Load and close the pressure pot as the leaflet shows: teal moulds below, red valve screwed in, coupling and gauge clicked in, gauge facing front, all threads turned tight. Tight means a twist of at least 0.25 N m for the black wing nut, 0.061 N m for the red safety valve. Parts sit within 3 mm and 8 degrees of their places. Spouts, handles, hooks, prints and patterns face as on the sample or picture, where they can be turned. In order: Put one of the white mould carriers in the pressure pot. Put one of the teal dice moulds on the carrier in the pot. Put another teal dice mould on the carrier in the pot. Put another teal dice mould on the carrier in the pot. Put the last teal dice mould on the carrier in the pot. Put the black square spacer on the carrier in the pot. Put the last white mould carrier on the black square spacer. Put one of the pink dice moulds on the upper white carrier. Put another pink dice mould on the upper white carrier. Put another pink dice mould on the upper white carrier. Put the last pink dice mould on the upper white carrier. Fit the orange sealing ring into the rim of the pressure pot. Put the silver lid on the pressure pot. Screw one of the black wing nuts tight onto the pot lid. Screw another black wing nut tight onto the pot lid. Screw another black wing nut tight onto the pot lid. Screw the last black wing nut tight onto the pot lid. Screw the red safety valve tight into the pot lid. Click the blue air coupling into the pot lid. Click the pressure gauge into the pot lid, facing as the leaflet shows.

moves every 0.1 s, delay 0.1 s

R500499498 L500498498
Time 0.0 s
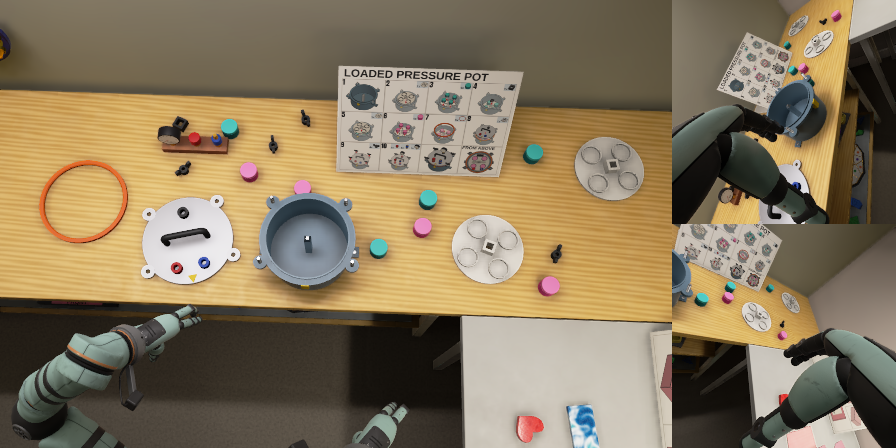C572 R516759246500600500570500571081t513490603i518589604m503590605e541749177 L430778285500600500430500429081t513510603i518411604m503410605e369790253

R499495497e494488491 L499495497e496491491
R498489496500500499500e484471477 L498490497e488475475
R498486496501500500500e481468476 L498486496e488471476
R500491498e489481487 L500491497e496483491
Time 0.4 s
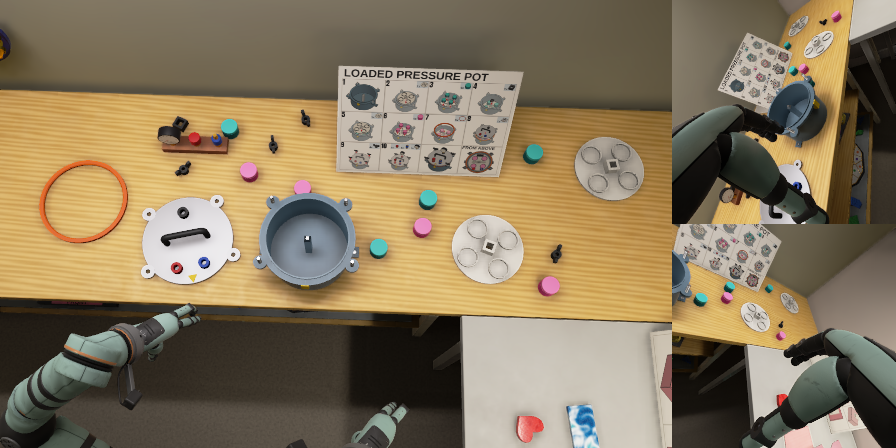C572 R515756245501600500570500571081t513490603i518589604m503590605e535739169 L429775285500600500430500429081t513510603i518411604m503410605e366781245

R503500501 L503498501
hold
hold
hold
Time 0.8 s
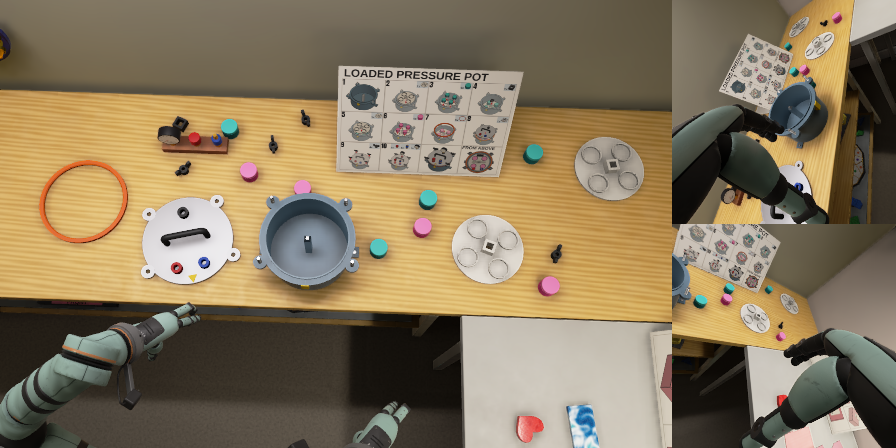C572 R516756247500600500570500571081t513490603i518589604m503590605e535738168 L431775286500600499430499429081t513510603i518411604m503410605e366780245

L498497496
B502500502
B508499508
B516497516
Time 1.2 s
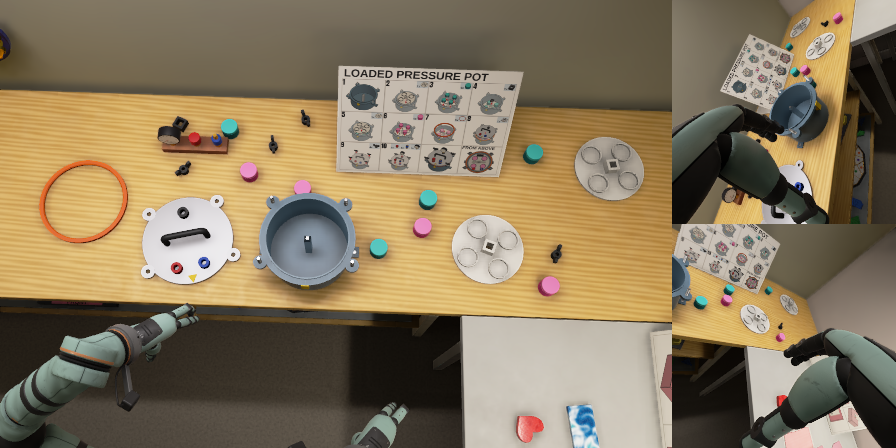C572 R515755247500600501570499572081t513490603i518589604m503590605e536738170 L429774285500600500430500428081t513510603i518411604m503410605e366780245

B525496525
B533496533
B541495540
B547495546
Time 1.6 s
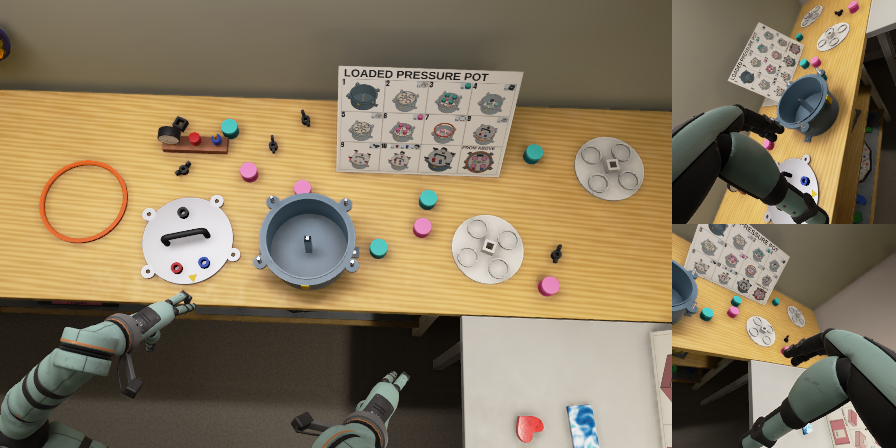C572 R517756262500600500562500578081t513490603i518589604m503590605e544738187 L428775292500600500438500422081t513510603i518411604m503410605e368780245

B552494552
B557494557
B561494560
B564494562
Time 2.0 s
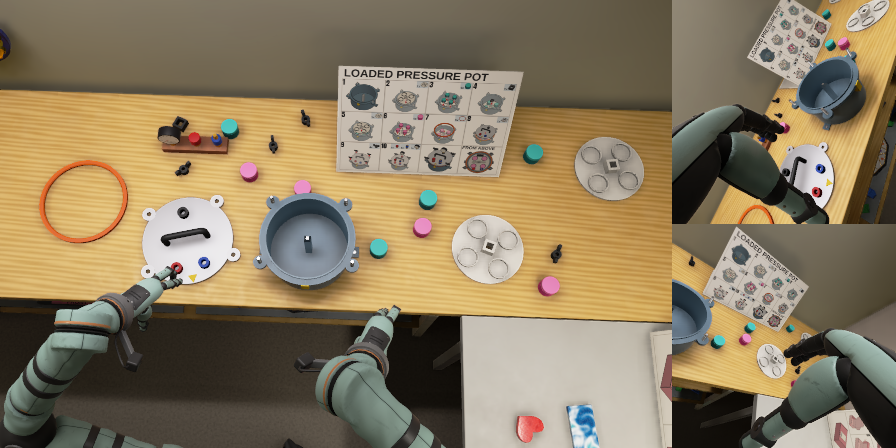C572 R515756289500600500548500588081t513490603i518589604m503590605e554738219 L422775303500600500452500412081t513510603i518411604m503410605e371780246

B565493564
B565493565
B564494564
B562494561
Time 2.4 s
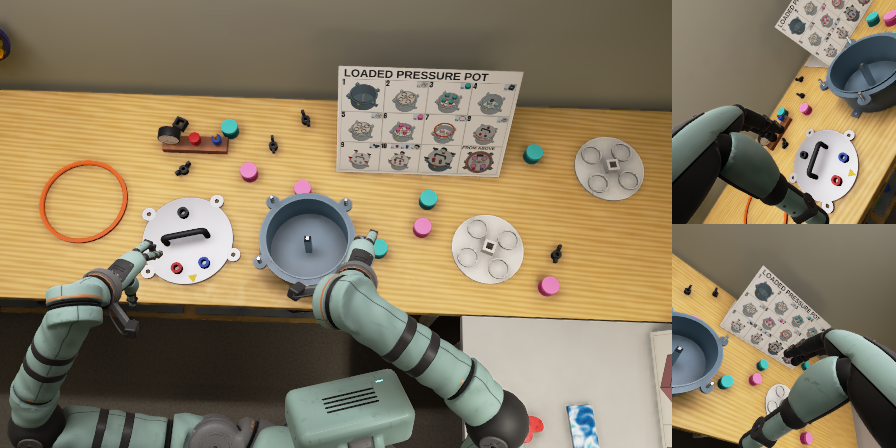C572 R507756319500600500529500596081t513490603i518589604m503590605e559738258 L413775314500600500471500404081t513510603i518411604m503410605e374780248

B559494558
B554494554
B549495548
B543495542
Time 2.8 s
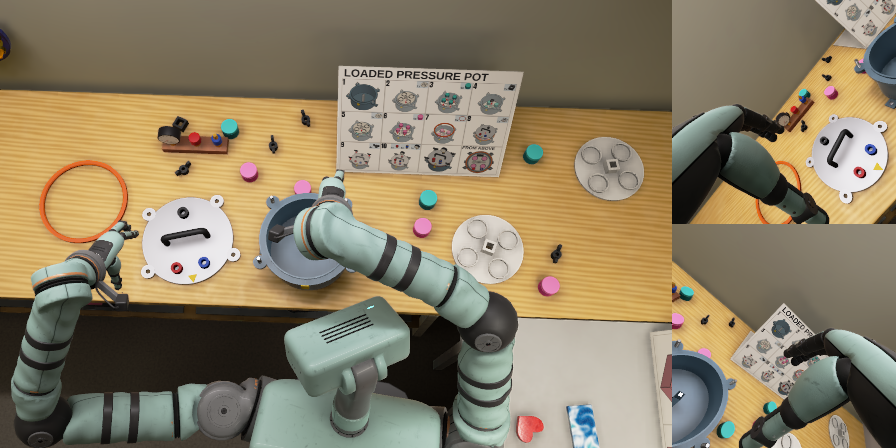C572 R495756343500600500513500599081t513490603i518589604m503590605e558738291 L404775322500600500487500401081t513510603i518411604m503410605e377780250

B536496535
B527497528
B519497520
B511498511
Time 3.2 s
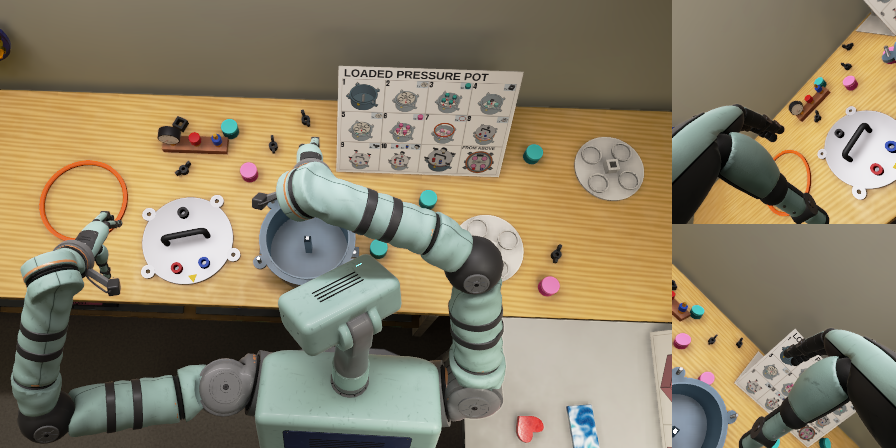C572 R487756354500600500504500600081t513490603i518589604m503590605e554738308 L398775325500600500496500400081t513510603i518411604m503410605e378780251

hold
hold
hold
hold
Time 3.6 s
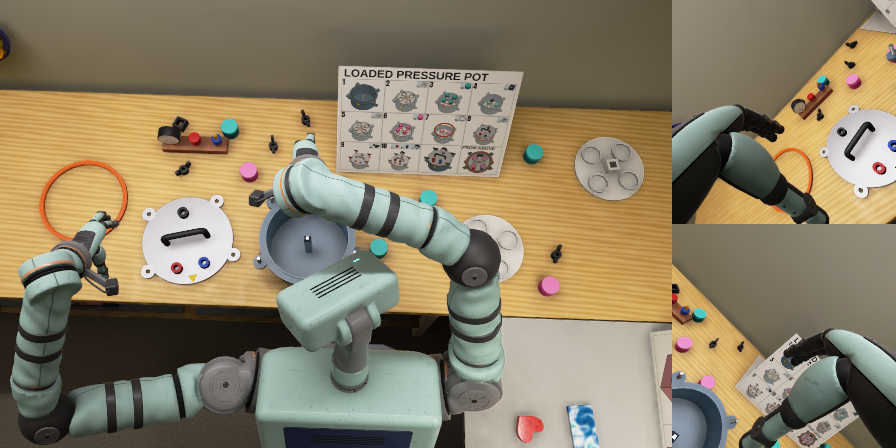C572 R487756354500600500503500600081t513490603i518589604m503590605e554738310 L398774324500600500497500400081t513510603i518411604m503410605e378780251

hold
hold
R500500497499500501500
R499504495496499503500
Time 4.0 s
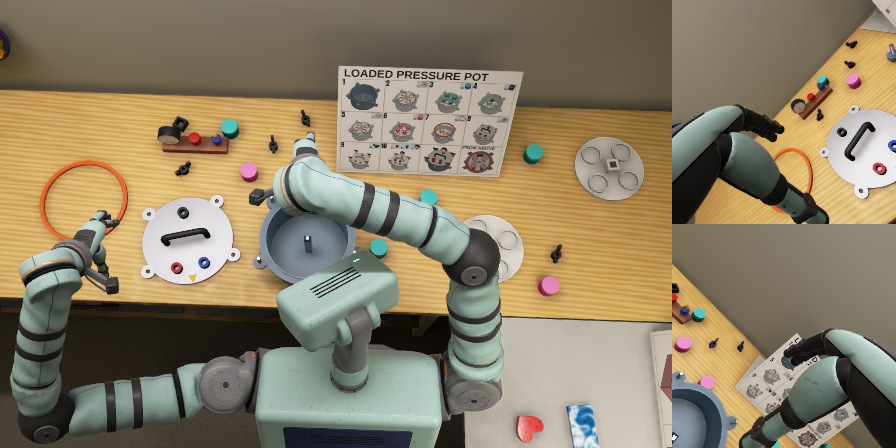C572 R487756354499600499503501600081t513490603i518589604m503590605e554738310 L398775325500600500497500400081t513510603i518411604m503410605e378780251

R497510494492499505500e504505509
R495515493488499508500e505506510
R494518490485499510500e508509513
R493520485481500512500e510512517
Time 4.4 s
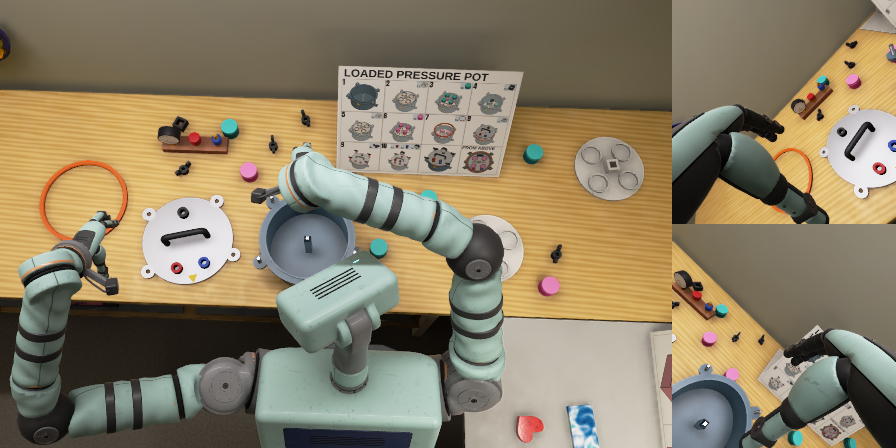C572 R484763351489598482500518598081t513490603i518589604m503590605e557740314 L398775325500600500497500400081t513510603i518411604m503410605e378780251

R492520481478500514500e512513518
R492517477474501516500e514515519
R491512473470503518500e516518520
R491503471468505519500e518519520
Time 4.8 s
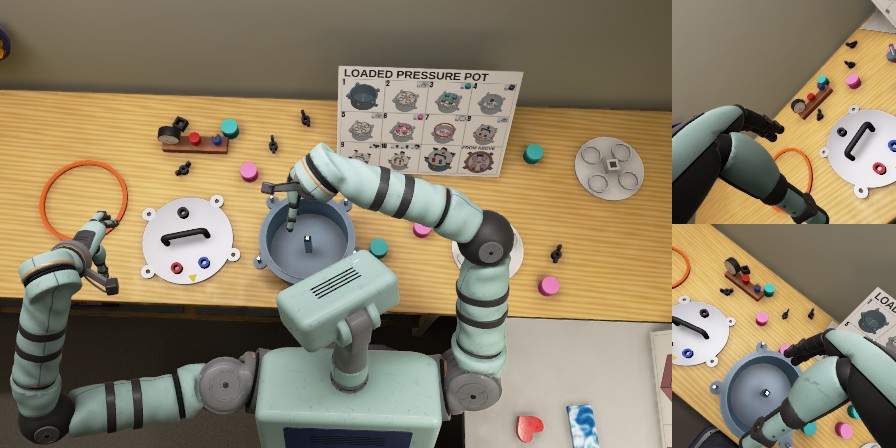C572 R479771340466578448494553584081t513490603i518589604m503590605e564747322 L398775325500600500497500400081t513510603i518411604m503410605e378780251

R492492472466507521500e521519518
R493479474463509524500e524518515
R495466480461513525500e525518512
R497452489459516526500e526517509
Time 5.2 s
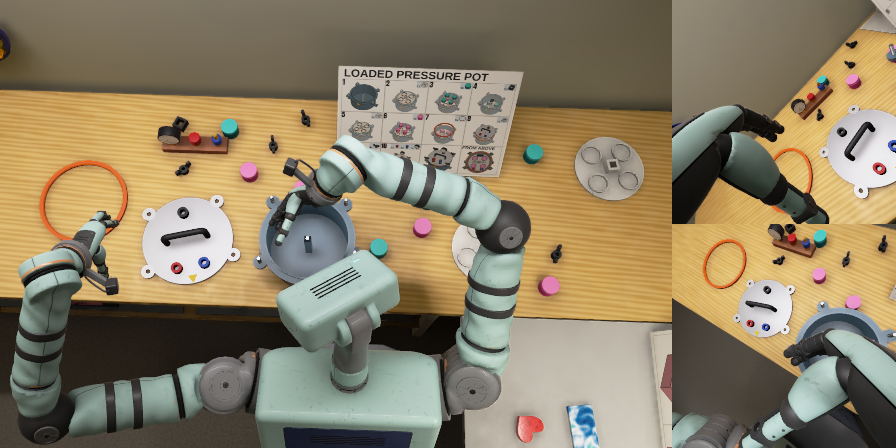C572 R474761328438525426479586547081t513490603i518589604m503590605e574754328 L398775325500600500497500400081t513510603i518411604m503410605e378780251

R501441500456519528500e529516506
R509433512452522528500e530514503
R518431526447523527500e530514501
R528435539443522526500e529514499
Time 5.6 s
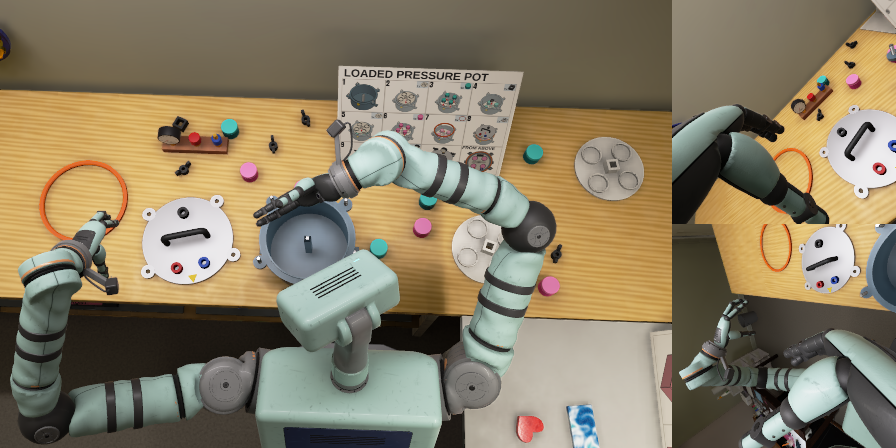C572 R476731335423451460448585494081t513490603i518589604m503590605e587759329 L398775325500600500497500400081t513510603i518411604m503410605e378780251

R538445550439521524500e529514497
R546461559436520522500e529514495
R551480562435518521500e529514493
R555500560434517520500
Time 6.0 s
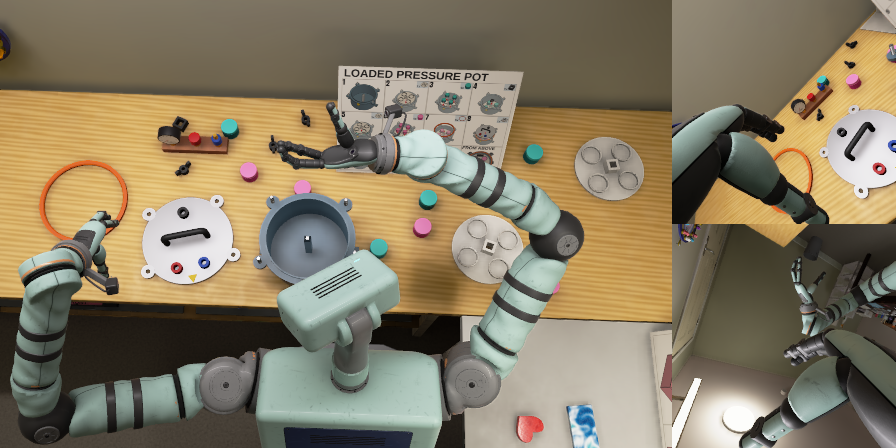C572 R496713363446430546418533453081t513490603i518589604m503590605e601764325 L398775325500600500497500400081t513510603i518411604m503410605e378780251

R555518554434516519500
R554535544435515518500e525514489
R551548531437514515500e524514488
R548557517440514513500e522511486
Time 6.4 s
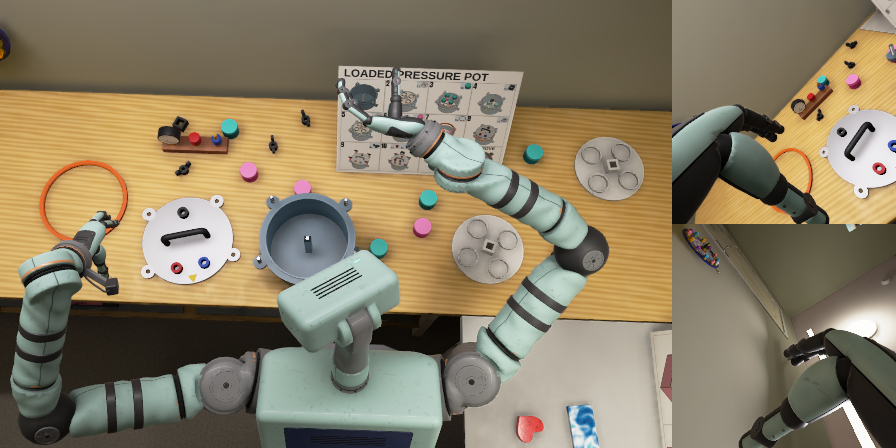C572 R520730384474496596409469474081t513490603i518589604m503590605e612770320 L398775325500600500497500400081t513510603i518411604m503410605e378781251

R543561502443514511500e520507484
R538560489447513508500e518508485
R535557478451512506500e515507486
R531552471455512503500e515508486
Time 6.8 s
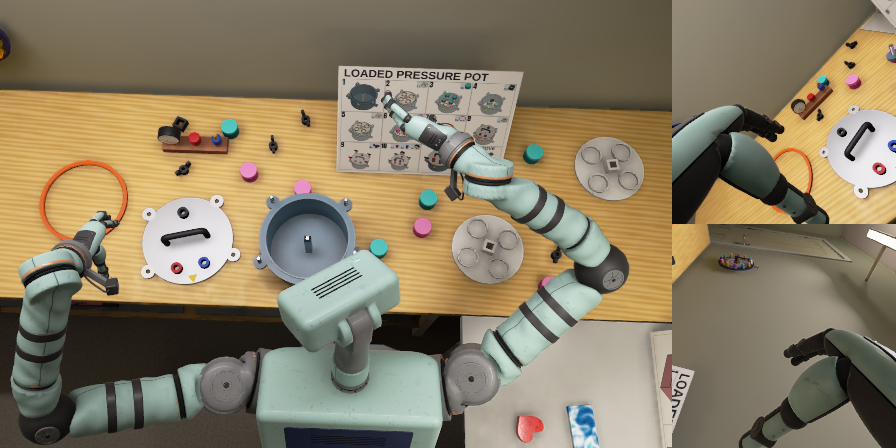C572 R538760381488566574414455526081t513490603i518589604m503590605e621774313 L398775325500600500497500400081t513510603i518411604m503410605e378781251

R528544466460511500500e512505487
R526538464465510499500e510505488
R523531464469508498500e508503489
R521525467473507496500e506503492
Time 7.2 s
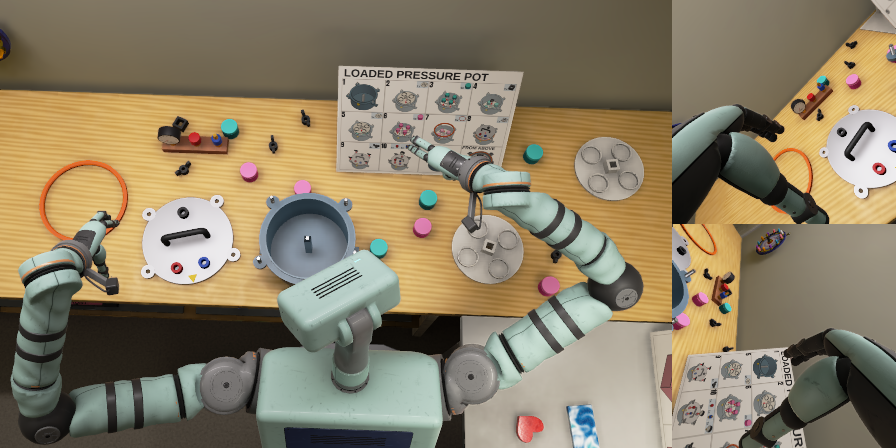C572 R549779364496595530421479557081t513490603i518589604m503590605e626776306 L398775325500600500497500400081t513510603i518411604m503410605e378780251

R518518470478506496500e505502493
R515514474483504496500e504502494
R512509479487503497500e503502495
R509506484490502498500e502502497
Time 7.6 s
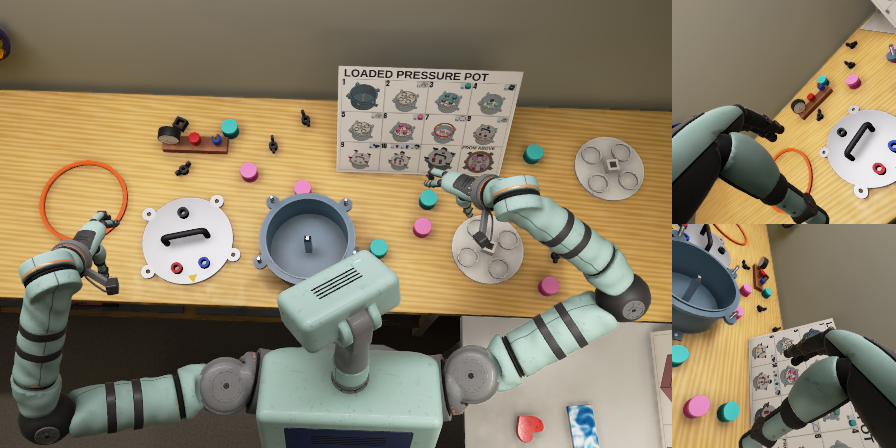C572 R557787351502600504425499566081t513490603i518589604m503590605e629777302 L398775325500600500497500400081t513510603i518411604m503410605e378780251

R505503490494501498500
R502500495497501499500
hold
hold
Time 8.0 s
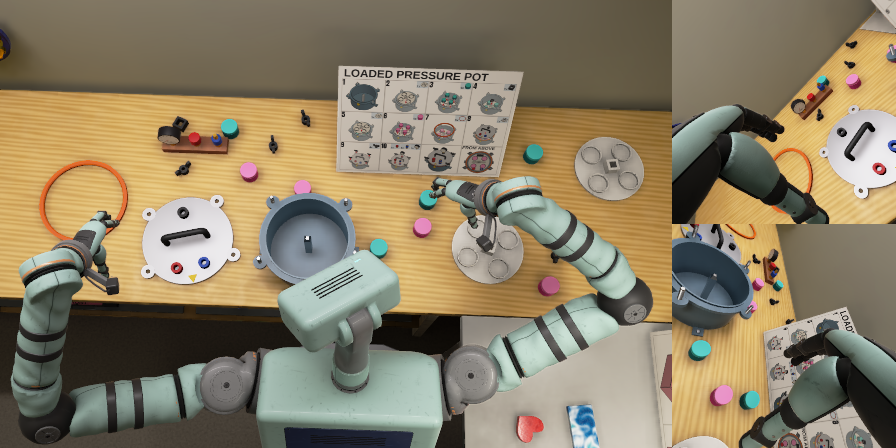C572 R558788349504600497426505567081t513490603i518589604m503590605e629777301 L398775325500600500497500400081t513510603i518411604m503410605e378780251

hold
hold
R501498499
R501497498
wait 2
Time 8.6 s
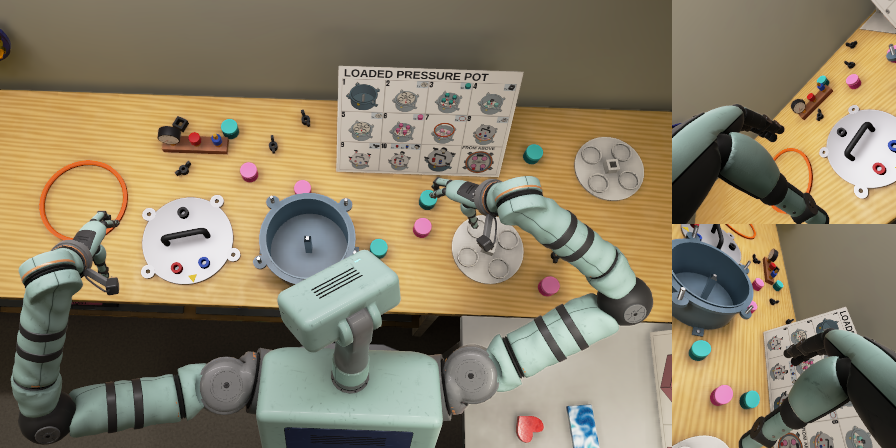C572 R558788349504600497426505567081t513490603i518589604m503590605e629777301 L398775325500600500497500400081t513510603i518411604m503410605e378780251

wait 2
L499498500501500500500
L496497501502500500500
L493496503504500500500
L491496505505499500500
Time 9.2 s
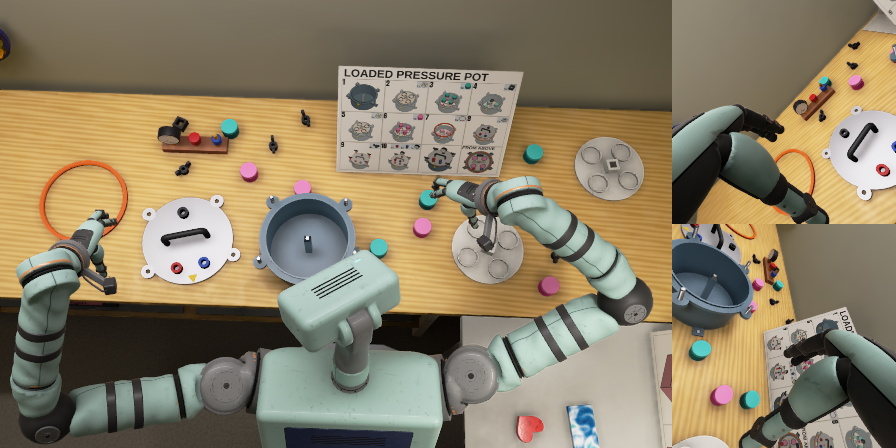C572 R558788349504600497426505567081t513490603i518589604m503590605e629777301 L396774326500600503497503400081t513510603i518411604m503410605e377782251

L489496507506499500500e495510509
L486496509507499500500e494513511
L485497510507498500500e495513511
L487499511506498499500e495513512
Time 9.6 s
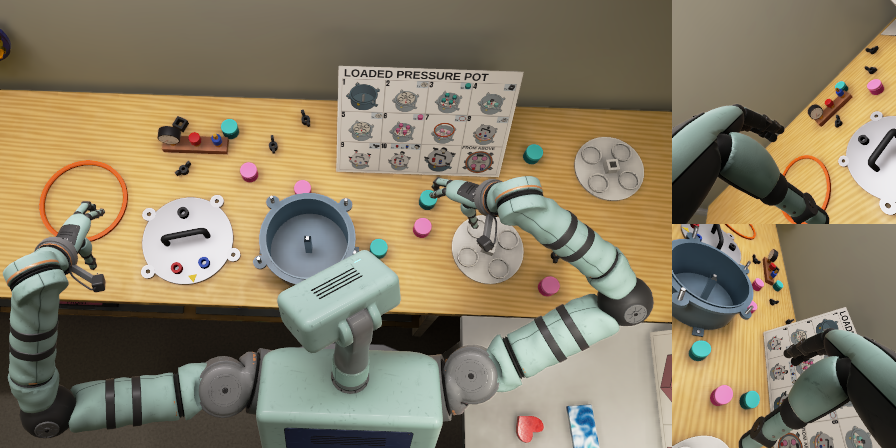C572 R558788349504600497426505567081t513490603i518589604m503590605e629777301 L390773331501599513499513401081t513510603i518411604m503410605e375787255

L488502512505497496500e495514513
L491505513503497494500e495515515
L494509514501497493500e496514517
L498511516499496492500e496515519
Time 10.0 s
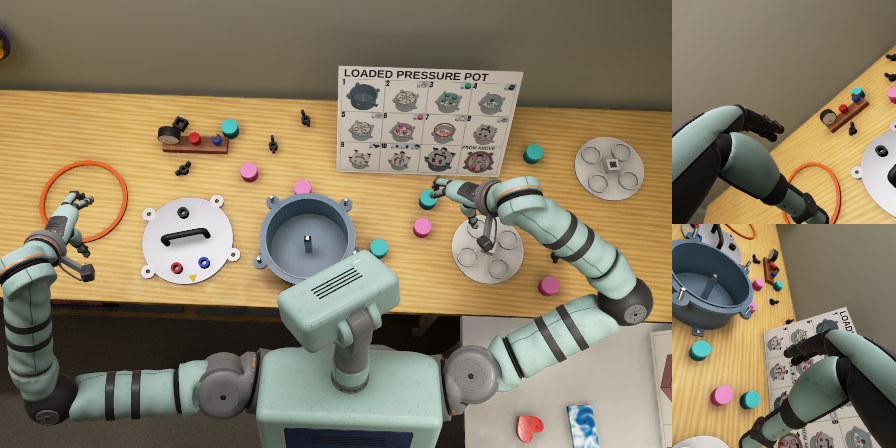C572 R558788349504600497426505567081t513490603i518589604m503590605e629777301 L386776337509598517504517402081t513510603i518411604m503410605e373793261

L502512518498496490500e497514522
L505511519498496490500e498512523
L507511520497496491500e499510524
L509508521497496491500e500507525
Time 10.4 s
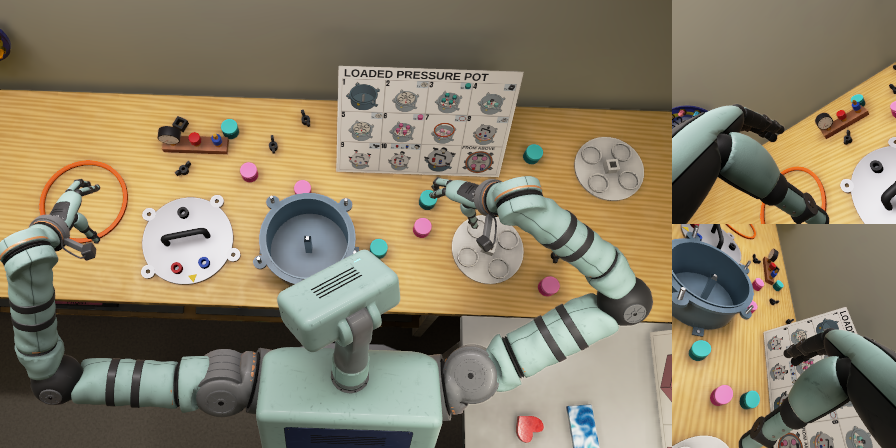C572 R558787349504600497426505567081t513490603i518589604m503590605e629777301 L388782346522596514513511401081t513510603i518411604m503410605e372799271

L511506522497496492500e501505527
L512503523496495493500e502502526
Re499502503 L513500522496494494500e503498526
L514498521497494495500e505495526
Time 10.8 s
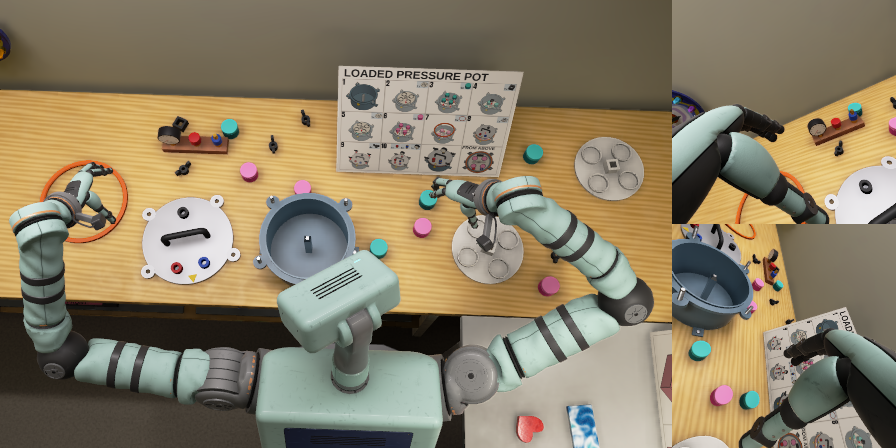C572 R558787349504600497426505567081t513490603i518589604m503590605e629776301 L393784357532594510521503402081t513510603i518411604m503410605e373800282

L513496520497493496500e505496523
L512494519498493497500e506491523
L511496518498494498500e506492521
R501499498 L511502519497495498500e506495521
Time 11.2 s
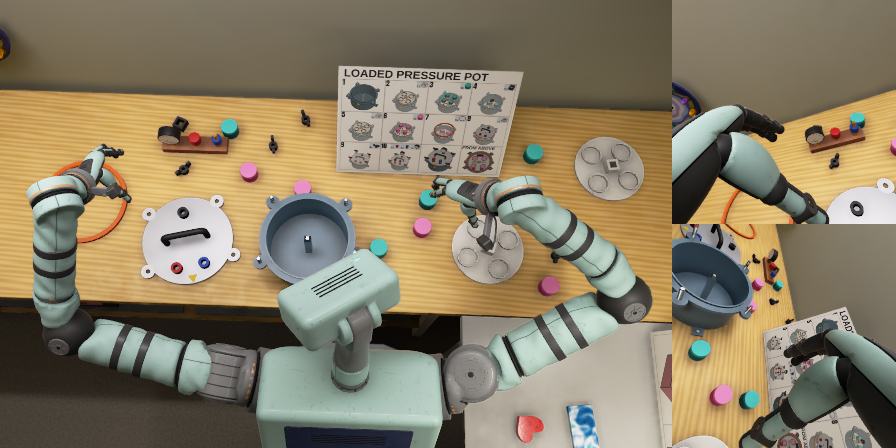C572 R558788349504600497426505567081t513490603i518589604m503590605e629777301 L398783366536593509531497405081t513510603i518411604m503410605e376797292

L513506521496497499500e507496523
L515511523496500501500e508498525
L519513524496501502500e509500525
Re500499500 L522511523496502502500e510497525
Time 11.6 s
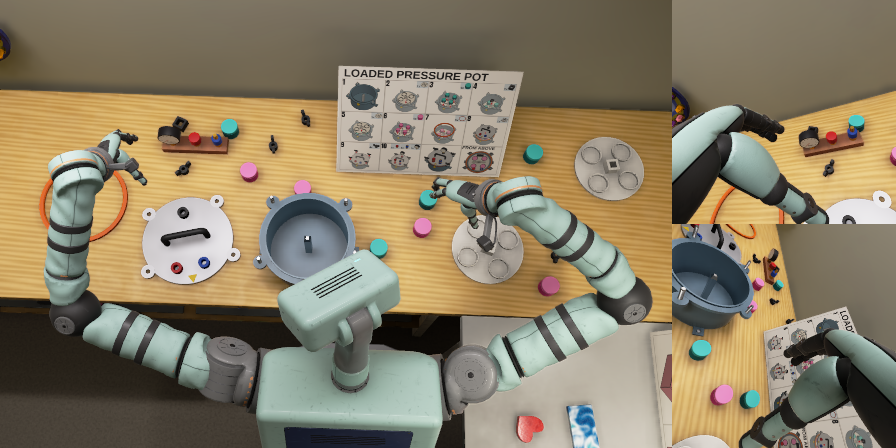C572 R558788349504600497426505567081t513490603i518589604m503590605e629777301 L404788377535594503533490406081t513510603i518411604m503410605e379795301

Re500501501 L523509520496503503500e511494524
Re499502503 L523507518496503505500e512493523
Re499501503 L523503517497503506500e513490521
Re499500502 L521500514498502507500e513488518
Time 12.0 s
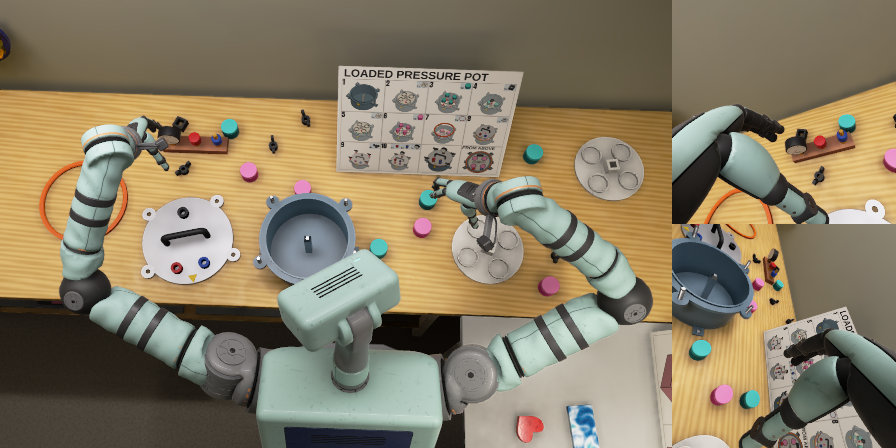C572 R558788349504600497426505567081t513490603i518589604m503590605e629777301 L414792385528596495530486406081t513510603i518411604m503410605e384791310

L519498511499502507500e513486515
L517497509499501507500e512485512
L513496508500500507500e512485512
L511495506500500507500e511487510
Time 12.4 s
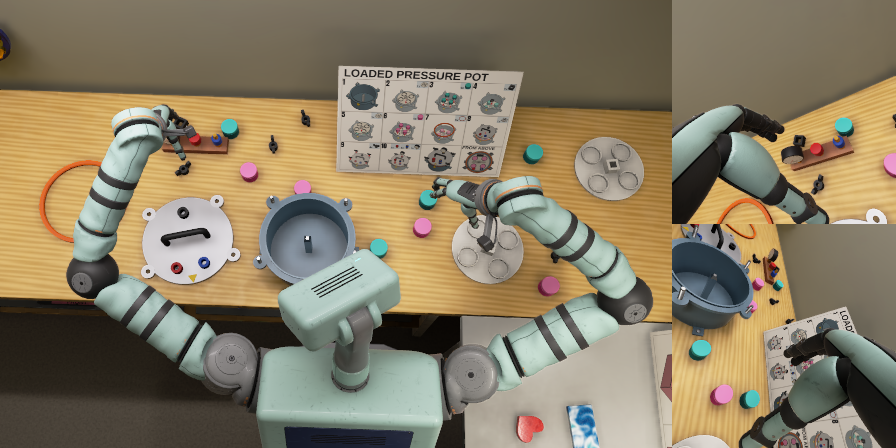C572 R558788349504600497426505567081t513490603i518589604m503590605e629777301 L421791390517598493530488405081t513510603i518411604m503410605e389784315

L509494504500500507500e510488508
L507493503500500506500e509488506
L505494502500500505500e508490505
L503494502501499505500e507491504
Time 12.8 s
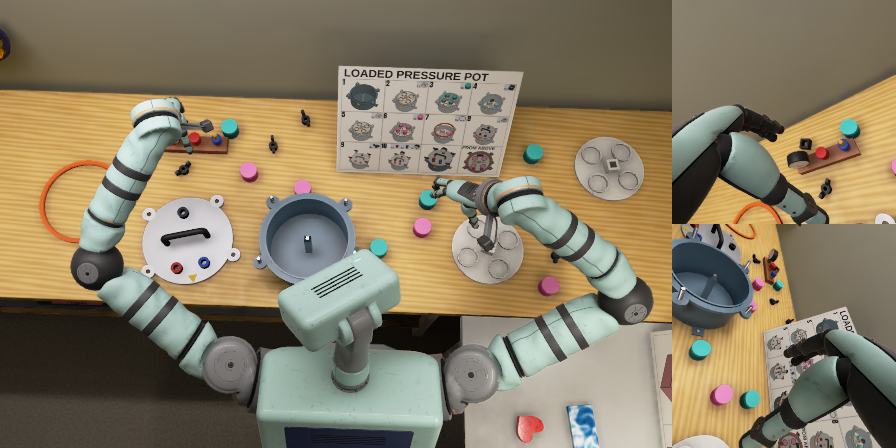C572 R558788349504600497426505567081t513490603i518589604m503590605e629777301 L424789392508599492531490405081t513510603i518411604m503410605e392778317

L502495501501499504500e506493504
L502495500500500503500e505493502
L501497499500500502500
hold
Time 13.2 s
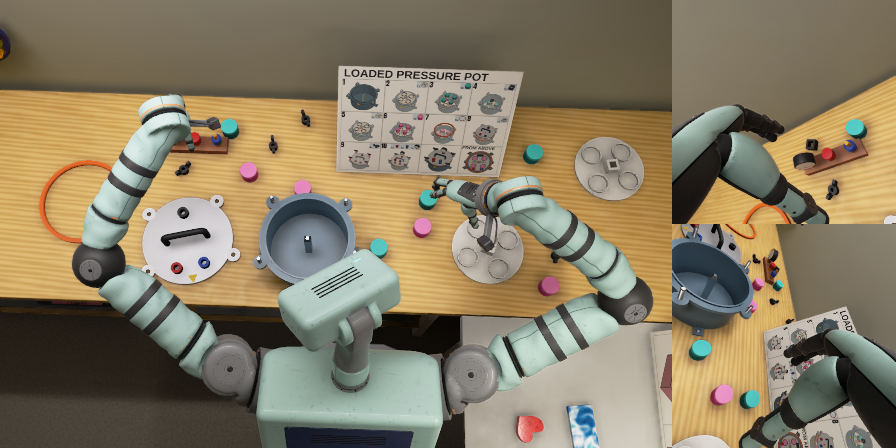C572 R558788349504600497426505567081t513490603i518589604m503590605e629777301 L424788393503600493532492406081t513510603i518411604m503410605e394775317

hold
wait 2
L500497498
L500496498
L500497498
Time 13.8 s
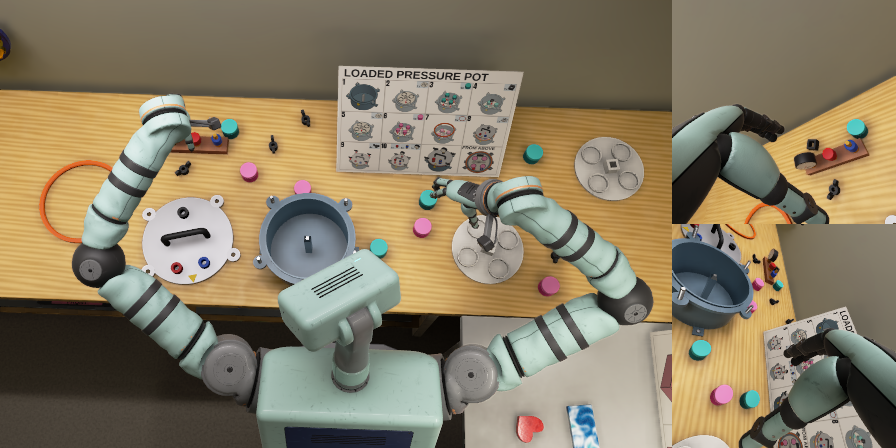C572 R558788349504600497426505567081t513490603i518589604m503590605e629777301 L424788393503600493532492406081t513510603i518411604m503410605e394775317

hold
hold
R503504499500498500500t500503501i500497501m500497500 L502503502t500497501i500503501m500503500
R508510498500497500500t500509501i500491501m500491500 L503510506500499500500t500492501i500509501m500509500
R515520498500495499500t500512501i500489501m500488500 L505519512500497500500t500488501i500511501m500512500
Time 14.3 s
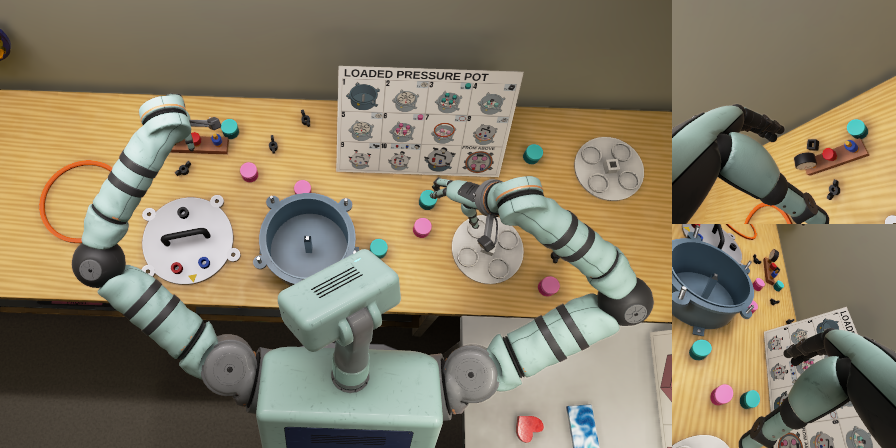C572 R559789349504600497425505566081t513491604i518587605m503588605e631778299 L425789394503600493533492406081t513509604i518413605m503412605e394776318

R520528497500493499500t500512500i500488500m500488500 L508527518500497500500t500488500i500512500m500512500
R524534497499492500500t500511500i500489500m500488500 L509533522500496500500t500492500i500506500m500507500
R527538497499491500500t500511500i500489500m500488500 L510537524500496500500t500490500i500507500m500504500
R528539497500490499500t500506500i500497500m500498500 L510538524500496499500t500497500i500501500
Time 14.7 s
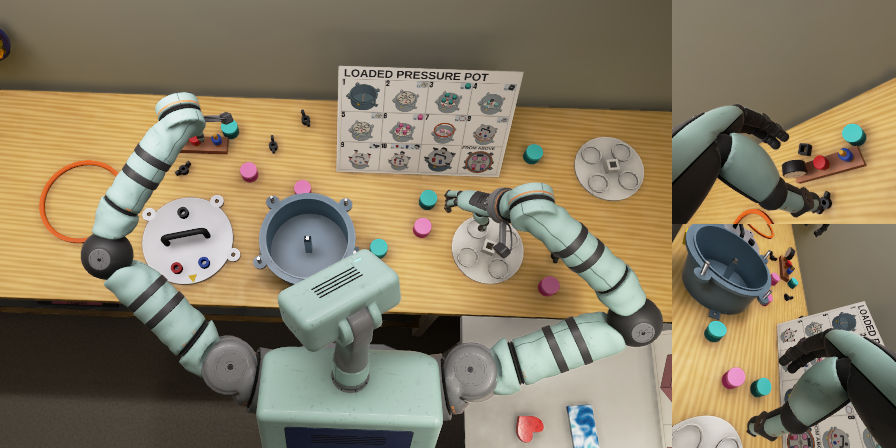C572 R568803348505600497418505557055t513505605i518572606m503573605e636782286 L428803403503600492538492408059t513496605i518425606m504425605e398781325

R527539497500490499500t501519498i500489499m500495499 L510538524500496499500t500493500i500503500m500502500
R527539497500490499500t500503500i500497500m500496500 L509538524500496500500t501480497i500512499m500508499
R527538497500490499500t500509499i500493499m500495499 L509538523500496500500t500498500i500501500m500501500
R524535497500491499500t499495500i500501500m500498500 L508536519500496500500t500506500m500501500
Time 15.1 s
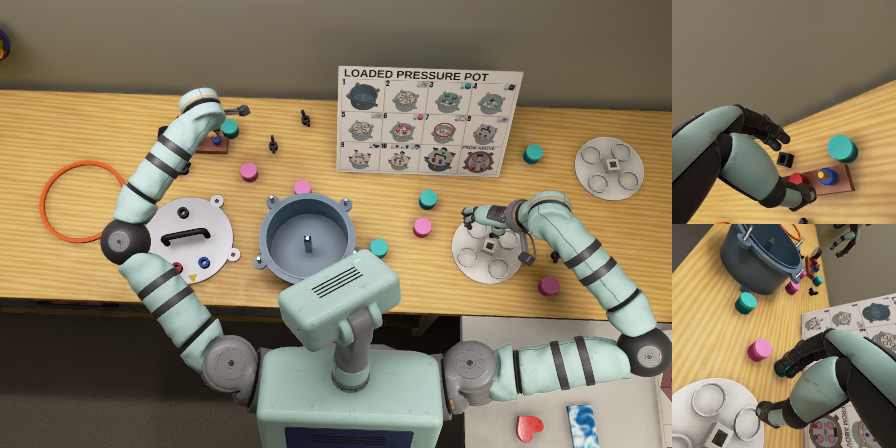C572 R581821347506600498410506544036t513517604i518564605m504567605e637781276 L432820414504600491543490410039t513483604i518434605m504430605e404788333

R519531497500493499500 L506532514500497500500
R512522498500496499500 L503523508
R506512498500497500500 L501514503
R503505498i500501500 L500505500t500501500
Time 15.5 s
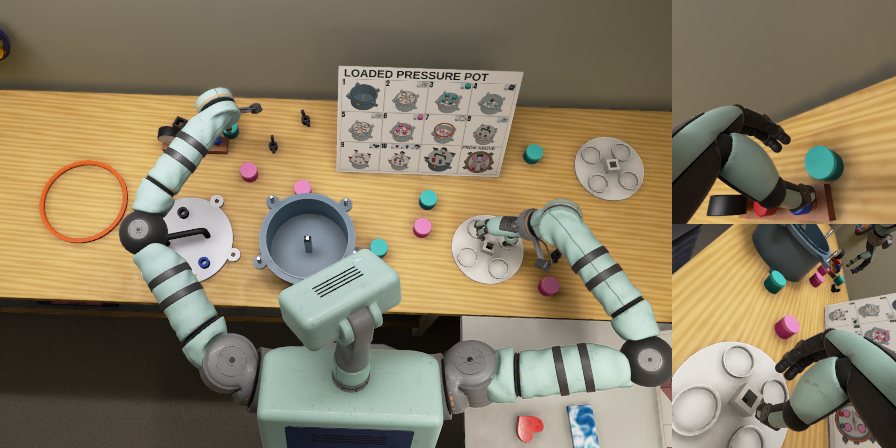C572 R588834346506600498407507536039t512514604i518564605m504566605e637781274 L435833420505599491546490412051t513492604i518429606m504429605e407793337

hold
hold
hold
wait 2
R499498499
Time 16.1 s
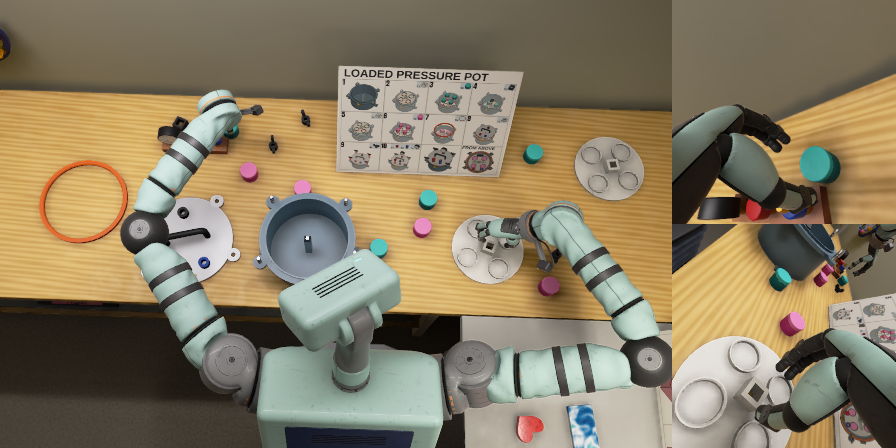C572 R589835346506600498407507535040t512513604i518565605m504566605e637781274 L435834420505599491546490412052t513493604i518429606m504429605e407794337

R498498499
hold
hold
hold
R499505500500501500500
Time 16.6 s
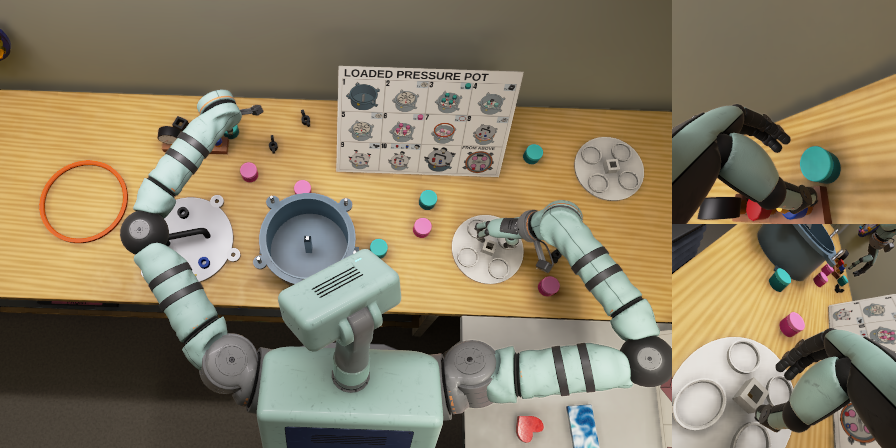C572 R588835346506600498407507535040t512513604i518565605m504566605e637782275 L435834420505599491546490412052t513493604i518429606m504429605e407794337

R499513501
R499519501499501499500
R499522500t500502500i500498500m500498500
R499518499t500505500i500495500m500496500
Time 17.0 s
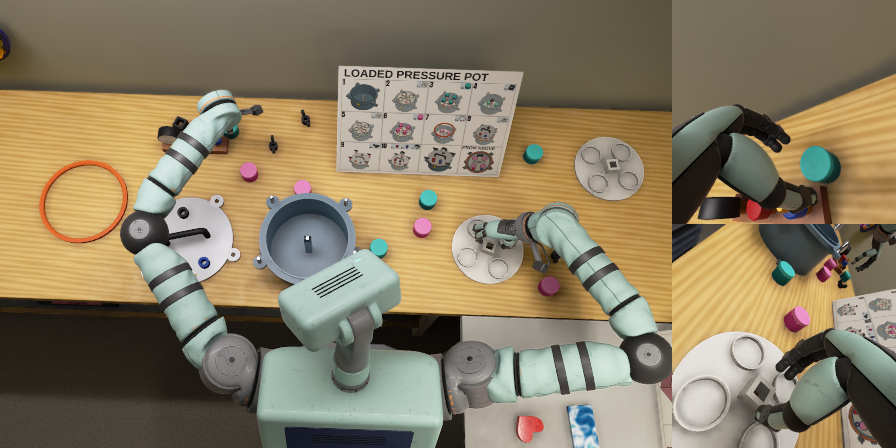C572 R588842347507600497407508536040t512513604i518565605m504566605e638783277 L435834420505599491546490412052t513493604i518429606m504429605e407794337

R500510499m500496500
R500504499t500504500i500495500m500496500
Rt500503500i500495500m500496500
Rt500503500m500496500
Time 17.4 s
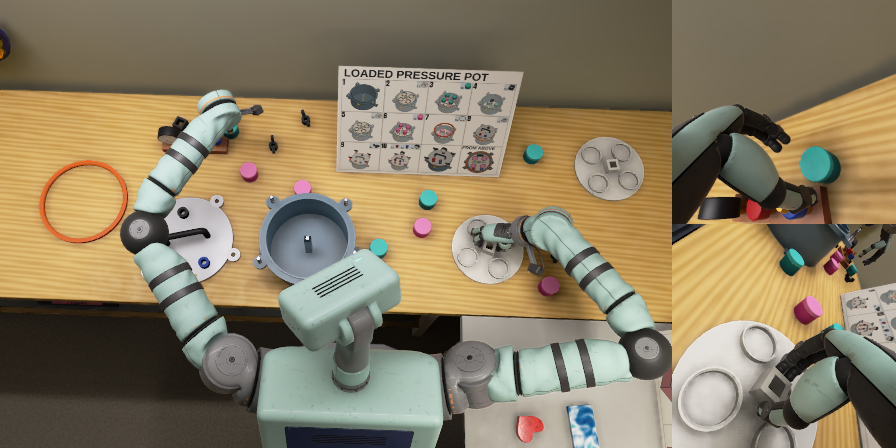C572 R588847347507600497407508536030t512518604i518560605m504561605e638784278 L435834420505599491546490412052t513493604i518429606m504429605e407793337

Rt500503500i500495500m500496500
Rt500503500i500501500m500496500
Rt500499500i500501500m500496500
R500497499t500502500i500497499m500501500
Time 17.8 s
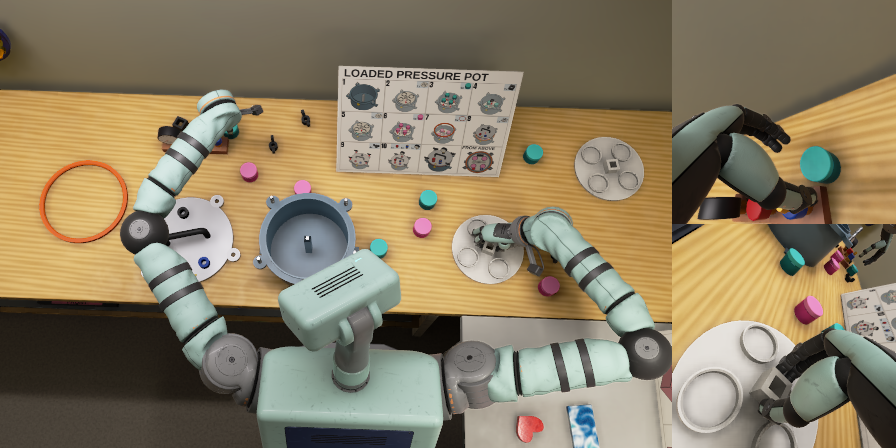C572 R588847347507600497407508536026t513519604i518558605m504557605e638784278 L435834420505599491546490412052t513493604i518429606m504429605e407794337

R499493499t501508499i500493499m500499500
R497486499t501514497i500490498m500497499
R491476499t501515496i499490497m500495498
R483469499500499500500t501515496i499489497m500494498
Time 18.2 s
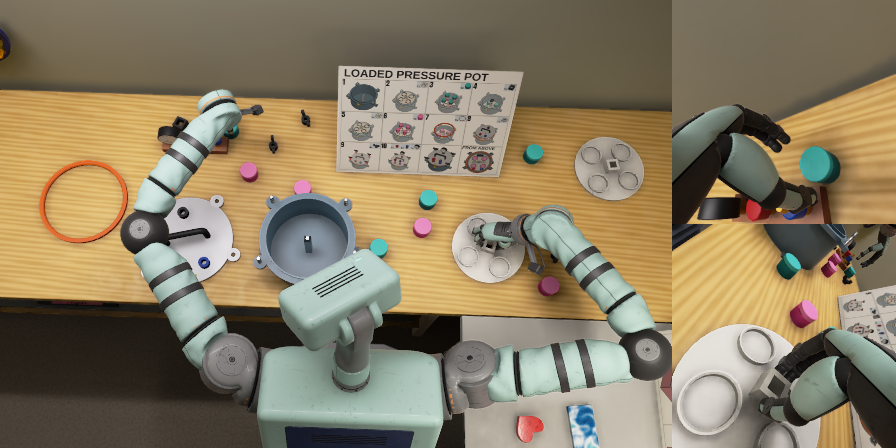C572 R586841347507600497407508536023t512521604i518556605m504557605e638783277 L435834420505599491546490412052t513493604i518429606m504429605e407793337

R472468498500497500500
R464469498500496500500i500489497 L499499499
R458472499500496501500
R455474499500496501500e493505537
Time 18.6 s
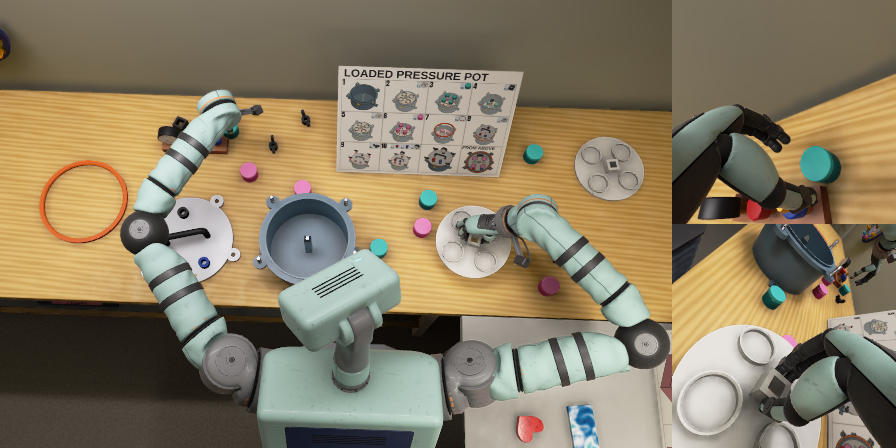C572 R571828347507600497405508531023t512521604i518555605m503556605e637785286 L435834420505599491546490412052t513493604i518429606m504429605e407794337

R454475498500496500500
R454476498501496500500
R454476498500496501500
R454476498500495501500
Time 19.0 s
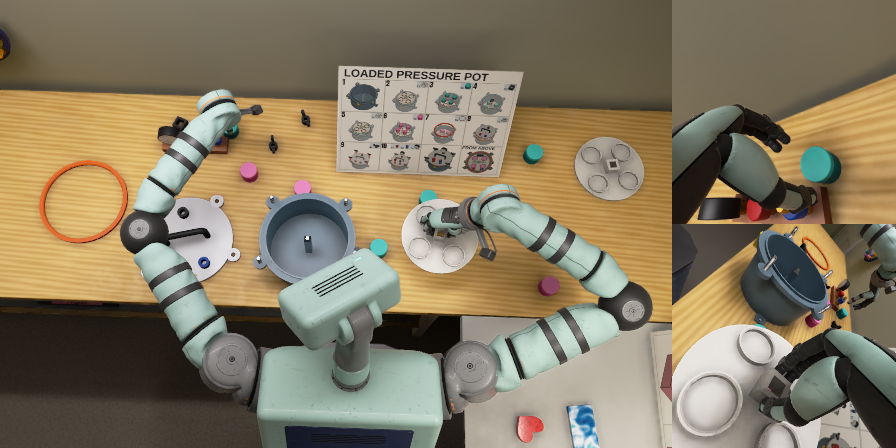C572 R551818347508600498404508525023t512521604i518555605m503556605e631785304 L435834420505599491546490412052t513493604i518429606m504429605e407794337

R454476498500495501500
R454477498500496501500
R453480498500496501500
R452485498501495501500
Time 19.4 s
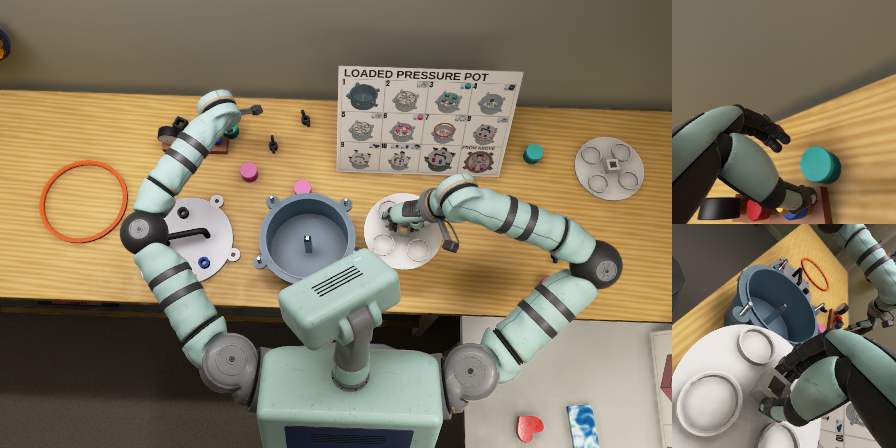C572 R530809346508600498402508518023t512521604i518555605m503556605e617781322 L434834420505599491546490412052t513493604i518429606m504429605e407794337

R451491498501495501500e460491531
R450495498500495501500
R450497498500495501500
R451499498501496501500
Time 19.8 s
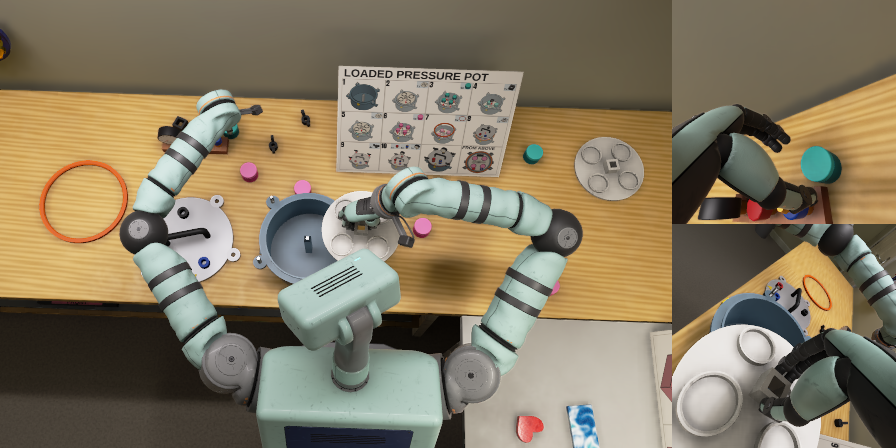C572 R508806346508600499401508511023t512521604i518555605m503556605e597777334 L434834420505599491546490412052t513493604i518429606m504429605e407794337

R453503499501496501500
R456508499500496501500
R466516499500497501500
R477521499501498501500
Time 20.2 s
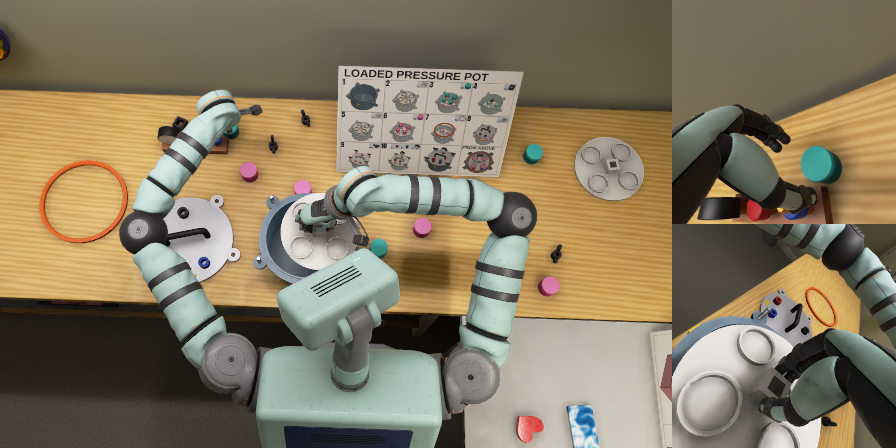C572 R488811346509600499400509505023t512521604i518555605m503556605e579778341 L434835420505599491546490412052t513493604i518429606m504429605e407794337

R489518499
R497513499500499501500
R500506499
hold
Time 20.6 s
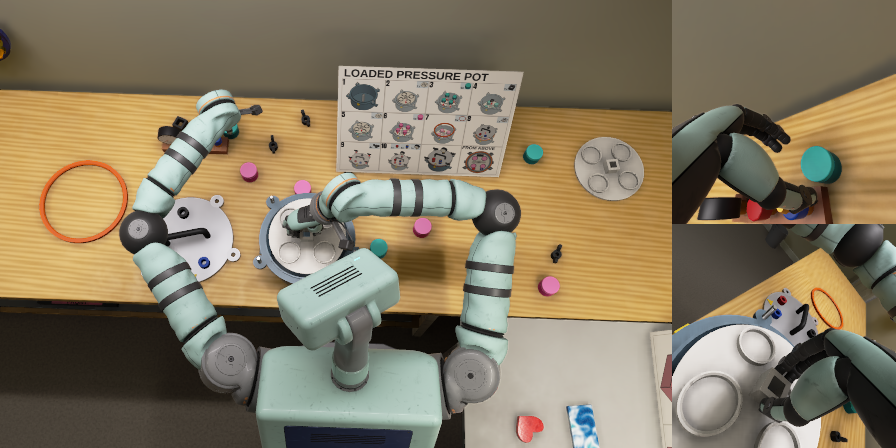C572 R485817345508600499400508503023t512521604i518555605m503556605e577782343 L434834420505599491546490412052t513493604i518429606m504429605e407794337

hold
hold
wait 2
R503499499
hold
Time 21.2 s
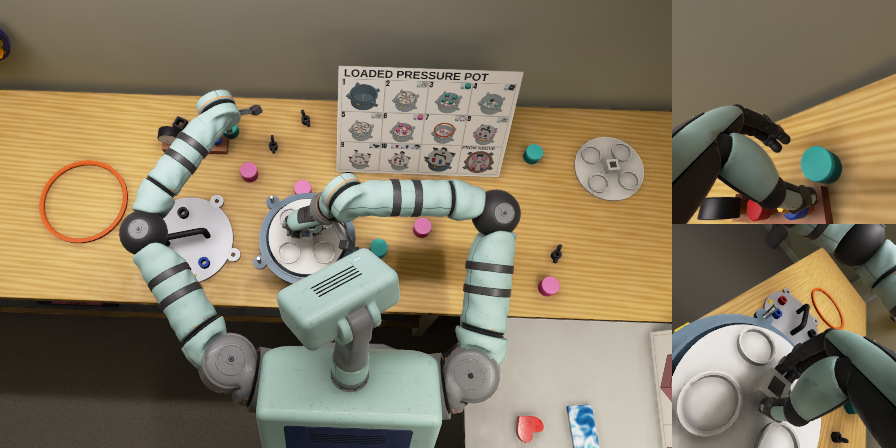C572 R485817346508600499400508503023t512521604i518555605m503556605e577782343 L434834420505599491546490412052t513493604i518429606m504429605e407794337

hold
hold
R501502500498501502500t502515496
R501506501496502503500
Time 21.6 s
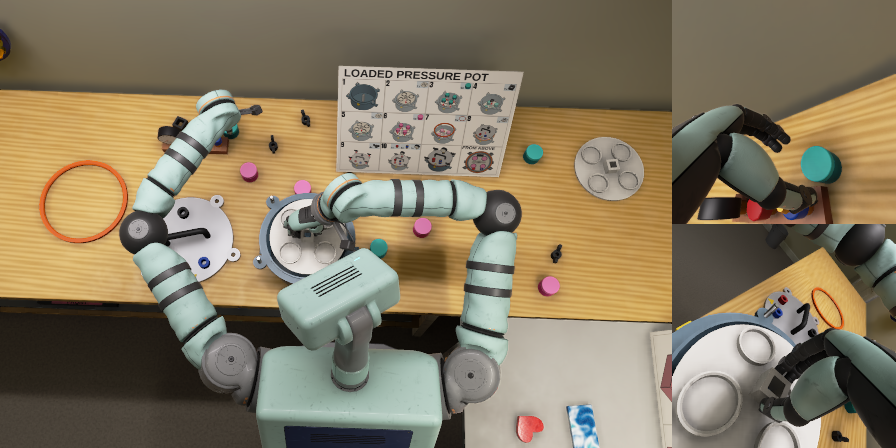C572 R485818346507600499400507504023t512521604i518555605m503556605e578783343 L434834420505599491546490412052t513493604i518429606m504429605e407794337

R501508500497502502500
R501509499
R501512499
R501517499
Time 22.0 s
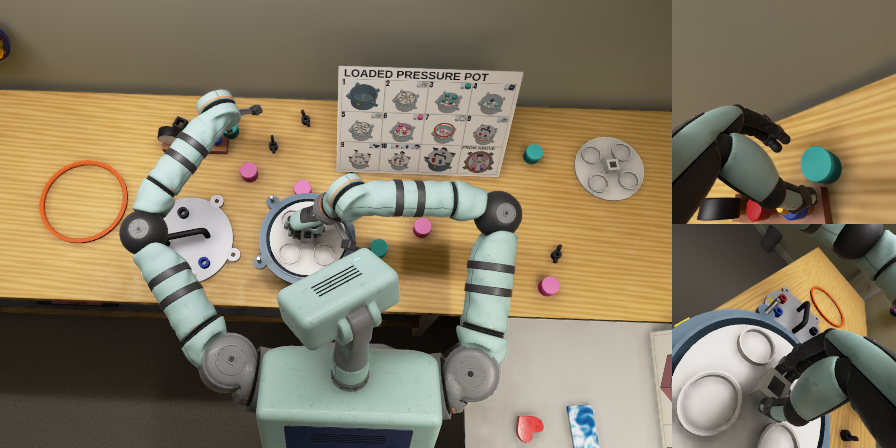C572 R485823346505600495400505506023t513521604i518555605m503556605e579787344 L434835420505599491546490412052t513493604i518429606m504429605e407794337

R501523499
R501529499
R501531499
R501529498
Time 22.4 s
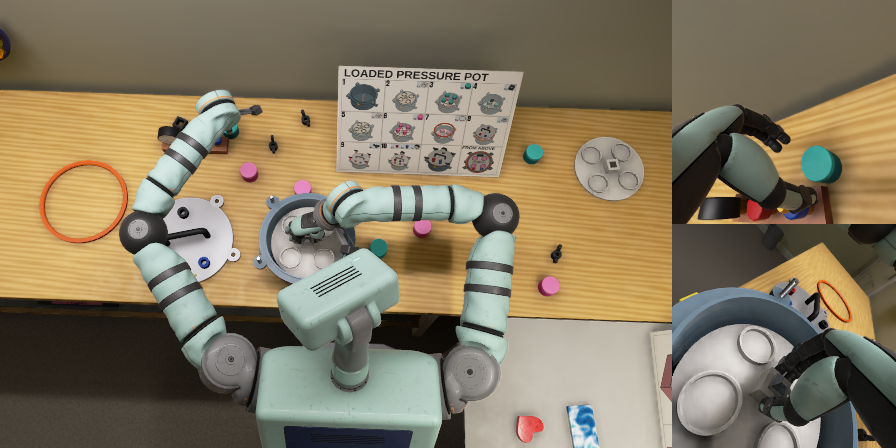C572 R485835346505600495400505506022t513521604i518555605m503556605e579795345 L434835420505599491546490412052t513493604i518429606m504429605e407794337

R501523498
R501516499t502512497i499492498m500497499
R501507499t501504499i500497499m500499499
Rt500499500i500501500m500501500
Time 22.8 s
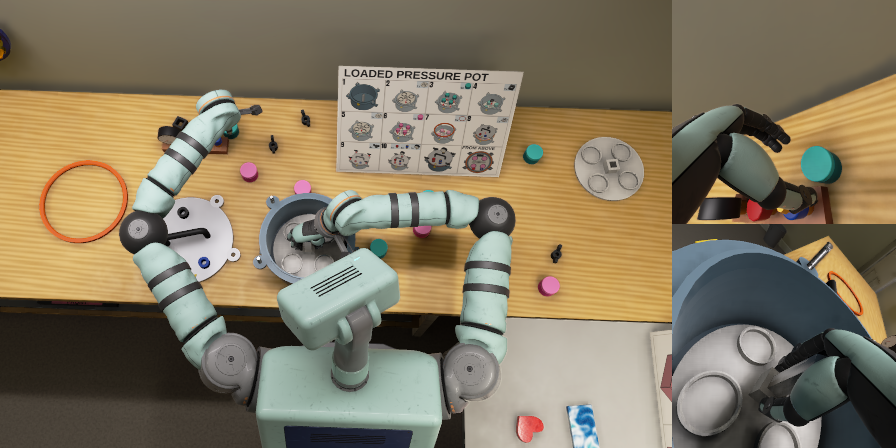C572 R485844346505600495400505505023t513521604i518556605m503557605e579800346 L434834420505599491546490412052t513493604i518429606m504429605e407794337

Rt500499500i500501500m500501500
R501498499t500498500i500502500m500502500
Rt500498500i500502500m500502500
R501498499500501501500t500495500i500506500m500505500
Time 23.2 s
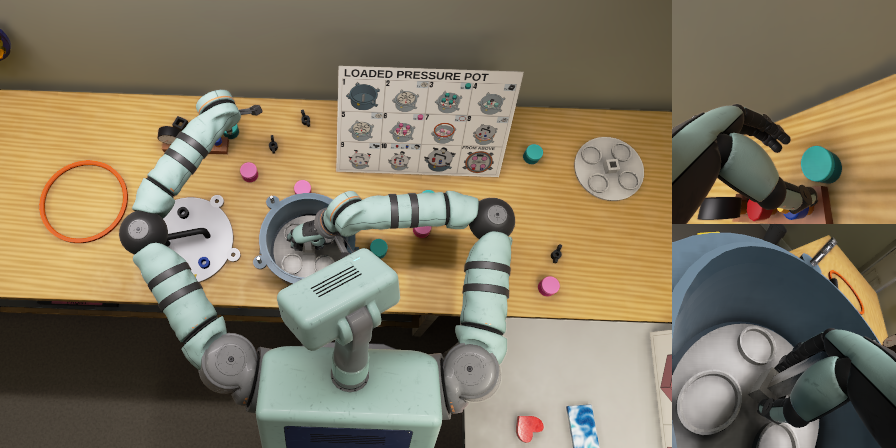C572 R485844346505600495400505505027t513519604i518558606m503558605e579800346 L434835420505599491546490412052t513493604i518429606m504429605e407794337

Rt500497500i500505500
R501499499500500500500
hold
R501497499
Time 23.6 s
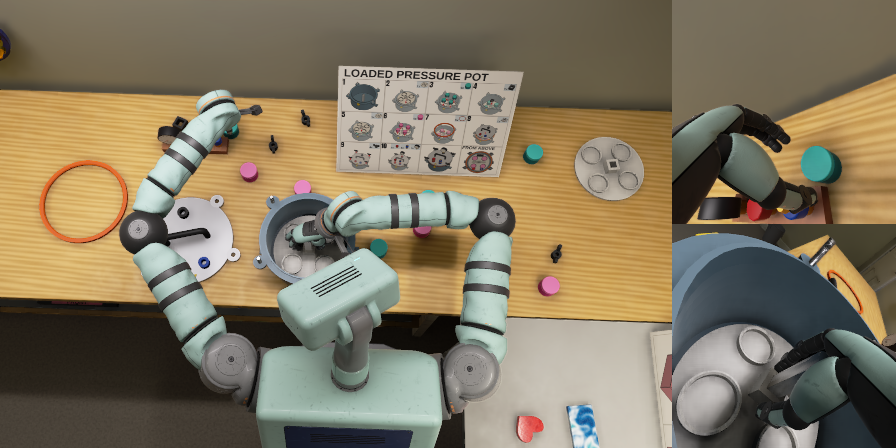C572 R485844346505600495400505506035t513516604i518563606m503563605e579800346 L434834420505599491546490412052t513493604i518429606m504429605e407794337

R501491499
R501483499
R501470499
R501458499
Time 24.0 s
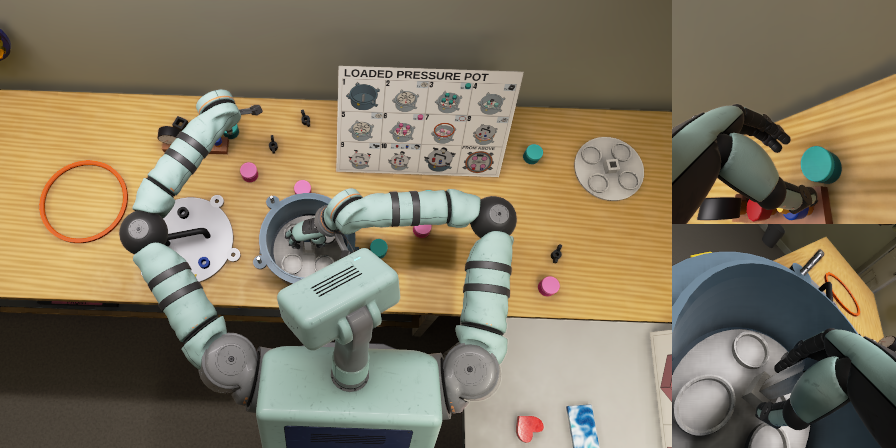C572 R485837346504600495400505506035t513516604i518563606m503563605e579795345 L434835420505599491546490412052t513493604i518429606m504429605e407794337

R503453499
R507454498500501500500t500498500i500502500m500502500
R518463499500504499500t500492500i500508500m500508500
R531475500501506499500
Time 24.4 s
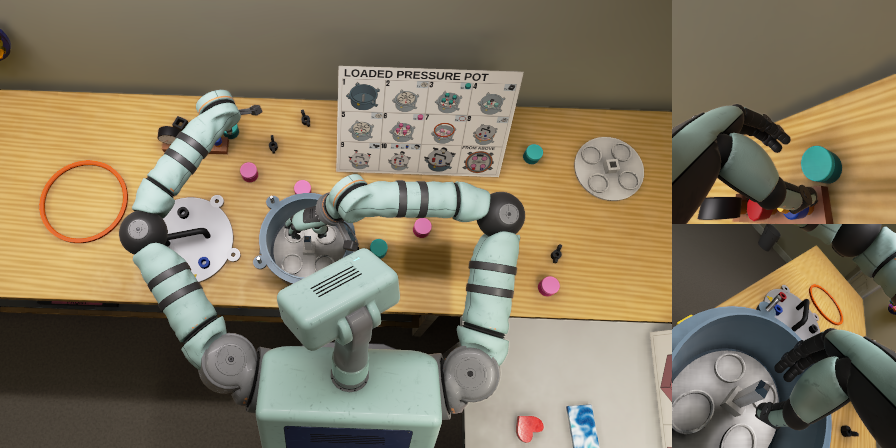C572 R489818346505600495401505509040t512513604i518566606m503566605e582784342 L434834420505599491546490412052t513493604i518429606m504429605e407794337

R542486501501509498500e536488485
R550495501501511497500e544491480
R552499500501511497500
R551503500501511497500
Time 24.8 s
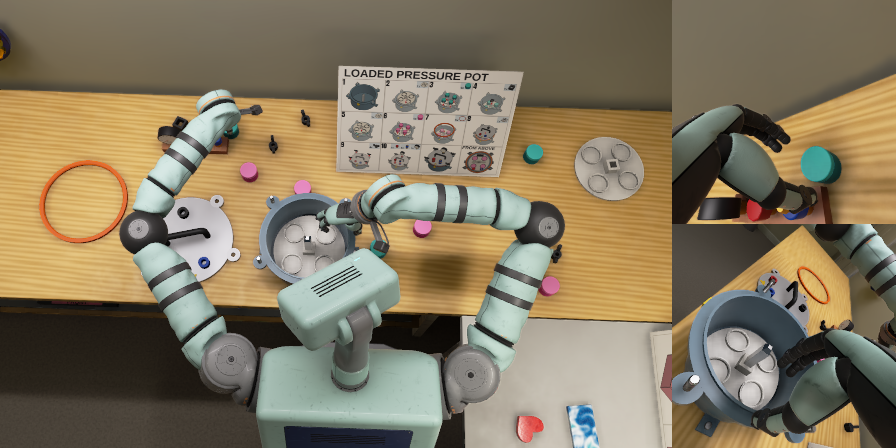C572 R509815347507600496403508524051t512508604i518571606m503571605e601779333 L434834420505599491546490412052t513493604i518429606m504429605e407794337

R544512501501510497500
R536523501500508498500
R524532500500505498500
R514536499500503499500
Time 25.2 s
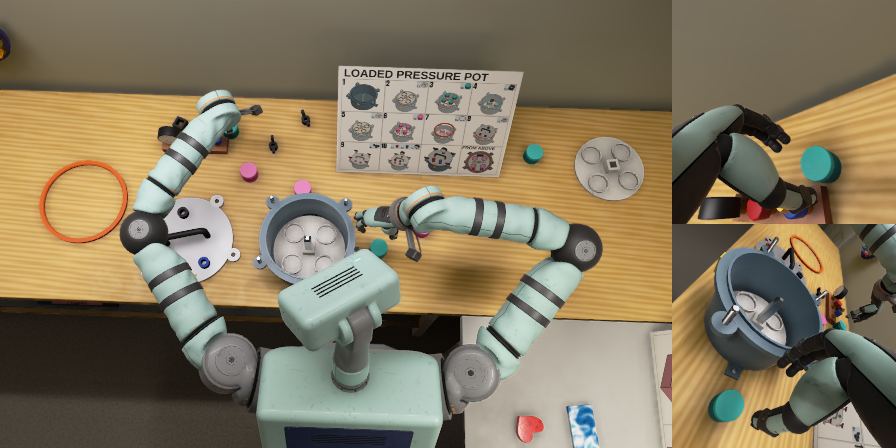C572 R525825347509600496407510536051t512508604i518571606m503571605e614784325 L435834420505599491546490412052t513493604i518429606m504429605e407794337

R507529499500502499500
R503518499
R501508499
hold
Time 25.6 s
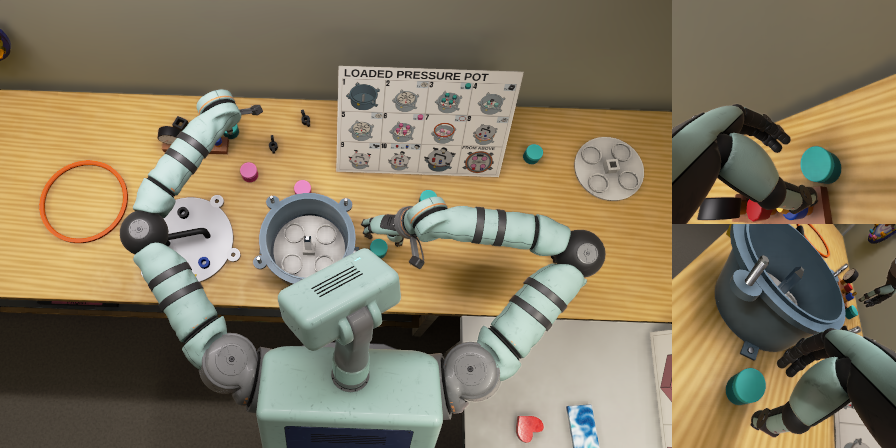C572 R527834347510599496408511537051t512508604i518571606m503571605e616789325 L434834420505599491546490412052t513493604i518429606m504429605e407794337

hold
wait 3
R499498498
hold
hold
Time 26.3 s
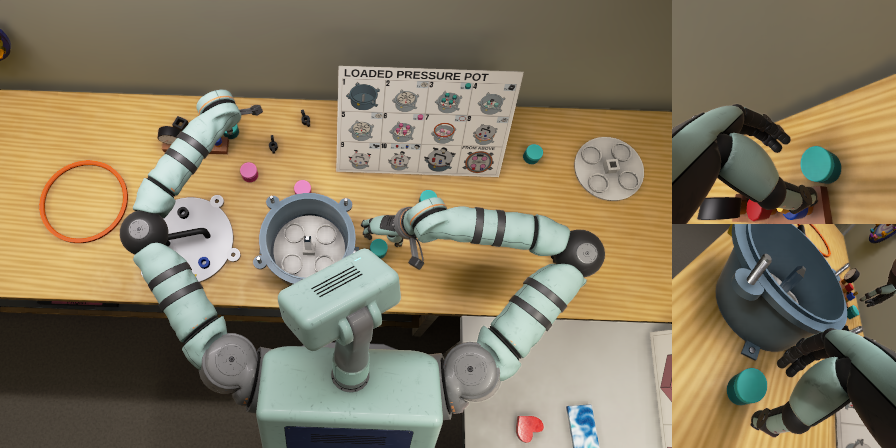C572 R527834347510599496408511537051t512508604i518571606m503571605e616788325 L434834420505599491546490412052t513493604i518429606m504429605e407794337

hold
R497506498
R495514496
R496519496
R497522497t500504500i500498500m500497500
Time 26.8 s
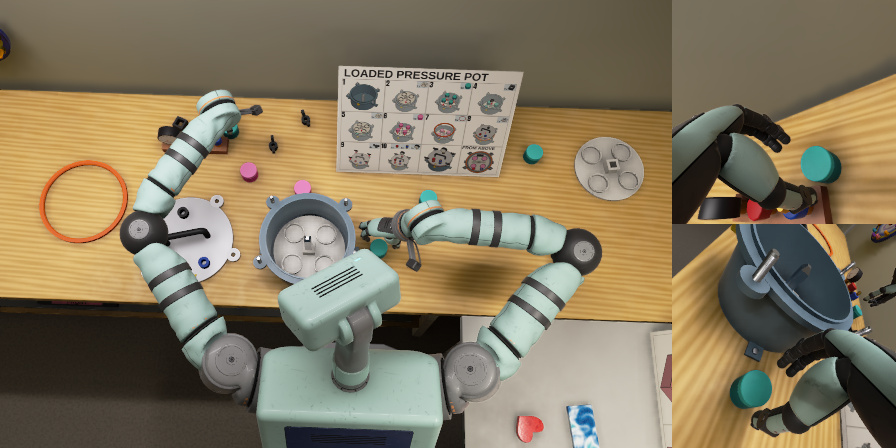C572 R525839346510599496408511537051t512508604i518571606m503571605e615792327 L434834420505599491546490412052t513493604i518429606m504429605e407794337

R498518498t500507500i500496500m500495500
R500511498i500495500m500495500
R500505498t500505500i500495500m500495500
Rt500504500i500495500m500495500
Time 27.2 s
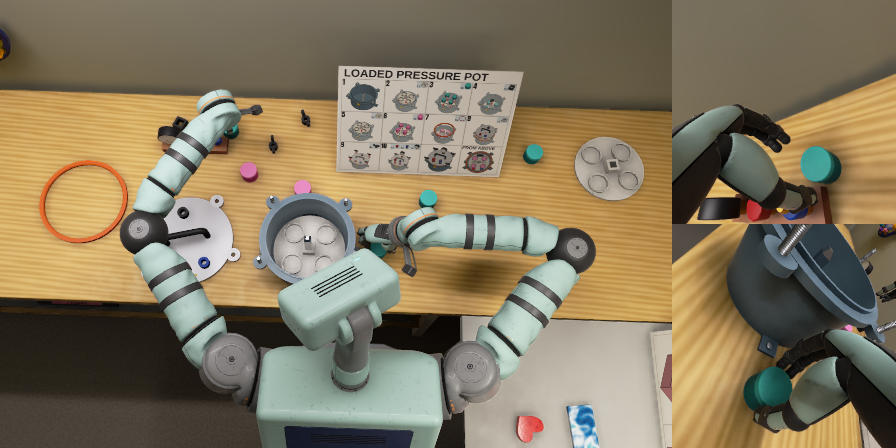C572 R525846346510599496408511537041t512513604i518567606m503566605e615795328 L434834420505599491546490412052t513493604i518429606m504429605e407793337

Rt500499500i500495500m500495500
Ri500494500m500495500
Rt501500500i500499500m500499500
Rt501508499i499497499
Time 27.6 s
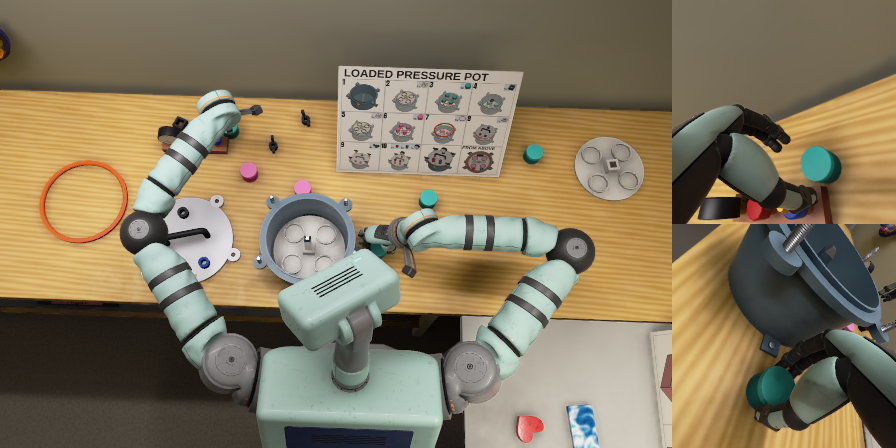C572 R525846346510599496408511537037t512512605i518562606m503561605e615795328 L434834420505599491546490412052t513493604i518429606m504429605e407794337

R500498499t501515498i499495499m500499499 L501499499
R500492499t501517497i499491498m500496499 L502505501500499500500
R500484499i500490498m500495498 L503513502
R500472500i500488497m500493498 L503519502
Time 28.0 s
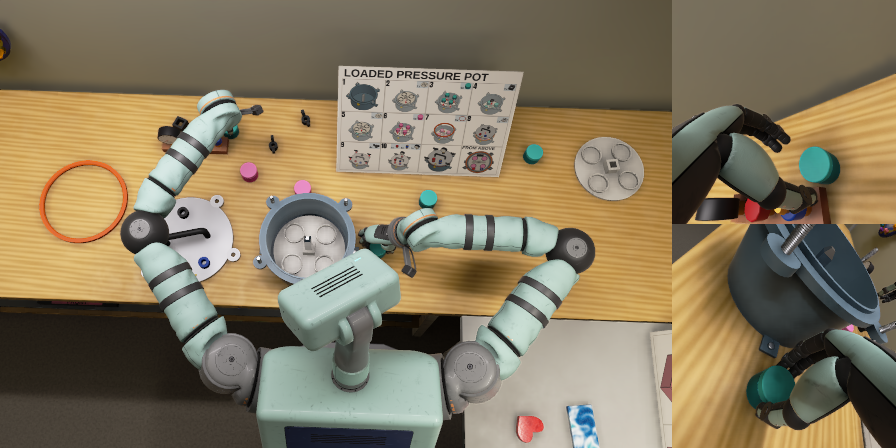C572 R525844346510599496408511537034t513516604i517563605m503562605e615793328 L435837421505599491547490412052t513493604i518429606m504429605e408795338

R499461500 L503521501t500497500i500502500m500503500
R497454499501500500500t501514497i500489498 L501517500t500495500i500504500m500505500
R493450500501500499500t501515497m501495499 L500510499t500495500i500504500m500505500
R486454502502500498500 L500504499t500495500i500505500m500505500
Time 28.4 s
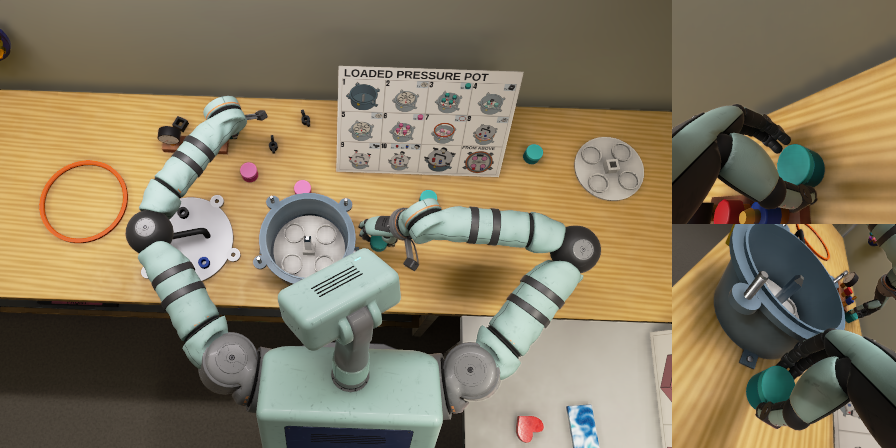C572 R524827346510599497408510537033t513516604i518562605m503561605e612783327 L436845422505599491547490412046t513490604i518431606m504432605e408799338

R478460505503500496500 Lt500496500i500505500m500505500
R468472508505500494500 L500499499t500496500i500505500m500505500
R459484510507500494500 Lt500496500i500506500m500505500
R456494510507500493500 Lt500501500i500503500m500505500
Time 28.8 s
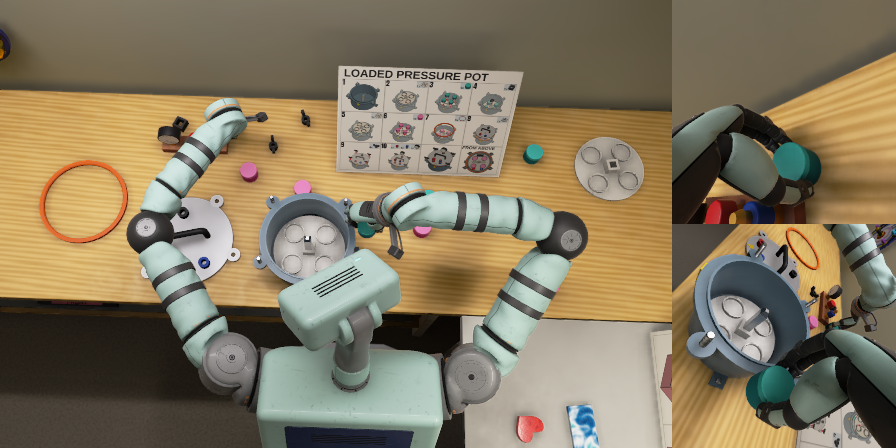C572 R512812350517598503409515538033t513516604i519562605m504561605e596772333 L436846422505599491547490412037t513486605i518436606m504437605e408799338

R458503509507500493500 L501498498t500495499i500503499m500501499
R467513507506500495500 Lt500489498i500506498m500501499
R479520505505500497500 Lt501483497i500509498m500502499
R491520502 Lm500504499
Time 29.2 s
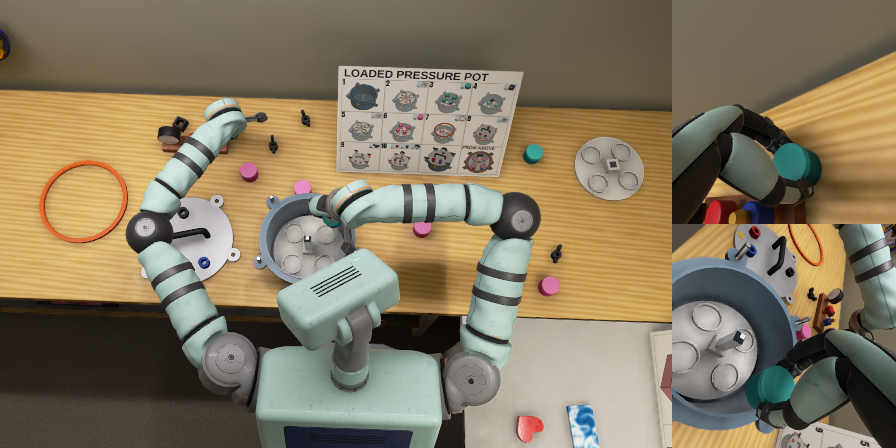C572 R496815354527596511411521540033t513516604i519562605m504561605e578771338 L436846422505599491547490412035t513485604i518438605m504438605e408799338

R498516500 Li499510498m500505499
R501508499
R501501499
hold
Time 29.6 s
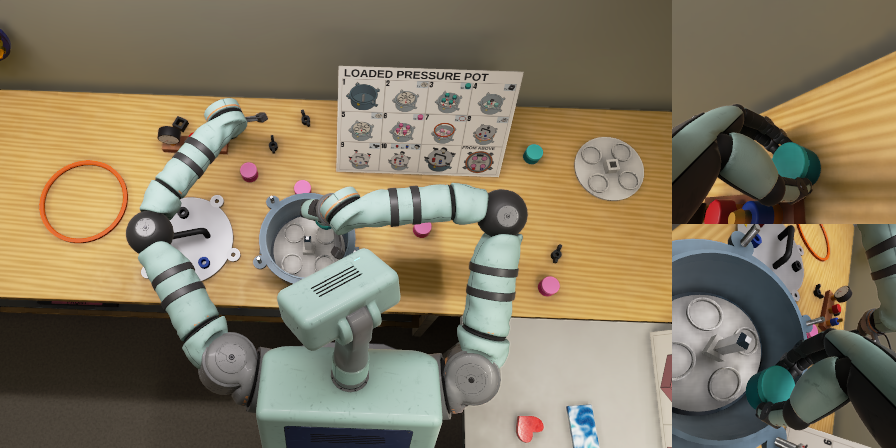C572 R494821355527595512411520540033t513516604i519562605m504561605e577773339 L436846422505599491547490412033t513484604i518438605m503439605e408799338

hold
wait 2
R502499499
hold
hold
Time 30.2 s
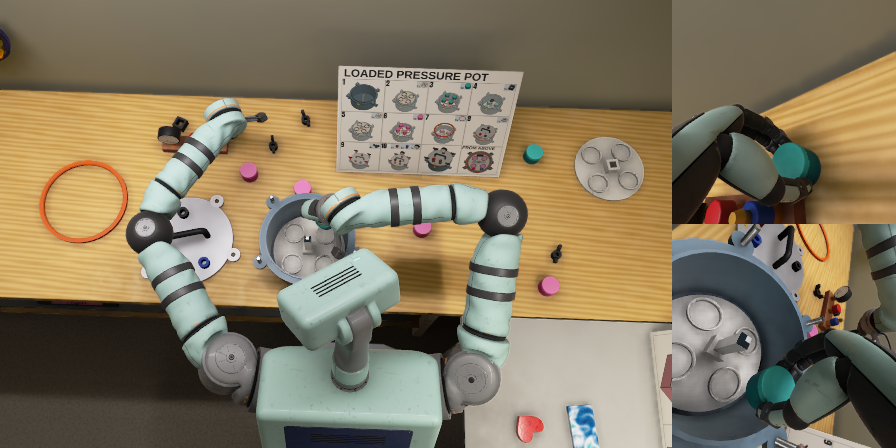C572 R494821355527595512411520540033t513516604i519562605m504561605e577773339 L436846422505599491547490412033t513484604i517438605m503439605e408799338

hold
R501509498
R501521498
R501529499 L502498499
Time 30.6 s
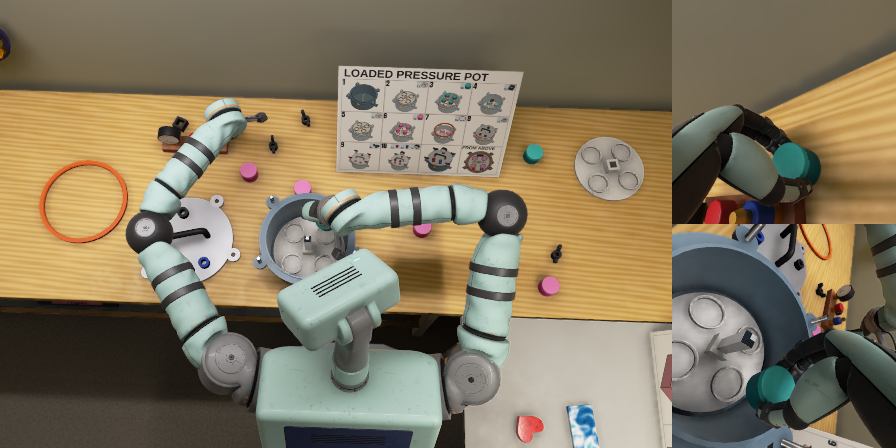C572 R494826354527595512411520540033t513516604i519562605m504561605e577776340 L436846422505599491547490412033t513484604i517438605m503439605e408799338

R501533499
R501529498e499518506
R501522498e499513504
R499513497
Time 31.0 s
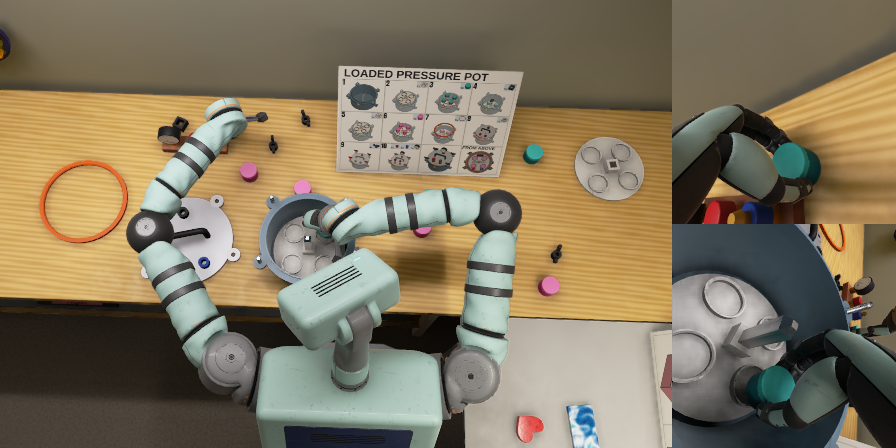C572 R495839354527595512411520540033t513516604i519562605m504561605e577782343 L436846422505599491547490412033t513484604i517438605m503439605e408799338

R498505496499500501500
R499501497497500504500
R501501498495500506500
R503501501492500509500
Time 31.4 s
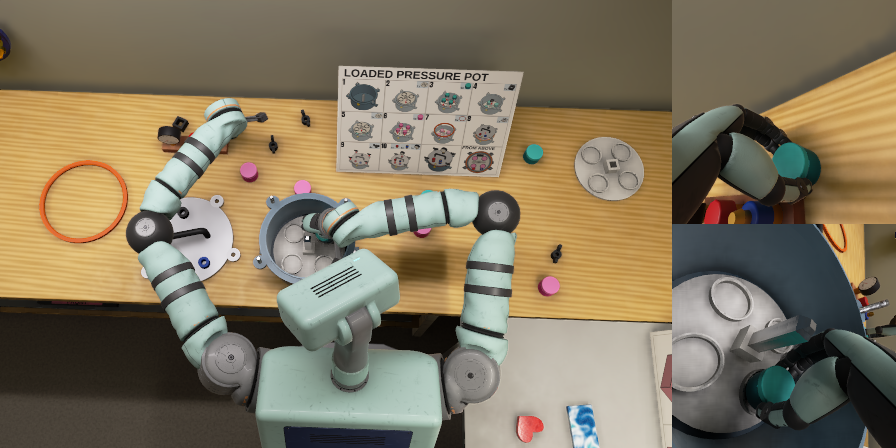C572 R494842354523597508410518539033t512516604i519562605m504561605e578786343 L436846422505599491547490412033t513484604i517438605m503439605e408799338

R504502502490500511500
R505502502492500509500
R504500501495500505500t502512498i499492499m500496499
Rt501504500i500497500m500499500
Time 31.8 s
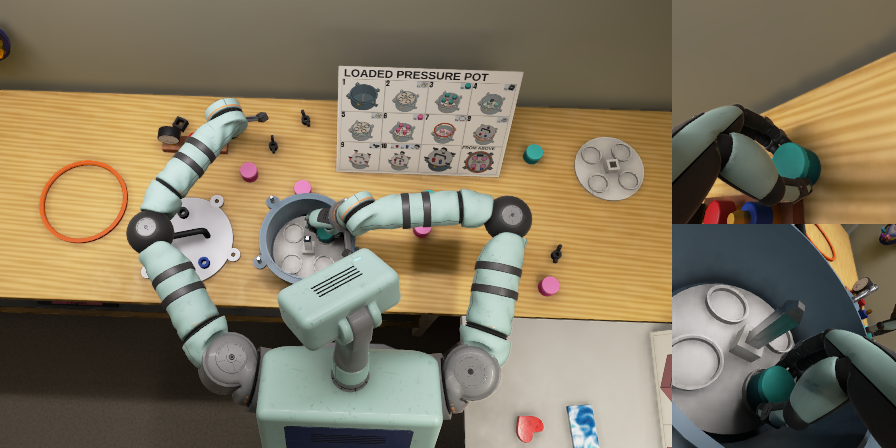C572 R495843354510599497408511537033t512516604i519562605m504561605e586792343 L436846422505599491547490412033t513484604i517438605m503439605e408799338

R500498499t500499500i500501500m500501500
R500498499t499499500m500501500
Rt500499500i500502500m500502500
Rt500498500i500502500m500503500
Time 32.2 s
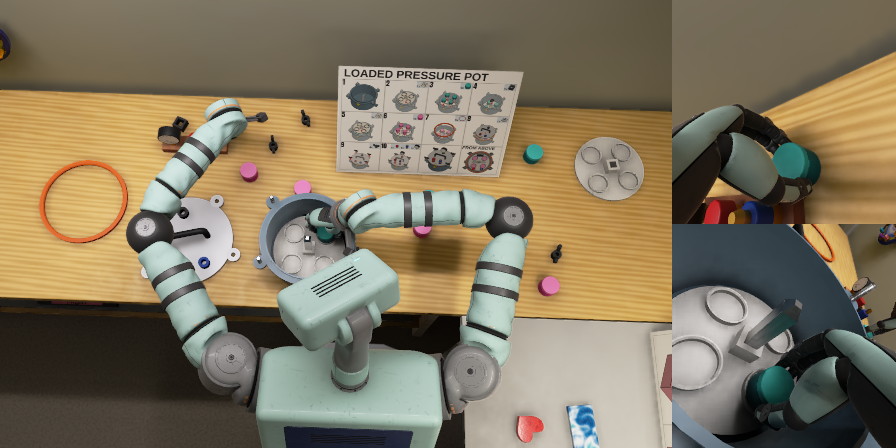C572 R495843354510599496408511537037t512513605i519564606m504563605e586792343 L436846422505599491547490412033t513484604i517438605m503439605e408799338

Rt500495500i500505500m500506500
hold
Rt500498500i499503500
R501497499 L501497499
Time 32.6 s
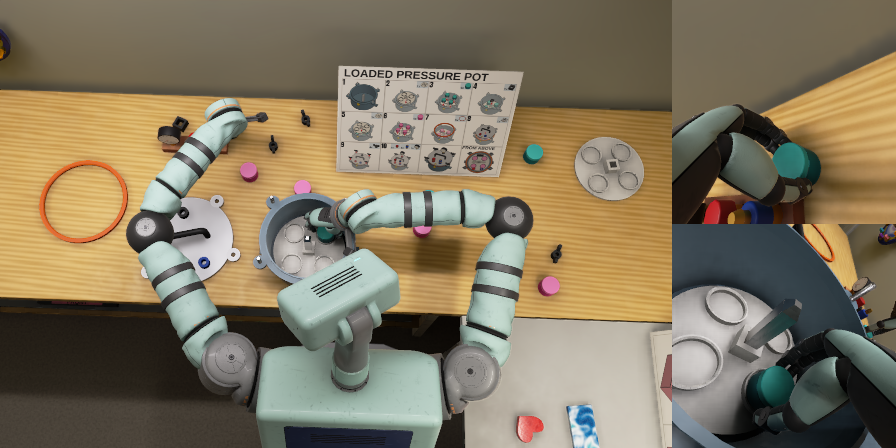C572 R495843354510599496408511537046t512509605i518568606m504568605e586792343 L436846422505599491547490412033t513484604i517438605m503439605e408799338

R501492499 L501491498
R501485499t501500500 L503484497500501500500
R501473498 L509475494500506501500
R501462499 L517468489500511502500
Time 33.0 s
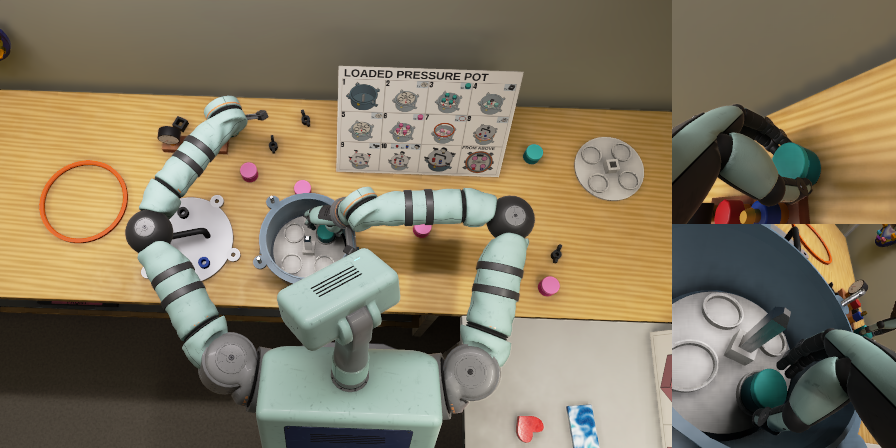C572 R495836354510599496408511537046t513510605i518568606m504569605e586788342 L438841421504599491544490411033t513484604i517438605m503439605e408796338

R502454499 L528467482500517503500e501485498
R505453500 L536471477500523504500
R513457504500501501500 L539473472500527504500
R523465508501502501500t500498500i500503500m500503500 L539475469499529504500
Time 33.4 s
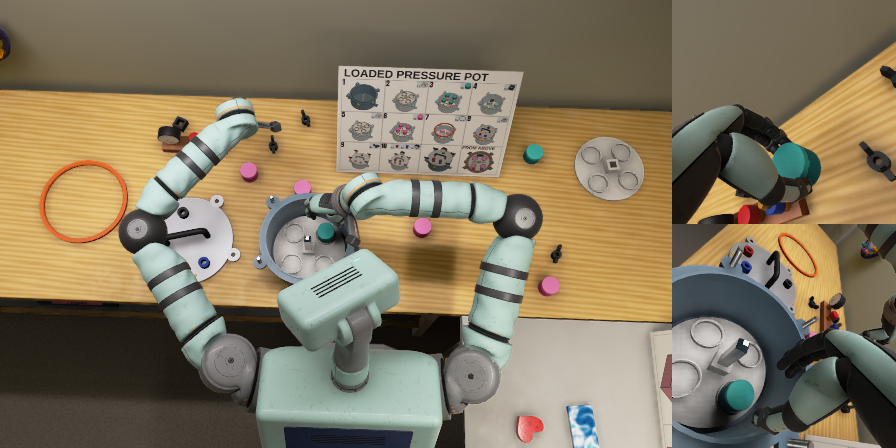C572 R497817355509599496408510538046t513510605i518568606m504569605e588778339 L452828411495600491513492401033t513484604i517438605m503439605e407790336

R533475511501503502500 L537476466499530505500
R541485513501503502500t500498500 L534475463499531505500
R546494514501503501500 L531475460499531505500
R546503515501504501500 L527475457499531505500
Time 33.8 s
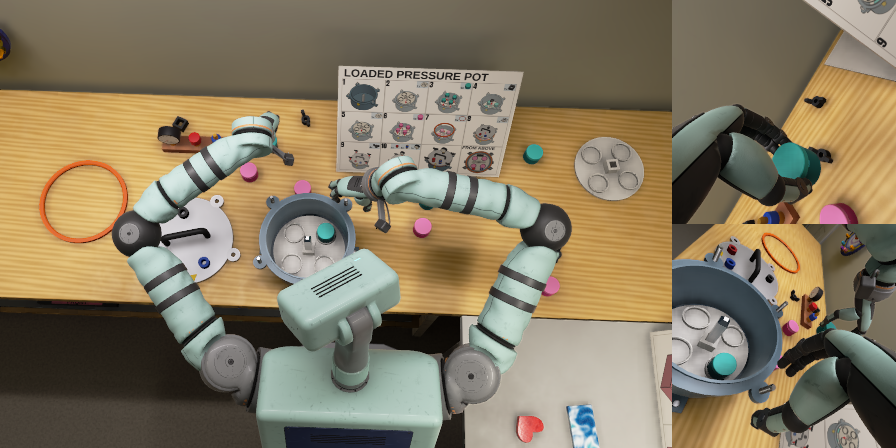C572 R514810361506600497410507542051t513508605i518571606m504571605e602778332 L466818396484599496468491406033t513484604i517438605m503439605e405786334

R544511515501504502500 L523475455499531504500
R542517514501503502500 L519476454499531504500
R542521514501503501500 L515480451498531505500
R541524514501504501500 L512486450498530505500
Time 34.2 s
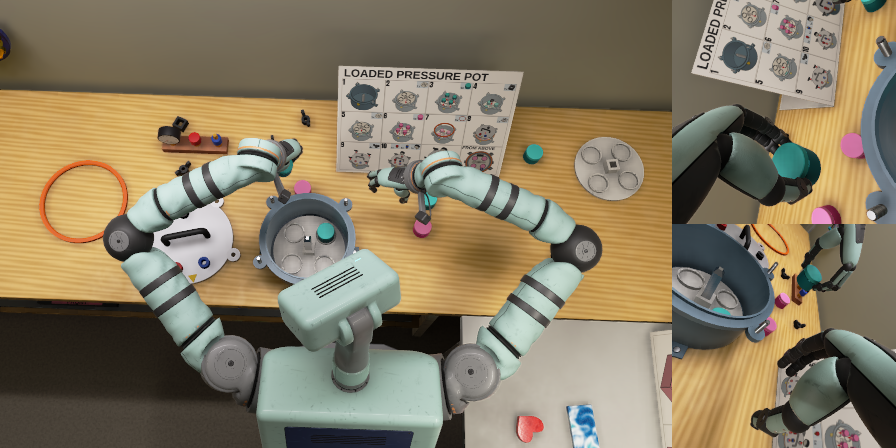C572 R534818368503600499412503547051t513508605i518571606m504571605e616786324 L474808376476597505429486431033t513484604i517438605m503439605e402782330

R540524514501504501500 L509497451499528504500
R539524513501503501500 L505509455499525504500
R535523512501503501500 L502522467499519503500
R530521510 L501530479498512502500
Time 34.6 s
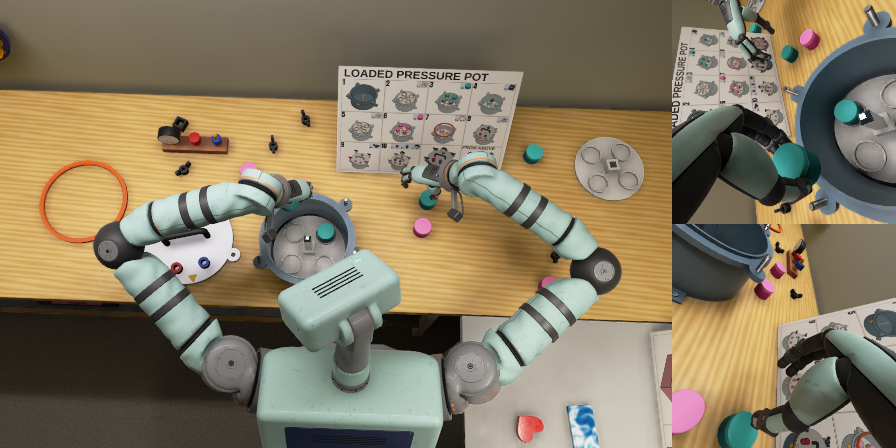C572 R551829375500600500414500552051t513508605i518571606m504571605e626793316 L477812358474595514410481461033t513484604i517438605m503439605e398784327

R520516507501502500500 L500526489498506501500
R511510503 L499518496
R504504500 L499508498
hold
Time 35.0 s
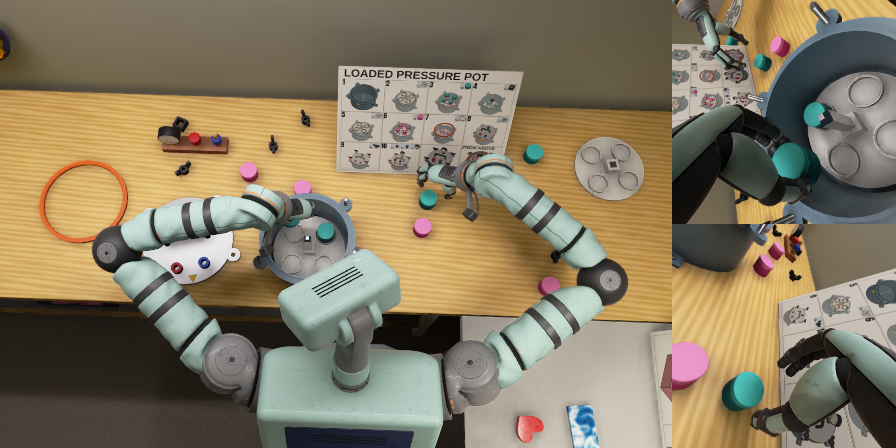C572 R557834377500600500415500553051t513508605i518571606m504571605e628795313 L477821355474595514408480466033t513484604i517438605m503439605e397788327

L500499499
hold
hold
R500498499 L500498499
R499498499
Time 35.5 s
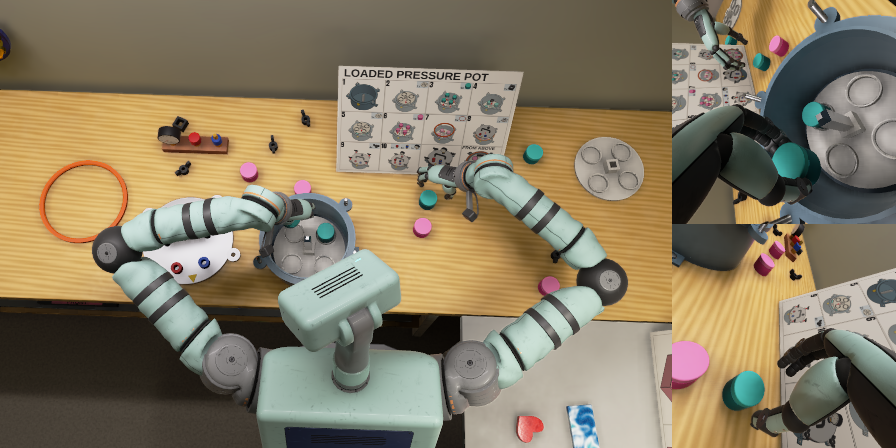C572 R557834377500600500415500553051t513508605i518571606m504571605e628795313 L477821355474595514408480466033t513484604i517438605m503439605e397788327

R498497499 L499498499
hold
hold
hold
R498506498 L500509499
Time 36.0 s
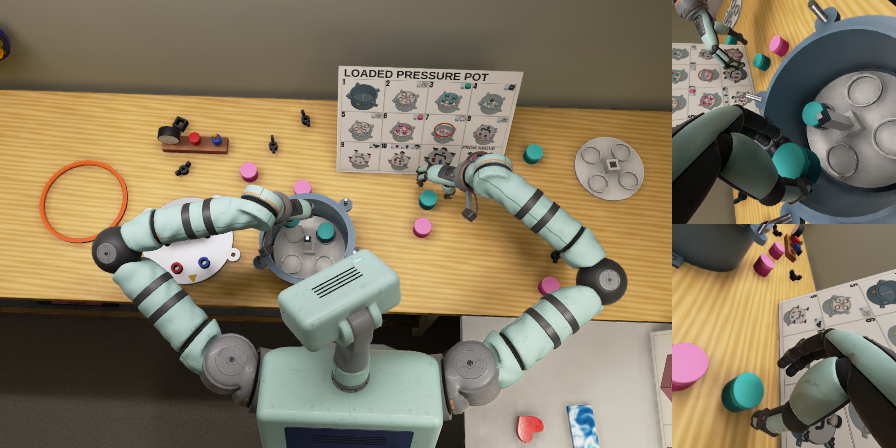C572 R556834377500600500415500553051t513508605i518571606m504571605e628795313 L477821355474595514408480466033t513484604i517438605m503439605e397788327

R495514496e499505503 L500521498
R495520496e498505504 L499529498501500499500
R496522498t500503500i500498500m500497500e499510504 L499532499
R498517498t500505500i500496500m500495500e499509503 L499529498
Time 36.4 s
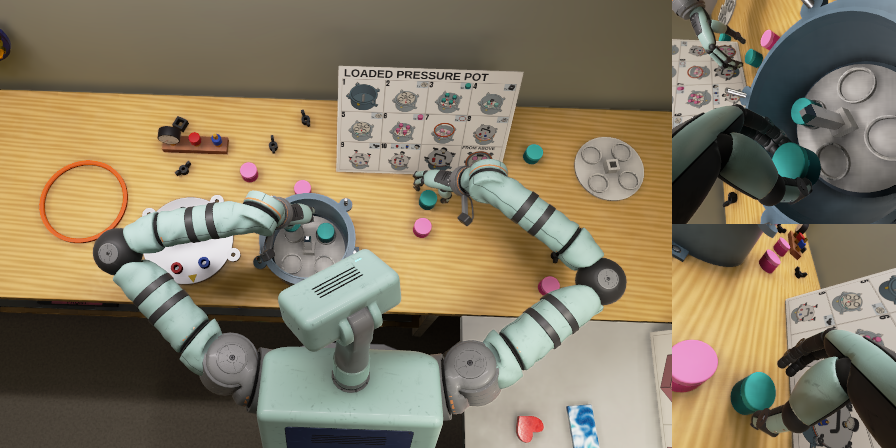C572 R555841376500600500415500553051t513508605i518571606m504571605e628798314 L477832355474596515408481466033t513484604i517438605m503439605e395795327

R500511498m500495500 L500523498
R500504498t500505500i500496500m500495500 L501513497
Rt500504500i500495500m500495500 L502506496499500499500
Rt500504500i500495500m500495500 L502502497497500497500
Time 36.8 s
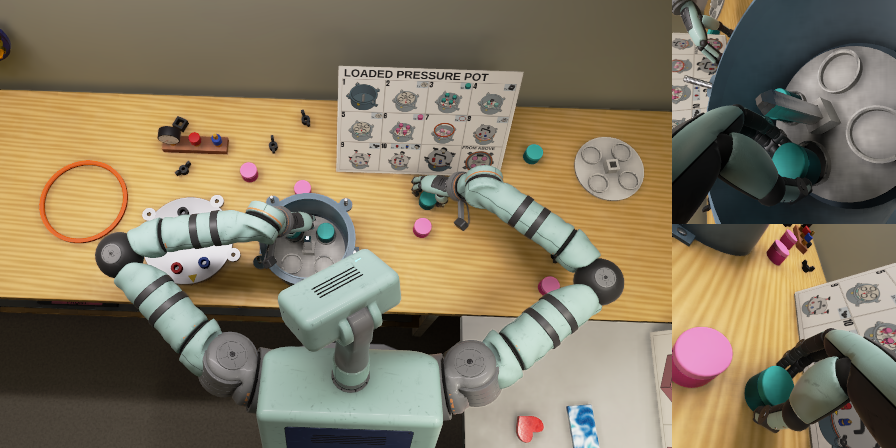C572 R554846376500600500415500553041t513513605i518567606m504565605e628799314 L477841354475596514408481466033t513484604i517438605m503439605e394799327

Rt500504500i500494500m500495500 L501501498495500495500
Rt500499500i500499500m500495500 L498501501491500492500
Rt500502499i500498499m500499499 L496502503489500490500
Rt500509499i500495499m500498499 L497502502492500491500
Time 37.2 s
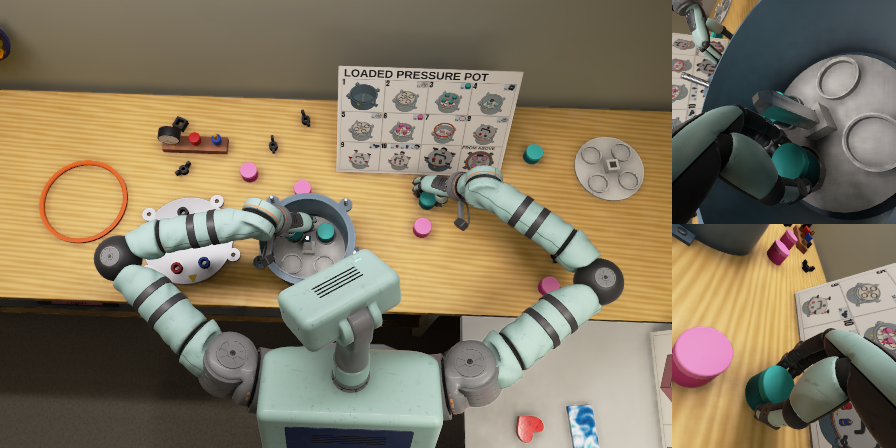C572 R554846376500600500415500553036t513513605i518563606m504561606e628799314 L477842354484599504406486468033t512484604i517438605m503439605e392802324

Rt501516497i500491498m500497499 L498500501495500495500t501489498i500507499m500504499
Rt501516497i500490498m500496499 L498498500498500498500t500496500i500502500m500501500
Rt501516497i499489498m500494499 Lt500501500i500499500m500499500
L500498499t500501500i500499500m500499500
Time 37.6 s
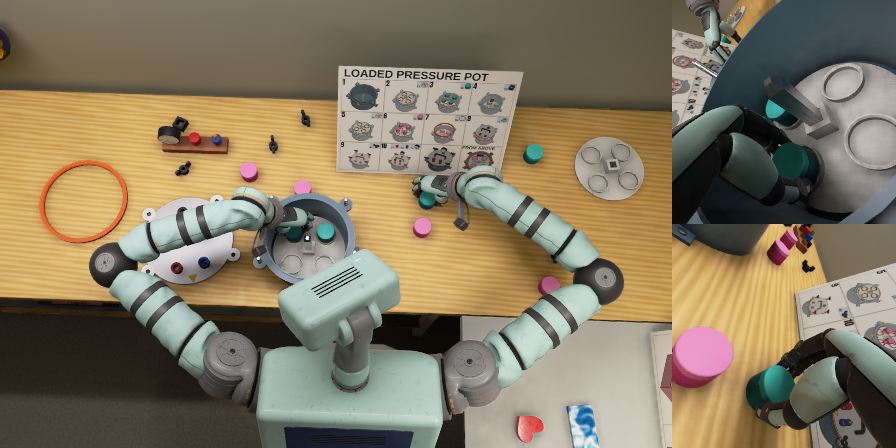C572 R554846376500600500415500553033t513516604i518562605m503561605e628799314 L476843355491600497405491469035t512485604i518437605m503438605e390802323

Lt500502500i500498500m500498500
Lt500502500i500498500m500498500
Lt500505500i500495500m500495500
Lt500504500i500496500
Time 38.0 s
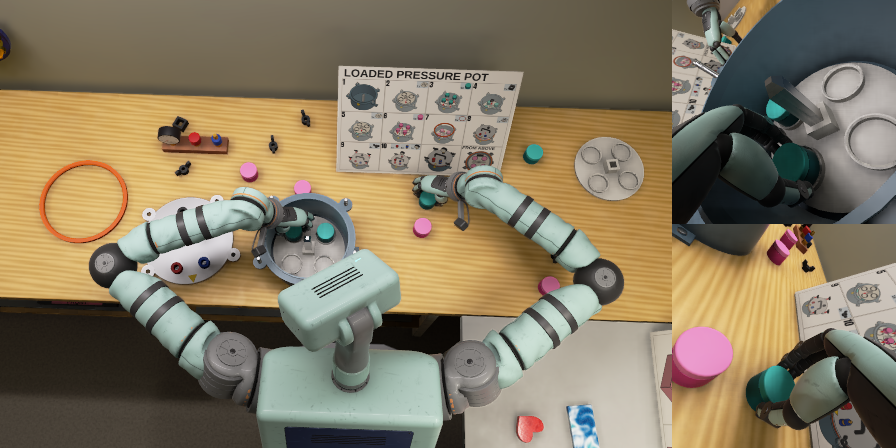C572 R554846376500600500415500553033t513516604i517562605m503561606e628799314 L476843355491600498405491469041t512488604i518434605m503435605e390802323

hold
L500497499
R500493499 L500492499
R499485499499499500500 L500484499t501500500
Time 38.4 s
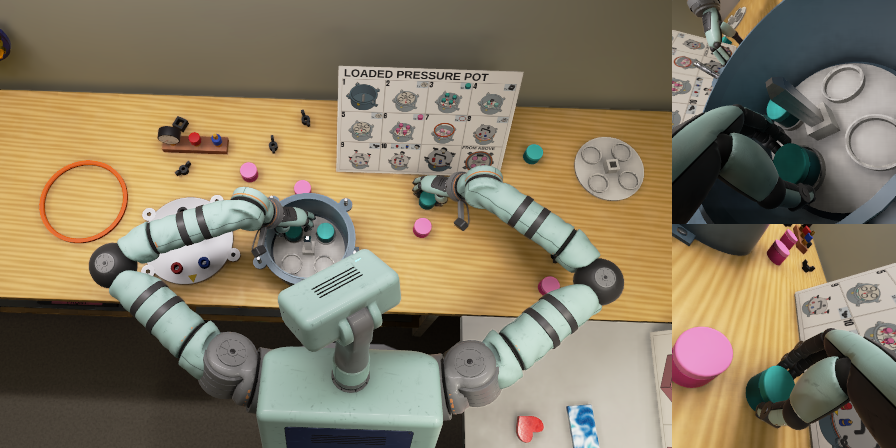C572 R554845376500600500415500553033t513516604i517562605m503561606e628798314 L476842355491600498405491469046t512490604i518432605m503432605e390802323

R496475497499498500500 L500471499
R491468493499495500500 L500461499
R483465488498490500500 L498455500500499500500
R475466484497486500500 L495453503500496500500t500497500i500503500m500503500
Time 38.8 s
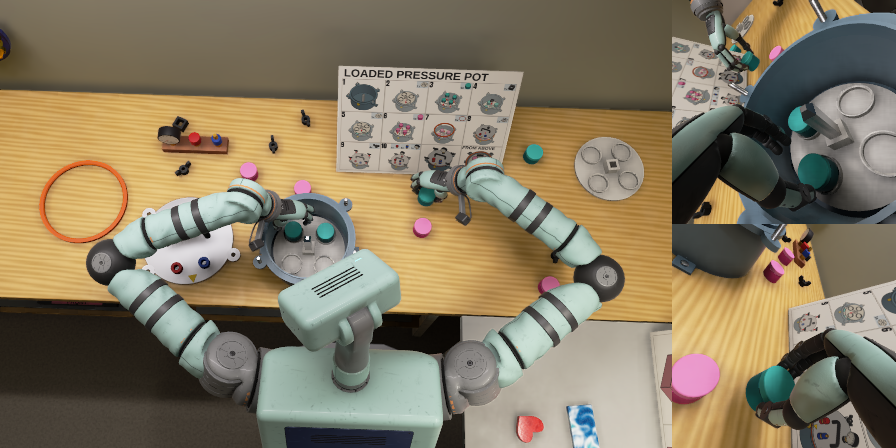C572 R550833373500600498411501545033t513516604i517562605m503561606e626794316 L476826355491600498406491468046t513490604i518432605m503432605e391794323

R469471480496483500500 L489458509500490500500t500496500i500502500m500501500
R465475477496480500500 L482466516501483500500t500491499i500505499m500503499
R462477475495478499500 L475476523501476500500t500499500i500501500m500501500
R462477475495478499500 L469485528502472500500t500495500i500504500m500503500
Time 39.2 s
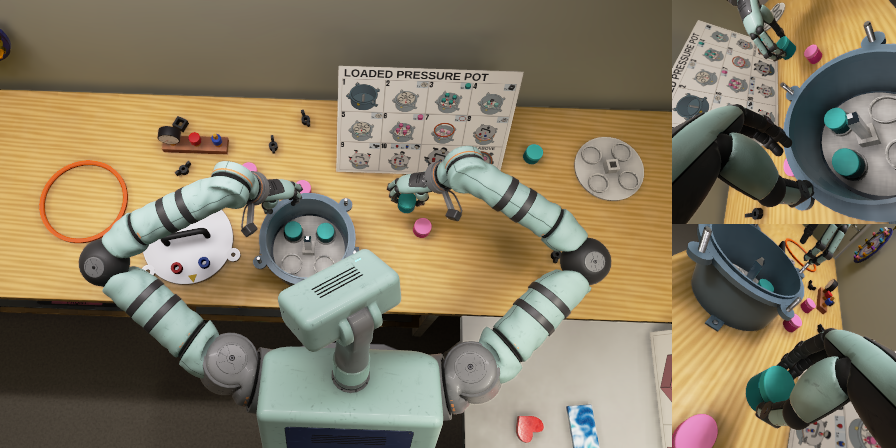C572 R535822363503600492402504517033t513516604i517562605m503561606e617791325 L469811362492600496417491446037t513485604i518435605m503434605e391787319

R462478475495479500500 L467494530502470500500t500502500i500499500m500500501
R462478475495479500500 L467500530502469500500
R462479475495478500500 L468504530502469500500
R462481474495478500500e459490520 L467506530502469500500
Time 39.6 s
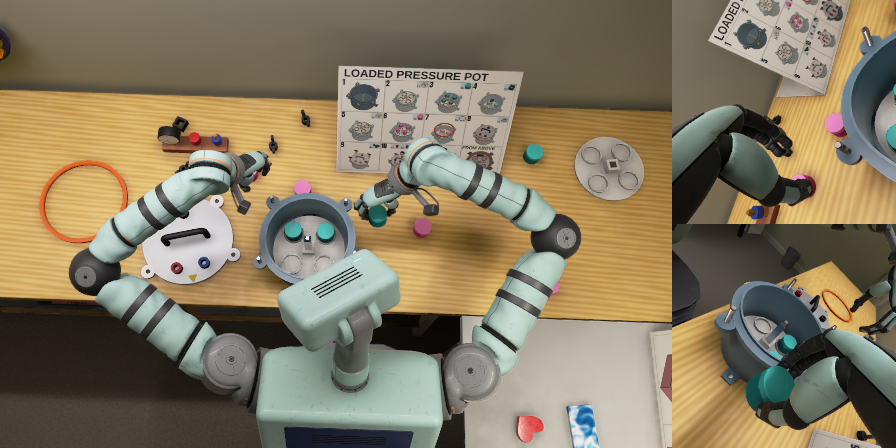C572 R518812352507599486402505483033t513516604i517562605m503561606e601787336 L454811376495600495450493414039t513486604i518435605m503435606e388786315

R462485474495478500500 L467507531503469501500
R461490474495478500500e451507520 L468508531503469501500
R464500476496479500500e449524520 L468508530502469501500
R468511478496482500500e453533516 L468507530502469501500
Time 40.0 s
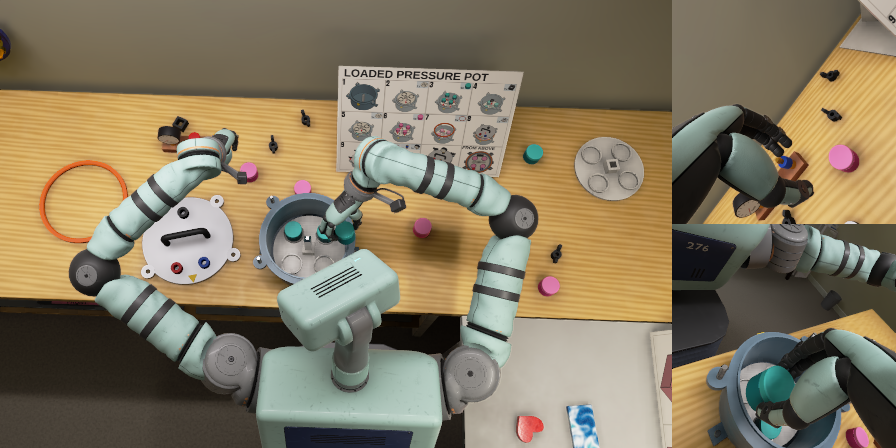C572 R501809341514598483413504451033t513516604i517562605m503561606e580789344 L439814390497600495495495400040t513486604i518434605m503435606e389786317

R477520483497487500500e467530509 L469506530503469501500
R487525489498491500500e481525505 L469507530503469501500
R495521494 L469507530502469501500
R499515498 L469507531502469501500
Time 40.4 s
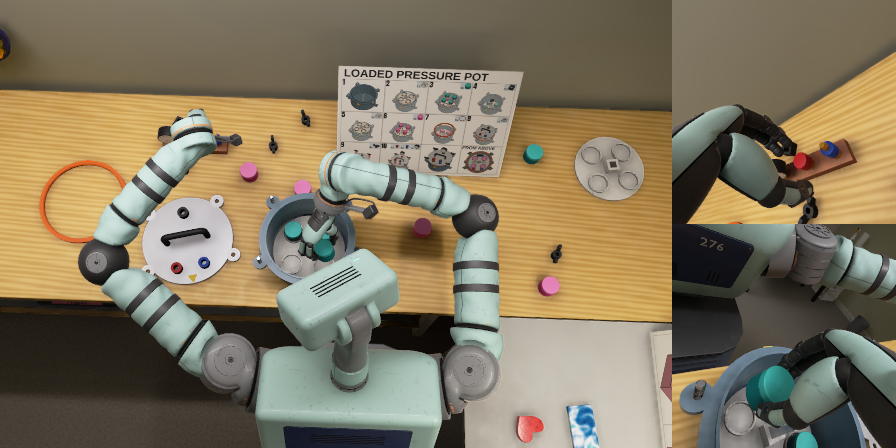C572 R494819336517597482421502438033t513516604i517562605m503561606e570800347 L425818404499600496542497409040t513486604i518434605m503435606e393787323

R501507499 L469507531503469501500
L469509529503470501500
L472514526502472501500
L476521523502476501500
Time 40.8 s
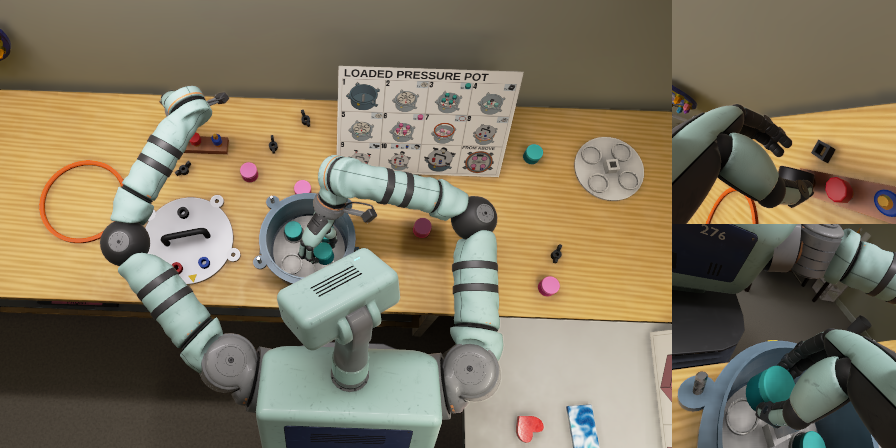C572 R494821336517597482421502438033t513516604i517562605m503561606e571801347 L411822418501600498578498437040t513486604i518434605m503435606e403790333

L483529517502482501500e522514519
L489532510501488501500e517514514
L494525505501493501500
L498516502501497501500
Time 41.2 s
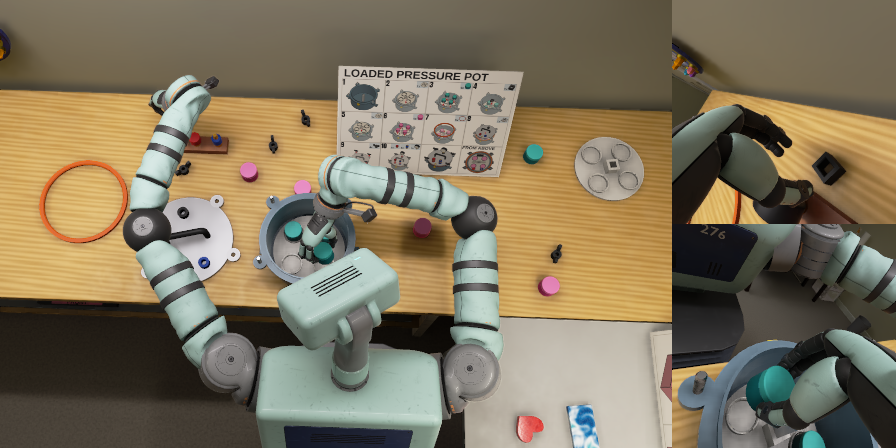C572 R494821337517597482421502439033t513516604i517562605m503561606e571801347 L404835424501600500589499454040t513486604i518434605m503435606e409794338

L500508499
hold
hold
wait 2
R501499499
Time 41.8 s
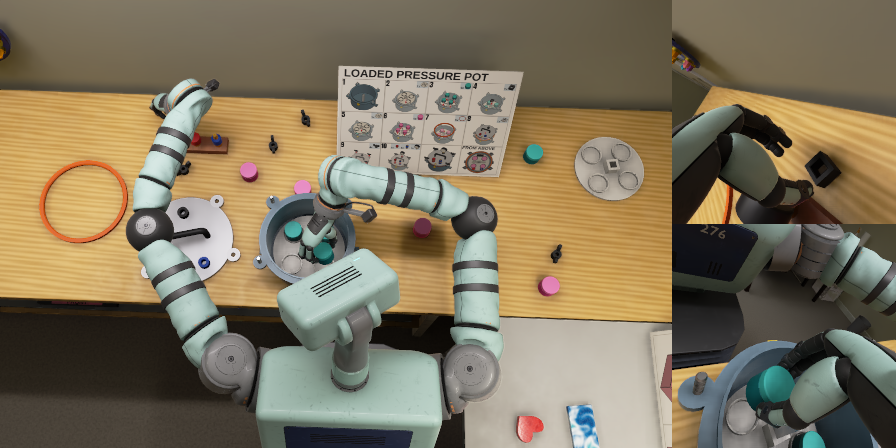C572 R494821336517597482421502439033t513516604i517562605m503561606e571801347 L404837424500600500589500455040t513486604i518434605m503435606e409796339

R502499499 L502498498
hold
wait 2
R501510499
R501521498
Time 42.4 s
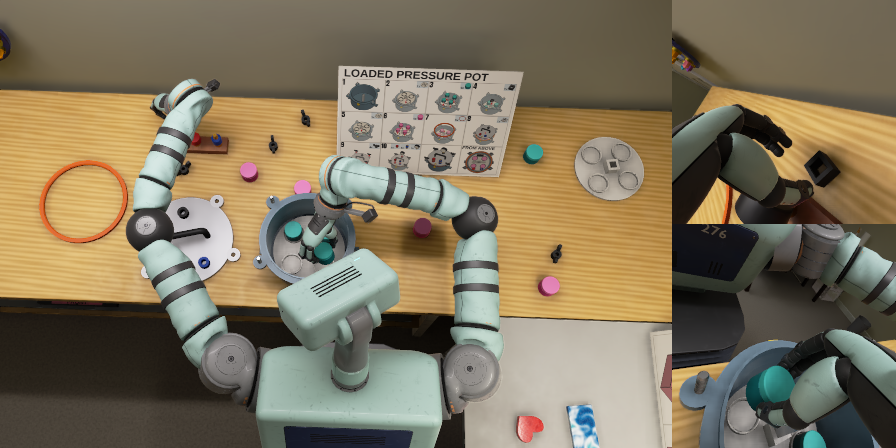C572 R494822337517597482421502439033t513516604i517562605m503561606e571803347 L404837424500600500589500455040t513486604i518434605m503435606e409796339

R501529498
R501533499
R501529499
R501522499
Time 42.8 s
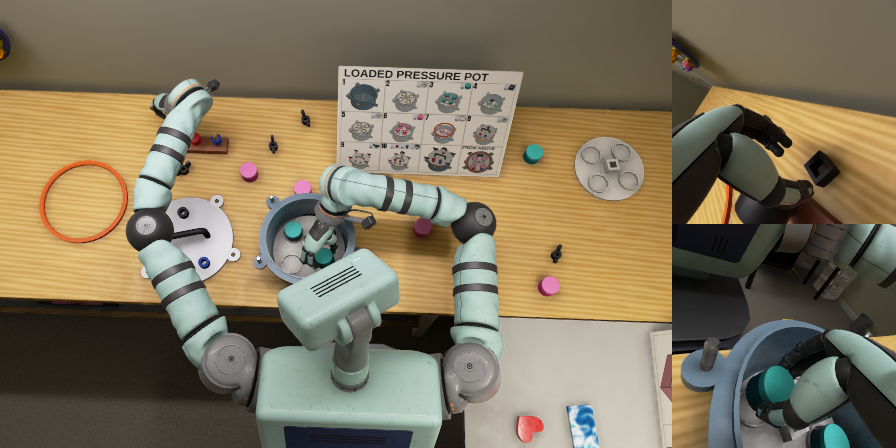C572 R494836336517597482421502439033t513516604i517562605m503561606e572812346 L404838424500600500589500455040t513486604i518434605m503435606e409796339

R500513500501500501500
R498505501502500501500
R499501501504500503500
R500500500506500505500
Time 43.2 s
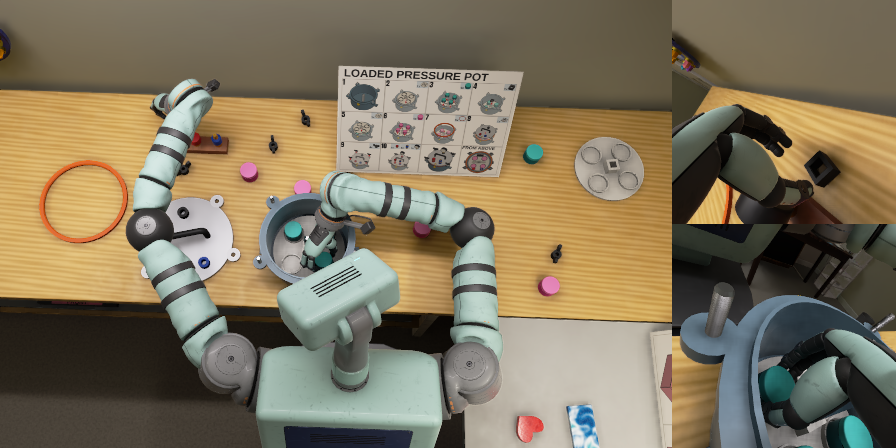C572 R493841337515597484421502438033t513516604i517562605m503561606e573816346 L404837424500600500589500455040t513486604i518434605m503435606e409796339

R503501497509500508500
R505502495511500510500
R504501496508500509500
R503501497505500505500t500511498i500492499m500496499
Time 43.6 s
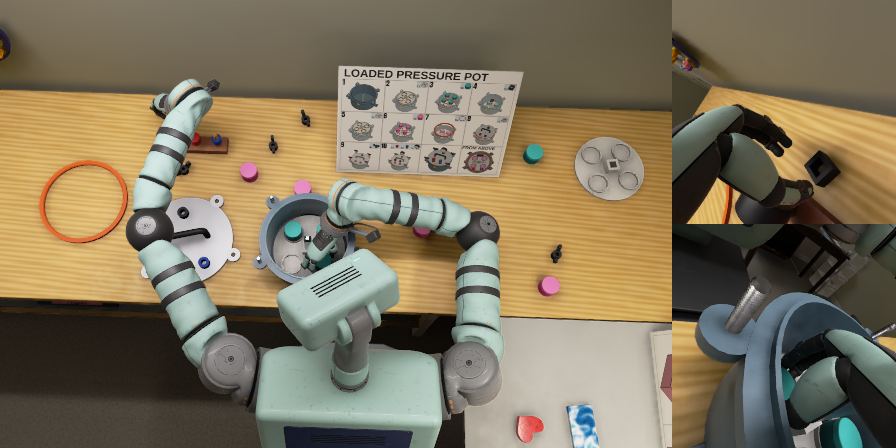C572 R494843336503600497421501439033t513516604i517562605m503561606e578821344 L404837424500600500589500455040t513486604i518434605m503435606e409796339

R502499498t500504500i500497500m500499500 L501498498
Rt500499500i500501500m500501500
Rt500499500i500501500m500501500
Rt500498500i500502500m500502500
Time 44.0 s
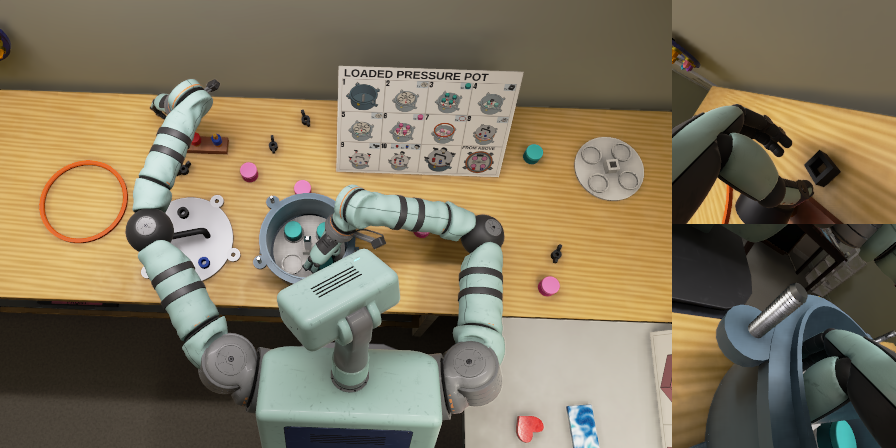C572 R494843336500600500421500439036t513515605i518563606m503562606e579821344 L404837424500600500589500455040t513486604i518434605m503435606e409796339

Rt500498500i500502500m500502500
Rt500495500i500505500m500507500
Rt500496500i500505500
Ri500503500
R501497498
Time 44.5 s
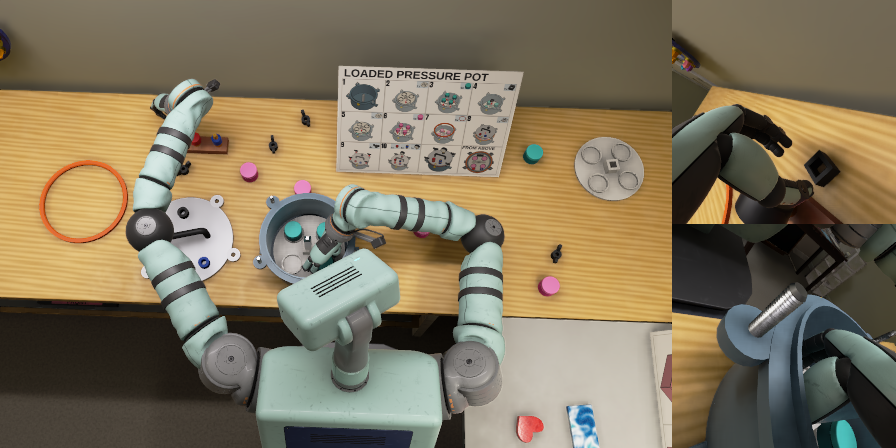C572 R494843336500600500421500439046t513510605i518569606m503569606e579821344 L405837424500600500589500455040t513486604i518434605m503435606e409796339

R501492498
R501484499m500499500
R501471500
R501461499
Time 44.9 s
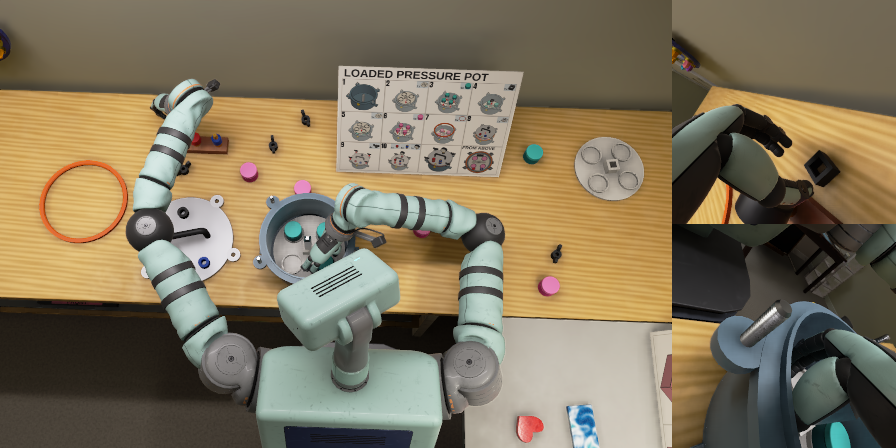C572 R494838336500600500421500439047t513510605i518569606m503569606e578816345 L405837424500600500589500455040t513486604i518434605m503435606e409796339

R503455499
R507454500500502500500t500498500i500502500m500503500
R518460502500506500500
R529469505500510500500
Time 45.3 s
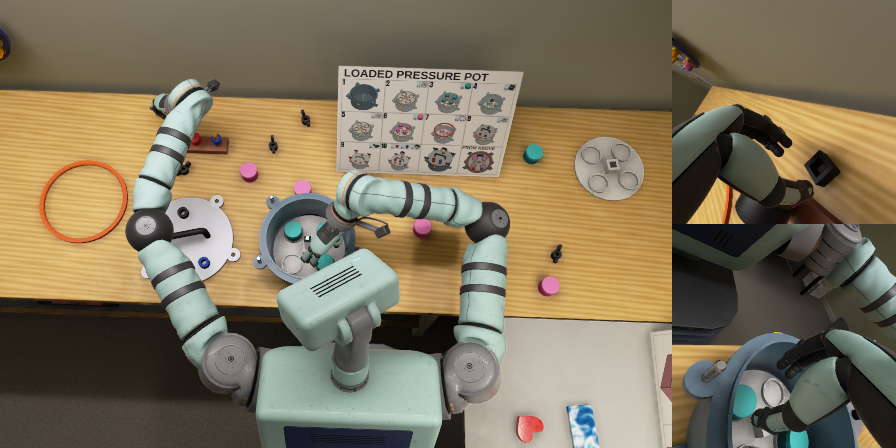C572 R496819337500600500419501441048t513509605i518570606m503570606e581802345 L404837424500600500589500455040t513486604i518434605m503435606e409796339

R540478507499515500500
R547484509499518499500e547494483
R550489511500518498500e547497479
R550493513500519498500
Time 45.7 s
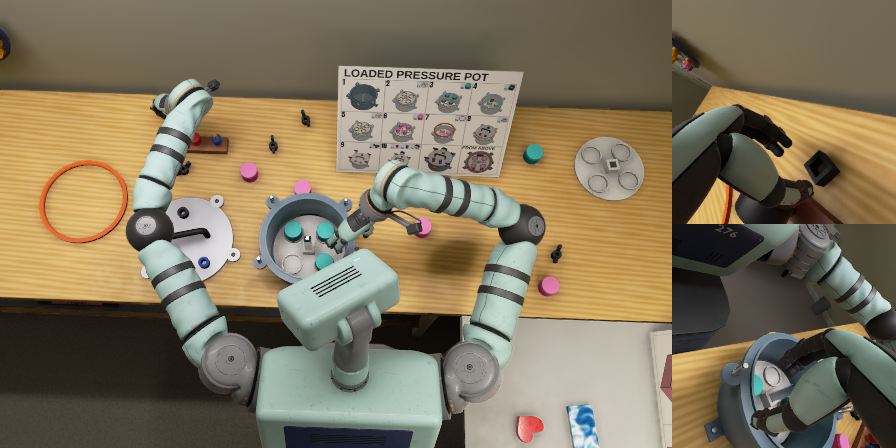C572 R515810340501600500408501461051t513508605i518571606m503571606e601797338 L405837424500600500589500455040t513486604i518434605m503435606e409796339

R550495514499519498500
R550497515499519498500
R550497517499520498500
R549497519499520498500
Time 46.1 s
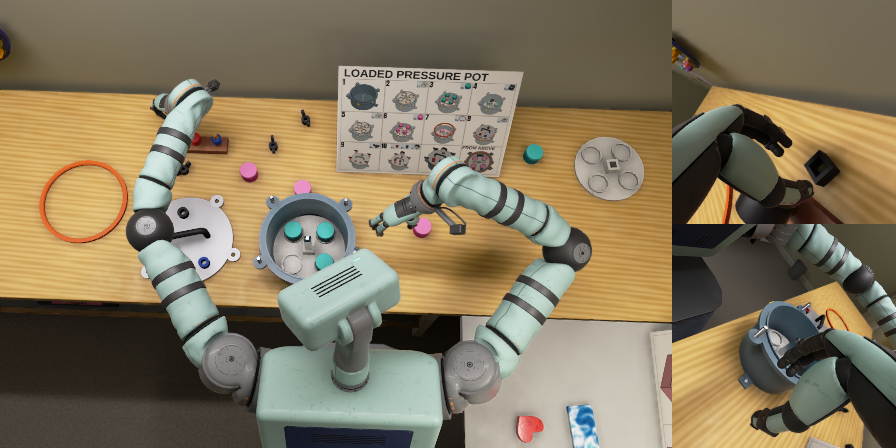C572 R537808347502600498400502490051t513508605i518571606m503571606e620795323 L405837424500600500589500455040t513486604i518434605m503435606e409796339

R548497520500520498500
R548497521500520498500
R547497522500520498500
R546497523500520498500
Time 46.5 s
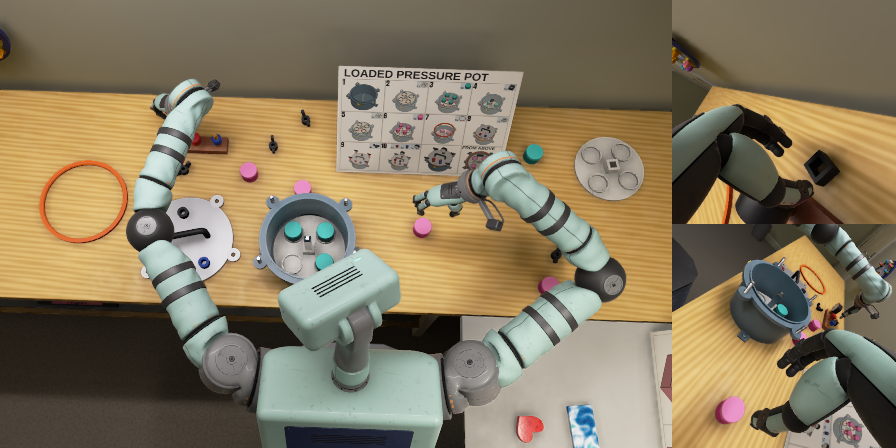C572 R558808357503600496402504521051t513508605i518571606m503571606e630793310 L405837424500600500589500455040t513486604i518434605m503435606e409796339

R545496525500520498500
R545497527500520498500
R544497528500520498500
R543497529500520498500
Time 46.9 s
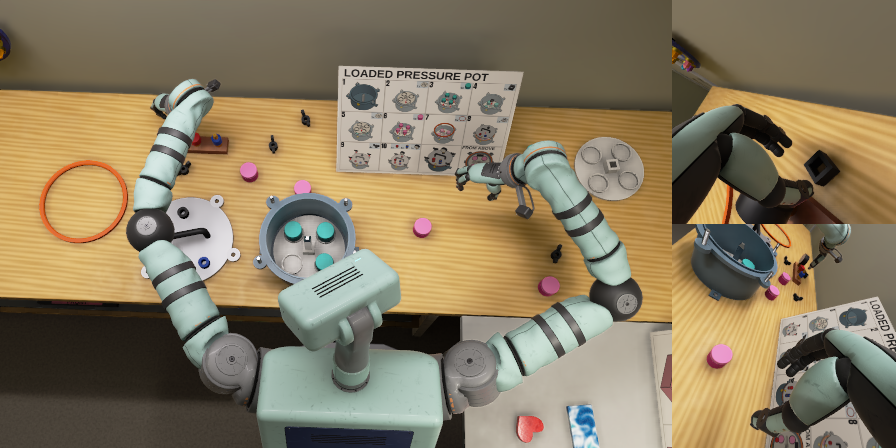C572 R579806368504600494414506550051t513508605i518571606m503571606e632791304 L405837424500600500589500455040t513486604i518434605m503435606e409796339

R542497530500519498500
R541498531500519498500
R539503531500519497500
R536509530500518497500
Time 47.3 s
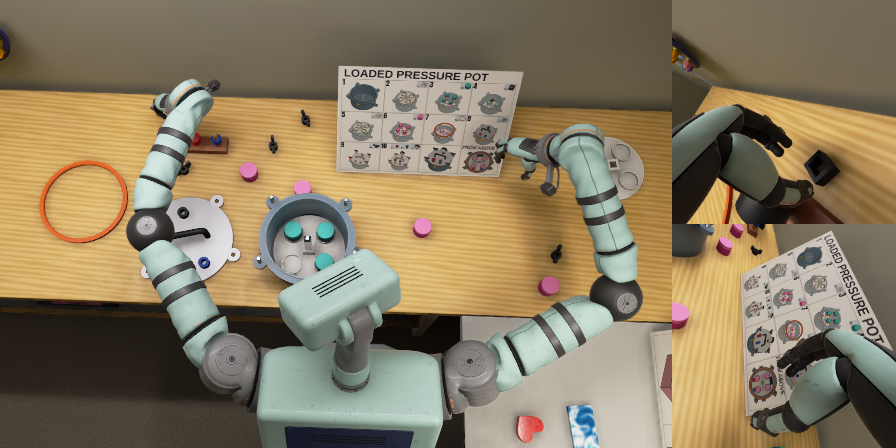C572 R598806382503600492432508573051t513508605i518571606m503571606e631792307 L405837424500600500589500455040t513486604i518434605m503435606e409796339

R532518529500517498500
R529527528501516498500
R527534526501514498500
R523537524500512498500
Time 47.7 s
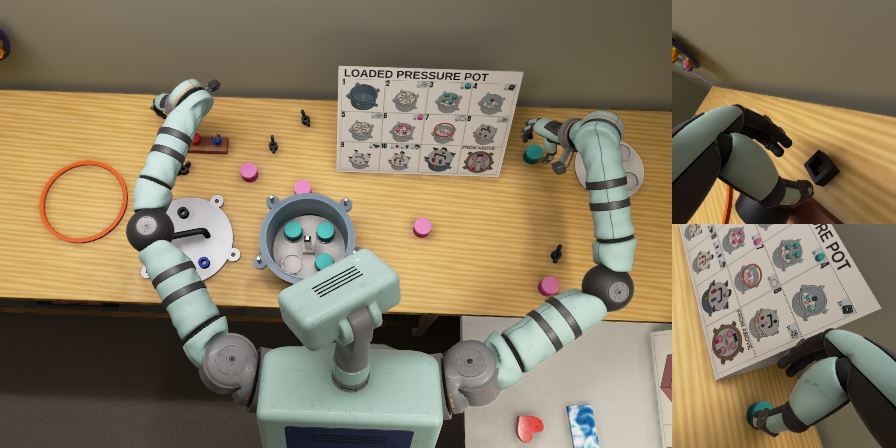C572 R612815395503600491453510588051t513508605i518571606m503571606e629796311 L405837424500600500589500455040t513486604i518434605m503435606e409796339

R520537521500511498500
R516535517501509499500
R510526512501506499500
R504516506500504499500
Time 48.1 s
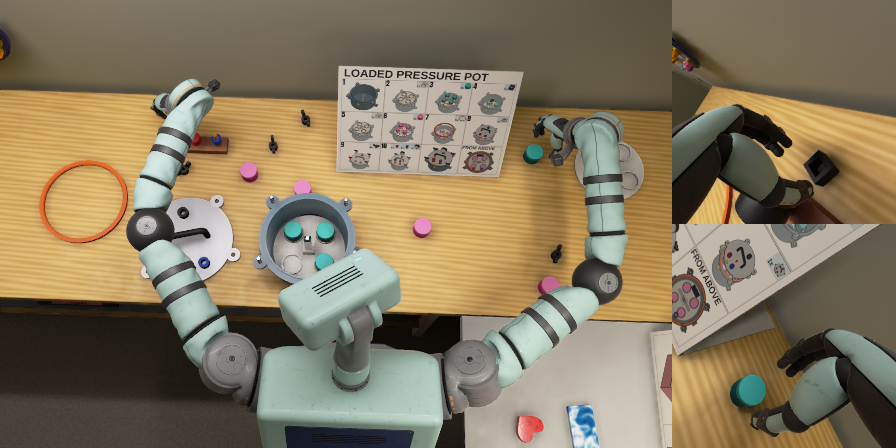C572 R621831403502599490467510594051t513508605i518571606m503571606e627802315 L405837424500600500589500455040t513486604i518434605m503435606e409796339

R501507502
hold
hold
hold
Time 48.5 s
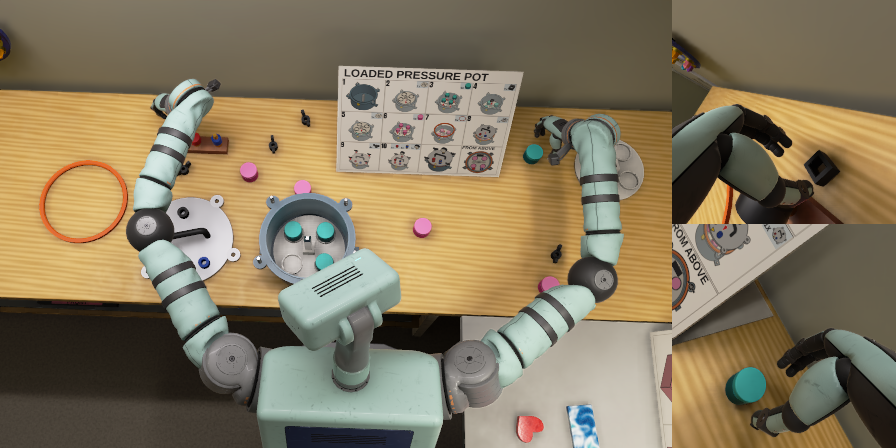C572 R622834405503599490469511595051t513508605i518571606m503571606e627803316 L405837424500600500589500455040t513486604i518434605m503435606e409796339

hold
hold
R498498498
R497498498
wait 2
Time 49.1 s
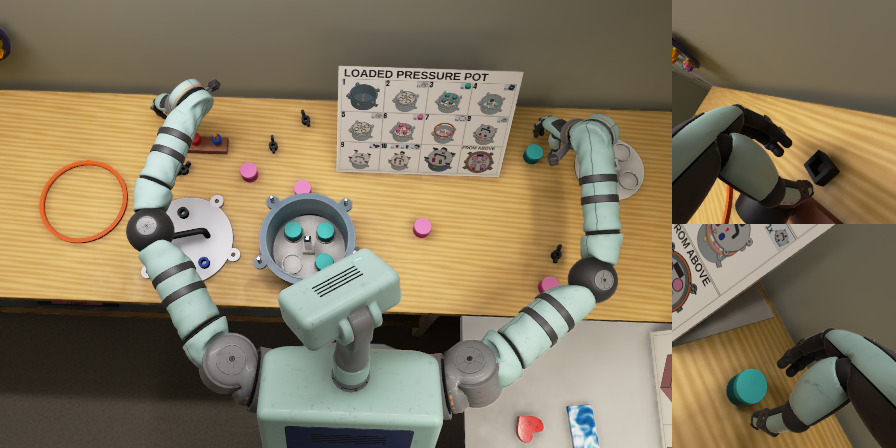C572 R621834404503599490469511595051t513508605i518571606m503571606e627803316 L405837424500600500589500455040t513486604i518434605m503435606e409796339

hold
R497505500
R494513500
R494519500
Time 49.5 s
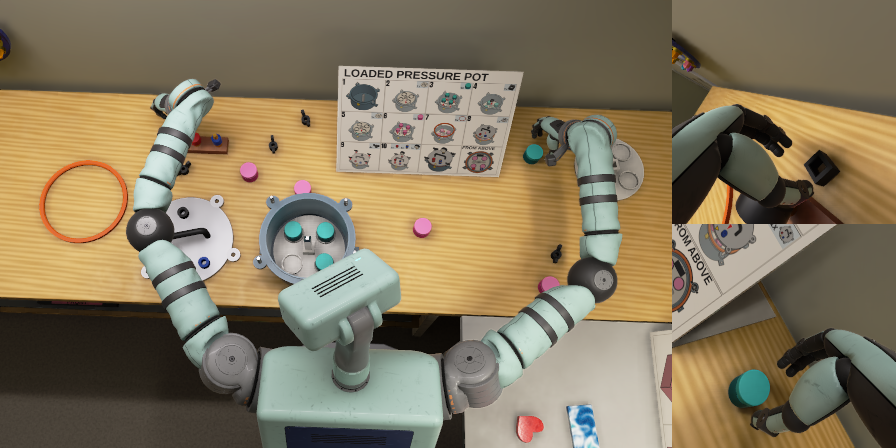C572 R620838405503599490469511595051t513508605i518571606m503571606e627805316 L405837424500600500589500455040t513486604i518434605m503435606e409796339

R496522499t500503500i500498500m500497500
R498518499501500499500t500505500i500496500m500494500
R499510499i500496500
R499504498t500504500i500495500m500494500
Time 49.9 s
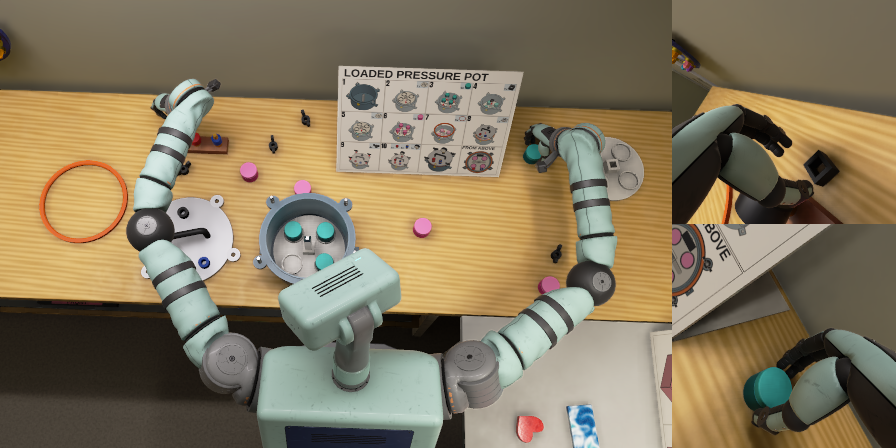C572 R619846405504599490469510595043t513511605i518568606m503567606e628808315 L405837424500600500589500455040t513486604i518434605m503435606e409796339

Rt500504500i500495500m500494500
Rt500504500i500495500m500494500
Rt500504500i500494500m500494500
Rt500501499i500498499m500498499
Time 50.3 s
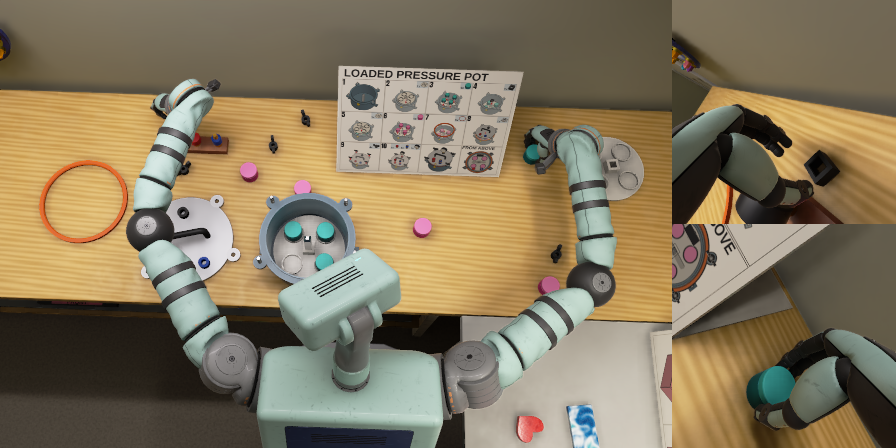C572 R619846405504599490469510595036t513514605i518563606m503561606e628808315 L405837424500600500589500455040t513486604i518434605m503435606e409796339

Rt500507499i500496499m500498499
R500497499t501514497i500493498m501497498 L500499499
R499492499t501517497i500491498m501495498 L500505501500499500500
R498485497 L500513503
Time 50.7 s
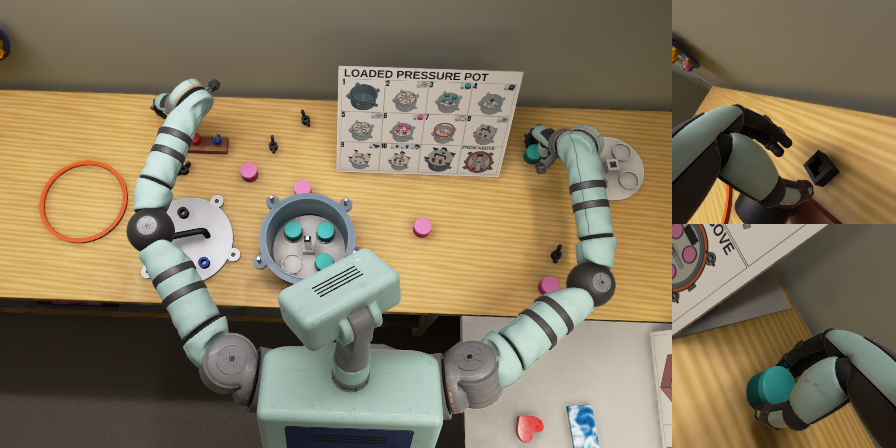C572 R619845405504599490469510595034t513515604i518562605m504561605e628808315 L405838424500600500590500455040t513486604i518434605m503435606e410796339

R496475492500499501500i499490498m500494498 L500520503500499500500
R492466487500498501500 L500522501t500498500i500502500m500504499
R488461479499498501500e505481491 L500517499t500495500i500504500m500506499
R484460473499497501500 L500510498i500504501
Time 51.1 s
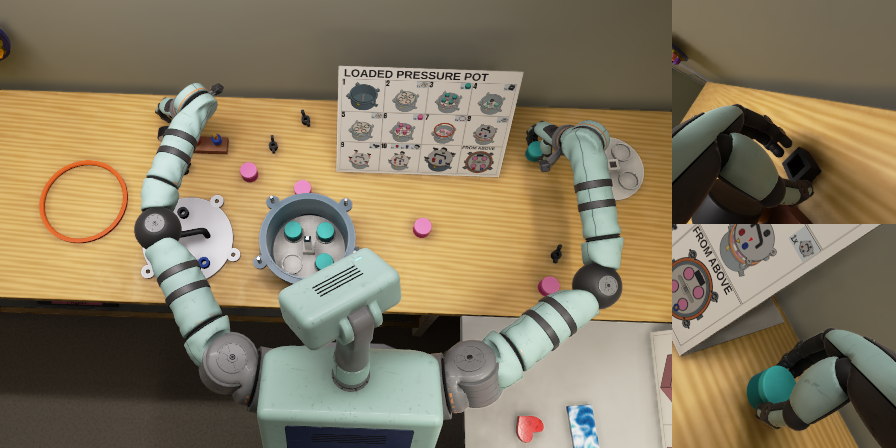C572 R616832400503599490467510594033t513515604i518562605m503560605e630801311 L405848426500600500590500456036t513485604i518436605m503438605e411801341

R480463469499496501500 L500504498t500496500i500504500m500505500
R477469466499495502500 Lt500497500i500504500m500504500
R474477464499495502500 Lt500497500i500505500m500504500
R471483462499495502500 Lt500497500i500504500m500504500
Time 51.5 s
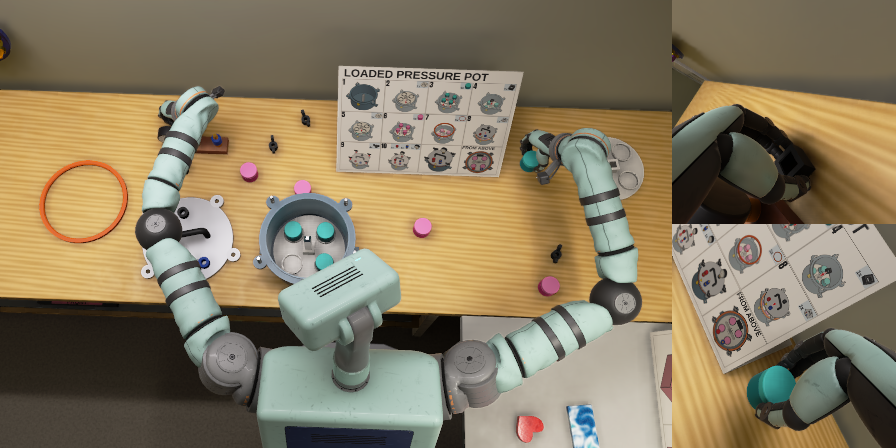C572 R606819385502599490461510591033t513515604i518562605m503560605e634794301 L405849426500600500590500456027t513481604i518441605m503443605e411802341

R468488461499494503500 Lt500496500i500505500m500505500
R466491461498494503500 Lt500501500i500505500m500499500
R464492462498494503500 Lt500495499i500503499m500501499
R462492463498493503500 Lt500489497i500505498m501502498
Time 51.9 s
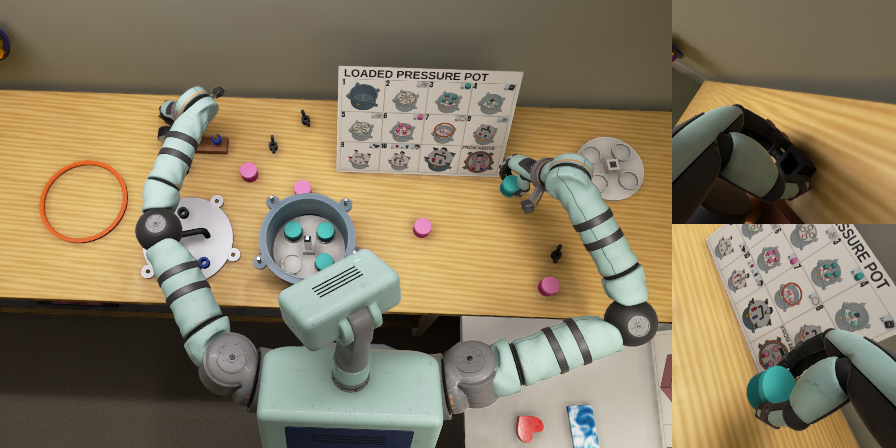C572 R591815369500599489453510588033t513515604i518562605m503560605e637788291 L405849426500600500590500456025t513482605i518444606m503444605e412802341

R461493465498493503500 Lt501483496i500507498m501505499
R460493467499493503500 Lt501485496i500508498
R457493470499493503500 Li499509498m500505499
R456492472498494503500 Lm500506498
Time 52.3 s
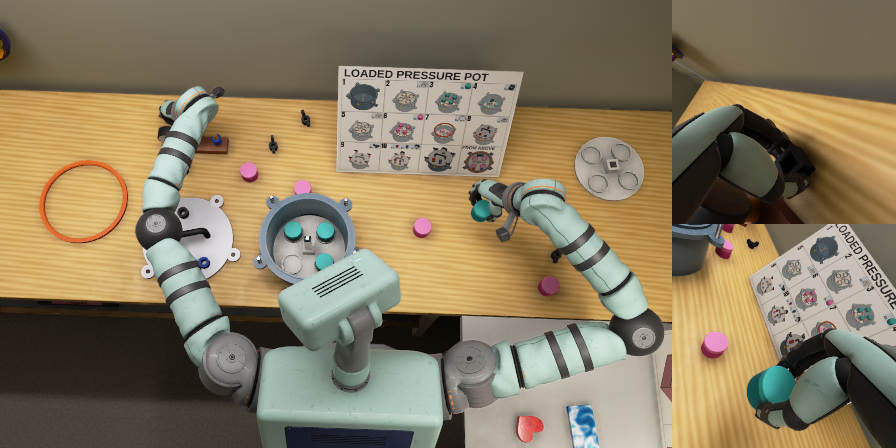C572 R573813354498599487444510582033t513515604i518562605m503560605e636786289 L405849426500600500590500456023t513479604i518444605m504444605e412802341

R455492473498494503500
R454493475499493503500
R452493478499493503500e487504536
R451492481498493503500e483501540
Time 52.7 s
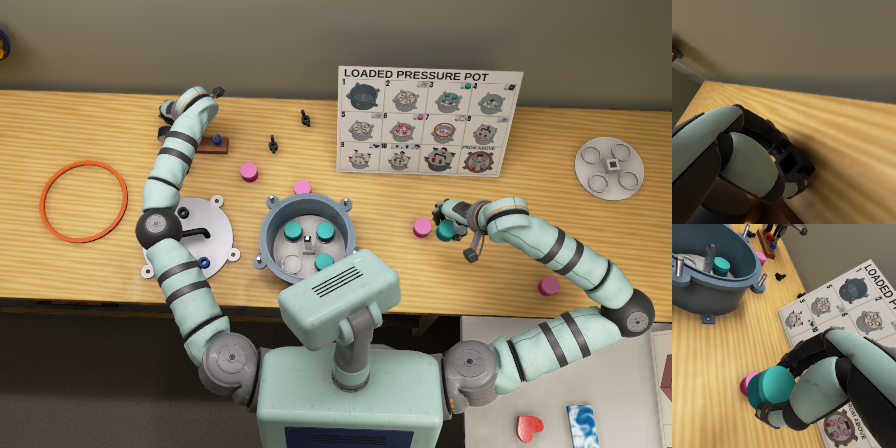C572 R553810344497599485436509576033t513515604i518562605m503560605e633787301 L405849426500600500590500456022t513479604i517444605m504444605e412802341

R450492483498493503500e477500545
R449492484499493503500
R449492487499493503500
R449492489499494503500
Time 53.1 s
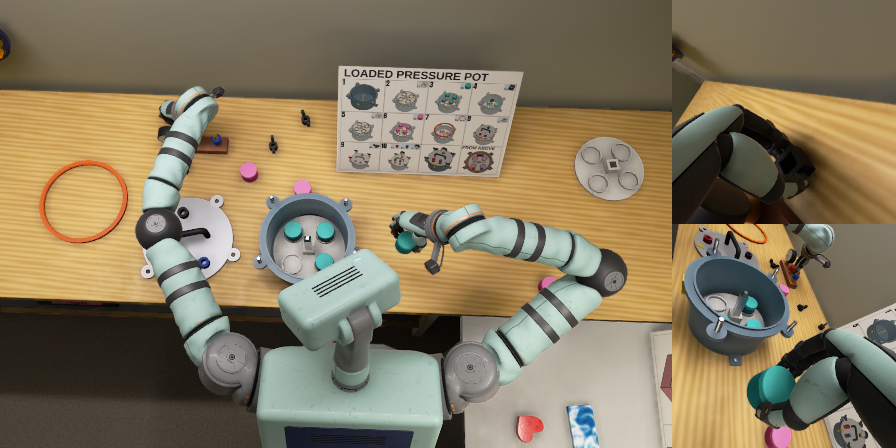C572 R531807337495598483428508569033t513515604i518562605m503560605e620785320 L405849426500600500590500456022t513479604i517444605m504444605e412802341

R448493491499494503500
R448494494499494503500
R448497496499494503500
R448499498500494503500
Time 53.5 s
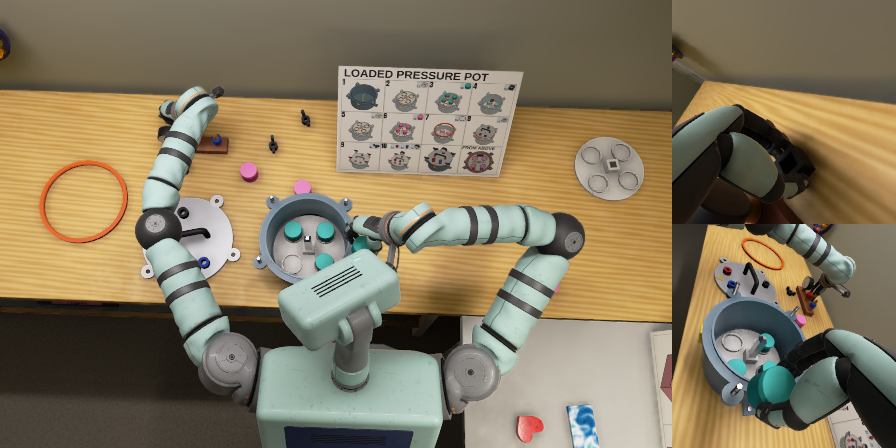C572 R508806335494598481422507562033t513515604i518562605m503560605e600782335 L405849426500600500590500456022t513479604i517444605m504444605e412802341

R449503500500494503500
R450507501499494503500e453516521
R452511503499495504500e456519517
R457515504500496503500e462519512
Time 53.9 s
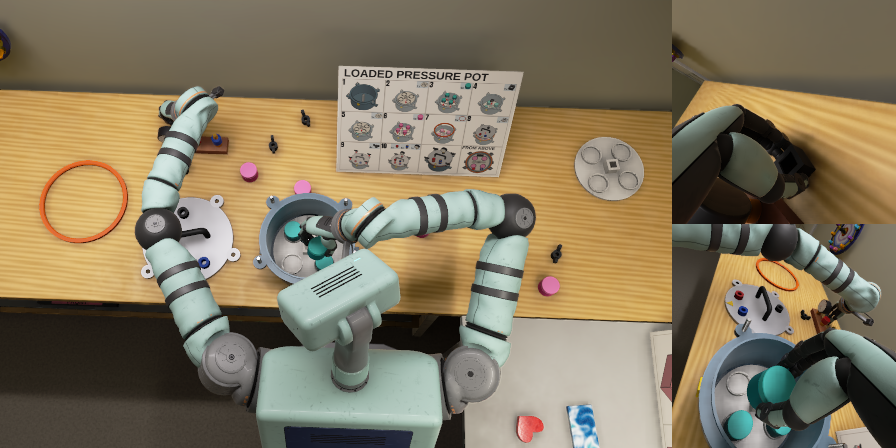C572 R486809336493597478417506555033t513515604i518562605m503560605e580785343 L405849426500600500590500456022t513479604i517444605m504444605e411802341

R468521503500496502500 Lt502486497i500509497
R479525501
R490523501
R498516500
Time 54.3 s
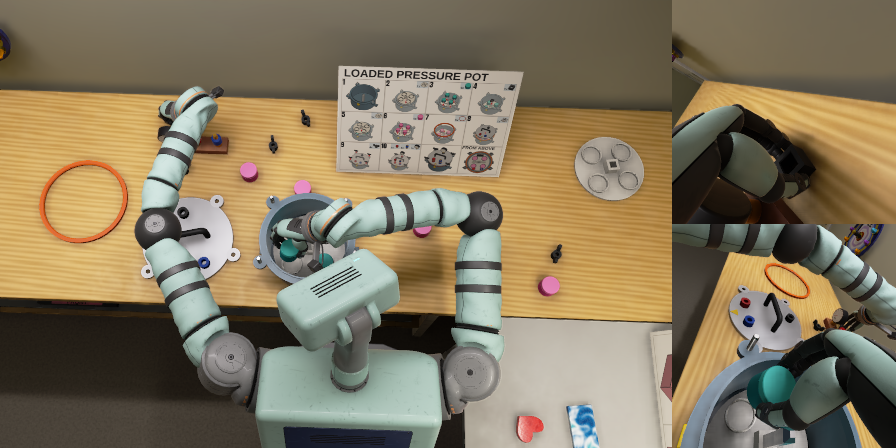C572 R476819337492597478415505552033t513515604i518562605m503560605e570793346 L405849426500600500590500456022t513479604i517445605m504445605e412802341

R501507499
R501501499
hold
hold
hold
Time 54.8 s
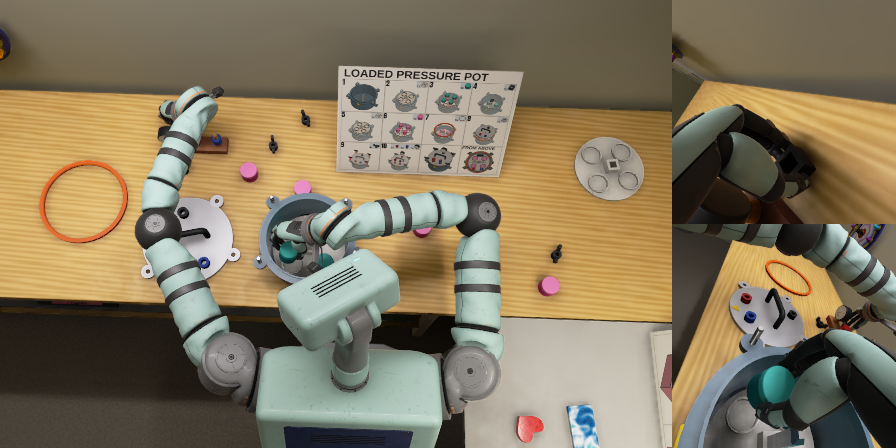C572 R476822337492597478415504552033t513515604i518562605m503560605e571795346 L405849426500600500590500456022t514479604i518444605m504445605e412802341

hold
hold
R502498499
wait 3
R501509499
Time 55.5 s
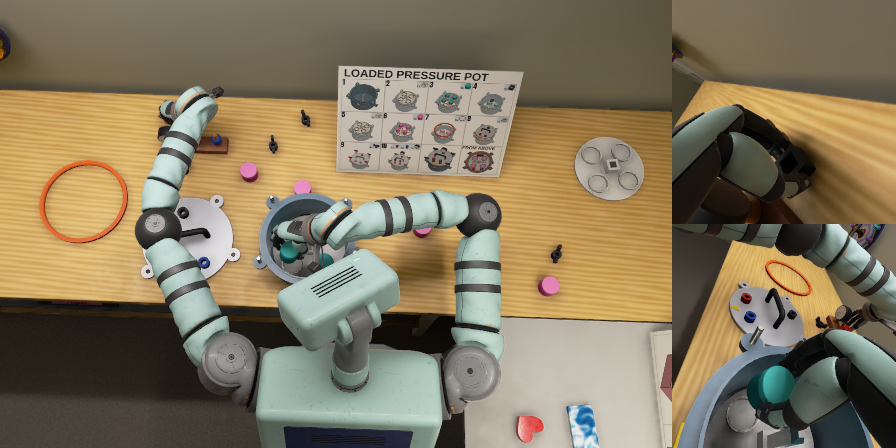C572 R476821337492597478415504552033t513515604i518562605m503560605e571795346 L405849426500600500590500456022t514479604i518444605m504445605e412802341

R501520498
R500528498500500501500
R500532499
R501530499
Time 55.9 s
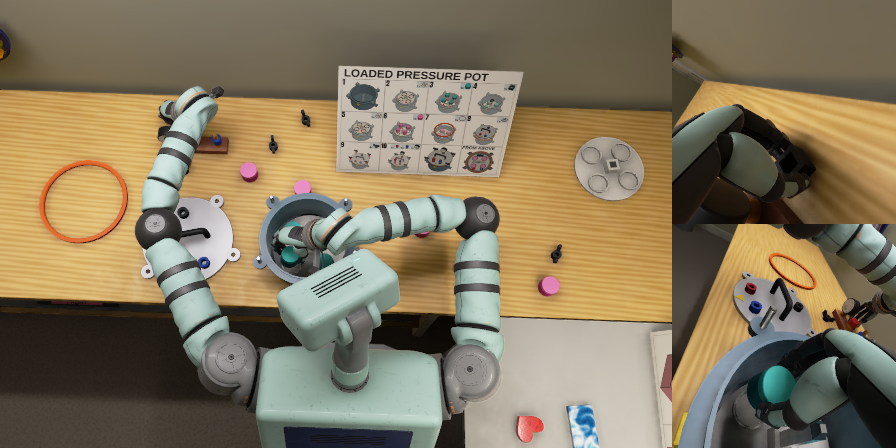C572 R476834337491597478415504552033t513515604i518562605m503560605e572804347 L405849426500600500590500456022t514479604i518444605m504445605e412802341

R501524499
R502514499501499500500
R503506501502499499500
R503501501503500497500t502516497m500495499
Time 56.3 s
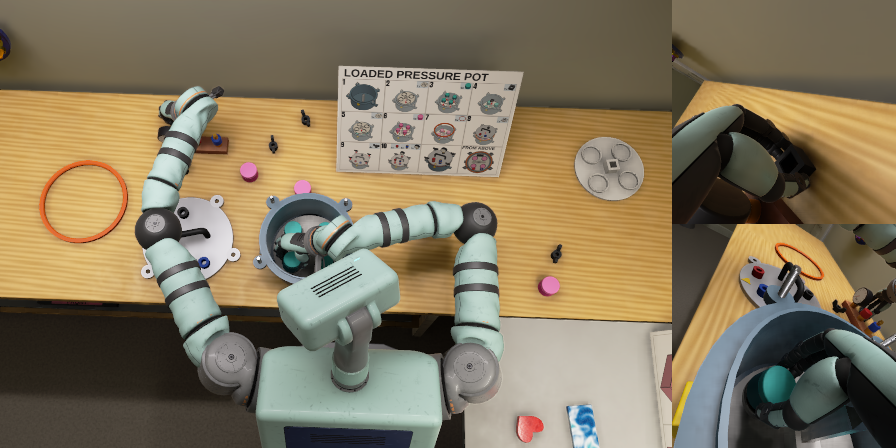C572 R476842337492597479414504551033t513515604i518562605m503560605e573809346 L405849426500600500590500456022t514479604i518444605m504445605e412802341

R502500500505501495500
R499501497508500491500
R497502495510500489500
R498502496508500491500
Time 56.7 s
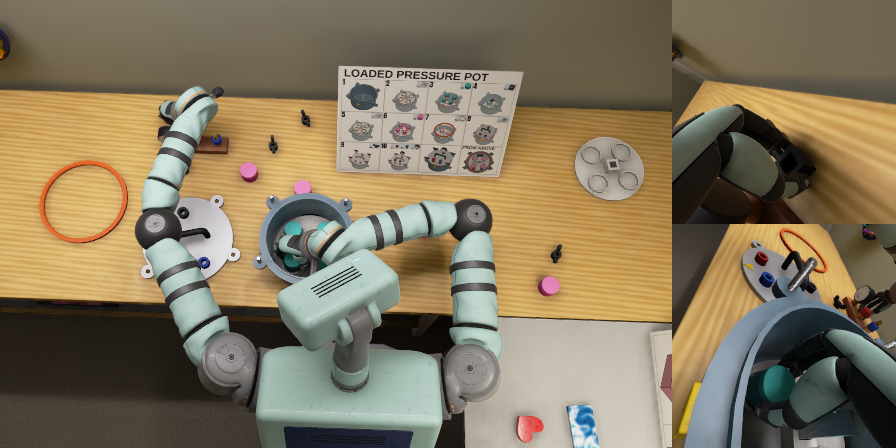C572 R476843337504599490415509552033t514516604i518562605m503561605e566802347 L405849426500600500590500456022t514479604i518445605m504445605e412802341

R499500497505500495500t500511498i500492499m500496499
Rt500504500i500497500m500499500
Rt500499500i500501500m500501500
Rt500499500i500501500m500501500
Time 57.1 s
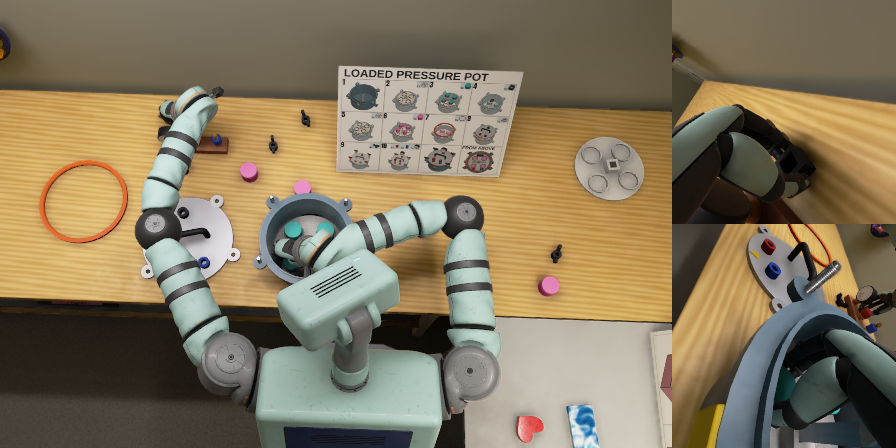C572 R476843337508599494416510553036t513514605i518563605m503562606e564800347 L405849426500600500590500456022t514479604i518444605m504445605e412802341

Rt500499500i500502500m500502500
R500498499t500498500i500502500m500502500
Rt500495500i500505500m500507500e500505501
R501498499
Rt500498500i500503500m501504500
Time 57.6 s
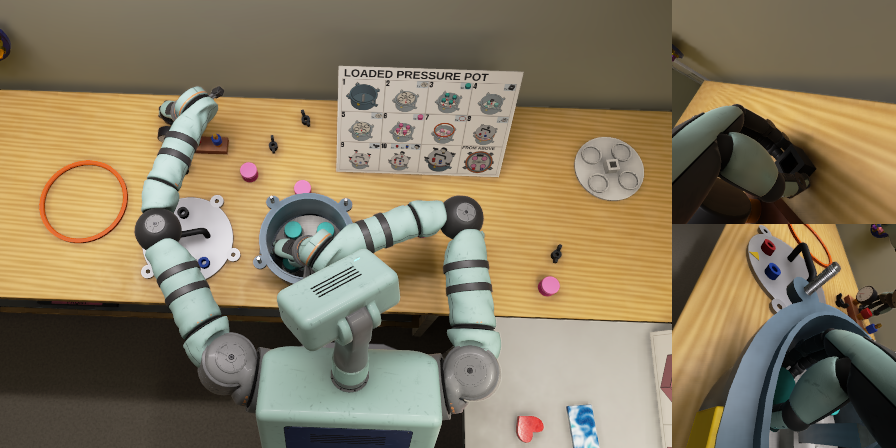C572 R476843337508599494416510553045t513510605i518568605m503568606e564800347 L405849426500600500590500456022t514479604i518445605m504445605e411802341

hold
Rt499500500
R501495498 L501495498
R501488498 L501489498
R501477499 L502479497
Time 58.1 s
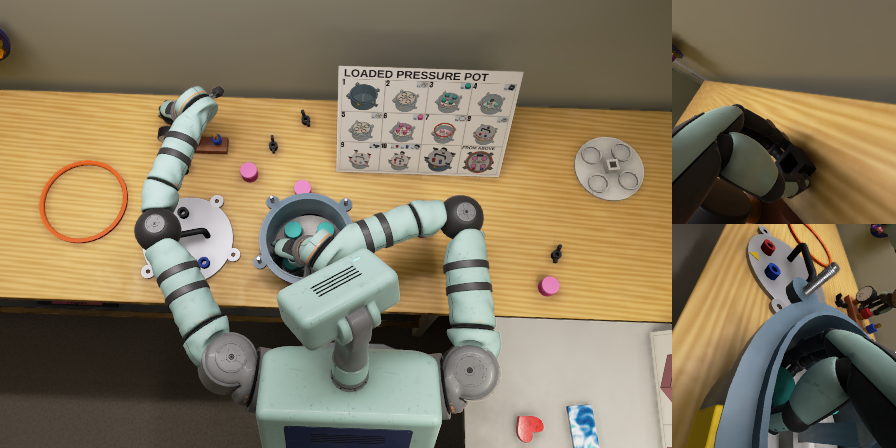C572 R476842337508599494416510553047t513510605i518569605m504569606e564798347 L405848426500600500590500456022t514479604i518445605m504445605e411801341

R500464499 L503467495500502500500
R502456500 L506458493500505500500
R504452501 L508453491500507500500i500508498e498479495
R511457504501501500500t500501500i500499500m500499500e510479495 L512456488500510500500
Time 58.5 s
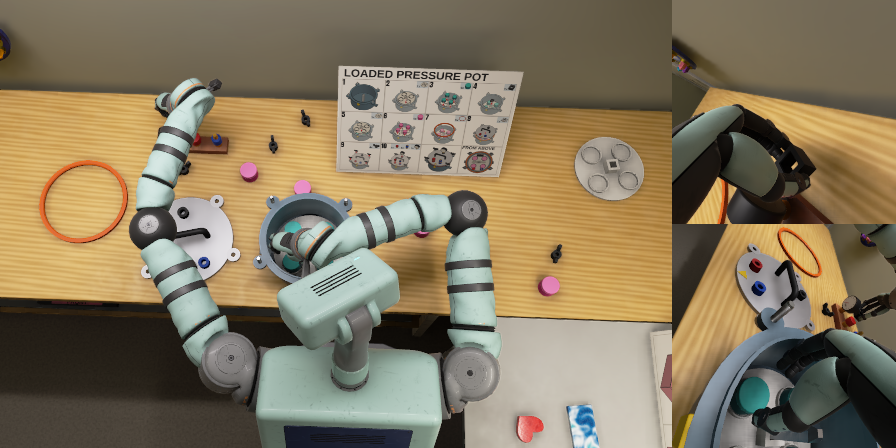C572 R476826337508599494416510553047t512509605i518569605m504569606e564786345 L406834424500600500588500452022t514480604i518445605m504445605e409793338

R522466511501503500500t500506500i500497500m500498500e520487496 L517463483500515500500
R532477517501505500500t500502500i500498500m500497500e531495497 L522474478500521500500
R540485522501506501500t500503500i500498500 L527482473500525500500
R544489524501506501500t501508499i500494499m500496499 L530488469499528500500
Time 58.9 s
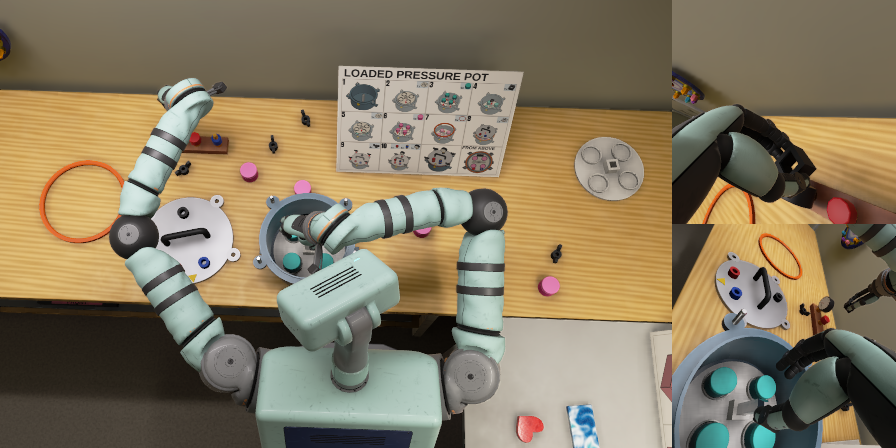C572 R487813343507600496419509557042t513513605i518567605m504567606e577782343 L414820416500600501572501430022t514479604i518444605m504445605e400788330

R546490524502507500500t500502500i500498500m500499500 L532490468499530500500
R547492523502507500500t500499500 L532490468500531499500
R547494522502507500500i500502500m500501500 L532491467499531499500
R547495522501507500500 L532491468499531499500
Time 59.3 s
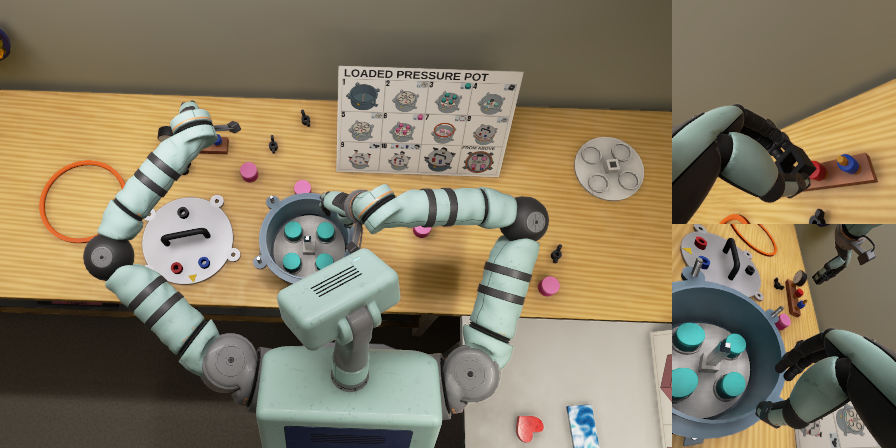C572 R507810354505600497425506566037t513515604i518564605m504565606e597783337 L428816403499600501533501406022t514479604i518444605m504445605e391787320

R548495522501507501500 L532491468499531499500
R549496521502507501500 L532491468499531499500
R549496520502507500500 L532491468499531499500
R548496519502507500500 L532491468499530500500
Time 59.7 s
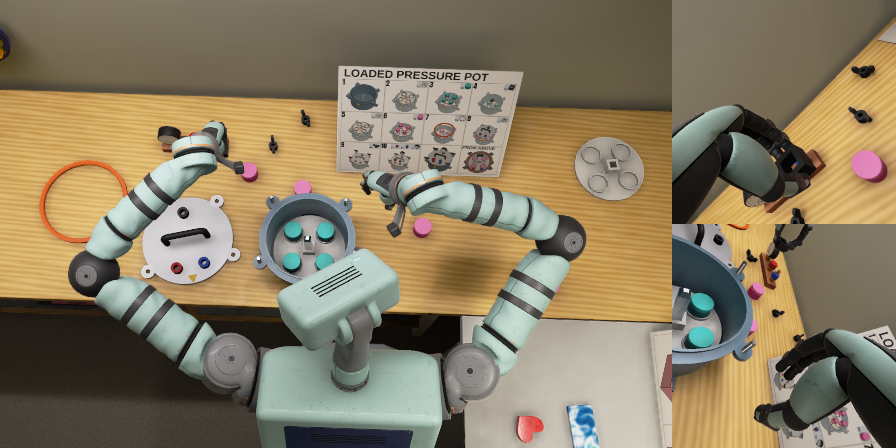C572 R528808364503600499432503573039t513513605i518565605m504565605e613787328 L442813389500600501487501401022t514479604i518444605m504445605e387786313

R548496519502507500500 L532491468500530500500
R549496518502506500500 L532492468499531499500
R549496517501507500500 L532493468499531499500e502498502
R549495516501507501500 L532495469499531499500e503499505
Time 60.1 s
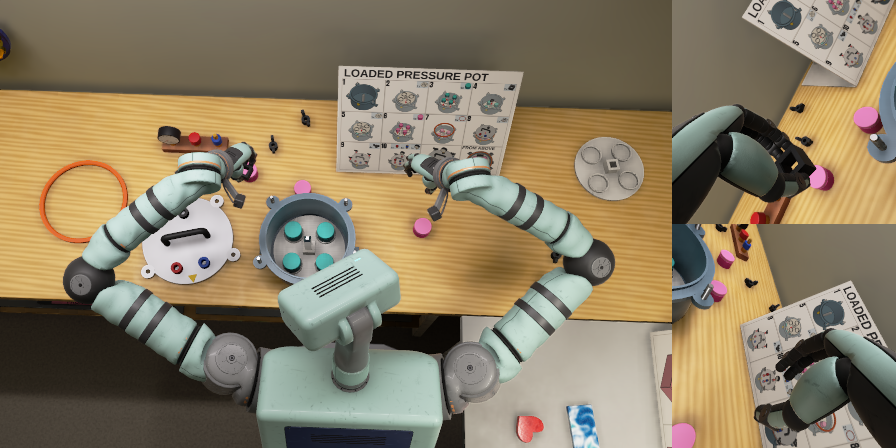C572 R550807373502600501440501580039t513513605i518565605m504565605e624789317 L455810375499600501444500417022t514479604i518444605m504445605e386785312

R550495516502507501500 L531496469499531499500e504505510
R550496515502507500500 L532499468499531499500e507506514
R550496514502507500500 L532503468499531499500
R550496514502507500500 L532506468499531500500
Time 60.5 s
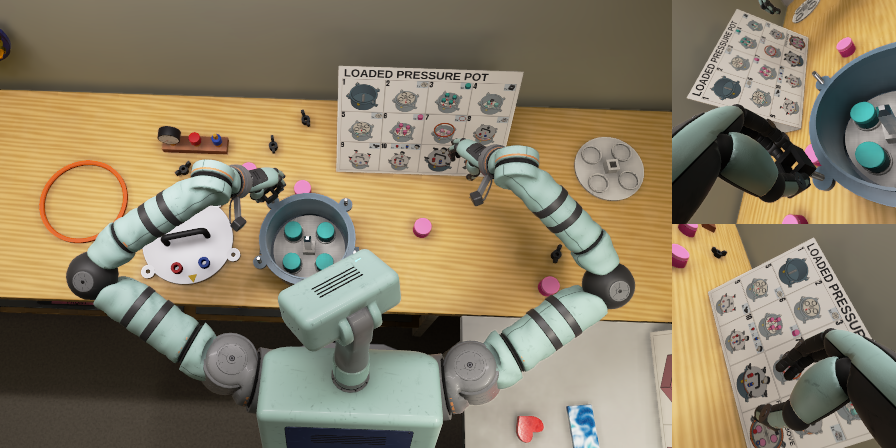C572 R572805380501600503449498586039t513513605i518565605m504565605e630790307 L469809361500600501412500452022t514479604i518444605m504445605e388787316

R550497513502507500500 L531509469499530500500
R550499512502507501500 L528513473499527499500
R549503511502507501500 L522516478499522499500
R548507510501507500500 L515516484500515499500
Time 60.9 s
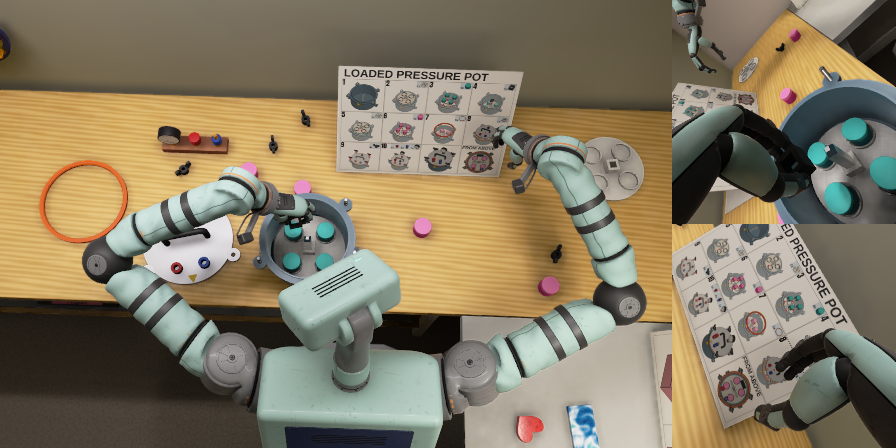C572 R595805387499600505458495591039t513513605i518565605m504565605e634790301 L482814349500600500400500493022t514479604i518444605m504445605e394792325

R547512509501507500500 L507513491500507499500
R546516508502506500500 L502508496499503500500
R547518507502506500500 L500502498
R547519507502507500500
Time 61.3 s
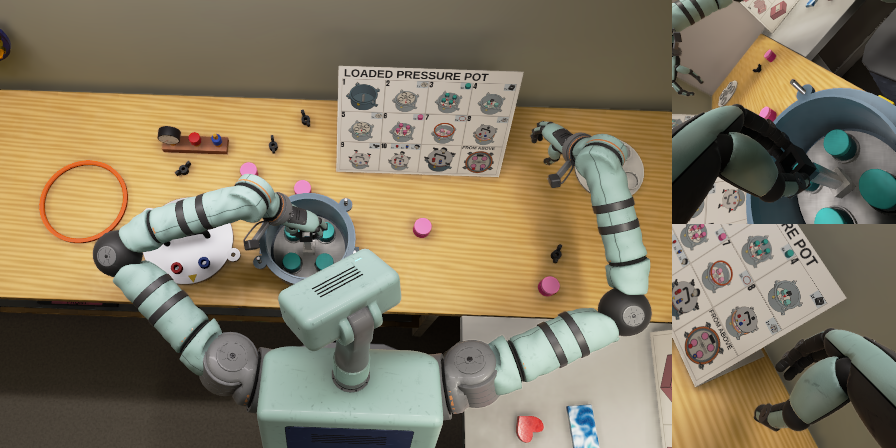C572 R617812391499600507467493594039t513513605i518565605m504565605e636792297 L485820345500600500400500504022t514479604i518444605m504445605e395794327

R547519506502507500500
R547518506502506500500
R546518505501506500500
R546518505501507500500
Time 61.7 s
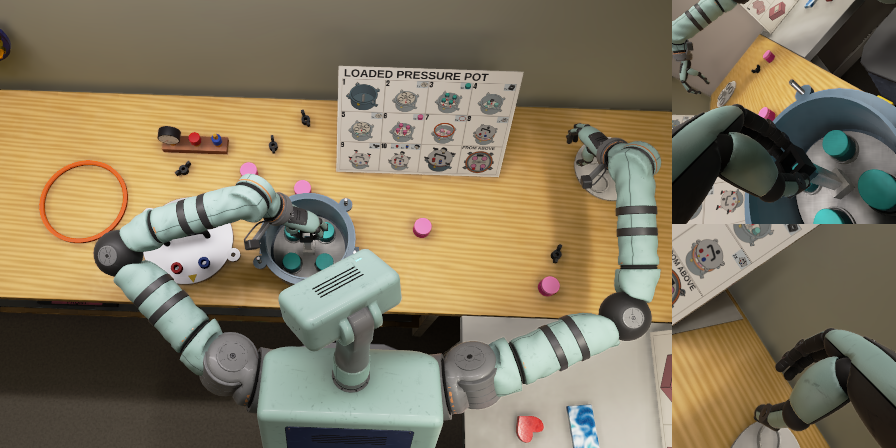C572 R638821394498600510476490597039t513513605i518565605m504565605e636796298 L485820345500600500400500503022t514479604i518444605m504445605e395794327

R547519504502507500500
R544518503502506500500
R538518503501505500500
R528515502501504500500
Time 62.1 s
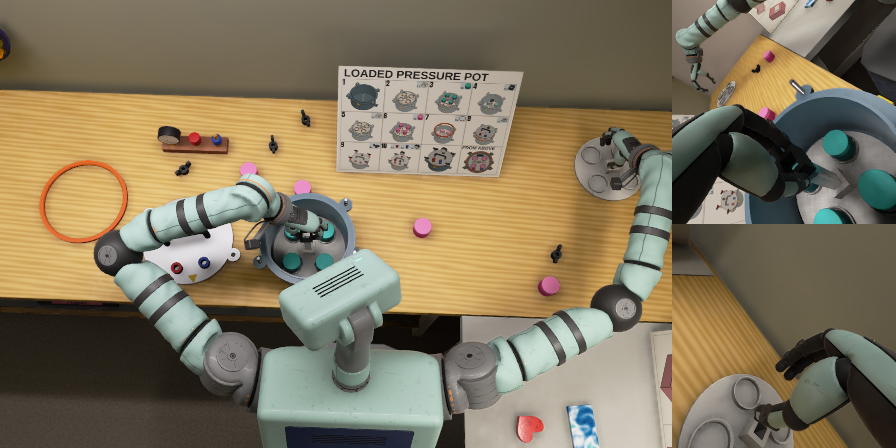C572 R659830396498599512486488598039t513513605i518565605m504565605e633802305 L485820345500600500400500503022t514479604i518444605m504445605e395794327

R516510501 L499499499
R507505500500501499500 Lt500486496i500508498
hold
hold
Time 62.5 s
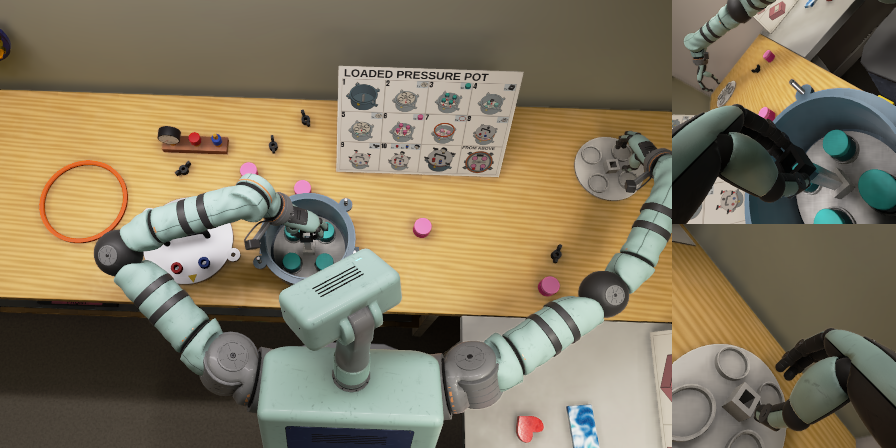C572 R666835397498599512489488599039t513513605i518565605m504565605e631804309 L485820345500600500400500503022t514479604i518444605m504445605e395794327

hold
hold
hold
hold
R496498498 L498499500
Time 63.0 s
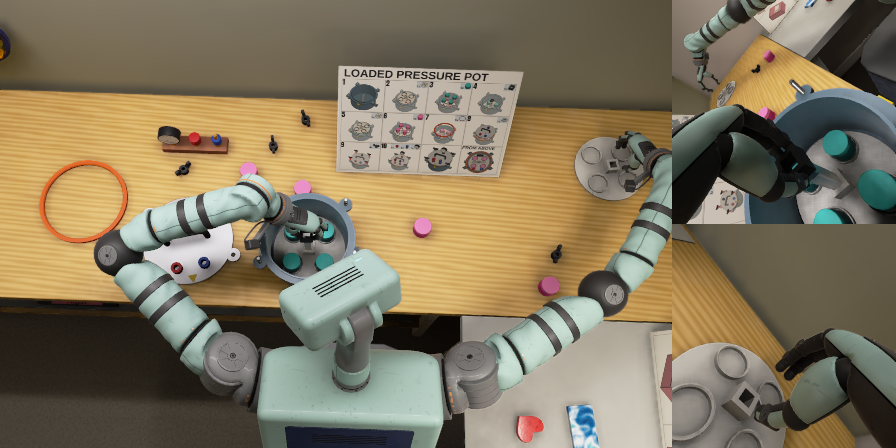C572 R666835397499599512489488599039t513513605i518565605m504565605e631804309 L485820345500600500400500503022t513479604i518444605m504445605e395794327

R495498498 L497499500
hold
L499499499
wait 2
R498502498 L500502499501501500500
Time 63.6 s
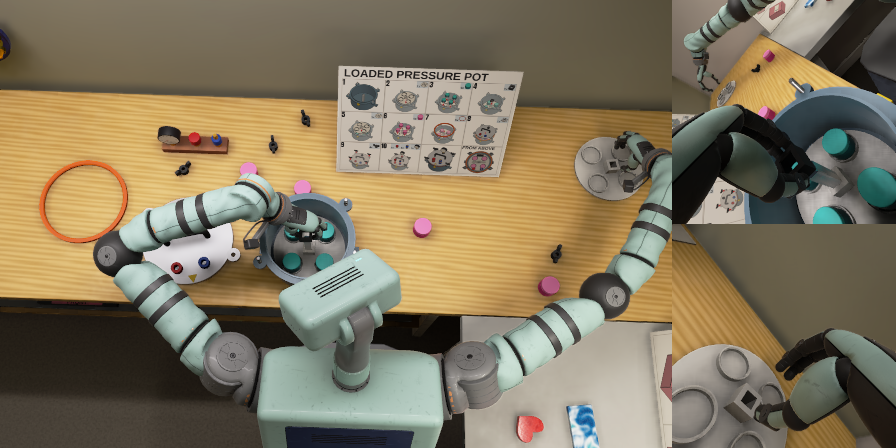C572 R666835397499599512489488599039t513513605i518565605m504565605e632804308 L485820346500600500400500503022t513479604i518444605m504445605e395794327

R498509499500501500500 L500506499501503500500
R498517499 L500508499500503499500
R498522499t500501500m500499500 L500509499500502499500
R498519499t500506500i500496500m500495500 L500513499500501500500
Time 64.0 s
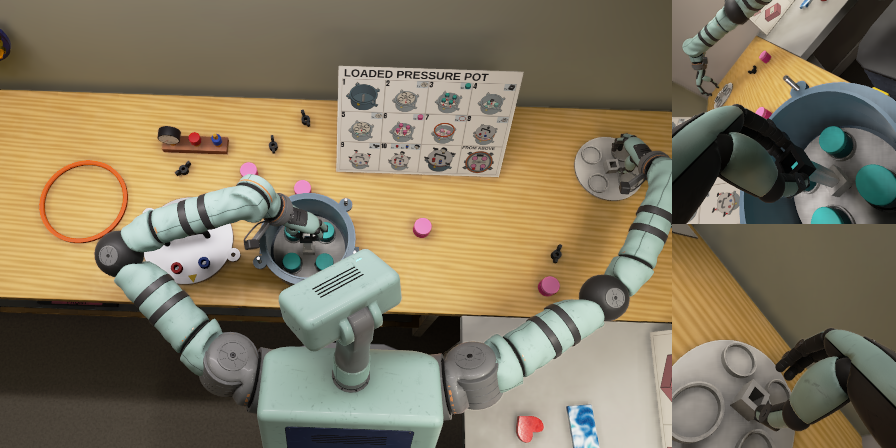C572 R665841397499599512490488599039t513513605i518565605m504565605e633808307 L485823346500600500400500507022t513479604i518444605m504445605e395797327

R498512498 L500516499
R498506498i500496500m500495500 L499522499
Rt500504500i500496500m500495500 L499528499
Rt500504500i500496500m500495500 L499526499
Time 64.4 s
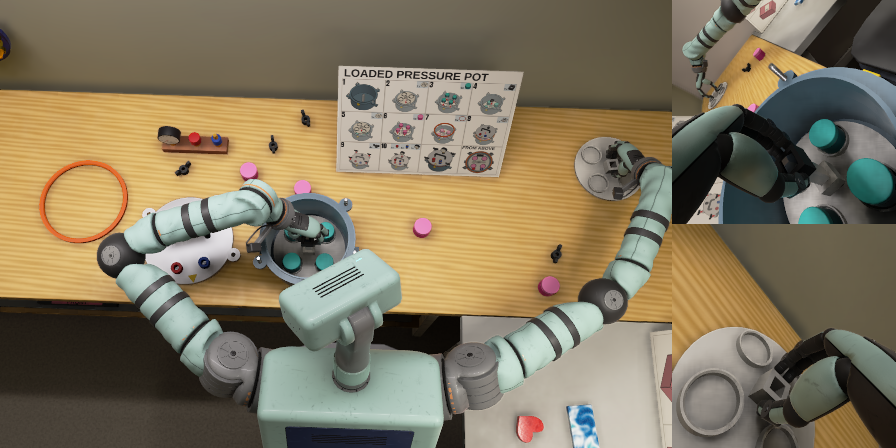C572 R665847397499599512490488599030t513518605i518561605m504560605e633810307 L485832346500600500400500507022t513479604i518444605m504444605e394803327

Rt500499500i500496500m500495500 L499520499t501486497i499507498
R499498498i500496500m500499500 L499511499t501493499i500504499m500503499
Ri500496501 Lt500501500i501500500m500499500
Ri500496500m500501500 Li500499500
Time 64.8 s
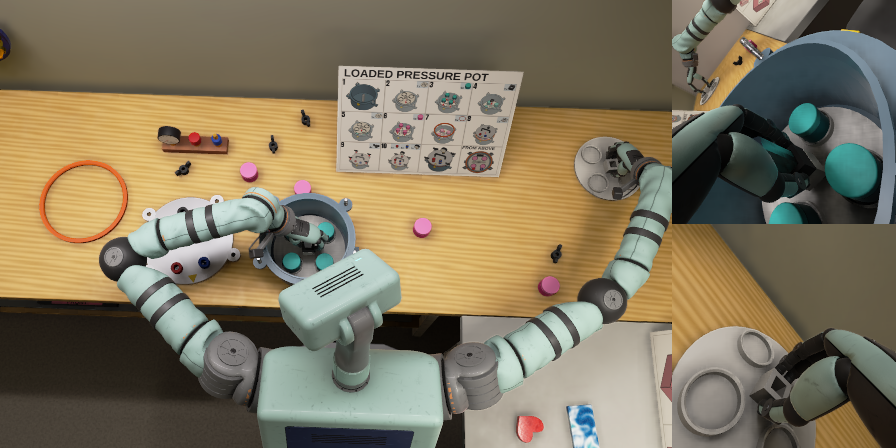C572 R665847397499599512490488599026t513518605i518557605m504557606e633810307 L485840346500600500400500507023t514480604i518444605m504444605e394806327

Rt500505499i500499499m500498499 Lt500501500i500498500m500498500
Rt501511498i500496498m500496499 Lt500502500i500498500m500498500
Rt501516496i499493497m500494498 Lt500503500i500497500m500497500
Rt501515496i499491497 Lt500504500i500495500m500495500
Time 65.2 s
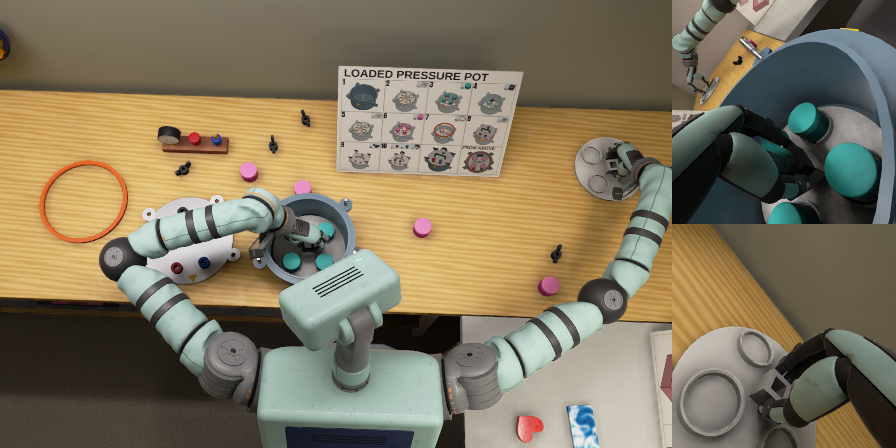C572 R665847397499599512490488599023t513520604i518556605m504556605e633810307 L485840346500600500400500507029t513482604i519441605m504441605e394806327

Rm500494498 Lt500502500i499496500
Ri500491498 Lm500497500
Lt499500500
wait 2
R498492498 L499492499
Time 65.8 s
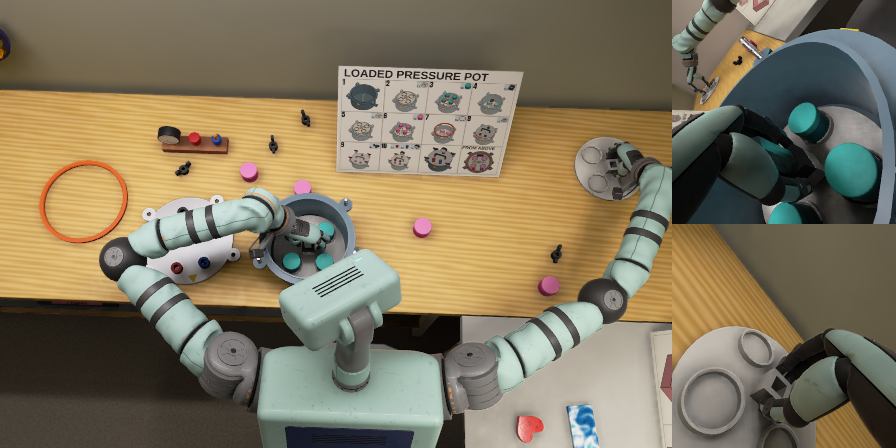C572 R665847397499599512490488599023t513520604i518555605m504556605e633810307 L485840346500600500400500507035t513484604i518437605m504437605e394806327

R496485497 L499484499
R490479493501498500500 L499472499
R481475488501496500500e509486483 L499462499
R472476482500493500500e510482474 L497457499500498500500
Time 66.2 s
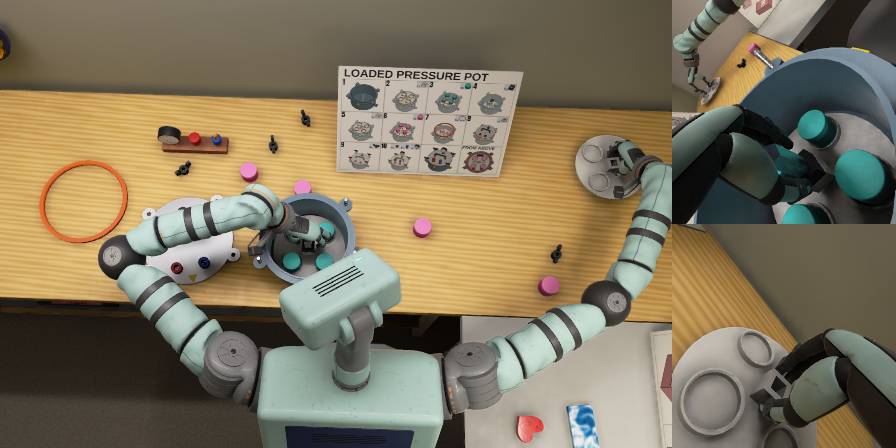C572 R662841396499599513488487598023t513520604i518555605m504555605e636805301 L485831346500600500400500507035t512484604i518437605m504437605e394800327

R463479478500491500500e510481472 L493458501500494500500
R457482476500490501500e506479470 L486467503500487500500
R455483475500489501500e504477474 L480476506500480500500
R454483475500488501500e500475478 L475483507500475500500
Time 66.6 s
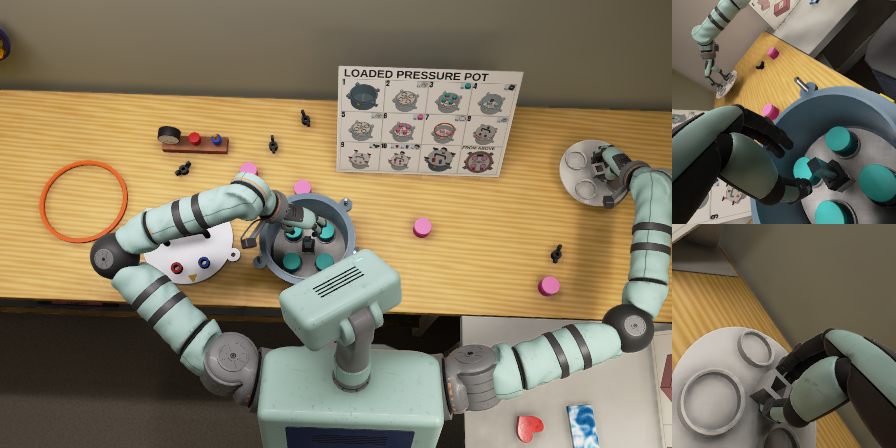C572 R646832387498599513475487596023t513520604i518555605m504555605e639794286 L481815347500600500400500493035t512484604i518437605m504437605e391790321

R454484477499489501500 L471488509500471500500
R455483478499489501500 L470489510500470500500
R455483478500488501500 L471489508501470500500
R454483478500488501500 L471490508501470500500
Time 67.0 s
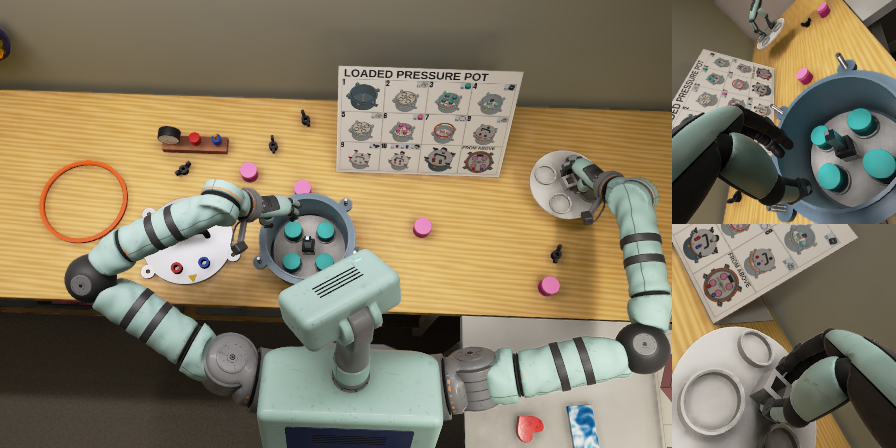C572 R626826377495599511459488590023t513520604i518555605m504555605e637782278 L469810352500600500413500451035t512484604i518437605m504437605e384785308

R453484479500489501500 L471490508500471500500
R453485480500489501500 L473490508500473500500
R453487481500488501500 L477491508500476500500
R453488482500488501500 L483493505500482501500
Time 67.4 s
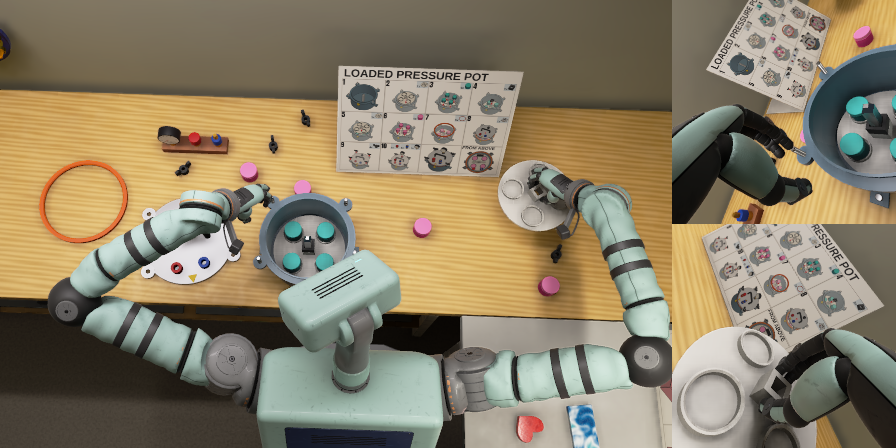C572 R605820369493599511444488582023t513520604i518555605m504555605e634775273 L457806355501600500442500419035t512484604i518437605m504437605e381782299

R452489482500488501500 L489495502501489501500
R452490483500489500500 L495497501501495500500
R451489484500489500500
R451490484500488501500 L500499499
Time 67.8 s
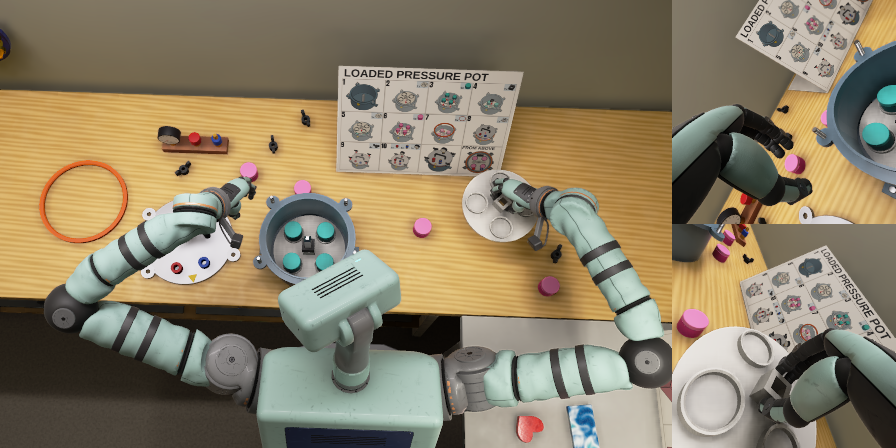C572 R584816361492599509431488572023t513520604i518555605m504555605e636778277 L453805357500600501455501411035t512484604i518437605m504437605e381782298

R452490485500488501500e509544539
R451489487500488501500e503544548
R450490488500489501500
R450490488500489501500
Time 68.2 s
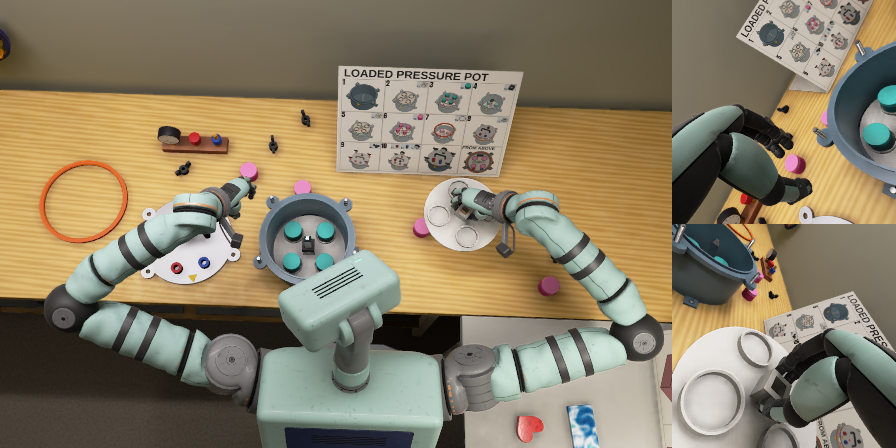C572 R562813355490599507420488558023t513520604i518555605m504555605e637794295 L453805357500600501455501411035t512484604i518437605m504437605e381782298

R450490488500488501500 L499498499500500500500
R450490489500488501500
R450490490500489501500
R450491491500489501500
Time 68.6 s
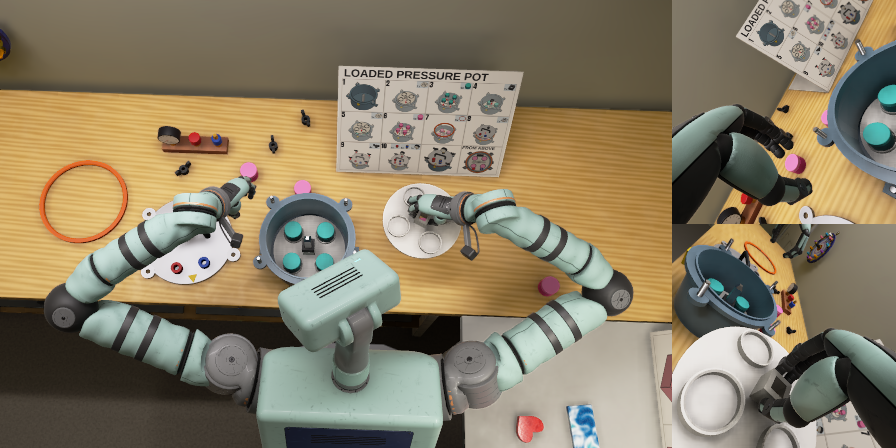C572 R540809351489599505411488543023t513520604i518555605m504555605e626798316 L453805357500600501455500411035t512484604i518437605m504437605e381781298

R450492492500489500500
R450494493500489501500
R450496493500489501500
R450497495500489501500
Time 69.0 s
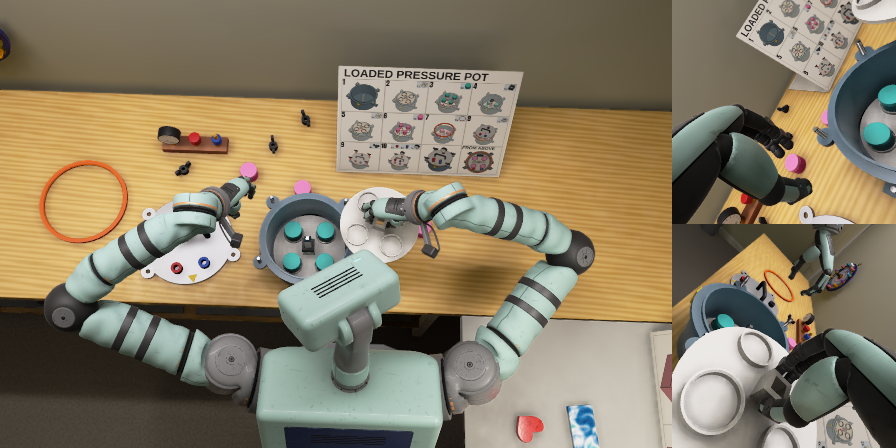C572 R517807348489599503405488528023t513520604i518555605m504555605e608796334 L452805357500600501455500411035t512484604i518437605m504437605e381781298

R450499496500489501500
R452503496500490502500
R456508497500490502500
R465515498500492501500
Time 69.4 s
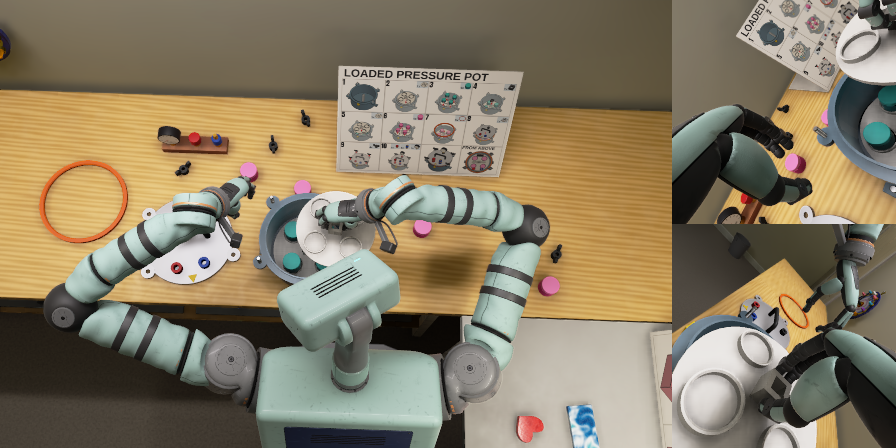C572 R495808346489599501401488511023t513520604i518555605m504555605e587797343 L452805357500600501455500411035t512484604i518437605m504437605e381781298

R474520499500495501500e475523508
R486518500500497502500e487522504
R496512500e497515501
R500505499
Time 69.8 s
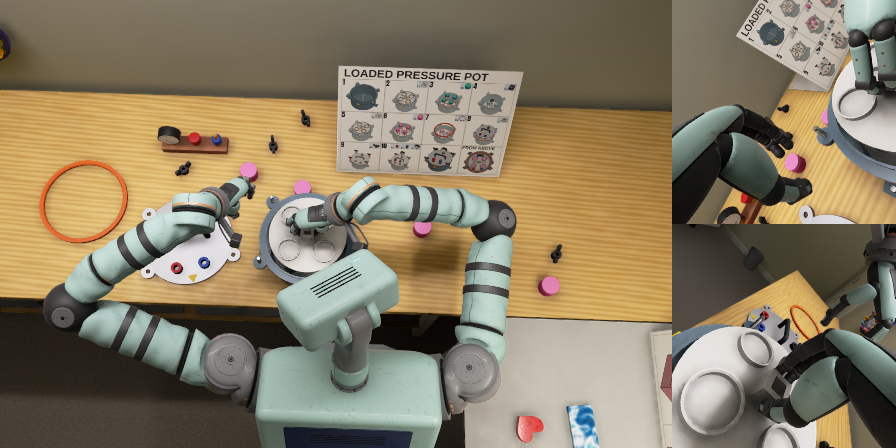C572 R485816346488599500401488504023t513520604i518555605m504555605e580804346 L452805357500600501455501411035t512484604i518437605m504437605e381782298

L501498498
hold
hold
hold
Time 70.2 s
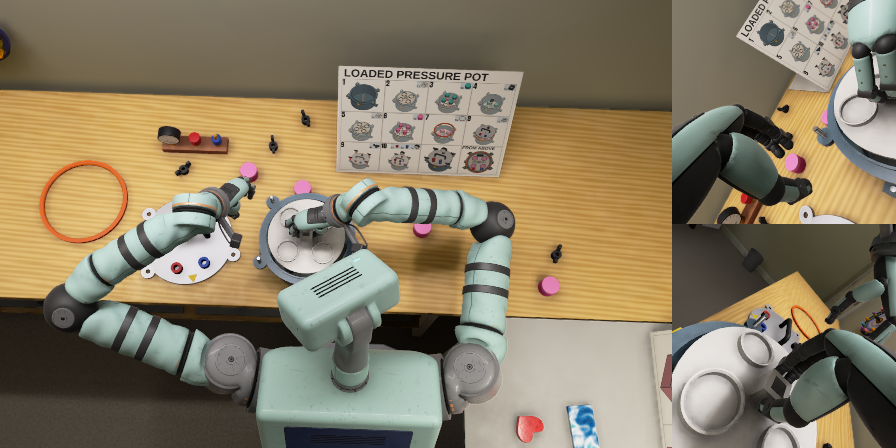C572 R485817346487599500401487504023t513520604i518555605m504555605e580805346 L452805357500600501455501411035t512484604i518437605m504437605e381782298

hold
R502498500t500514497i500492498m500493498 L502498499
R504499500 L503498498
hold
R502498499
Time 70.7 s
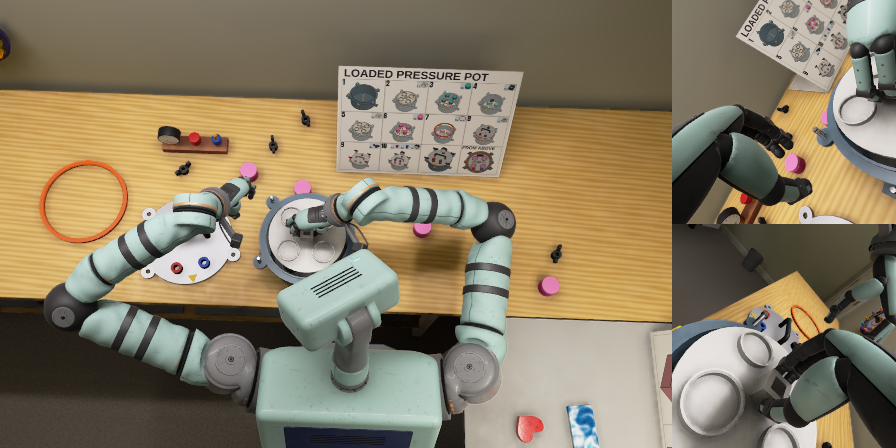C572 R485817346487599500401487504023t512520604i518555605m503555605e581805345 L453805357500600501455501411035t512484604i518437605m504437605e381782298

hold
hold
R500502498
R500506498500499499500
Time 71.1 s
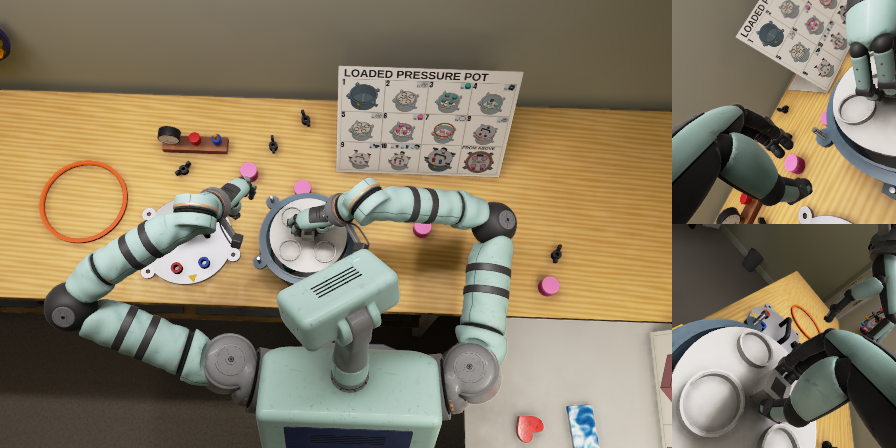C572 R485818346487599500401487504023t512520604i518555605m503555605e581806345 L453805357500600501455501411035t512484604i518437605m504437605e381782298

R500508498
R500509498
R500510498
R501511498
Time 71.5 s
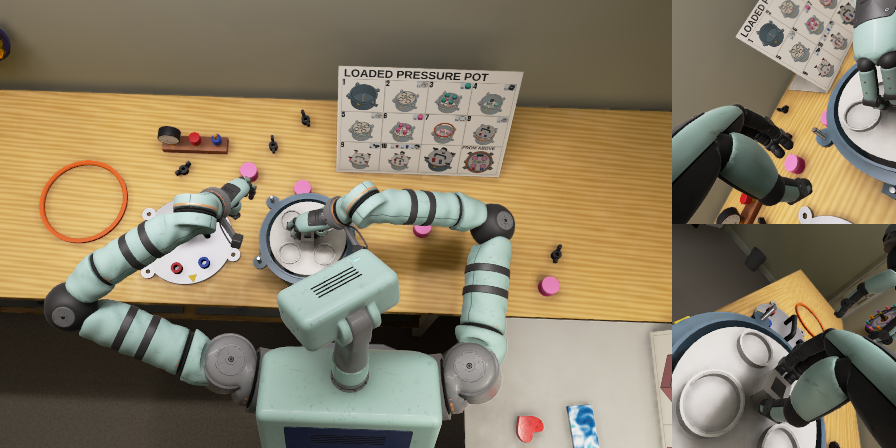C572 R485823345488599500401488503023t512520604i518555605m503555605e581808345 L453805357500600501455501411035t512484604i518437605m504437605e381782298

R501517499
R501522499
R501518499
R501511499t500511498i499495499m500495498
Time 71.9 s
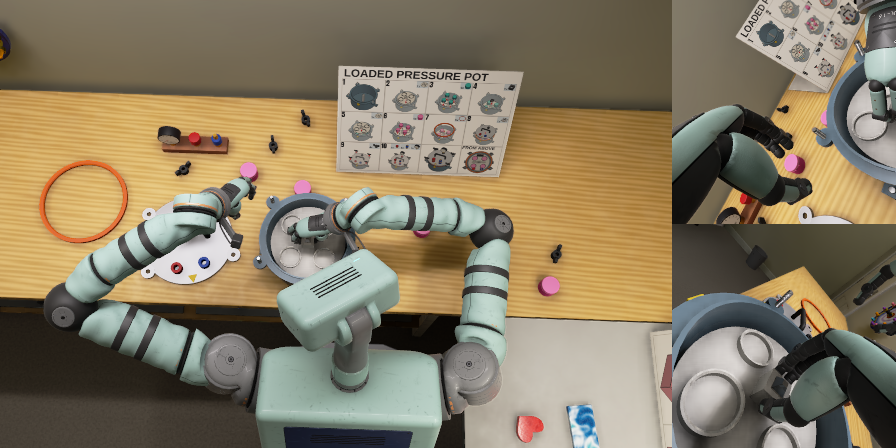C572 R485831346488599500401488503023t512520604i518555605m503555605e582815345 L453805357500600501455501411035t512484604i518437605m504437605e381782298

Rt500504499i500498499m500498499
Rt500499500i500501500m500501500
Rt500499500m500501500
Rt500498500i500502500m500502500
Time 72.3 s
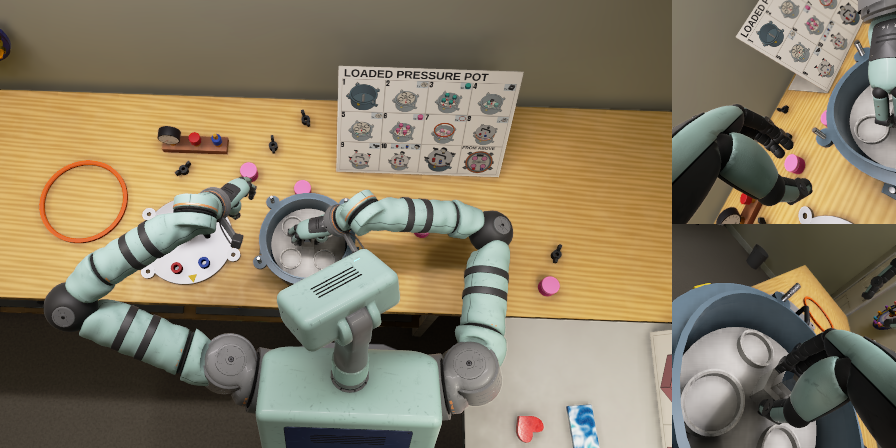C572 R485833346488599500401488503026t512518605i518556605m503557606e582816344 L453805357500600501455501411035t512484604i518437605m504437605e381782298

Rt500498500i500502500m500502500
Rt500495500i500506500m500507500
Rt500497500m500506500
Rt500499500
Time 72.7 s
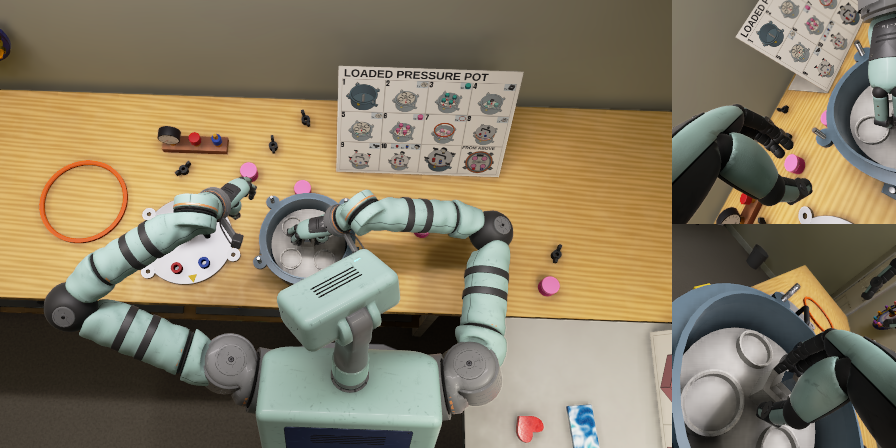C572 R485833346488599500401488503034t512515605i518561605m503562606e582816344 L453805357500600501455501411035t512484604i518437605m504437605e381782298

hold
hold
hold
R501493498 L502493499
R501486498 L503488500500501500500
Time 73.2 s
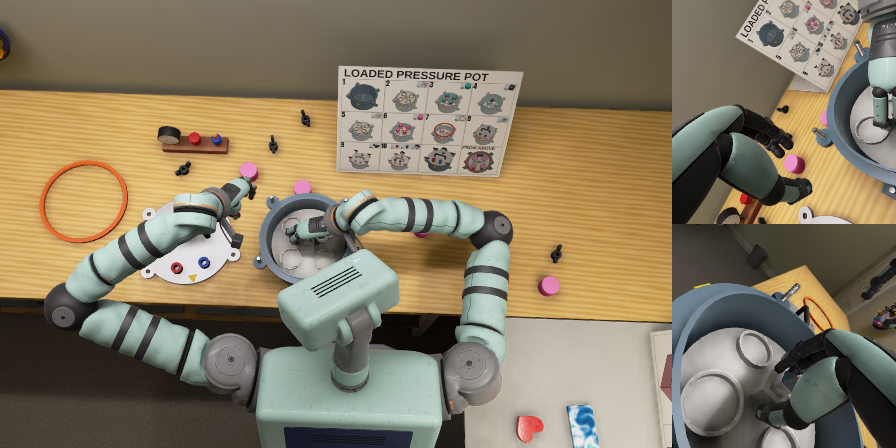C572 R485832345488599500401488503036t512515605i518563605m503564606e582815345 L453804357500600501455501411035t512484604i518437605m504437605e381781299

R501476499 L507488505499503501500
R502467500500501500500 L513491512499506502500t500502500i500497500m500497500
R509465502500505500500 L521498520498510502500t500508500i500492500m500492500
R517467504500510499500 L528507526498512502500i500492500m500492500
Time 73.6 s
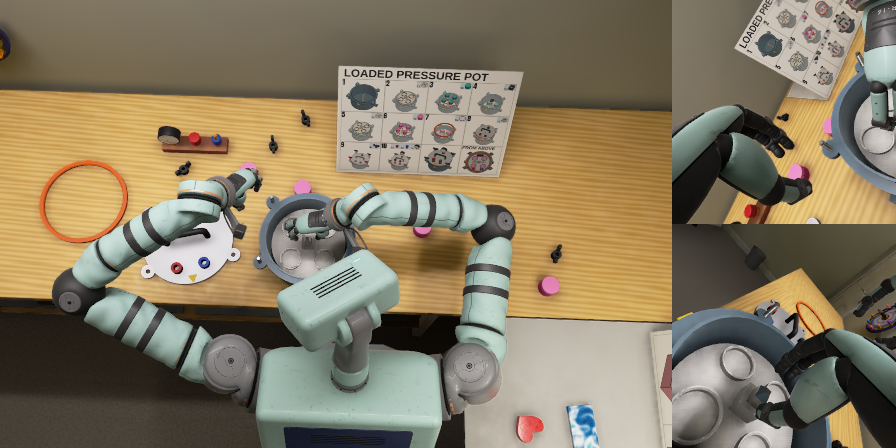C572 R486819346488599501401488507036t512515605i518563605m503564606e583805345 L458801362498600498446497416040t512486605i518434605m504434605e386782310

R528472506499516497500 L532513529498514502500
R536479508498522496500e529476489 L533517529498515502500
R541483509498525496500 L531521528498514502500
R542485510499525496500 L527525525499512501500e525517530
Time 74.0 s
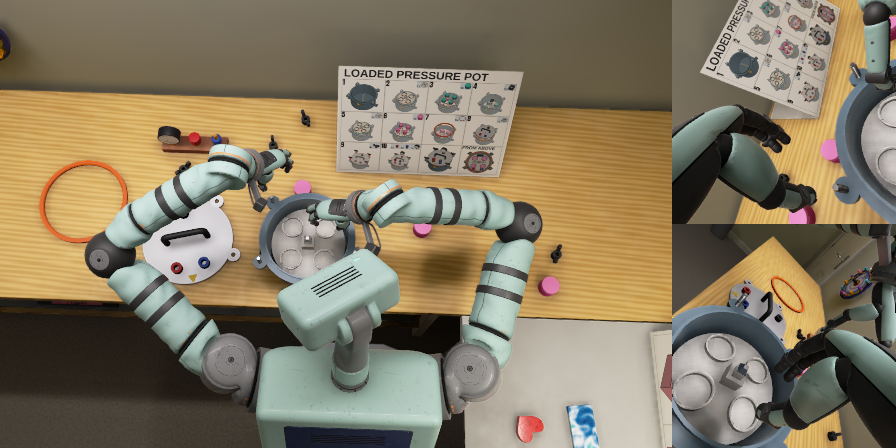C572 R501810350494600501407494537036t512515605i518563605m503564606e595793340 L472809376494600494429492430051t512492605i518429605m504429605e398788328

R539486510499524496500 L521532518499510501500
R534488508498521496500 L514538512500507501500
R524491506499515497500 L508539507500504500500
R515494503500509498500 L504536503
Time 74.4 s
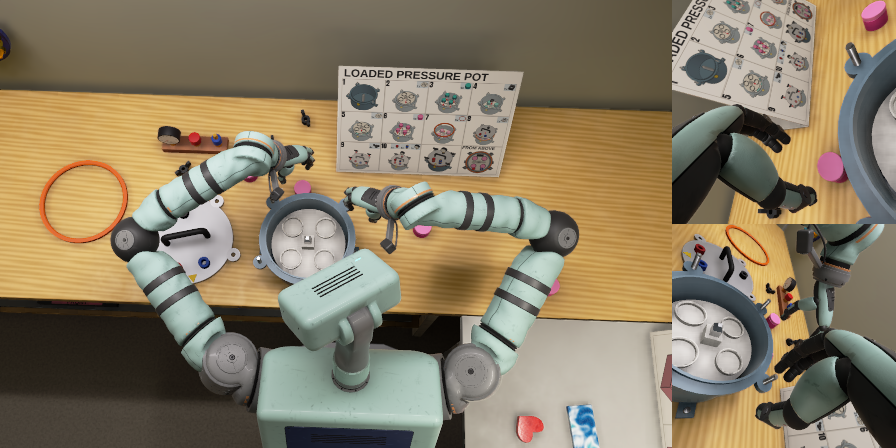C572 R516805354499600500423499564036t512515605i518563605m503564606e605784332 L479826382492599493422489438051t512492604i518429605m504429605e403797334

R507496501500504498500 L502526501
L501515500501500500500
R500498499500500500500 L500506499
hold
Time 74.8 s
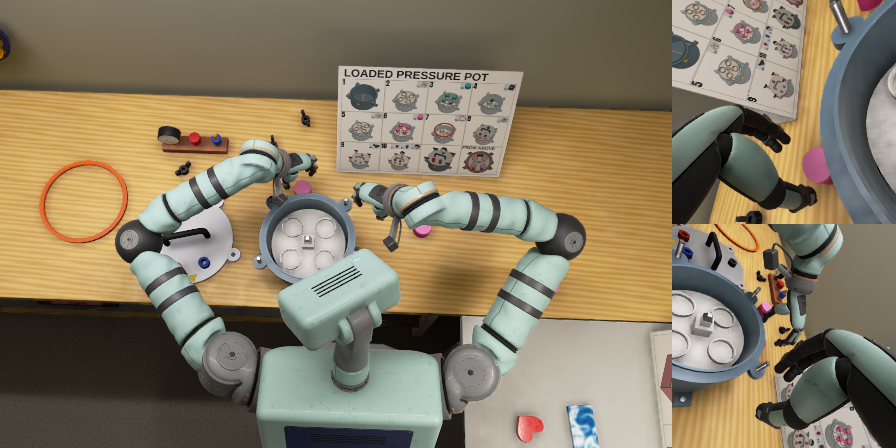C572 R518805355500600500426500567036t512515605i518563605m503564606e606783331 L479834383492599494422490439051t512492604i518429605m504429605e402802334

R500499498
hold
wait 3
R499499499 L499498499
hold
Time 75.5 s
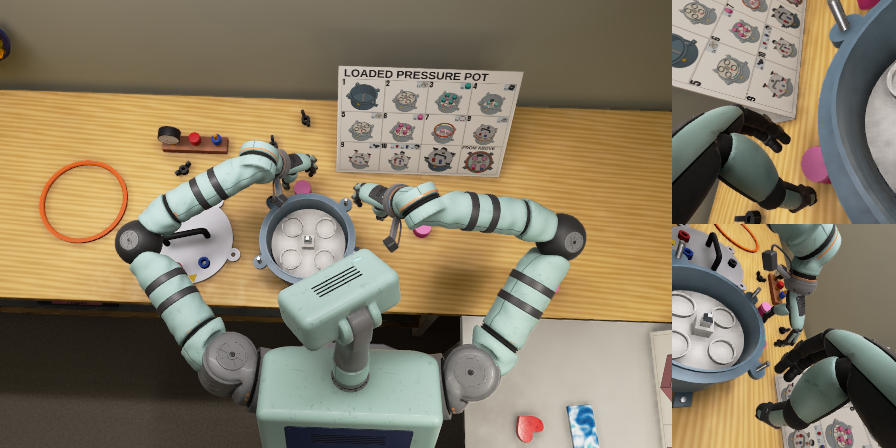C572 R518805354500600500426500567036t512515605i518563605m503564606e606783331 L479834383492600494422490439051t512492604i518429605m504429605e402802334

hold
hold
L503505498
L505513497
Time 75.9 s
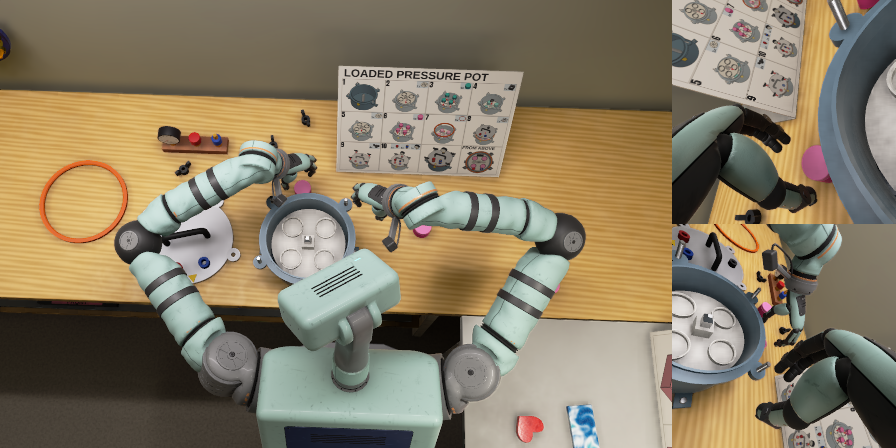C572 R518805354500600500426500567036t512515605i518563605m503564606e606783332 L479835383492599494422490439051t512492604i518429605m504429605e402802334

L504520497
L503523497499501500500t500496500i500503500m500503500
L502518498t500494500i500505500m500505500
L501511499t500494500m500505500
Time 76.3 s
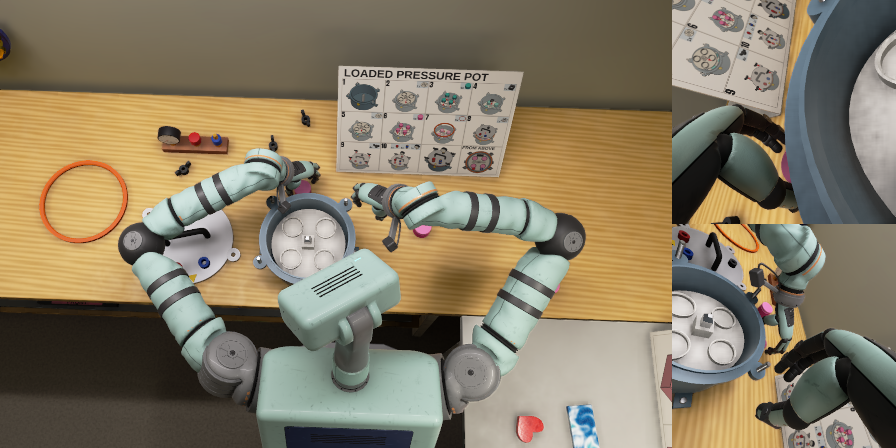C572 R518805355500600500426500567036t512515605i518563605m503564606e606783332 L481845382492599493421489439046t512490605i518431605m504431605e402807335

L500504499t500495500i500505500m500505500
Lt500496500i500505500m500505500
Lt500496500i500505500m500505500
Lt500501500i500501500m500505500
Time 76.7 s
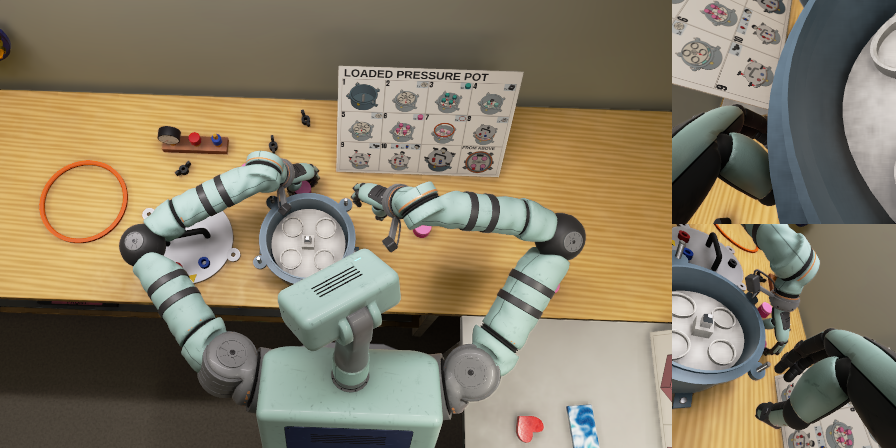C572 R518805354500600500426500567036t512515605i518563605m503564606e606783332 L481846382492599493421489439037t512486605i518436606m504437605e402808335

Lm500505500
Lt500497500i500502500m500501500
Lt501490499i500506499m500501499
L500492499t501488498i500506499
L500484498t501491498
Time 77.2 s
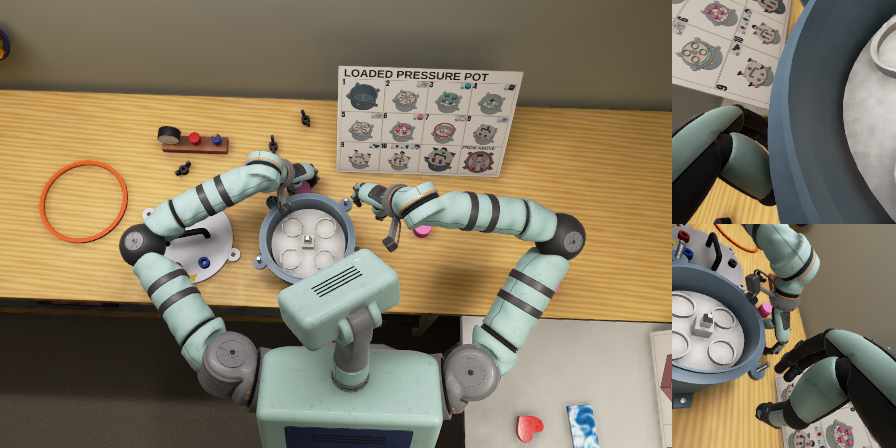C572 R518805354500600500426500567036t512515605i518563605m503564606e606783332 L481846382492599493421489439035t513485605i518437605m504439605e402807335

L500472497501500501500t500491498i499506499m500503499
L500461496501501501500t500491498i499508498m500504499
L500453495501502501500
L500449493501502501500t501489498i500509498m500504499
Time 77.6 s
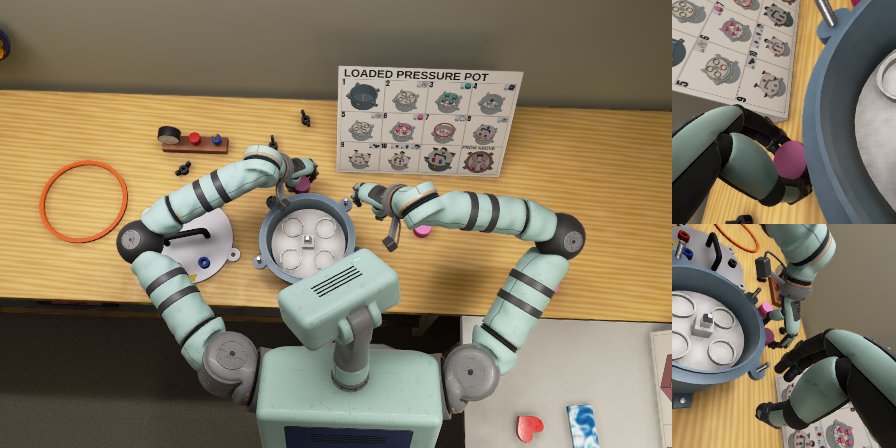C572 R518805354500600500426500567036t512515605i518563605m503564606e606783332 L480832381491599494421489440034t512484604i517437605m503439605e403799335

L499450488501503502500t501486498i500509499m500504499
L498455482502506504500t501485497i500510498
L497464472504510506500t501485497m500504499
L496475463506513507500m500505499
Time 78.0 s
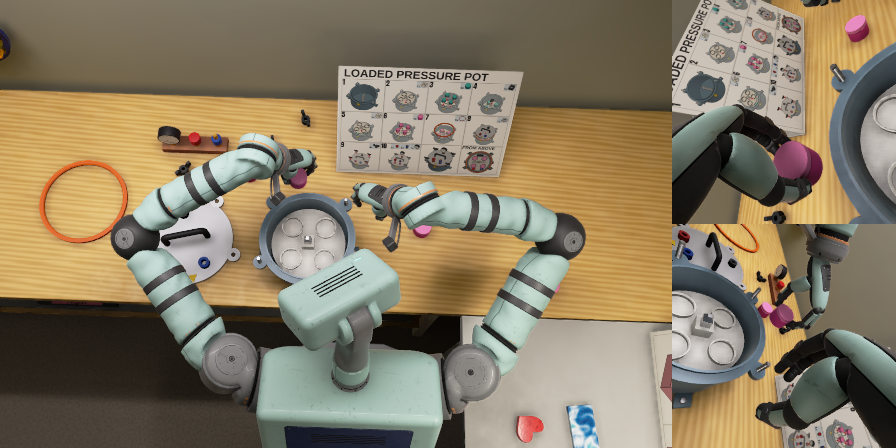C572 R518805354500600500426500567036t512515605i518563605m503564606e606783332 L479812375486599498417488446033t512484604i518438605m503439605e403788333

L495491459506515508500
L494505460505515508500
L495520469504511507500
L498529480502507504500
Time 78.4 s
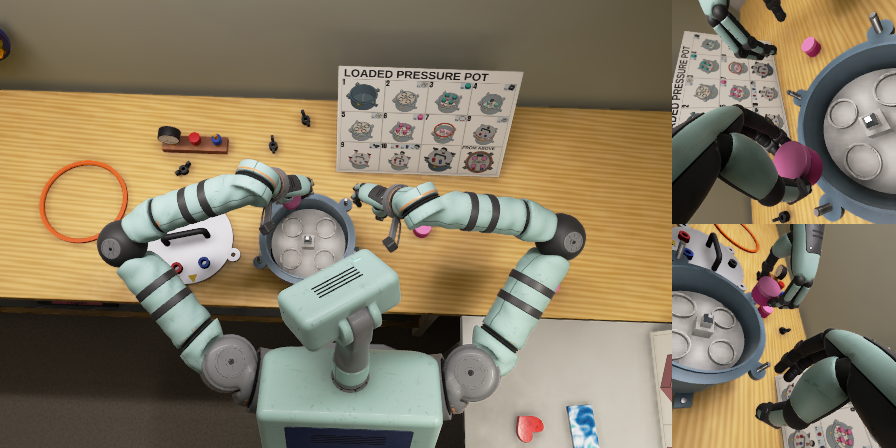C572 R518805354500600500426500567036t512515605i518563605m503564606e606783332 L477811359476596512409482463033t512484604i518438605m503440605e398786328

L500525490501504502500
L500517496500501501500
L500508498
hold
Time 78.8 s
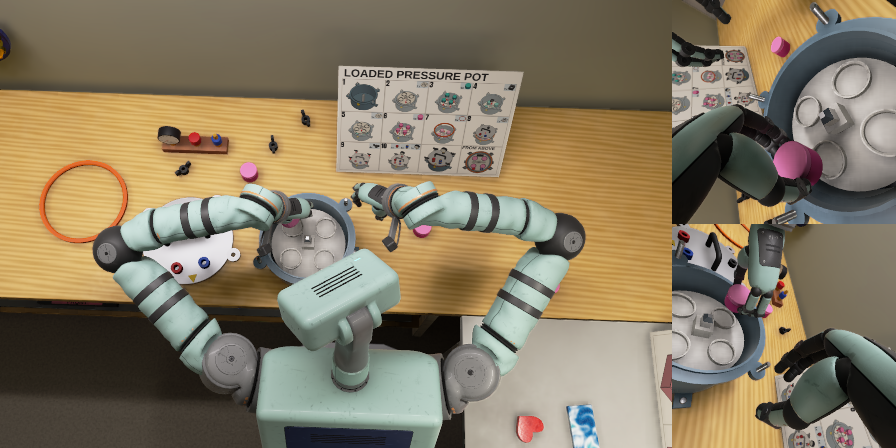C572 R518805355500600500426500567036t512515605i518563605m503564606e606783332 L476821355474595514408480467033t512484604i518438605m503440605e396790327

hold
L500507500500500499500
L500516500499500498500
L500518499499500498500
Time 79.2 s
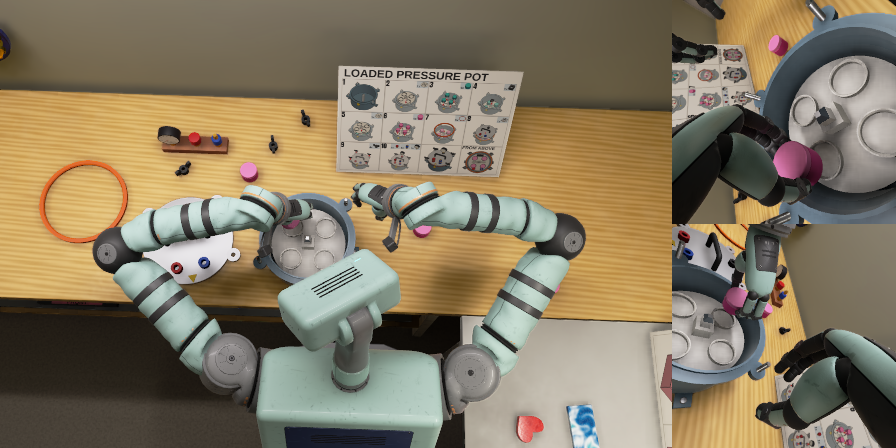C572 R518805354500600500426500567036t512515605i518563605m503564606e606783332 L476824355475596514408480467033t512484604i518438605m503440605e396792327

L501514499
L502507497500500499500
L503502496499500498500
L502501497496500496500
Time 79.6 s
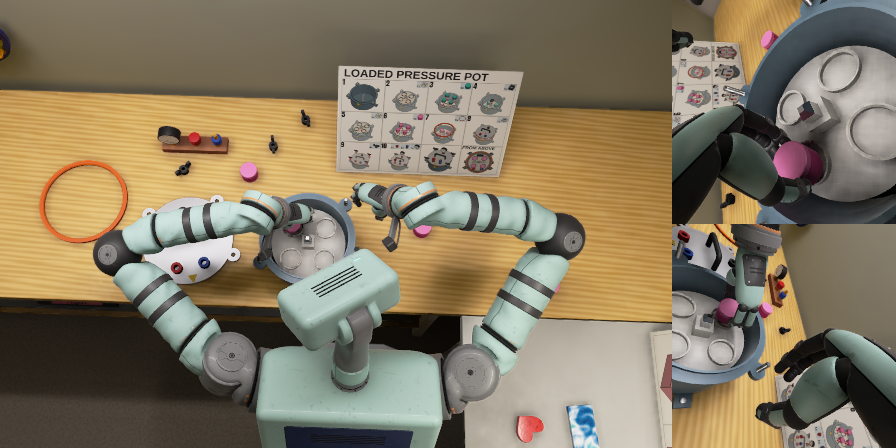C572 R518805354500600500426500567036t512515605i518563605m503564606e606783332 L477829355477596513407482467033t512484604i518438605m503440605e395795327

L500501499493500494500
L498501502491500491500
L497502503490500490500
L497501502493500493500
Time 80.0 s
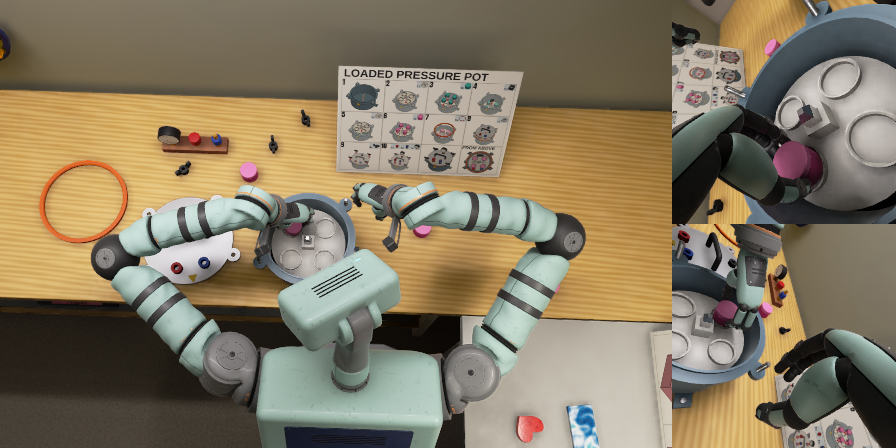C572 R518805354500600500426500567036t512515605i518563605m503564606e606783332 L477831355488599502406489469033t512484604i518438605m503440605e392798324

L498500501496500497500t501489498i499508499m501503499
Lt500496500i500503500m500501500
L501498499t500501500i500499500m500499500
Lt500501500i500499500m500499500
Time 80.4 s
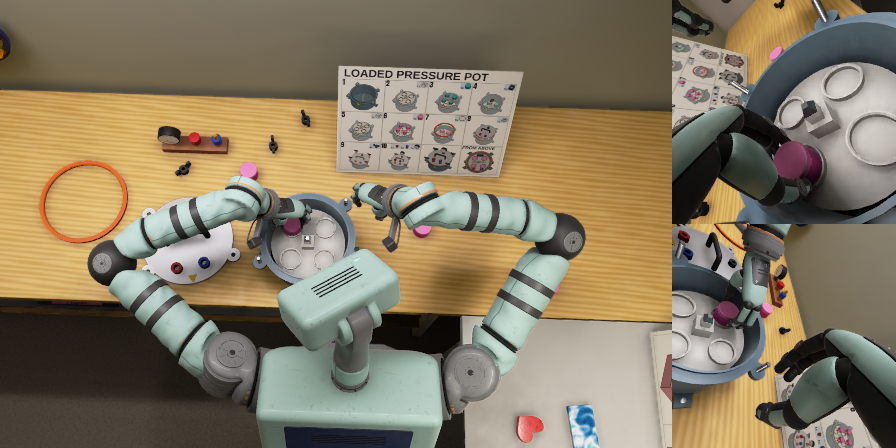C572 R518805354500600500426500567036t512515605i518563605m503564606e606783332 L476831355492600496405491469034t512485604i518437605m503439605e391799323

Lt500501500i500498500m500498500
L500498499t500502500i500498500m500497500
Lt500505500i500495500m500494500
Lm500494500
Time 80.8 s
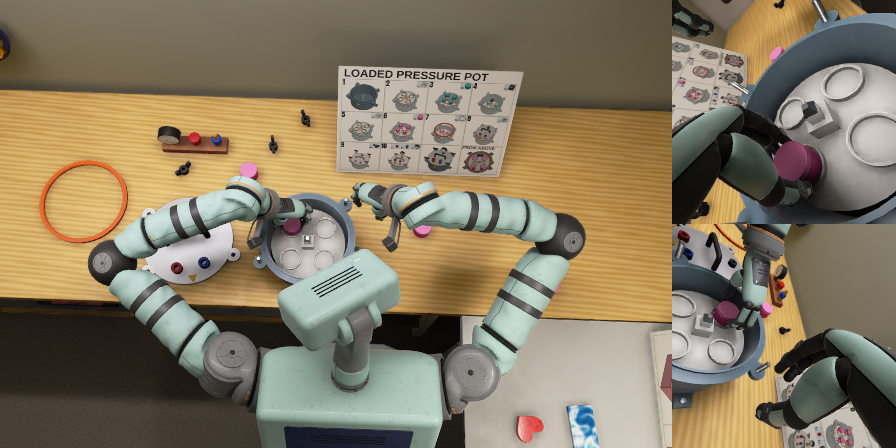C572 R518805354500600500426500567036t512515605i518563605m503564606e606783332 L476831355492600496405491469039t512487604i518435605m503436605e391799323

Lt501503500i500497500
L501497499
L501491499t501500500
L500483499
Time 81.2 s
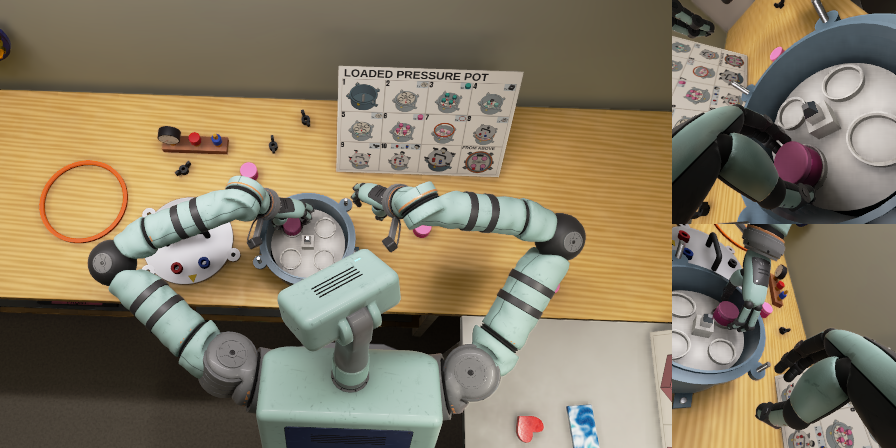C572 R518805354500600500426500567036t512515605i518563605m503564606e606783332 L476830355492600496405491469047t513490604i518431605m503431605e391798324

L499471502500499499500
L498462506501497499500
L496462516502492499500
L494465526502486498500
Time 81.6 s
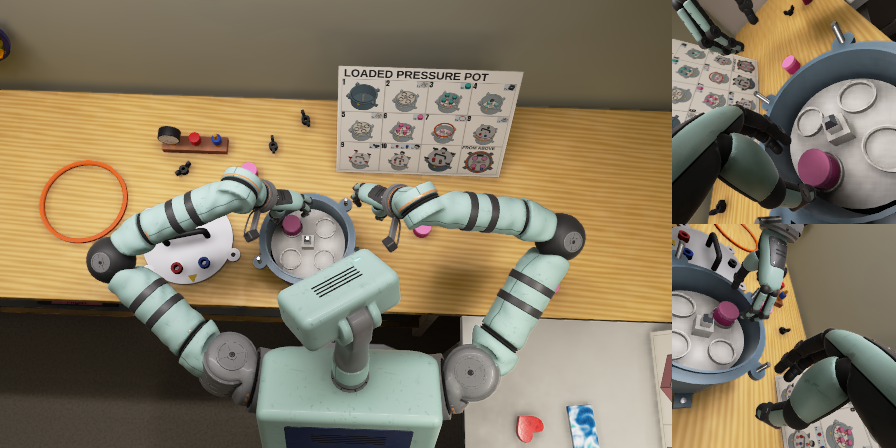C572 R518805354500600500426500567036t512515605i518563605m503564606e606783332 L475817358493600497406493466047t513490604i518431605m503431605e393792324

L491472534502483497500
L491478536503482496500
L493485527503486497500
L495490517502491499500
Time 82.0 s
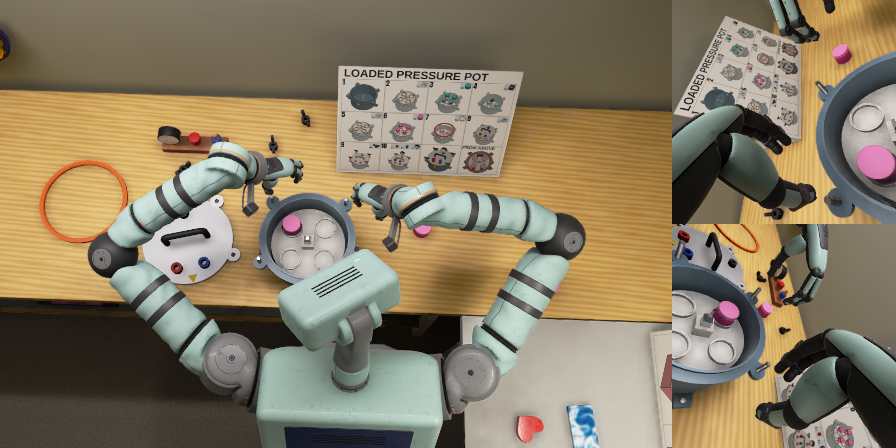C572 R518805355500600500426500567036t512515605i518563605m503564606e606783332 L472806373499600499418498443047t513490604i518431605m503431605e395789325

L498494508502495499500
hold
L500499499500500500500
hold
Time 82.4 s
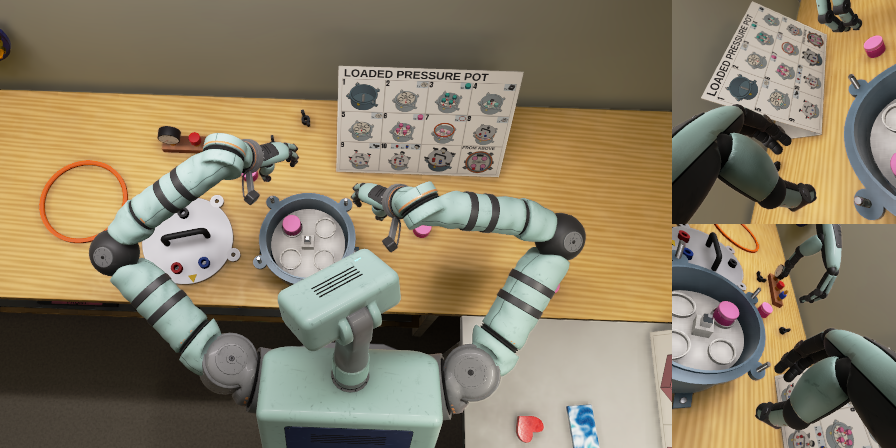C572 R518805354500600500426500567036t512515605i518563605m503564606e606783332 L471805376501600500421500438047t513490604i518431605m503431605e395789326

hold
hold
hold
B498503500
B490512500
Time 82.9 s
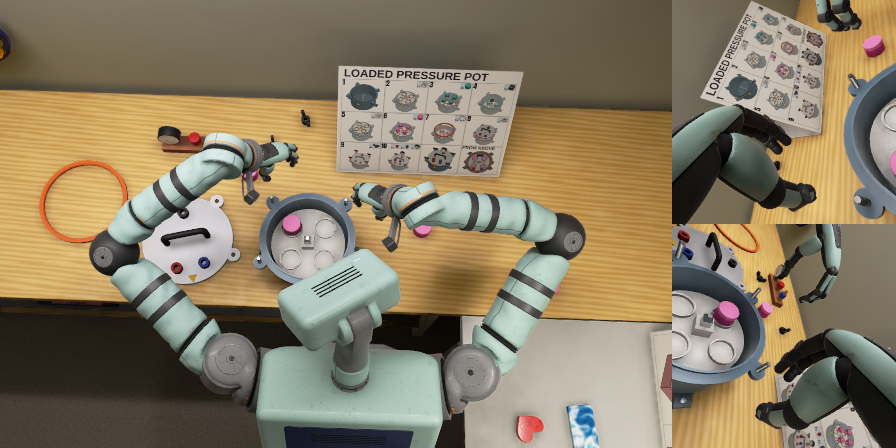C572 R518805354500600500426500567036t512515605i518563605m503564606e605783331 L471805376500600500421500439047t513490604i518431605m503431605e395789325

B480524500
B473534500
B468539500
B467540500
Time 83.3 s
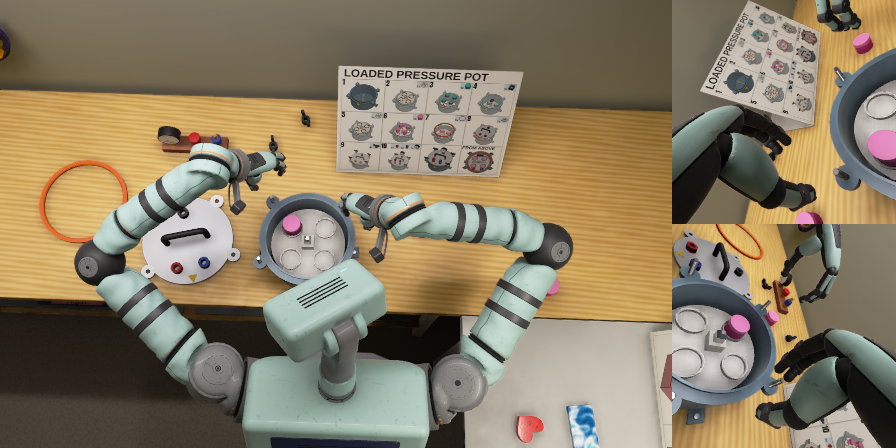C572 R506805345500600500426500567036t512515605i518563605m503564606e591782321 L459805367500600500421500439047t513490604i518431605m503431605e381789314

B470537500
B476529500
B485518500
hold
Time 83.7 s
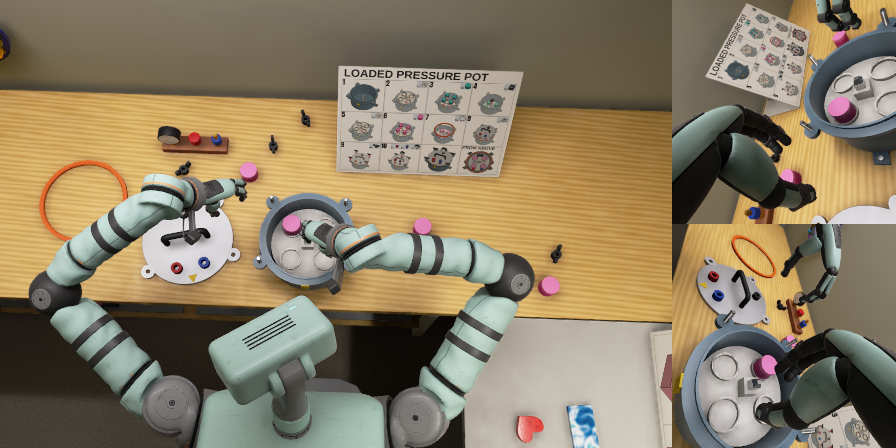C572 R490805333500600500426500567036t512515605i518563605m503564606e578783310 L443805355501600500421500439047t513490604i518431605m503431605e368789305

hold
hold
hold
hold
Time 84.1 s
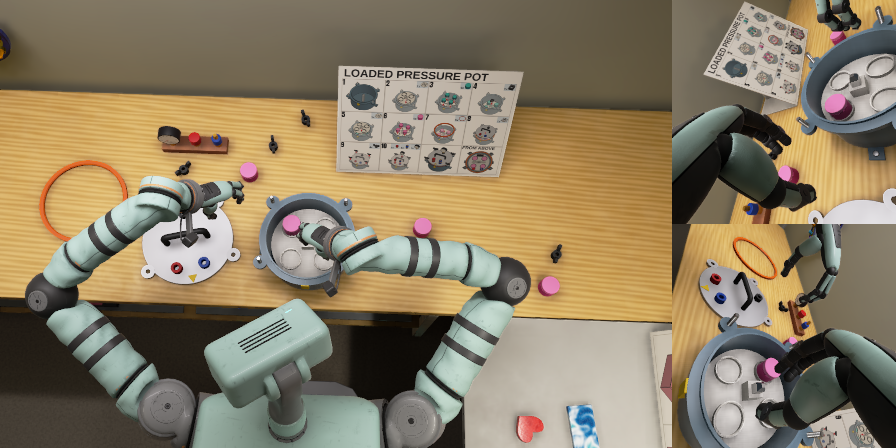C572 R491805334500600500426500567036t512515605i518563605m503564606e578783310 L444805356500600499421500439047t513490604i518431605m503431605e368789305

hold
hold
hold
R502493499 L502503505t500502500i500498500m500498500
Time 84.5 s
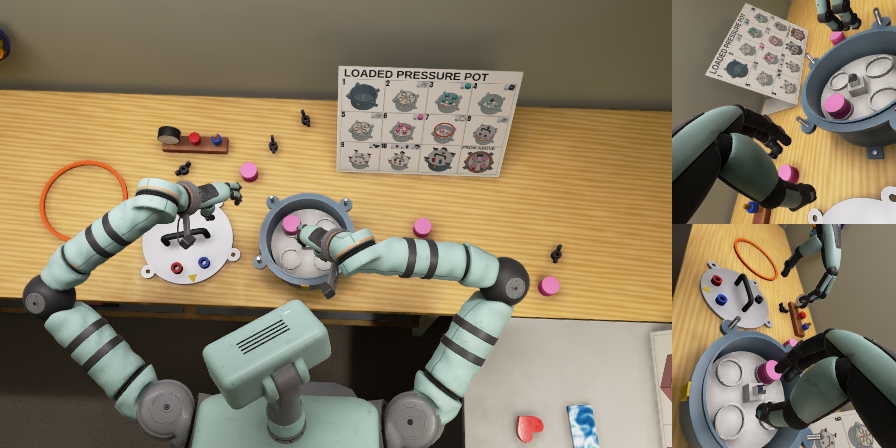C572 R490805333500600500426500567036t512515605i518563605m503564606e578783310 L443805355500600500421500439047t513490604i518431605m503431605e368789305

R504487498 L501507511
R512486498500501500500 L502514521i500498500
R523489498500502500500t500498500i500502500m500502500 L503521531
R536497497499503499500t500493500i500508500m500507500 L504526537
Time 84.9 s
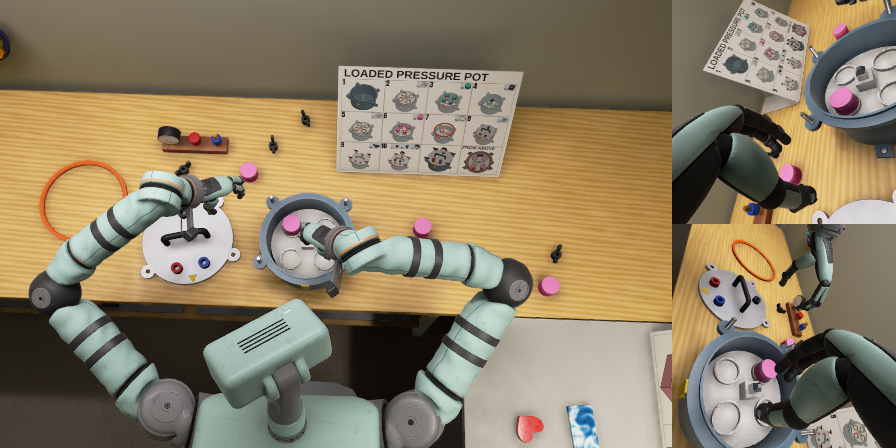C572 R494800333500600500426500568036t512515605i518563605m503564606e582781307 L444810363500600499421500439050t513492604i518429605m503429605e371793309

R546505496499503499500t500492500m500507500 L505528540
R551510496499504499500 L505528541
R552512495499504499500 L504529541
R552512495499504499500 L503528537
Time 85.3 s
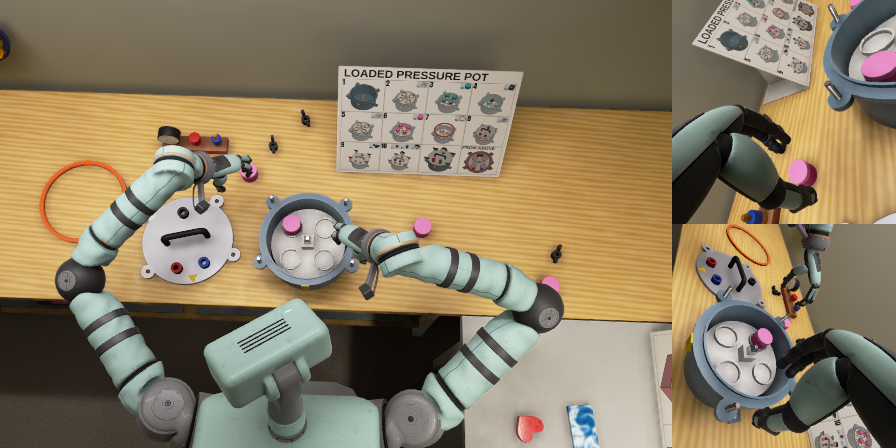C572 R514804332501600499430501571050t512508605i518570605m503570606e598785291 L446823381500600499421499439051t513492604i518429605m503429605e381802318

R552512495499504499500 L502525531
R552512495499504498500 L501518520
R551512496498504498500 L501511510
R550512495498504499500 L500505504
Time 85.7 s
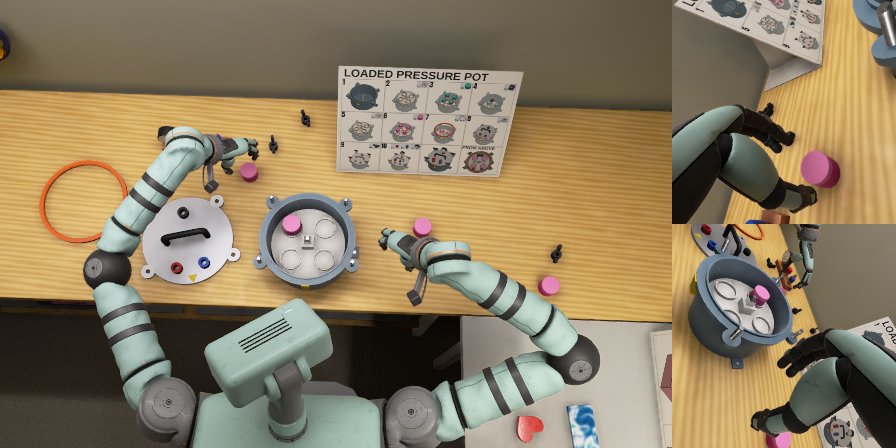C572 R537810330502600498434503575051t512507605i518571605m503571606e608784266 L447833393500600499421500439051t513492604i518429605m503429605e387807322

R551512495499504499500
R552512496499504498500
R551512496499504498500
R551512496499504499500
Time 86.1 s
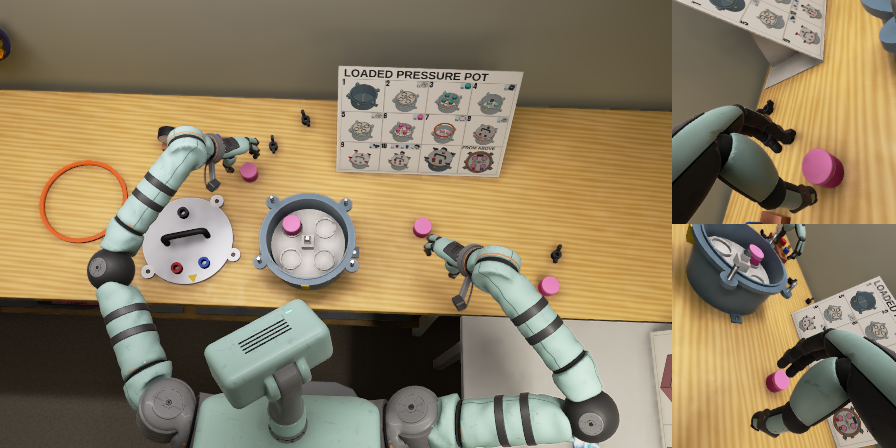C572 R560816328502600495439505579051t512507605i518571605m503571606e607777246 L447834394500600500421500439051t513492604i518429605m503429605e388807322

R551512496499504498500e498498482
R551512496499504498500
R551512496499504498500
R551512495499504498500
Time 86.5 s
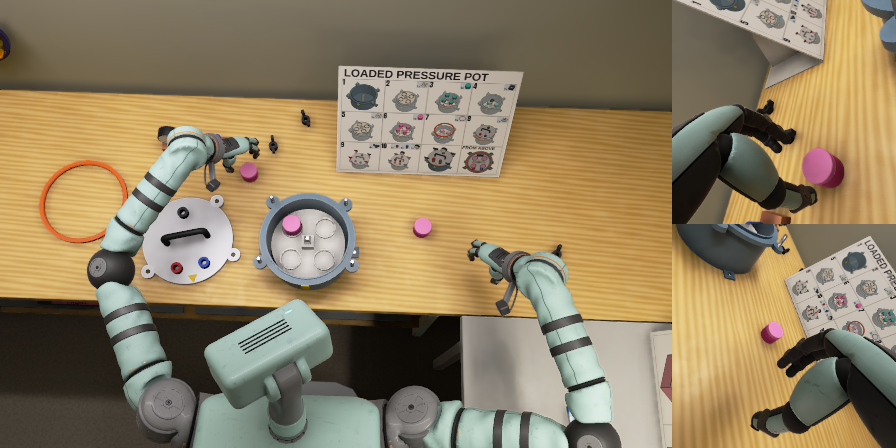C572 R584822327503600494445507583051t512507605i518571605m503571606e606775238 L447835394500600500421500439051t513492604i518429605m503429605e388807322

R550512495499503498500
R551512496499503498500
R550512497499504498500
R545513497498504499500
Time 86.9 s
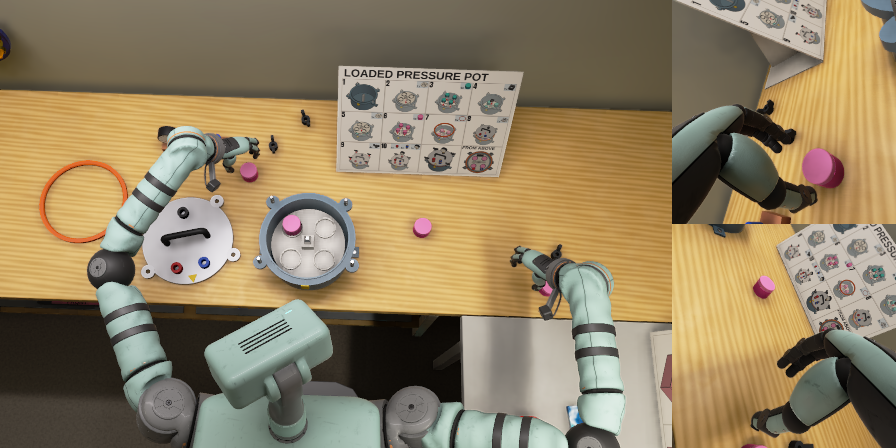C572 R607828325504600493450508586051t512507605i518571605m503571606e606776238 L447835394500600500421500439051t513492604i518429605m503429605e388807322

R538512497499503499500
R525510498
R513507498499501498500
R504503499
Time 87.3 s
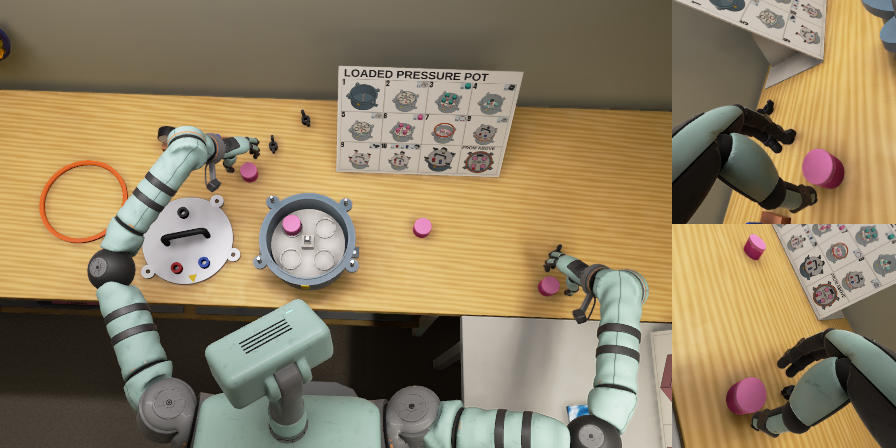C572 R622834324504600491453510588051t512507605i518571605m503571606e608778241 L447835394500600500421500439051t513492604i518429605m503429605e388807322

hold
hold
hold
hold
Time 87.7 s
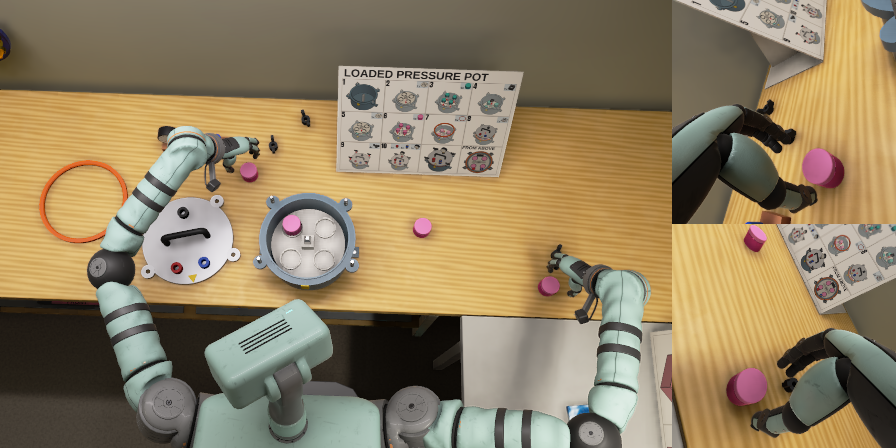C572 R623835324505599490454511588051t512507605i518571605m503571606e608778241 L447835394500600500421500439051t513492604i518429605m503429605e388807322

R498497500
hold
hold
hold
R496506499501500500500
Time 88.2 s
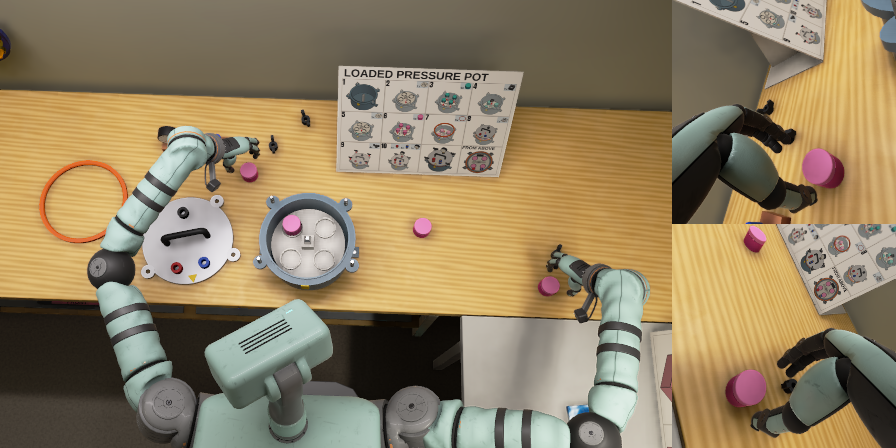C572 R622834324505599490454511588051t512507605i518571605m503571606e608778241 L447835394500600500421500439051t513492604i518429605m503429605e388807322

R493514499
R493519499
R495521499t501504500i500497500m500497500
R497517499t501506500i500495500m500495500
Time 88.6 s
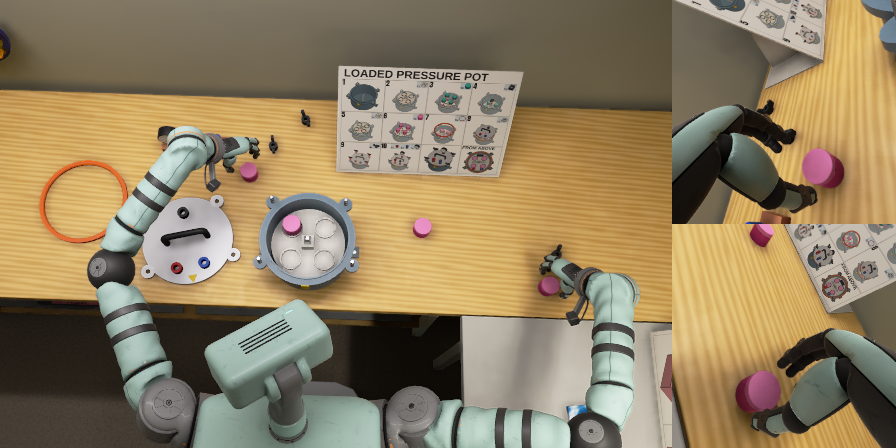C572 R620843324505599491454510588050t512508605i518570605m503570606e608778242 L447835394500600500421500439051t513492604i518429605m503429605e388807322

R499510499m500495500
R499504499t500505500i500495500m500495500
R499500499500499500500t500504500i500495500m500494500
R499498499t500504500i500495500m500494500
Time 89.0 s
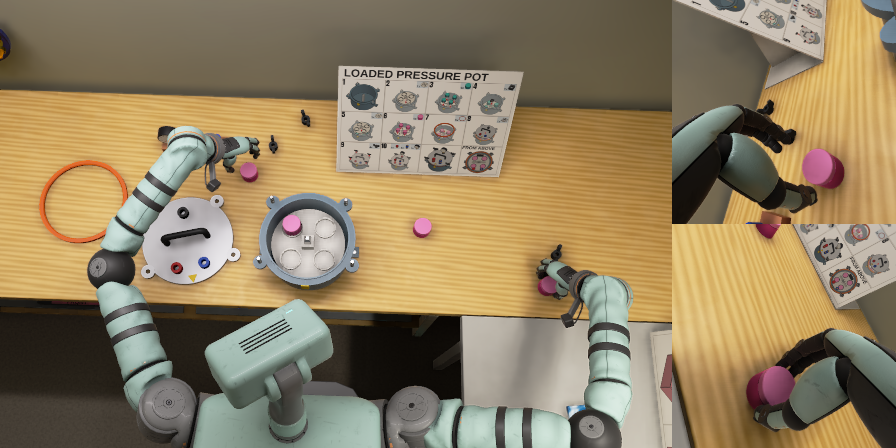C572 R620846324505599491453510588038t513514605i518564605m503564606e608779243 L447834394500600500421500439051t513492604i518429605m503429605e388807322

Rt500501500i500499500m500494500
Rt500503499i500498499m500499499
Rt500509499i500495499m500498499
R499497499t501512498i499493499 L499499499
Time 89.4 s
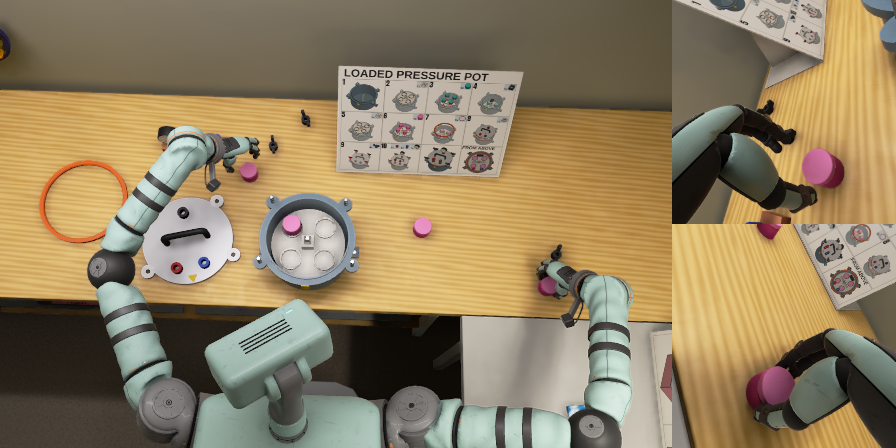C572 R620846324505599491453510588036t513514604i518563605m503562605e608779243 L447835394500600500421500439051t513492604i518429605m503429605e388807322

R498492499m501497499 L501505498
R496485499t501511498i499492499m501495499 L503513497501499500500
R488479500 L503519497
R477475501500499501500t500511498 L502522497t500497500i500503500m500503500
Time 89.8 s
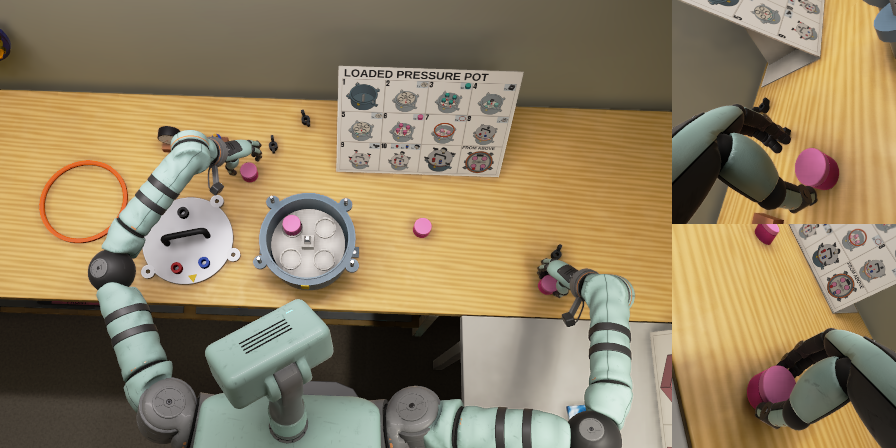C572 R618841324505599491453510588034t513515604i517562605m504561605e608778241 L448840393500600500422500438051t513492604i518429605m503429605e387810321

R465476502499497502500t500512498i500491499 L501517498t500494500i500505500m500505500
R456479503499497502500t501514497i500491498m500495498 L500510498m500505500
R451481503499497502500t501515497i500490498m500494498e501501503 L499504499t500495500i500505500m500505500
R449482503499496503500 Lt500496500i500505500m500505500
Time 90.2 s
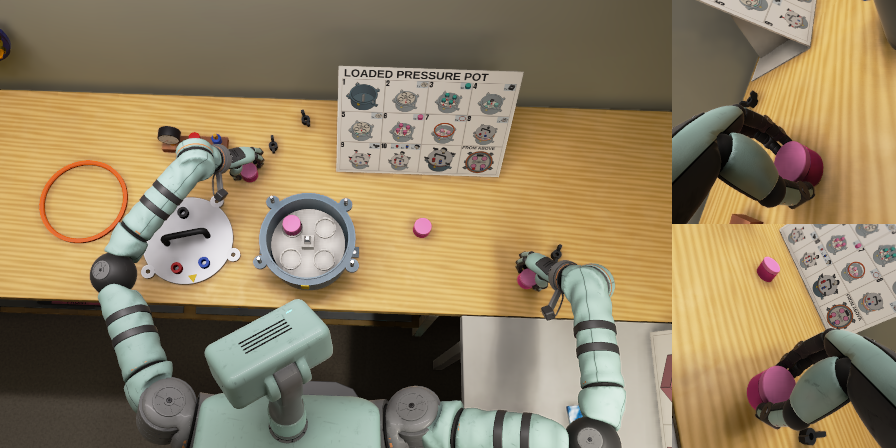C572 R600832326503599490449511585033t513516604i518562605m503561605e607776239 L448846393500600500422500438040t513487604i518434605m503434605e387813321

R449482504499496503500 Lt500496500i500505500m500505500
R449482504499497503500 Lt500499500i500501500m500505500
R449482504499496503500 Lt500501500m500505500
R448482504498496503500 L499499498t500497500i500503500m500501500
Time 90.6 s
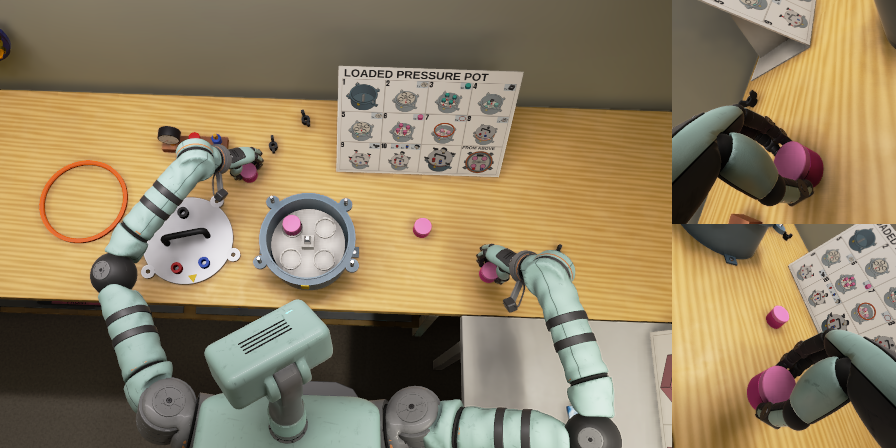C572 R577825328500599488444510582033t513516604i518562605m503561605e607777244 L448846393500600500422500438036t513486605i518436606m503439606e387813321

R448482504498496503500 Lt500490499i500507499m500502499
R449483503499497503500 Lt501487498i499508499
R449483503499497503500 Lm500503499
R449482504499496503500 Lt501488498i499508499m500504499
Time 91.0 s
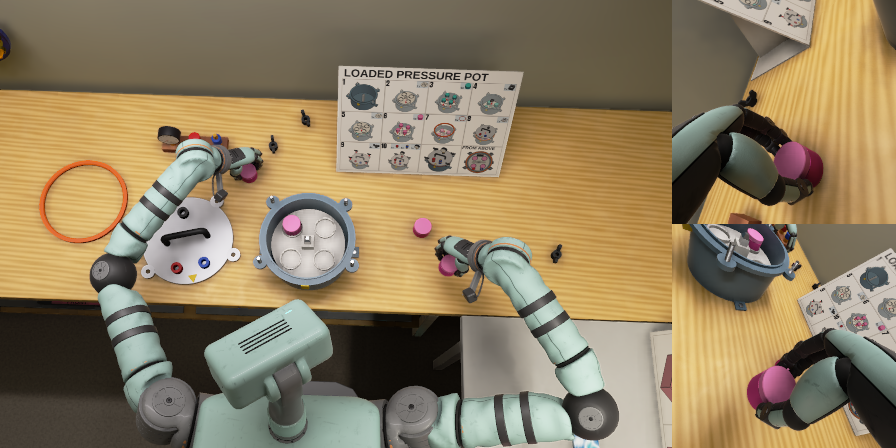C572 R554818330498599485439511579033t513516604i518562605m503561605e609781257 L448846393500600500422500438034t513484605i518438606m503439605e387813321

R449482504499496503500
R450483503499497503500e490513551 Li500509498m501505499
R450483503499497503500e484508551
R449483503499496503500e478504551 Lt500487498
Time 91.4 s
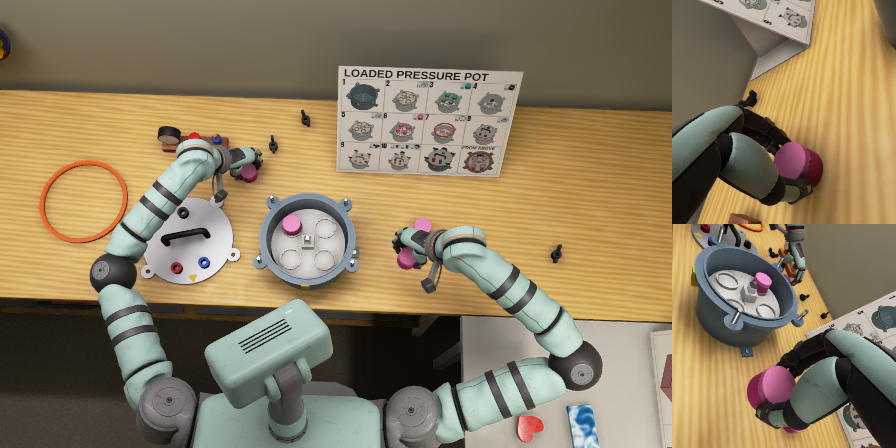C572 R532811332495598483435510575033t513516604i518562605m503561605e605787279 L448846393500600500422500438033t513485605i518438605m503440605e387813321

R448484504499496503500e474501550
R448487504499497503500e471499545
R449492503499497503500 Lt501486497
R448497503499496503500
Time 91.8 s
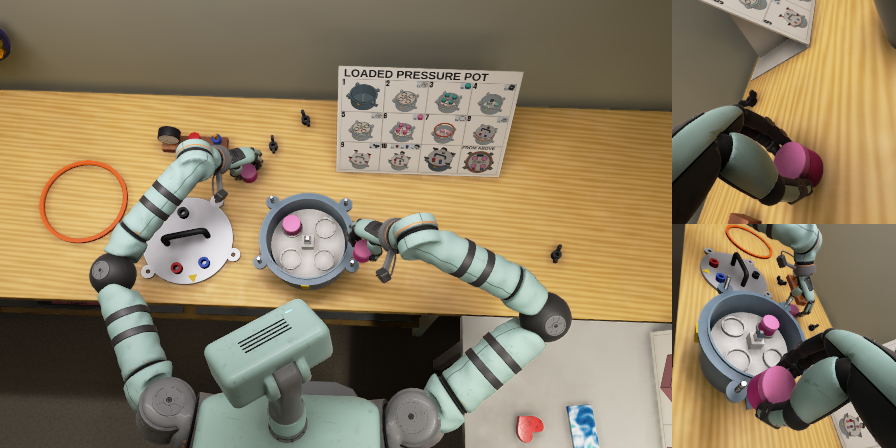C572 R509806334493598481430509571033t513516604i518562605m503561605e592786299 L448846393500600500422500438033t513485605i518438605m504440605e387813321

R448502504499496503500 Li499509498
R449506504499497503500 Lt501486497
R451511503499497503500 Lt501485497
R456515503499497503500 Li500510498m500505498
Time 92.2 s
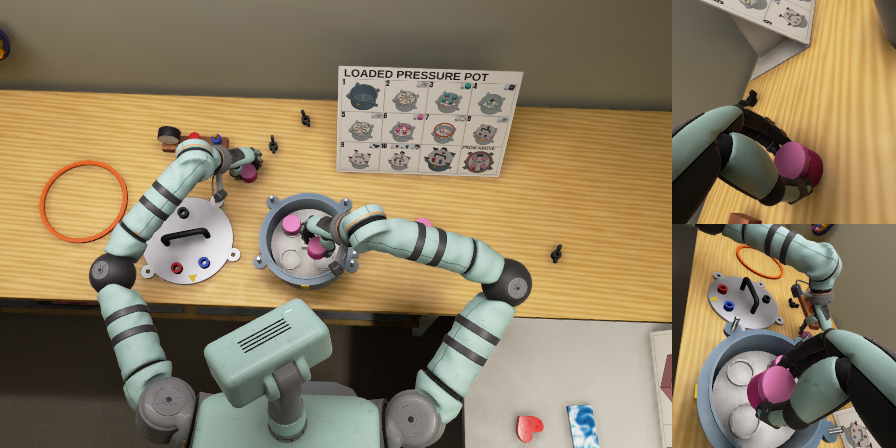C572 R486809336491597478426509567033t513516604i518562605m503561605e576787313 L448846393500600500422500438033t513484604i518438605m504440605e387813321

R467521503
R478526502500499502500
R490523500 L501498499t501484497
R498517500
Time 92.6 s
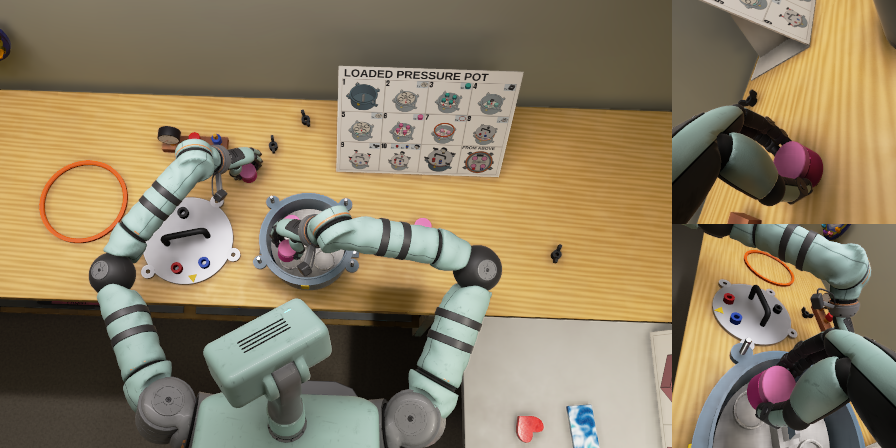C572 R475819337490597477424508565033t513516604i518562605m503561605e568793319 L448846393500600500422500438033t513484604i518438605m503440605e387813321

R501508499
hold
R501499499t502515497m500495499
hold
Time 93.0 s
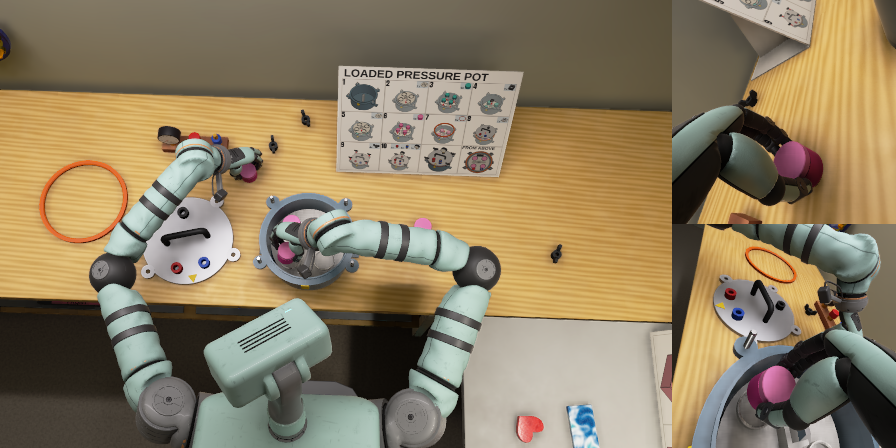C572 R475821337490597477424507565033t513516604i518562605m503561605e568794319 L448846393500600500422500438033t513484604i518438605m503440605e387813321

hold
hold
R501498499
R502498498 L501498498
R502499498
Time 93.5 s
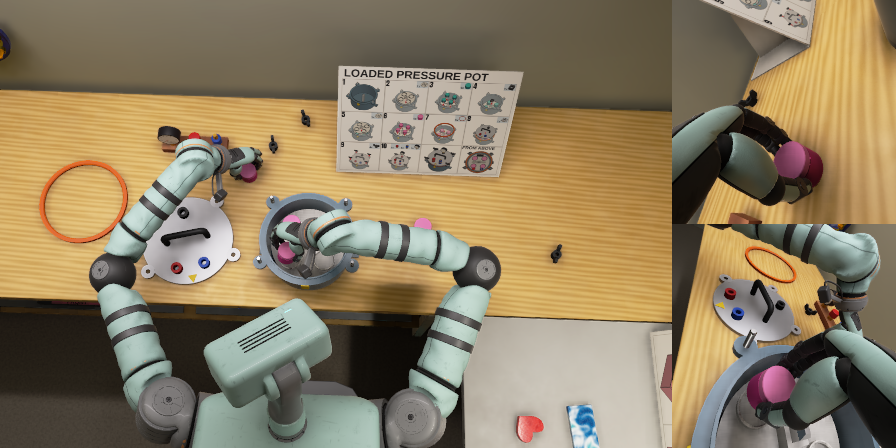C572 R475821337490597477424507565033t513516604i518562605m503561605e569794318 L448846393500600500422500438033t513484604i518438605m503440605e387813321

hold
hold
R501507499
R501516500499500500500
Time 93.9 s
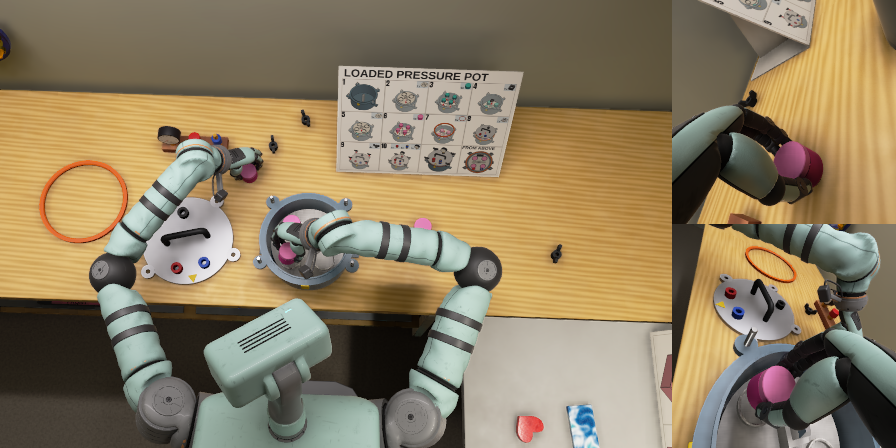C572 R475822337490597477424507565033t513516604i518562605m503561605e569795318 L448846393500600500422500438033t513484604i518438605m503440605e387813321

R502517500
R502513500
R502507500501500500500
R503503501502500499500
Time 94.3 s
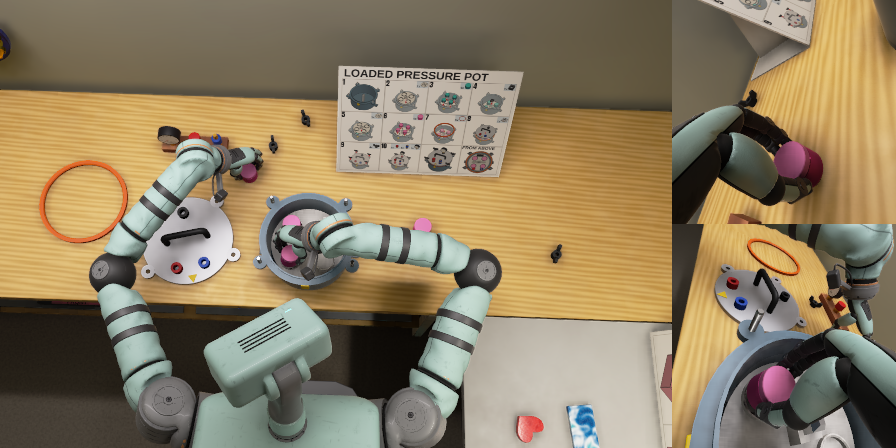C572 R476829337490597476424508565033t513516604i518562605m503561605e570800318 L448846393500600500422500438033t513484604i518438605m503440605e387813321

R502501500504500496500
R500500499506500493500
R498501497509500491500
R497502496510500490500
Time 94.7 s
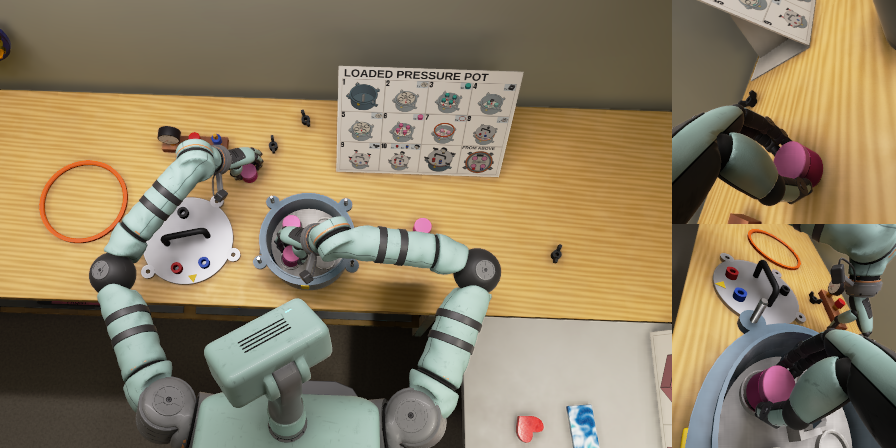C572 R477830338497599484425509566033t514516604i518562605m503561605e567796319 L448846393500600500422500438033t513484604i518438605m503440605e387813321

R498501496507500492500
R499500497504500496500t500511498i499492498m500496499
R500499498t500504500i500497500m500499500
Rt500499500i500501500m500501500 L501498499
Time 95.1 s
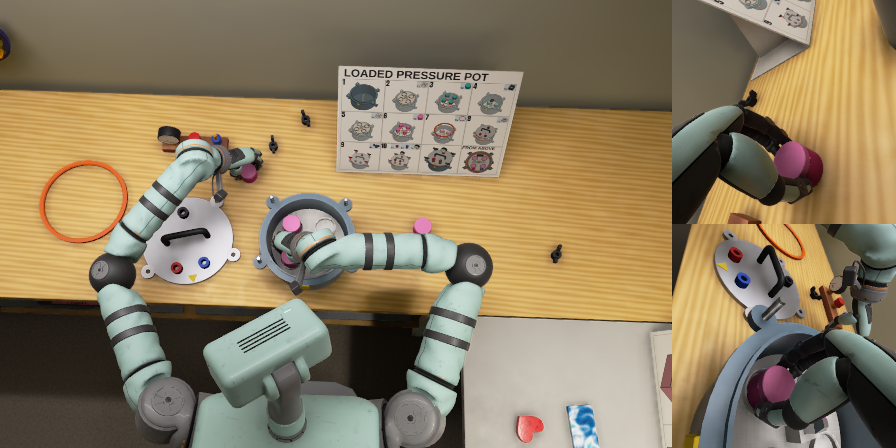C572 R476832337506600493426510566033t514515604i518562605m503561606e564793320 L448846393500600500422500438033t513484604i518438605m503440605e387813321

R500497499t500499500i500501500m500501500
Rt500499500i500502500m500502500
Rt500498500i500502500m500503500
Rt500495500i500506500m500507500
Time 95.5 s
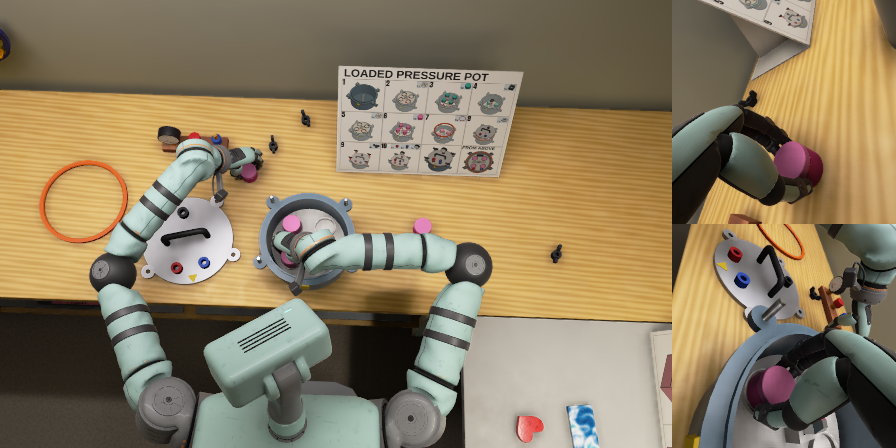C572 R476831337506600493426510566038t514513605i518564606m503563606e564793320 L448846393500600500422500438033t513484604i518438605m503440605e387813321

Ri500505500
Rt499498500i500503500
hold
R500492498 L501492498
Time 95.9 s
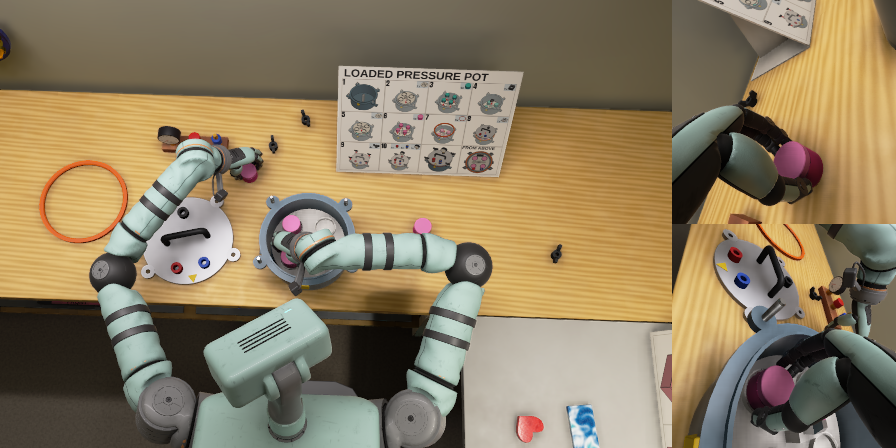C572 R476831337506600493426510566047t513509605i518569606m503569606e564793320 L448846393500600500422500438033t513484604i518438605m503440605e387813321

R501484499 L503485498
R503474499 L508475496
R506466500t500498500i500502500m501502500 L516468493499500499500
R515466503500501500500 L525464489498500499500
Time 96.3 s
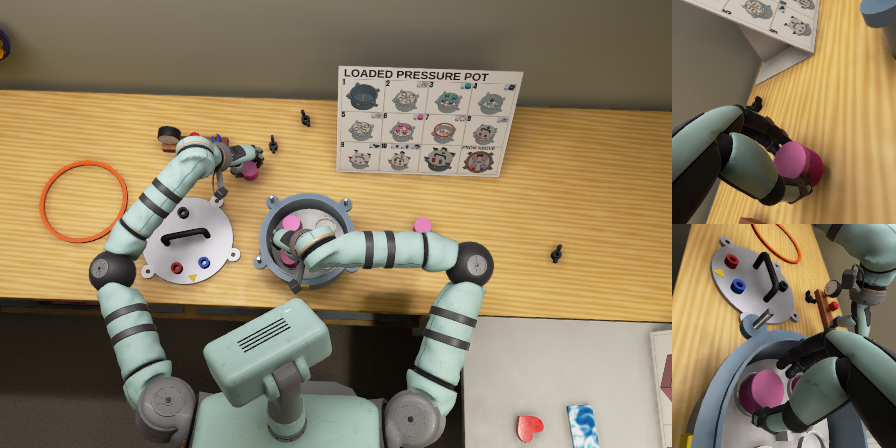C572 R476823337506600493426510567047t513510605i518569606m503569606e565787319 L451839392500600500422500438033t513484604i518438605m503440605e388809322

R526471506501502500500 L531464486498500498500
R537479509501502501500 L534464483498500498500
R544487511501503501500 L534465480497501498500
R547493512502503501500 L533467478497500497500
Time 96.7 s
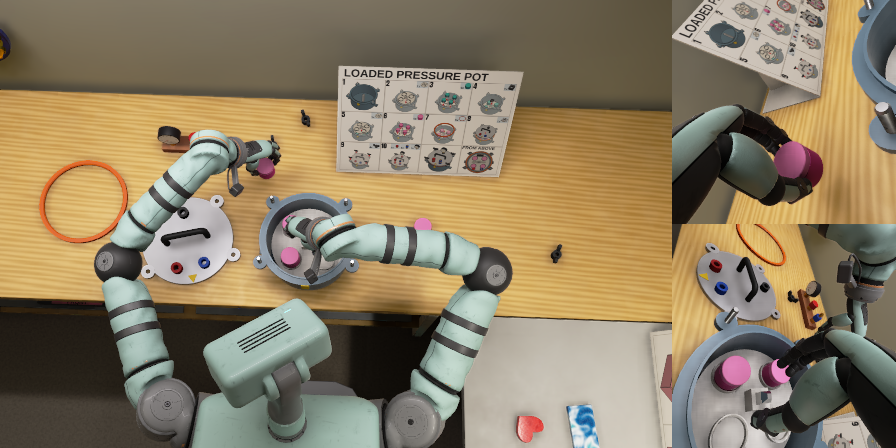C572 R489812341505600494428508569050t513508605i518571606m504571606e577784312 L464823386503600497421500438033t513484604i518438605m503440605e395800325

R547497512502503501500 L532469475497500497500
R547503512501503500500 L531476470497500497500e511484502
R546509512501503500500 L530485465497500497500
R544514512501503500500 L528491461497500496500
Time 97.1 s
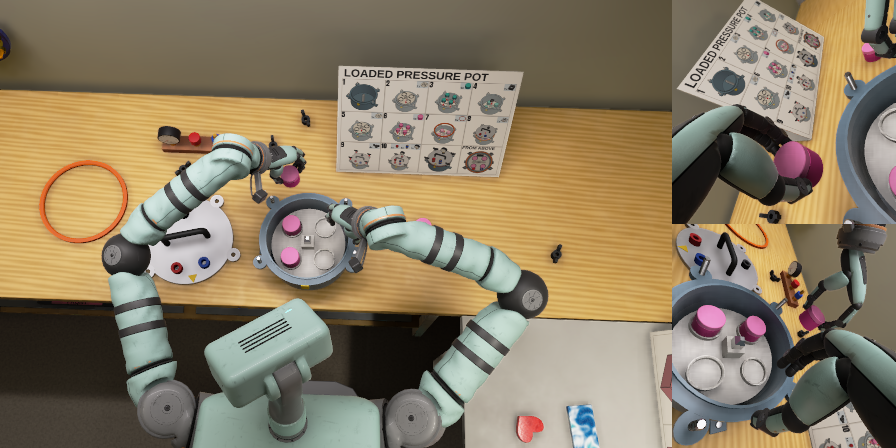C572 R510813346503600496431505572050t513508605i518571606m504571606e592789301 L479812374507599492422501438033t513484604i518438605m503440605e399793325

R544517512502503500500 L525496457496500496500
R544519511502503501500 L520498454496500496500
R543519511501503501500 L516498452496501496500
R542519511501503500500 L512501453496501497500
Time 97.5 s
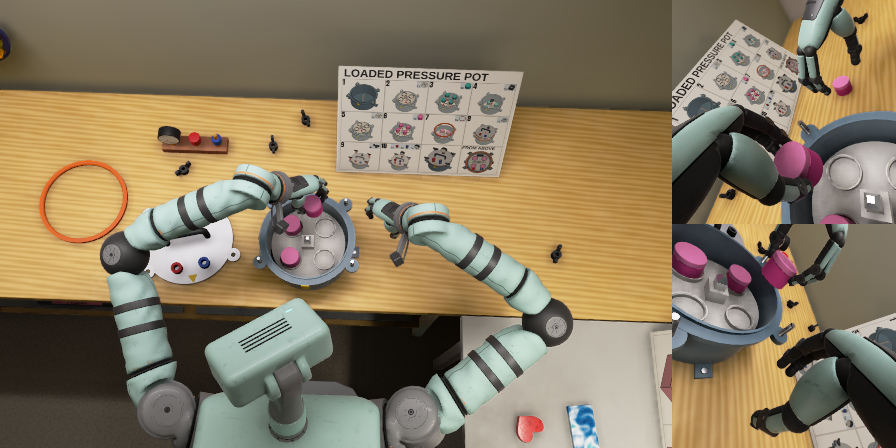C572 R530821352501600498434502575050t513508605i518571606m504571606e602794289 L490811354513598487422502438033t513484604i518438605m503440605e398791325

R542520511501503500500 L508505457497500497500
R538519510501503500500 L505513467497500498500
R531517508502503500500 L502520478
R520513506 L500519489499500499500
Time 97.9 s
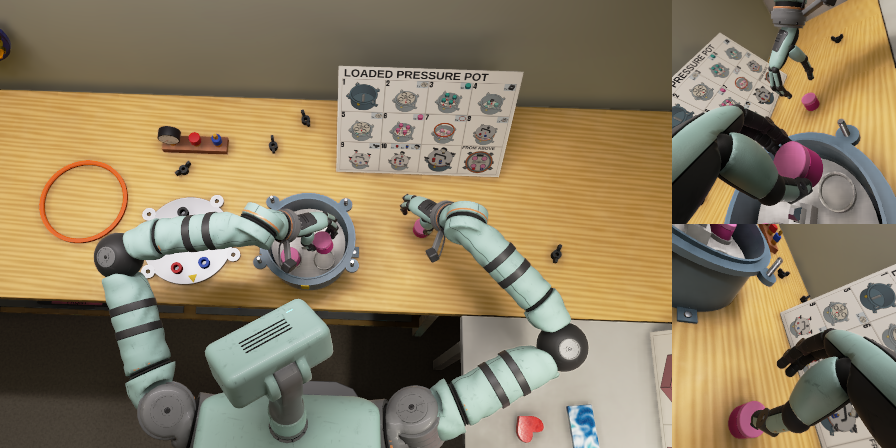C572 R548831357500600499437501578050t513508605i518571606m504571606e607796280 L494816338516597484422502438033t513484604i518438605m503440605e396792324

R511508503 L499514496
R504503500 L498508498
hold
Lt502484496m500505499
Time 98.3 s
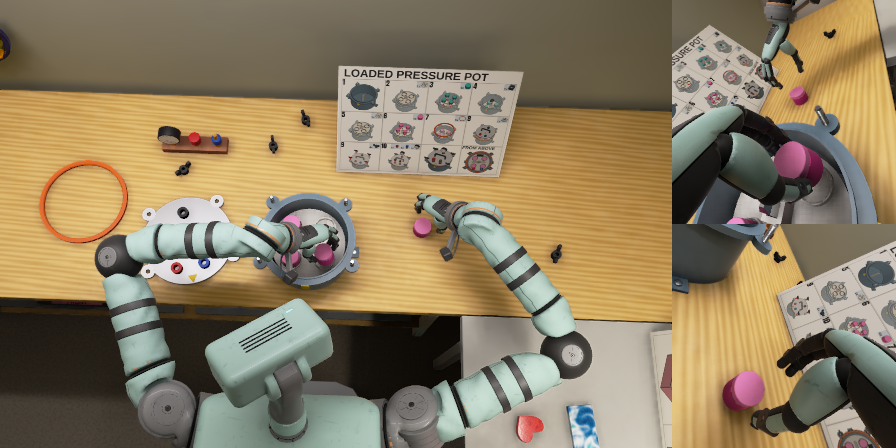C572 R553834359500600500438500579050t513508605i518571606m504571606e607796279 L494821336516597483422502438033t513484604i518438605m503440605e395795324

R499498499
hold
hold
R498498499
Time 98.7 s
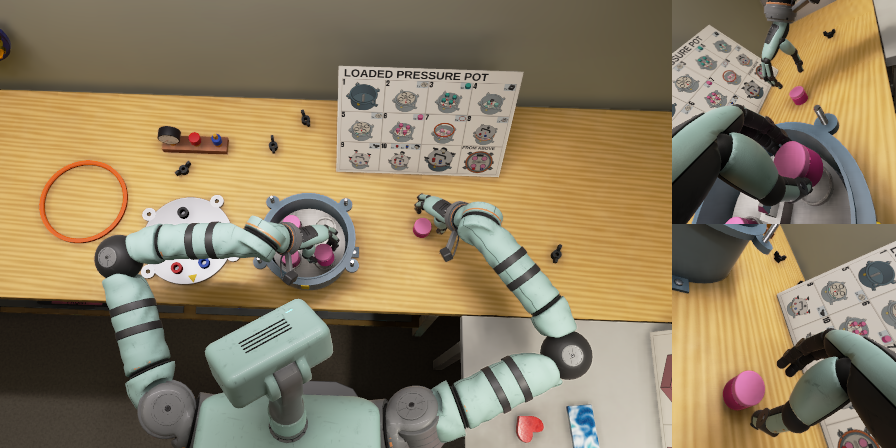C572 R553834359500600500438500579050t513508605i518571606m504571606e607796279 L494821336516597483422502438033t513484604i518438605m503440605e395795324

R497498499 L498499500
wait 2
R499498499
hold
R498502499 L499503499
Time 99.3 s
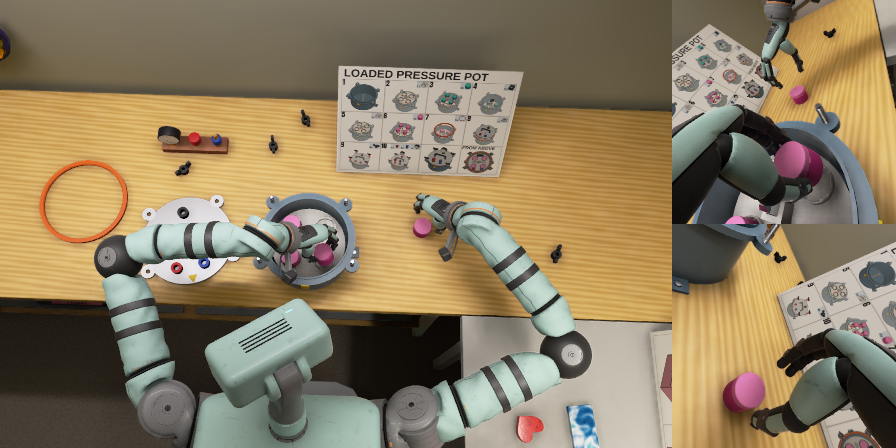C572 R553834359500600500438500579050t513508605i518571606m504571606e607796279 L493822336516597483422502438033t513484604i518438605m503440605e395795324

R495509499 L499511499500501500500
R494516499 L498516499
R495521499500501501500 L498516499
R496520498t500505500i500496500m500495500 L498511500
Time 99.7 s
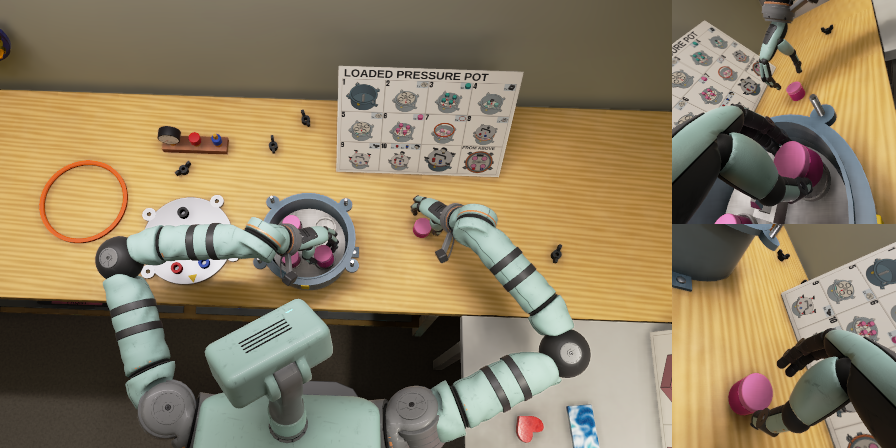C572 R551840359500600500438500579050t513508605i518571606m504571606e607799280 L493827336516597483421502438033t513484604i518438605m503440605e395799325

R498514498500500500500 L497504502
R499507499t500505500i500496500m500494500 L497501501503500502500
Rt500504500i500495500m500494500 L498500499506500505500
Rt500504500i500495500m500494500 L501500498508500508500
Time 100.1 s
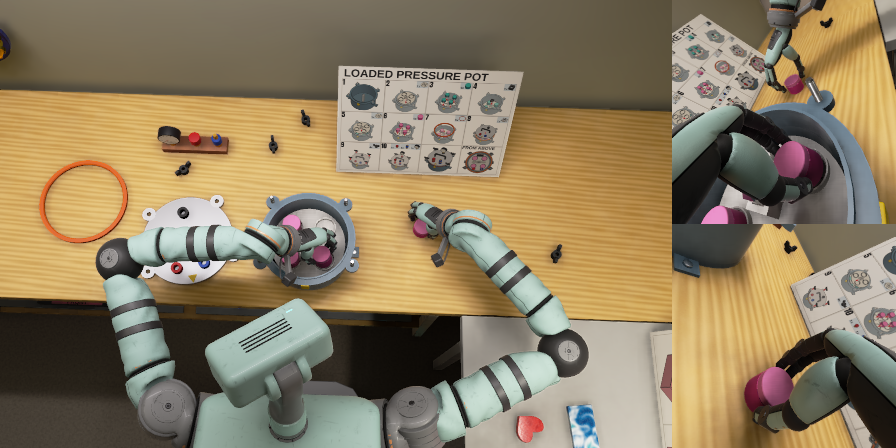C572 R550846359499600500439500579041t513512605i518567606m504566606e607801280 L492830337514598486421502439032t514484604i518438605m503440605e395799325

Rt500504500i500494500m500494500 L502502496510500510500
Rt500501500i500494500 L502502496510500509500
Rt500503499i499497499m500498499 L501500497506500505500t500485497i499511498
Rt500510499i499495499m500497499 L500499497503500502500t500492499i499506499m500503499
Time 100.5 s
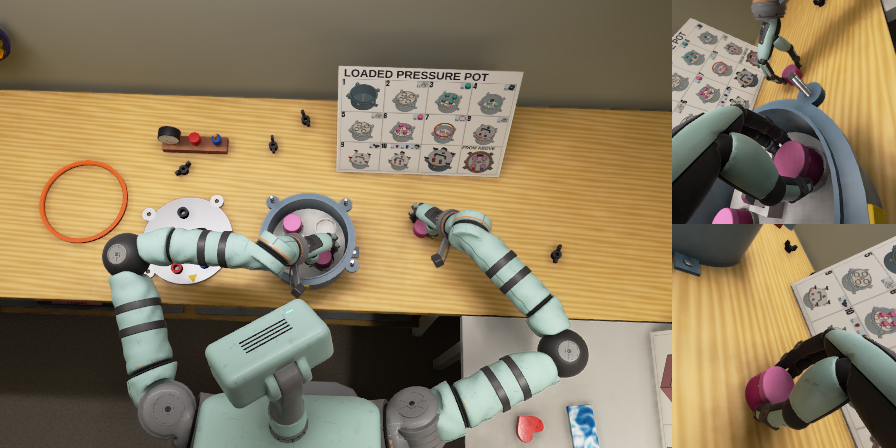C572 R550846358499600500439500579035t513513605i518561606m504561606e607801280 L493831337501600499421500439032t514484604i518438605m503440605e400794326

Rt501516497i499493498m500496498 L500498498501500501500t500499500i501500500m500500501
Rt501517497i500492498 Lt500501500i500499500m500499500
Rt501517497i500490498m500494498 Lt500501500i500498500m500498500
Rt501516497m500493498 Lt500502500i500498500m500498500
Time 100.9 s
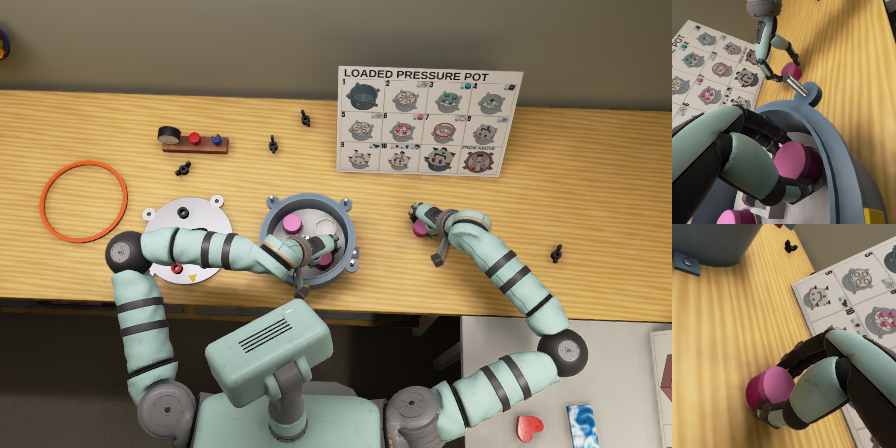C572 R550846359499600500439500579033t513516604i518561605m504561605e607801280 L493831336500600500421500439036t514486604i519436606m503438606e401794326

Lt500502500i500497500m500497500
Lt500505500i500495500m500493500
Lt499503500
Li499498500
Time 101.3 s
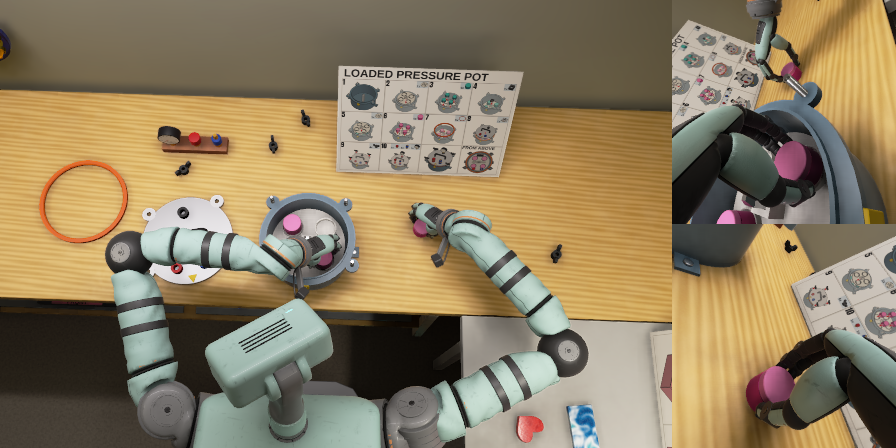C572 R550846359499600500439500579033t513516604i518561605m504560605e607801280 L493831336500600500421500439044t514489604i518432606m503433606e401794326

hold
R499495499 L499495499
R498488499 L499489499
R493479498501499499500 L498480499
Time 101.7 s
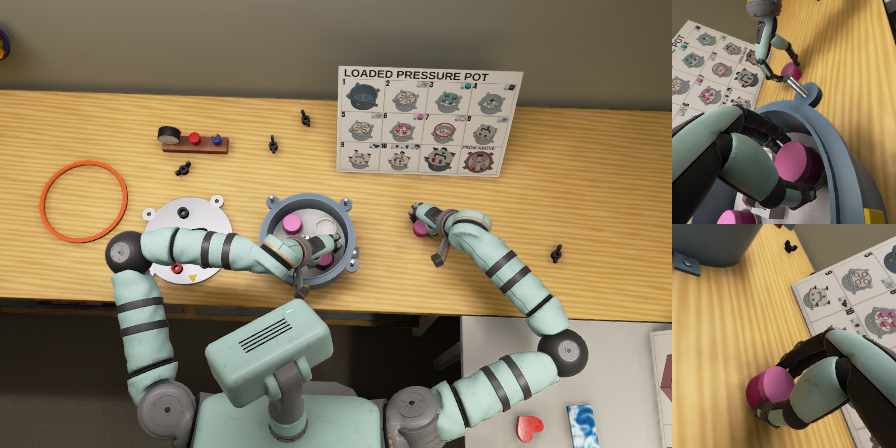C572 R550845359499600500439500579033t513516605i518561605m504560605e607800280 L493830336500600500421500439046t513490604i518431606m503431606e401792326

R485469497501499498500 L496470500500499500500
R475463497502498498500 L489467503500498500500
R466462497502497497500 L478471508500497500500
R460462496503497496500 L467479514500495500500
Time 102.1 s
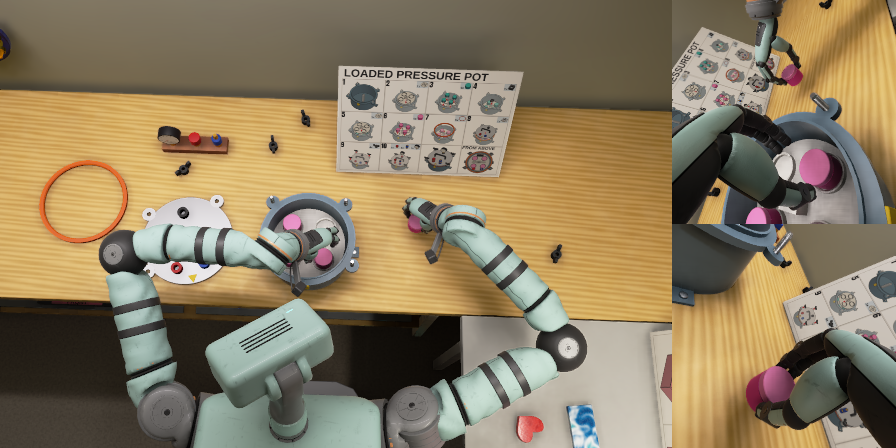C572 R542832358502600502437500577033t513516605i518561605m504560605e604797286 L490818338500600500422500437047t513490604i518431606m503431606e397785323

R458462496503496496500 L458487518500493500500
R458463495503496496500 L454492519500492500500
R458463495503496496500 L453492519500491500500
R457467495504496496500 L453495519500491500500
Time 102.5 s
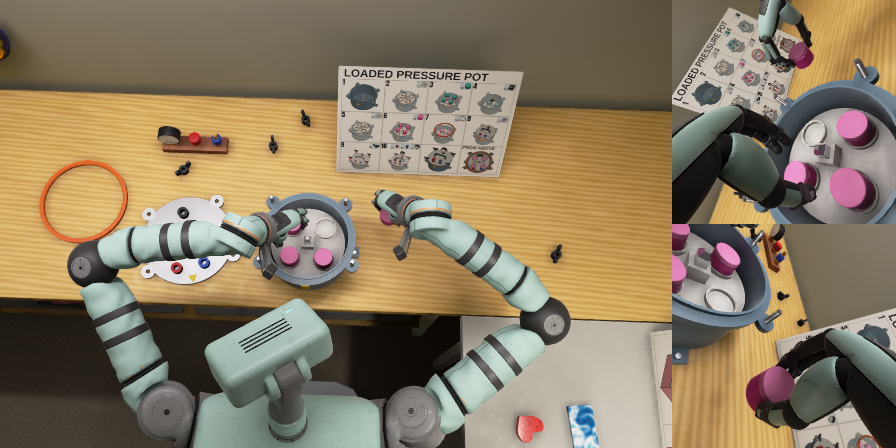C572 R524816357509599507432501574033t513516605i518561605m504560605e594791299 L472813346500600500430500429047t513490604i518431606m503431606e382785315

R455473495504496496500 L454498520500492500500
R454485495503496496500 L454501520500492501500
R454500495503496496500 L454506520501492501500
R462515496504497497500 L455509519501492500500
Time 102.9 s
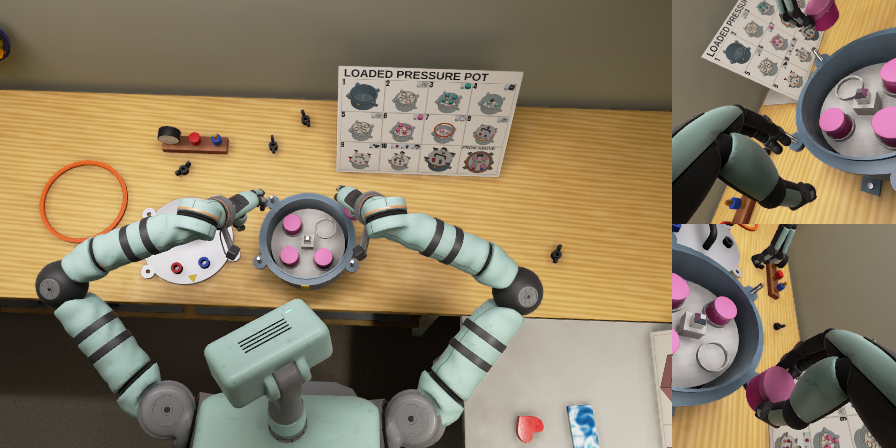C572 R504807355515598512428502570033t513516605i518561605m504560605e579786311 L451813355500600500439500421047t513490604i518431606m503431606e369787306

R474527497503497498500 L455510519500492500500
R486529497 L456510519500492501500
R495522498 L456510519500491501500
R500513499 L456510519500491501500
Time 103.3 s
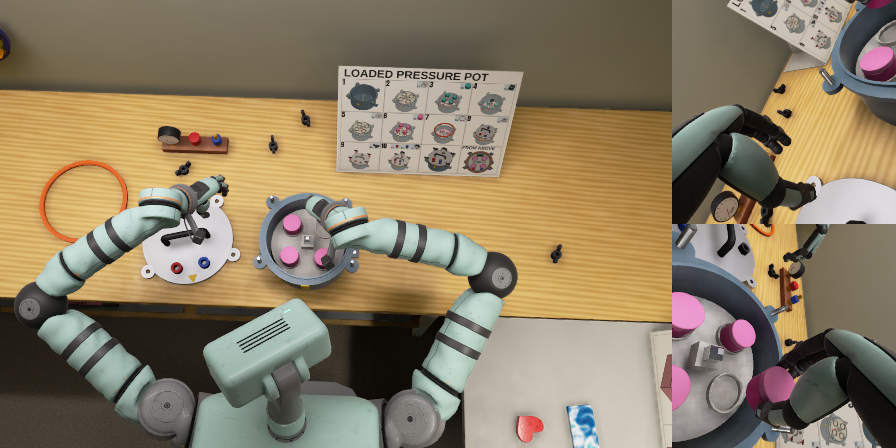C572 R494819354518597516426502567033t513516605i518561605m504560605e574791315 L430819365500600500450500414047t513490604i518431606m503431606e361790298

L455511519501492501500
L455511519501492500500
L456510519500492500500
R501499499 L456510519500492501500
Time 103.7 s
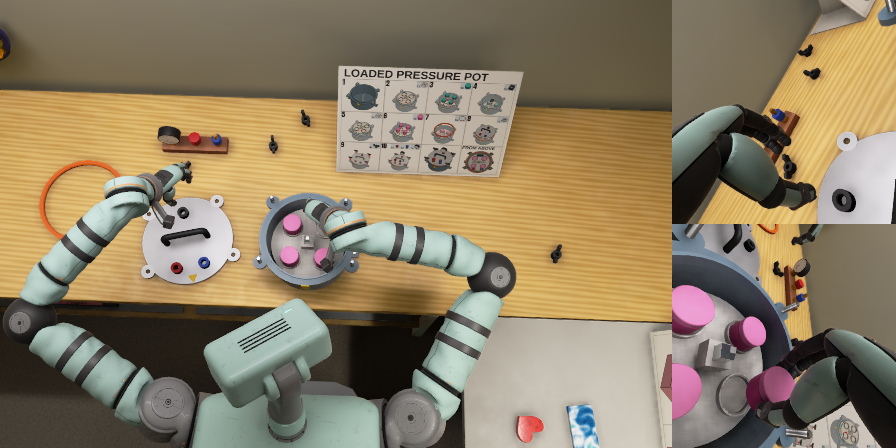C572 R494821354517597516426502567033t513516605i518561605m504560605e575792315 L410824374501600500461500408047t513490604i518431606m503431606e358792293

R501499499 L455511519500492501500
L456510519501492500500
L456510519501492501500
L456510520501492501500
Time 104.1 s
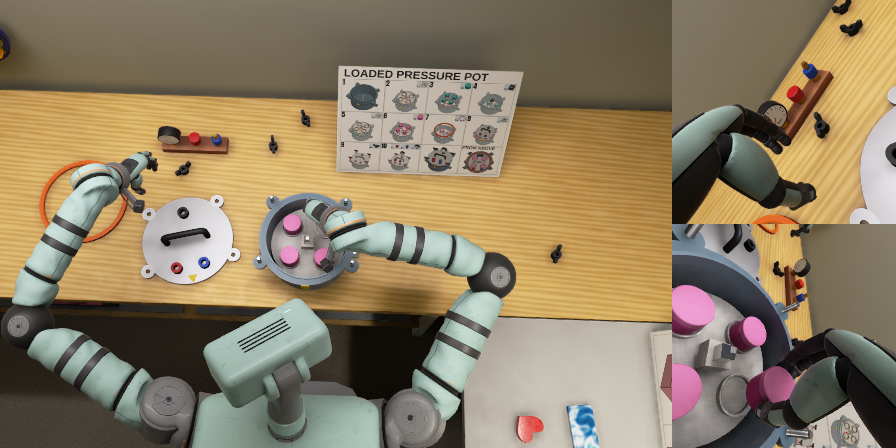C572 R494821354517597516426502567033t513516605i518561605m504560605e575792315 L389830383501600500473500404047t513490604i518431606m503431606e357795292

L456511520500491501500
L456511519500491501500
L456510519501492501500
Rt500516497m500494499 L458510519501492501500
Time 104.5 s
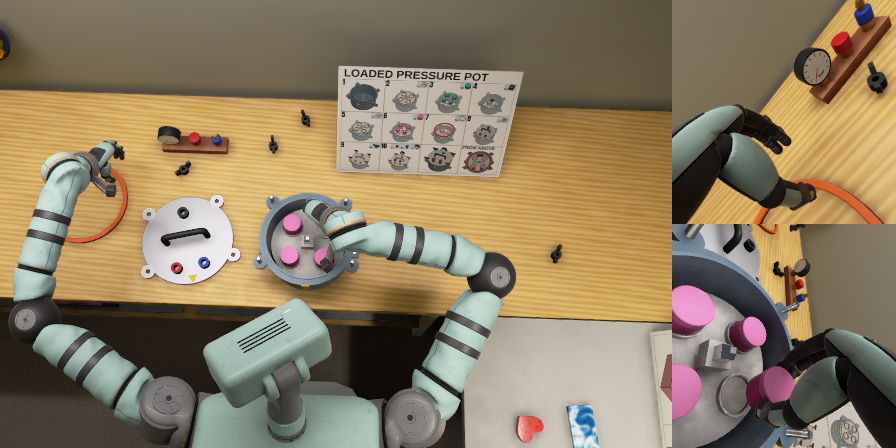C572 R494821354517597516426502567033t513516605i518561605m504560605e575792315 L369835392500600499485499401047t513490604i518431606m503431606e359800297

L462509518501493501500e518508524
L470506514501494501500
L481503509500496501500
L491501504500498501500
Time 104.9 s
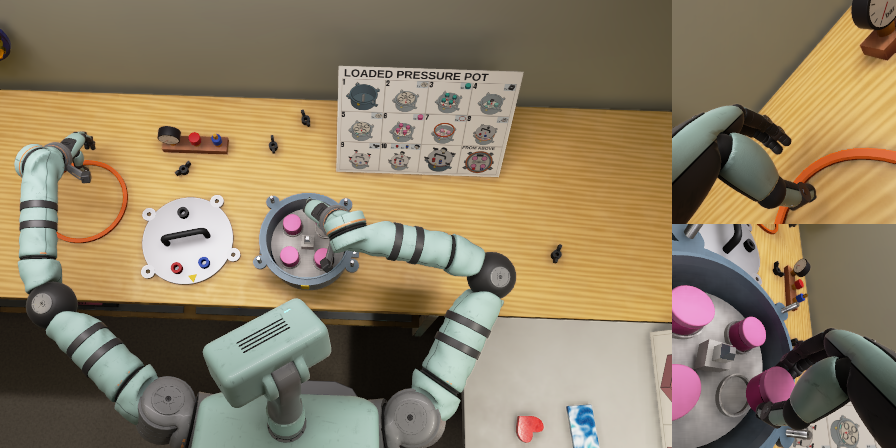C572 R494821354517597516426502567033t512516605i518561605m503560606e575792315 L353840399500600500495500400047t513490604i518431606m503431606e366802305

L498499501
hold
hold
hold
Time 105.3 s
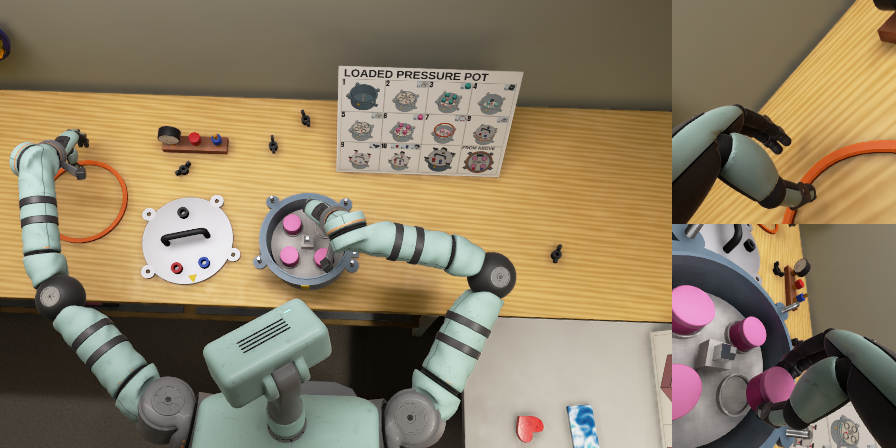C572 R494821354517597516426502567033t512516605i518561605m503560606e575792315 L351840400500600500496500400047t513490604i518431606m503431606e367802306

hold
L503497498
R503499498 L504496498
hold
R502498499
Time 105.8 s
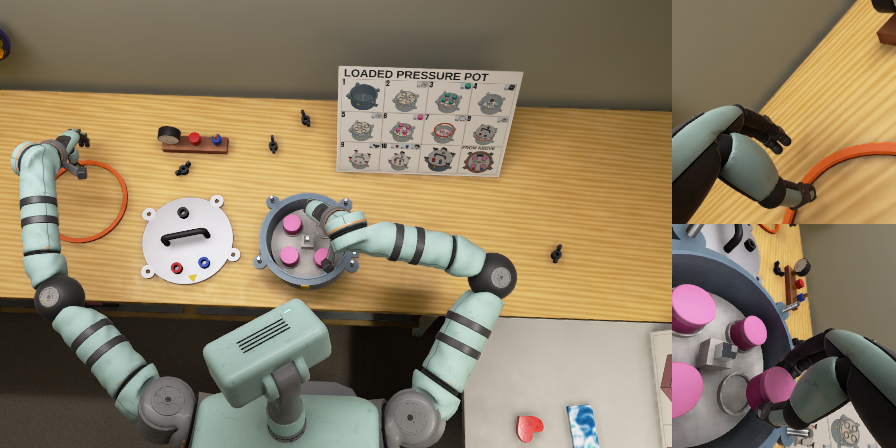C572 R494821354517597516426502567033t512516605i518561605m503560606e575792315 L352840400499600500496500400047t513490604i518431606m503431606e366802306

hold
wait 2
Lt500502500i500497500m500505498
Lt499509501i498490501m501516490
Lt499516500i496484499m501527476
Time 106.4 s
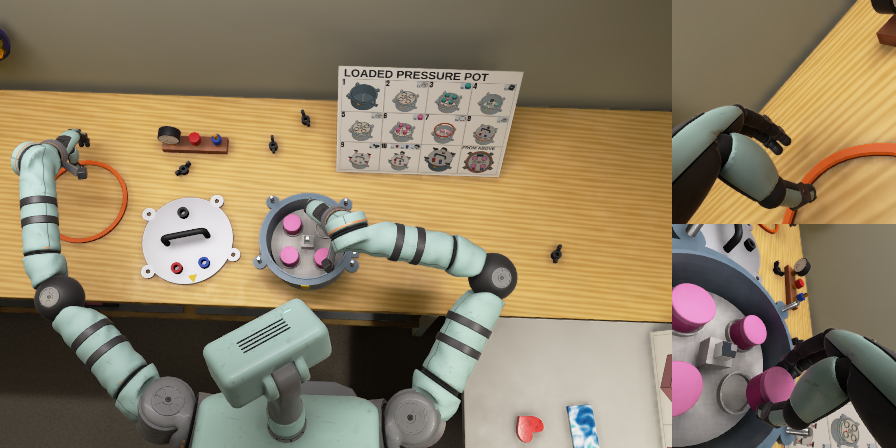C572 R495821354517597516426502567033t512516605i518561605m503560606e575792315 L352840400500600500496500400048t513492605i517428606m503437603e366802306

Lt500518499i496484498m502527464
Li497489498m501515469
Lm501506481
hold
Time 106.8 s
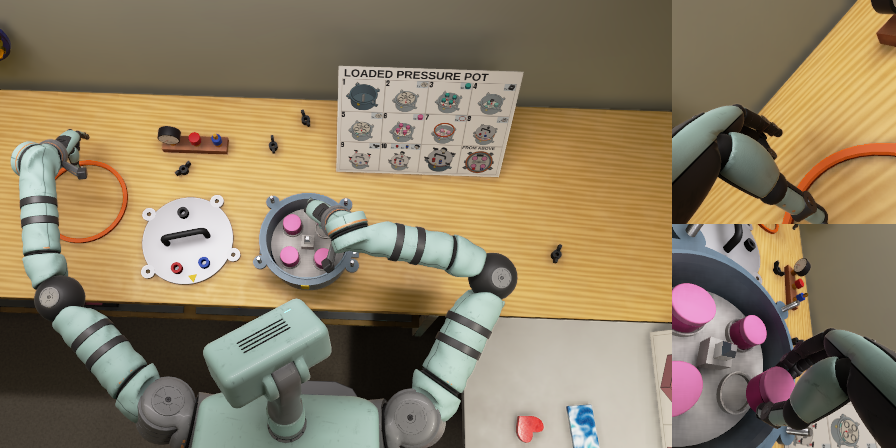C572 R495821354517597516426502567033t512516605i518561605m503560606e575792315 L352840400500600500496500400060t513509604i513412604m505462566e366802306

Lm500501497
hold
R501501499 L502498498t500493501i500504501
R500509498 L502501498t500489498i500509498m500500499
R500516498 L501503498t500486492i500512492
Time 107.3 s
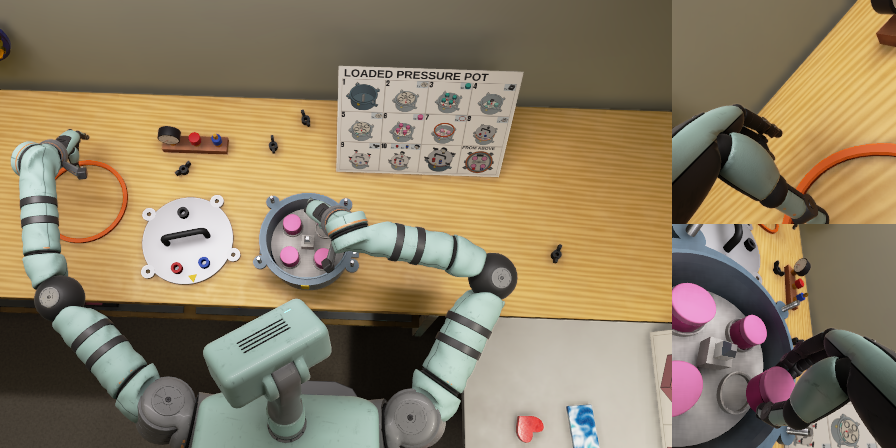C572 R495822354517597516426502567033t512516605i518561605m503560606e575793315 L352840400500600500496500400055t513507604i513416605m505463563e366803306

R500517498 L501503498t500487487i500510489
R500513498 L502502498t500490488i500509487
R499507497 L502500498t500489493i500509493
R498502496499500501500 L501499498t501490497i501510496
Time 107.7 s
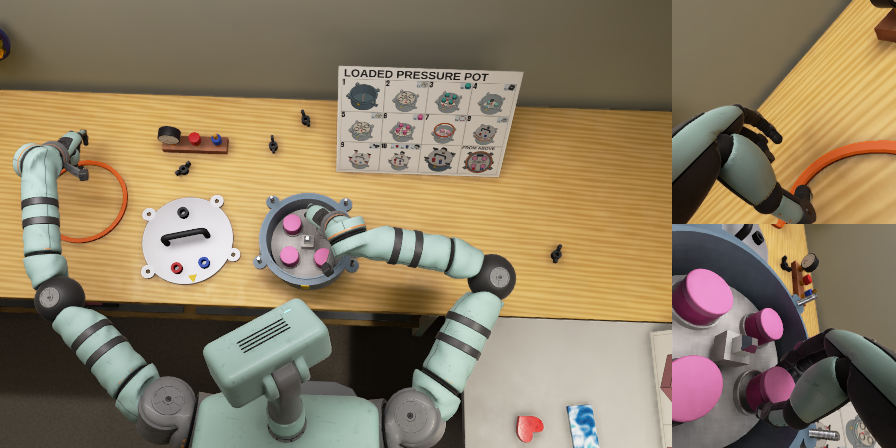C572 R494829354517597516426502567033t512516605i518561605m503560606e576797315 L352842400500600500496500400031t513491592i513431593m505463562e366803306

R499500497496500504500 Lt501489499i501509499
R502500500493500508500 Lt500497500i500505500
R504501502491500510500 Li501505500
R505502502491500510500
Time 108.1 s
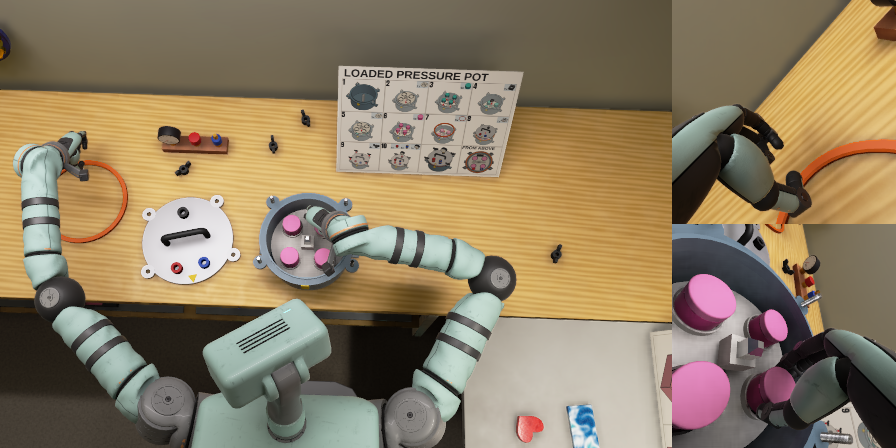C572 R494830354509599508426501567033t512516604i518561605m503560606e578799314 L352842400500600500496500400017t514481591i514440592m505463562e366803306

R504501501494500507500t503516497i499490498 Lt500499500
R502500500497500504500t502510498i499493499m500496499 Lt501497500i500501500
R501498500t500502500i500498500m500499500 Lt501500500i500501500
Rt499499500i500501500m500501500 Lt500498499i500504499m500500499
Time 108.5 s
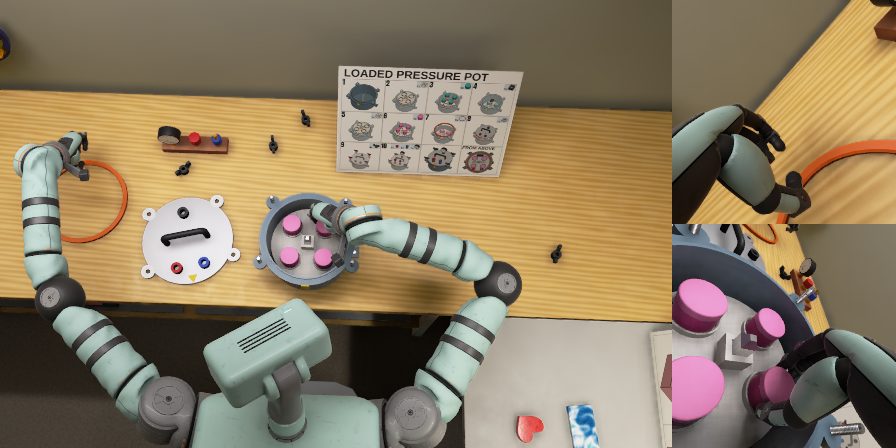C572 R494831354500600500426500567033t513515605i517561605m503560606e580802313 L352842400500600500496500400015t514480591i515443591m505463562e366803306

R501498499t499499500i500501500m500502500 Lt500498500i499500500m500501500
Rt499499500i500502500m500502500 Lt500497499i500502499m500500499
Rt500498500i500502500m500503500 Lt500499500i500498500m500500501
Rt500494500i500507500m500508500 Lt500499500
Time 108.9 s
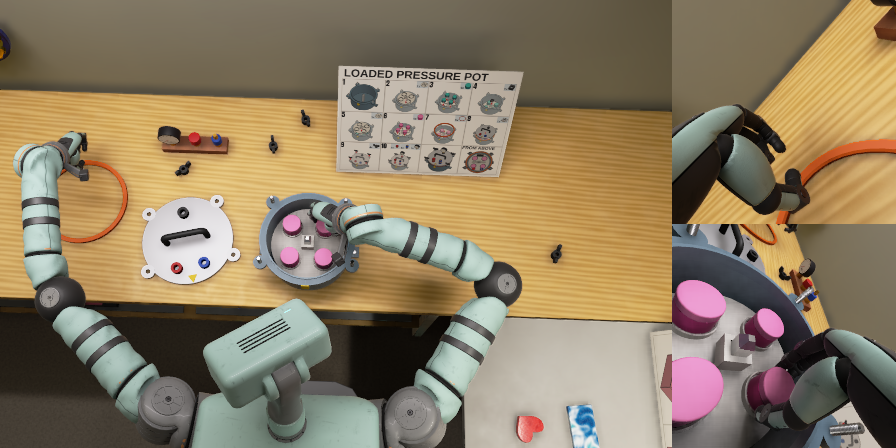C572 R494831354500600500426500567038t512513605i518563606m503563606e580802313 L352842400500600500496500400012t514478590i515445591m505464562e366803306

Rt500496500i500506500m500506500
Rt501498500i500504500m500504499
R501496499 L501500498
R501491499 L501506499
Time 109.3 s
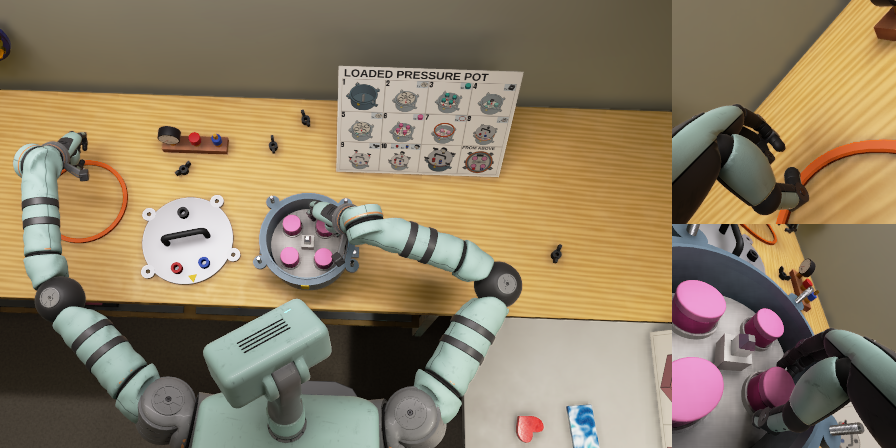C572 R494831354500600500426500567047t512509605i518569606m503569606e580801313 L352842400500600500496500400012t514478590i515443591m505464563e366804306

R501483499 L501513499501499499500
R503472499 L501518499
R507464498 L500519498500500500500t500496500i500503501
R516462498 L501514498t500495500i500504501
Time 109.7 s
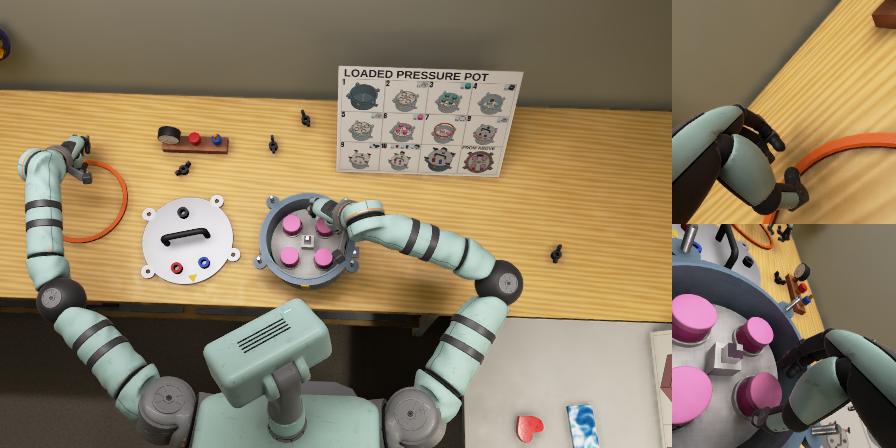C572 R495822354500600500426500567047t513509605i518569606m503569605e580795312 L351850401501600500497500400012t514478590i515443591m505464563e366807306

R527466499 L502508499i500505500
R538474499 Li501505500
R546482499 Li501505500
R549488498 Li501505500
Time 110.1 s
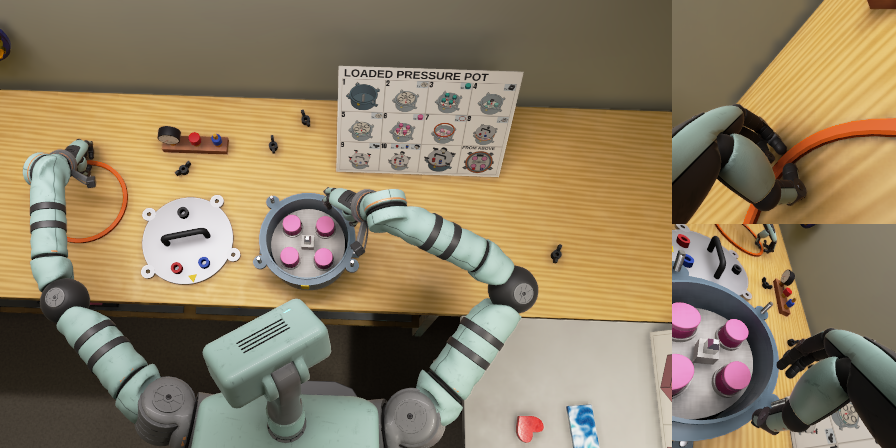C572 R509809354500600501426499567047t513509605i518569606m503569605e589790304 L351854401500600500496500400005t514473591i515448592m505464563e366809306

R549490498 L501498498t500498500i500505500
R546492499 Li500505500
R540493499 Lt500497500i500505500
R528495499 Lt501496500i501506499
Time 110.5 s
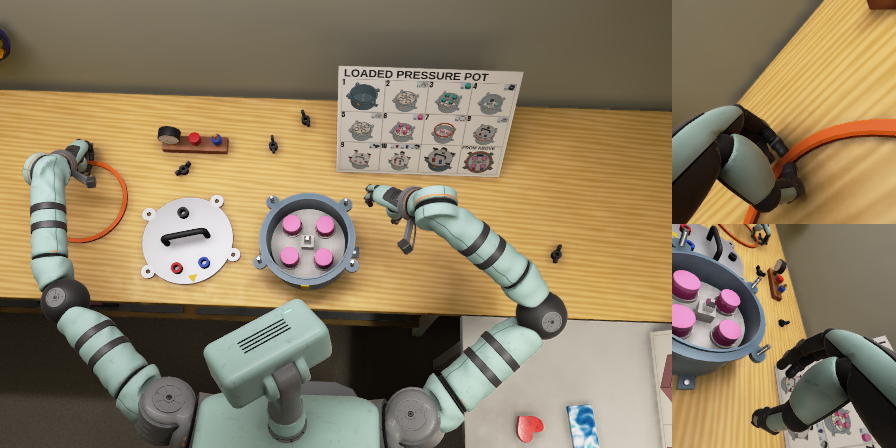C572 R529806354499600501426499567047t513509605i518569606m503569605e599790293 L351853401500600500496500400002t514472591i515453592m505464563e366809306

R516496499 Lt500495499i500501499
R507498500 Lt501495497i501505497m500500499
Lt501490494i502510493m500500497
Lt502485491i503515490
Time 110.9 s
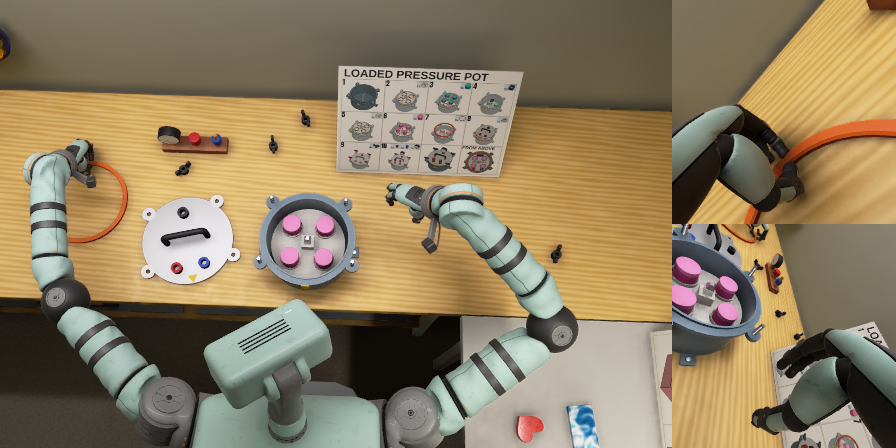C572 R536805354500600500426500567047t513509605i518569606m503569605e600790290 L351853401500600500496500400000t514471591i515453592m505464562e366809306

Lm500500497
Lm500500497
hold
L501498497m500500497
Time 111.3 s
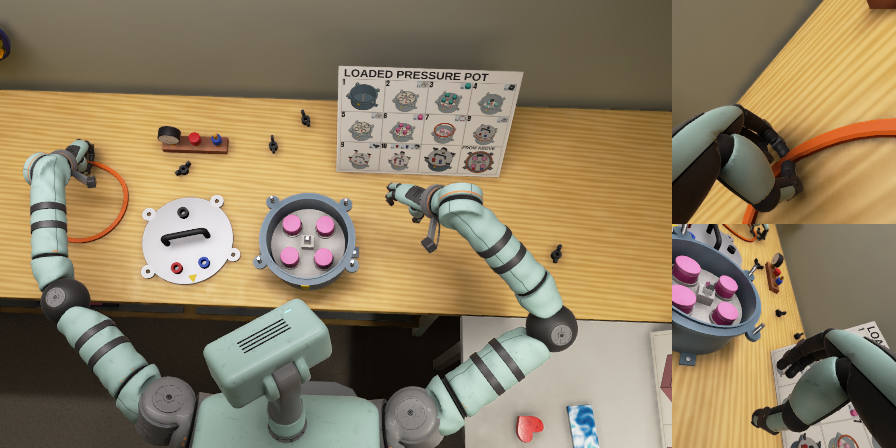C572 R536805354500600500426500567047t513509605i518569606m503569605e600790290 L351854401500600500496500400000t514470590i516455591m505463558e366809306

L500498497
Lm500500497
hold
Lm500500498
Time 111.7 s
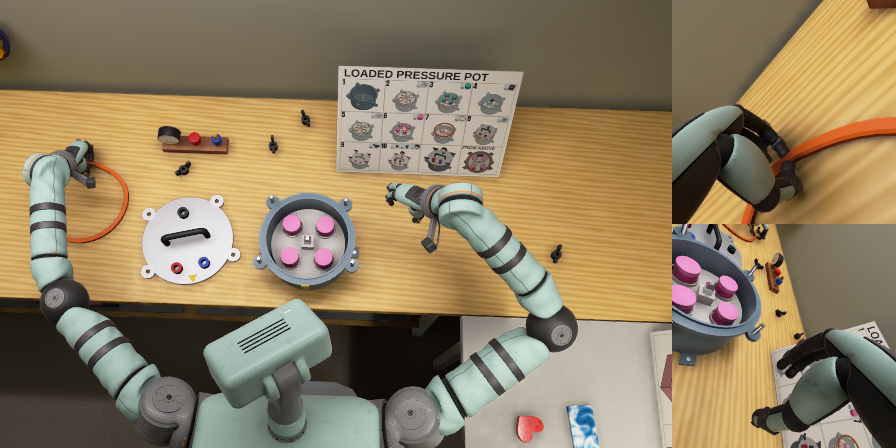C572 R536805354500600500426500567047t513509605i518569606m503569605e600790290 L351854400500600500496500400000t514470590i516455591m505463554e366809306

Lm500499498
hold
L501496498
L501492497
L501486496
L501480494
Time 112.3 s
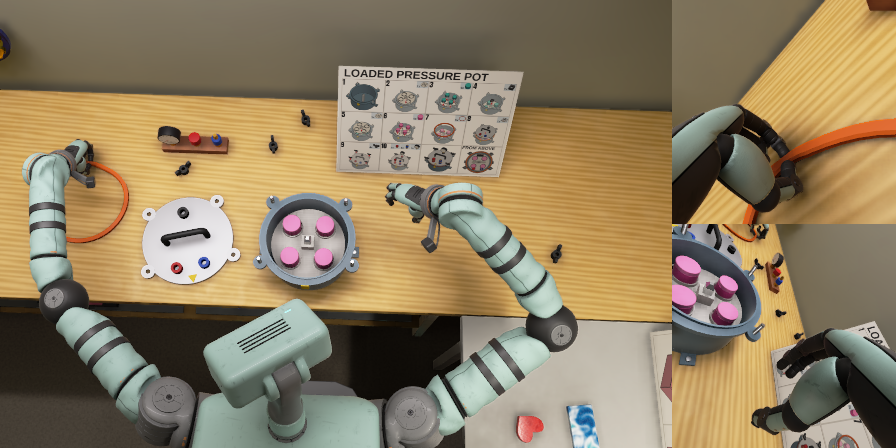C572 R535805354500600500426500567047t513509605i518569606m503569605e600790290 L351852400500600500497500400000t514470590i516455591m505462553e365807305

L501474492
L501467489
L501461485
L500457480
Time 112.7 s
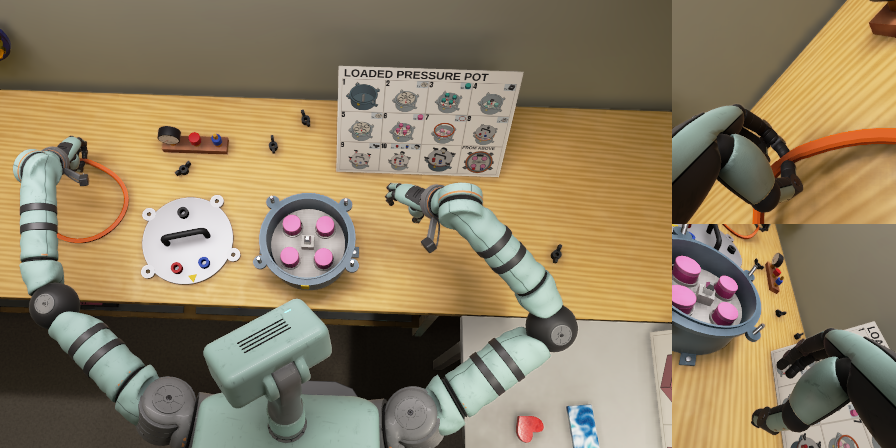C572 R535805354500600500426500567047t513509605i518569606m503569605e600790290 L351840397500600500497500400000t514470590i516455591m505462553e362801300

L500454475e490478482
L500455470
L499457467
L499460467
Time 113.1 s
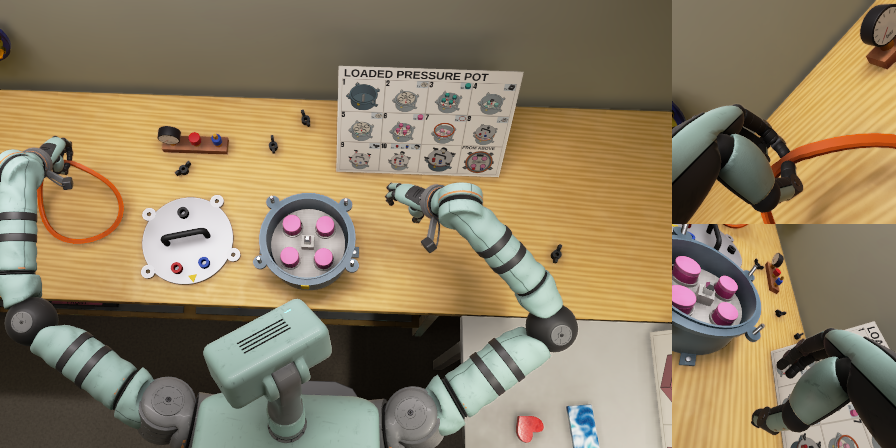C572 R536805354500600500426500567047t513509605i518569606m503569605e600790290 L351821385500600500497500400000t514470590i516455591m505462553e356792289

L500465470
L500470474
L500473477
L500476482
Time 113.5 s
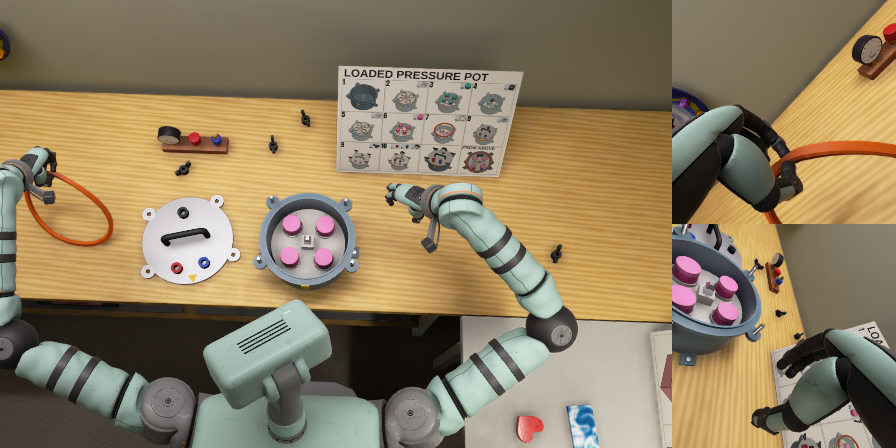C572 R535805354500600500426500567047t513509605i518569606m503569605e600790290 L350807373500600501497501400000t514470590i516455591m505462553e353786279

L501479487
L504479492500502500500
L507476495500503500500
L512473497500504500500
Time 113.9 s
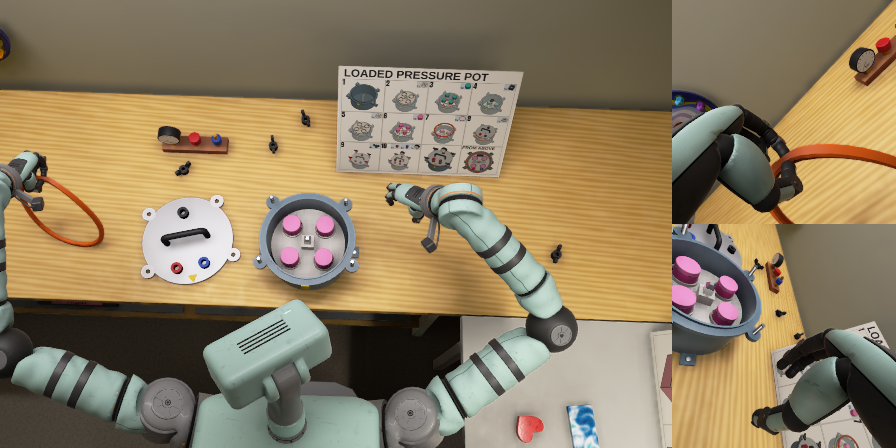C572 R535805354500600500426500567047t513509605i518569606m503569605e600790290 L351797368500600501495501400000t514470590i516455591m505462553e353784279

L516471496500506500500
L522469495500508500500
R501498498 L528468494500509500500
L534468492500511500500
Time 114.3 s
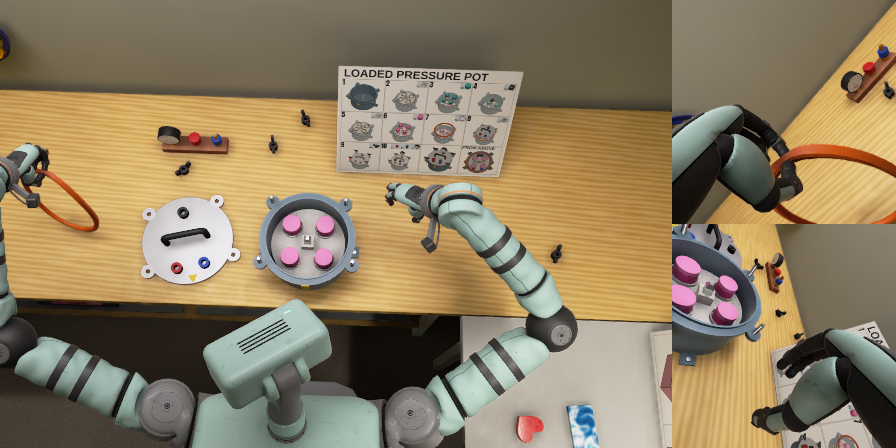C572 R535805354500600500426500567047t513509605i518569606m503569605e600790290 L359785367500600501485501401000t514470590i516455591m505462553e356782284

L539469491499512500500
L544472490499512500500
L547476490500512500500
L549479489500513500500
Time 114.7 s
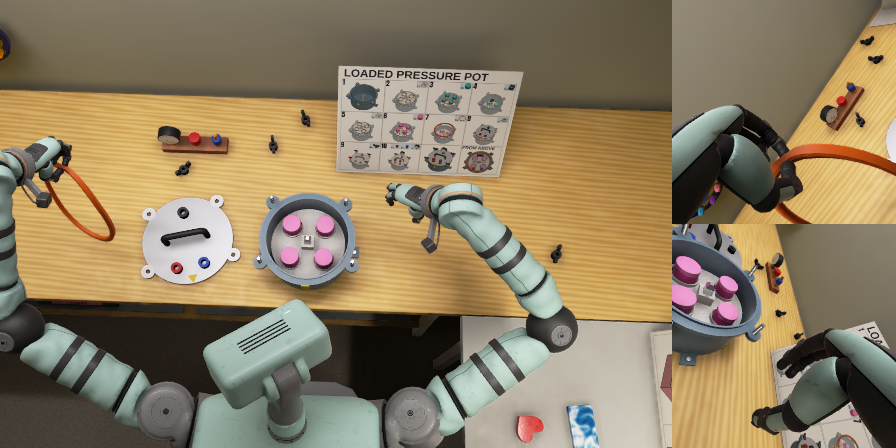C572 R536805354500600500426500567047t513509605i518569606m503569605e600790290 L377773363500600500467500406000t514470590i516455591m505462553e361778290

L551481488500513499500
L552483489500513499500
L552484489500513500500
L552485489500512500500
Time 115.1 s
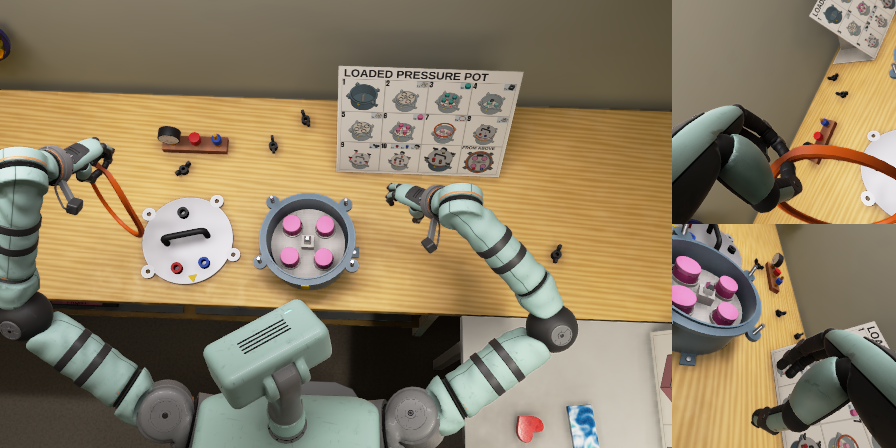C572 R536805354500600500426500567047t513509605i518569606m503569605e600790290 L400765359500600500449500414000t513470590i516455591m505462553e366774296

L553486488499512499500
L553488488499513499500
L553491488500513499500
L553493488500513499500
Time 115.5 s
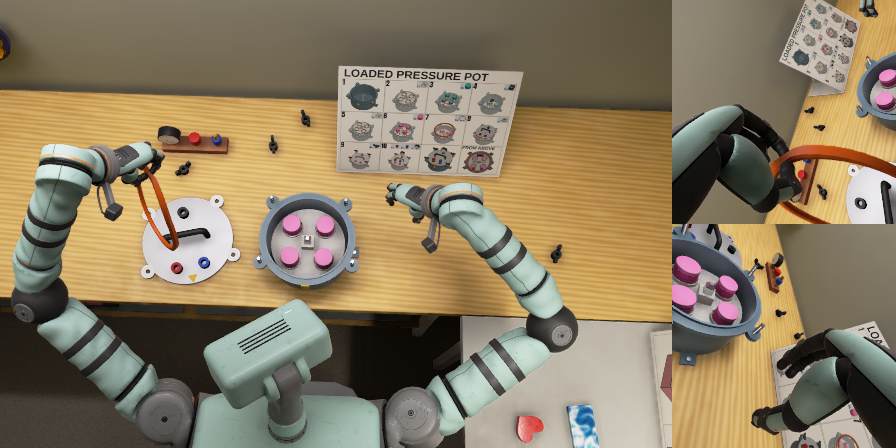C572 R536805354500600500426500567047t513509605i518569606m503569605e600790290 L423760354500600500434500425000t513470590i516456591m505462553e375769302

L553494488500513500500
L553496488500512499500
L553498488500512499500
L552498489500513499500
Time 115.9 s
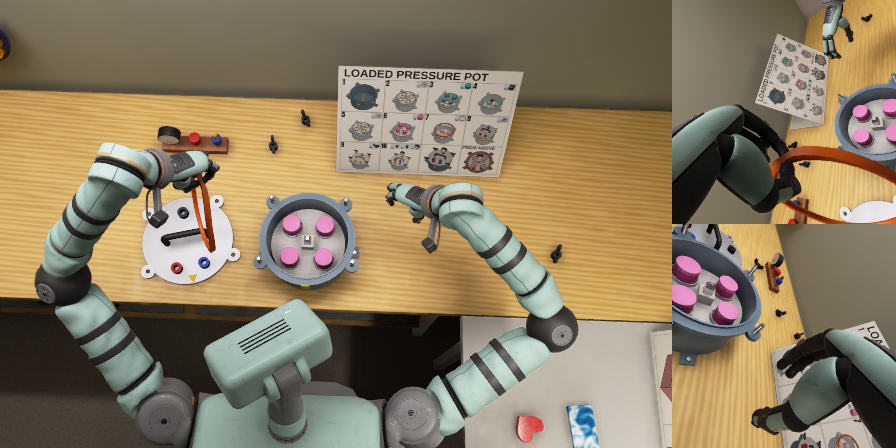C572 R536805354500600500426500567047t513509605i518569606m503569605e600790290 L447759349500600500420500439000t512470590i516456591m505462553e387766310

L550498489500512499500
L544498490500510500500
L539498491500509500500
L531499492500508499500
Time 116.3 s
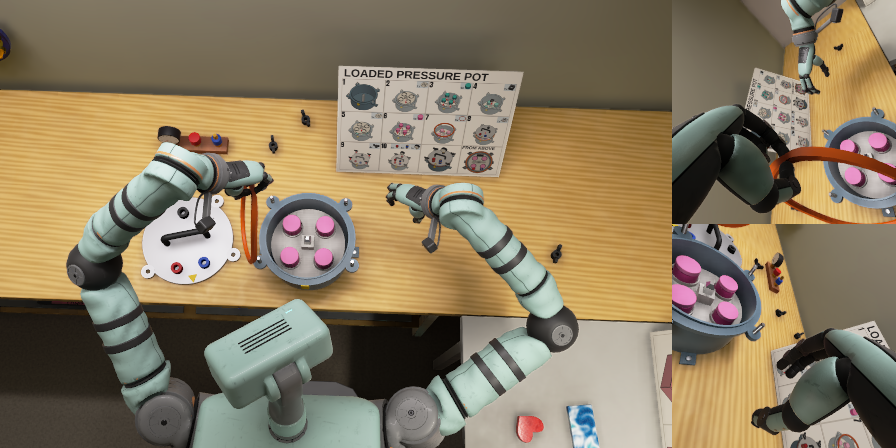C572 R536805354500600500426500567047t513509605i518569606m503569605e600790290 L469759345499600499411499454000t512470590i516456591m505462553e401764315

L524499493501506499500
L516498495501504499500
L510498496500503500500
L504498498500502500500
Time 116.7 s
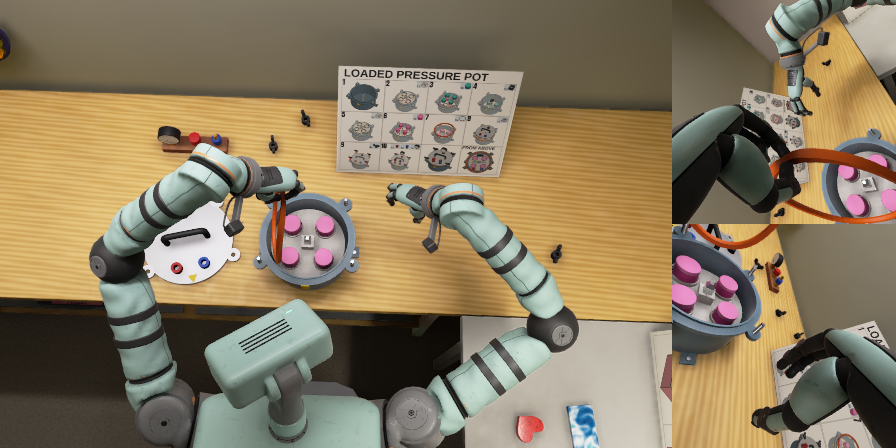C572 R536805354500600500426500567047t513509605i518569606m503569605e600790290 L479759343500600500408500462000t512470590i516456591m505462553e407763316

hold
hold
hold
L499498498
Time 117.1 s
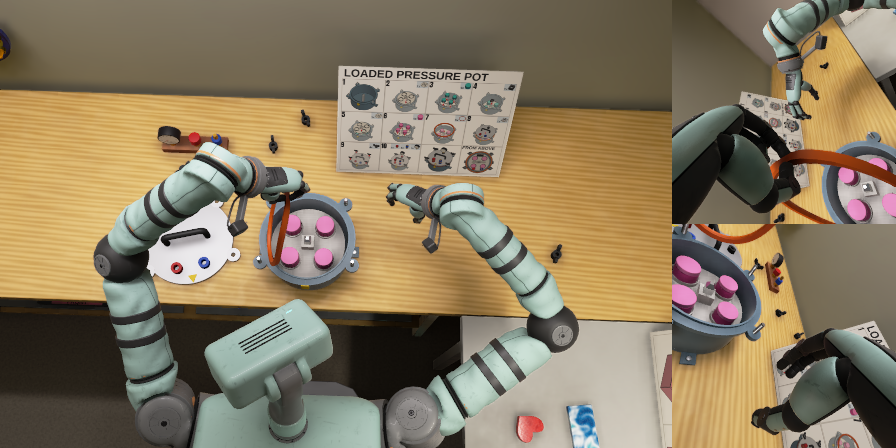C572 R536805354500600500426500567047t513509605i518569606m503569605e600790290 L480759343500600500407500463000t512470590i516456591m505462553e407763317

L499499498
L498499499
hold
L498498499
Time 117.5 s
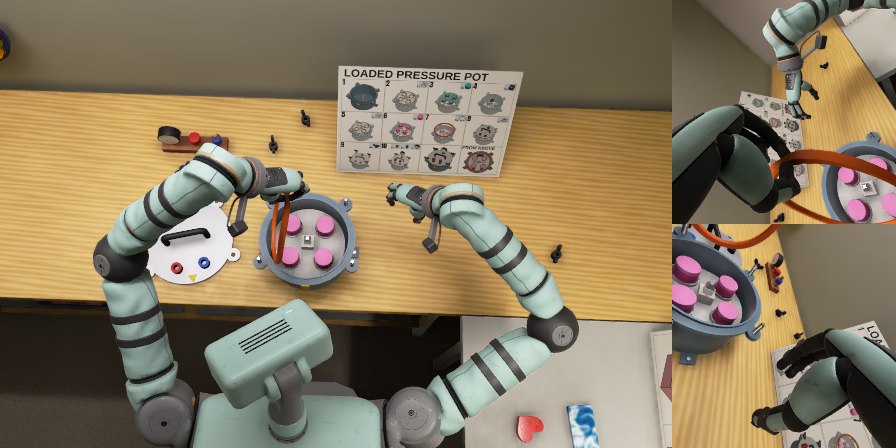C572 R536805354500600500426500567047t513509605i518569606m503569605e600790290 L480759343500600500407500463000t512470590i516456591m505462553e407764317

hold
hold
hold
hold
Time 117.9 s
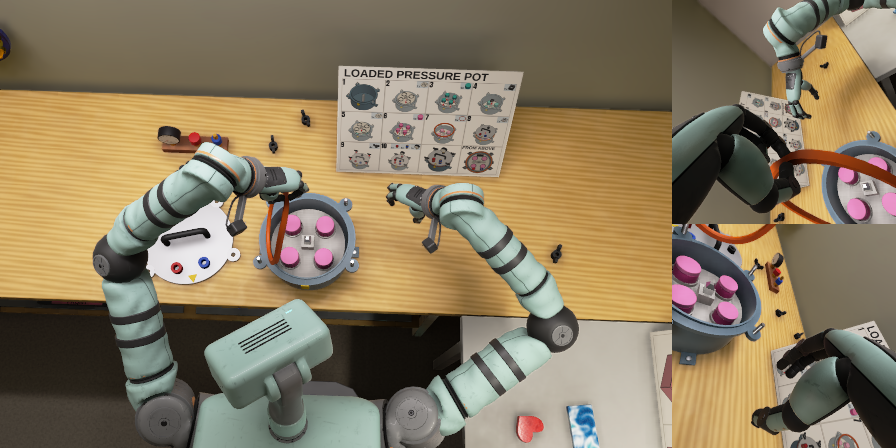C572 R536805354500600500426500567047t513509605i518569606m503569605e600790290 L479759343500600500407500463000t512470590i516456591m505462553e407764317

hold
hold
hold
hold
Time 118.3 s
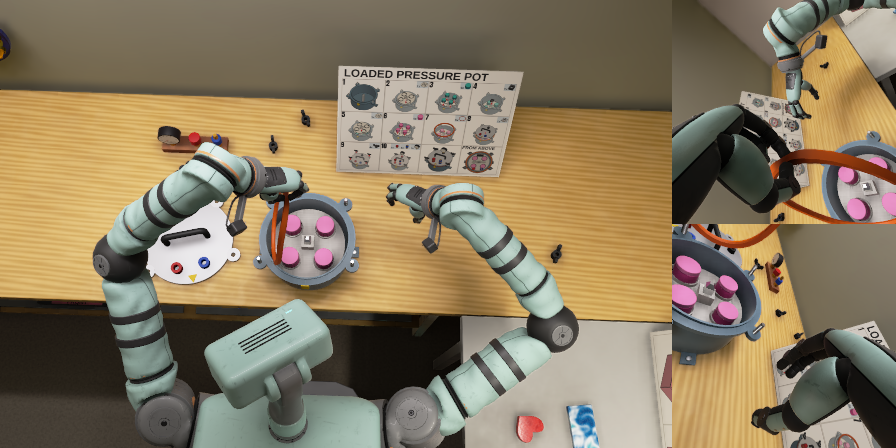C572 R536805354500600500426500567047t513509605i518569606m503569605e600790290 L479759343500600500407500463000t512470590i516456591m505462553e407764317

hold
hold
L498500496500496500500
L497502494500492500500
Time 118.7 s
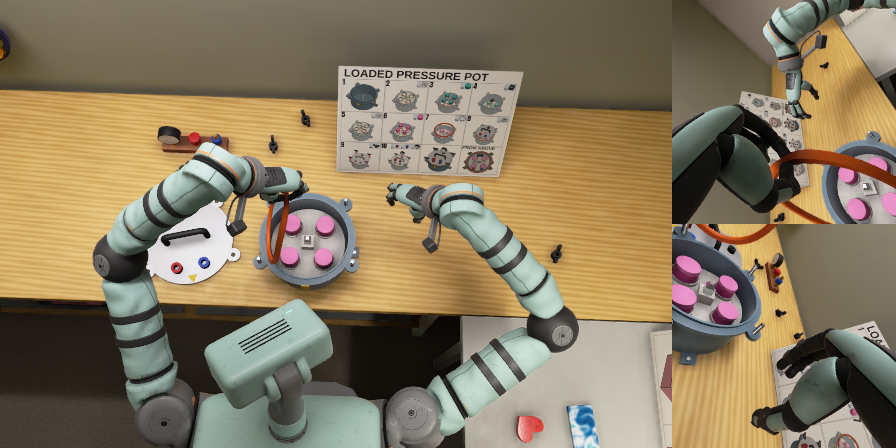C572 R536805354500600500426500567047t513509605i518569606m503569605e600790290 L479759343500600500408500462000t512470590i516456591m505462553e406763316

L496504493500489500500
L495505492500487500500
L494505491500487500500
L492505492500490500500
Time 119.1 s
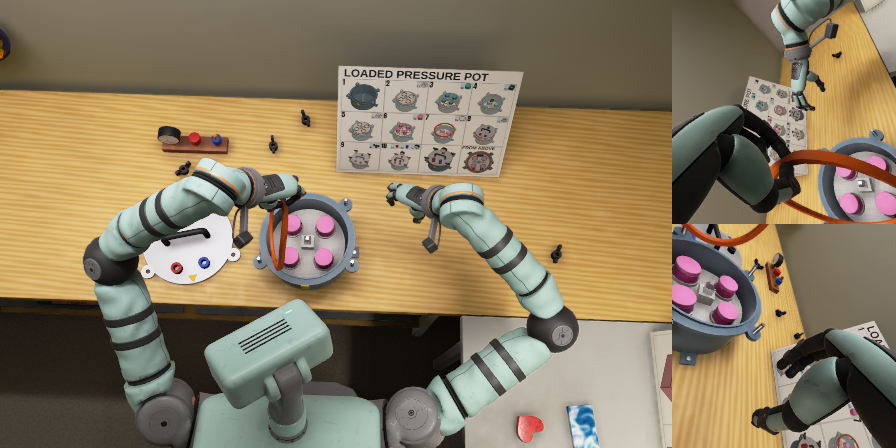C572 R536805354500600500426500567047t513509605i518569606m503569605e600790290 L478762340500600500416500446000t512470590i516456591m505462553e401762314

L490503493500495500500
L489502494500498500500
L489502495
L491503495
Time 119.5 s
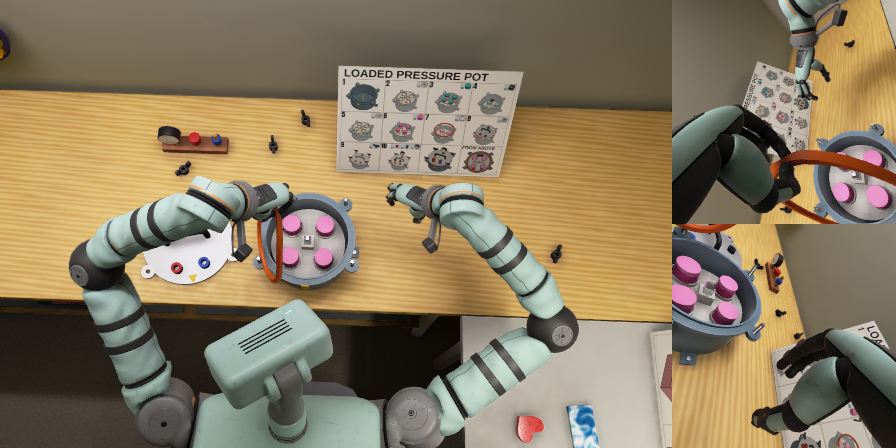C572 R536805354500600500426500567047t513509605i518569606m503569605e600790290 L474764338500600500420500440000t512470590i516456591m505462553e396763312

L494507496
L497510498
L498509499
L499506499
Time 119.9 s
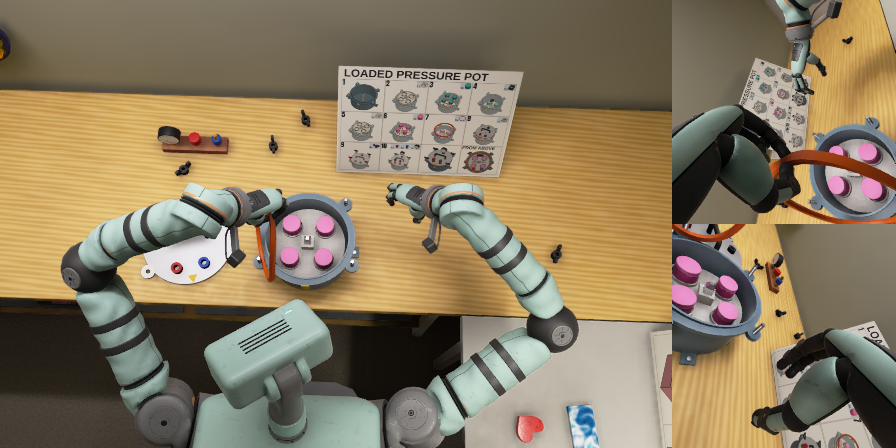C572 R536805354500600500426500567047t513509605i518569606m503569605e600790290 L472768337500600500420500440000t512470590i516456591m505462553e393766313

L500502498
hold
hold
hold
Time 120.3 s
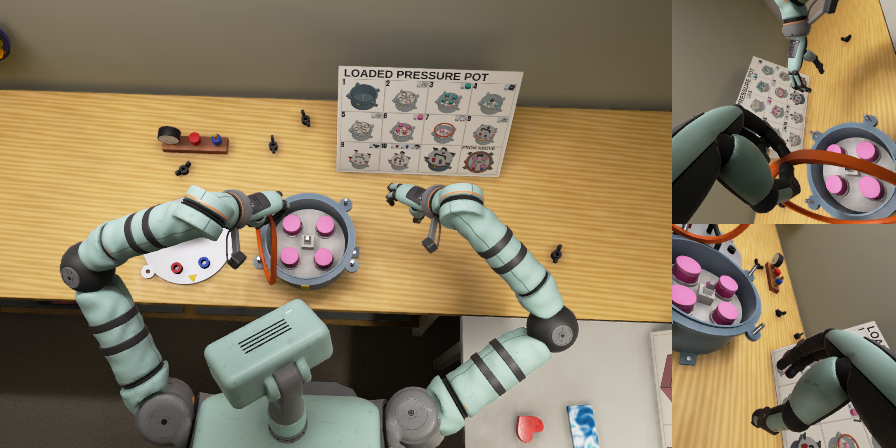C572 R536805354500600500426500567047t513509605i518569606m503569605e600790290 L472769337500600500420500440000t512470590i516456591m505462553e393766313

hold
hold
L499498500
hold
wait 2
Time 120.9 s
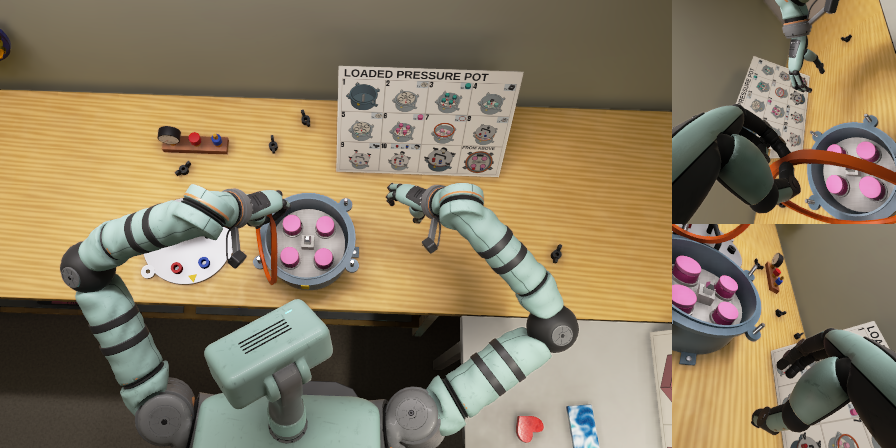C572 R536805354500600500426500567047t513509605i518569606m503569605e600790290 L472769337500600500420500440000t512470590i516456591m505462553e393766313

L504503501
L509508505
L516514509500501500500
L521519512
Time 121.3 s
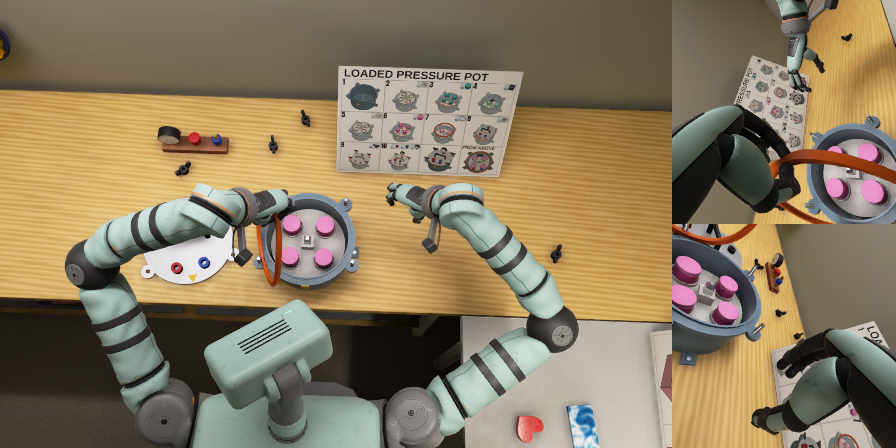C572 R536805354500600500426500567047t513509605i518569606m503569605e600790290 L476774340500600500420500440000t512470590i516456591m505462553e396768315

L523521513
L523521513500501500500
L523522513
L523523512501501499500
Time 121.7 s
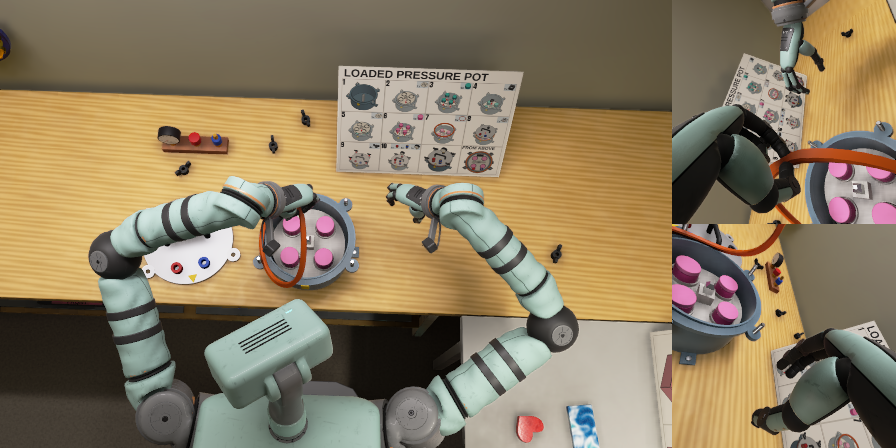C572 R536805354500600500426500567047t513509605i518569606m503569605e600790290 L487784346499600499419499441000t512470590i516456591m505462553e404774321

L523525512501502499500
L523527512
L523530511500502500500
L521532509500503500500
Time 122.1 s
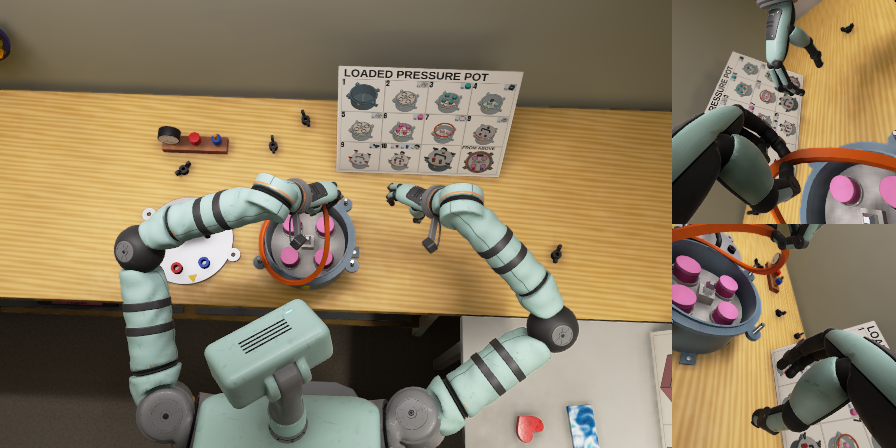C572 R536805354500600500426500567047t513509605i518569606m503569605e600790290 L498797352500600499417499444000t512470590i516456591m505462553e412782326

L517533507501503499500
L513533506501502499500
L509532505
L506530503500502500500
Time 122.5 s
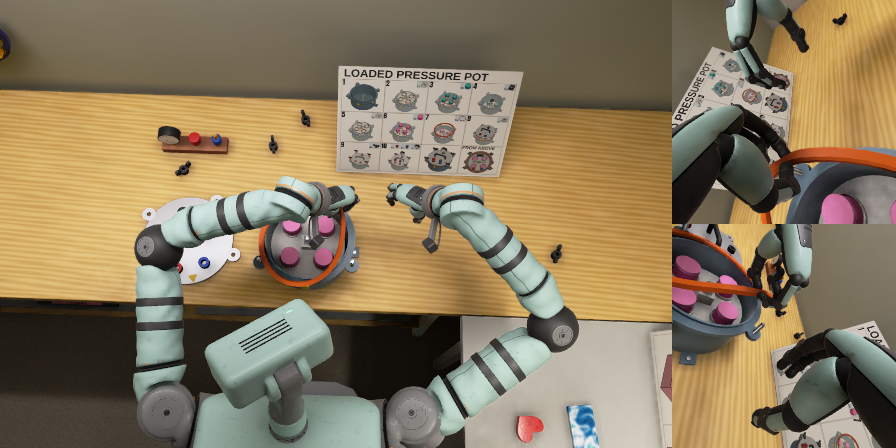C572 R536805354500600500426500567047t513509605i518569606m503569605e600790290 L505812355500600500416500446000t512470590i516456591m505462553e416792328

L501525499
L496520497
L494515496
L495510496
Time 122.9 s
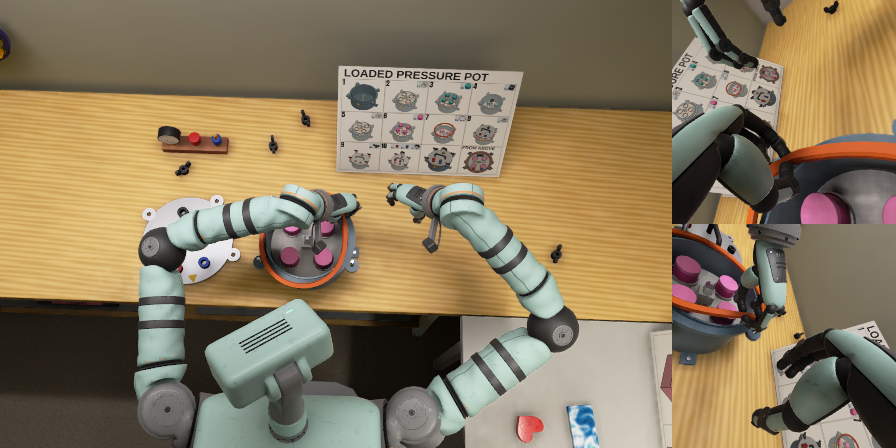C572 R536805354500600500426500567047t513509605i518569606m503569605e600790290 L504823355500600500415500448000t512470590i516456591m505462553e414798329

L500505499
L505502502
L508500504
L509499504
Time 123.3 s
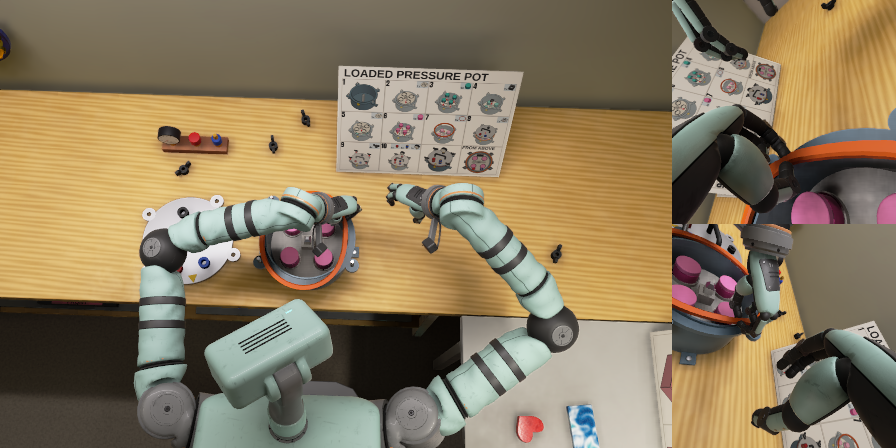C572 R536805354500600500426500567047t513509605i518569606m503569605e600790290 L506825356500600500415500448000t512470590i516456591m505462553e416800329

L506500502
L502501500
L498501499
L497501498
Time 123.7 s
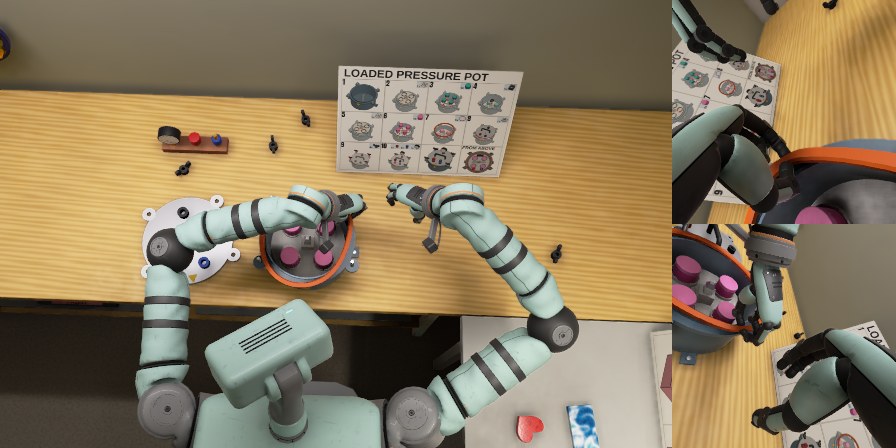C572 R536805354500600500426500567047t513509605i518569606m503569605e600790290 L508826357500600500415500448000t512470590i516456591m505462553e418800329

hold
hold
hold
L496496496
L492495492
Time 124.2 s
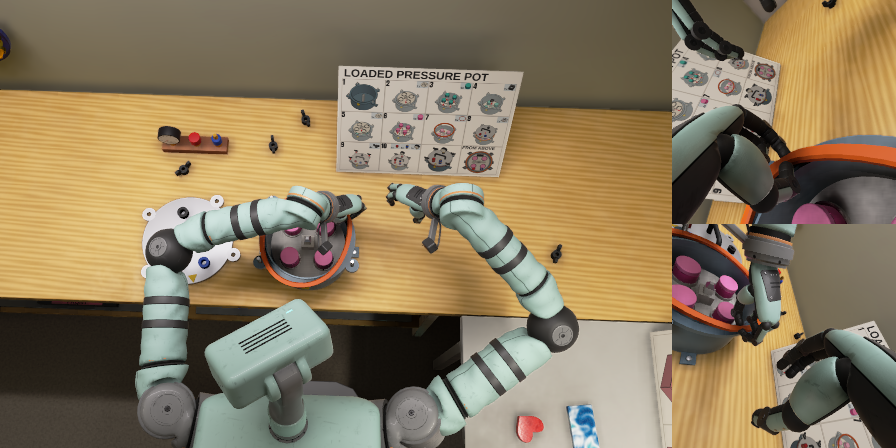C572 R536805354500600500426500567047t513509605i518569606m503569605e600790290 L507826357500600500415500448000t512470590i516456591m505462553e417800329

L491494491
L493494492
L500497495
L506499499
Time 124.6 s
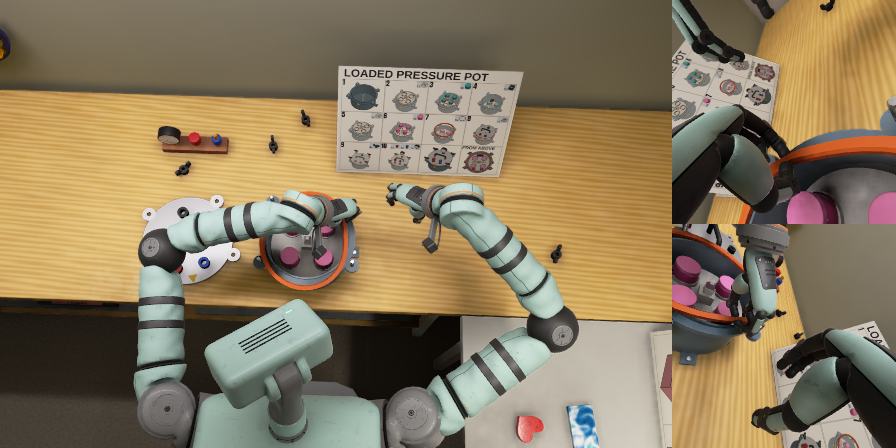C572 R536805354500600500426500567047t513509605i518569606m503569605e600790290 L505824354500600500415500448000t512470590i516456591m505462553e415799329

L509499501
L510500502
L509501504
L507501506
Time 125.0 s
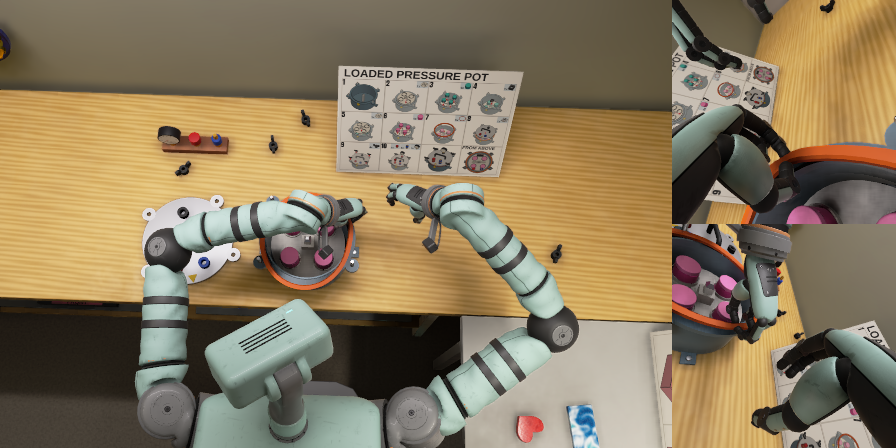C572 R536805354500600500426500567047t513509605i518569606m503569605e600790290 L509825355500600499415499448000t512470590i516456591m505462553e419799329

L504500506
L501500504
L496499500
L492499496
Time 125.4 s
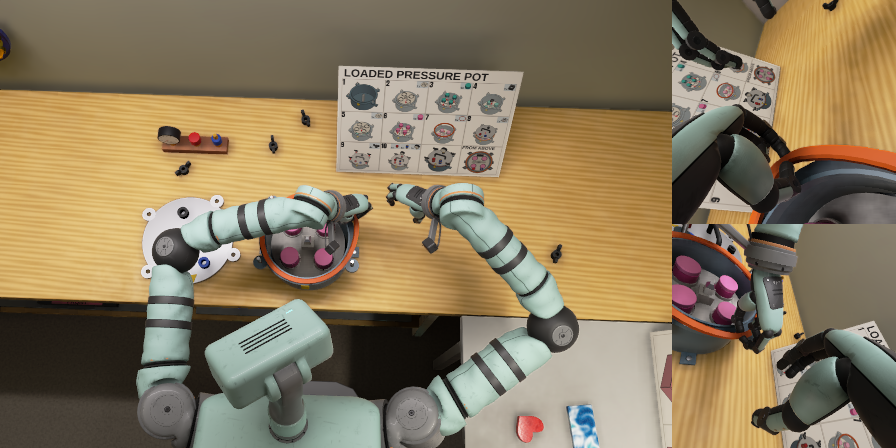C572 R536805354500600500426500567047t513509605i518569606m503569605e600790290 L511826357500600500415500448000t512470590i516456591m505462553e420800330

L491499495
L493498496
L495498497
hold
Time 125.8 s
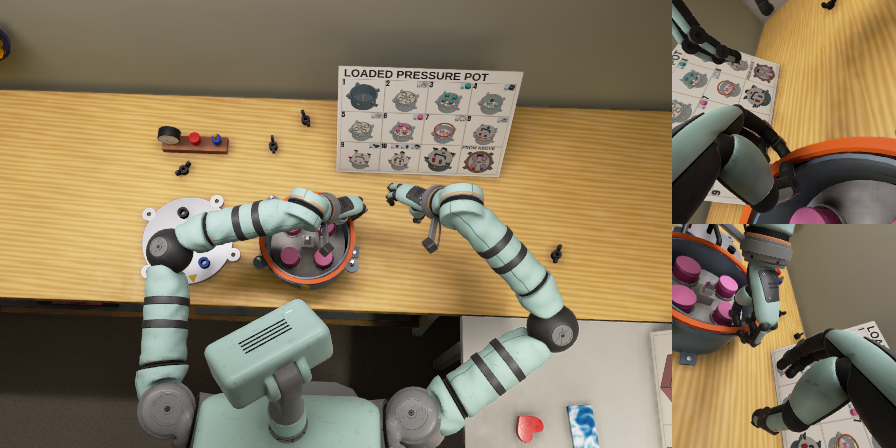C572 R536805354500600500426500567047t513509605i518569606m503569605e600790290 L508826356500600500415500447000t512470590i516456591m505462553e417800329

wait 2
L499498499t504487493i502513492
Lt503492496i501507495m500500502
Lt502501499i499496499m500501506
L499498499t502508501i498489500m500500507
Lt502508501i498488500m500501506
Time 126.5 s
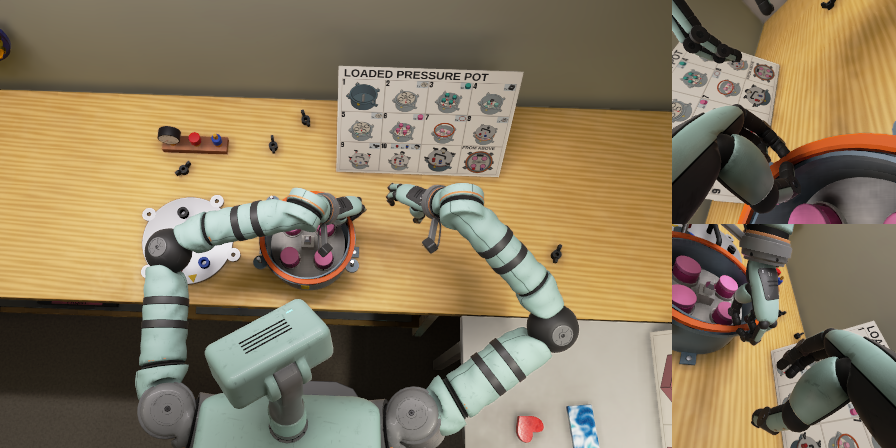C572 R536805354500600500426500567047t513509605i518569606m503569605e600790290 L508826356500600500415500448001t512471590i515453591m505463556e417800329

Lt502507501m500499503
Lt501503500m500500502
Li500499500m500500502
hold
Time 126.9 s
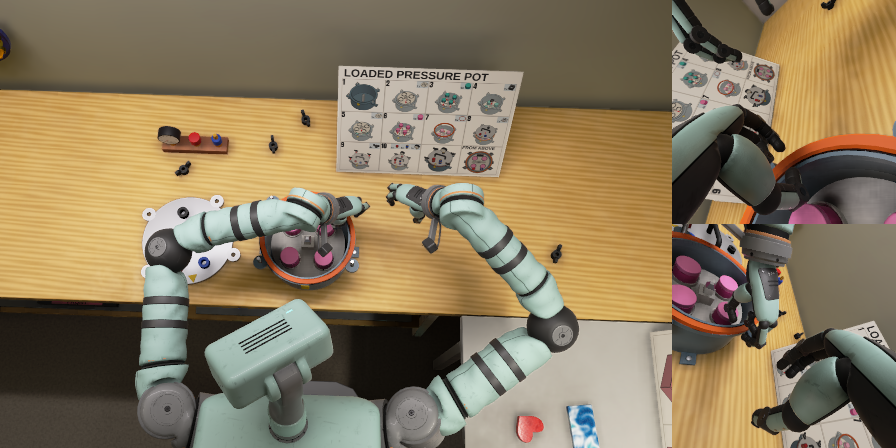C572 R536805354500600500426500567047t513509605i518569606m503569605e600790290 L508826356500600500415500448013t515478591i514442591m505463562e417800329

L497499498i500501500
L494501497
L493501496
L494501496
hold
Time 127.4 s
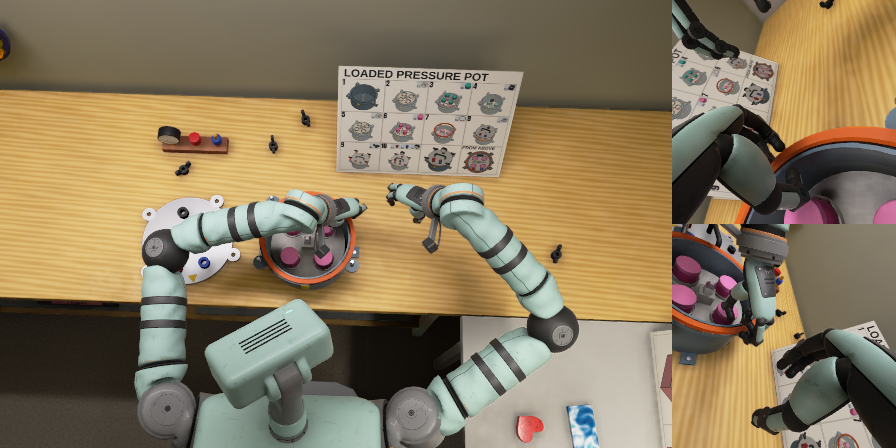C572 R536805354500600500426500567047t513509605i518569606m503569605e600790290 L506827355500600500415500448013t515478590i514443591m505463562e415801329

hold
hold
L499494499
L500489500501501498500
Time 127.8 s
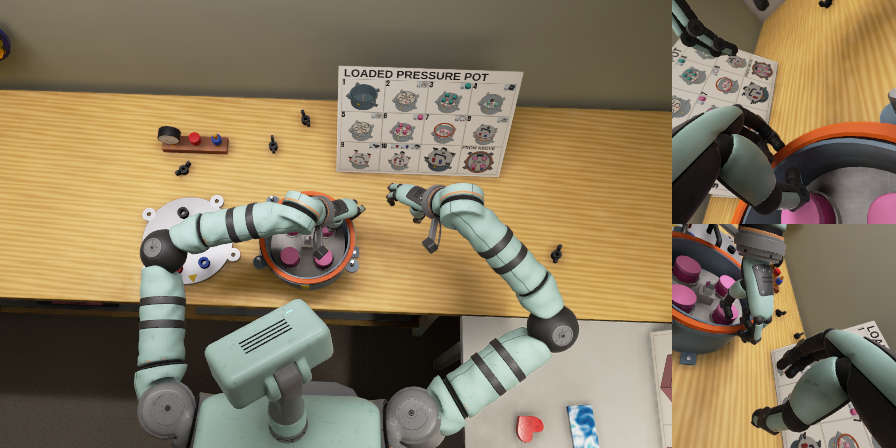C572 R536805354500600500426500567047t513509605i518569606m503569605e600790290 L505827355500600500415500448013t515478590i514443591m505463562e415801329

L504484504503503494500
L508481509505504490500
L510480513507505487500
L511480514508506486500
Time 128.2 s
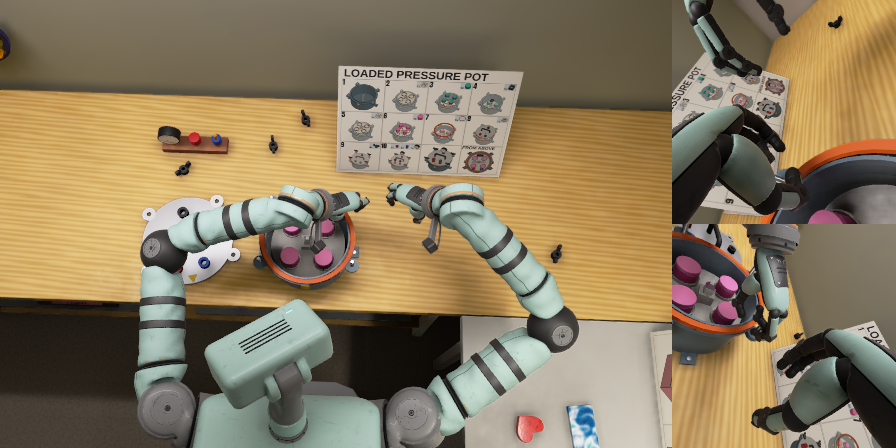C572 R536805354500600500426500567047t513509605i518569606m503569605e600790290 L509819359514599506413515453013t515478590i514443591m505463562e415803329

L509484512507506488500
L507488508505504491500
L504493503503502495500
L500496500
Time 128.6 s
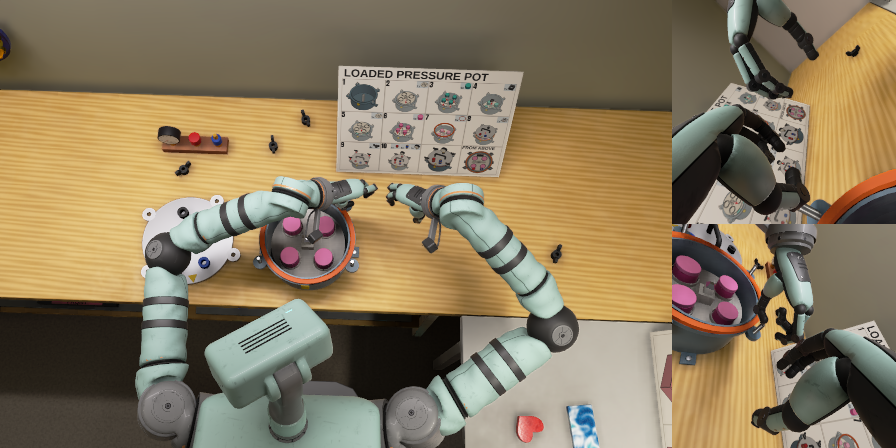C572 R536805354500600500426500567047t513509605i518569606m503569605e600790290 L513814363527595512413530461013t515478590i514443591m505463562e416807329

L499498499500500499500
hold
hold
Lt500502504i500496505m500500504
Lt500510511i500487512m499496519
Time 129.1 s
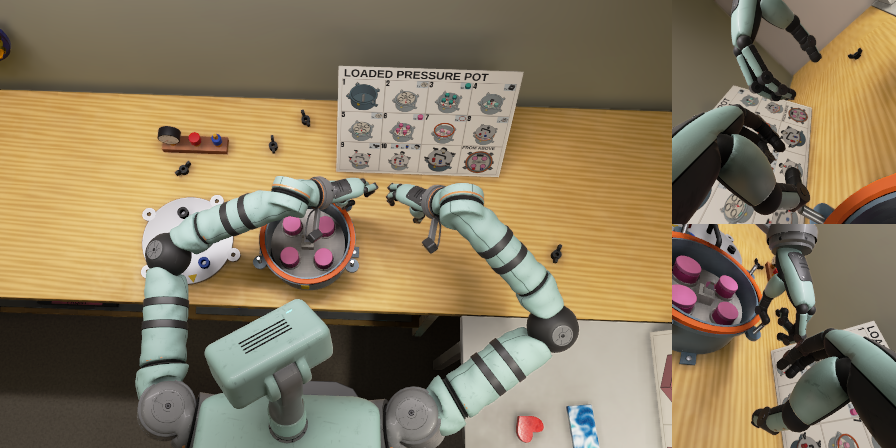C572 R536805354500600500426500567047t513509605i518569606m503569605e600790290 L513814363528595512413531461013t515478591i514443592m505463562e416807329

Lt501523513i501475513m498478536
Lt500527509i503475507m498456537
Lt499522503i504481501m499455524
Lt498512500m500467508
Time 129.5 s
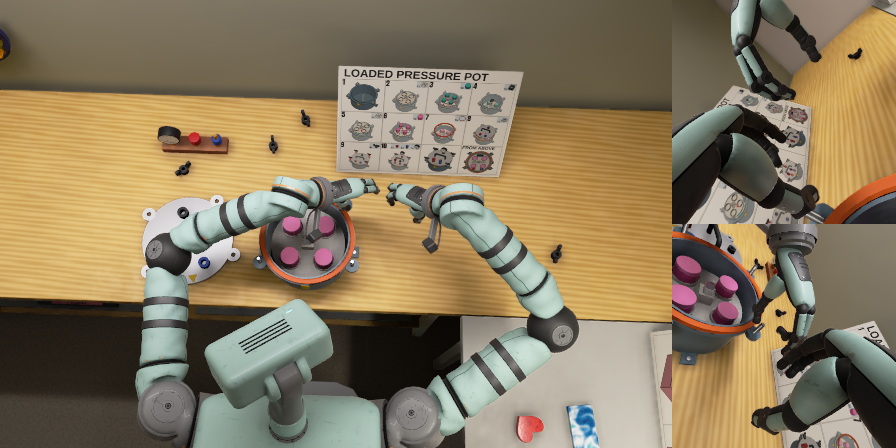C572 R536805354500600500426500567047t513509605i518569606m503569605e600790290 L513814363528595512413531461064t515502604i516417605m503436603e416807329

Lt498505499m500483500
hold
hold
R501498499500502500500 L498507499
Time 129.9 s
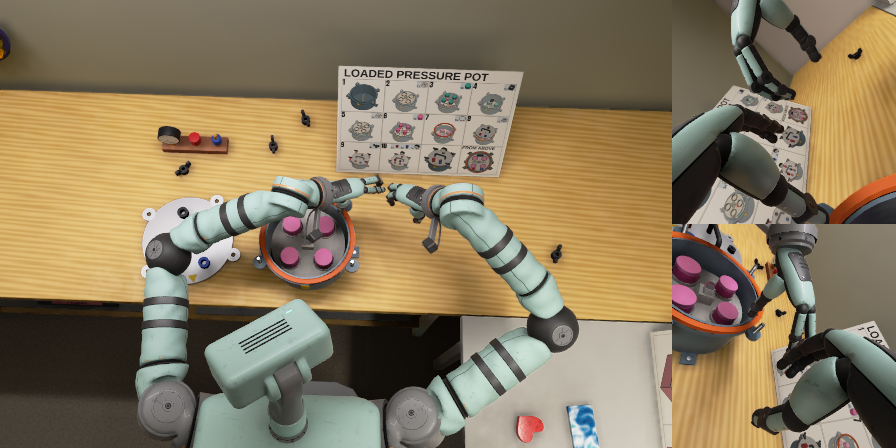C572 R536805354500600500426500567047t513509605i518569606m503569605e600790290 L513814363528595512413531461081t513510603i518410604m503411605e416807329

R504498499500503500500 L496514501
R507499499500506500500 L486510513
R511499498500509500500 L473504523
R515498498500512499500 L462501521
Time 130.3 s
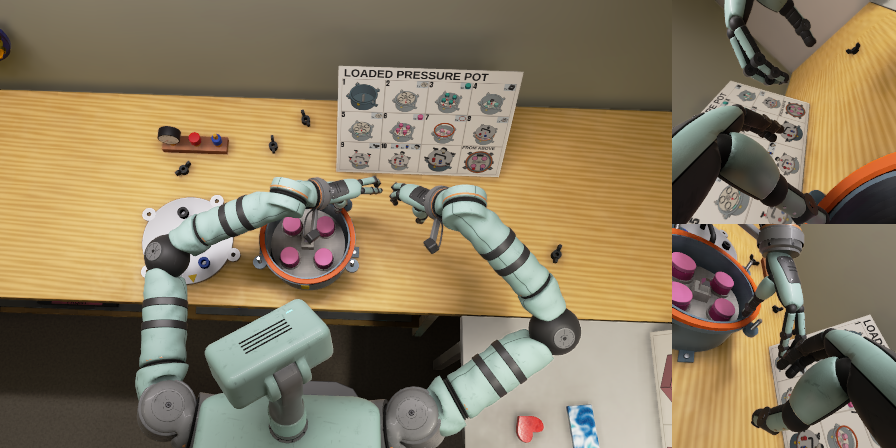C572 R539805354500600500431500572047t513509605i518569606m503569605e602789287 L509819368528595512413530461081t513510603i518410604m503411605e412811329

R518497498500514499500 L455499514
R520497498500515500500 L453498502
R520498498500515500500 L453498491
R517498498500513500500 L457498481
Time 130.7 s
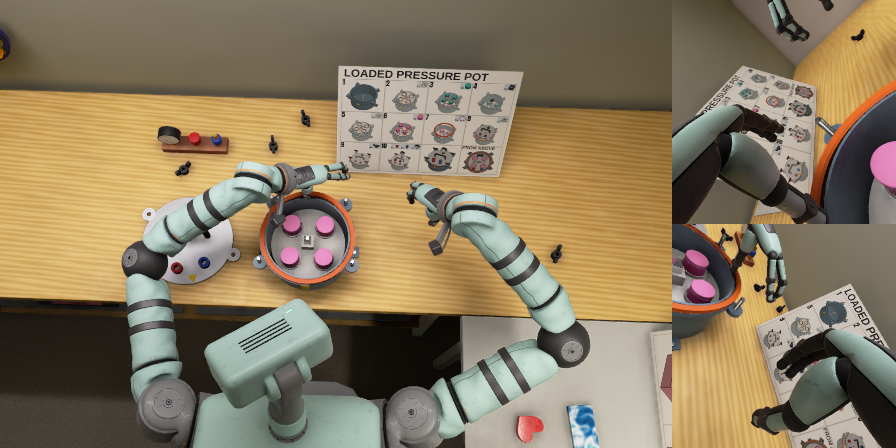C572 R547805354500600500448500585047t513509605i518569606m503569605e605787281 L490819372528595513413531461081t513510603i518410604m503411605e396813325

R513498498500510499500 L462498472
R509499499500507499500 L470499463
R505499499500504500500 L478499457
L489499453
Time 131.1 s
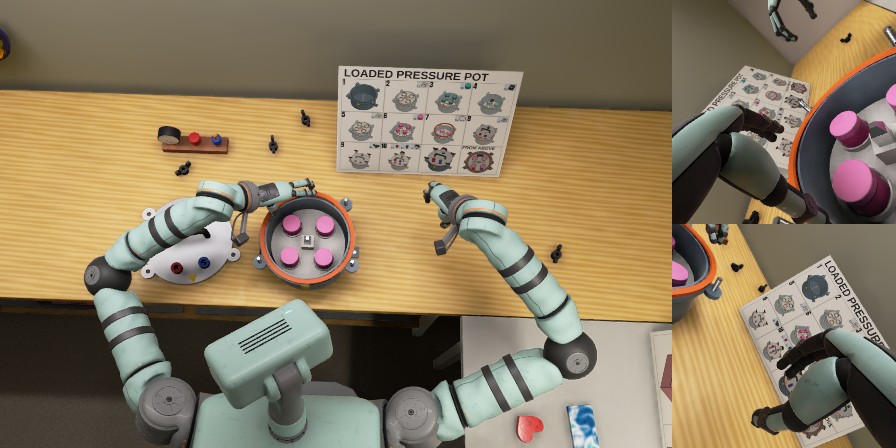C572 R553805353500600500460500592047t513509605i518569606m503569605e606786278 L475819359528595513414531461081t513510603i518410604m503411605e379813316

R501498499 L500498451
L512498453
L522499457
L531499463e523498517
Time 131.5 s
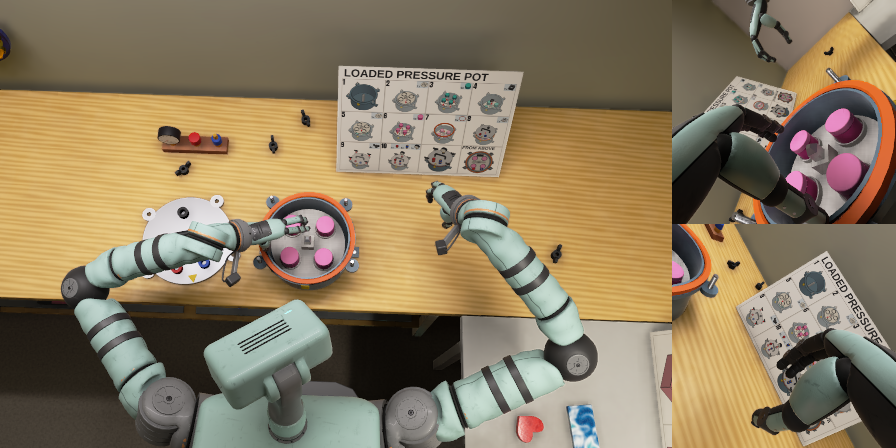C572 R553805353500600500461500592047t513509605i518569606m503569605e606786277 L476819339528595513413531461081t513510603i518410604m503411605e376809315

L538499471e535499523
L543498481e544498524
L546498491
L546498502
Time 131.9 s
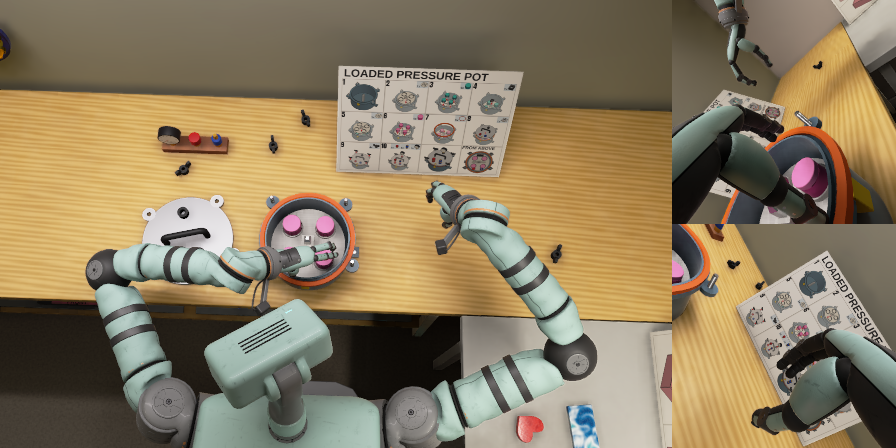C572 R553805353500600500461500592047t513509605i518569606m503569605e606786278 L494819328528595512413530461081t513511603i518410604m503411605e395808325

L543498513
L538498524
L532498532
L523499539
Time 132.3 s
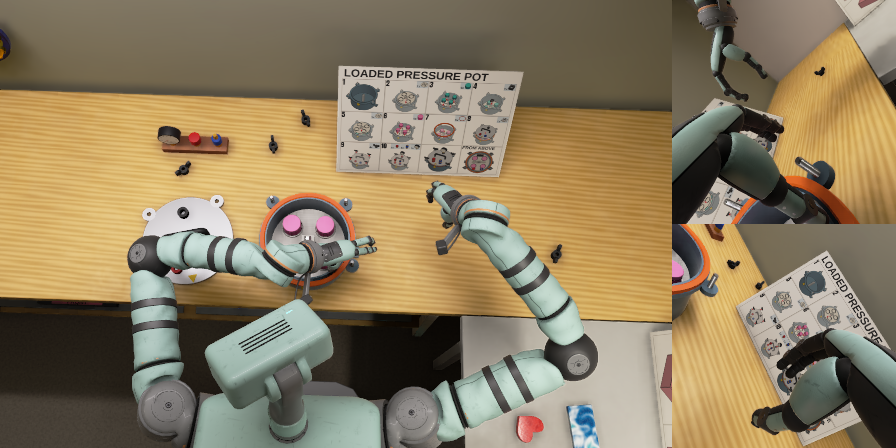C572 R554805353500600500461500592047t513509605i518569606m503569605e606786278 L513819336527595512413530461081t513511603i518410604m503411605e412808329

L514497543
L508489543500499501500
L501482539500498502500
L484481526499498503500
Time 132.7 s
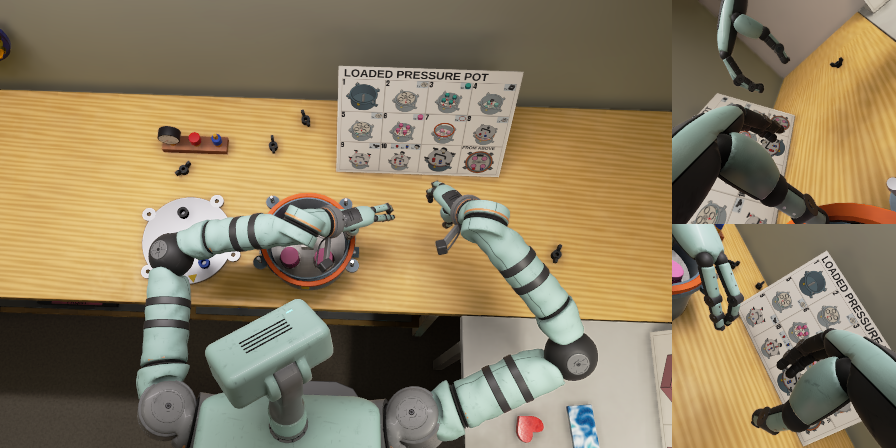C572 R553805353500600500461500592047t513509605i518569606m503569605e606786278 L519817354525596511413528460081t513511603i518410604m503411605e419805330

L465483512498497504500
L455485503497497505500
L451487500497497505500
L451487500497497506500
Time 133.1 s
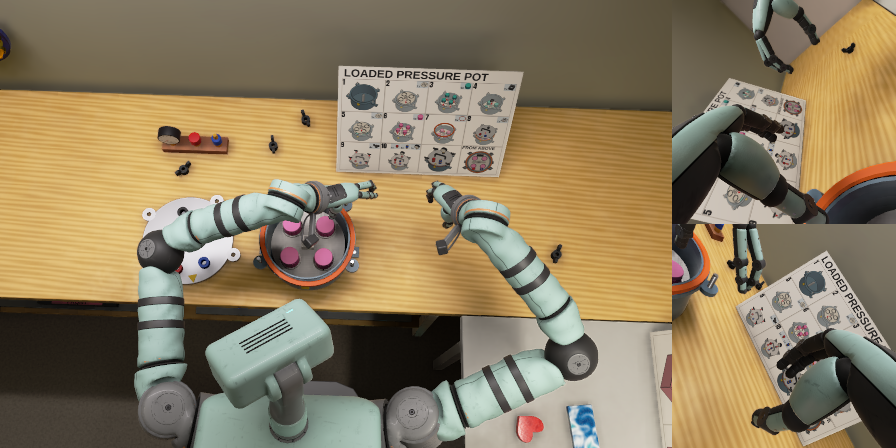C572 R553805353500600500461500592047t513509605i518569606m503569605e606786278 L504810359519598508413521456081t513511603i518410604m503411605e407800328

L451488499497497506500
L451488495497497506500
L452489491497498506500
L452489488497498506500
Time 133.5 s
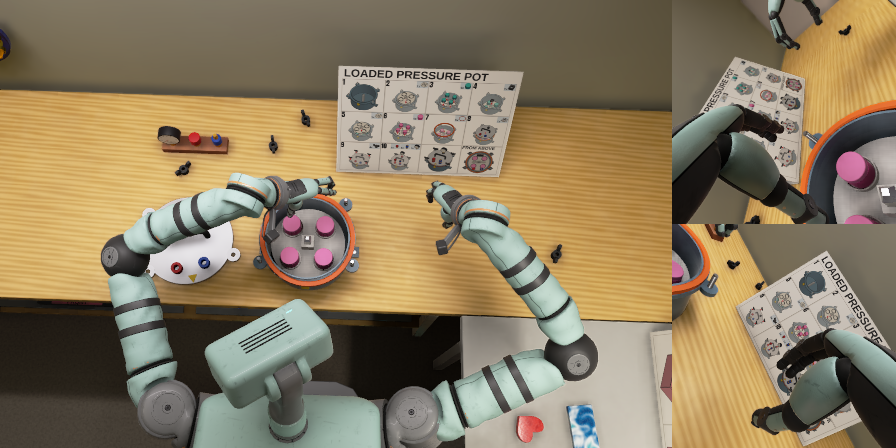C572 R554805353500600500461500592047t513509605i518569606m503569605e606786277 L482806358510599505414511451081t513511603i518410604m503411605e392794323

L453490487496497506500
L456490487496497505500
L461491488497498505500
L477494492
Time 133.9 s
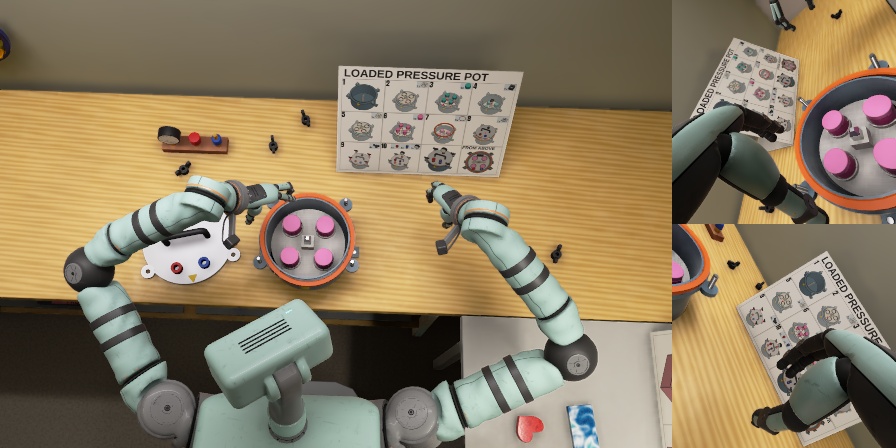C572 R553805353500600500461500592047t513509605i518569606m503569605e606786277 L463802353502600501415502447081t513511603i518410604m503411605e379790315

L492497497
hold
hold
hold
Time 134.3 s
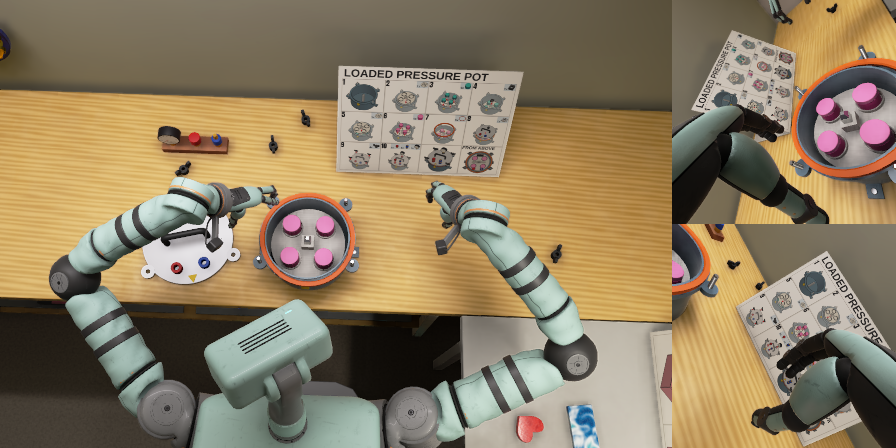C572 R553805353500600500461500592047t513509605i518569606m503569605e606786278 L459801351500600500415500447081t513511603i518410604m503411605e378789314

hold
R498498498
hold
R498498499
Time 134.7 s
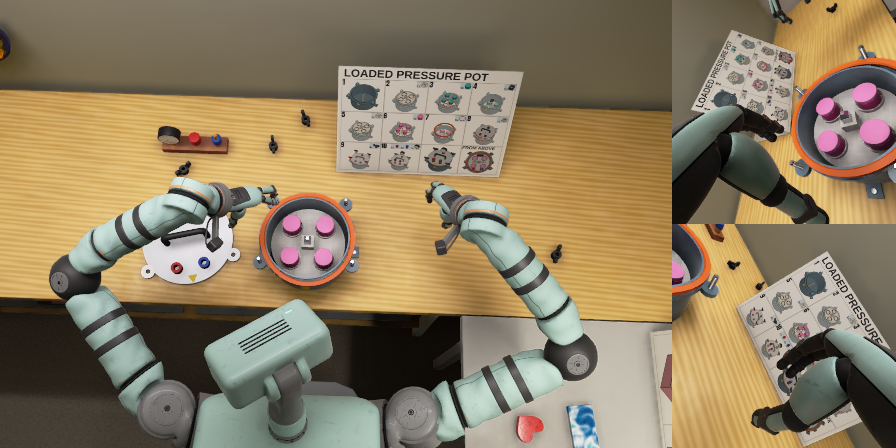C572 R553805353500600500461500592047t513509605i518569606m503569605e606786278 L459801351500600500415500447081t513511603i518410604m503411605e378789314

R499498499
hold
hold
R488499492501494501500t500502500 L498499499500498500500t500490501i500506501m500506500
R475500485502487502500t500508499i500496499m500498499 L495501499500496500500t500485501i500511501m500512500
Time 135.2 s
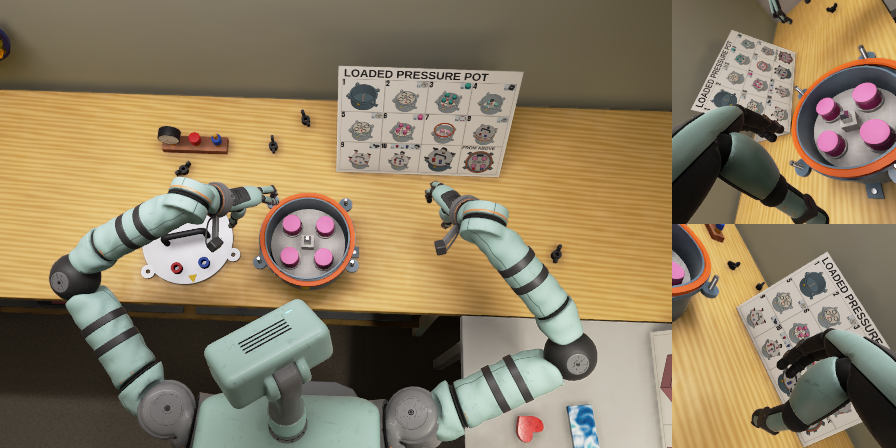C572 R551805352499600500458499591047t513510605i518569606m503569605e606786278 L459801352500600500416500446081t513509604i518412605m503412605e378789314

R469500481502483503500t500503500i500498500m500498500 L492502499500495500500t500485501i500513501m500513501
R467500480501482503500t500505500i500497500m500498500 L490504499500492500500t500488500i500512500m500513500
R466501480501482503500t501513498i500491499m500494500 L487506499500489500500t500488500i500512500m500512500
R465501480502481504500t500499500i500499500m500498500 L483507499500486500500t500487500i500511500m500512500
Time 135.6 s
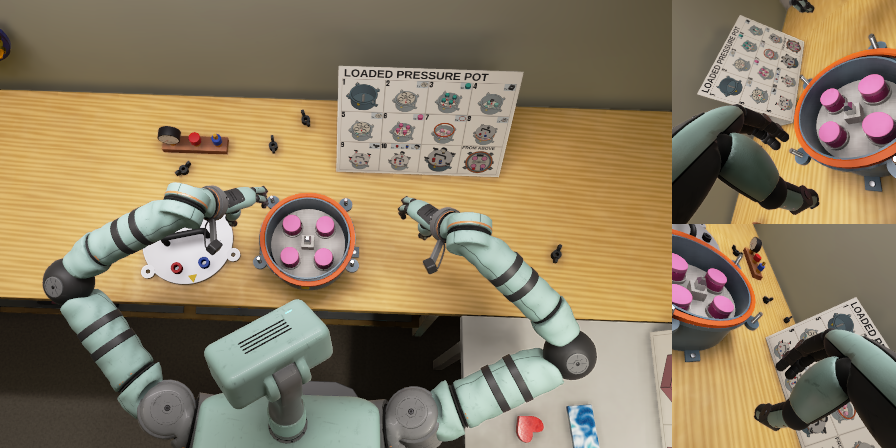C572 R537806344495600502435495576036t513517604i518564605m503566605e605787279 L454804352500600500423500436051t513491605i518428605m503428605e374789310

R465501480502481504500 L481508499500484500500t500493500i500512500m500512500
R466500480502481504500 L480509499500483500500t500496500i500505500m500505500
R466500480501481504500 L479510499500483500500t500497500i500505500m500505500
R466501480501481504500 L479510499500482500500t500499500m500501500
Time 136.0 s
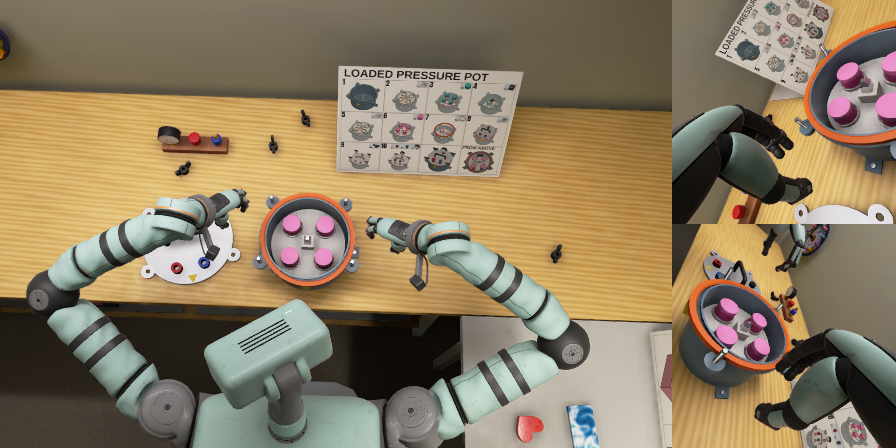C572 R521807335489599503416489554039t513514604i518565605m503565605e603790285 L446808352500600500442500419033t513484605i518438605m503438605e367788304

R466501481502481504500 L479510499500482500500t501491498i500507499m500504499
R466501480502481504500 L479510499500483500500t500499500i500502500m500501500
R467501480501482503500 L479509499500483500500t500491498i500506499m500504499
R466502480501482503500e484510525 L480509499500482501500t499502500i500498500m500500501
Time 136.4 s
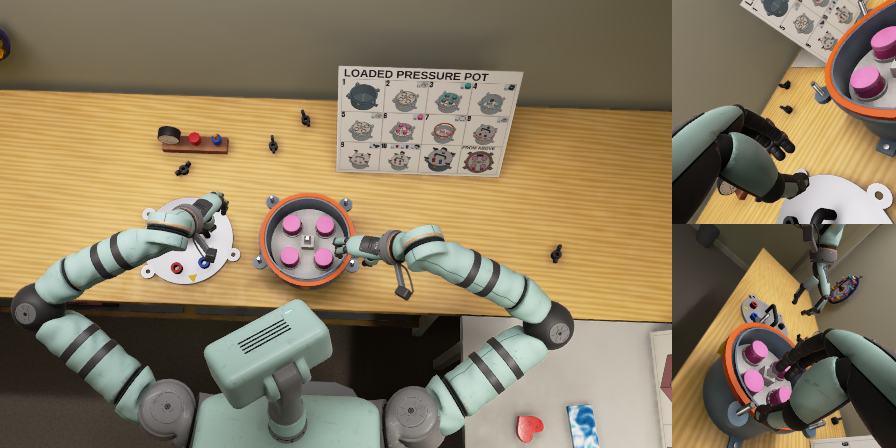C572 R506808327483599501405484528040t513513604i518565605m503565605e598795295 L436814352501600500466500406025t513479604i518443605m503441605e362787298

R466506480502481504500 L480510499500482501500m500499500
R467508481502481504500 L480510499500482500500t500504501
R467509481502482504500 L480509499500483500500m500499500
R468511481502483504500 L479509499500483500500
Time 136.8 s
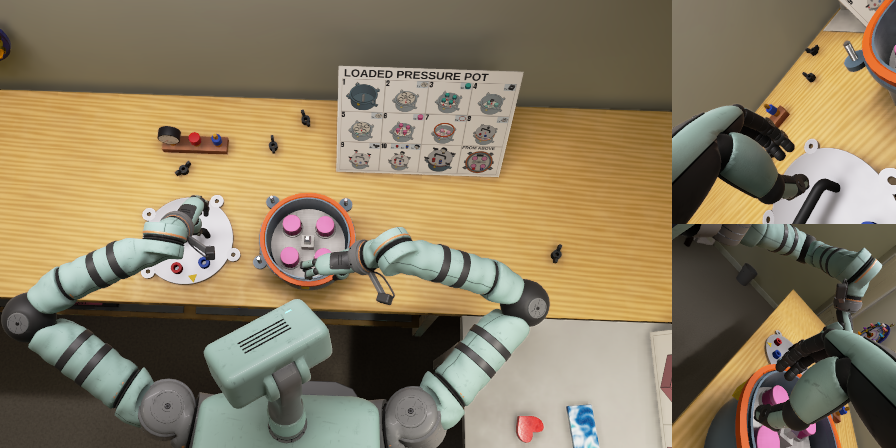C572 R490811319478598499402478499040t513513604i518565605m503565605e588800306 L427819352501600500493500400028t513481604i518441605m503440605e360787293

R478515486501488502500 L480510499500482501500
R490518493500494501500 L481510499500483501500
R497518497 L483509499500485500500
R500515499 L486509498500487500500
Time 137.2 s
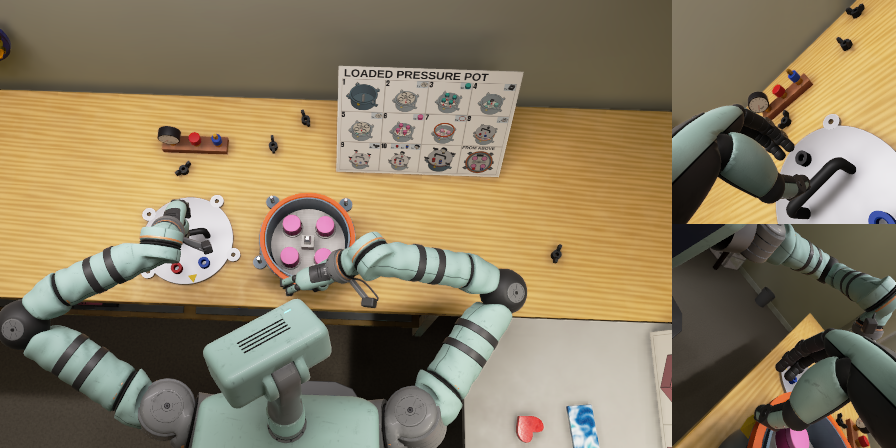C572 R484819315476597497404476487040t513513604i518565605m503565605e583807311 L418824352501600500519500402028t513481604i518441605m503440605e358787290

R501509502 L489508498500490501500
R500503504 L492506499500493501500
R499500506 L495503500500495500500
R499499506 L498502499
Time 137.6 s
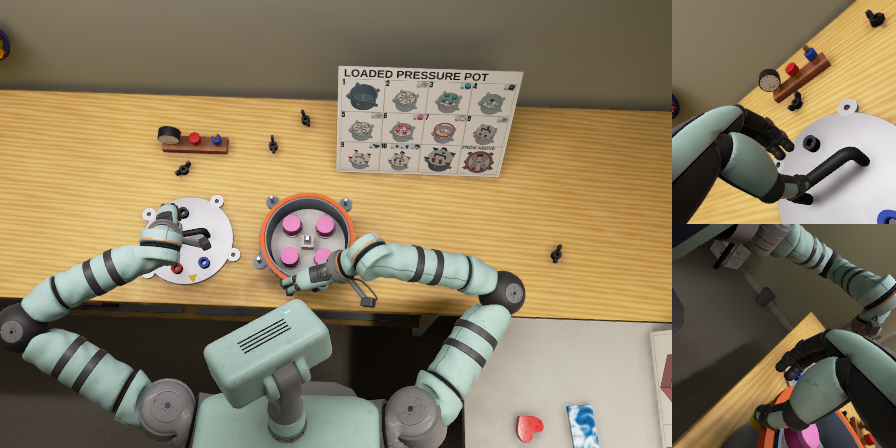C572 R483822317476597497404476487040t513513604i518565605m503565605e583810311 L414827352500600500531500405028t513481604i518441605m503440605e357787289

hold
R501497499 L500499499
R501489497
R501479496
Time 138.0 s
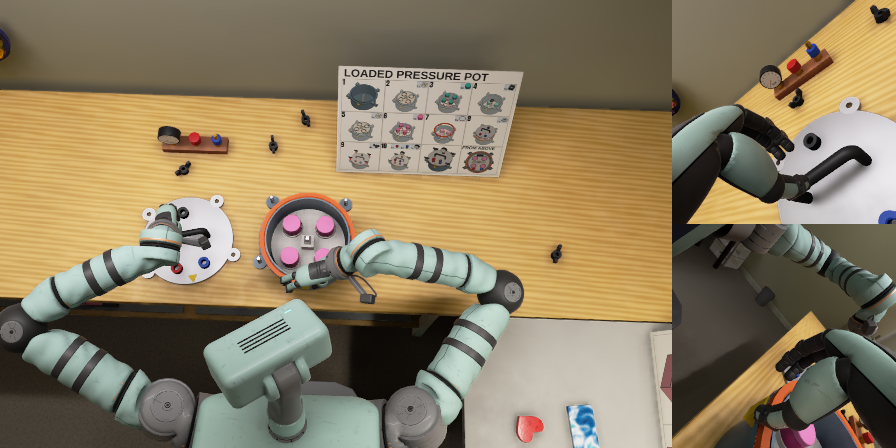C572 R483821317476597497404476487040t513513604i518565605m503565605e583809311 L414828352500600500531500405028t513481604i518441605m503440605e357787289

R500468497
R500463499
R500476499
R501492499
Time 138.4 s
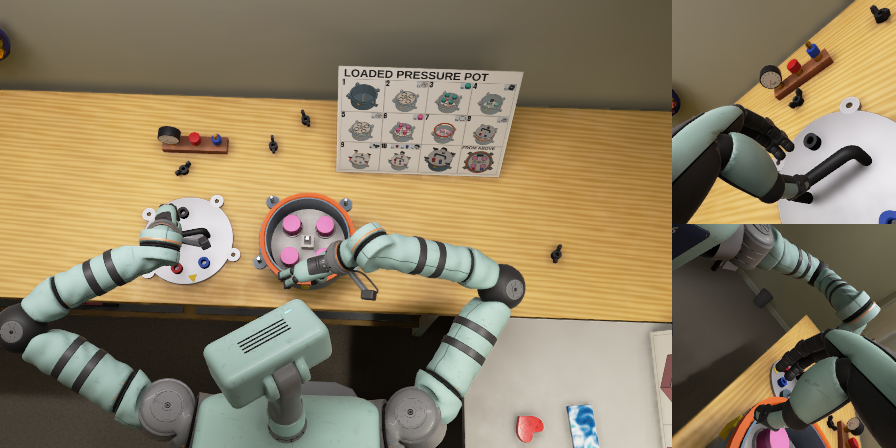C572 R483808317476597497404476487040t513513604i518565605m503565605e581801312 L414828352500600500531500405028t513481604i518441605m503440605e357787289

R501498499
hold
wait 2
R501499499 L501498498
hold
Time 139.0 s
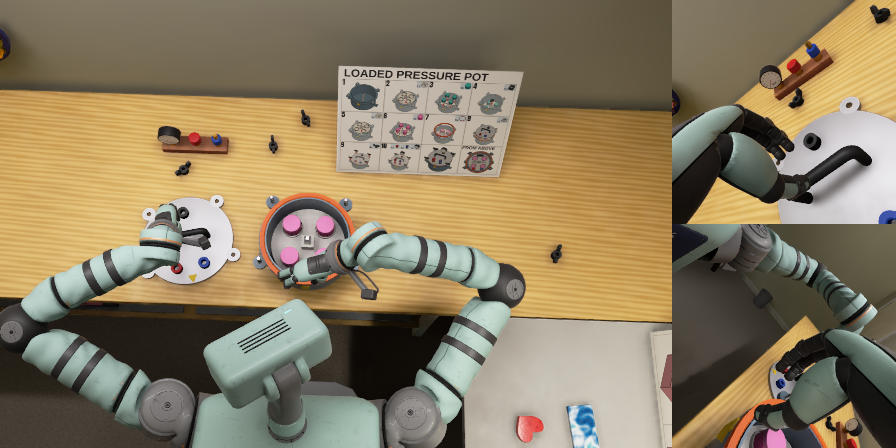C572 R483808317476597497404476487040t513513604i518565605m503565605e581801312 L414828352500600500531500405028t513481604i518441605m503440605e357787289

R501499500 L502498499
hold
hold
L500498499
R501496499 L500502499
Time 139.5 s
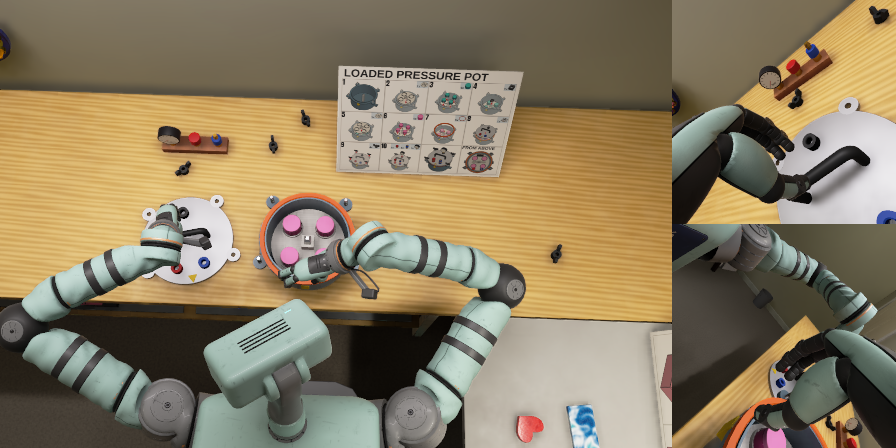C572 R484808317476597497404476487040t513513604i518565605m503565605e581801312 L414828352500600500531500405028t513481604i518441605m503440605e357787290

R502490499 L501510499
R506487501500501500500 L501519499
R514487506500503499500 L501526498
R525491511500505499500 L501526498t500495500i500504500m500505500
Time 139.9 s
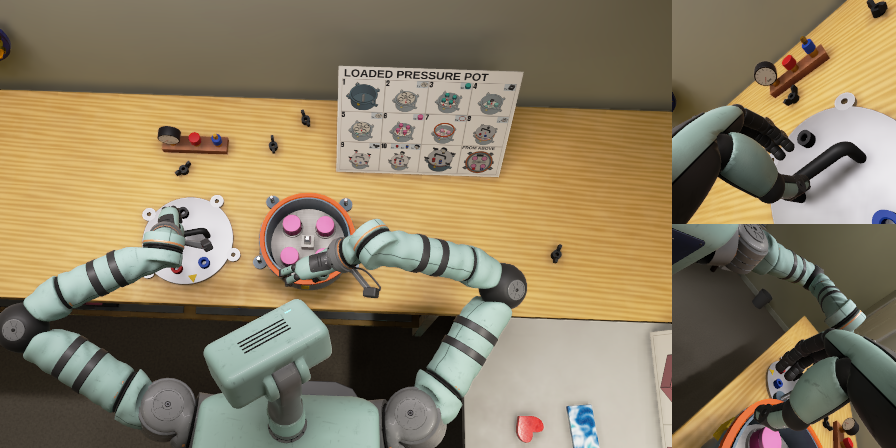C572 R486805318476597497404476489040t513513604i518565605m503565605e583798310 L414834352500600500531500405028t513481604i518441605m503440605e357790290

R535499516499508498500 L501521499
R542506519499510498500 L502514499t500495500i500504500m500505500
R545509519499510498500 L501507499t500496500i500504500m500505500
R547510518499510497500 L500502499t500496500i500504500m500505500
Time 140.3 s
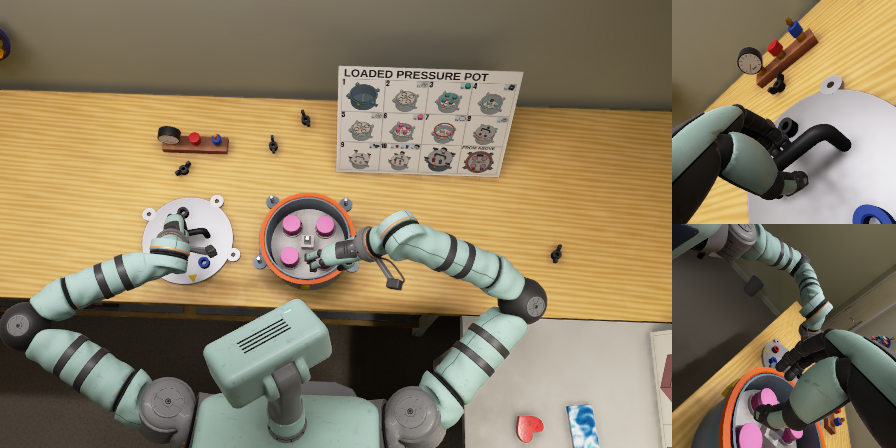C572 R502805326478598499402478501040t513513604i518565605m503565605e595799299 L415843352500600500531500405019t513476604i518445605m503445605e357793291

R547510518500511497500 Lt500496500i500504500m500505500
R547511517499511497500 Lt500496500i500504500m500505500
R547511515499510497500 Lt500496500i500504500m500505500
R547510514499510497500 Lt500496500i500504500m500505500
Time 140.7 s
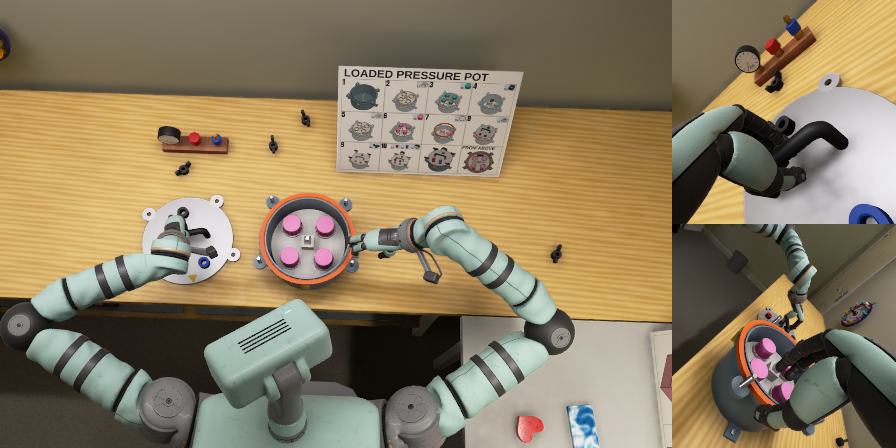C572 R523811334481598500403482517040t513513604i518565605m503565605e605799285 L414844351500600500531500405009t513471604i518449605m503451605e357793291

R548510513499511497500 Lt500496500i500505500m500506500
R549510512499511497500e510490474 Lt500495500i500505500m500505500
R549511511499511497500e507489476 Lt500495500i500505500
R549511509499511497500e505489478 Lt500497500
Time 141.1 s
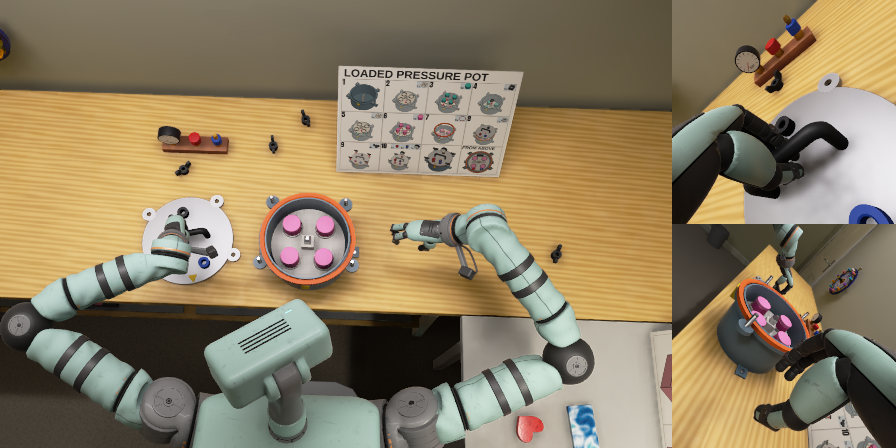C572 R545816340485599501407485533040t513513604i518565605m503565605e609794272 L414844352500600500531500405000t513467605i518455605m503457606e357793291

R549510508499511497500 Lt501491496i499506497m501503498
R549510507500511496500 Lt503477488i499515492m501508495
R549511505499511496500 Lt505466478i498522486m501512492
R549510503499511497500 L500498499t505467478i499522486
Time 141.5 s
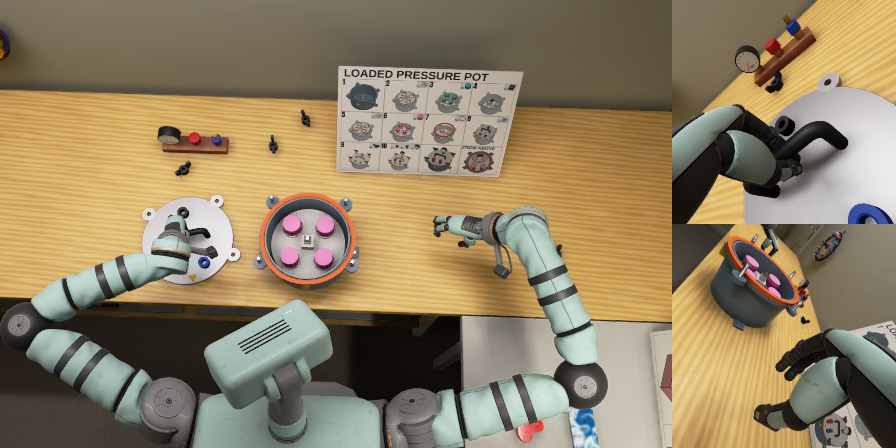C572 R567821344489599502413490549040t513513604i518565605m503565605e610789263 L415844352500600500531500405000t513463603i515457604m504461604e357793291

R550510502499511497500 Lt506469479
R549510501499511497500 Lt506471481
R549510500499511497500
R546510499499510497500
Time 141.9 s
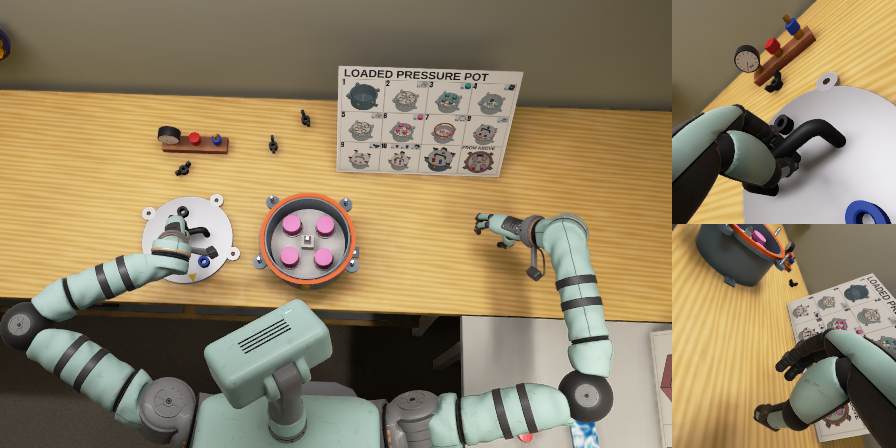C572 R589826346493600502423493563040t513513604i518565605m503565605e610785259 L415844351500600500531500405000t512461602i518457604m504462602e357793291

R541509498499508497500
R537508497499508498500
R539508496500509498500
R544510495500510497500e504515503
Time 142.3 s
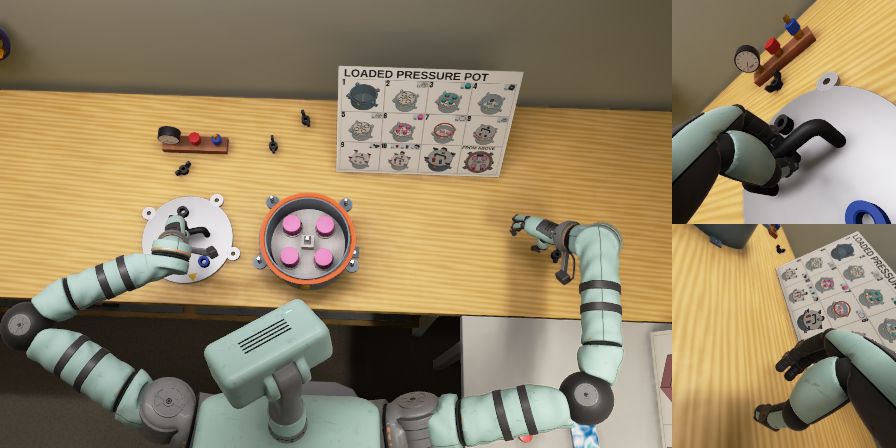C572 R608830346496600501432496573040t513513604i518565605m503565605e610785259 L415844352500600500531500405000t512461602i518457604m504462602e357793291

R544511494499509497500e505521505 Lm501509495
R542513492499509498500
R528510494500506498500 Lt506472482
R515507496500504498500 Li498522487m501509494
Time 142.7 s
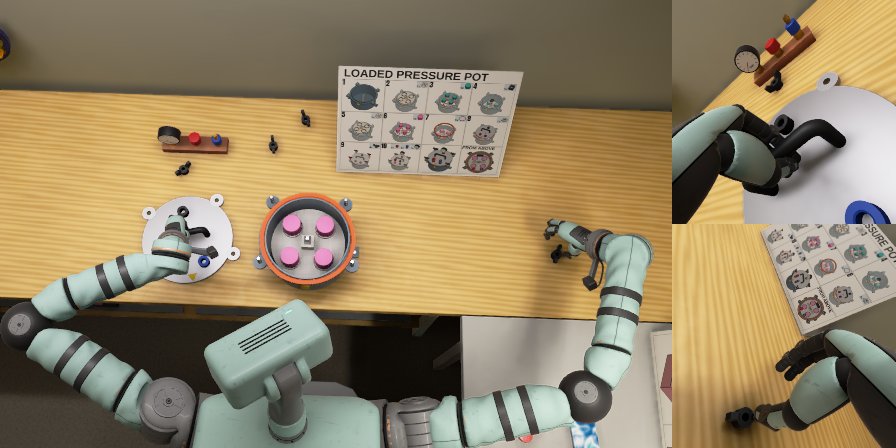C572 R627836344499600501442499581040t513513604i518565605m503565605e612792260 L415844352500600500531500405000t512461602i518458604m504463603e357793291

R506503497
R501500498
R499499498500500500500 Li498523486
hold
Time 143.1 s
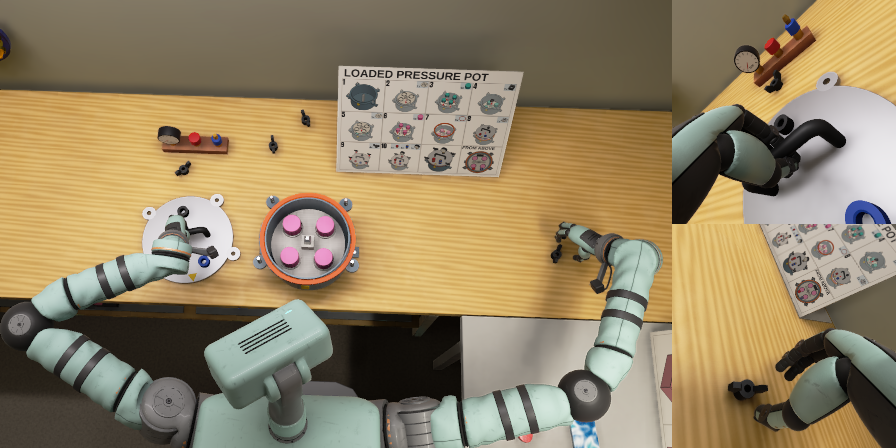C572 R630838343500600500444500583040t513513604i518565605m503565605e612793260 L415844352500600500531500405000t512461602i518457604m504463602e357793291

hold
hold
R498498497
R497498497 L499496499
hold
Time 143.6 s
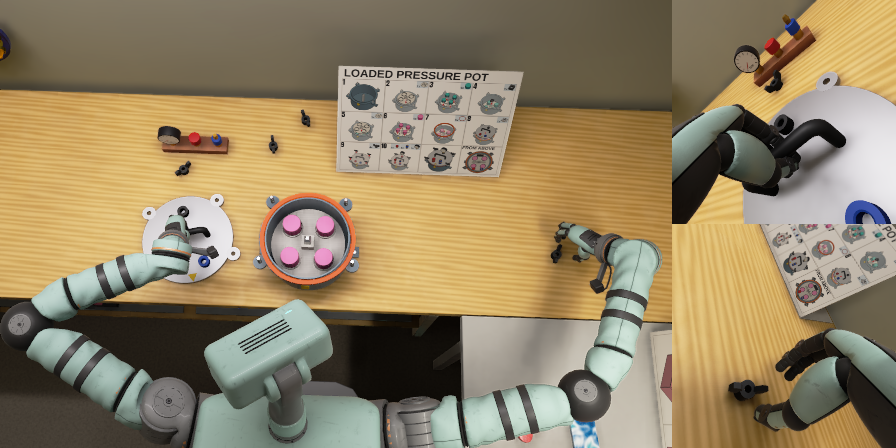C572 R629838343500600500444500583040t513513604i518565605m503565605e612792260 L415844352500600500531500405000t513461602i518457604m504463602e357793291

hold
hold
R497504496
R494511496500501500500 Lt506472483
R494518497
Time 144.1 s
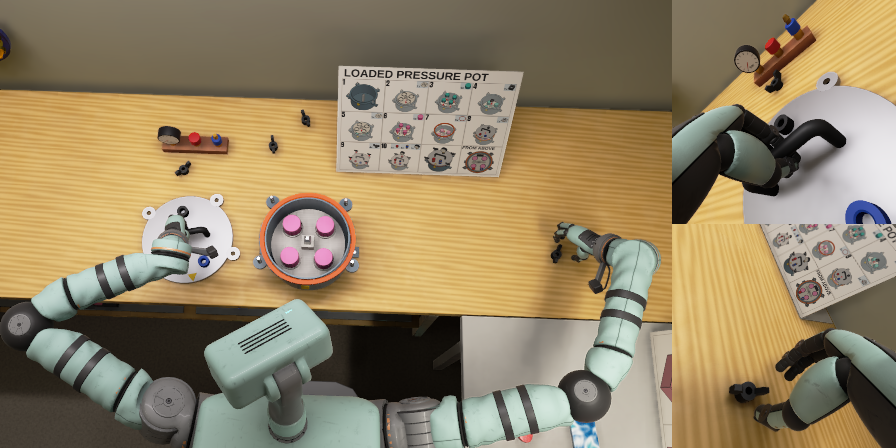C572 R629840343500600500444500583040t513513604i518565605m503565605e612791259 L415844352500600500531500405000t513461602i518457604m504463602e357793291

R495521497t500503500i500497500m500498500
R497518497t500505500i500495500m500495500 Lm501510493
R499512497i500495500
R499505497t500504500i500495500m500495500 Lt506472482
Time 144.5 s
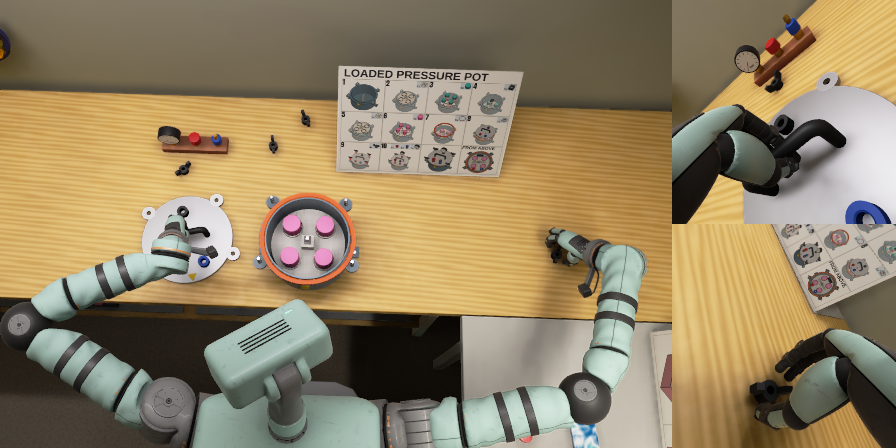C572 R627848343500600500445500583034t513516605i518562605m503562605e612794259 L414844352500600500531500405000t513461602i518457604m504463602e357793291

Rt500504500i500495500m500495500
Rt500504500i500495500m500495500
Rt500504500i500495500m500495500
R499499498t500504500i500494500m500495500
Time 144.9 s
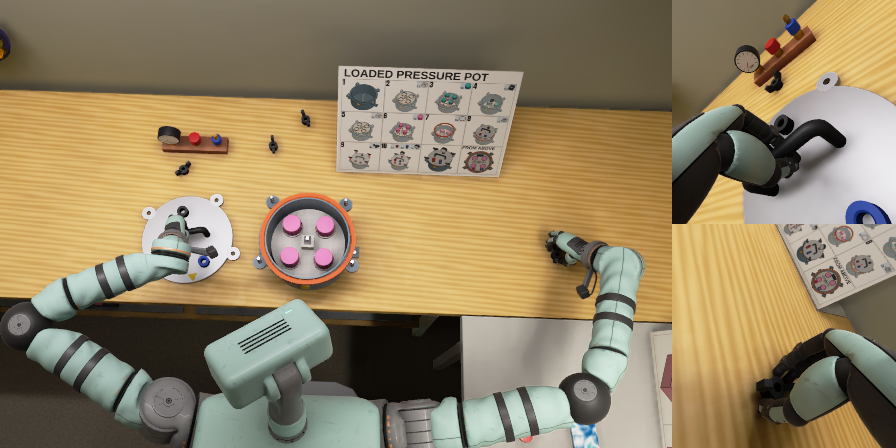C572 R627849343500600500445500583024t513520605i518556605m503556605e612794259 L414844352500600500531500405000t513461602i518457604m504463602e357793291

Rt500505500i500494500m500495500 Lt506472483
Ri500494500m500495500
Rt499501500i500498500m500499500
Rt500506498i500496498m500499499
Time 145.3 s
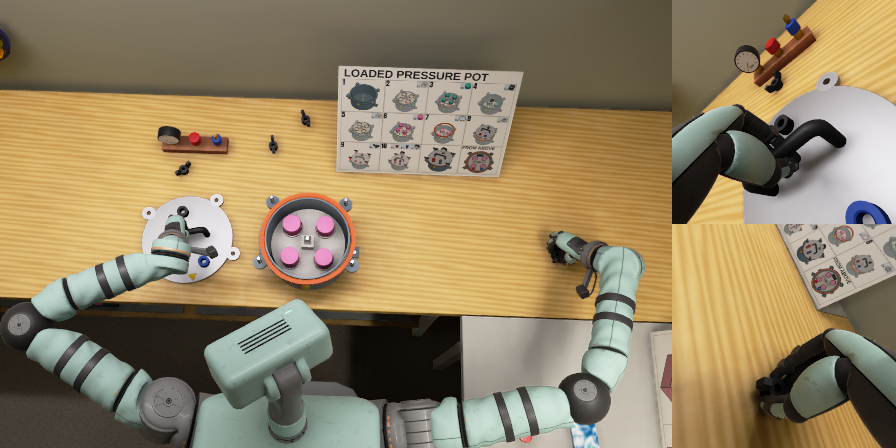C572 R627849343500600500445500583017t513522605i518551606m503552606e612794259 L414844352500600500531500405000t513461602i518457604m504463602e357793291

Rt501513496i499493497m501498498
Rt501517495i499491496m501496498
Rt501515496 L499491499
Rt501514496i500490497m500495499 L500484499
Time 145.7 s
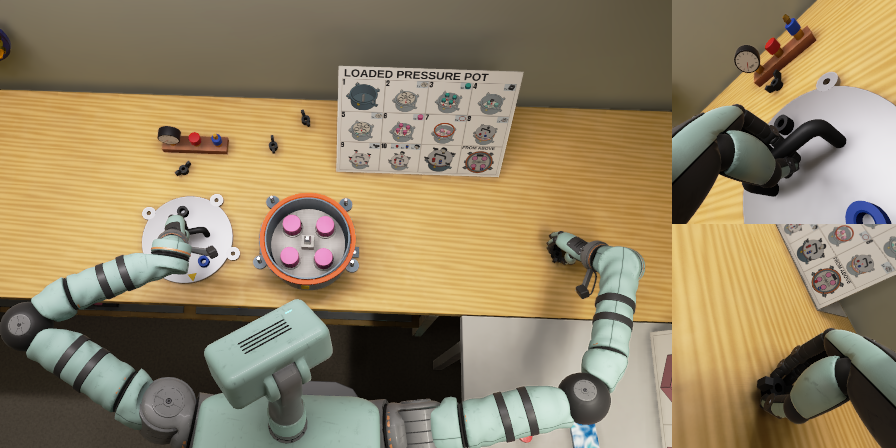C572 R627850343500600500445500583014t513525604i517551605m504552605e612795259 L414844352500600500531500405000t513461602i518457604m504463602e357793291

L502473498
L505461498i498524485
L508456498
L511455498500501500500m501510493
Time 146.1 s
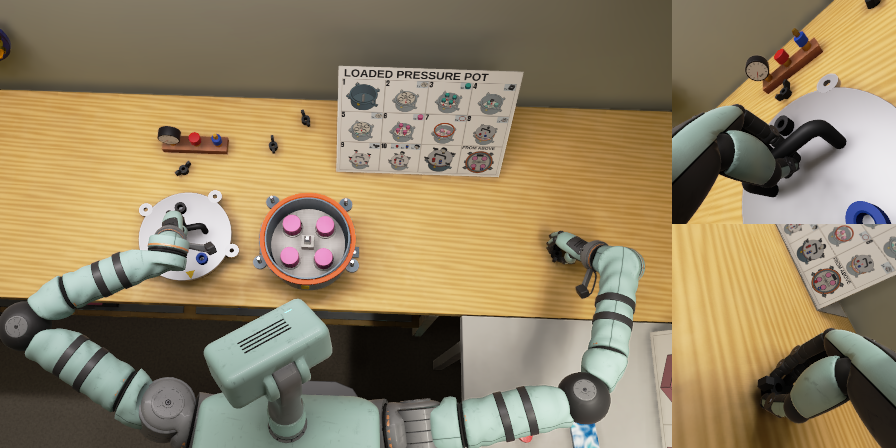C572 R627849343500600500445500583014t513525604i518551606m504552605e612794259 L416832351500600500531500405000t513461603i518457604m504463602e358788291

L512456498
R499498497 L513457498500502500500
L514458498
L516460497500502500500
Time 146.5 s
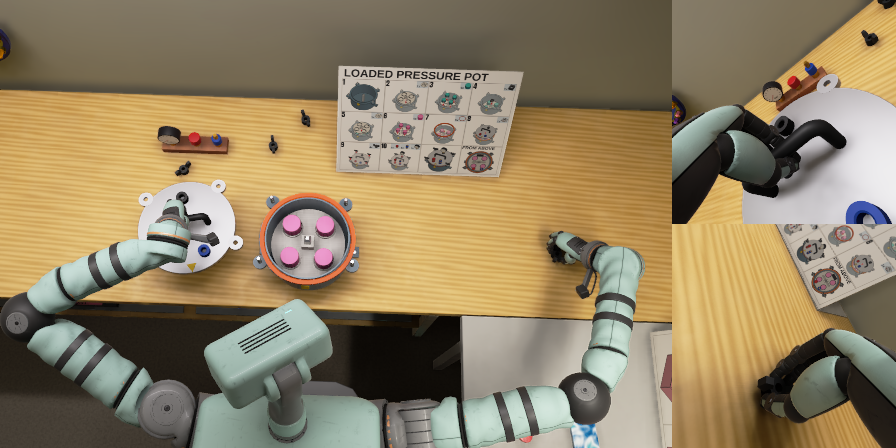C572 R627849343500600500445500583014t513525604i518551606m504552605e612794259 L422814351500600500529500404000t513461603i518457604m504464602e363782296

L522467496t507472483
L528476496501502500500
L535486496501504500500
L539493496500504500500
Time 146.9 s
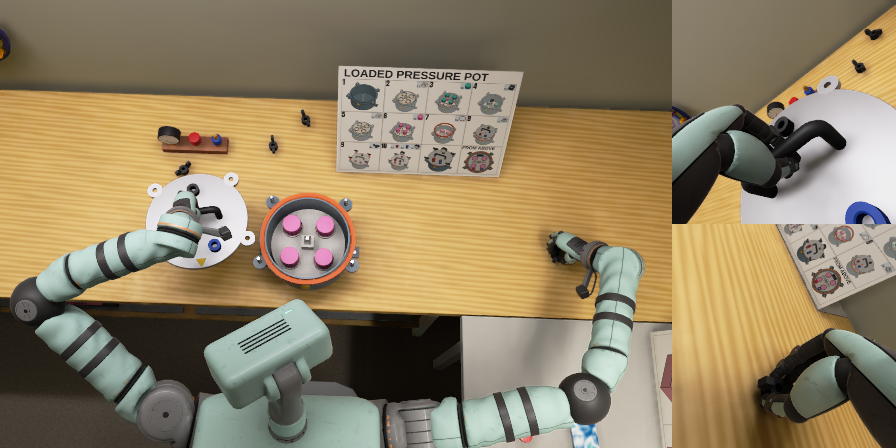C572 R627850343500600500445500583014t513525604i518551606m504552605e612794259 L433803350500600500526500403000t513461603i518457604m504464602e371776303

L540495495500504500500
L540495495501504500500
L541496494501504500500
L541496494500505499500
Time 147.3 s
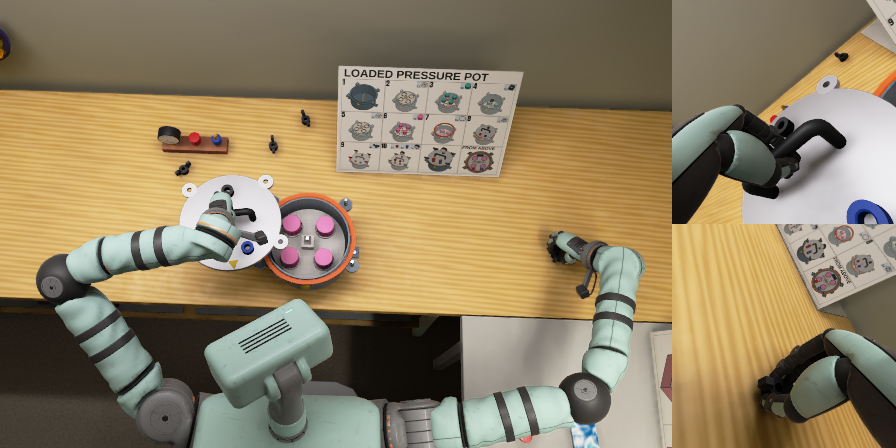C572 R627850343500600500445500583014t513525604i518551606m504552605e612794259 L451803349499600500520500402000t513461603i518457604m504464602e385771312

L540496495500505499500e533500518
Re501508500 L540495495500504499500
L540496495500504499500t506473483
L539496495501504500500
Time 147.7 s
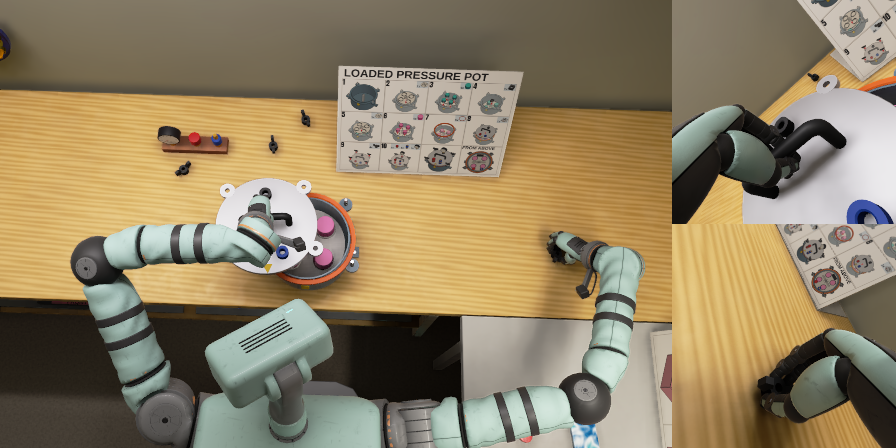C572 R627850343500600500445500583014t513525604i518551605m504551605e612795259 L470803347500600499513499401000t513461603i518457604m504464602e401769318

L534499495501504500500
L526503496500503499500
L515504497m501510493
L506502498
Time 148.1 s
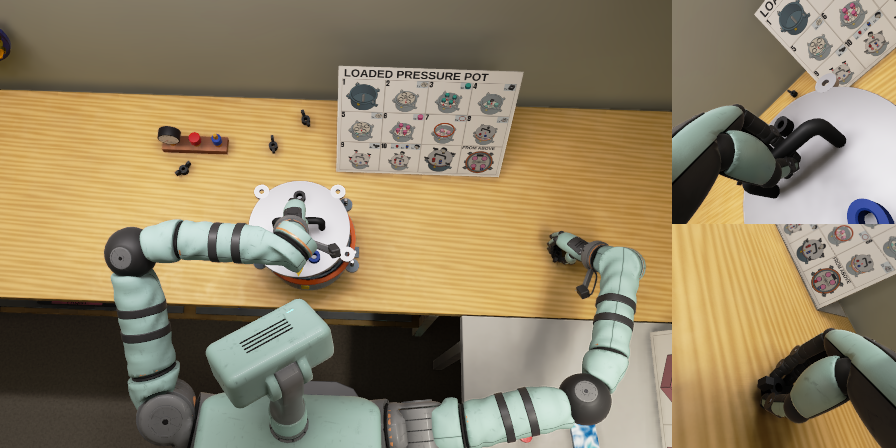C572 R627850343500600500445500583014t513525604i518551605m504551605e612795259 L484805346499600499509499400000t513461602i518457604m504464602e412769321

L501499498t507473484
hold
hold
L499498498501502500500
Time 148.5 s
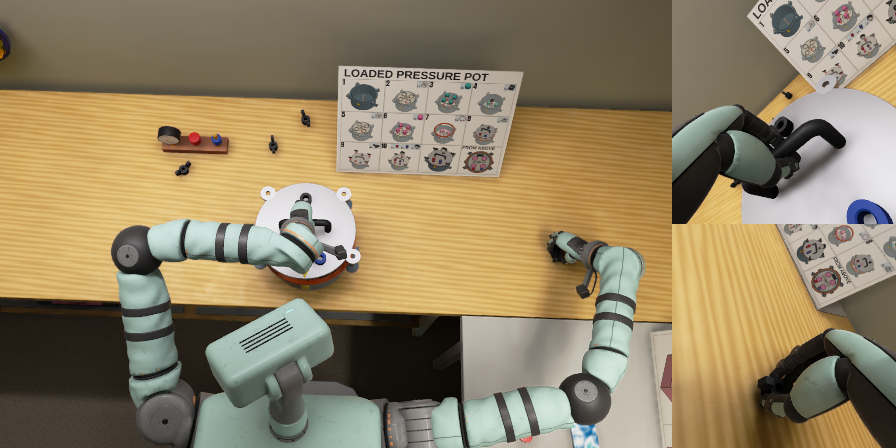C572 R627850343500600500445500583014t513525604i518551605m504551605e612795259 L485806346500600500508500400000t513461603i518457604m504464602e412770321

L499500498
L499502498500502500500
Rt502514496i499490496m500495498 L499503498500503500500e499514507
L499502498e500513506
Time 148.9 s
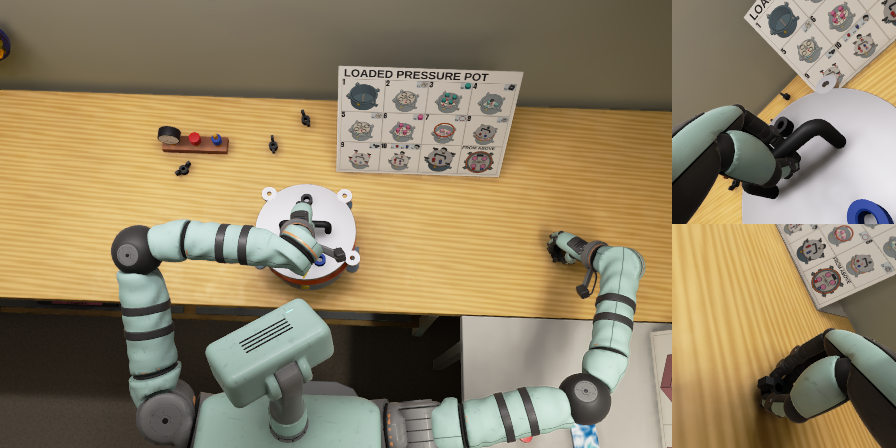C572 R627850343500600500445500583014t513525604i518551605m504551605e612795259 L485809345500600500505500400000t513462603i518457604m504464602e411773322

L499502499e500507503
L499502498e500505502
L499502498e500505502
L499502498e500507503
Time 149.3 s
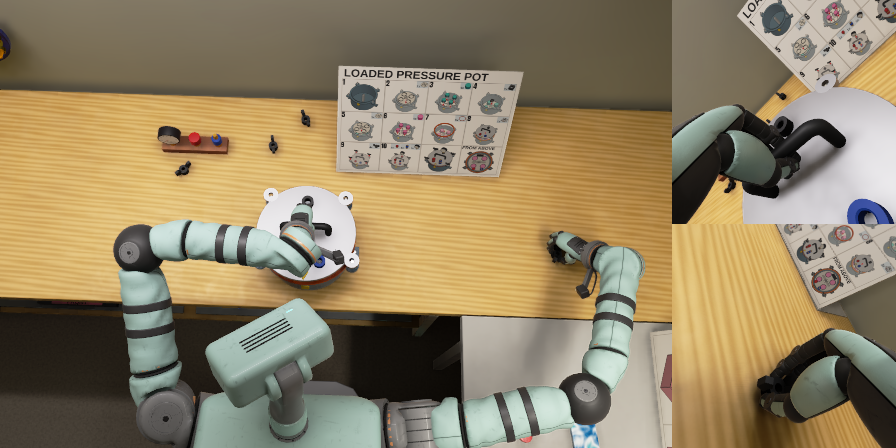C572 R627850343500600500445500583014t514524604i518550605m503551605e612795259 L485812345500600500504500400000t513462603i518457604m504464602e411775323

L499503498e502507503
L499504499e499505502
L499504499e500505502
L499503498e500508503
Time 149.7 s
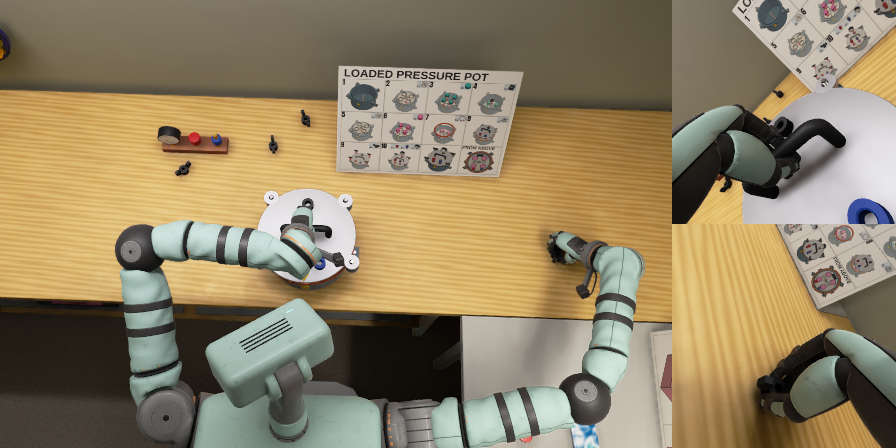C572 R627850343500600500445500583014t514524604i518550605m503551605e612795259 L485815345500600500504500400000t513462603i518457604m504464602e411777324

L499502498e501505502
Le501502501
L499499499
Li498524484
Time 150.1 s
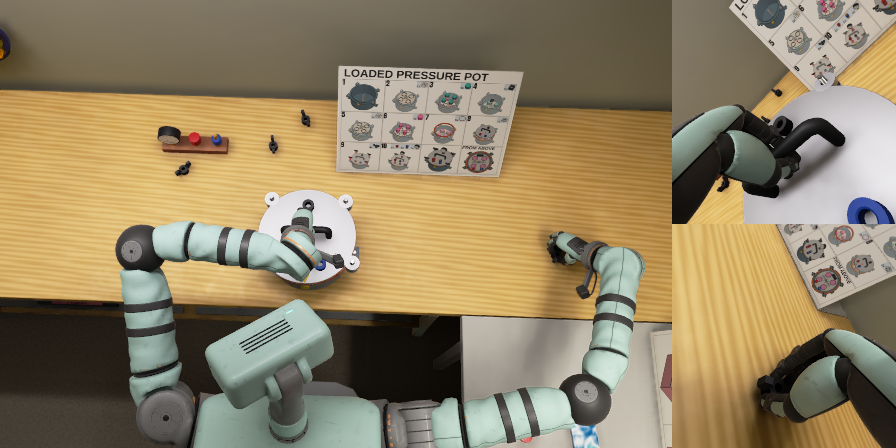C572 R627850343500600500445500583014t514524604i518550605m503551605e612795259 L485816345500600500504500400000t513461603i518458604m504465601e411778324

hold
L499502499t505479489i498519489m501507495
L499501499t502492497i499506497m500502498
L499499499t500501500i500499500m500499500
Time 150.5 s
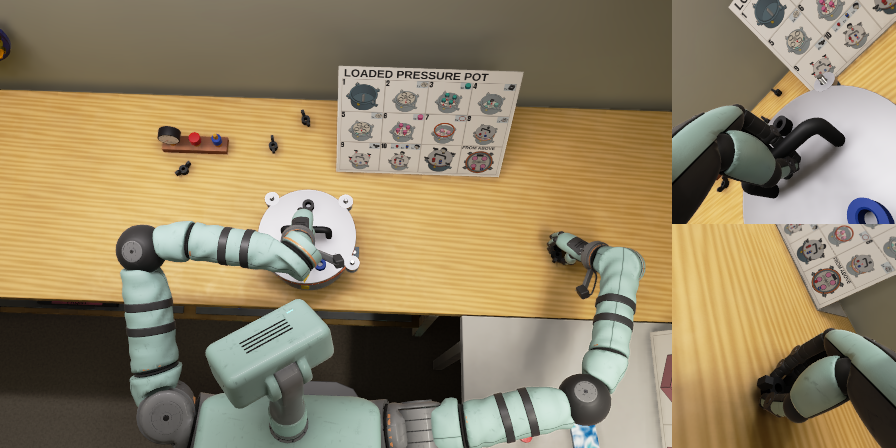C572 R627850343500600500445500583014t514524604i518550605m503551605e612795259 L485817345500600500504500400000t512462603i518458604m504465601e411778324

L499498499t500501500i500498500m500498500
L499497499t500502500i500499500m500498500
Lt500503500i500499500m500497500
Lt500507500i500496500m499492501
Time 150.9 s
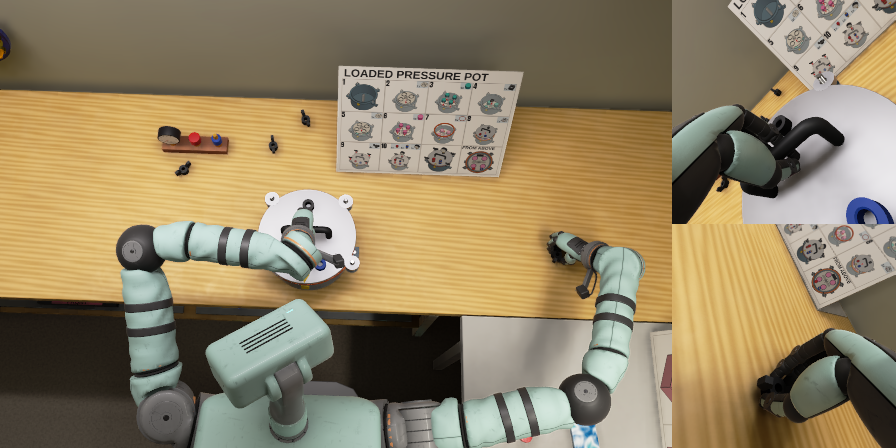C572 R627850343500600500445500583014t514524604i518550605m503551605e612795259 L485817345500600500504500400000t513463603i518454605m504463601e411778324

Lt499515501i500489500m499487502
Lt499518502i500485501m499480504
Li500488501m500483503
Rt500514496m500496498 Lt500508501m501488502
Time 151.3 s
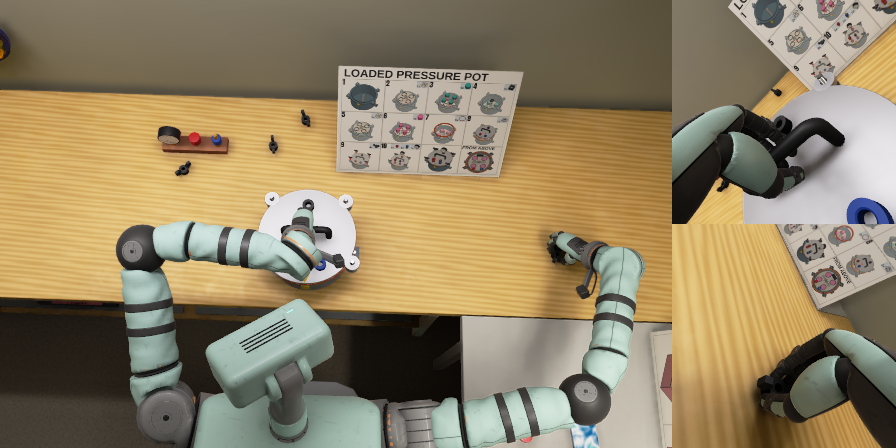C572 R627850343500600500445500583014t514524604i518550605m503551605e612795259 L485817345500600500504500400020t513477604i518442605m502447604e411778324

L499499499
hold
hold
hold
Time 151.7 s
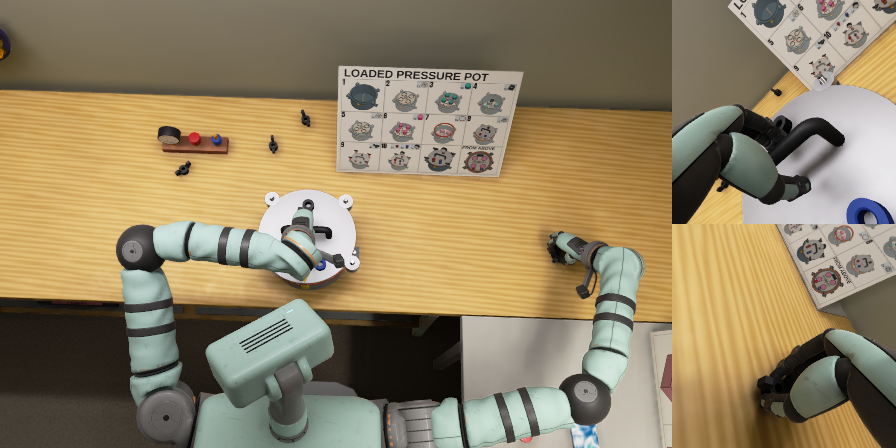C572 R627850343500600500445500583014t514524604i518550605m503551605e612795259 L485817345500600500504500400032t512483605i518439606m504439605e411778324

hold
R498492497 L498493499
R497486497 L497486499
R492482494500499500500e499493497 L495480500
R486482492500498500500e499492494 L493476502
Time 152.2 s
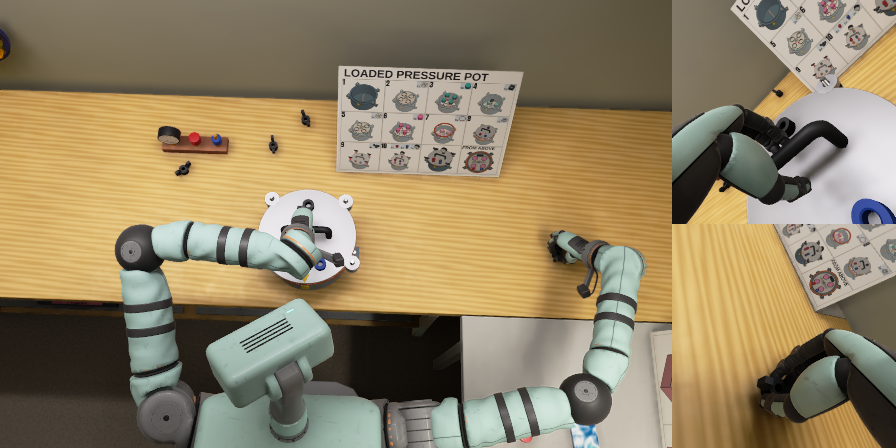C572 R626846343500600500444500583014t514524604i518550605m503551605e612792258 L485813345500600500504500400032t512483605i518439606m504439605e410775323

R485483492500498500500e501500492 L493476503
R490488493e505515492 L496486501
Re506525495 L499495500
Re505529499
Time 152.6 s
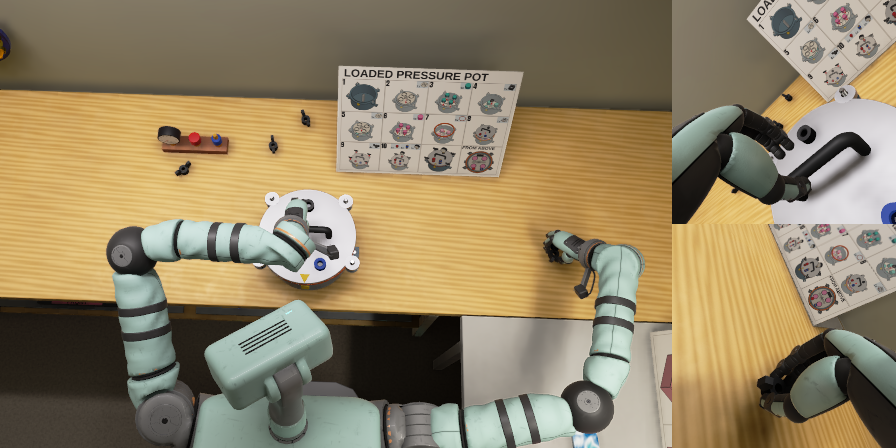C572 R622841341500600500443500582014t514524604i518550605m503551605e613797255 L483806347500600500504500400032t512483605i518439606m504439605e409772322

Re504532502
Re502533506
Re500534509 L498498498
Re497535510
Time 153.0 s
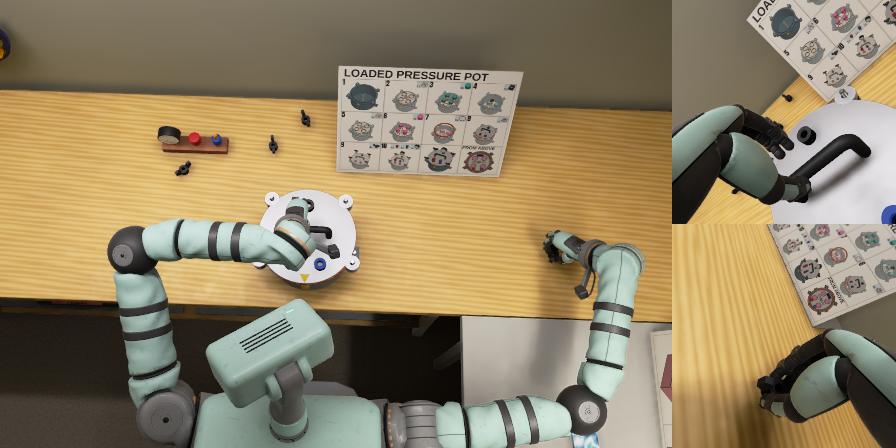C572 R622841341500600500443500582014t514524604i518550605m503551605e614811256 L483806347500600500504500400032t512483605i518439606m504439605e409772322

R498498499e495534514
R497498499t499515495i499491497e493532516 L498499499t500501500m500499500
R483492494500498500500e496520506 L488491506t500504500i500496500m500495500
R465485488500495500500e500506493 L476483514500499500500
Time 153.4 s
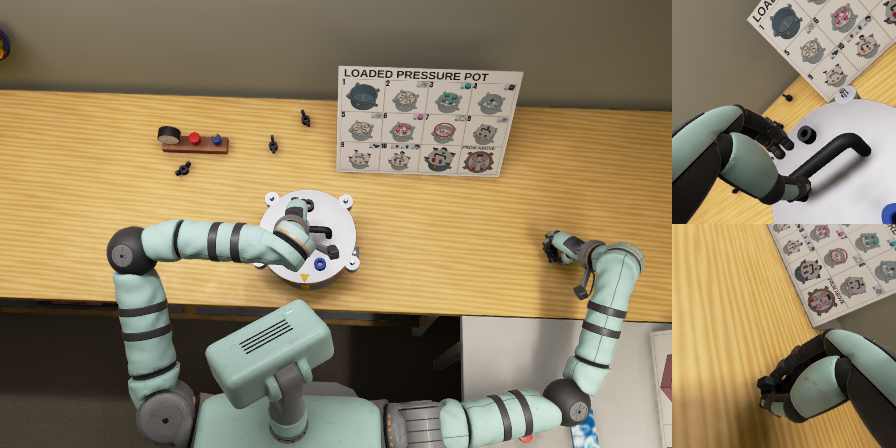C572 R621841341500600500442500582014t513524604i518551605m503551605e612824259 L482805347500600500504500400032t512483605i518439606m504438605e407772321

R455482484500493500500 L465486519500498500500
R452482484500493500500 L459496522500498500500
R451484485499493501500 L458506524500498500500
R450485487499492501500 L459513525501498500500
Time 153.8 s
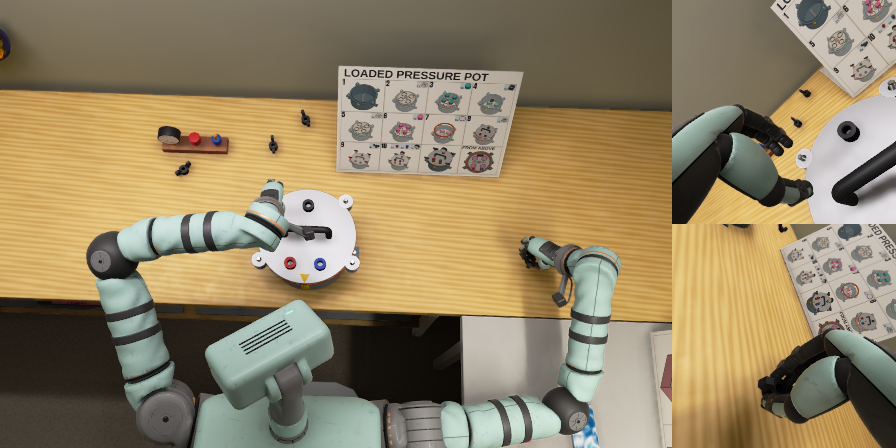C572 R602834335501600501435500576014t513525604i517551605m503551605e613822253 L466802357500600500507500400040t512486605i518435606m504434605e394777319

R450484488500492501500e501493502 L461517524501498500500e474529498
R450484487500492501500e501492504 L461520523
R449484488499492501500e501486507 L461521523500498500500
R449483489499492501500 L461521522
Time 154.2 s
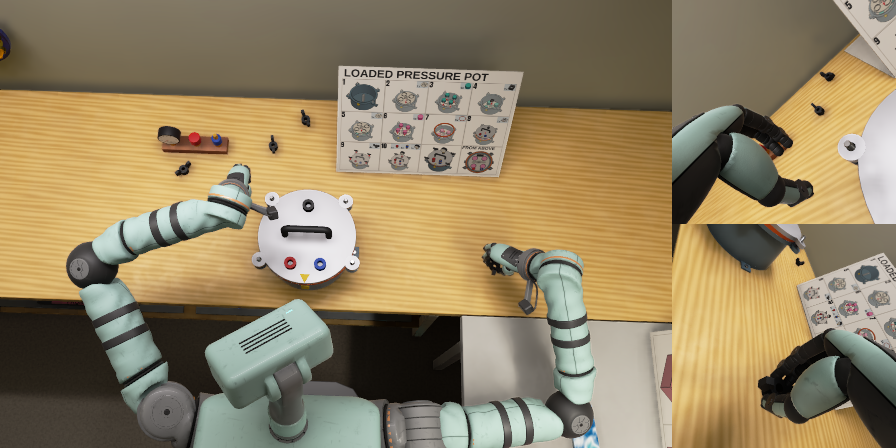C572 R580828330501600501427501568014t513525604i517551605m503551605e614818254 L449811368500600500509500400040t512487605i518435606m504434605e383789317

R449483490500492502500t501514496 L461522522501498500500
R449484492500493502500 L461522523
R449484493499492501500 L461521523501498500500
R449484493499492501500e495459517 L461522523
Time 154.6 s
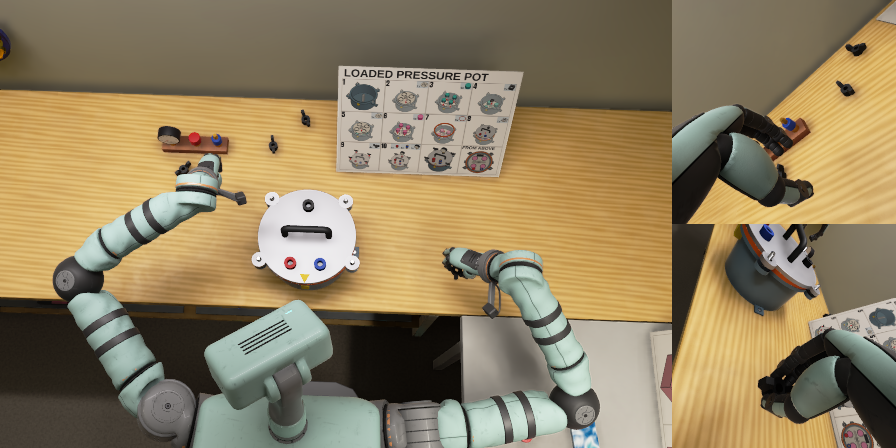C572 R558821326501600500420501559014t513525604i517551605m503551605e614806260 L432821379500600500511500401040t512487605i518435606m504434605e374798313

R453485494500493501500e493464518 L464520521500499500500
R458486495500494502500e492484527 L467518519500498500500
R459486496500494502500e489504541 L470517517e498507500
R454486497500493501500e483511554 L472518517501499501500e497513498
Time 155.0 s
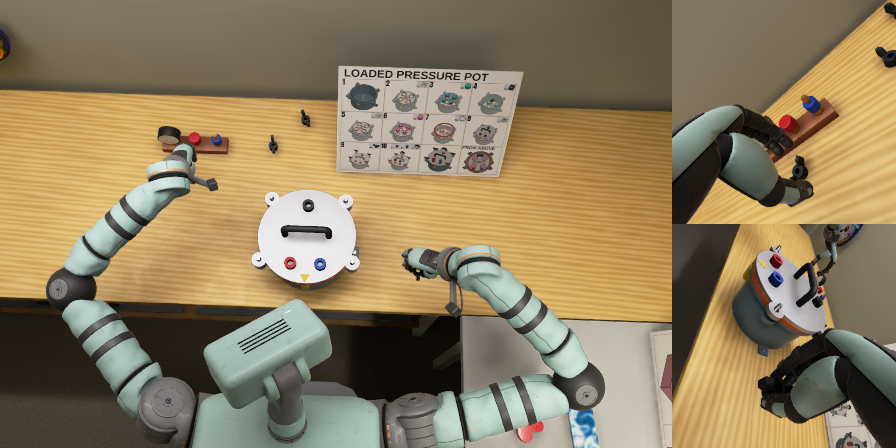C572 R538815325501600500414500551014t513525604i517551605m503551605e610797272 L416830388501600500514499401040t512487605i518435606m504434605e370803310

R451486499500493501500 L475517515
R449486500500493501500 L483513509501499500500
R448489499500493501500 L491507503
R448492500500492501500
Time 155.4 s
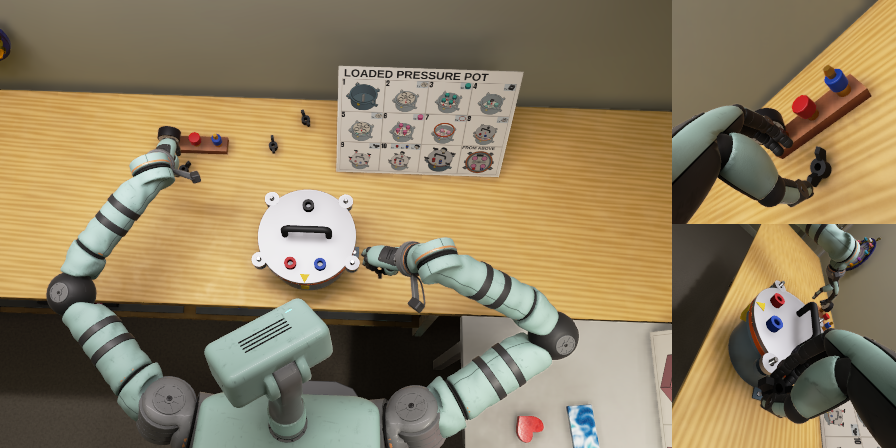C572 R516810325501600500409501541014t513525604i517551605m503551605e597798297 L407838394500600500515500401040t512487605i518435606m504434605e369807309

R449495502500492501500
R449498503500493501500 L501498499
R449499505500493502500e454506534
R449499506500493502500e452507530
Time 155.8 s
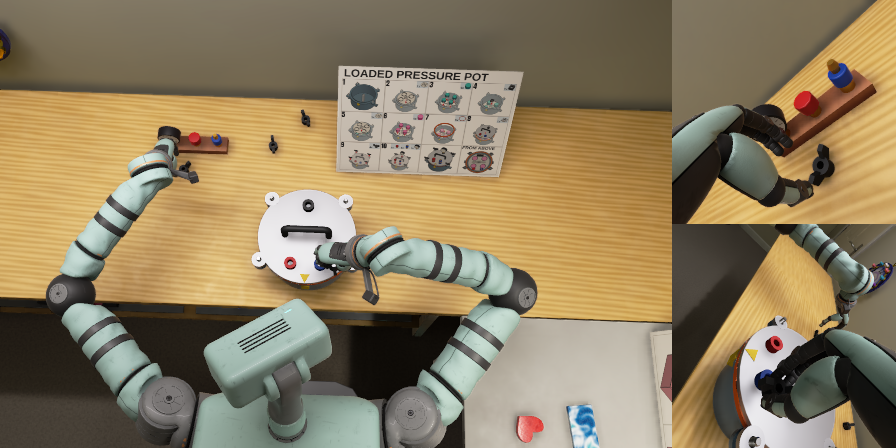C572 R493808326501600500405501530014t513525604i517551605m503551605e577797314 L406838394500600501515501401040t512487605i518435606m504434605e369807309

R450499506500493501500e452505525
R450500507500493501500
R453502508500493502500
R462506507500494502500
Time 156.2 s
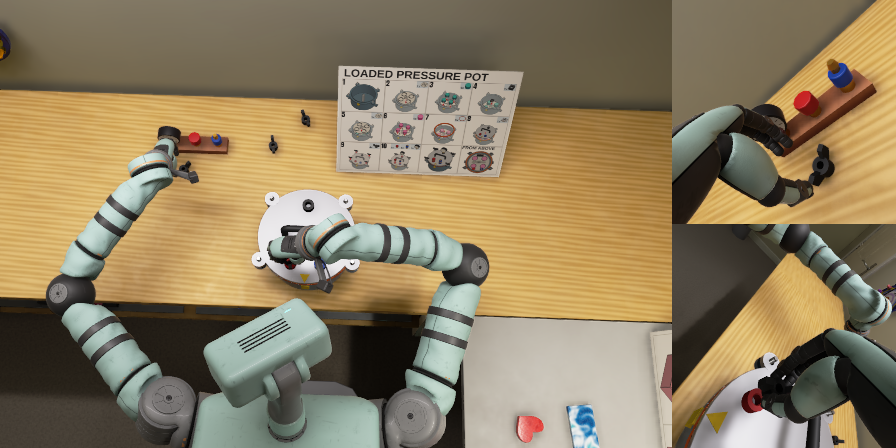C572 R471809329501600500402501520014t513525604i517551605m503551605e556797323 L406838394500600501515501401040t512487605i518435606m504434605e369807309

R473509506500496501500
R485508504500498501500
R494506502
R499503500
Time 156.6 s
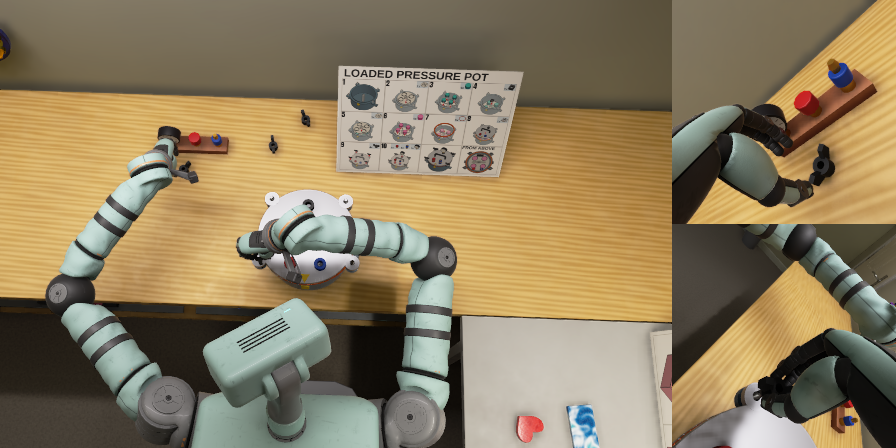C572 R460812332501600500401501514014t513525604i517551605m503551605e548800325 L406838394500600501515501401040t512487605i518435606m504434605e369807309

Rt502514496
hold
hold
hold
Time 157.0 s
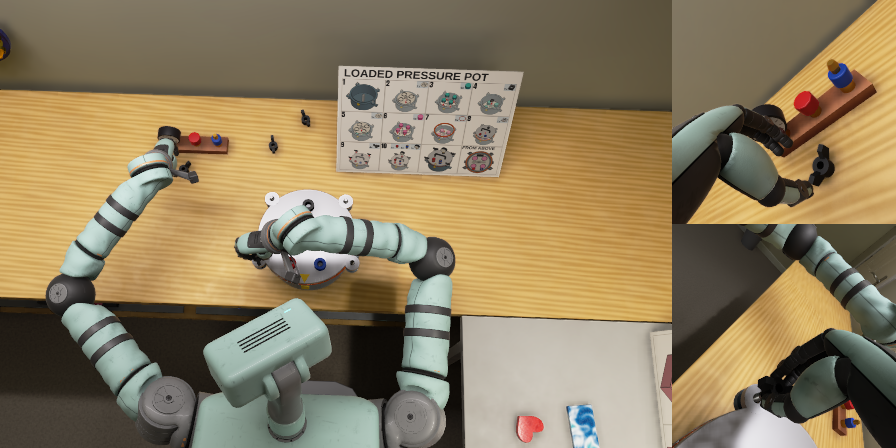C572 R459813332500600500401500514014t513525604i517551605m503551605e548800325 L406838394500600501515501401040t512487605i518435606m504434605e369807309

hold
R503499500 L502498499
L503498499
R502498500
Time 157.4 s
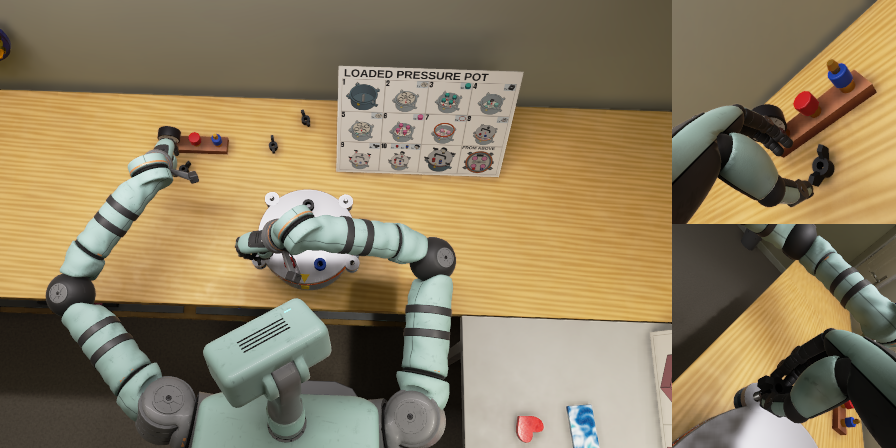C572 R460813332500600500401500514014t514525604i517551605m503551605e549800325 L407838394500600501515501401040t512487605i518435606m504434605e369807309

hold
hold
R501501498500500501500
R500504499500500502500
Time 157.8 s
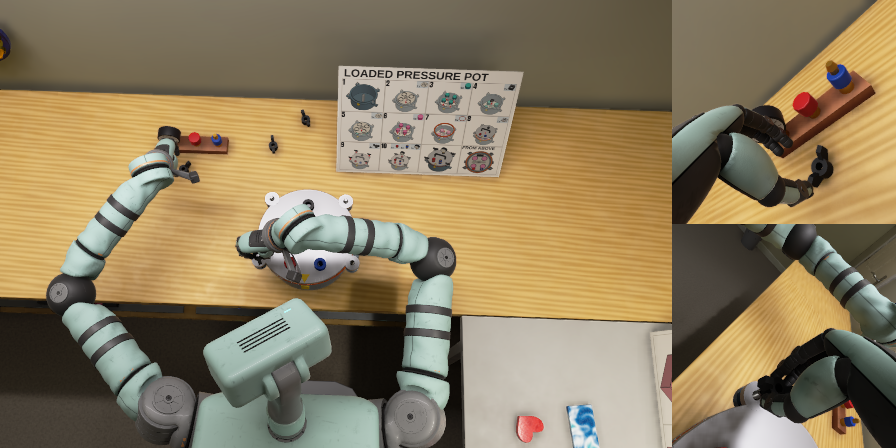C572 R460814332500600500401500514014t514525604i517551605m503551605e549801325 L407838394500600501515501401040t512487605i518435606m504434605e369807309

R500506499
R500507499500500501500
R500507499
R501506499
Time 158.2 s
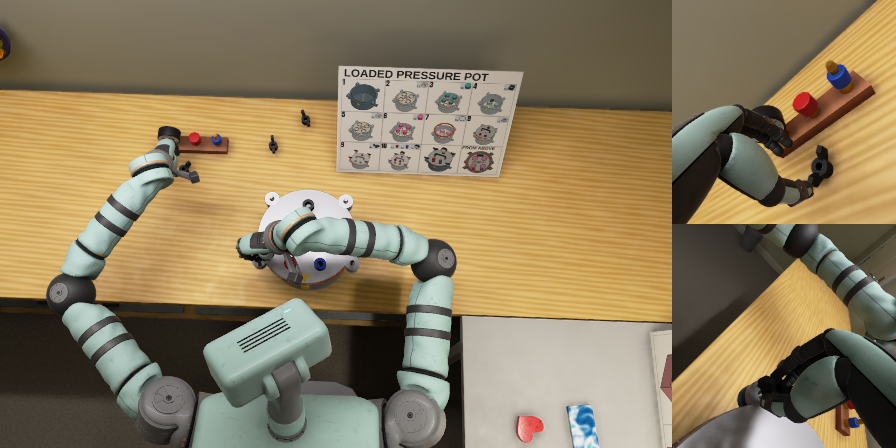C572 R460817332498600500401498514014t514525604i517551605m503551605e549804325 L407838394500600501515501401040t512487605i518435606m504434605e369807309

R501505499500505500500
R501503499500510500500
R501500500500514500500
R501500500500517500500e502497499
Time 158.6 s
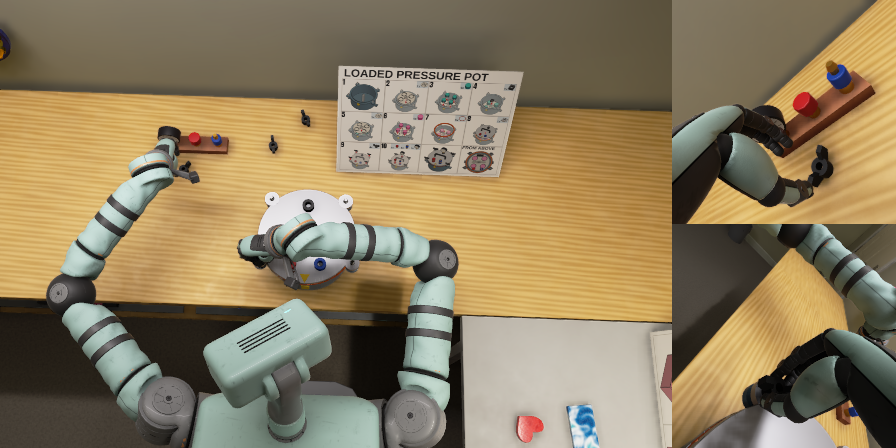C572 R460819332498600500404498527014t514524604i517551605m503551605e551803325 L407838394500600501515501401040t512487605i518435606m504434605e369807309

R501500500500518500500
R501500500500517501500
R501500500500517501500
R501500500500518500500
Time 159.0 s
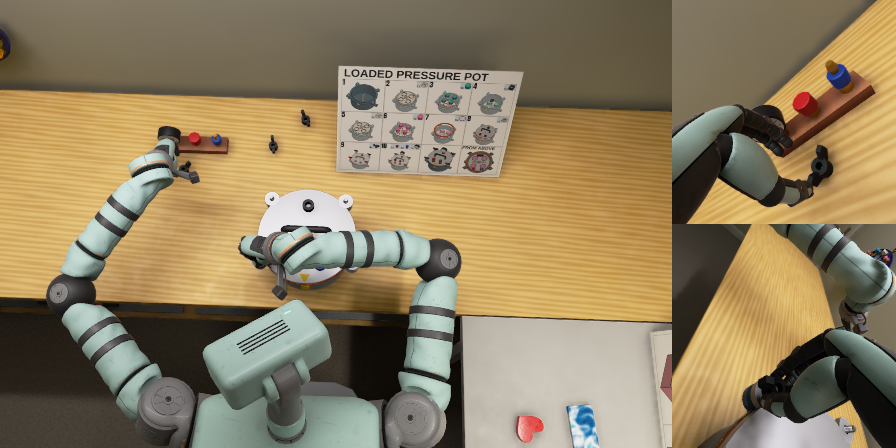C572 R460819332497600500414498552014t514524604i517551605m503551605e551799324 L407838394500600501515501401040t512487605i518435606m504434605e370807309

R501500500500516499500
R500500500500513500500
R501500500500508500500
L501498499
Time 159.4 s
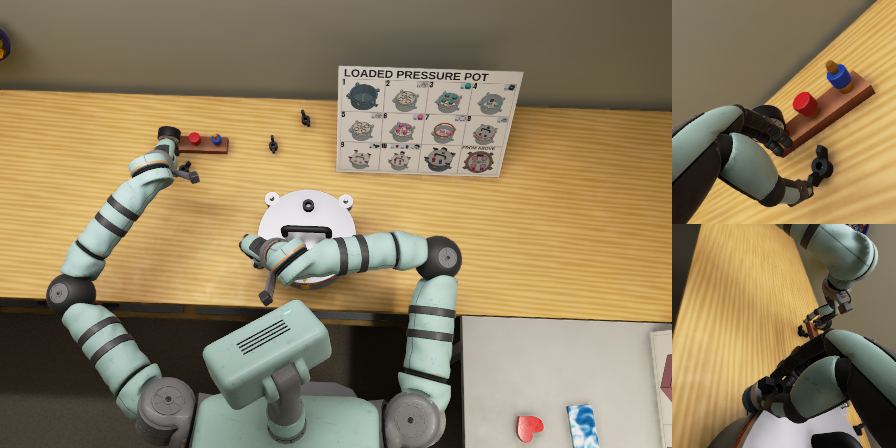C572 R460819332498600500426498567014t514524604i517550605m503551604e550793324 L407838394500600501515501401040t512487605i518435606m504434605e370807309

hold
Rt500515495m500497499
Rt500511497i500493498m500498499 L501499499
R501499500t500504499i500498499m500499500 L503504501
R501498500t500499500i500501500m500501500 L505511502499500500500
R500498501499500498500t500499500i500501500m500501500 L505517502
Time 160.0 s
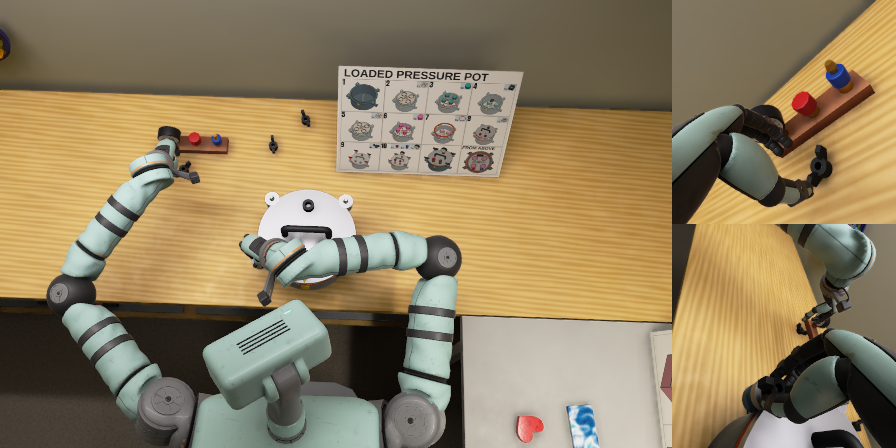C572 R460819332498600500426498567015t513523604i518551605m503551605e550793324 L408840395500600500515500401040t512487605i518435606m504434605e370809310

R497497501498500496500t500498500i500502500m500502500 L504520501t500496500i500504500m500503500
R488497498498499497500t500498500i500503500m500503500 L503517499t500494500i500506500m500505500
R479497497499498499500t500497500i500507500m500506500 L501511499t500494500m500505500
R476498503500498500500t501494499i500512500m500512500 L500505499t500495500i500506500m500505500
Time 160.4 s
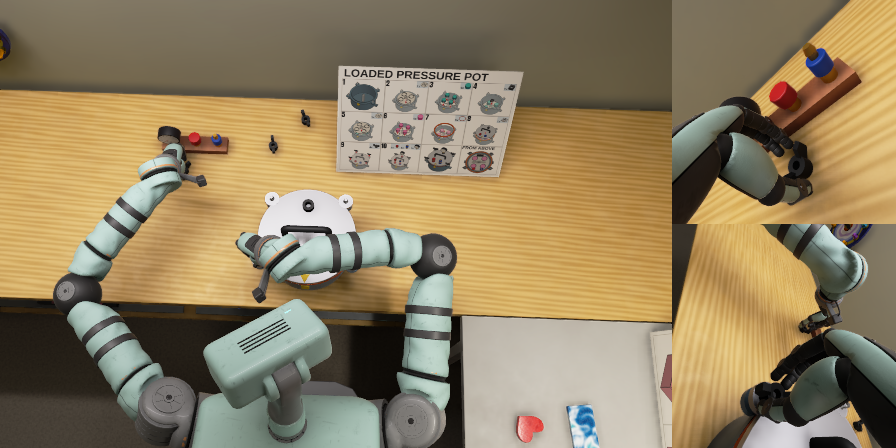C572 R456818333502600498425503566026t511515605i518553605m503554605e543791324 L409848395500600500515500401032t512483605i518439606m504437605e371812310

R479498512501498500500t502497499i500511500 L500501499t500496500i500506500m500505500
R490499519501497500500 Lt500496500i500506500m500505500
R503499522 Lt500496500i500506500m500505500
R515499517500498501500t499506500 Lt500496500i500506500m500505500
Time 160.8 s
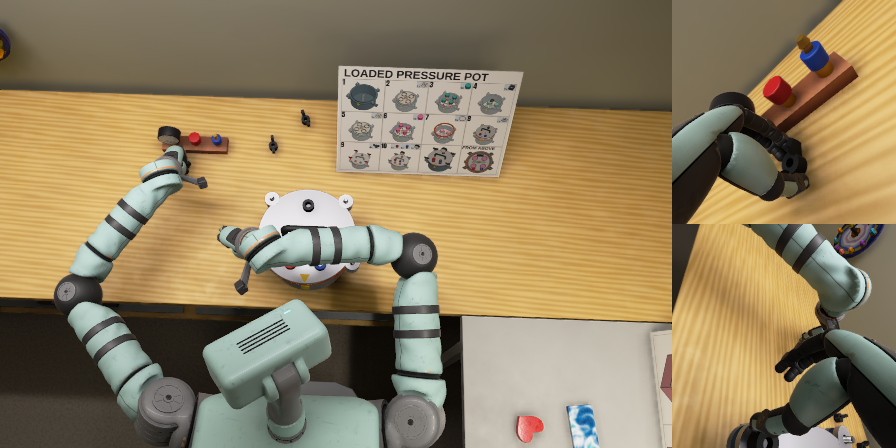C572 R449818339503600498423504563046t515506604i518565605m503565605e539793325 L409850395500600500515500401021t513478605i518446606m504443605e371813310

R523499508500497501500t497506500 Lt500495500i500507500m500505500
R524499496500497500500t496505500 Lt500501500i500501499m500505500
R520500486500497500500t495502499 Lm500505500
R510499478t496500500m500501501e510505500 Lt501500499m500505500
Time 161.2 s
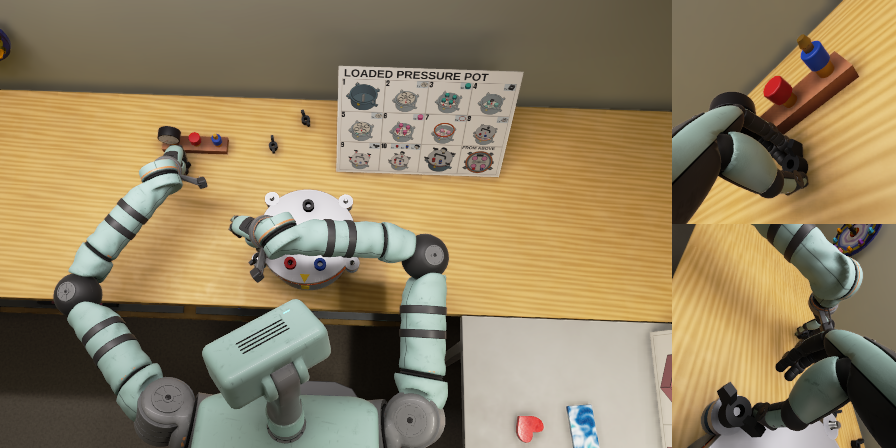C572 R458818341503600498420504561038t514515604i518566605m503565605e547794325 L409850396500600500515500401017t512478605i518448606m504449605e371813310

R498499475500498500500t498498500 Lm500505500
R486499480500497500500t499496500 Lt501495499i499502499m500501499
R479498488500497500500t503496500 Lt500490498i499505499m500501499
R478499501500498500500t506500501 Lt500485496i499507498m500502498
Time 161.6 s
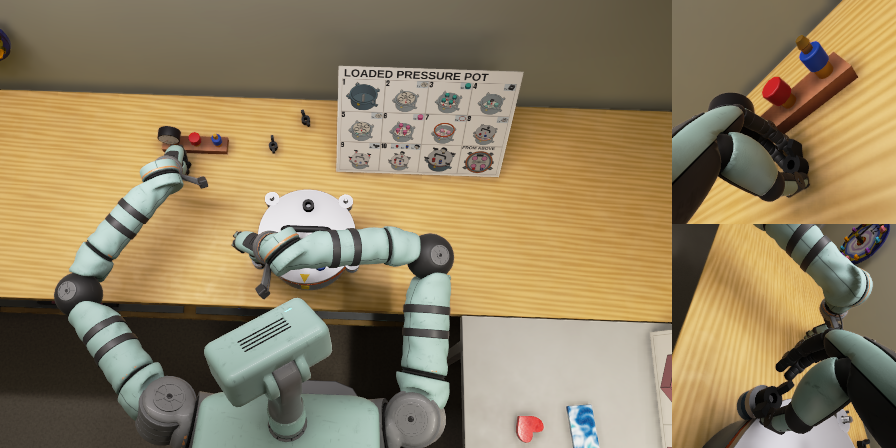C572 R455818333503600498418504557044t506509604i518566605m503566606e543794325 L409850396500600500515500401016t513478605i518448605m504452606e371813310

R481499512500498500500t508504501 Lt500487497i500507498
R491499520500498501500t506509501 Lt500489498m500504498
R503499523500498501500t502509500
R516499517501497500500t499510500
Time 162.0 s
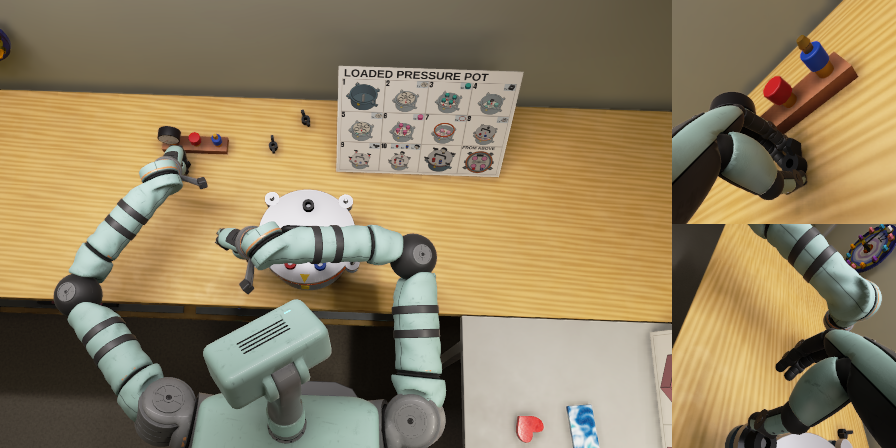C572 R449818338503600498416504555047t517507605i518566605m503566606e539796325 L409850395500600500515500401014t512476605i518448605m503451605e371813310

R523499508501497500500t496509500
R524499495
R520500484500498501500t495500500
R509500478500497500500t496497500
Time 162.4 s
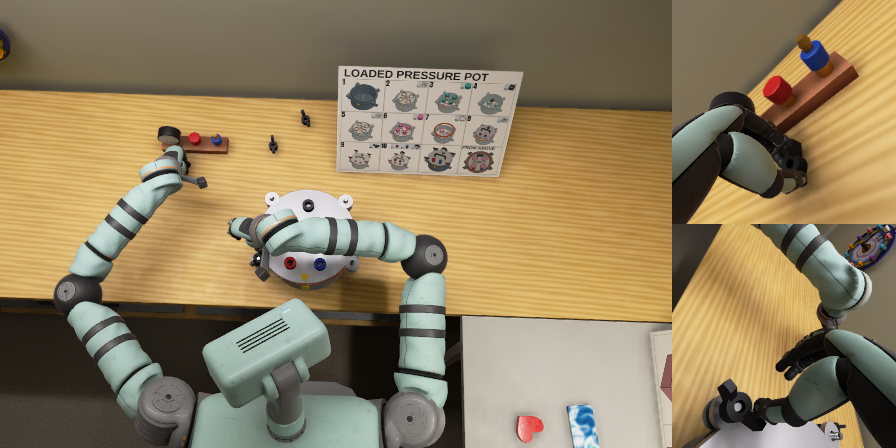C572 R457818340503600498415503552034t515519604i518566605m503566606e547797325 L409850396500600500515500401014t512476605i518448605m503451605e371813310

R497500476500497500500t497495500
R485499481500497500500t500493500
R478498488500497500500t505495500
R477499501500498500500t508500500
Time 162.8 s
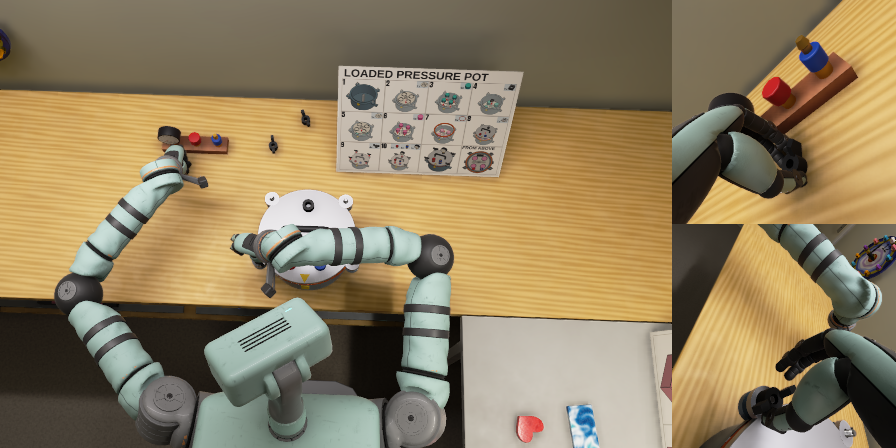C572 R455819332503600499412503548045t505508604i518566605m503566606e543795325 L409850396500600500515500401014t512476605i518448605m503451605e371813310

R481499513500498500500t509506500
R492499521500498501500t505510500e490513501
R505499522500498501500t501509500
R517499516500497501500t498510500
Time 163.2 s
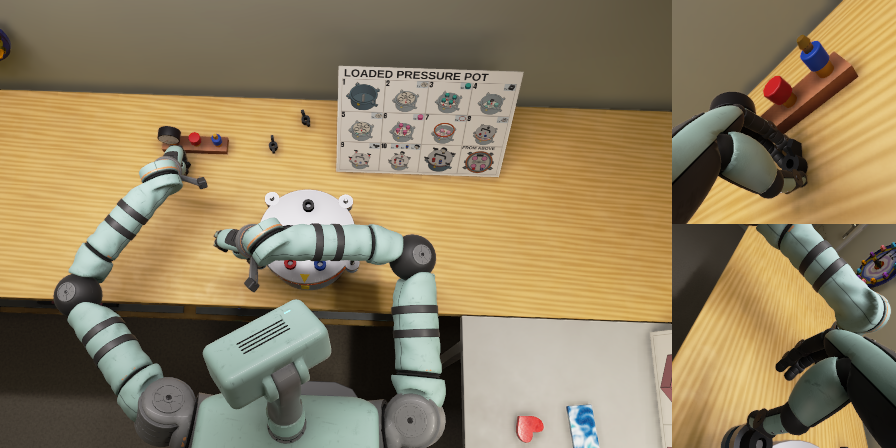C572 R449819338503600498411504545046t518508604i518566605m503566606e539798325 L409850395500600500515500401014t512476605i518448605m503451605e371813310

R523499507t496507500
R520499495501499500500t495503500
R514500487t494499500
R509500484t495492501
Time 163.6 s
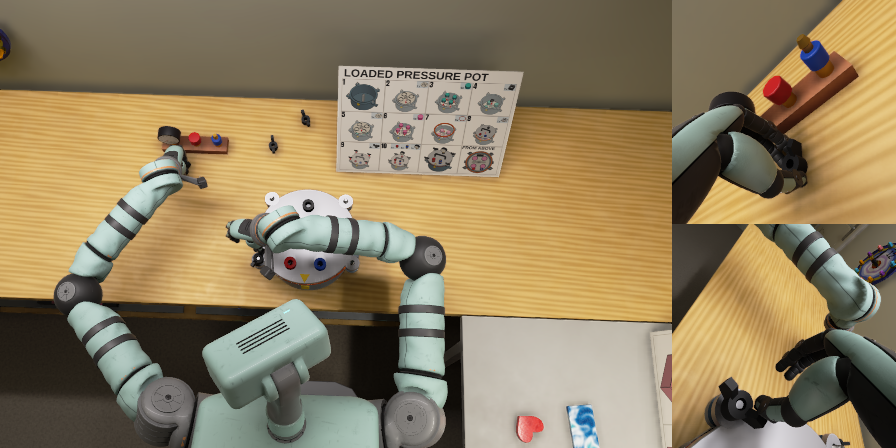C572 R456818339503600499410503543028t515525603i518566605m503566606e545799325 L409850396500600500515500401014t512476605i518448605m503451605e371813310

R506500482t497485502
R501500481t502479503 Lt501489496i499508497
R498499482t505473504 Lt501487496m501505498
R499500486t508470503 Lt502486496i499509497
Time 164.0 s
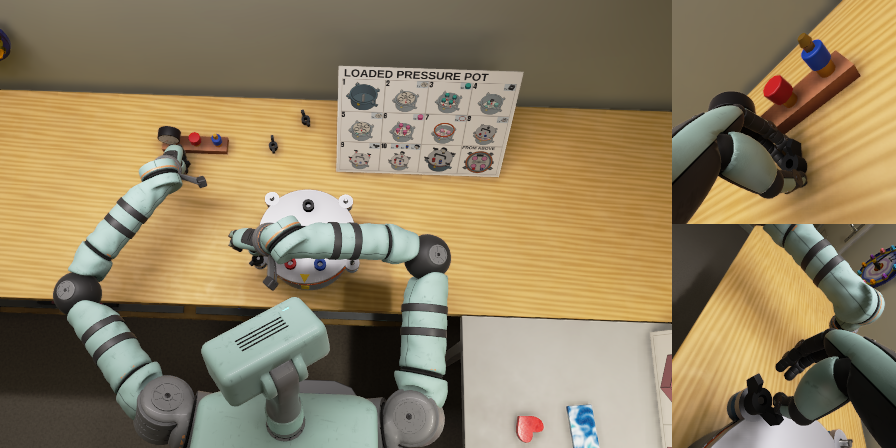C572 R456818334504600499410504543022t502531600i518566605m503566606e545797325 L409850396500600500515500401014t512476605i518449605m503451605e371812310

R500499490t514466504 Lt501490497i500507498m500504498
Rt519463503 Lt501488497
Rt523461502 Lt501486496i499509497m500505498
R504499492t527459501 Lt501485496
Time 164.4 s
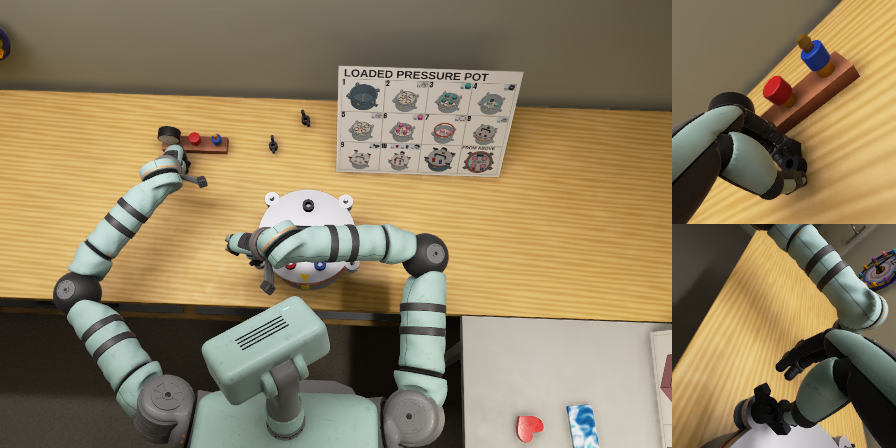C572 R455818334503600500409503542026t498527600i518566605m503566606e545797325 L409850396500600500515500401013t512476604i518449605m503451605e371812310

R502497498t531458499
R500495504t531456497
R499492507t528458495 Li500510497
R498489506t523463494
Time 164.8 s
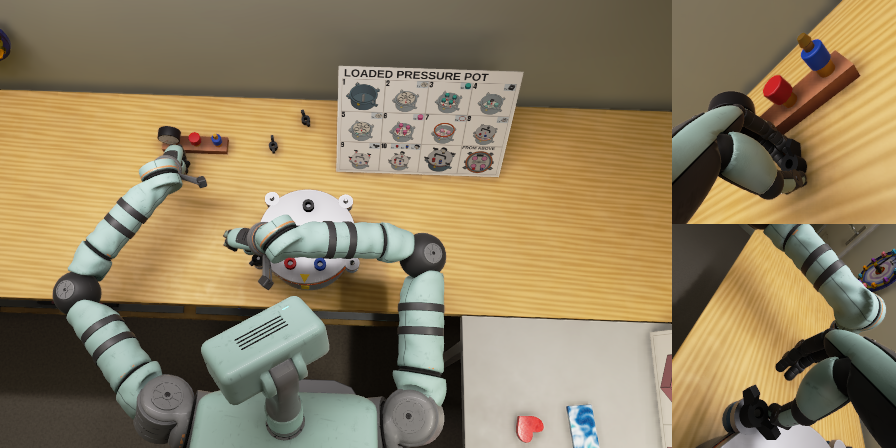C572 R453818337503600499409503541036t508517605i518566605m503566606e543797325 L409850396500600500515500401013t512476604i517449605m503451605e371812310

R500483501t519471493
R502481497t515478494 Lt501490497i500507497m500504498
R502488498t498504500
Rt489520504
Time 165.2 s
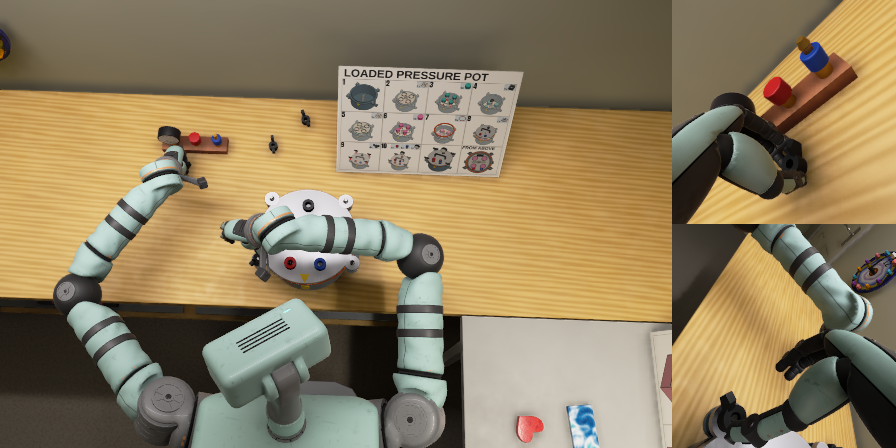C572 R453811338503600499409503542066t527487600i518566605m503566606e542793325 L409849395500600500515500401013t512476605i518449605m503451605e371812310

Rt488523504 Li499506498m501503499
Rt492516502
R501498499500500500500t495509500
hold
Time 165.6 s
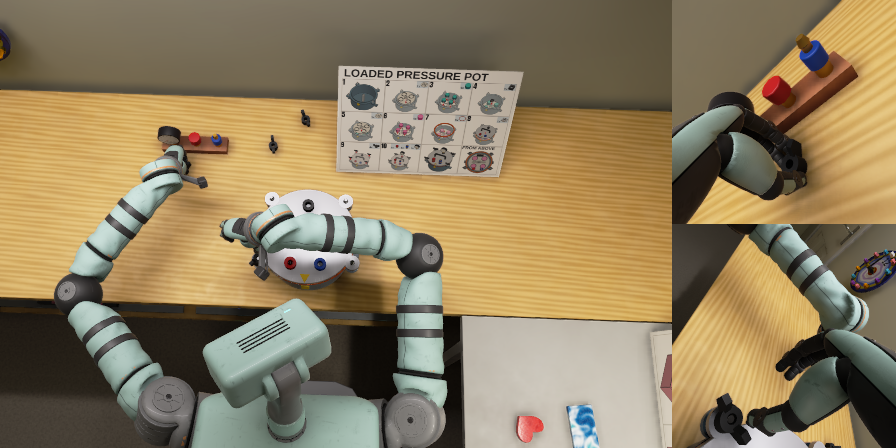C572 R453811339503600499410503543043t515510605i518566605m503566606e541793325 L409850396500600500515500401014t512476604i518449605m504451605e371813310

R501499493
R502502482
R502505479
R502509483e502509501
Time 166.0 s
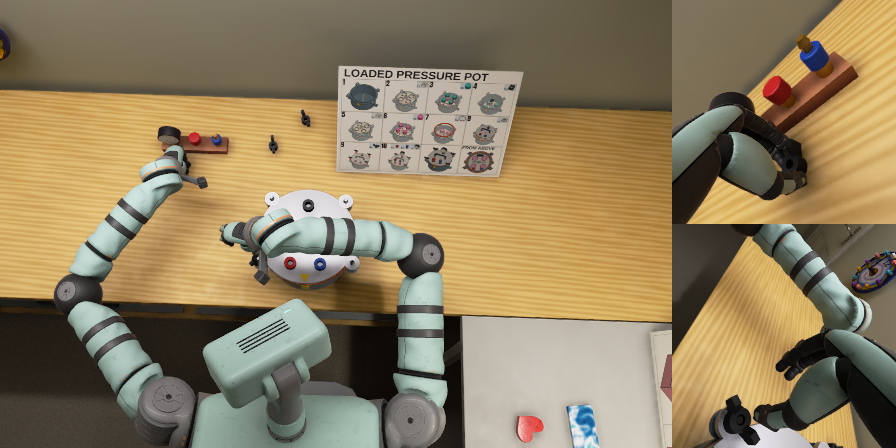C572 R453813334503600499410503543041t513513605i518566605m503566606e542793325 L409850396500600500515500401014t512476604i518449605m504451605e371813310

R501512489e501514502
R501512495
R499508500
R496502504
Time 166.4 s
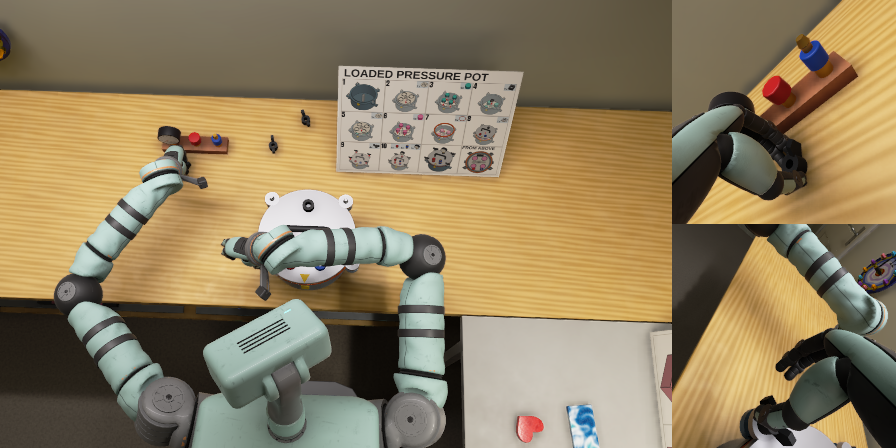C572 R453818331503600499410503543040t513513605i518566605m503566606e543797325 L409850396500600500515500401014t512476604i518449605m504451605e371813310

R493499506
R493499509
R493499512t498507500
R493499514t496512500
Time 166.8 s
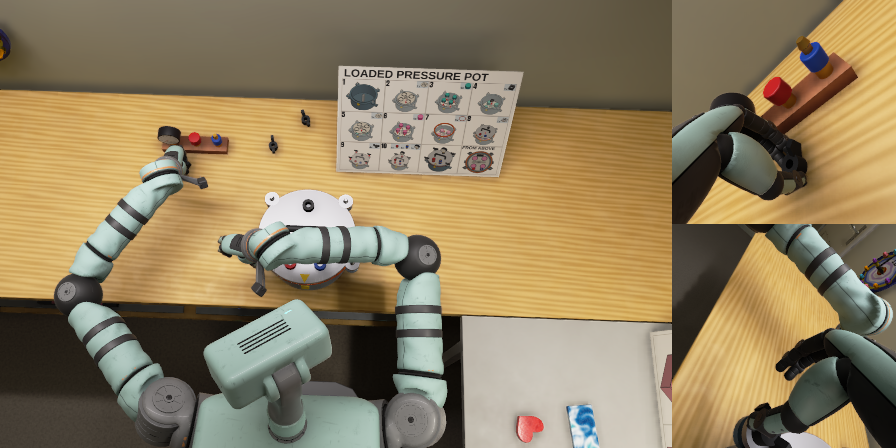C572 R450818334503600499410504543052t517502604i518566605m503566606e539798325 L409849395500600500515500401014t512476604i518449605m504451605e371813310

R494499512t493518500
Rt492524500
Rt490528499
Rt489531498
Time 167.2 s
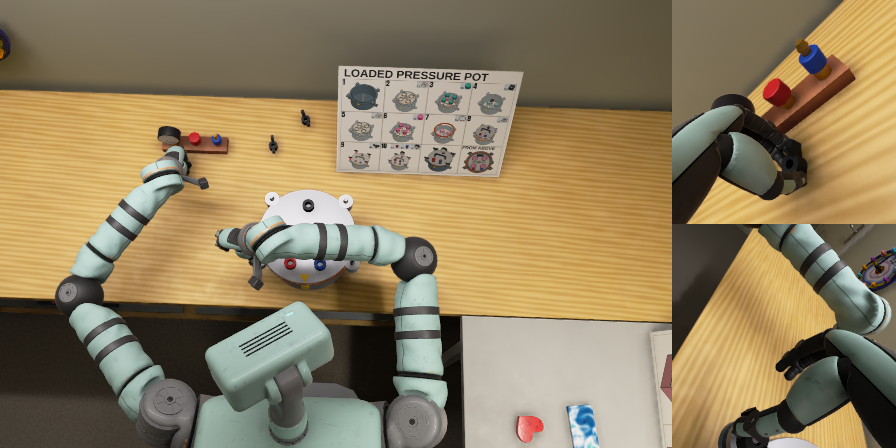C572 R449818336503600499410503543058t523496604i518566605m503566606e538798325 L410849395500600500515500401014t512476604i518449605m504451605e371813310

R497499506t488534497
Rt487536496
Rt486538495
Rt485540493
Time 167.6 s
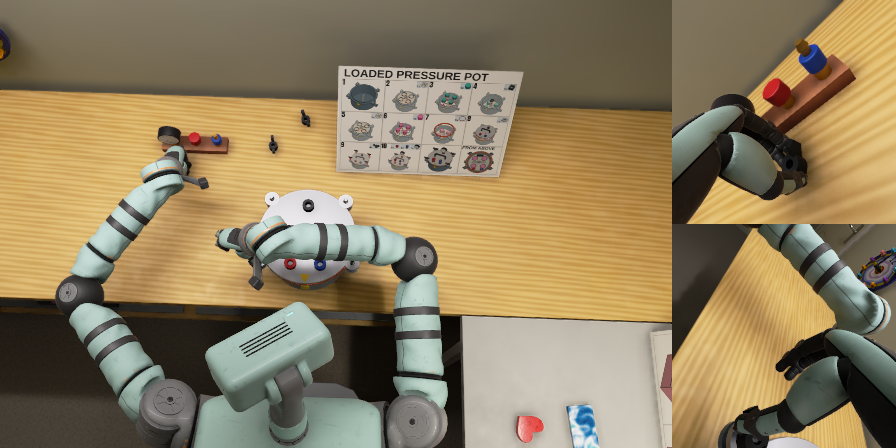C572 R450818336503600499410503543055t523499604i518566605m503566606e538798326 L410849395500600500515500401014t512476604i518449605m504451605e371813310

Rt485542492 Lt502490497m500504498
R496499505t484543492
R502499494t484544491
R507499484t485545490
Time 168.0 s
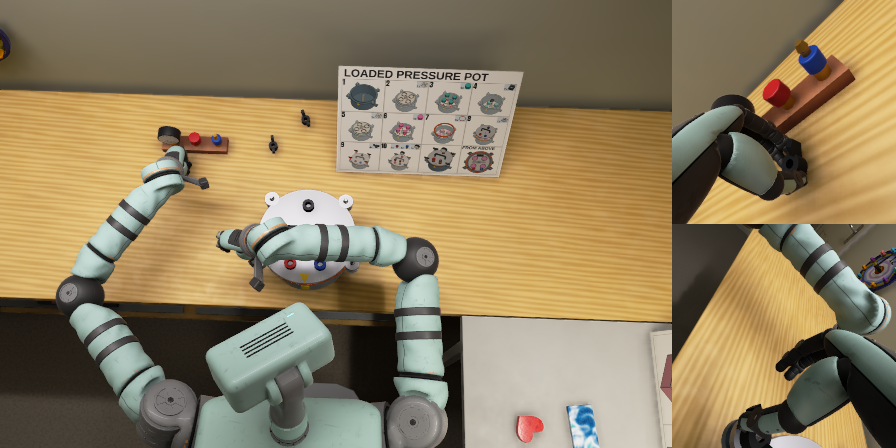C572 R451818333503600499410503543047t517506605i518566605m503566606e540798325 L410849395500600500515500401014t513476604i518449605m504451605e371813310

R505499488t488541488
R501499496t493533488
hold
Rt497526490
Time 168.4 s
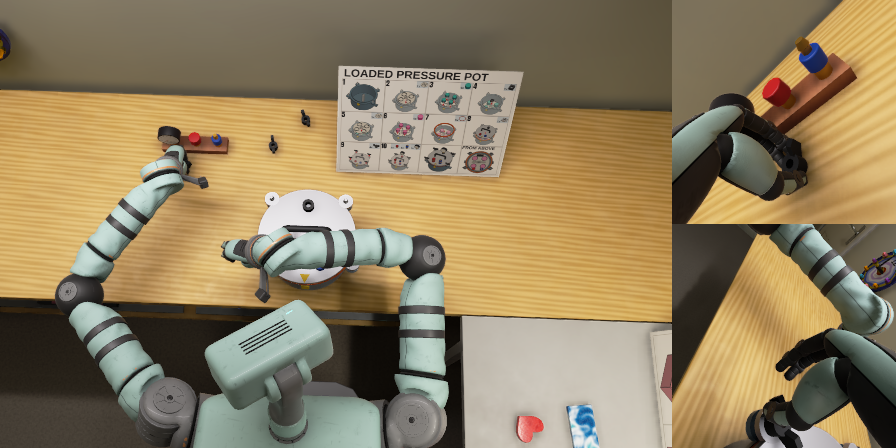C572 R453819330503600499410503543033t507520603i518566605m503566606e542797325 L409849395500600500515500401014t513476604i518449605m504451605e371813310

Rt499524491
Rt499522492
Rt500521493
Rt500519494
Rt501518495
Rt501517495
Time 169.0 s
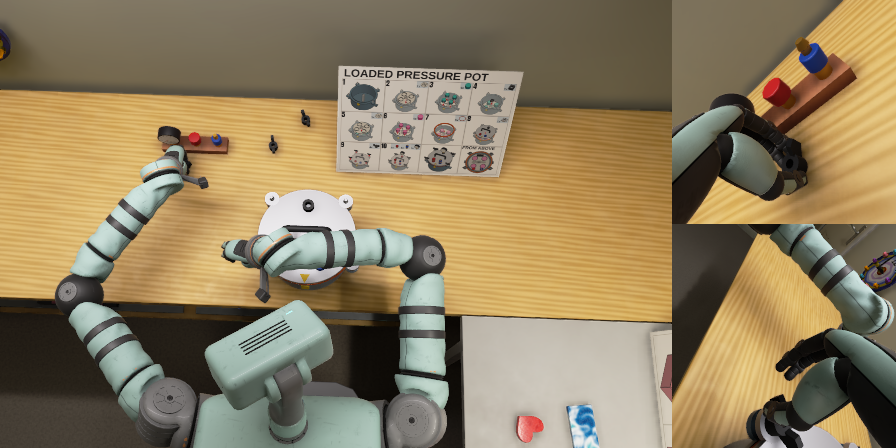C572 R453819330503600499410503543033t508520603i518566605m503566606e542797325 L409849395500600500515500401014t513476604i518449605m504451605e371813310

Rt501516496
Rt501515496
Rt501514497
Rt501513497
R498497500t501512498 L499498499
R498492500t502511498 L500492498
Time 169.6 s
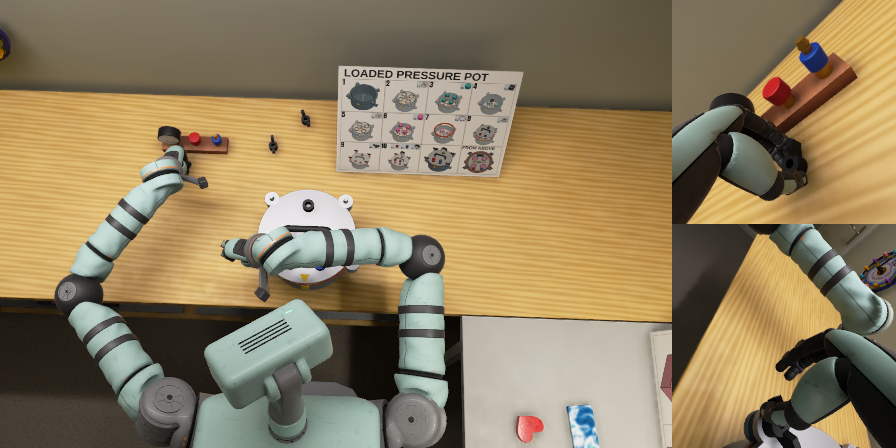C572 R453818330503600499410503543035t510518604i518566605m503566606e542797325 L409849395500600500515500401014t513476604i518449605m504451605e371813310

R499484501t502510498 L502485497500501500500
R504474502t502510498 L509476493500503500500
R511466505500501500500t500510498 L518469487500505500500
R523468511500502500500t500499500 L528468482500507500500
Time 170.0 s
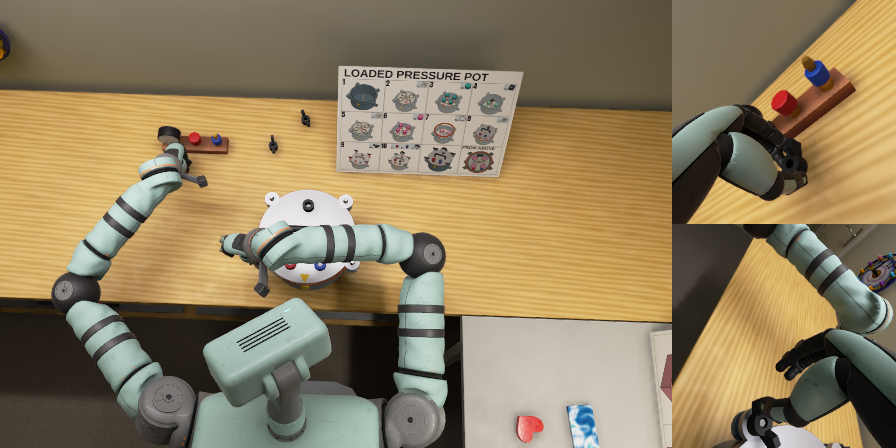C572 R454809332503600499410503543028t512525603i518566605m503566606e543790324 L413840393500600500511500401014t513476604i518449605m504451605e371809310

R535475517500503501500t500490502 L535469478500509500500t500489498i499508498
R542481520500504501500t500488502e529502496 L539470475500511500500t500487497i499509497m500504498
R544487522501505500500 L540471474500511500500t500486496m500505498
R544492522501505500500 L539471474499511500500t501485496i500510497
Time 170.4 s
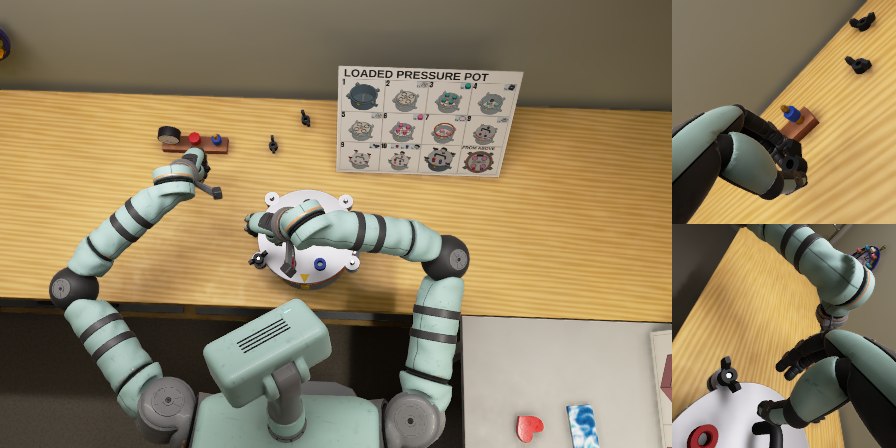C572 R471801341502600499413502549038t512515605i518566605m503566606e556789322 L429828383500600501496501400013t512476604i517449605m503451605e373803312

R545495522500504500500 L539470474499511500500
R546498523500504500500 L540470474499511500500
R547499524501505500500 L540470474500512500500
R547500523501505500500 L540471474500512499500
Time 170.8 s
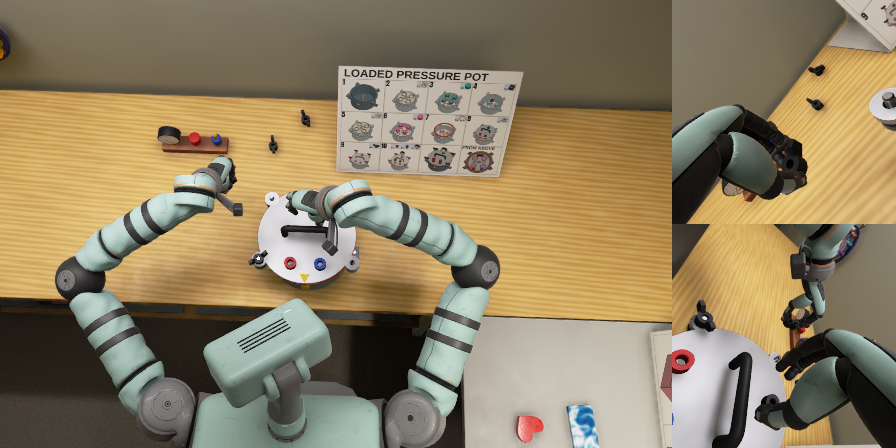C572 R492800352501600499416501554040t512514605i518566605m503566606e571792317 L446815371499600500479500402013t512476605i518449605m503451605e379796316

R546501523500505500500 L539471473499511499500
R545503523500505499500 L539472474499511500500
R545504523501505499500 L540474474500511500500
R545504523501504500500 L541479473500512499500
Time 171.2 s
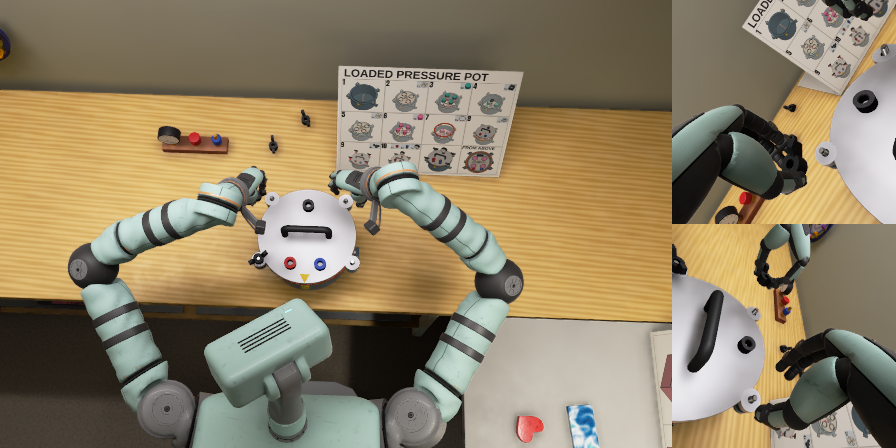C572 R512802363501600499420501560040t512514605i518566605m503566606e581795312 L464803360499600500462500407013t512476605i518449605m503451605e389787320

R544503523500504500500 L542486472500512499500
R542503522500505500500e507510496 L543492471500512500500
R537503519501504500500 L543497470499513500500
R527502513501503500500 L544499470499513499500
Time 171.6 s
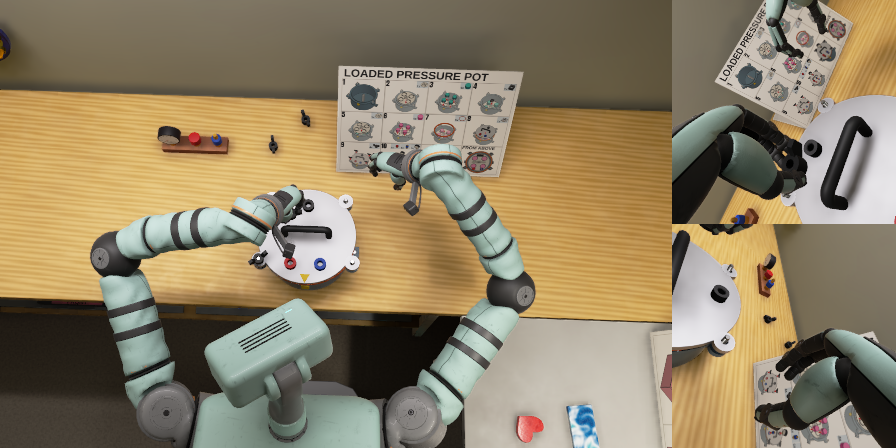C572 R531804373500600499424500565040t512514605i518566605m503566606e585799309 L483800348499600500445499416013t512476605i518449605m503451605e401783324

R516500507 L543500470500513499500e535504509
R506499503 L541506472500512499500
L537513474500511499500
L530521479500509500500
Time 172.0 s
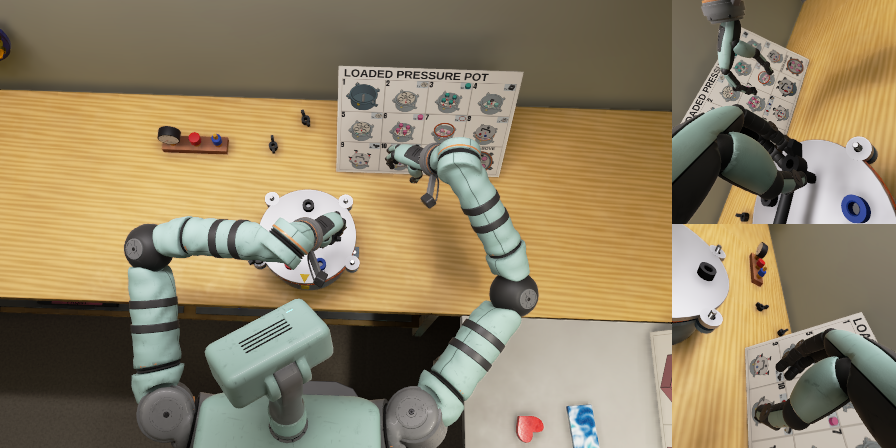C572 R536805375500600500425500566040t512514605i518566605m503566606e586799308 L502803335500600500431500428013t512476605i518449605m503451605e416784327

L522526484500507500500
L513522489500504499500t502488496i499509496m500504498
L505514494500502499500t502490498i499507497m500503499
L501506497
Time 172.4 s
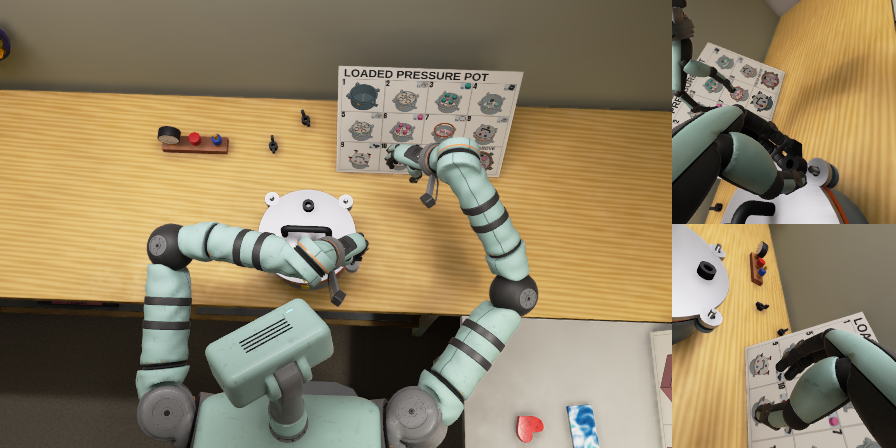C572 R535805375500600500425500566040t512514605i518566605m503566606e586799308 L509813331500600500426500433013t512476604i518450605m503451605e422790328

hold
hold
hold
hold
L498499500
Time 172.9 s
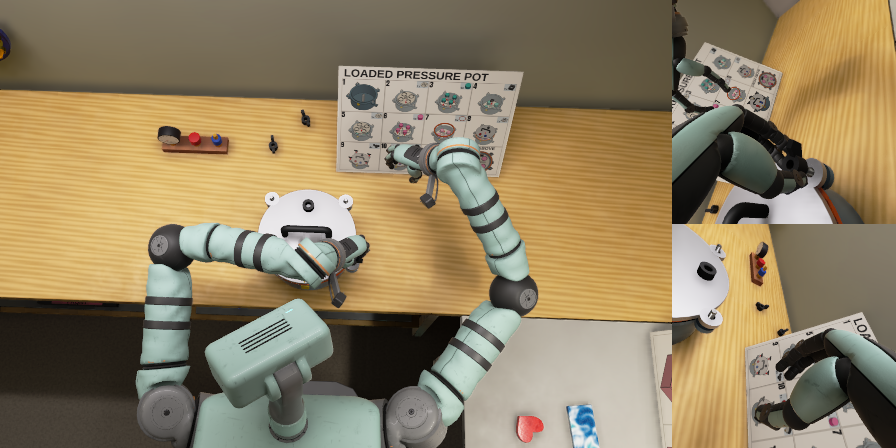C572 R535805375500600500425500566040t512514605i518566605m503566606e586799308 L509814331500600500426500433014t512477605i518449605m503451605e422791328

R497498498 L497499500
hold
hold
R499498499
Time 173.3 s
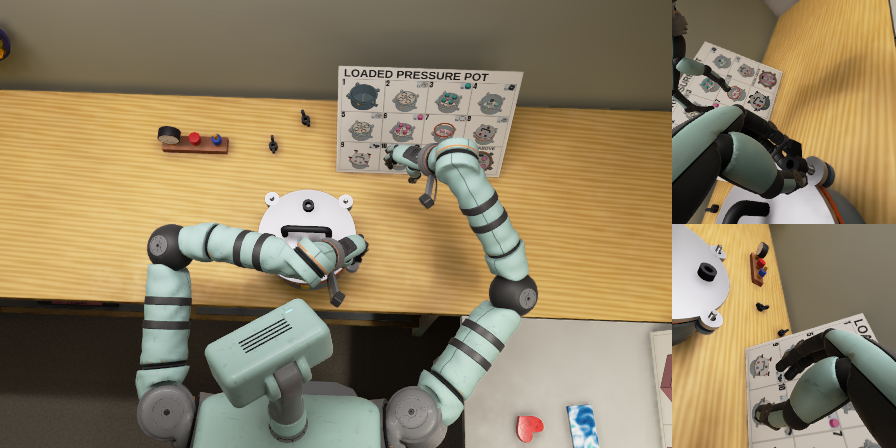C572 R535805375500600500425500566040t512514605i518566605m503566606e586799308 L509814331500600500426500433014t512477605i518449605m503451605e421791329

hold
L499499499
L500502499
L501506499500500501500
L501507499
L500507499500501500500e501513502
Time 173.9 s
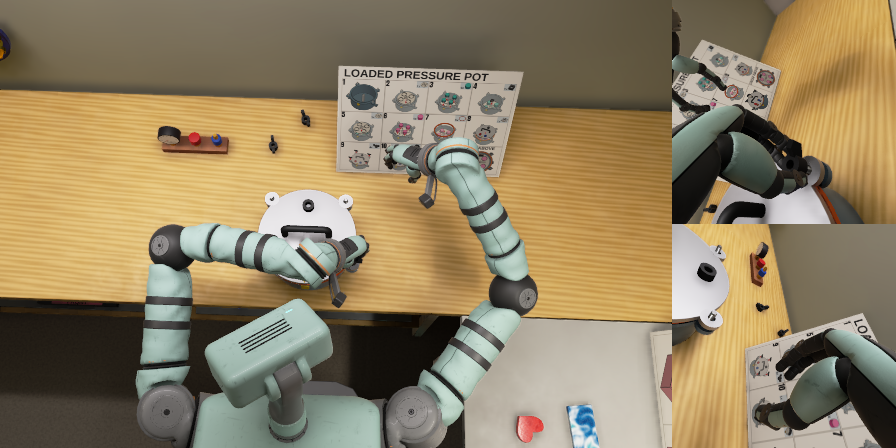C572 R535805375500600500425500566040t512514605i518566605m503566606e586799308 L510817331499600500426499433014t512477605i518449605m503451605e422792329

L499506499500503500500
L499505499500506500500t501489497
L499502499500512500500m501503499
L499500499500517500500t501487496i499508497
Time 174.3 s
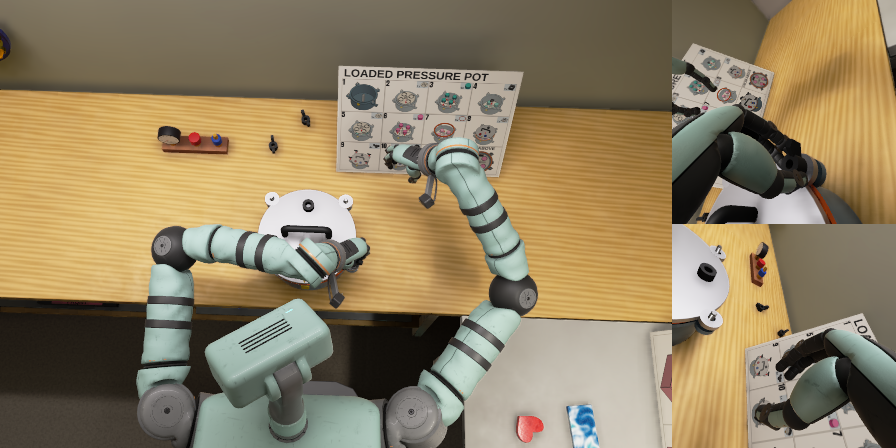C572 R535805375500600500425500566040t512514605i518566605m503566606e586799308 L510819331499600500419499441014t513476605i518449605m503452605e422797329

L499500499500519500500t501486496i499509497
L499500499500520500500t501485495i499510496m500504498
L499500499500520500500
L499500498500519500500
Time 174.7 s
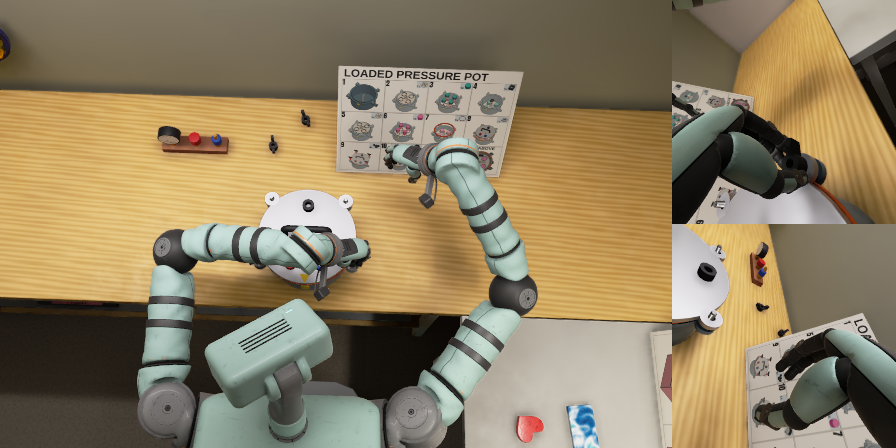C572 R535805375500600500425500566040t512514605i518566605m503566606e586799308 L510819331498600500405499468013t514476604i517449605m503452605e421804330

L499500498500517499500t499486496
L499500499500513499500e504515499
L499500499500507500500
hold
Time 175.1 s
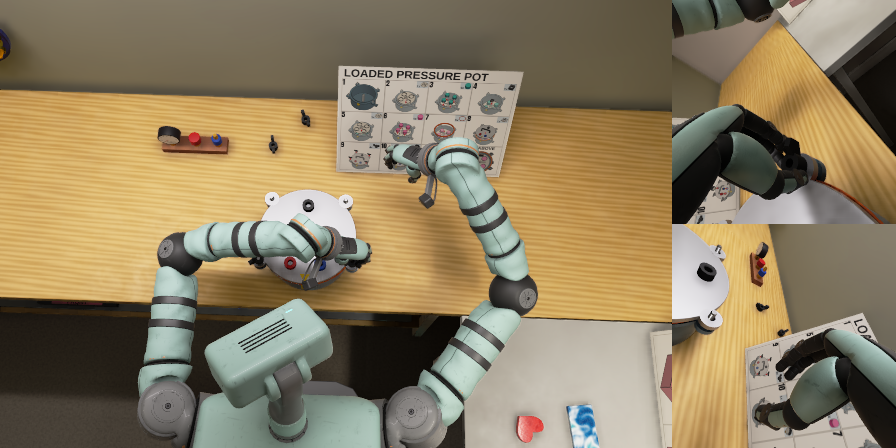C572 R535805375500600500425500566040t512514605i518566605m503566606e586799308 L510819331499600500401499486013t513476604i517449605m503452605e422808330

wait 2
L499499499t499491498i500506498m500502499
L499498499t500499500i500501500m500501500
L497497499500500501500t500501500i500499500m500499500
L496496501499500502500t500501500i500498500m500498500
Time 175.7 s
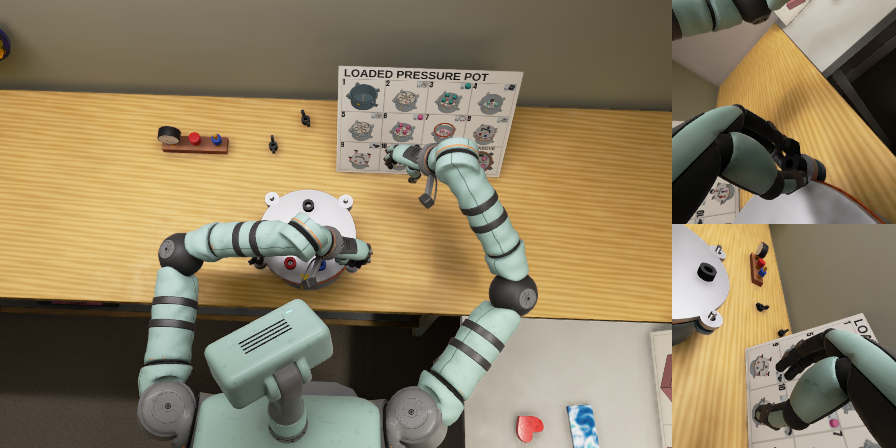C572 R535805375500600500425500566040t512514605i518566605m503566606e586799308 L510819331499600500401499486015t513477605i517448605m503451605e422807330

L498496510499500502500t500502500i500499500m500498500
L501496520t500503500i500499500m500498500
L511497520t499507500i500493500m500490500
L520498514t496512499i500489500m500486500
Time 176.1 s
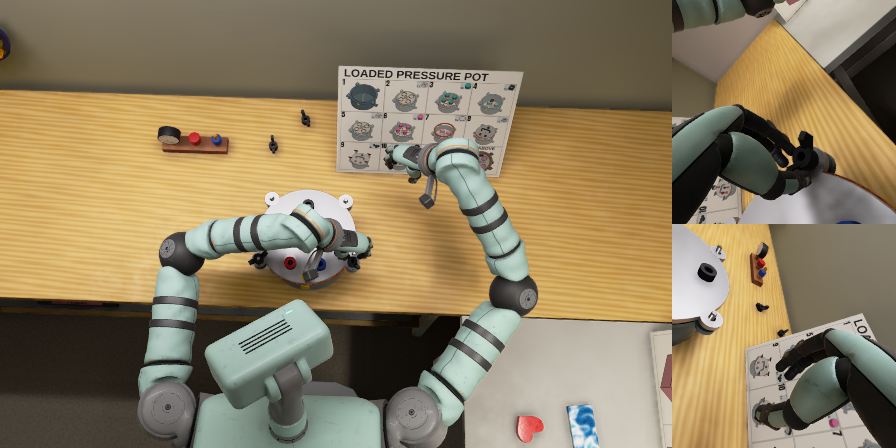C572 R535804375500600500425500566040t512514605i518566605m503566606e586799308 L510818336496600499401496486021t516480605i517445605m503449605e425806330

L525499498t497510499
L525500482t498505499m500493500
L516499474t501499500
L505499471t508497501i500499500
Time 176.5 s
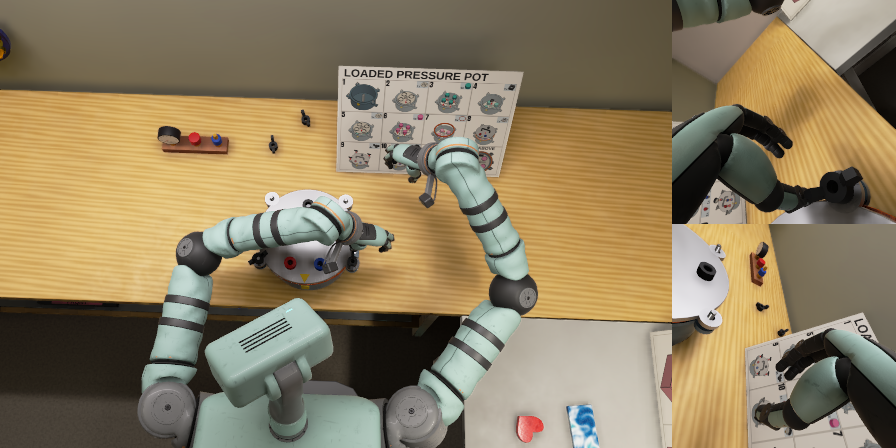C572 R535805375500600500425500566040t512514605i518566605m503566606e586799308 L521818335496600499401496486041t503488603i518435605m503435605e434804329

L491499473t513502502
L479500480t513508502
L474500494t508510501e479510503
L476500506t505508501
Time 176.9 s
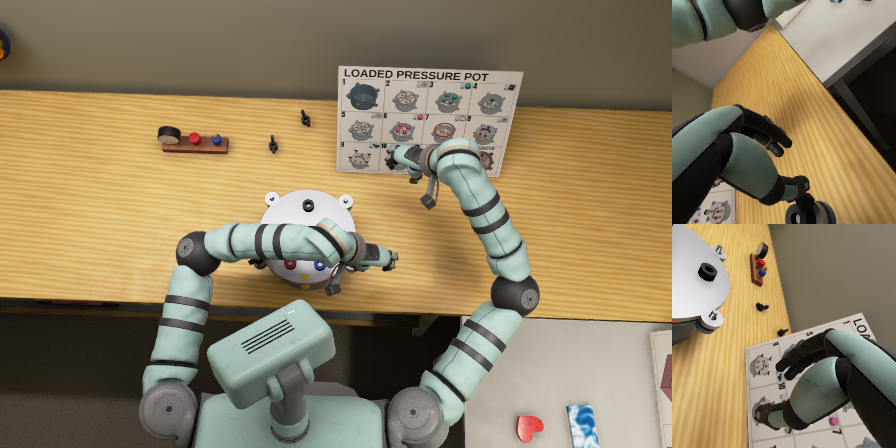C572 R535804375500600500425500566040t512514605i518566605m503566606e586799308 L517818326496600500401496486036t514483604i518435605m503435605e428805329

L485499516t502508501
L494499521t499506500
L506499519t497504500
L515498515t495502500
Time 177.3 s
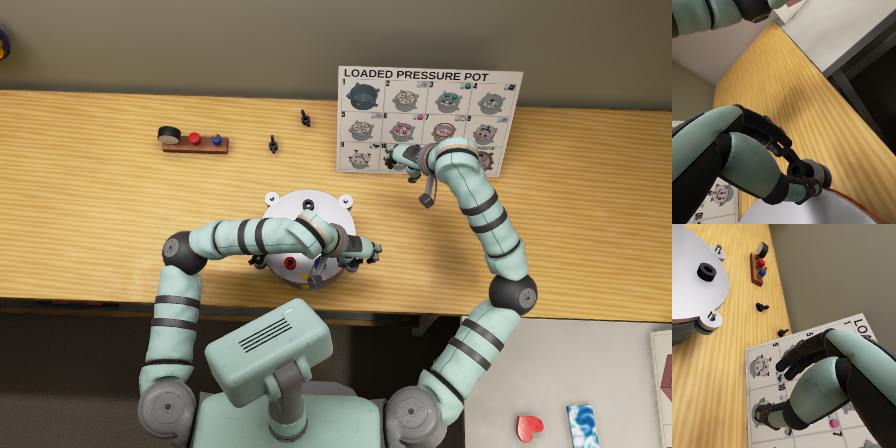C572 R535805375500600500425500566040t512514605i518566605m503566606e586799308 L512818333496600499401496486043t520491605i518435605m503435605e426806330

L520498505t494498500
L522499493t493494500
L516499482t495490500
L506499475t499487500
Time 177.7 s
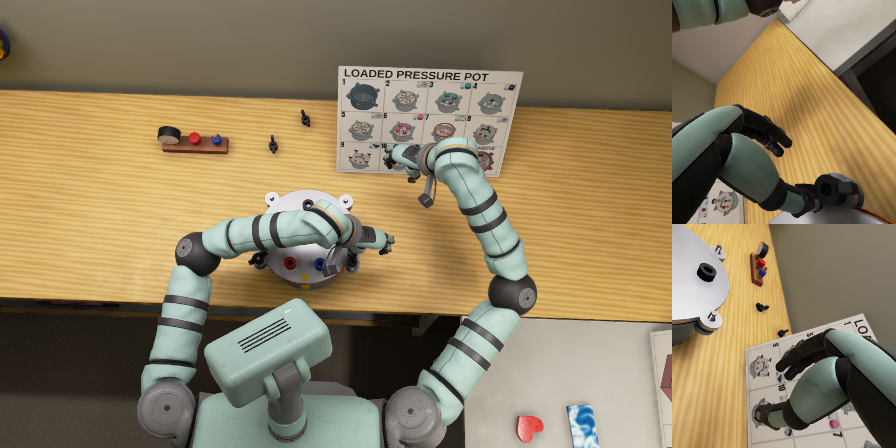C572 R535805375500600500425500566040t512514605i518566605m503566606e586799308 L520818334496600499401496486049t509496604i518435605m503435605e433804329

L493498475t504489500
L483498480t508492500e485506502
L477499491t509497500
L476499503t509502501
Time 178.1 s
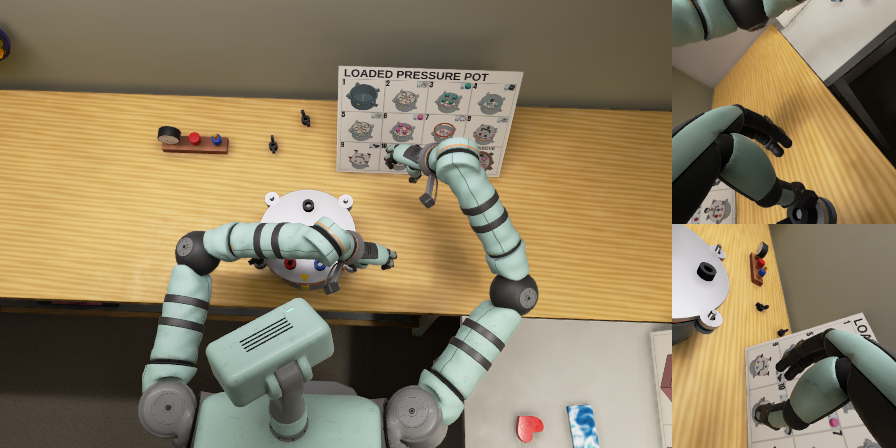C572 R535805375500600500425500566040t512514605i518566605m503566606e586799308 L517818327496600500401496487033t509480603i518435605m503435605e428805330

L483500514t505505501
L492500521t502506501
L505499521t498507501
L515499517t494505500
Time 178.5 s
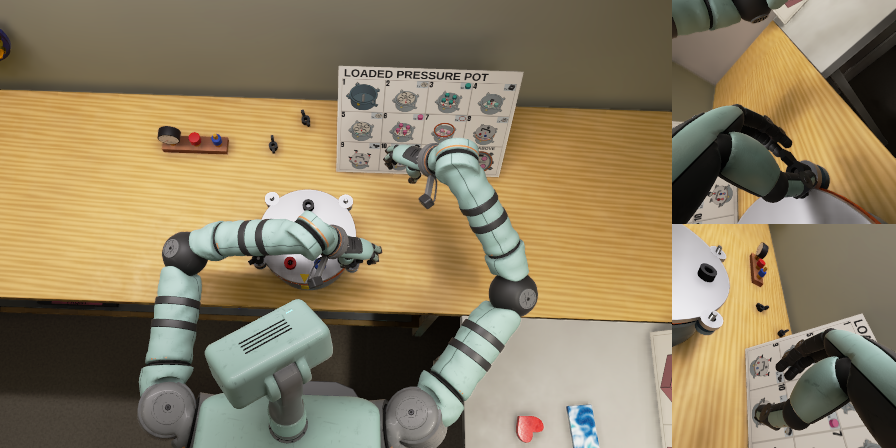C572 R535804375500600500425500566040t512514605i518566605m503566606e586799308 L512818333496600499401496486039t522486604i518435605m503435605e426806330

L521500506t493499500
L523500493t492495500
L517498482t494491500
L507498475t498490500
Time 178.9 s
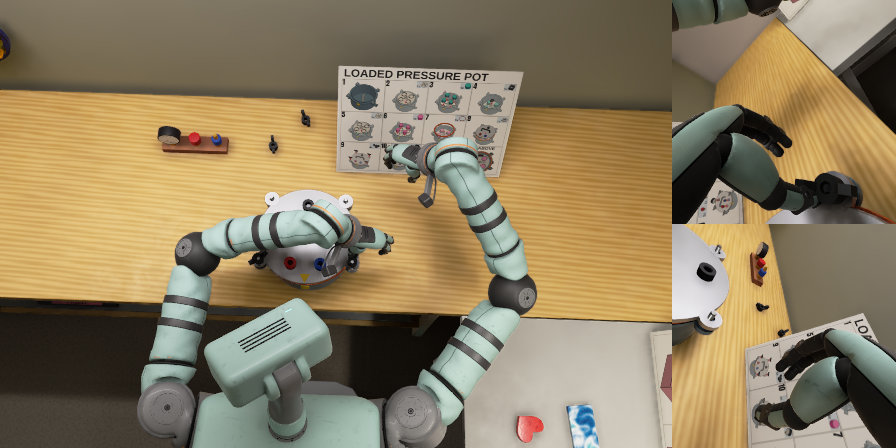C572 R535805375500600500425500566040t512514605i518566605m503566606e586799308 L520819335496600499401496486047t510494604i518435605m503435605e433804329

L494498475t503490500e495505500
L484498480t507493500
L478499491t509498500
L476500502t510504501
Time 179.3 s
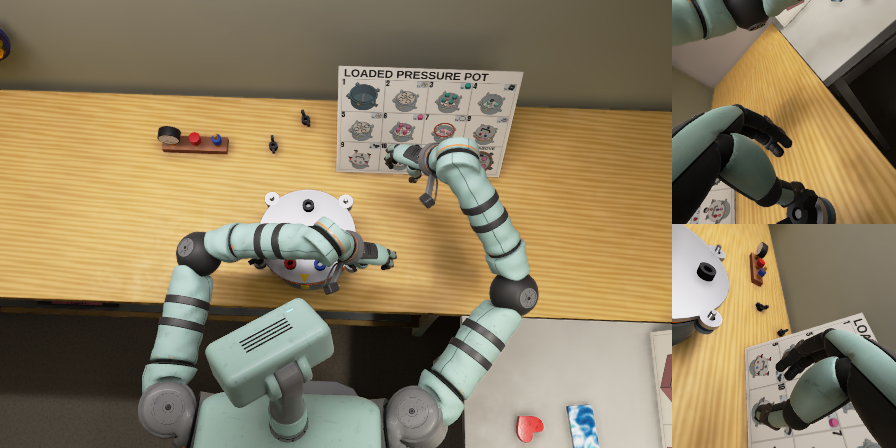C572 R535805375500600500425500566040t512514605i518566605m503566606e586799308 L517818327496600500401496487028t505475602i518435605m503435605e429805329

L480500512t510515503
L487500519t508525505
L497501517t504531506
L507503513t496536505
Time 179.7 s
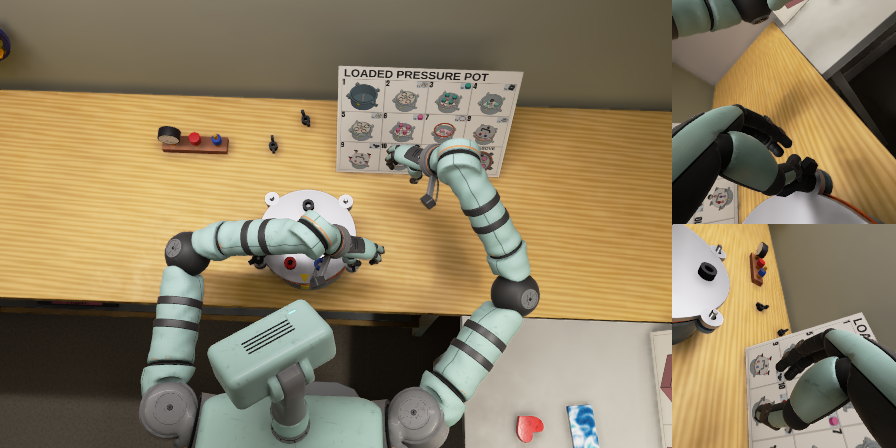C572 R535804374500600500425500566040t512514605i518566605m503566606e586799308 L513818332497600499401496487017t524464599i518435605m503435605e426806329

L511503509t492539504
L512504505t489537502
L512505502t487534500
L512505500t484528499
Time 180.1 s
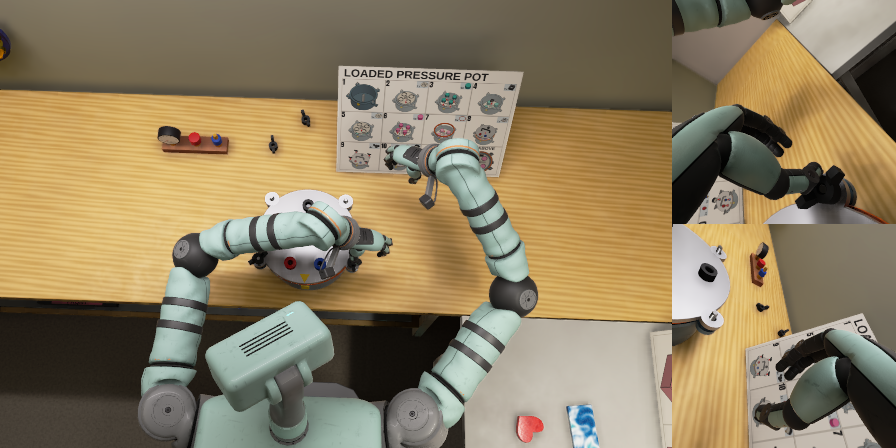C572 R535805375500600500425500566040t512514605i518566605m503566606e586799308 L519817334496600498401496486040t528487603i518435605m503435605e432804329

L507505499t482522498
Lt480515498
Lt479509498
Lt479506498
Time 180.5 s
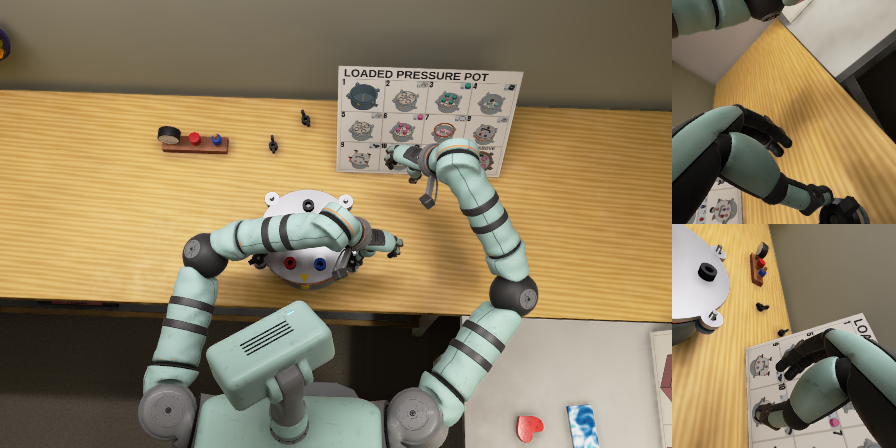C572 R535805375500600500425500566040t512514605i518566605m503566606e586799308 L522817334495600498401495485053t524500604i518435605m503435605e435803328

Lt480503497
Lt480501496
Lt495494499
Lt504489501
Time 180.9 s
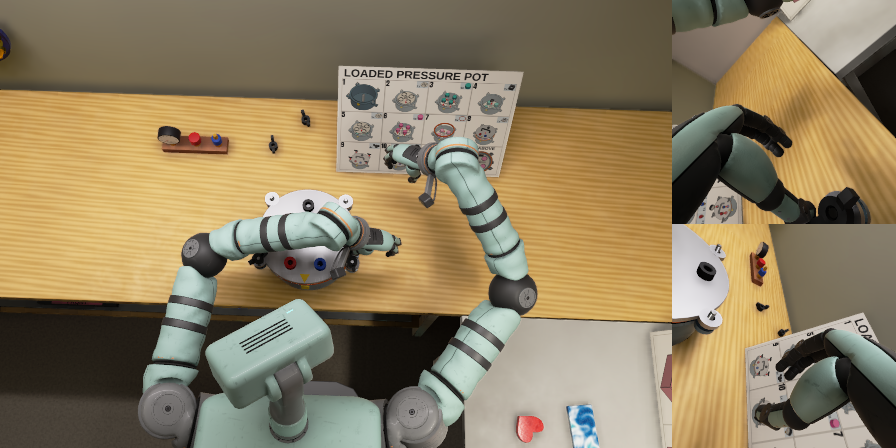C572 R535805376500600500425500566040t512514605i518566605m503566606e586799308 L521819335496600499401496486052t503499602i518435605m503435605e434805329

Lt509489502
Lt508492502
Lt505496501
L498498498
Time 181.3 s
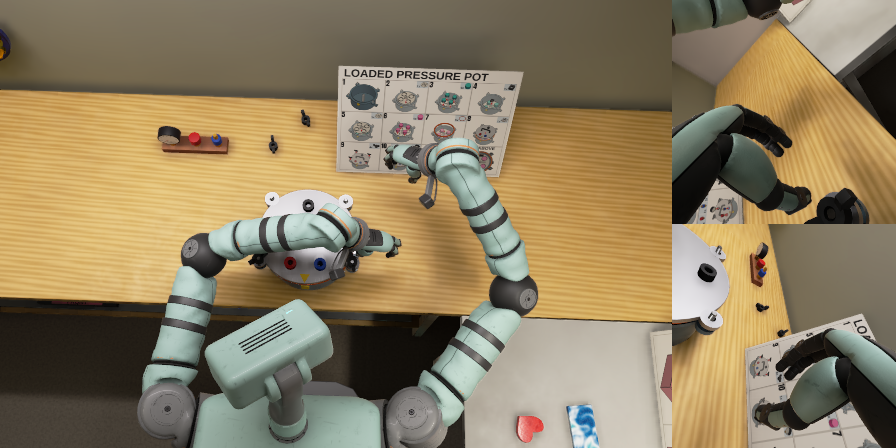C572 R535805375500600500425500566040t512514605i518566605m503566606e586799308 L522819334496600499401496486041t510488604i518435605m503435605e434805329

L495493491t502499500
L493487485
L494482488
L497480494
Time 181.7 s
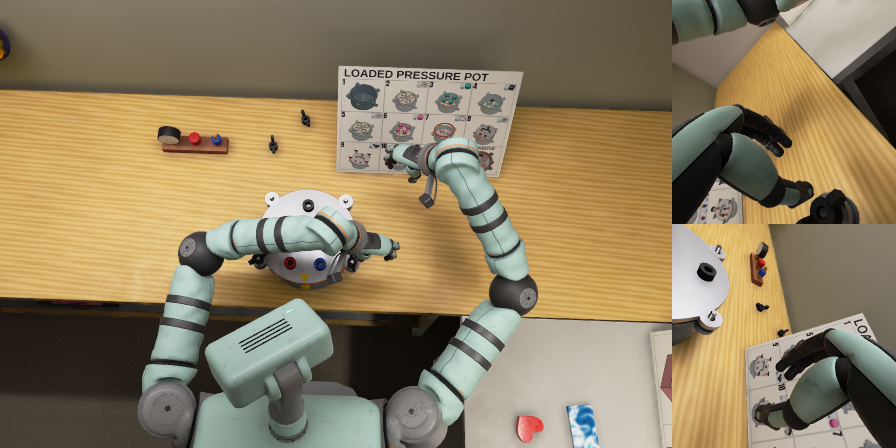C572 R535805375500600500425500566040t512514605i518566605m503566606e586799308 L520815331497600499401497486040t513487604i518435605m503435605e433801329

L499487498
hold
hold
hold
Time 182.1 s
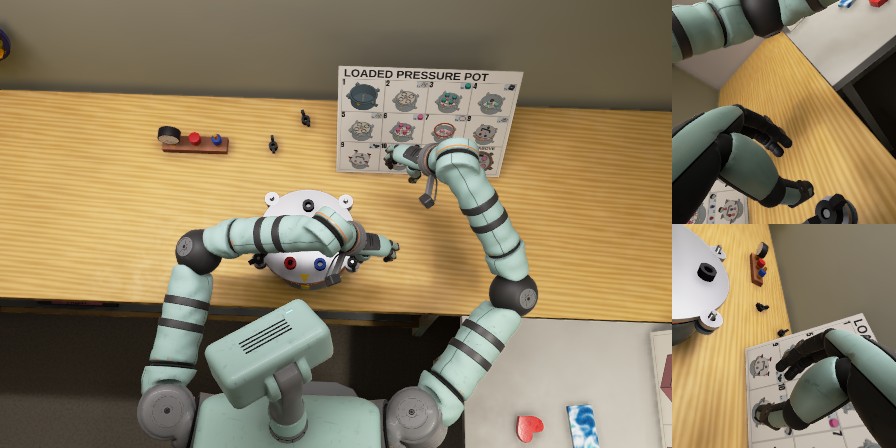C572 R535805375500600500425500566040t512514605i518566605m503566606e586799308 L520811330496600499401496486040t513487604i518435605m503435605e433799329

L488501498e491509502
L478504497
L478508497
L484511498
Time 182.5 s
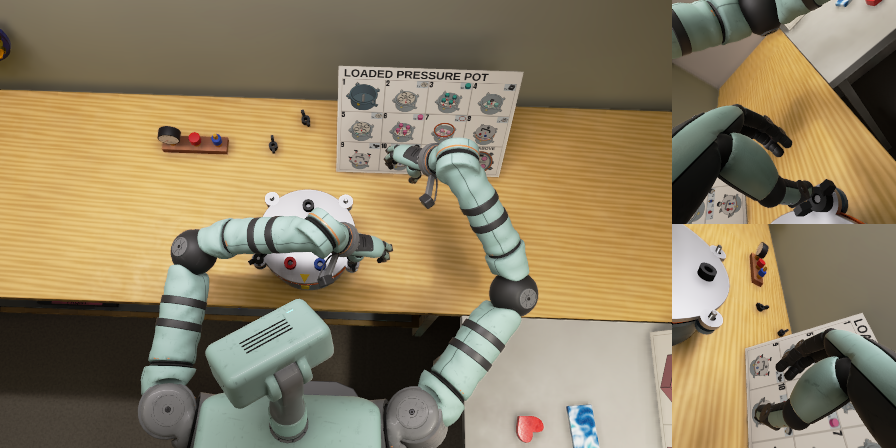C572 R535805375500600500425500566040t512514605i518566605m503566606e586799308 L514813330497600499401497486040t513487604i518435605m503435605e427802330

L492512498
L498511499
L500506504
L501501508
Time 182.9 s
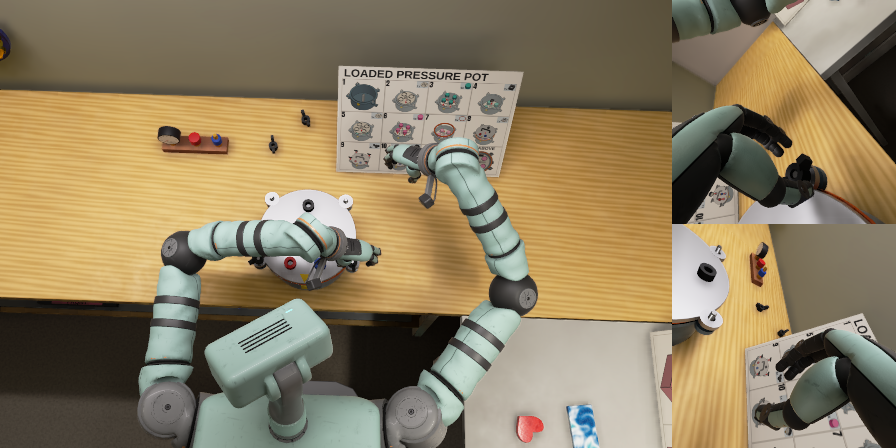C572 R535805375500600500425500566040t512514605i518566605m503566606e586799308 L511818330496600499401496486040t513487604i518435605m503435605e424806330

L503499510
L505499511
L506498511
L506498510
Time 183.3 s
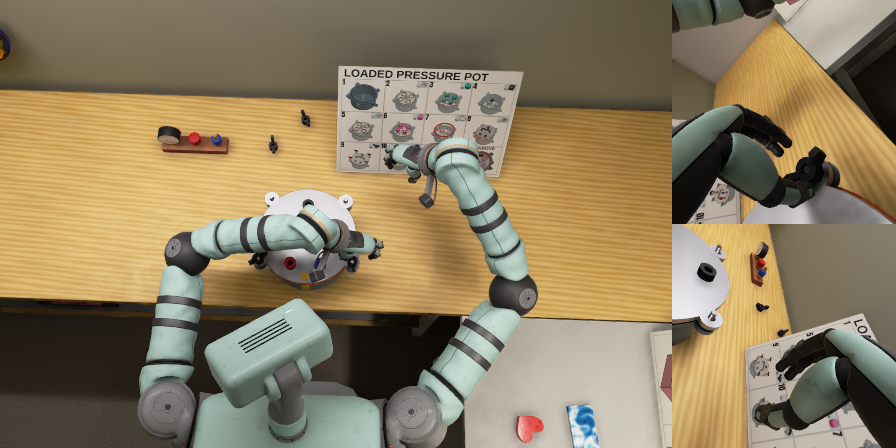C572 R535805375500600500425500566040t512514605i518566605m503566606e586799308 L513819335496600499401496486040t513488604i518435605m503435605e427806330

L503498506
Lt496495500
Lt494493500
L500499501t493491500
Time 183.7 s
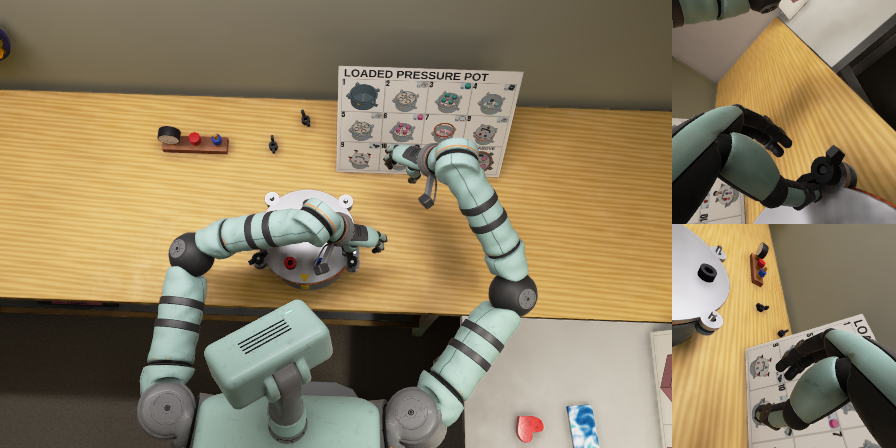C572 R535805375500600500425500566040t512514605i518566605m503566606e586799308 L514818337496600499401496486046t517493605i518435605m503435605e428806329

L501499500t492490499
L506499496t491489499
L512499493t491488498
L514499491t493484498
L513498490t496479498
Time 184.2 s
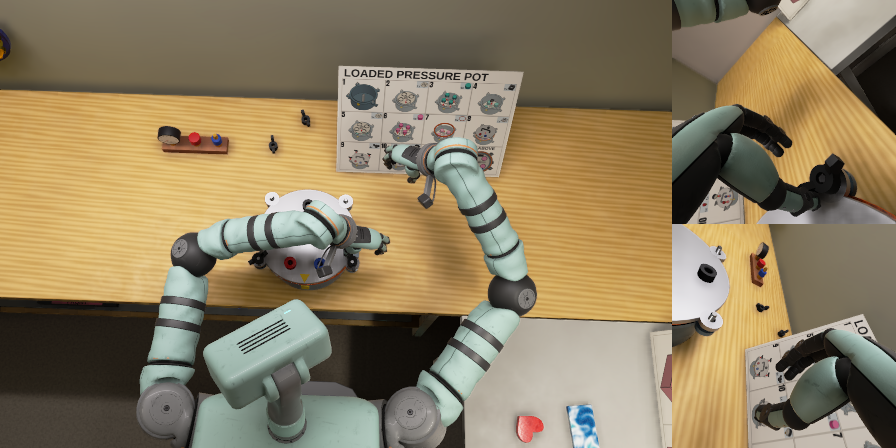C572 R534805375500600500425500566040t512514605i518566605m503566606e586799308 L517819335496600499401496486053t510500604i518435605m503435605e431805329

L510498492t499474498
Lt503471498
Lt506469498
Lt508466497
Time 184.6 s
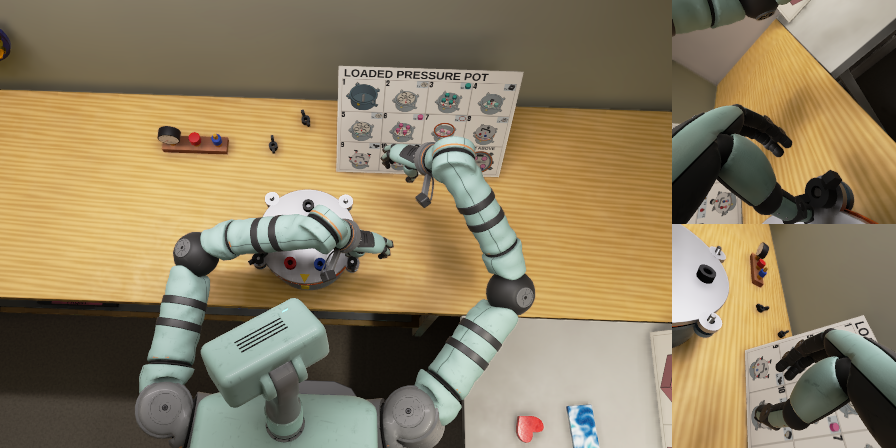C572 R534804375500600500425500566040t512514605i518566605m503566606e586799308 L518819334497600499401497486054t504501603i518435605m503435605e431805329

Lt510464496
Lt511462495
Lt512460493
Lt513458492
Lt513457492
L511498498500500500500t514457491
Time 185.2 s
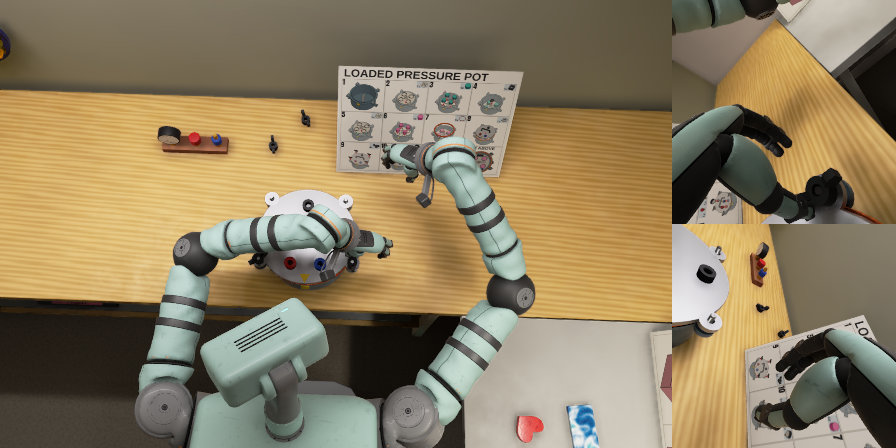C572 R534804375500600500425500566040t512514605i518566605m503566606e586799308 L517819334497600500401497486052t506499604i518435605m503435605e431805329

L513498502
L513498501t513456490
L513499498
hold
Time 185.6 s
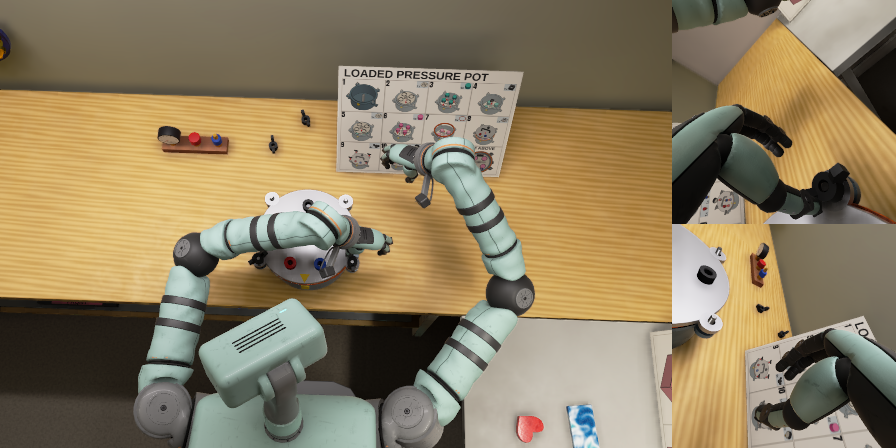C572 R533804375500600500425500566040t512514605i518566605m503566606e586799308 L517818336497600500401497486053t513500604i518435605m503435605e432805329

Lt507455489
hold
hold
Lt506455489
hold
Lt505455489
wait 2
L501499497t505454489e496506500
L486499498
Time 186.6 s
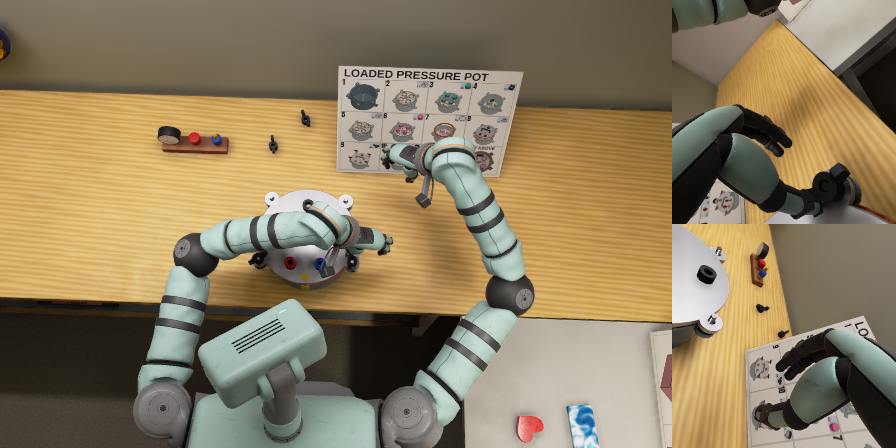C572 R534804375500600500425500566040t512514605i518566605m503566606e586799308 L517818336497600500401497487052t513499604i518435605m503435605e431806329

L485499499
L493498499t503468490
Lt502475492
Lt501479493
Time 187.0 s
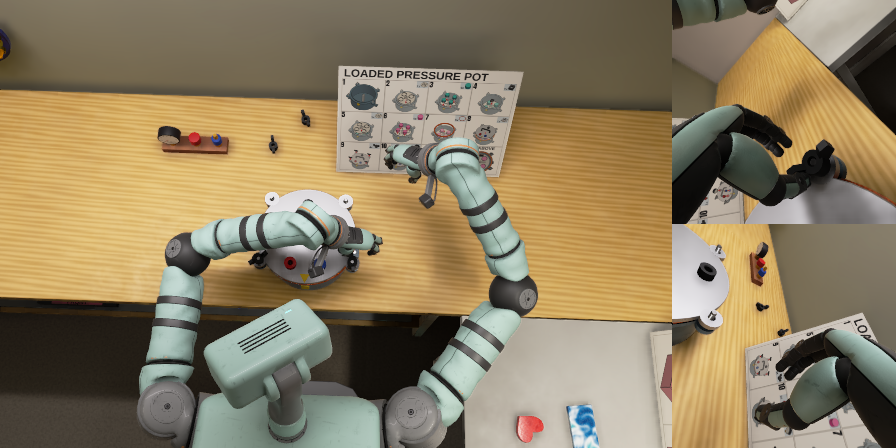C572 R535805375500600500425500566040t512514605i518566605m503566606e586799308 L512819336497600500401497486031t515478603i518435605m503435605e426807330

Lt500482494
Lt500484495
L504496498t499486496
L503490499t499487497
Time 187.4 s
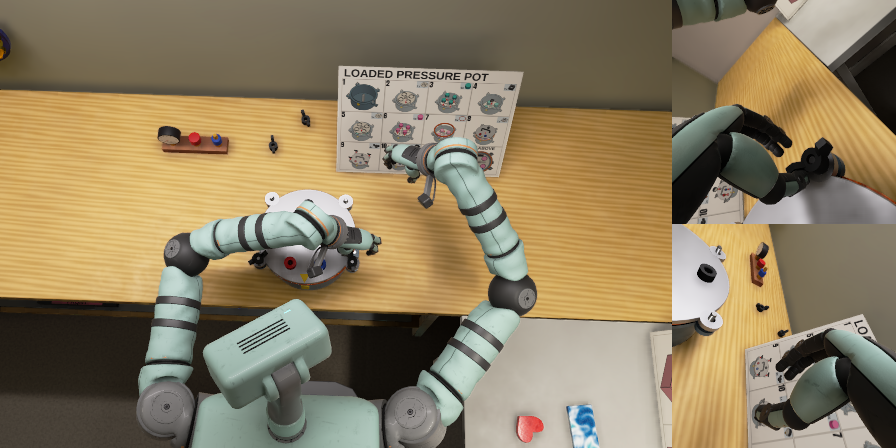C572 R534804375500600500425500566040t512514605i518566605m503566606e586799308 L511819336497600500401497486031t515478603i518435605m503435605e426807330

L502482499t499488498
L502471499t499489498
L502465498t498490498
L500473498t499504500
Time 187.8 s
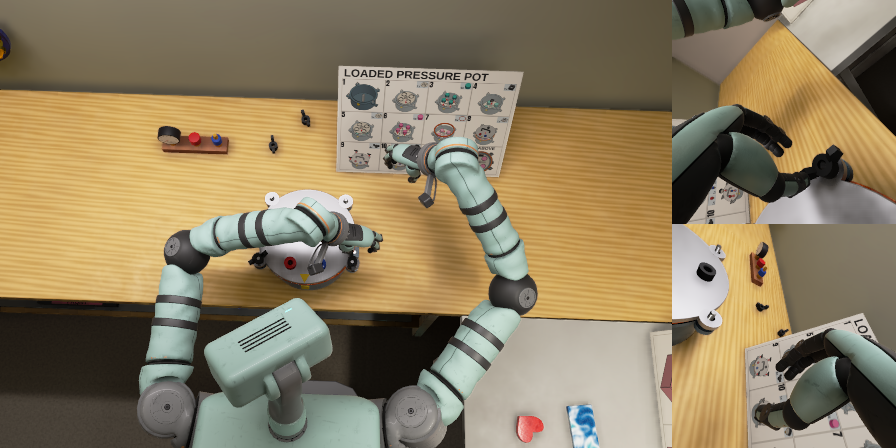C572 R535805375500600500425500566040t512514605i518566605m503566606e586799308 L512810336497600500401497486024t513471603i518435605m503435605e427799329

L498483499t499514502
L498491500t500515502
Lt500511501
hold
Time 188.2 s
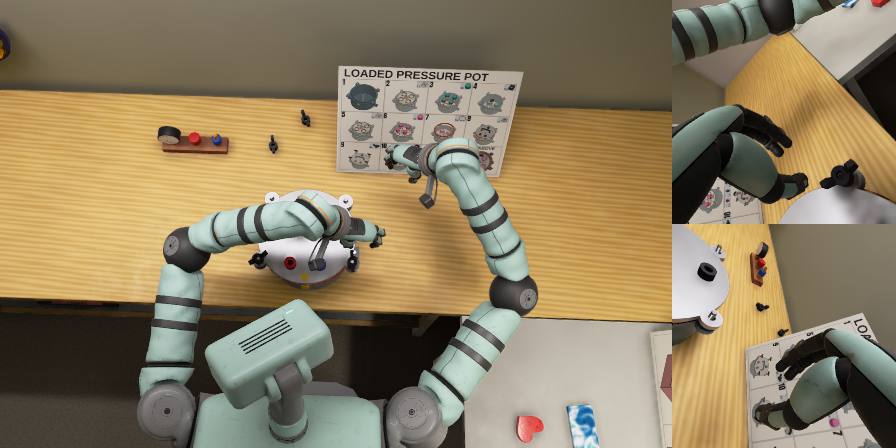C572 R535805375500600500425500566040t512514605i518566605m503566606e586799308 L512805336497600499401497486036t512483604i518435605m503435605e428796329

hold
hold
hold
B504496500
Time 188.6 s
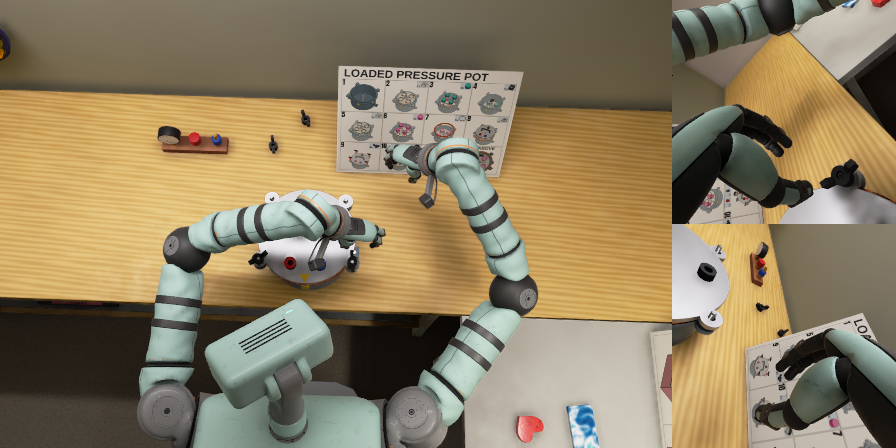C572 R535805375500600500425500566040t512514605i518566605m503566606e586799308 L512805336497600499401497486039t512486604i518435605m503435605e428796329

B512486500
B522476500
B527471500
B525473499
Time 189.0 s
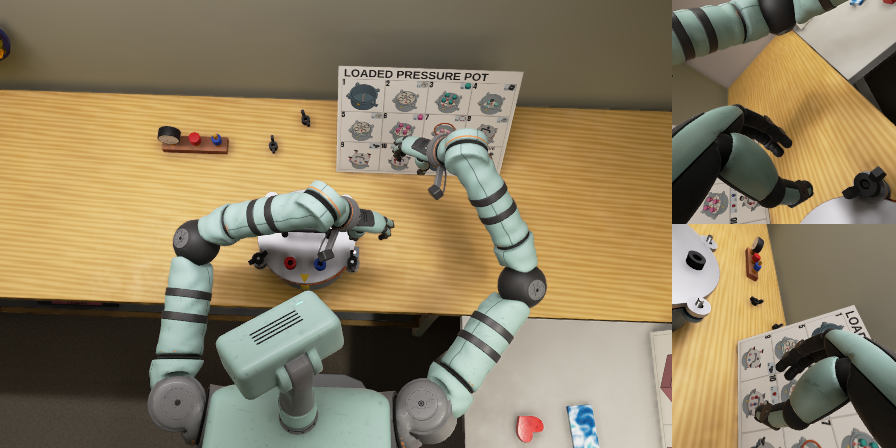C572 R544805383500600500425500566040t512514605i518566605m503566606e595799316 L522805344497600499401497486039t512487604i518435605m503435605e437796337

B516482499
hold
hold
hold
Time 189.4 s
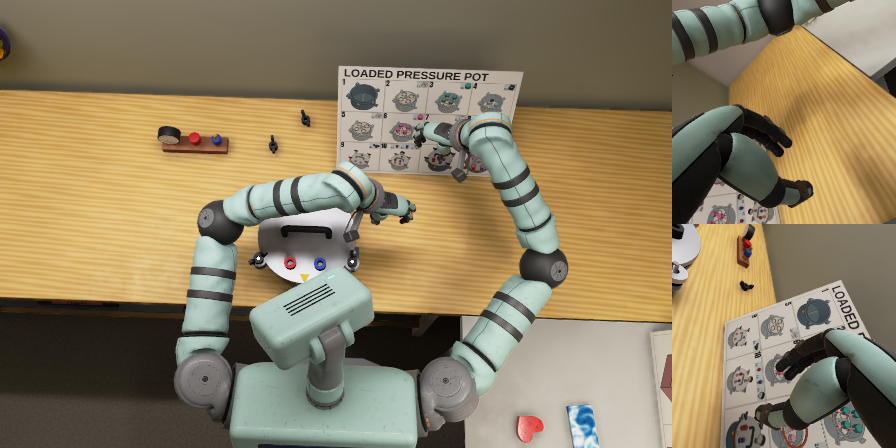C572 R549804386500600500425500566040t512514605i518566605m503566606e600798320 L526804347497600500401497486039t512487604i518435605m503435605e441795341

hold
hold
hold
hold
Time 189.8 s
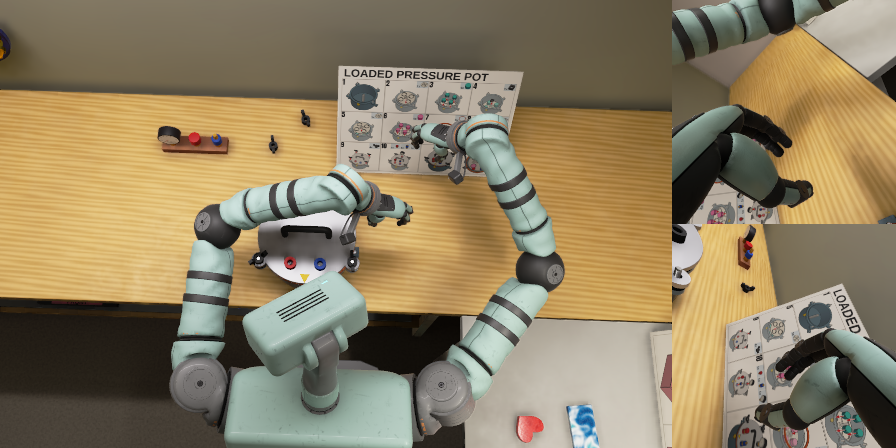C572 R550805387500600499425500566040t512514605i518566605m503566606e600799320 L527805348496600499401496486039t512487604i518435605m503435605e442796341

hold
hold
hold
L494500503500498500500
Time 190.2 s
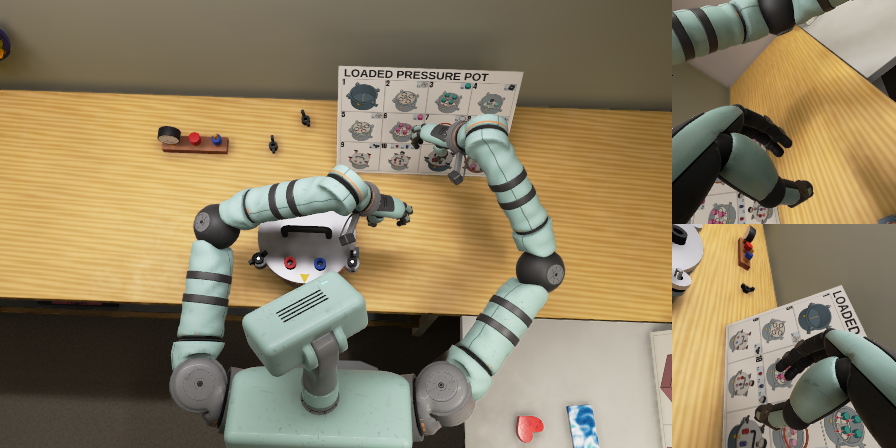C572 R549805387500600500425500566040t512514605i518566605m503566606e600799320 L527805347497600500401497486039t512487604i518435605m503435605e442796341

L486500508501496499500
L476502514501494498500
L468503521501491498500
L463504527501488499500
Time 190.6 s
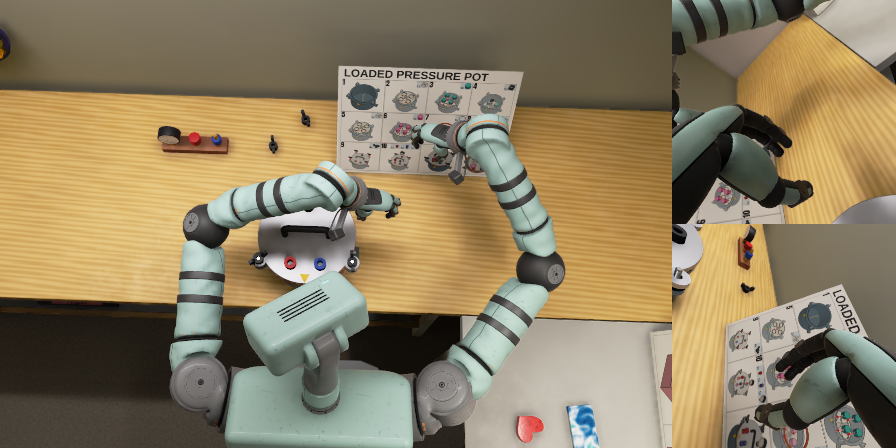C572 R549805387500600500425500566040t512514605i518566605m503566606e600799320 L517806354499600501403499477039t512487604i518435605m503435605e432798341

L462505531501487498500
L463505534502487498500
L465506536502487498500
L467509537502487498500e483516497
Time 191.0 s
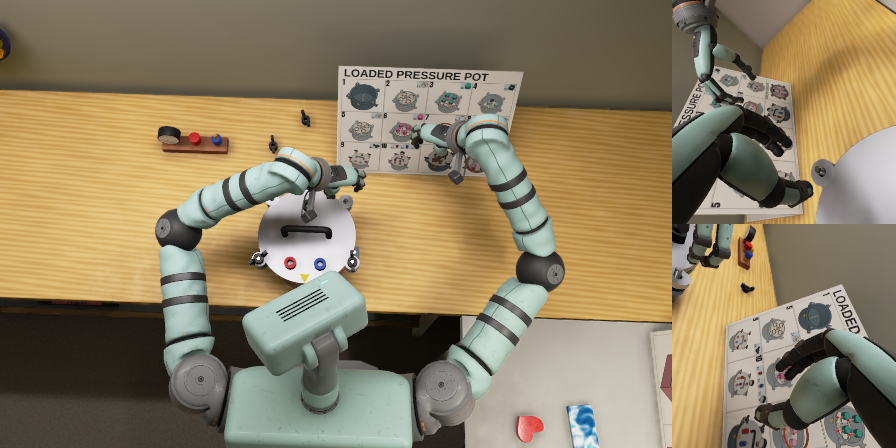C572 R549805387500600500425500566040t512514605i518566605m503566606e600799320 L501809370502600502409503458039t512487604i518435605m503435605e419802340

L470511538502487498500
L473514539502487498500
L476516540502487498500
L480518541502487498500
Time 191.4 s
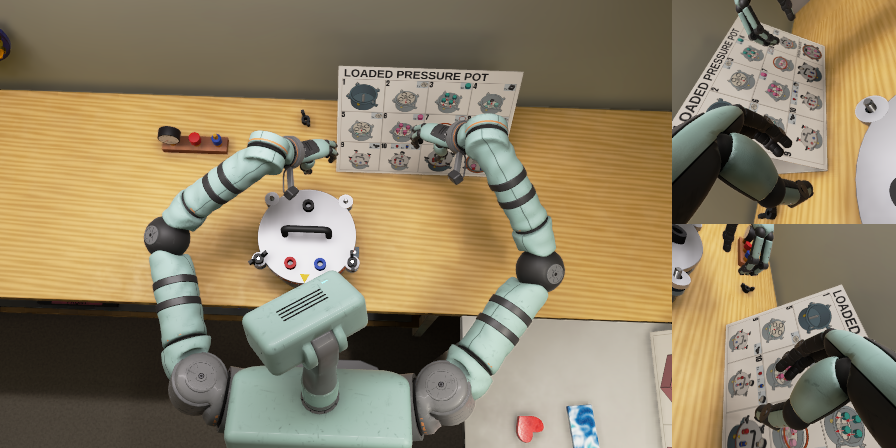C572 R549805387500600500425500566040t512514605i518566605m503566606e600799320 L489816388505600505420507441039t512487604i518435605m503435605e414809338

L483519541502487499500
L485520542502487499500
L487520543502488498500
L490519544502488498500
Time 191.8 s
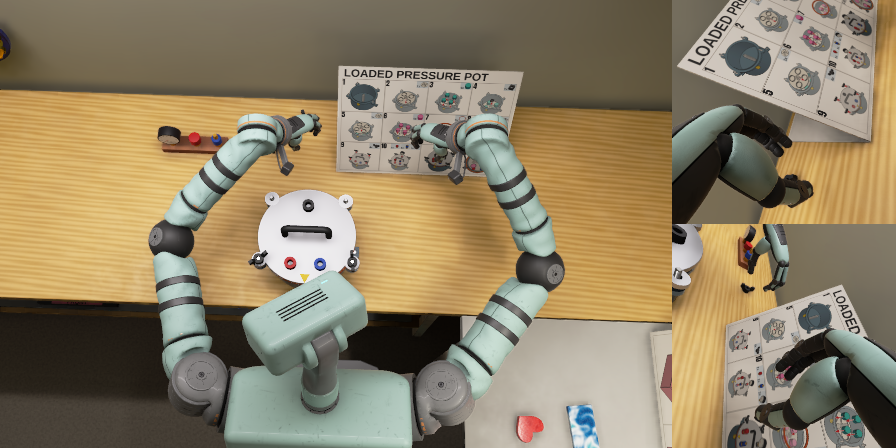C572 R549805387500600500425500566040t512514605i518566605m503566606e600799320 L482825407506600507433510426039t512487604i518435605m503435605e417813339

L493519543503488498500
L495519539503489498500
L497518533502491499500
L499513521502494499500
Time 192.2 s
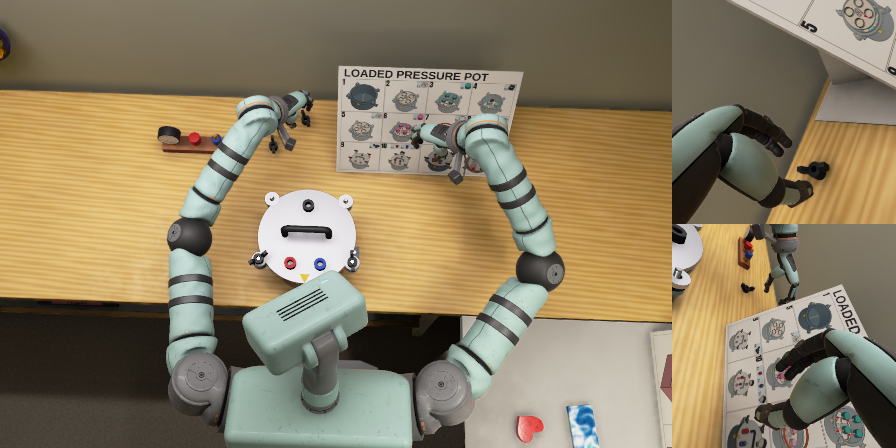C572 R549805387500600500425500566040t512514605i518566605m503566606e600799320 L479835426507599510446512417039t512487604i518435605m503435605e427813341

L500508510502497500500
L500503503501498500500
L500499500501499500500
hold
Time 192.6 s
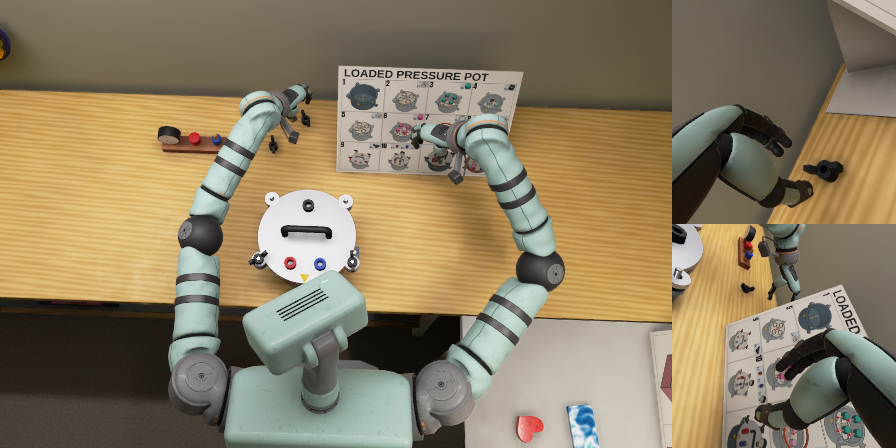C572 R549805387500600500425500566040t512514605i518566605m503566606e600799320 L479837429507599512449514415039t512487604i518435605m503435605e430813341

hold
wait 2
L500498497
L501498496
hold
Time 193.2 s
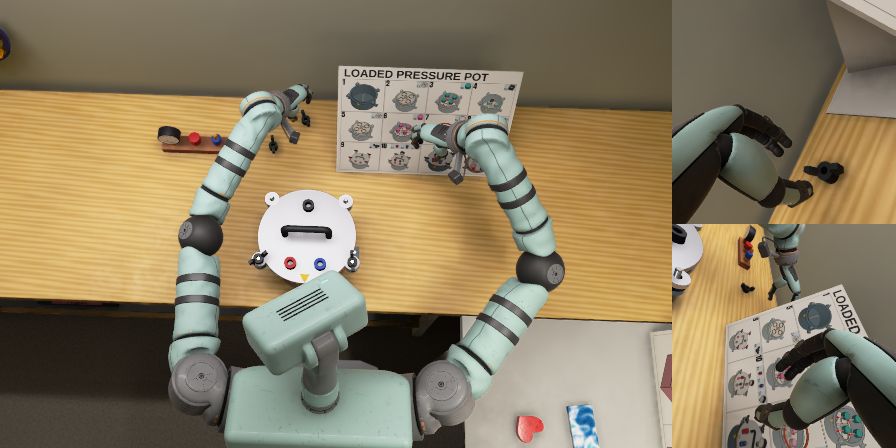C572 R549805387500600500425500566040t512514605i518566605m503566606e600799320 L479837429507599512449514415039t512487604i518435605m503435605e430813341

hold
hold
L502504498
L504511498
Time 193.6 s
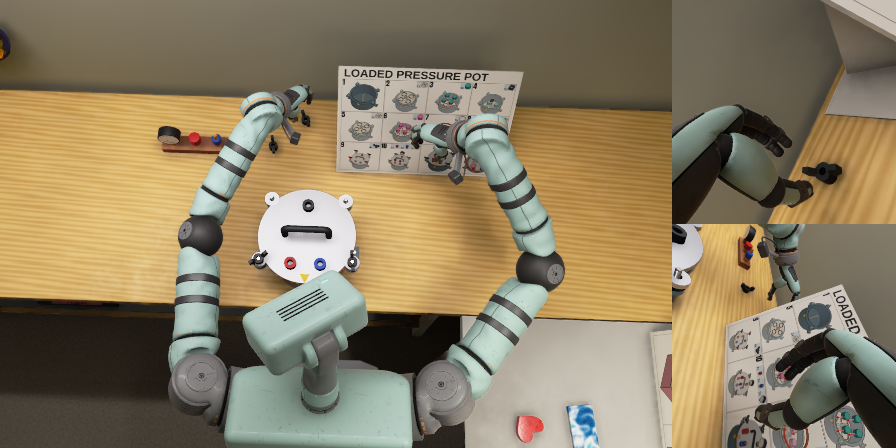C572 R549805387500600500425500566040t512514605i518566605m503566606e600799320 L480838429507599512449514415039t512487604i518435605m503435605e430814341

L504518497
L504521497t500497500i500503500m500503500
L502517497t500495500i500505500m500505500
L500511498
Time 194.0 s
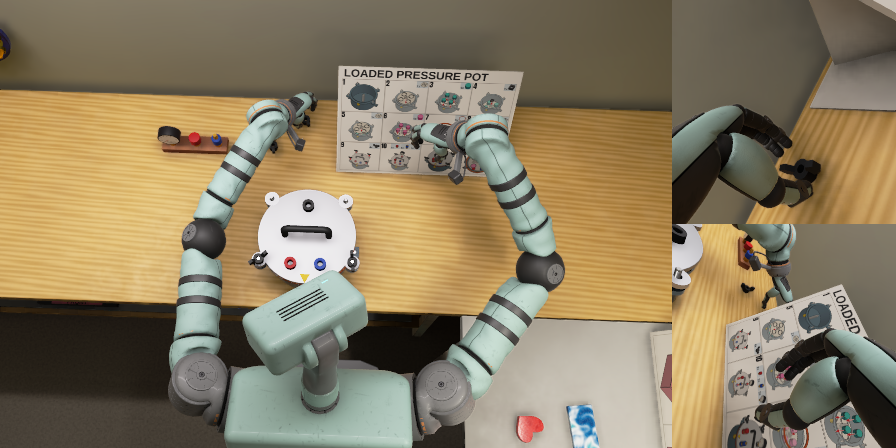C572 R549805387500600500425500566040t512514605i518566605m503566606e600799320 L482847428507599512449514415035t512485604i518437605m503437605e431819340

L499505498t500496500i500504500m500505500
L499501498t500496500i500504500m500505500
L499499498i500504500m500505500
Lt500497500i500504500m500505500
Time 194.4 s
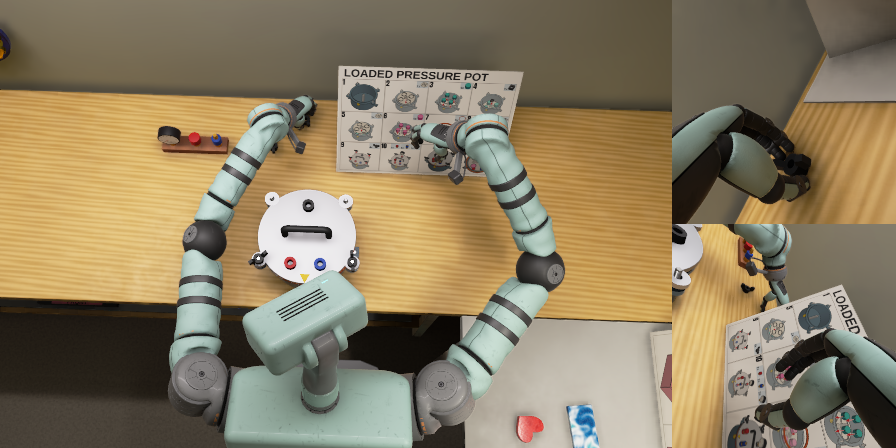C572 R549805387500600500425500566040t512514605i518566605m503566606e600799320 L482849429507599512449514415025t513480604i517442605m503443605e431820340

Lt500497500i500504500m500505500
Lt500496500i500504500m500505500
Lt500496500i500504500m500505500
Lt500501500i500504500m500506500
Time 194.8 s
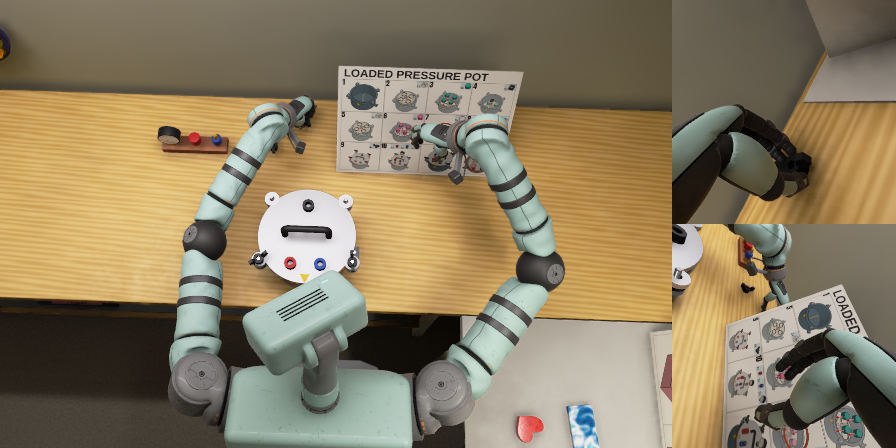C572 R549805387500600500425500566040t512514605i518566605m503566606e600799320 L482849429507599512449514415017t513477604i517447605m503448606e431820340

Li500504500m500500499
Li500505500
L499497498i500505500
L499492497t500496500i500501500m501502500
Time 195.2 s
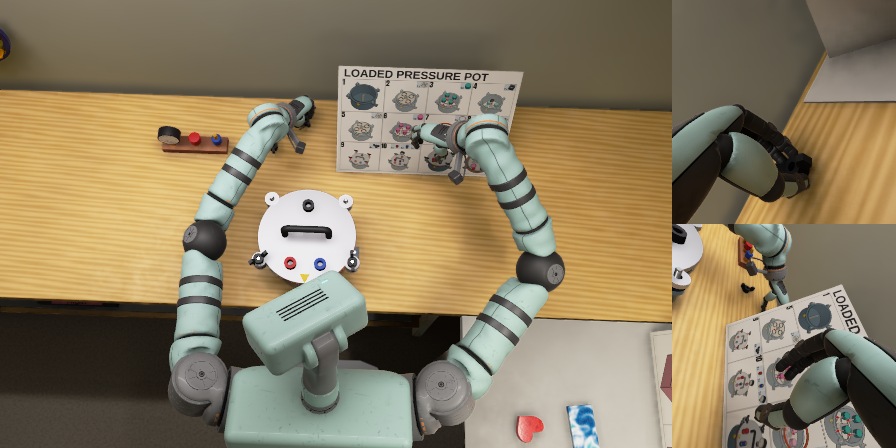C572 R549805387500600500425500566040t512514605i518566605m503566606e600799320 L482849429507599512449514415018t513480605i518451606m503448605e431819340

L499486495t500491499i500502499m501504500
L497477488500499499500t501490498i500502498
L494470479i500505498m500504499
L491469468t501491498i500507498m500505498
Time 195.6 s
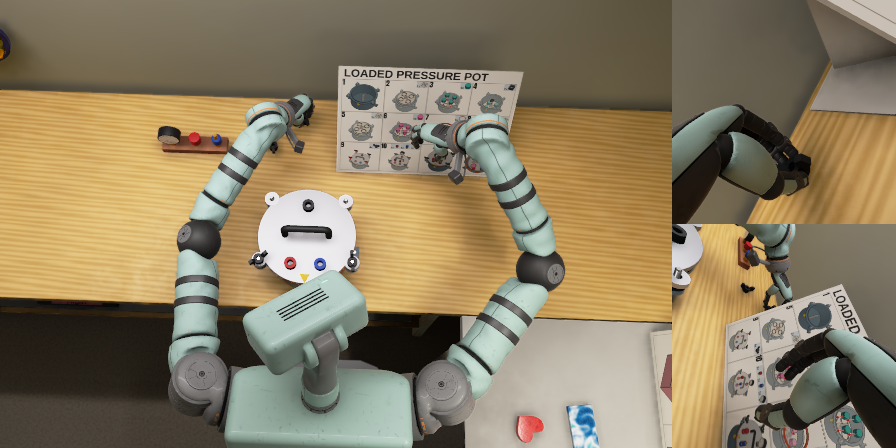C572 R549805387500600500425500566040t512514605i518566605m503566606e600799320 L481840424507599512450514415015t513477605i518450605m504450606e425818340

L489469459t500490498
L488471456499499500500t500488497i499508498m500505498
L487471455499499500500t501486496i499508497m500505498
L488472454499499500500t501484496i499509497m500506498
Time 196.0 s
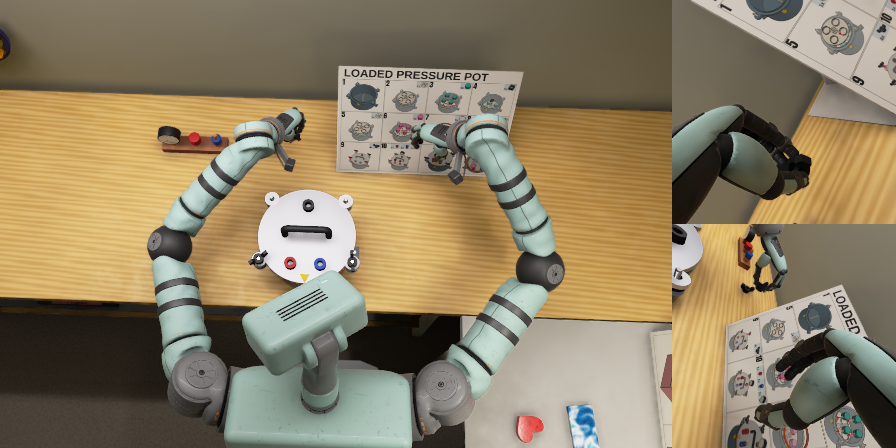C572 R549805387500600500425500566040t512514605i518566605m503566606e600799320 L476828406507599513451515414014t513477605i518451605m503451605e409817336

L488472454t501484495i499509496
L488472454
L488472454499499500500
L488473454
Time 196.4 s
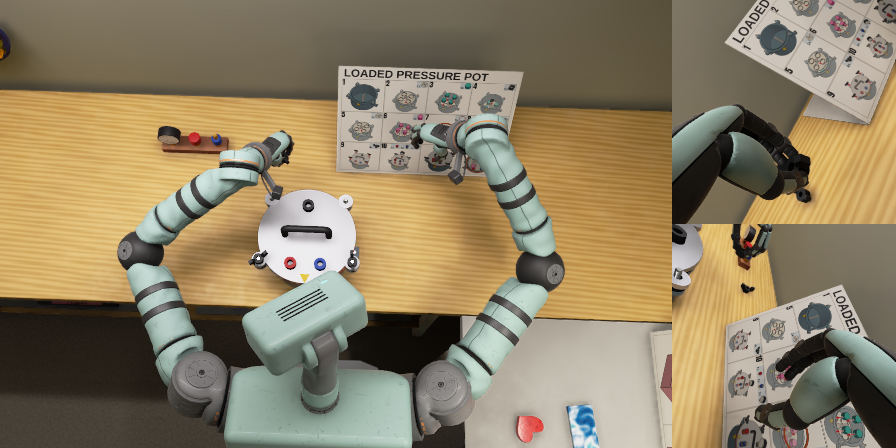C572 R549805387500600500425500566040t512514605i518566605m503566606e600799320 L470816386507599513452515413013t513477604i517451605m503451606e397810331

L488477455
L489487460499499500500
L491497467
L495504478
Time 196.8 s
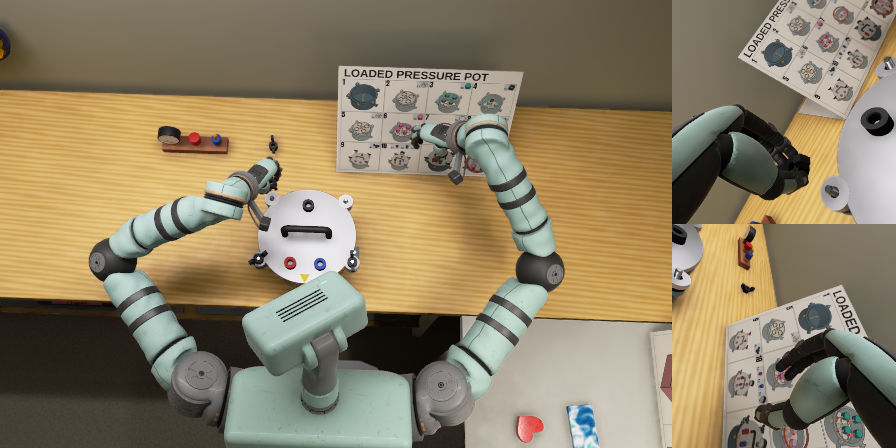C572 R549805387500600500425500566040t512514605i518566605m503566606e600799320 L466811369507599514453515413013t513477604i517451605m503451606e387803324

L498506488
L499503495t500487496i500508497
Lt500490497i500507498m501505497
hold
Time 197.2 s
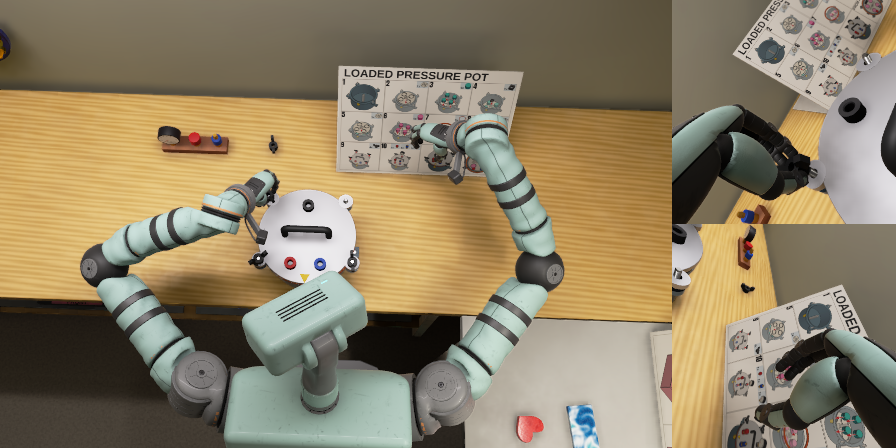C572 R549805387500600500425500566040t512514605i518566605m503566606e600799320 L465813366507599513453514413014t513477604i518451605m503451605e386804323

Lt500489497i500506498
Lm500504498
hold
L500499500
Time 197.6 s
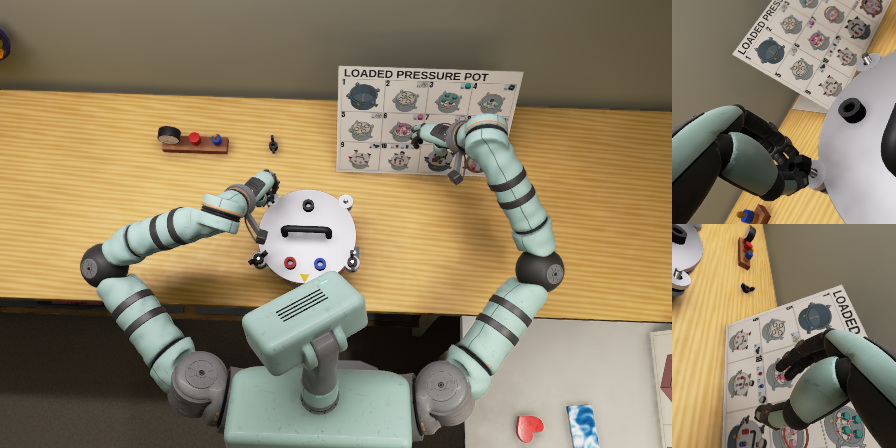C572 R549805387500600500425500566040t512514605i518566605m503566606e600799320 L465813366507599512453514413014t513477604i518451605m504451605e386804323

hold
hold
hold
L501501501500500502500
L503503502501500503500
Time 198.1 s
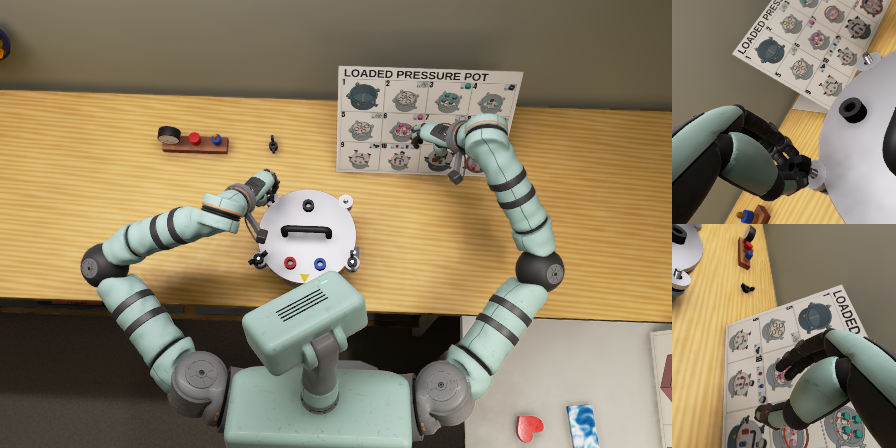C572 R549805387500600500425500566040t512514605i518566605m503566606e600799320 L465813366507599512453514413014t513477604i518451605m503451605e386804323

L503505501501500503500
L502506501
L501506500500500501500
L500506499500501501500
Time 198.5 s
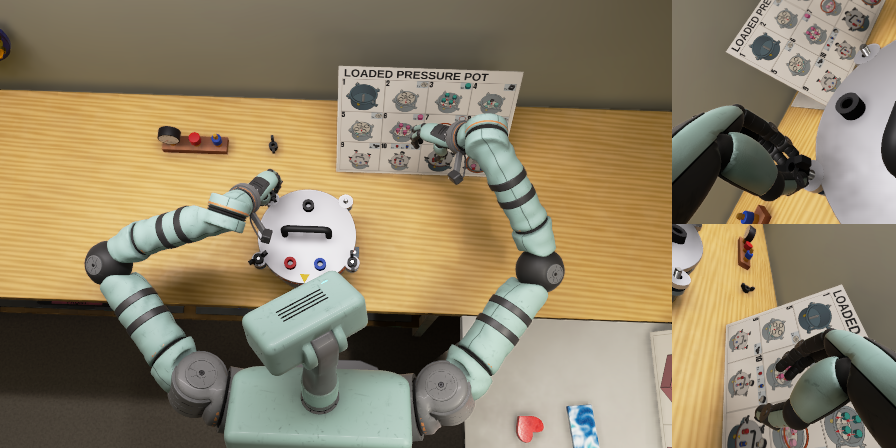C572 R549805387500600500425500566040t512514605i518566605m503566606e600799320 L466816367503599513453513413014t513478604i518452605m503451605e387805324

L500507499500505500500t502487497i499506498m500505498
L500506500500509500500t502485496i499507497m500506497
L499501501501513500500t501483495i499508497m500506498
L499501500500517500500
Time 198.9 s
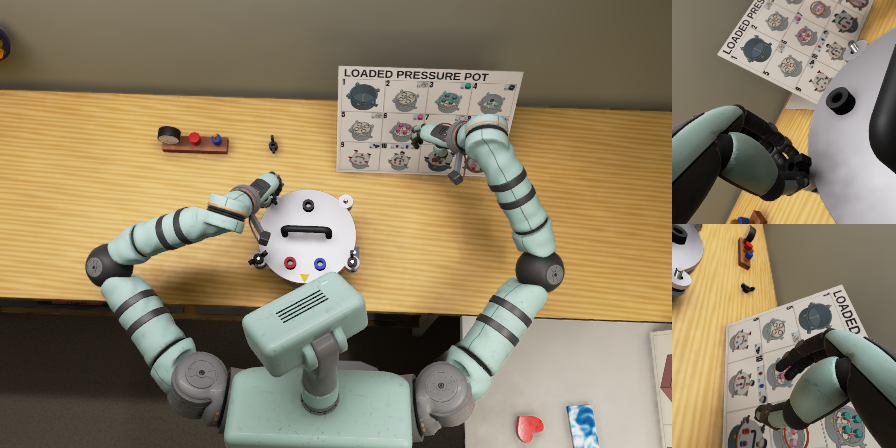C572 R549805387500600500425500566040t512514605i518566605m503566606e600799320 L466818367504599513444513418014t514478605i518452605m503452604e386808323

L499501500500518500500m501504499
L500501500500518500500
L500501500500518500500
L500500500500517500500
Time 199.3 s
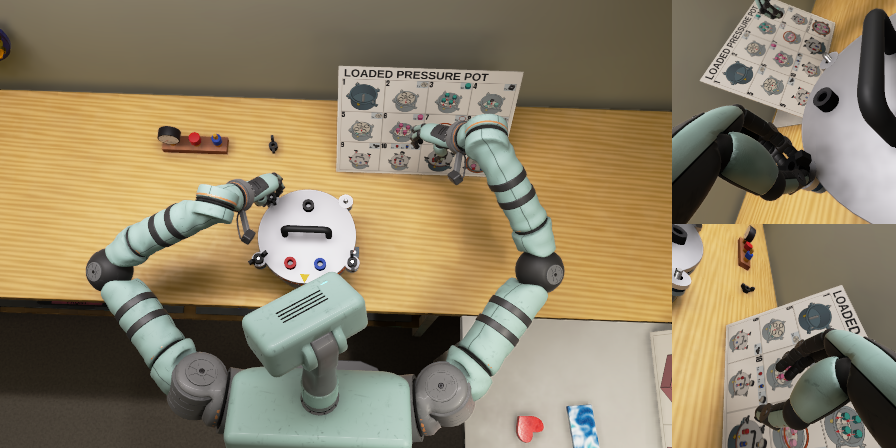C572 R549805387500600500425500566040t512514605i518566605m503566606e600799320 L466818367507599512424513436013t515477604i518451605m504452605e386813323

L500501500500516500500t497484495m500504498
L500501500500513499500
L500500500500508499500
hold
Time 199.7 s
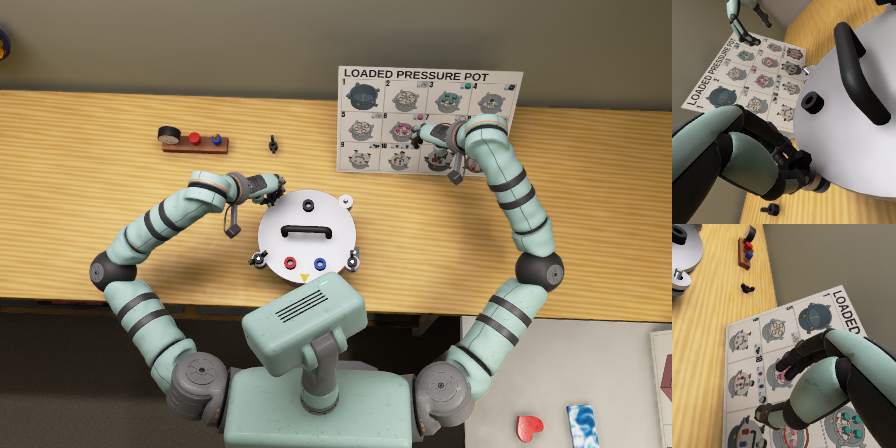C572 R549805387500600500425500566040t512514605i518566605m503566606e600799320 L466818367510599510413513453013t515477604i518451605m504452604e387815323

hold
Lt497488497i500507498m500503499
L500499500499500501500t499496499i500502499m500501499
L501499501495500506500t500501500i500499500m500499500
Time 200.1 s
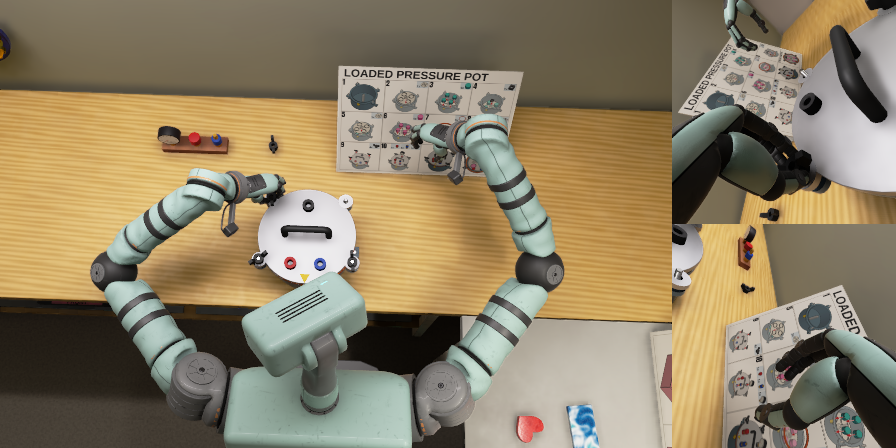C572 R549805387500600500425500566040t512514605i518566605m503566606e600799320 L466818367509599509412512454014t515478604i518451605m504452605e387815323

L501499504491500510500t500501500m500499500
L502499514493498507500t500502500i500498500m500498500
L505499523498496502500t499501500i500497500m500497500
L512499522500495500500t496501499i500492500m500492500
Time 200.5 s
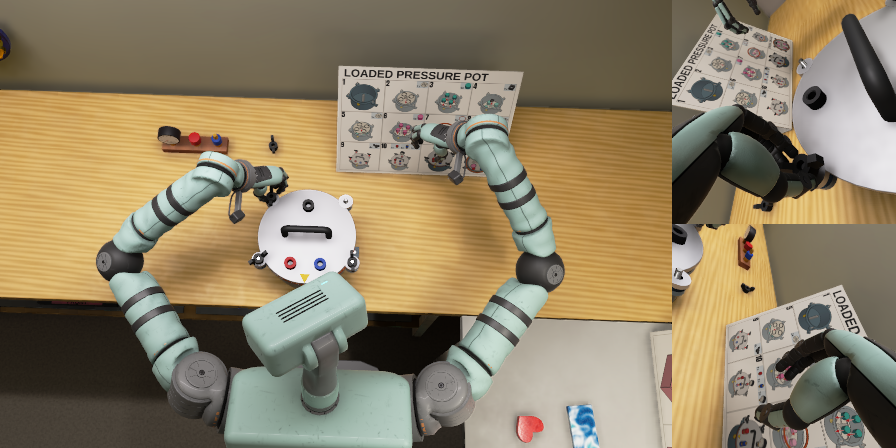C572 R549804387500600500425500566040t512514605i518566605m503566606e600799320 L467818372499600499413499451026t519487605i518449605m504450604e393809328

L520499515500495500500t494503499i500486500m500485501e523503514
L523498500501495500500t496505499
L520498487501495500500t498503500
L509498479500495500500t499499500m500496500
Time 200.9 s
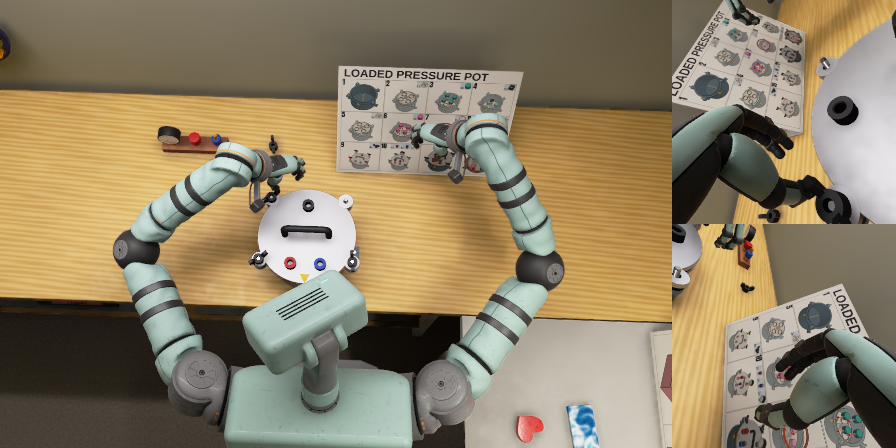C572 R549805387500600500425500566040t512514605i518566605m503566606e600799320 L476818374499600499417499444041t511489604i518436605m504436605e399808332

L498498476500495500500
L487498480500495500500t503498501
L479499488500495500500t504501501
L476500502500495500500t503503501
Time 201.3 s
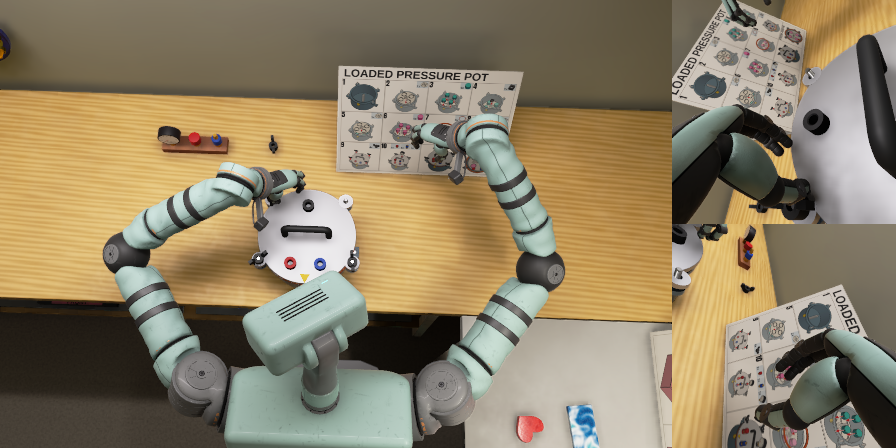C572 R549805387500600500425500566040t512514605i518566605m503566606e600799320 L472818366499600499421499438036t513483604i518435605m504434605e392806328

L478500514499495500500t501504500
L488500522499495500500t498504500
L500500525500496500500t494503500
L513499520501496500500t493499500
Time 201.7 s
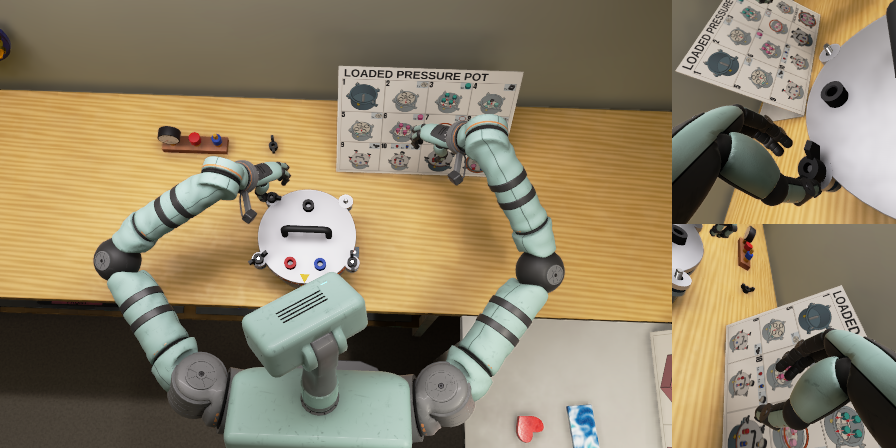C572 R549804387500600500425500566040t512514605i518566605m503566606e600799320 L467818374499600498426498433045t518492605i518435605m504434605e392807328

L521499510501495501500t493495499
L522499497500495501500t494492499
L518498486500495500500t497490499e510500506
L508498478501495499500t501491500
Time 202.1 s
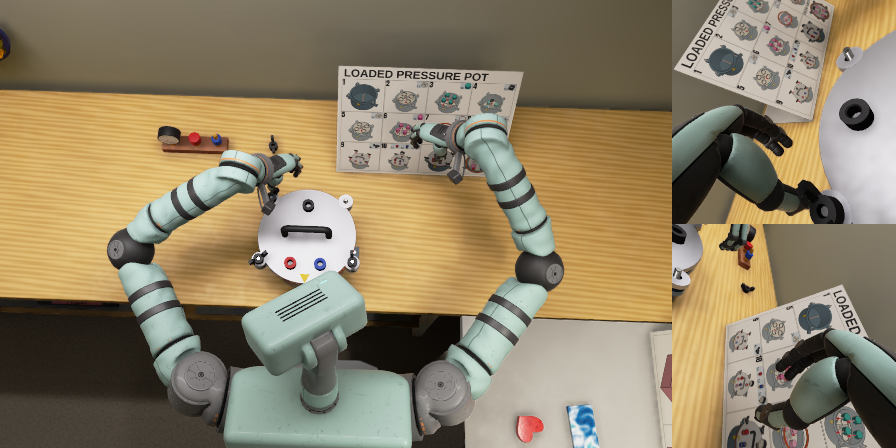C572 R549805387500600500425500566040t512514605i518566605m503566606e600799320 L475819374498600498431497427043t506490604i518435605m503434605e398805332

L497498476501496500500t505493500
L486498481500496500500t508499501
L478499490499495500500t508505502
L476500504499495500500t506513503
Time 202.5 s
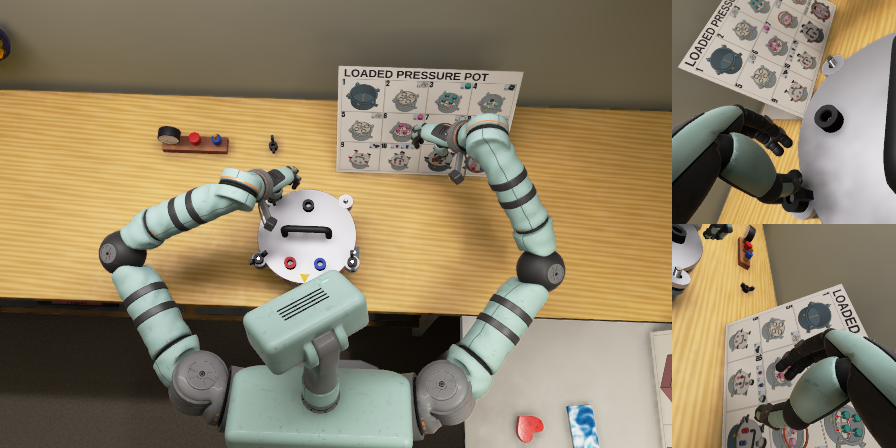C572 R550805387500600500425500566040t512514605i518566605m503566606e600799320 L471818367498600498436497423027t515474602i518435605m503434605e392803328

L478500516500495500500t500515502
L488501524500495501500t493515502
L500502526500495501500t487511501
L512502520501495500500t482499501
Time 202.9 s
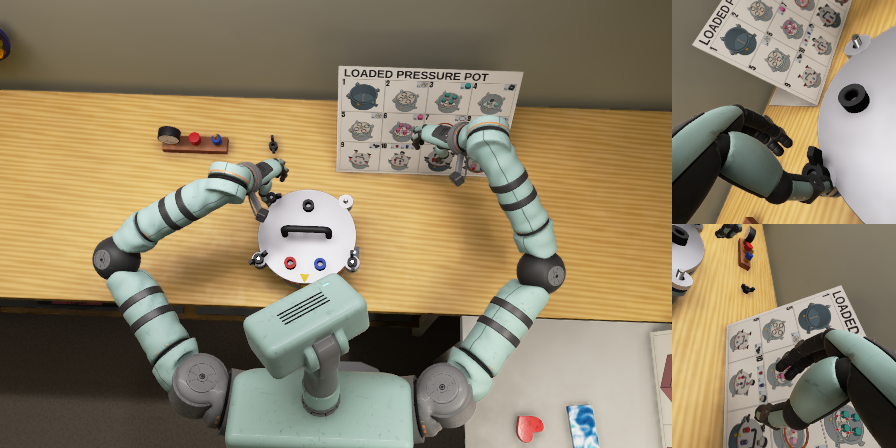C572 R549804386500600500425500566040t512514605i518566605m503566606e600799320 L467818375498600496443496418055t525502604i518435605m504434605e393803328

L521502510501495500500t486488501
L523501495501495500500t491483500
L518499482501495500500t499482500
R501496496 L505497475501495500500t505487499
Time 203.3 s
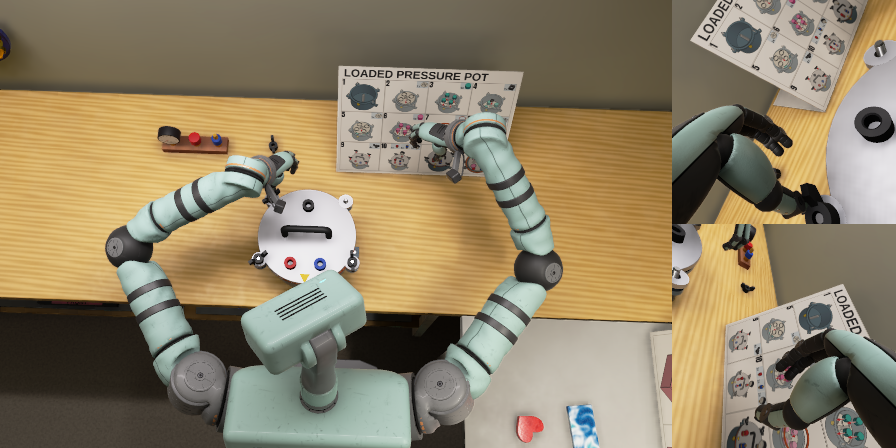C572 R549805387500600500425500566040t512514605i518566605m503566606e600799320 L474819375498600497449496414041t503488603i518435605m504434605e398801332

L493497475500496500500t508493500
L485498484500497500500t509500501
L482499495t507509502
L482499503500500500500t503513502e492510495
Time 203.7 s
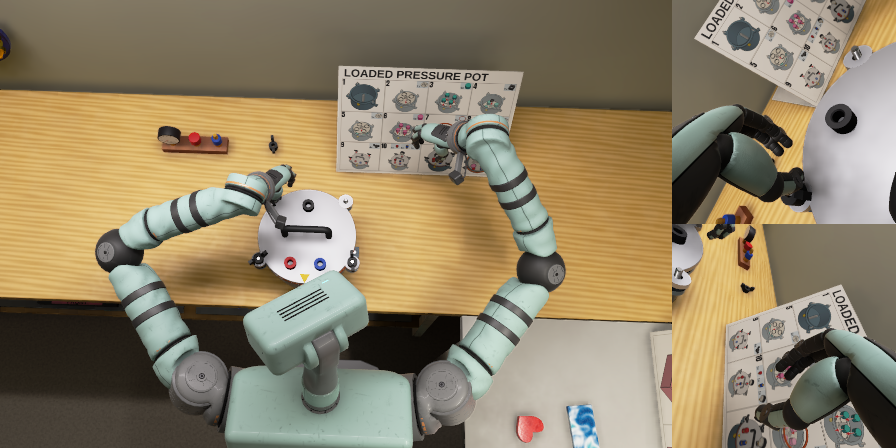C572 R550804386500600500425500566040t512514605i518566605m503566606e600799320 L470818369498600497453497412027t517474602i518435605m504434605e392799328

L483499508t498515502e494509496
L482500511t492517502e494506496
L481501512t489518503
L485502510t484516503
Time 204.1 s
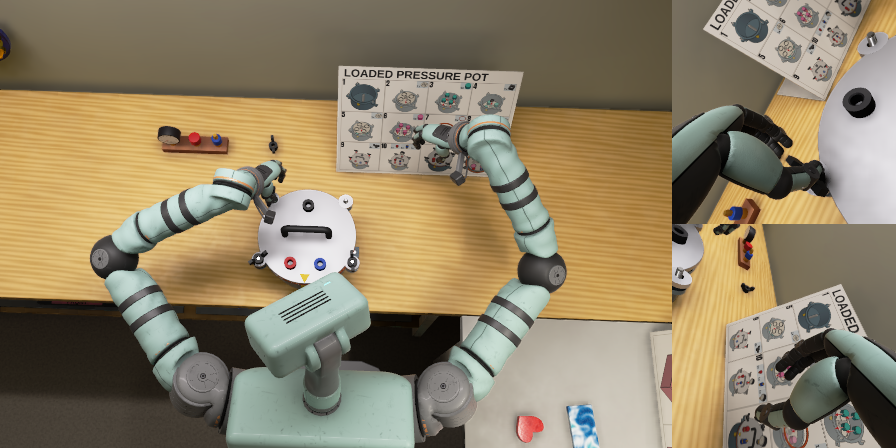C572 R550805386500600500425500566040t512514605i518566605m503566606e600799320 L465818372499600496453496412036t535483602i518435605m503434605e390801326

L489502506t477514503
Lt471512502
Lt467511501
L493502500t464510501
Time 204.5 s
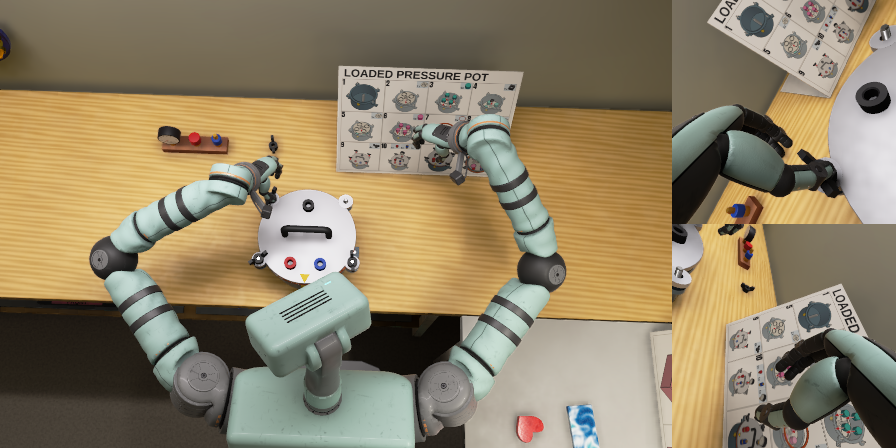C572 R550805387500600500425500566040t512514605i518566605m503566606e600799320 L464818373499600496454496411040t538487602i518435605m503434605e390801326

L499499498t461510500
L506496495t459509499
L510493494t461509498
L511489493
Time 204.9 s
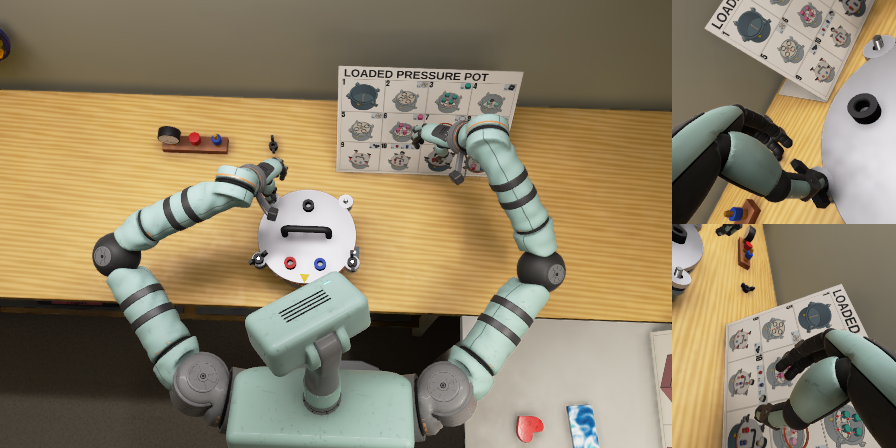C572 R549805387500600500425500566040t512514605i518566605m503566606e600799320 L469816371499600496454496411043t519490605i518435605m504434605e393799328

L505484495t469505494
L500481498t475503494
L499487499t495498499
Lt516494504
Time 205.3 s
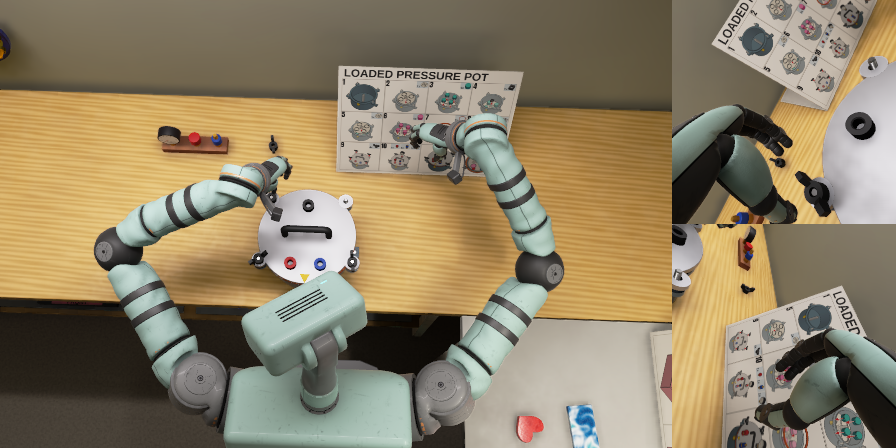C572 R549804387500600500425500566040t512514605i518566605m503566606e600799320 L470811370498600497453496412047t491494600i518435605m504434605e395795329

L501498499t520494504
Lt516495502
Lt508497501
hold
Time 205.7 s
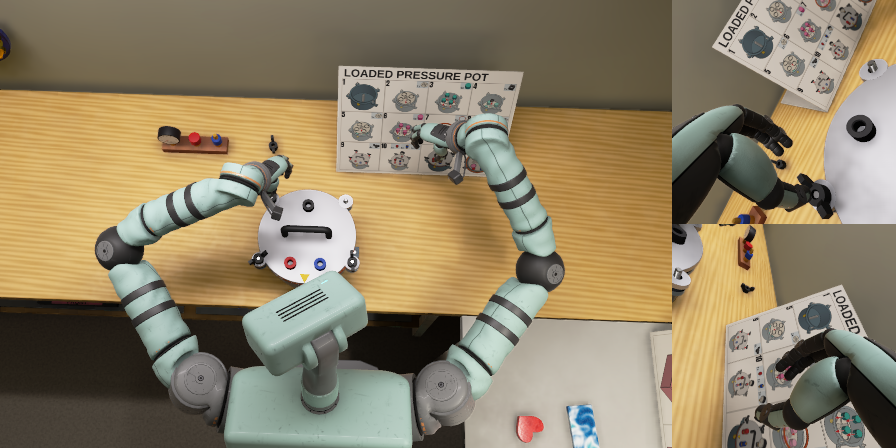C572 R549805387500600500425500566040t512514605i518566605m503566606e600799320 L470811371498600497453496412041t511488604i518435605m504434605e395795329

L500503496
L501511491
L500516491
L500516495
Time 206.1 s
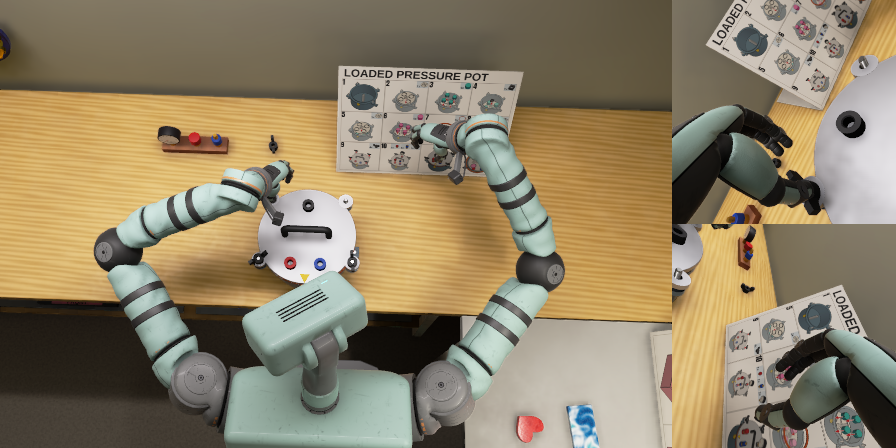C572 R549805387500600500425500566040t512514605i518566605m503566606e600799320 L470815368498600497453496412040t512487605i518435605m504434605e394797328

L498511499
L493504501
L490499502
L488499505
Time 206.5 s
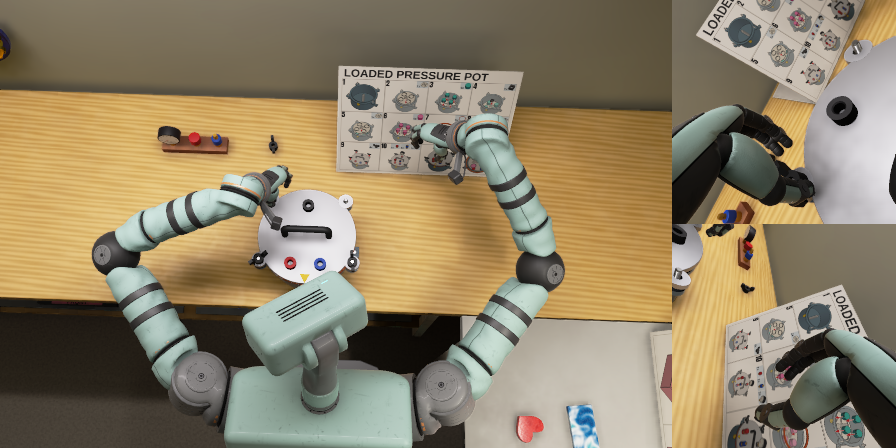C572 R549805387500600500425500566040t512514605i518566605m503566606e600799320 L469818369498600497453496412039t517486605i518435605m504434605e391799327

L486499507
L484499509t491501499
L485500509t489501500
L488500506t484500500
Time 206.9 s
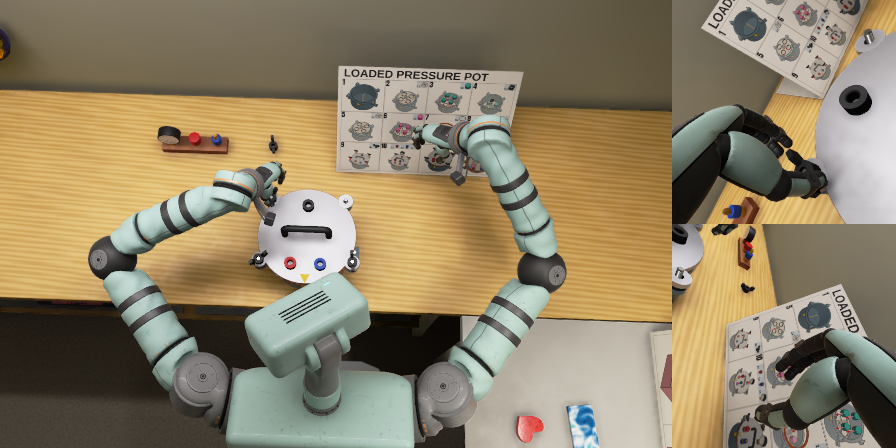C572 R550805386500600500425500566040t512514605i518566605m503566606e600799320 L465818371498600497453496412042t530489604i518435605m504434605e390800326

hold
Lt477499500
Lt475498500
L495499505t473497500
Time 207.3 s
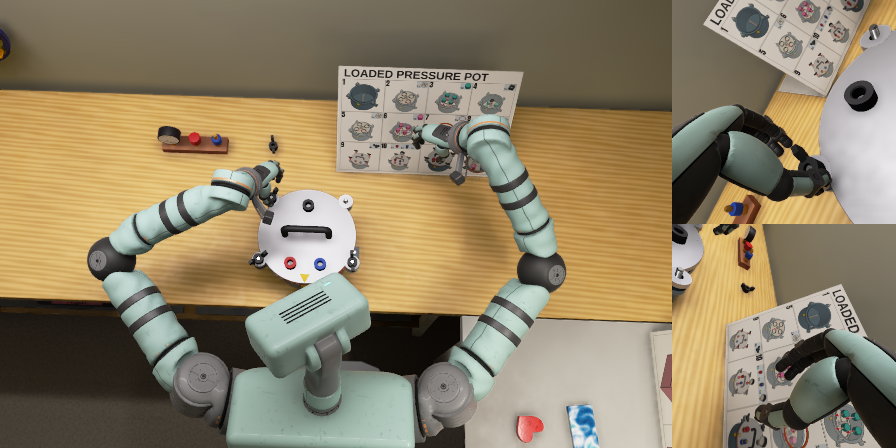C572 R550805386500600500425500566040t512514605i518566605m503566606e600799320 L465818371498600497454496411042t531489603i518435605m504434605e389800326

L499499509t471497499e507507506
L499499510t469494499e507508506
hold
Lt471486498
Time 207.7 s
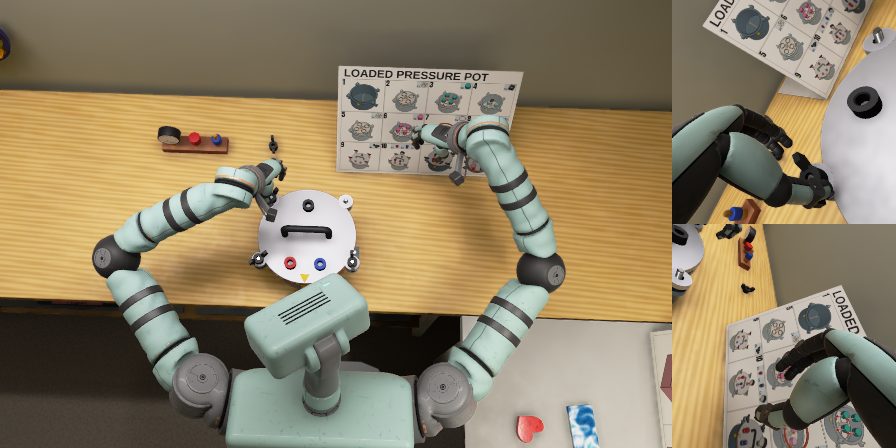C572 R549804386500600500425500566040t512514605i518566605m503566606e600799320 L467818372498600497454497411051t526498604i518435605m504434605e391801327

Lt472483498
Lt473481497
L493499506t473480497
Lt473478497
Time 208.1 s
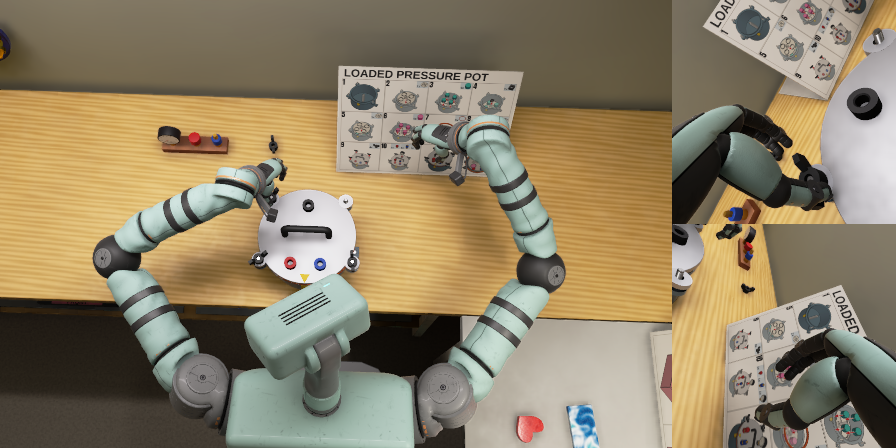C572 R549804386500600500425500566040t512514605i518566605m503566606e600799320 L467818372498600497454497411050t525497604i518435605m504434605e392801327

L493499506t473476496
Lt473475496
L488499506t474473495
L483499504t474472495
L484499505t474472494
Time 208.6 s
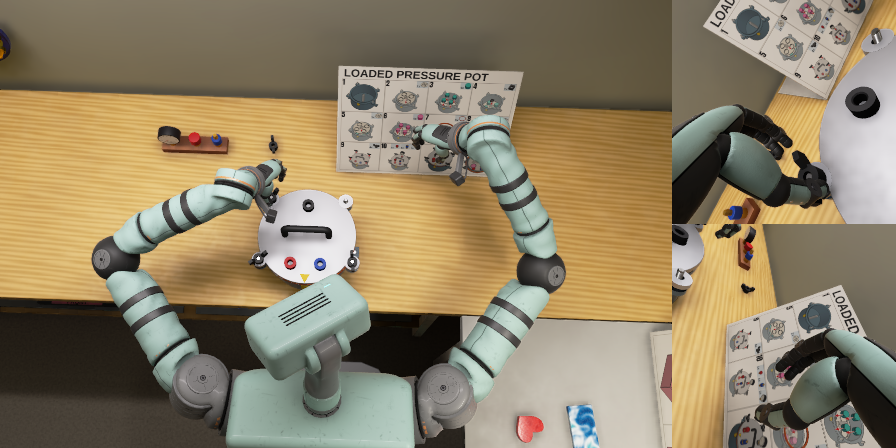C572 R550804386499600500425500566040t512514605i518566605m503566606e600799320 L466818371499600497454497411044t526491604i518435605m504434605e390801326

Lt473475494
hold
Lt472476494
L489500508
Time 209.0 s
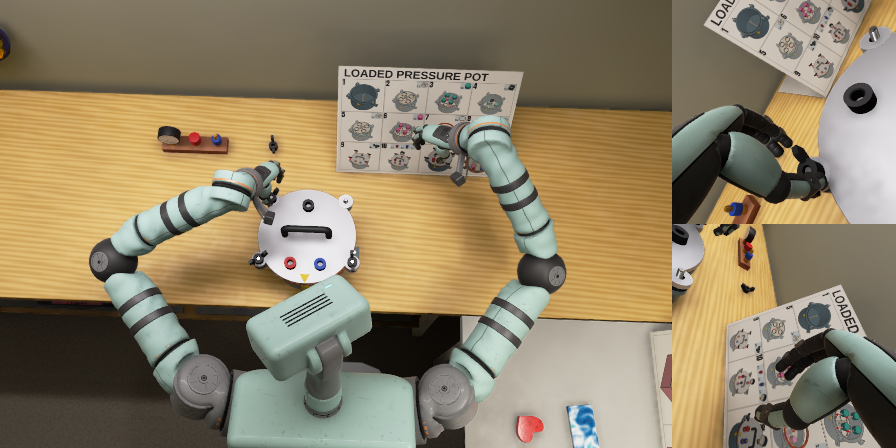C572 R550804386500600500425500566040t512514605i518566605m503566606e599799320 L465818371498600497454496411042t527489604i518435605m504434605e390801326

L498500499t472477494
L509500489
L509499490t475479493
Lt482483493
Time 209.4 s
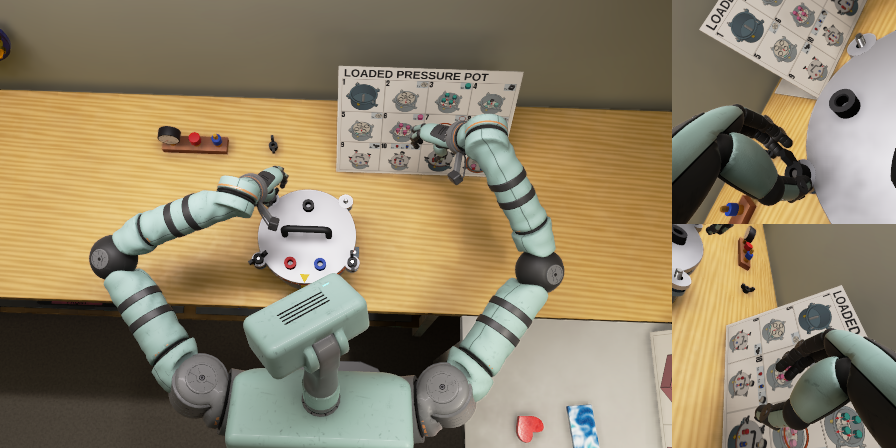C572 R549805387500600500425500566040t512514605i518566605m503566606e599799320 L468819367498600497454496411034t510481604i518435605m504434605e391799327

L500498500t486486494
Lt488487494
Lt489489495
L497492503t490490496
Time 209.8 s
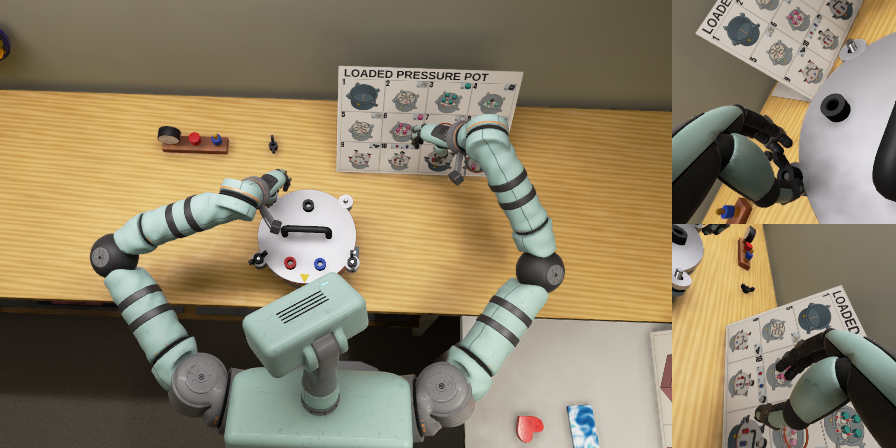C572 R549804386500600500425500566040t512514605i518566605m503566606e600799320 L469819366498600497453496412033t506480603i518435605m504434605e391800327

L498486504t491492496
L497477508501502500500t492493497
L495470514501504500500t493493497
L493476524500506500500t499500500
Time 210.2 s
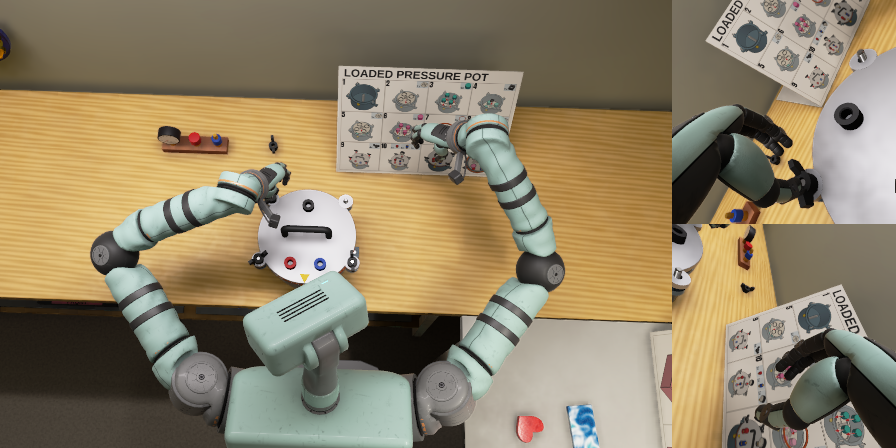C572 R549804387500600500425500566040t512514605i518566605m503566606e600799320 L468811370499600497451497413028t501475601i518435605m504434605e393796328

L493487533501508500500t510510503
L492502538501509500500t511511503
L492515539501509499500t508509502e515527511
L493525538502509499500
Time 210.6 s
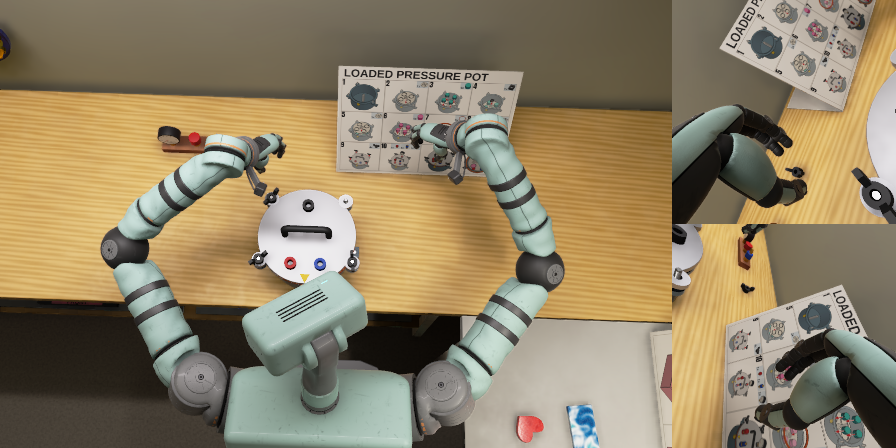C572 R549805387500600500425500566040t512514605i518566605m503566606e600799320 L465811387499600497440497420038t511485604i518435605m504434605e398802332

L493531536502509499500
L492534535502508500500t501501500
L493534535502508500500
L494532532502507500500
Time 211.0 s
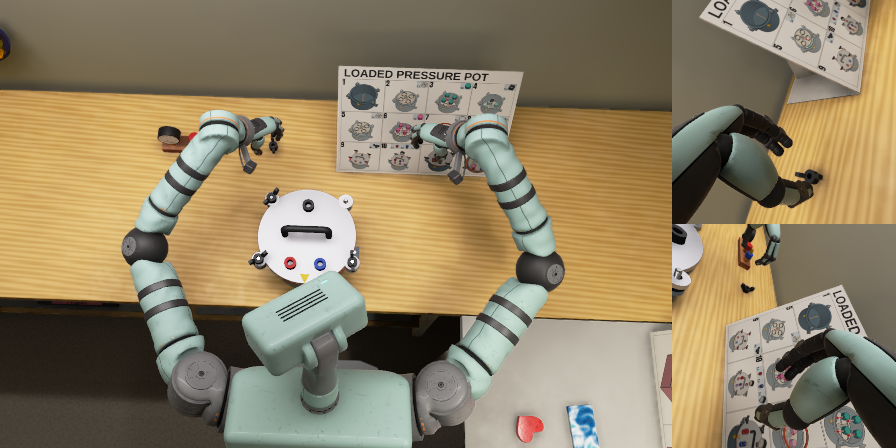C572 R549805387500600500425500566040t512514605i518566605m503566606e600799320 L462826403500600499430499429040t512487604i518435605m504434605e405812335

L495530527502506500500
L496523518502504500500
L497514510501502500500
L499506503
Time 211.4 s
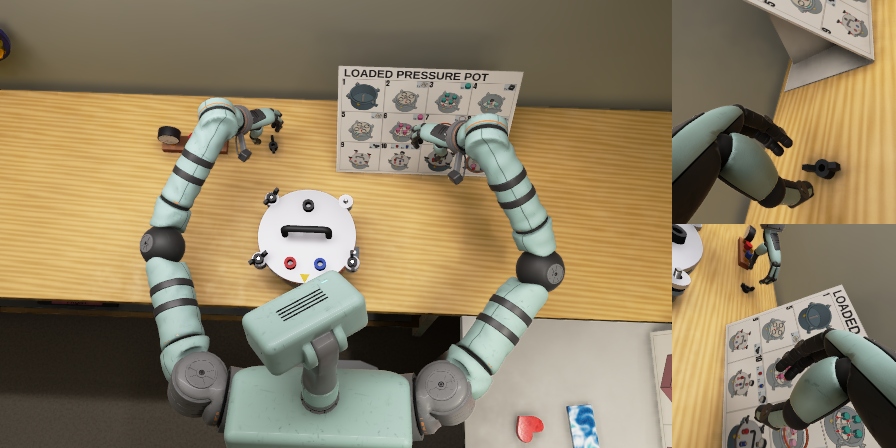C572 R549805387500600500425500566040t512514605i518566605m503566606e600799320 L460837413500600500425500434040t513487604i518435605m504434605e411816337

L500501500
hold
hold
L502505496
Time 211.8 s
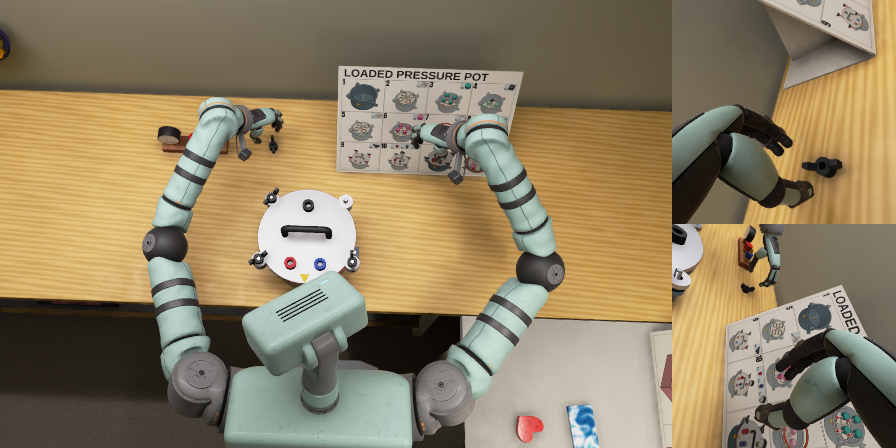C572 R549805387500600500425500566040t512514605i518566605m503566606e600799320 L460837413500600500425500434040t513487604i518435605m504434605e411817337

L504512495
L505517495501499500500
L504521495t500497500i500502500m500503500
L502518496t500495500i500505500m500505500
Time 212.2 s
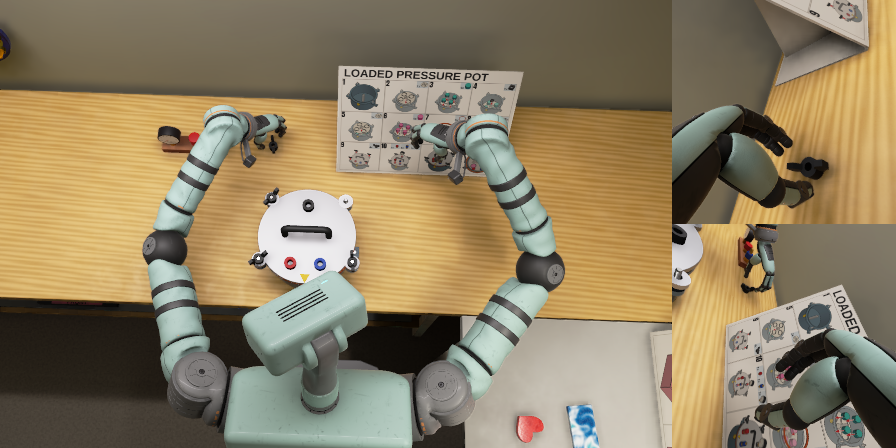C572 R549805387500600500425500566040t512514605i518566605m503566606e600799320 L462845411500600501426500433040t513487604i518435605m504434605e410822335

L501512498m500505500
L500506499t500496500i500505500m500505500
L500501499t500496500i500504500m500505500
L500499498i500504500m500505500
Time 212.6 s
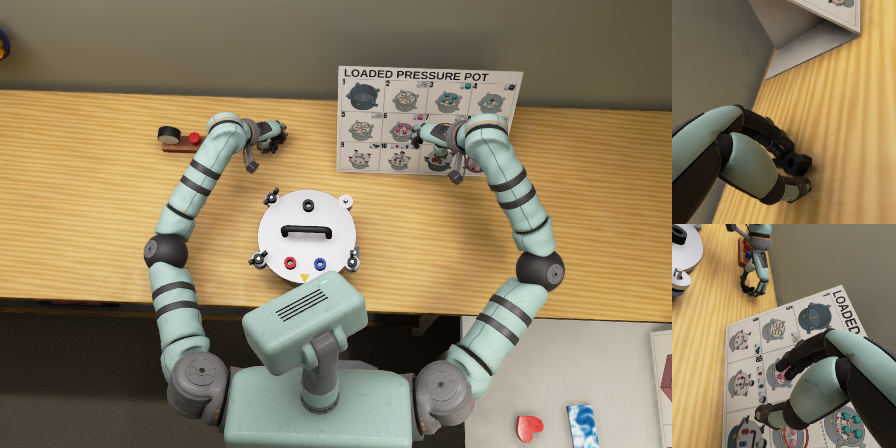C572 R549805387500600500425500566040t512514605i518566605m503566606e600799320 L462849411500600501426501433028t513482604i518441605m504441605e410824335

Lt500496500i500504500m500505500
Lt500496500i500504500m500505500
Lt500496500i500504500m500505500
Lt500496500i500504500m500505500
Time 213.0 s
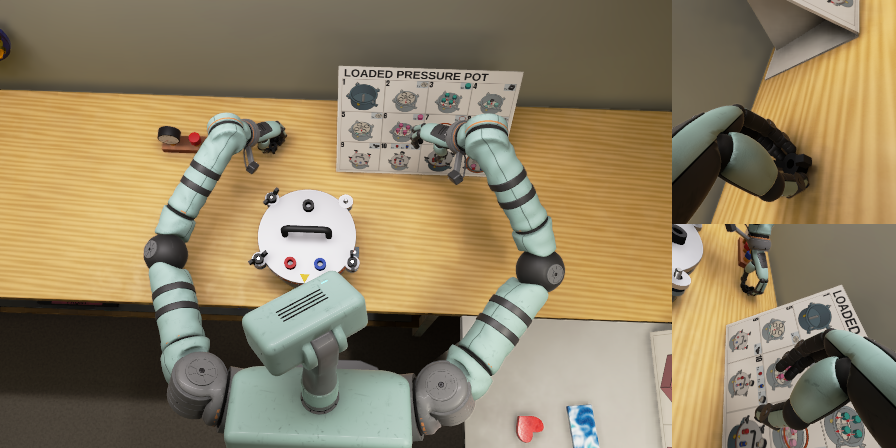C572 R549805387500600500425500566040t512514605i518566605m503566606e600799320 L462850411500600501426501433019t513478604i518446605m504447606e410824335

Lt500501500i500504500m500506500
Li500505500m500500499
Li500505500
L500497499i500505500
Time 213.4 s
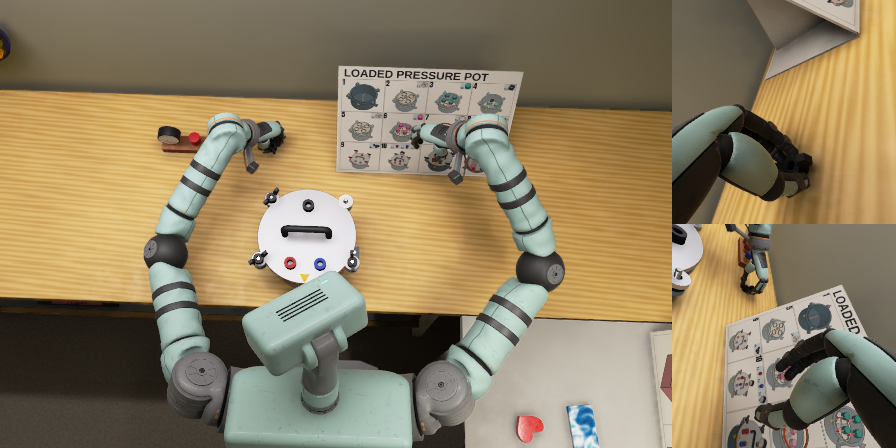C572 R549805387500600500425500566040t512514605i518566605m503566606e600799320 L462850411500600501426501433018t513480605i518450606m504449605e410824335

L500492499t500494499i499502499m500503500
L501485497t501490498i499503498m500505499
L506475492
L511467486t501491498i500505498
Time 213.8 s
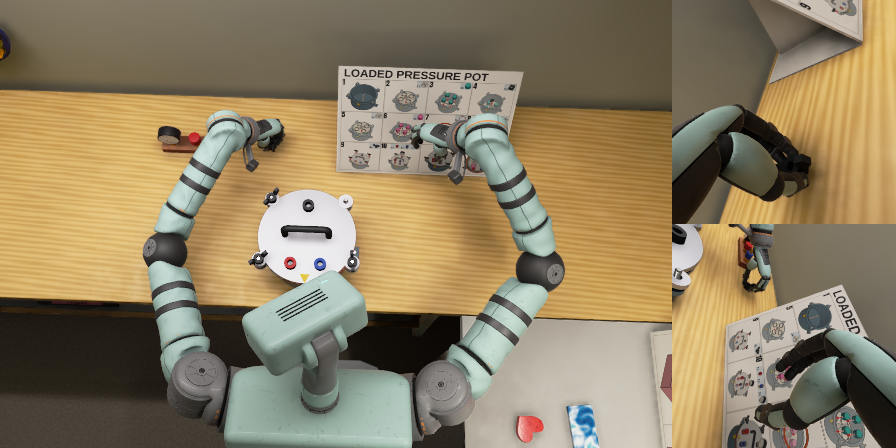C572 R549805387500600500425500566040t512514605i518566605m503566606e600799320 L463844410500600501426501433015t513478604i517450605m503450605e410821335

L518464479t500490498i500506498m500504499
L524465472t500489498i500507498
L528467469t500487497i499508498m500505499
L530469467t501486496i499509497m500505498
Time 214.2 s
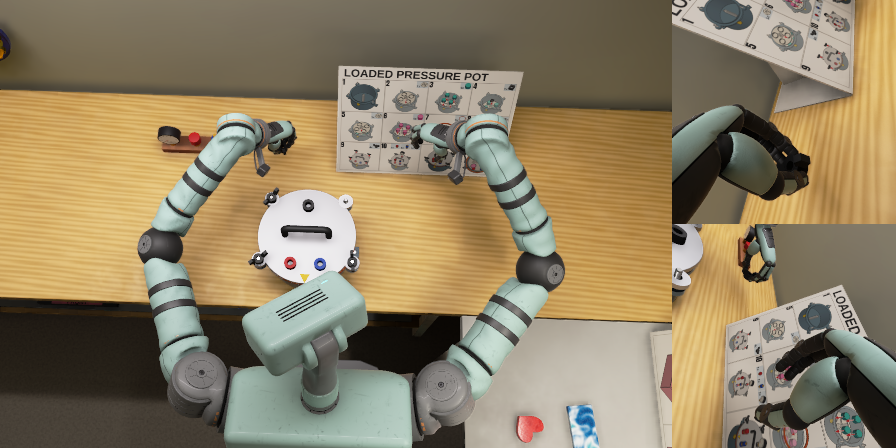C572 R549805387500600500425500566040t512514605i518566605m503566606e600799320 L474829399500600501426501433014t513477605i518450605m503450606e409815336

L531471466t501485495m501506497
L531472466
L531473466i500509496
L531474466
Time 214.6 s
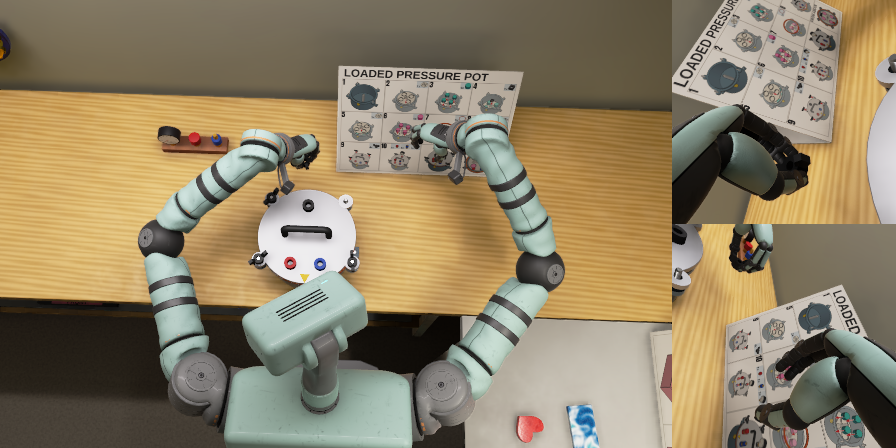C572 R549805387500600500425500566040t512514605i518566605m503566606e600799320 L488817384500600501426501433014t513477604i518451605m504451605e412807338

L532478465499501499500
L533484464
L529493468
L523501474
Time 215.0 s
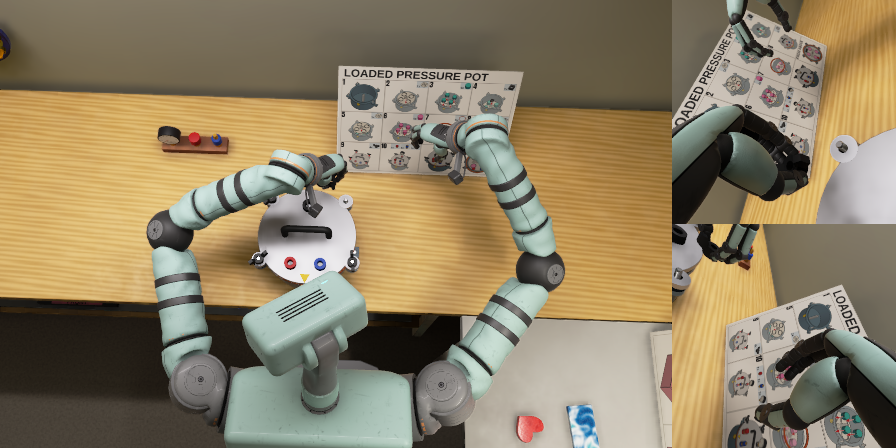C572 R549805387500600500425500566040t512514605i518566605m503566606e600799320 L502811370500600501425501433013t513477604i518451605m504451605e419799340

L514505483
L506506492
L502504496t501488497i499507498
Lt500490497i499506498m500504498
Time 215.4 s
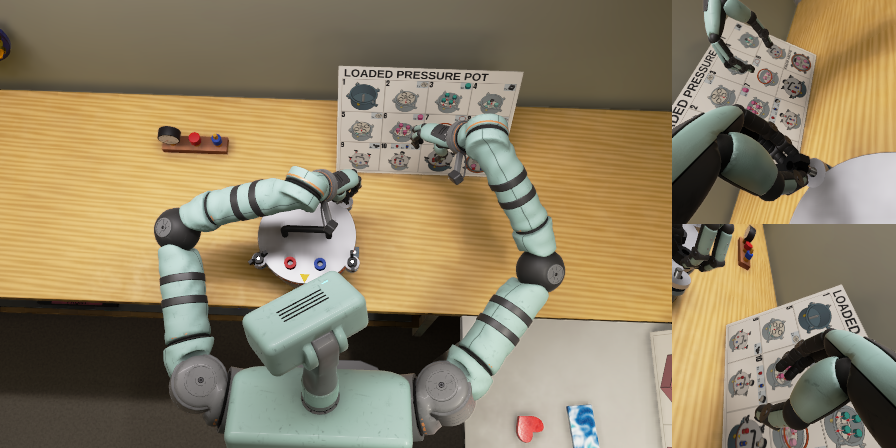C572 R549805387500600500425500566040t512514605i518566605m503566606e600799320 L506813365500600500425501433014t513477604i518451605m504451605e421800340

hold
hold
hold
hold
L498498499
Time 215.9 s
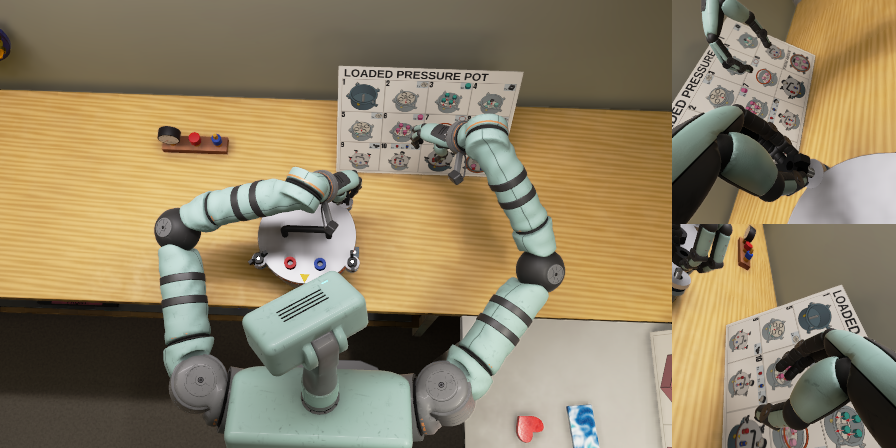C572 R549805387500600500425500566040t512514605i518566605m503566606e600799320 L506813365501600500425501434014t513477604i518451605m504451605e421800340

hold
hold
L499499499
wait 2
L500501499502500500500
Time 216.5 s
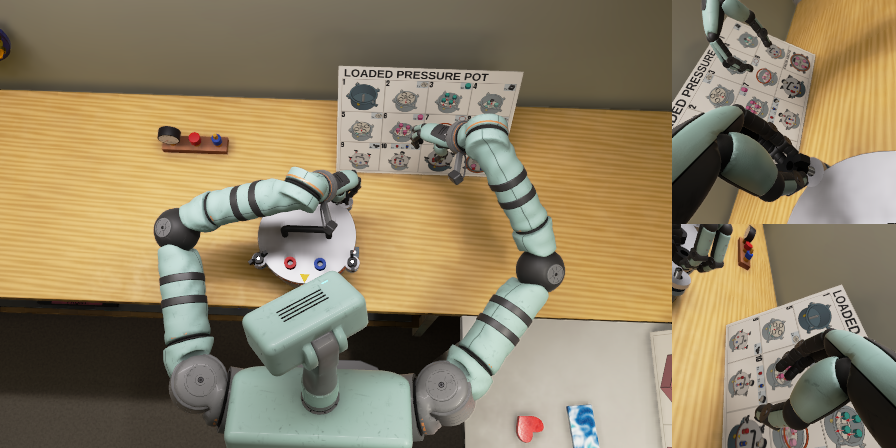C572 R549805387500600500425500566040t512514605i518566605m503566606e600799320 L506814365501600500425501434014t513477604i518451605m504451605e421800340

L501504499503500500500
L501505499503500500500
L500506499
L500507499
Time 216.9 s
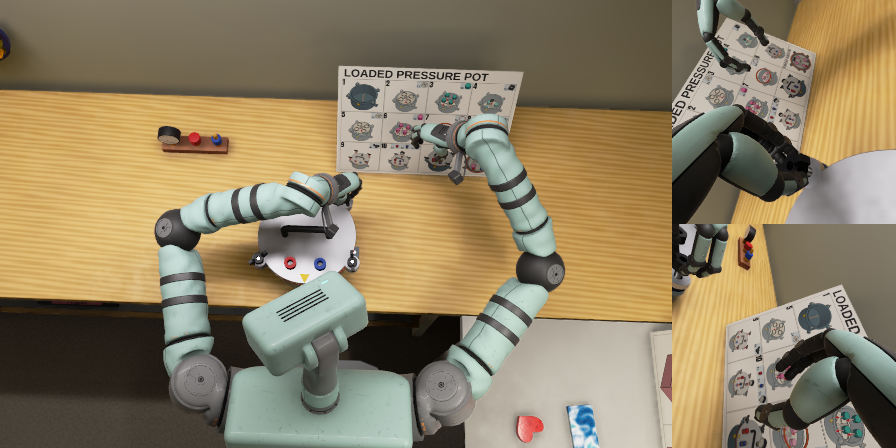C572 R549805387500600500425500566040t512514605i518566605m503566606e600799320 L506816365500600504425503434014t513477604i518451605m504451605e421802340

L500506499501501500500
L499504499501505500500
L499502499500510500500
L499501499500514500500t501488497m500505498
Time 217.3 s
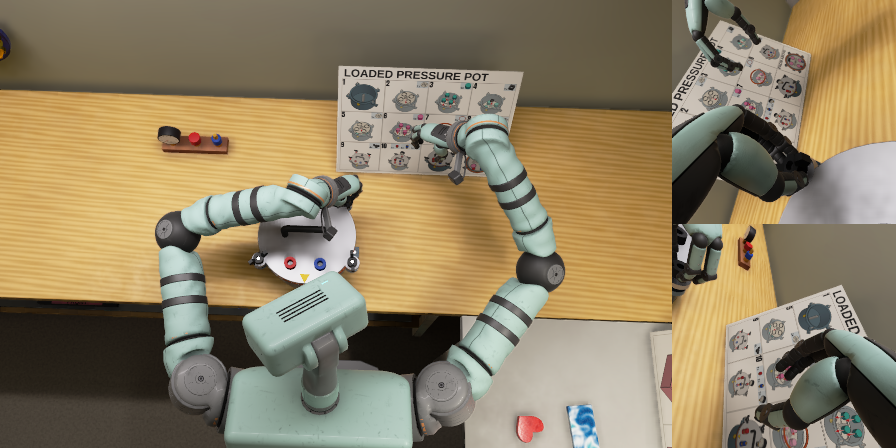C572 R549804387500600500425500566040t512514605i518566605m503566606e600799320 L507819365501600505420503440014t513477604i518451605m504451605e420805340

L499501499500516500500t501486497i500508498e502516500
L499501499499517500500t500485496i499509497m500505498
L499501499500518500500
L500501499500518500500
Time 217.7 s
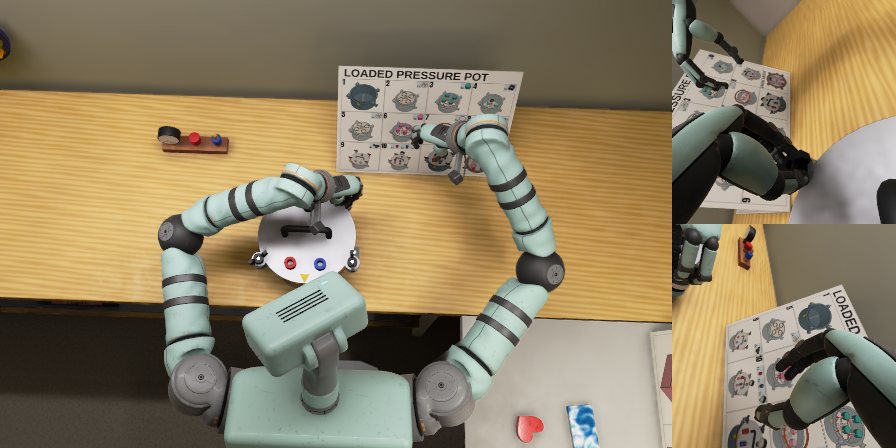C572 R549805387500600500425500566040t512514605i518566605m503566606e600799320 L507819365502600504408503462013t514477604i517451605m504451604e421810340

L499501499500517500500
L499501499500516500500
L499501499500513500500
L499500499500508500500
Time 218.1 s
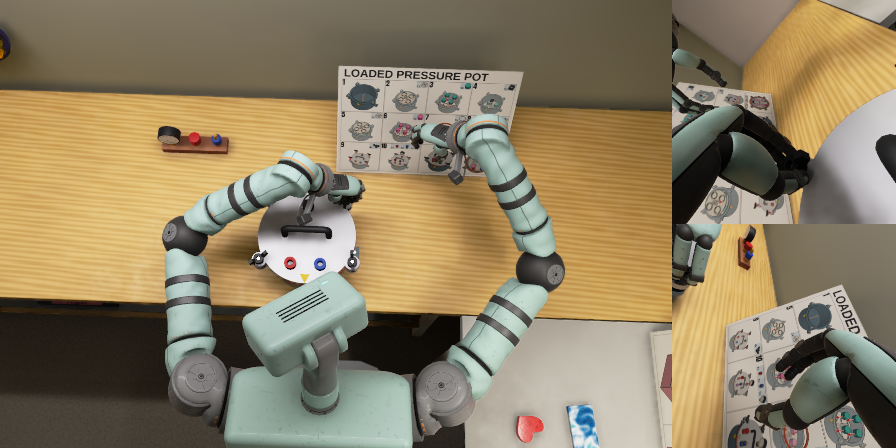C572 R549805387500600500425500566040t512514605i518566605m503566606e600799320 L507819365503600504401503484013t514477604i517451605m504452604e423812340

hold
hold
Lt498489497i500507497m500503499
L500499499500500501500t499496499i500502499m500501499
L500498500498500504500t500501500i500499500m500499500
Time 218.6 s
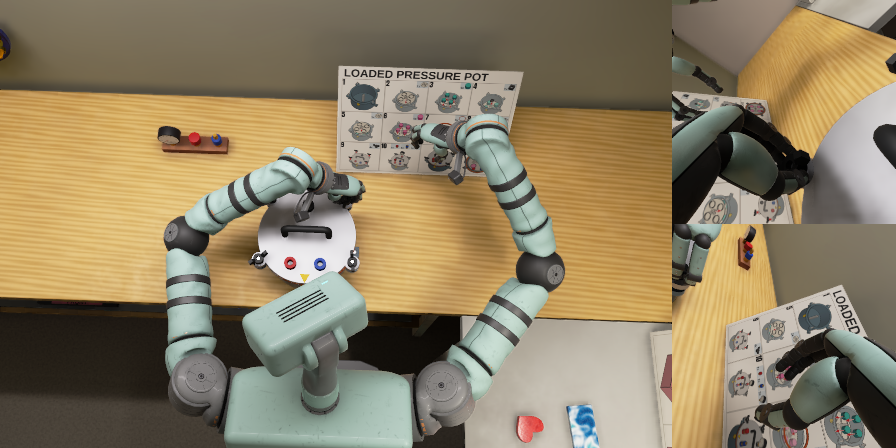C572 R549805387500600500425500566040t512514605i518566605m503566606e600799320 L507819365502600504401503487014t514477604i517450605m503451604e423811340

L502497502496500506500t500501500i500499500m500499500
L507497511497498504500t500502500i500498500m500498500
L512498519499496501500t499501500i500497500m500497500
L518499516501495500500t497500499i500493500m500492500
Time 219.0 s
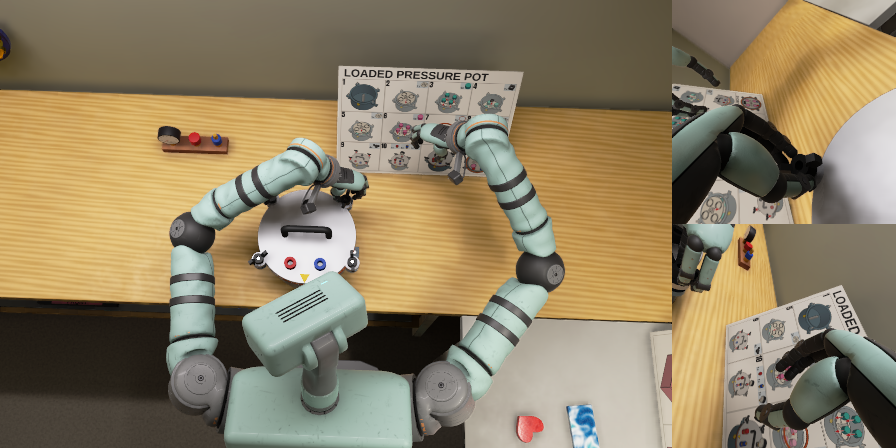C572 R549804387500600500425500566040t512514605i518566605m503566606e600799320 L509818369496600499401496484024t516485605i517448605m503449604e429807341

L523499506501495500500t496505499i500487500m500486501
L521498492501495500500t498507500i500488500
L515498482501495499500m500492500
L503498478500495499500t500499500
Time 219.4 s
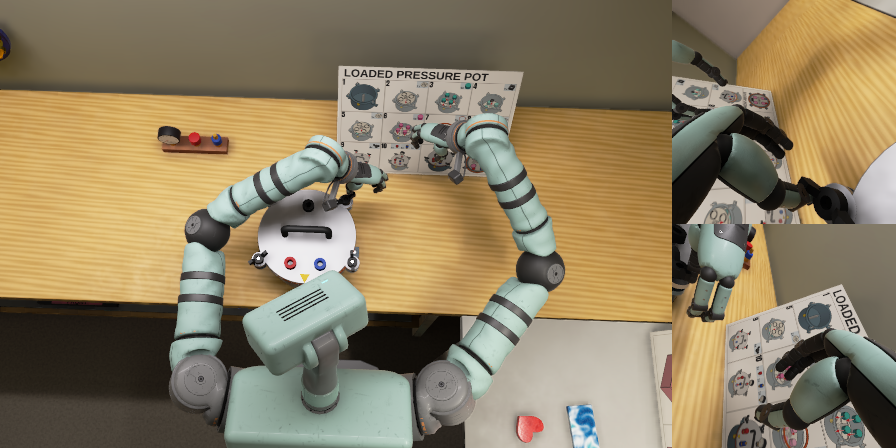C572 R549805387500600500425500566040t512514605i518566605m503566606e600799320 L518818368496600500403496476044t510492604i517435605m503436605e435805342

L491498478500495500500t502497500m500498500
L481499485500495500500t505500500e481506499
L475500495500495500500t505502500
L476500509500495500500t504503500
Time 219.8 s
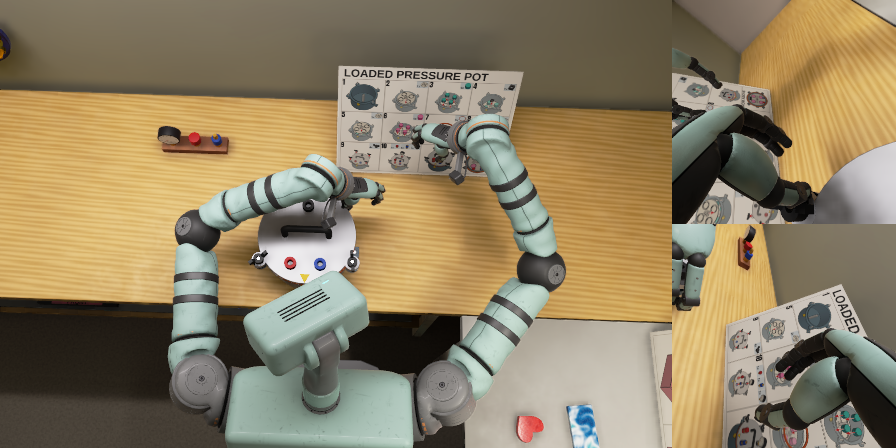C572 R549804386500600500425500566040t512514605i518566605m503566606e600799320 L512818362496600500405496469040t513487604i517434605m503434605e427806341

L483499520500495499500t502504500
L497499523500495500500t500504500
L509499522500495500500t497504500
L518499513500496500500t494502500
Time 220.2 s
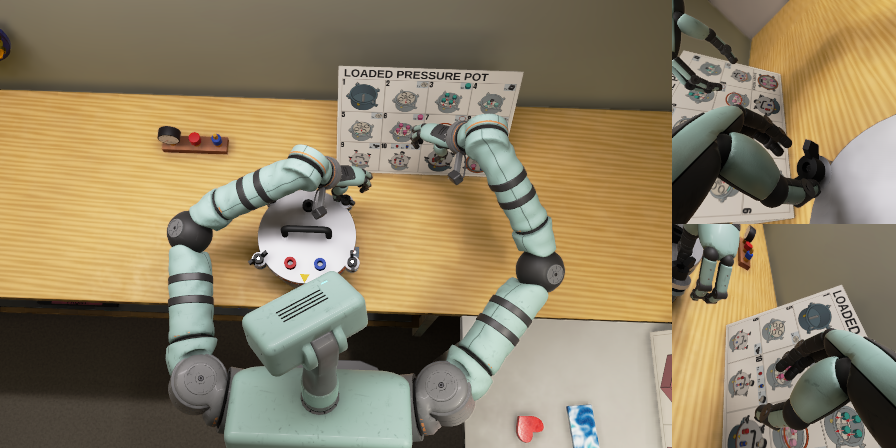C572 R549804387500600500425500566040t512514605i518566605m503566606e600799320 L510818372497600499408496462047t518493604i517434605m503434605e428806341

L522499502500496500500t493497500
L519499489501495500500t495493500
L512499479501495500500t498491500
L500498475500495499500t504492501
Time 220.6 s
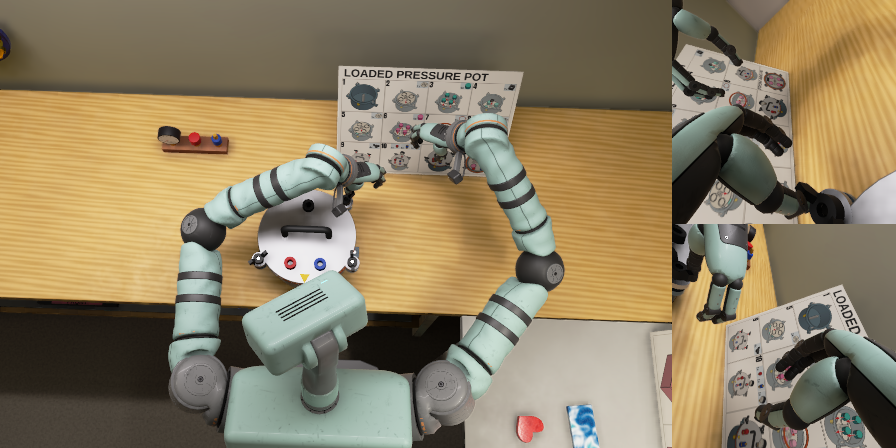C572 R549805387500600500425500566040t512514605i518566605m503566606e600799320 L517819369496600499410496456043t504490603i517434605m503434605e433804342

L489498477500495499500t508496501
L479499487500495499500t509501502
L474500498500495500500t509506501
L478500512500495500500t505507501
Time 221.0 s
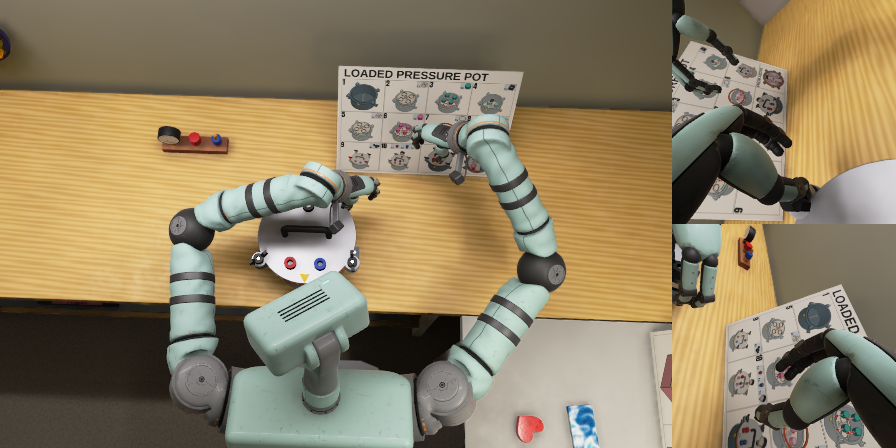C572 R549804386500600500425500566040t512514605i518566605m503566606e600799320 L510819364497600499414497449036t515483605i517434605m503434605e425803341

L487500521500495500500t502507500
L500499523500495500500t497506500e510505502
L511499520500495500500t494503500
L519499509500495500500t493498500
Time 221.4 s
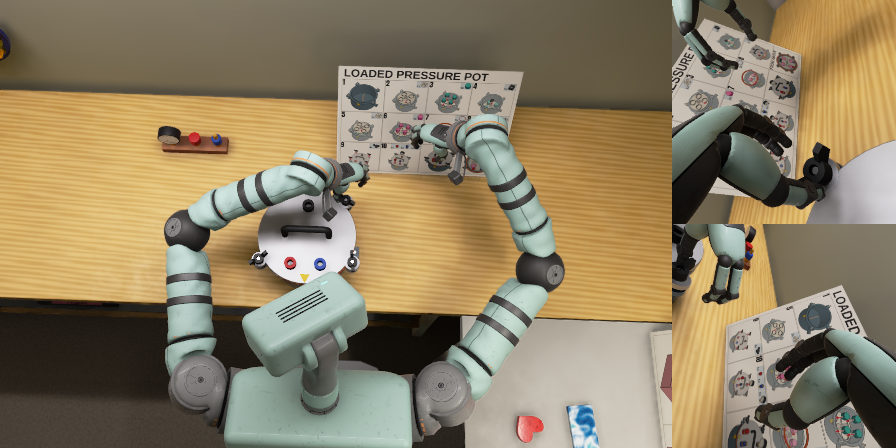C572 R549805387500600500425500566040t512514605i518566605m503566606e600799320 L509819373497600498418496442050t518497605i517434605m503434605e428804341

L523499497501496500500t494493500
L518498485501496499500t497490500
L509498476500495499500t502491500
L497498475500495500500t507494500
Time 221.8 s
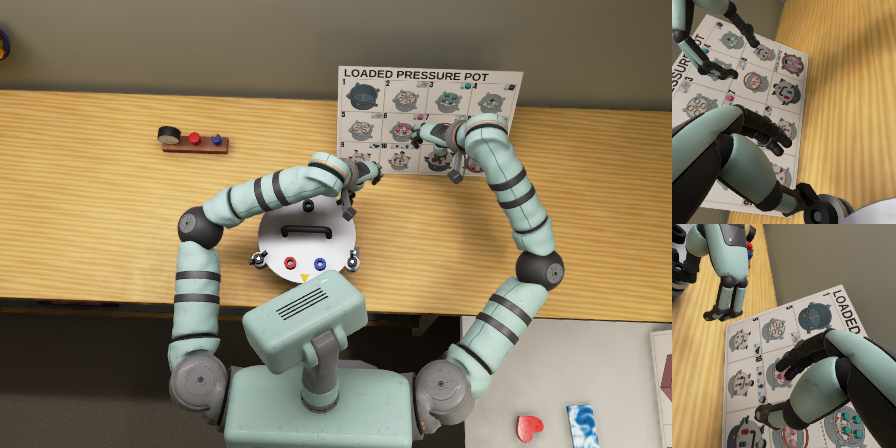C572 R549805387500600500425500566040t512514605i518566605m503566606e600799320 L516819370497600498422496437040t505486604i517434605m503434605e432801342

L486499479501495500500t509499501
L481499490t509504501
L480499502t506506501
L484499509t503506500
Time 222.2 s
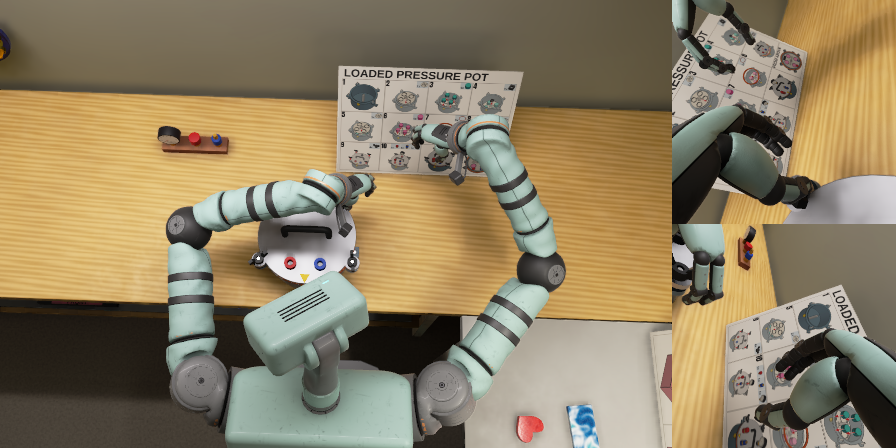C572 R549804386500600500425500566040t512514605i518566605m503566606e600799320 L510819366497600499425497434036t517483604i517434605m503434605e425801341

L488499511t499508500
L488499515t494509500
L487499517500500500500t489508501
L488499513t484507501
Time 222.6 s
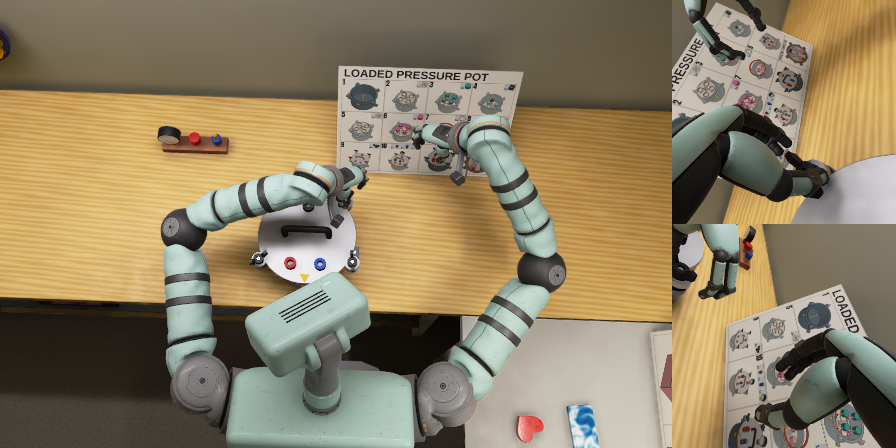C572 R550804386500600500425500566040t512514605i518566605m503566606e600799320 L507819370497600498426496433043t534490603i517434605m503434605e423802341

Lt475504501
Lt471502501
Lt468501501
Lt466499500
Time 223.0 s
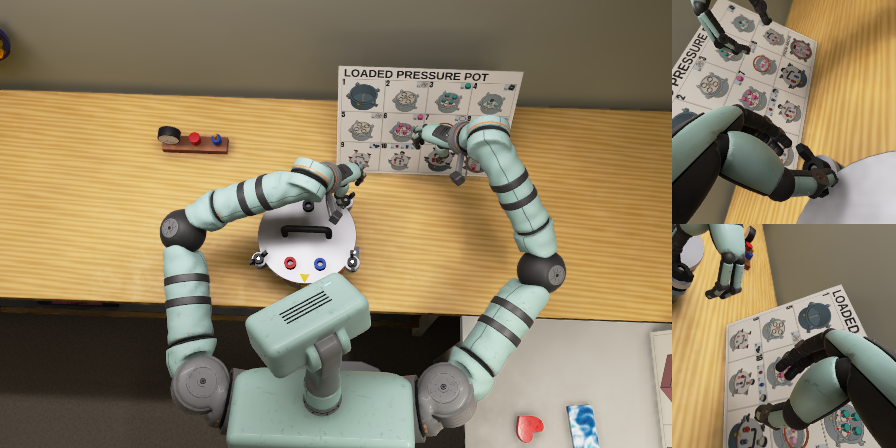C572 R550804386500600500425500566040t512514605i518566605m503566606e600799320 L507819371497600498427497432046t535493603i517434605m503434605e423802341

Lt464498500
L492499506t462497499
Lt461496498
hold
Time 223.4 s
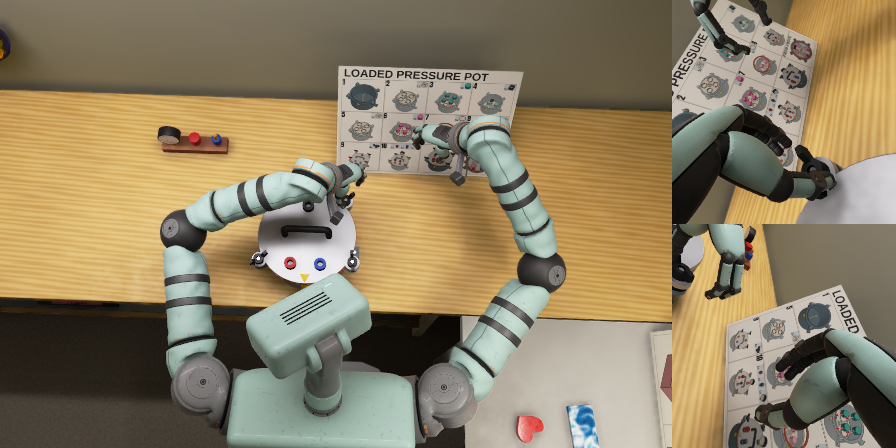C572 R550804386500600500425500566040t512514605i518566605m503566606e600799320 L507818371497600498427497432046t532493603i517434605m503434605e423801341

L490499509t461495497
L489499510t461494497
Lt460493497
Lt460492496
Lt459491496
hold
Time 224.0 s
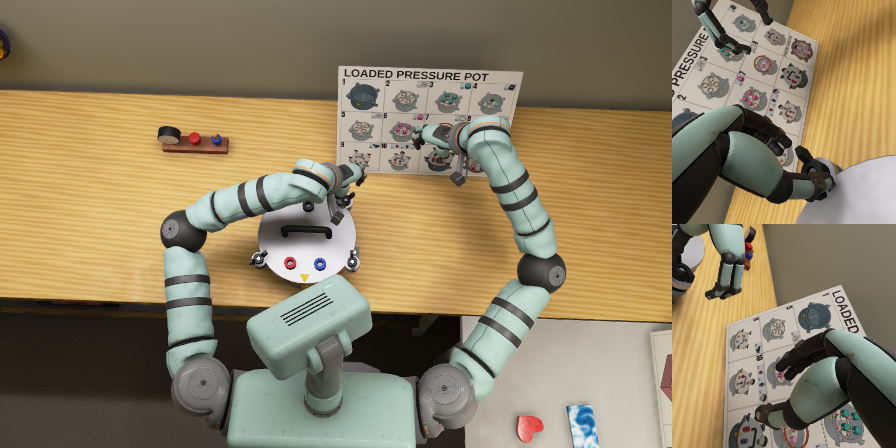C572 R550804386500600500425500566040t512514605i518566605m503566606e599799320 L507818371497600498427497431046t532493603i517434605m503434605e423802341

Lt460491496
L490499506t460490496
L494499498
L499499492
L501499488t466493496
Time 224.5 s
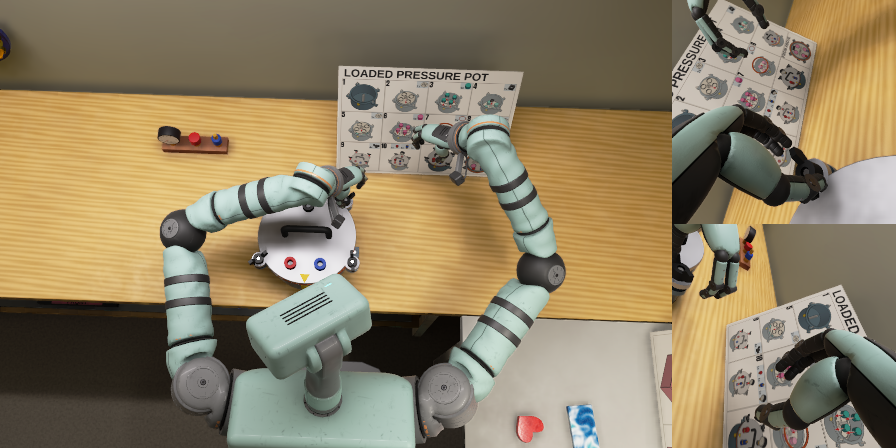C572 R549805387500600500425500566040t512514605i518566605m503566606e599799321 L508819368497600498427497431041t520488604i517434605m503434605e423801341

L502499487t471494495
Lt476497496
L498498498t481500496
Lt483502497
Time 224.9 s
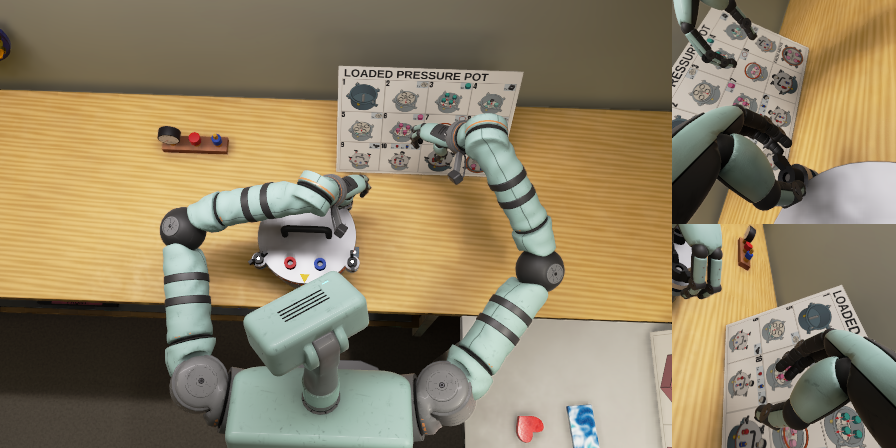C572 R549804387500600500425500566040t512514605i518566605m503566606e600799320 L509819364497600498426496432036t506482603i517434605m503434605e424800341

Lt484504497
L496495502t486505497
L496490502t489506498e503500500
L493481503t488507498e501495499
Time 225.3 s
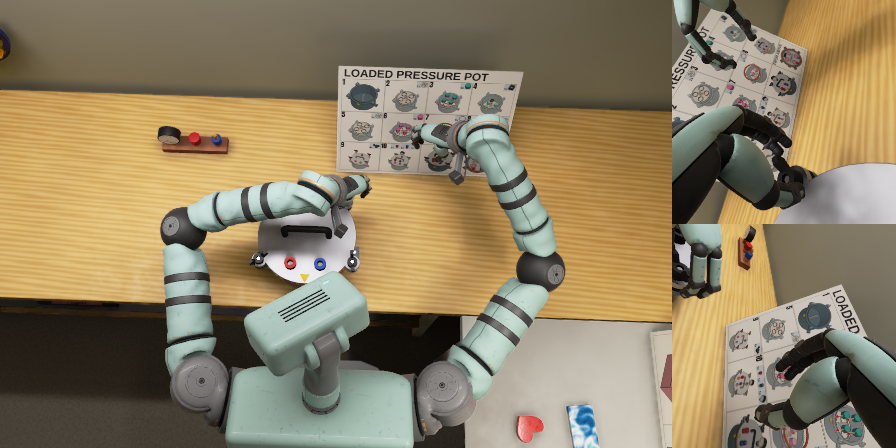C572 R549805387500600500425500566040t512514605i518566605m503566606e600799320 L510818364497600498426496433038t506485603i517434605m503434605e424800341

L485472506500499500500t490507499e497487498
L476470511500498501500t490506499i500501500m500501500
L466478515500497501500t502501501
L460487519500495500500t511496502
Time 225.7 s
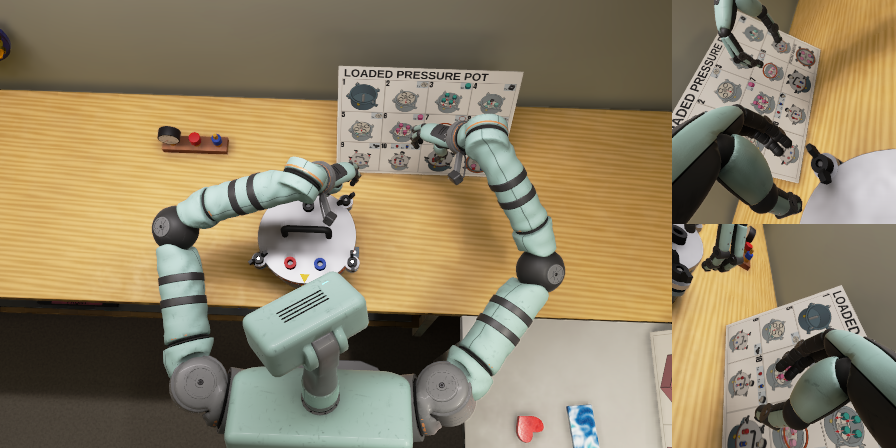C572 R549805387500600500425500566040t512514605i518566605m503566606e600799320 L500808369497600498428496430044t499491603i517435605m503435605e419794339

L456494521500494500500t512495501
L453499522500494501500t509496500
L452501522499494501500t505498500
L453503522499494501500
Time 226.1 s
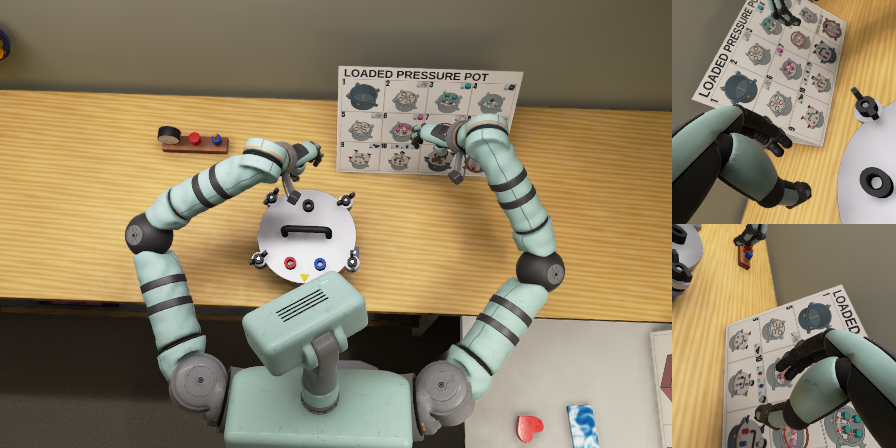C572 R549805387500600500425500566040t512514605i518566605m503566606e600799320 L479807379497600496435495424039t512486604i517435605m503435605e406795335

L453506522500494501500
L454509522500494500500e482515492
L454512522500494500500
L455513522500494501500
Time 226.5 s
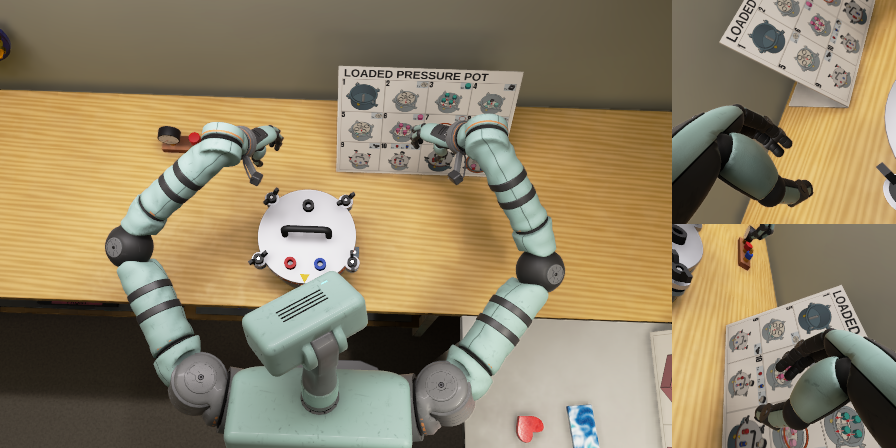C572 R549805387500600500425500566040t512514605i518566605m503566606e600799320 L459812390498600495442495418038t512486604i517435605m503435605e396800330

L455513522500494501500
L455513522500493501500
L455513521500493501500
L455514521500494501500
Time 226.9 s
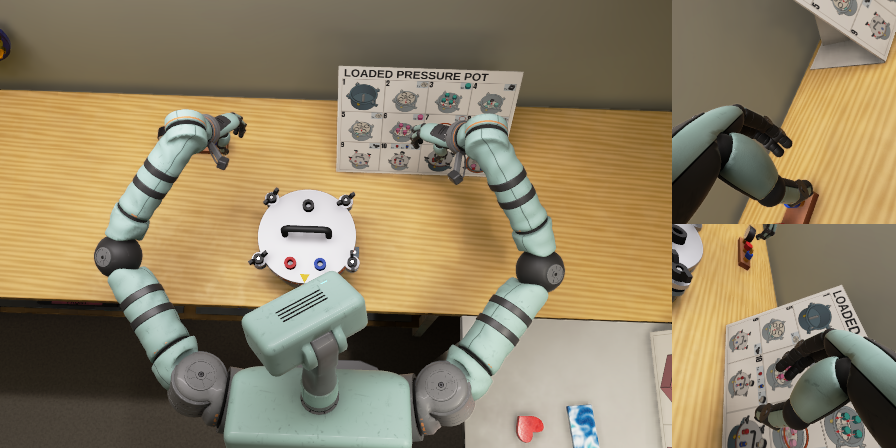C572 R549805387500600500425500566040t512514605i518566605m503566606e600799320 L438818400497600494451494413038t512486604i517435605m503435605e391804327

L455514521500494501500
L457513521500494501500
L461513519501495501500
L470512514501496500500
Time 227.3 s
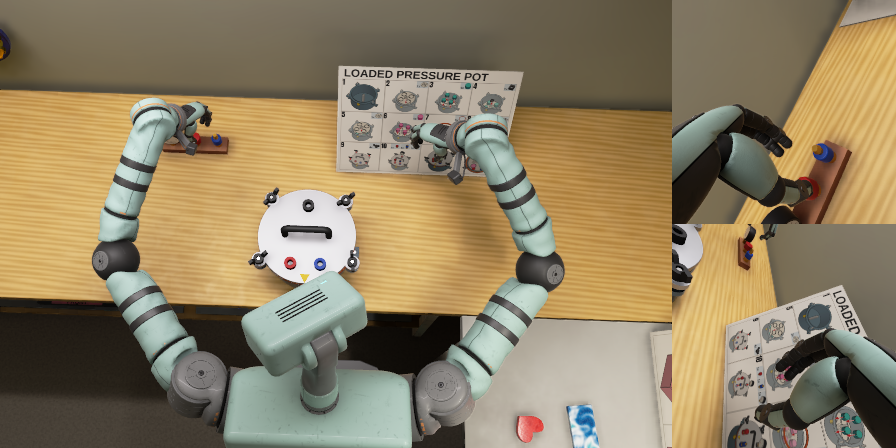C572 R549805387500600500425500566040t512514605i518566605m503566606e600799320 L419825410497600494458493409038t512486604i517435605m503435605e390806327

L481510508500497500500
L491506504500498501500
L497501501
hold
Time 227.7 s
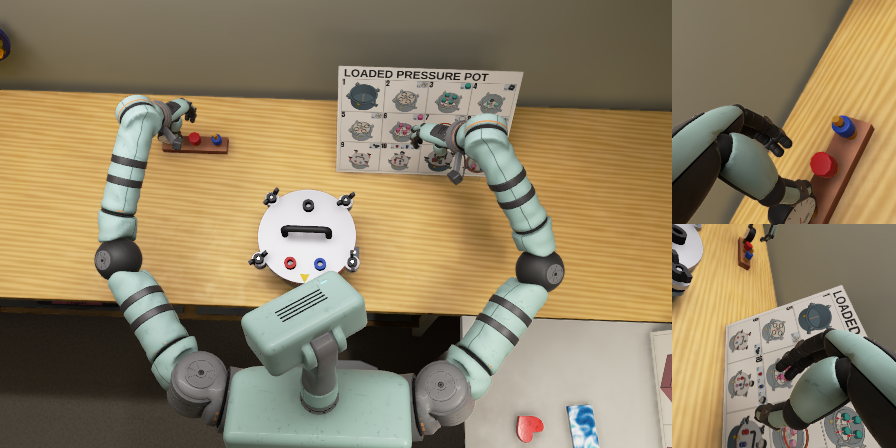C572 R549805387500600500425500566040t512514605i518566605m503566606e600799320 L413829413497600493461493408038t512486604i517435605m503435605e391807327

hold
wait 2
L501498498
L502498498
L502498498
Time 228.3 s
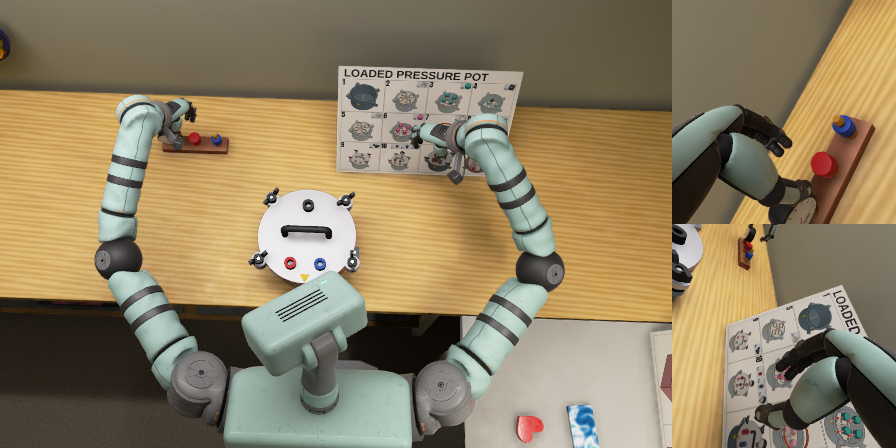C572 R549805387500600500425500566040t512514605i518566605m503566606e600799320 L414829413497600493461493408038t512486604i517435605m503435605e391807327

hold
hold
L503505498
L506513497501499500500
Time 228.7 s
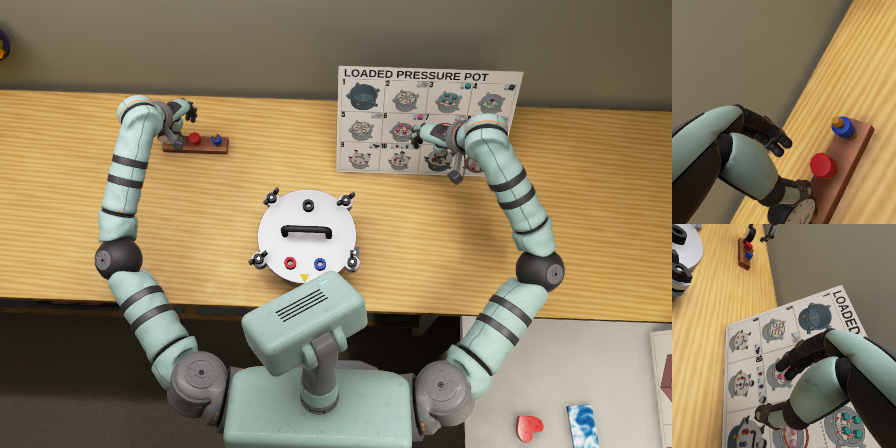C572 R549804387500600500425500566040t512514605i518566605m503566606e600799320 L414830413497600493461493408038t512486604i517435605m503435605e391808327

L506519496
L504522496t500498500i500502500m500503500
L502518498t500495500i500505500m500505500
L501511499m500505500
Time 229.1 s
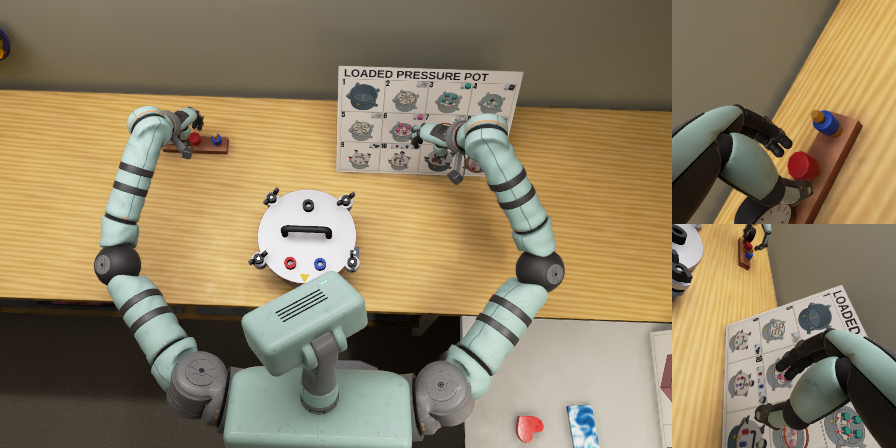C572 R549805387500600500425500566040t512514605i518566605m503566606e600799320 L416839412497600494462493408035t513484604i517437605m503437605e389813325

L500505498t500496500i500505500m500505500
L500501498t500496500i500505500m500505500
Lt500496500i500505500m500505500
Lt500496500i500505500m500505500
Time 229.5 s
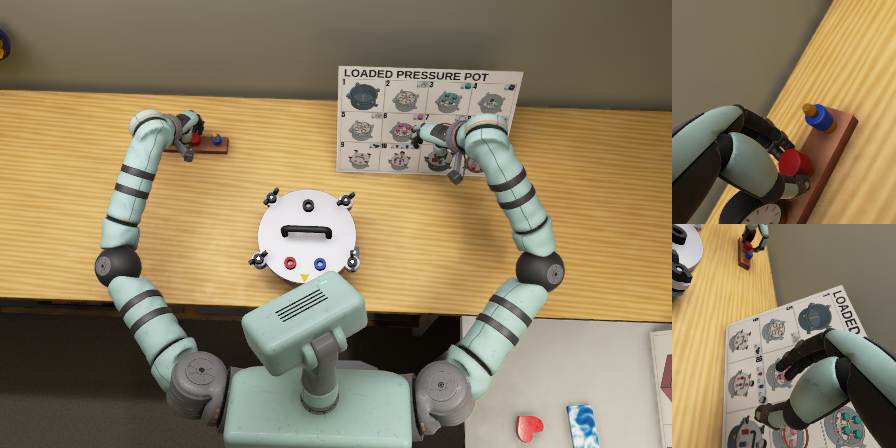C572 R549804387500600500425500566040t512514605i518566605m503566606e600799320 L416841412497600494462493408025t513480605i517442605m503444605e389814325

Lt500501500i501500500m500505500
Lt500496499i500503499m500501499
Lt501489497i500507498m500502498
L500496499t502481495i499511497m500504498
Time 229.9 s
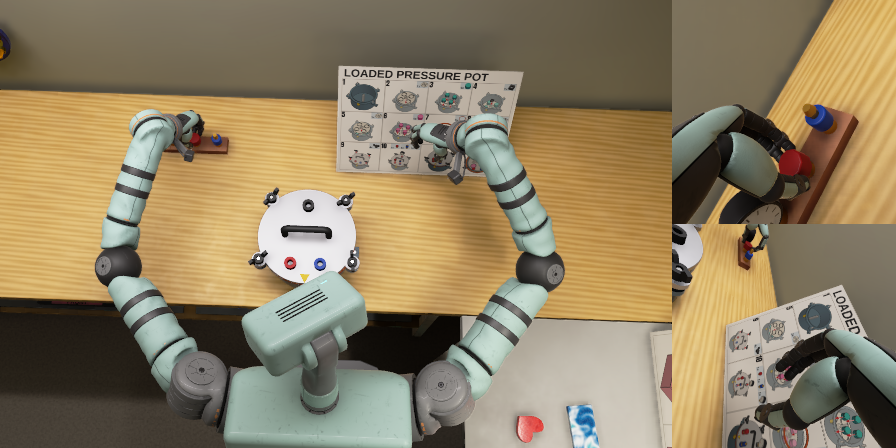C572 R549805387500600500425500566040t512514605i518566605m503566606e600799320 L416841412497600494462493408023t512480604i518444605m503445605e389814325

L500491498t502483495
L501483496i499511497
L502475493i500512496m501505498
L504469485
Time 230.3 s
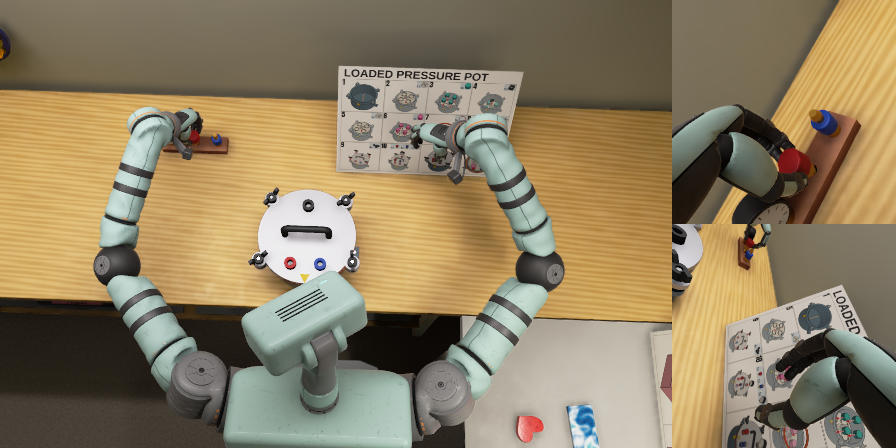C572 R549805387500600500425500566040t512514605i518566605m503566606e600799320 L416835411497600494462493408021t513478604i517443605m503445605e388811325

L506466475500501500500
L509471464500502500500t501482495i499513496m500506498
L512476456499502499500
L515479452499502499500
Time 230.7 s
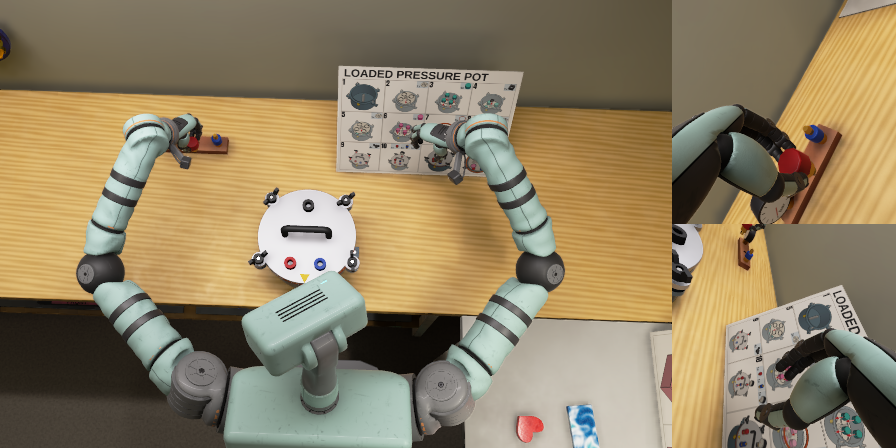C572 R549805387500600500425500566040t512514605i518566605m503566606e600799320 L420822396497600495460494409021t513478604i518444605m503446605e380805317

L518481452499502499500
L520482453499502500500
L522482453499503500500
L525482454499503499500
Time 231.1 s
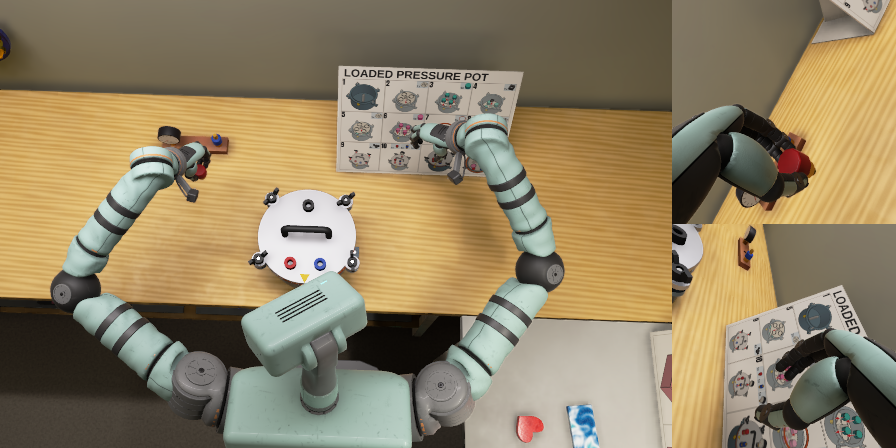C572 R549805387500600500425500566040t512514605i518566605m503566606e600799320 L429815376496600495457494410021t512478604i518444605m503446605e373799308

L528482456499502499500
L530482458499502499500
L532482459499503500500
L534482461499503500500
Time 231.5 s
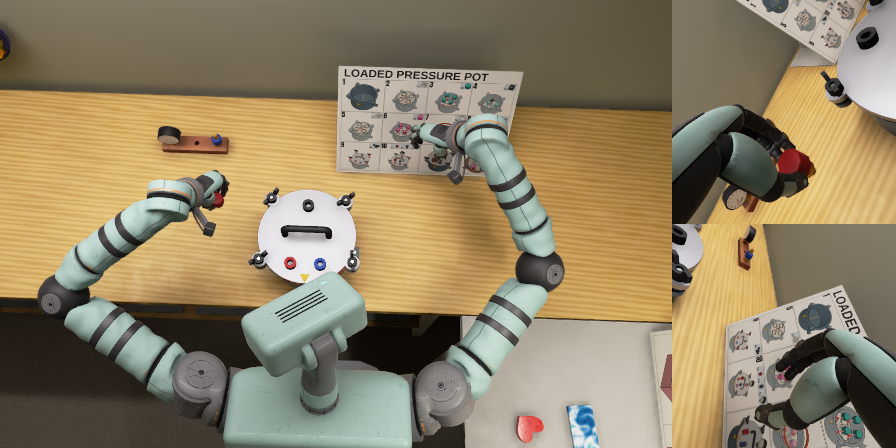C572 R549805387500600500425500566040t512514605i518566605m503566606e600799320 L442808357496600495454494411021t512478604i518444605m503446605e373792306

L536481463499503499500
L539482464
L540485466499502499500
L542490468500503500500
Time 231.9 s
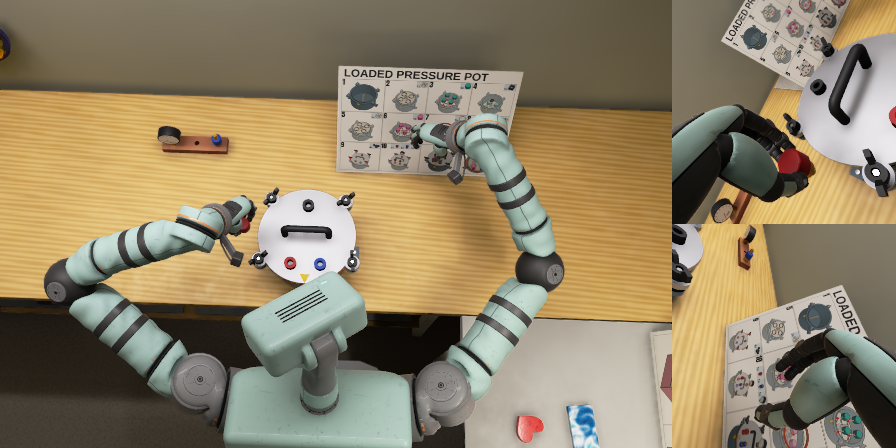C572 R549805387500600500425500566040t512514605i518566605m503566606e600799320 L458801342497600495451494413021t512478604i518444605m503446605e380784313

L543495470500503500500
L538503475e529492525
L530511481499502499500
L518512488
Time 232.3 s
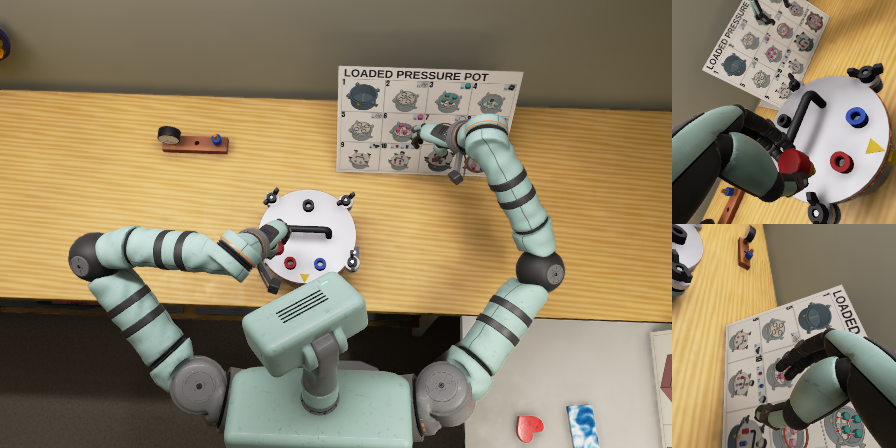C572 R549805387500600500425500566040t512514605i518566605m503566606e600799320 L474803331496600495449493414021t512478604i518444605m503446605e393778322

L508509493
L503505496
hold
hold
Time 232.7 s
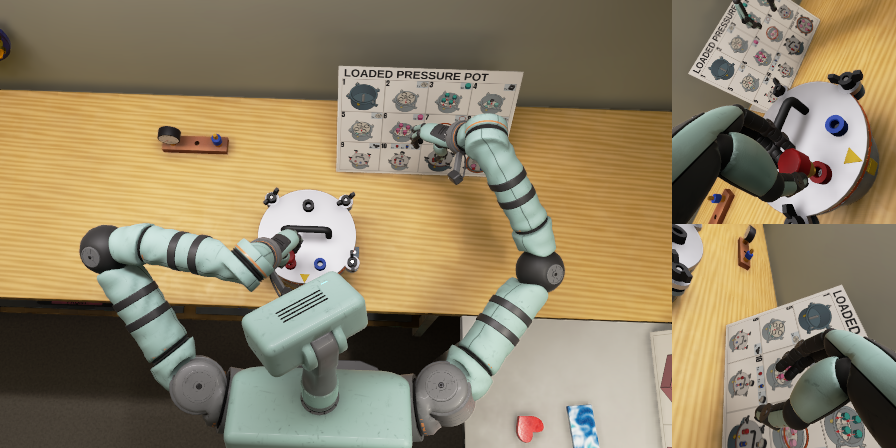C572 R549805387500600500425500566040t512514605i518566605m503566606e600799320 L477806330496600494448493415021t512478604i518444605m503446605e395779324

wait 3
L499498500
hold
L499499499
hold
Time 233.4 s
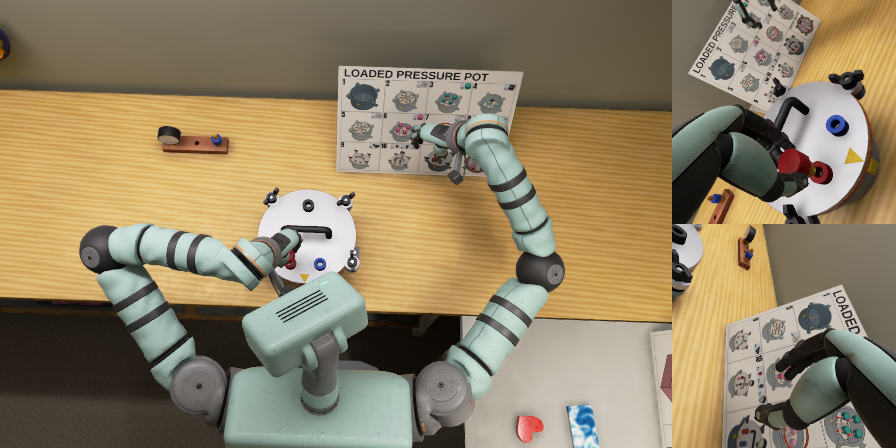C572 R549805387500600500425500566040t512514605i518566605m503566606e600799320 L477806330496600494448493415021t512478604i518444605m503446605e394779324

hold
L500501499501500499500
L500505499
L500507499
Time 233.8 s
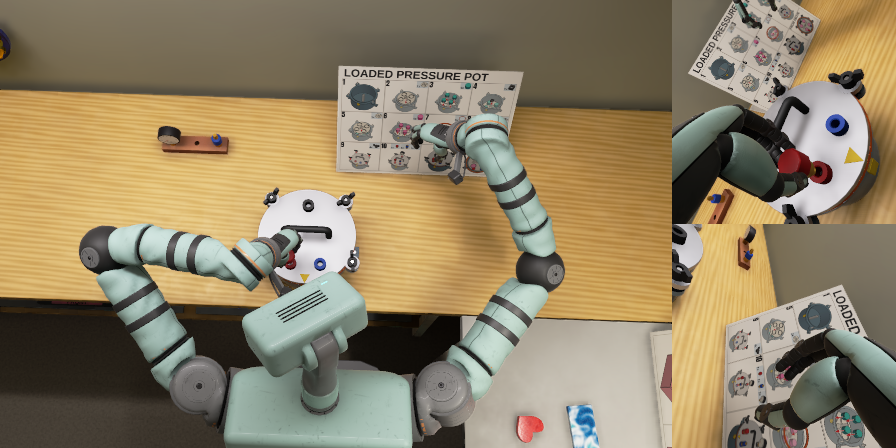C572 R549805387500600500425500566040t512514605i518566605m503566606e600799320 L477807330497600495448494415021t512478604i518444605m503446605e394780324

L500507498
L500506498500502500500
L500504499500505500500
L500502499500511500500
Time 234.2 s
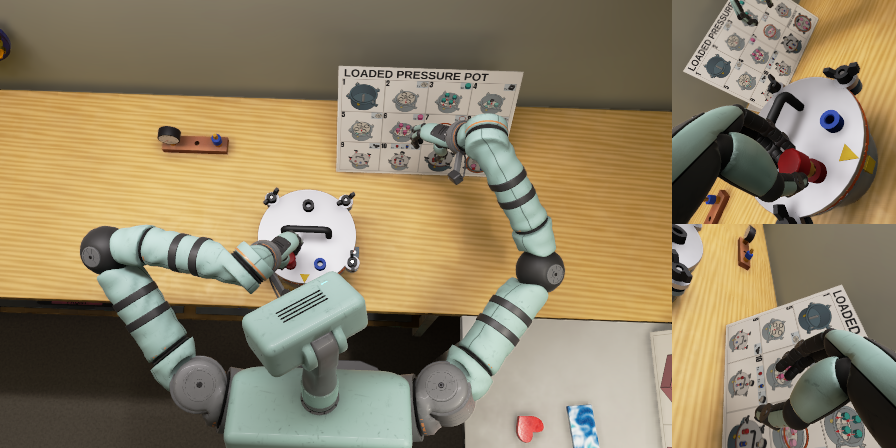C572 R549805387500600500425500566040t512514605i518566605m503566606e600799320 L477811330497600495446494416021t512478604i518444605m503446605e393783325

L500500499500517500500
L500500499500519500500
L500500499500519500500e497525505
L500500499500519500500
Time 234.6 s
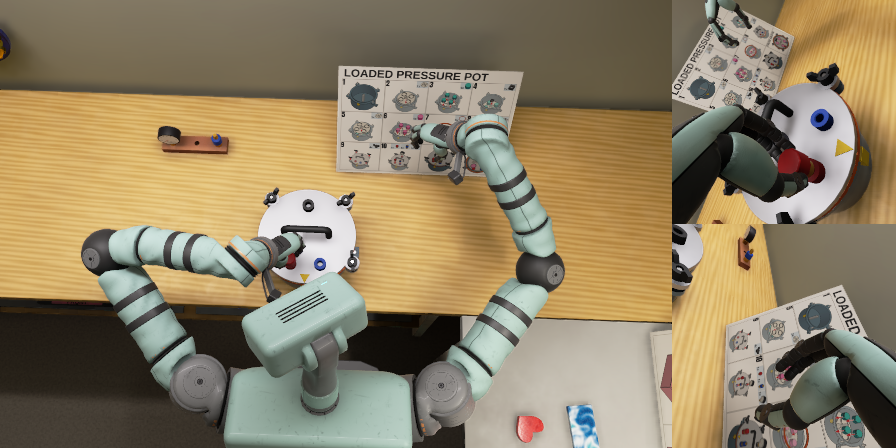C572 R549805387500600500425500566040t512514605i518566605m503566606e600799320 L477811330496600496427494432021t512478604i518444605m503446605e392791326

L500501499500519500500
L500500499500520500500
L500500499500520500500
L500500499500519500500
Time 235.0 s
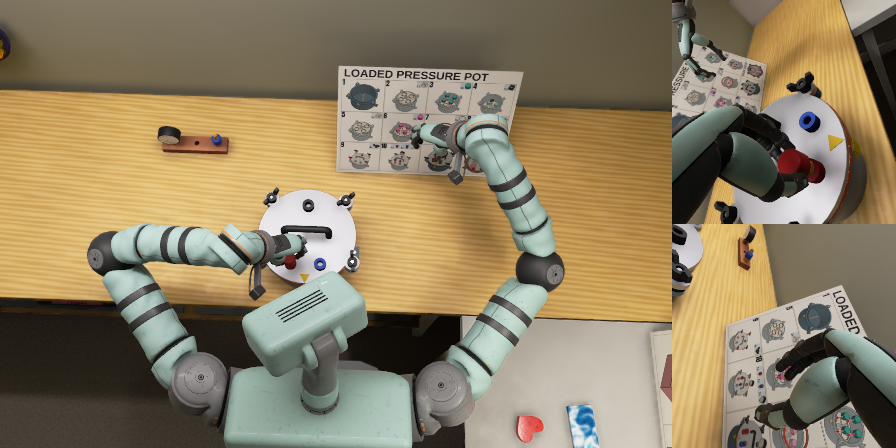C572 R549804387500600500425500566040t512514605i518566605m503566606e600799320 L477811330495600497410495456021t512478604i518444605m503446605e392798327

L499500499500519500500
L500500499500517500500e507518506
L500500499500514500500
L499500499500509500500
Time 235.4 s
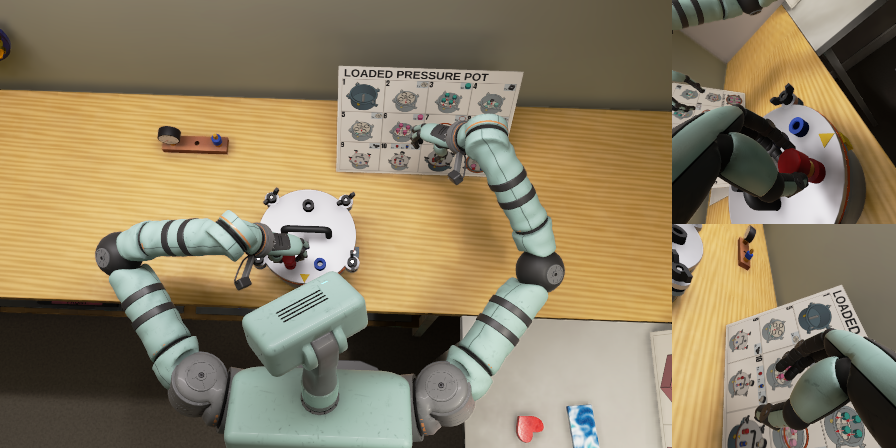C572 R549805387500600500425500566040t512514605i518566605m503566606e600799320 L477811330495600499402495481021t512478604i518444605m503446605e394804329

hold
L500500499
hold
Lt502486497i499509498m501504499
Lt501495499i500503499m500501499
L500499499500500501500t500501500i500499500m500499500
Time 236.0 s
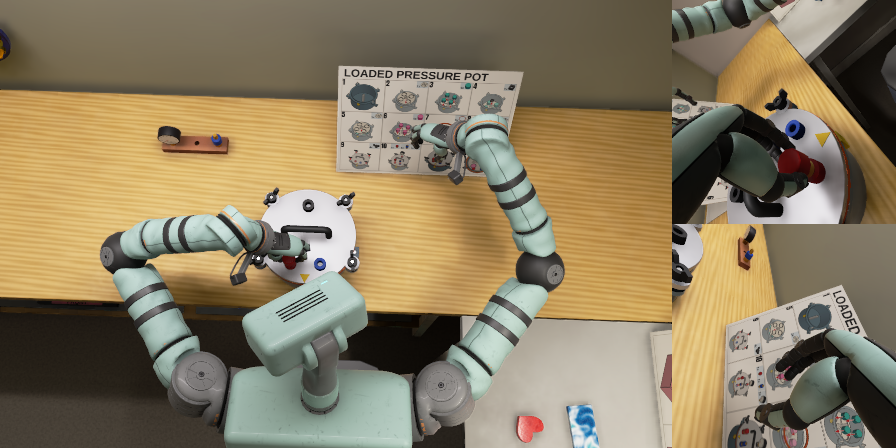C572 R549805387500600500425500566040t512514605i518566605m503566606e600799320 L477811330495600499401495486021t513478604i517444605m503446605e394805329

L502500499499500505500t500501500i500499500m500499500
L505501499499500508500t500502500i500498500m500498500
L507501499499500509500t500502500i500498500m500497500
L507500500499500509500t500504500i500494500m500493500
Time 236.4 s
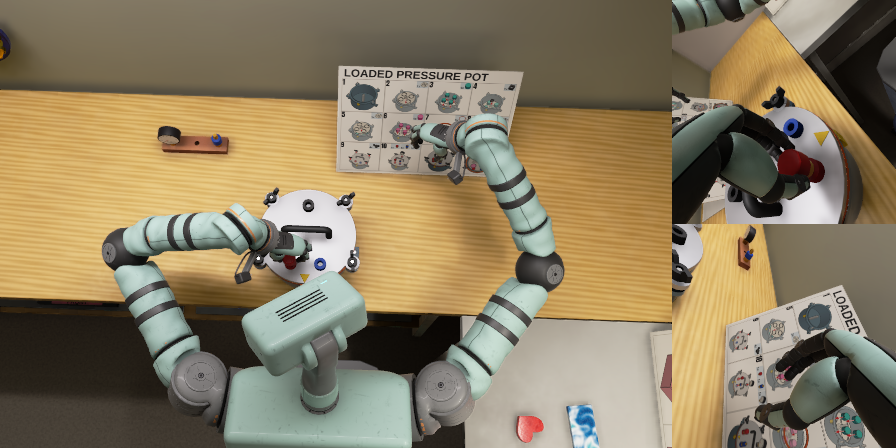C572 R549805387500600500425500566040t512514605i518566605m503566606e600799320 L478811330487599498402486487027t512483605i518442605m503444605e398799332

L507500505500500506500t500505499i500494500m500491500
L507500511i500495500
L510499510i500497500
L513499505
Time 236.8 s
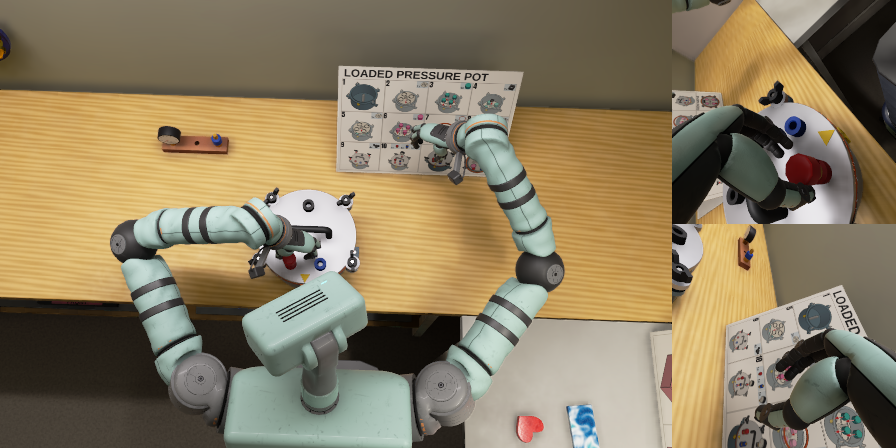C572 R549805387500600500425500566040t512514605i518566605m503566606e600799320 L481812334479598497403479487043t512491604i518436605m503435605e403797334

L514498497t502496500
L513498491
L508498486t505496501
L502499482t507498501e502503501
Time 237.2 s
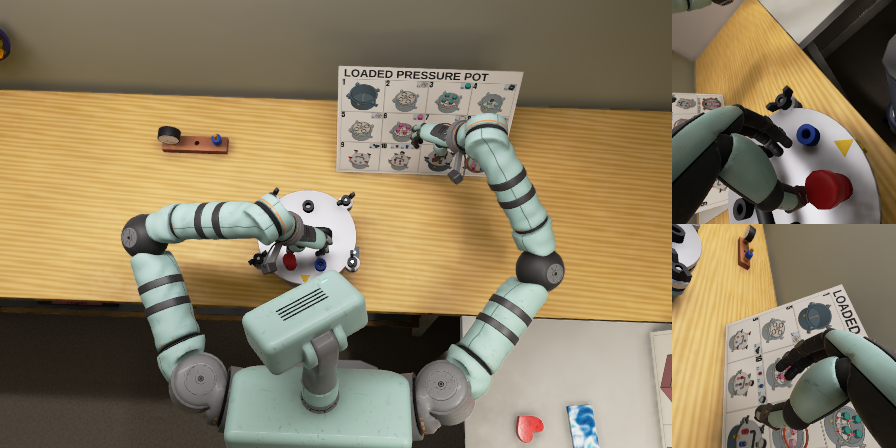C572 R549805387500600500425500566040t512514605i518566605m503566606e600799320 L486812333479598497403479487040t507487603i518435605m503434605e408796336

L494499483t509501501
L487500487t507505501
L483500495t503507501
L483500502t500507501
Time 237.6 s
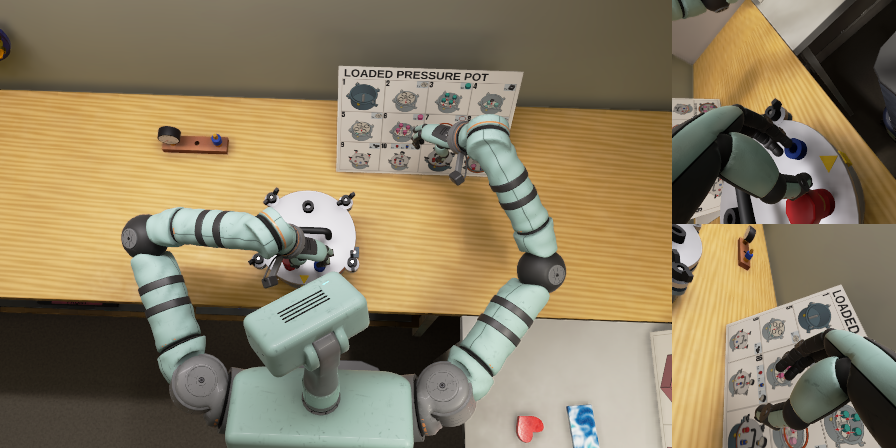C572 R549804386500600500425500566040t512514605i518566605m503566606e600799320 L484812327479598498403479487036t518483604i518435605m503434605e404796334

L488500508t497506501
L493499512t495504500
L499499513t494501500
L505499512t494498500
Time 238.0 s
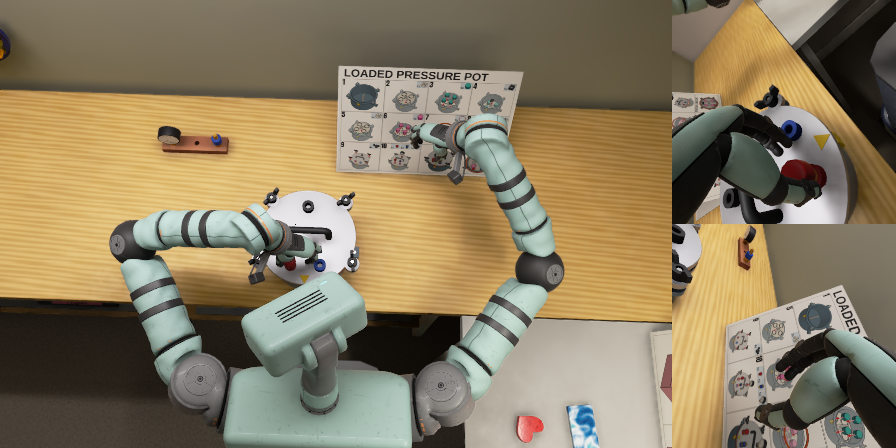C572 R549805387500600500425500566040t512514605i518566605m503566606e600799320 L480812331480598497403479487045t516492605i518435605m503434605e401797333

L511499507t496497500
L514499502t498496500
L513499495t500495500
L511499489
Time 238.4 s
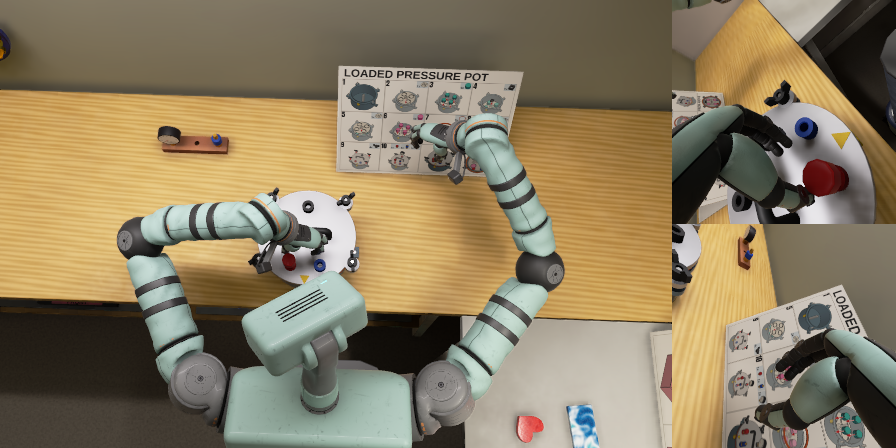C572 R549805387500600500425500566040t512514605i518566605m503566606e600799320 L484813334479598497403479487043t509490605i518435605m503434605e406797335

L505498485t504496500e506503503
L499499483t506499500
L491500485t508503500
L485500490t507506500
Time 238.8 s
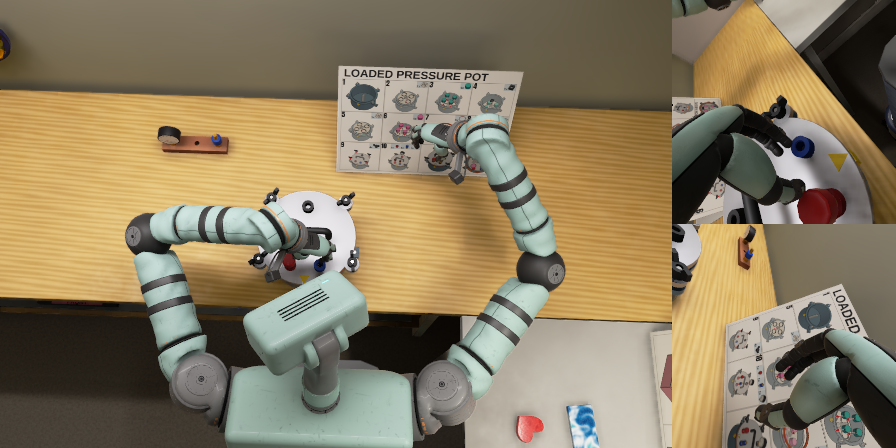C572 R550805387500600500425500566040t512514605i518566605m503566606e600799320 L487812329479598497403479487033t511480604i518435605m503434605e407796335

L483500498t503509501
L484500505t499509501
L488500510t497508501
L494499513t495505500
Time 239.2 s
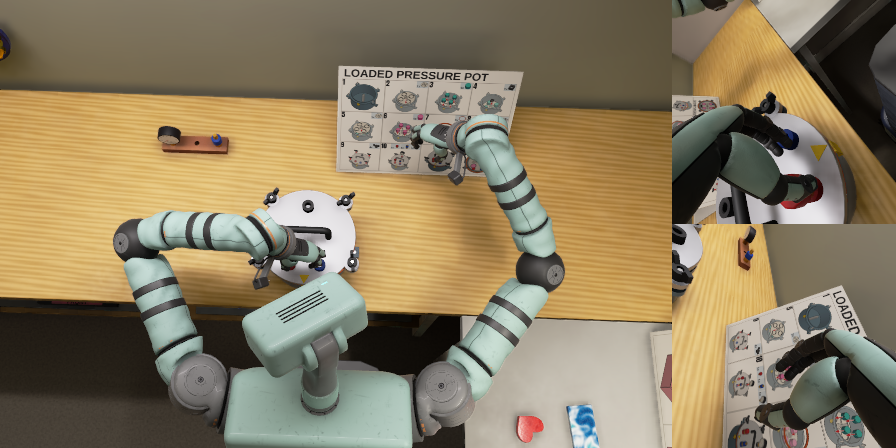C572 R549804387500600500425500566040t512514605i518566605m503566606e600799320 L480813328480598497403480486042t518489604i518435605m503434605e401797333

L502499513t494501500
L508499511t495498500
L512499505t497496500
L514499499t498494500
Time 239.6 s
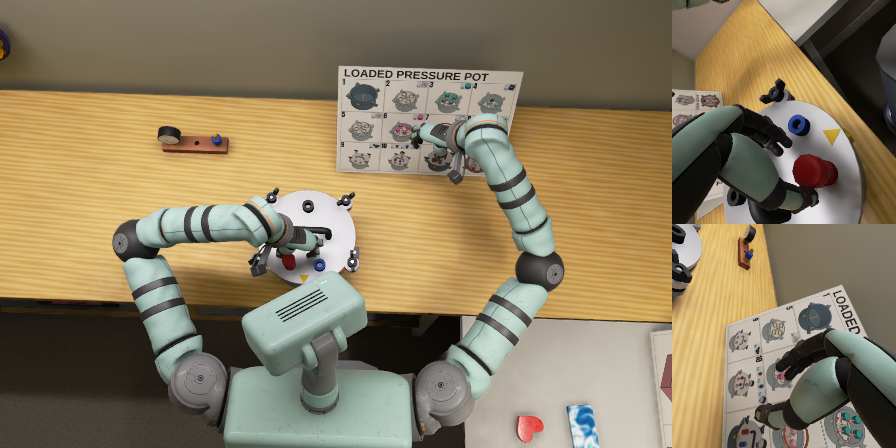C572 R549805387500600500425500566040t512514605i518566605m503566606e600799320 L482813334479598497403479487047t512494605i518435605m503434605e404798334

L513498493t500492500
L511498489t502490500
L507498490t506487500
L505498493t511484500
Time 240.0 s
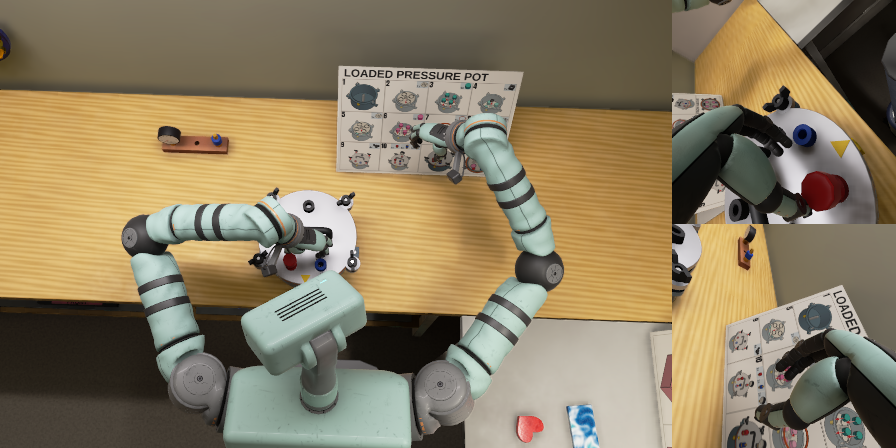C572 R548805387500600500425500566040t512514605i518566605m503566606e600799320 L486813333480598497403479487051t502498603i518435605m503434605e407797336

Lt514481501
Lt516479500
Lt518477500
Lt520475499
Lt521473498
L505498494500499500500t522472497
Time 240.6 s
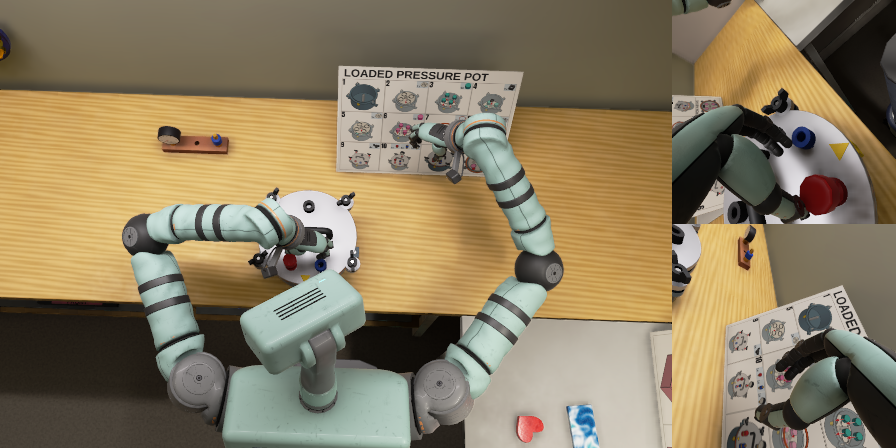C572 R548805387500600500425500566040t512514605i518566605m503566606e600799320 L486813333480598498403480488050t503497603i518435605m503434605e407797336

Lt523471496
L503498496t524469496
L499498502t525468495e498508500
L497495505t524468494
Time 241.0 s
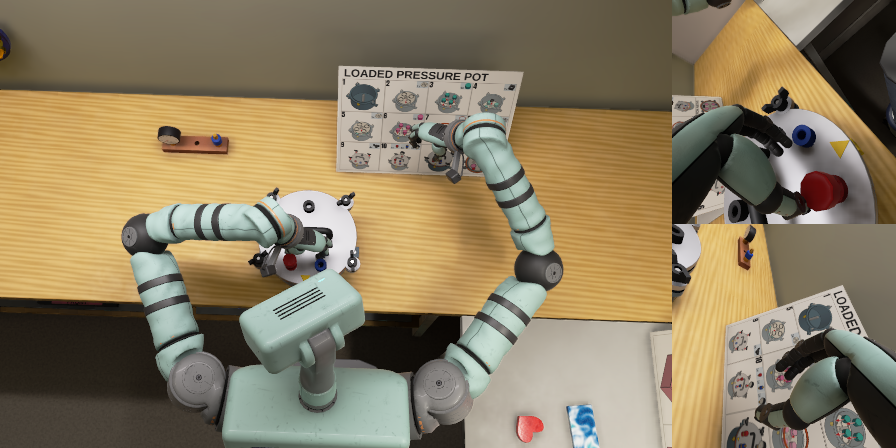C572 R548805387500600500425500566040t512514605i518566605m503566606e600799320 L485813334480598498403480488045t508492604i518435605m503434605e407798335

L497491505
L497487501500497499500t516473492
L497485495501493498500t511480493
L492488490502489497500t498504501
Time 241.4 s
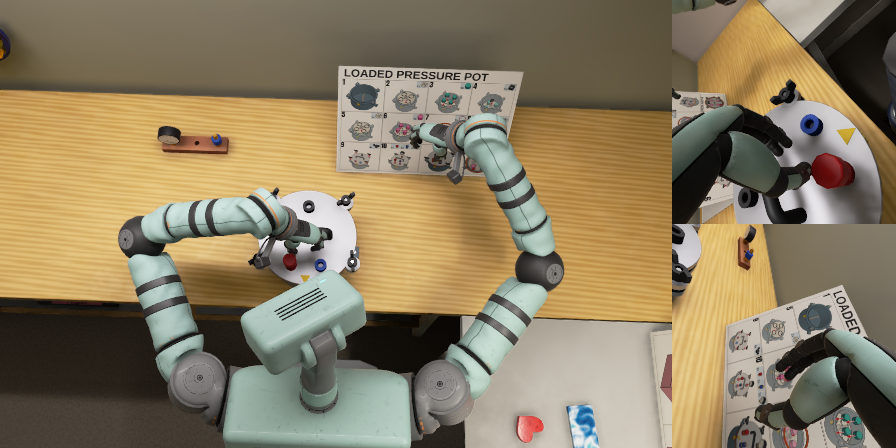C572 R549805387500600500425500566040t512514605i518566605m503566606e600799320 L483809336481598497403481485018t528465599i518435605m503434605e404796334

L487493488502485496500t487519506
L486498488502484495500t485522506
L489501489502484494500t489517503
L493505492501484494500t494509501
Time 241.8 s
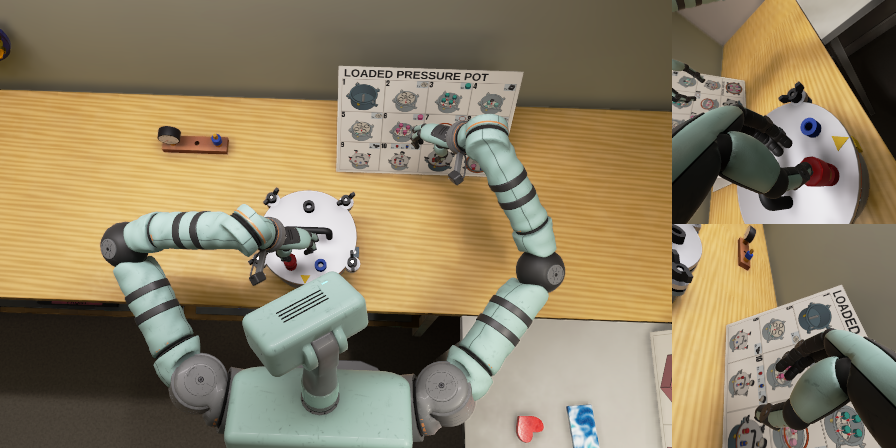C572 R549805387500600500425500566040t512514605i518566605m503566606e600799320 L478808331489599497408488464034t517481604i518435605m503434605e395793328

L496510495501485495500e489507493
L499509498501489496500t499494500i500505500m500504500e494509497
L500504499501495498500t499494500e498505499
Lm500504500e500504501
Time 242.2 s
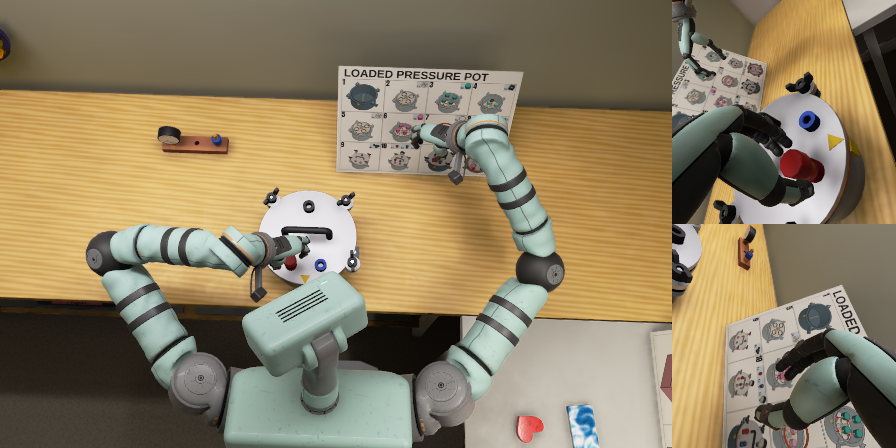C572 R549805387500600500425500566040t512514605i518566605m503566606e600799320 L477812330496600497416495446035t513484605i518437605m503436605e391795326

L500499499t500495500i500505500m500504500
Lt500496500m500504500
Lt500496500i500504500m500504500
Lt500501500m500504500
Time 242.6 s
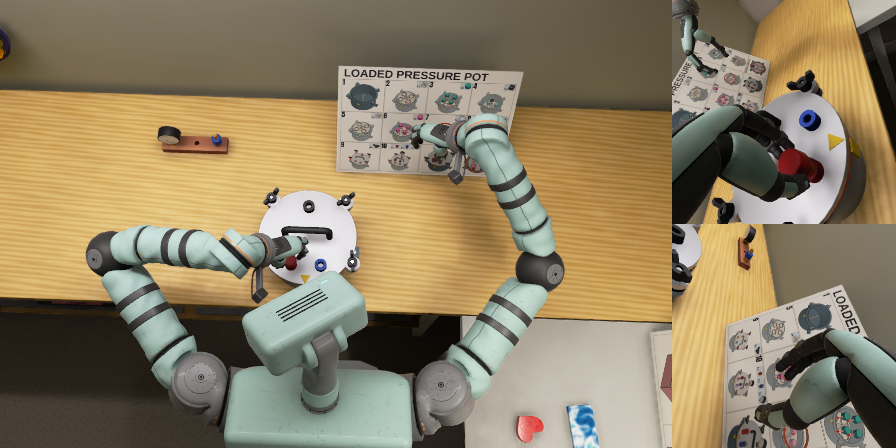C572 R549805387500600500425500566040t512514605i518566605m503566606e600799320 L477812330496600497416495446026t513479605i518442605m503441605e391795326

Li500499500m500504501
Lm500504501
L499499499500503500500m500505500
L499499499500511500500t500496499i500503499m500501499
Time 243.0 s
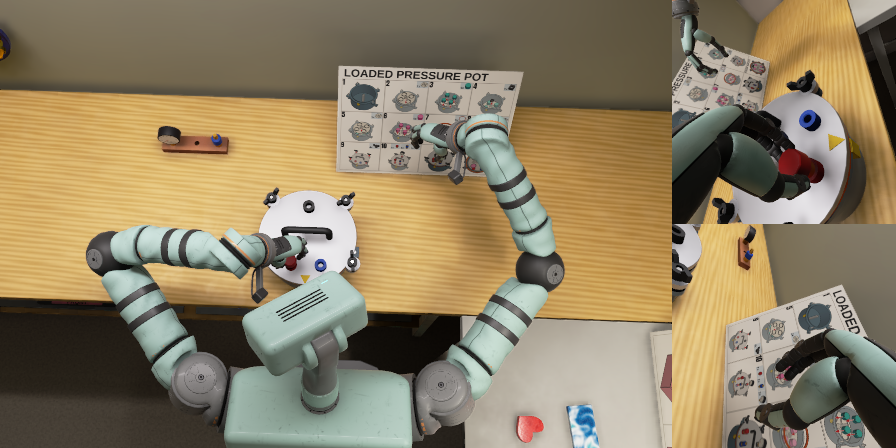C572 R549805387500600500425500566040t512514605i518566605m503566606e600799320 L477812330496600498415495448025t513481605i518441605m503445606e391796326

L500499498500516500500t501490498i500506499m500502499
L500499498500518500500t501489497i500507498m500503498
L500499498500518500500t500488497i500508498m501504498
L500498499500518500500t500487497i500509498m501505498
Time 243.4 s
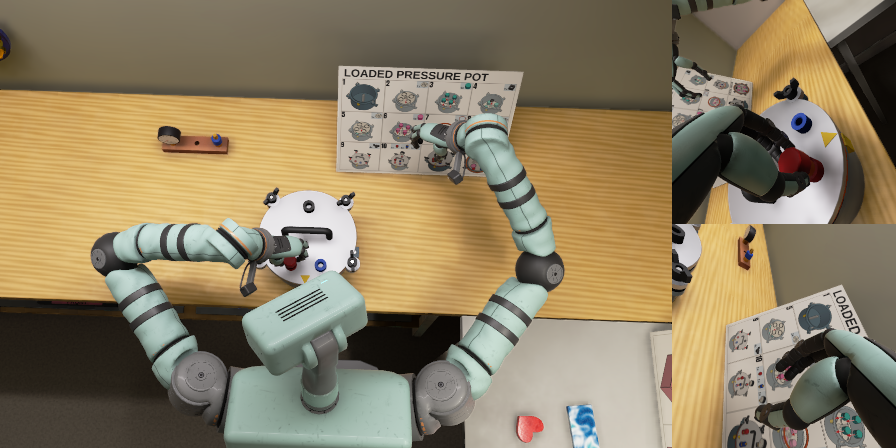C572 R549805387500600500425500566040t512514605i518566605m503566606e600799320 L477812330496600499404495471021t515478604i518443605m503446605e392801328

L500498498500518500500t499485496i500511497
L500498498500518500500t498483495i499512497m500505498e509515506
L500498497500515500500t496481494i499514496
L501499497500508500500t495480494m501505498
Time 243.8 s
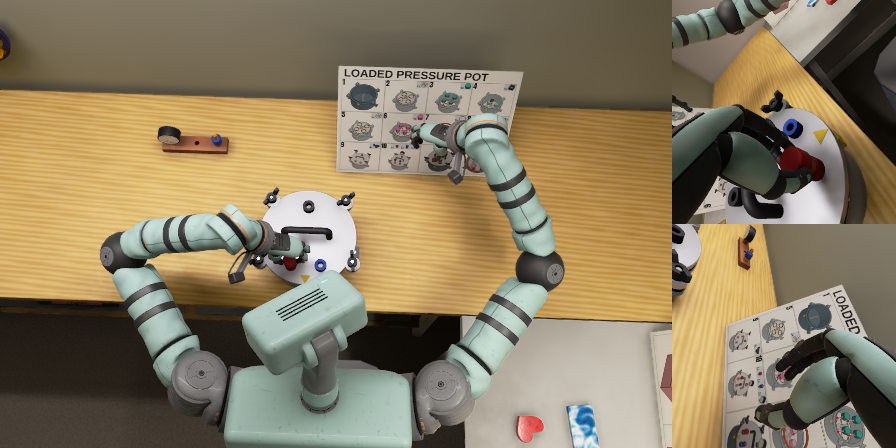C572 R549805387500600500425500566040t512514605i518566605m503566606e600799320 L477812330496600500400496496020t518477604i517442605m502447605e395806330

Lt494481493i500515495
L500498497t493481493
hold
Lt495489497i501508498m501503499
L501497497t500499500i500501500m500501500
Lt500501500i500499500m500499500
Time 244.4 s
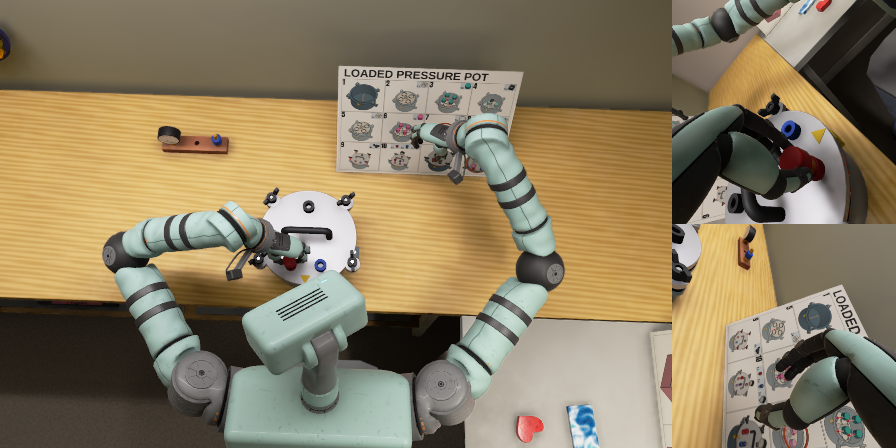C572 R549805387500600500425500566040t512514605i518566605m503566606e600799320 L477812330496600500400496498020t519477604i517442605m503447605e395806330

Lt500502500i500499500m500498500
Lt499502500i500498500m500497500
Lt499502500i500497500m500497500
Lt497506500i500494500m500490500
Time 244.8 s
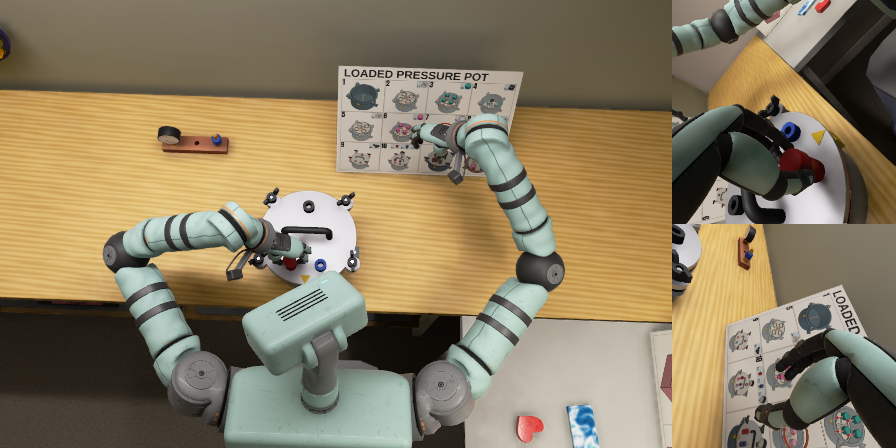C572 R549804387500600500425500566040t512514605i518566605m503566606e600799320 L477812330496600500400496499026t519480604i517440605m502445605e395806330

Lt496505500i501496500m501490500
Lt496504500i501498500m501493500
Lt497502500m501498500
L499496499t498501500
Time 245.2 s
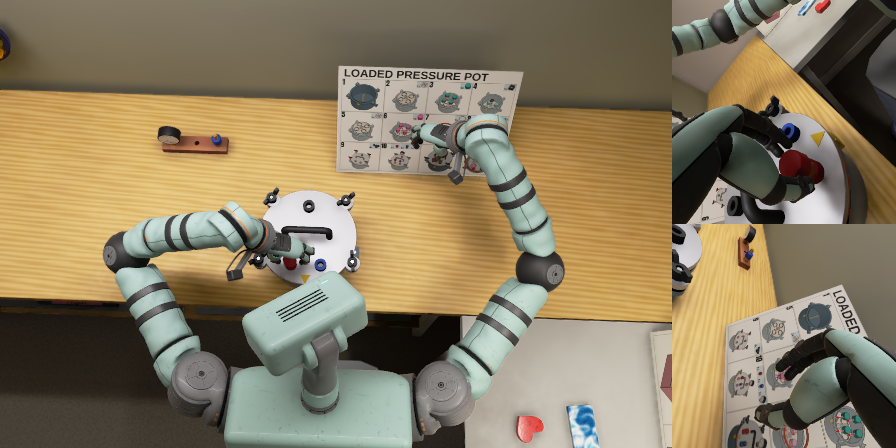C572 R549805387500600500425500566040t512514605i518566605m503566606e600799320 L477812330496600500400496499037t514485604i517436605m503436605e395806330

L499489499
L497482504500498500500t499500500
L492476512500495500500
L486476521501491500500t499498500i500501500
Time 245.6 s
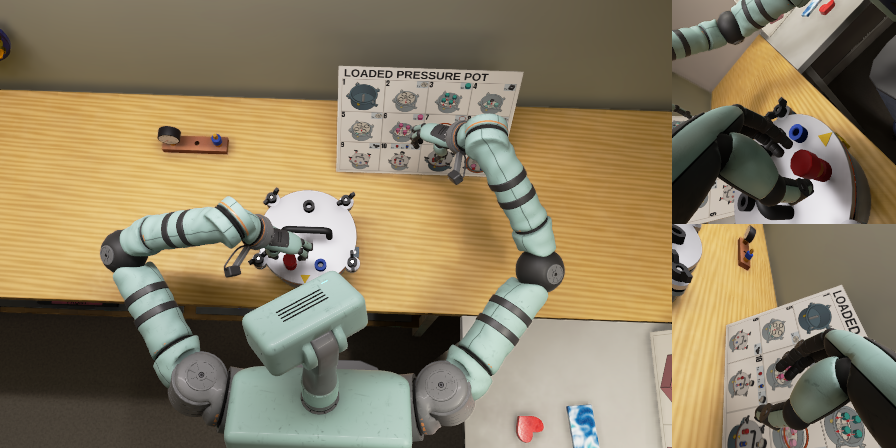C572 R549805387500600500425500566040t512514605i518566605m503566606e600799320 L475805332496600499400496495037t513485604i518436605m503436605e394801329

L479483532501486500500t500493499i500504500m500502500
L474492540501483499500t500498500i500501500m500501500e488502491
L473500543501482499500t500501500e490508493
L473506543501481500500e490510493
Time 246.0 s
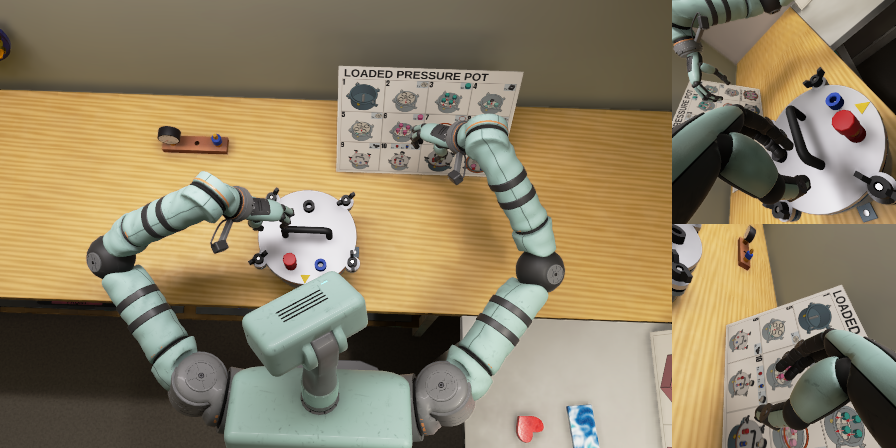C572 R549804387500600500425500566040t512514605i518566605m503566606e600799320 L465801349497600499404497472032t513482604i518438605m503437605e389799325

L472511543501481500500e491513494
L473514543501482500500
L473516542502482500500
L473516542502482500500
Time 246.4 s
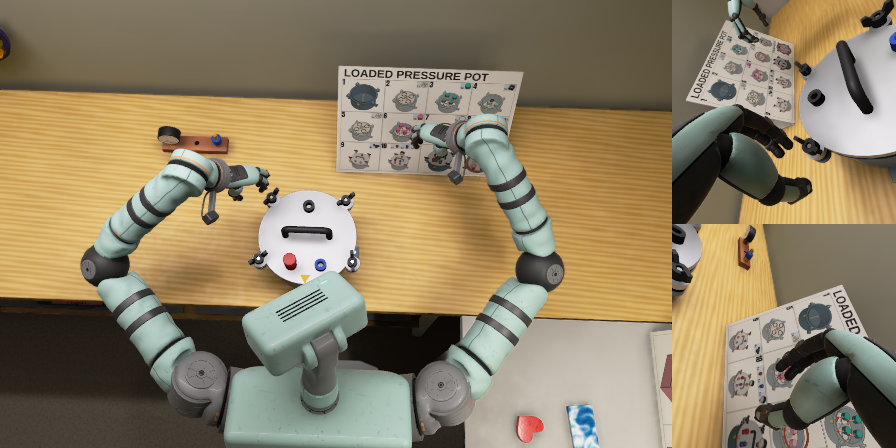C572 R549805387500600500425500566040t512514605i518566605m503566606e600799320 L453807369498600499416497446034t513484604i518437605m503437605e385804323

L473516542501482500500
L474517542502482500500
L474517543502482500500
L474516543502482500500e511514508
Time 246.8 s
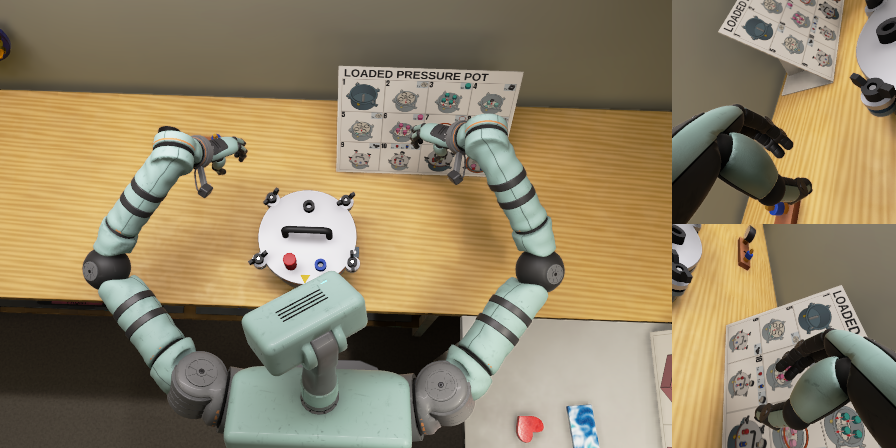C572 R549805387500600500425500566040t512514605i518566605m503566606e600799320 L441815388499600499433499425035t513484604i518437605m503437605e386808323

L474517542502482500500
L475517540501482500500
L478517536501484500500
L483515528502488500500
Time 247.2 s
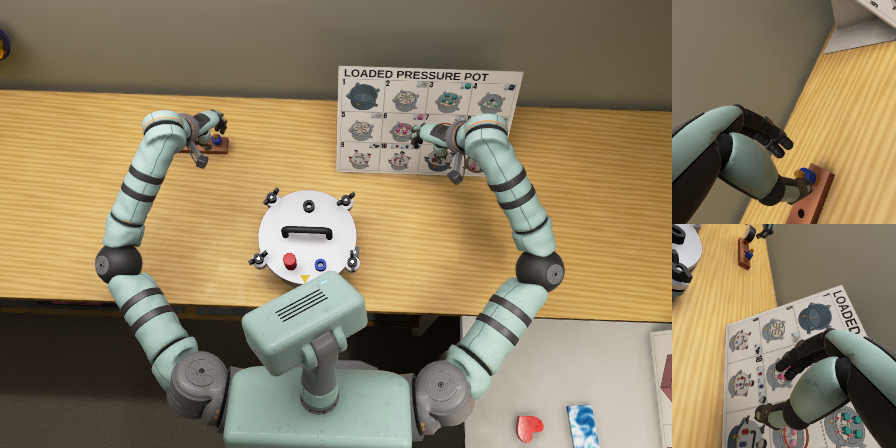C572 R549805387500600500425500566040t512514605i518566605m503566606e600799320 L430823406501600499455499411035t513484604i518437605m503437605e391812327

L489512517502492500500
L495507508501496501500
L499502502501498501500
hold
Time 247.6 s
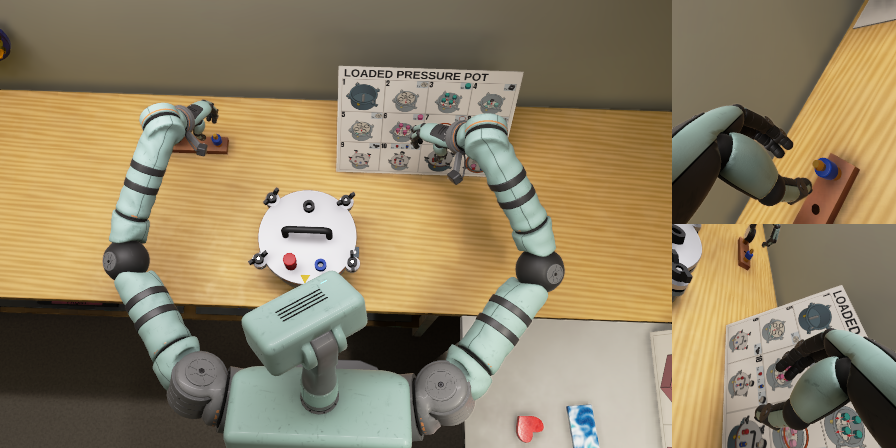C572 R549805387500600500425500566040t512514605i518566605m503566606e600799320 L427827411500600500462500407035t513484604i518437605m503437605e393813328

hold
hold
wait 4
L503506499
L506515499
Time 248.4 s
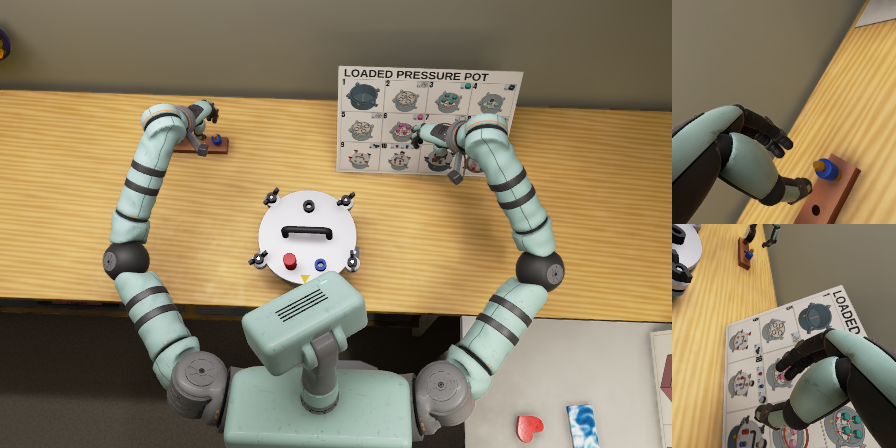C572 R549804387500600500425500566040t512514605i518566605m503566606e600799320 L427827411500600500462500407035t513484604i518437605m503437605e393814328

L505522498
L504525498t500498500i500503500m500502500
L502520499t500496500i500505500m500505500
L501513499t500496500
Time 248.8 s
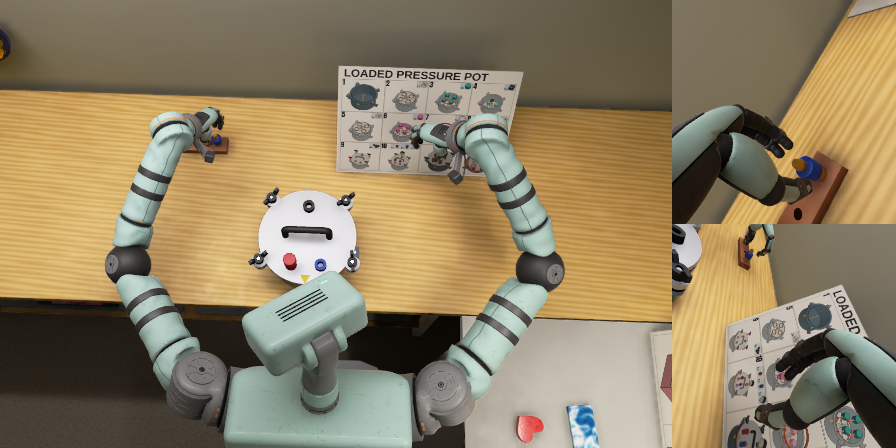C572 R549805387500600500425500566040t512514605i518566605m503566606e600799320 L429837411500600500462500407033t513483604i518438605m503438605e392820327

L500506498t500496500i500505500m500505500
Lt500496500i500505500m500505500
L500498499t500496500i500505500m500505500
Lt500496500i500505500m500505500
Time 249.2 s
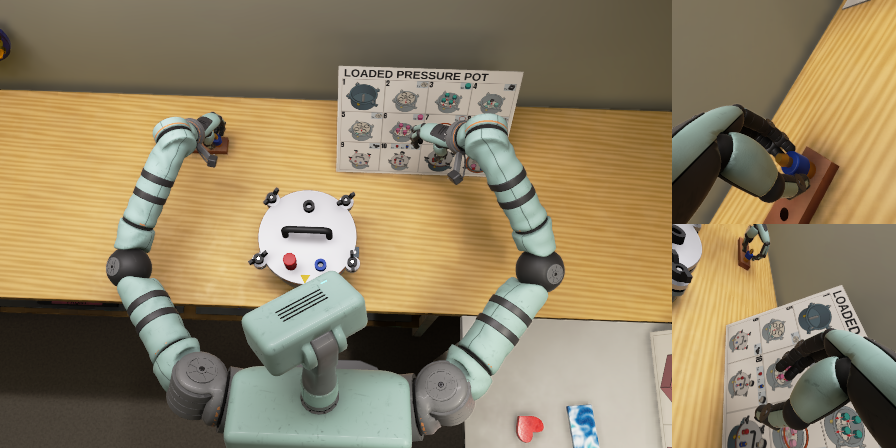C572 R549804387500600500425500566040t512514605i518566605m503566606e600799320 L429840411500600500462500407022t513479604i518444605m503444605e392821326

Lt500498500i500505500m500505500
Lt500501500i500500499m500505500
Lt500499500i500502500m500501500
L500496499t501490498i500506498m500501499
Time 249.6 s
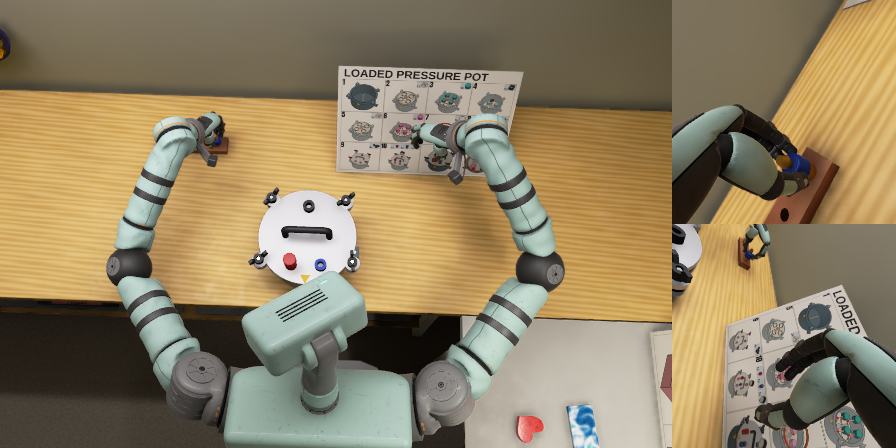C572 R549805387500600500425500566040t512514605i518566605m503566606e600799320 L429840411500600500462500407019t513479605i518447605m503449606e392821326

L500493498t501483495i500511497m500503498
L501486497500501500500t501483495m500504498
L503478495t501484495i499511496m500505498
L507472489500504500500i499512496
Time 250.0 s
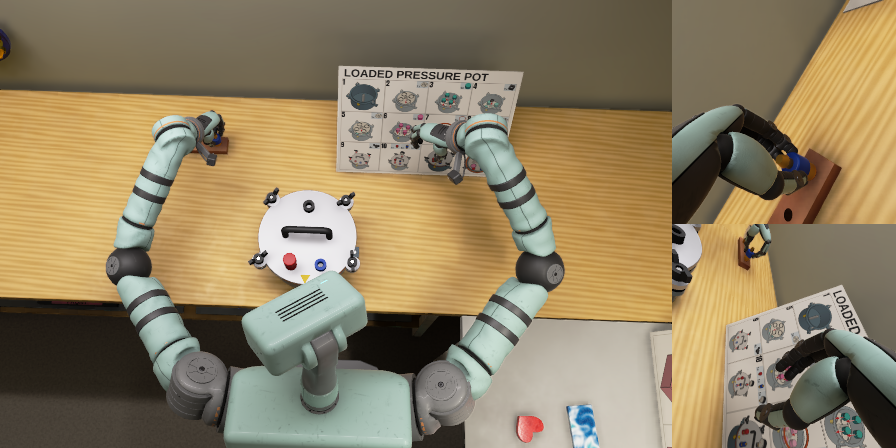C572 R549805387500600500425500566040t512514605i518566605m503566606e600799320 L430836411500600500461500408016t513476604i519448605m503448605e392818327

L513468482500508500500t502482494i499513495m501506497
L519468474500511500500t502480493i499514495m501507497
L524470468500513500500t503479493i498515495
L526471465499514500500
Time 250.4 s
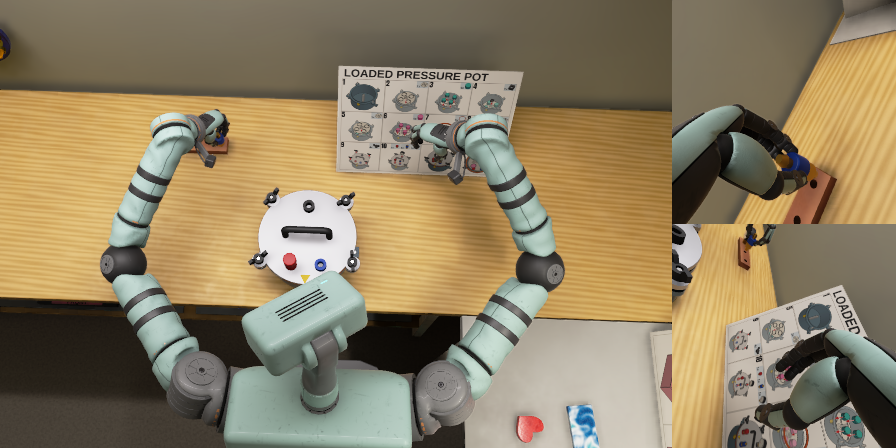C572 R549805387500600500425500566040t512514605i518566605m503566606e600799320 L436824402500600501450501414015t513476604i519448605m504449605e390813326

L527470465499515500500m500507497
L527470465500515499500i499515494
L527471464500515499500
L526472464499515500500
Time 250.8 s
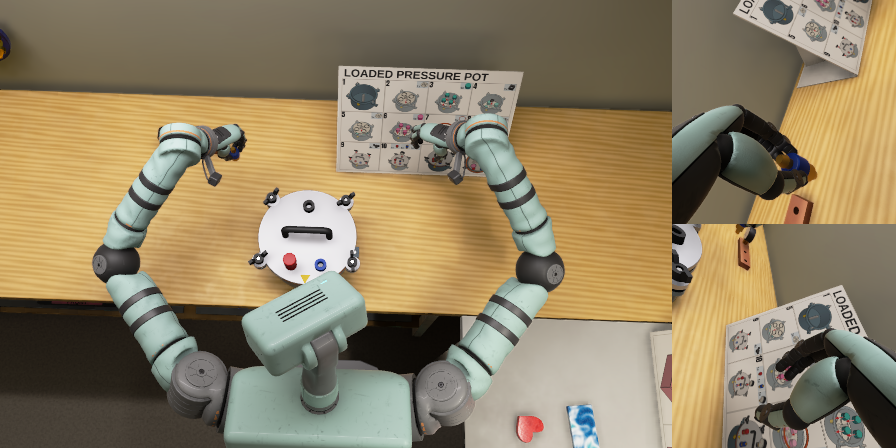C572 R549805387500600500425500566040t512514605i518566605m503566606e600799320 L448811387500600501432501427015t513476604i517448606m503449605e389806326

L527472464499515500500
L528473463499516499500
L528476462499516499500e512490508
L529480462499516500500
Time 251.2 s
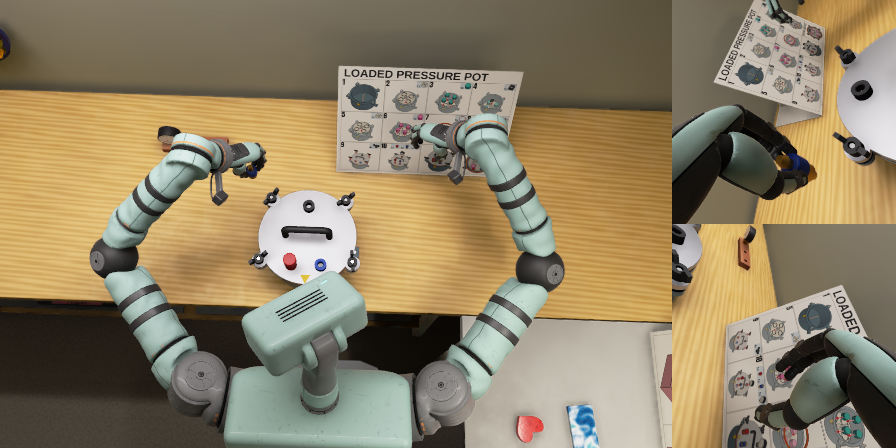C572 R549805387500600500425500566040t512514605i518566605m503566606e600799320 L460800371500600501417500444015t513476604i517448606m503449605e392800328

L530483461499517500500
L531485460500517499500
L531488459500517499500
L531493458499518500500
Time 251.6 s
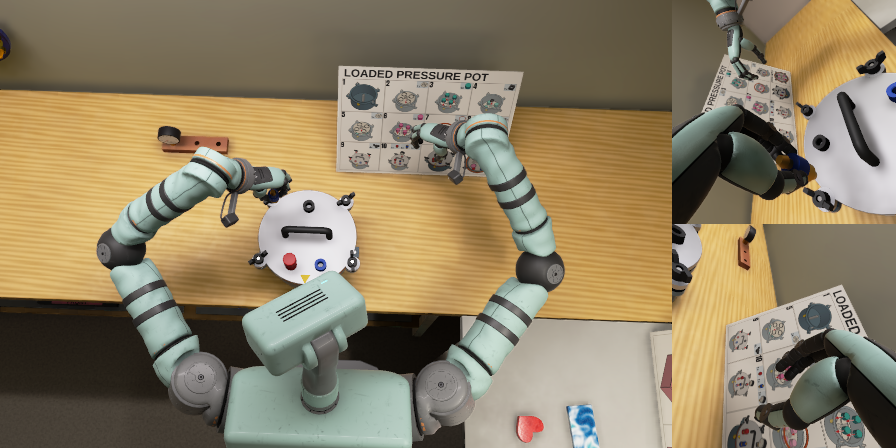C572 R549805387500600500425500566040t512514605i518566605m503566606e600799320 L473794354500600501406500467015t513476604i517448606m503449605e398795331

L531498458499518500500e523501512
L530505461499516499500e522508512
L527512464499515499500e521512511
L521520471499512499500e519520510
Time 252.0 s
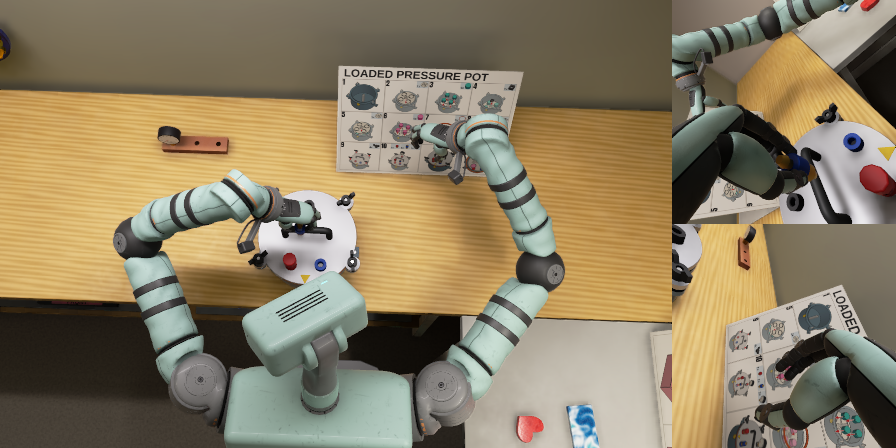C572 R549805387500600500425500566040t512514605i518566605m503566606e600799320 L486795337500600500400500492015t513476604i517448606m503449605e407796335

L516524479499509499500e513524507
L509520487500506500500e507520504
L504513492500503500500
L501506496t501478492
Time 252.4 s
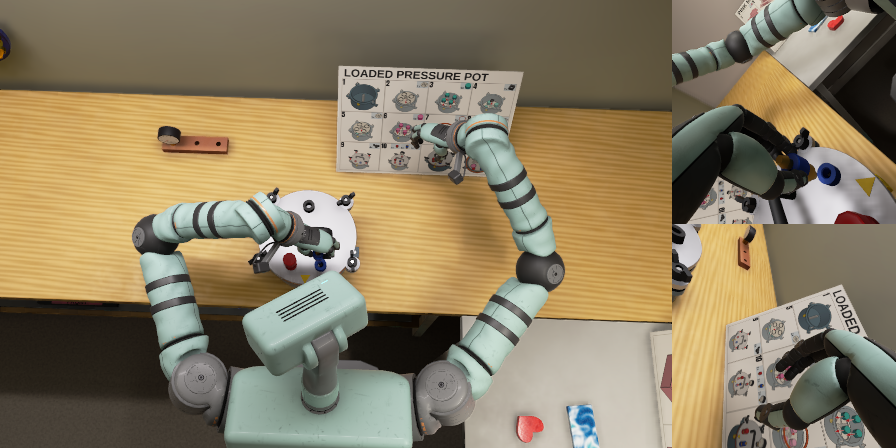C572 R549805387500600500425500566040t512514605i518566605m503566606e600799320 L492804329500600500400500504015t513476604i517448606m503449605e411803337

hold
hold
hold
hold
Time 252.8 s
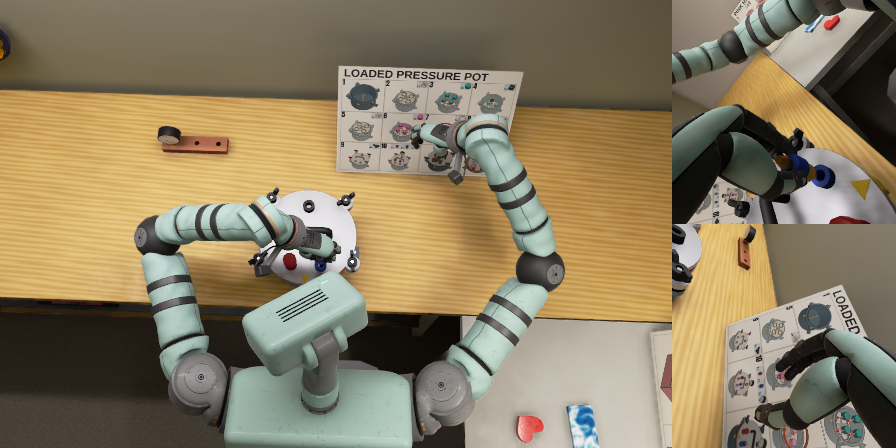C572 R549805387500600500425500566040t512514605i518566605m503566606e600799320 L493805329500600500400500504015t512476604i517448605m503449605e411804337

L499499499
L499499500
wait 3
L500501498499500500500
L500504498498500500500
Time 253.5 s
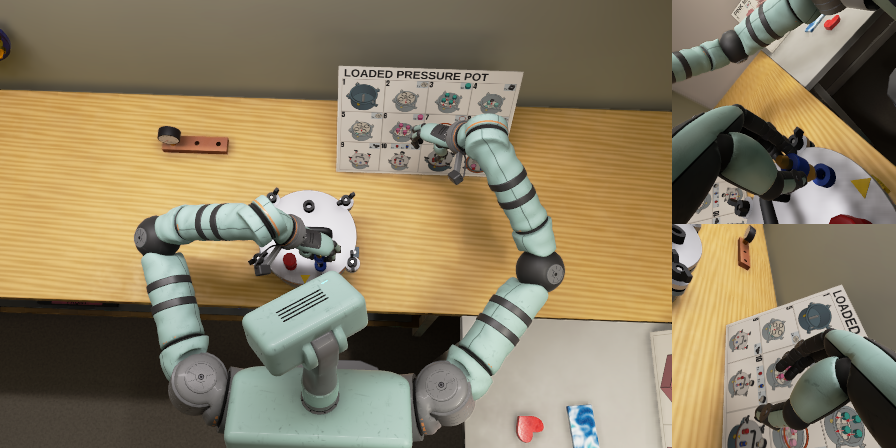C572 R549805387500600500425500566040t512514605i518566605m503566606e600799320 L493806329500600499400500504015t512476604i517448605m503449605e411804337

L500505498
L500505498499500500500
L500505498
L500506498
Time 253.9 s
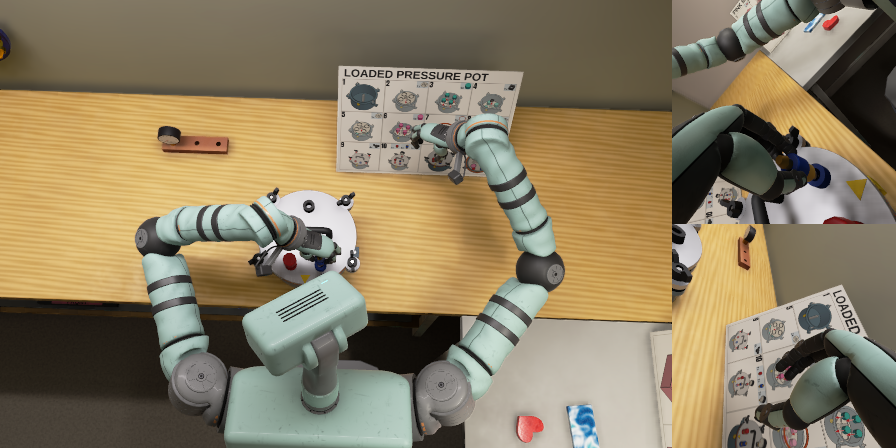C572 R549805387500600500425500566040t512514605i518566605m503566606e600799320 L493809329500600497400500504015t512476604i517448605m503449605e411806337

L499506499
L499506500
hold
hold
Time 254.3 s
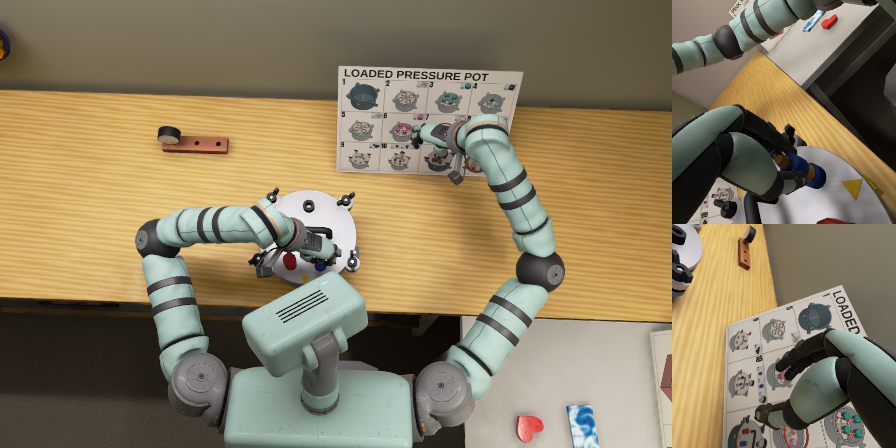C572 R549804387500600500425500566040t512514605i518566605m503566606e600799320 L493810329500600497400500504015t512476604i517449605m503449605e410808337

hold
L499506499t503476491i500516494
L499509499t503474490i500517493m501507497
L499510500t503474489m501508497
L499512500i499518493
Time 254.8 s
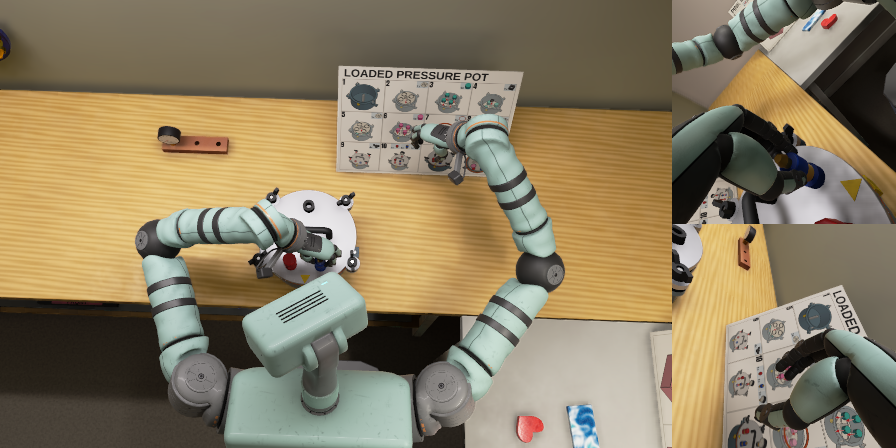C572 R549804386500600500425500566040t512514605i518566605m503566606e600799320 L493811328500600497400500504015t512476604i518449605m503449604e410809337

hold
Lt504474490i498517493
hold
hold
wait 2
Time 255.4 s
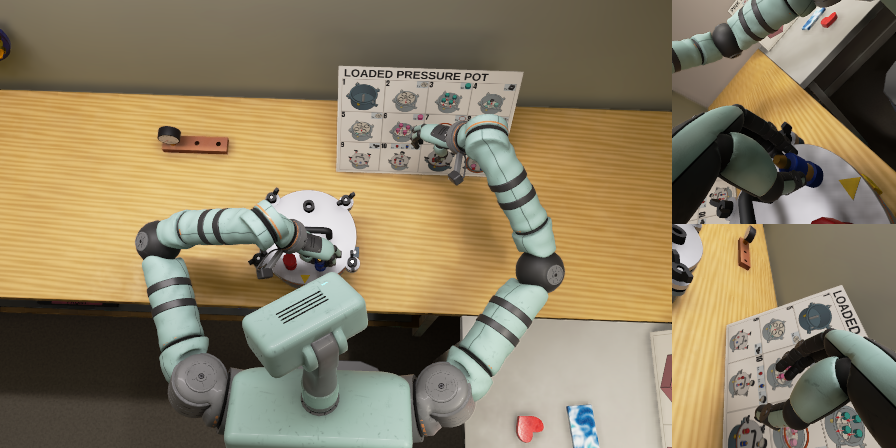C572 R549805387500600500425500566040t512514605i518566605m503566606e600799320 L493812329500600497400501504015t511476604i517449605m504449604e410809337

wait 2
L500501500
L499496500
L499496499
hold
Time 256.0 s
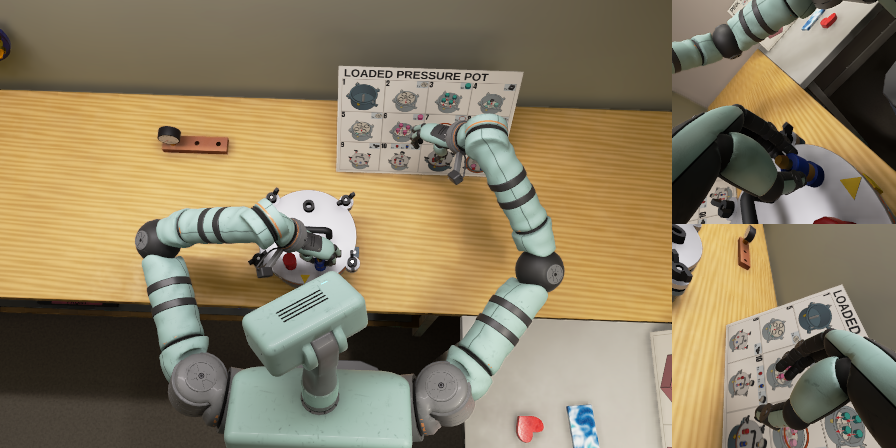C572 R549805387500600500425500566040t512514605i518566605m503566606e600799320 L493811329500600497400500504015t512476604i517449605m504449605e410808337

hold
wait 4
L500498499t503478492i500514494m500507497
L500499499t501492498i500506498m500503499
Lt500501500i500499500m500499500
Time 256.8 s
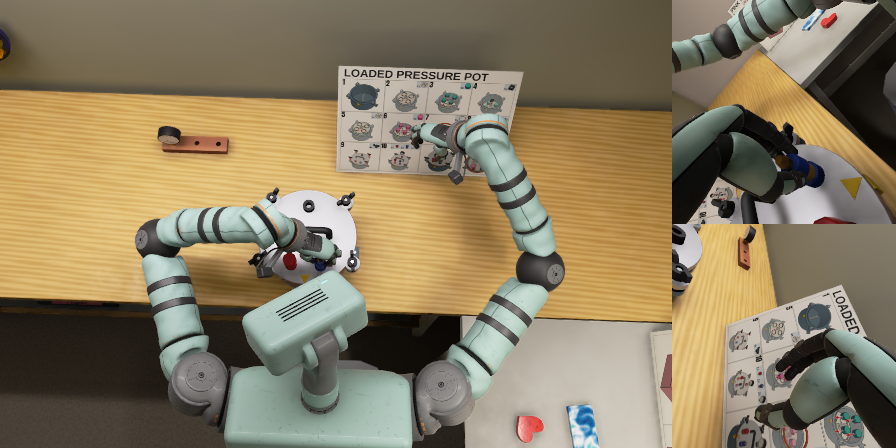C572 R549804387500600500425500566040t512514605i518566605m503566606e600799320 L493811329500600497400500504015t512477604i519449605m503449605e410808337

Lt500501500i499499500
Lt500501500i499498500m500498500
Lt500501500i499498500m500497500
Lt500504500i500494500m500494500
Lt501508500i500489500m500491500
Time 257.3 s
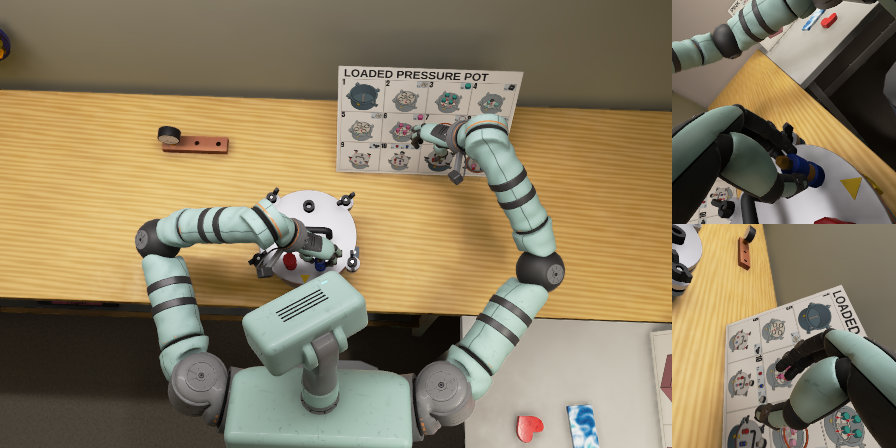C572 R549804387500600500425500566040t512514605i518566605m503566606e600799320 L493811329500600497400500504021t512479604i517446606m503446605e410808337

Lt501506500i500492500
Lt501503500m500495500
L499498499i500499500
L499493499t500499500
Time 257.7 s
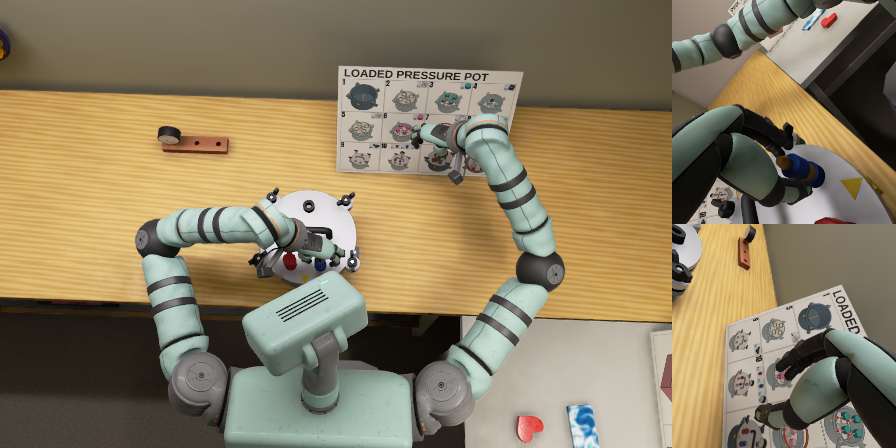C572 R549805387500600500425500566040t512514605i518566605m503566606e600799320 L493811329500600497400500504035t512485604i517437606m503438605e410808337

L498486500500499499500
L494477504500497500500e498490500
L488472509500495500500e494484497
L479475517500491500500e483485493
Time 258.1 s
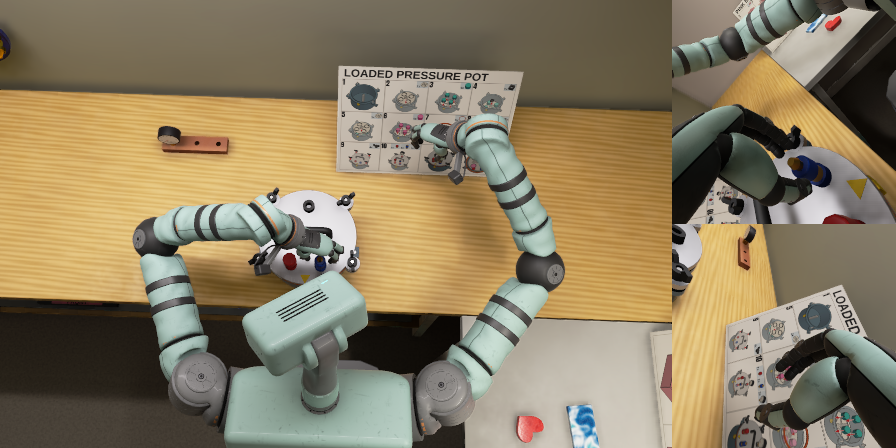C572 R549805387500600500425500566040t512514605i518566605m503566606e600799320 L491804330500600497400500501035t513484604i517437606m503437605e408802336

L471483524500486500500
L465493529500483500500
L463500532501483501500
L462504532501482501500
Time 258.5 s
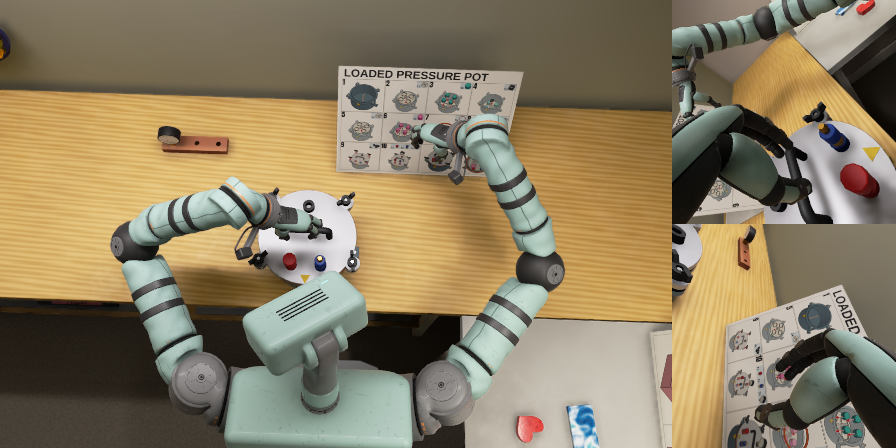C572 R549805387500600500425500566040t512514605i518566605m503566606e600799320 L478799342501600497402501479035t513484604i517437606m503437605e396799330

L462505532501482501500e476509484
L462507532501482501500e481510486
L462508533501482501500
L463509533501482501500
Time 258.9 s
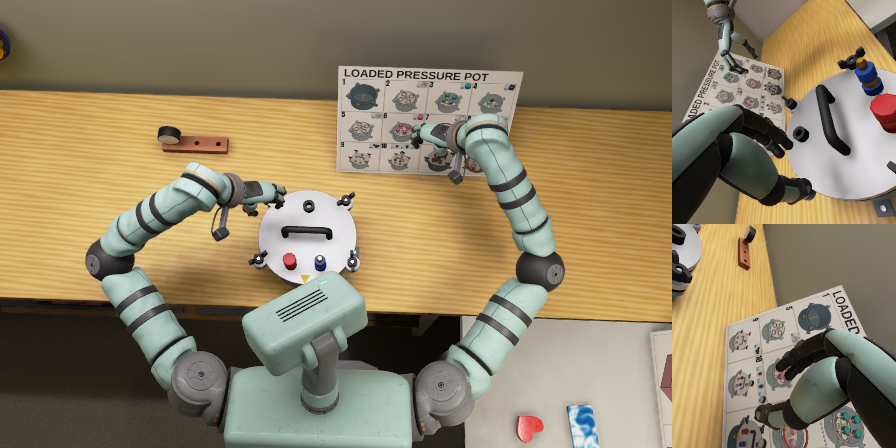C572 R549804387500600500425500566040t512514605i518566605m503566606e600799320 L461802357501600498412500453035t513484604i517437606m503437605e386802323

L463510532501482501500
L463510532501482501500
L463510532501482501500
L463510532501482501500e497509497
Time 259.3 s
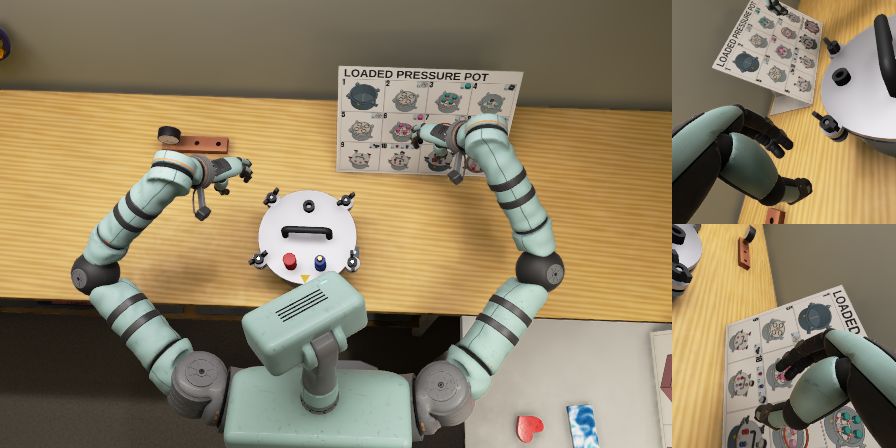C572 R549805387500600500425500566040t512514605i518566605m503566606e600799320 L444807372501600498428500431035t512484604i517437606m503437605e380804318

L463510533501482501500e500510500
L464510533501482501500
L464510532501482501500
L464510532501482501500
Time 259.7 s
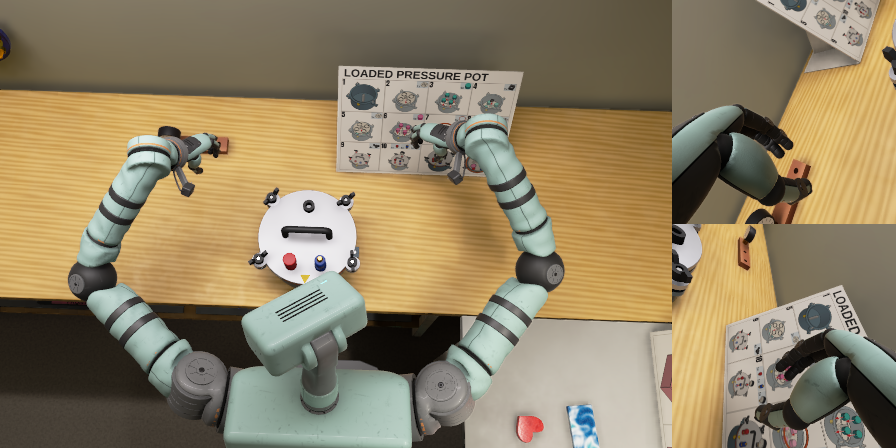C572 R549805387500600500425500566040t512514605i518566605m503566606e600799320 L427811387501600499449500414035t512484604i517437606m503437605e379807317

L464510533501482501500
L464510533501482501500
L465510532501482501500
L469510529501484501500
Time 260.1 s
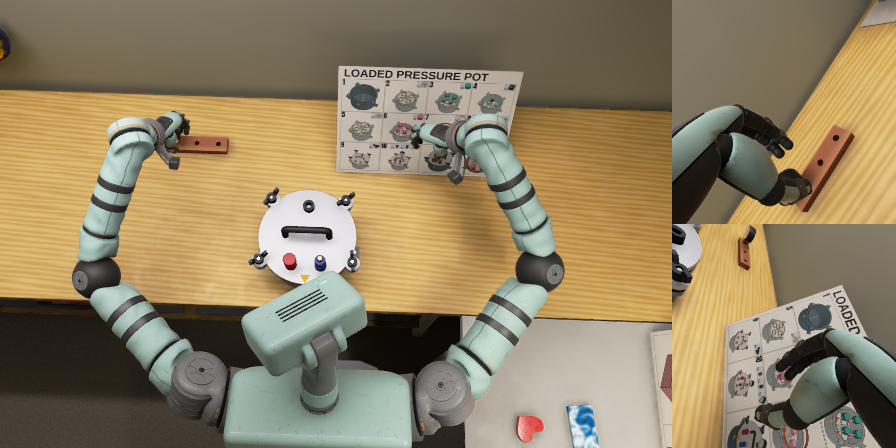C572 R549805387500600500425500566040t512514605i518566605m503566606e600799320 L410816402501600499475499403035t512484604i517437606m503437605e382808320

L474510524501486501500
L483509516501491501500
L491506508501495501500
L498503503
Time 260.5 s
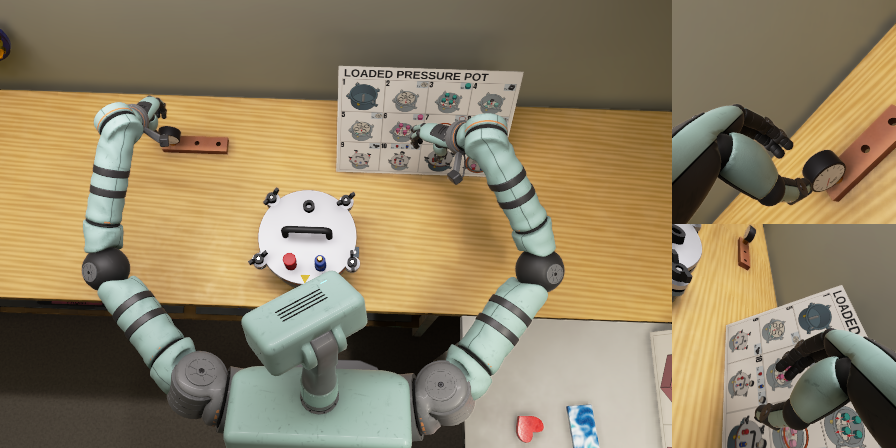C572 R549805387500600500425500566040t512514605i518566605m503566606e600799320 L400821411501600499492499400035t512484604i517437606m503437605e385808323

L501500500501499501500
hold
hold
hold
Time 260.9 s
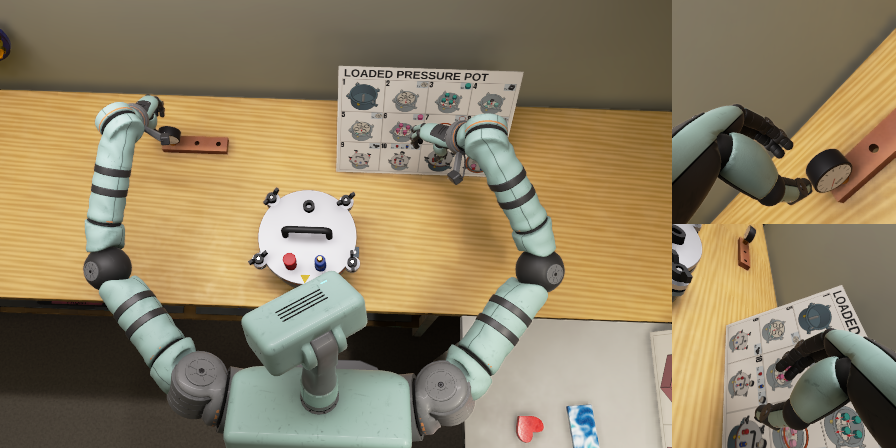C572 R549805387500600500425500566040t512514605i518566605m503566606e600799320 L400822412500600500494500400035t512484604i517437606m503437605e386808323

hold
hold
L502497498
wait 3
L502505499
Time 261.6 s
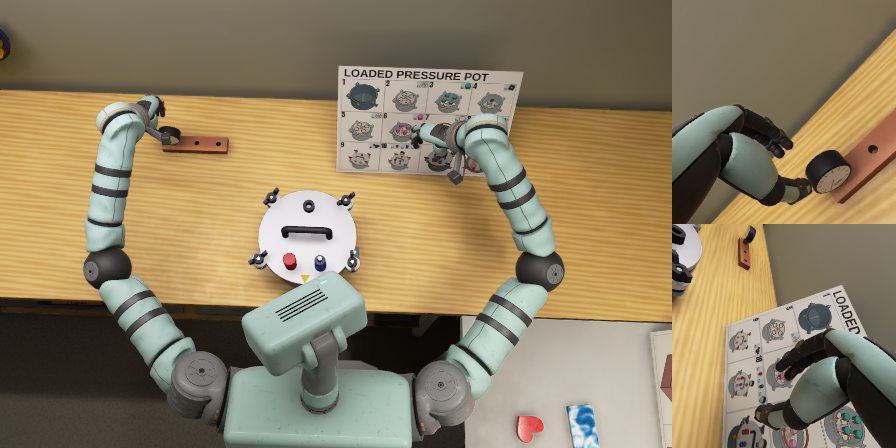C572 R549805387500600500425500566040t512514605i518566605m503566606e600799320 L400822412500600500494500400035t512484604i517437606m503437605e386808323

L504512499500499500500
L505518500500498500500
L504523500
L503521499
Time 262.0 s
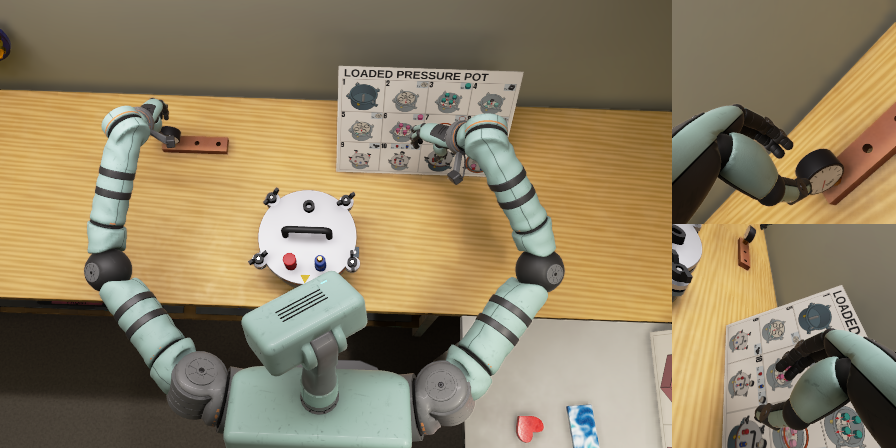C572 R549805387500600500425500566040t512514605i518566605m503566606e600799320 L402828412500600500495500400035t512484604i517437606m503437605e385813322

L501517498t500497500i500504500m500502500
L500512498t500495500i500506500m500505500
L500507499i500506500
Lt500496500i500506500m500505500
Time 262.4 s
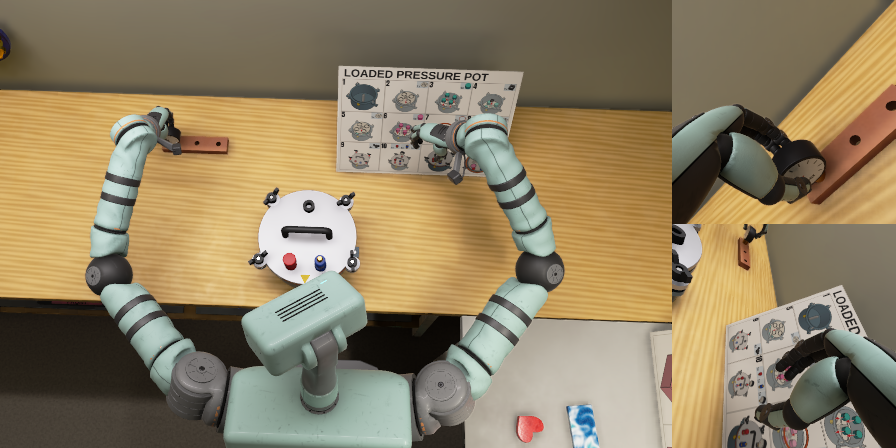C572 R549804387500600500425500566040t512514605i518566605m503566606e600799320 L402836412500600500496500400028t513481604i517441606m503440605e384816321

L501499499t500496500i500506500m500505500
Lt500496500i500506500m500505500
Lt500499500i500502499m500505500
Li500503499m500501500
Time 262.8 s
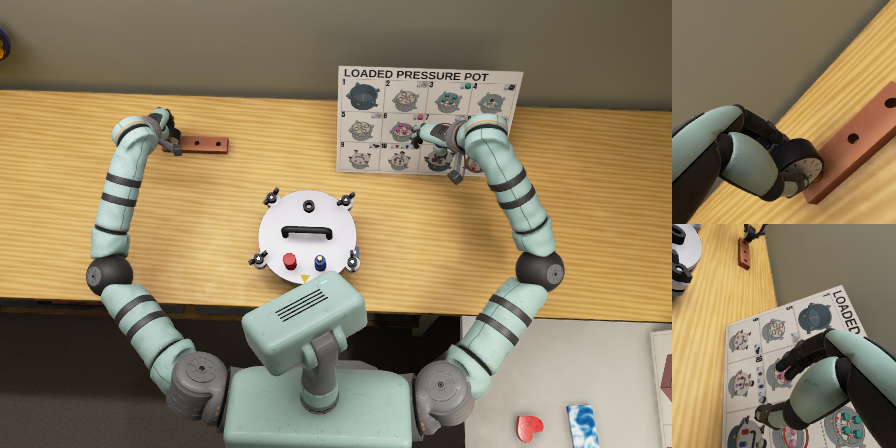C572 R549805387500600500425500566040t512514605i518566605m503566606e600799320 L402837412500600500495500400021t513479605i517446606m503445605e384816321

Lt501487497i500510497m500503499
Lt503473491i499518494m500507497
L500496498t504465484i499523490m500510495
L501493498
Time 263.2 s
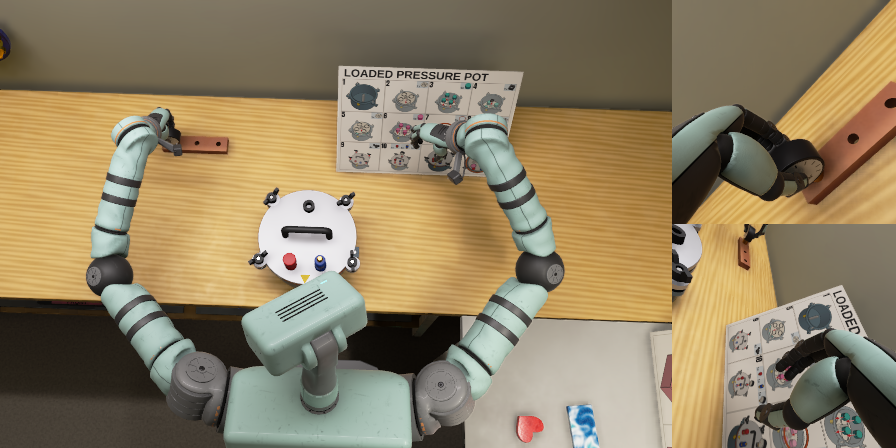C572 R549805387500600500425500566040t512514605i518566605m503566606e600799320 L402837412500600500495500400018t512477604i517447606m503446605e384816321

L502485497i499525489m501512495
L505478496
L512473491
L521471486
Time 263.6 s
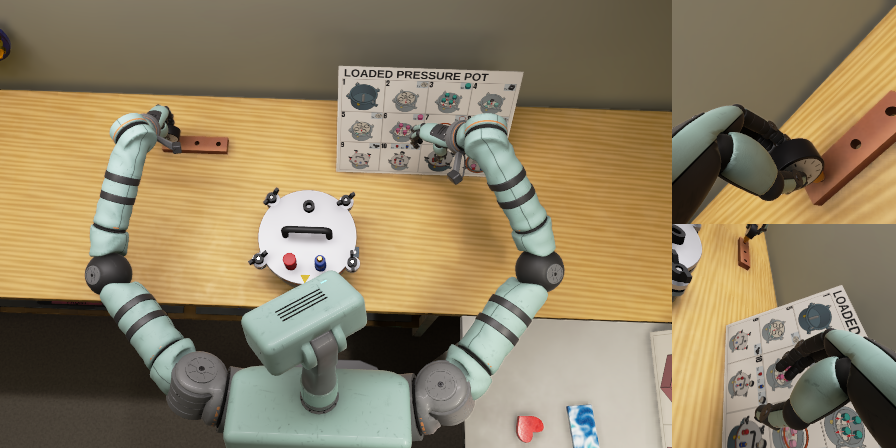C572 R549804387500600500425500566040t512514605i518566605m503566606e600799320 L404830411500600500495500400017t512477604i519448606m504446605e384812321

L530473481
L536476477
L539478476
L540478476t506466485
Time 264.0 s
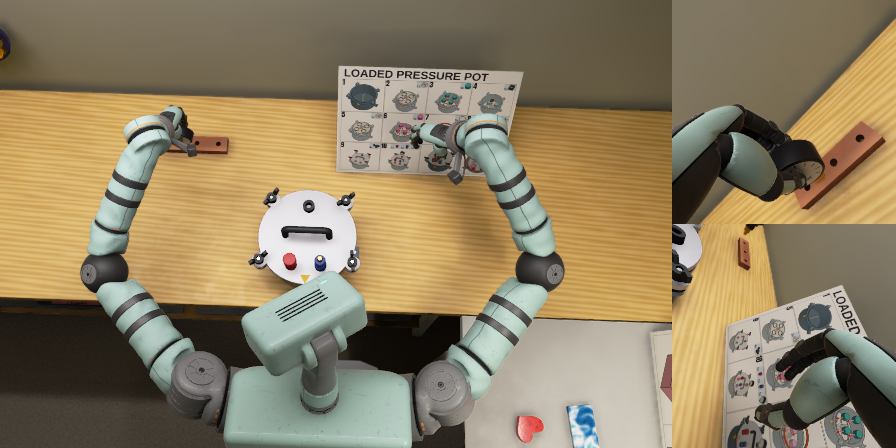C572 R549805387500600500425500566040t512514605i518566605m503566606e600799320 L417819403499600501496501400017t511477604i519449606m504446605e384808321

L540478475
L540478475
L540478475t507466484
L540477475
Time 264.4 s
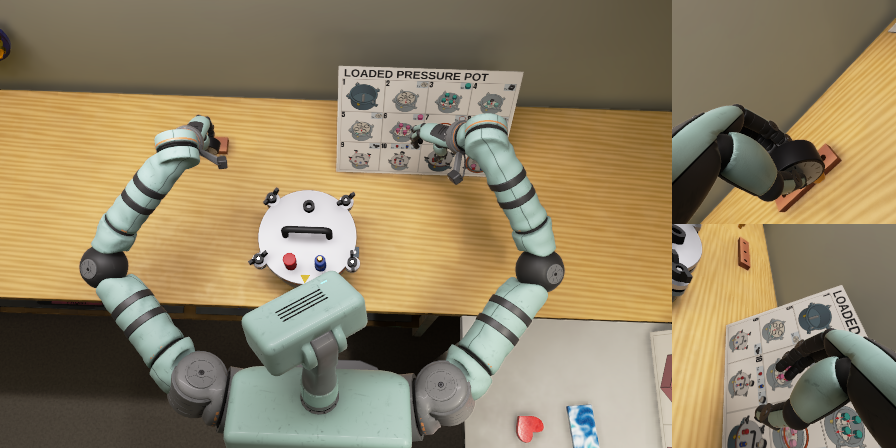C572 R549805387500600500425500566040t512514605i518566605m503566606e600799320 L435811393499600501496501400017t511477604i519449606m504446605e387801324

L541477475
L540478475
L540479475e522481512
L540479475e523481511
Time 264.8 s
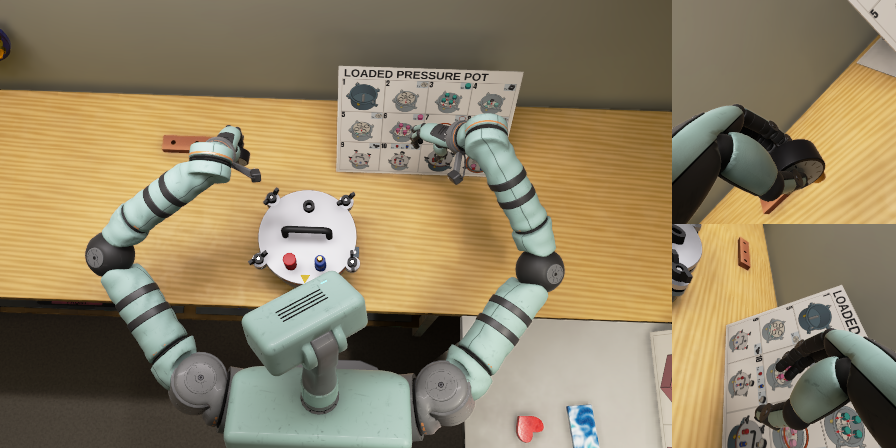C572 R549805387500600500425500566040t512514605i518566605m503566606e600799320 L453802382499600500496500400017t512477604i519449606m504447605e394791328

L540483475e524481510
L541488474
L541495474
L540500475
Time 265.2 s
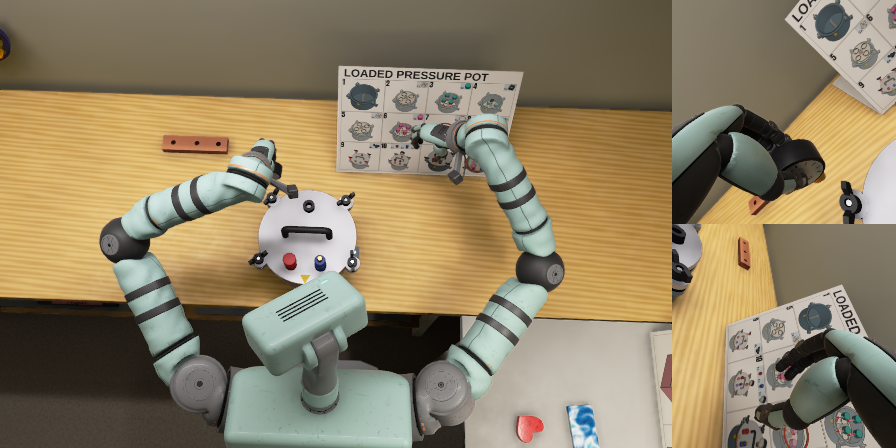C572 R549805387500600500425500566040t512514605i518566605m503566606e600799320 L471796371499600500496500400017t512477604i519449606m504447605e405781331

L534507478
L526511483500500499500
L515511489t507466484
L507508494
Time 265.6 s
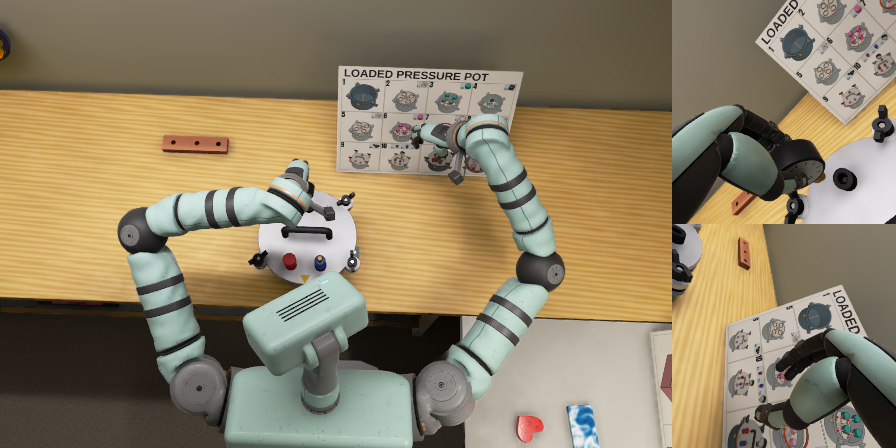C572 R549805387500600500425500566040t512514605i518566605m503566606e600799320 L485800363499600500496500400017t513477604i519449606m504447605e413778333

L502503497e502509504
hold
hold
hold
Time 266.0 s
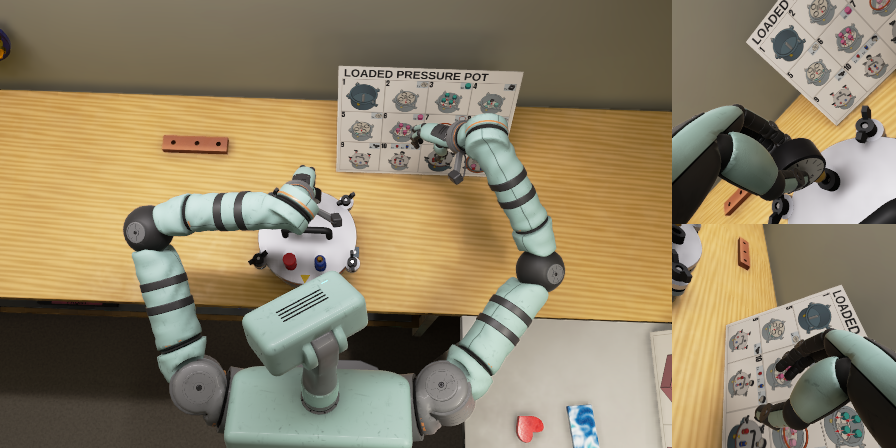C572 R549805387500600500425500566040t512514605i518566605m503566606e600799320 L486802362500600500496500400017t515477605i519448606m504448605e413779334

hold
hold
L498498499
hold
L498499499
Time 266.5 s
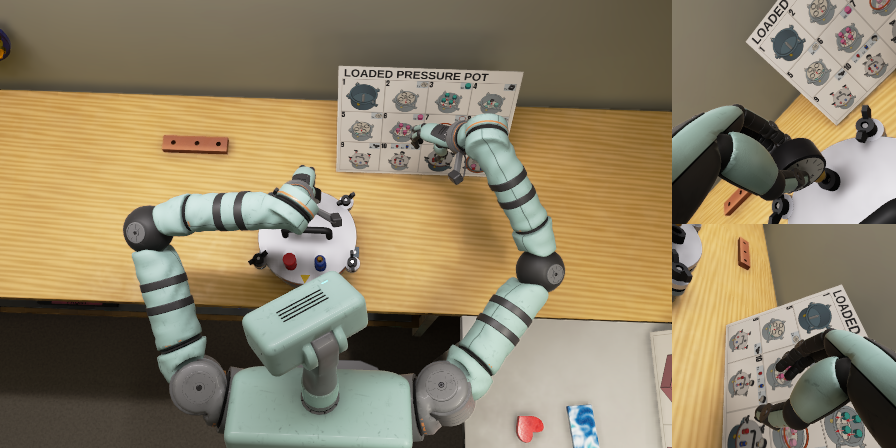C572 R549805387500600500425500566040t512514605i518566605m503566606e600799320 L486802362500600500496500400017t515477605i519448606m504448605e413779334

hold
hold
hold
L500500499500499500500
L499502499
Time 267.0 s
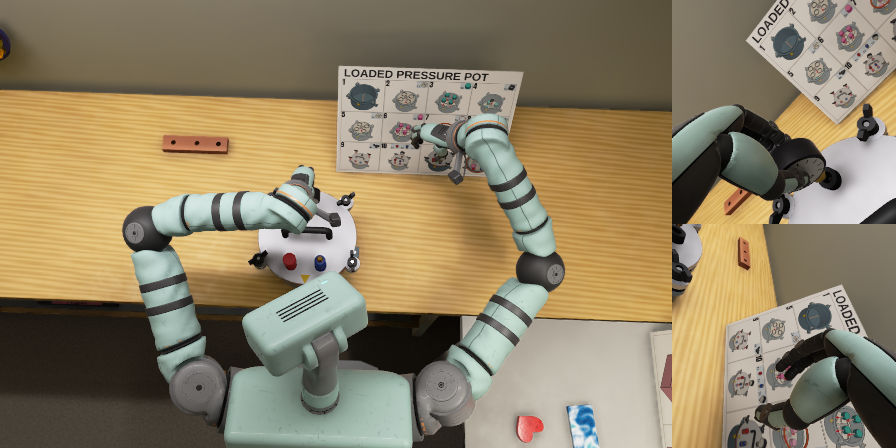C572 R549805387500600500425500566040t512514605i518566605m503566606e600799320 L486802362500600500496500400017t515477605i519448606m504448605e413779334

L499503499500499500500
L499504499
L499505499
L499504499
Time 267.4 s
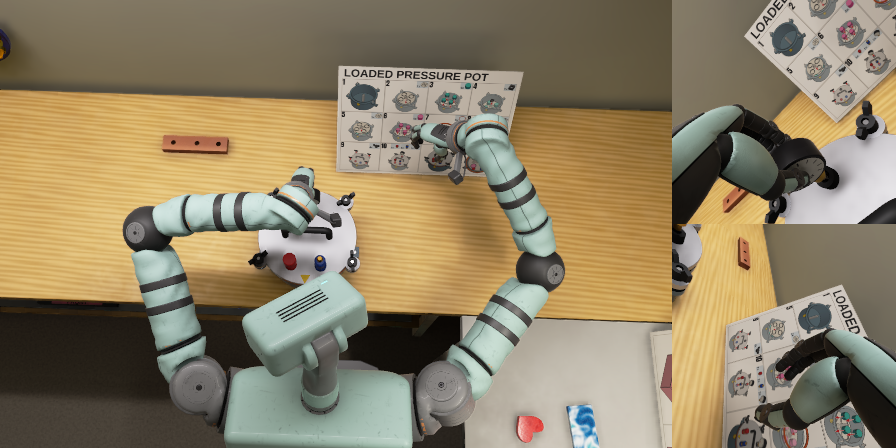C572 R549805387500600500425500566040t512514605i518566605m503566606e600799320 L485805362500600500497500400017t515477605i519448606m504448605e413781334

L499503499
L500503499
hold
Lt504465483i497524488m500510495
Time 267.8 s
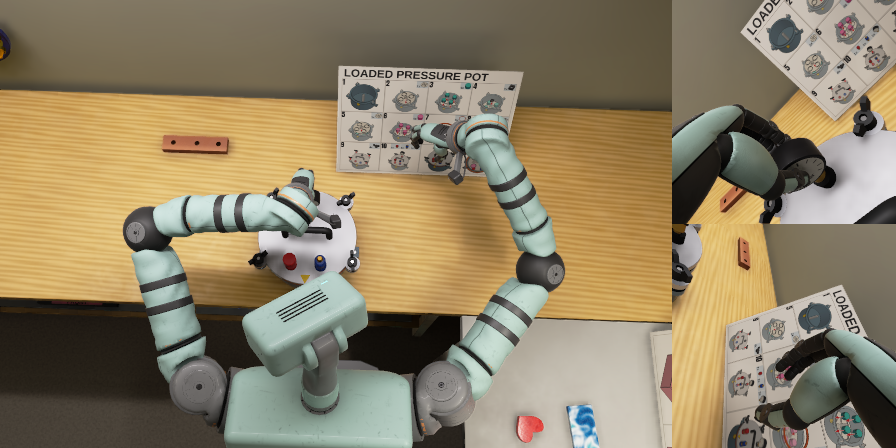C572 R549805387500600500425500566040t512514605i518566605m503566606e600799320 L486807362500600500497500400017t515477605i519448606m504448605e412782334

L499498498
hold
hold
L499501499
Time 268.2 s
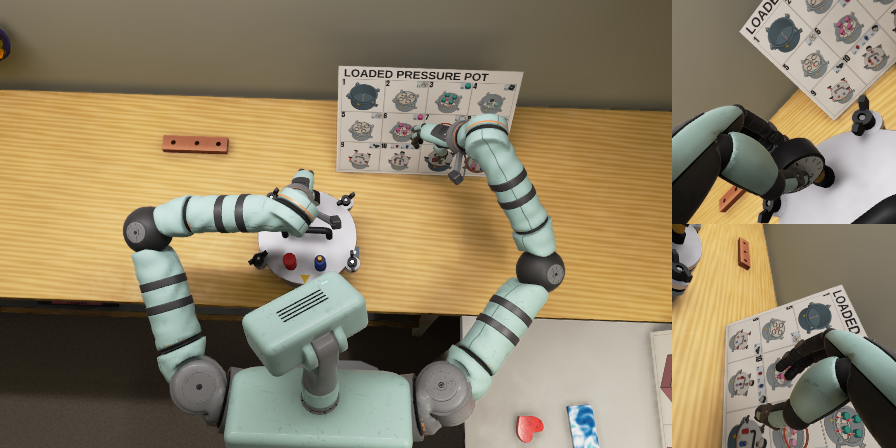C572 R549805387500600500425500566040t512514605i518566605m503566606e600799320 L485807362500600500497500400017t515477604i517448606m504448605e412782334

L499503499
L499504499t503466484
L500506499
L500508499
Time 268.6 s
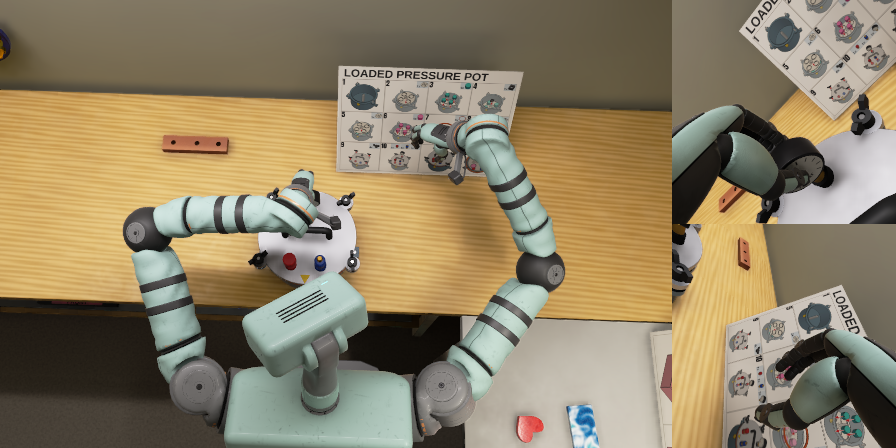C572 R549804386500600500425500566040t512514605i518566605m503566606e600799320 L485808362500600500497500400017t515477604i517448606m504448605e412782334

L499510500
L499510500
hold
hold
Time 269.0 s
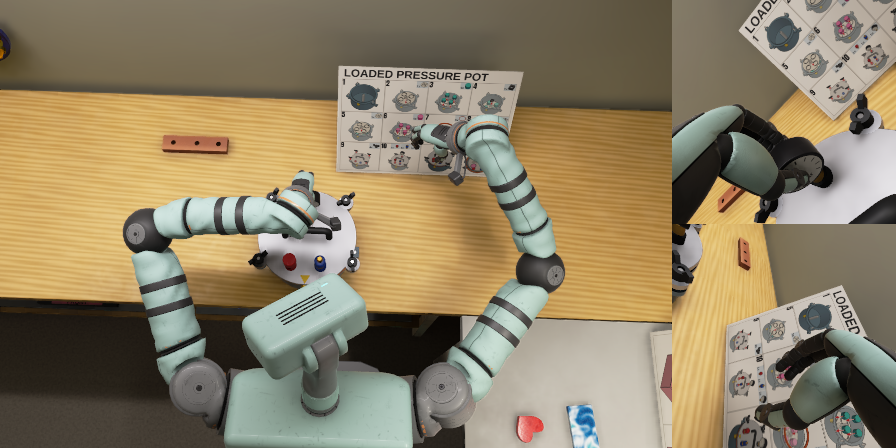C572 R549805386500600500425500566040t512514605i518566605m503566606e600799320 L486808362500600500497501400016t515477604i517448606m504448604e412783335

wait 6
L499505500
L499501500
L499498499
L499495499
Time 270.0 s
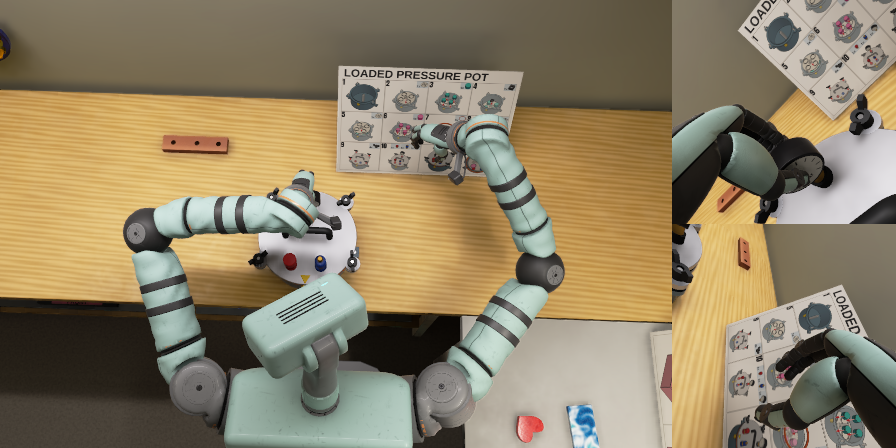C572 R549805387500600500425500566040t512514605i518566605m503566606e600799320 L486808362500600500497500400017t515477604i517448606m504448604e412782334

hold
hold
hold
L499496499
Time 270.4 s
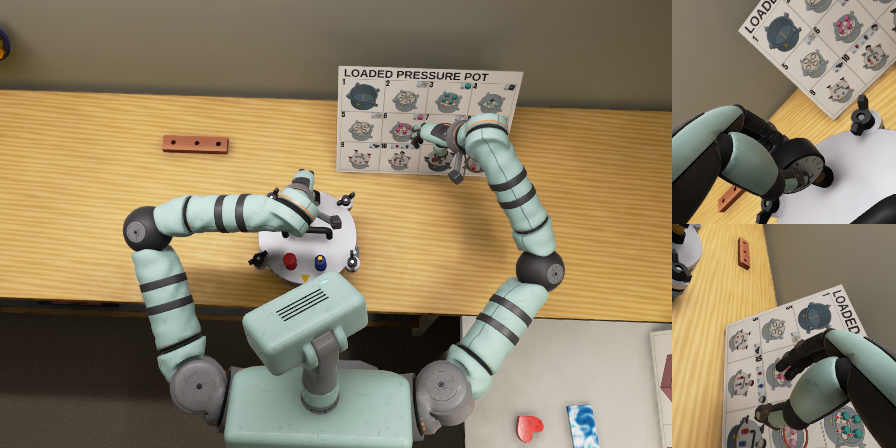C572 R549804387500600500425500566040t512514605i518566605m503566606e600798320 L486808362500600500497500400017t515477604i517448606m504448605e412781334

hold
hold
L499498499t501473490i499519493m500508497
Lt500491498i500507498m500503499
Lt500501500i501500500m500499500
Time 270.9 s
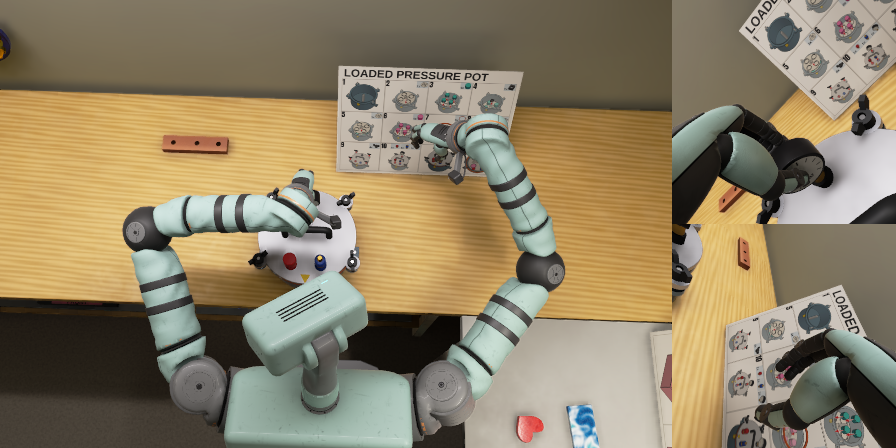C572 R549804387500600500425500566040t512514605i518566605m503566606e600798320 L485808362500600500497500400018t514478605i516447606m503447605e412782334

L499498498t501501500i501499500
Lt500501499i500498499m500498499
Lt500502499i500498499m500498499
Lt500505499i500494499m500494499
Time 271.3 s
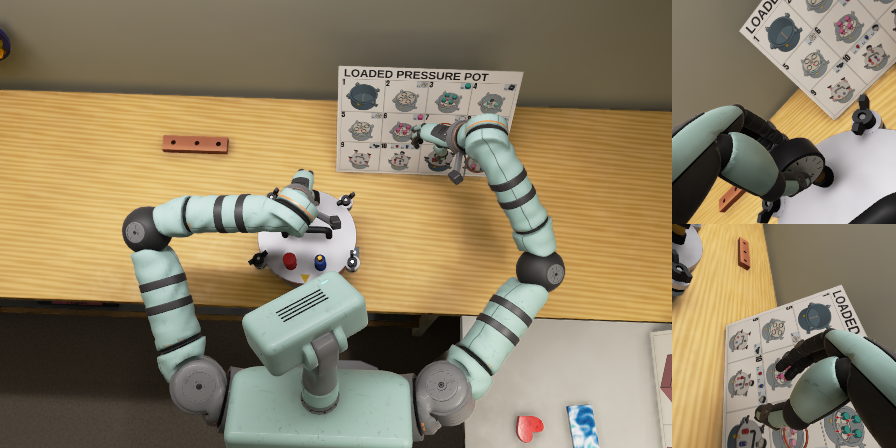C572 R549804387500600500425500566040t512514605i518566605m503566606e600798320 L485807362500600500497500400023t515480604i517444606m503445605e412781334

Lt499506500i500490499m500491500
L500499499i500493500m500493501
Lt499502501i500497500m500497501
hold
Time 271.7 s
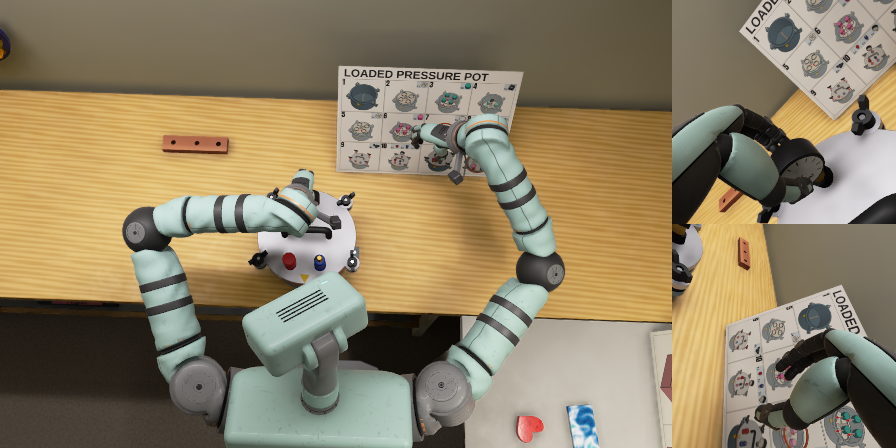C572 R549805387500600500425500566040t512514605i518566605m503566606e600799320 L485807362500600500497500400036t514485604i517436605m503437605e412781334

Lt499499500
L499495499
L499490499e502501501
L498481498e501498500
L495471497500501500500
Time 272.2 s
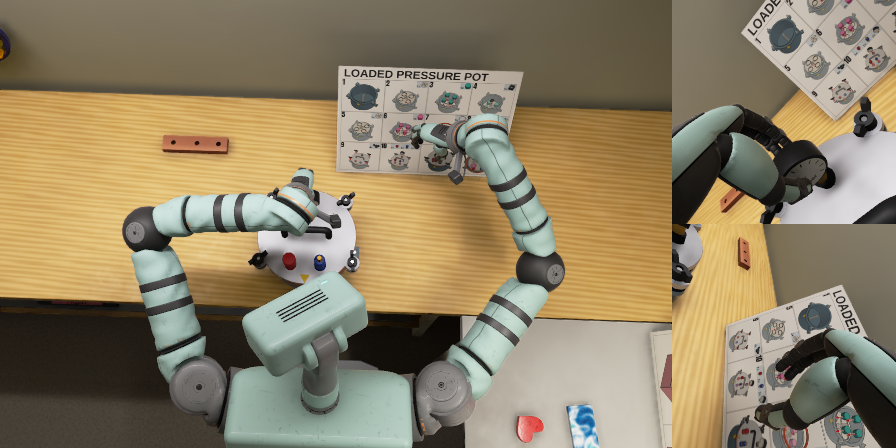C572 R549805387500600500425500566040t512514605i518566605m503566606e600799320 L485805362500600500497500400035t513484604i517437605m503437605e413780334

L487467495500503500500
L476470492500506500500
L465475490500509500500
L458481488500511500500
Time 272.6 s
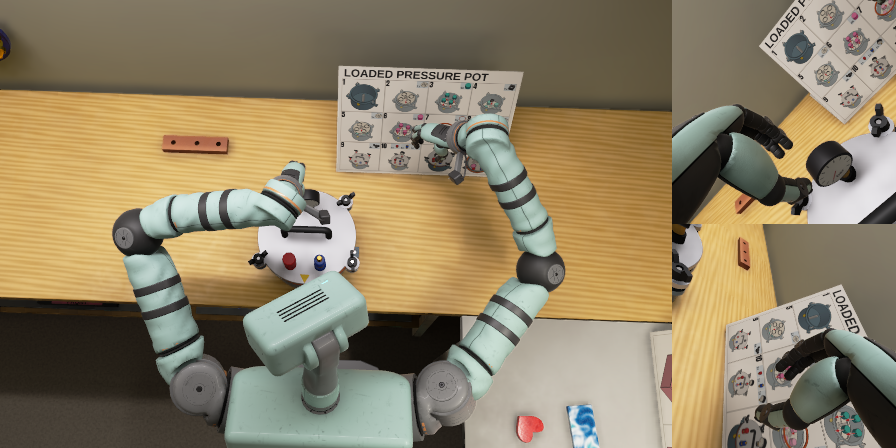C572 R549805387500600500425500566040t512514605i518566605m503566606e600799320 L478792360500600500490500400035t513484604i517437605m503437605e404776328

L456486488500511500500e463514484
L459488489500510500500e468516485
L467490491500508500500
L478492493499506501500
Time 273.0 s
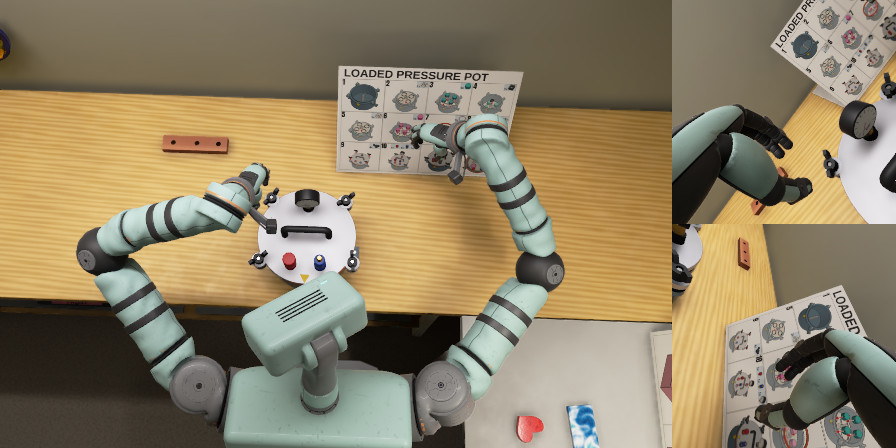C572 R549805387500600500425500566040t512514605i518566605m503566606e600799320 L460786355501600501474501403035t513484604i517437605m503437605e389781321

L488495495499503501500
hold
hold
hold
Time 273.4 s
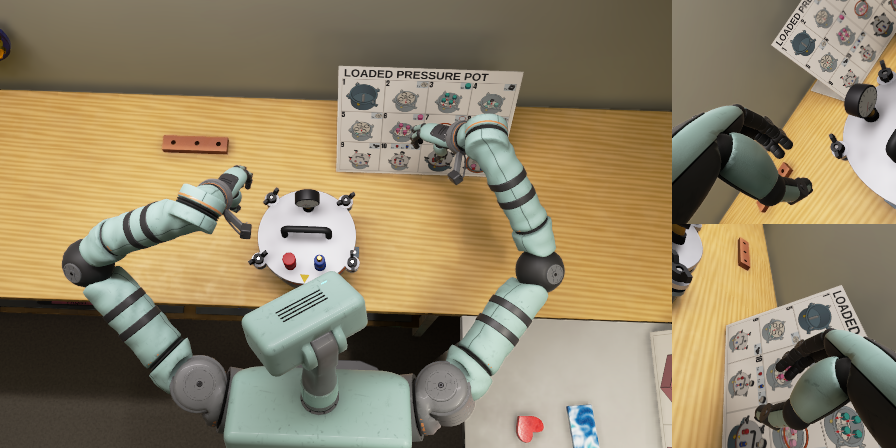C572 R549804387500600500425500566040t512514605i518566605m503566606e600799320 L455785354500600500471500404035t513484604i517437605m503437605e387781319

hold
hold
hold
hold
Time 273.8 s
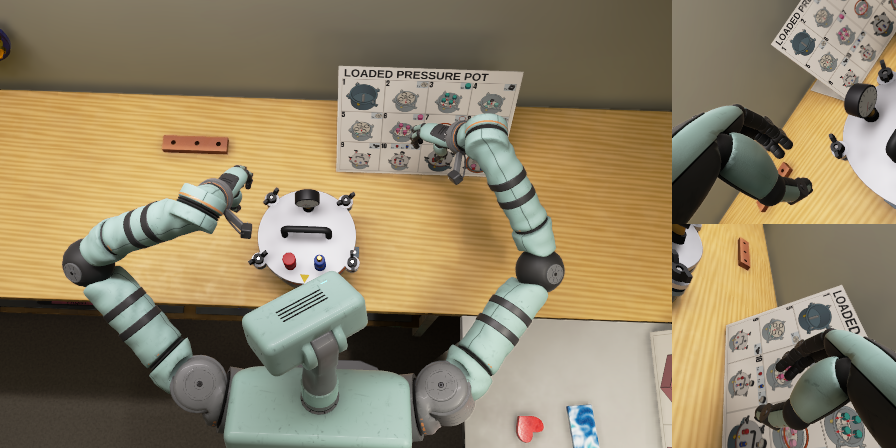C572 R549805387500600500425500566040t512514605i518566605m503566606e600799320 L455785354500600500471500404035t513484604i517437605m503437605e387781319

hold
hold
hold
hold
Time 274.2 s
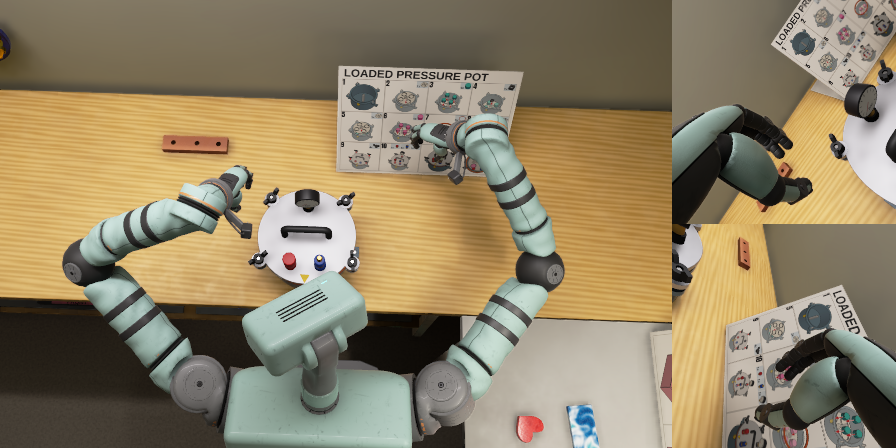C572 R549805387500600500425500566040t512514605i518566605m503566606e600799320 L455785354500600500471500404035t513484604i517437605m503437605e387781319

done
